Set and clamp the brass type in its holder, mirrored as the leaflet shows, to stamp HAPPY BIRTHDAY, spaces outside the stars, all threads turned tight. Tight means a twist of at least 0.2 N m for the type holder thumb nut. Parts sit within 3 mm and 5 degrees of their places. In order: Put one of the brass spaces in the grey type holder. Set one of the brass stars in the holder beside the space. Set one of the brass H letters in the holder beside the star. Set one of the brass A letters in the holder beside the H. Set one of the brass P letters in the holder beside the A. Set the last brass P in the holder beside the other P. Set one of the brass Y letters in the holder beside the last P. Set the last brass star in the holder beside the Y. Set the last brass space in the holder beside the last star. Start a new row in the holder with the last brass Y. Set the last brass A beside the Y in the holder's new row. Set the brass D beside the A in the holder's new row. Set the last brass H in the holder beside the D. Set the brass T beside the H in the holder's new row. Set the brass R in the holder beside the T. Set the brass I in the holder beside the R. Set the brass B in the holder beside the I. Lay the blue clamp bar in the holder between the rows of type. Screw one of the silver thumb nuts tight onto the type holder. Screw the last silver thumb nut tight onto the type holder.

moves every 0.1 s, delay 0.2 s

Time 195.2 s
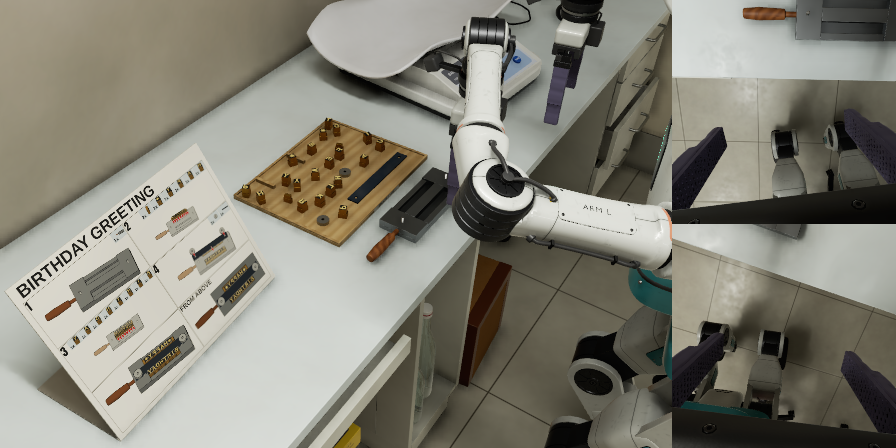C542 R601686543500600500545500589128e653630596 L551696499500600500545500589128e544646426

hold
B501500497
B503500489
B506500478
L500500501 B509500466
B511499456
R501500501 L500500501 B513499448
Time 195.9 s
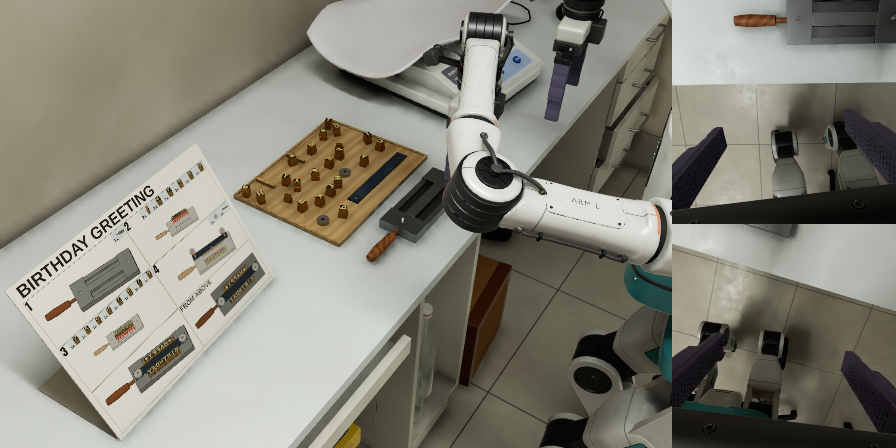C542 R603686548500600500551500586128e659630597 L551696507500600501551500586128e539646435

B515499440
B517499433
L500500501 B519499428
B520499425
B520499423
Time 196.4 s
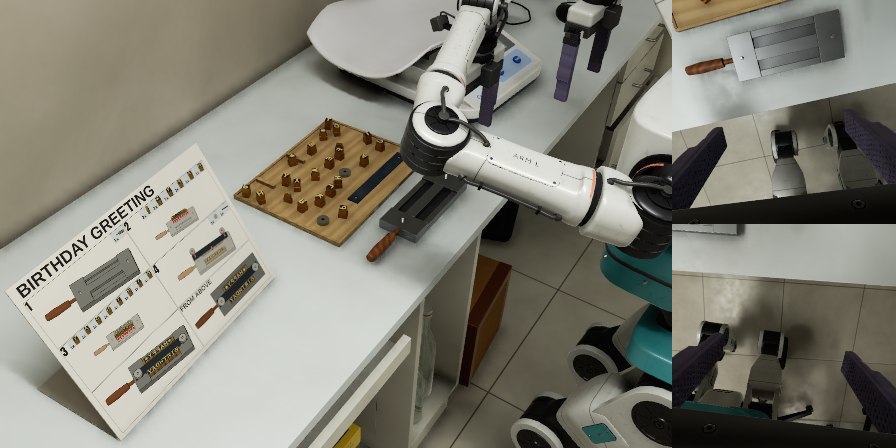C542 R618686565500600500572500569128e682631598 L557696540500600500572500569128e527646469

B519499423
B519498425
B518498428
B517499433
B516499439
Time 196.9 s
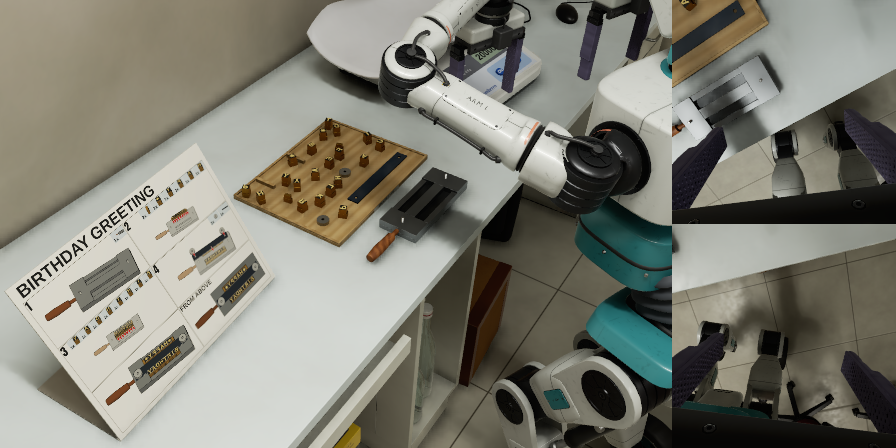C542 R637686578500600500588500548128e710631591 L571696569500600500588500548128e524646513

L500500499 B514499447
B511500455
B509500465
L499500499 B506500476
R499500500 B503500487
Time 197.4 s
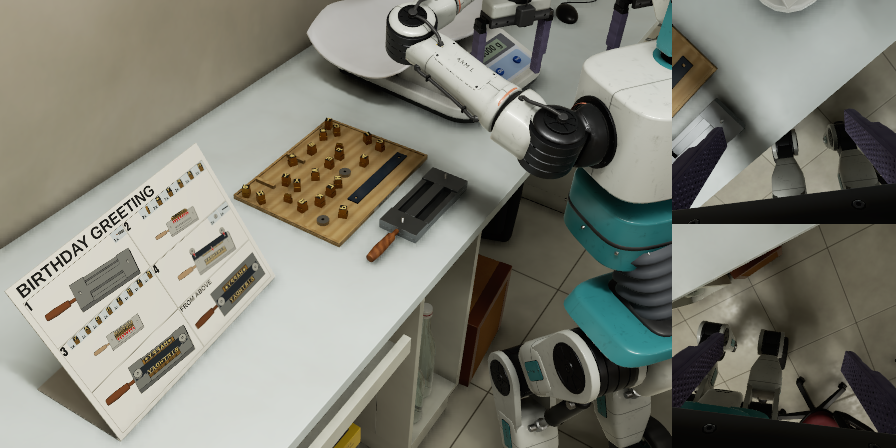C542 R652686584500600500595500530128e726631583 L586696588500600500595500530128e529646542

R499500500 L499500499
hold
hold
hold
L490502500500495500460e494495493
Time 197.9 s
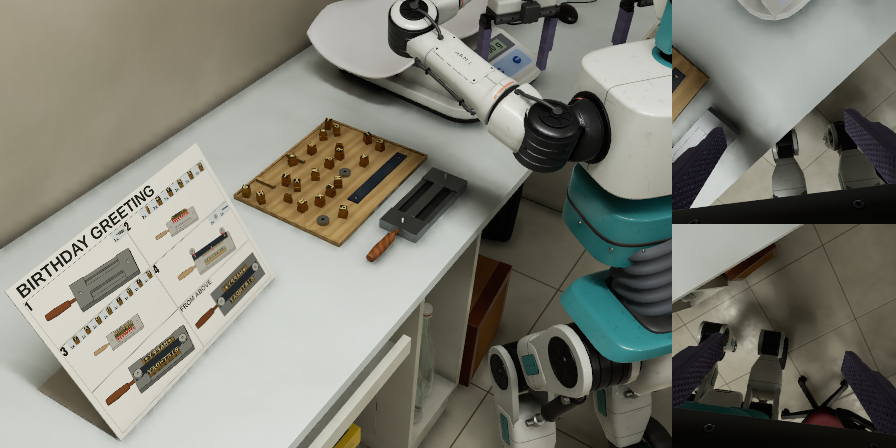C542 R653686584500600500596500528128e728630582 L587696589500600501596500528128e529646545

L478504499500488500460e487492485
L466507498500480500460e481497480
L458508498500474500500
L455509499500469500460
L456509499500466500460
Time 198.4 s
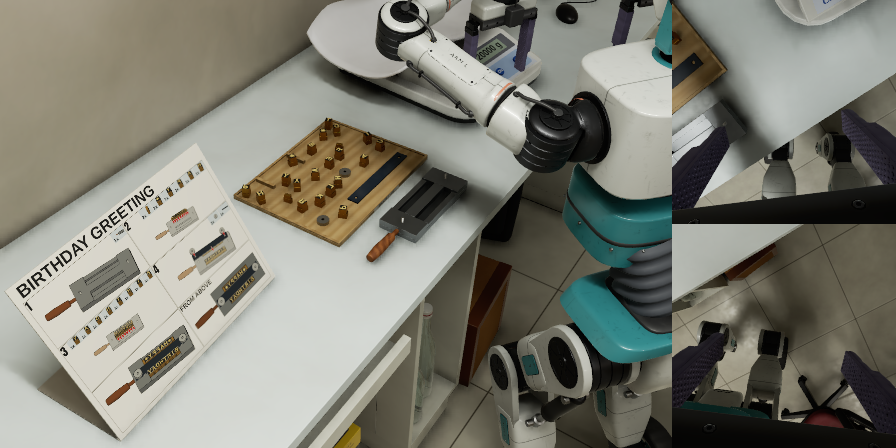C542 R653686584500600500596500528128e728631582 L574699589500600501584500554101e521645537

L457509498499465501460
L458508498499464501460
L459508499500463500473
L459508499500463500500e488502480
L459508498500463501500
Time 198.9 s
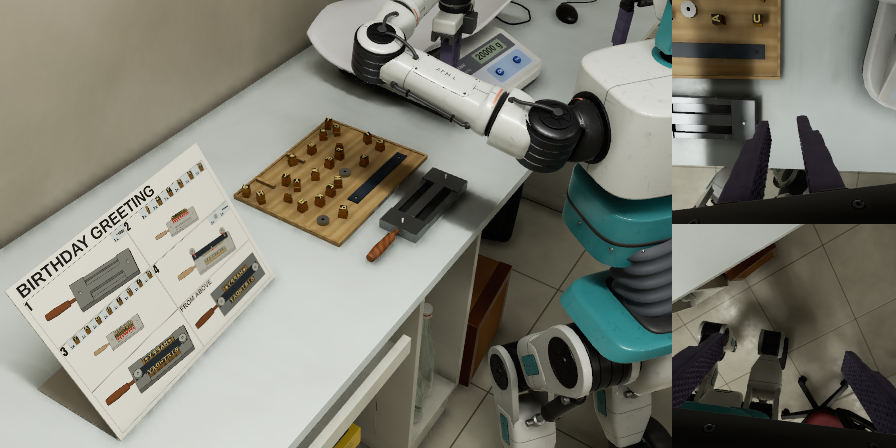C542 R653686584500600500596500528128e728631582 L550703589500600500531500595021e512649525

L460507498500463501500
L459508499500463501500
L459508499500463500500
L459508498500464500500
L458509498500465501500
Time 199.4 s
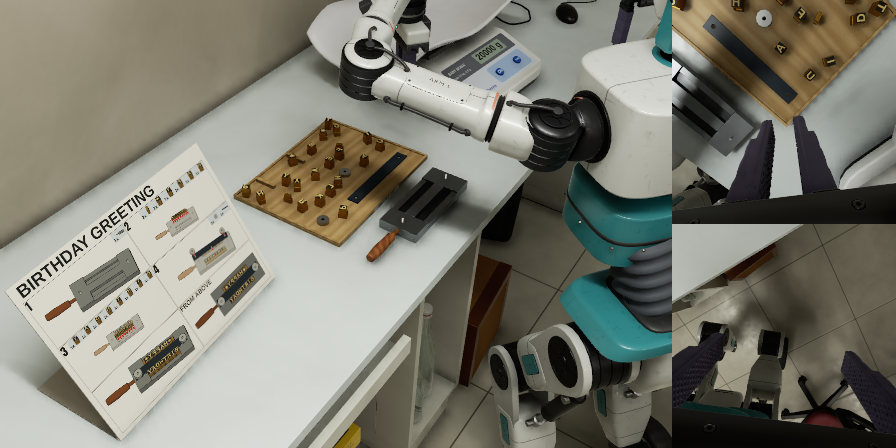C542 R653686584500600500596500528128e728630582 L525708588501600500454501589021e507652517

L457510499500466501500
L457512499500468501500
L464516499500473501500
L472519499500479501500
L481518500501485501500
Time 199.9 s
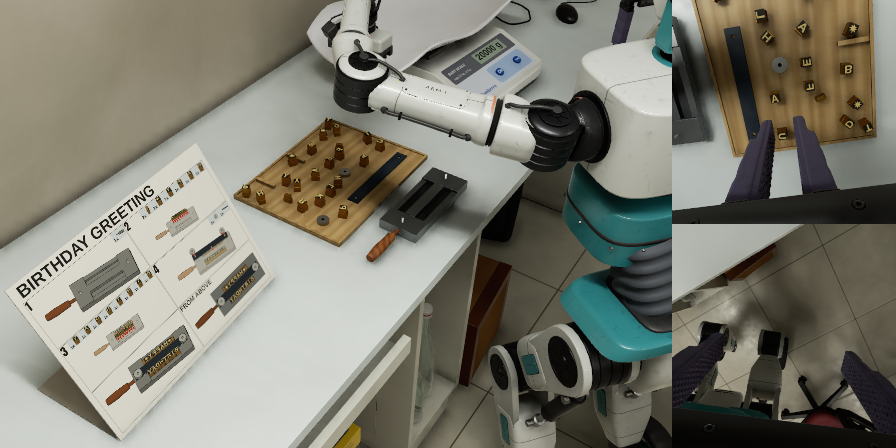C542 R653686584500600500596500528128e728630582 L504714587501600499414501551021e505655513

L490514500501491501500e499501498
L497508500500496500500
L500502500500499500500
hold
hold
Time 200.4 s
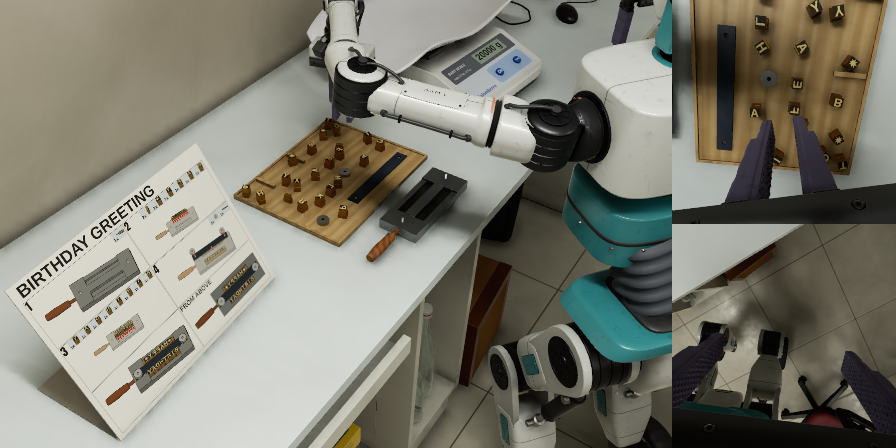C542 R653686584500600500596500528128e728630582 L499721587500600500407500537021e505656513

hold
B509500500
B521500500
B528500500
B523500500
hold
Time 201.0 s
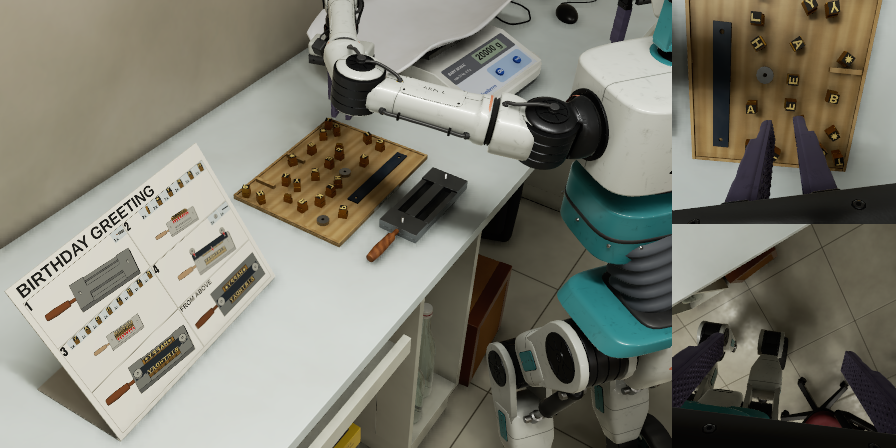C542 R652686590500600500596500528128e726630589 L497720593500600500407500537021e503656519

hold
hold
hold
hold
hold
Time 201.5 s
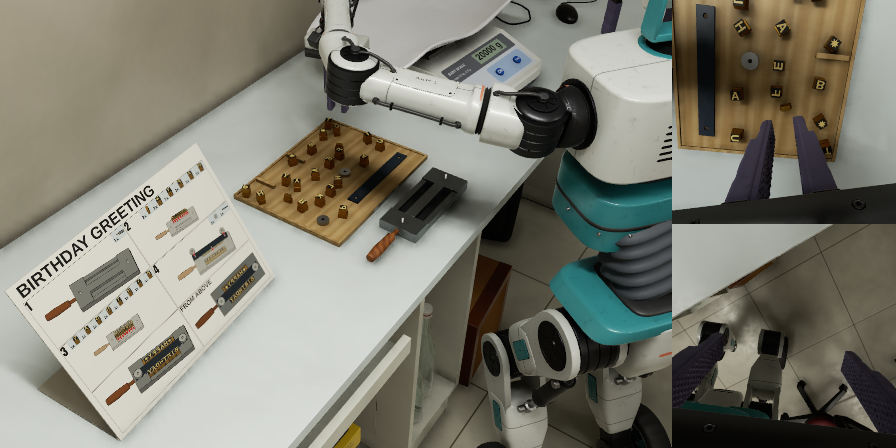C542 R651686594500600500596500528128e725630591 L496721597500600500407500537021e502656522

L500511501500499500500
L501524502500498500500
L501534502500496500500
L501536503500495500500
L500530502
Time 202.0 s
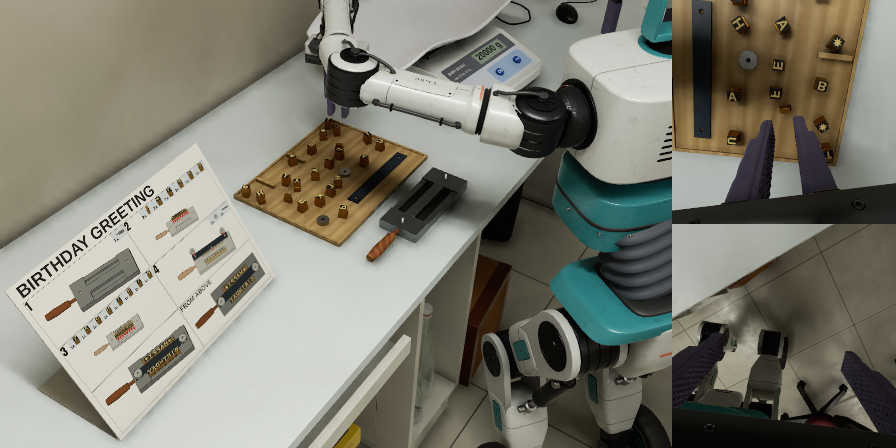C542 R651686594500600500596500528128e725630591 L496730597500600500406500534021e502659523

L500521501501498500500
L500510501
L500503500
hold
hold
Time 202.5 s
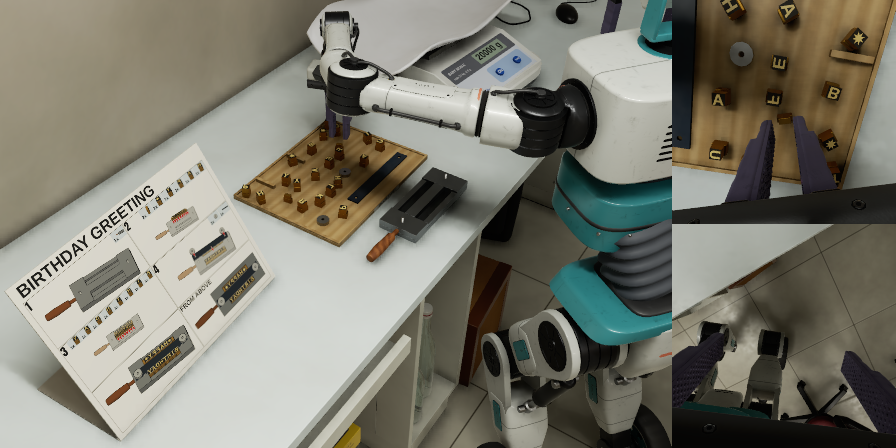C542 R651686594500600500596500528128e725630591 L497739598500600500405500530021e502663524

L499506500499501500500
L499513500499502500500
L500516499
L500514499
L500508500
hold
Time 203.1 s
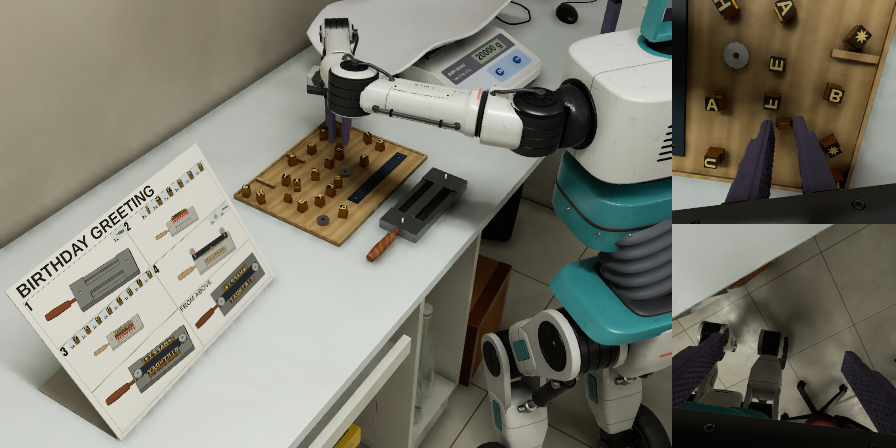C542 R651686594500600500596500528128e725630591 L496745598500600499405500532021e503665525

hold
hold
L500500500500500500479
hold
hold
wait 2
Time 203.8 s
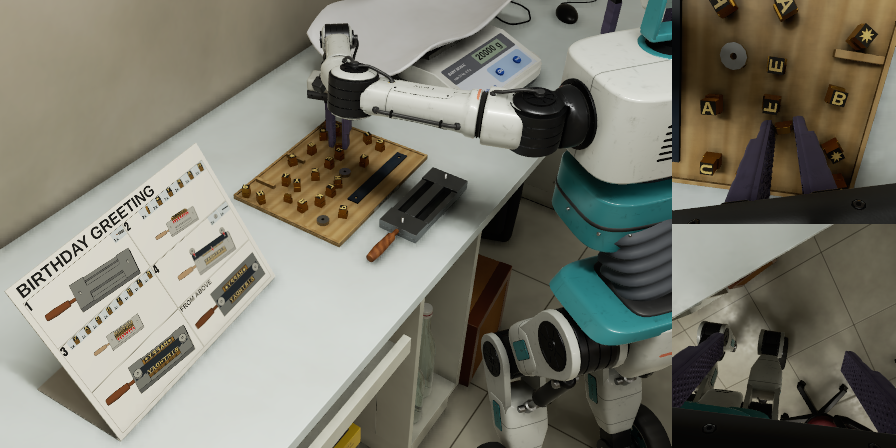C542 R651686594500600500596500528128e725630591 L496746598500600499405500532014e503665525

hold
L500492500
L500478500
L508474494500501500500
L522482484500503500500
L534491475500506500500
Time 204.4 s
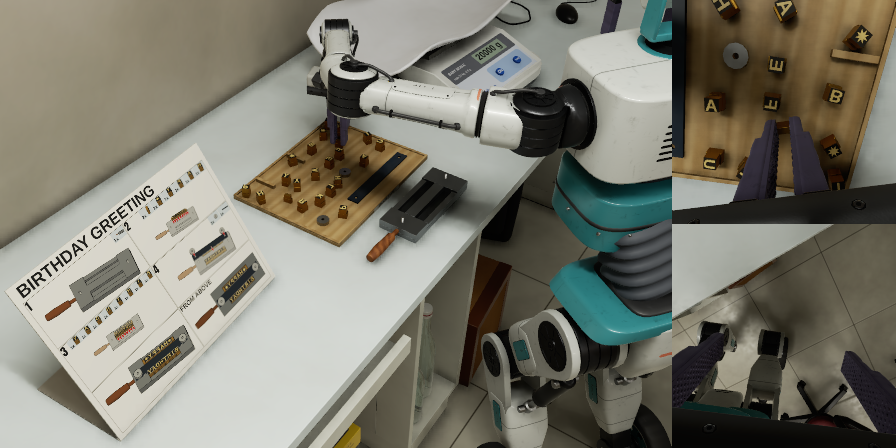C542 R651686594500600500596500528128e725630591 L497740598500600500405500532013e502663523

L542496469500508500500e493496472
L546499467500509500500e495496475
L546500466499510499500
L546501466499510499500
L546500466499509499500
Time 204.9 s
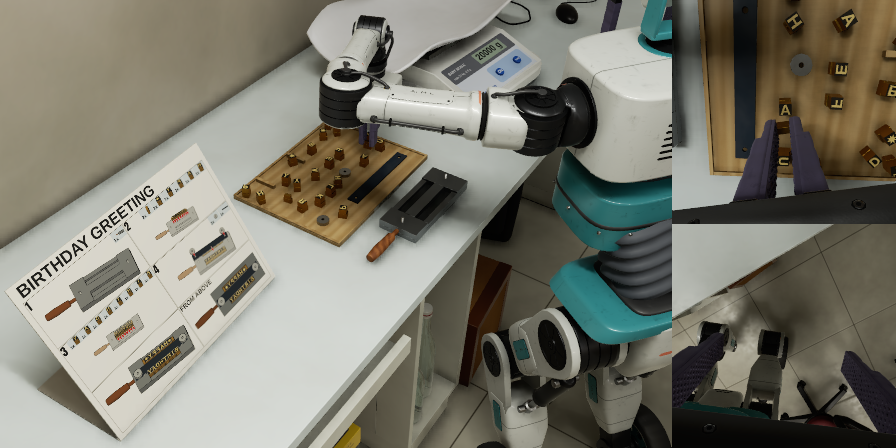C542 R651686594500600500596500528128e725631591 L518737582498600501410498544013e498661509

L544501467499508499500
L538502472499507499500
L530503478499505499500
L521503485499503499500
L512503491500502499500
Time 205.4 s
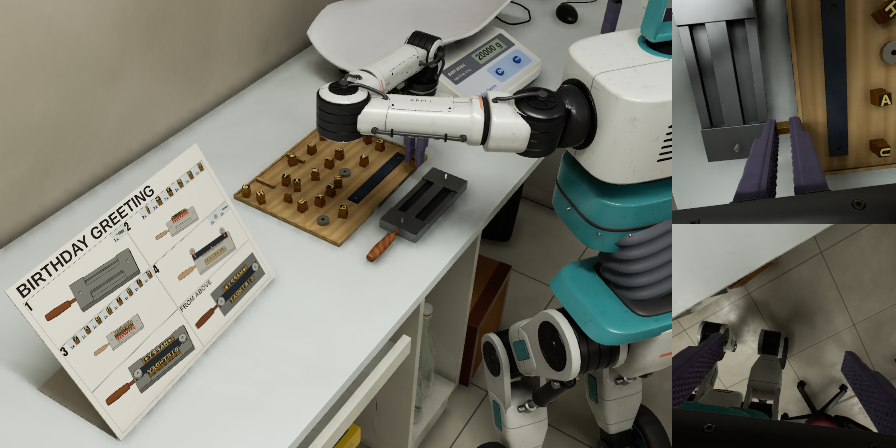C542 R651686594500600500596500528128e725630591 L540737565499600501418499558013e498662504

hold
L501500499
hold
hold
hold
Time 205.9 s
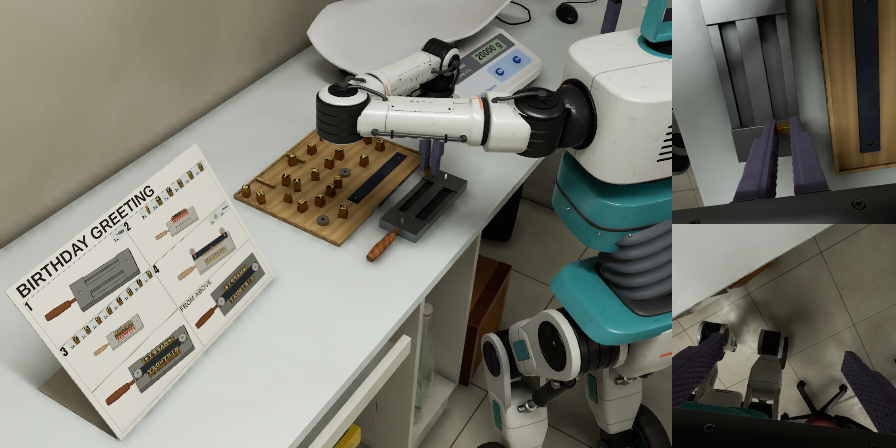C542 R651686594500600500596500528128e725630591 L545738562500600501420499560013e498663503

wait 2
L501505500
L501509499
L501511499
L500511500
L500507500
L501504499
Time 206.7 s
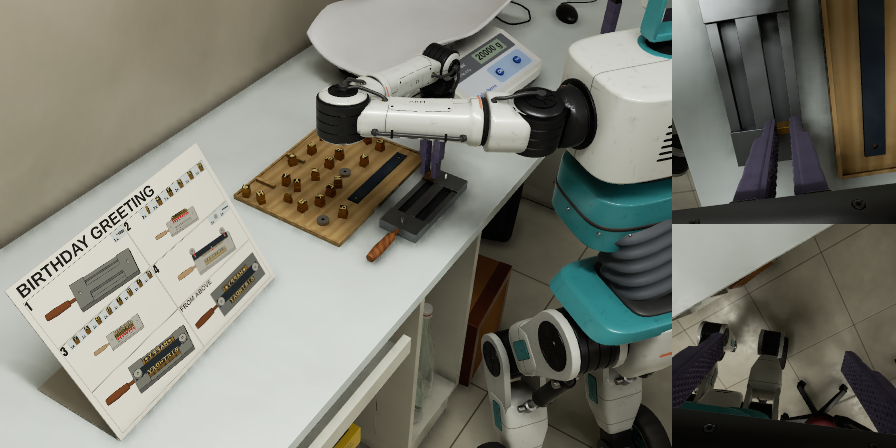C542 R651686594500600500596500528128e725630591 L545742562500600501420499560013e498664504

L501504500
L500506500
L500506501
L500504501
hold
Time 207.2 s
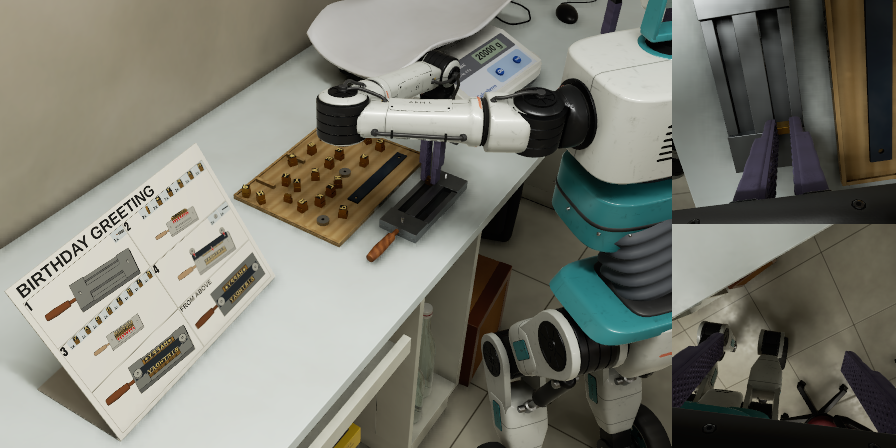C542 R651686594500600500596500528128e725630591 L545745562500600501420500560013e498665504

L500501501500500500500
hold
hold
L500500500
hold
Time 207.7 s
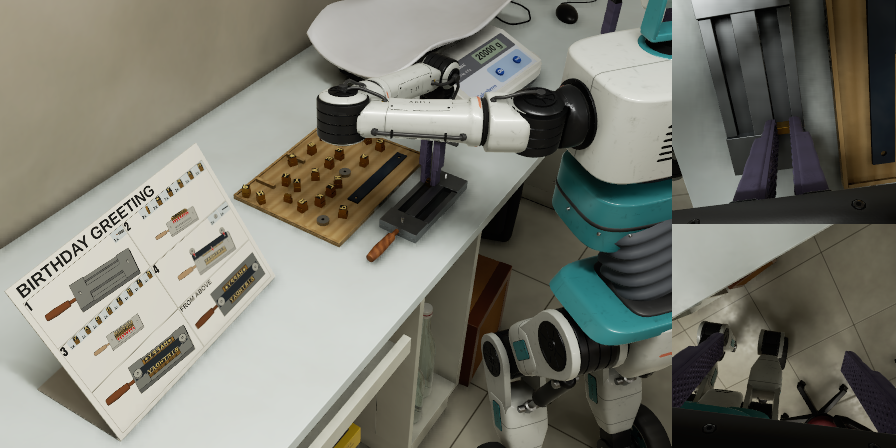C542 R651686594500600500596500528128e725630591 L545745562500600500420500560013e498665505

hold
hold
L500500500500500500510
L500500500500500500508
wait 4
L500498500
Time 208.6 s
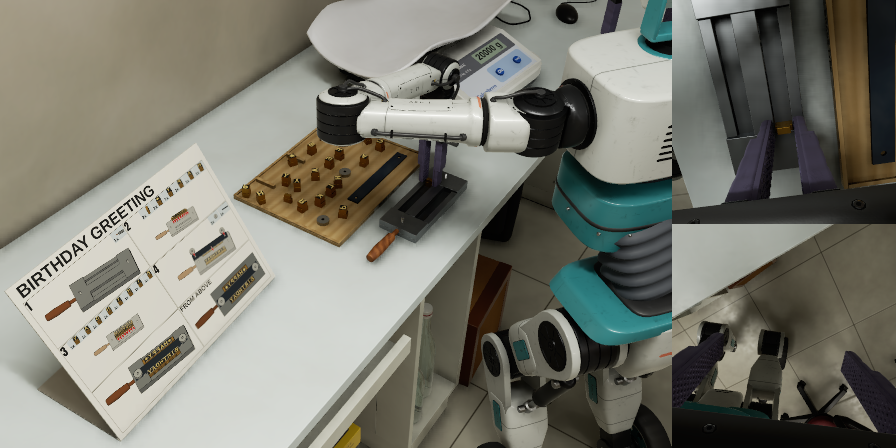C542 R651686594500600500596500528128e725630591 L545745562500600500420500560021e498665505

L500492500
L495487505500499500500
L481488515500495500500
L468492526500491500500
L460496532500487500500
L456498535500485500500
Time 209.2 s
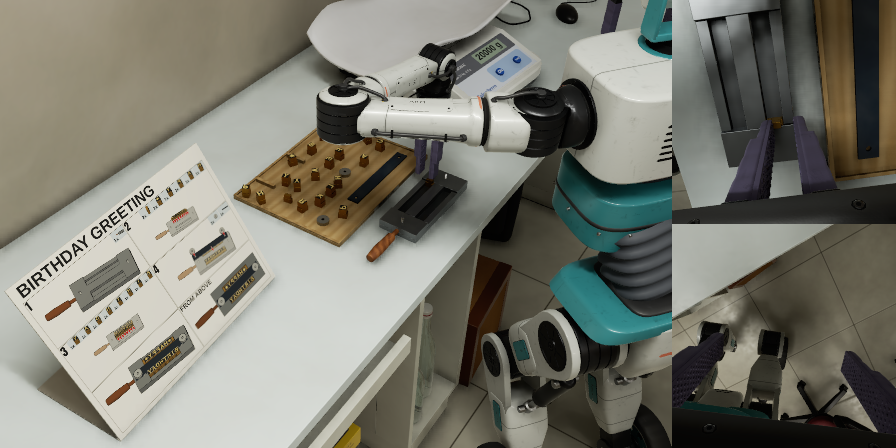C542 R651686594500600500596500528128e725630591 L540740566500600501417500555021e498664505

L455499536500483500500
L455500536500482500500e504497521
L455501536500482501500
L455500537501482501500
L455501536501483501500
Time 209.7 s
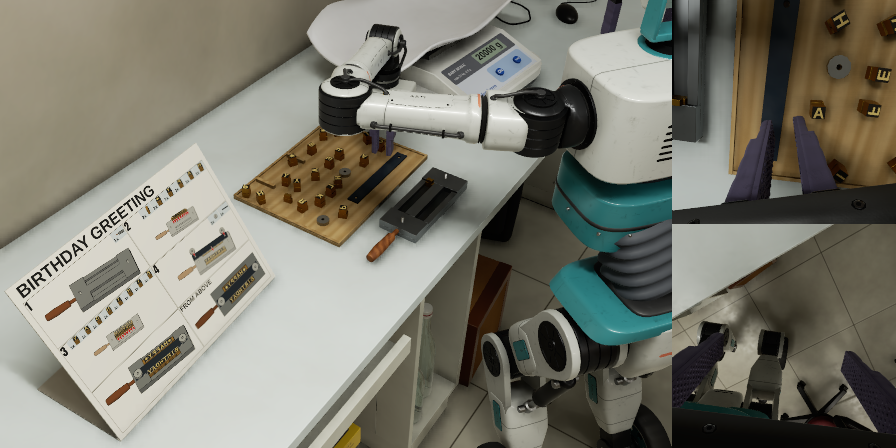C542 R651686594500600500596500528128e725630591 L515740586501600499404501527021e500663515

L456501535501485501500
L461501532501487501500
L468500526500490502500
L477500519500494502500
L486501512501497501500
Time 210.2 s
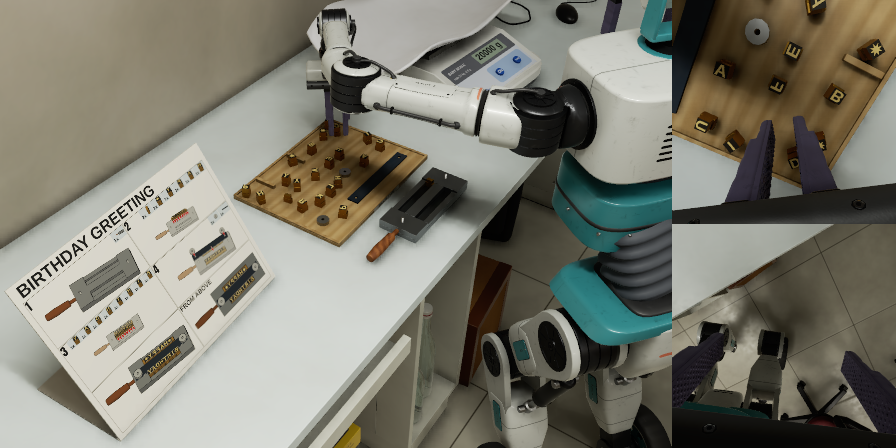C542 R651686594500600500596500528128e725630591 L491740606501600499400501497021e506665533

L493501505
hold
hold
L499506500500499501500
L499512500500498502500
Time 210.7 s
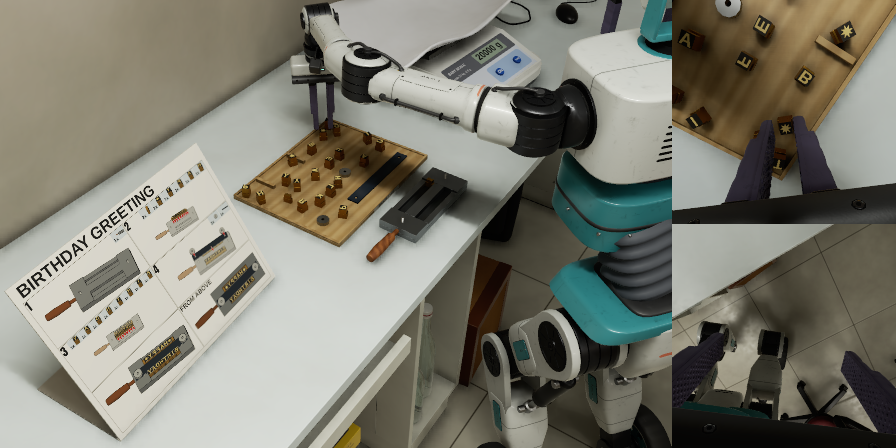C542 R651686594500600500596500528128e725630591 L487740609501600500400501494021e509665537

L499515501
L499513501
L500509500
hold
hold
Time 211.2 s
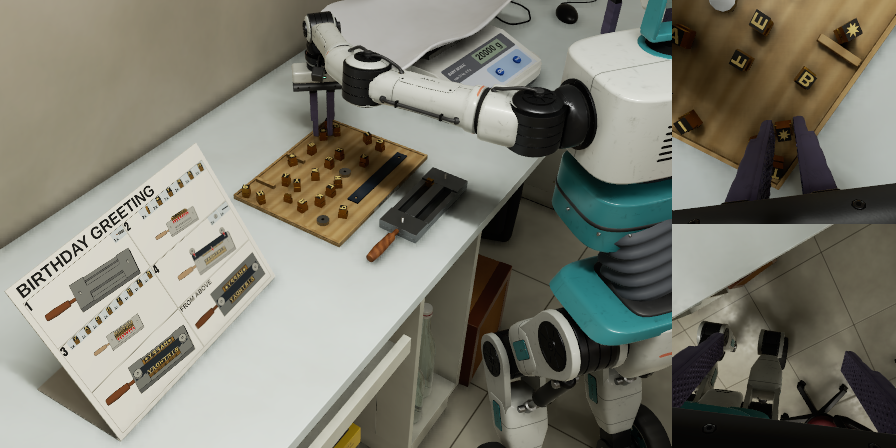C542 R651686594500600500596500528128e725630591 L487746609499600500400499493021e509668538

hold
L500499500500500500479
hold
L500500500
hold
hold
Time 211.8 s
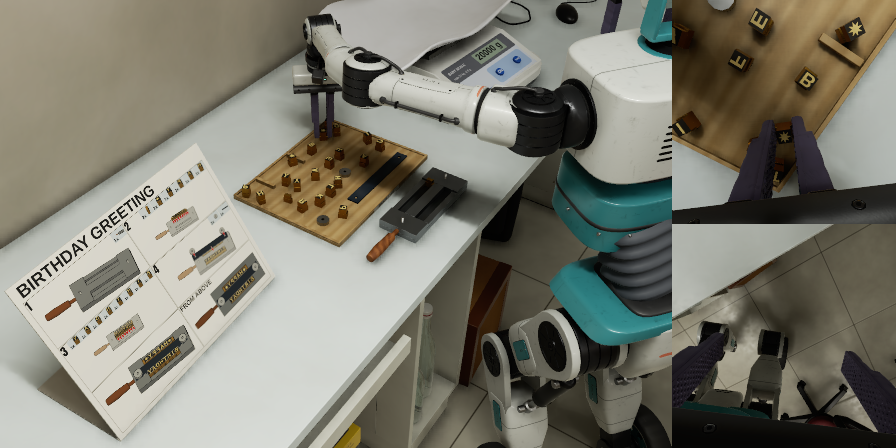C542 R651686594500600500596500528128e725630591 L487746609499600500400499493014e509668537

hold
L500492500
L500478500
L508473493500502500500
L521481480500506499500
L532491470500510499500
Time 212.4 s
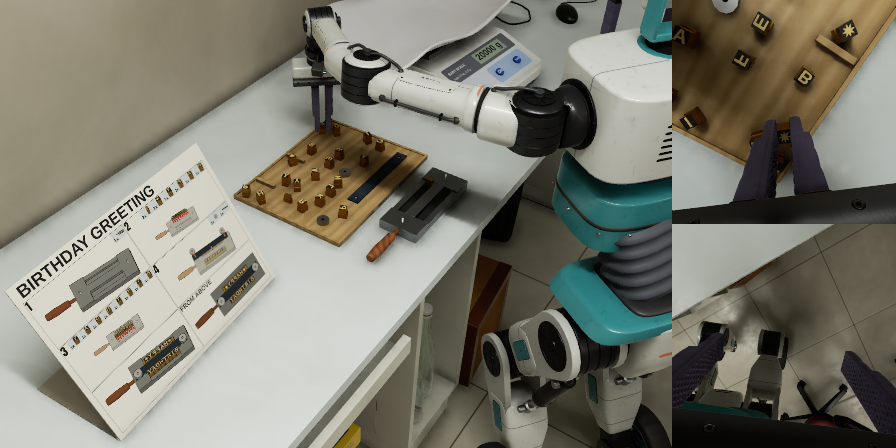C542 R651686594500600500596500528128e725630591 L488739608499600500400499494013e507665535

L540496464499513499500e485494461
L544499461499516499500e488495463
L544500460499517498500
L544501460498518498500
L543500461499519499500
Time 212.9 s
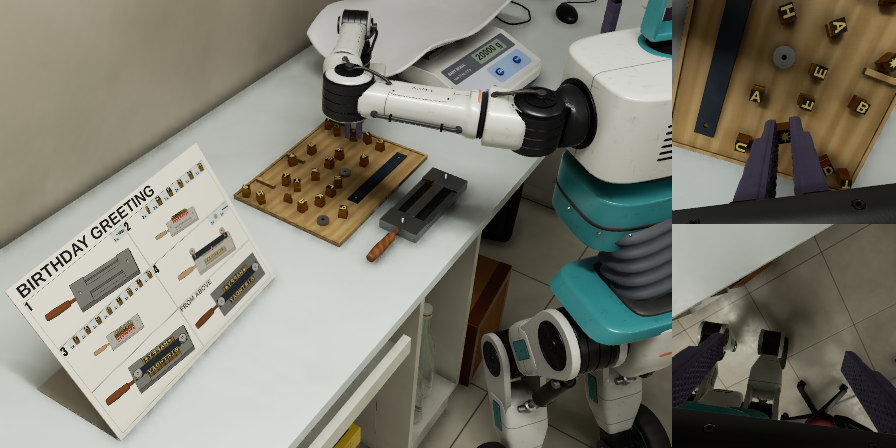C542 R651686594500600500596500528128e725630591 L509736588499600501402499520013e499662514

L543500461499519499500
L544500460499518499500
L541501463499515499500
L537502467499512499500
L530503474498509499500
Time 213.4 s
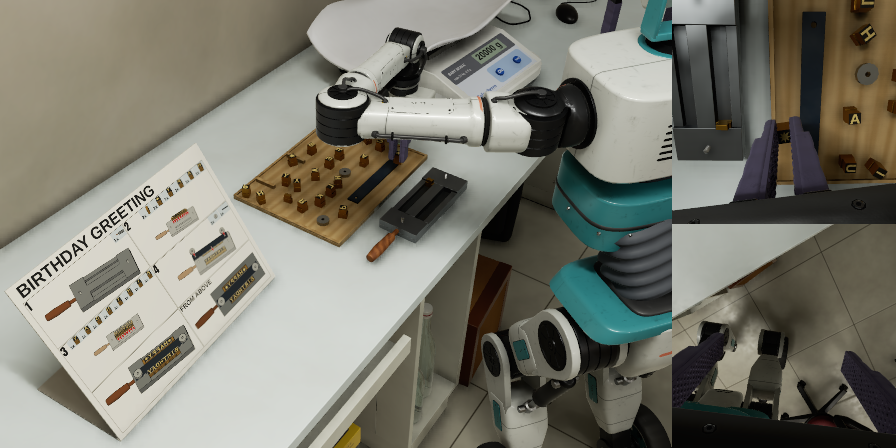C542 R651686594500600500596500528128e725630591 L533736567499600501414498551013e498663500

L521503481499506499500
L512503489499503499500
hold
hold
L501500500
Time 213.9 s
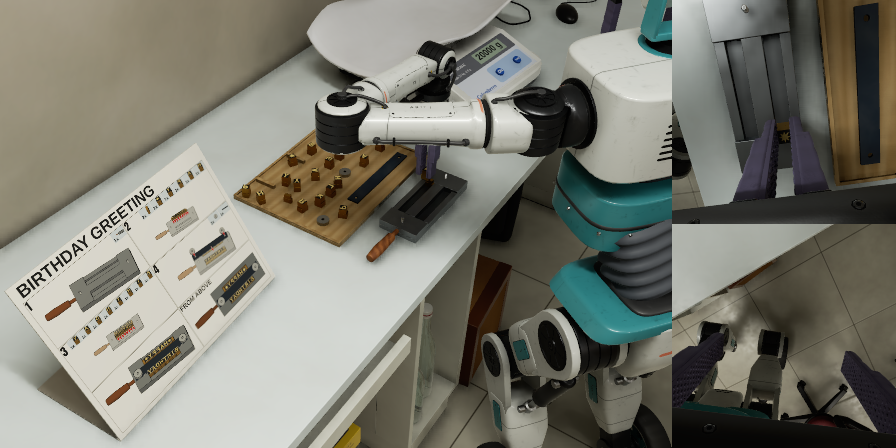C542 R651686594500600500596500528128e725630591 L542737558500600500419500559013e497664498

hold
L500500500
L500502500500501500500
L500507501
L500511501
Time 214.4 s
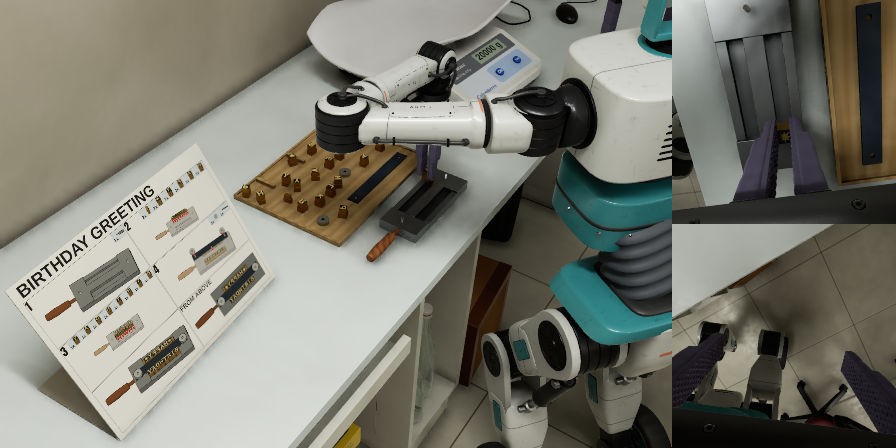C542 R651686594500600500596500528128e725630591 L543738558500600500420500559013e497664498

L500512501
L500509500
L501505499
L501503500e499497501
L500505500
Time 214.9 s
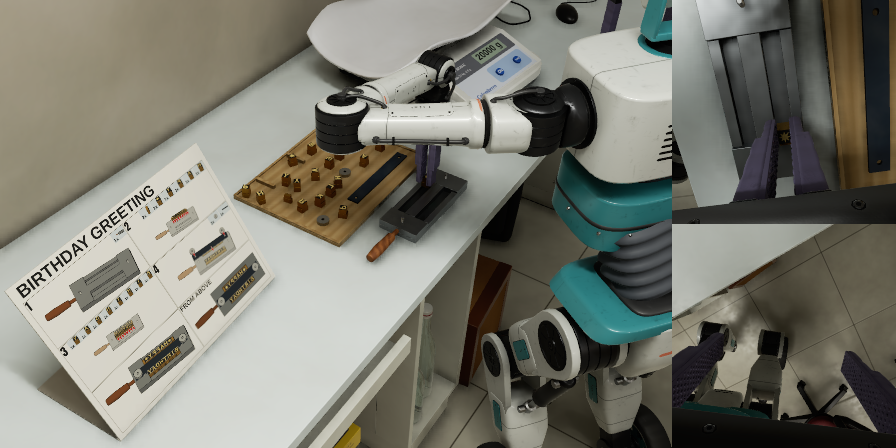C542 R651686594500600500596500528128e725630591 L543743558500600500420500560013e497665499

L500506500
L501505501
L501503501
hold
hold
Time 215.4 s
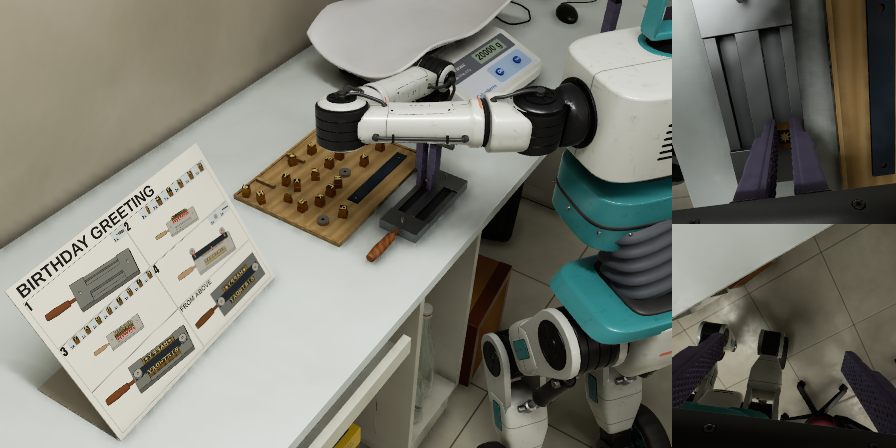C542 R651686594500600500596500528128e725630591 L543745558500600500420500560013e497665500

L500500500
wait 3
L500500500500500500510
L500500500500500500508
hold
hold
L500498500
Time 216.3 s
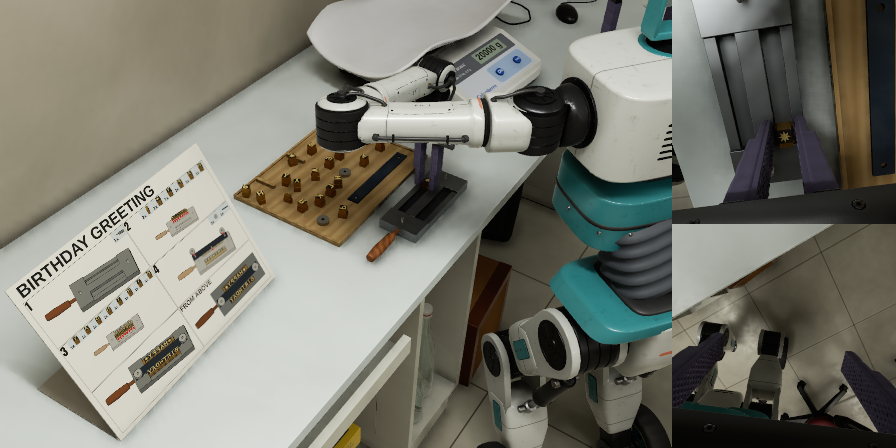C542 R651686594500600500596500528128e725630591 L543745558500600500420500560021e498665500

L500492500
L493488500500501500500
L476489498500503500500
L458492497500505500500
L447495496500508499500
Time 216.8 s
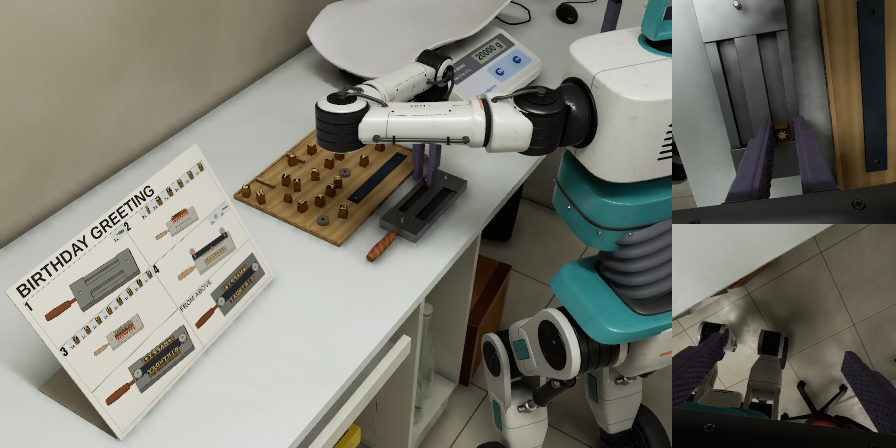C542 R651686594500600500596500528128e725630591 L538741558500600500421500561021e497664496

L441498495500509500500
L440500494500510500500
L440500495500511500500
L440500496500511501500
L441501495500512501500
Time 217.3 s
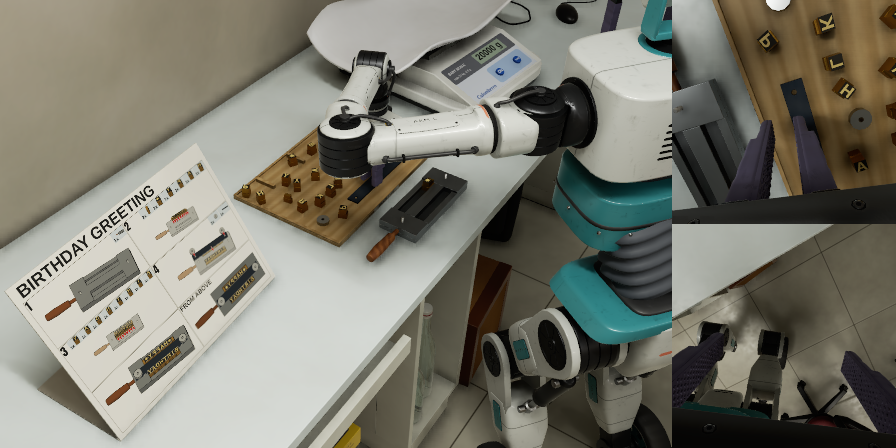C542 R651686594500600500596500528128e725630591 L503740556501600500434501576021e499664481

L441501495500512501500
L440500496500511501500
L440500496500510501500
L443500496500509501500
L449500497500508501500
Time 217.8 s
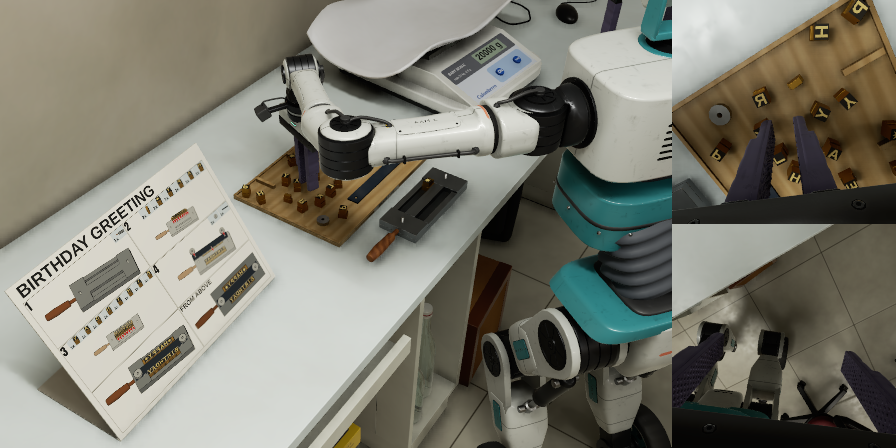C542 R651686594500600500596500528128e725630591 L473740553502600500450501586021e499665484

L458500498500506501500e497498519
Re500498500 L470501499500504502500e498496515
L481501500500503502500
L491500501
hold
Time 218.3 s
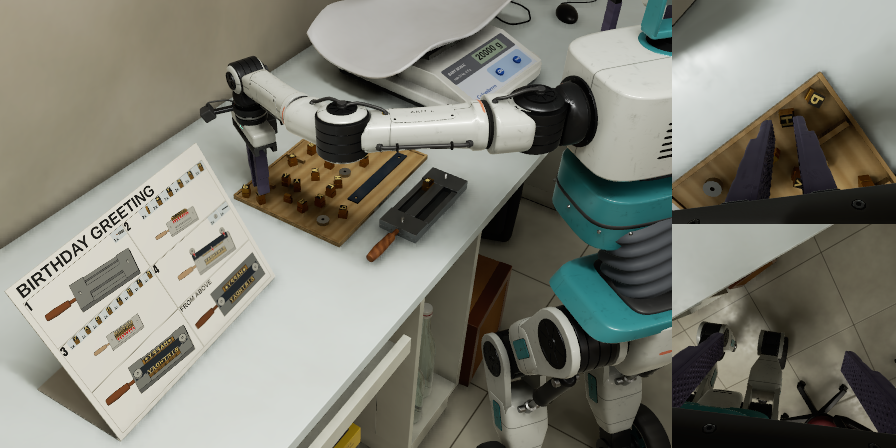C542 R651686594500600500596500528128e725630591 L453740552501600500459501591021e498664493

hold
L500506500500498501500
L500511499501497501500
L500514499
L500514500
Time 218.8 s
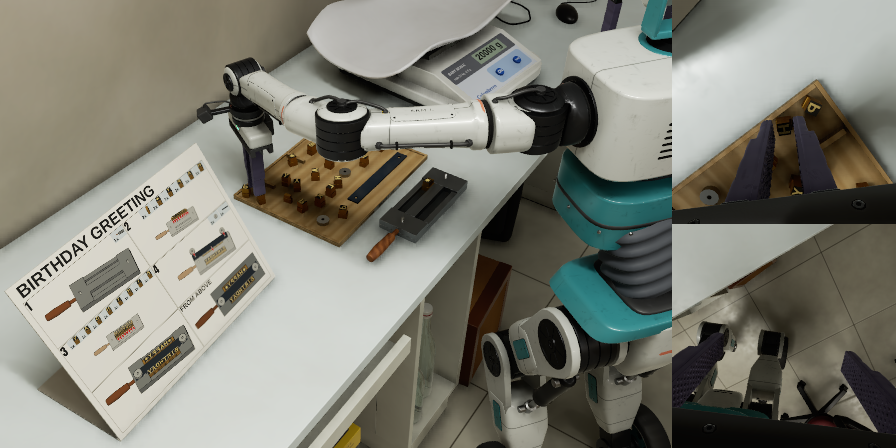C542 R651686594500600500596500528128e725630591 L452742552500600500457500590021e498664493

L500509501
L500503500
hold
hold
L500500500500500500479
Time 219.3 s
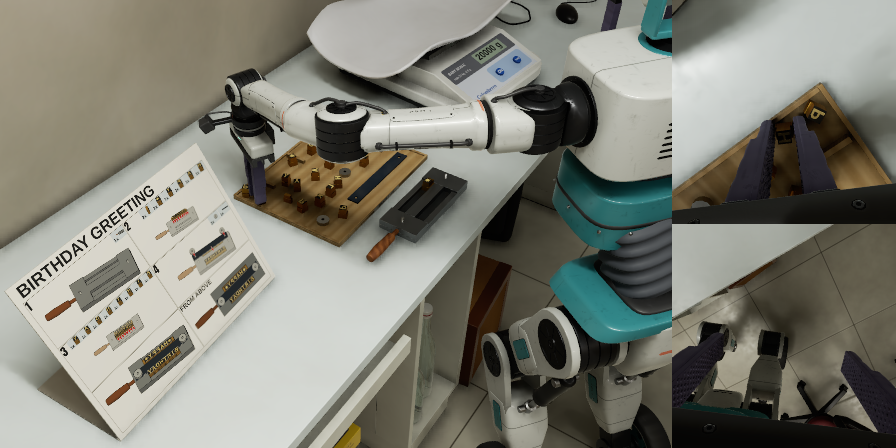C542 R651686594500600500596500528128e725630591 L452746552500600501457499590021e498665493

hold
hold
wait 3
L500497500
L500485500
L503473500
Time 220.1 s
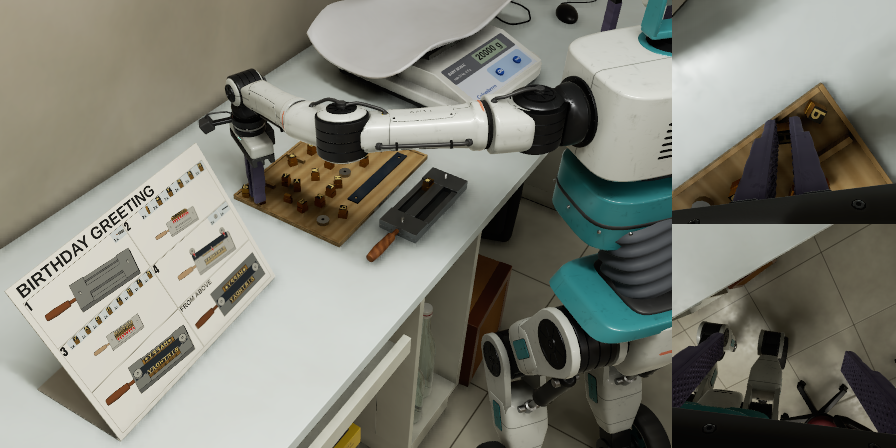C542 R651686594500600500596500528128e725630591 L452746552500600501457499590013e498665493

L519477501499498500500
L536487502499495500500
L549494502499493500500
L556498502500492499500
L559500502500491499500
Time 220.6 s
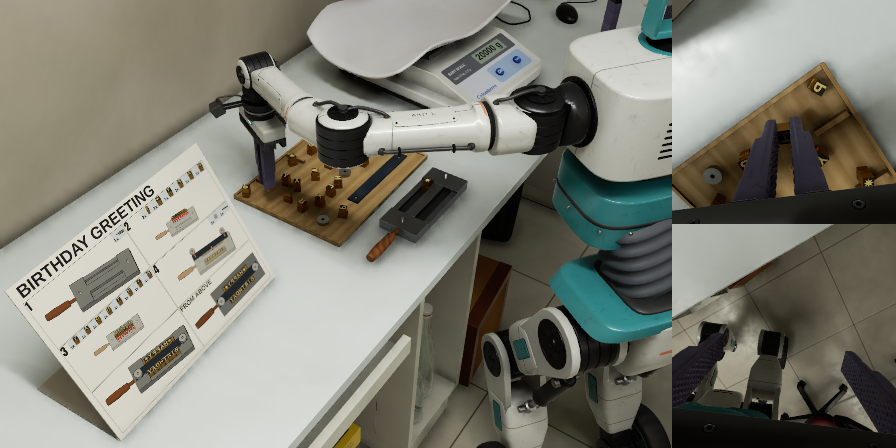C542 R651686594500600500596500528128e725630591 L466736553498600500451499587013e498664484

L559500503500489498500
L560500503499489498500
L560501502499489499500
L559501503500489499500
L559500503500489498500
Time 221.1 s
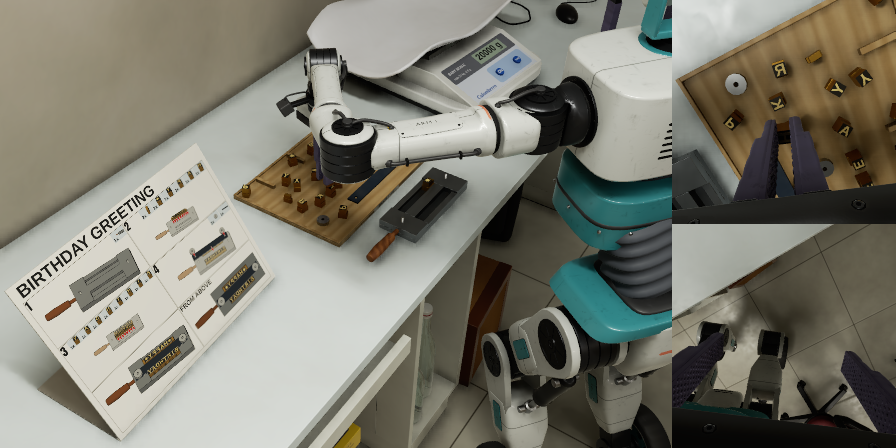C542 R651686594500600500596500528128e725630591 L496736553499600499437500577013e499664479

L560501503500490499500
L558501503500491499500
L552501503500492499500
Re500500499 L544502502500494499500e497497524
L533503502500496499500
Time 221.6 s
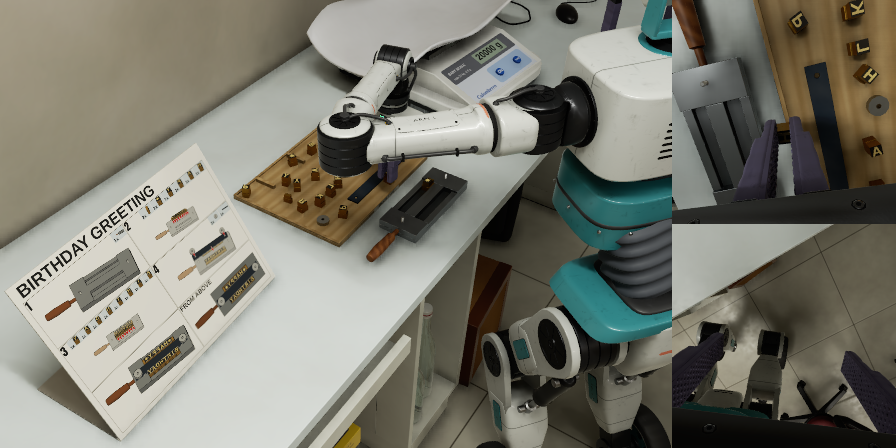C542 R651686594500600500596500528128e725629591 L530736555499600500422499563013e498664487

L521502502
L511502500500499499500
hold
hold
hold
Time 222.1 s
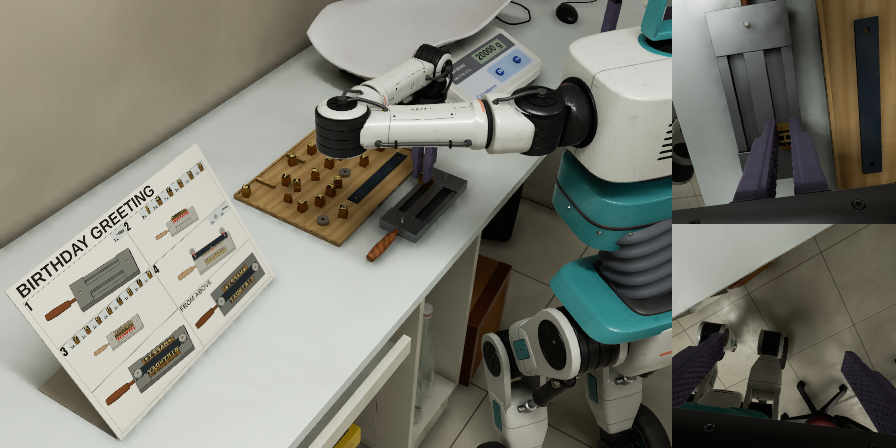C542 R651686594500600500596500528128e725629591 L540738555500600500420500559013e497663494

L500504500
L500509500
L500511500
L500510500
L500507500
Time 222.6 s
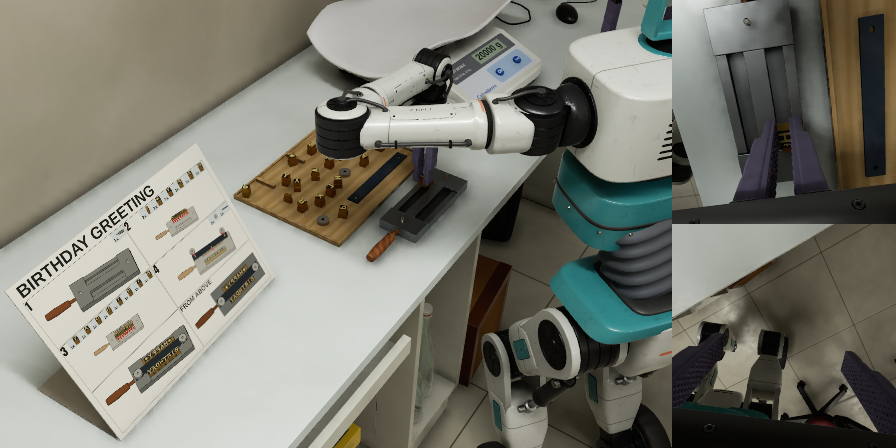C542 R651686594500600500596500528128e725630591 L540741555500600500420500560013e497664494

L500504500
L500504500
L500506500
L501506501
L501504501
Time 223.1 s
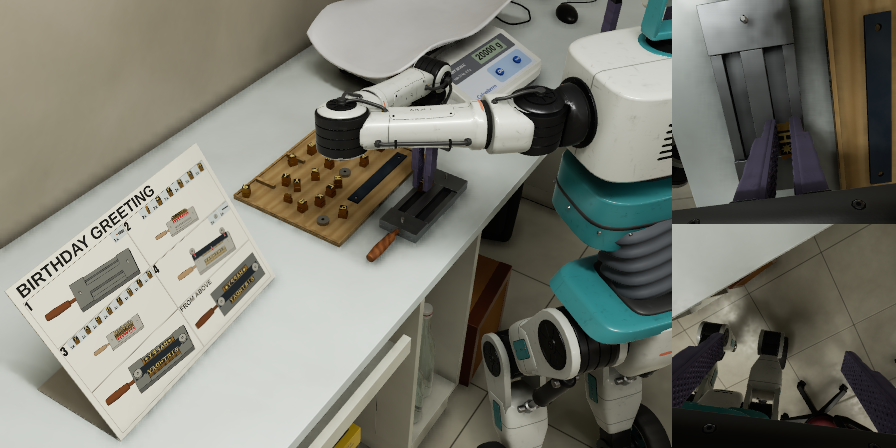C542 R651686594500600500596500528128e725630591 L540745555500600500420500560013e497665495

hold
hold
L500501501500500500510
L500501501500500500508
hold
hold
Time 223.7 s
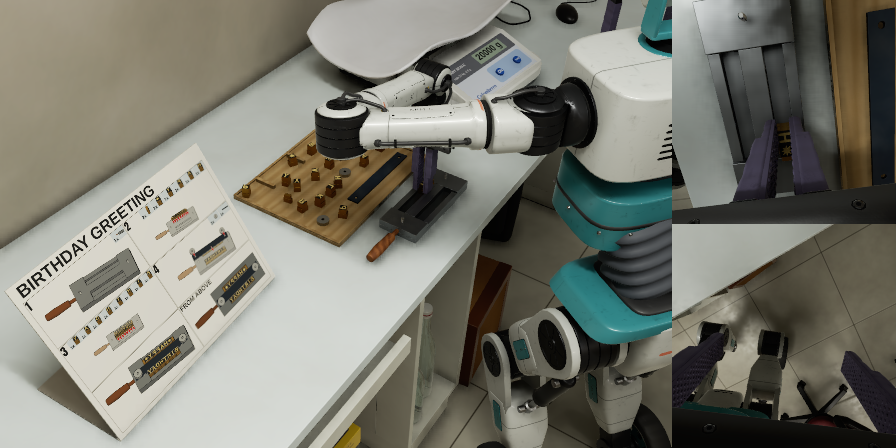C542 R651686594500600500596500528128e725630591 L541745555500600500420500560015e497665496

L500496499
L500490499
L491487503500498500500
L474488507500493500500
L459492510500488500500
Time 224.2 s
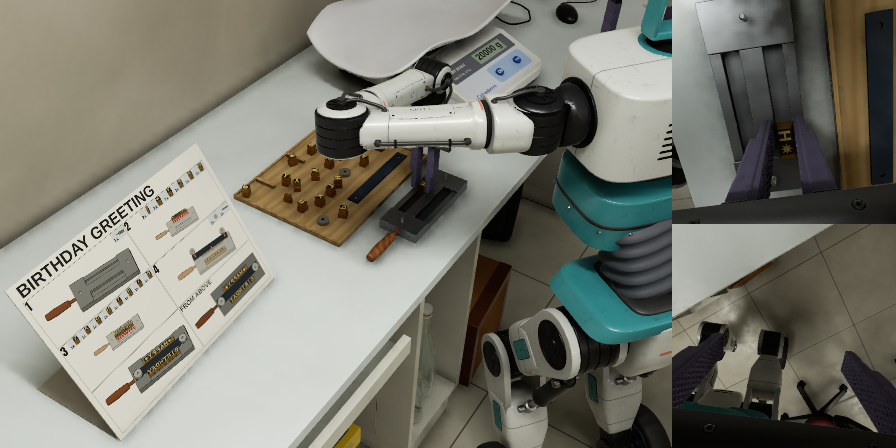C542 R651686594500600500596500528128e725630591 L539742556500600500419500559021e497664494

L450496512500484500500
L447499513500481500500
L446500513500480500500
L446500514500480501500
L447500514500480501500
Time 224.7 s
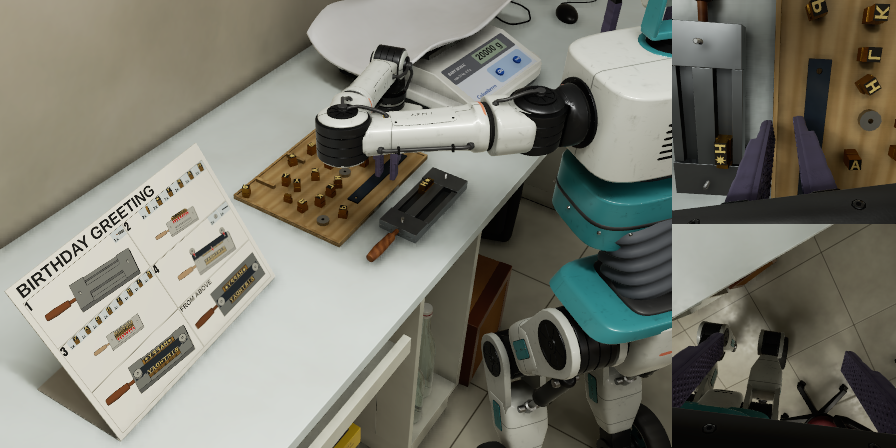C542 R651686594500600500596500528128e725630591 L516740562501600500406501534021e498664490

L450501513500482501500
L455501511500485501500
Re500500500 L464500509500489501500e500496512
L475500507501494501500
L485500505501497502500
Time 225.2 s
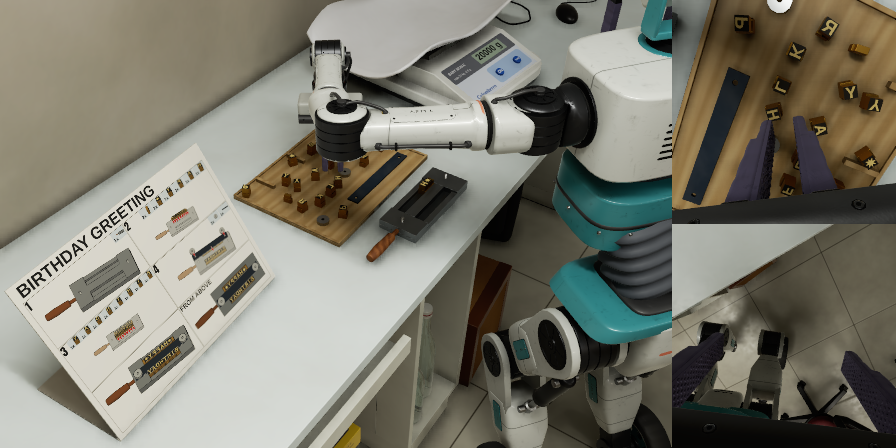C542 R651686594500600500596500528128e725630591 L489740569501600499400501502021e497664496

L494500502
hold
L500500500500500500500
hold
hold
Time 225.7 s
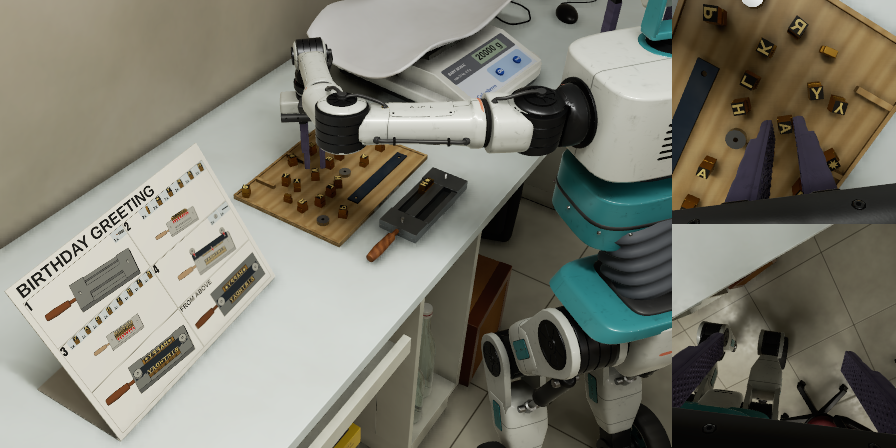C542 R651686594500600500596500528128e725629591 L483740570500600500400500497021e497664497

L500506500
L499512500
L499515500
L500514500
L500509500
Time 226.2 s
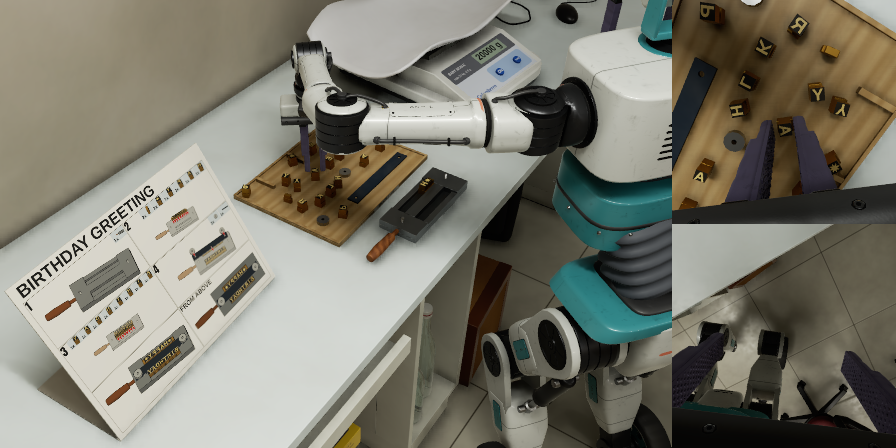C542 R651686594500600500596500528128e725629591 L483743570500600500400500497021e497664498

hold
hold
hold
L500499500500500501479
hold
hold
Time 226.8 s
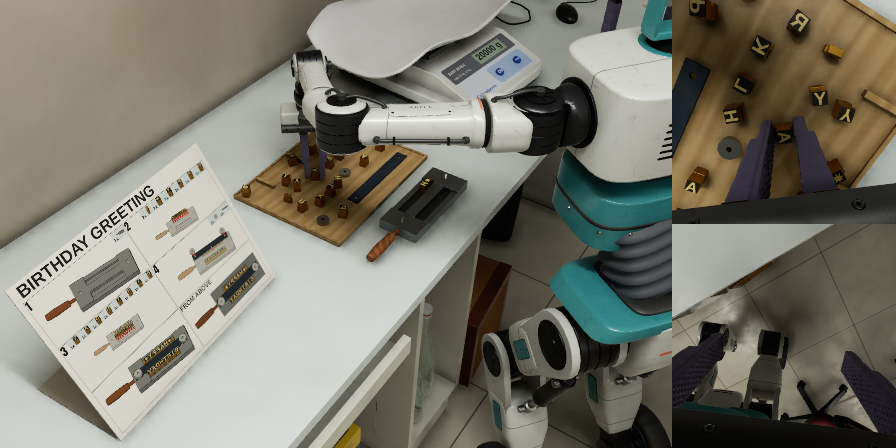C542 R651686594500600500596500528128e725629591 L483746570500600500400500497021e497665498

hold
hold
hold
L500492500
L500477500
L510473497500502500500
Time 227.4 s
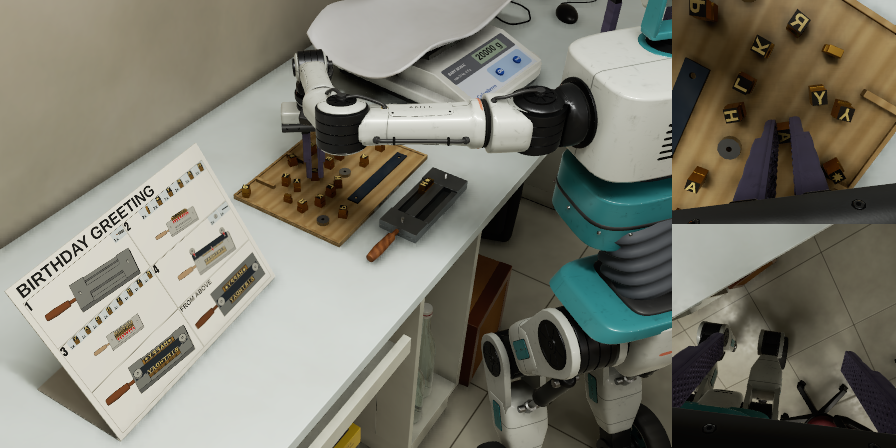C542 R651686594500600500596500528128e725630591 L483746570500600500400499497013e497665498

L526481492500507500500
L539491487500512500500
L547496485500516499500
L551499483499519499500
L553501483499520499500
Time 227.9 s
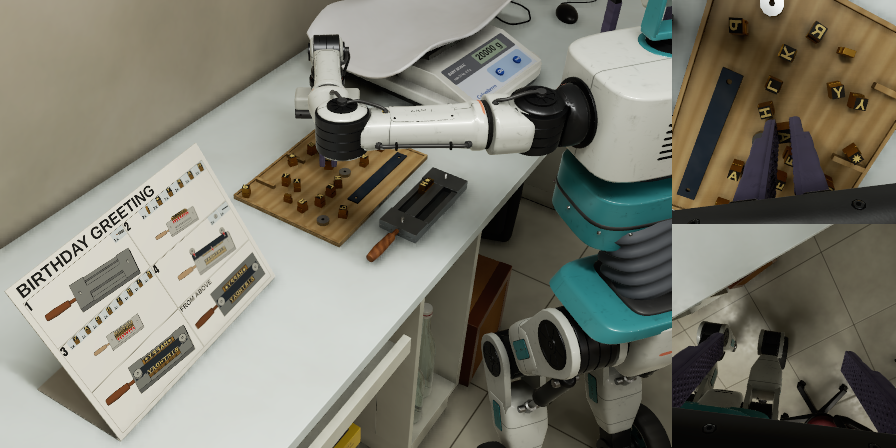C542 R651686594500600500596500528128e725630591 L495736566499600501401499511013e498664490

L553501483500521499500
L552500483500521499500
L549501484499518499500
L544502486499514499500
L535502489499511499500
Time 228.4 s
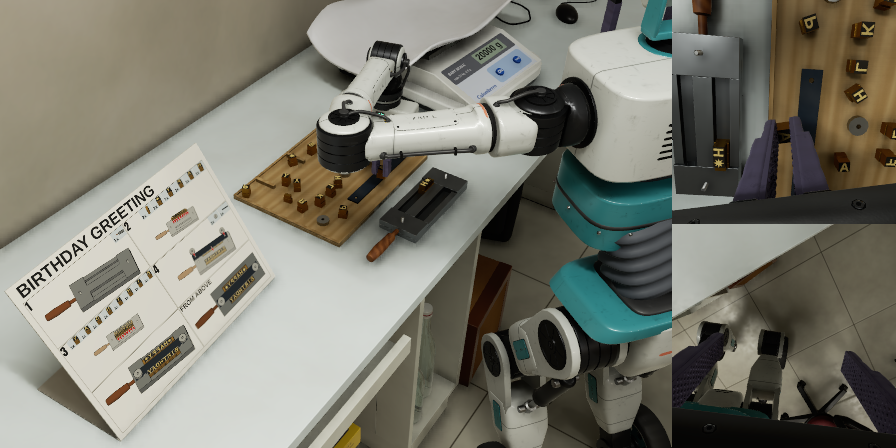C542 R651686594500600500596500528128e725629591 L524736557499600501412498547013e498664486

L525503492499507499500
L514503496500504499500
L506502499
hold
hold
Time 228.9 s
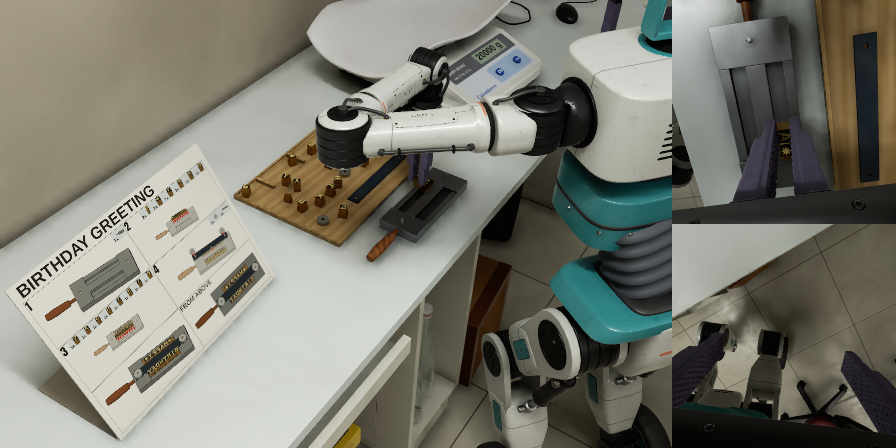C542 R651686594500600500596500528128e725629591 L538737552499600501420499560013e498664489

hold
L499505500
L499510500
L499511500
L500510500
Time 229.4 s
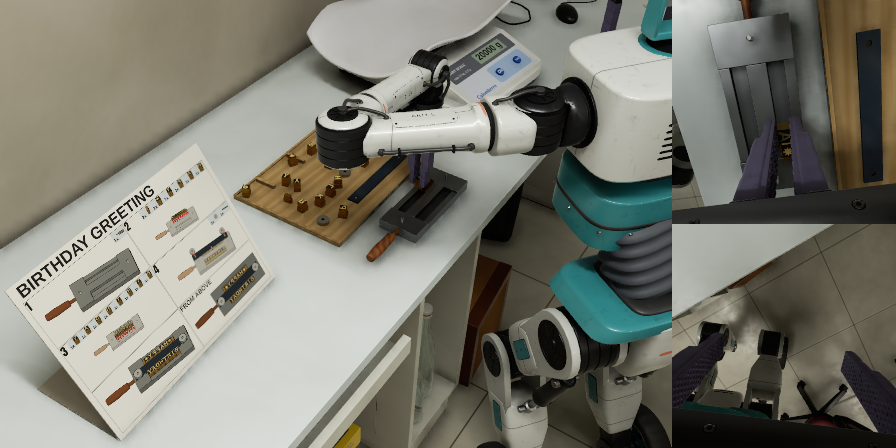C542 R651686594500600500596500528128e725629591 L538740552500600501420499560013e498665489

L501507500
L501504500
L500504500
L500506500
L500506501
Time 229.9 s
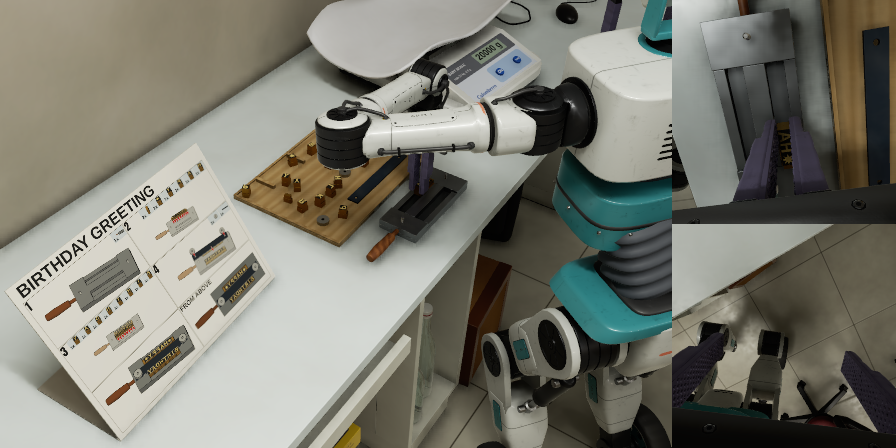C542 R651686594500600500596500528128e725629591 L538743552500600501420499560013e498666489

L501504502
hold
hold
hold
L500500500
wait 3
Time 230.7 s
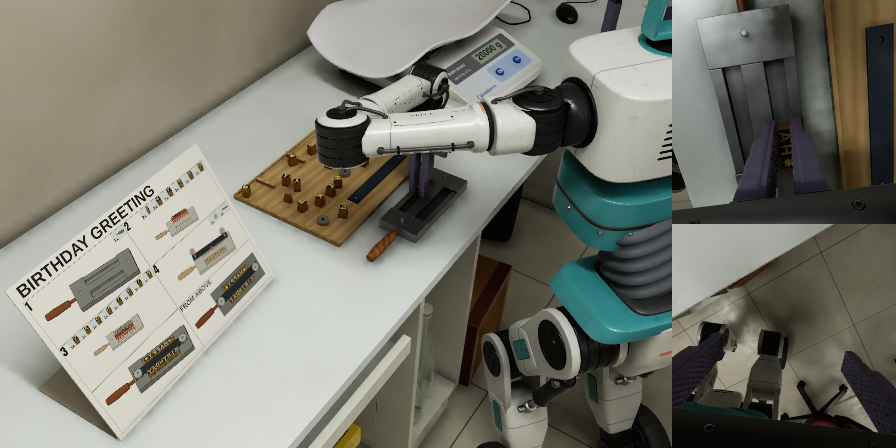C542 R651686594500600500596500528128e725630591 L538745553500600501420499560013e498666490

L500500500500500500510
L500500500500500500508
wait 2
L500498500
L500492500
L497489499500494500500
L489490497500479500500
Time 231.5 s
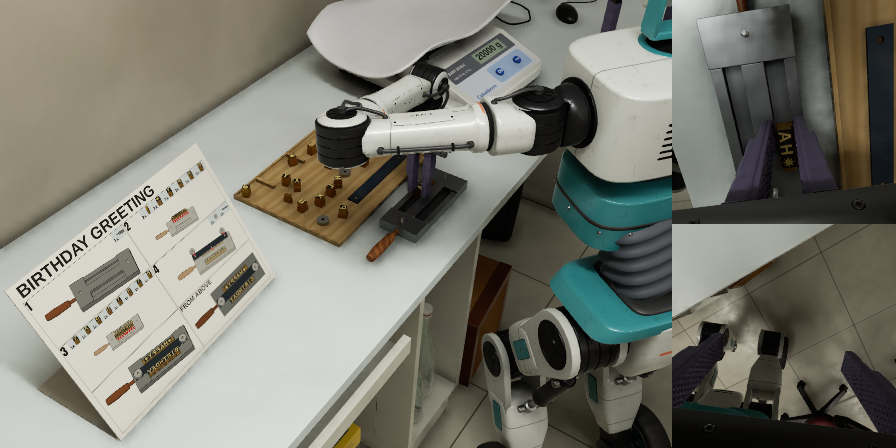C542 R651686594500600500596500528128e725629591 L538744552500600501420499560021e498666490

L482493495500464500500
L479496494500455500500
L479498494500450500500
L480498494500448500500
L481499494500447500500
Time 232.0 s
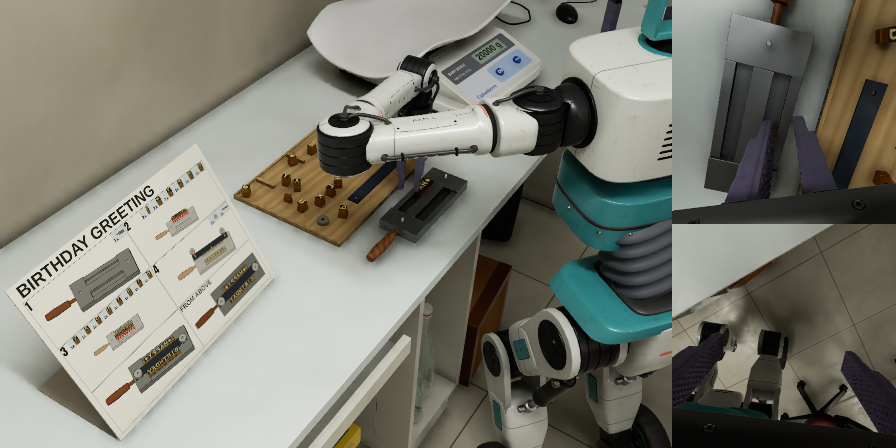C542 R651686594500600500596500528128e725630591 L530740550500600501400500506021e499665482

L482500494500447500500
L482500495500447500500
L482500495500447500500
L482500495500447500500
L482500495500447500500
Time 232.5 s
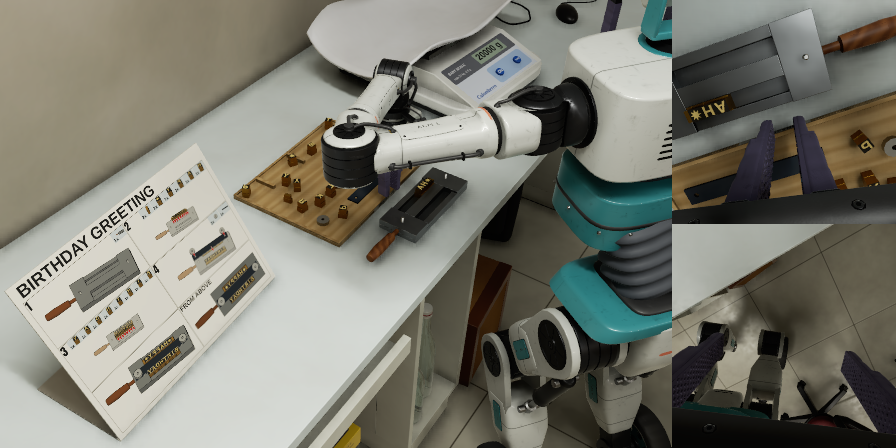C542 R651686594500600500596500528128e725630591 L520740547500600501443501418021e501664474

Re500500500 L482500495499447501500e503503493
L482500495499447501500
L481500495500447501500
L480501493500448500500
L480500494500451500500
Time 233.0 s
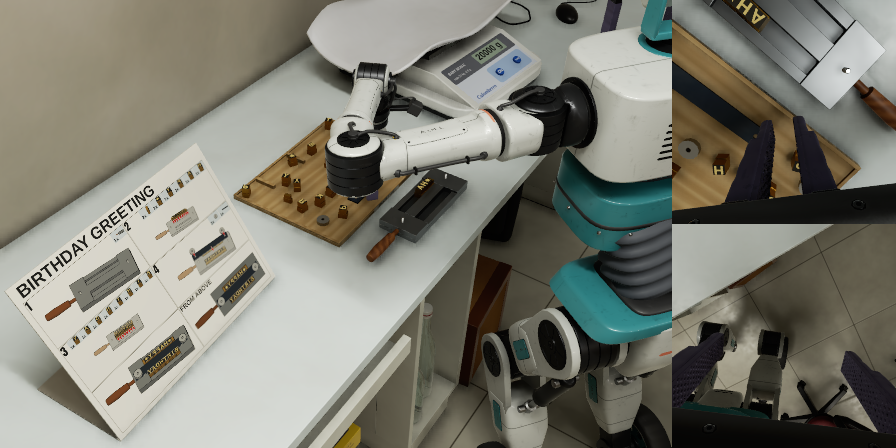C542 R651686594500600500596500528128e725630591 L510740545500600500540500408021e502664470

L481500495500456500500
L483500495500465501500
L487500496500475501500
L491500498500485500500
L496500499500494500500
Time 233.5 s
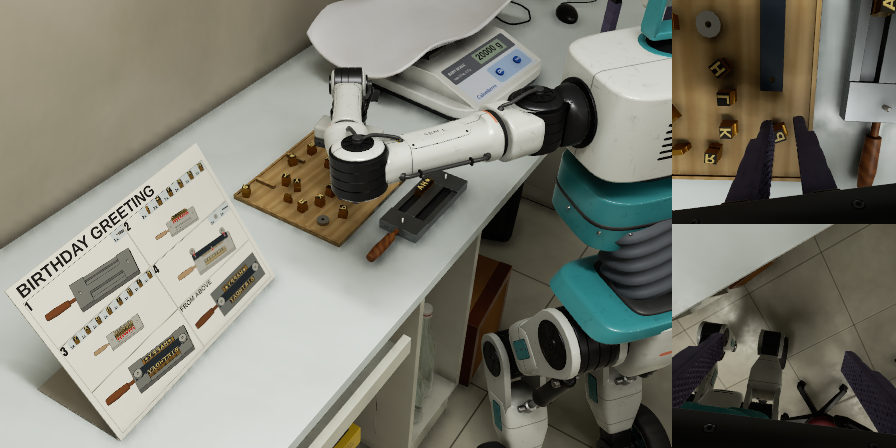C542 R651686594500600500596500528128e725630591 L500740542500600500594500466021e503663467

L499500500
hold
L500500500500500500500
L500502500
L500507499
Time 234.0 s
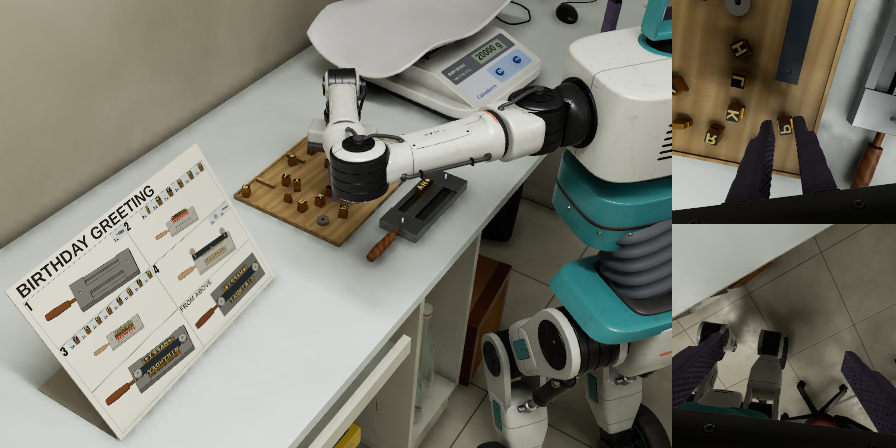C542 R651686594500600500596500528128e725630591 L498740541500600500597500475021e503663467

L500512499
L500514500
L501512500
L501507500
hold
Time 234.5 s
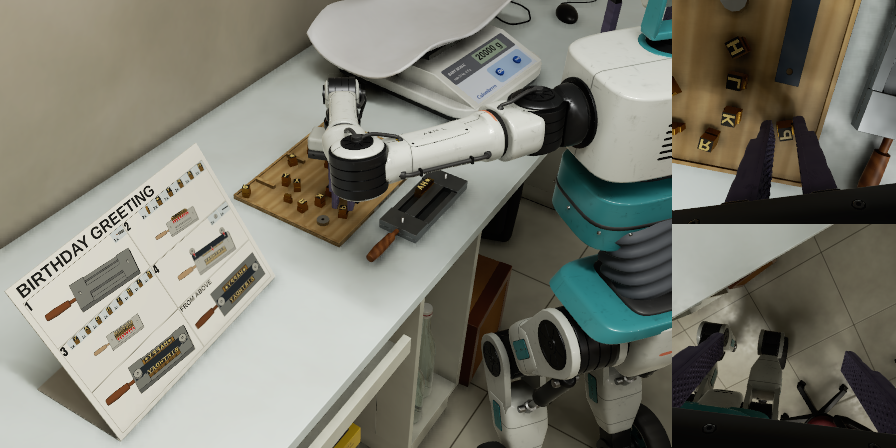C542 R651686594500600500596500528128e725630591 L498746541500600500597500475021e503663468

hold
L500499500500500500479
hold
L500500500
hold
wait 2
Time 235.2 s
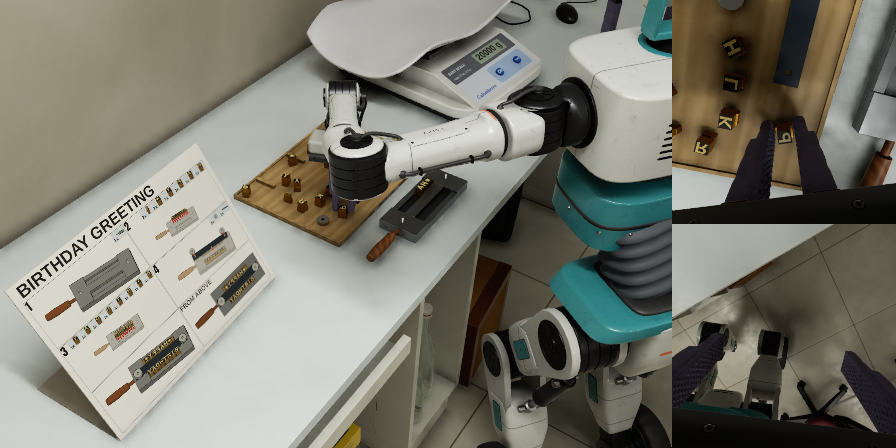C542 R651686594500600500596500528128e725630591 L498746541500600500597500475014e503663468

L500499500
L500488500
L500474500500501500500e500502497
L506476502499513500500e499503499
L514486503499529500500e498501502
L518494504500541500500e499500503
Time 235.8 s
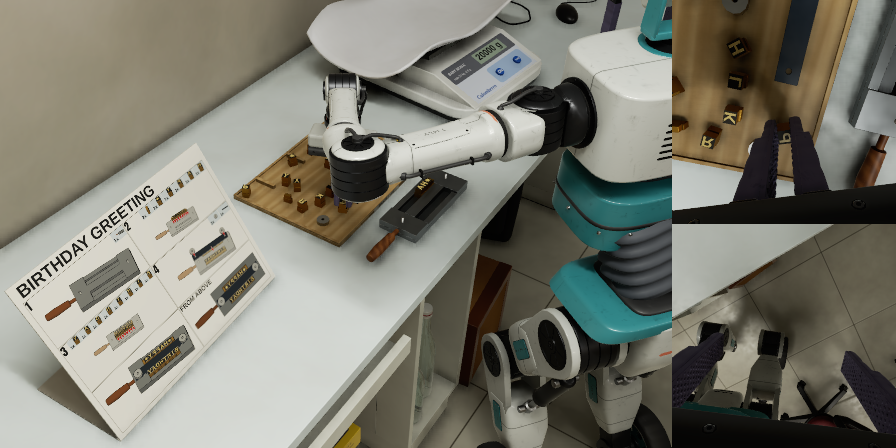C542 R651686594500600500596500528128e725630591 L499738541500600500595500467013e503664467

L520497505500548499500e498500504
L520499505500552499500e498500505
L519499505500553499500e498500505
L517500504500552500500e498500505
L517500504500553500500e498500505
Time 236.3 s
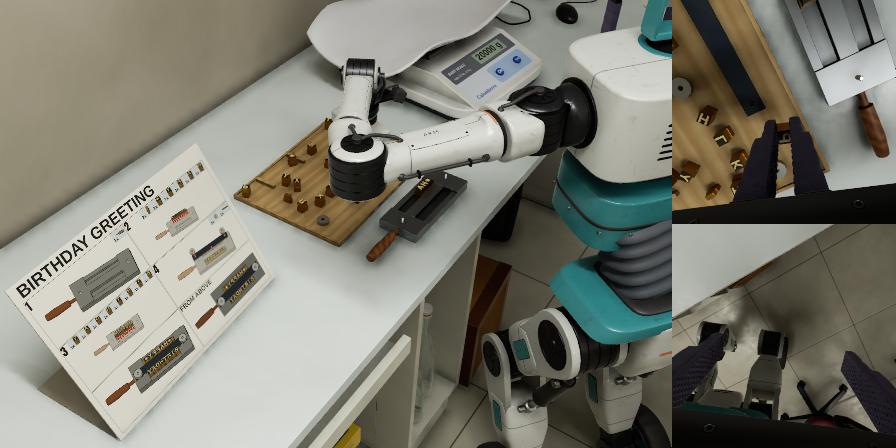C542 R651686594500600500596500528128e725630591 L510736544500600500532500405013e502664469

L517500504500553499500e498500506
L516500503500553499500e498500506
L516500503500553499500e498501506
L517500504500553500500
L517500505501553500500
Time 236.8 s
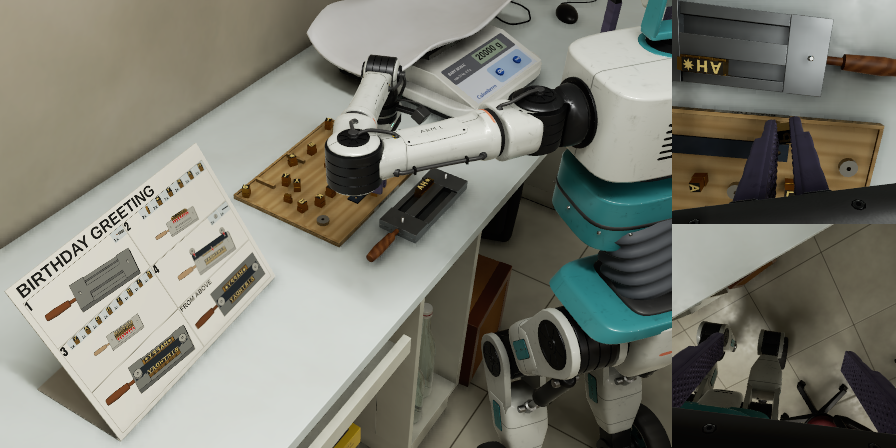C542 R651686594500600500596500528128e725630591 L518736545500600500444500417013e501664473

L517500504500553499500
L518500504500553499500
L519500504500552499500
L519501504500546500500
L518502504500540500500
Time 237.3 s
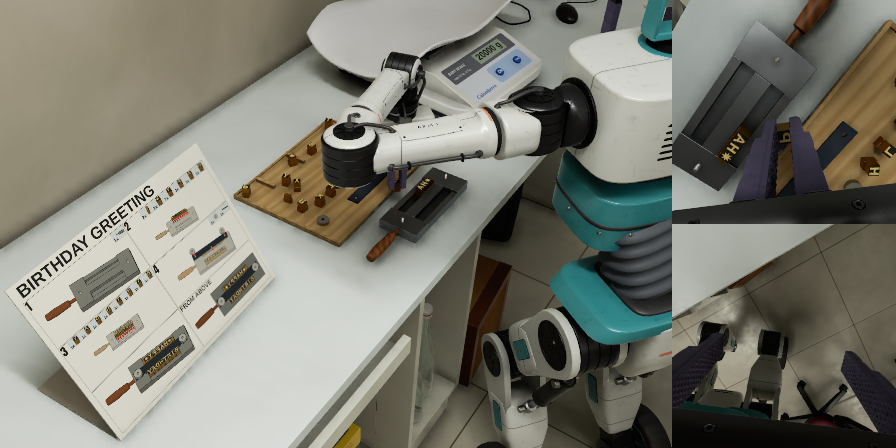C542 R651686594500600500596500528128e725630591 L528736548500600500400500504013e500664479

L514502503500530499500
L510502502500520499500
L505502501500510500500
L502501500500503500500
L500500500
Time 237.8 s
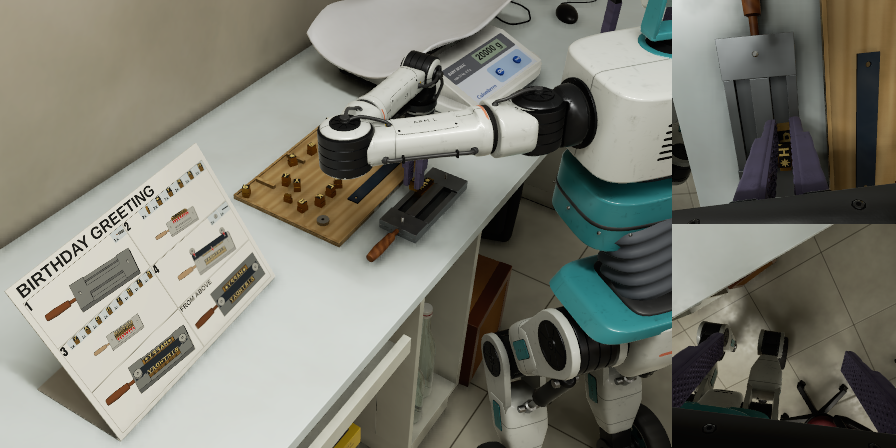C542 R651686594500600500596500528128e725630591 L536737549500600500419500559013e498665484

hold
L500500500500500500500
L500503500
L499507500
L499510500
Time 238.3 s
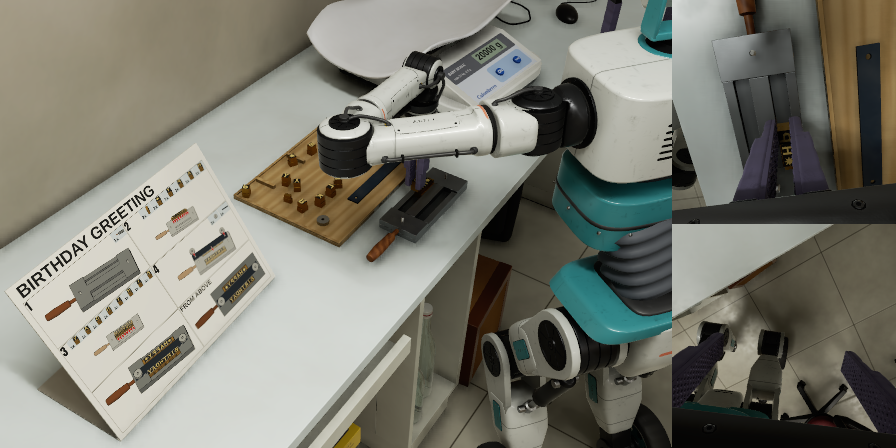C542 R651686594500600500596500528128e725630591 L536739549500600500420500560013e498665484

L500511500
L501508500
L501504499
L501504499
L500506500
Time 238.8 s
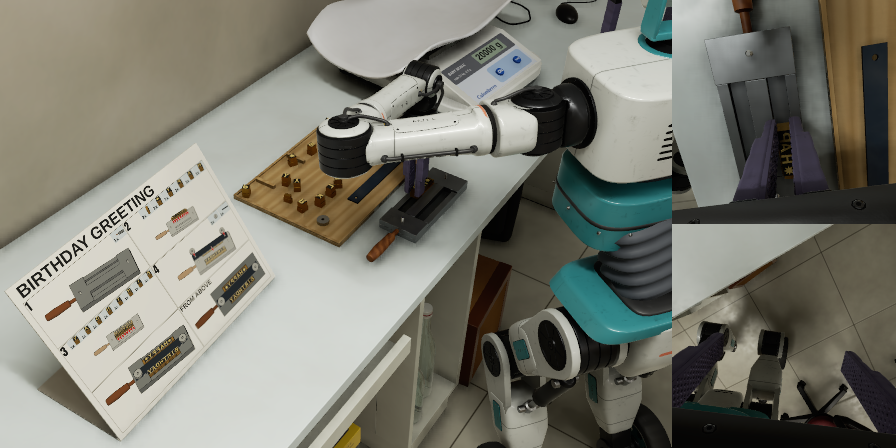C542 R651686594500600500596500528128e725630591 L536743549500600500420500560013e498666484

L500505501
L501504501
hold
hold
L500500501500500500510
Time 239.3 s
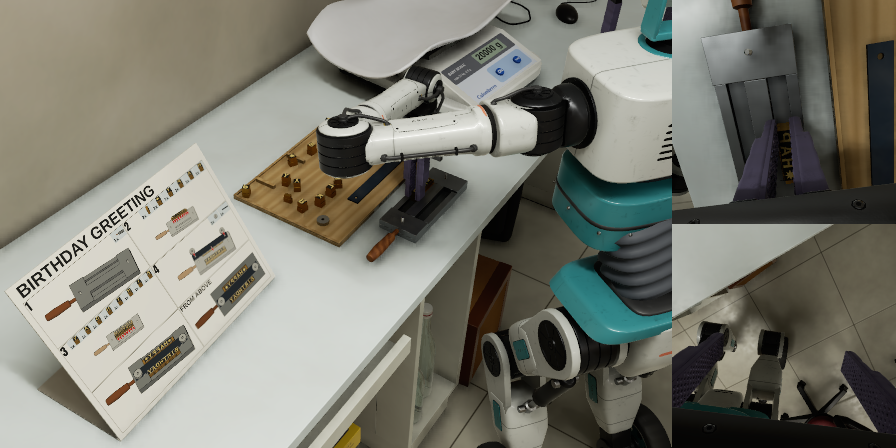C542 R651686594500600500596500528128e725630591 L536745549500600500420500560013e498666485

L500500501500500500508
hold
hold
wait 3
L500495499
L499489500
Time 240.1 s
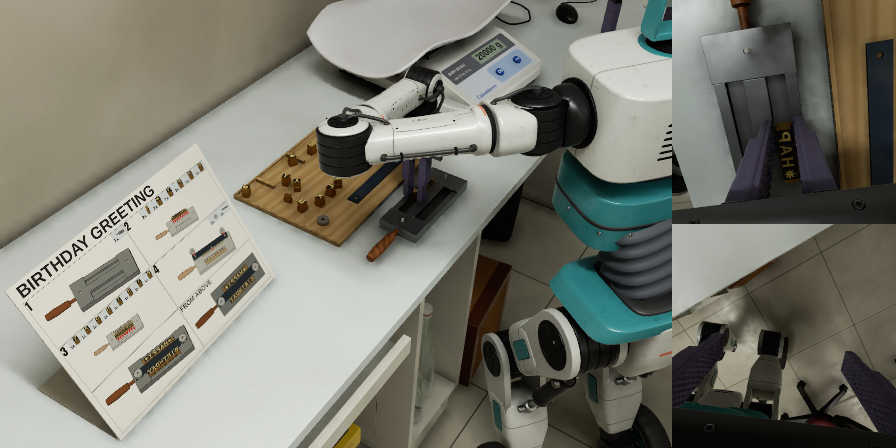C542 R651686594500600500596500528128e725630591 L536745550500600500420500560021e498666485

L485488501500493500500
L468490503500484500500
L456494504500476500500
L450497504500470500500
L449499505500466501500
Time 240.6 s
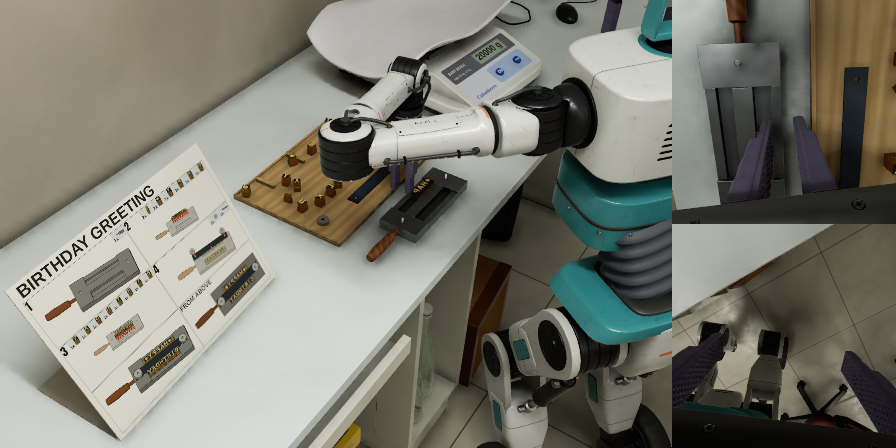C542 R651686594500600500596500528128e725630591 L524740551500600500409500541021e499665480

L450500505500465501500
L451500504500464501500
L452500504500462501500
L452500505500462501500
L452501505500462501500
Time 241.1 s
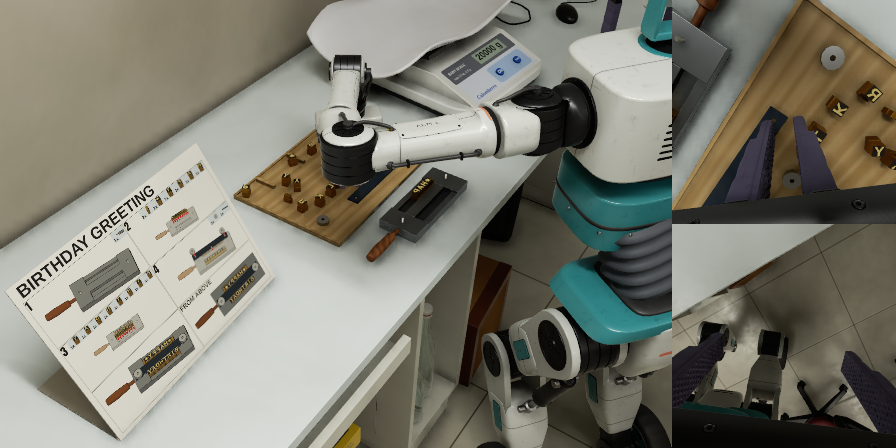C542 R651686594500600500596500528128e725630591 L493739554501600500406501466021e500664479

L452501505500463501500
L451500505500463501500
L451500505500464501500
L450500506499466501500
L452500506499470502500e497501529
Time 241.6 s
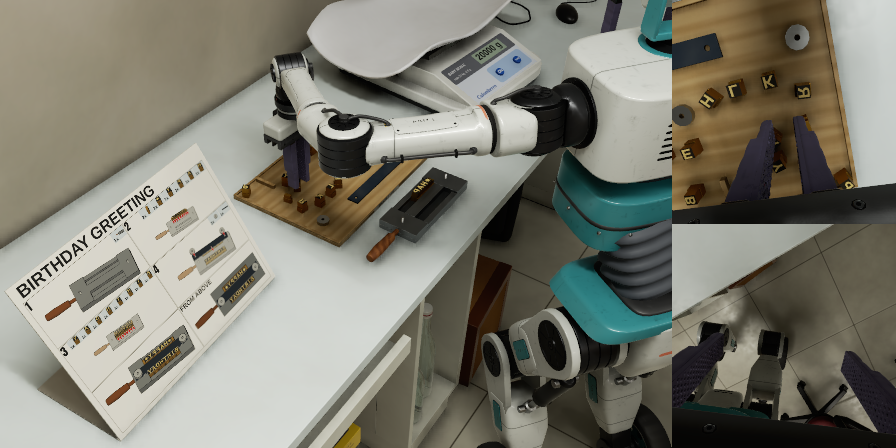C542 R651686594500600500596500528128e725630591 L469739556501600500445501417021e498666487

L457500505500476502500
L466500504500483502500
L477501503500489501500
L487500503500495501500
hold
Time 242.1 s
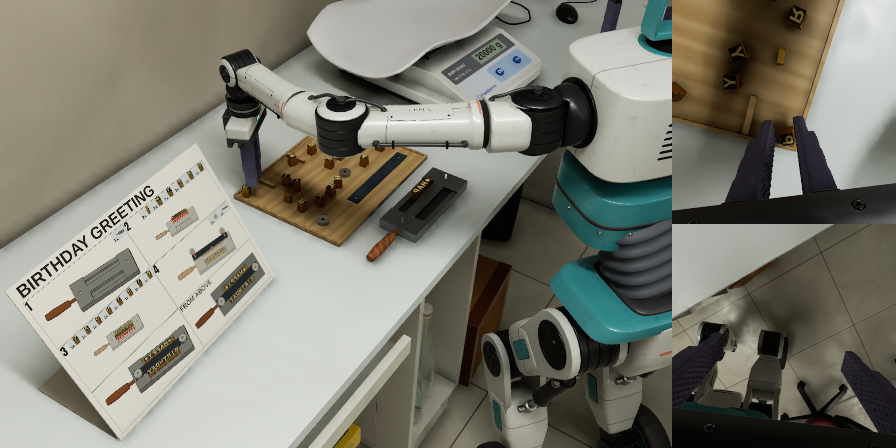C542 R651686594500600500596500528128e725630591 L448740558501600500484500401021e498667502

L499500501500500501500
hold
hold
L500505500
L499511499501501501500
L499515499
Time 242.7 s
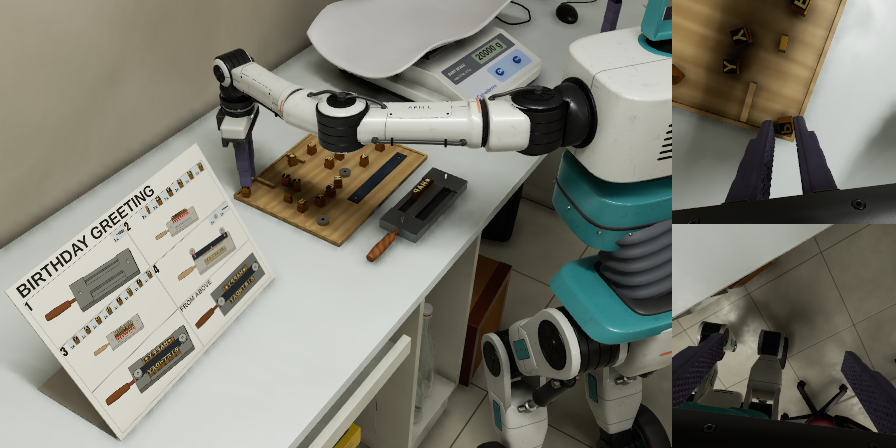C542 R651686594500600500596500528128e725630591 L447740559500600500485500401021e498668504

L500515500
L500510500
hold
L500500500
hold
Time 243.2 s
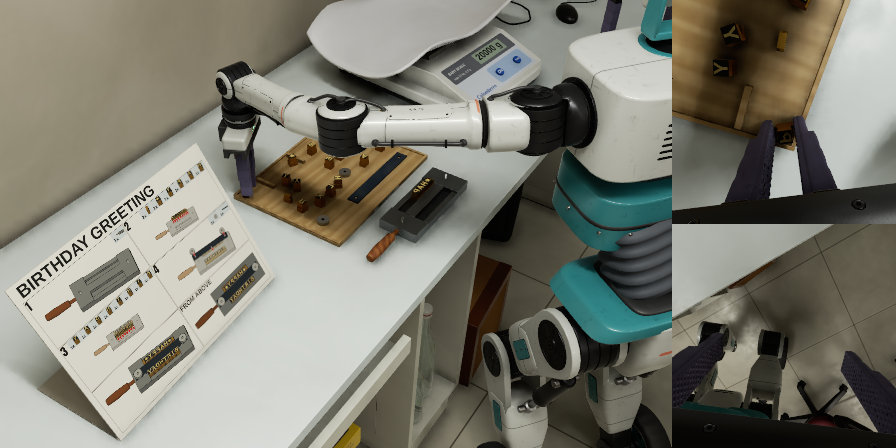C542 R651686594500600500596500528128e725630591 L447746558499600500484500401021e498669503

L500500500500500500479
hold
hold
hold
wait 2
L500499500
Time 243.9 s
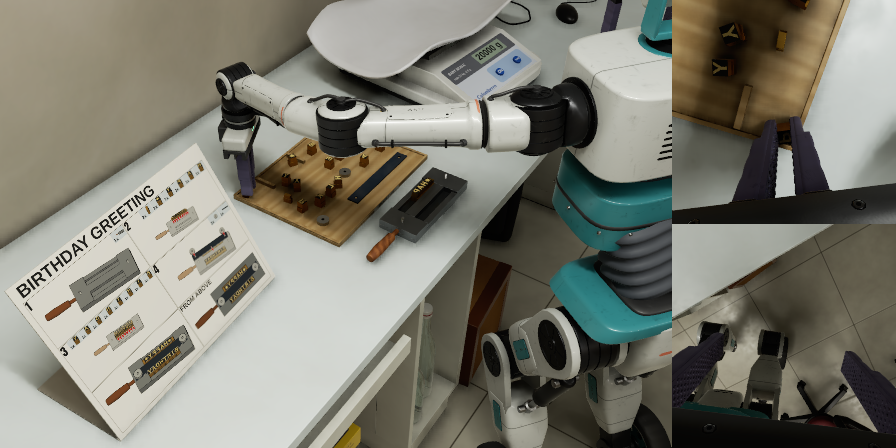C542 R651686594500600500596500528128e725630591 L447746558499600501484500401013e498669503

L500487500
L501473500500501500500
L514474498500507500500
L532485496500516500500
L543493494500524500500
L549497493499530499500
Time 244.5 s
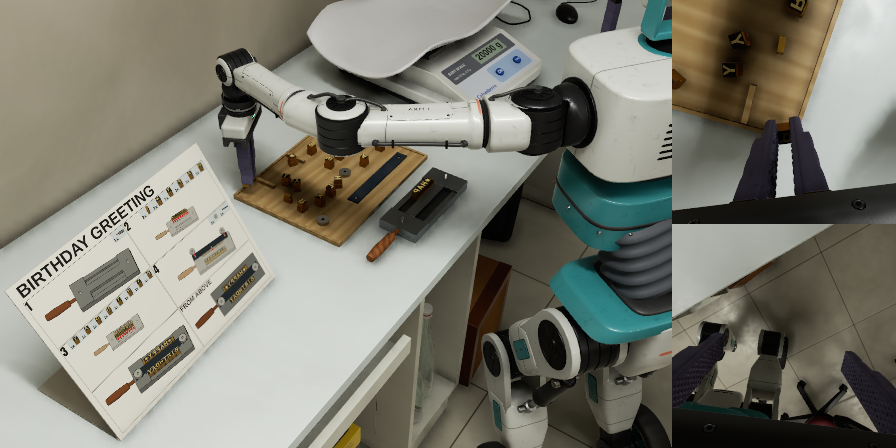C542 R651686594500600500596500528128e725630591 L451737558499600501476500403013e497666495

L551500494499534498500
L551501494500536498500
L549500494500537498500
L548500493499537499500
L548501493499538499500
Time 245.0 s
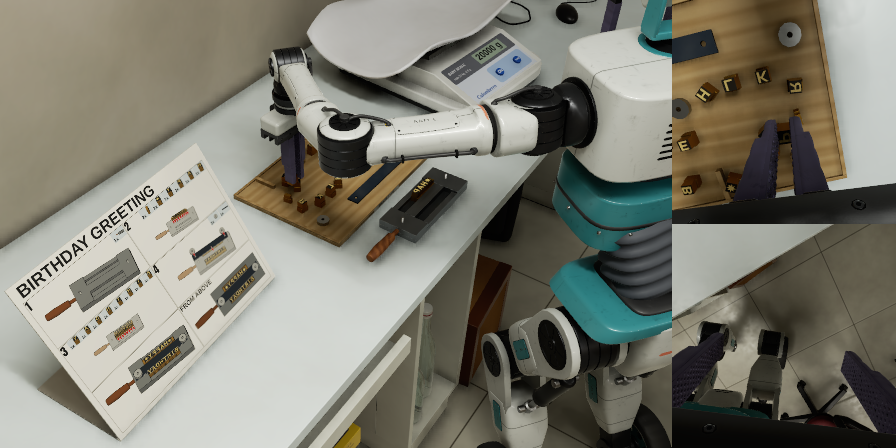C542 R651686594500600500596500528128e725630591 L478736554499600501425499434013e499664480

L548501494500539499500
L548500494500538498500
L549500494499537498500
L550501494499536499500
L550501494499535499500
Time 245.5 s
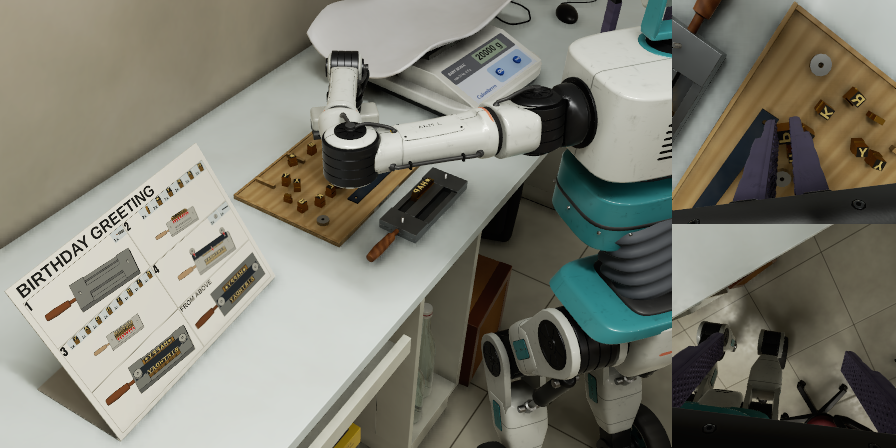C542 R651686594500600500596500528128e725630591 L504736550499600501400499500013e501663475

L547501494500530499500
L542501494500524499500
L533502495500518499500
L523503497499511499500
L512503499499505499500
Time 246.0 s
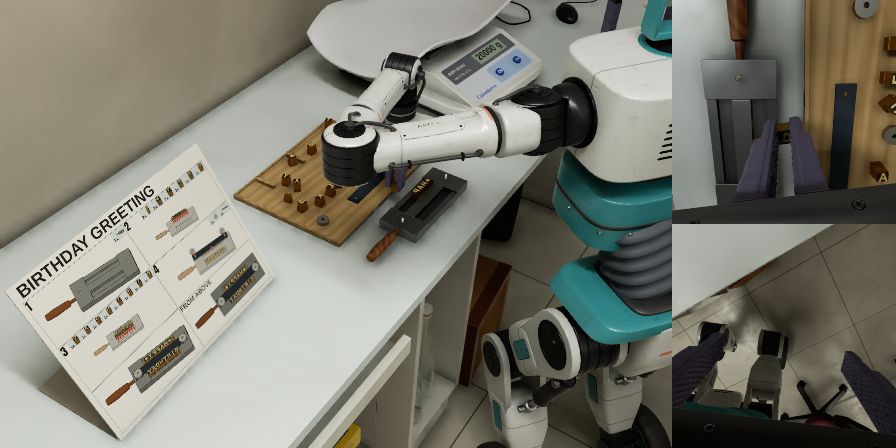C542 R651686594500600500596500528128e725629591 L529736547499600501416499554013e500664478

hold
L501500500
hold
L500500500
L500504500
L500508500
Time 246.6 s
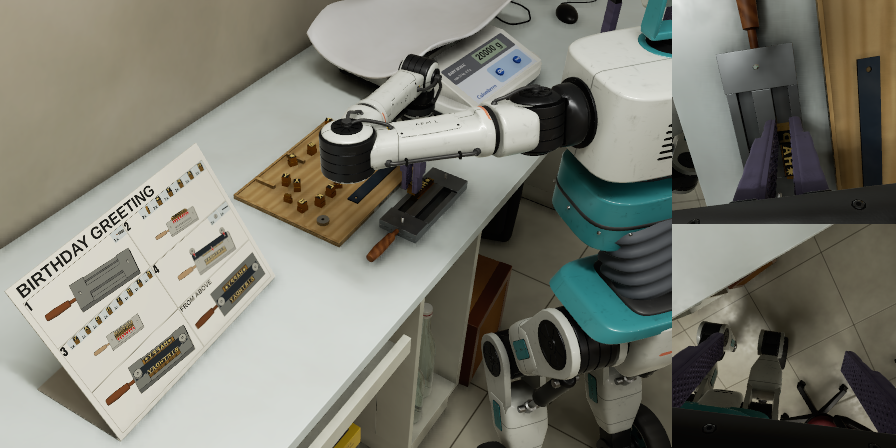C542 R651686594500600500596500528128e725630591 L534737546500600500420500560013e499664480

L500510500
L500511500
L500508500
L501504500
L501504500
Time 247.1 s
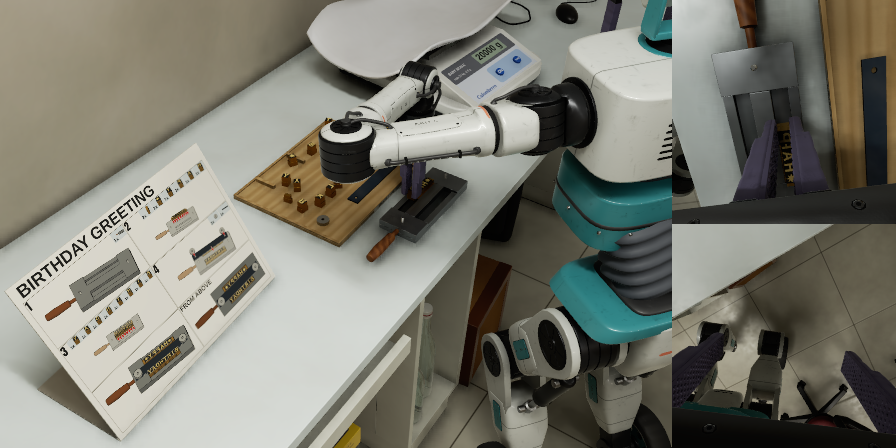C542 R651686594500600500596500528128e725630591 L534742546500600500420500560013e499665480

L500506500
L500505500
L501504501
hold
L501501501
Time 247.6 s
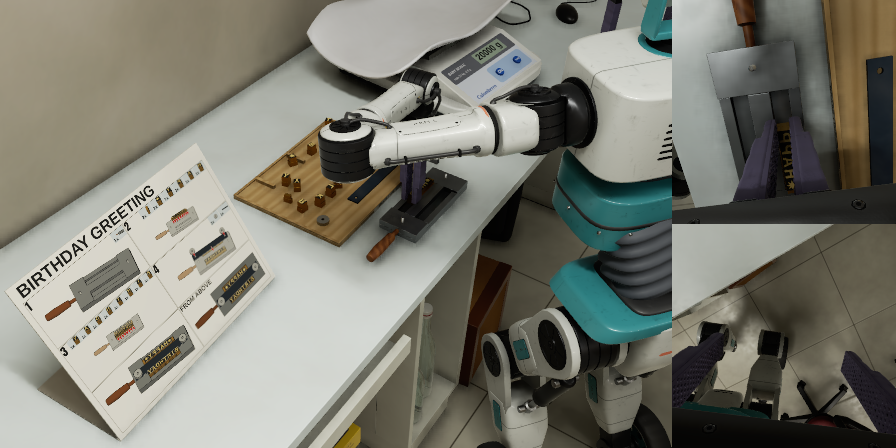C542 R651686594500600500596500528128e725630591 L534745546500600500420500560013e499666481

hold
hold
L501500501501501500510
L501500501501501500508
L501500501500500500500
hold
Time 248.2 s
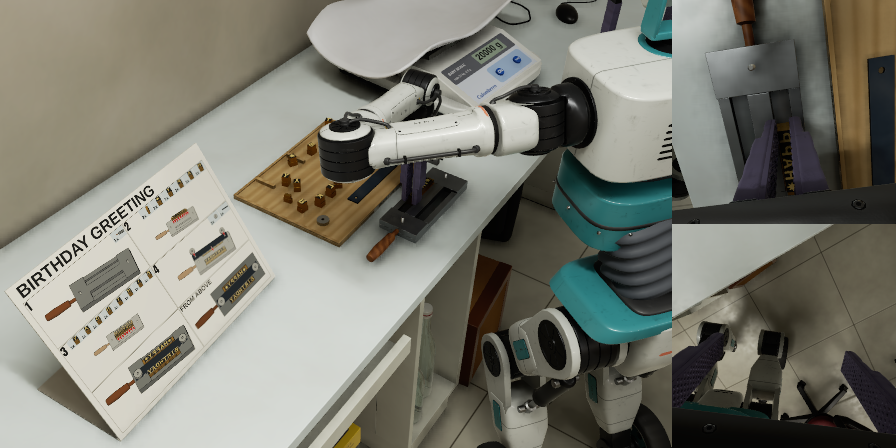C542 R651686594500600500596500528128e725630591 L534745546500600500420500560013e499666481

hold
hold
hold
hold
L500497500
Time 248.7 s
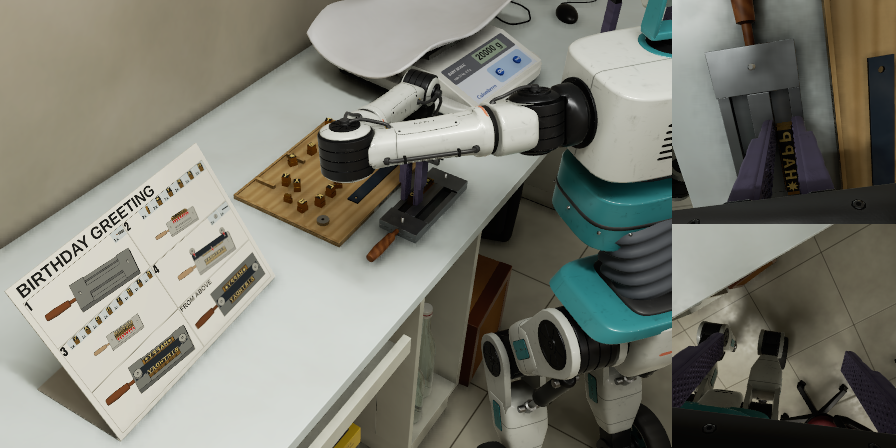C542 R651686594500600500596500528128e725630591 L534745547500600500420500560021e499666482

L500491500
L493487502500503500500
L476488507500510500500
L460491512500517500500
L452496515500523499500
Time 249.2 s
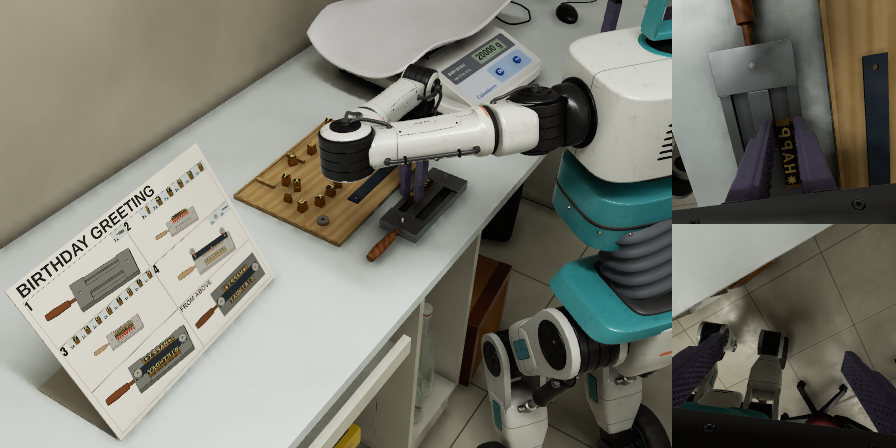C542 R651686594500600500596500528128e725630591 L532741547500600500423500563021e499665480

L449499516500528499500
L448500516500531500500
L449500516500532501500
L449500516500533501500
L449500516501533501500
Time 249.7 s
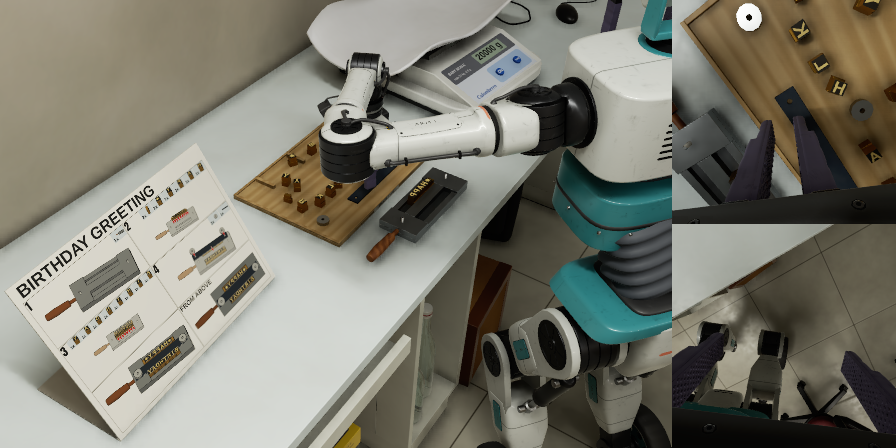C542 R651686594500600500596500528128e725630591 L505739556501600500462500592021e499665482

L449500516501532501500
L450500516500529501500
L453501515500524501500
L460501513500519501500e499501525
L471500509500513501500
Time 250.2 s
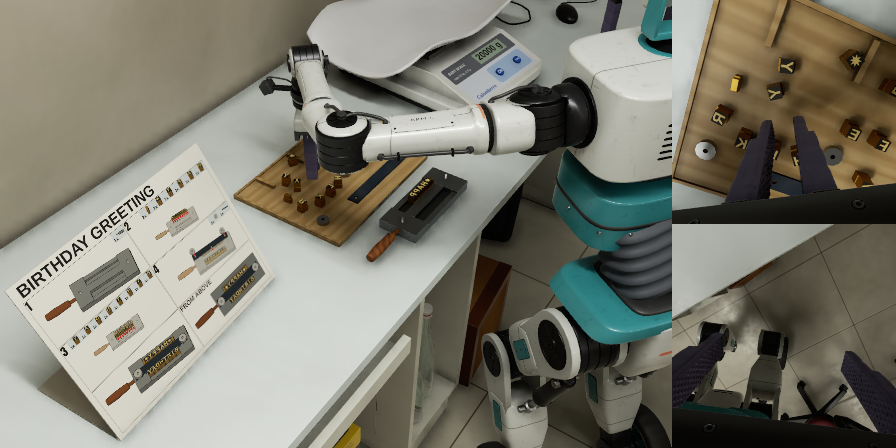C542 R651686594500600500596500528128e725630591 L474739566502600500523500597021e498669495

L482499507501508501500
L492501503
hold
hold
L499506499499499502500
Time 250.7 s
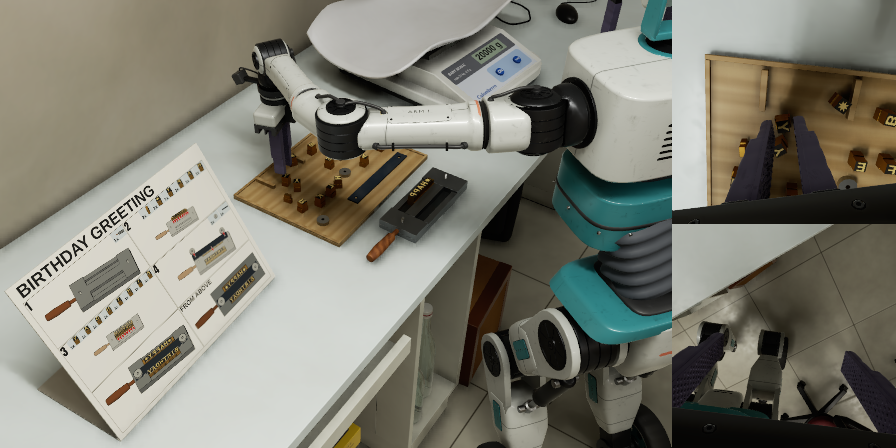C542 R651686594500600500596500528128e725630591 L465739569501600500536499593021e498669501

L499513499499498502500
L500515500
L500514500
L500509500
hold
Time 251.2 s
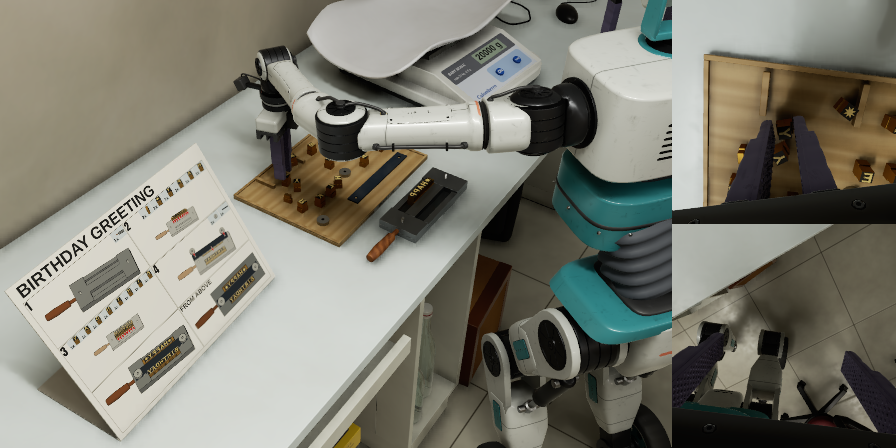C542 R651686594500600500596500528128e725630591 L465745568499600499534501594021e498670501

hold
L500499500500500500479
hold
hold
hold
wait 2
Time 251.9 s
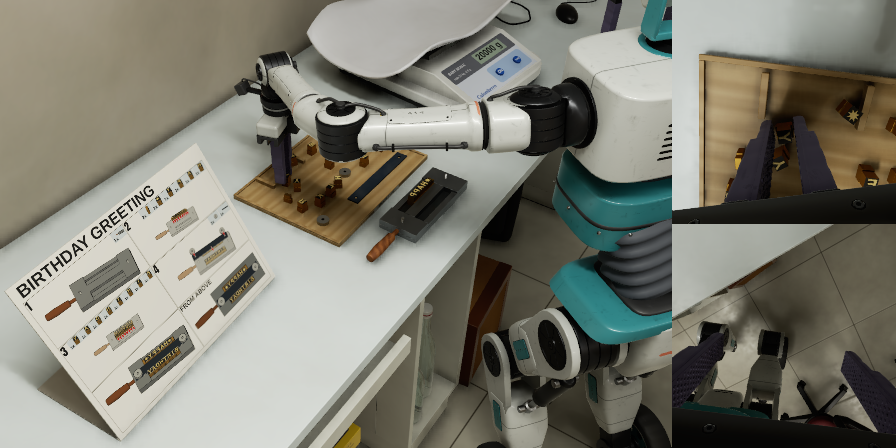C542 R651686594500600500596500528128e725630591 L465746568499600499534501594014e498670501

L500498500
L500485500
L502472499500499500500
L517475494500493500500
L534487487500485500500
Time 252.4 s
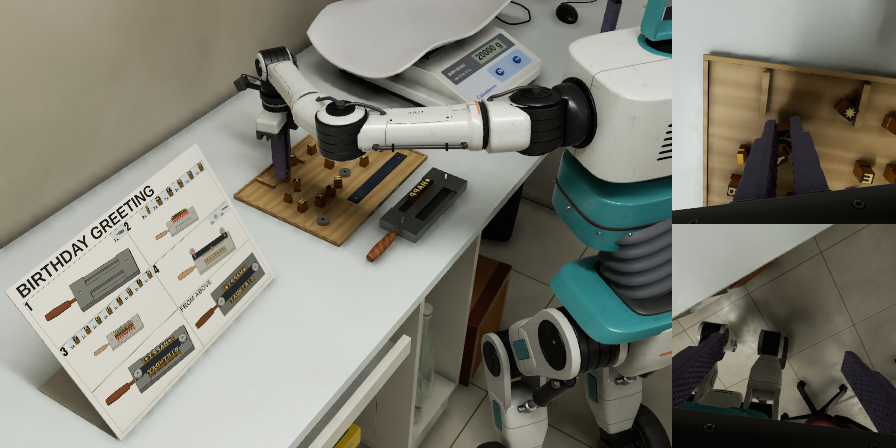C542 R651686594500600500596500528128e725630591 L466740568499600500533501594013e498669500

L545495483500478500500
L550498481500473499500
L551500481500470499500
L550500481500468499500
L550500482500468498500
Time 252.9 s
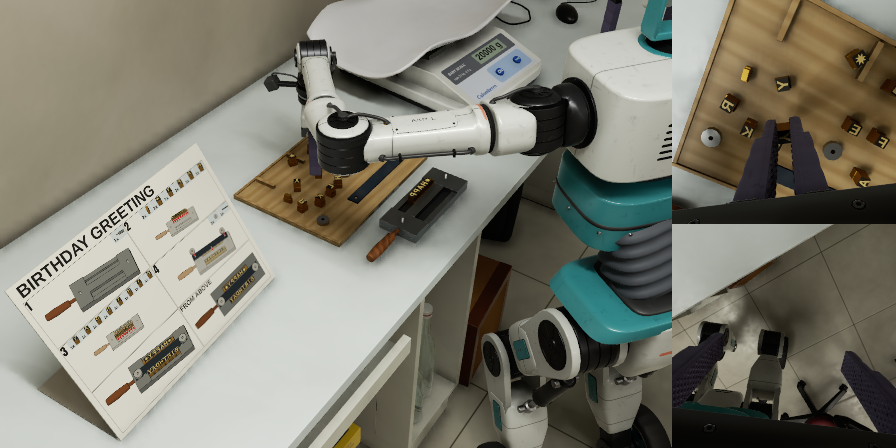C542 R651686594500600500596500528128e725630591 L489736559498600500491500600013e498665485

L550501482500468498500
L551501481500468499500
L551501481500470499500
L547501483500474499500
L541502485499479499500
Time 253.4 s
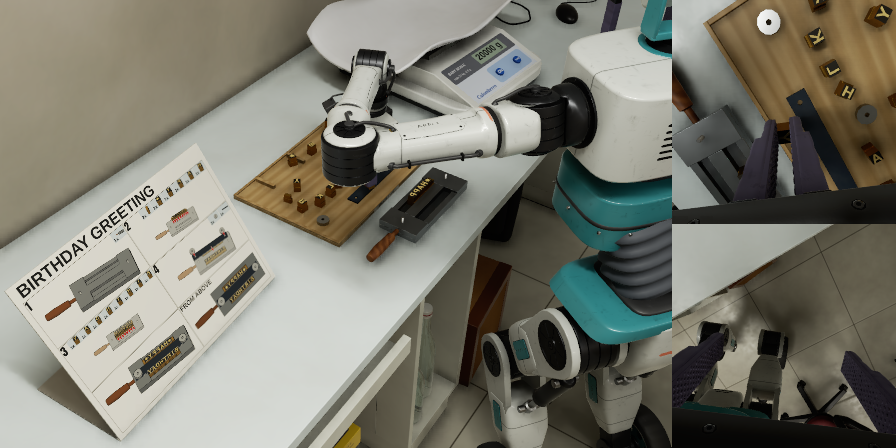C542 R651686594500600500596500528128e725630591 L516736549499600500437499578013e500663476

L531503488499486499500
L521504492500491499500
L511503496
hold
hold
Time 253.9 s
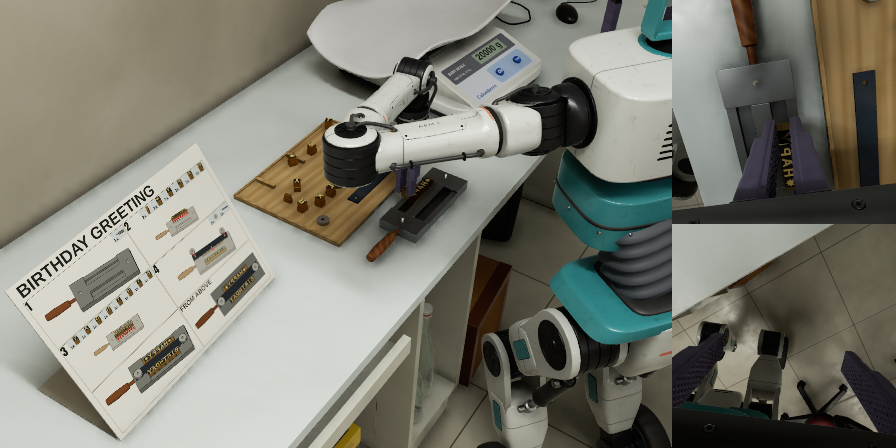C542 R651686594500600500596500528128e725630591 L531737543499600500420499560013e501663475

hold
L500504501
L500509501
L500511500
L501510500
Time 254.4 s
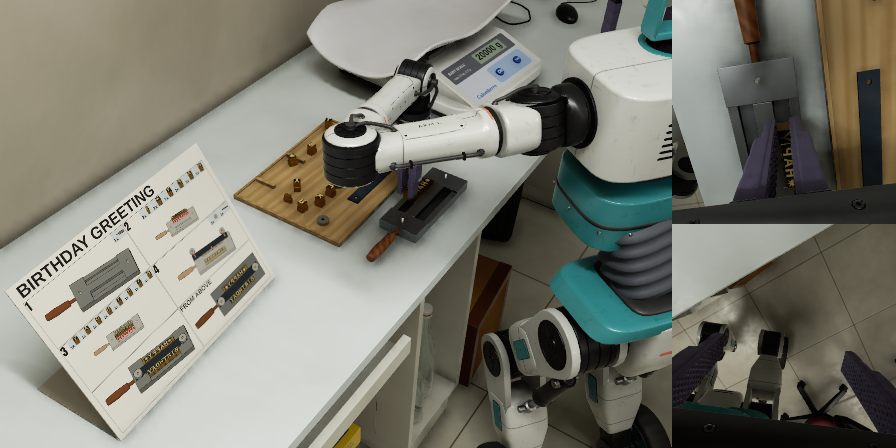C542 R651686594500600500596500528128e725630591 L531739543500600500420500560013e500663476

L501507500
L501504499
L500504500
L500506500
L500506501
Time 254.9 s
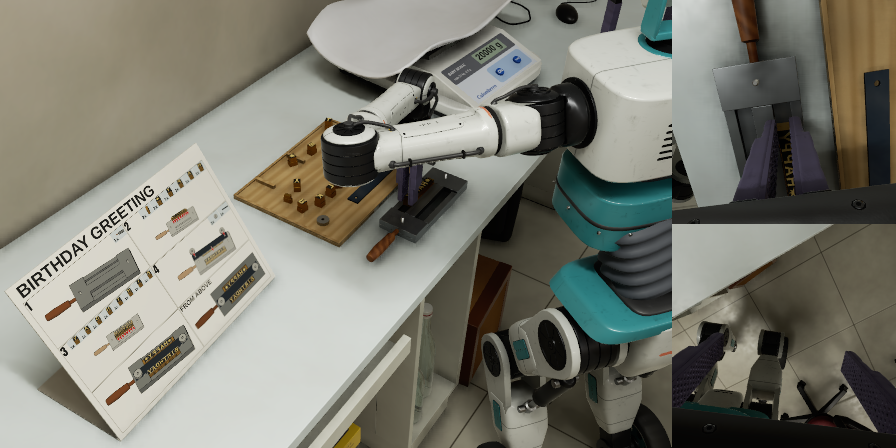C542 R651686594500600500596500528128e725630591 L531743543500600500420500560013e500664476

L501504502
hold
hold
L501500501500500500510
L501500501500500500508
hold
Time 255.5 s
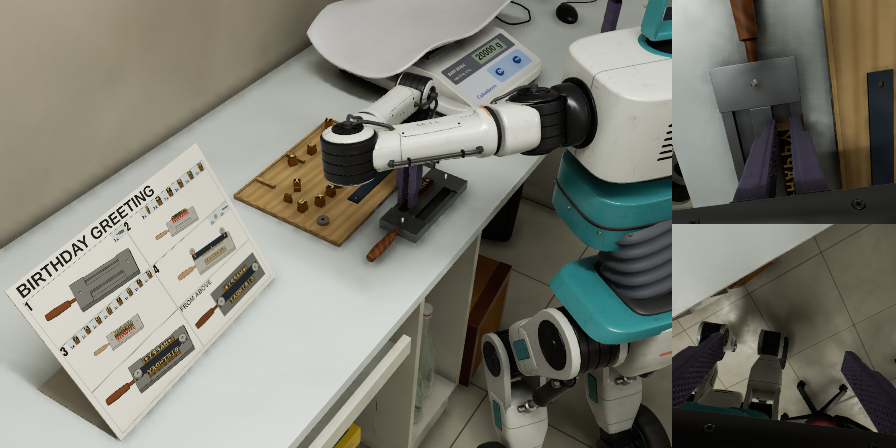C542 R651686594500600500596500528128e725630591 L532745543499600499420500560013e500664477

hold
L500499500
L500494500
L497488502500499500500
L484488511500494500500
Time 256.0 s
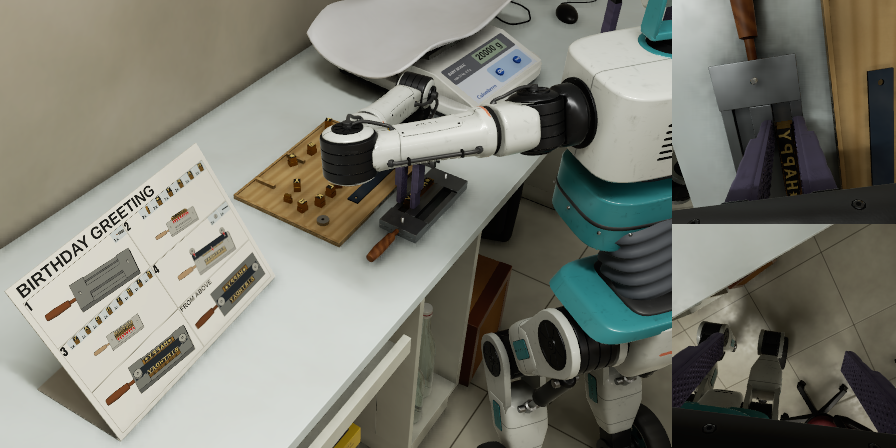C542 R651686594500600500596500528128e725630591 L532745544500600500420500560021e500664477

L469490520500487500500
L459494527500481500500
L454498530500477500500
L453500531501474500500
L454500530501472501500
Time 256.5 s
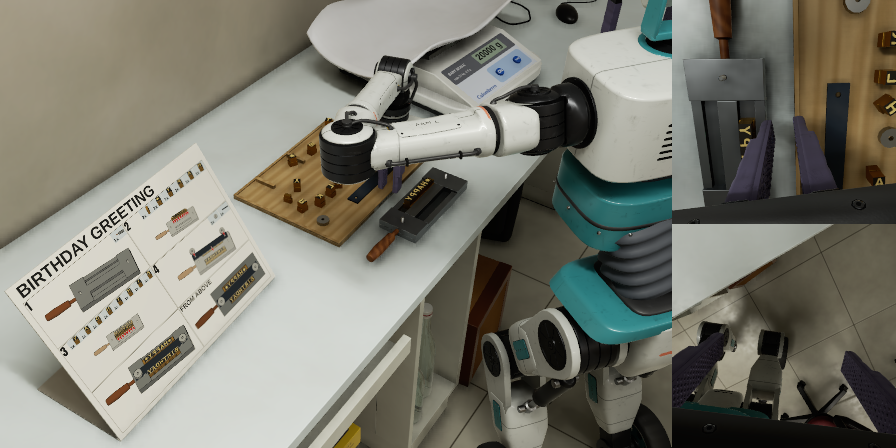C542 R651686594500600500596500528128e725630591 L515739555500600499407501536021e499666482

L454500530500472501500e496504527
L454500531500472501500
L453500532501472501500
L453501531501474502500
L456500528500478502500
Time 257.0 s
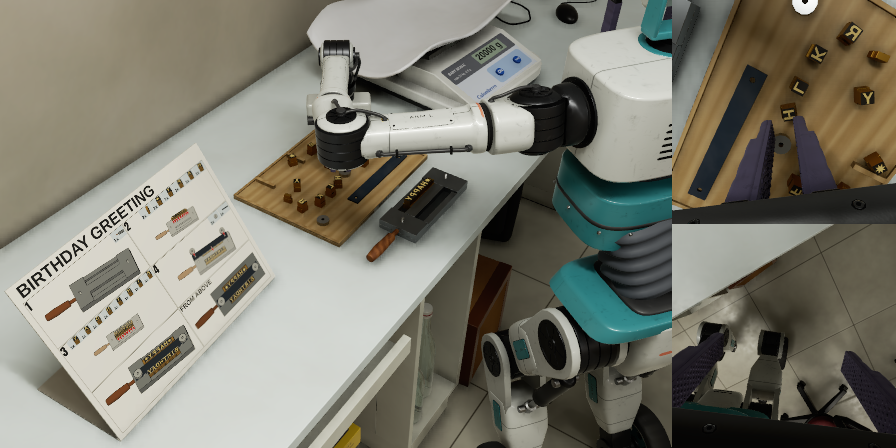C542 R651686594500600500596500528128e725629591 L489740572502600500401502483021e498669498

L462500525500482502500
L472501519501487502500
L480500513501493502500
L489500506500497501500
L497500502500499501500
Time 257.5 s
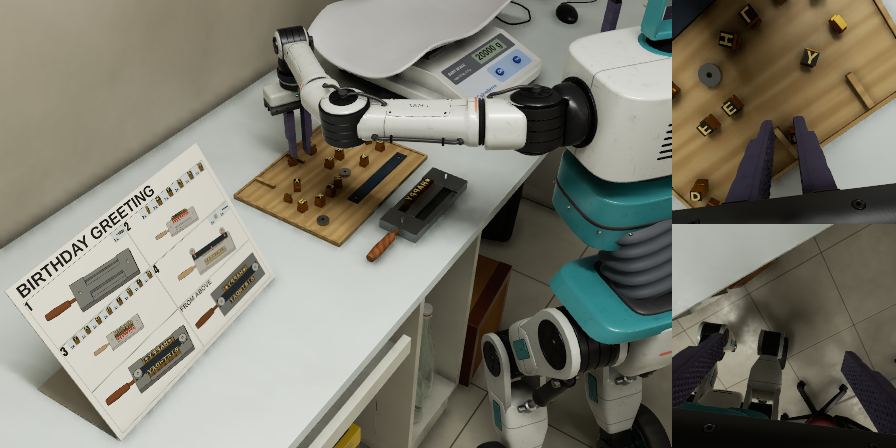C542 R651686594500600500596500528128e725629591 L471740584501600500411501455021e500671515

hold
hold
L498507499500502500500
L497513498500503500500
L499516498
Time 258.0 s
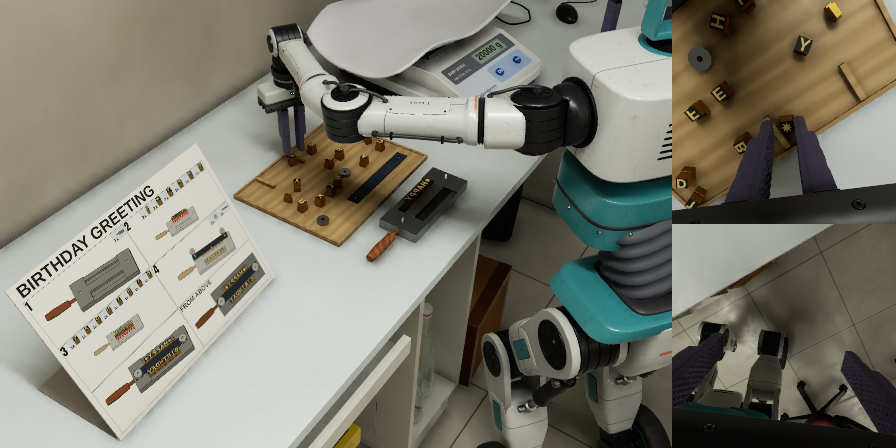C542 R651686594500600500596500528128e725629591 L471740585500600500411500454021e500671516

L500514499
L500508500
hold
L500500500
hold
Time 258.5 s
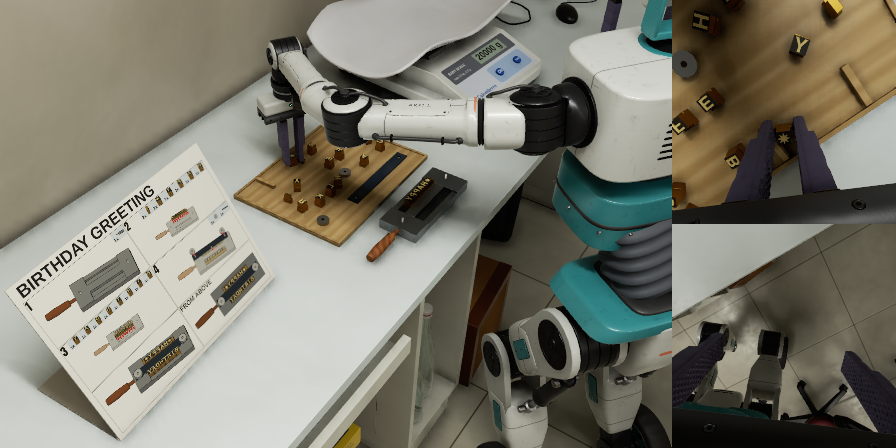C542 R651686594500600500596500528128e725629591 L470746584500600500410500456021e500673516

L500500500500500500479
hold
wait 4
L500498500
L500485500
L502472498501501500500
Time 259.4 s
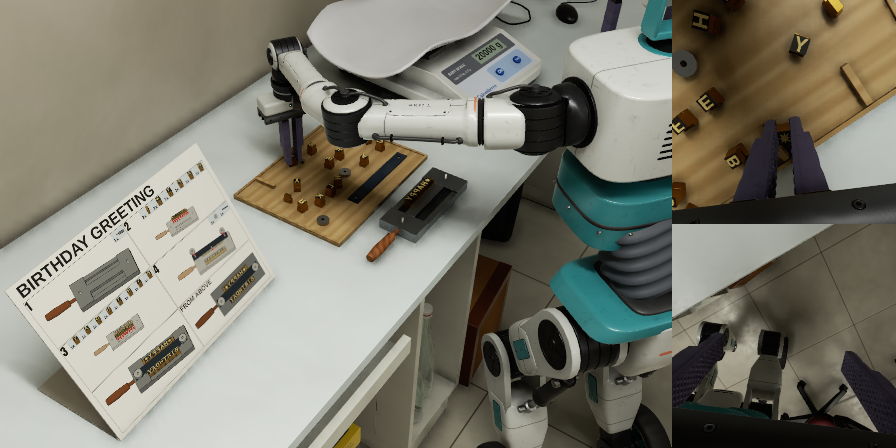C542 R651686594500600500596500528128e725629591 L470746584500600500410500456013e500673516

L515475489500507500500
L530486478500513500500
L540495471500518500500
L545499467499523499500
L546500466499526498500
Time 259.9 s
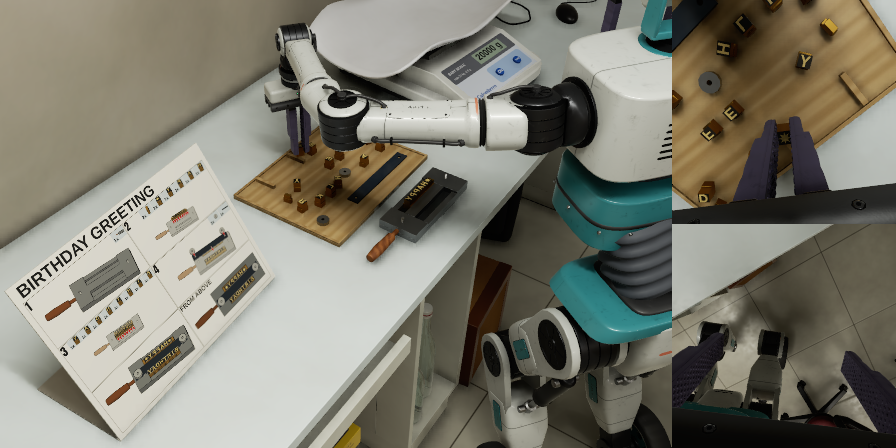C542 R651686594500600500596500528128e725629591 L479736578498600501405499469013e498669501

L545500467499527498500
L546500467499528499500
L546501467499528499500
L546501467499527498500
L545501467499526498500
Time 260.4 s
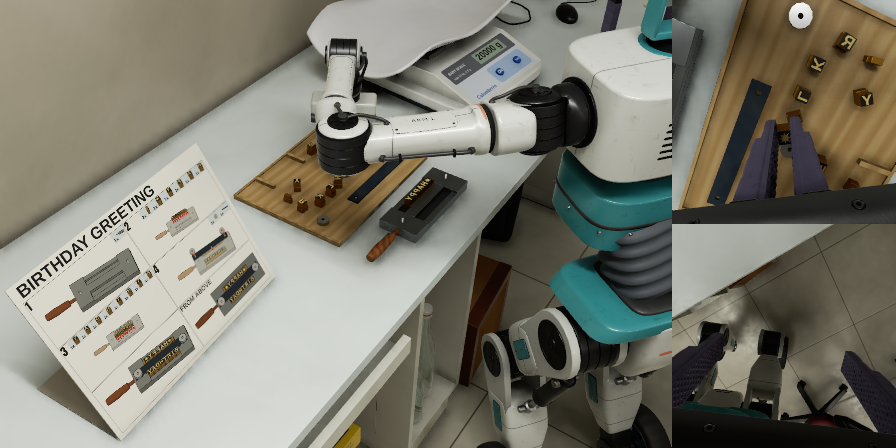C542 R651686594500600500596500528128e725629591 L504736559498600501402498519013e499665482

L541501470499522499500
L537502474500517499500
L528503480500512499500e503499488
L518503486499507499500
L509502494499504499500
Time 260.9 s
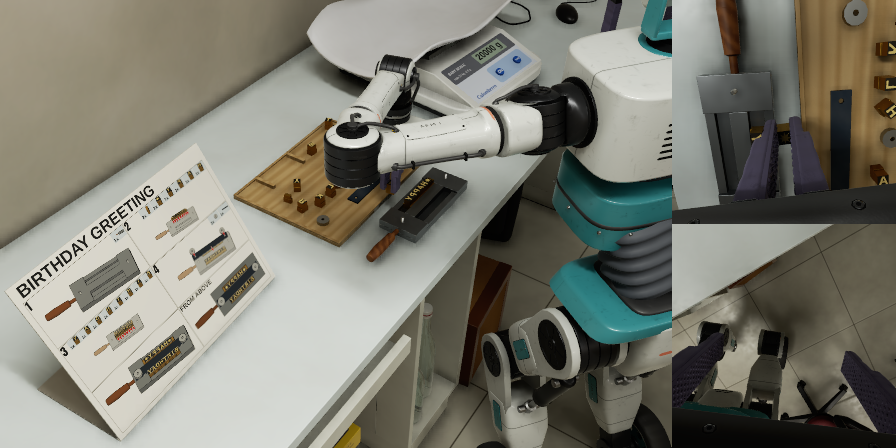C542 R651686594500600500596500528128e725630591 L526737543499600501418499557013e502662471

hold
hold
L500500500
hold
L500501499500499500500
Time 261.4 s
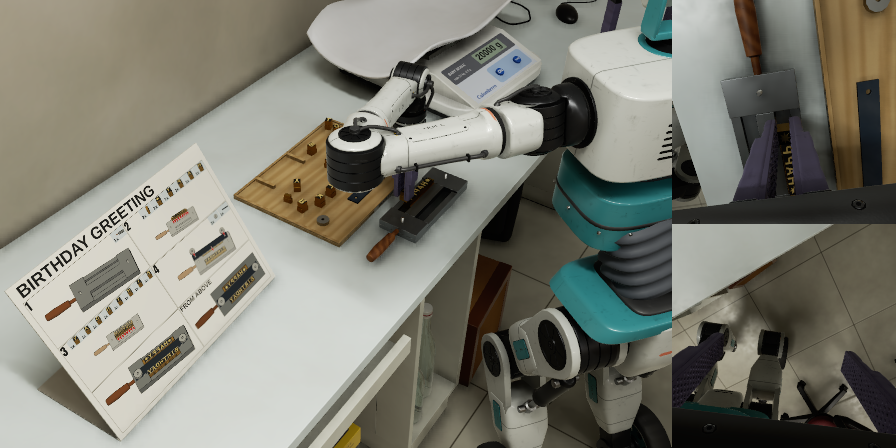C542 R651686594500600500596500528128e725630591 L529737540500600500421500561013e502662471

L500502499
L500504500
L500507500
L500510500
L500510500
L500507500
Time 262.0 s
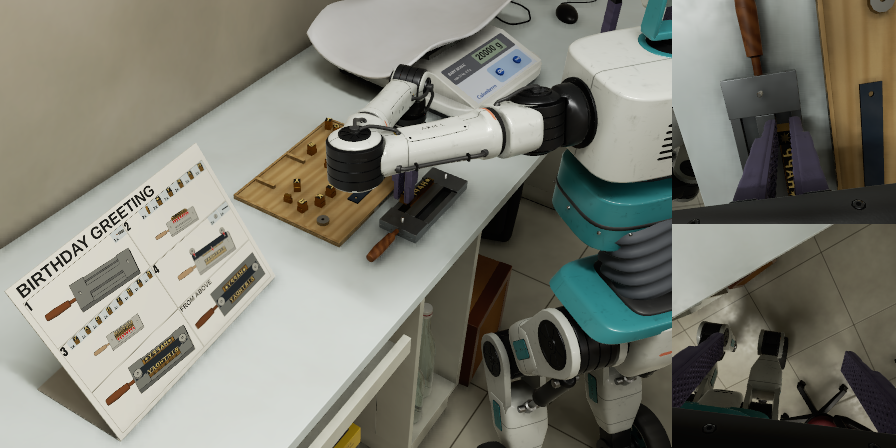C542 R651686594500600500596500528128e725630591 L529740540500600500420500560013e502662471

L500504499
L500504499
L500506500
L501506502
L501504502
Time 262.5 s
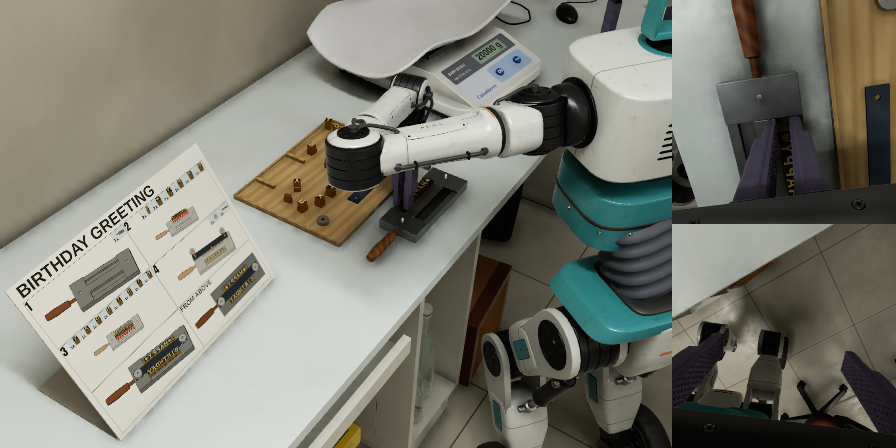C542 R651686594500600500596500528128e725630591 L529744540500600500420500560013e502662472

L501501501
L501500501501500500500
hold
hold
L501500501500500500510
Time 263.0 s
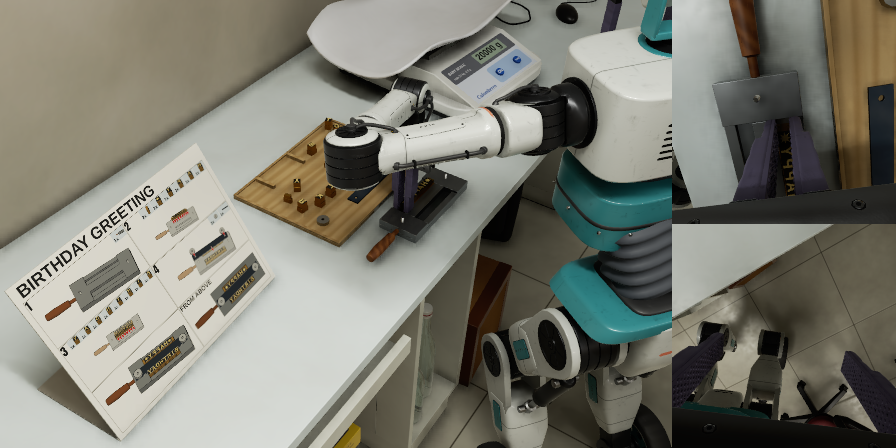C542 R651686594500600500596500528128e725630591 L529745540500600500420500560013e501662472

L501500501500500500508
hold
hold
hold
hold
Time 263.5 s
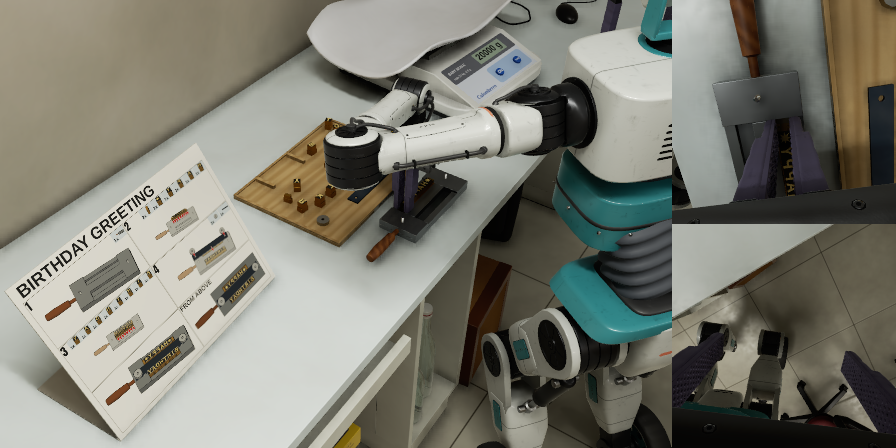C542 R651686594500600500596500528128e725630591 L529745541500600500420500560021e501663473

L500496500
L500489500
L490486501
L472489504500498499500
L456493506500496499500
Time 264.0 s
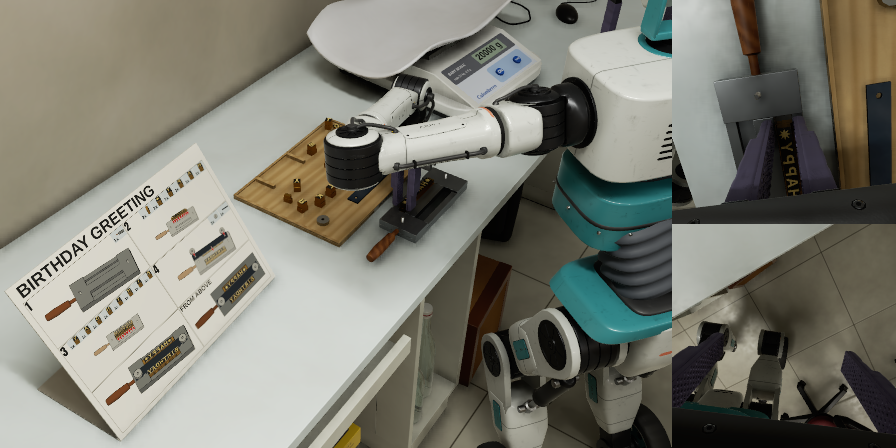C542 R651686594500600500596500528128e725630591 L529742541500600500420500560021e502662471

L447496508500496500500
L443499509500495500500
L442500509500494500500
L441500509500494501500
L441500509500495501500
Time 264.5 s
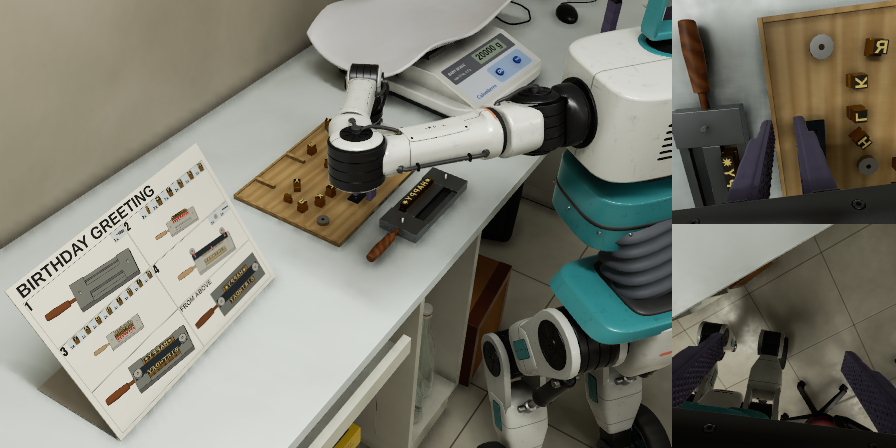C542 R651686594500600500596500528128e725630591 L503739545501600500415501553021e502661471

L446501508500496501500
L452501507500496501500
L462500506500497502500
L473500505500498502500
L484500503
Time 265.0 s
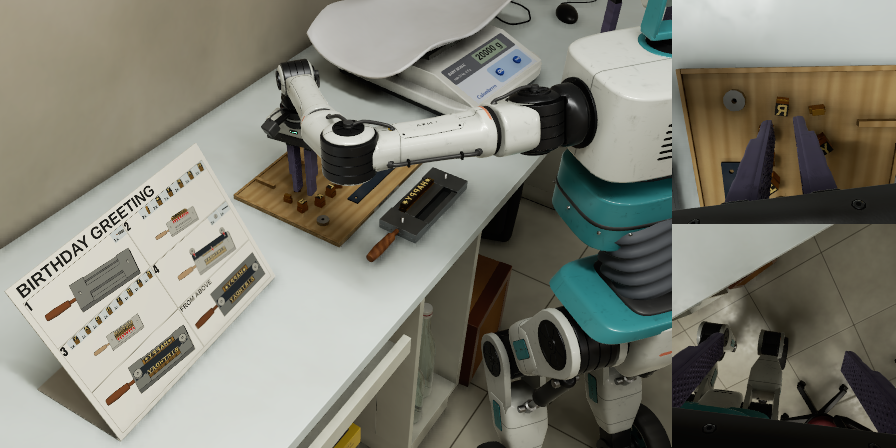C542 R651686594500600500596500528128e725630591 L473739549502600500411501546021e499665480

hold
L499500501
hold
hold
L499508500500503500500
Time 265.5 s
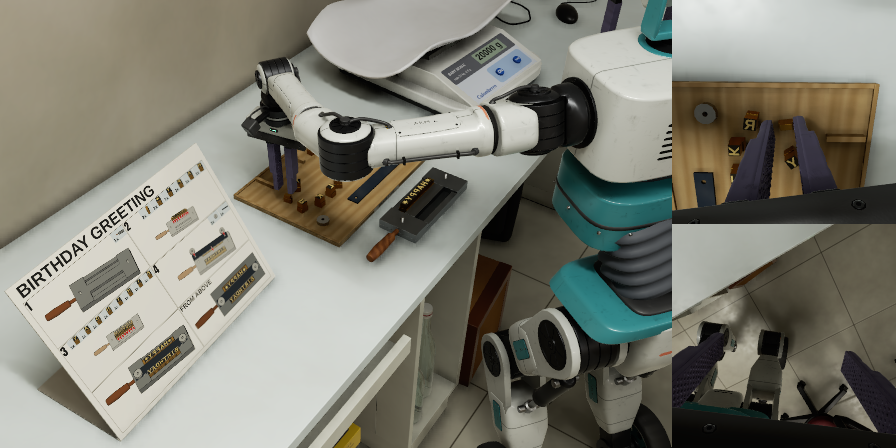C542 R651686594500600500596500528128e725630591 L468739550500600500411500545021e499665482

L498514499500505500500
L499516499
L499515499
L500509500
hold
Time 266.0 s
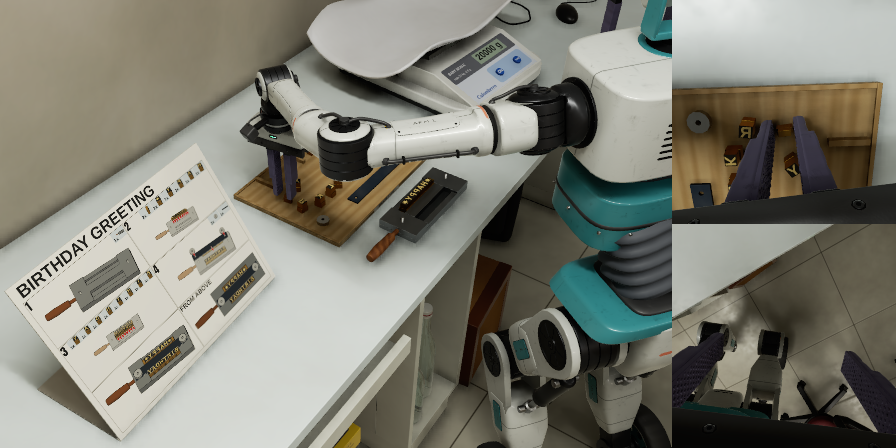C542 R651686594500600500596500528128e725630591 L467746550500600500413500549021e499666483

L500500500
hold
L500500500500500500479
L500500500
hold
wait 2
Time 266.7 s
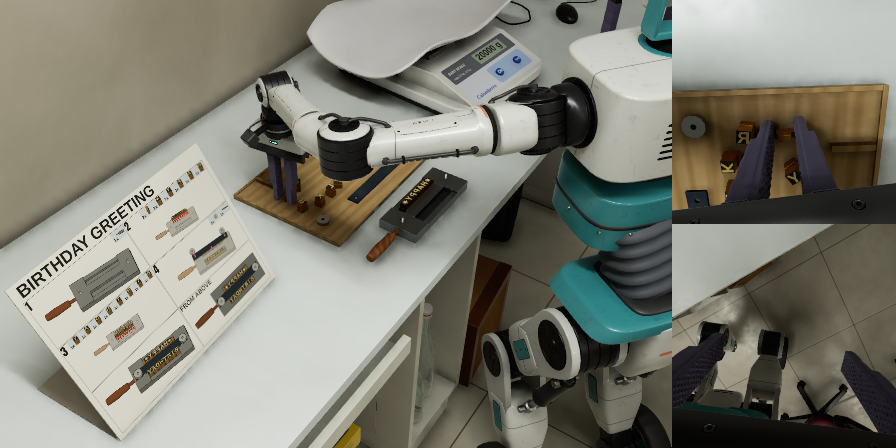C542 R651686594500600500596500528128e725630591 L467746550500600500413500549014e499666483

hold
L500497500
L500484500
L503472499
L518476496500501500500
L535487493499502500500
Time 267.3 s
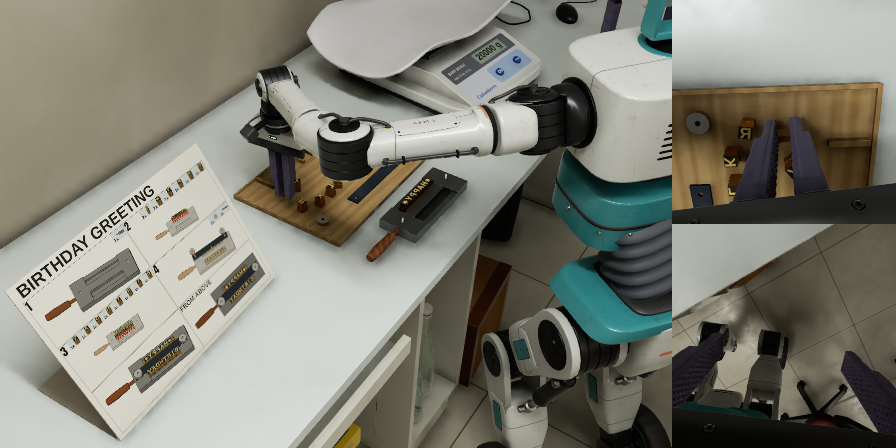C542 R651686594500600500596500528128e725630591 L468738550500600501413499549013e499665482

L547495490499503500500
L554498489500504499500e506495477
L558500488500504499500e506496479
L558500488499504499500e506496483
L558500489499505499500e504497488
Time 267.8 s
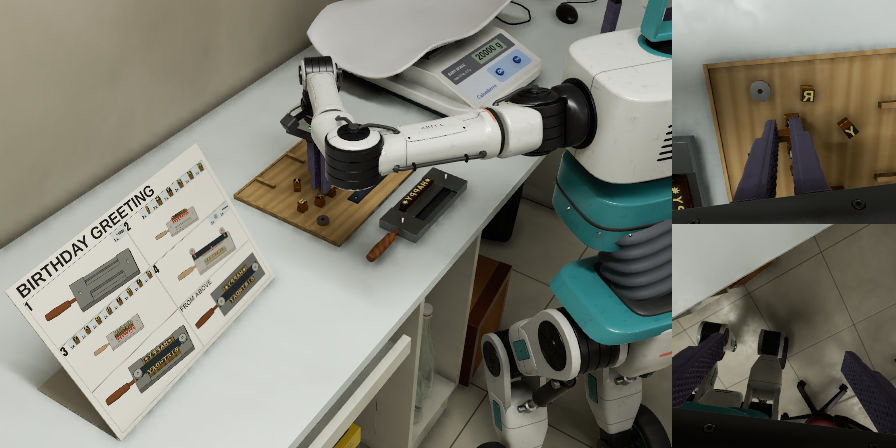C542 R651686594500600500596500528128e725630591 L493736545499600500416499554013e502662470

L556501488499505498500e503500492
L550501489500503498500
L543502491500502499500
L532504494
L520504497500501499500
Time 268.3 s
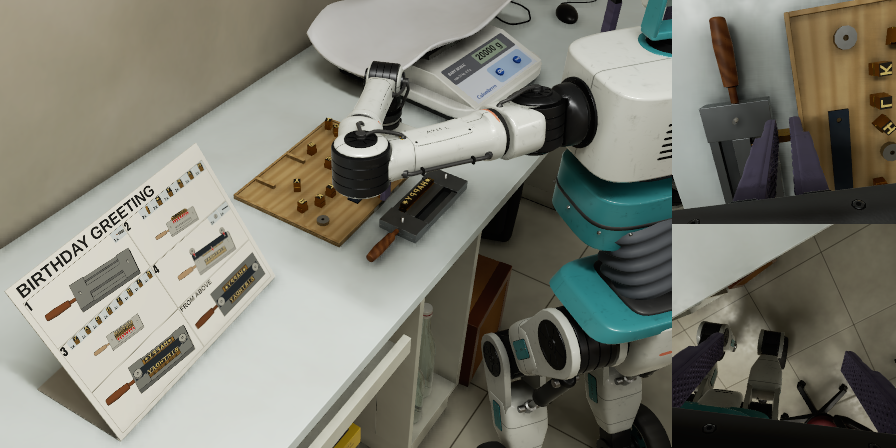C542 R651686594500600500596500528128e725629591 L523737538499600500420499560013e504661466

L510502498500501499500
hold
hold
hold
L500505500
L501510500
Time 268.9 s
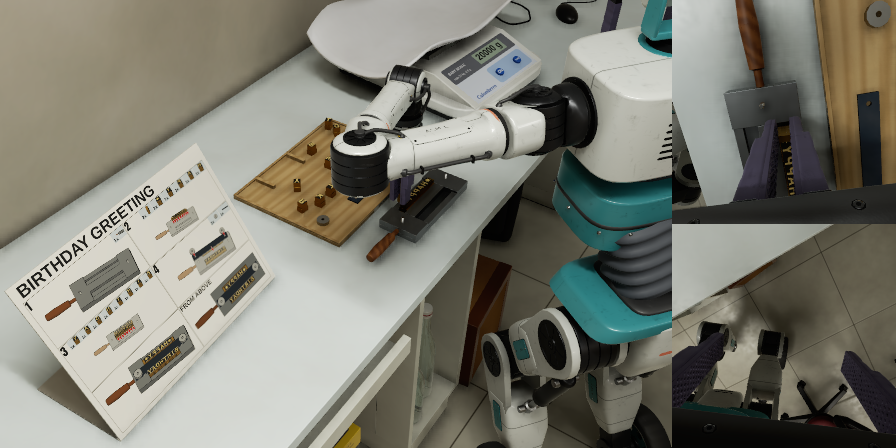C542 R651686594500600500596500528128e725629591 L527737537500600500420500561013e504661467

L501512500
L500511500
L500507500
L501504500
L501504500
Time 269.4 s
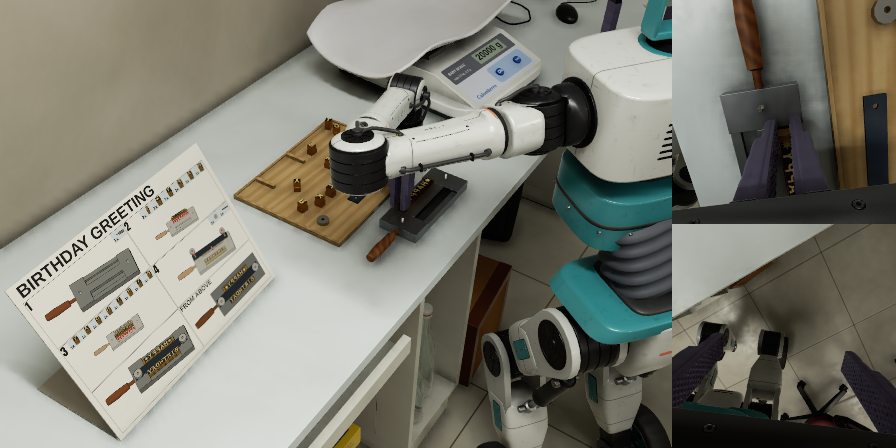C542 R651686594500600500596500528128e725629591 L527743537500600500420500561013e503661468

L500506500
L499505500
L500504500
hold
hold
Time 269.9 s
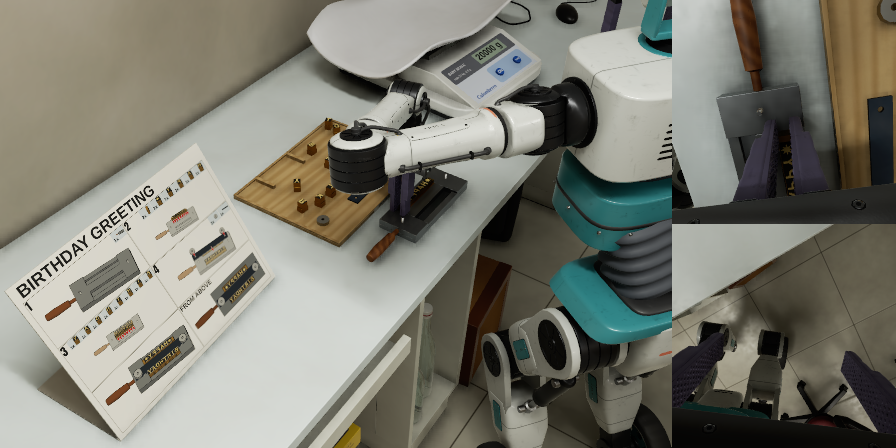C542 R651686594500600500596500528128e725629591 L527745537500600500420500561013e503661468

hold
L500500500500500500510
L500500500500500500508
hold
hold
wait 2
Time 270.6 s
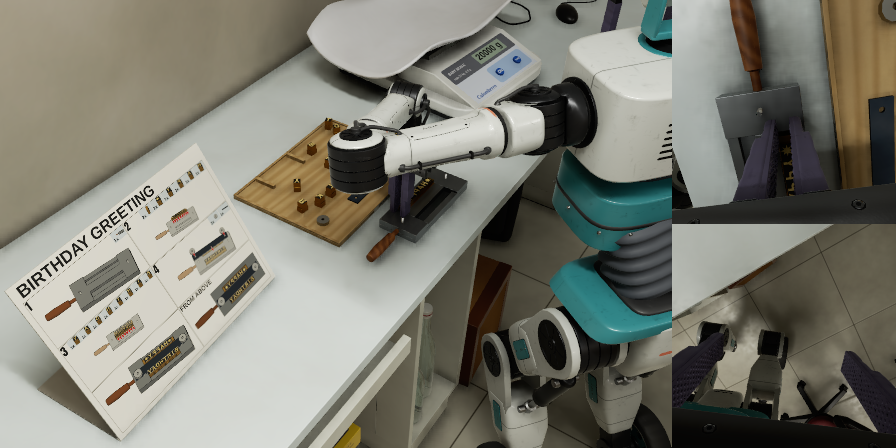C542 R651686594500600500596500528128e725629591 L527745537500600500420500560021e503661468

L500496500
L500489500
L498480499
L494471496
L488464492
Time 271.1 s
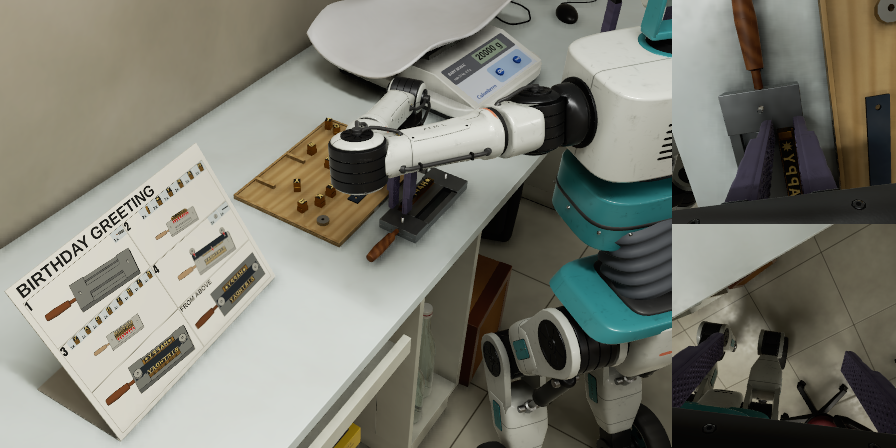C542 R651686594500600500596500528128e725629591 L527741537500600500420500561021e503661467

L481461488
L479463487e510500482
L481468488e508502487
L485475490e505503493
L489483492e503502497
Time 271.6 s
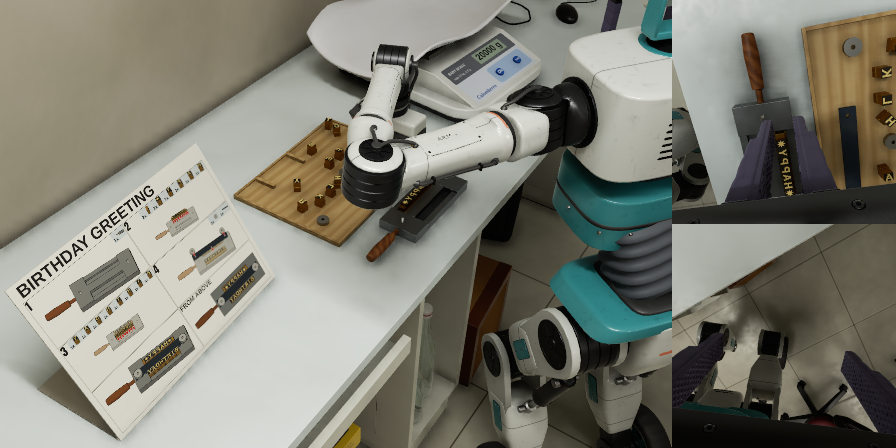C542 R651686594500600500596500528128e725630591 L518721532500600501420499560021e509659457

L493490496e501500499
L497496498e500500501
Le500498501
hold
hold
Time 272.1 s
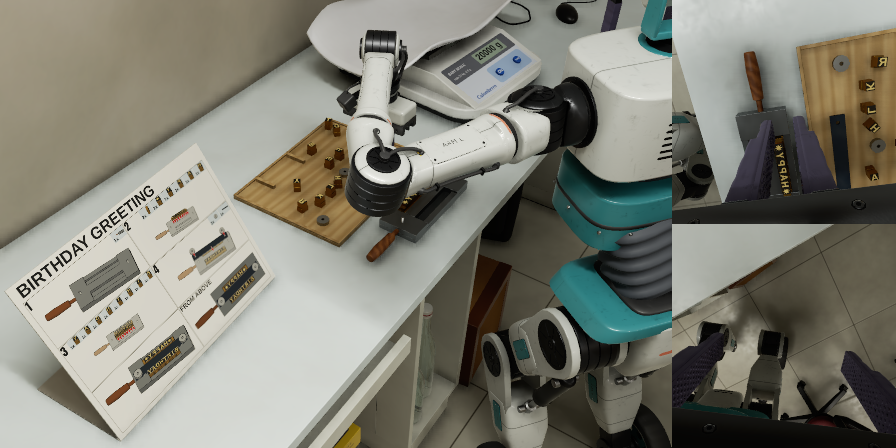C542 R651686594500600500596500528128e725630591 L514716530500600500420500561021e509660455

hold
B500500502
B500500507
B500500514
B500500521
L500500499 B500500529
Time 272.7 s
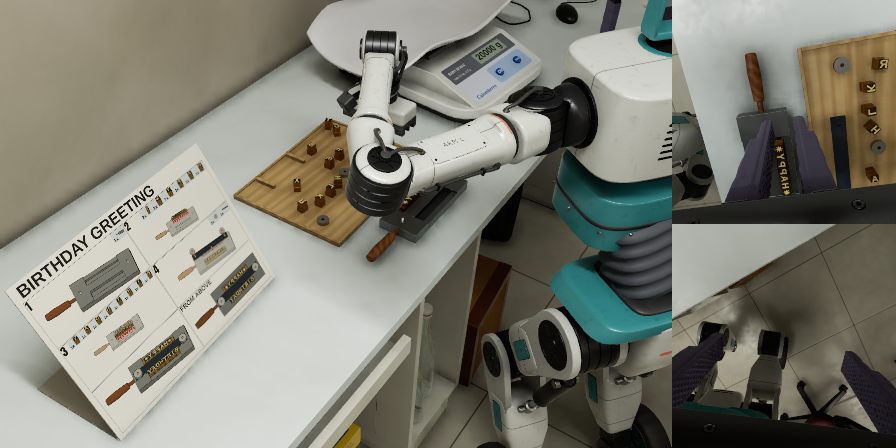C542 R649686594500600500596500530128e723630593 L514716528500600500419500559021e510659453

R499500500 B500500536
B500500542
B500500548
B500500555
L500500499 B500500560
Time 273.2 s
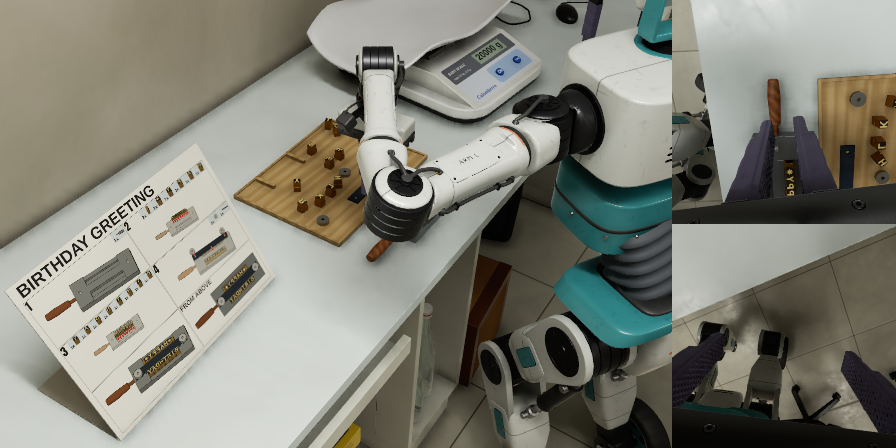C542 R637686595500600500591500542128e709629605 L512716511500600500412500548021e519659435

B500500565
B500500569
B500500572
B500500575
B500500578
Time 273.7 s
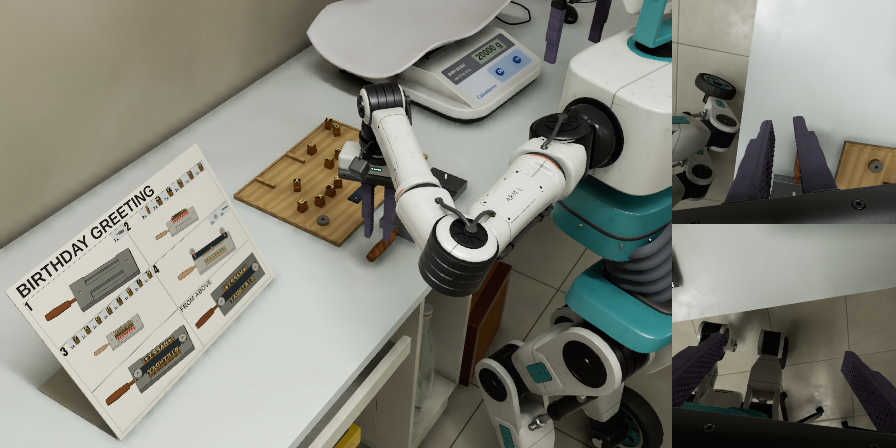C542 R614686592500600500578500563128e680629620 L513716480500600500403500525021e540659407

L500500499500499499500 B500500581
B500500582
B500500582
B500500581
B500500581
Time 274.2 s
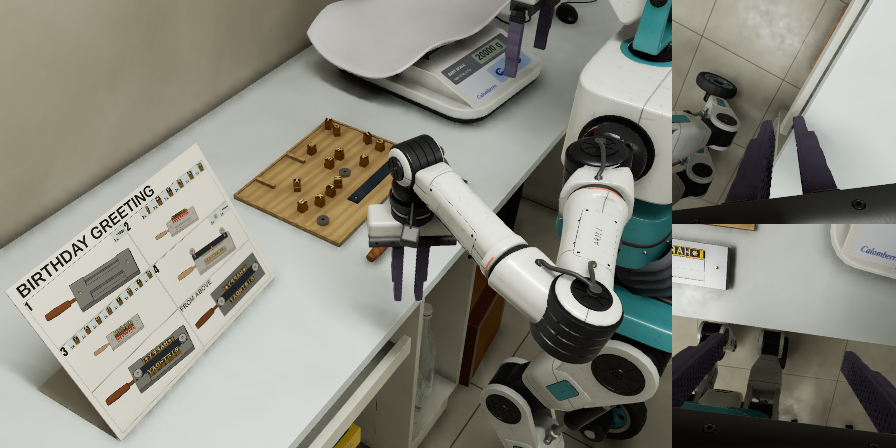C542 R585686579500600500552500585128e641629627 L528716440500600500400500490021e574659382

B500500579
B500500577
B500500574
B500500571
B500500567
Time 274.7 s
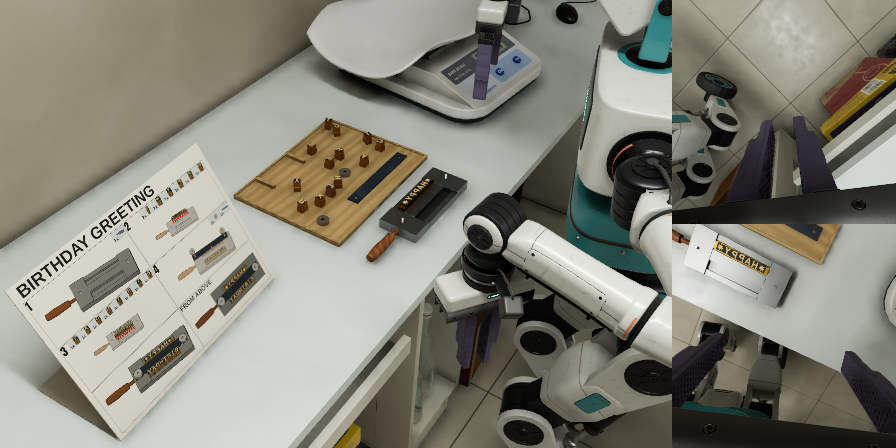C542 R564686560500600500524500597128e604629623 L551716410500600500408500461021e613659369

B500500562
L499500501 B500500556
B500500551
B500500545
B500500539
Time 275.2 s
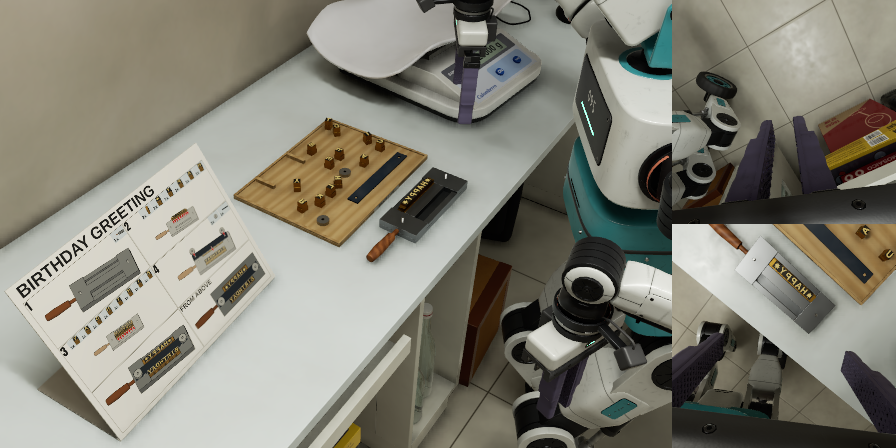C542 R553686543500600500503500600128e577629612 L572716394500600500418500442021e644659367

B500500532
B500500525
B500500518
R500500501 L499500500499501500500 B500500510
hold
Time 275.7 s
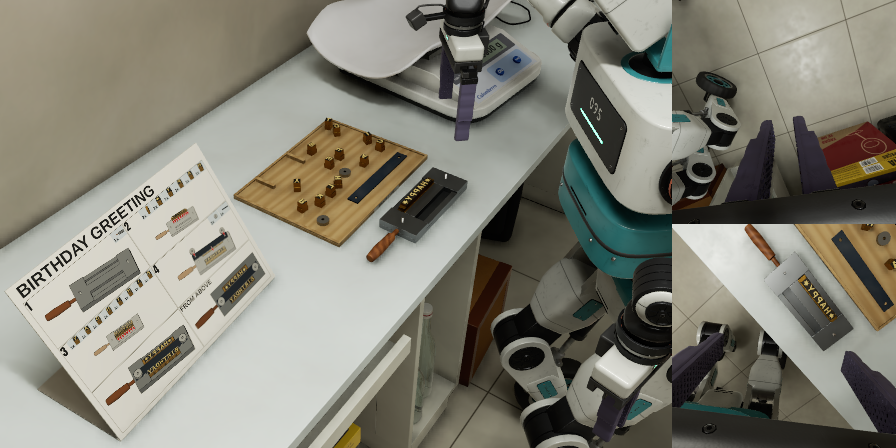C542 R548686532500600500490500600128e564629605 L587716387500600500426500432021e659659369

hold
hold
hold
R488505505500500500460
R475512511500501500460
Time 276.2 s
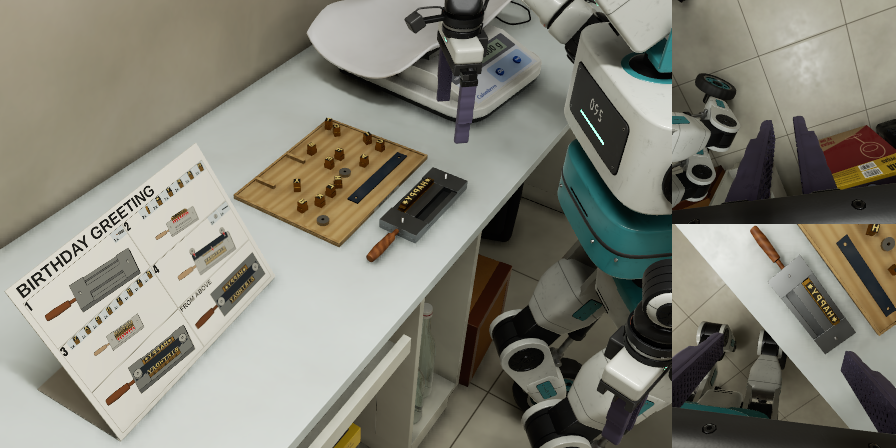C542 R548686532500600500489500599128e564630605 L588716386500600500426500432021e660659368

R461518518500502500460
R452522522500502500460
R448525524500502500460e496515504
R446525525500502501460
R445524524501503502460
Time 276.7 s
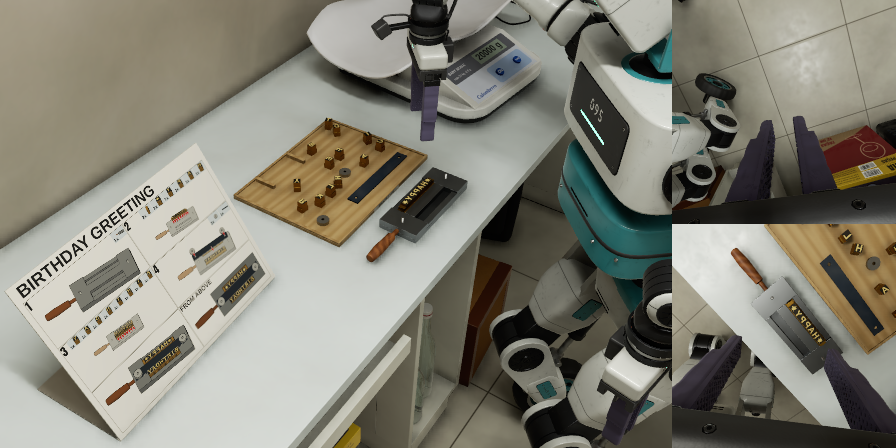C542 R530695540501600499492501600088e562638607 L588716386500600500426500432021e660659368

R446525524501503501460
R446525524500503501460
R446524524500503502476
R446524524501502502500
R447526523501502501500e483512475
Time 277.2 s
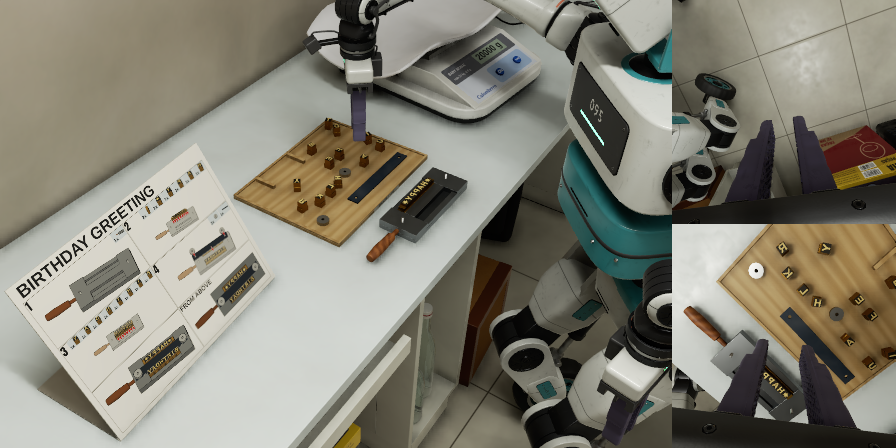C542 R500708554501600499497501600021e555646603 L588716386500600500426500432021e660659369

R454528520500502501500
R463528515
R476525510501501502500
R486519504
R494510501
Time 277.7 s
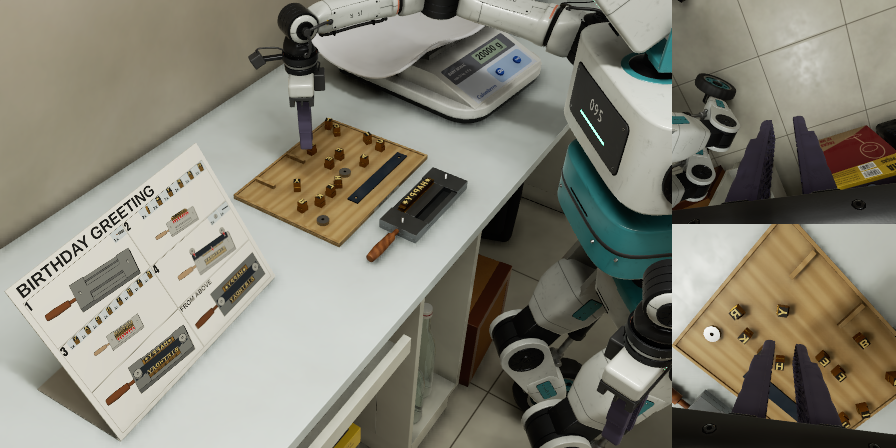C542 R477723565502600499500501600021e546655590 L588716386500600500426500432021e660659369

hold
hold
hold
R499508498
R499516495
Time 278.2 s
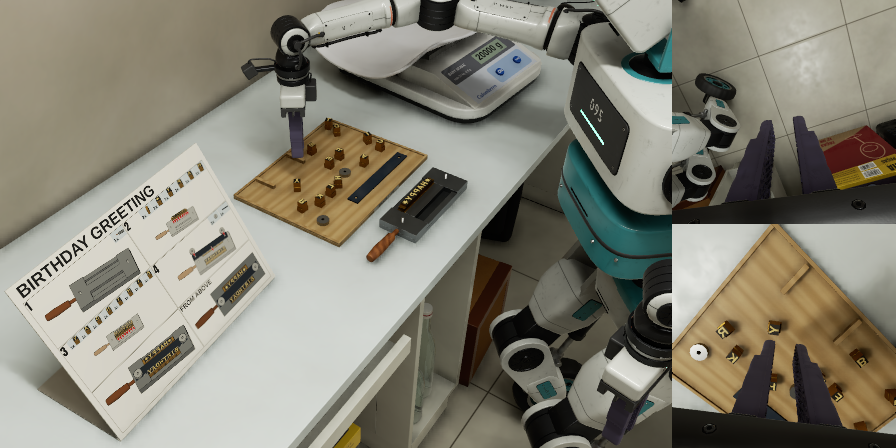C542 R474727566500600500501500600021e546656589 L588716386500600500426500432021e660659368

R500521493
R500522493
R501520494
R500514496
R500507498
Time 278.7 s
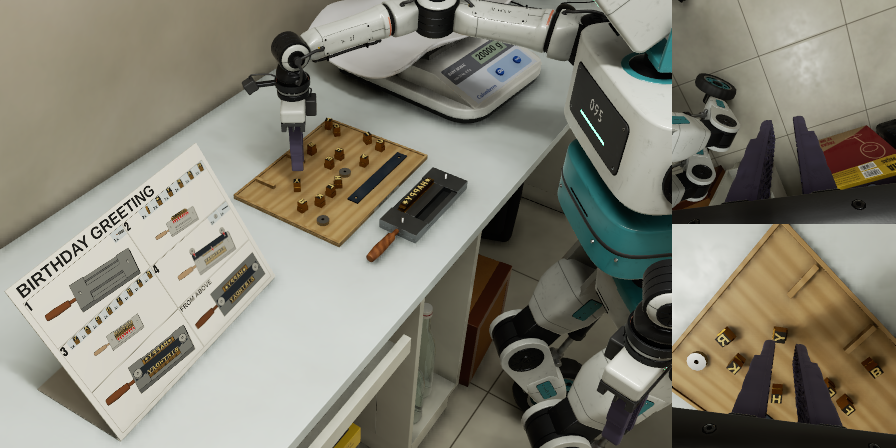C542 R474737563500600500501500600021e545661587 L588716386500600500426500432021e660659368

hold
hold
R500506500499500501500
R500512500
R501515500
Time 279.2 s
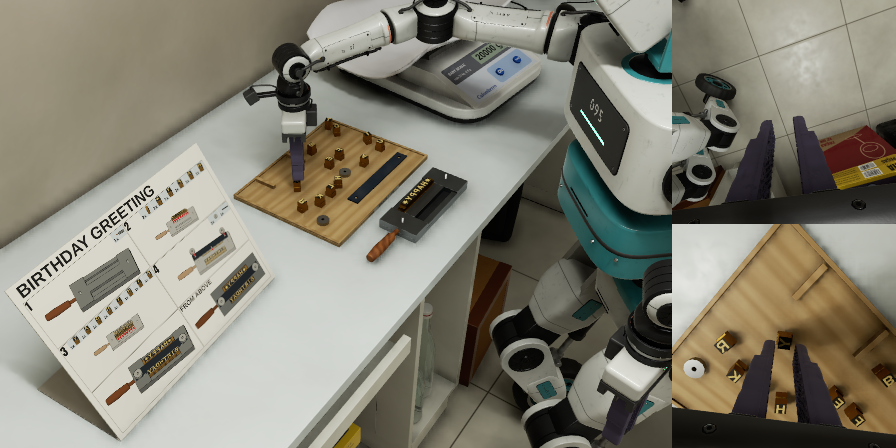C542 R474739562500600500501500600021e545662587 L588716386500600500426500432021e660659368

R500514500
R500508500
R500503500
hold
hold
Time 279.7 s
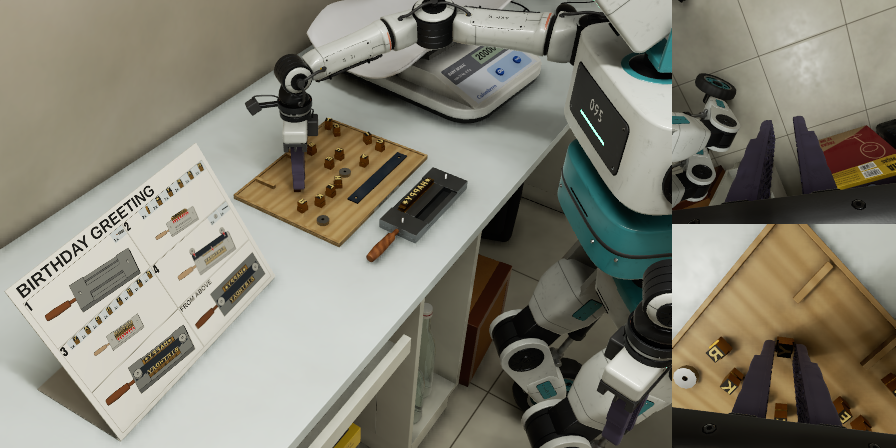C542 R474746562499600499501501600021e545665587 L588716386500600500426500432021e660659368

R500500500500500500479
hold
hold
hold
R500497500
R500485500
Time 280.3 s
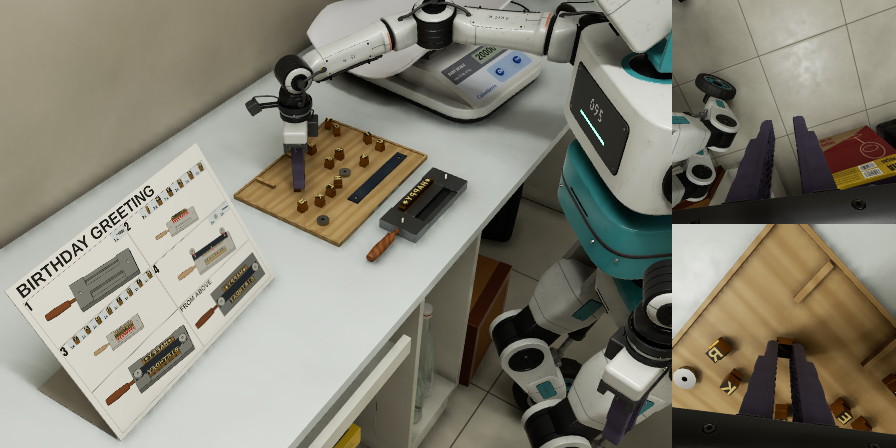C542 R474746562499600500501500600013e545665587 L588716386500600500426500432021e660659368

R502473499500501500500
R513476494500510500500
R526487488500520499500
R534495485500528499500e511488522
R537498483500533499500e511486519
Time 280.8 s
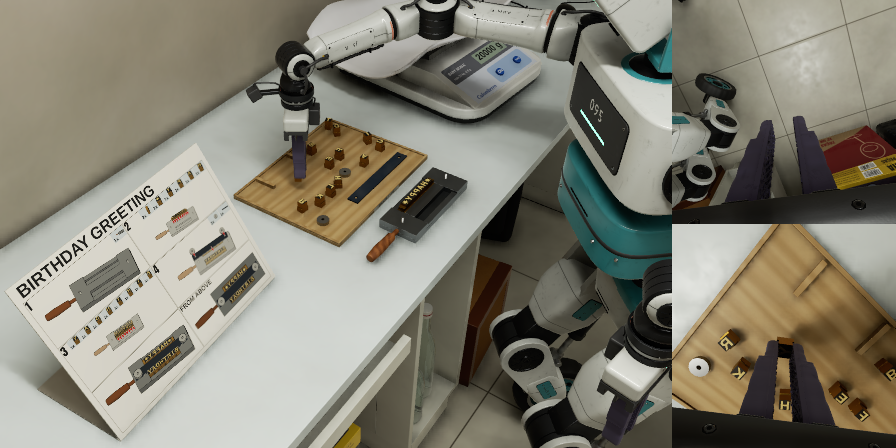C542 R478737560499600500512500599013e547659593 L588716386500600500426500432021e660659368

R537499482499537499500e510489516
R536500483499539499500e509493514
R535500484500540499500
R534500484500540499500
R535501483499540499500
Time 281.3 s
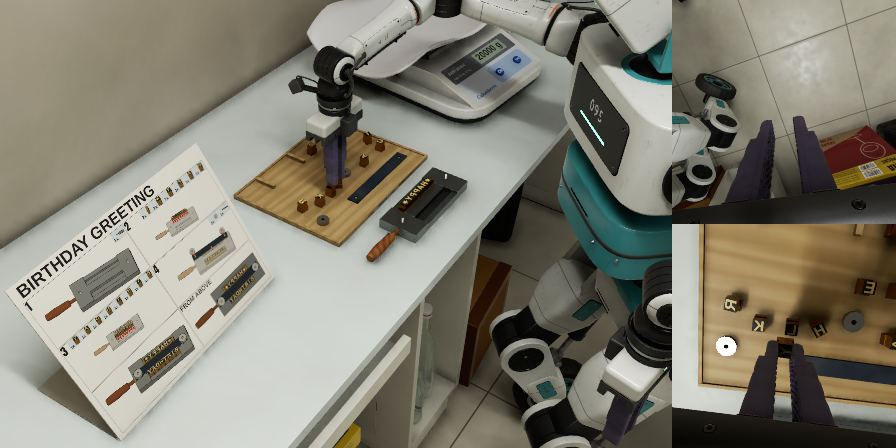C542 R500736550499600501576500565013e553654602 L588716386500600500426500432021e660659368

R534500484499541500500
R534499484500541499500
R535500484500540499500e502493501
R536500483499538499500e502492500
R536500483499536500500
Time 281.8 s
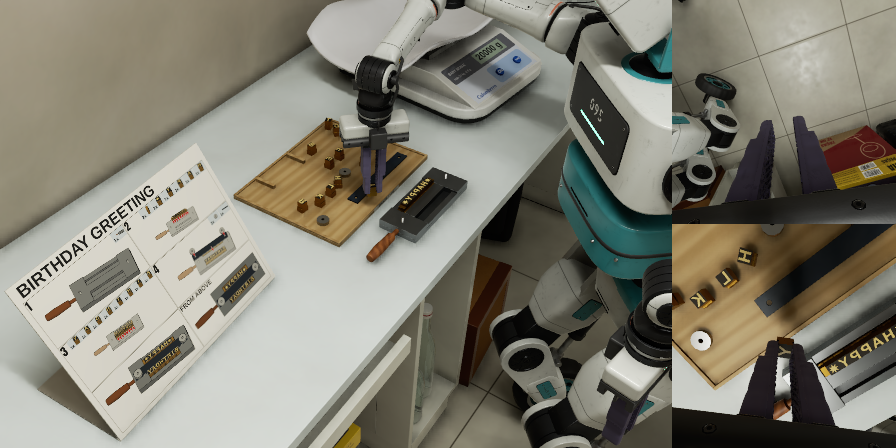C542 R517736542500600501600500501013e555651604 L588716386500600500426500432021e660659368

R533501485500531500500
R528502487500525499500
R521502489499518499500
R515503492499511499500
R508502497500505500500
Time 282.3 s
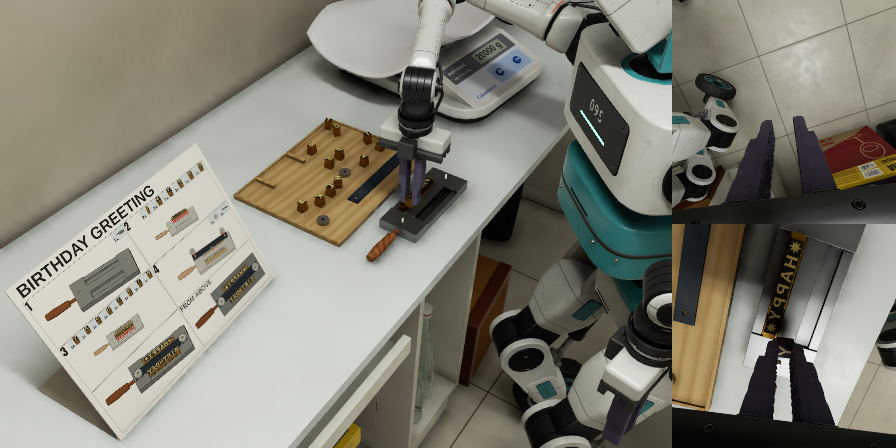C542 R535737533500600500583500444013e555649603 L588716386500600500426500432021e660660368

hold
hold
hold
R500500500
R500501500
R499504499500501500500
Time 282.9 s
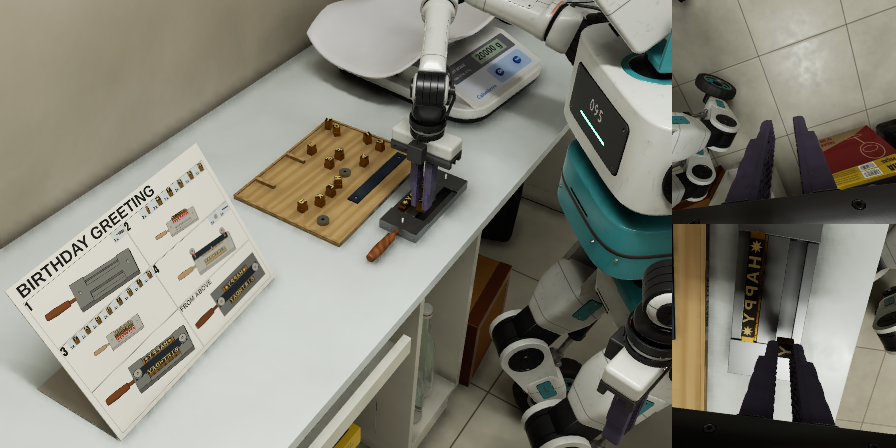C542 R537737532500600500580500440013e554649603 L588716386500600500426500432021e660660368

R499508499
R499511499
R500511499
R500507500
R499503501
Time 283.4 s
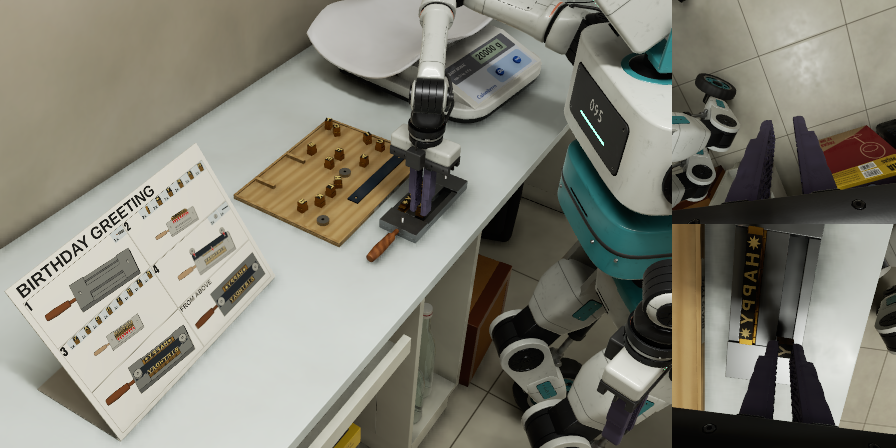C542 R537742532500600500580500440013e553651602 L588716386500600500426500432021e660660368

R499504500
R500506500
R500505499
R499504499
hold
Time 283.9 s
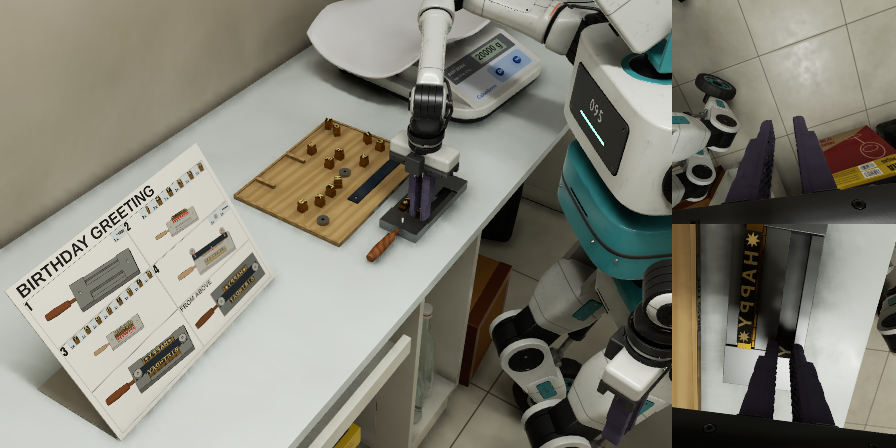C542 R537745532500600500580500440013e553653601 L588716386500600500426500432021e660660368

hold
R500501499500500500510
R500501499500500500508
hold
hold
R500498500
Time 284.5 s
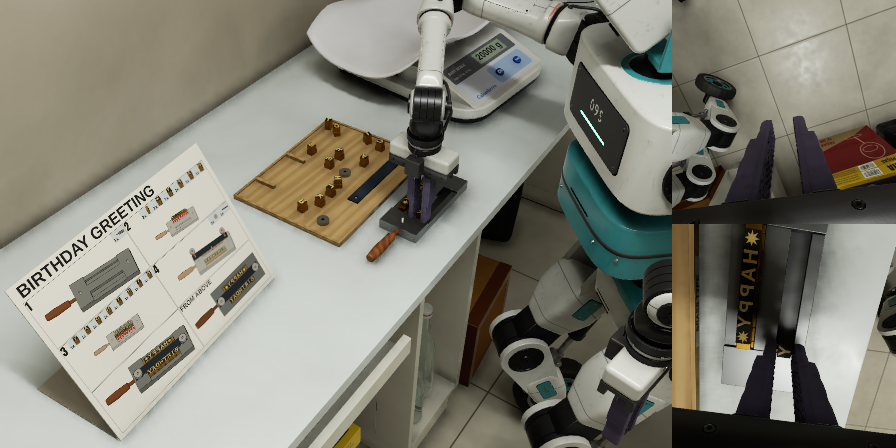C542 R537745532500600500580500440023e552653601 L588716386500600500426500432021e660660368

R500493500
R498488503500499500500
R492487514500490500500
R486490527500479500500e515495521
R481495536500470500500e518499524
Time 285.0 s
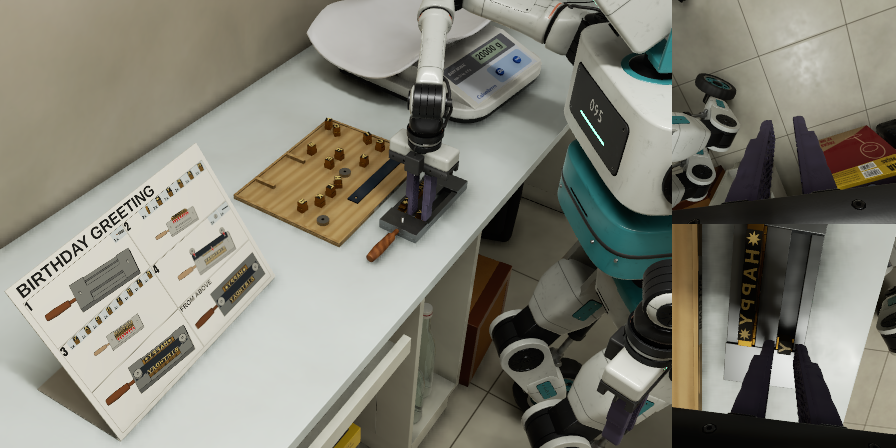C542 R535741534500600500584500445021e554651604 L588716386500600500426500432021e660660368

R479498539500464500500e519503524
R479499539500461500500e518504521
R480500538500460500500
R480500538501459500500
R480500538501458500500
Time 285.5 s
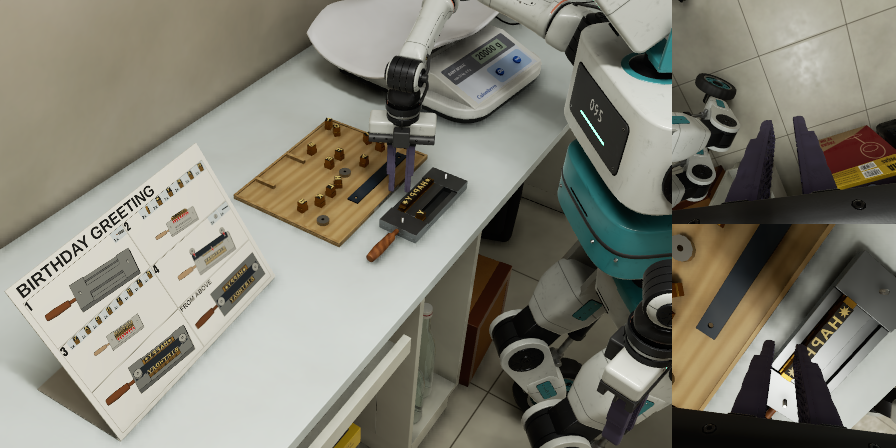C542 R525739553500600499600500501021e565653616 L588716386500600500426500432021e660660368

R479500538501459500500
R479500538500461501500
R481500536500466501500
R483500532501472500500e505500504
R487500524501481500500e500498500
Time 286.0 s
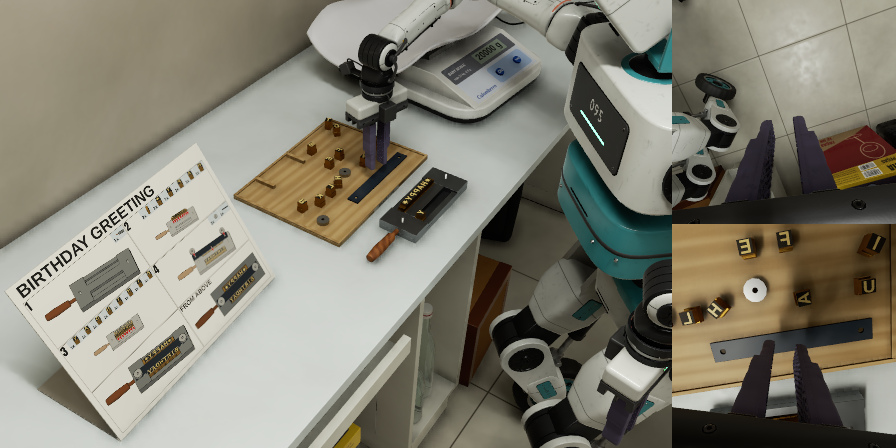C542 R513739576500600499568501573021e571656622 L588716386500600500426500432021e660660368

R491500516501488500500
R496501509
hold
R499500500500500501500
hold
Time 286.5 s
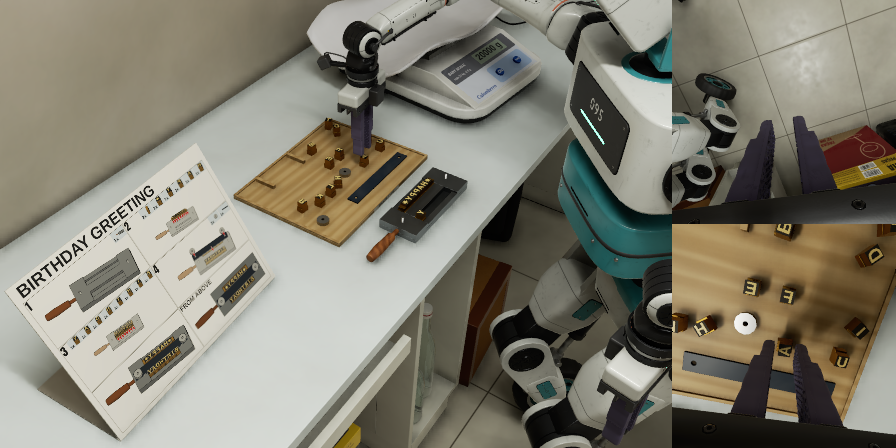C542 R509739584501600500551500586021e571656622 L588716386500600500426500432021e660659369

hold
R501506501
R501512501
R500515501
R500514500
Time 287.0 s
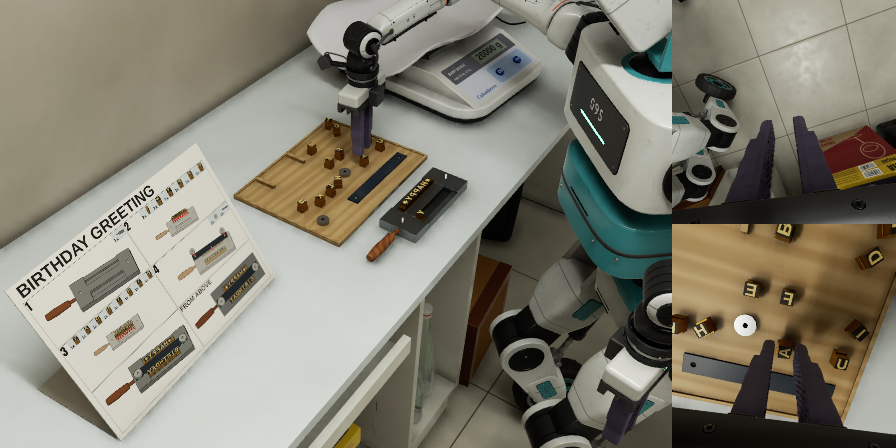C542 R509741584500600500551500586021e572657622 L588716386500600500426500432021e660659369

R500509500
hold
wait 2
R500499500500500500479
hold
R500500500
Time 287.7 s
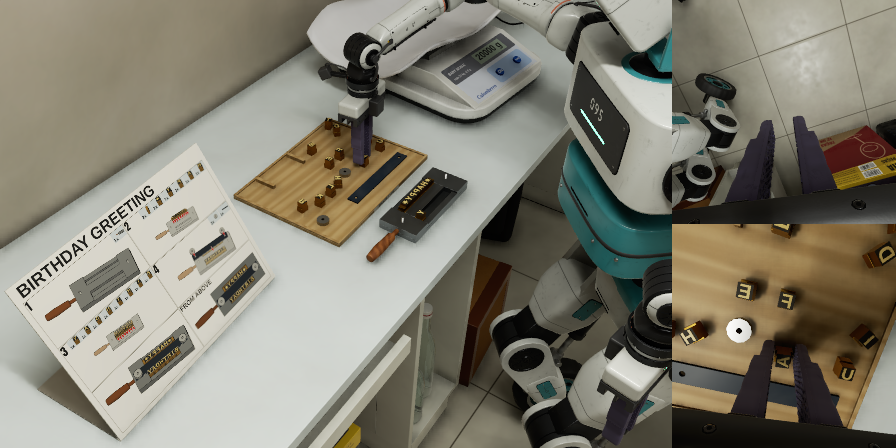C542 R509746584500600500551500586021e571658622 L588716386500600500426500432021e660659369

hold
hold
hold
R500492500
R500478500
R505473493500506500500
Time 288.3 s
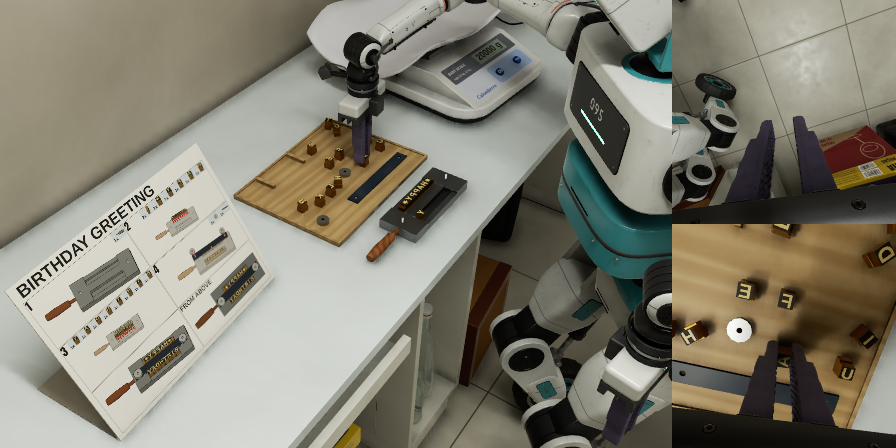C542 R509745584500600500551500586013e571658622 L588716386500600500426500432021e660659369

R514482480500516499500
R520491470501525499500
R523496465500532499500e496493496
R524498465500537500500e495493495
R524500466500540500500e493494493
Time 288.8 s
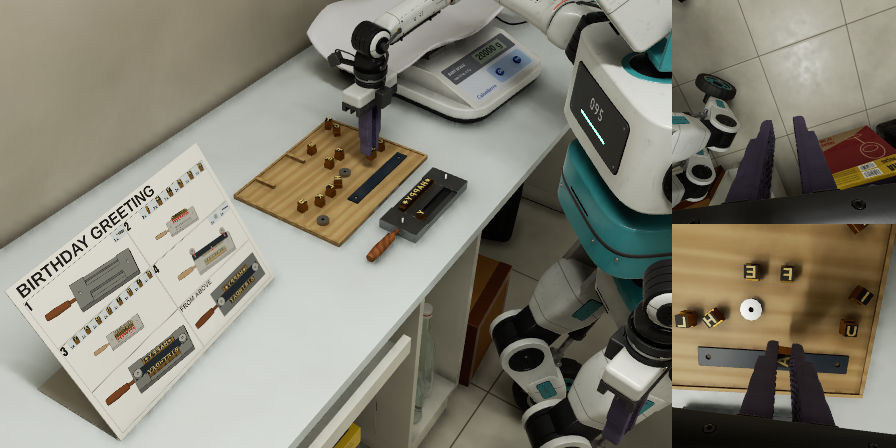C542 R517736573500600501578499563013e571654622 L588716386500600500426500432021e660659368

R524500466499541500500
R524500466499542500500
R524500465499541499500
R523500465499540499500
R523501467500537500500e485493484
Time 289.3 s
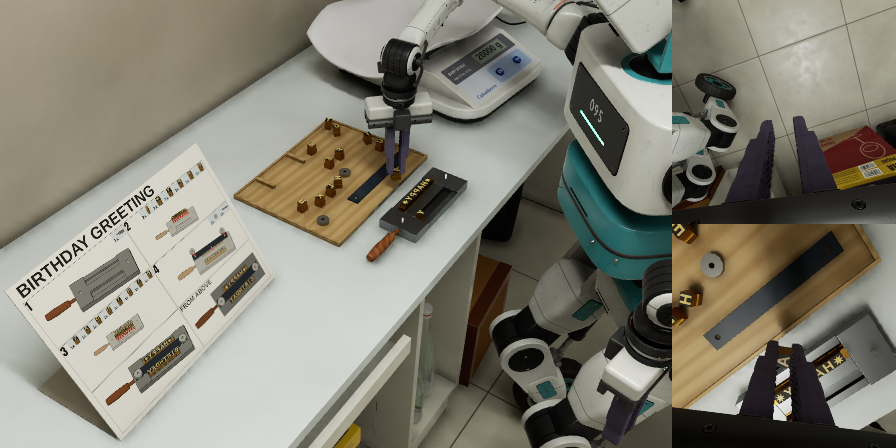C542 R529736556500600501600500498013e566651617 L588716386500600500426500432021e660660368

R521501469500531500500e485492483
R517502475499523500500e488495485
R513503482499515500500
R508503489499509500500
hold
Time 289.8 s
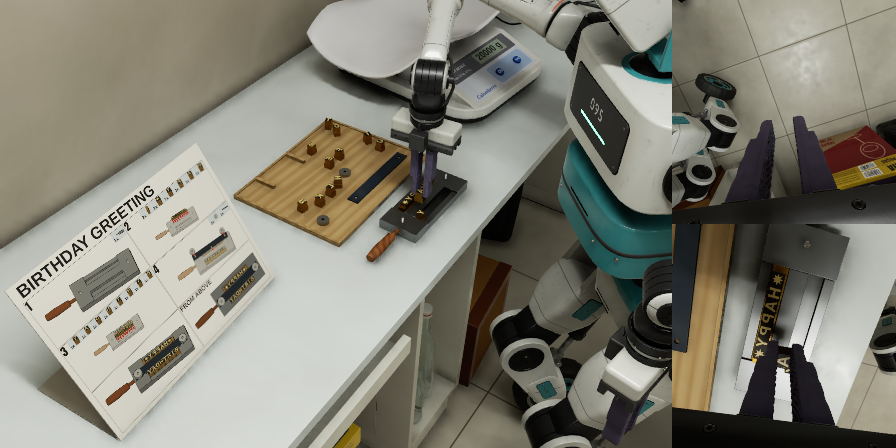C542 R540737539500600500583500444013e558649608 L588716386500600500426500432021e660659368

hold
R500499500
hold
hold
R500505500
R500510501
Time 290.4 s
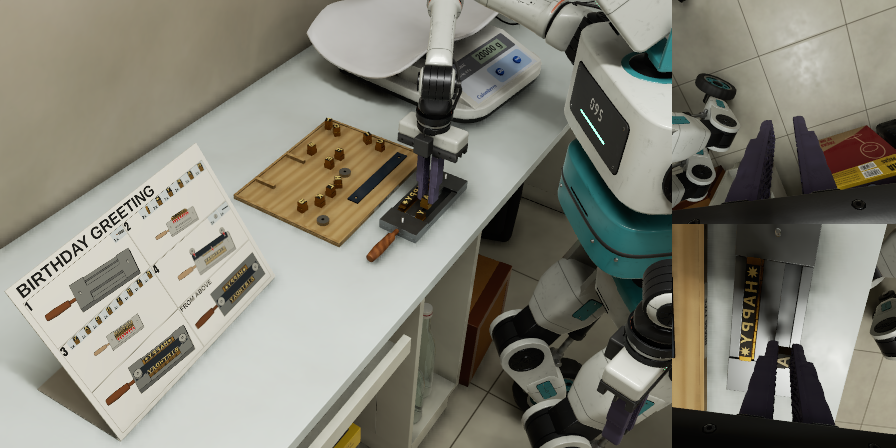C542 R541737537500600499580499440013e558649608 L588716386500600500426500432021e660659369

R500511501
R500511500
R499507500
R498504501
R500504500
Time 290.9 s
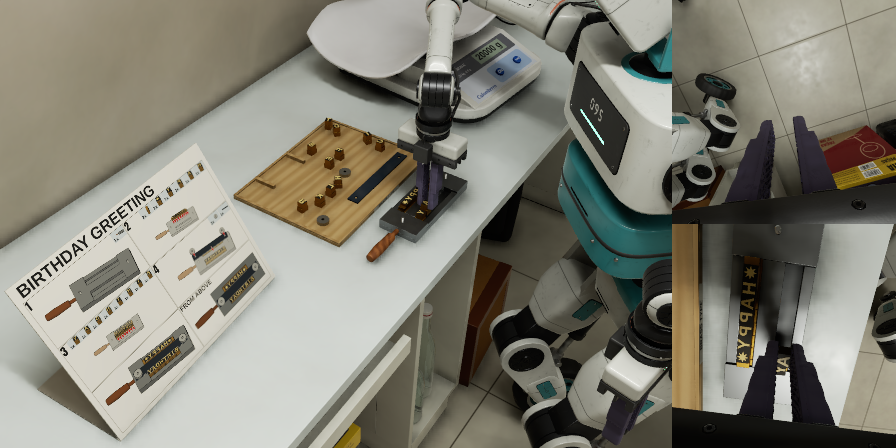C542 R541742537500600499580500440013e557651607 L588716386500600500426500432021e660659369

R500506500
R500506499
R499504499
hold
hold
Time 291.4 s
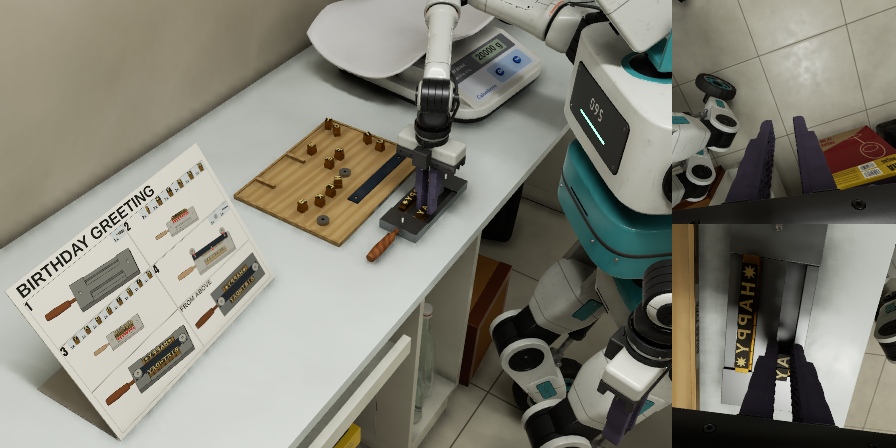C542 R541745537500600499580500440013e556653607 L588716386500600500426500432021e660659369

R500501500500500500510
R500501500500500500508
hold
hold
R500499500
R500494500
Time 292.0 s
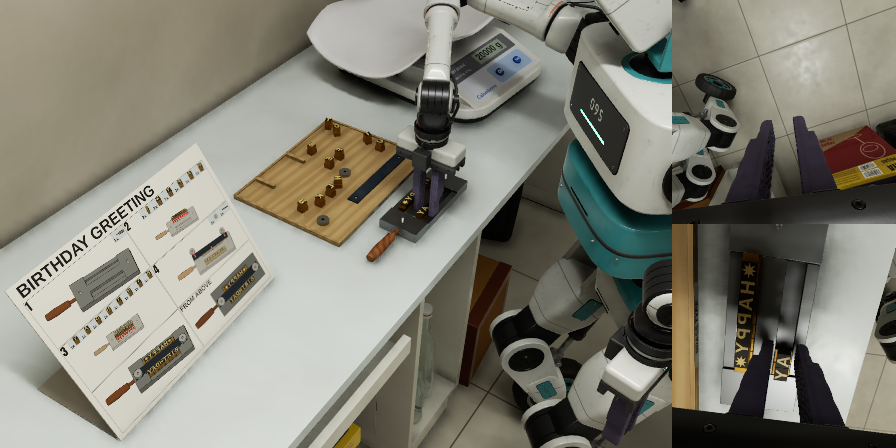C542 R541745537500600500580500440021e556653607 L588716386500600500426500432021e660659369

R498488503
R491487516500503500500
R482490531500506500500
R475495543500509500500
R472498549501512499500e523502523
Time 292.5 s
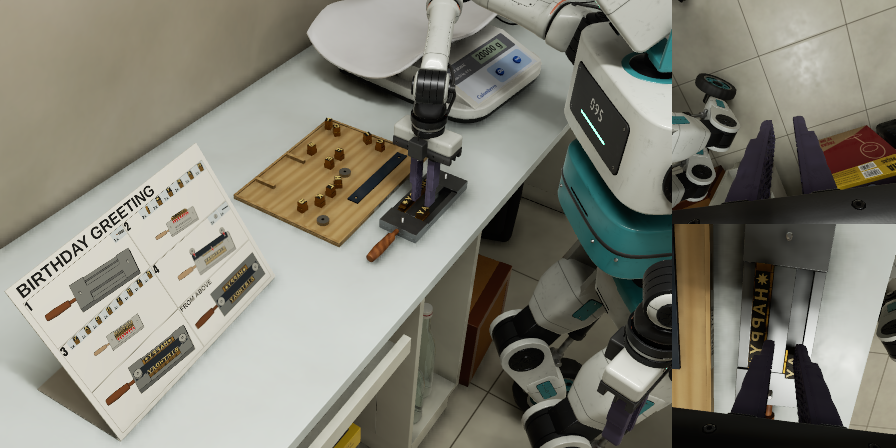C542 R536740544500600499577500436021e561652613 L588716386500600500426500432021e660659369

R471500551501513500500e522502520
R470500551501514500500
R471500551501515500500
R471501551501515500500
R470500551501515501500
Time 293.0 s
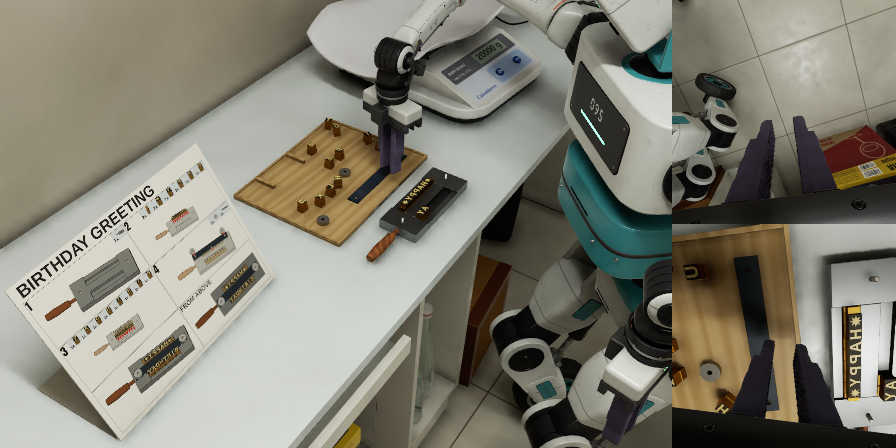C542 R521739572501600499558499419021e573654623 L588716386500600500426500432021e660659369

R470500551501515501500
R471500550501514500500e499500499
R472500550501513500500e494500496
R473499545501510501500e493501495
R478500538501508501500e491502494
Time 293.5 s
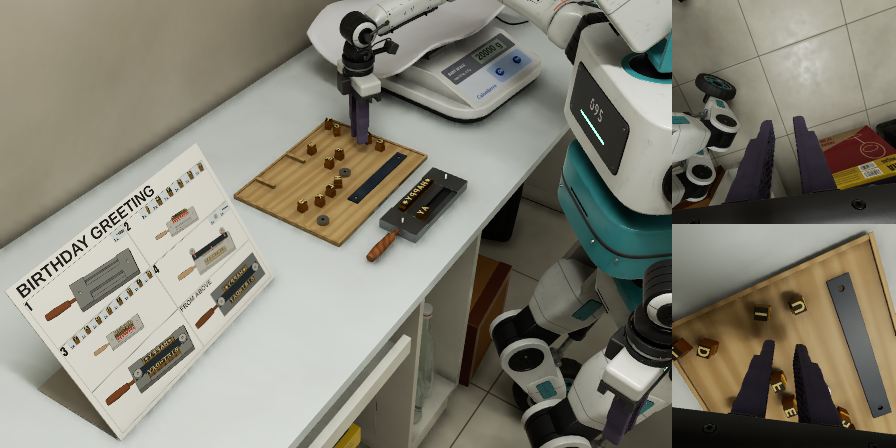C542 R505739601501600499534499406021e574656624 L588716386500600500426500432021e660659369

R483500528501506501500e492501494
R488500518501503501500
R494500509
hold
hold
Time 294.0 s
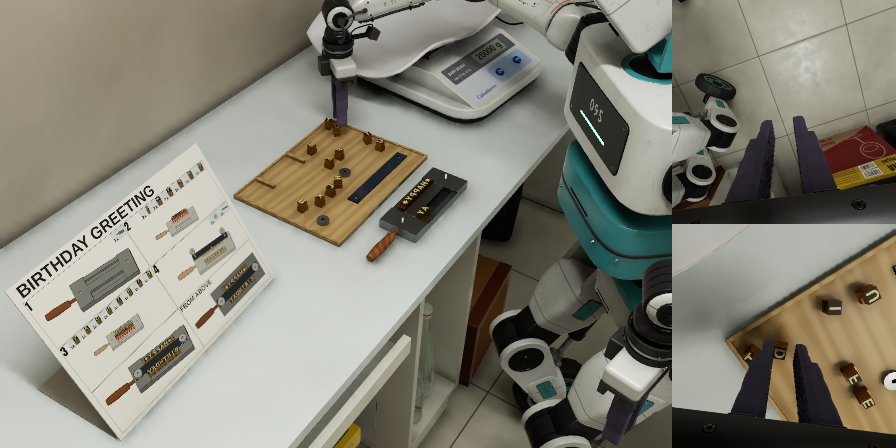C542 R497740615500600500525500403021e570657621 L588716386500600500426500432021e660660368

hold
R499506500500503500500
R498512500500504500500
R498515500500503500500
R499514500
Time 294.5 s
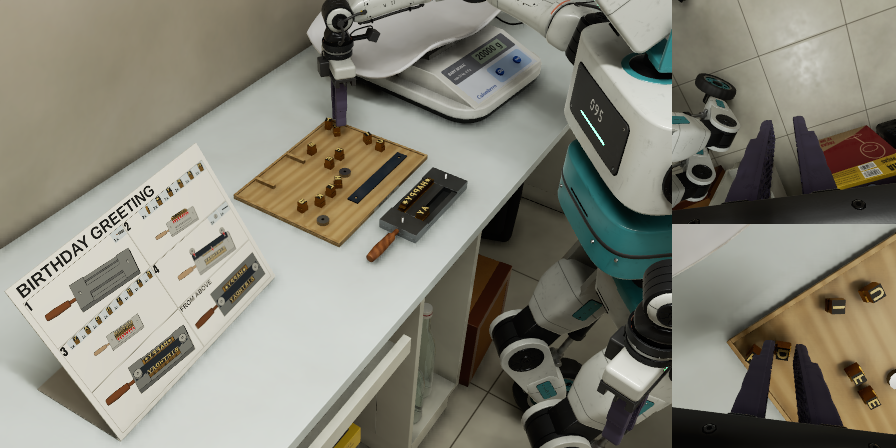C542 R497742614500600500522500403021e569658621 L588716386500600500426500432021e660660368

R500508500
hold
R500500500
hold
R500500500500500500479
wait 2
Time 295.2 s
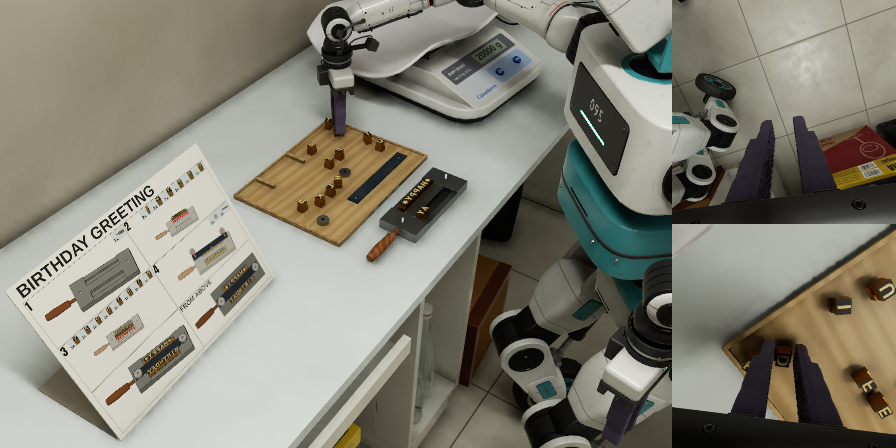C542 R496746614500600500521500402021e569659620 L588716386500600500426500432021e660660368

hold
R500497500
R500485500
R502473498500499500500
R511476484500497500500
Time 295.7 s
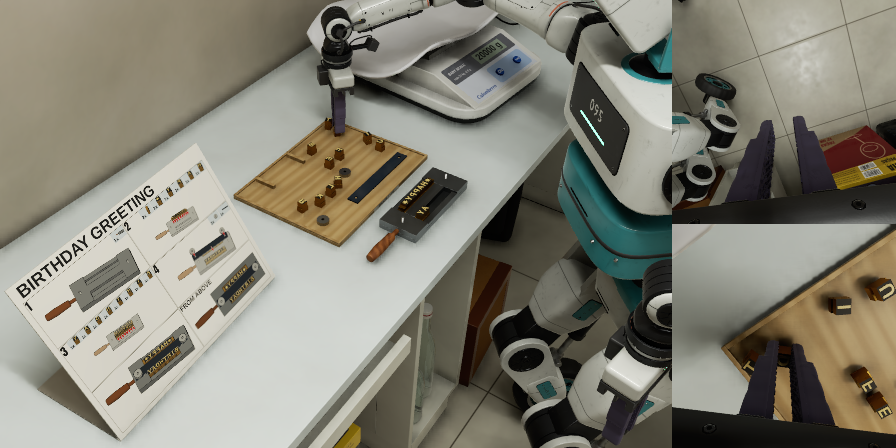C542 R496743614500600500521500402013e569658621 L588716386500600500426500432021e660660368

R520486469500493500500
R526494459500490500500
R530498453500488499500e510495506
R532500451500486499500
R532500451499485499500
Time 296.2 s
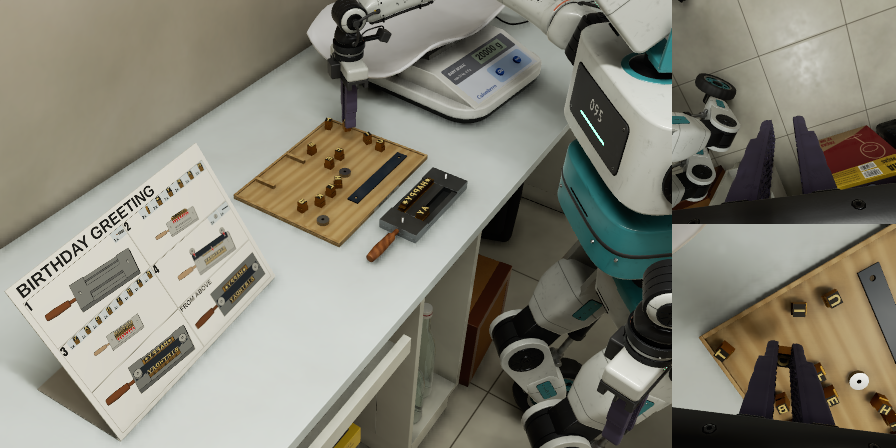C542 R506736600499600501533501406013e576655625 L588716386500600500426500432021e660660368

R532500451499485499500
R532501451499484499500
R532501451499484499500e490493492
R532500450499484499500
R531500450499485499500
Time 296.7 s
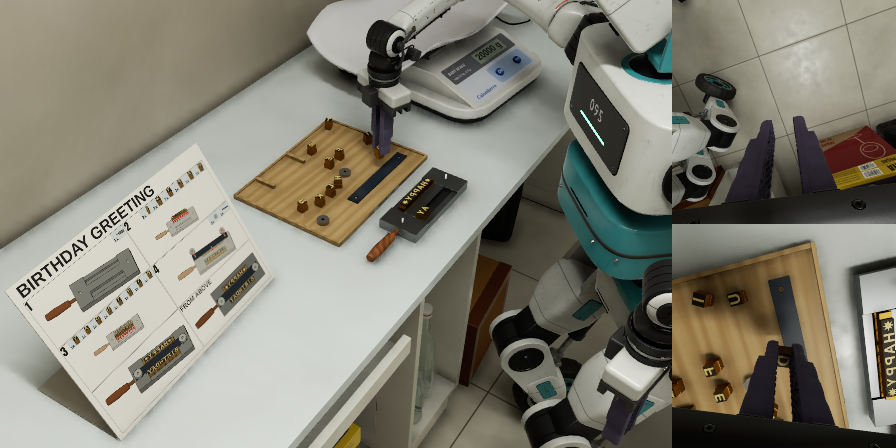C542 R523736573499600501559501419013e575653624 L588716386500600500426500432021e659660368

R531501452499486499500
R528501457499489499500
R524502463499491499500
R517503472499494499500
R511503482500497500500e489496488
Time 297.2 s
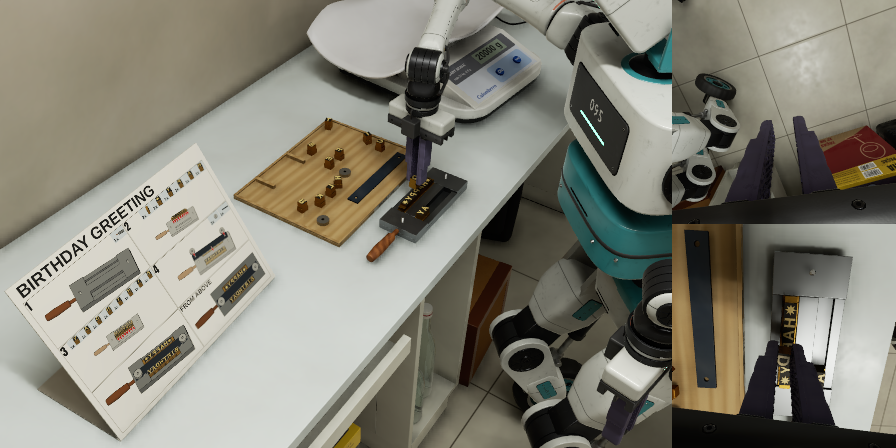C542 R539736547500600501577501436013e563650614 L588716386500600500426500432021e659660368

R506502491500498500500e494496492
hold
hold
hold
hold
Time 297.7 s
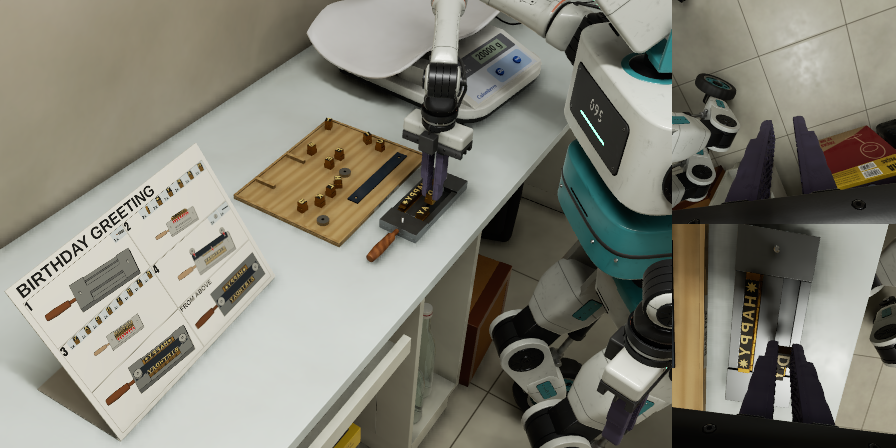C542 R543737540500600500580500440013e560649610 L588716386500600500426500432021e660660368

R499504500
R499509499500501500500
R500511499
R500510500
R499507500
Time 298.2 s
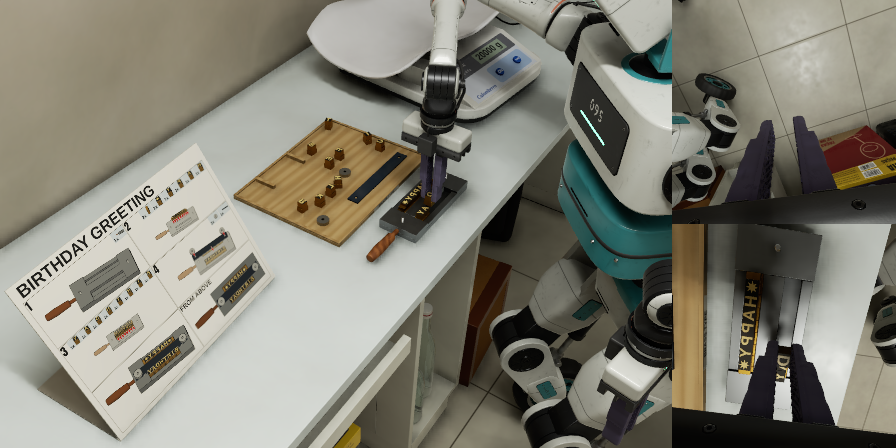C542 R543741540500600500580500440013e559650610 L588716386500600500426500432021e660660368

R500504500
R500504501
R500506500
R499506499
R499504498
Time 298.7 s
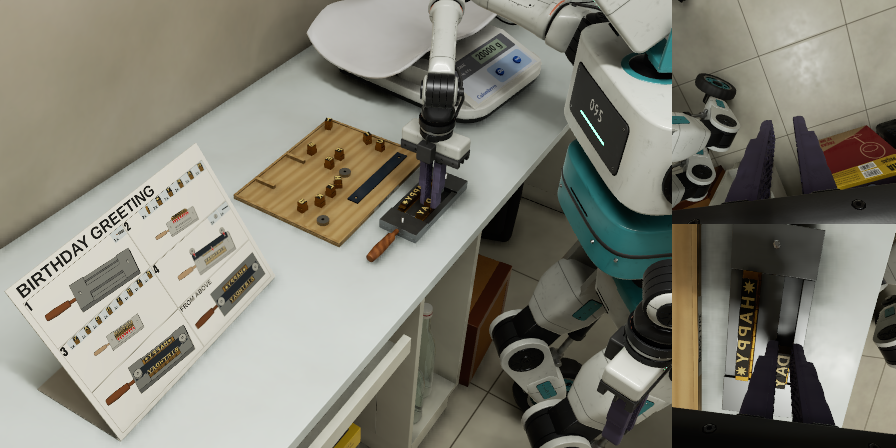C542 R543744540500600500580500440013e559652609 L588716386500600500426500432021e660660368

hold
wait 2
R500500500500500500510
R500500500500500500508
hold
hold
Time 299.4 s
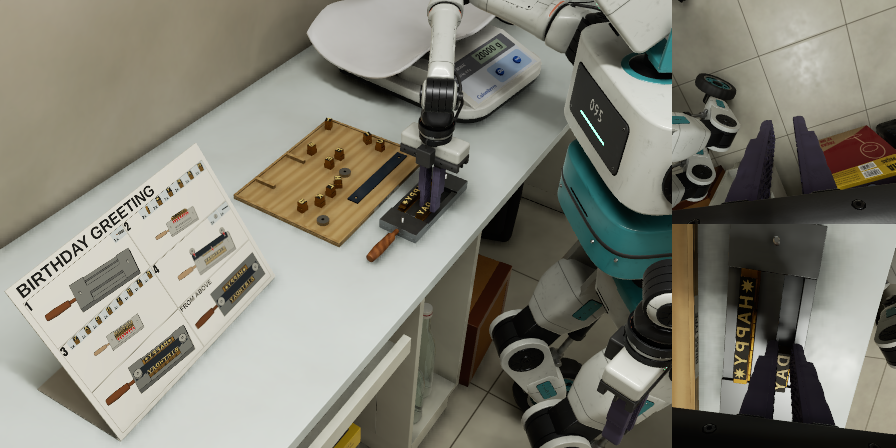C542 R543745540500600500580500440013e558653609 L588716386500600500426500432021e660660368

R500496500
R500490500
R492487504500497500500
R478489512500493500500
R466492518500488500500
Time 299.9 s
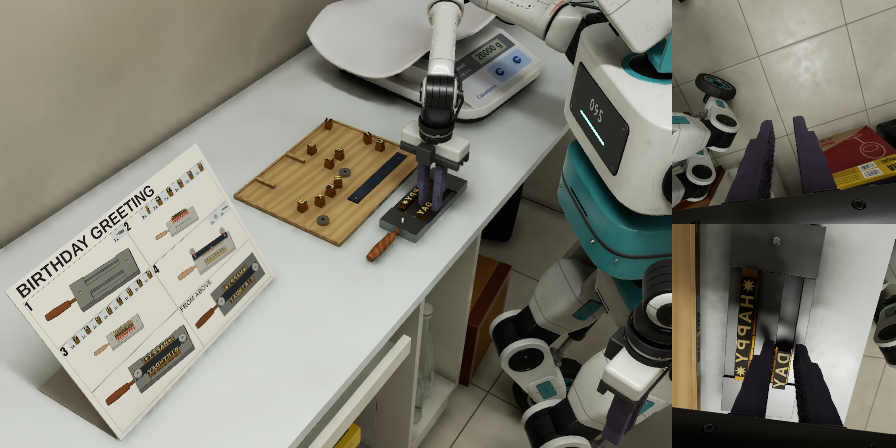C542 R541741541500600500581500441021e559651610 L588716386500600500426500432021e660660368

R459496522500483500500e505499506
R456499524500480500500e501500501
R455500525500479500500
R455500524500478500500
R455500524500478501500
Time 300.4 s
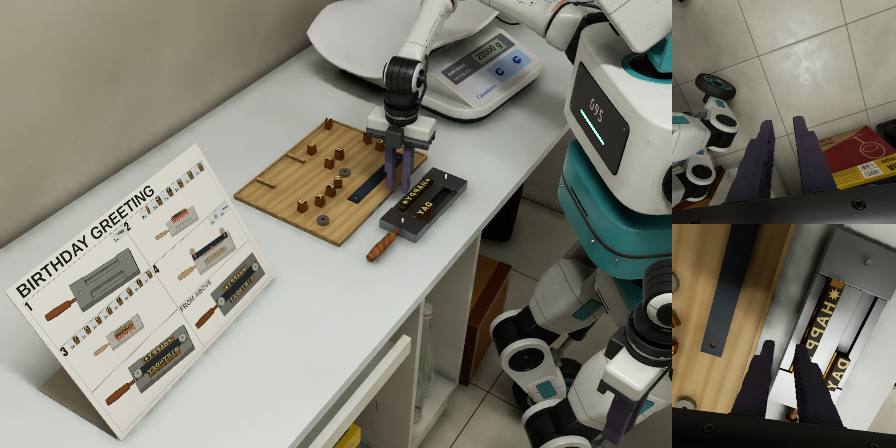C542 R522739551500600500594500466021e561652612 L588716386500600500426500432021e660659369

R459500522500481501500
R464500519500485501500
R471500515500489501500
R480501511501493501500
R488500506501496501500
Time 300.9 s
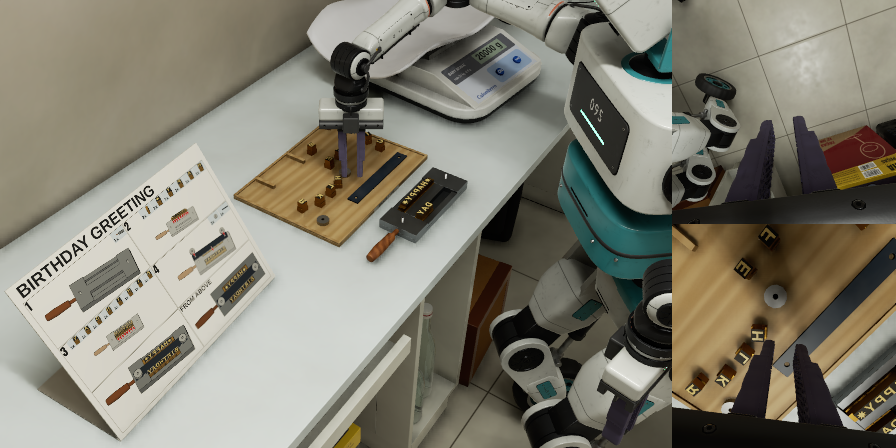C542 R500739563501600499600499499021e557655608 L588716386500600500426500432021e660659369

R495500502
hold
hold
R499506500
R499512500501501501500
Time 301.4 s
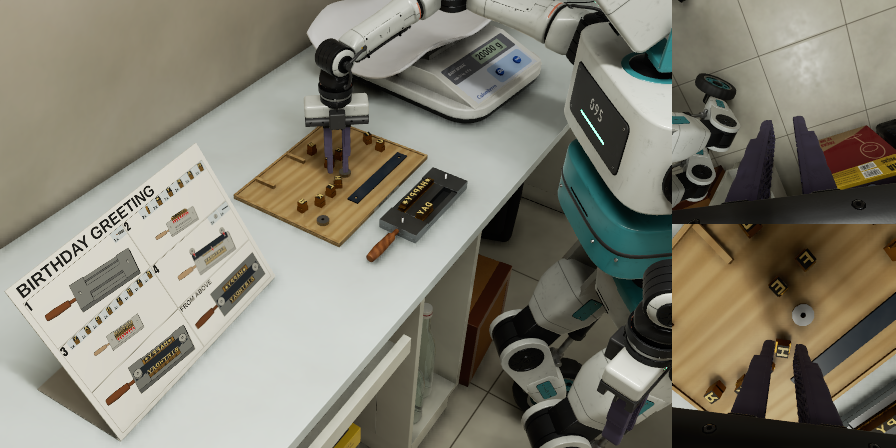C542 R495739566500600500600500505021e556655607 L588716386500600500426500432021e660659368

R500515500
R500514500
R500509500
hold
hold
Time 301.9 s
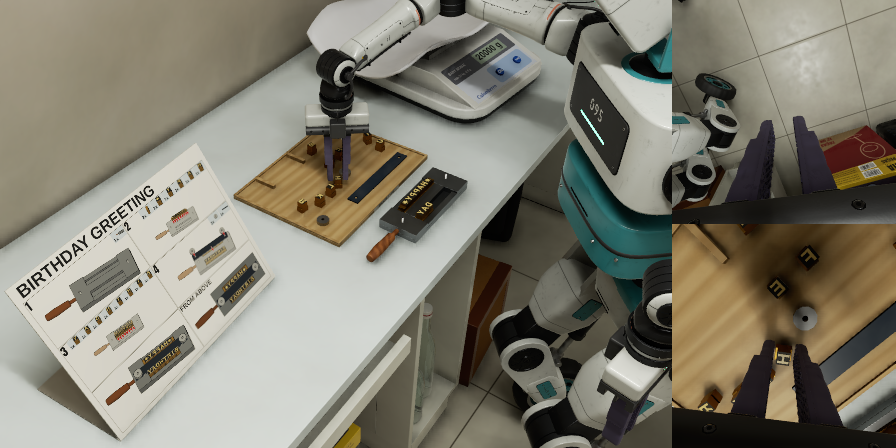C542 R495746566500600501600500504021e555658606 L588716386500600500426500432021e660659368

R500500501
hold
hold
R500500500500500500479
hold
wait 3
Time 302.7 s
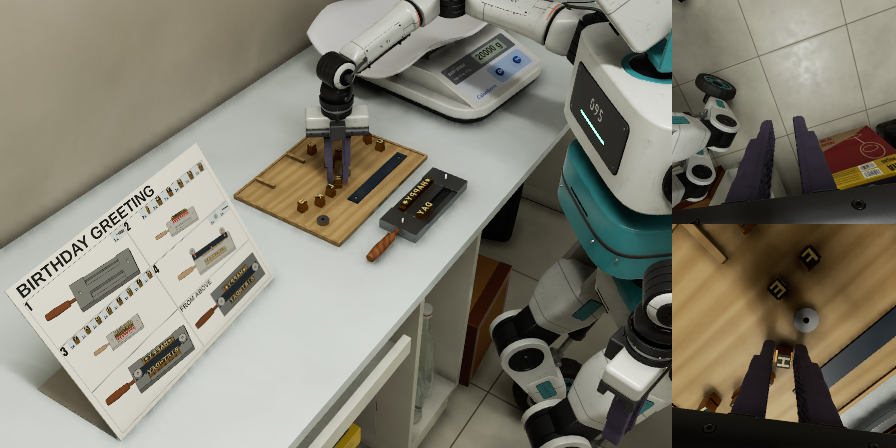C542 R495746566499600500600501504014e555658606 L588716386500600500426500432021e660659368

hold
R500492500
R500477500e502488501
R508473496499503500500e506484505
R524482489500507499500
R537491484500512499500
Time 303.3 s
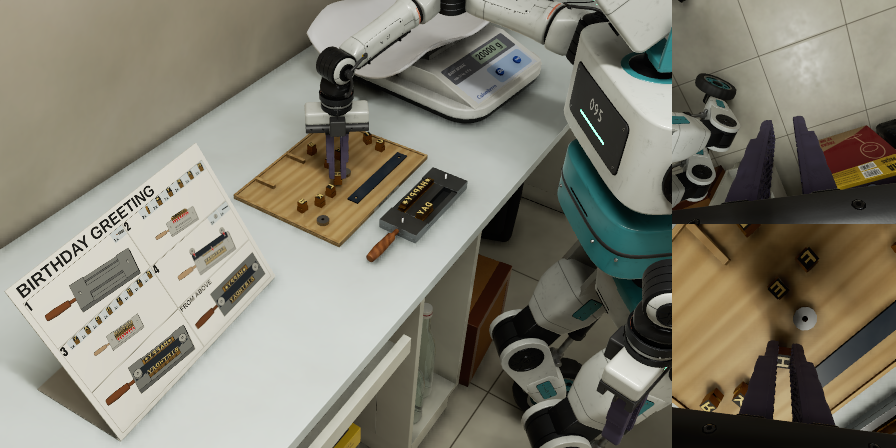C542 R496738565499600500600501502013e557654608 L588716386500600500426500432021e660660368

R544496481500517499500
R547499480499520499500
R548500479499521499500
R548500479499521499500
R547500480500521499500
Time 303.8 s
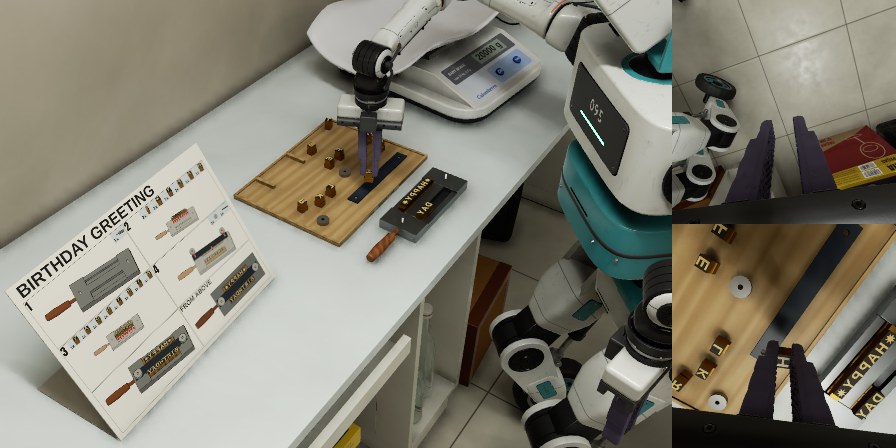C542 R517736556499600500597501474013e563651614 L588716386500600500426500432021e660660368

R544501481500519499500e501495500
R539502483500515499500e499493498
R531502486499510499500e498497497
R521503490499506499500
R512503495500504499500
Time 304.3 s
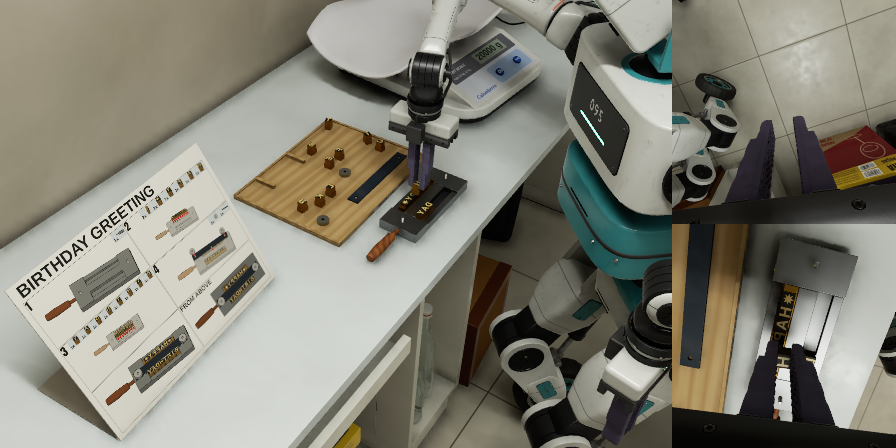C542 R541736546499600500583501444013e564649614 L588716386500600500426500432021e660659368

R505501498
hold
R500500500
hold
R500503500
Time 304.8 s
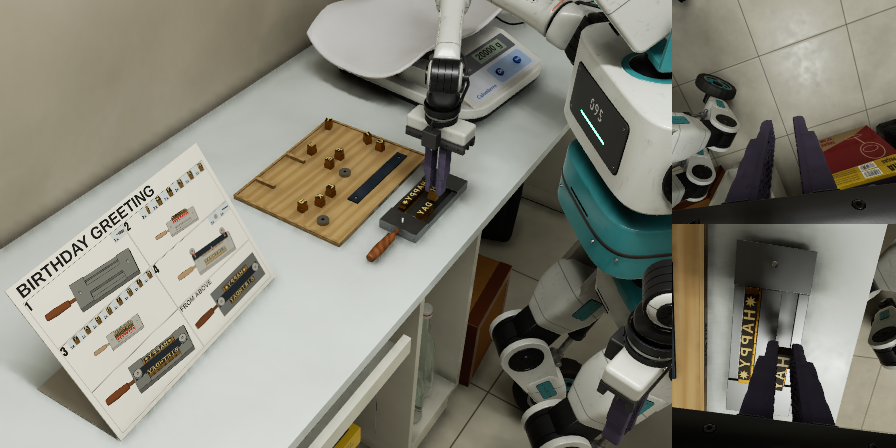C542 R545737544500600500580500440013e563649614 L588716386500600500426500432021e660659368

R500507499
R500509499
R500511500
R500509500
R499505500
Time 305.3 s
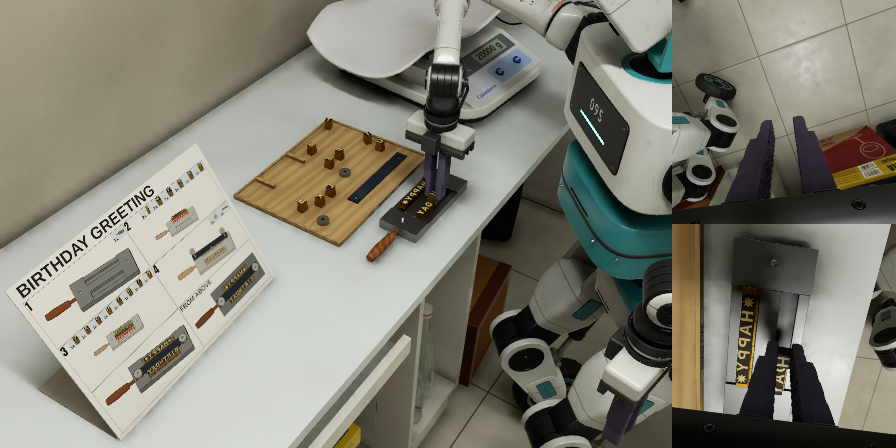C542 R545741543500600500580500440013e562651613 L588716386500600500426500432021e660659368

R499504501
R500505500
R500506499
R500505499
R500503499
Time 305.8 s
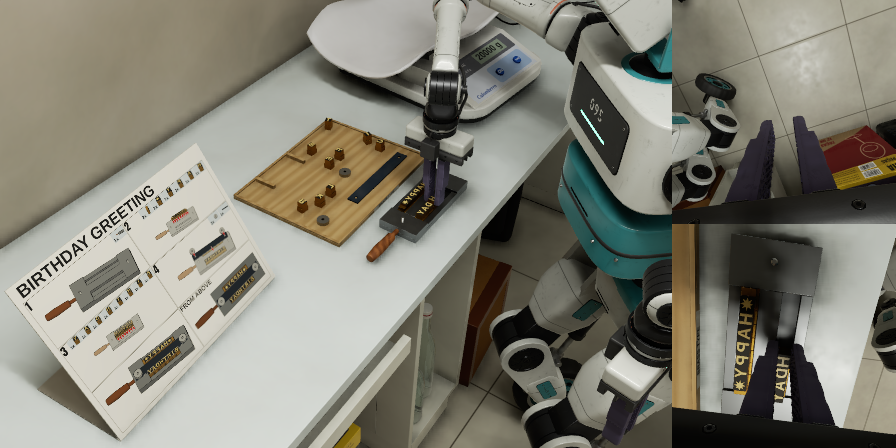C542 R545744543500600500580500440013e561652612 L588716386500600500426500432021e660659368

hold
hold
R500501499499500500510
R500501499499500500508
hold
hold
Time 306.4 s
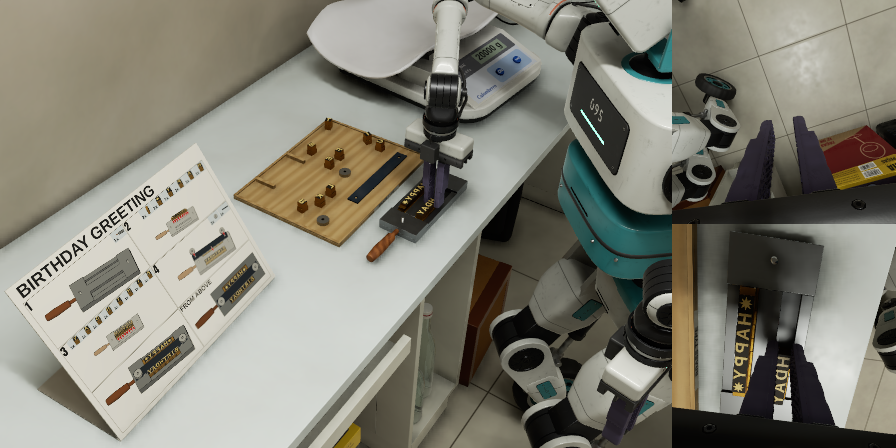C542 R545745543500600500580500440021e561653612 L588716386500600500426500432021e660659369

hold
hold
R500496500
R500489500
R494486508500502500500
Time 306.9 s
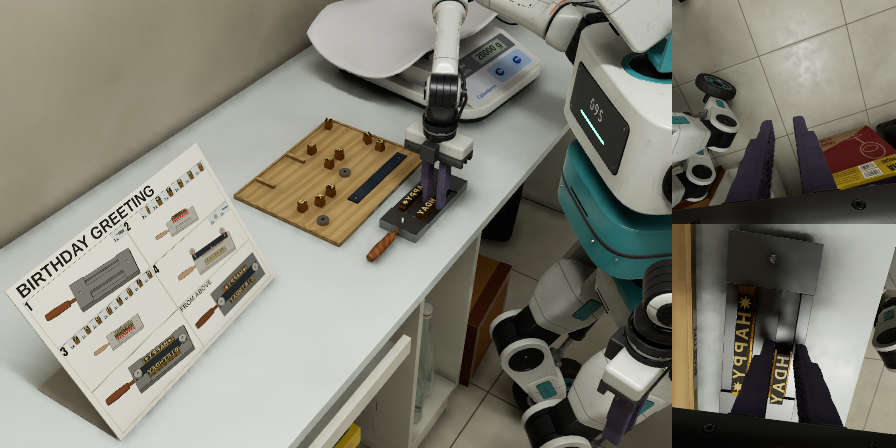C542 R545745543500600499580499440021e561653613 L588716386500600500426500432021e660659368

R485488522500507500500
R476493534500513500500
R471497542500517500500e523502520
R469499545501520500500
R469499544501521500500
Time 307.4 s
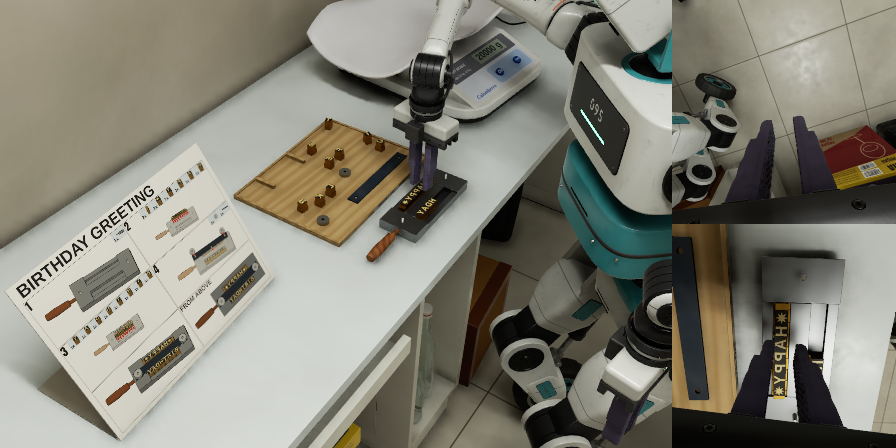C542 R534739559500600499565499424021e571652621 L588716386500600500426500432021e660659369

R469500544501522500500
R469501544501524501500
R470500544501524501500
R470500544501524500500e503500502
R469500544501524500500e499498499
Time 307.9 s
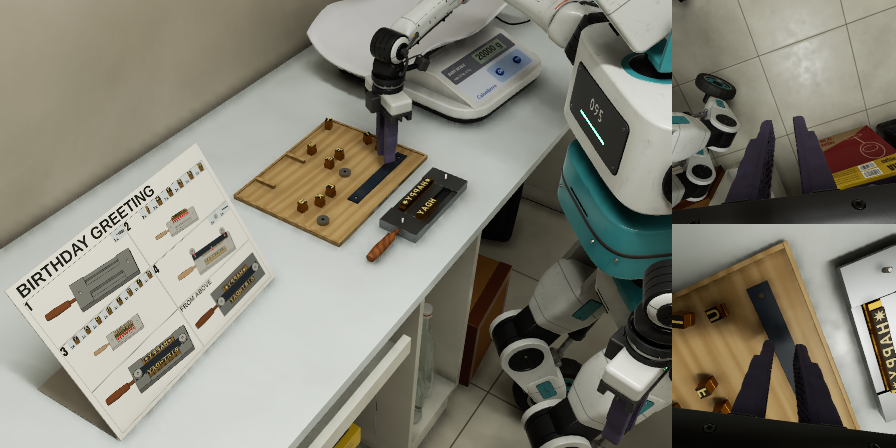C542 R519739581500600499530499405021e577655626 L588716386500600500426500432021e660659369

R469500543501523501500e496498497
R469500544501522501500
R468500544501521501500
R470500541501518501500
R474500537501515501500
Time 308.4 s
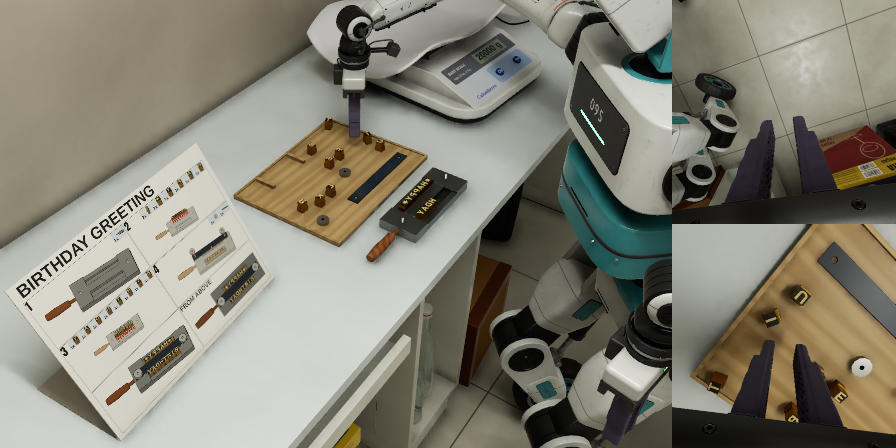C542 R500739608500600499483499401021e573655624 L588716386500600500426500432021e660659369

R479500529501511501500
R485500521501507500500
R491500512
R496500505500501501500
hold
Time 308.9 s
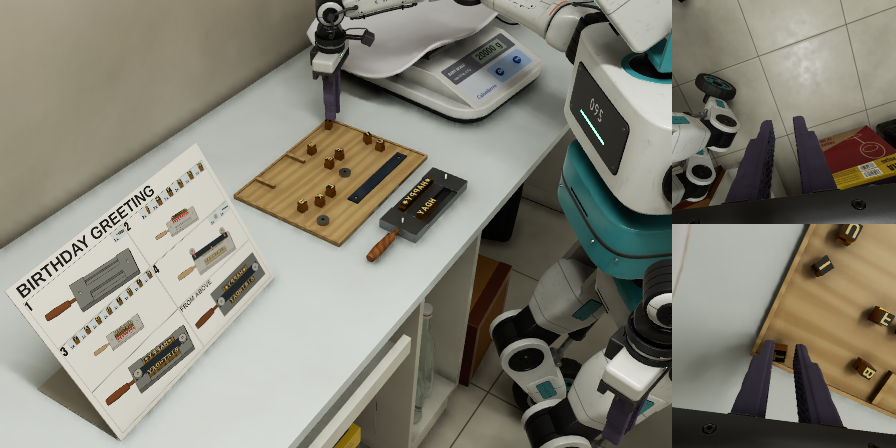C542 R492739621500600500468500405021e566657618 L588716386500600500426500432021e660659369

hold
hold
R500506499501499500500
R499513500
R499516500
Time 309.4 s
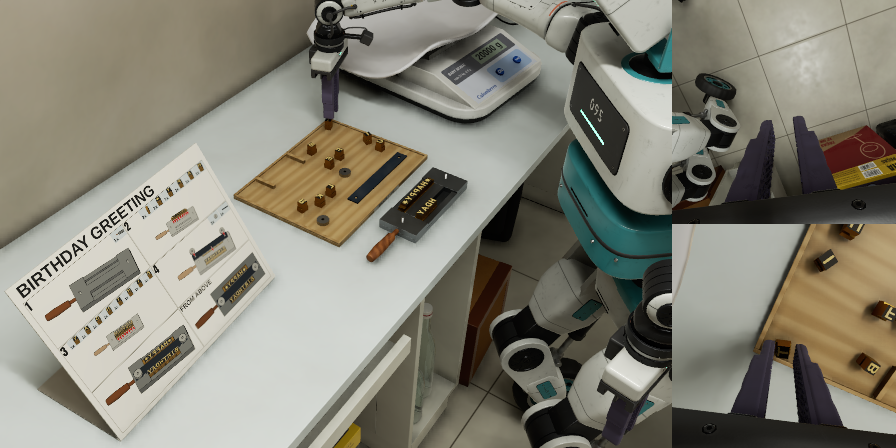C542 R492740621499600500469500405021e566658618 L588716386500600500426500432021e660659368

R499514500
R500508500
hold
hold
hold
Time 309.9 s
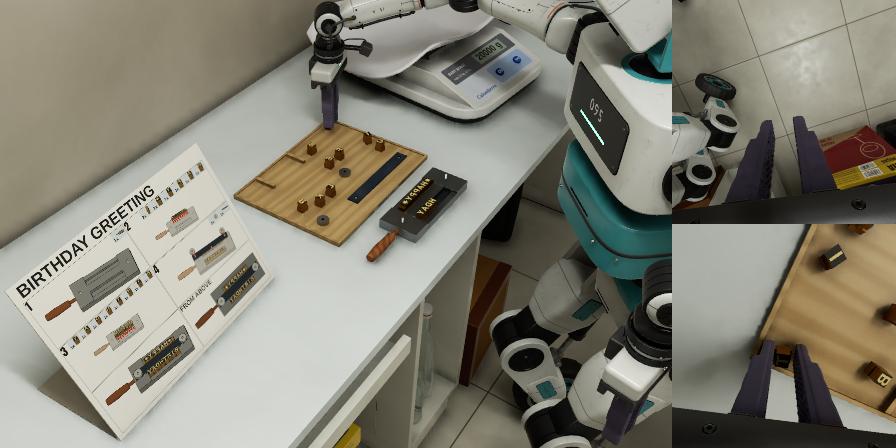C542 R492746621499600500469500405021e565660617 L588716386500600500426500432021e660659368

R500500500500500500479
hold
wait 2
R500492500
R500478500
R506473492500497500500
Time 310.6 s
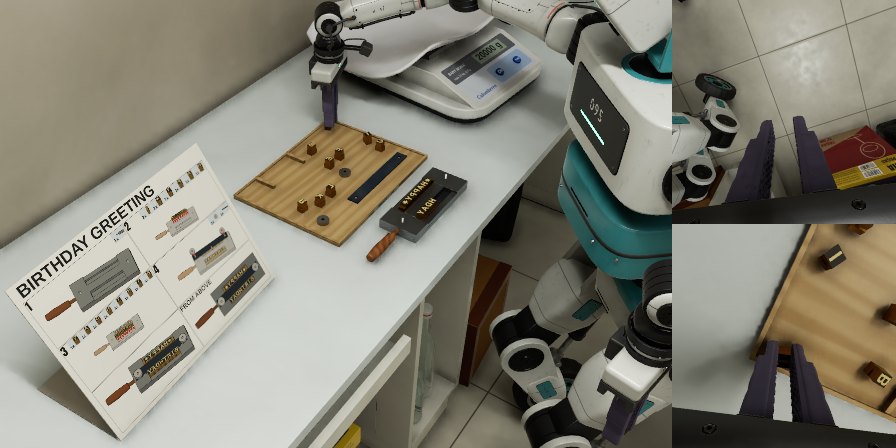C542 R492746621500600500469500405013e565660617 L588716386500600500426500432021e660659368

R517481479500492499500
R526491468500488499500e519489514
R530497460500484499500
R533499457500480499500
R534500457499478499500
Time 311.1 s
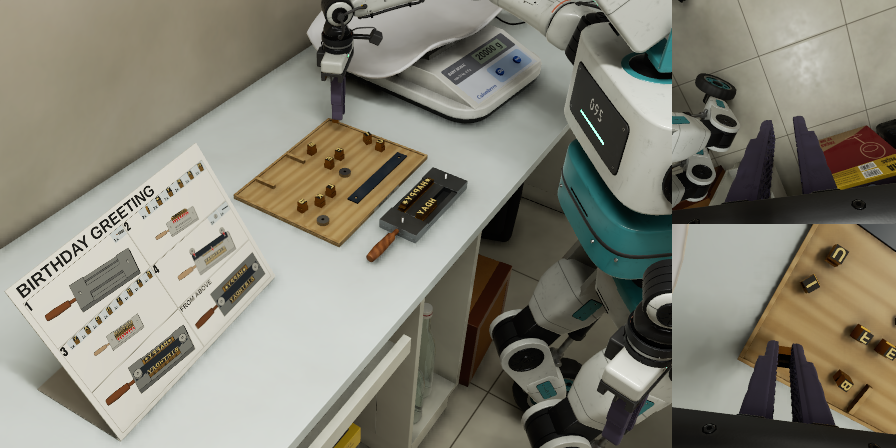C542 R501736608499600501486501401013e574654624 L588716386500600500426500432021e660659368

R533500457499477499500
R532501457499477499500
R532500458499476499500
R532500458499476499500
R532500458499476499500e496495497
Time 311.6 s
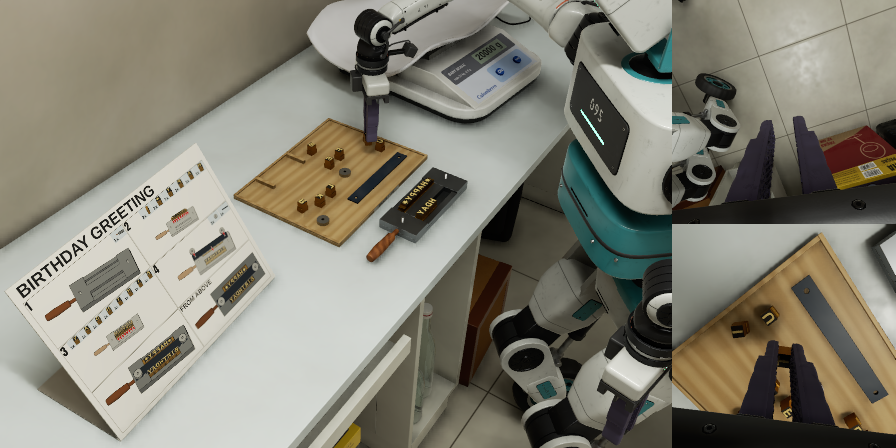C542 R519736584499600501530501405013e579655627 L588716386500600500426500432021e660659368

R533500457499477499500e492493494
R533500457500478499500
R533500457500479499500
R530501460499481499500
R527502465499485499500
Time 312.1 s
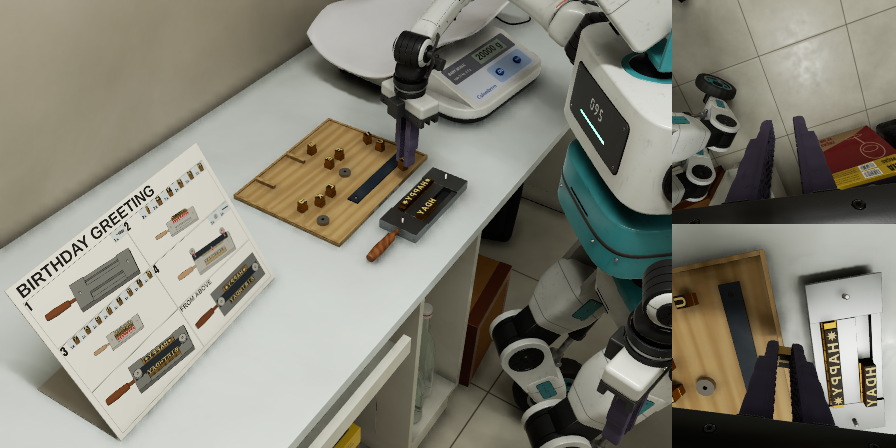C542 R535736563499600501564502423013e574652623 L588716386500600500426500432021e660659368

R522502472499490499500e484494485
R515503480499493499500
R509502488500496500500
hold
R501500499499500500500
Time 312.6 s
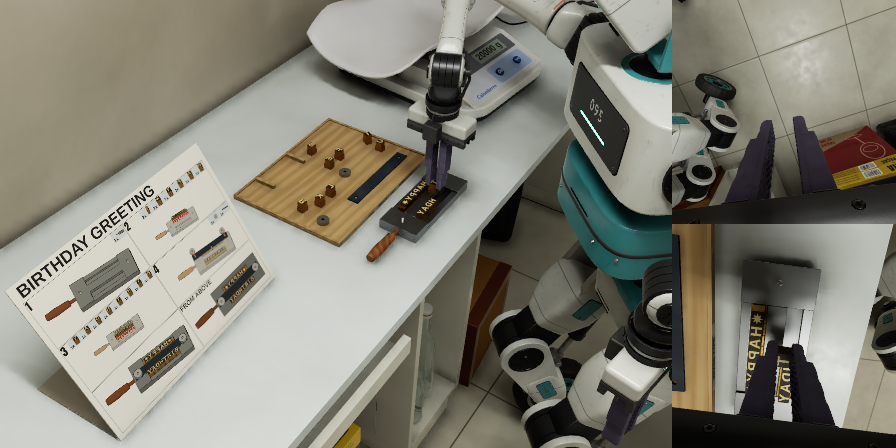C542 R547737547500600501580501440013e566649616 L588716386500600500426500432021e660660368

hold
hold
R499505500
R499509500
R499511500
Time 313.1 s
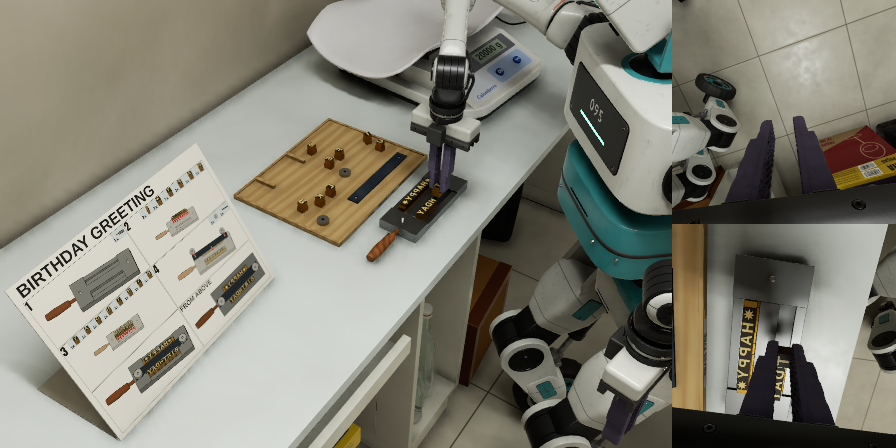C542 R548738546500600500580500440013e566650616 L588716386500600500426500432021e660660368

R500511500
R500507500
R499504501
R499504501
R500506500
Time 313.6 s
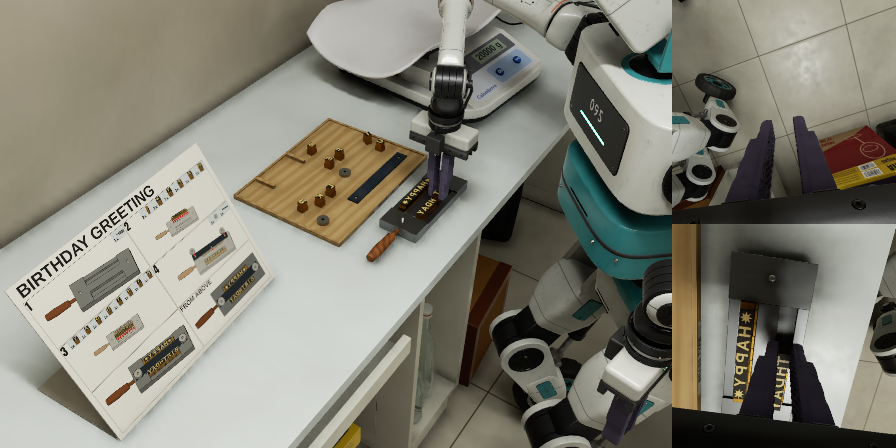C542 R547743546500600500580500440013e565652616 L588716386500600500426500432021e660660368

R499505499
R499504499
R499502499
hold
hold
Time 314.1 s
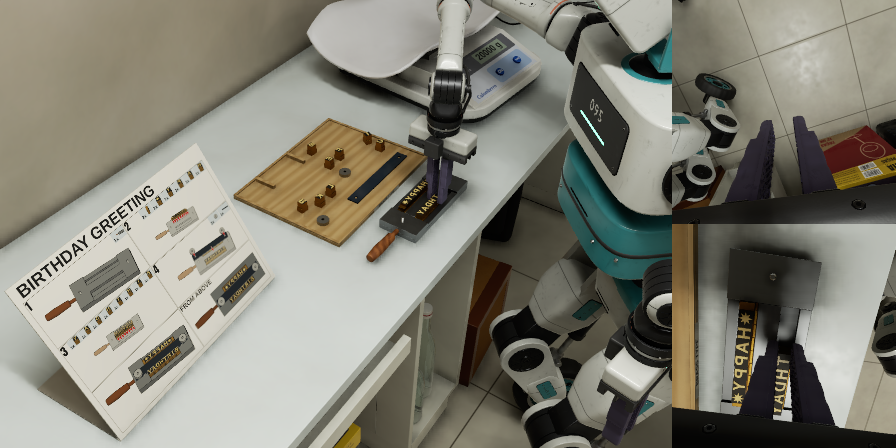C542 R547745546500600500580500440013e564653615 L588716386500600500426500432021e660659368

R500500500
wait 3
R500500500500500500510
R500500500500500500508
hold
hold
R500498500
R500492500
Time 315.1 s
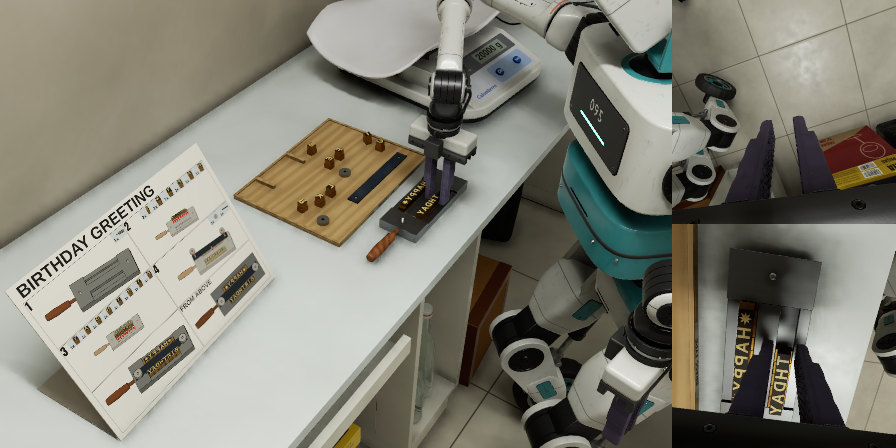C542 R547745546500600500580500440023e564653615 L588716386500600500426500432021e660660368

R494488499500498500500
R479489499501491500500
R465492499501484500500
R456495500500477500500
R453498500500473500500
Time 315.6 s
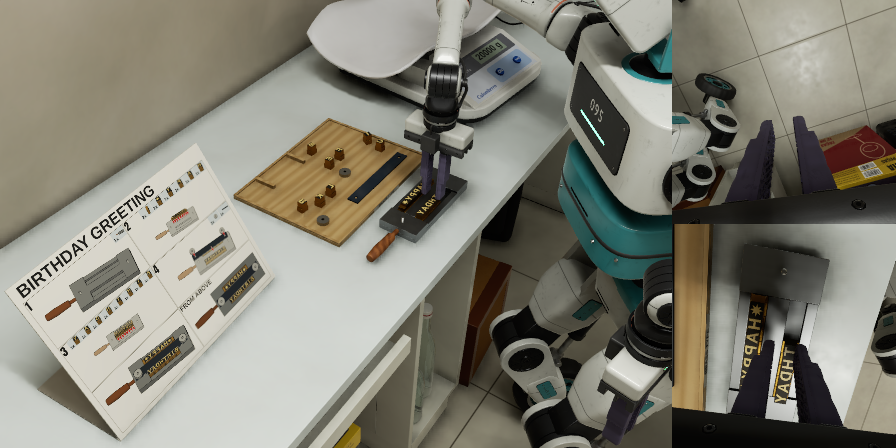C542 R541740546499600501585501448021e562651613 L588716386500600500426500432021e660660368

R452500499500471500500e486498483
R453501499500469500500
R454500500500468500500
R455500500500468501500
R454500499500468501500
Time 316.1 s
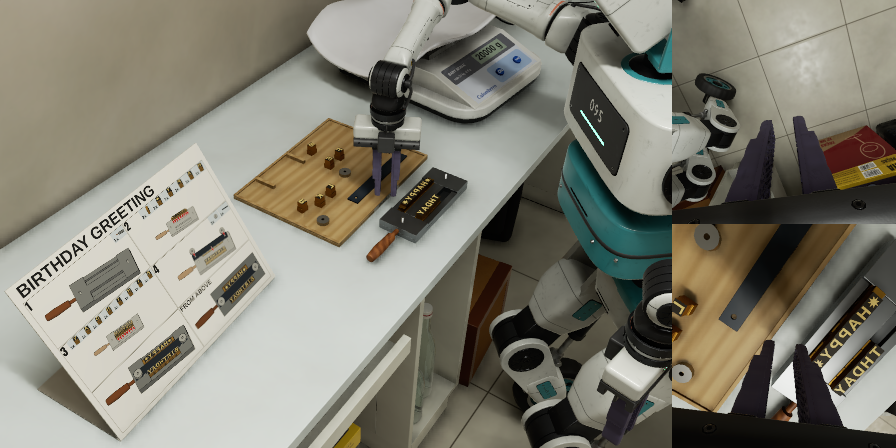C542 R515739546501600500600499499021e555652604 L588716386500600500426500432021e660660368

R453500499500469501500
R452500499500470501500
R454500500500473501500
R460500500500478501500
R466500500500483502500
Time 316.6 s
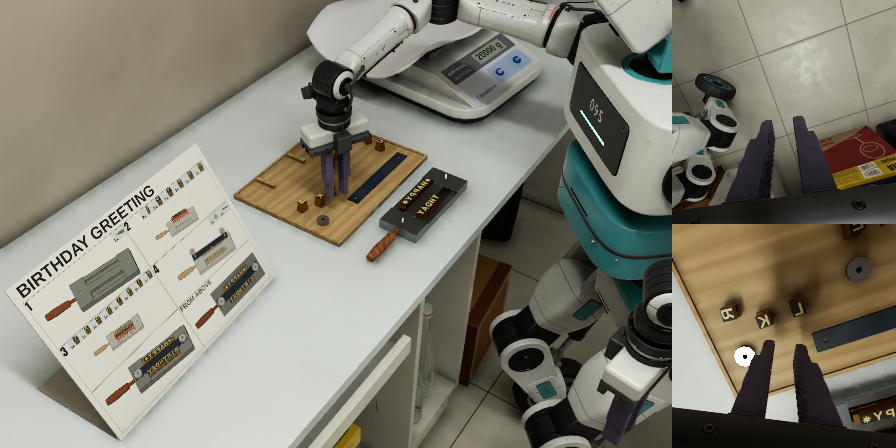C542 R489739546501600500584499554021e546658589 L588716386500600499426500432021e660660368

R475500500500489502500
R484500500501493501500
R492500500
hold
hold
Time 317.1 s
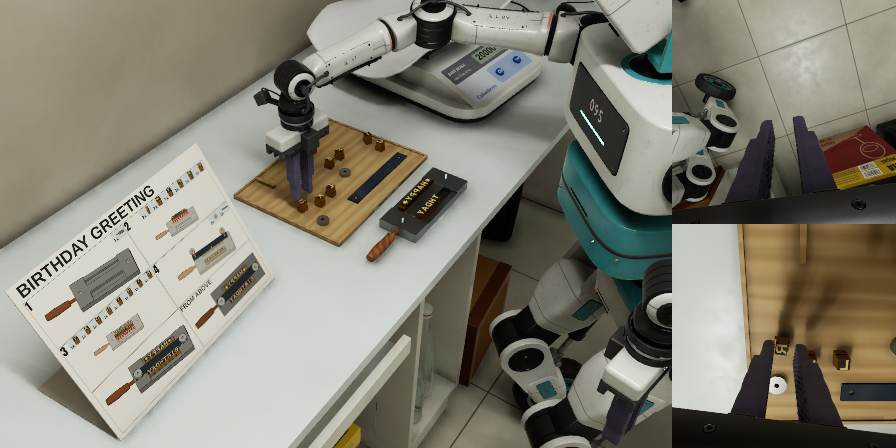C542 R475739546500600500569500573021e542661578 L588716386500600500426500432021e660660368

R500506501
R500512501
R500515501
R500514500499500501500
R500509500
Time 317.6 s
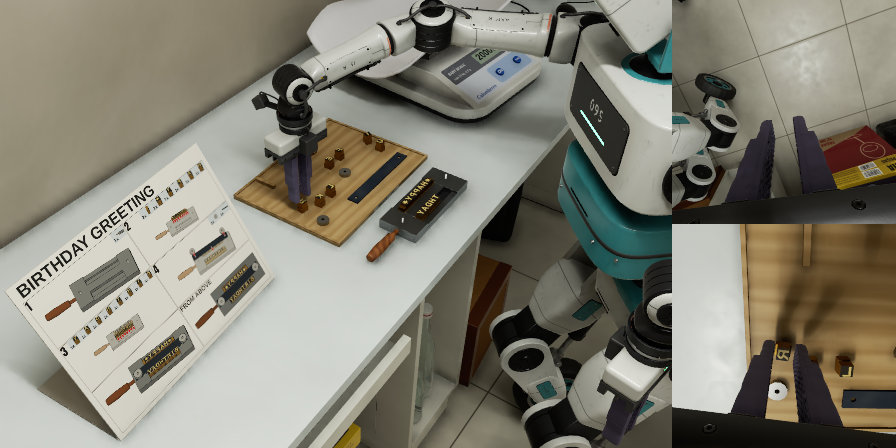C542 R475743546500600501569500573021e542663578 L588716386500600500426500432021e660660368

hold
hold
hold
R500500500500500500479
hold
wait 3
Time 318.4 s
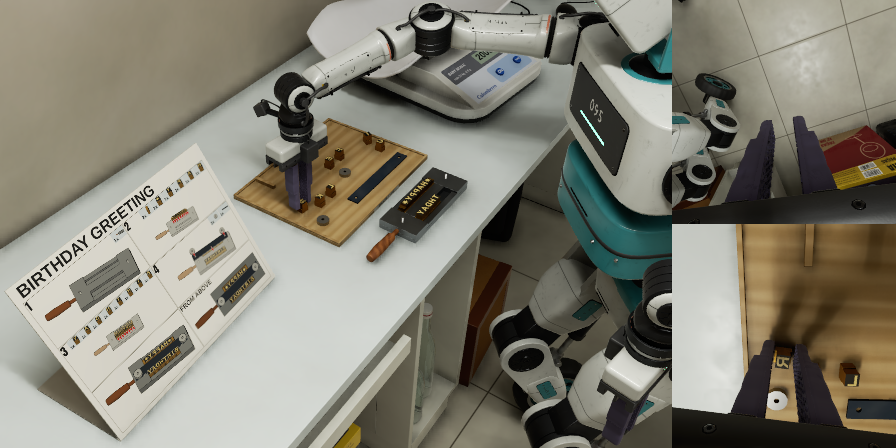C542 R475746546499600500569501573021e542664579 L588716386500600500426500432021e660660368

hold
R500492500
R500477500
R509472500500504500500
R526482501500511499500e509480526
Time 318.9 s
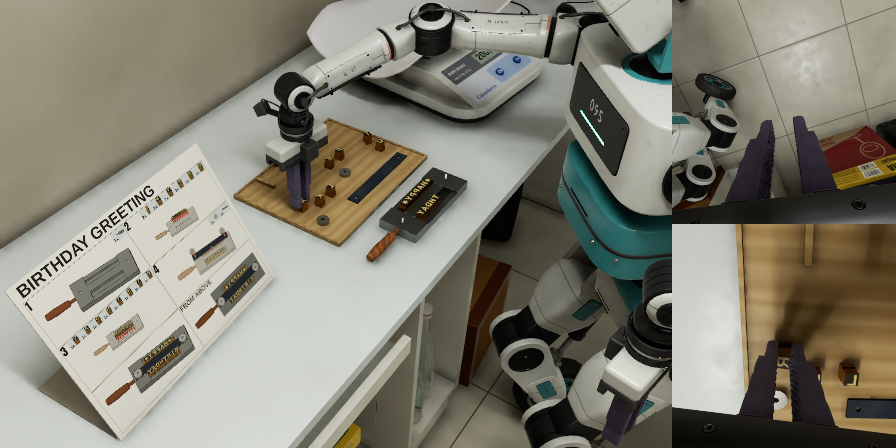C542 R475741546499600500569501573013e542662579 L588716386500600500426500432021e660660368

R539492503500518499500
R547497503500523499500
R550499502500527499500
R550500502500530498500
R550500503499531498500
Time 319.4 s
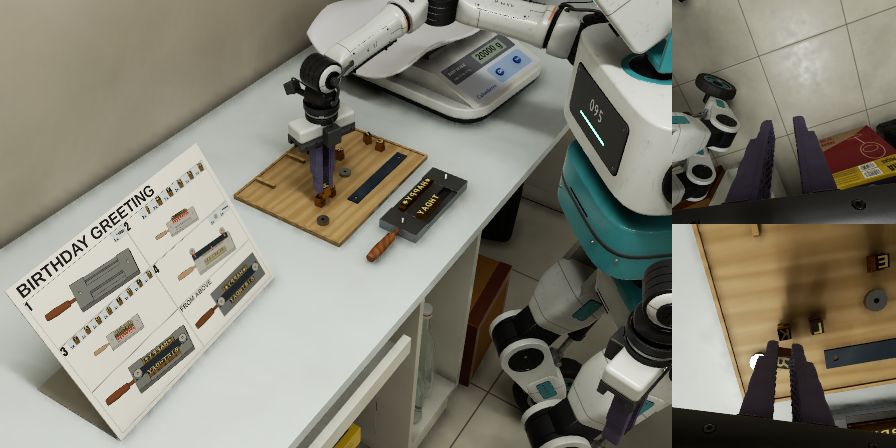C542 R496736547498600501590501544013e550653597 L588716386500600500426500432021e660660368

R549500503499532499500
R548500502500532499500e517494522
R548500502500532498500e516492518
R549500503500531498500
R549500503500530499500
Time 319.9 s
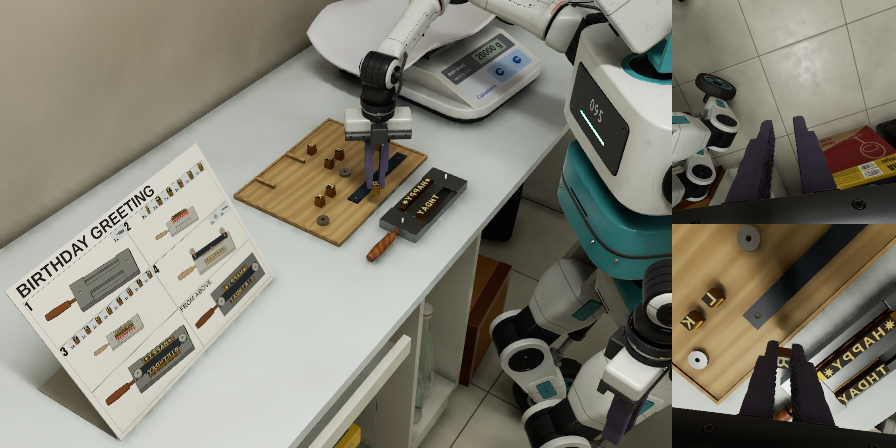C542 R523736548499600500599501485013e560650610 L588716386500600500426500432021e660659368

R546501502500526499500
R542502502500521499500
R534502502500516499500
R523503502500510499500
R514503501500506499500
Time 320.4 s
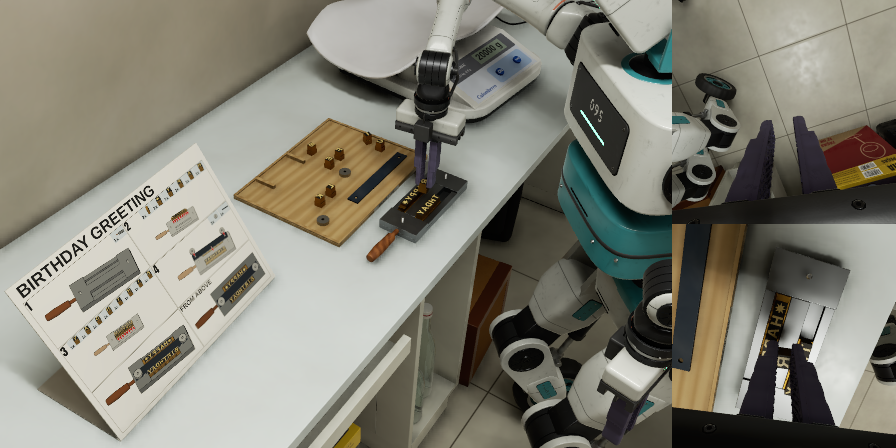C542 R545736549500600500584500446013e568651619 L588716386500600500426500432021e660660368

hold
hold
hold
R500501500500499500500
R500503501
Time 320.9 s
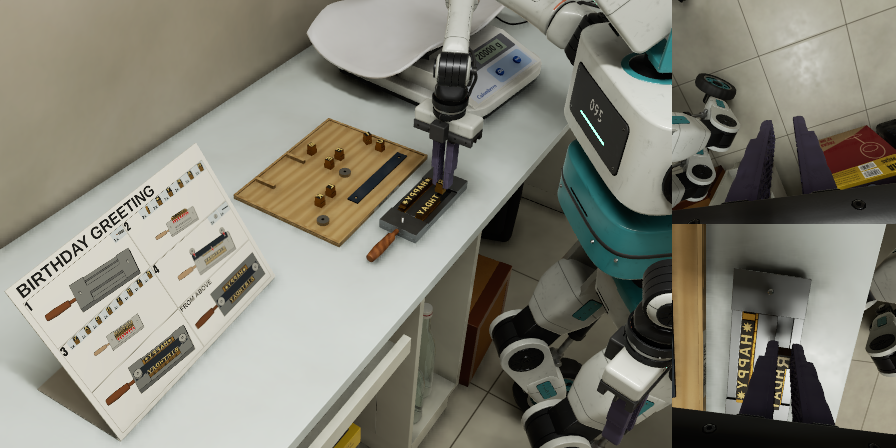C542 R550737549501600500580500439013e569651619 L588716386500600500426500432021e660660368

R500505501
R500507500
R500509500
R500510500
R500507500e498499498
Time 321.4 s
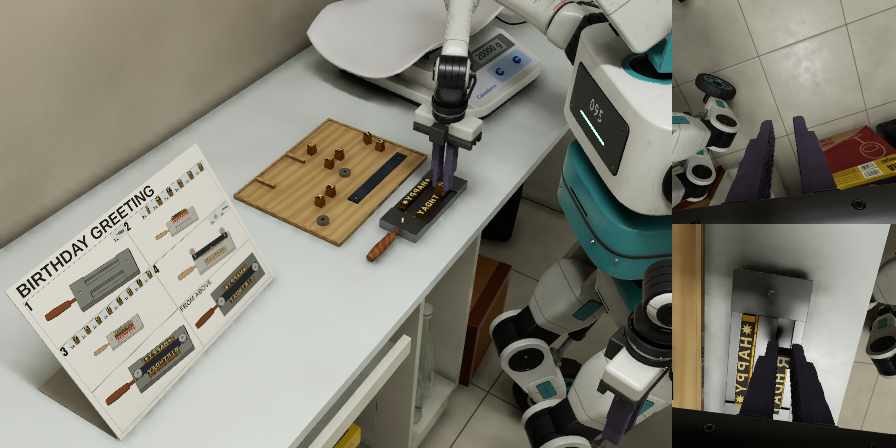C542 R550740549501600500580500440013e568653619 L588716386500600500426500432021e660660368

R499504500
R499504500
R500506500
R500505499
R499504498
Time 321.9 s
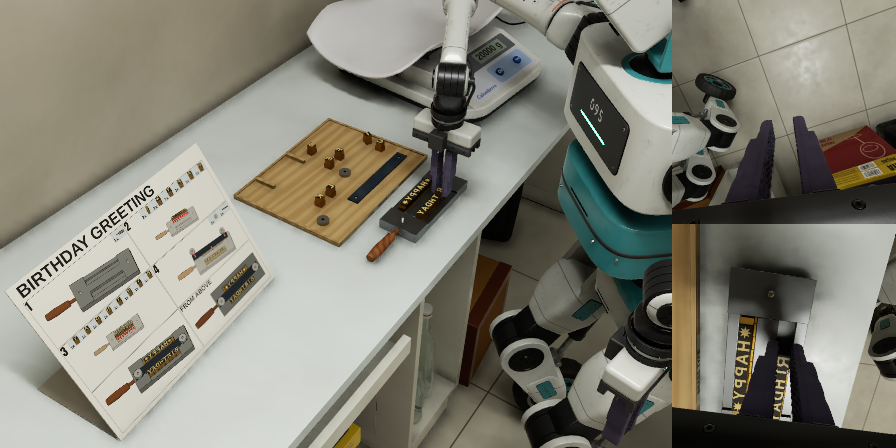C542 R550744550500600500580500440013e567653619 L588716386500600500426500432021e660659368

hold
hold
R500501499499500500510
R500501499499500500508
hold
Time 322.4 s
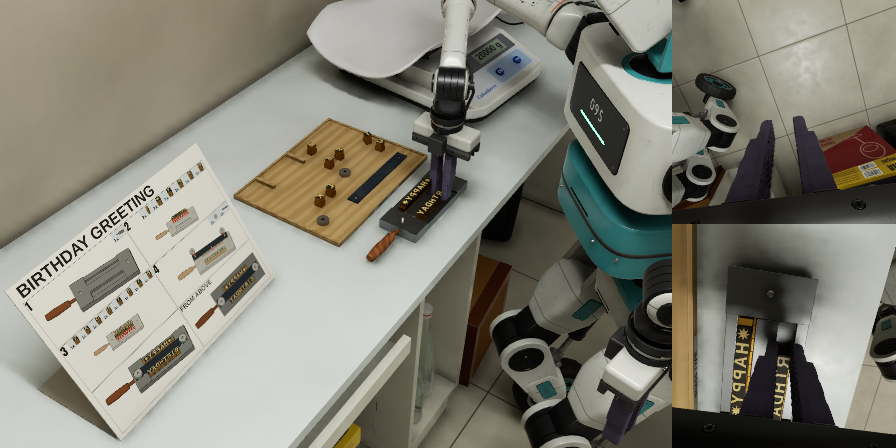C542 R550745549500600500580500440013e567653618 L588716386500600500426500432021e660659369

hold
hold
hold
R500498500
R500492500
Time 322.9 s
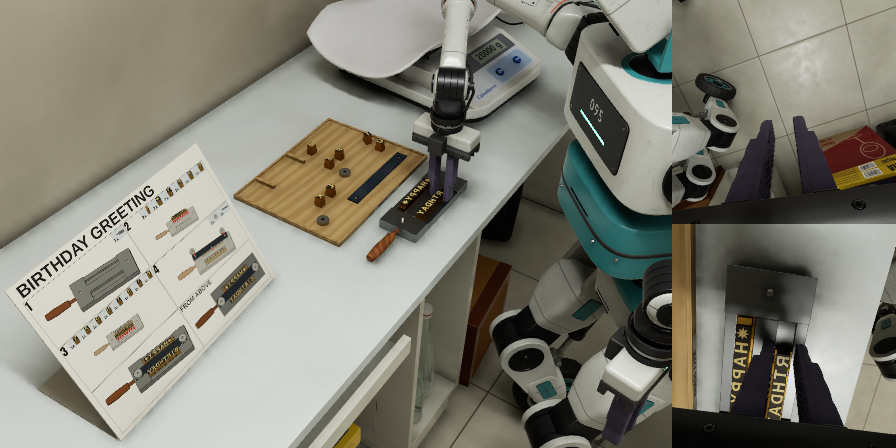C542 R550745549500600500580499440021e567654618 L588716386500600500426500432021e660659368

R498487503
R489487517501503500500
R479490533500507500500
R472495545500511500500
R468498551500514501500
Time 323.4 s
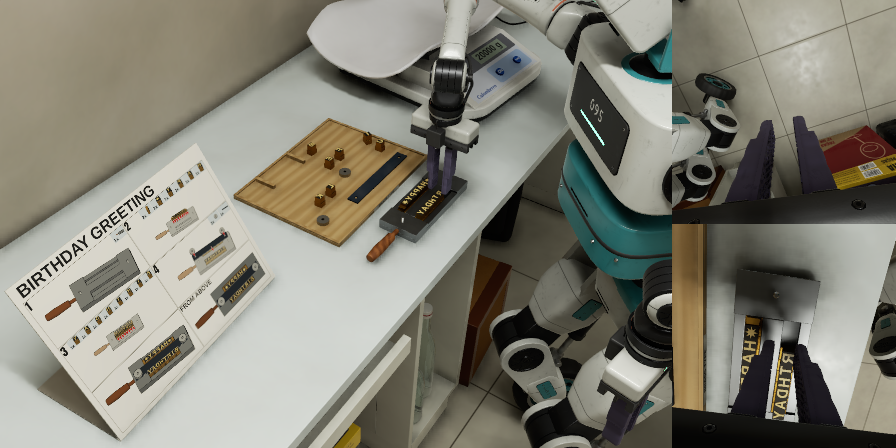C542 R546740554500600500578500437021e574653623 L588716386500600500426500432021e660659368

R468500552501515501500
R468500552501516500500e518503510
R467500552501516500500e510501505
R467500552501515501500e506502503
R471501547501513501500e502501501
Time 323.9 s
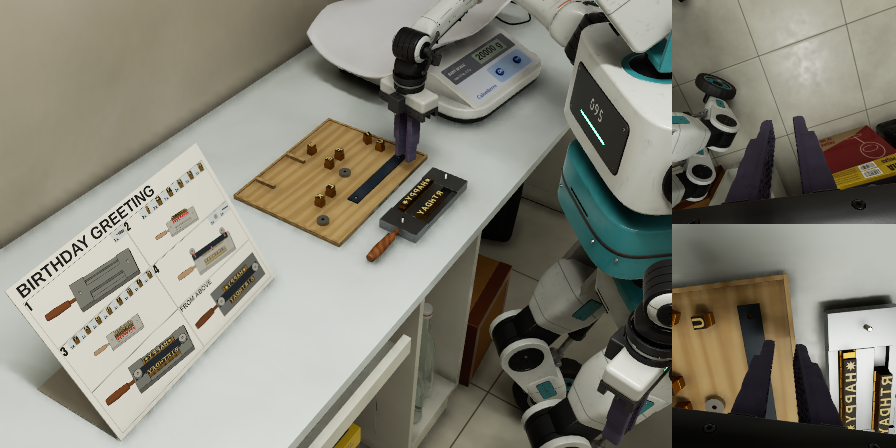C542 R529739582500600499558499418021e586657631 L588716386500600500426500432021e660660369

R474501541501510501500
R480500530501507500500
R487500520501504500500
R493500510
hold
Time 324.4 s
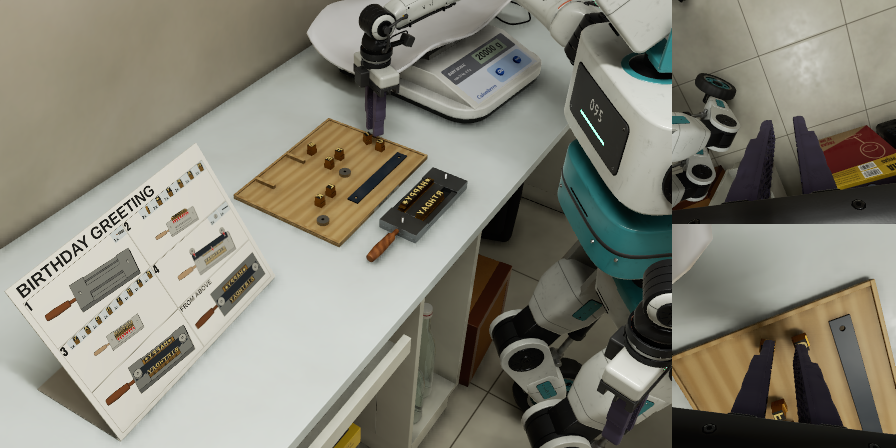C542 R516739604500600499541499409021e585657630 L588716386500600500426500432021e660660368

hold
hold
R500506500
R499512500500499500500
R500515500
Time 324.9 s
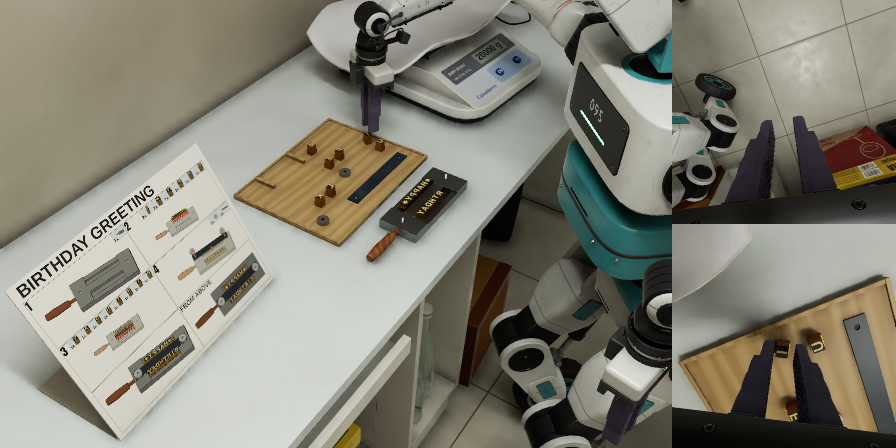C542 R515740606500600500540500409021e584657630 L588716386500600500426500432021e660659368

R500514500
R500508501
hold
R500500500
hold
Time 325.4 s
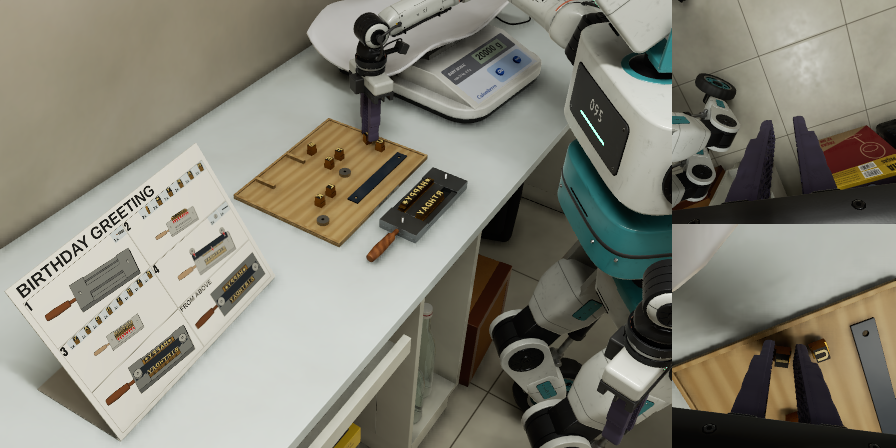C542 R515746606500600500541500409021e583659630 L588716386500600500426500432021e660660368

R500500500501500501479
hold
R500500500500500500500
hold
hold
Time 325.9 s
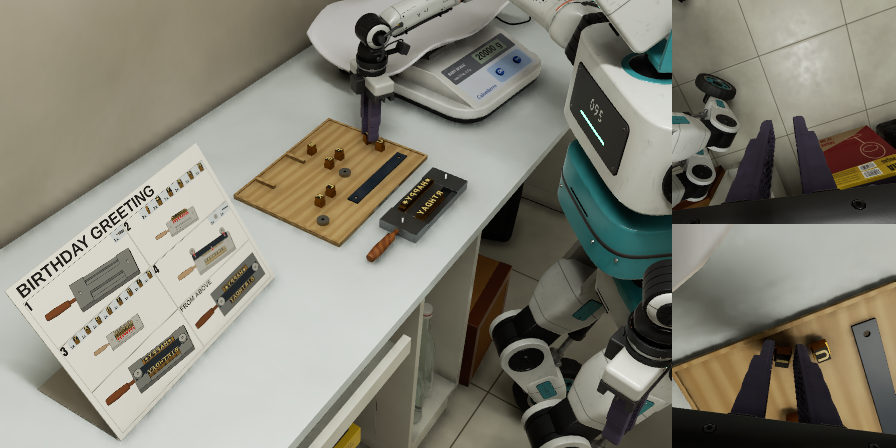C542 R515746606499600501541501409016e584659630 L588716386500600500426500432021e660660368

hold
R500498500
R500485500
R502473497500499500500
R512477483500496500500
R522487468500493500500
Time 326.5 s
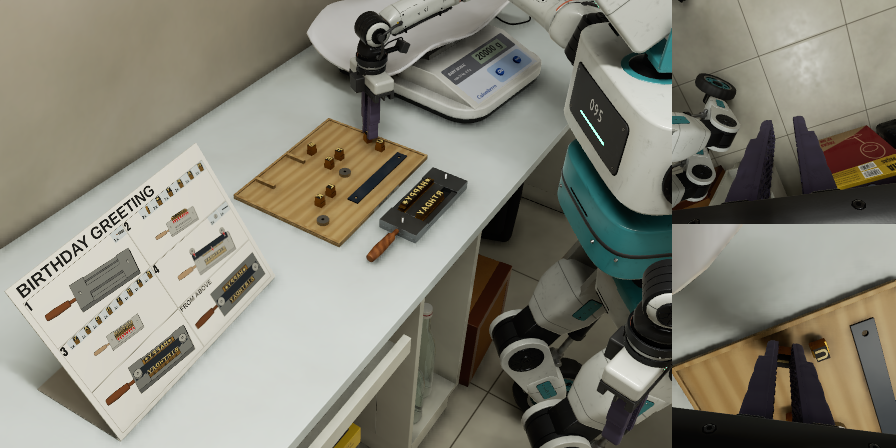C542 R515741606499600500541501409013e585658630 L588716386500600500426500432021e660659368

R530494458500490499500e505498502
R534498452500487499500e501496500
R535500450500485499500e496497498
R536500450499484499500e492497496
R536501450499485499500e487492493
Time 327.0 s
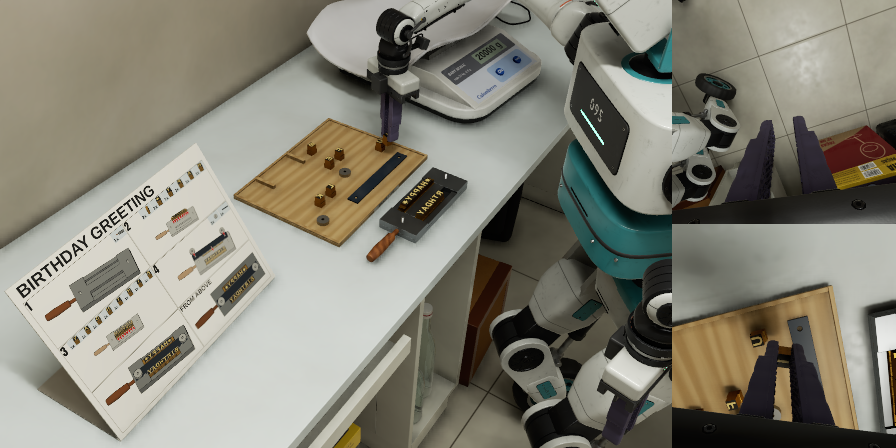C542 R529736585498600501557502418013e587657631 L588716386500600500426500432021e660660368

R535501451499486499500
R532501455499487499500
R528501461499490499500
R521503471499493499500
R514504480499496499500
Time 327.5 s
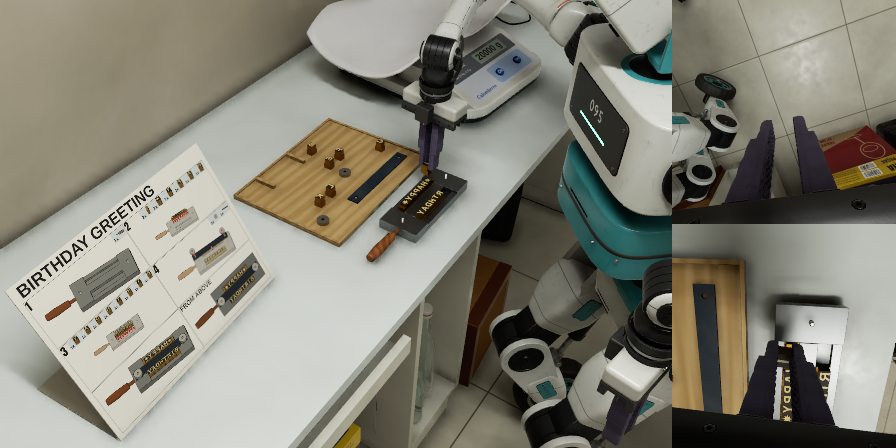C542 R547736559498600501577502436013e576652625 L588716386500600500426500432021e659660368

R506502490
R501501497
hold
R500500500
R500500500
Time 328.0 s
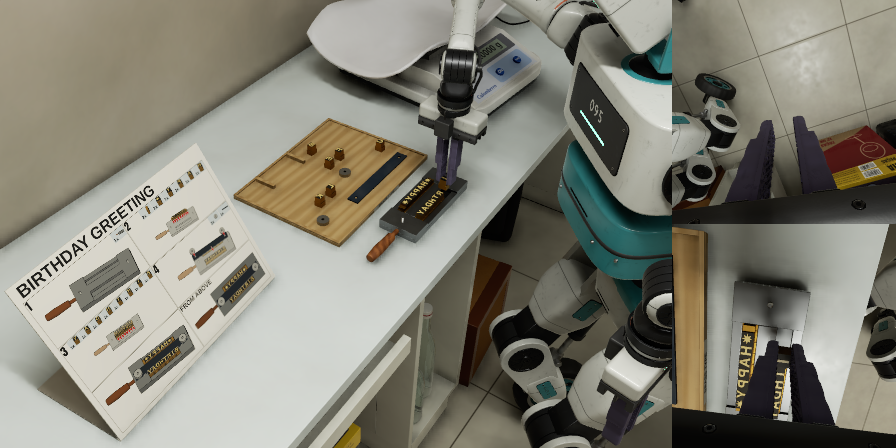C542 R552737552499600500580501440013e572652622 L588716386500600500426500432021e659660368

R500504500
R500508500
R500510500
R500510500
R500507500
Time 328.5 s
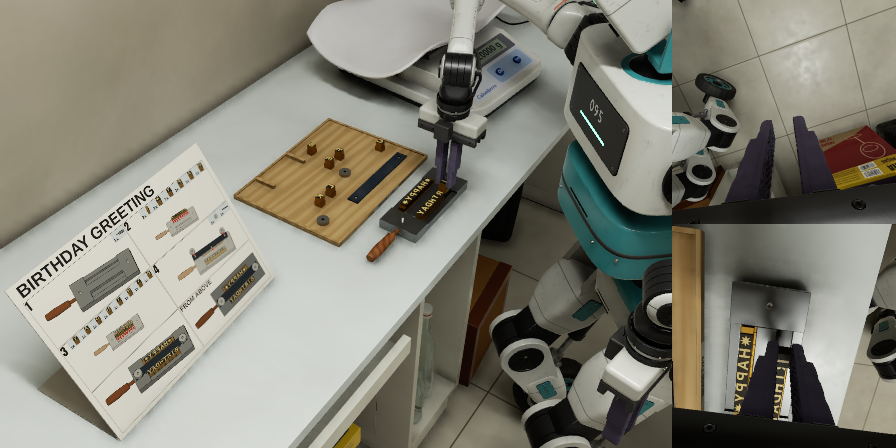C542 R552740552499600500580501440013e572653622 L588716386500600500426500432021e660660368

R499504501
R499504501
R500506500
R500506499
R499504498
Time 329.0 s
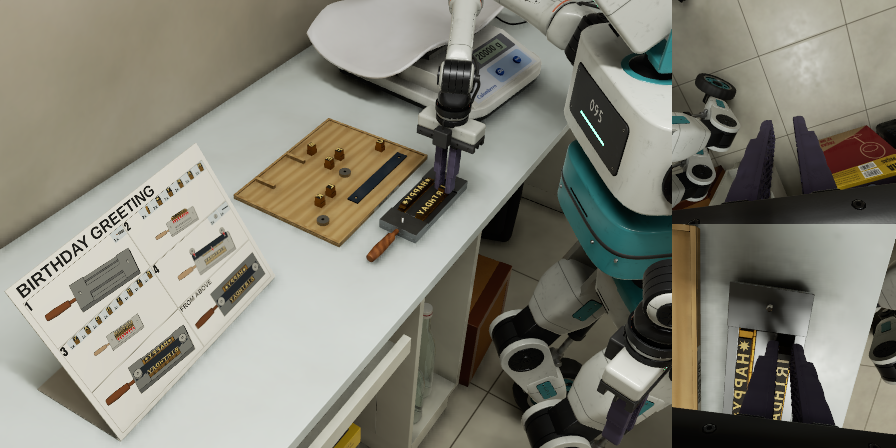C542 R552744552499600500580501440013e571654622 L588716386500600500426500432021e660660368

hold
hold
R500500499500500500510
R500500499500500500508
hold
hold
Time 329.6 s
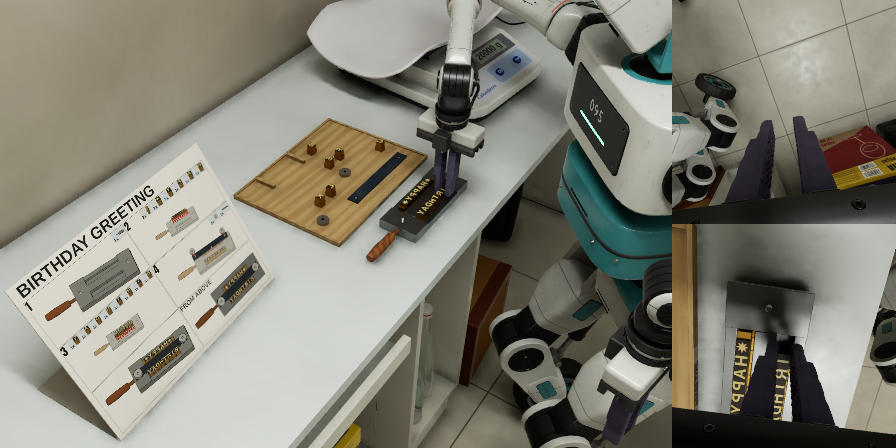C542 R552745552500600501580501440013e570655621 L588716386500600500426500432021e660660368

hold
hold
R500499500
R500494500
R497488502500501500500
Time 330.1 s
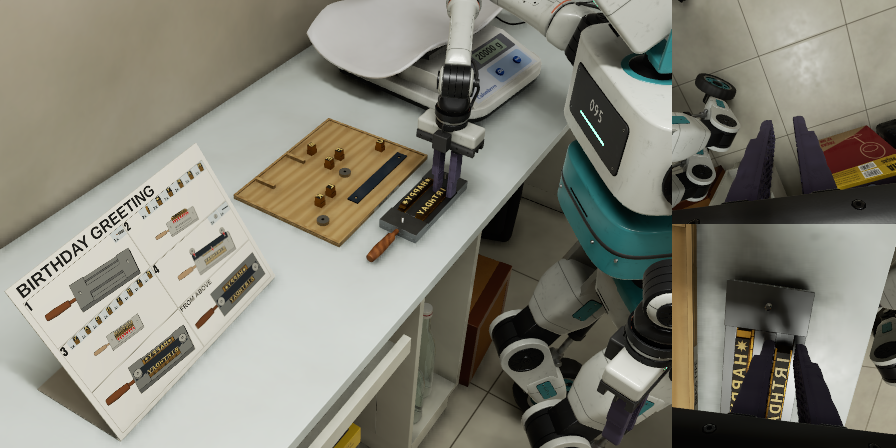C542 R552745552499600500580501440021e570655621 L588716386500600500426500432021e660660368

R484487510500508500500e507494504
R469490518500516500500e508496505
R459495524500523500500e507498505
R455498527500528500500
R454499528500532500500
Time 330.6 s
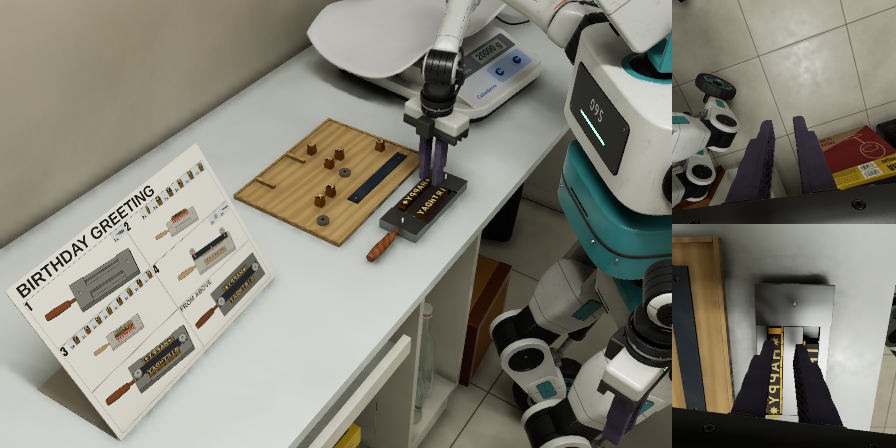C542 R537739560500600500560500420021e574653623 L588716386500600500426500432021e660660368

R455500527500534500500
R456500526500534501500
R456500526501534501500
R456500526501534501500
R456501527501534501500e485498487
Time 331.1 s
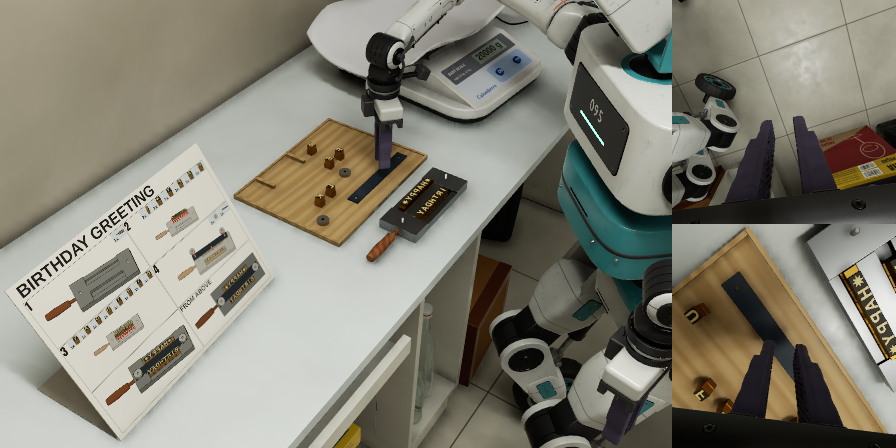C542 R515739574500600500506500400021e571654621 L588716386500600500426500432021e660660368

R455500527500533501500e482498484
R455500527500531501500
R458501525501527501500
R463500522501522501500
R471500516501515501500
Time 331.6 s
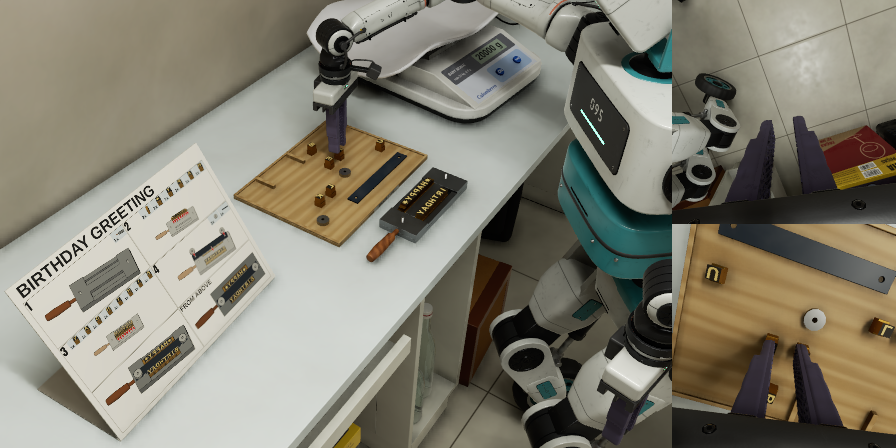C542 R491739589501600499448500415021e560655612 L588716386500600500426500432021e660659369

R480500511501509501500
R490500506
hold
hold
hold
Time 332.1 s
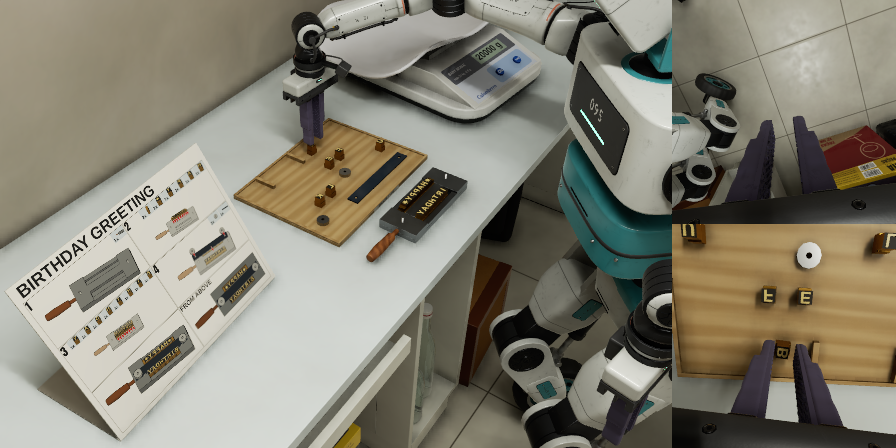C542 R482739594500600500435500424021e555657605 L588716386500600500426500432021e660659369

R500507501
R500513502500501500500
R500516501
R499514500
R500509500
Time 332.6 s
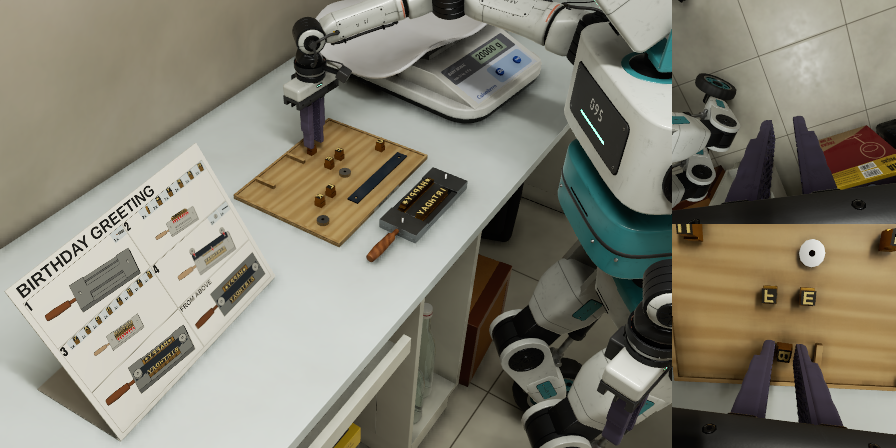C542 R482745595500600500434500425021e554659605 L588716386500600500426500432021e660659368

hold
R500500500
hold
R500500500500500500479
hold
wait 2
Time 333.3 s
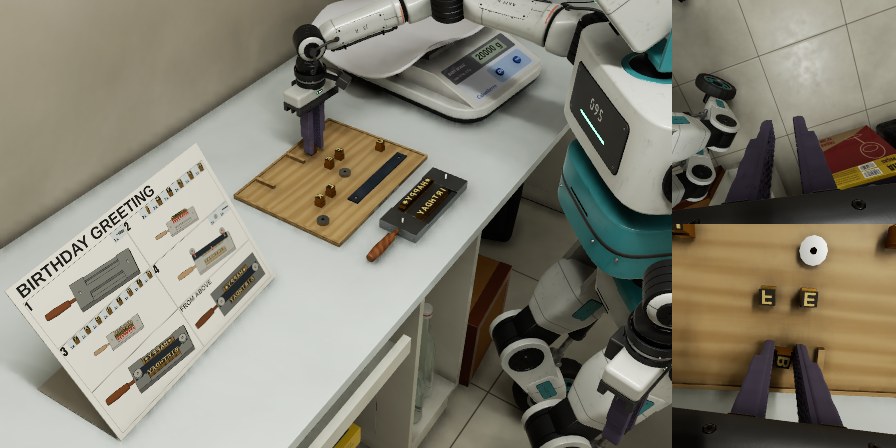C542 R482746595500600500434500425021e554660605 L588716386500600500426500432021e660659368

R500497500
R500484500
R502472499500499500500
R514476492500493500500
R528487485500486500500
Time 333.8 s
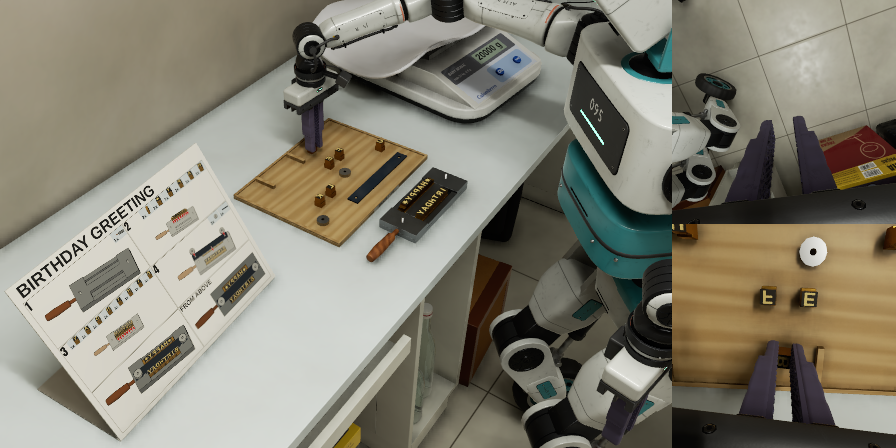C542 R482741595500600500434500424013e555657606 L588716386500600500426500432021e660659369

R537494480500480499500
R542498478499475499500e521492521
R543500477499472499500
R543500477499471499500
R542500477500470499500
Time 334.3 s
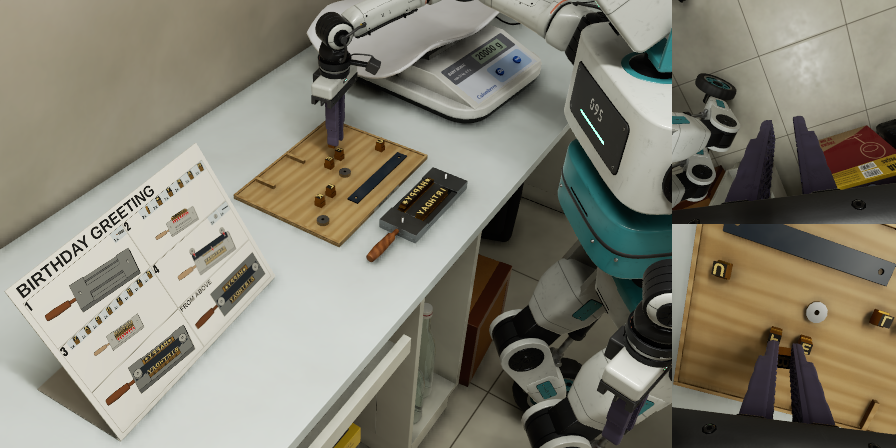C542 R499736585499600500464500407013e567652618 L588716386500600500426500432021e660660368

R541500478500469499500
R541500478500469499500
R541500478500469499500
R541500478499469499500
R541500478499470498500e507498504
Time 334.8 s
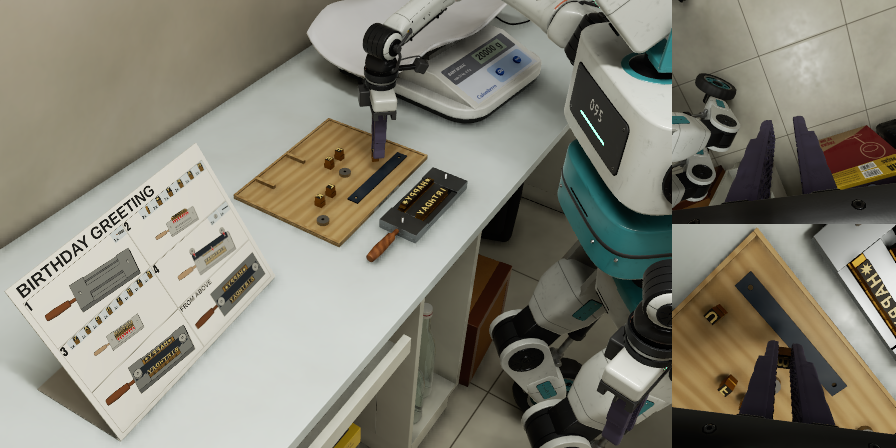C542 R522736573499600501522501402013e576653625 L588716386500600500426500432021e660659368

R542500478500472499500
R541500478500473499500
R538501480500478499500
R532502483500483499500
R523503487499488499500
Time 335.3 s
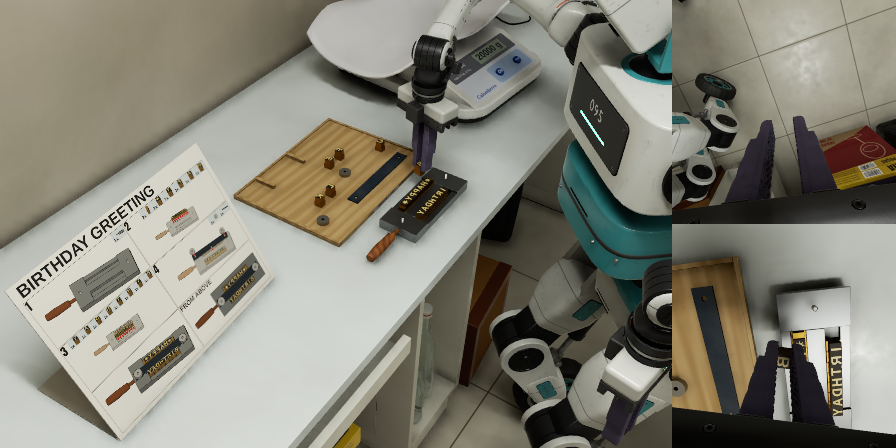C542 R545736560499600500570501428013e578653626 L588716386500600500426500432021e660660368

R516503491499493499500
R508502495
hold
R500500500
R500500501500500500500
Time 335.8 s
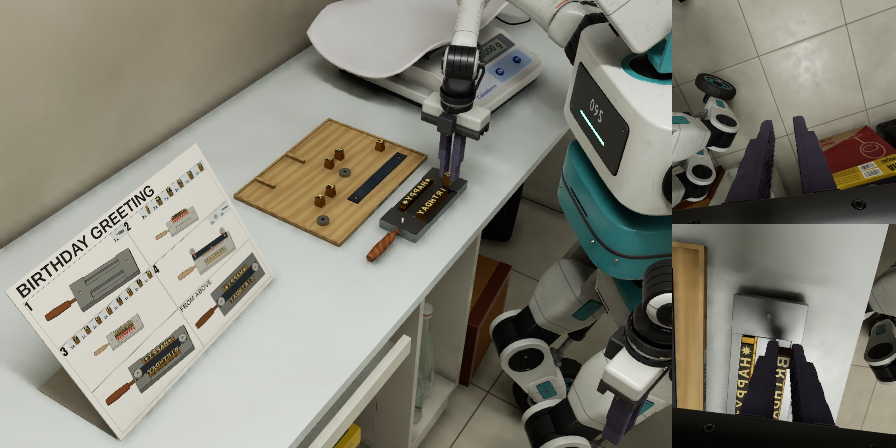C542 R554737555500600500580500440013e576653625 L588716386500600500426500432021e660660368

hold
R500501501
R500503501
R500505500
R500507500
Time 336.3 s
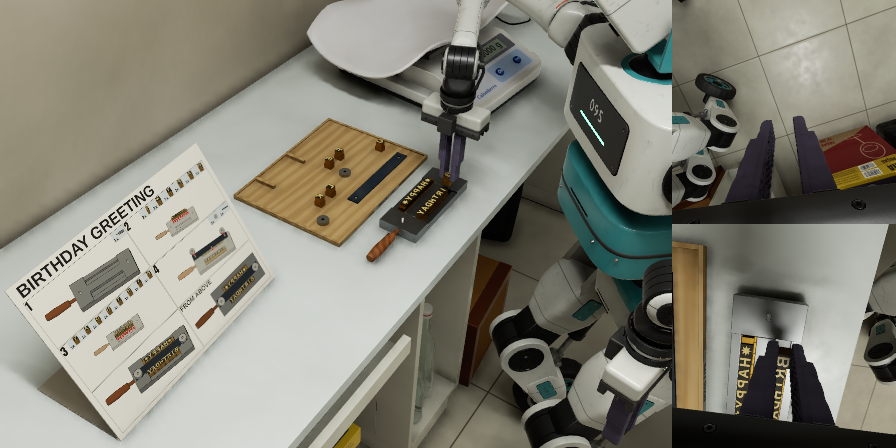C542 R554738555500600500580500440013e576654625 L588716386500600500426500432021e660660368

R500509500
R500510500
R500507500
R499504501
R500504500
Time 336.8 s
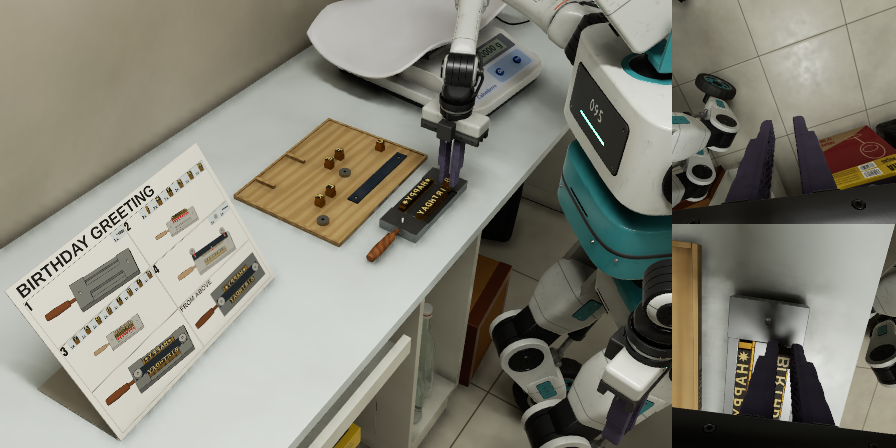C542 R554742555500600500580500440013e575655625 L588716386500600500426500432021e660660368

R500506500e497498497
R500506500
R500504500
hold
hold
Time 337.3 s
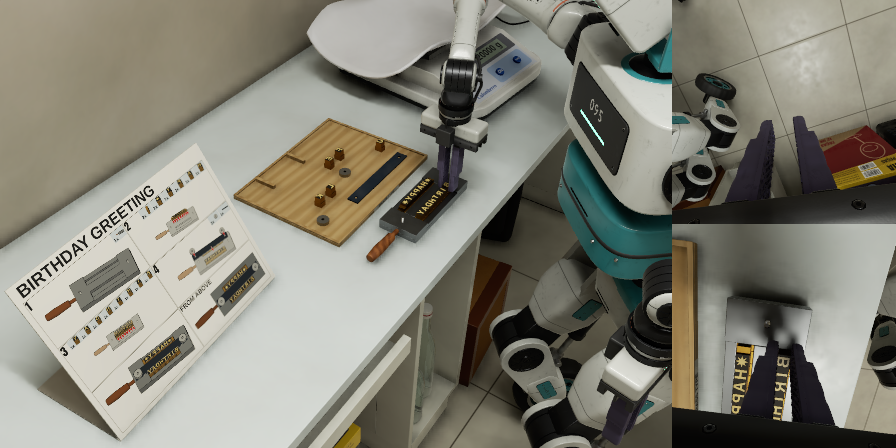C542 R554745556500600500580500440013e575655624 L588716386500600500426500432021e660659368

R500500500500500500510
R500500500500500500508
hold
hold
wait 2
R500499500
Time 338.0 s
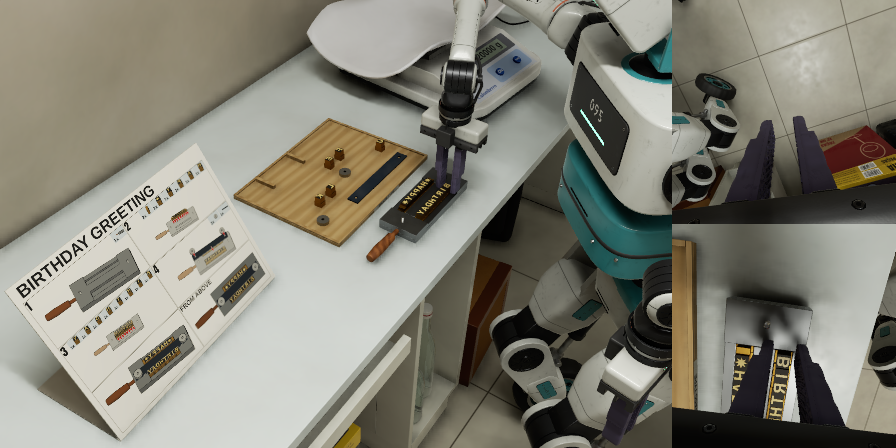C542 R554745556500600500580500440021e575655624 L588716386500600500426500432021e660659368

R500493500
R498487502
R487486516
R475490531
R466495542500499500500
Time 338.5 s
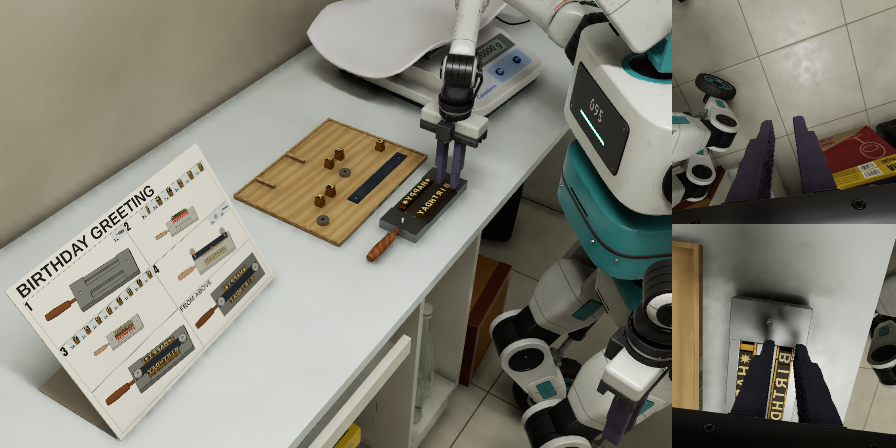C542 R552741558500600500580500440021e578655626 L588716386500600500426500432021e660659368

R462498547
R464501545
R469503539501499500500
R477505528
R485505518
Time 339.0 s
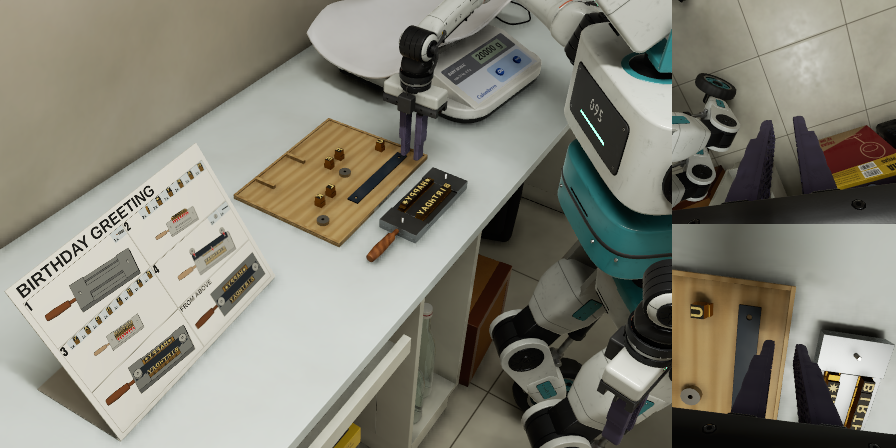C542 R532740583500600499581499441021e588658632 L588716386500600500426500432021e660659369

R492503509
hold
hold
hold
R499504500500501500513e497496498
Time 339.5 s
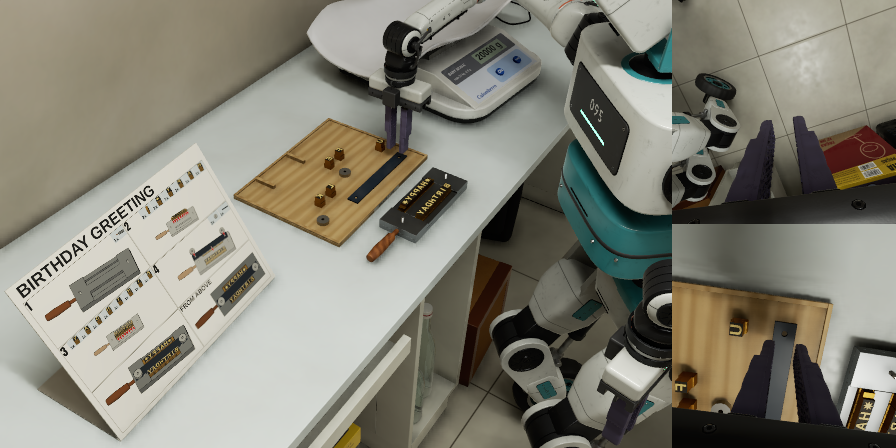C542 R529741587500600500581500442021e588659632 L588716386500600500426500432021e660659368

R499507500
R499509500
R500511500
R500512500
R500512500
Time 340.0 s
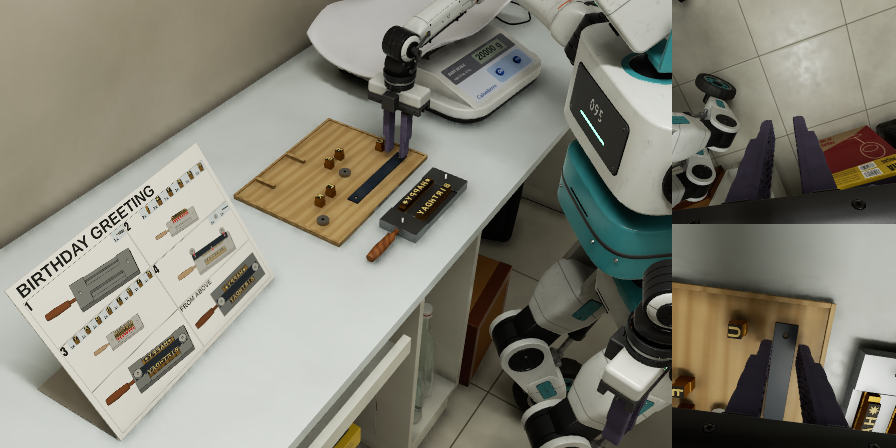C542 R529745587500600500581500441034e586658631 L588716386500600500426500432021e660660368

R500510500
R500507500501500501500e499506500
hold
R501501500500500500500
hold
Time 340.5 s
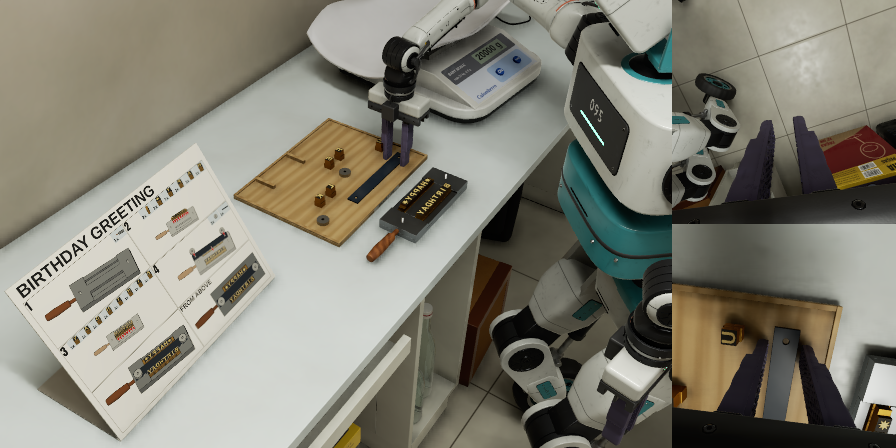C542 R529750587500600501581501441034e585660631 L588716386500600500426500432021e660660368

hold
R500500500500500500466
hold
hold
hold
R500495500499500500500
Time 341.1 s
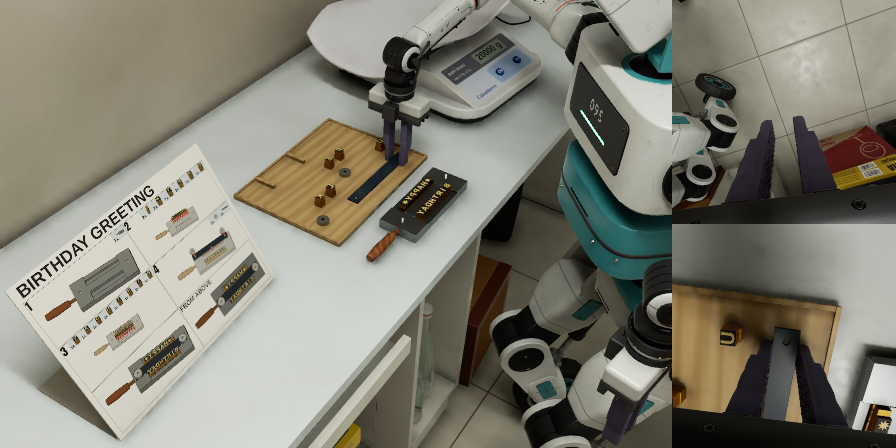C542 R529750587500600500581501441027e585660631 L588716386500600500426500432021e660660368

R500486500498500501500
R499479499497500502500
R499477498497500502500
R506480492498500501500
R518487480
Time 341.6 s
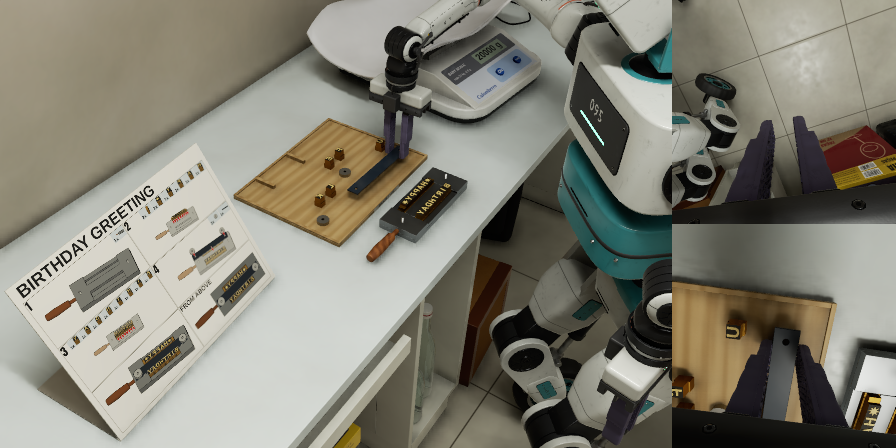C542 R529742586498600497581500441027e589660632 L588716386500600500426500432021e660660368

R528492471
R533496467499500500500
R533499466499501500500
R532502467
R527503473
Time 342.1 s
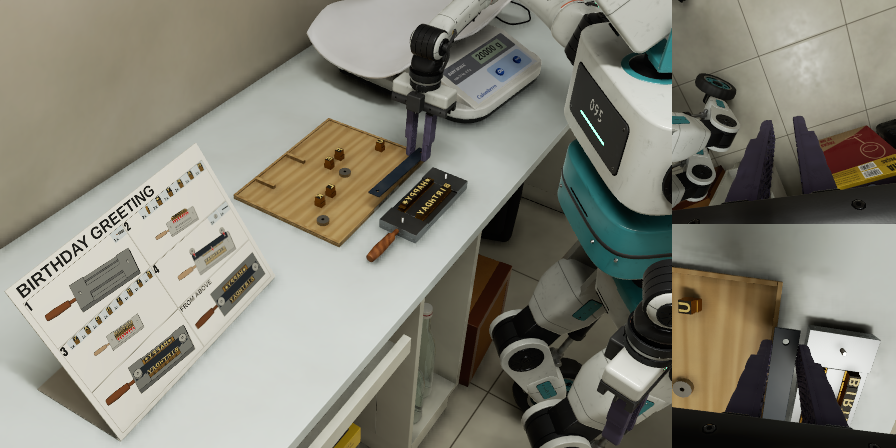C542 R545738569497600497580501440027e590660633 L588716386500600500426500432021e660660368

R520505480
R511505488e494497497
Re498497499
R501499499
hold
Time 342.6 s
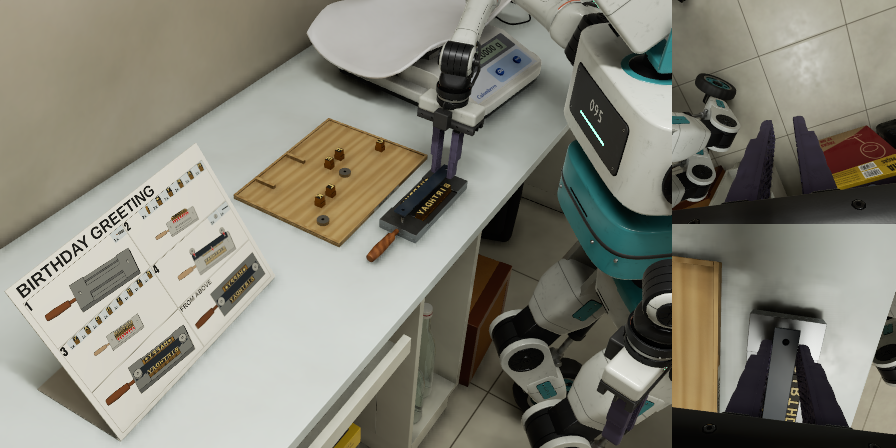C542 R552740562497600496580500440027e586659631 L587716386500600500426500432021e659660368

hold
R499501500
R499503500
R499504500
R500504500499500501500
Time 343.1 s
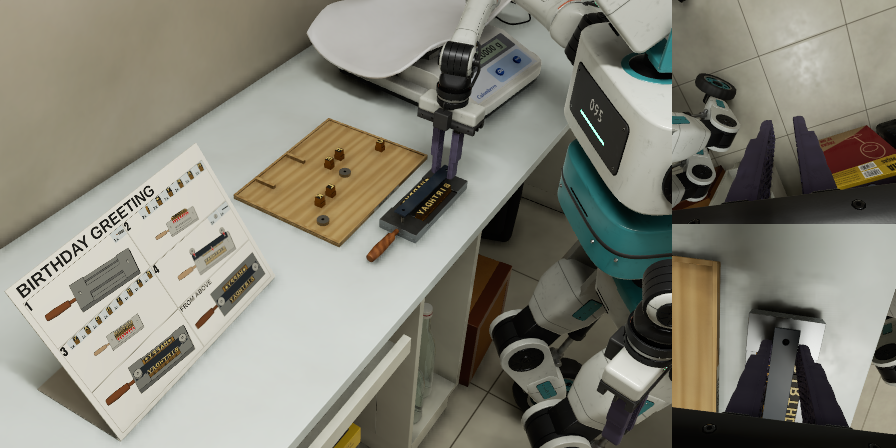C542 R552741562498600496580500440027e586659631 L588716386500600500426500432021e660659368

R500503500
R500502500
R500502500500500500500
R500503500501500499500
R500504500
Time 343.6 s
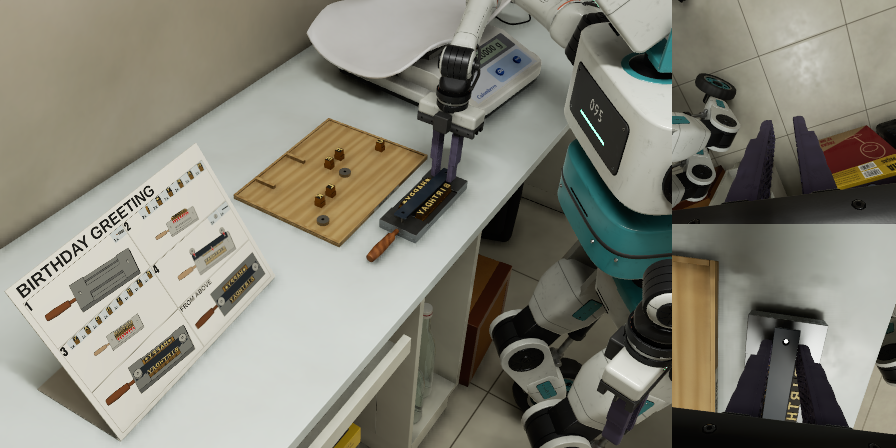C542 R552743562497600496580500440027e586659631 L588716386500600500426500432021e660659368

R500504500501500499500
R500503500502500499500
R500503499502500499500
R500502499501500499500
R500501500501500499500
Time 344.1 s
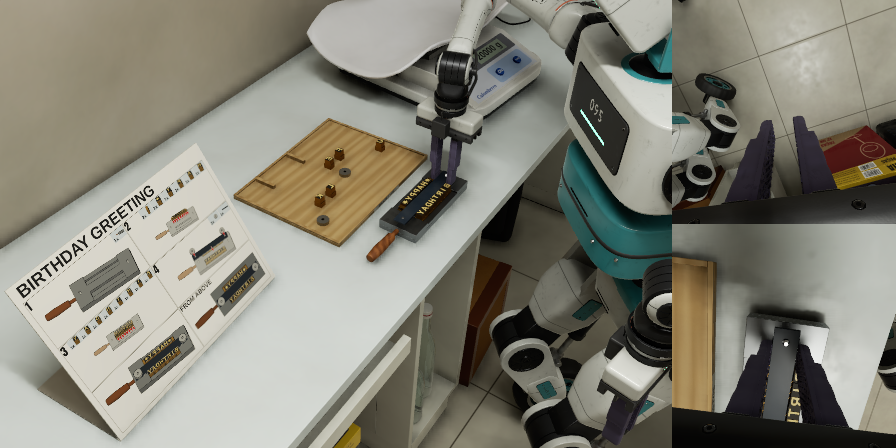C542 R552745562500600499580500440027e582659629 L588716386500600500426500432021e660659368

hold
R500500500
hold
hold
R500500500500500500510
R500500500500500500507
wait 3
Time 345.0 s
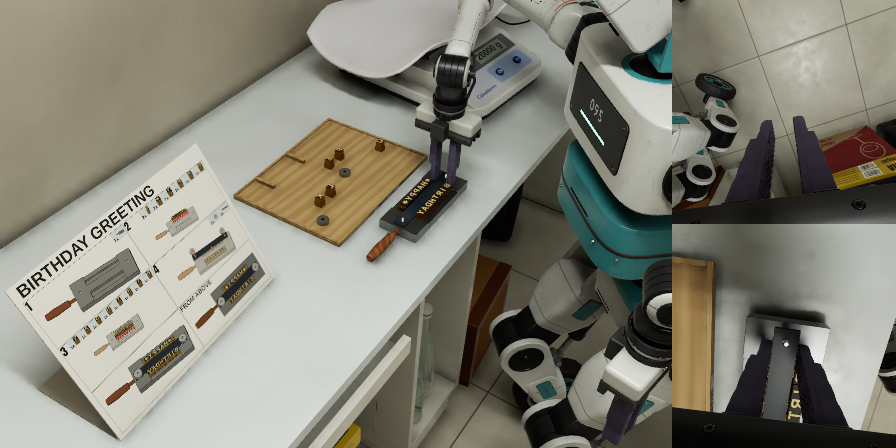C542 R552745562500600500580500440035e581659628 L588716386500600500426500432021e660659368

hold
R500496500
R500489500
R492486502500495500500
R479488505500487500500
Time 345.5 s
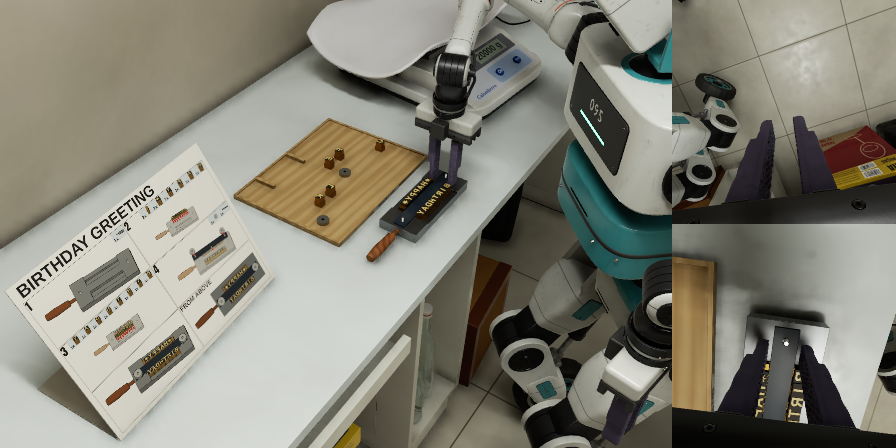C542 R552743562500600500580500440034e581658629 L588716386500600500426500432021e660659368

R467493508500478500500
R461497510500471500500e489493493
R459498510500467500500
R459499509500464501500
R461500509500463501500
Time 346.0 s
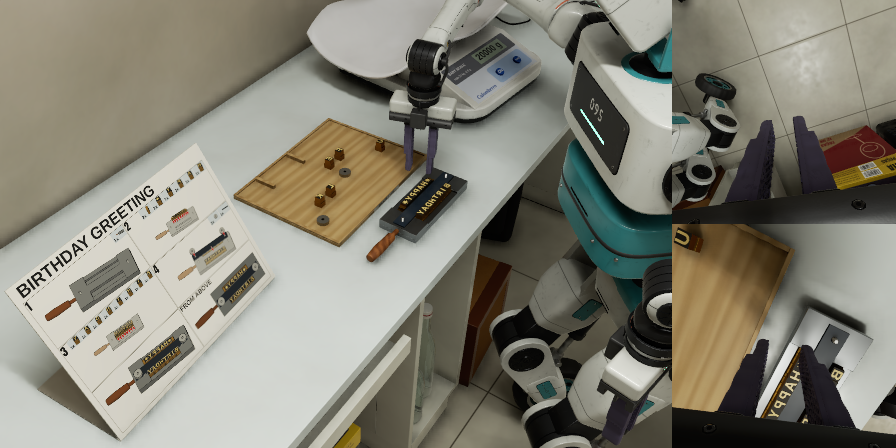C542 R535739566501600500598499480034e577655626 L588716386500600500426500432021e660659369

R461500510500463501500
R461501510500464501500
R460501510500465501500e483498486
R462501509500468500500e483498485
R466501508501474501500e484499485
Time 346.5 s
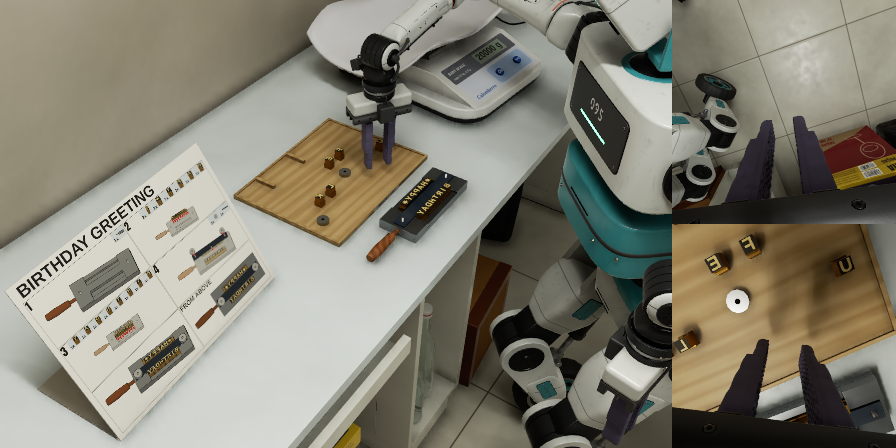C542 R513740572500600500588500547034e568655620 L588716386500600500426500432021e660659369

R473503507501481501500
R480504505500487501500
R488504503500493501500
R496502501500497501500
hold
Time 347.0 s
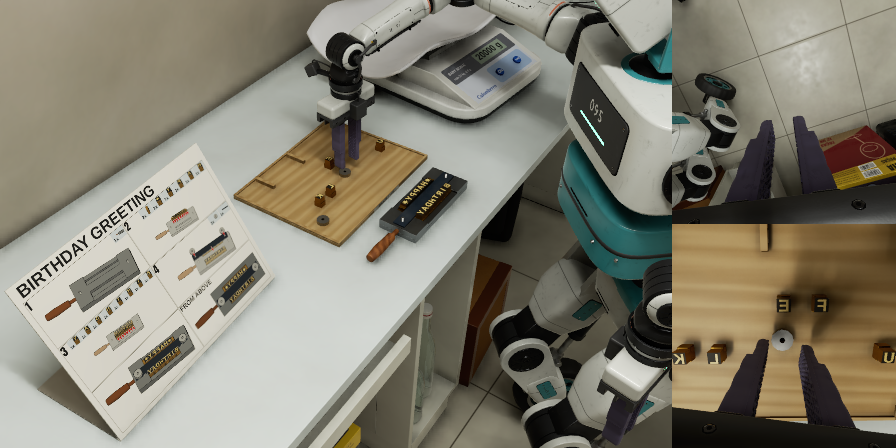C542 R500741575500600500568500573034e562656613 L588716386500600500426500432021e660660368

R500500500
hold
R500502500500502500500
R500505500500505500500
R500508500501506500500
R500510500501507500500
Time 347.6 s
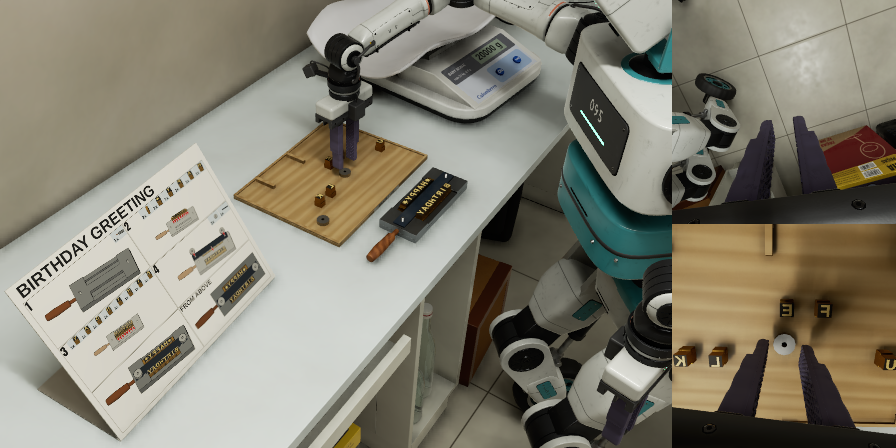C542 R499742575500600500569500572034e562656614 L588716386500600500426500432021e660660368

R500512500500505500500
R500512500
R500510500
R500507500
R500503500500501500500
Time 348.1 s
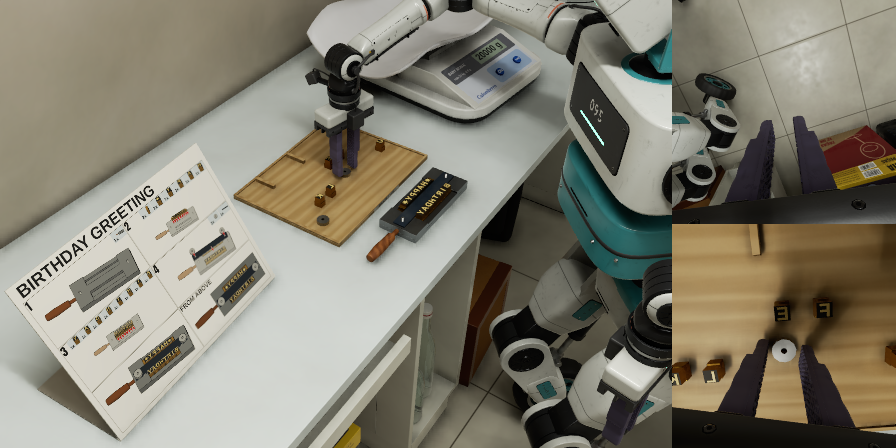C542 R499748575500600501575500566034e561659613 L588716386500600500426500432021e660660368

R500501500
hold
hold
R500500500500499500466
hold
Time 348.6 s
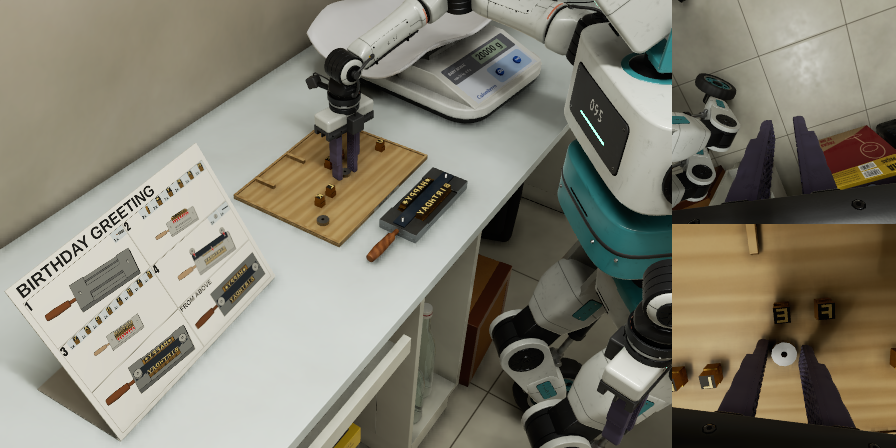C542 R499749575500600501576500566034e560659612 L588716386500600500426500432021e660660368

hold
hold
R500497500
R500484500
R502472500500499500500
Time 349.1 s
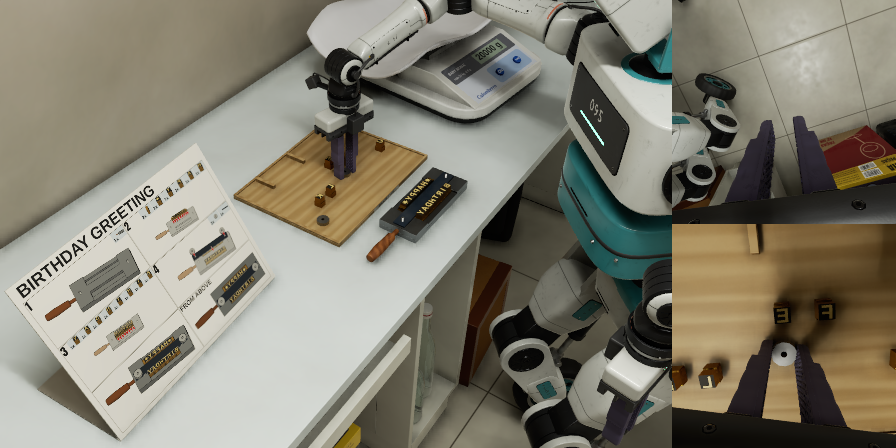C542 R499749575500600501575500566025e560659613 L588716386500600500426500432021e660660368

R515476497500491500500
R529487494500481499500
R538495493500472499500
R542498493499466499500e521499518
R542499492499463499500e520499516
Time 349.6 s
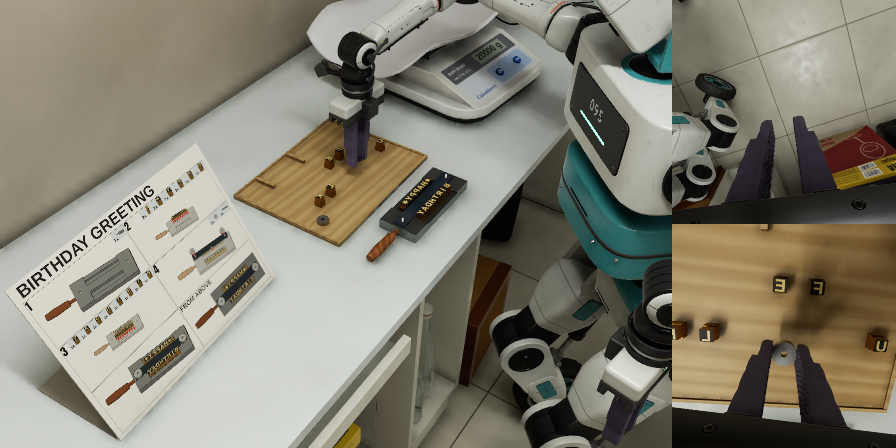C542 R513739572499600501549500587025e567656619 L588716386500600500426500432021e660660368

R541500492500461499500e518502514
R541501493500461499500e517504512
R540500493500461499500e517502511
R540500492500462499500
R541500492500464499500
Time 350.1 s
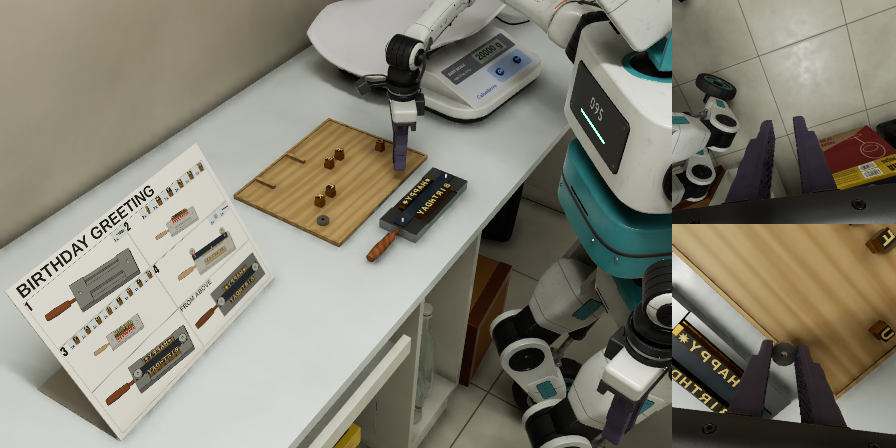C542 R535739568499600500477500597025e578657627 L588716386500600500426500432021e660659369

R538501493500469499500
R533502494500475499500
R525502495500483499500
R517503497500490499500
R508502499500495499500
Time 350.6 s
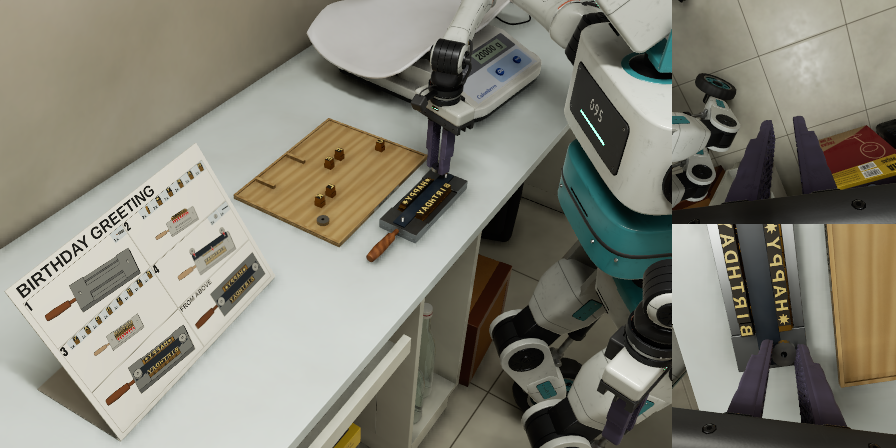C542 R552740565500600500436500577025e585659631 L588716386500600500426500432021e660659368

R503501499
hold
hold
R499501501500500501500
R498502501
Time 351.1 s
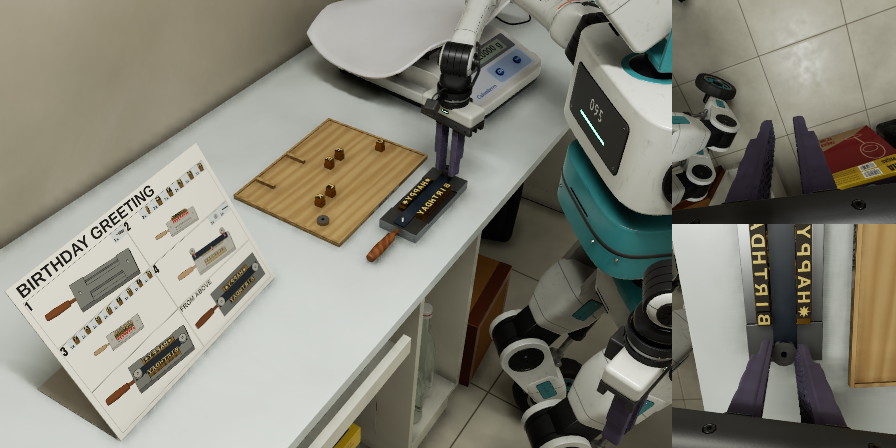C542 R554740564500600500432500574025e586659631 L588716386500600500426500432021e660659368

R499503501
R500503500
R500503500
R500503500
R500503500
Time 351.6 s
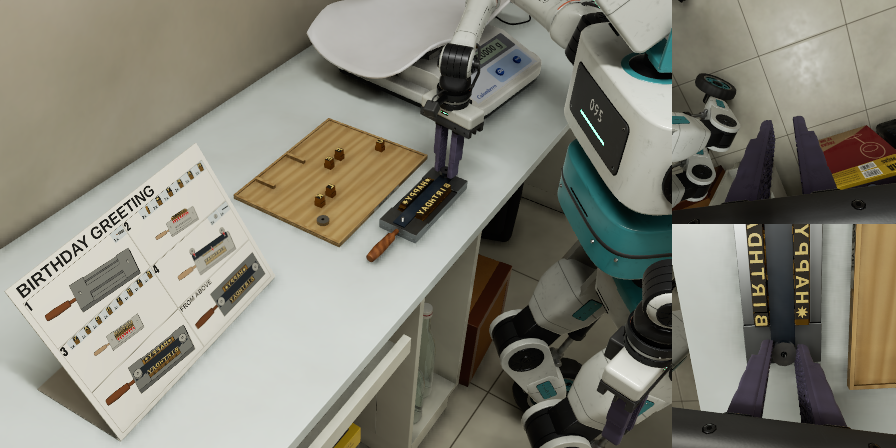C542 R554742565500600500432500574025e586660631 L588716386500600500426500432021e660659368

R500503500
hold
R499502501
R499501501
hold
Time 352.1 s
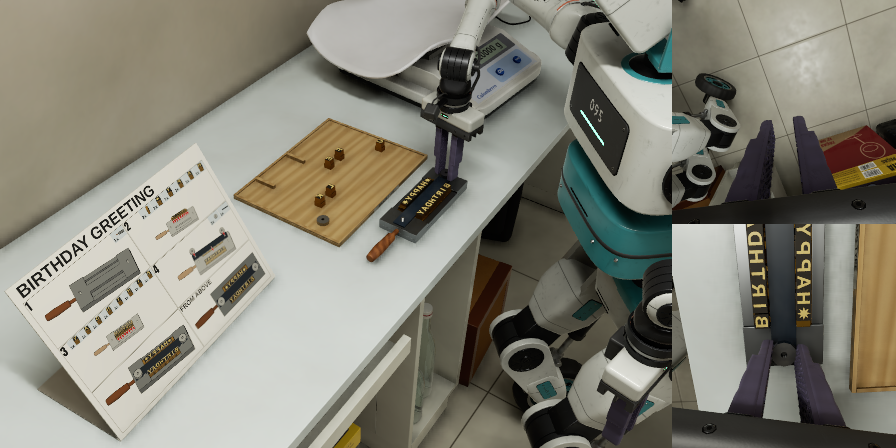C542 R554743565500600500432500573024e586660631 L588716386500600500426500432021e660659368

hold
R499501501500514501500
R499501501500529501500e500498499
R499501501500542500500
R499501501500551500500
R499501501500554500500
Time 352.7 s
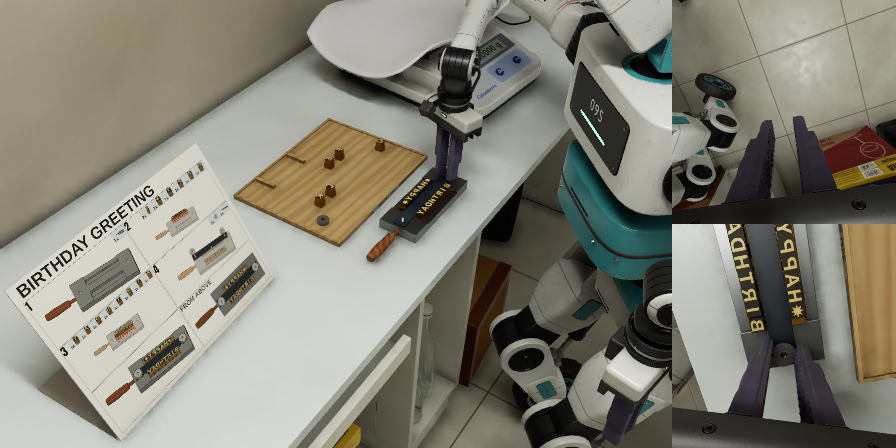C542 R554743565500600500456500590024e586660631 L588716386500600500426500432021e660659368

R499501501500555500500
R499501500500555500500e498498498
R499501500500555500500
R499501500500555500500
R499501500500555500500
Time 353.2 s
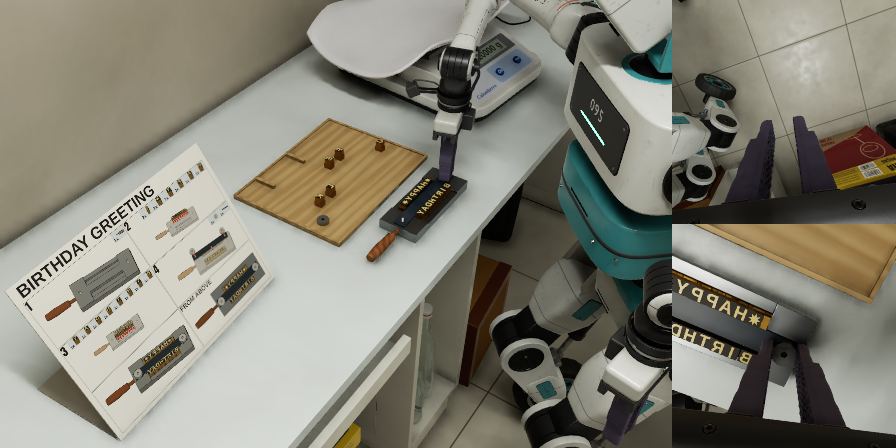C542 R554743565500600500554500584024e585660631 L588716386500600500426500432021e660659368

R499501500500555500500
R499501500500555500500e500499500
R499501500500555500500
R499501500501555500500
R499501500500555500500
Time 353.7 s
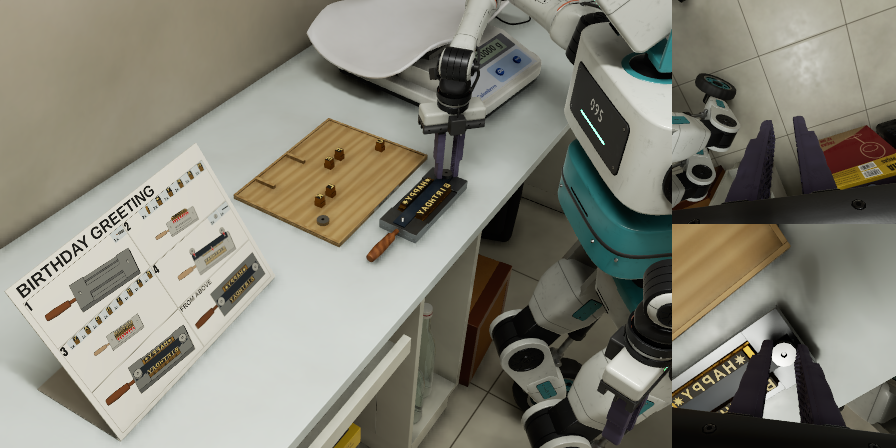C542 R554743565500600500600500496024e586661631 L588716386500600500426500432021e660659368

R499501500500555500500
R499501500500555500500e501498501
R499501500500555500500
R499501500500555500500
R499500500500555500500
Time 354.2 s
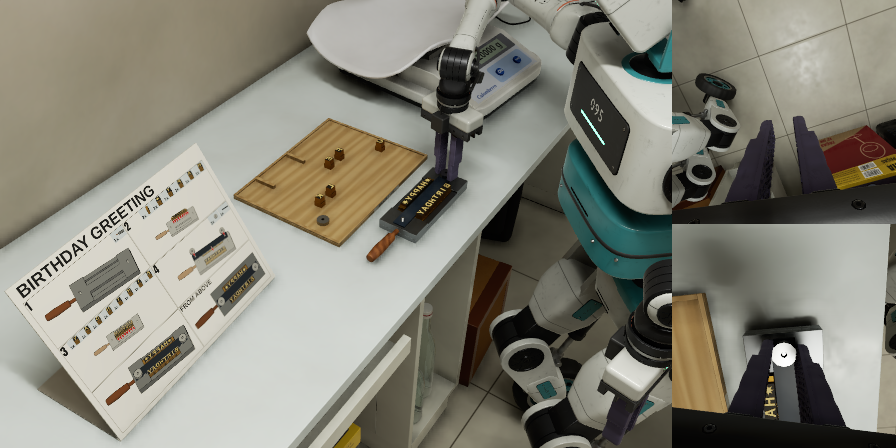C542 R554743565501600500538500407024e586661631 L588716386500600500426500432021e660659369

R499500500500555500500
R499500500500554500500e500499499
R499500501500554500500
R499500501500554500500
R499500501501555500500
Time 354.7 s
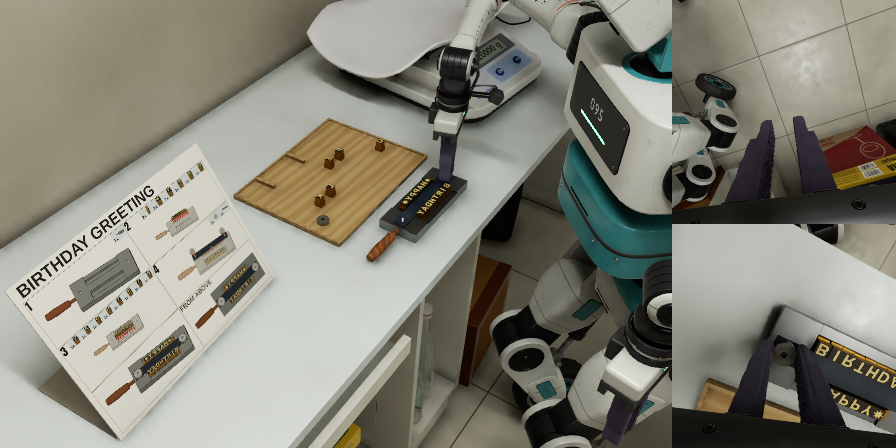C542 R554743565500600499448500415024e586662631 L588716386500600500426500432021e660659369

R499500501501553500500
R499500501500545500500e499498499 Le500500501
R499500501500535500500
R499500501501519500500
R499500501500506500500
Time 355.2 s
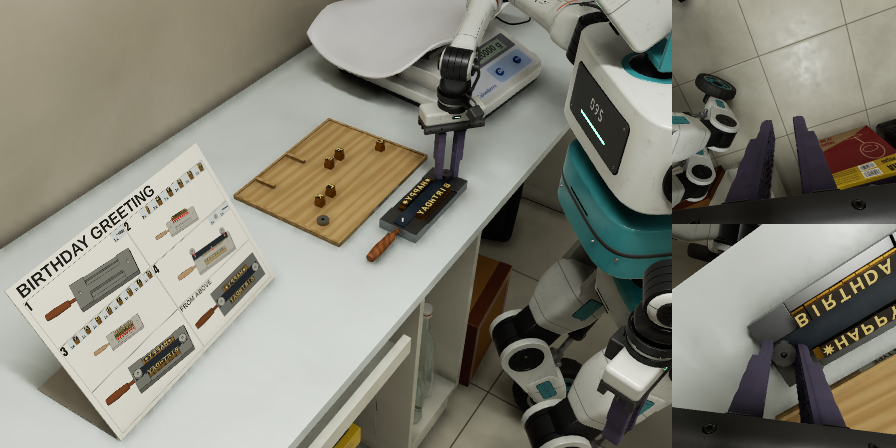C542 R554743564500600499400500492024e587662631 L588716386500600500426500432021e660659369

R499500501500501500500
hold
R499500501501500500510
R499500501501500500506
hold
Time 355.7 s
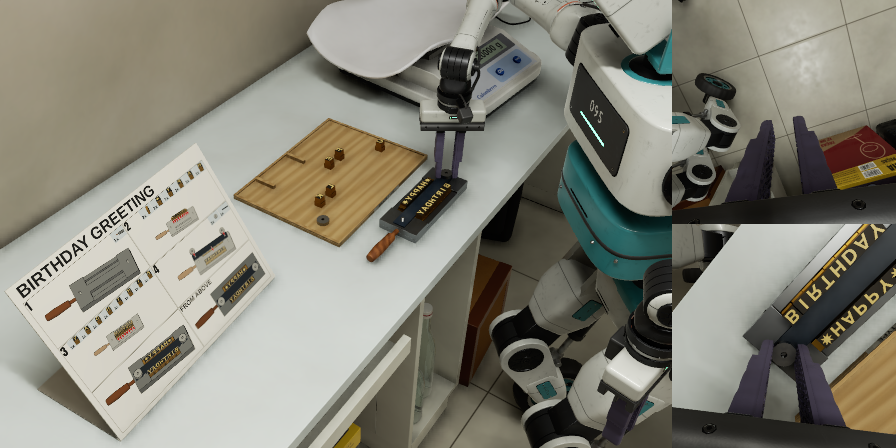C542 R554743564500600499400500503024e586662631 L588716386500600500426500432021e660659369

R500500500500499500500
hold
hold
R500500500500498500500
R500500500500487500500
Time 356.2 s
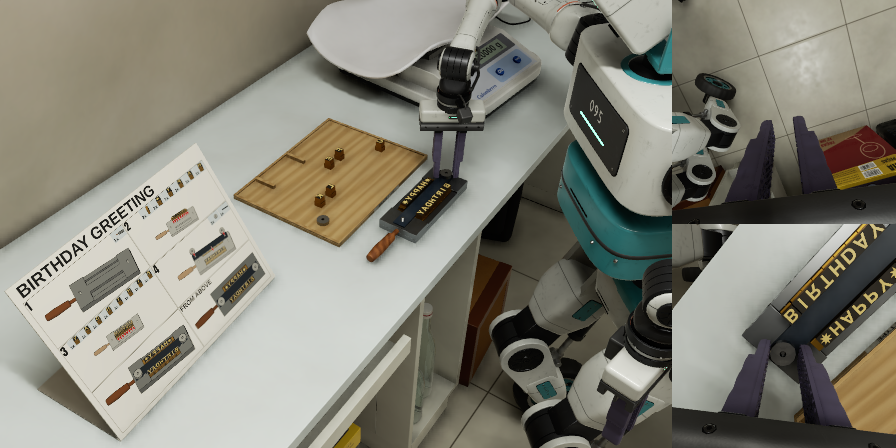C542 R554743565500600500400500503030e586662631 L588716386500600500426500432021e660659369

R500500500500474500500
R500501500500461500500
R500501500500453500500
R500500500500450500500e499497499
R500500500500449500500
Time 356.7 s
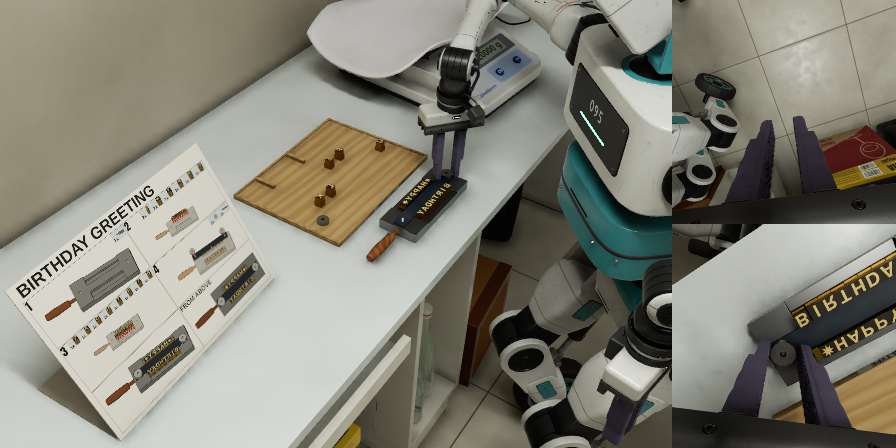C542 R554744565500600500414500449030e586662631 L588716386500600500426500432021e660659369

R500500500500448500500
R500500500500448500500
R500500500500449500500
R500500500500449500500e500497501
R500500500499449500500 Le500501500
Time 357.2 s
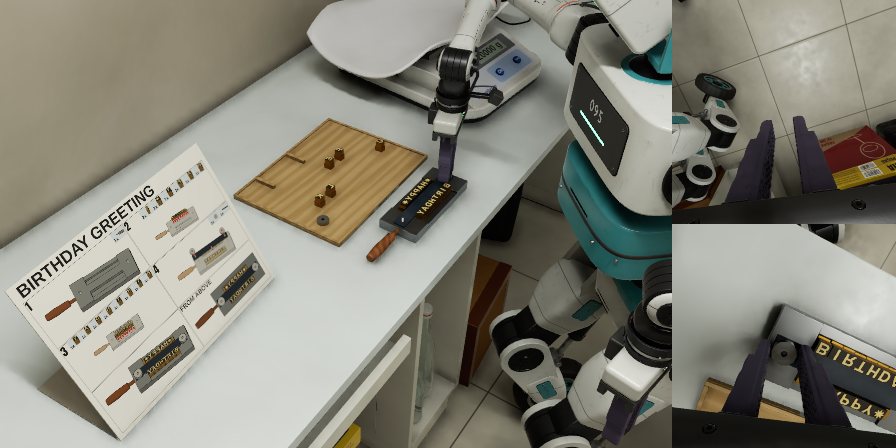C542 R554744565500600500485500401030e586662631 L588716386500600500426500432021e660659369

R500500500500449500500e499498499
R501500501500449500500
R500499500500449500500
R500501500500449500500
R500501500500449500500e499498499
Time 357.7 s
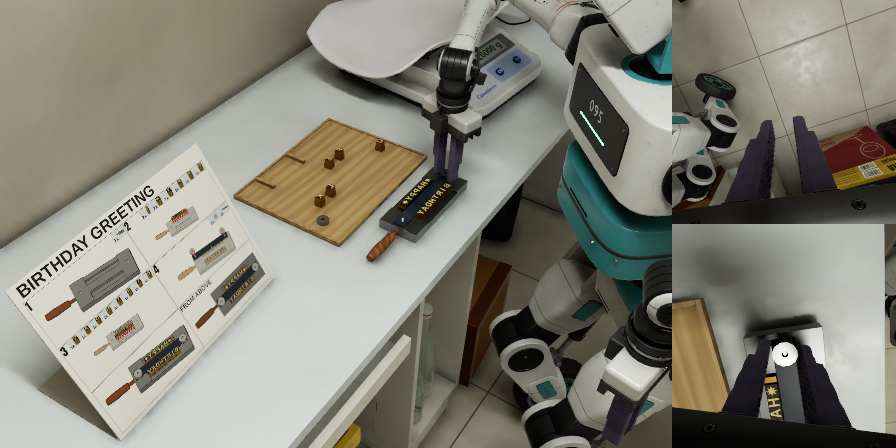C542 R554743565500600500580500440030e586661631 L588716386500600500426500432021e660659369

R500500500500449500500
R500500500500448500500
R500500500500449500500
R500500500500449500500e500497500
R500500500500449499500
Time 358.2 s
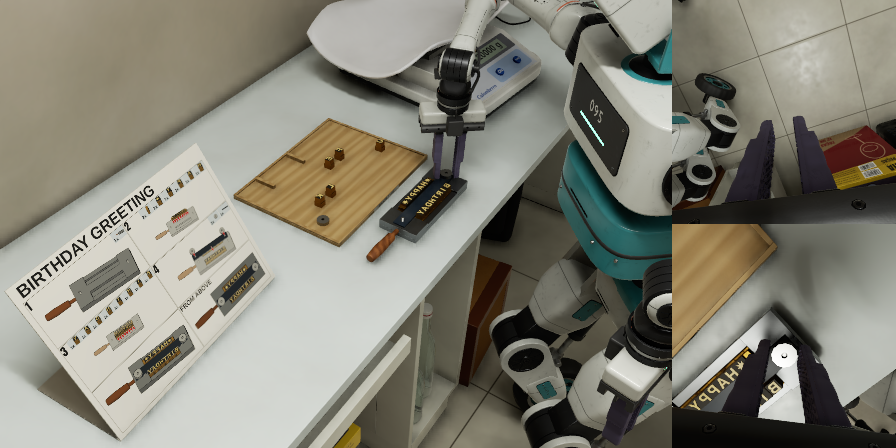C542 R554744565500600501597500524030e586661631 L588716386500600500426500432021e660659369

R499500500500449500500
R500500500500449500500
R500500500500449500500
R500500500500449500500
R500500501500449500500e501496500
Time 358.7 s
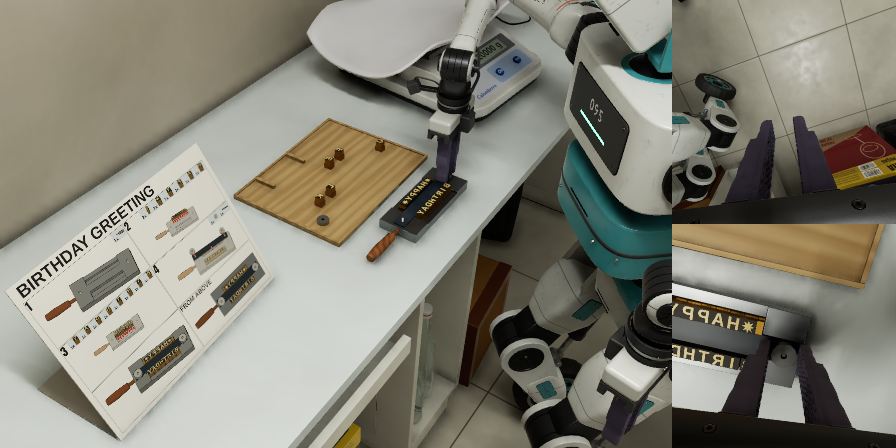C542 R554744565500600500535500594030e586661631 L588716386500600500426500432021e660659369

R500500500500448500500
R499500499500450500500
R500501500500458500500
R500500500500467500500
R500500500500481500500
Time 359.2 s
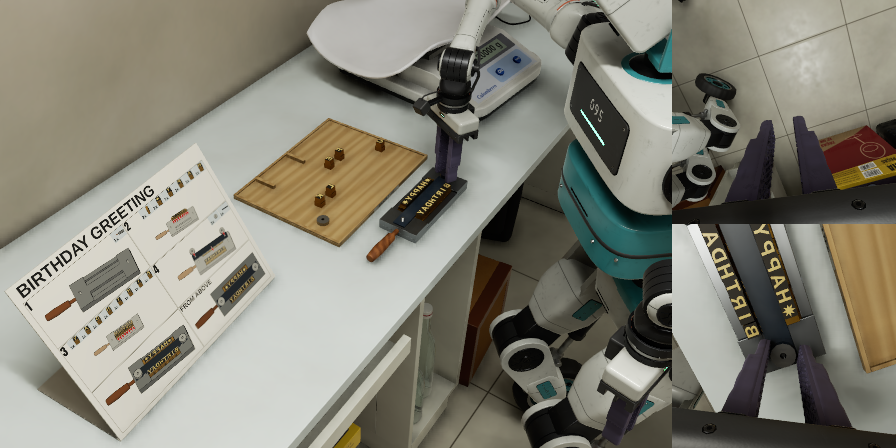C542 R554744565500600500438500578030e586660631 L588716386500600500426500432021e660659369

hold
hold
R500500500500501500470
hold
hold
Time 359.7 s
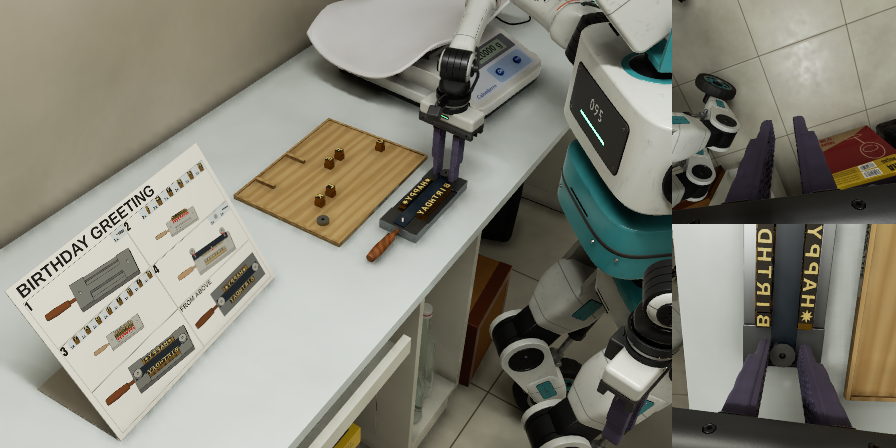C542 R554744565500600500426500567030e586660631 L588716386500600500426500432021e660659369

hold
hold
hold
R499500501500502501500
R499500501500513501500
R499500501501526500500
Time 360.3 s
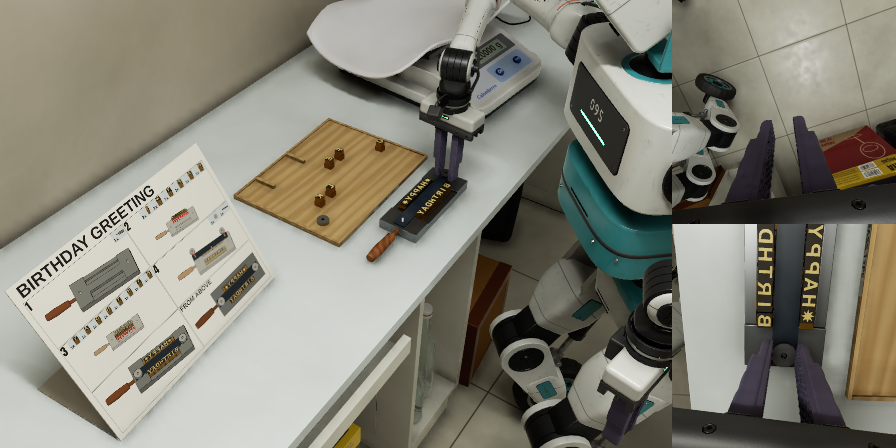C542 R554744564500600500426500567024e586660631 L588716386500600500426500432021e660659369

R499500501501539500500
R499500501500548500500e500498499
R499500501500551500500
R499500501501552500500
R499500501501552500500
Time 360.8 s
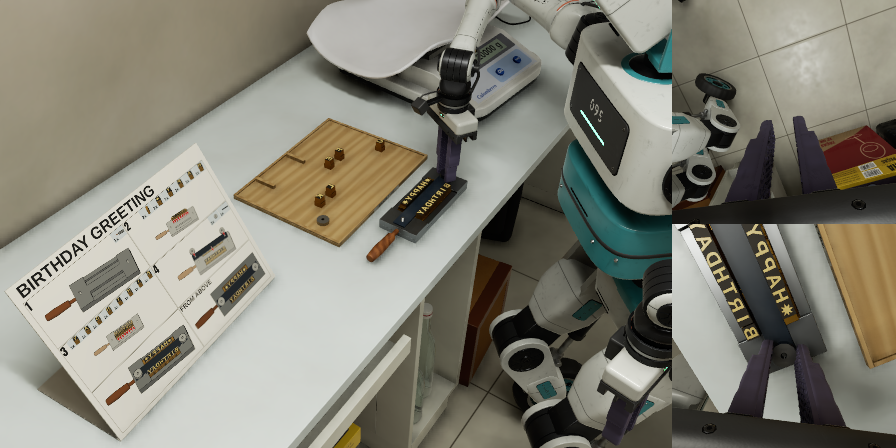C542 R554744565500600500492500600024e586660631 L588716386500600500426500432021e660659369

R499500501501552500500
R499500501501552500500e498498499
R499499501501552500500
R499499501501552500500
R499499501501552500500
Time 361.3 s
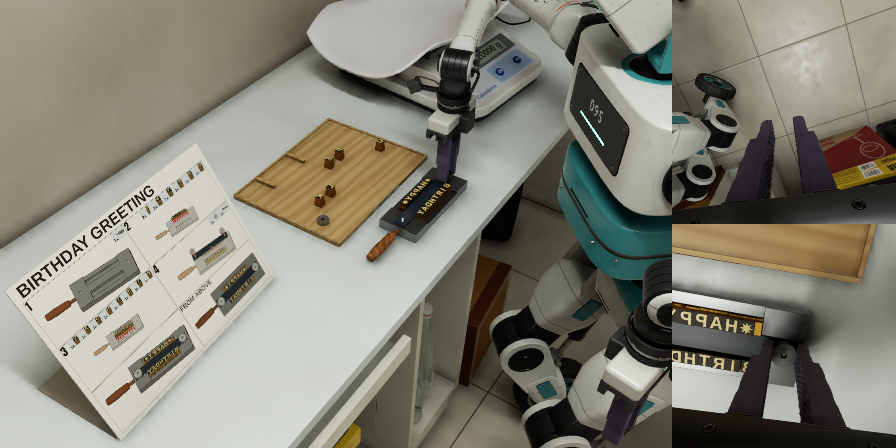C542 R554744565500600500579500562024e586661631 L588716386500600500426500432021e660659369

R499499501501551500500
R499499501500551500500e500498499
R499499501500552500500 Le500501500
R499499500501552500500
R499499500501552500500
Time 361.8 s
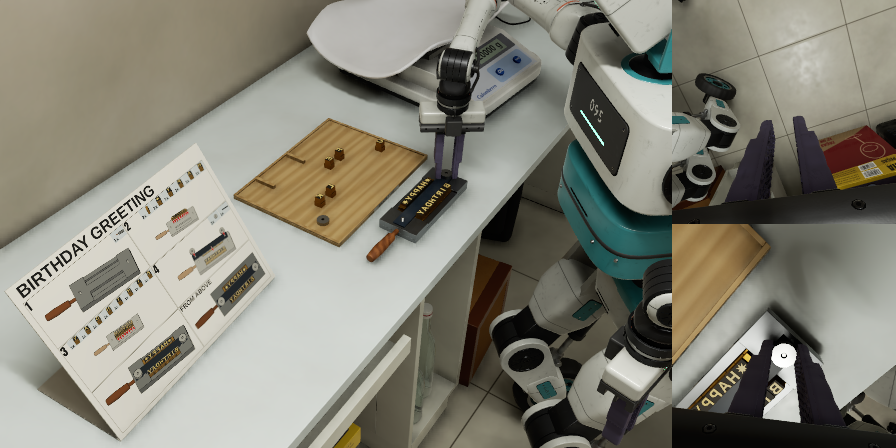C542 R554744565500600500598500479024e586661631 L588716386500600500426500432021e660659369

R499499500500551500500e501498501
R499499501500551500500
R499499501500551500500
R499499500500552500500
R499499500500552500500
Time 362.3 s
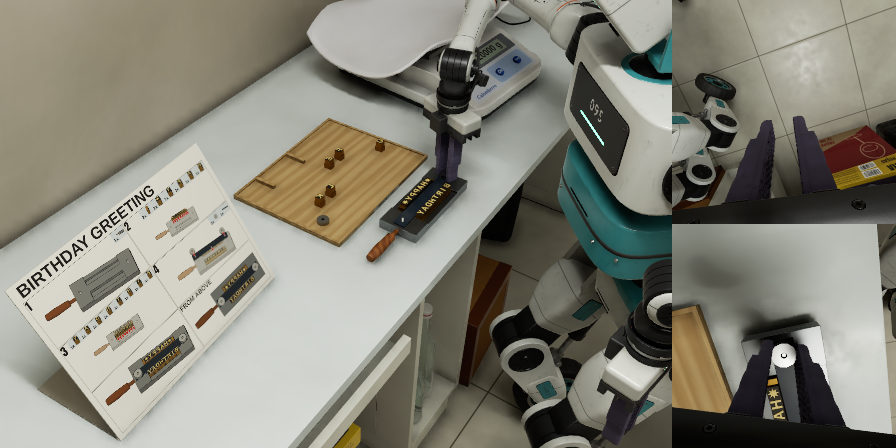C542 R554744565501600500536500407024e586662631 L588716386500600500426500432021e660659369

R499499501500551500500e501498499
R499499501501551500500
R499499501501551500500
R499499501500551500500
R499499501501552500500
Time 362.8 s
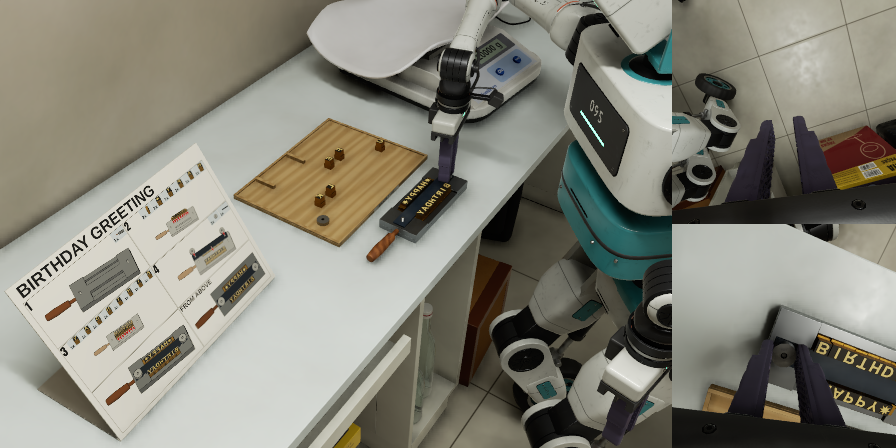C542 R554744564500600499435500424024e586662631 L588716386500600500426500432021e660659369

R499499501501550500500e499498500
R499499501500543500500
R499499501500533500500
R499499501500518500500
hold
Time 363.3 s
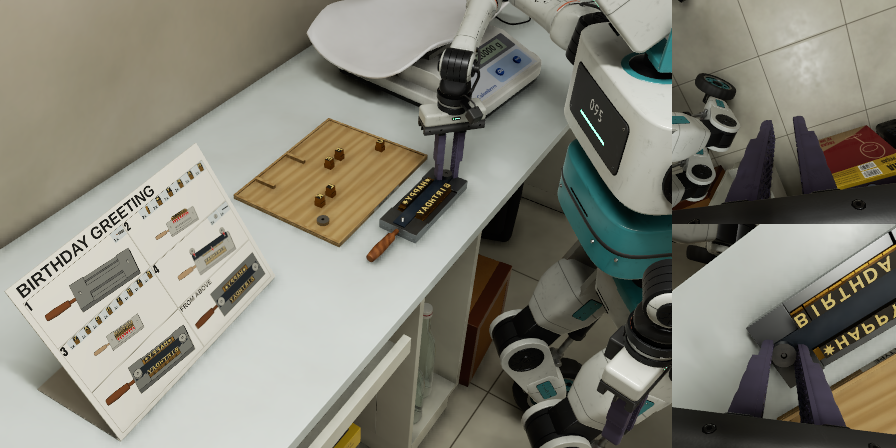C542 R554744564500600499400500494024e587662631 L588716386500600500426500432021e660659369

R499499501501501500500
hold
hold
R499499501500499500510
R499499501500499500506
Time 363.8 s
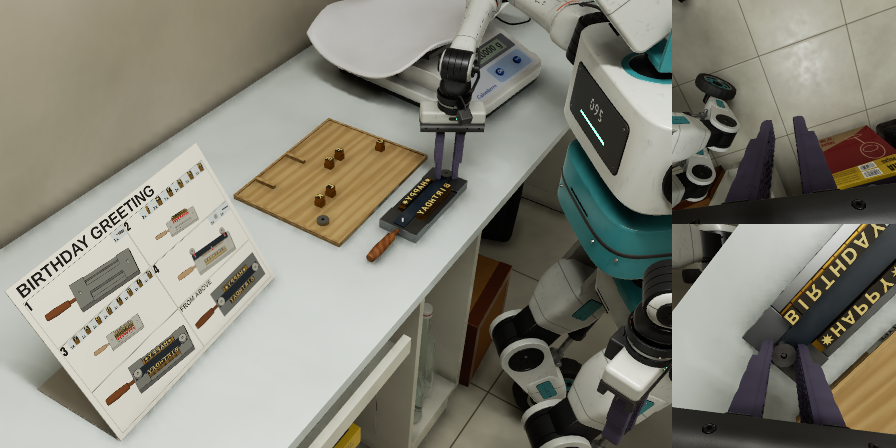C542 R554744564500600499400500504024e586662631 L588716386500600500426500432021e660659369

hold
hold
hold
hold
R500500500500498500500
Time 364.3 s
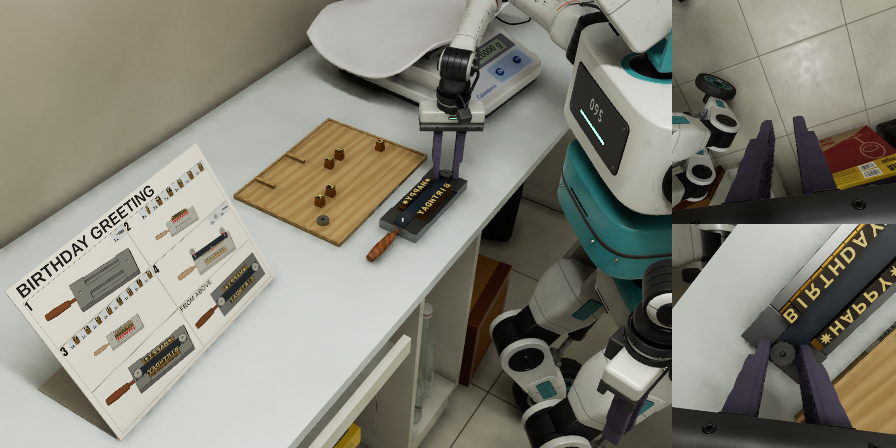C542 R554744565500600499400500504030e586662631 L588716386500600500426500432021e660659369

R500500500500487500500
R500500500500474500500
R501500500500461500500
R500500500500453500500e500497500
R500500500500449500500 Le499505499
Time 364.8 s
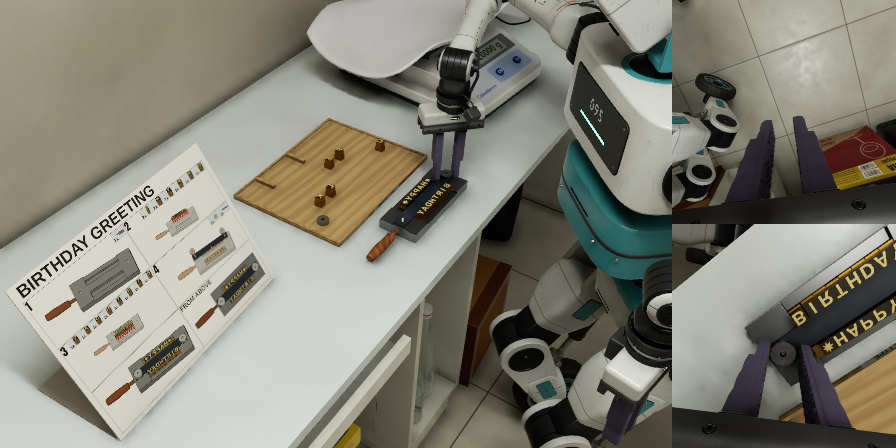C542 R554744565500600499406500467030e586662631 L588716386500600500426500432021e660659369

R500500500500448500500
R500500500500449500500
R500500500500449500500
R500500500500449500500
R500500500500449500500
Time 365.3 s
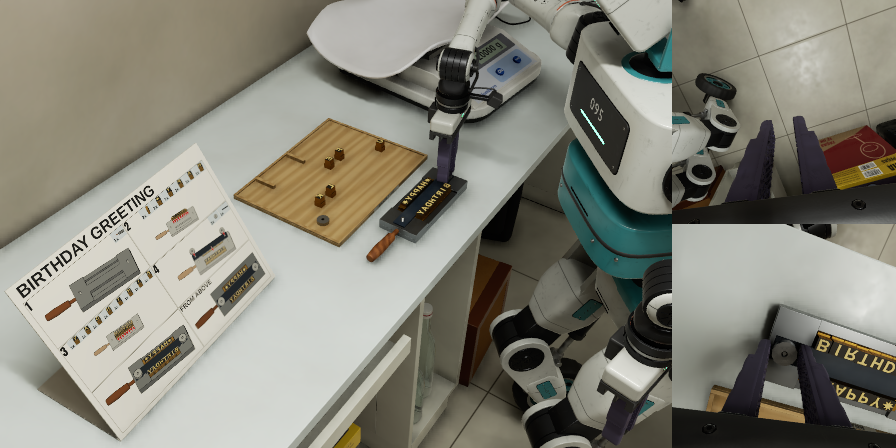C542 R554744565501600500475500403030e586662631 L588716386500600500426500432021e659660368

R500500500499448500500e501497499
R500500500499448500500 Le500500500
R500499500500449500500
R500500500500449500500
R500501500500449500500
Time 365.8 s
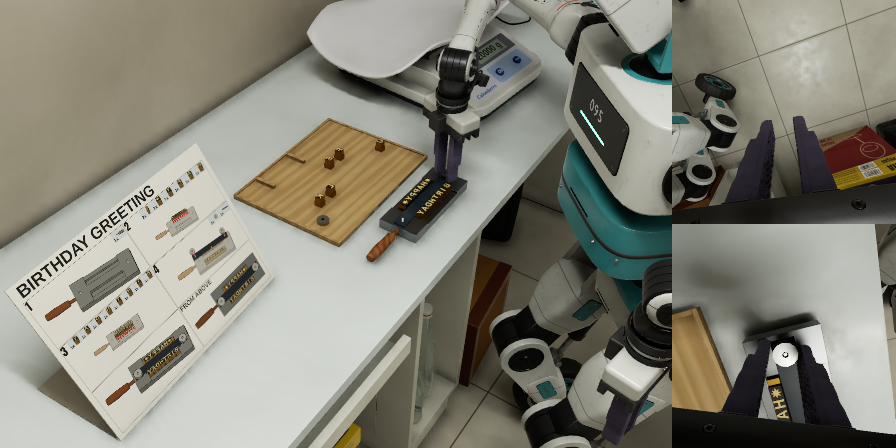C542 R554744565500600500567500425030e585660631 L588716386500600500426500432021e659660368

R500500500500449500500
R500500500500448500500
R500500500500448500500
R500500500500449500500
R500500500500449500500e501497501
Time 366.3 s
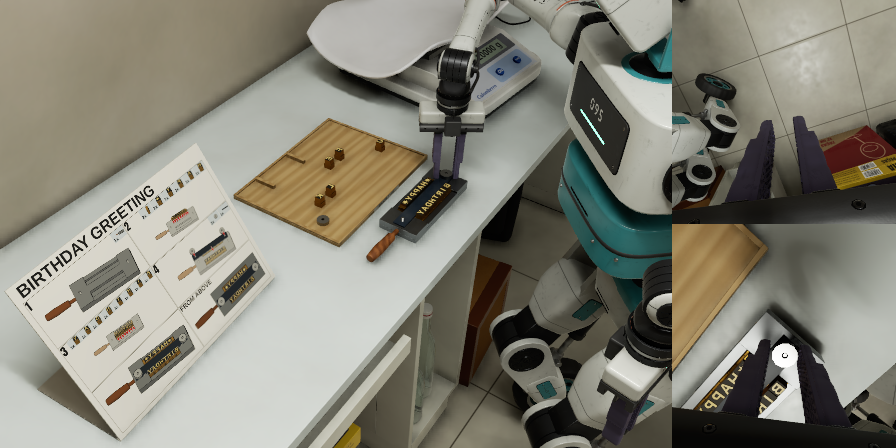C542 R554744565500600501599500515030e585661631 L588716386500600500426500432021e659660368

R500500500500449500500
R500499500500449500500
R500500500500448499500
R500500500500448500500
R500500500500449500500e501497501
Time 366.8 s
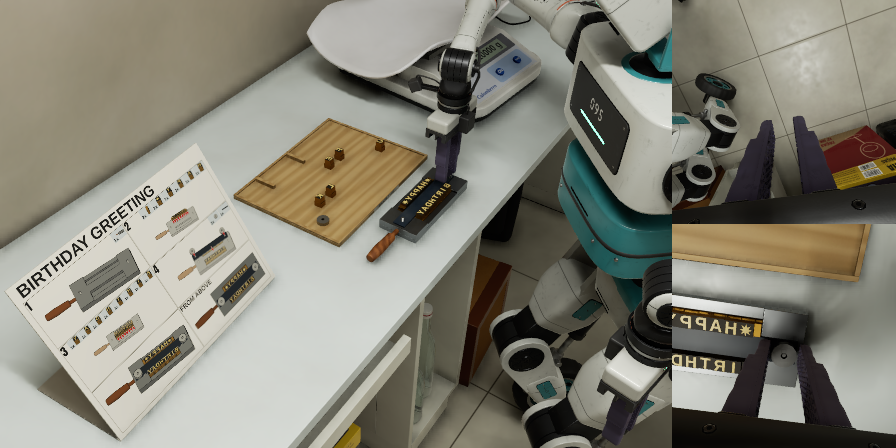C542 R554744565500600500543500590030e585661631 L588716386500600500426500432021e659660368

R500500500500449500500
R499500500500449500500
R500500500500450500500
R500500500500457500500
R500500500500467500500
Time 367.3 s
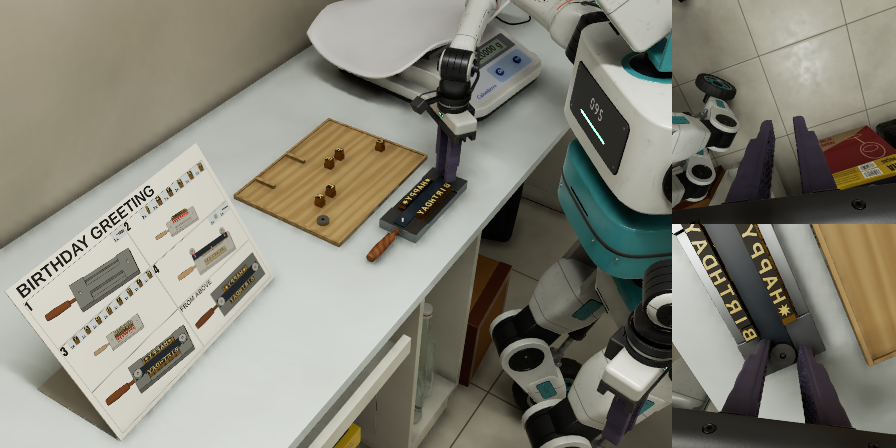C542 R554744565500600500449500586030e586660631 L588716386500600500426500432021e660660368

R500500500500482500500e500497500
hold
hold
hold
R500500500500500500470
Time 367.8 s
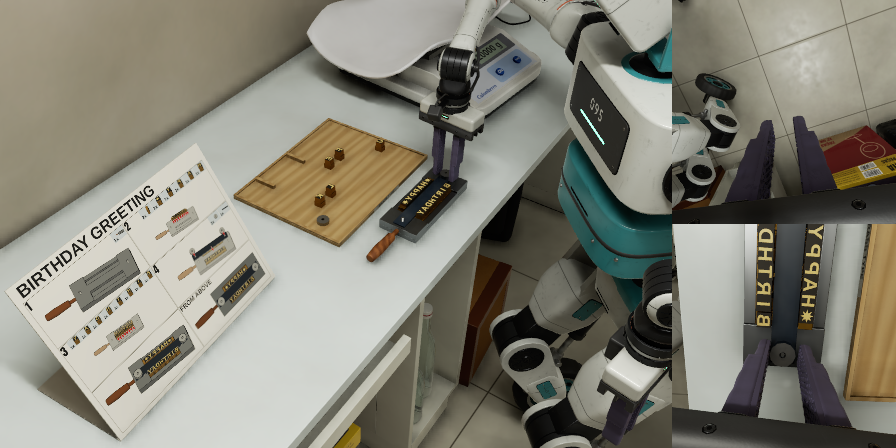C542 R554744565500600500425500566030e586660631 L588716386500600500426500432021e660660368

hold
hold
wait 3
R499500501501507500500
R499500501501520500500
R499500501500533501500
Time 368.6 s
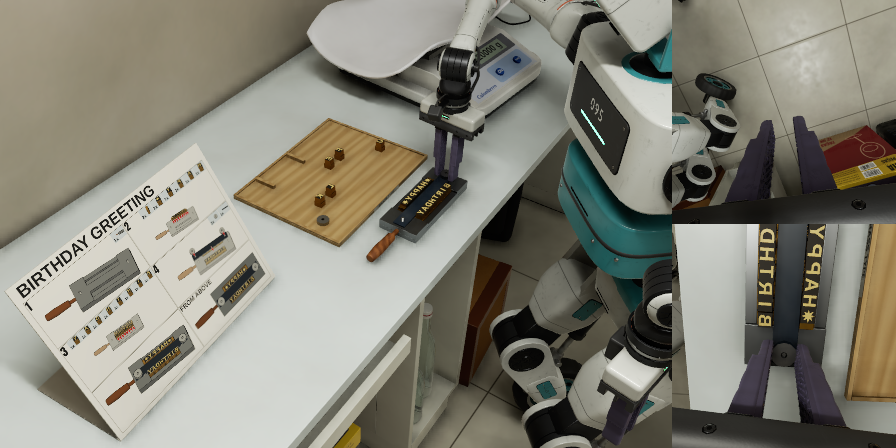C542 R554744564500600499426500567024e586660631 L588716386500600500426500432021e659660368

R499500501500544501500
R499500501501550500500
R499500501501552500500e498498499
R499500501500552500500
R499500501500552500500
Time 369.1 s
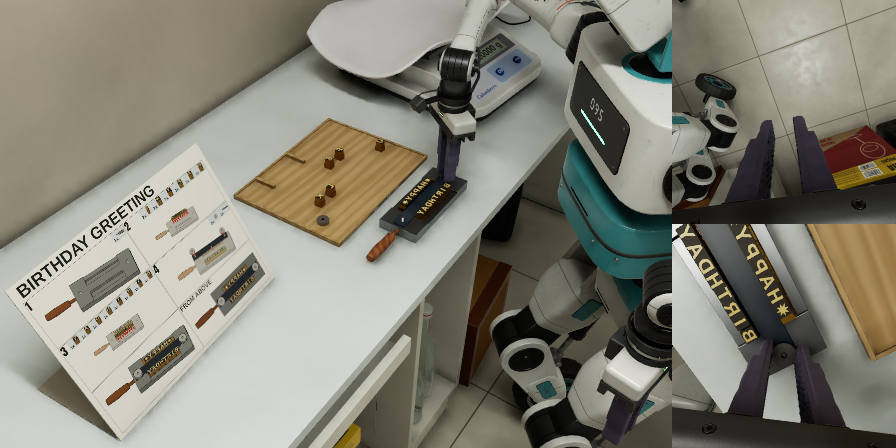C542 R554744565500600500501500600024e586660631 L588716386500600500426500432021e659660368

R499500501501552500500
R499500501501552500500e498498499
R499500501501552500500
R499500501501552500500
R499500501501552500500
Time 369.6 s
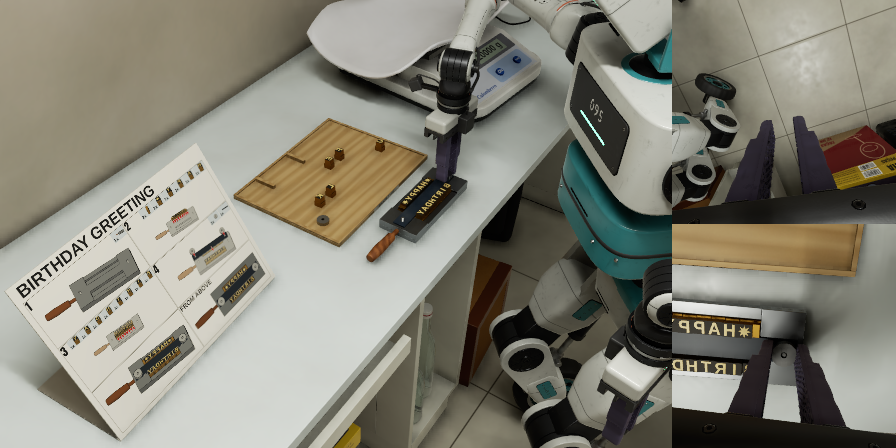C542 R554744565500600500584500555024e585660631 L588716386500600500426500432021e659660368

R499500501501552500500
R499500501500552500500e501498500
R499500501500552500500
R499500500501552500500
R499500500501552500500
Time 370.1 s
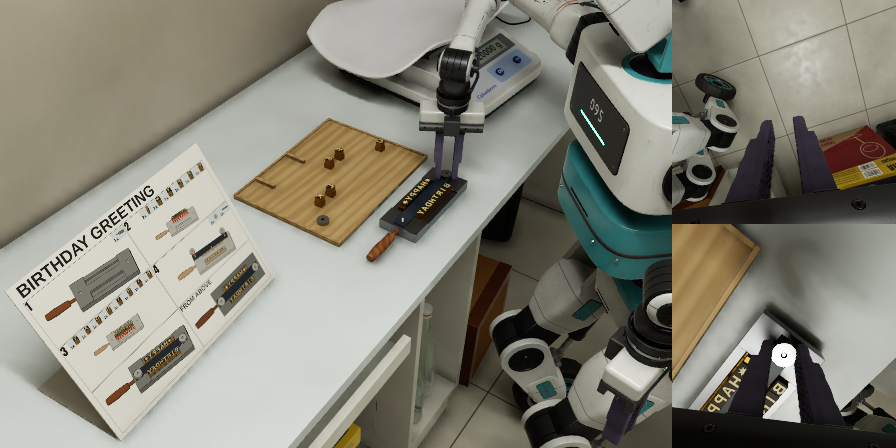C542 R554744565501600500592499460024e586661631 L588716386500600500426500432021e659660368

R499500500500551500500
R499500501500551500500
R499499501500552500500e501498499
R499499501500552500500
R499499500501551500500
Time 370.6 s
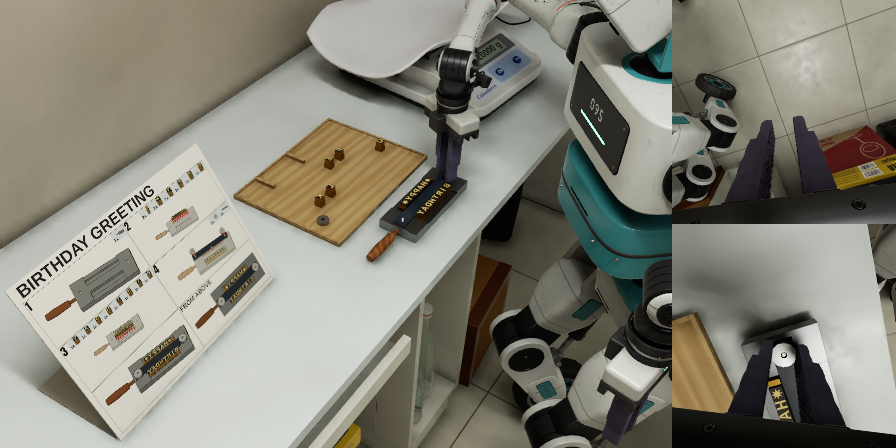C542 R554744565501600500518499402024e586661631 L588716386500600500426500432021e659660368

R499499501501551500500
R499499501500552500500
R499499501501552500500e500498500
R499499501501551500500
R499499501501551500500
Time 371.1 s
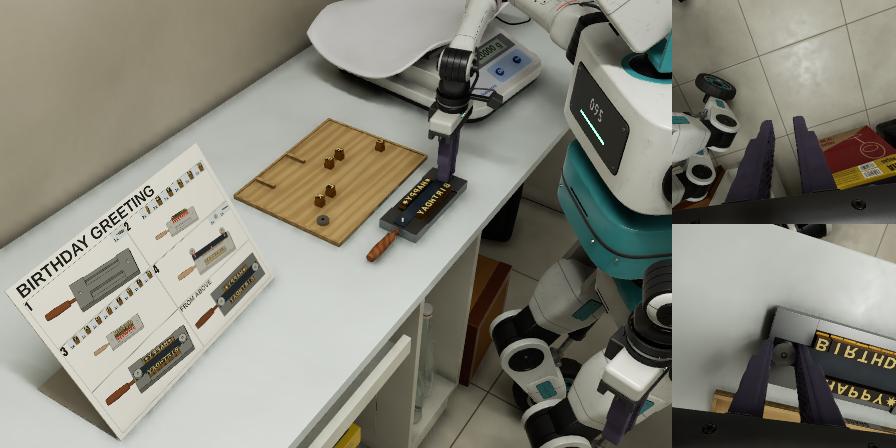C542 R554744564500600499435500424024e586662631 L588716386500600500426500432021e659660368

R499499501501547500500
R499499501501539500500
R499499501501526500500
R499499501501511500500
hold
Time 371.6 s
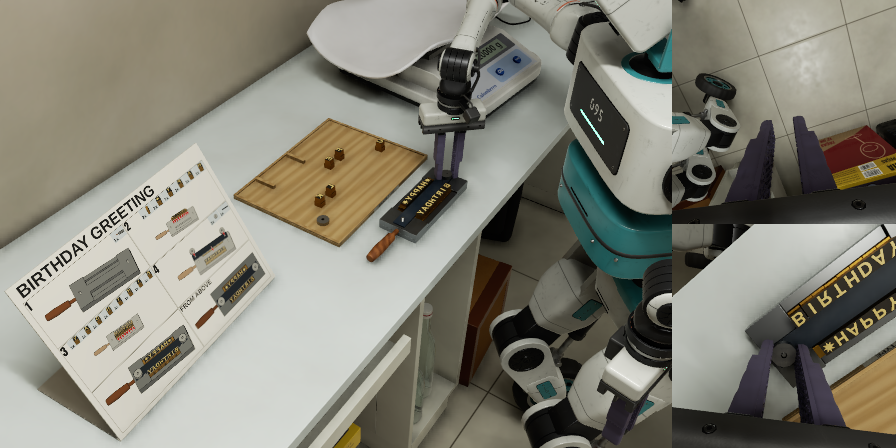C542 R554744564500600499400500498024e587663631 L588716386500600500426500432021e659660368

hold
R499499501500500500510
R499499501500500500506
hold
hold
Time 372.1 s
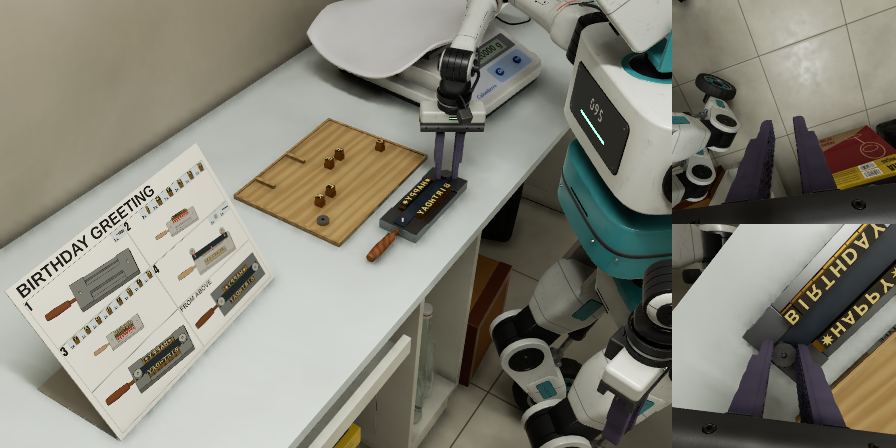C542 R554744565500600499400500504034e587663632 L588716386500600500426500432021e659660368

hold
hold
R500500500500497500500
R500500500500486500500
R500500500500474500500e498496499 Le500500501
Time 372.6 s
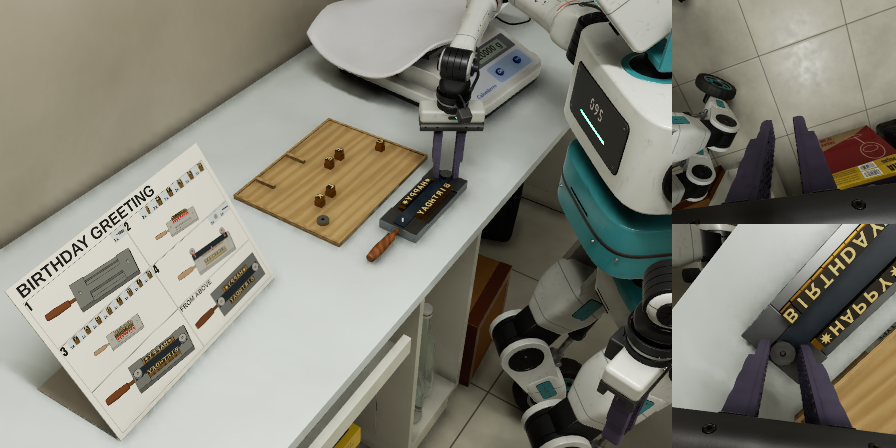C542 R554744565500600499400500502030e587663632 L588716386500600500426500432021e659660368

R501500500500462500500
R500500500500453500500
R500500500500449500500
R500500500500449500500
R501500500500449500500
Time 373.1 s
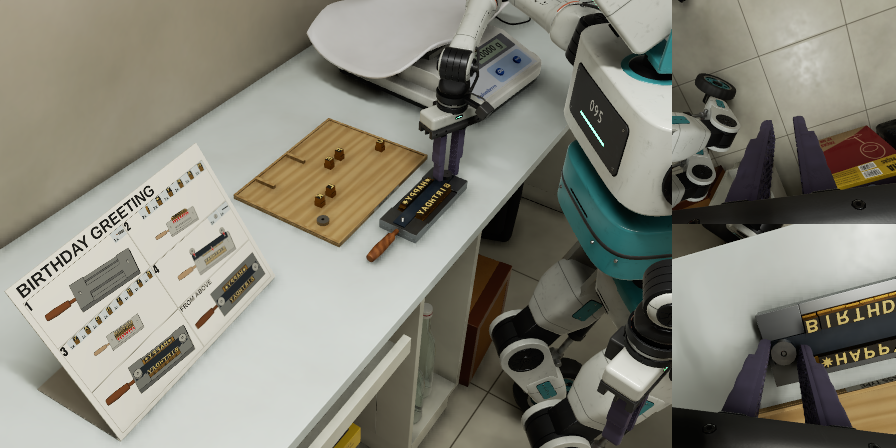C542 R554744565500600499425500434030e586662631 L588716386500600500426500432021e660660368

R500500500500448500500e499498500
R500500500500448500500
R499500500500449500500
R500500500499449500500e501498500
R500500500499449500500
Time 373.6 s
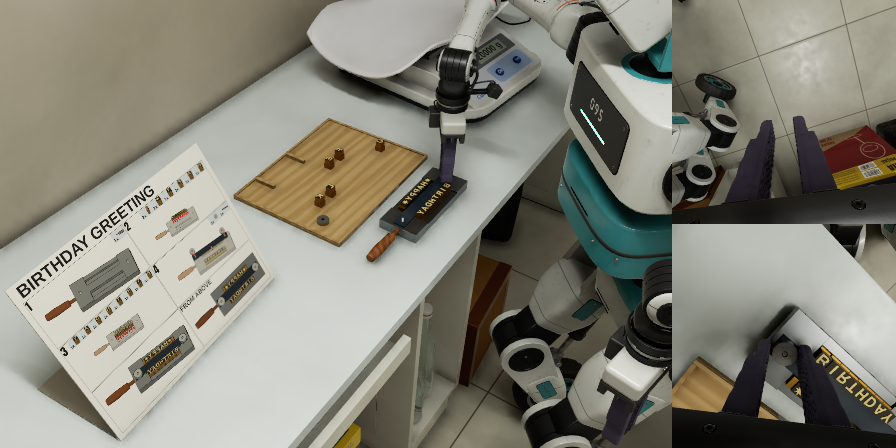C542 R554744565501600500514500401030e585662631 L588716386500600500426500432021e660659368

R500500500500449500500
R500500500500449500500
R500500500500449500500
R500500500500449500500e499497499
R500500500500448500500
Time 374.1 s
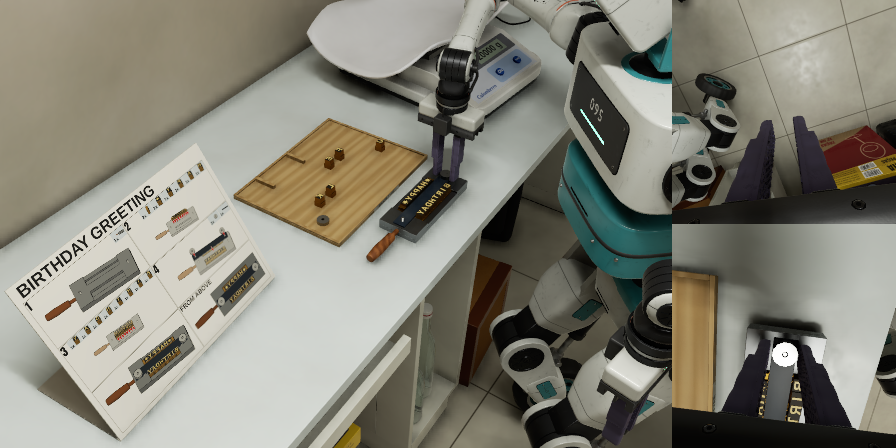C542 R554744565501600501594500466030e585661631 L588716386500600500426500432021e660659369

R500500500500449500500
R500500500499449500500
R500500500500449500500e501498501
R500500500500449500500
R500500500500448500500
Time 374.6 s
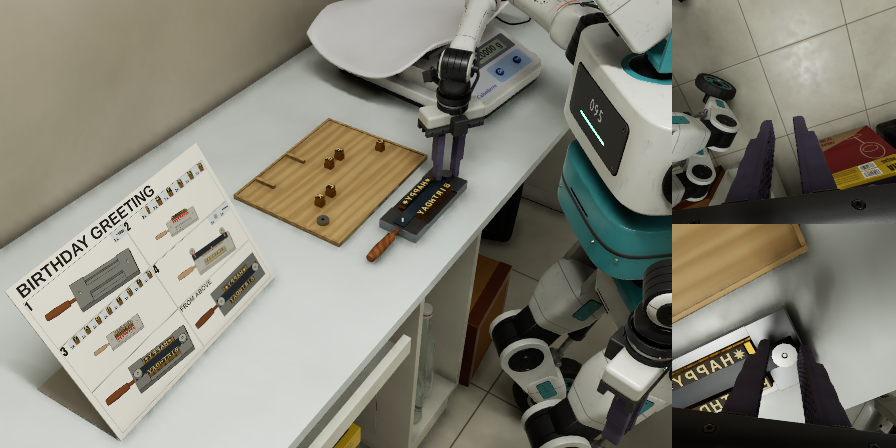C542 R554744565500600501581500559030e585661631 L588716386500600500426500432021e660660368

R500500500500449500500
R500500500500449500500e500497500
R500500500500449500500
R499500500500449500500
R500500500500448500500
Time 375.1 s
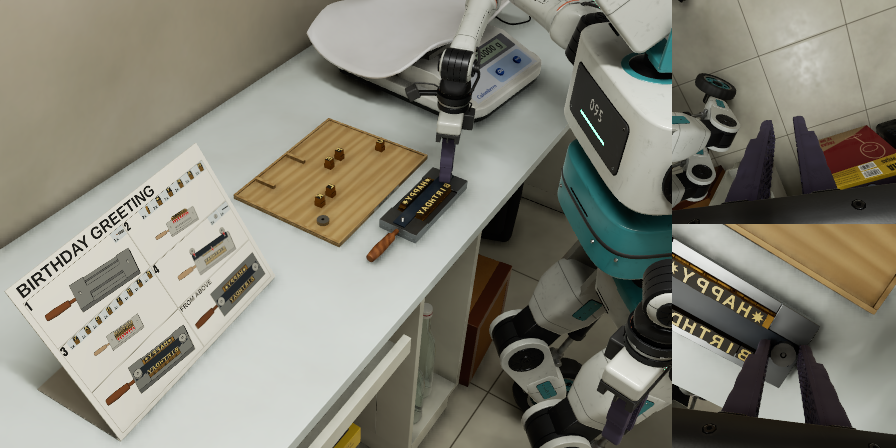C542 R554744565499600500505500600030e586660631 L588716386500600500426500432021e660659368

R500500500500450500500
R500500500500458500500e500497500
R500500500500467500500
R500500500500481500500
hold
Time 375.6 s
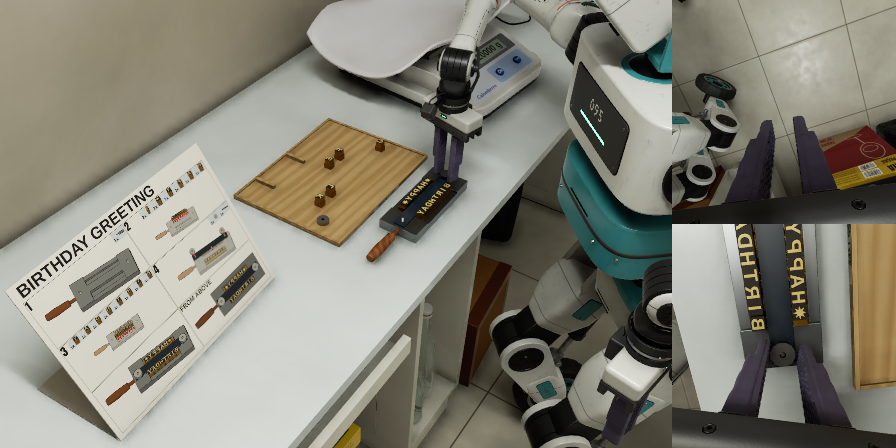C542 R554744565500600499426500568030e586660631 L588716386500600500426500432021e660660368

hold
R500500500500501500470
hold
hold
hold
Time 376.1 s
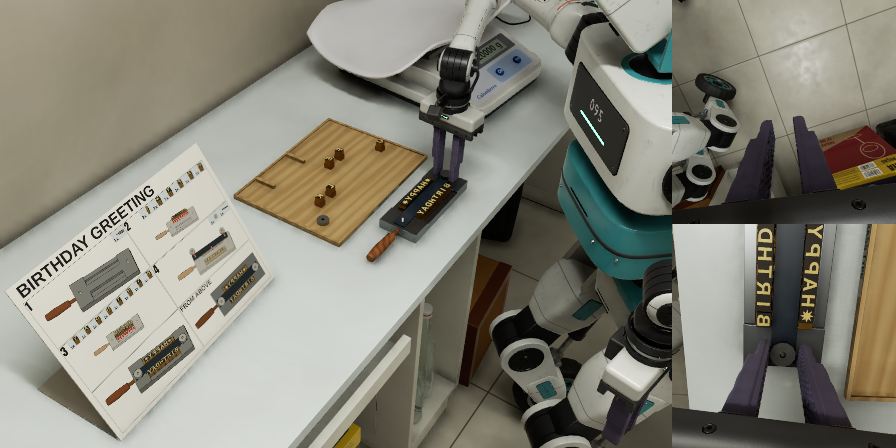C542 R554744565500600499426500567030e586660631 L588716386500600500426500432021e660660368

hold
hold
R499500501501502501500
R499500501501513501500
R499500501500526500500
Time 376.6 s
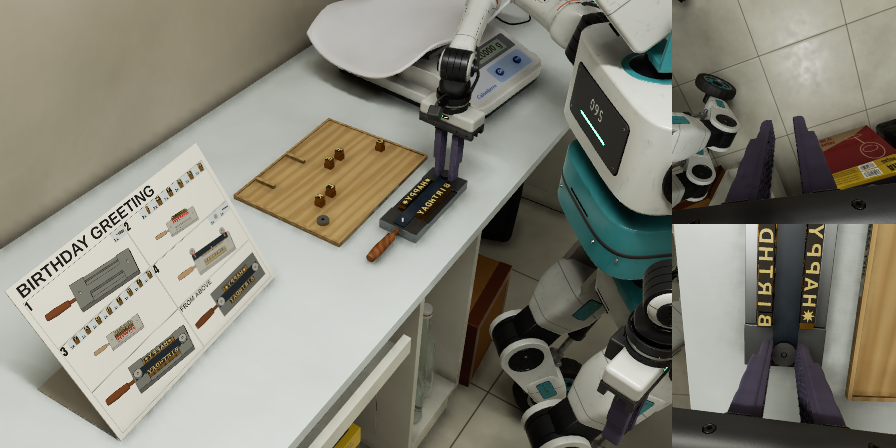C542 R554744565500600500426500568024e586660631 L588716386500600500426500432021e660660368

R499500501500539500500
R499500501501548500500
R499499501501551500500e498498499
R499499501500552500500
R499499501500552500500
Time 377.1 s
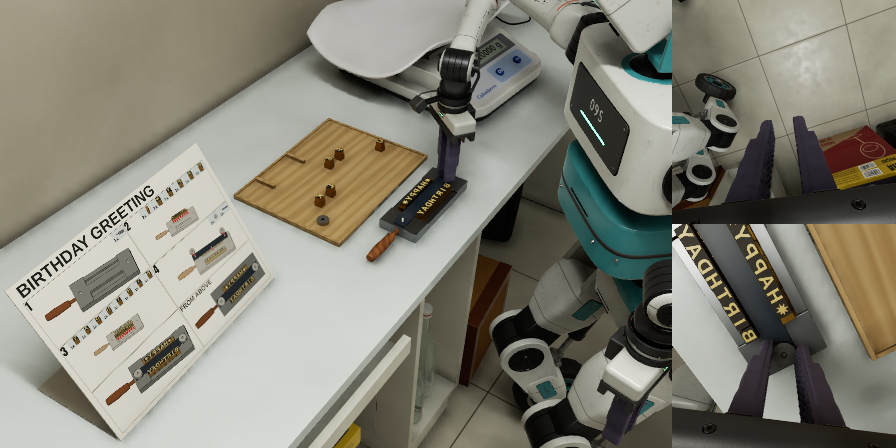C542 R554744565500600500491500600024e586660631 L588716386500600500426500432021e660660368

R499499501501552500500
R499499501501552500500e498498499
R499499501501552500500
R499499501501552500500
R499499501501552500500
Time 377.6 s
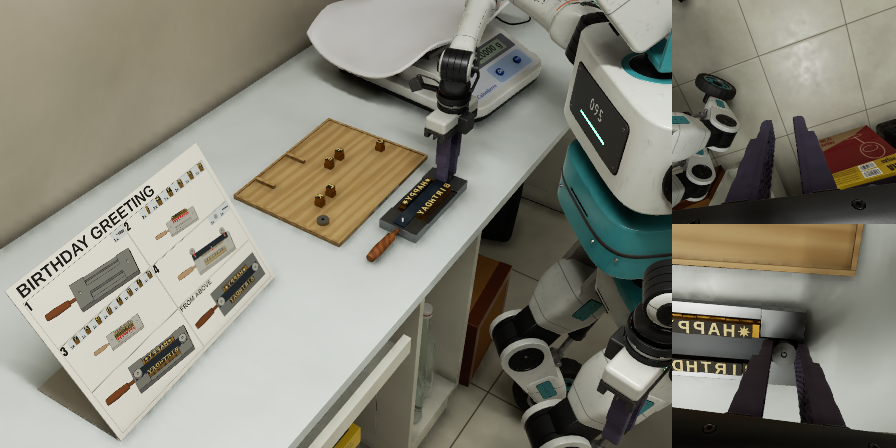C542 R554744565500600500578500562024e585661631 L588716386500600500426500432021e660659368

R499499501501552500500
R499499501501552500500e499498499
R499499501501552500500
R499499501501552500500
R499499501500552500500
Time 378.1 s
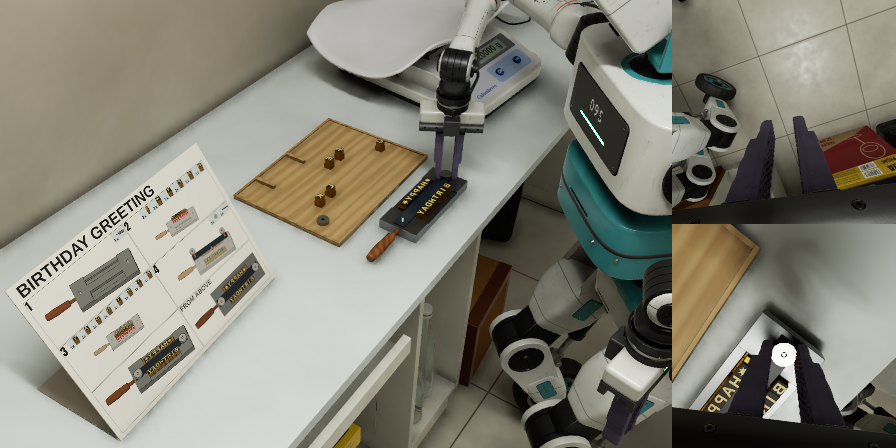C542 R554744565501600500595500469024e585661631 L588716386500600500426500432021e660660368

R499499501500552500500e501498500
R499499501501552500500
R499499501501552500500
R499499501501552500500
R499499501501552500500
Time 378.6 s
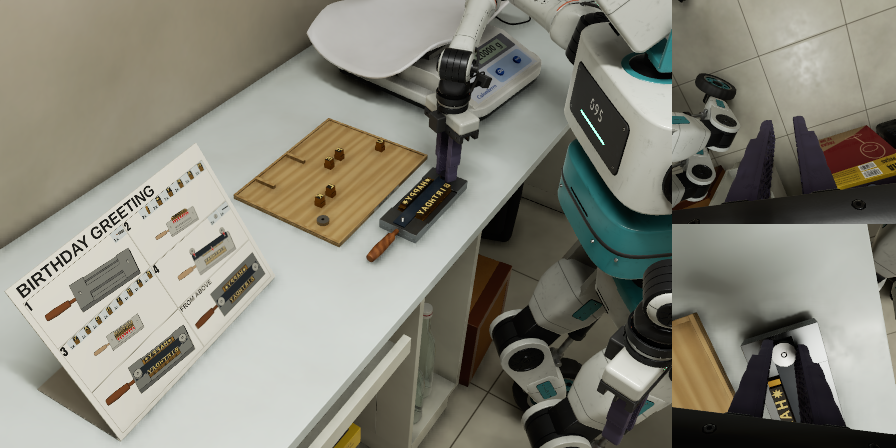C542 R554744565501600500527499404024e586661631 L588716386500600500426500432021e660659368

R499499501501552500500
R499499501501552500500e500498500
R499499501501552500500
R499499501501552500500
R499499501501552500500
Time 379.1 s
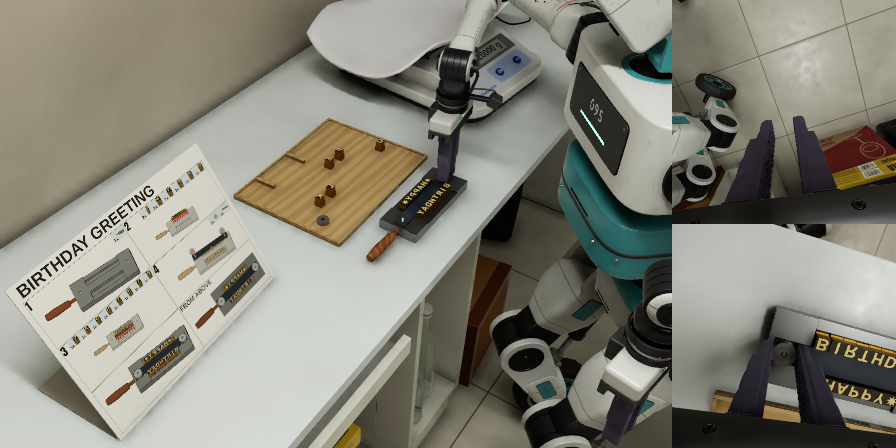C542 R554744565500600499435500424024e586662631 L588716386500600500426500432021e660659368

R499499501501550500500
R499499501501543500500e498498498
R499499501501534500500
R499499501501519500500
hold
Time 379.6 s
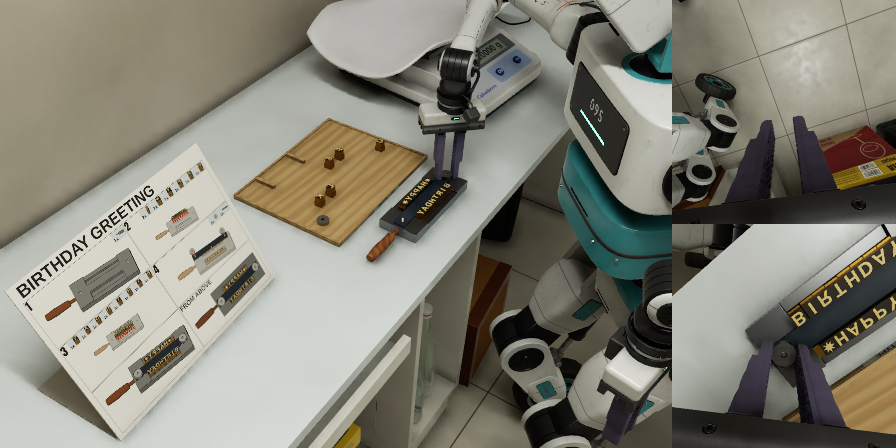C542 R554744565500600499400500498024e587662631 L588716386500600500426500432021e660659368

hold
R499499501500501500510
R499499501500501500506
R499499501501500500500
hold
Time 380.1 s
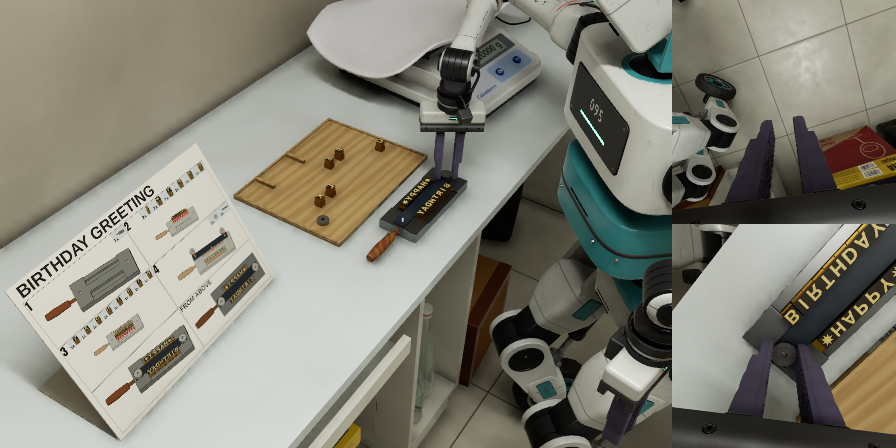C542 R554744565500600499400500504034e587662632 L588716386500600500426500432021e660659368

hold
hold
R500500499500498500500
R500500499500486500500
R500500500500472500500
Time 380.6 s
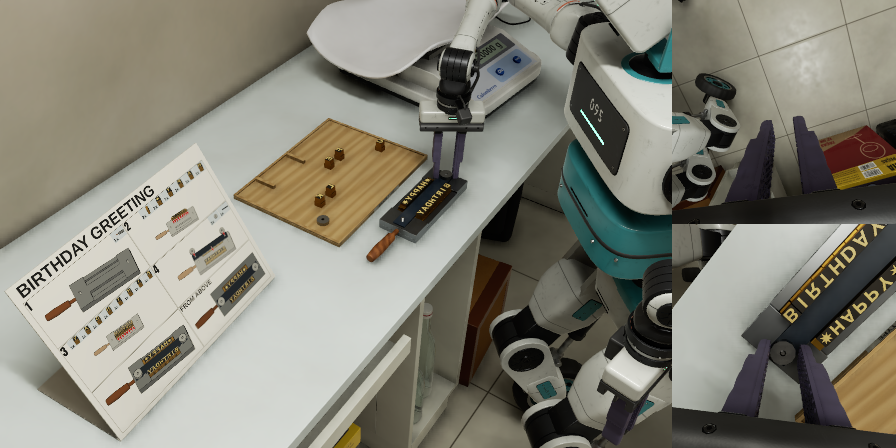C542 R554744565500600500400500503030e586662631 L588716386500600500426500432021e660659368

R500500500500460500500
R500500500500451500500e501497501
R500500500500447500500
R500500500500446500500
R501500500500446500500
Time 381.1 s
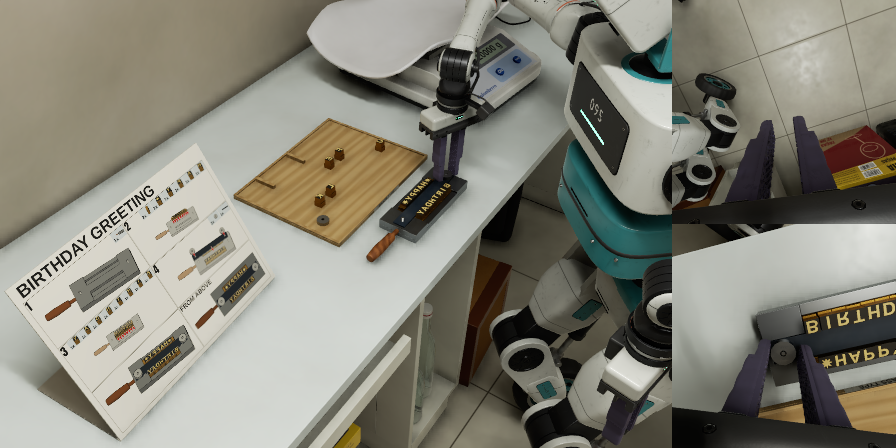C542 R554744565500600500435500424030e586662631 L588716386500600500426500432021e660659368

R500500500500446500500
R500500500500446500500e500497500
R500500500500446500500
R500499500500446500500
R500500500500446500500
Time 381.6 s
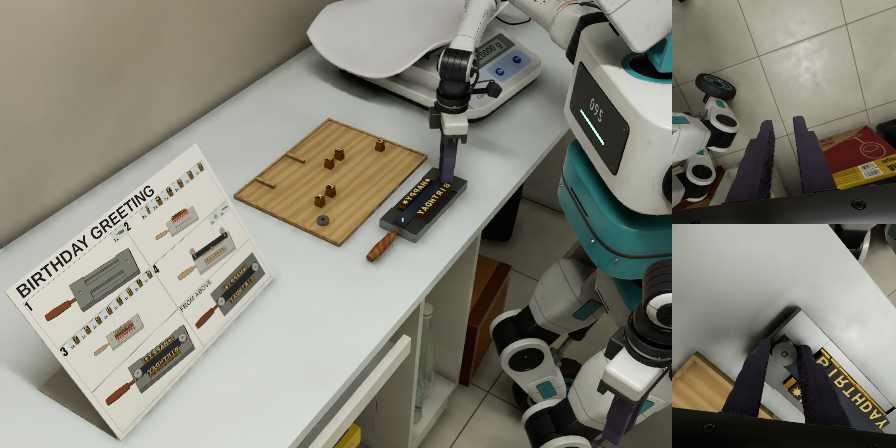C542 R554744565500600500532500405030e586661631 L588716386500600500426500432021e660659368

R500500500500446499500
R500500501500446499500e499497499
R500500500499446500500
R500500500499446500500
R500500500500446500500
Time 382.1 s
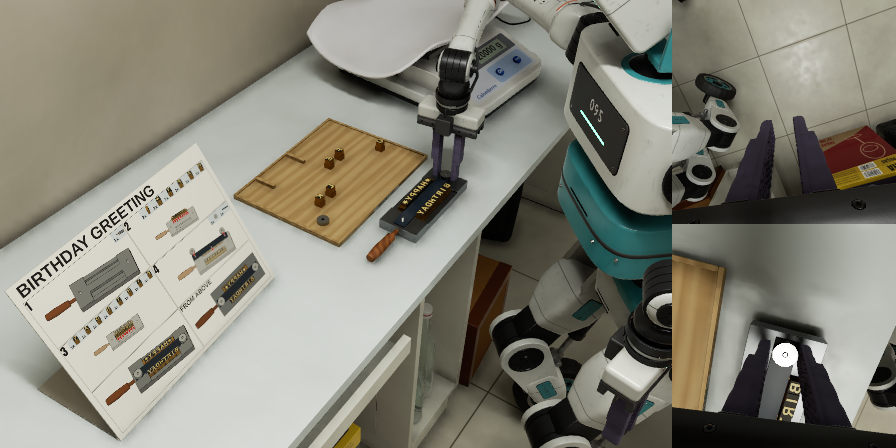C542 R554744565500600500595500469030e585661631 L588716386500600500426500432021e660660368

R500500500500446500500e499497499
R500500500500446500500
R500500500500448500500
R500500500500455500500
R500500500500465500500
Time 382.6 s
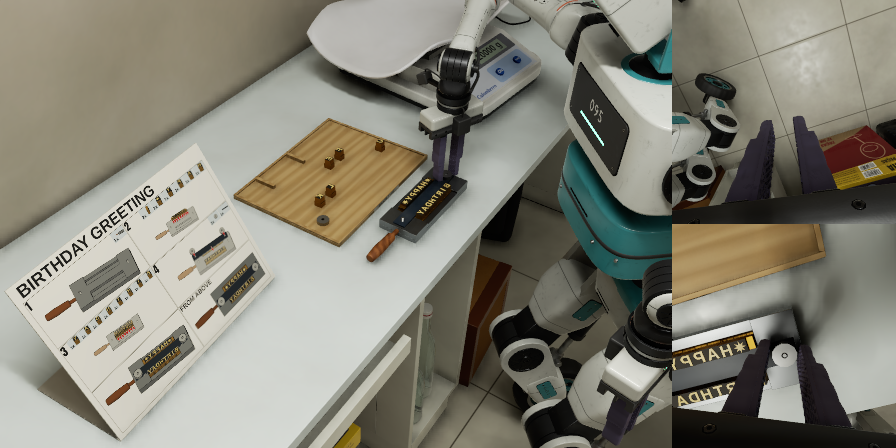C542 R554744565500600500570500571030e585661631 L588716386500600500426500432021e660660368

R500500500500481500500
hold
hold
R500500500500500500470
hold
hold
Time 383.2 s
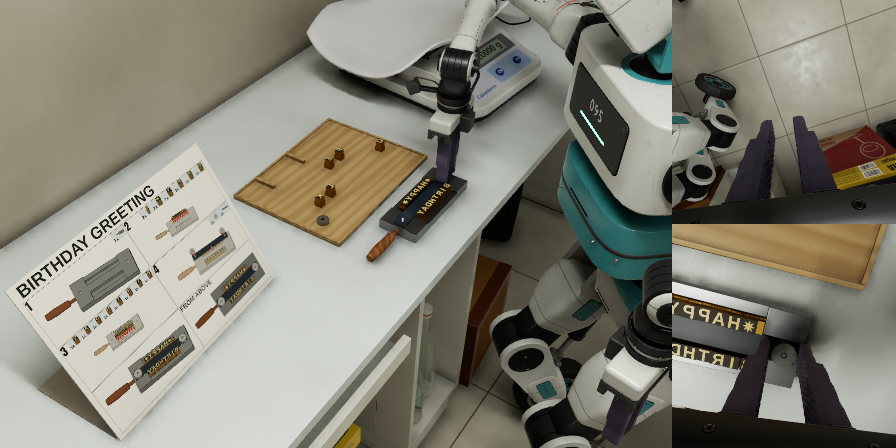C542 R554744565500600500551500586030e586661631 L588716386500600500426500432021e660660368

hold
R500500500500503500500
R500500500500514500500
R500500500500527500500e499497499
R500500500500540500500
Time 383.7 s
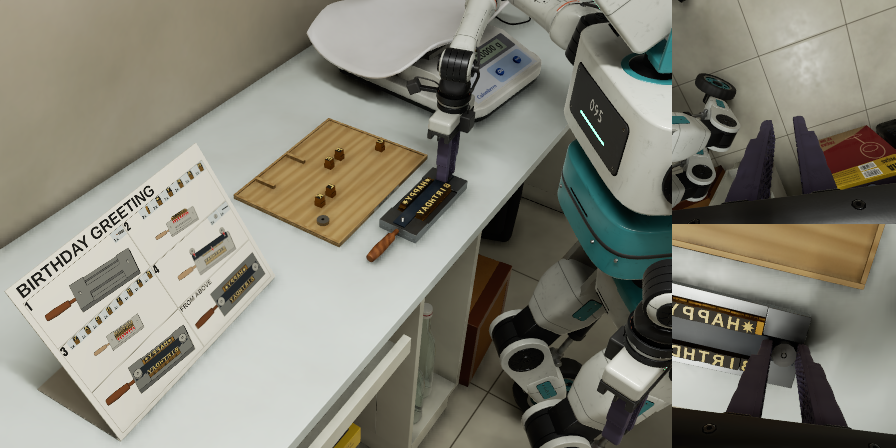C542 R554744565500600500563500578026e586661631 L588716386500600500426500432021e660660368

R500500500500549500500
R500500500500552500500
R500500500500553500500
R500500500500553500500e500498500
R499500500500553500500
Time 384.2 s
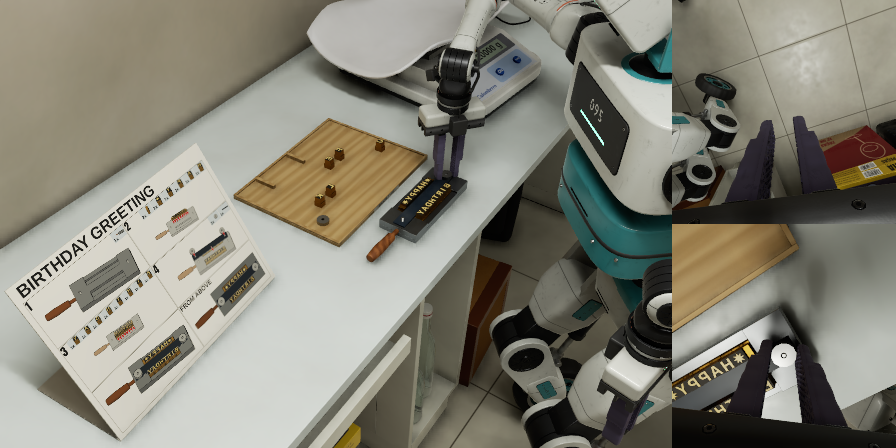C542 R554744565500600500600500505026e586661631 L588716386500600500426500432021e660659368

R499500499500554500500
R499500500500554500500
R499500500500553500500
R498500500500553500500e500499499
R498500500500553500500
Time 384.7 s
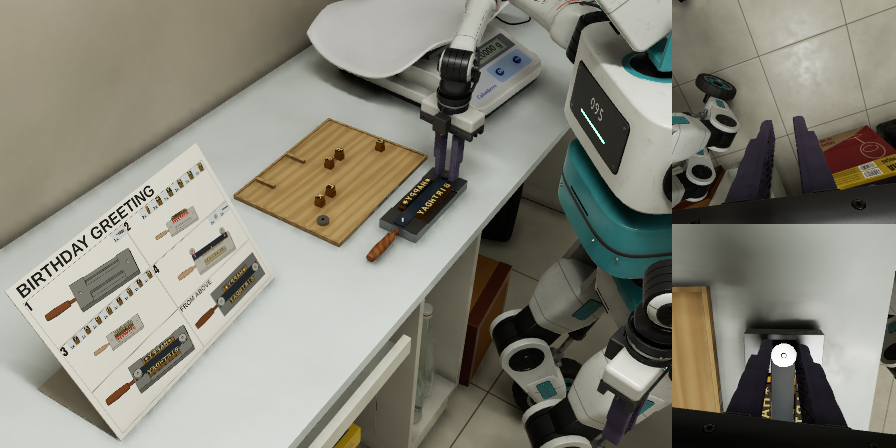C542 R554744565501600500548500412026e586662631 L588716386500600500426500432021e660659369

R498500500500554500500
R498500500500554501500
R498500501500552501500e501499499
R498500501500544500500
R498500501500534500500
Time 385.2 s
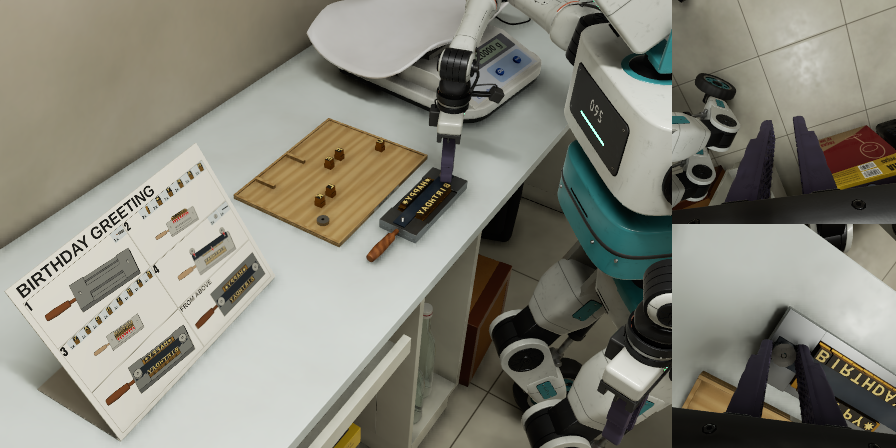C542 R554744564501600499460500408026e586662631 L588716386500600500426500432021e660660368

R499500501501519500500
R500500500501506500500
R500500500500501500500
hold
hold
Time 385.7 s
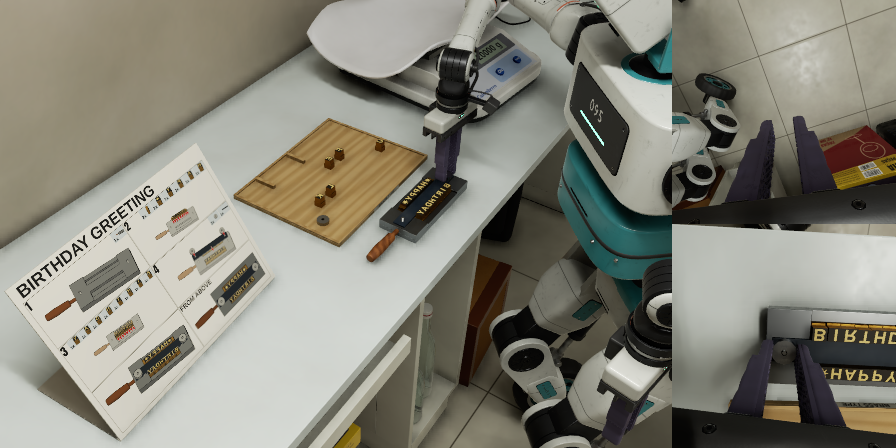C542 R554744565500600500433500426024e586662631 L588716386500600500426500432021e660660368

R500500499500507500500
R500500499500514500500
R500500499500517500500
R500500499500517500500
R500500499500511500500
hold
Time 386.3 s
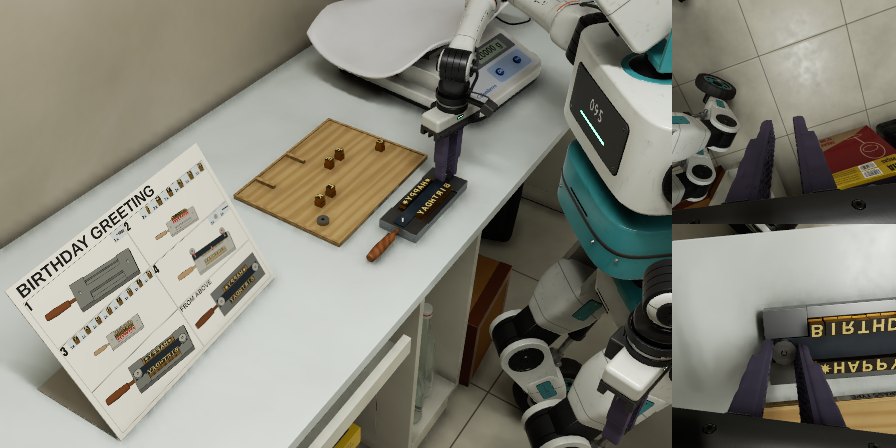C542 R554744565500600500419500441024e586662631 L588716386500600500426500432021e660660368

hold
R500500499499505500500
R500500499499509500500
R500500499500511501500
R500500499500511501500
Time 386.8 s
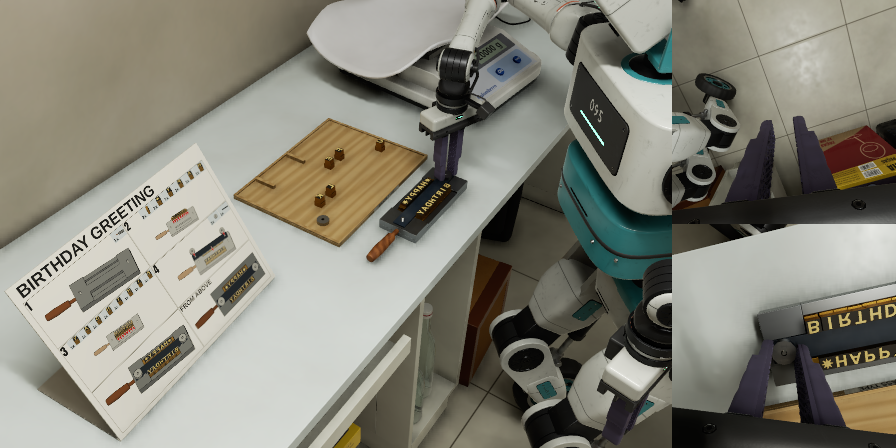C542 R554744565500600500414500449024e586662631 L588716386500600500426500432021e660660368

hold
R500500499499503500500
hold
hold
R500500500500504500500
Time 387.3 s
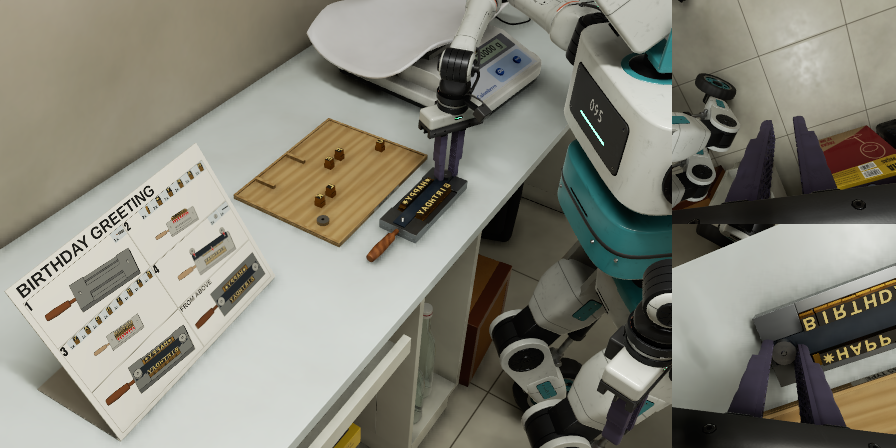C542 R554744565500600500409500459024e586662631 L588716386500600500426500432021e660660368

R500500500500506500500
R500500500500507500500
R499500499500507500500
hold
hold
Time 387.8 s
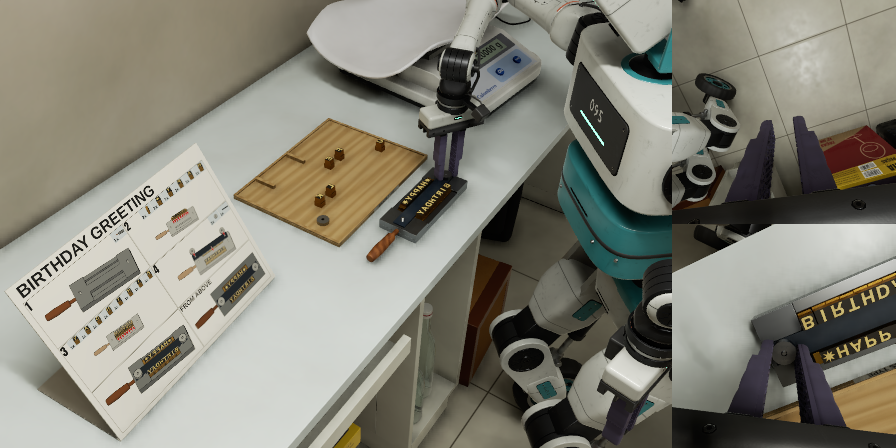C542 R554744565500600500406500465024e586662631 L588716386500600500426500432021e660660368

R499500500499502500510
hold
hold
hold
R500500500
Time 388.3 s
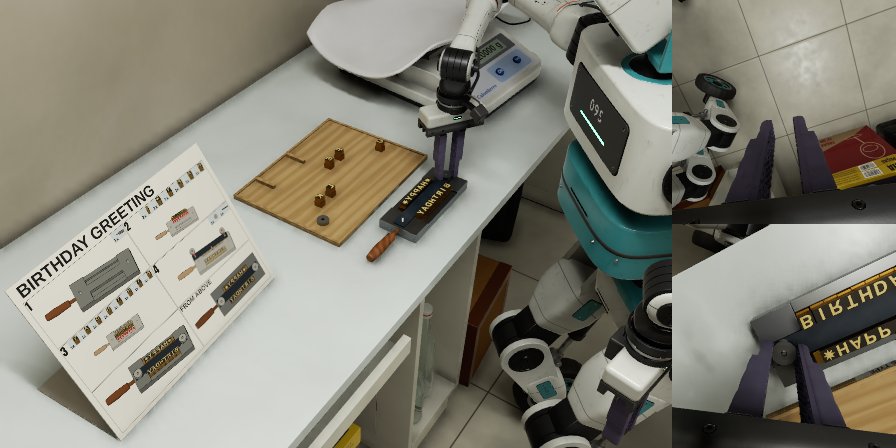C542 R554744565500600499406500467030e587662631 L588716386500600500426500432021e660660368

hold
R501499500
R500495500
R497491499500498500500
R486490493500490500500e487491494
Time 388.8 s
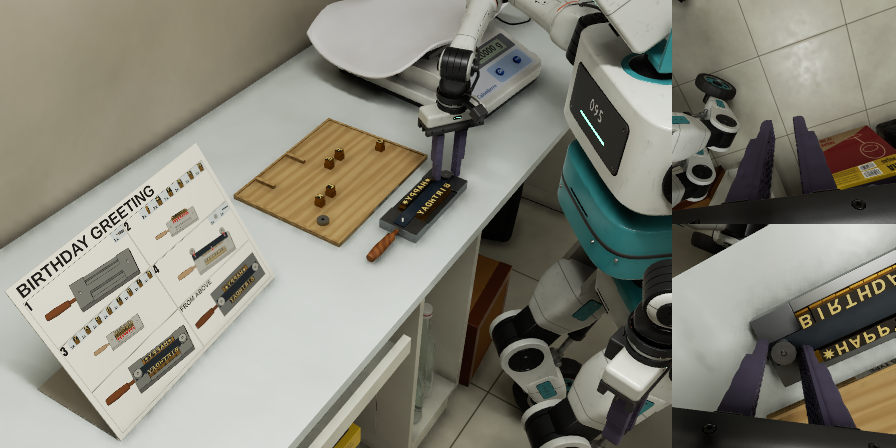C542 R554743565500600499405500468034e587662632 L588716386500600500426500432021e660660368

R473491488500480500500
R465495484501470500500
R462498482500464500500
R461499482500462500500
R462500483500460500500e472493477
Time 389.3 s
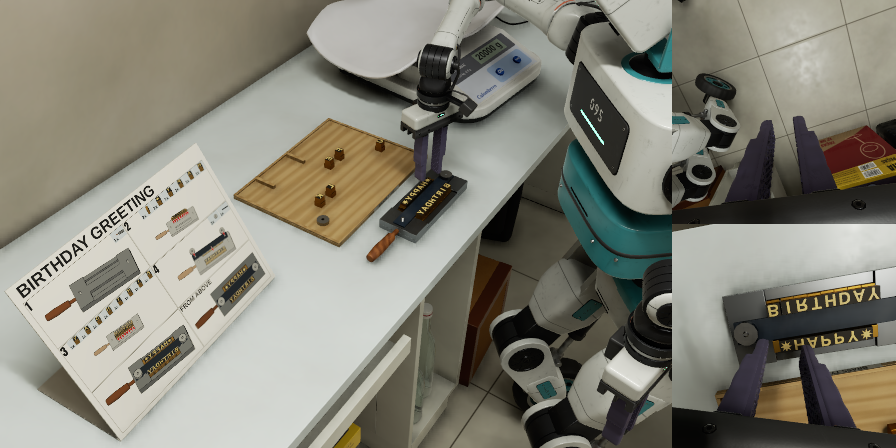C542 R539739558501600500428500431034e573658624 L588716386500600500426500432021e660659368

R464500483499459501500
R464499484499458501500
R465500484500458501500
R464500484500458501500
R464500484500458501500
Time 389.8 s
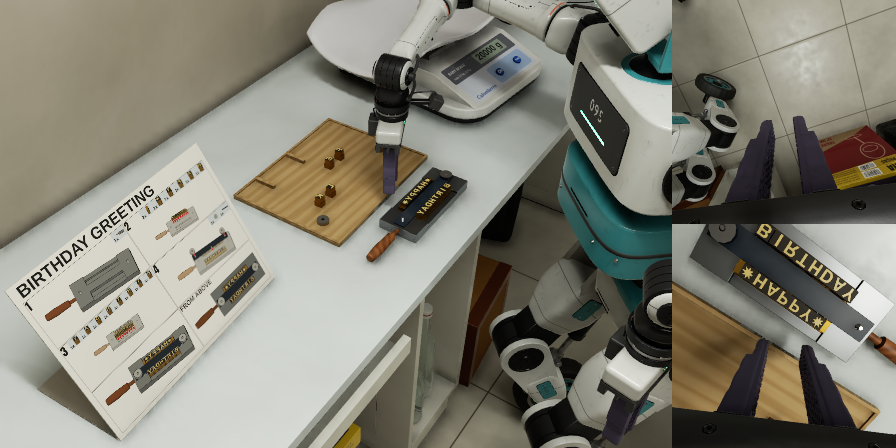C542 R519739549501600500498500400034e559657610 L588716386500600499426500432021e660660368

R464500484500458501500
R463501483500460501500
R462501483499462500500
R464501484499467500500e485502468
R469503486500473501500
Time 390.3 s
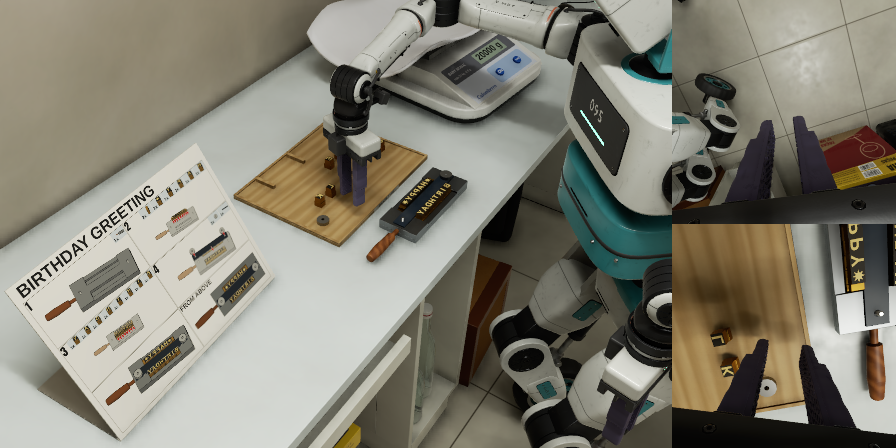C542 R498739540502600500568499427034e548660594 L588716386500600500426500432021e660660368

R476504490500481502500
R484505494500489502500
R492503497500495501500
hold
hold
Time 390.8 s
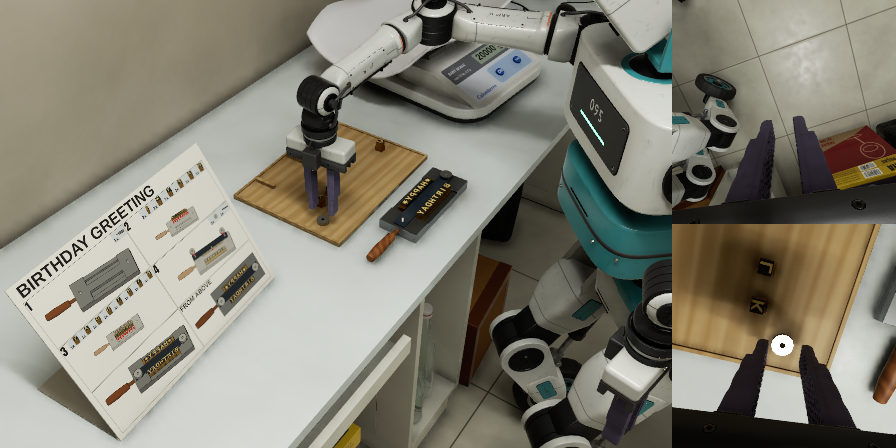C542 R487741535501600500588499452034e543661582 L588716386500600500426500432021e660659368

hold
R499503501500504501500
R499507501500509501500
R500510501500511501500
R500512501500510500500
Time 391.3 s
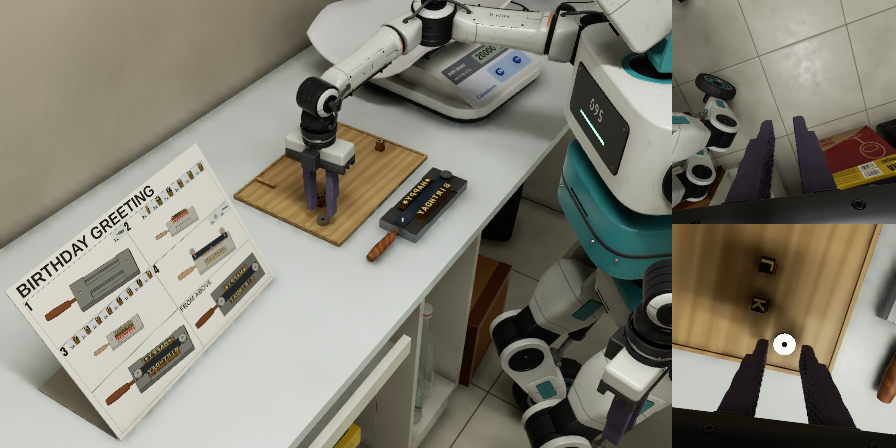C542 R487743535500600500584500446034e543662583 L588716386500600500426500432021e660659368

R501512500500506500500
R501511500
R500508500
R499506500
R500503500
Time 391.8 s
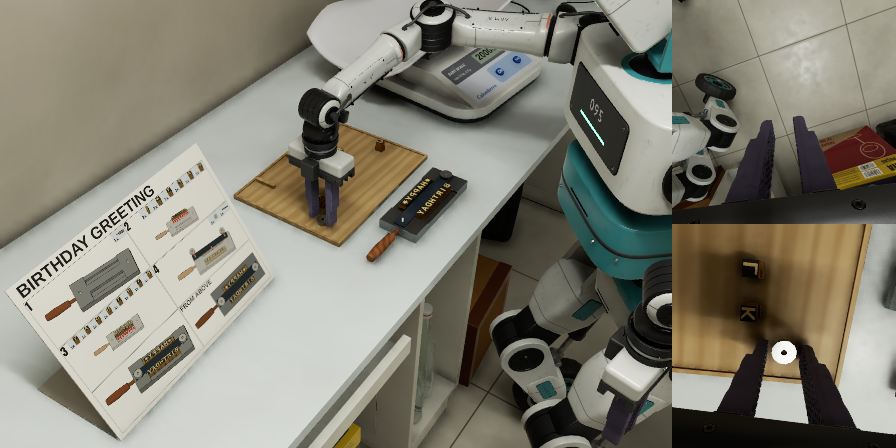C542 R487749535499600500579501438034e543665583 L588716386500600500426500432021e660659368

hold
hold
hold
R500500500500500500466
hold
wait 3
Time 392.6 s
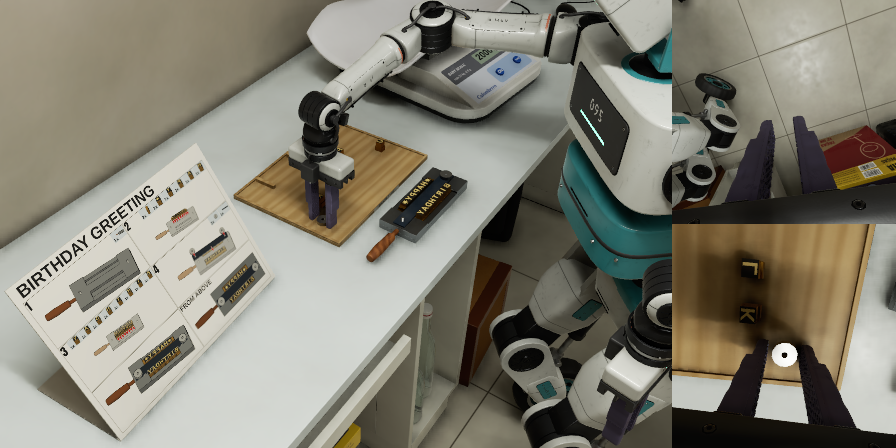C542 R487749535499600500579501438029e543665583 L588716386500600500426500432021e660659368

hold
R500492500
R500477500
R505472499500492500500
R514482498500476500500
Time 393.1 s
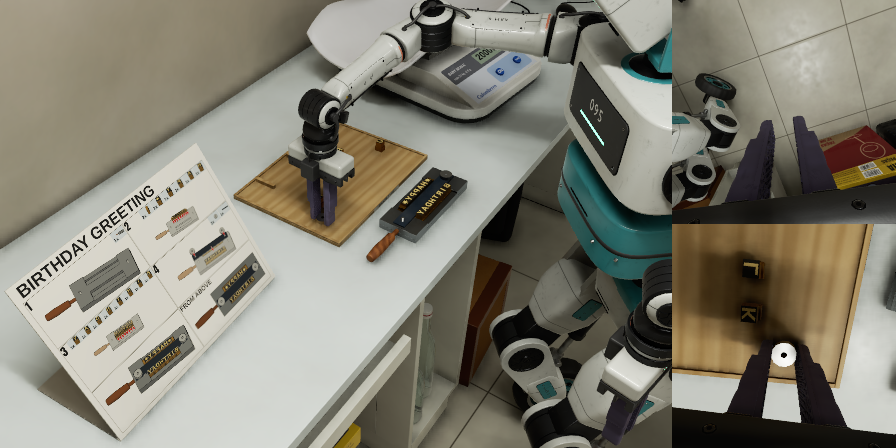C542 R487745535499600500579501438025e543663583 L588716386500600500426500432021e660659368

R521492497500462499500
R523497497500454499500
R523498497500450499500
R523499497500448499500
R522500497500447499500e504498509
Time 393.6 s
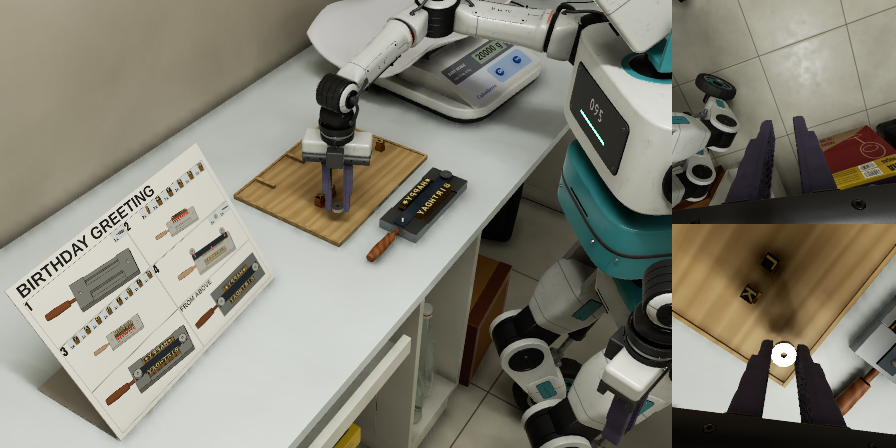C542 R499739533499600500599501516025e546660590 L588716386500600500426500432021e660659368

R521500497500447499500e503498507
R520499497500447499500e503497506
R520500497500447499500
R521500497500447500500
R521500497500447500500
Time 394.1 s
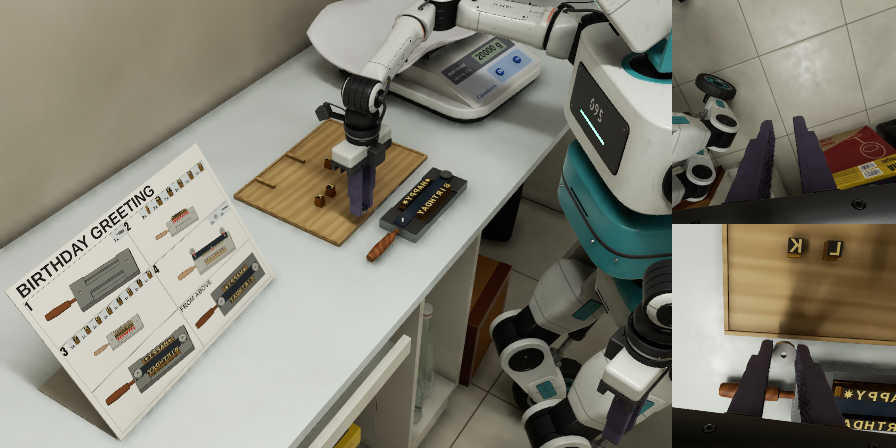C542 R509739532500600500547500588025e548659595 L588716386500600500426500432021e660660368

R522501497501448499500
R523501497501448499500
R522501497500452500500
R521501498500458500500e503497505
R518502498500467499500
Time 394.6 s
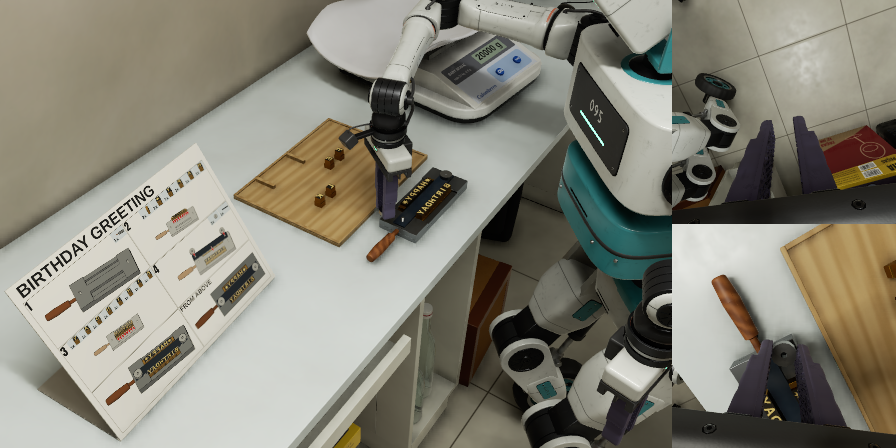C542 R523739530500600500446500584025e550660599 L588716386500600500426500432021e659660368

R513502498500477499500
R508502499500487500500
R504501499500495500500
hold
R500500500
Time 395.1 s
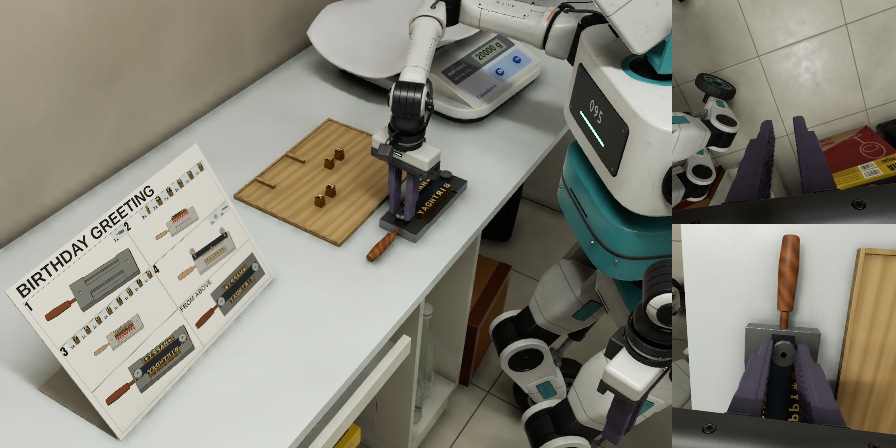C542 R528740529500600500423500564025e551660599 L588716386500600500426500432021e659660368

hold
R499501500
R499502500
R500503500
R500503500
R500503500
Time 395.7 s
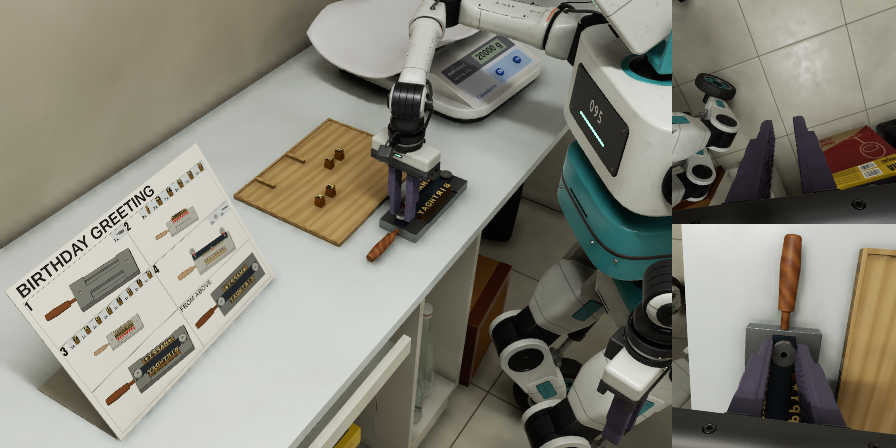C542 R527741529500600500423500564025e551660599 L588716386500600500426500432021e659660368

R500503500
R500503500
R500503500
R500504500
R500503501
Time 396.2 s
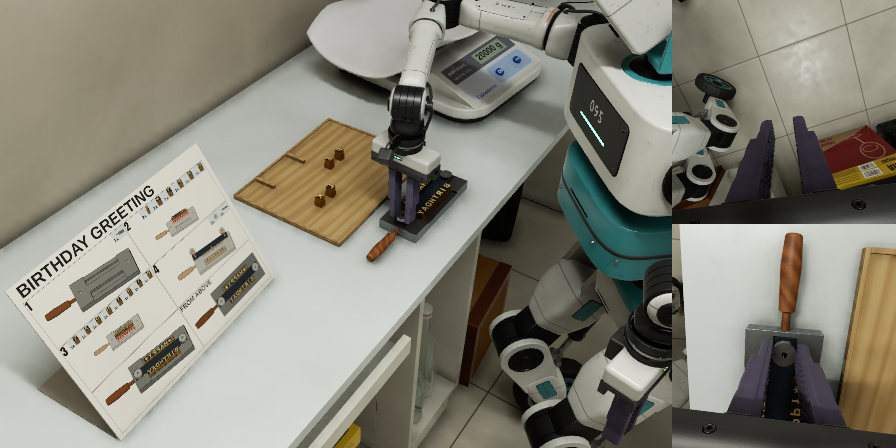C542 R528743529500600500423500564025e550661599 L588716386500600500426500432021e659660368

R499502501
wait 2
R499502501500514501500
R499502501500529501500
R499502501500541500500
R499502501500550500500e500498500
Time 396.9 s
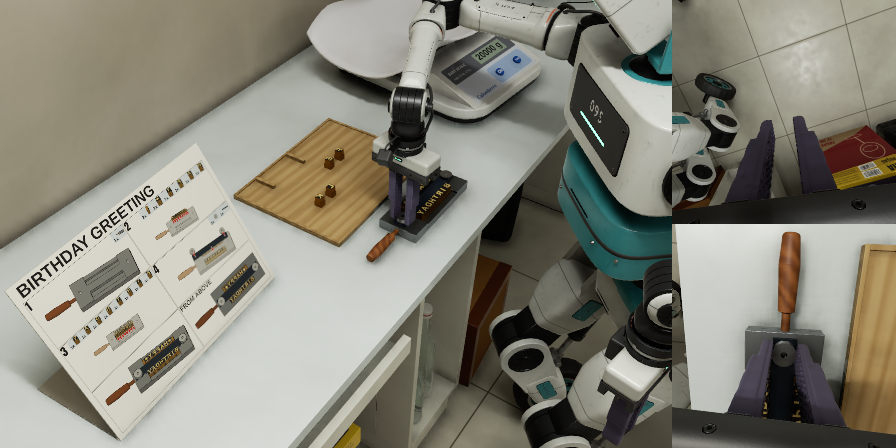C542 R528743529500600500433500575024e551662599 L588716386500600500426500432021e659660368

R499502501500554500500
R499502501500555500500
R499502501500555500500
R499502501500555500500
R499502501500556500500
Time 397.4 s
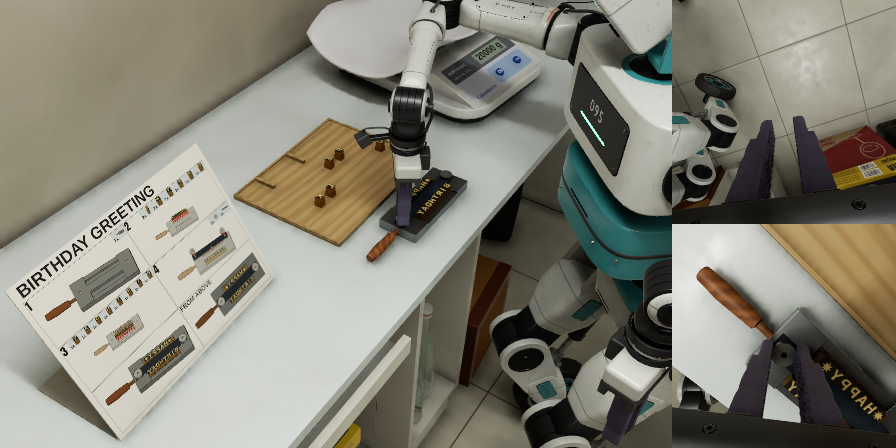C542 R528743529500600500522500597024e551662599 L588716386500600500426500432021e659660368

R500502501500556500500e500500500
R500502501500555500500
R500502501500555500500
R500502501500555500500
R500502501500555500500e500499499
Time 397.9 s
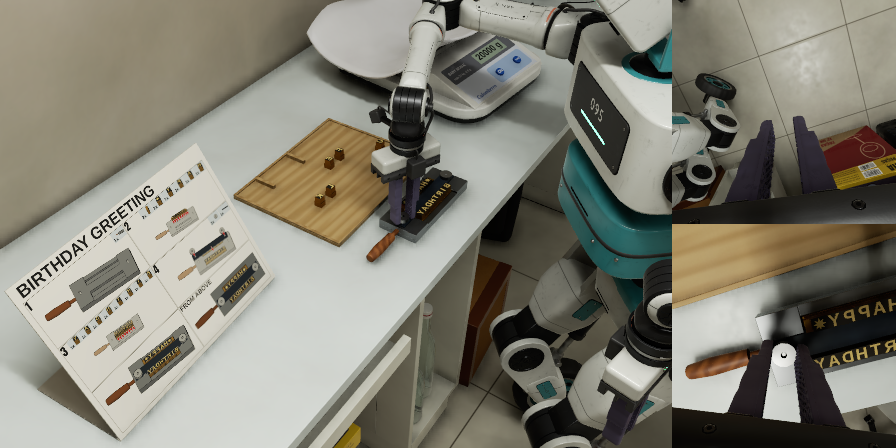C542 R528743529500600500596500530024e551662600 L588716386500600500426500432021e660659369

R500502501500555500500
R500502501500555500500
R500502501500555500500
R500501501500555500500
R500501501500555500500e500500500
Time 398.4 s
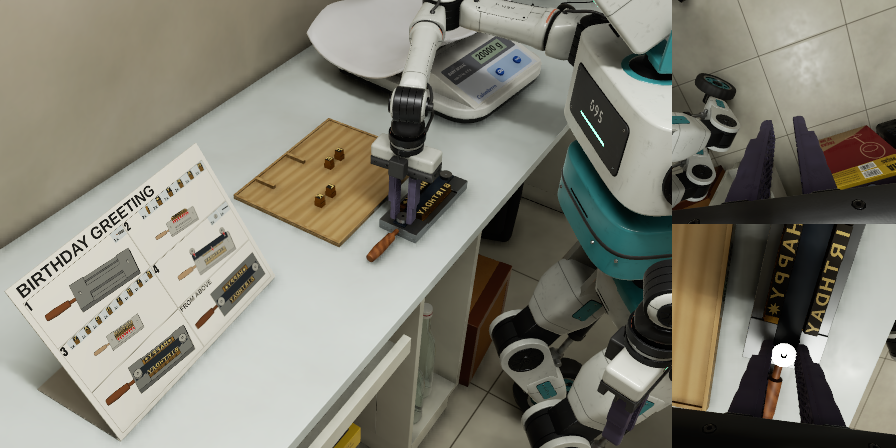C542 R528743529500600500574500433024e551663600 L588716386500600500426500432021e660660368

R500501501500555500500
R500501501500554500500
R499501501500554499500e500499499
R499501501500555499500
R499501501501555500500
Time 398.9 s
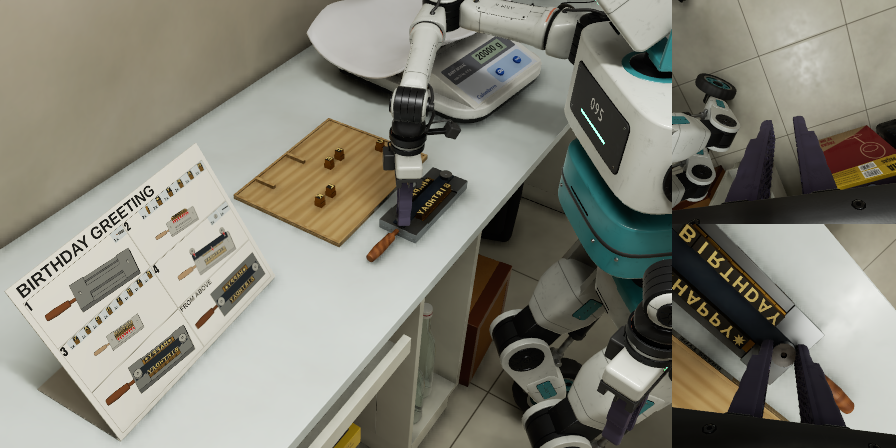C542 R528743529500600499479499402024e551663600 L588716386500600500426500432021e660659369

R499501501501554500500
R499501501501553500500
R499501501501546500500
R499501501500535500500
R499501501500519500500
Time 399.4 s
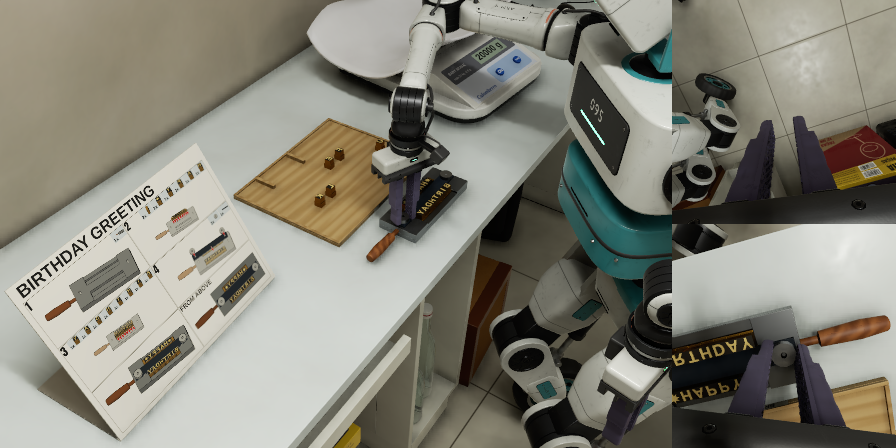C542 R528743529500600500406500466024e551664600 L588716386500600500426500432021e660659368

Re499498499
R499501501501501500500
hold
hold
R500500500500500500500
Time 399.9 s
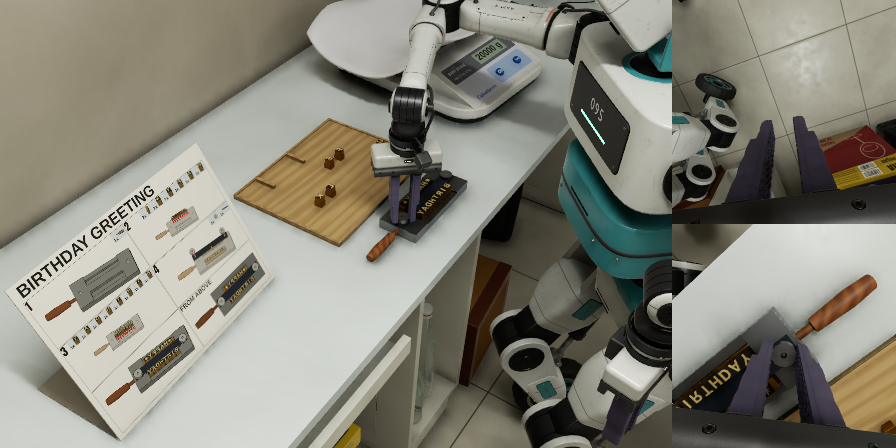C542 R528743529500600500401500490024e551663600 L588716386500600500426500432021e660659369

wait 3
R500500500500500500510
R500500500500500500506
hold
hold
R500500500500499500500
R500501500500489500500
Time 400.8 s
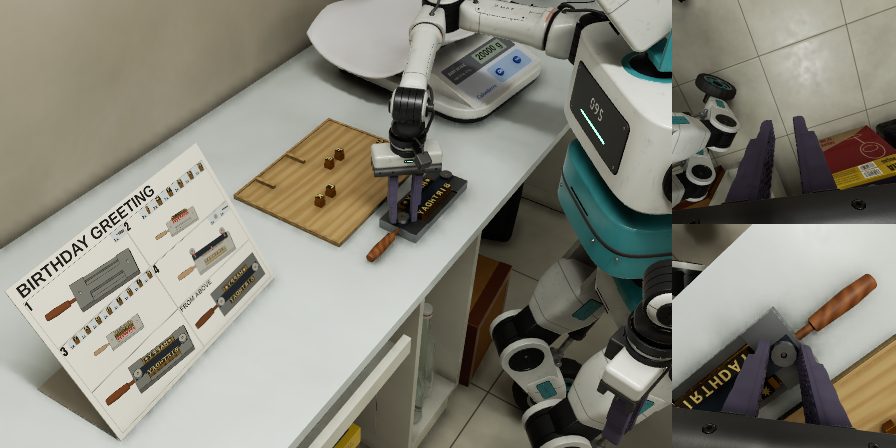C542 R528743529500600500400500490030e551663600 L588716386500600500426500432021e660659369

R500501501500476500500
R499501501500464500500
R500500500500454500500
R500500500500450500500
R500500500500449500500e499498499
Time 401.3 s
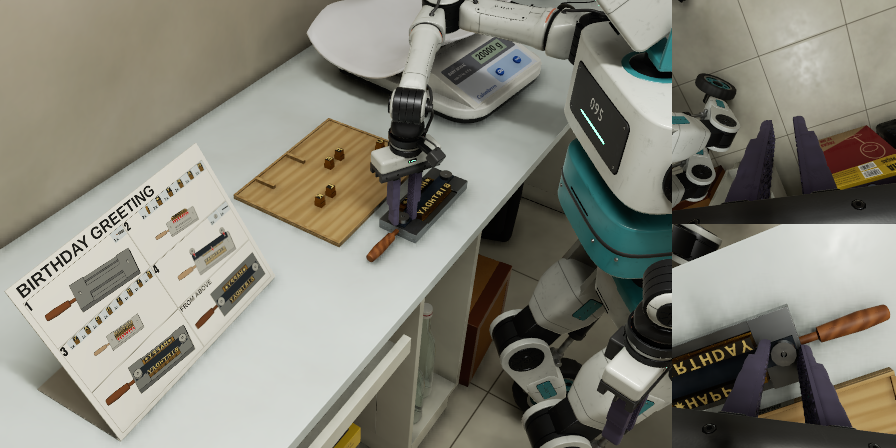C542 R528744529500600500425500434030e551664600 L588716386500600500426500432021e660659369

R500500500500449500500
R500500500500449500500
R500500500500448500500
R500500500500448500500e500496499
R500500500500449500500
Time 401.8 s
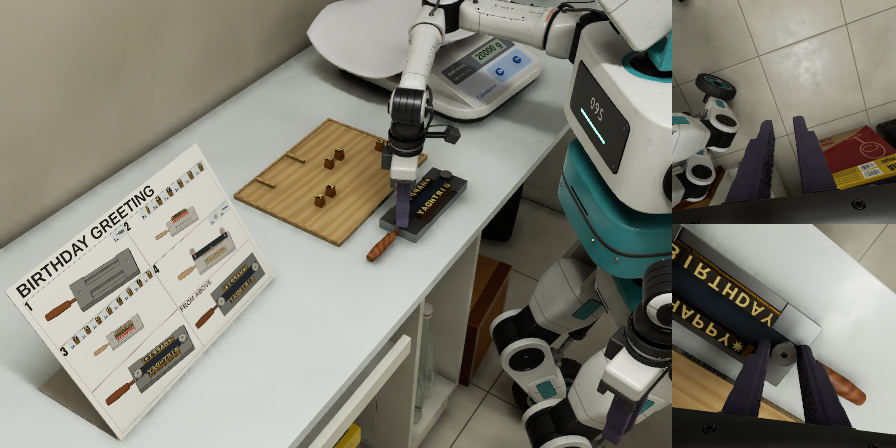C542 R528744529500600500504500400030e551664600 L588716386500600500426500432021e660659369

R500500500499449500500
R500501500499449500500
R500501500500449500500
R500500500500449500500
R500500500500449500500e500496500
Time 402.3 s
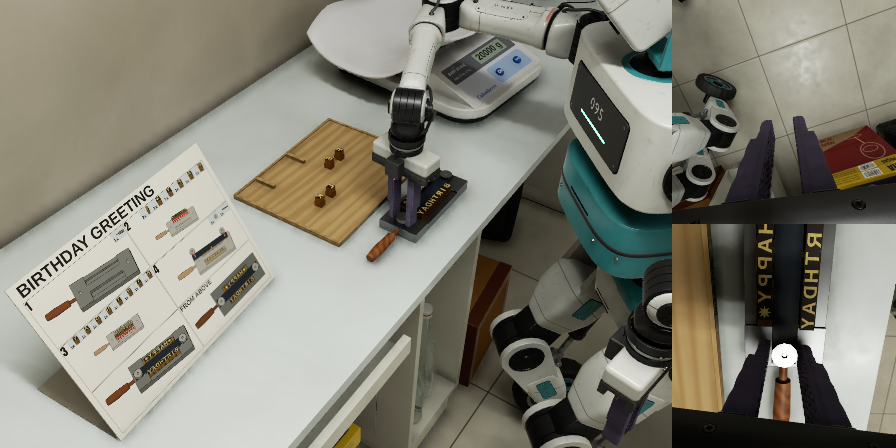C542 R528744529500600500585500448030e551663600 L588716386500600500426500432021e660659369

R500500500500449500500
R500500500500448500500
R500500500500448500500
R500500500500449500500
R500500500500449500500
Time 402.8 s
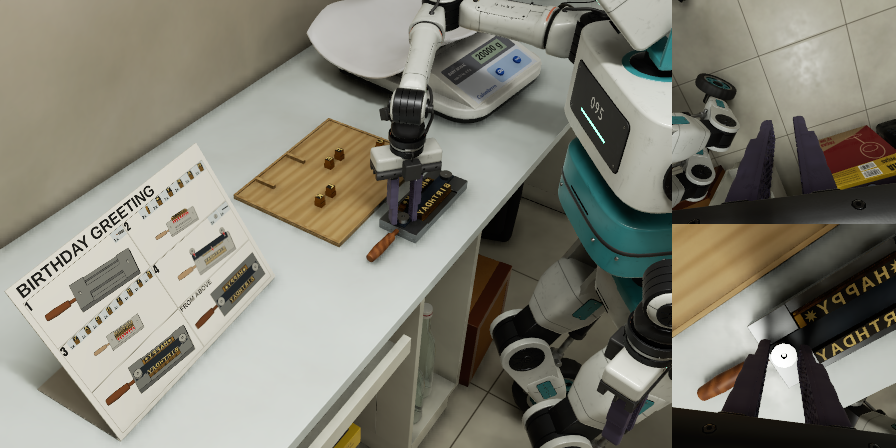C542 R528744529500600500591500542030e551662600 L588716386500600500426500432021e660658369

R500500500500449500500e500497499
R500500500500449500500
R500500500500449500500
R500500500500449500500
R500500500501449500500e499498499
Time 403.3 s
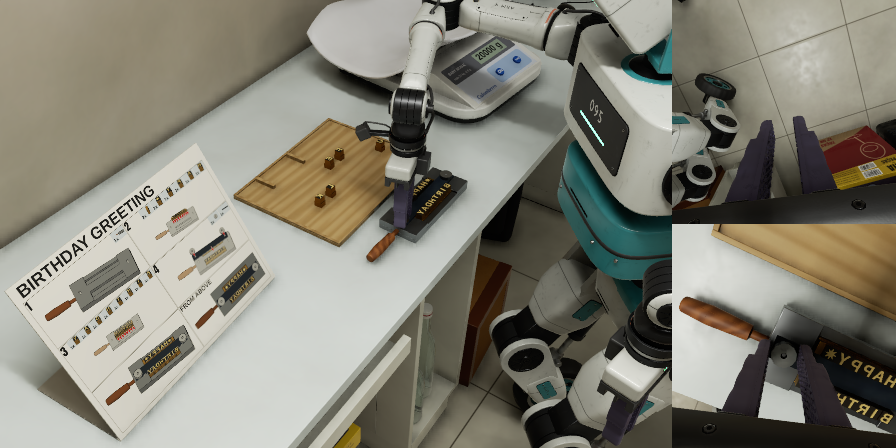C542 R528744529500600500515500599030e551662600 L588716386500600500426500432021e660660368

R500500500501448500500
R500501500500449500500
R500501500500456500500
R500500500500465500500
R500500500500479500500
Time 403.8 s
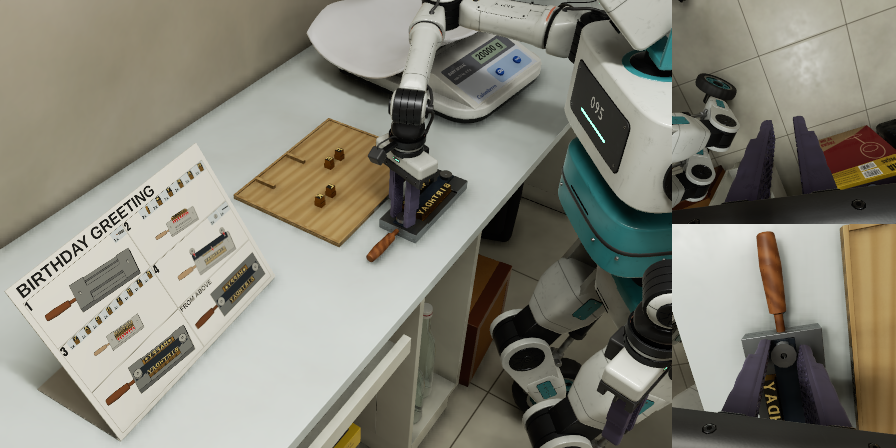C542 R528744529500600500429500571030e551662599 L588716386500600500426500432021e660658369

R500500500500492500500
hold
hold
R500500500500501500470
hold
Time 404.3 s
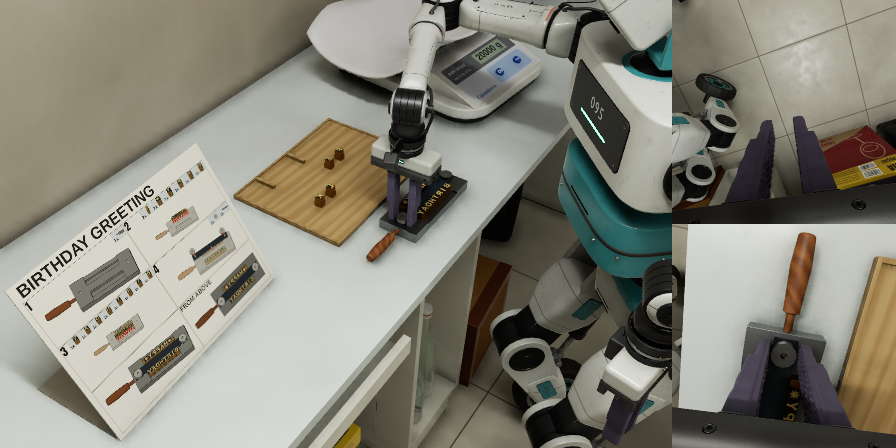C542 R528744529500600500417500556030e551662599 L588716386500600500426500432021e660658369

hold
hold
hold
hold
R500500500500505500500e500496500
R500500500500517500500
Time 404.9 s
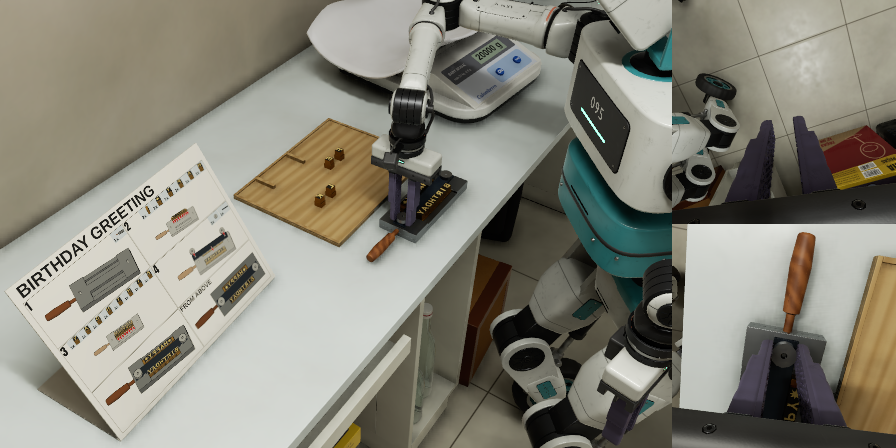C542 R528744529500600500417500556025e551662599 L588716386500600500426500432021e660658369

R500500500500530500500
R500500500500541500500
R500500500500548500500
R500500500500551500500e500499500
R500500500500552500500
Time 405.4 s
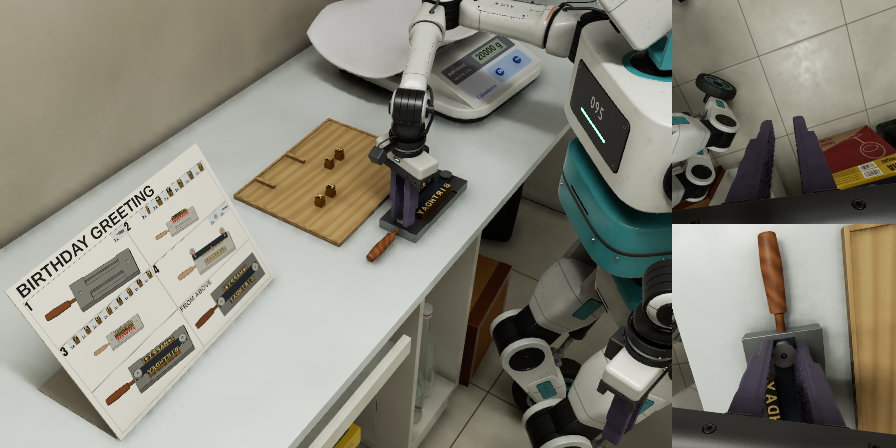C542 R528744529500600500456500590024e551662599 L588716386500600500426500432021e660658369

R500500500500551500500
R500500500500551500500
R500500500500551500500e500499499
R500500500500552500500
R500500500500552500500
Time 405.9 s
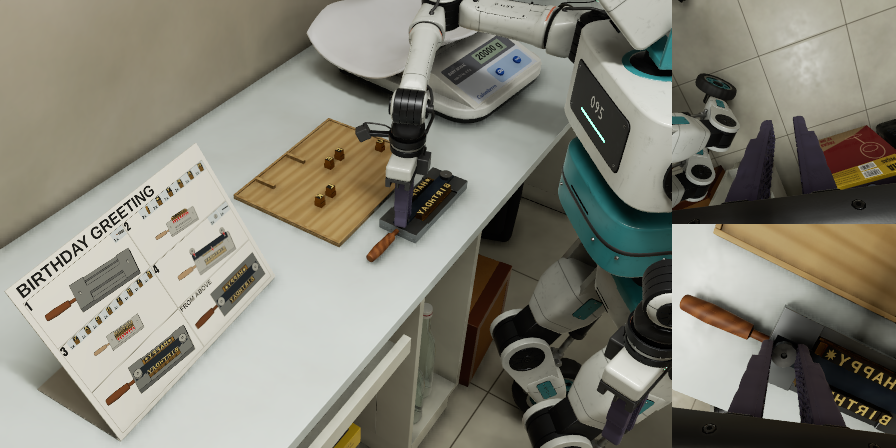C542 R528744529500600500559500581024e550662599 L588716386500600500426500432021e660659369

R500500500500551500500
R500499500500551500500
R500499500500551500500e500498500
R500499500500551500500
R500499500500552500500
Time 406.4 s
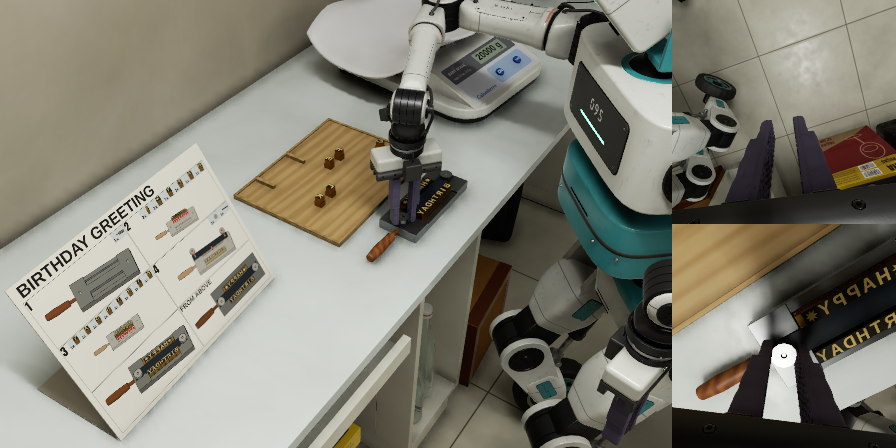C542 R528744529500600500600500496024e551662599 L588716386500600500426500432021e660659368

R500499500500552500500
R500499500500551500500
R500499500500551500500e500497499
R500499500500552500500
R500499500500552500500
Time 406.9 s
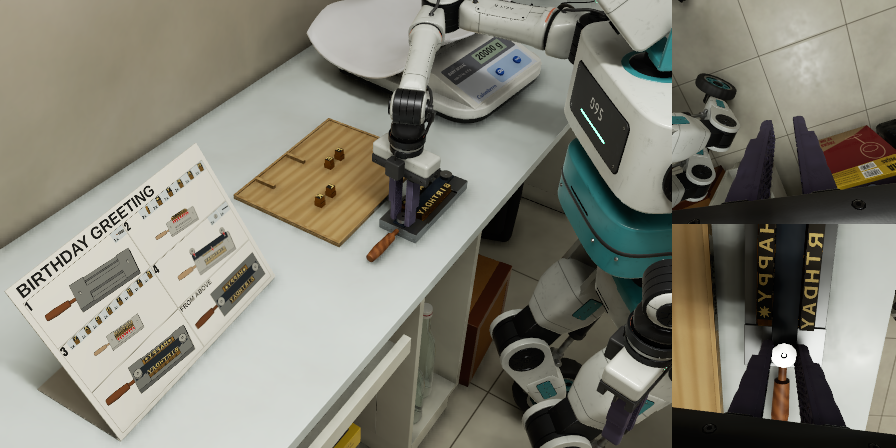C542 R528744529500600500560500420024e551663600 L588716386500600500426500432021e660659369

R500499500500551500500
R500499500500551500500
R500499500500551500500
R500499500500551500500e499499500
R500499500500552500500
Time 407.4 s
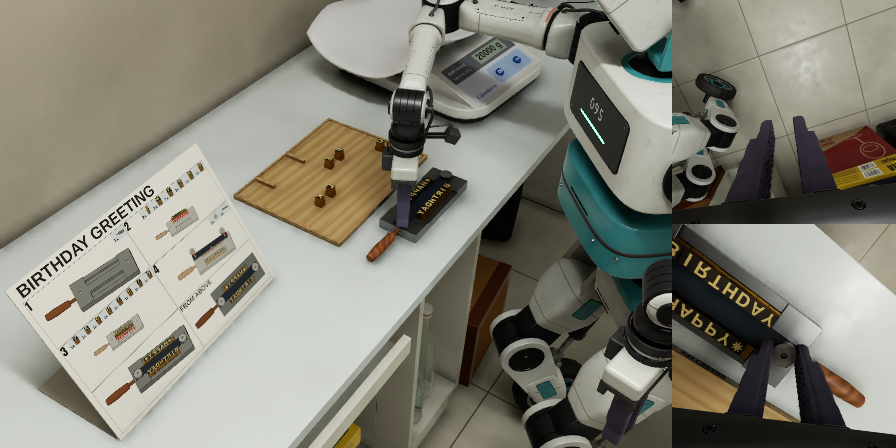C542 R528744529500600500467500406024e551664600 L588716386500600500426500432021e660659369

R500499500500552500500
R500499500500548500500
R500499500500540500500e500498501
R500499500500528500500
R500499500500514500500
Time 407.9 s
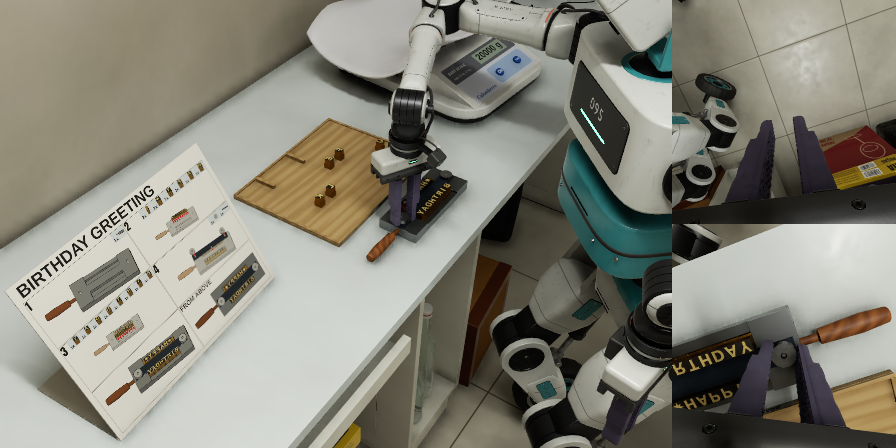C542 R528744529500600500404500472024e551664600 L588716386500600500426500432021e660659369

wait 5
R500498500
hold
hold
R500498500500500500510
R500498500500500500506
hold
hold
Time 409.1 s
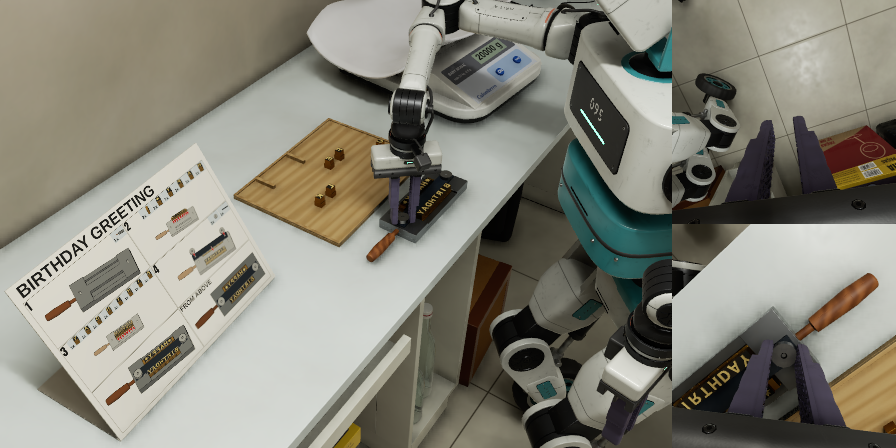C542 R528744529500600500400500490024e551664600 L588716386500600500426500432021e660659369

hold
hold
R500500501500495500500
R500500500500483500500
R500500500500470500500
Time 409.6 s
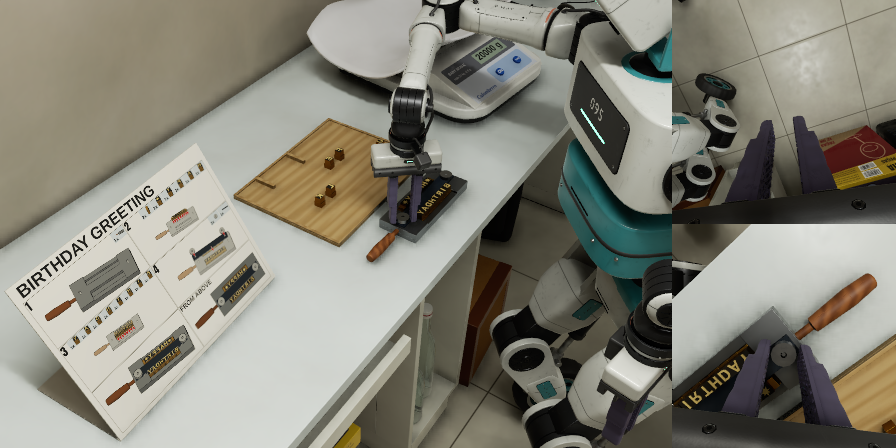C542 R528744529500600500401500487030e551664600 L588716386500600500426500432021e660659369

R500501500500459500500
R500501500500452500500
R500500500500449500500e499498500
R500500500500448500500
R500500500500448500500
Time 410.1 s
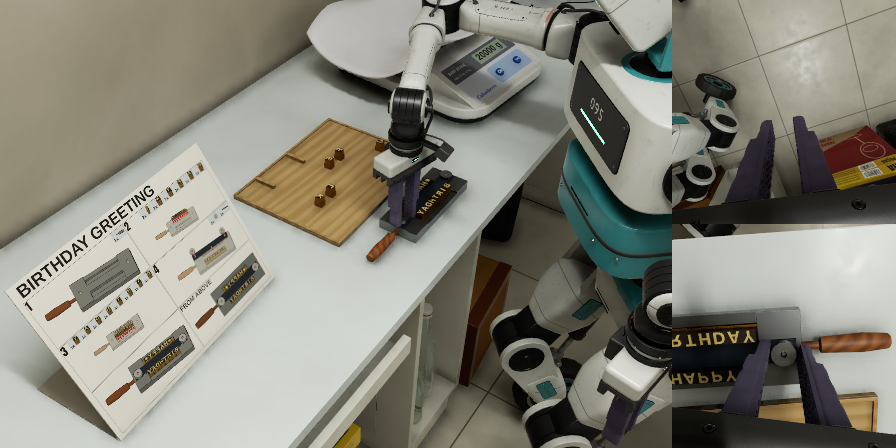C542 R528744529500600500447500415030e551664600 L588716386500600500426500432021e660659369

R500500500500449500500
R500500500500449500500e500496499
R500500500500449500500
R500499500500449500500
R500500500499449500500
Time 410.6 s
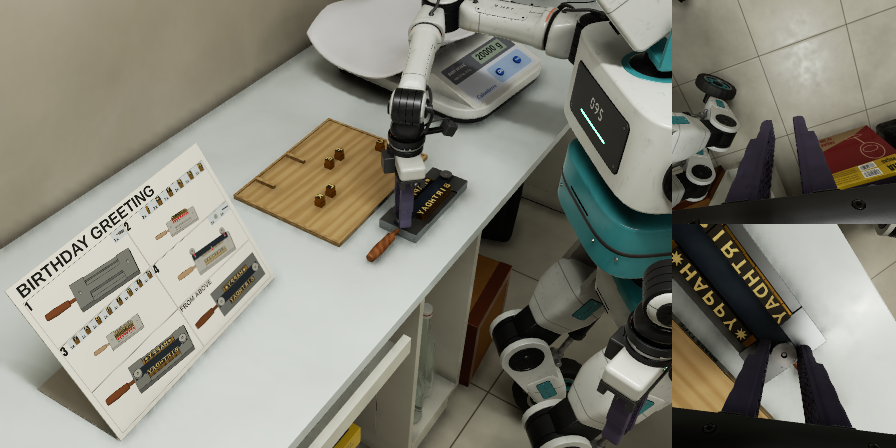C542 R528744529500600500532500405030e550663599 L588716386500600500426500432021e660659369

R500500500499448500500
R500500500500448500500e500497500
R500500500500449500500
R500500500500449500500
R500500500500449500500
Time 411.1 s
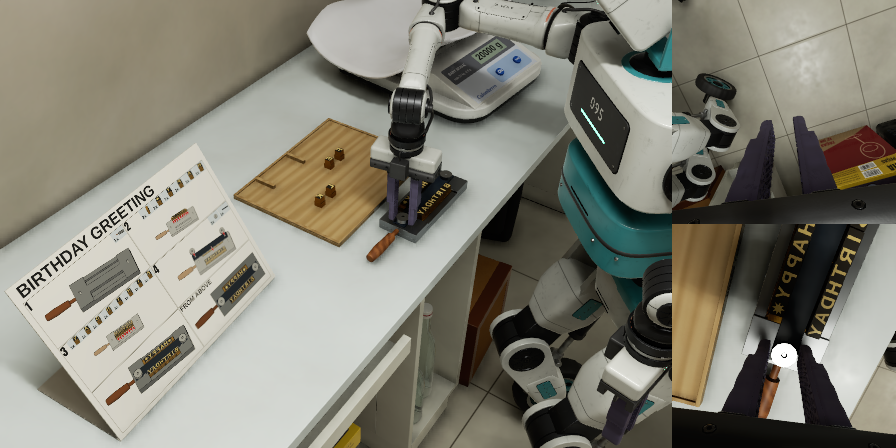C542 R528744529500600500599500484030e551662599 L588716386500600500426500432021e660659369

R500500500500449500500
R500500500500449500500e500497500
R500500500500449500500
R500500500500448500500
R500500500500448500500
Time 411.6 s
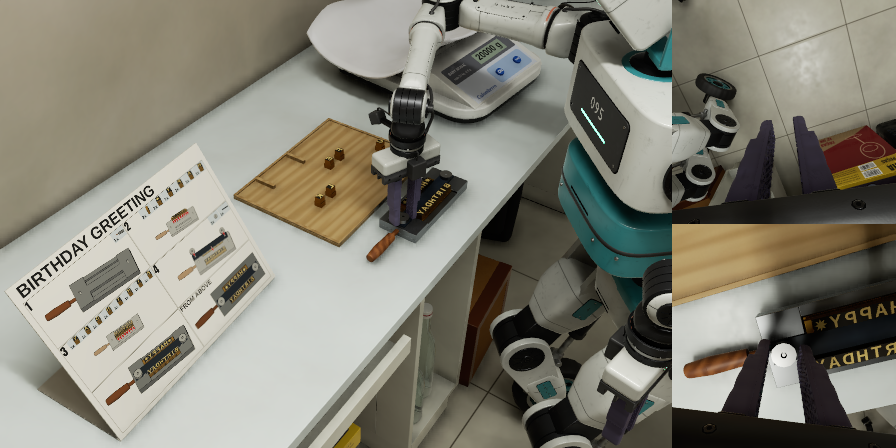C542 R528744529500600500575500566030e551662599 L588716386500600500426500432021e660658369

R500500500500449500500
R500500500500449500500
R500500500500449500500e500497499
R500500500500449500500
R500499500501449500500
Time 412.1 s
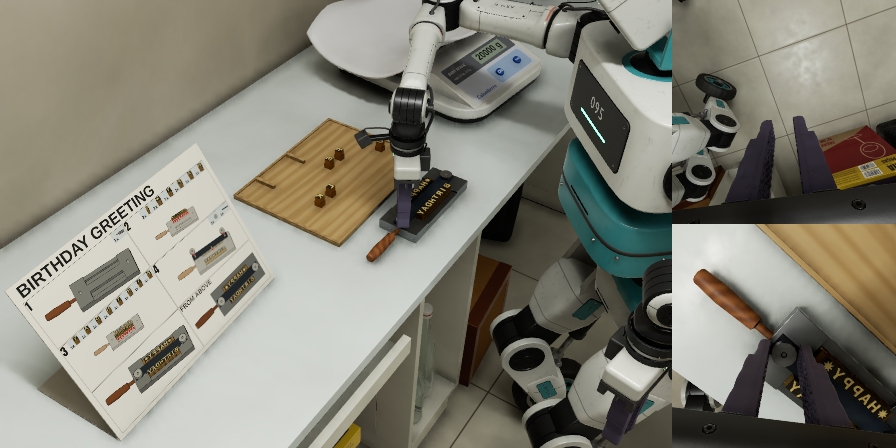C542 R528744529500600500476500597030e551662600 L588716386500600500426500432021e660659369

R500499500500452500500
R500501500500460500500
R500501500500471500500e499497498
R500500500500486500500
hold
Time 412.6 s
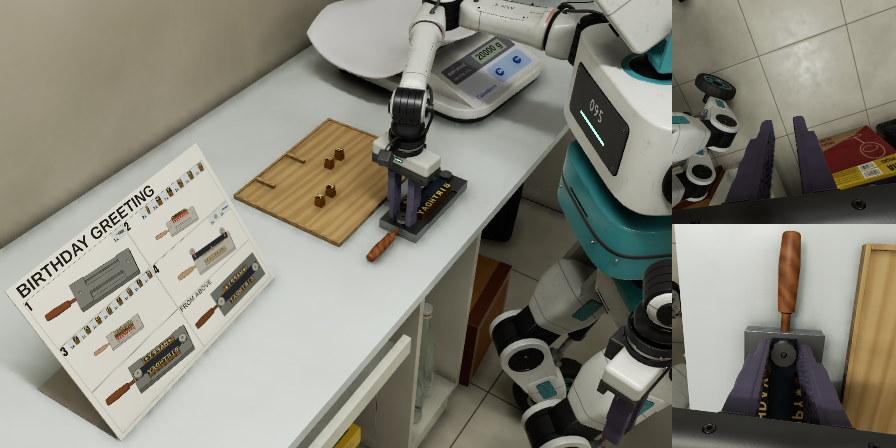C542 R528744529500600500418500557030e551661599 L588715386500600500426500432021e660659368

R500500500500500500500
hold
R500500500500500500470
R500500500
hold
hold
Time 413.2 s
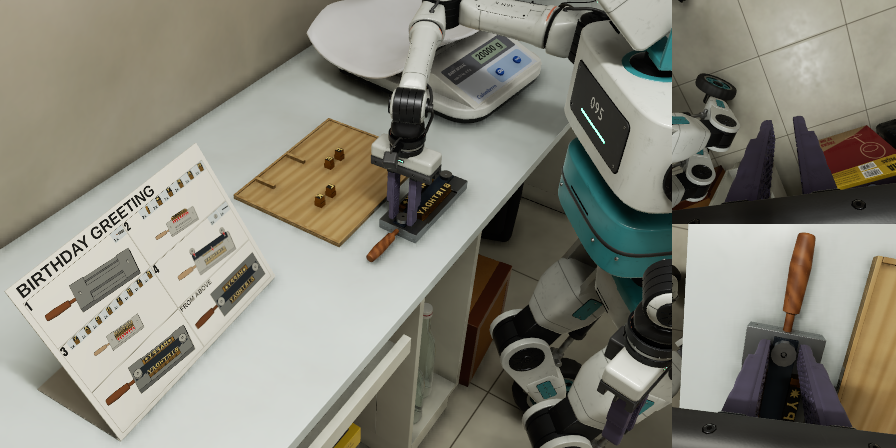C542 R528744529500600500417500556029e551661599 L588716386500600500426500432021e660659369

hold
hold
R500500500500505500500
R500500500500517500500
R500500500500530500500
R500500500500542500500
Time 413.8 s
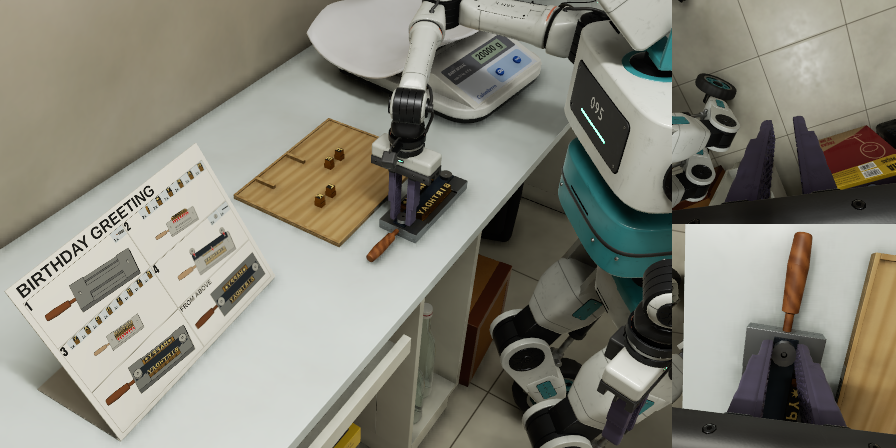C542 R528744529500600500424500565024e551661599 L588716386500600500426500432021e660659369

R500500500500549500500
R500500500500551500500e500500500
R500500500500551500500
R500500500500551500500
R500500500500551500500e500499499
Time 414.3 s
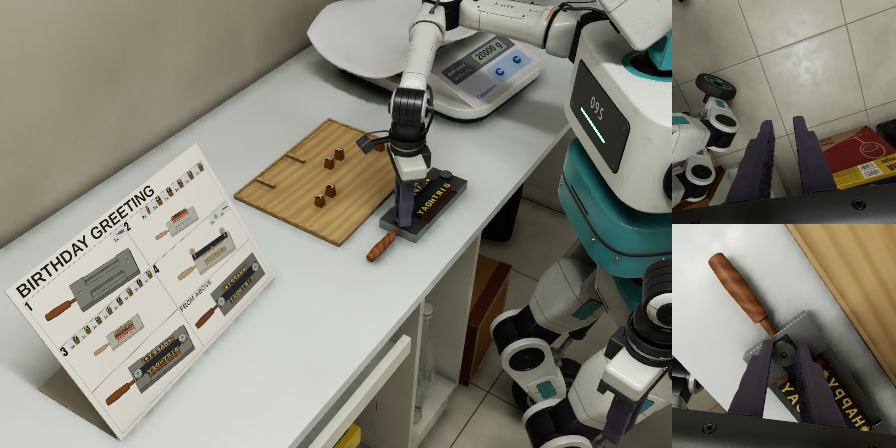C542 R528744529500600500504500600024e551662600 L588716386500600500426500432021e660658369

R500500500500551500500
R500500500500551500500
R500500500500551500500
R500500500500552500500
R500500500500552500500e499499498
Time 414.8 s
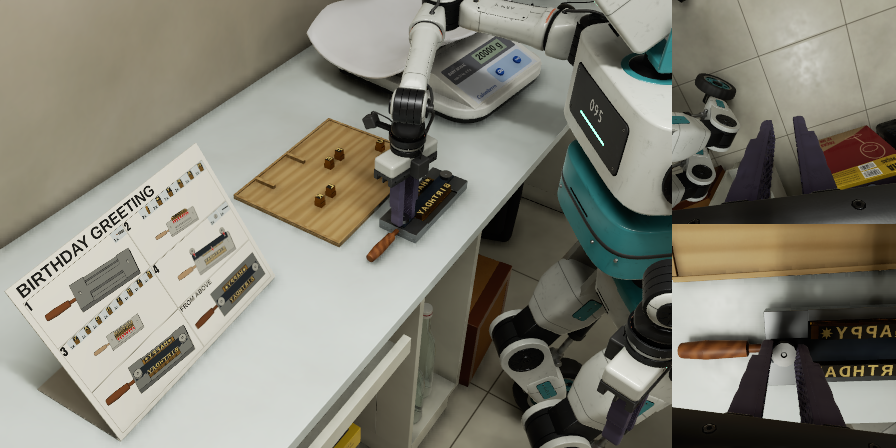C542 R528744529500600500585500553024e551662600 L588716386500600500426500432021e660660368

R500500500500551500500
R500500500500551500500
R500499500500551500500
R500499500500551500500e500499499
R500499500500552500500
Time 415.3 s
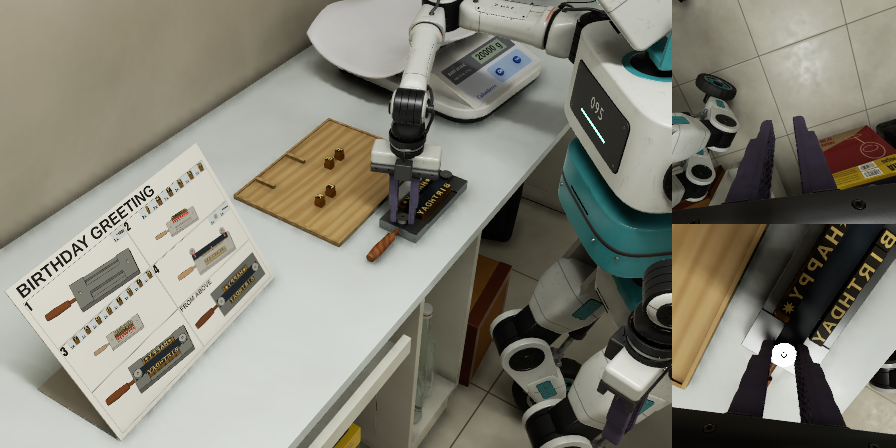C542 R528744529500600500586500450024e551663600 L588716386500600500426500432021e660659369

R500499500500552500500
R500499500500551500500
R500499500500551500500e500499499
R500499500500552500500
R500499500500552500500
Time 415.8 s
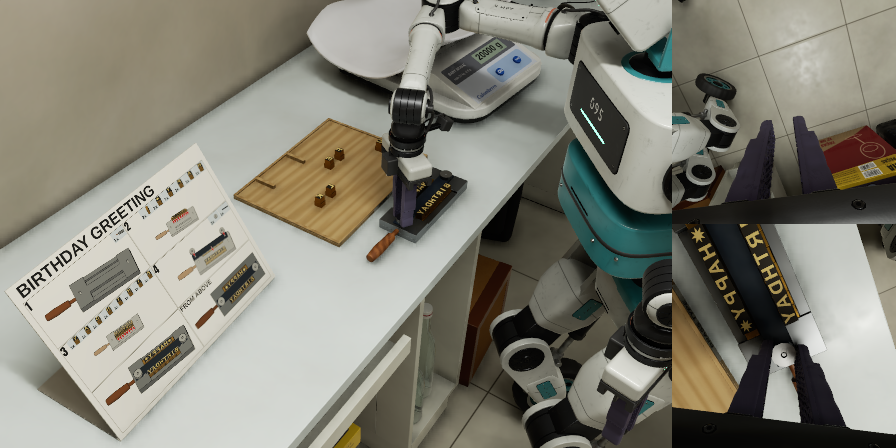C542 R528744529500600500506500400024e551663600 L588716386500600500426500432021e660659369

R500499500500551500500
R500499500500551500500e500499501
R500499500500551500500
R500499500500551500500
R500499500500548500500
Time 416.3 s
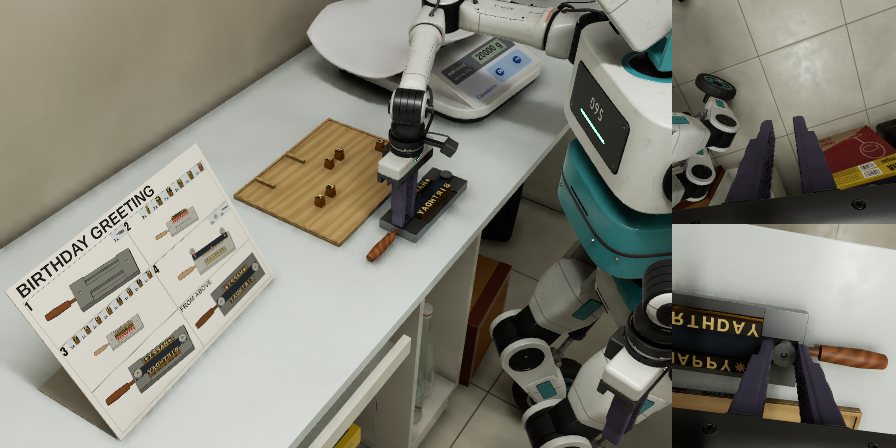C542 R528744529500600500426500432024e551664600 L588716386500600500426500432021e660659369

R500499500500540500500e499498500
R500499500500529500500
R500499500500514500500
R500499500500504500500
hold
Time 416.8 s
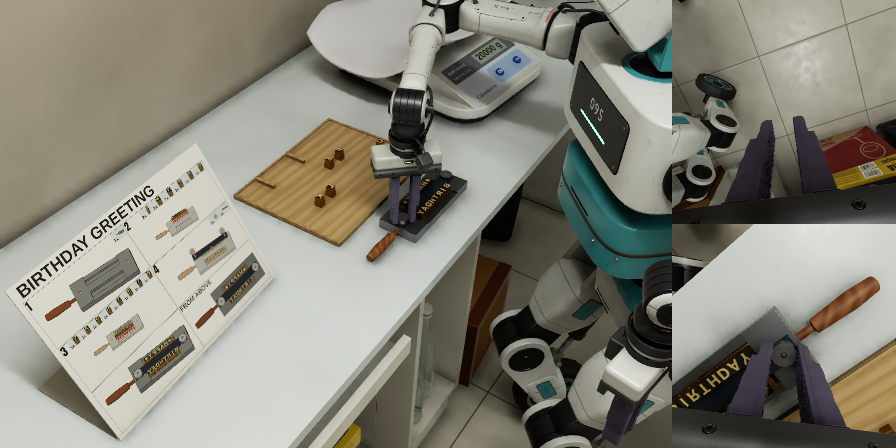C542 R528744529500600500401500489024e551664600 L588716386500600500426500432021e660659369

hold
R500499500500500500510
R500499500500500500506
hold
hold
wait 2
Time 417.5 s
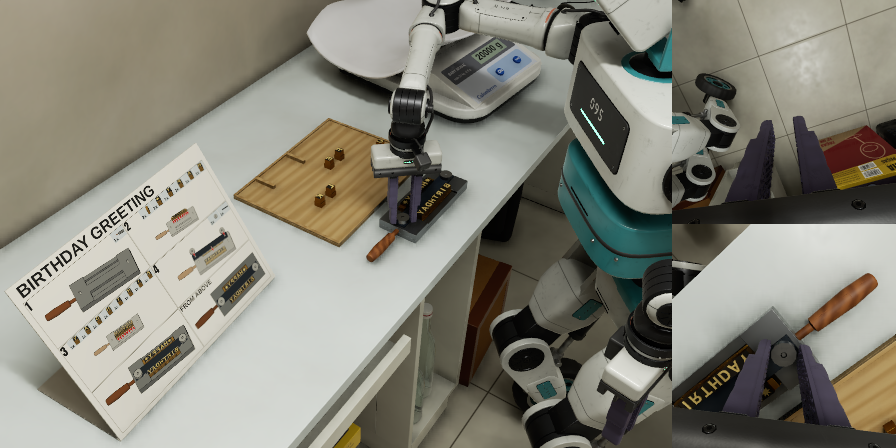C542 R528744529500600500400500490030e551664600 L588716386500600500426500432021e660659369

R500500500500495500500
R500500500500483500500
R500500500500470500500
R500500500500458500500
R500500500500451500500
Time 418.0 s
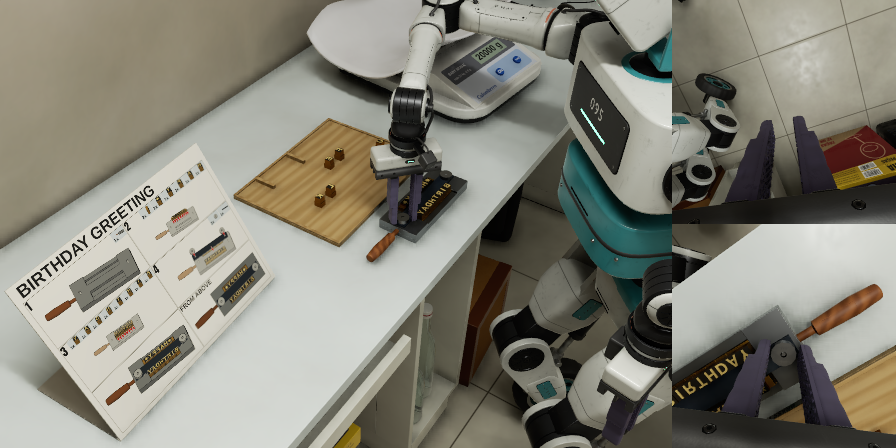C542 R528744529500600500406500466030e551664600 L588716386500600500426500432021e660659369

R500501500500449500500e499498500
R500501500500449500500
R500500500500449500500
R500500500500449500500
R500500500500448500500e500496499
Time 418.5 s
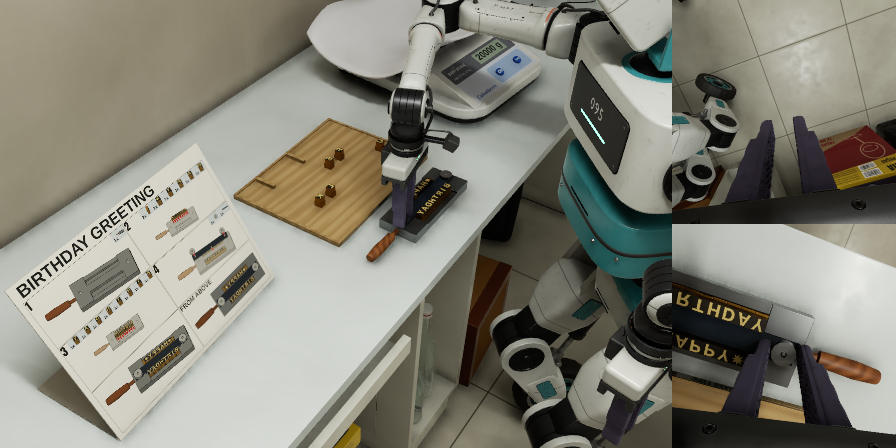C542 R528744529500600500484500401030e551664600 L588716386500600500426500432021e660659369

R500500500500448500500
R500499500499449500500
R500500500499449500500
R500500500500449500500
R500500500500449500500
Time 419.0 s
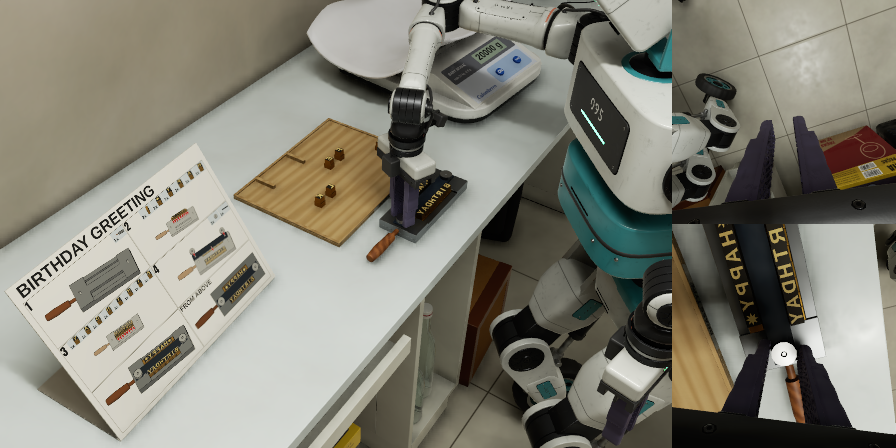C542 R528744529500600500566500425030e551663600 L588716386500600500426500432021e660659369

R500500500500449500500e500498500
R500500501500449500500
R500500500500448500500
R500500500500448500500
R500500500500449500500e500496500
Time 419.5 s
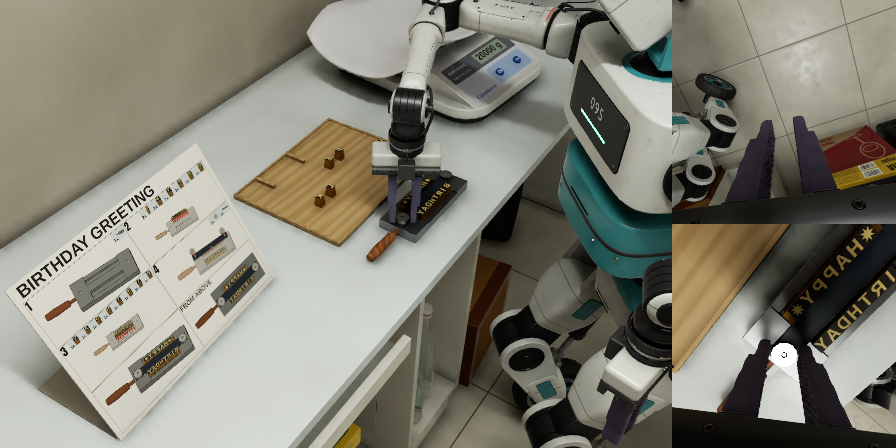C542 R528744529500600500597500524030e551663600 L588716386500600500426500432021e660659369

R500500500500449500500
R500500500500449500500
R500500500500449500500
R500500500500449500500
R500500500500448500500
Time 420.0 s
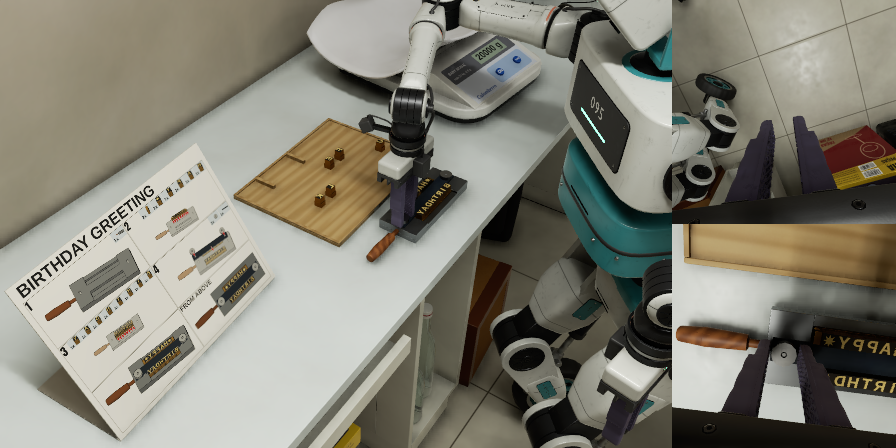C542 R528744529500600500543500590030e551662600 L588716386500600500426500432021e660658369

R500500500500448500500e499497499 Le500501500
R500500500501449500500
R500500500501449500500
R500500500500452500500
R500500500500460500500
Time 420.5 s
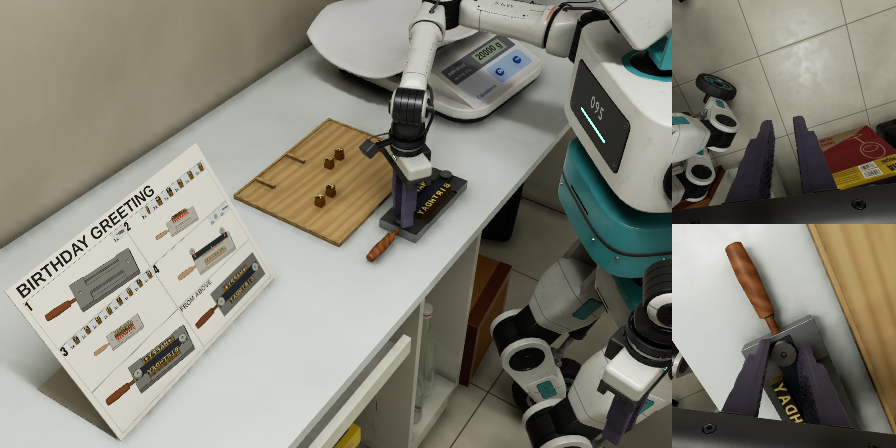C542 R528744529500600500441500581030e550661599 L588716386500600500426500432021e660659369

R500500500500472500500
R500500500500486500500
hold
hold
hold
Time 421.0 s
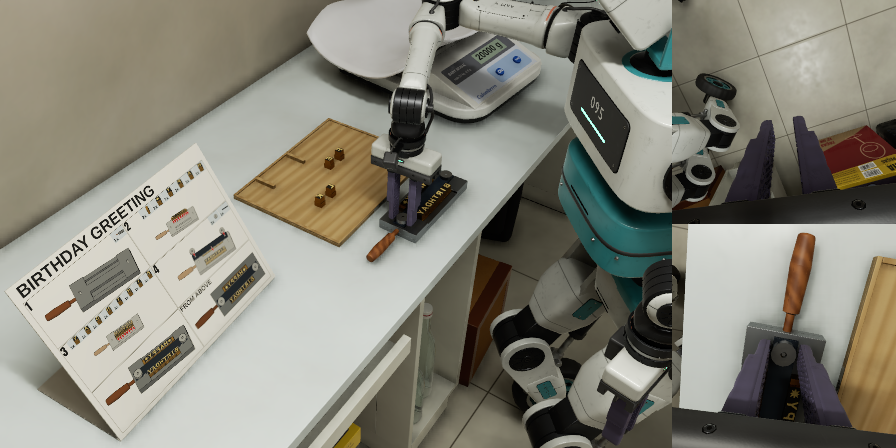C542 R528744529500600500417500556030e551662599 L588716386500600500426500432021e660659369

hold
hold
R500501500
hold
hold
hold
R500500500500500500470
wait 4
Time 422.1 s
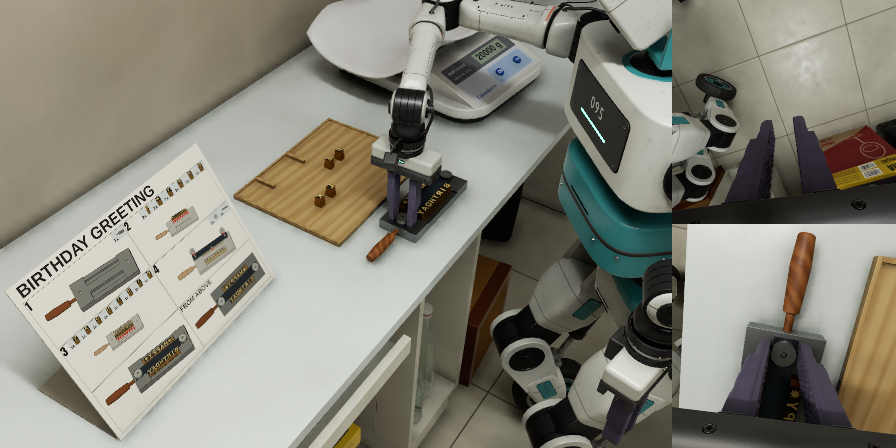C542 R528744529500600500417500556025e550662599 L588716386500600500426500432021e660659369

hold
R500500500500505500500
R500500500500517500500
R500500500500530500500e500498500
R500500500500541500500
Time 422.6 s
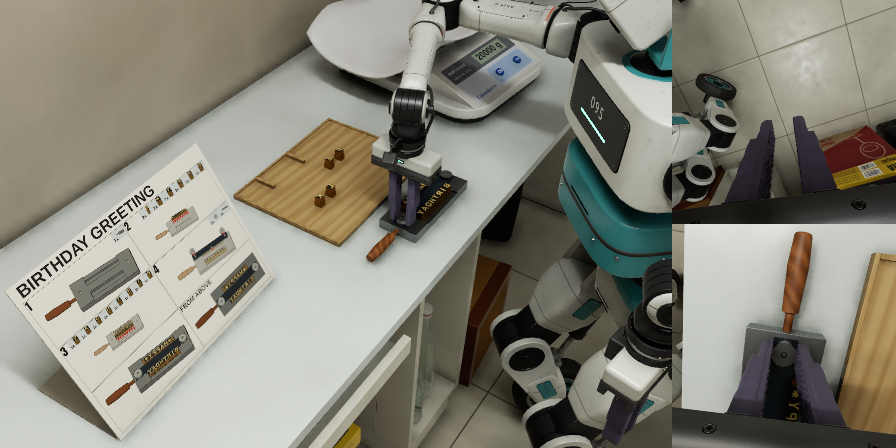C542 R528744529500600500424500565024e550662599 L588716386500600500426500432021e660659369

R500500500500548500500
R500500500500551500500
R500500500500552500500e500499499
R500500500500551500500
R500500500500551500500
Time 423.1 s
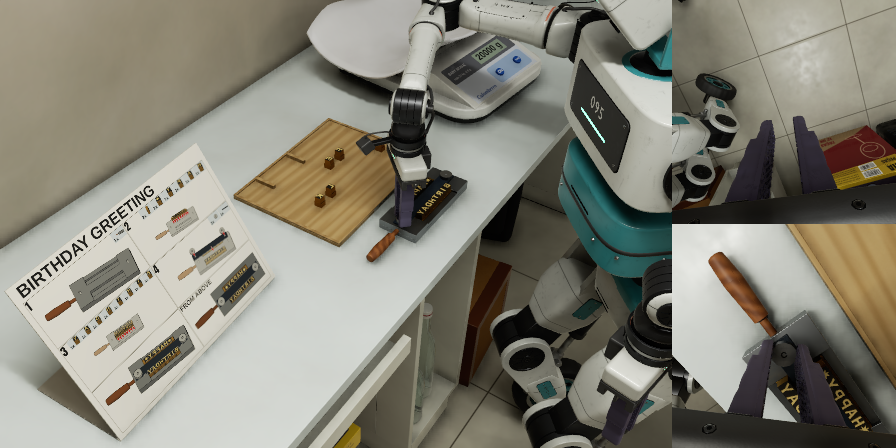C542 R528744529500600500504500600024e550662599 L588716386500600500426500432021e660659369

R500500500500551500500
R500500500500551500500
R500500500500552500500e500498500
R500500500500552500500
R500500500500551500500
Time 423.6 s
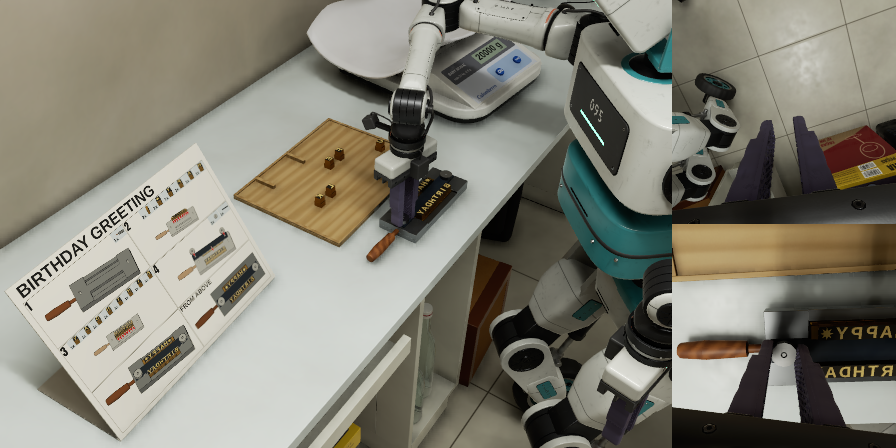C542 R528744529500600500585500552024e550662599 L588716386500600500426500432021e659660368

R500500500500551500500
R500500500500551500500
R500499500500551500500e500500500
R500499500500552500500
R500499500500552500500
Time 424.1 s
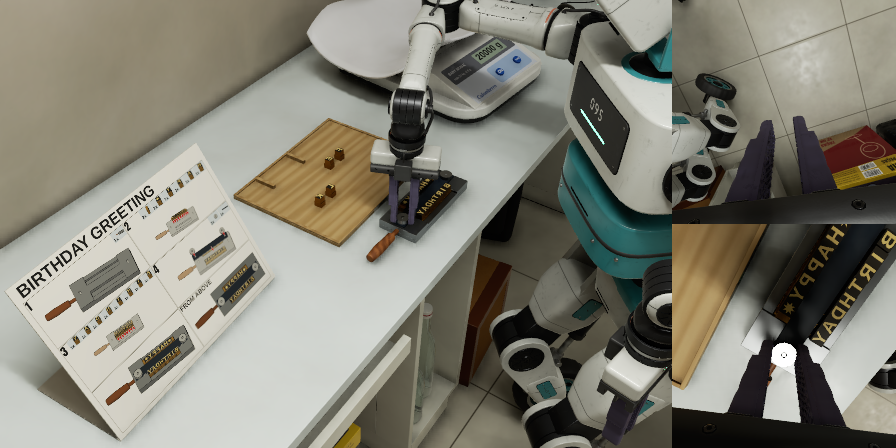C542 R528744529500600500591500459024e551663600 L588716386500600500426500432021e660659368

R500499500500551500500e501498500
R500499500500551500500
R500499500500551500500
R500499500500551500500
R500499500500552500500
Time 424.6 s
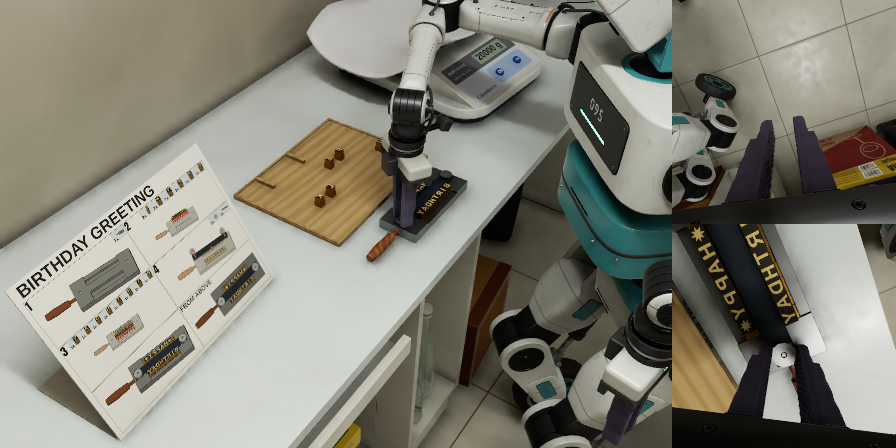C542 R528744529500600500506500400024e551663600 L588716386500600500426500432021e660660368

R500499500500552500500e500499500
R500499500500551500500
R500499500500551500500
R500499500500551500500
R500499500500548500500e500499501
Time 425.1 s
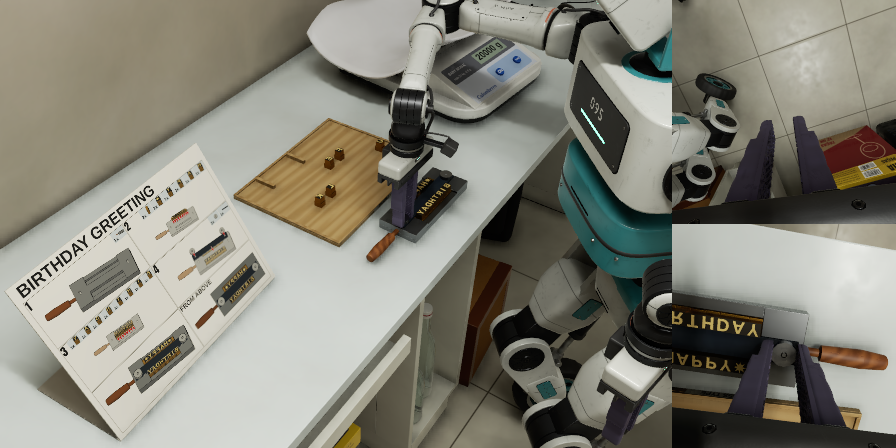C542 R528744529500600500420500440024e551664600 L588716386500600500426500432021e660659368

R500499500500540500500
R500499500500529500500
R500499500500514500500
R500499500500504500500
hold
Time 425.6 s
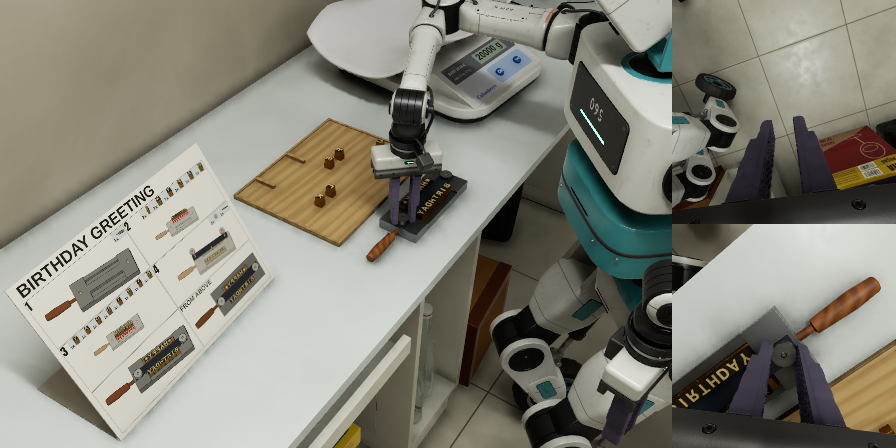C542 R528744529500600500401500489024e551664600 L588716386500600500426500432021e660659368

hold
hold
hold
R500498500
hold
hold
R500498500500500500510
R499498500500500500506
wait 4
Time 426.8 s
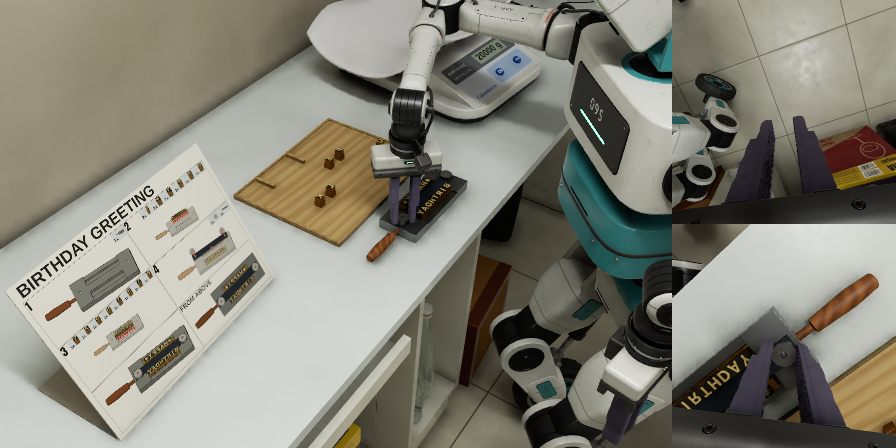C542 R527744529499600500401499490031e551664600 L588716386500600500426500432021e660659368

R501501501500494500500
R501501500500482500500
R501500500500468500500
R500500500500456500500
R500500500500449500500e499496499
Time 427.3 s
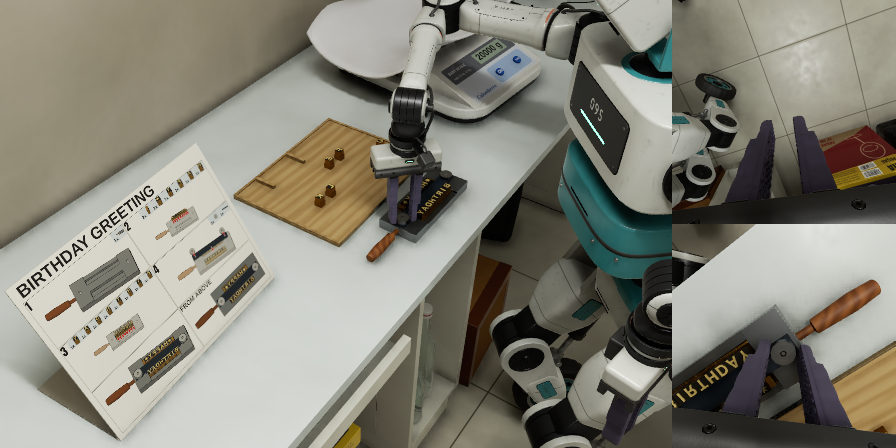C542 R528744529500600500404499471030e551664600 L588716386500600500426500432021e660659368

R500500500500446500500
R500500500500446500500
R500500500500446500500
R500500500500446500500
R500500500500446500500e499498499
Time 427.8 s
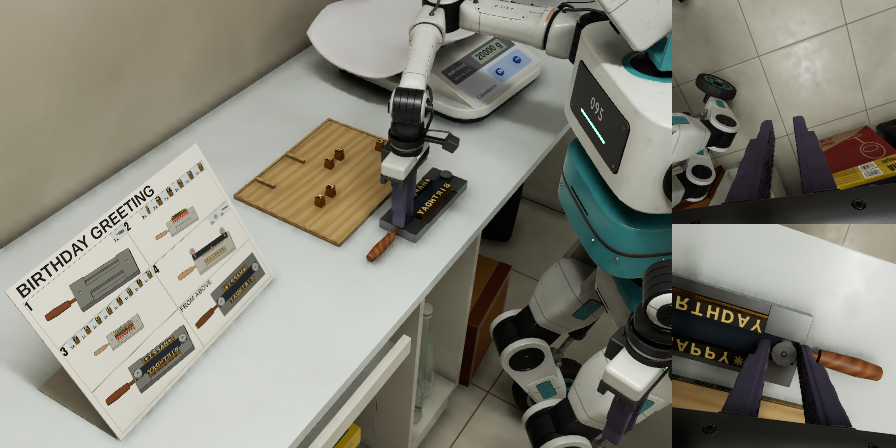C542 R528744529500600500471500404030e551664600 L588716386500600500426500432021e660659369

R500500500500446500500
R500500500500446500500
R500500500500445500500
R500500500499445500500e501496500
R500500500499446500500
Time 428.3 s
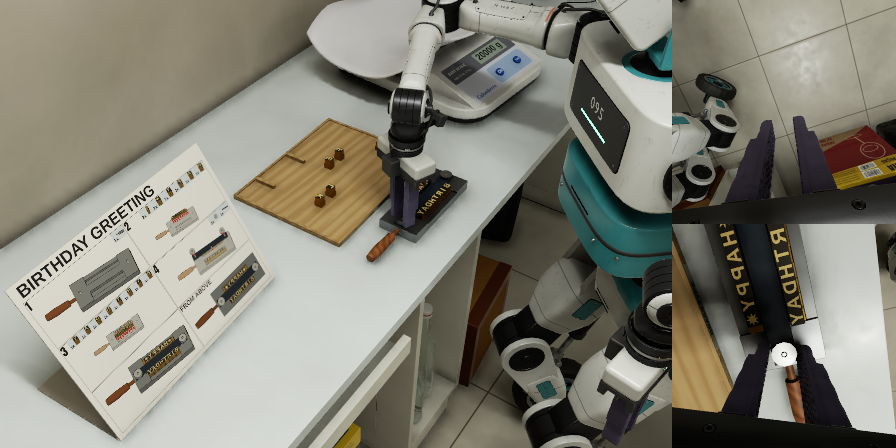C542 R528744529500600500568500427030e551663599 L588716386500600500426500432021e660659369

R499499500500446500500
R500500500500446500500
R500500500500446500500
R500500500500446500500
R500500500500446500500e500497500
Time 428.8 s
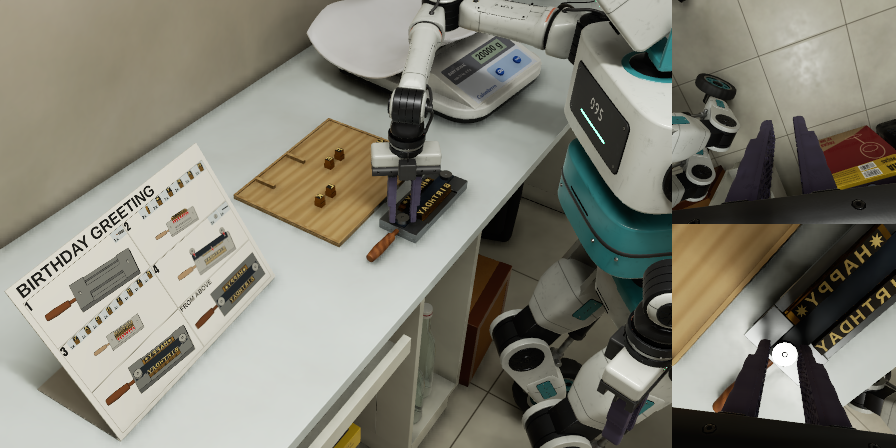C542 R528744529500600500598500522030e551663600 L588716386500600500426500432021e660659368

R500500500500449500500
R500500500500458500500
R500500500500470500500
R500500500500485500500
hold
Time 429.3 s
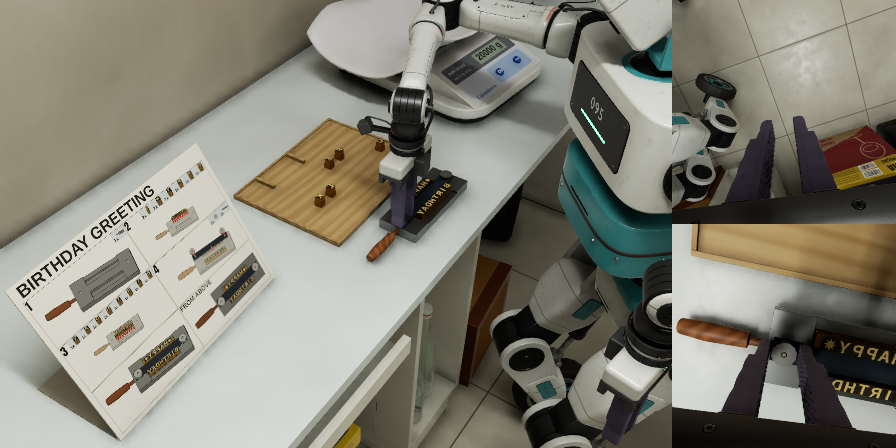C542 R528744529500600500543500590030e551662600 L588716386500600500426500432021e660659369

hold
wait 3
R500501500
hold
hold
hold
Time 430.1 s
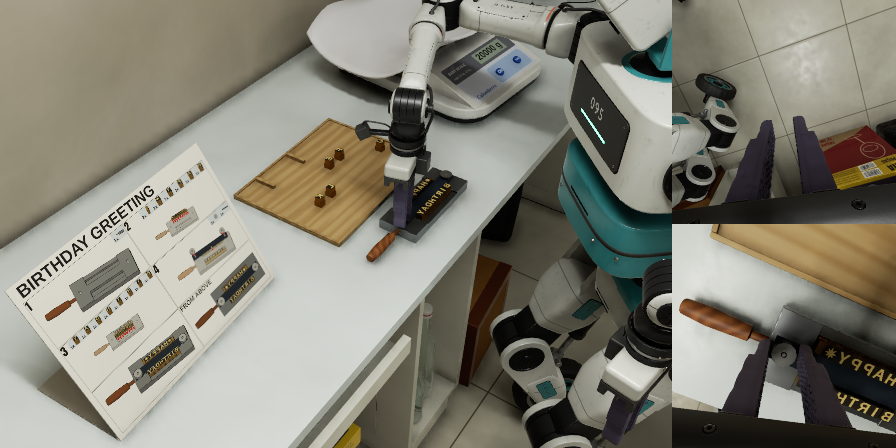C542 R528744529500600500536500593030e551662600 L588716386500600500426500432021e660659368

R500500500500500500470
hold
hold
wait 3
R500500500500505500500
R500500500500517500500
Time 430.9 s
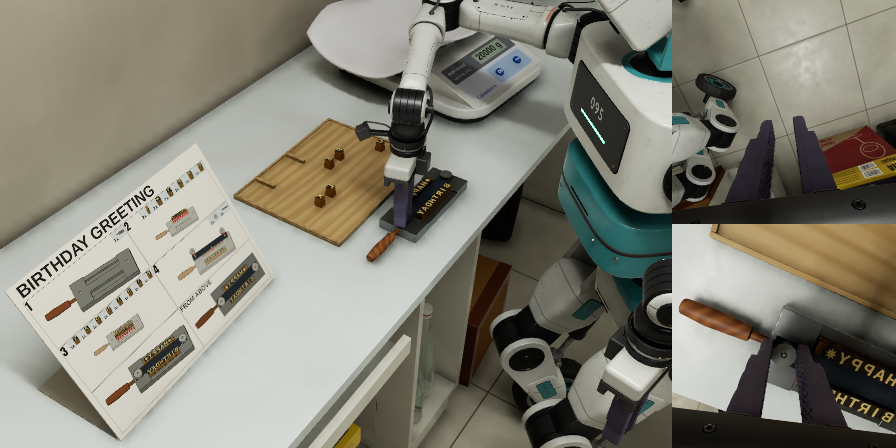C542 R528744529500600500537500593026e551662600 L588716386500600500426500432021e660659368

R500500500500531500500
R500500500500544500500e500498500
R500500500500551500500
R500500500500553500500
R500500500500553500500
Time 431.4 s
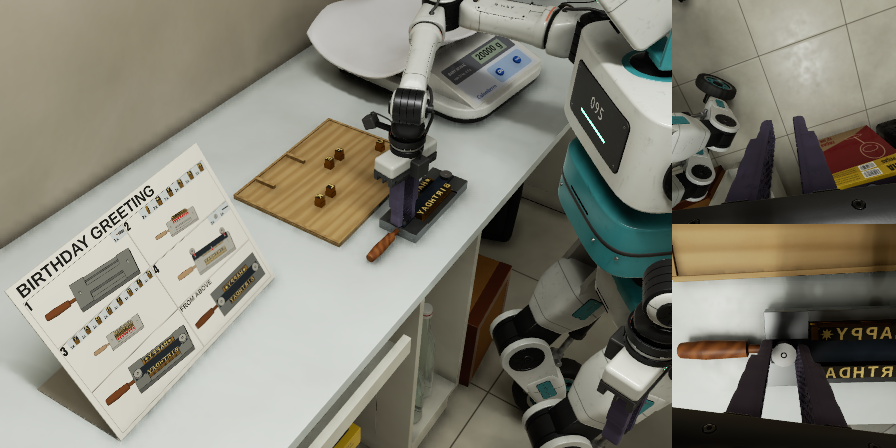C542 R528744529500600500585500553026e551662600 L588716386500600500426500432021e660659369

R500500500500554500500e500499499
R500500500500554500500
R500500500500553500500
R499500500500553500500
R499500500500554500500e499500500
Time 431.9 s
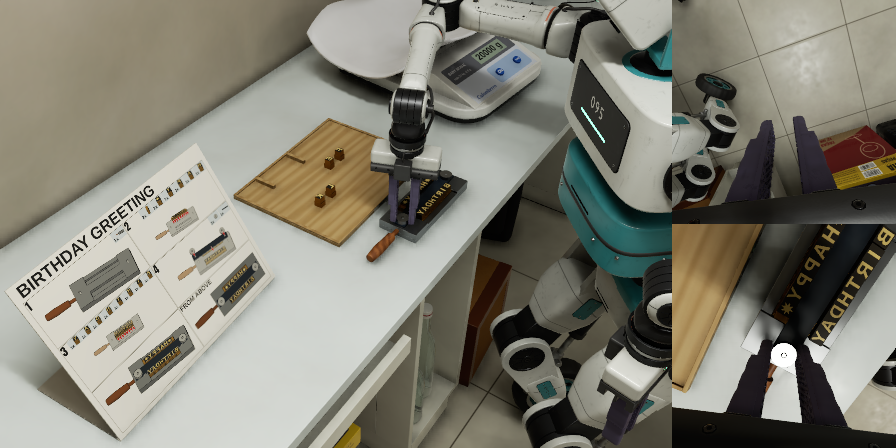C542 R528744529500600500589500455026e551663600 L588716386500600500426500432021e660659369

R499499500500554500500
R499499500500554500500
R499499500500554500500
R499499500500554500500e500499501
R499499500500550500500
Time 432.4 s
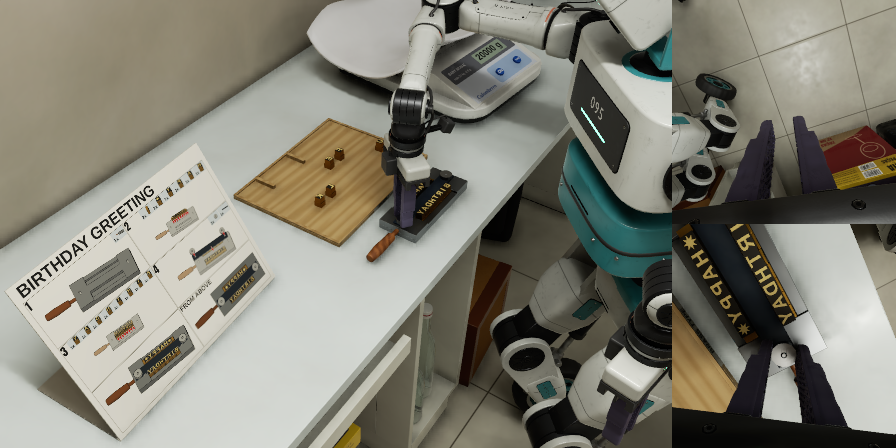C542 R528744529500600500507500400026e551664600 L588716386500600500426500432021e660659369

R499499500500542500500
R499499500500530500500
R499499500500515501500
hold
hold
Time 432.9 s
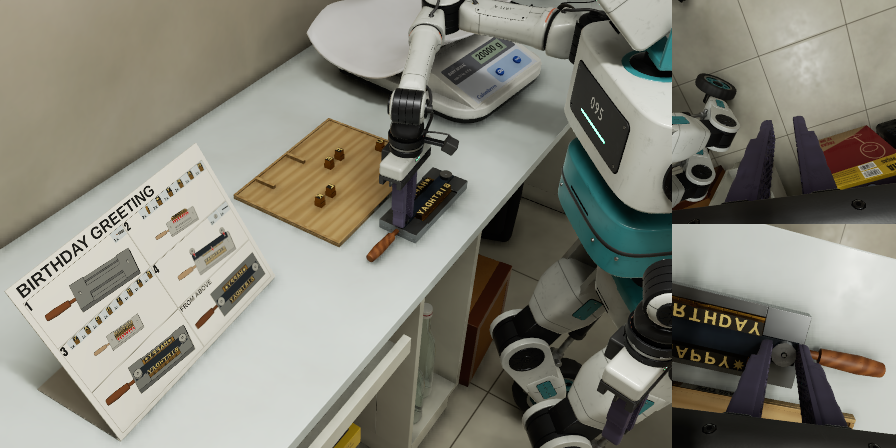C542 R528744529500600500445500417026e551664600 L588716386500600500426500432021e660659369

R499499500500505500500
R499499500500509500500
R500499500500510500500
R500499500500510500500
R500499500500506500500
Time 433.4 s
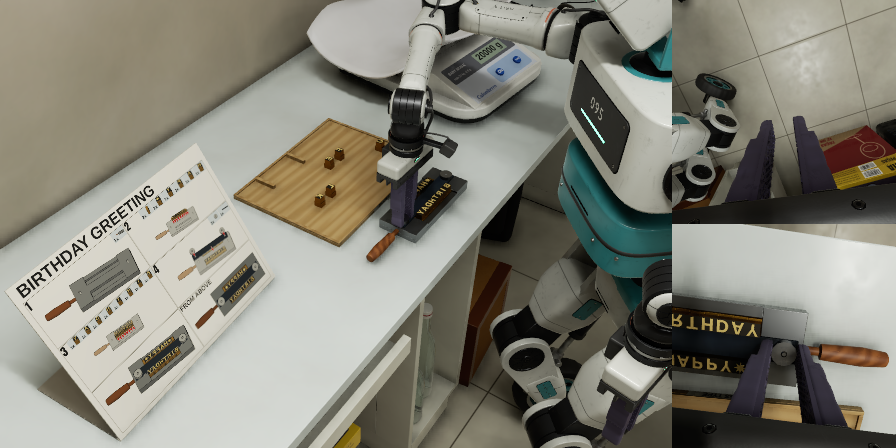C542 R528744529500600500436500423026e551664600 L588716386500600500426500432021e660659369

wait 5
R500499499
hold
hold
R500499499500507500500
R500499499500515500500e499497499
R500499499500517500500
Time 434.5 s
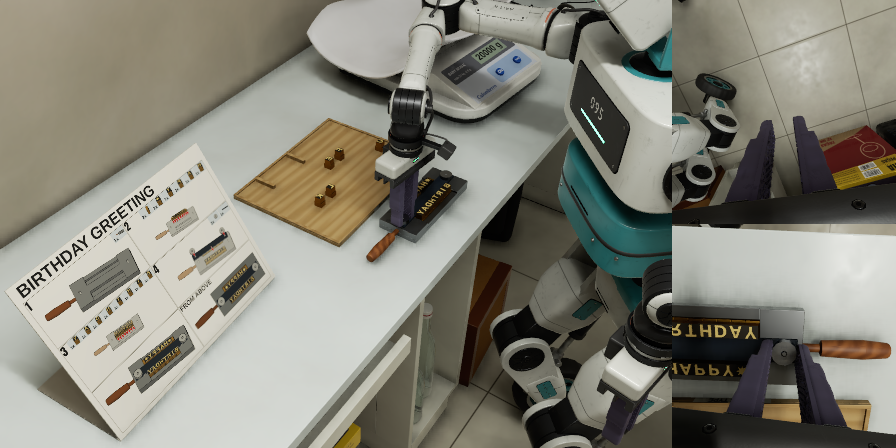C542 R528744529500600500429500430025e551665600 L588716386500600500426500432021e660659369

R500499499500515500500
R500499499500510500500
hold
hold
R500499500499504500500
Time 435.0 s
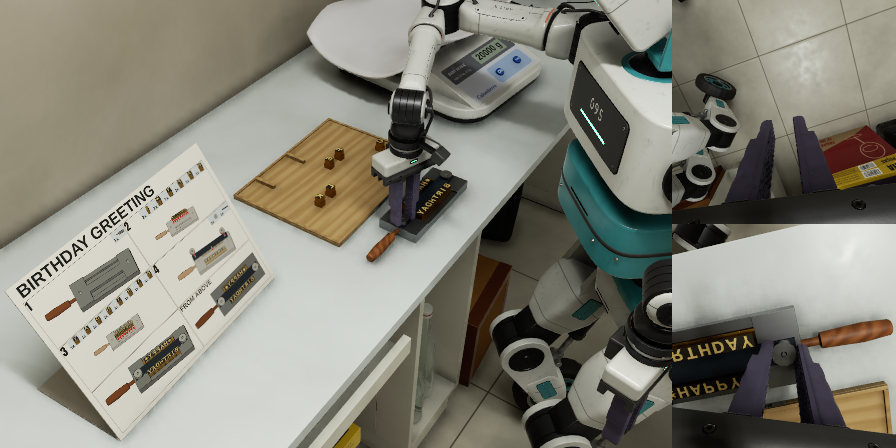C542 R528744529500600500416500446024e551664600 L588716386500600500426500432021e660659368

R500499500499506500500
R500499500500506500500
R500499500500506500500
hold
hold
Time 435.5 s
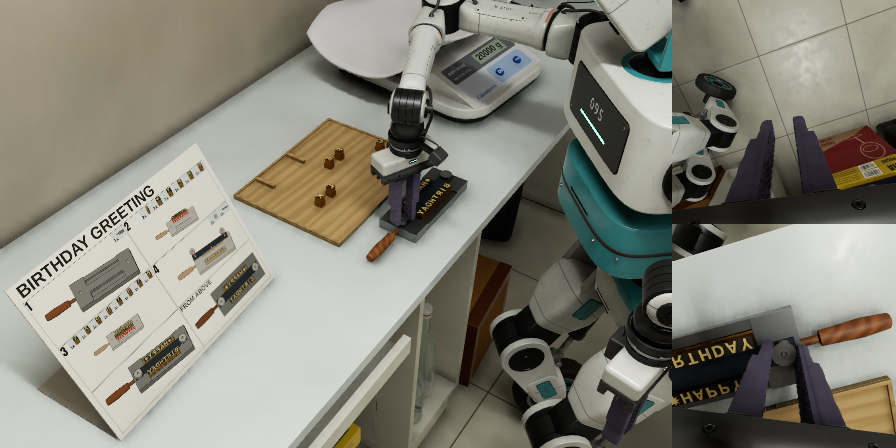C542 R528744529500600500412500453024e551664600 L588716386500600500426500432021e660659368

R500499500500504500500
R500499500500507500500
R500499500500507501500
R500499500500506501500
R500499500500505500500
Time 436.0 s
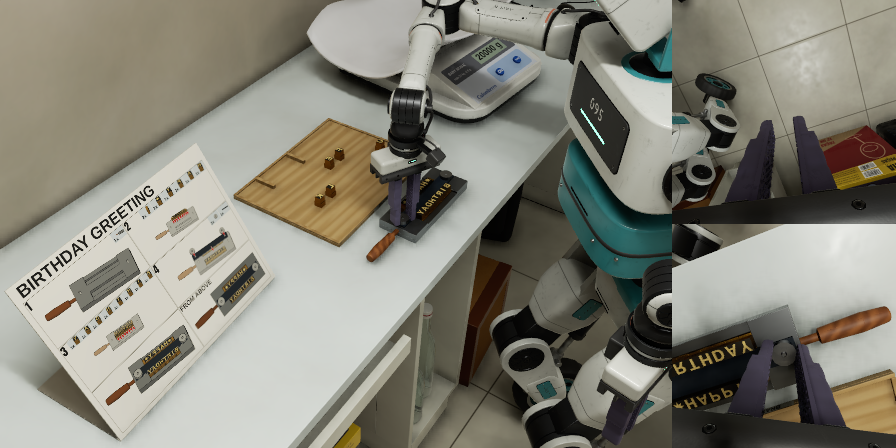C542 R528744529500600500409500459024e551664600 L588716386500600500426500432021e660659368

hold
hold
R500499500500501500510
R500499500500501500508
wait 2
R500500500
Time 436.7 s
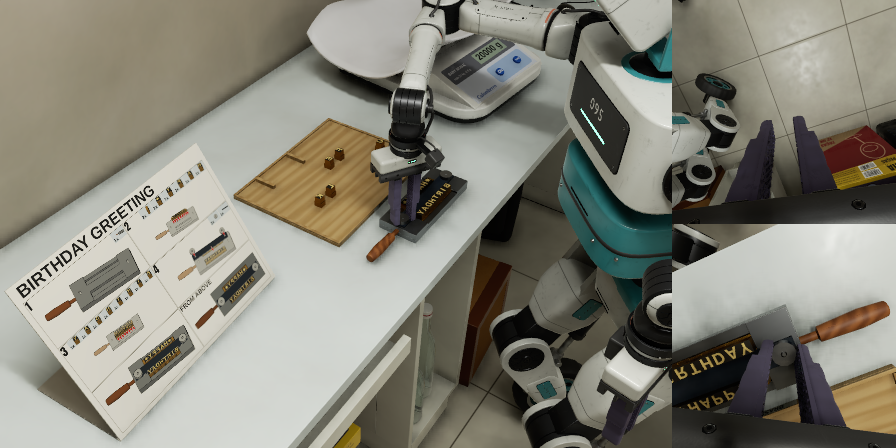C542 R528744529500600500408500462032e551664600 L588716386500600500426500432021e660659368

hold
R500498500
R500493500
R506484502
R515475505
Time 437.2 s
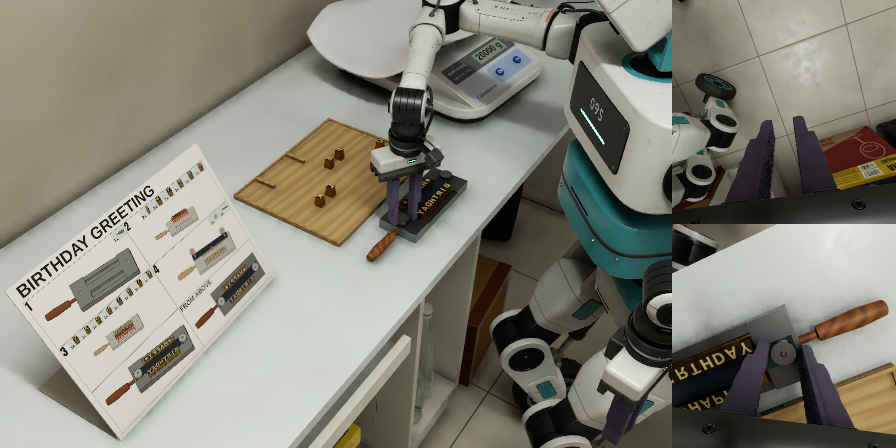C542 R528743529500600500407500462032e551664600 L588716386500600500426500432021e660659368

R523467508
R528461510e511479513
R528461510501500499500
R525466509
R520474507
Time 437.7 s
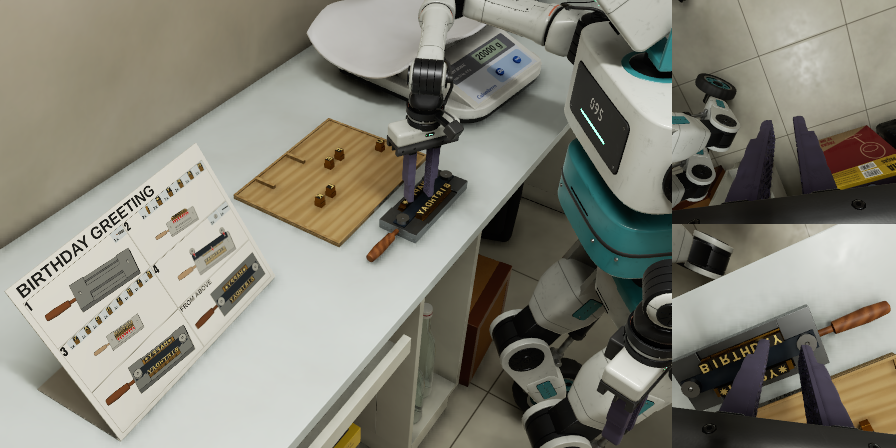C542 R540724533499600500407499462032e556655607 L588716386500600500426500432021e660659368

R514482505
R508489503
hold
hold
R500500500
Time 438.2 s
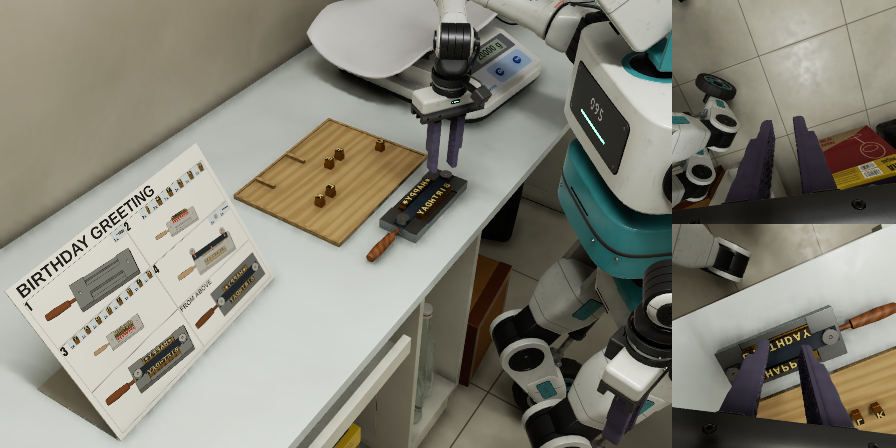C542 R547715536500600500407500462032e559651610 L588716386500600500426500432021e660659368

hold
hold
hold
hold
hold
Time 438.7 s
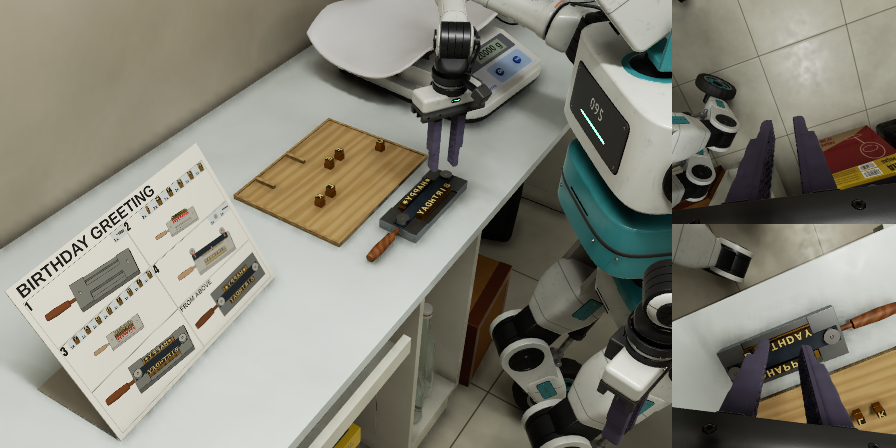C542 R547715536500600500407500462032e559651610 L588716386500600500426500432021e660659368

hold
hold
hold
hold
hold
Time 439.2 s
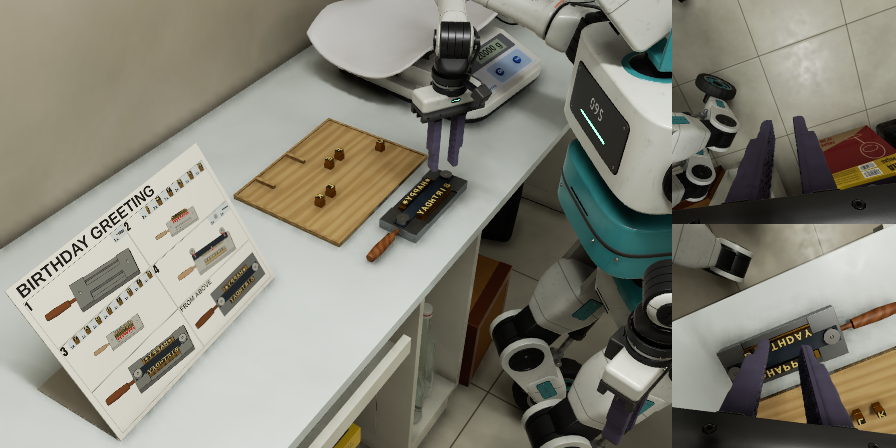C542 R547715536500600500407500462032e559651610 L588716386500600500426500432021e660659368

done
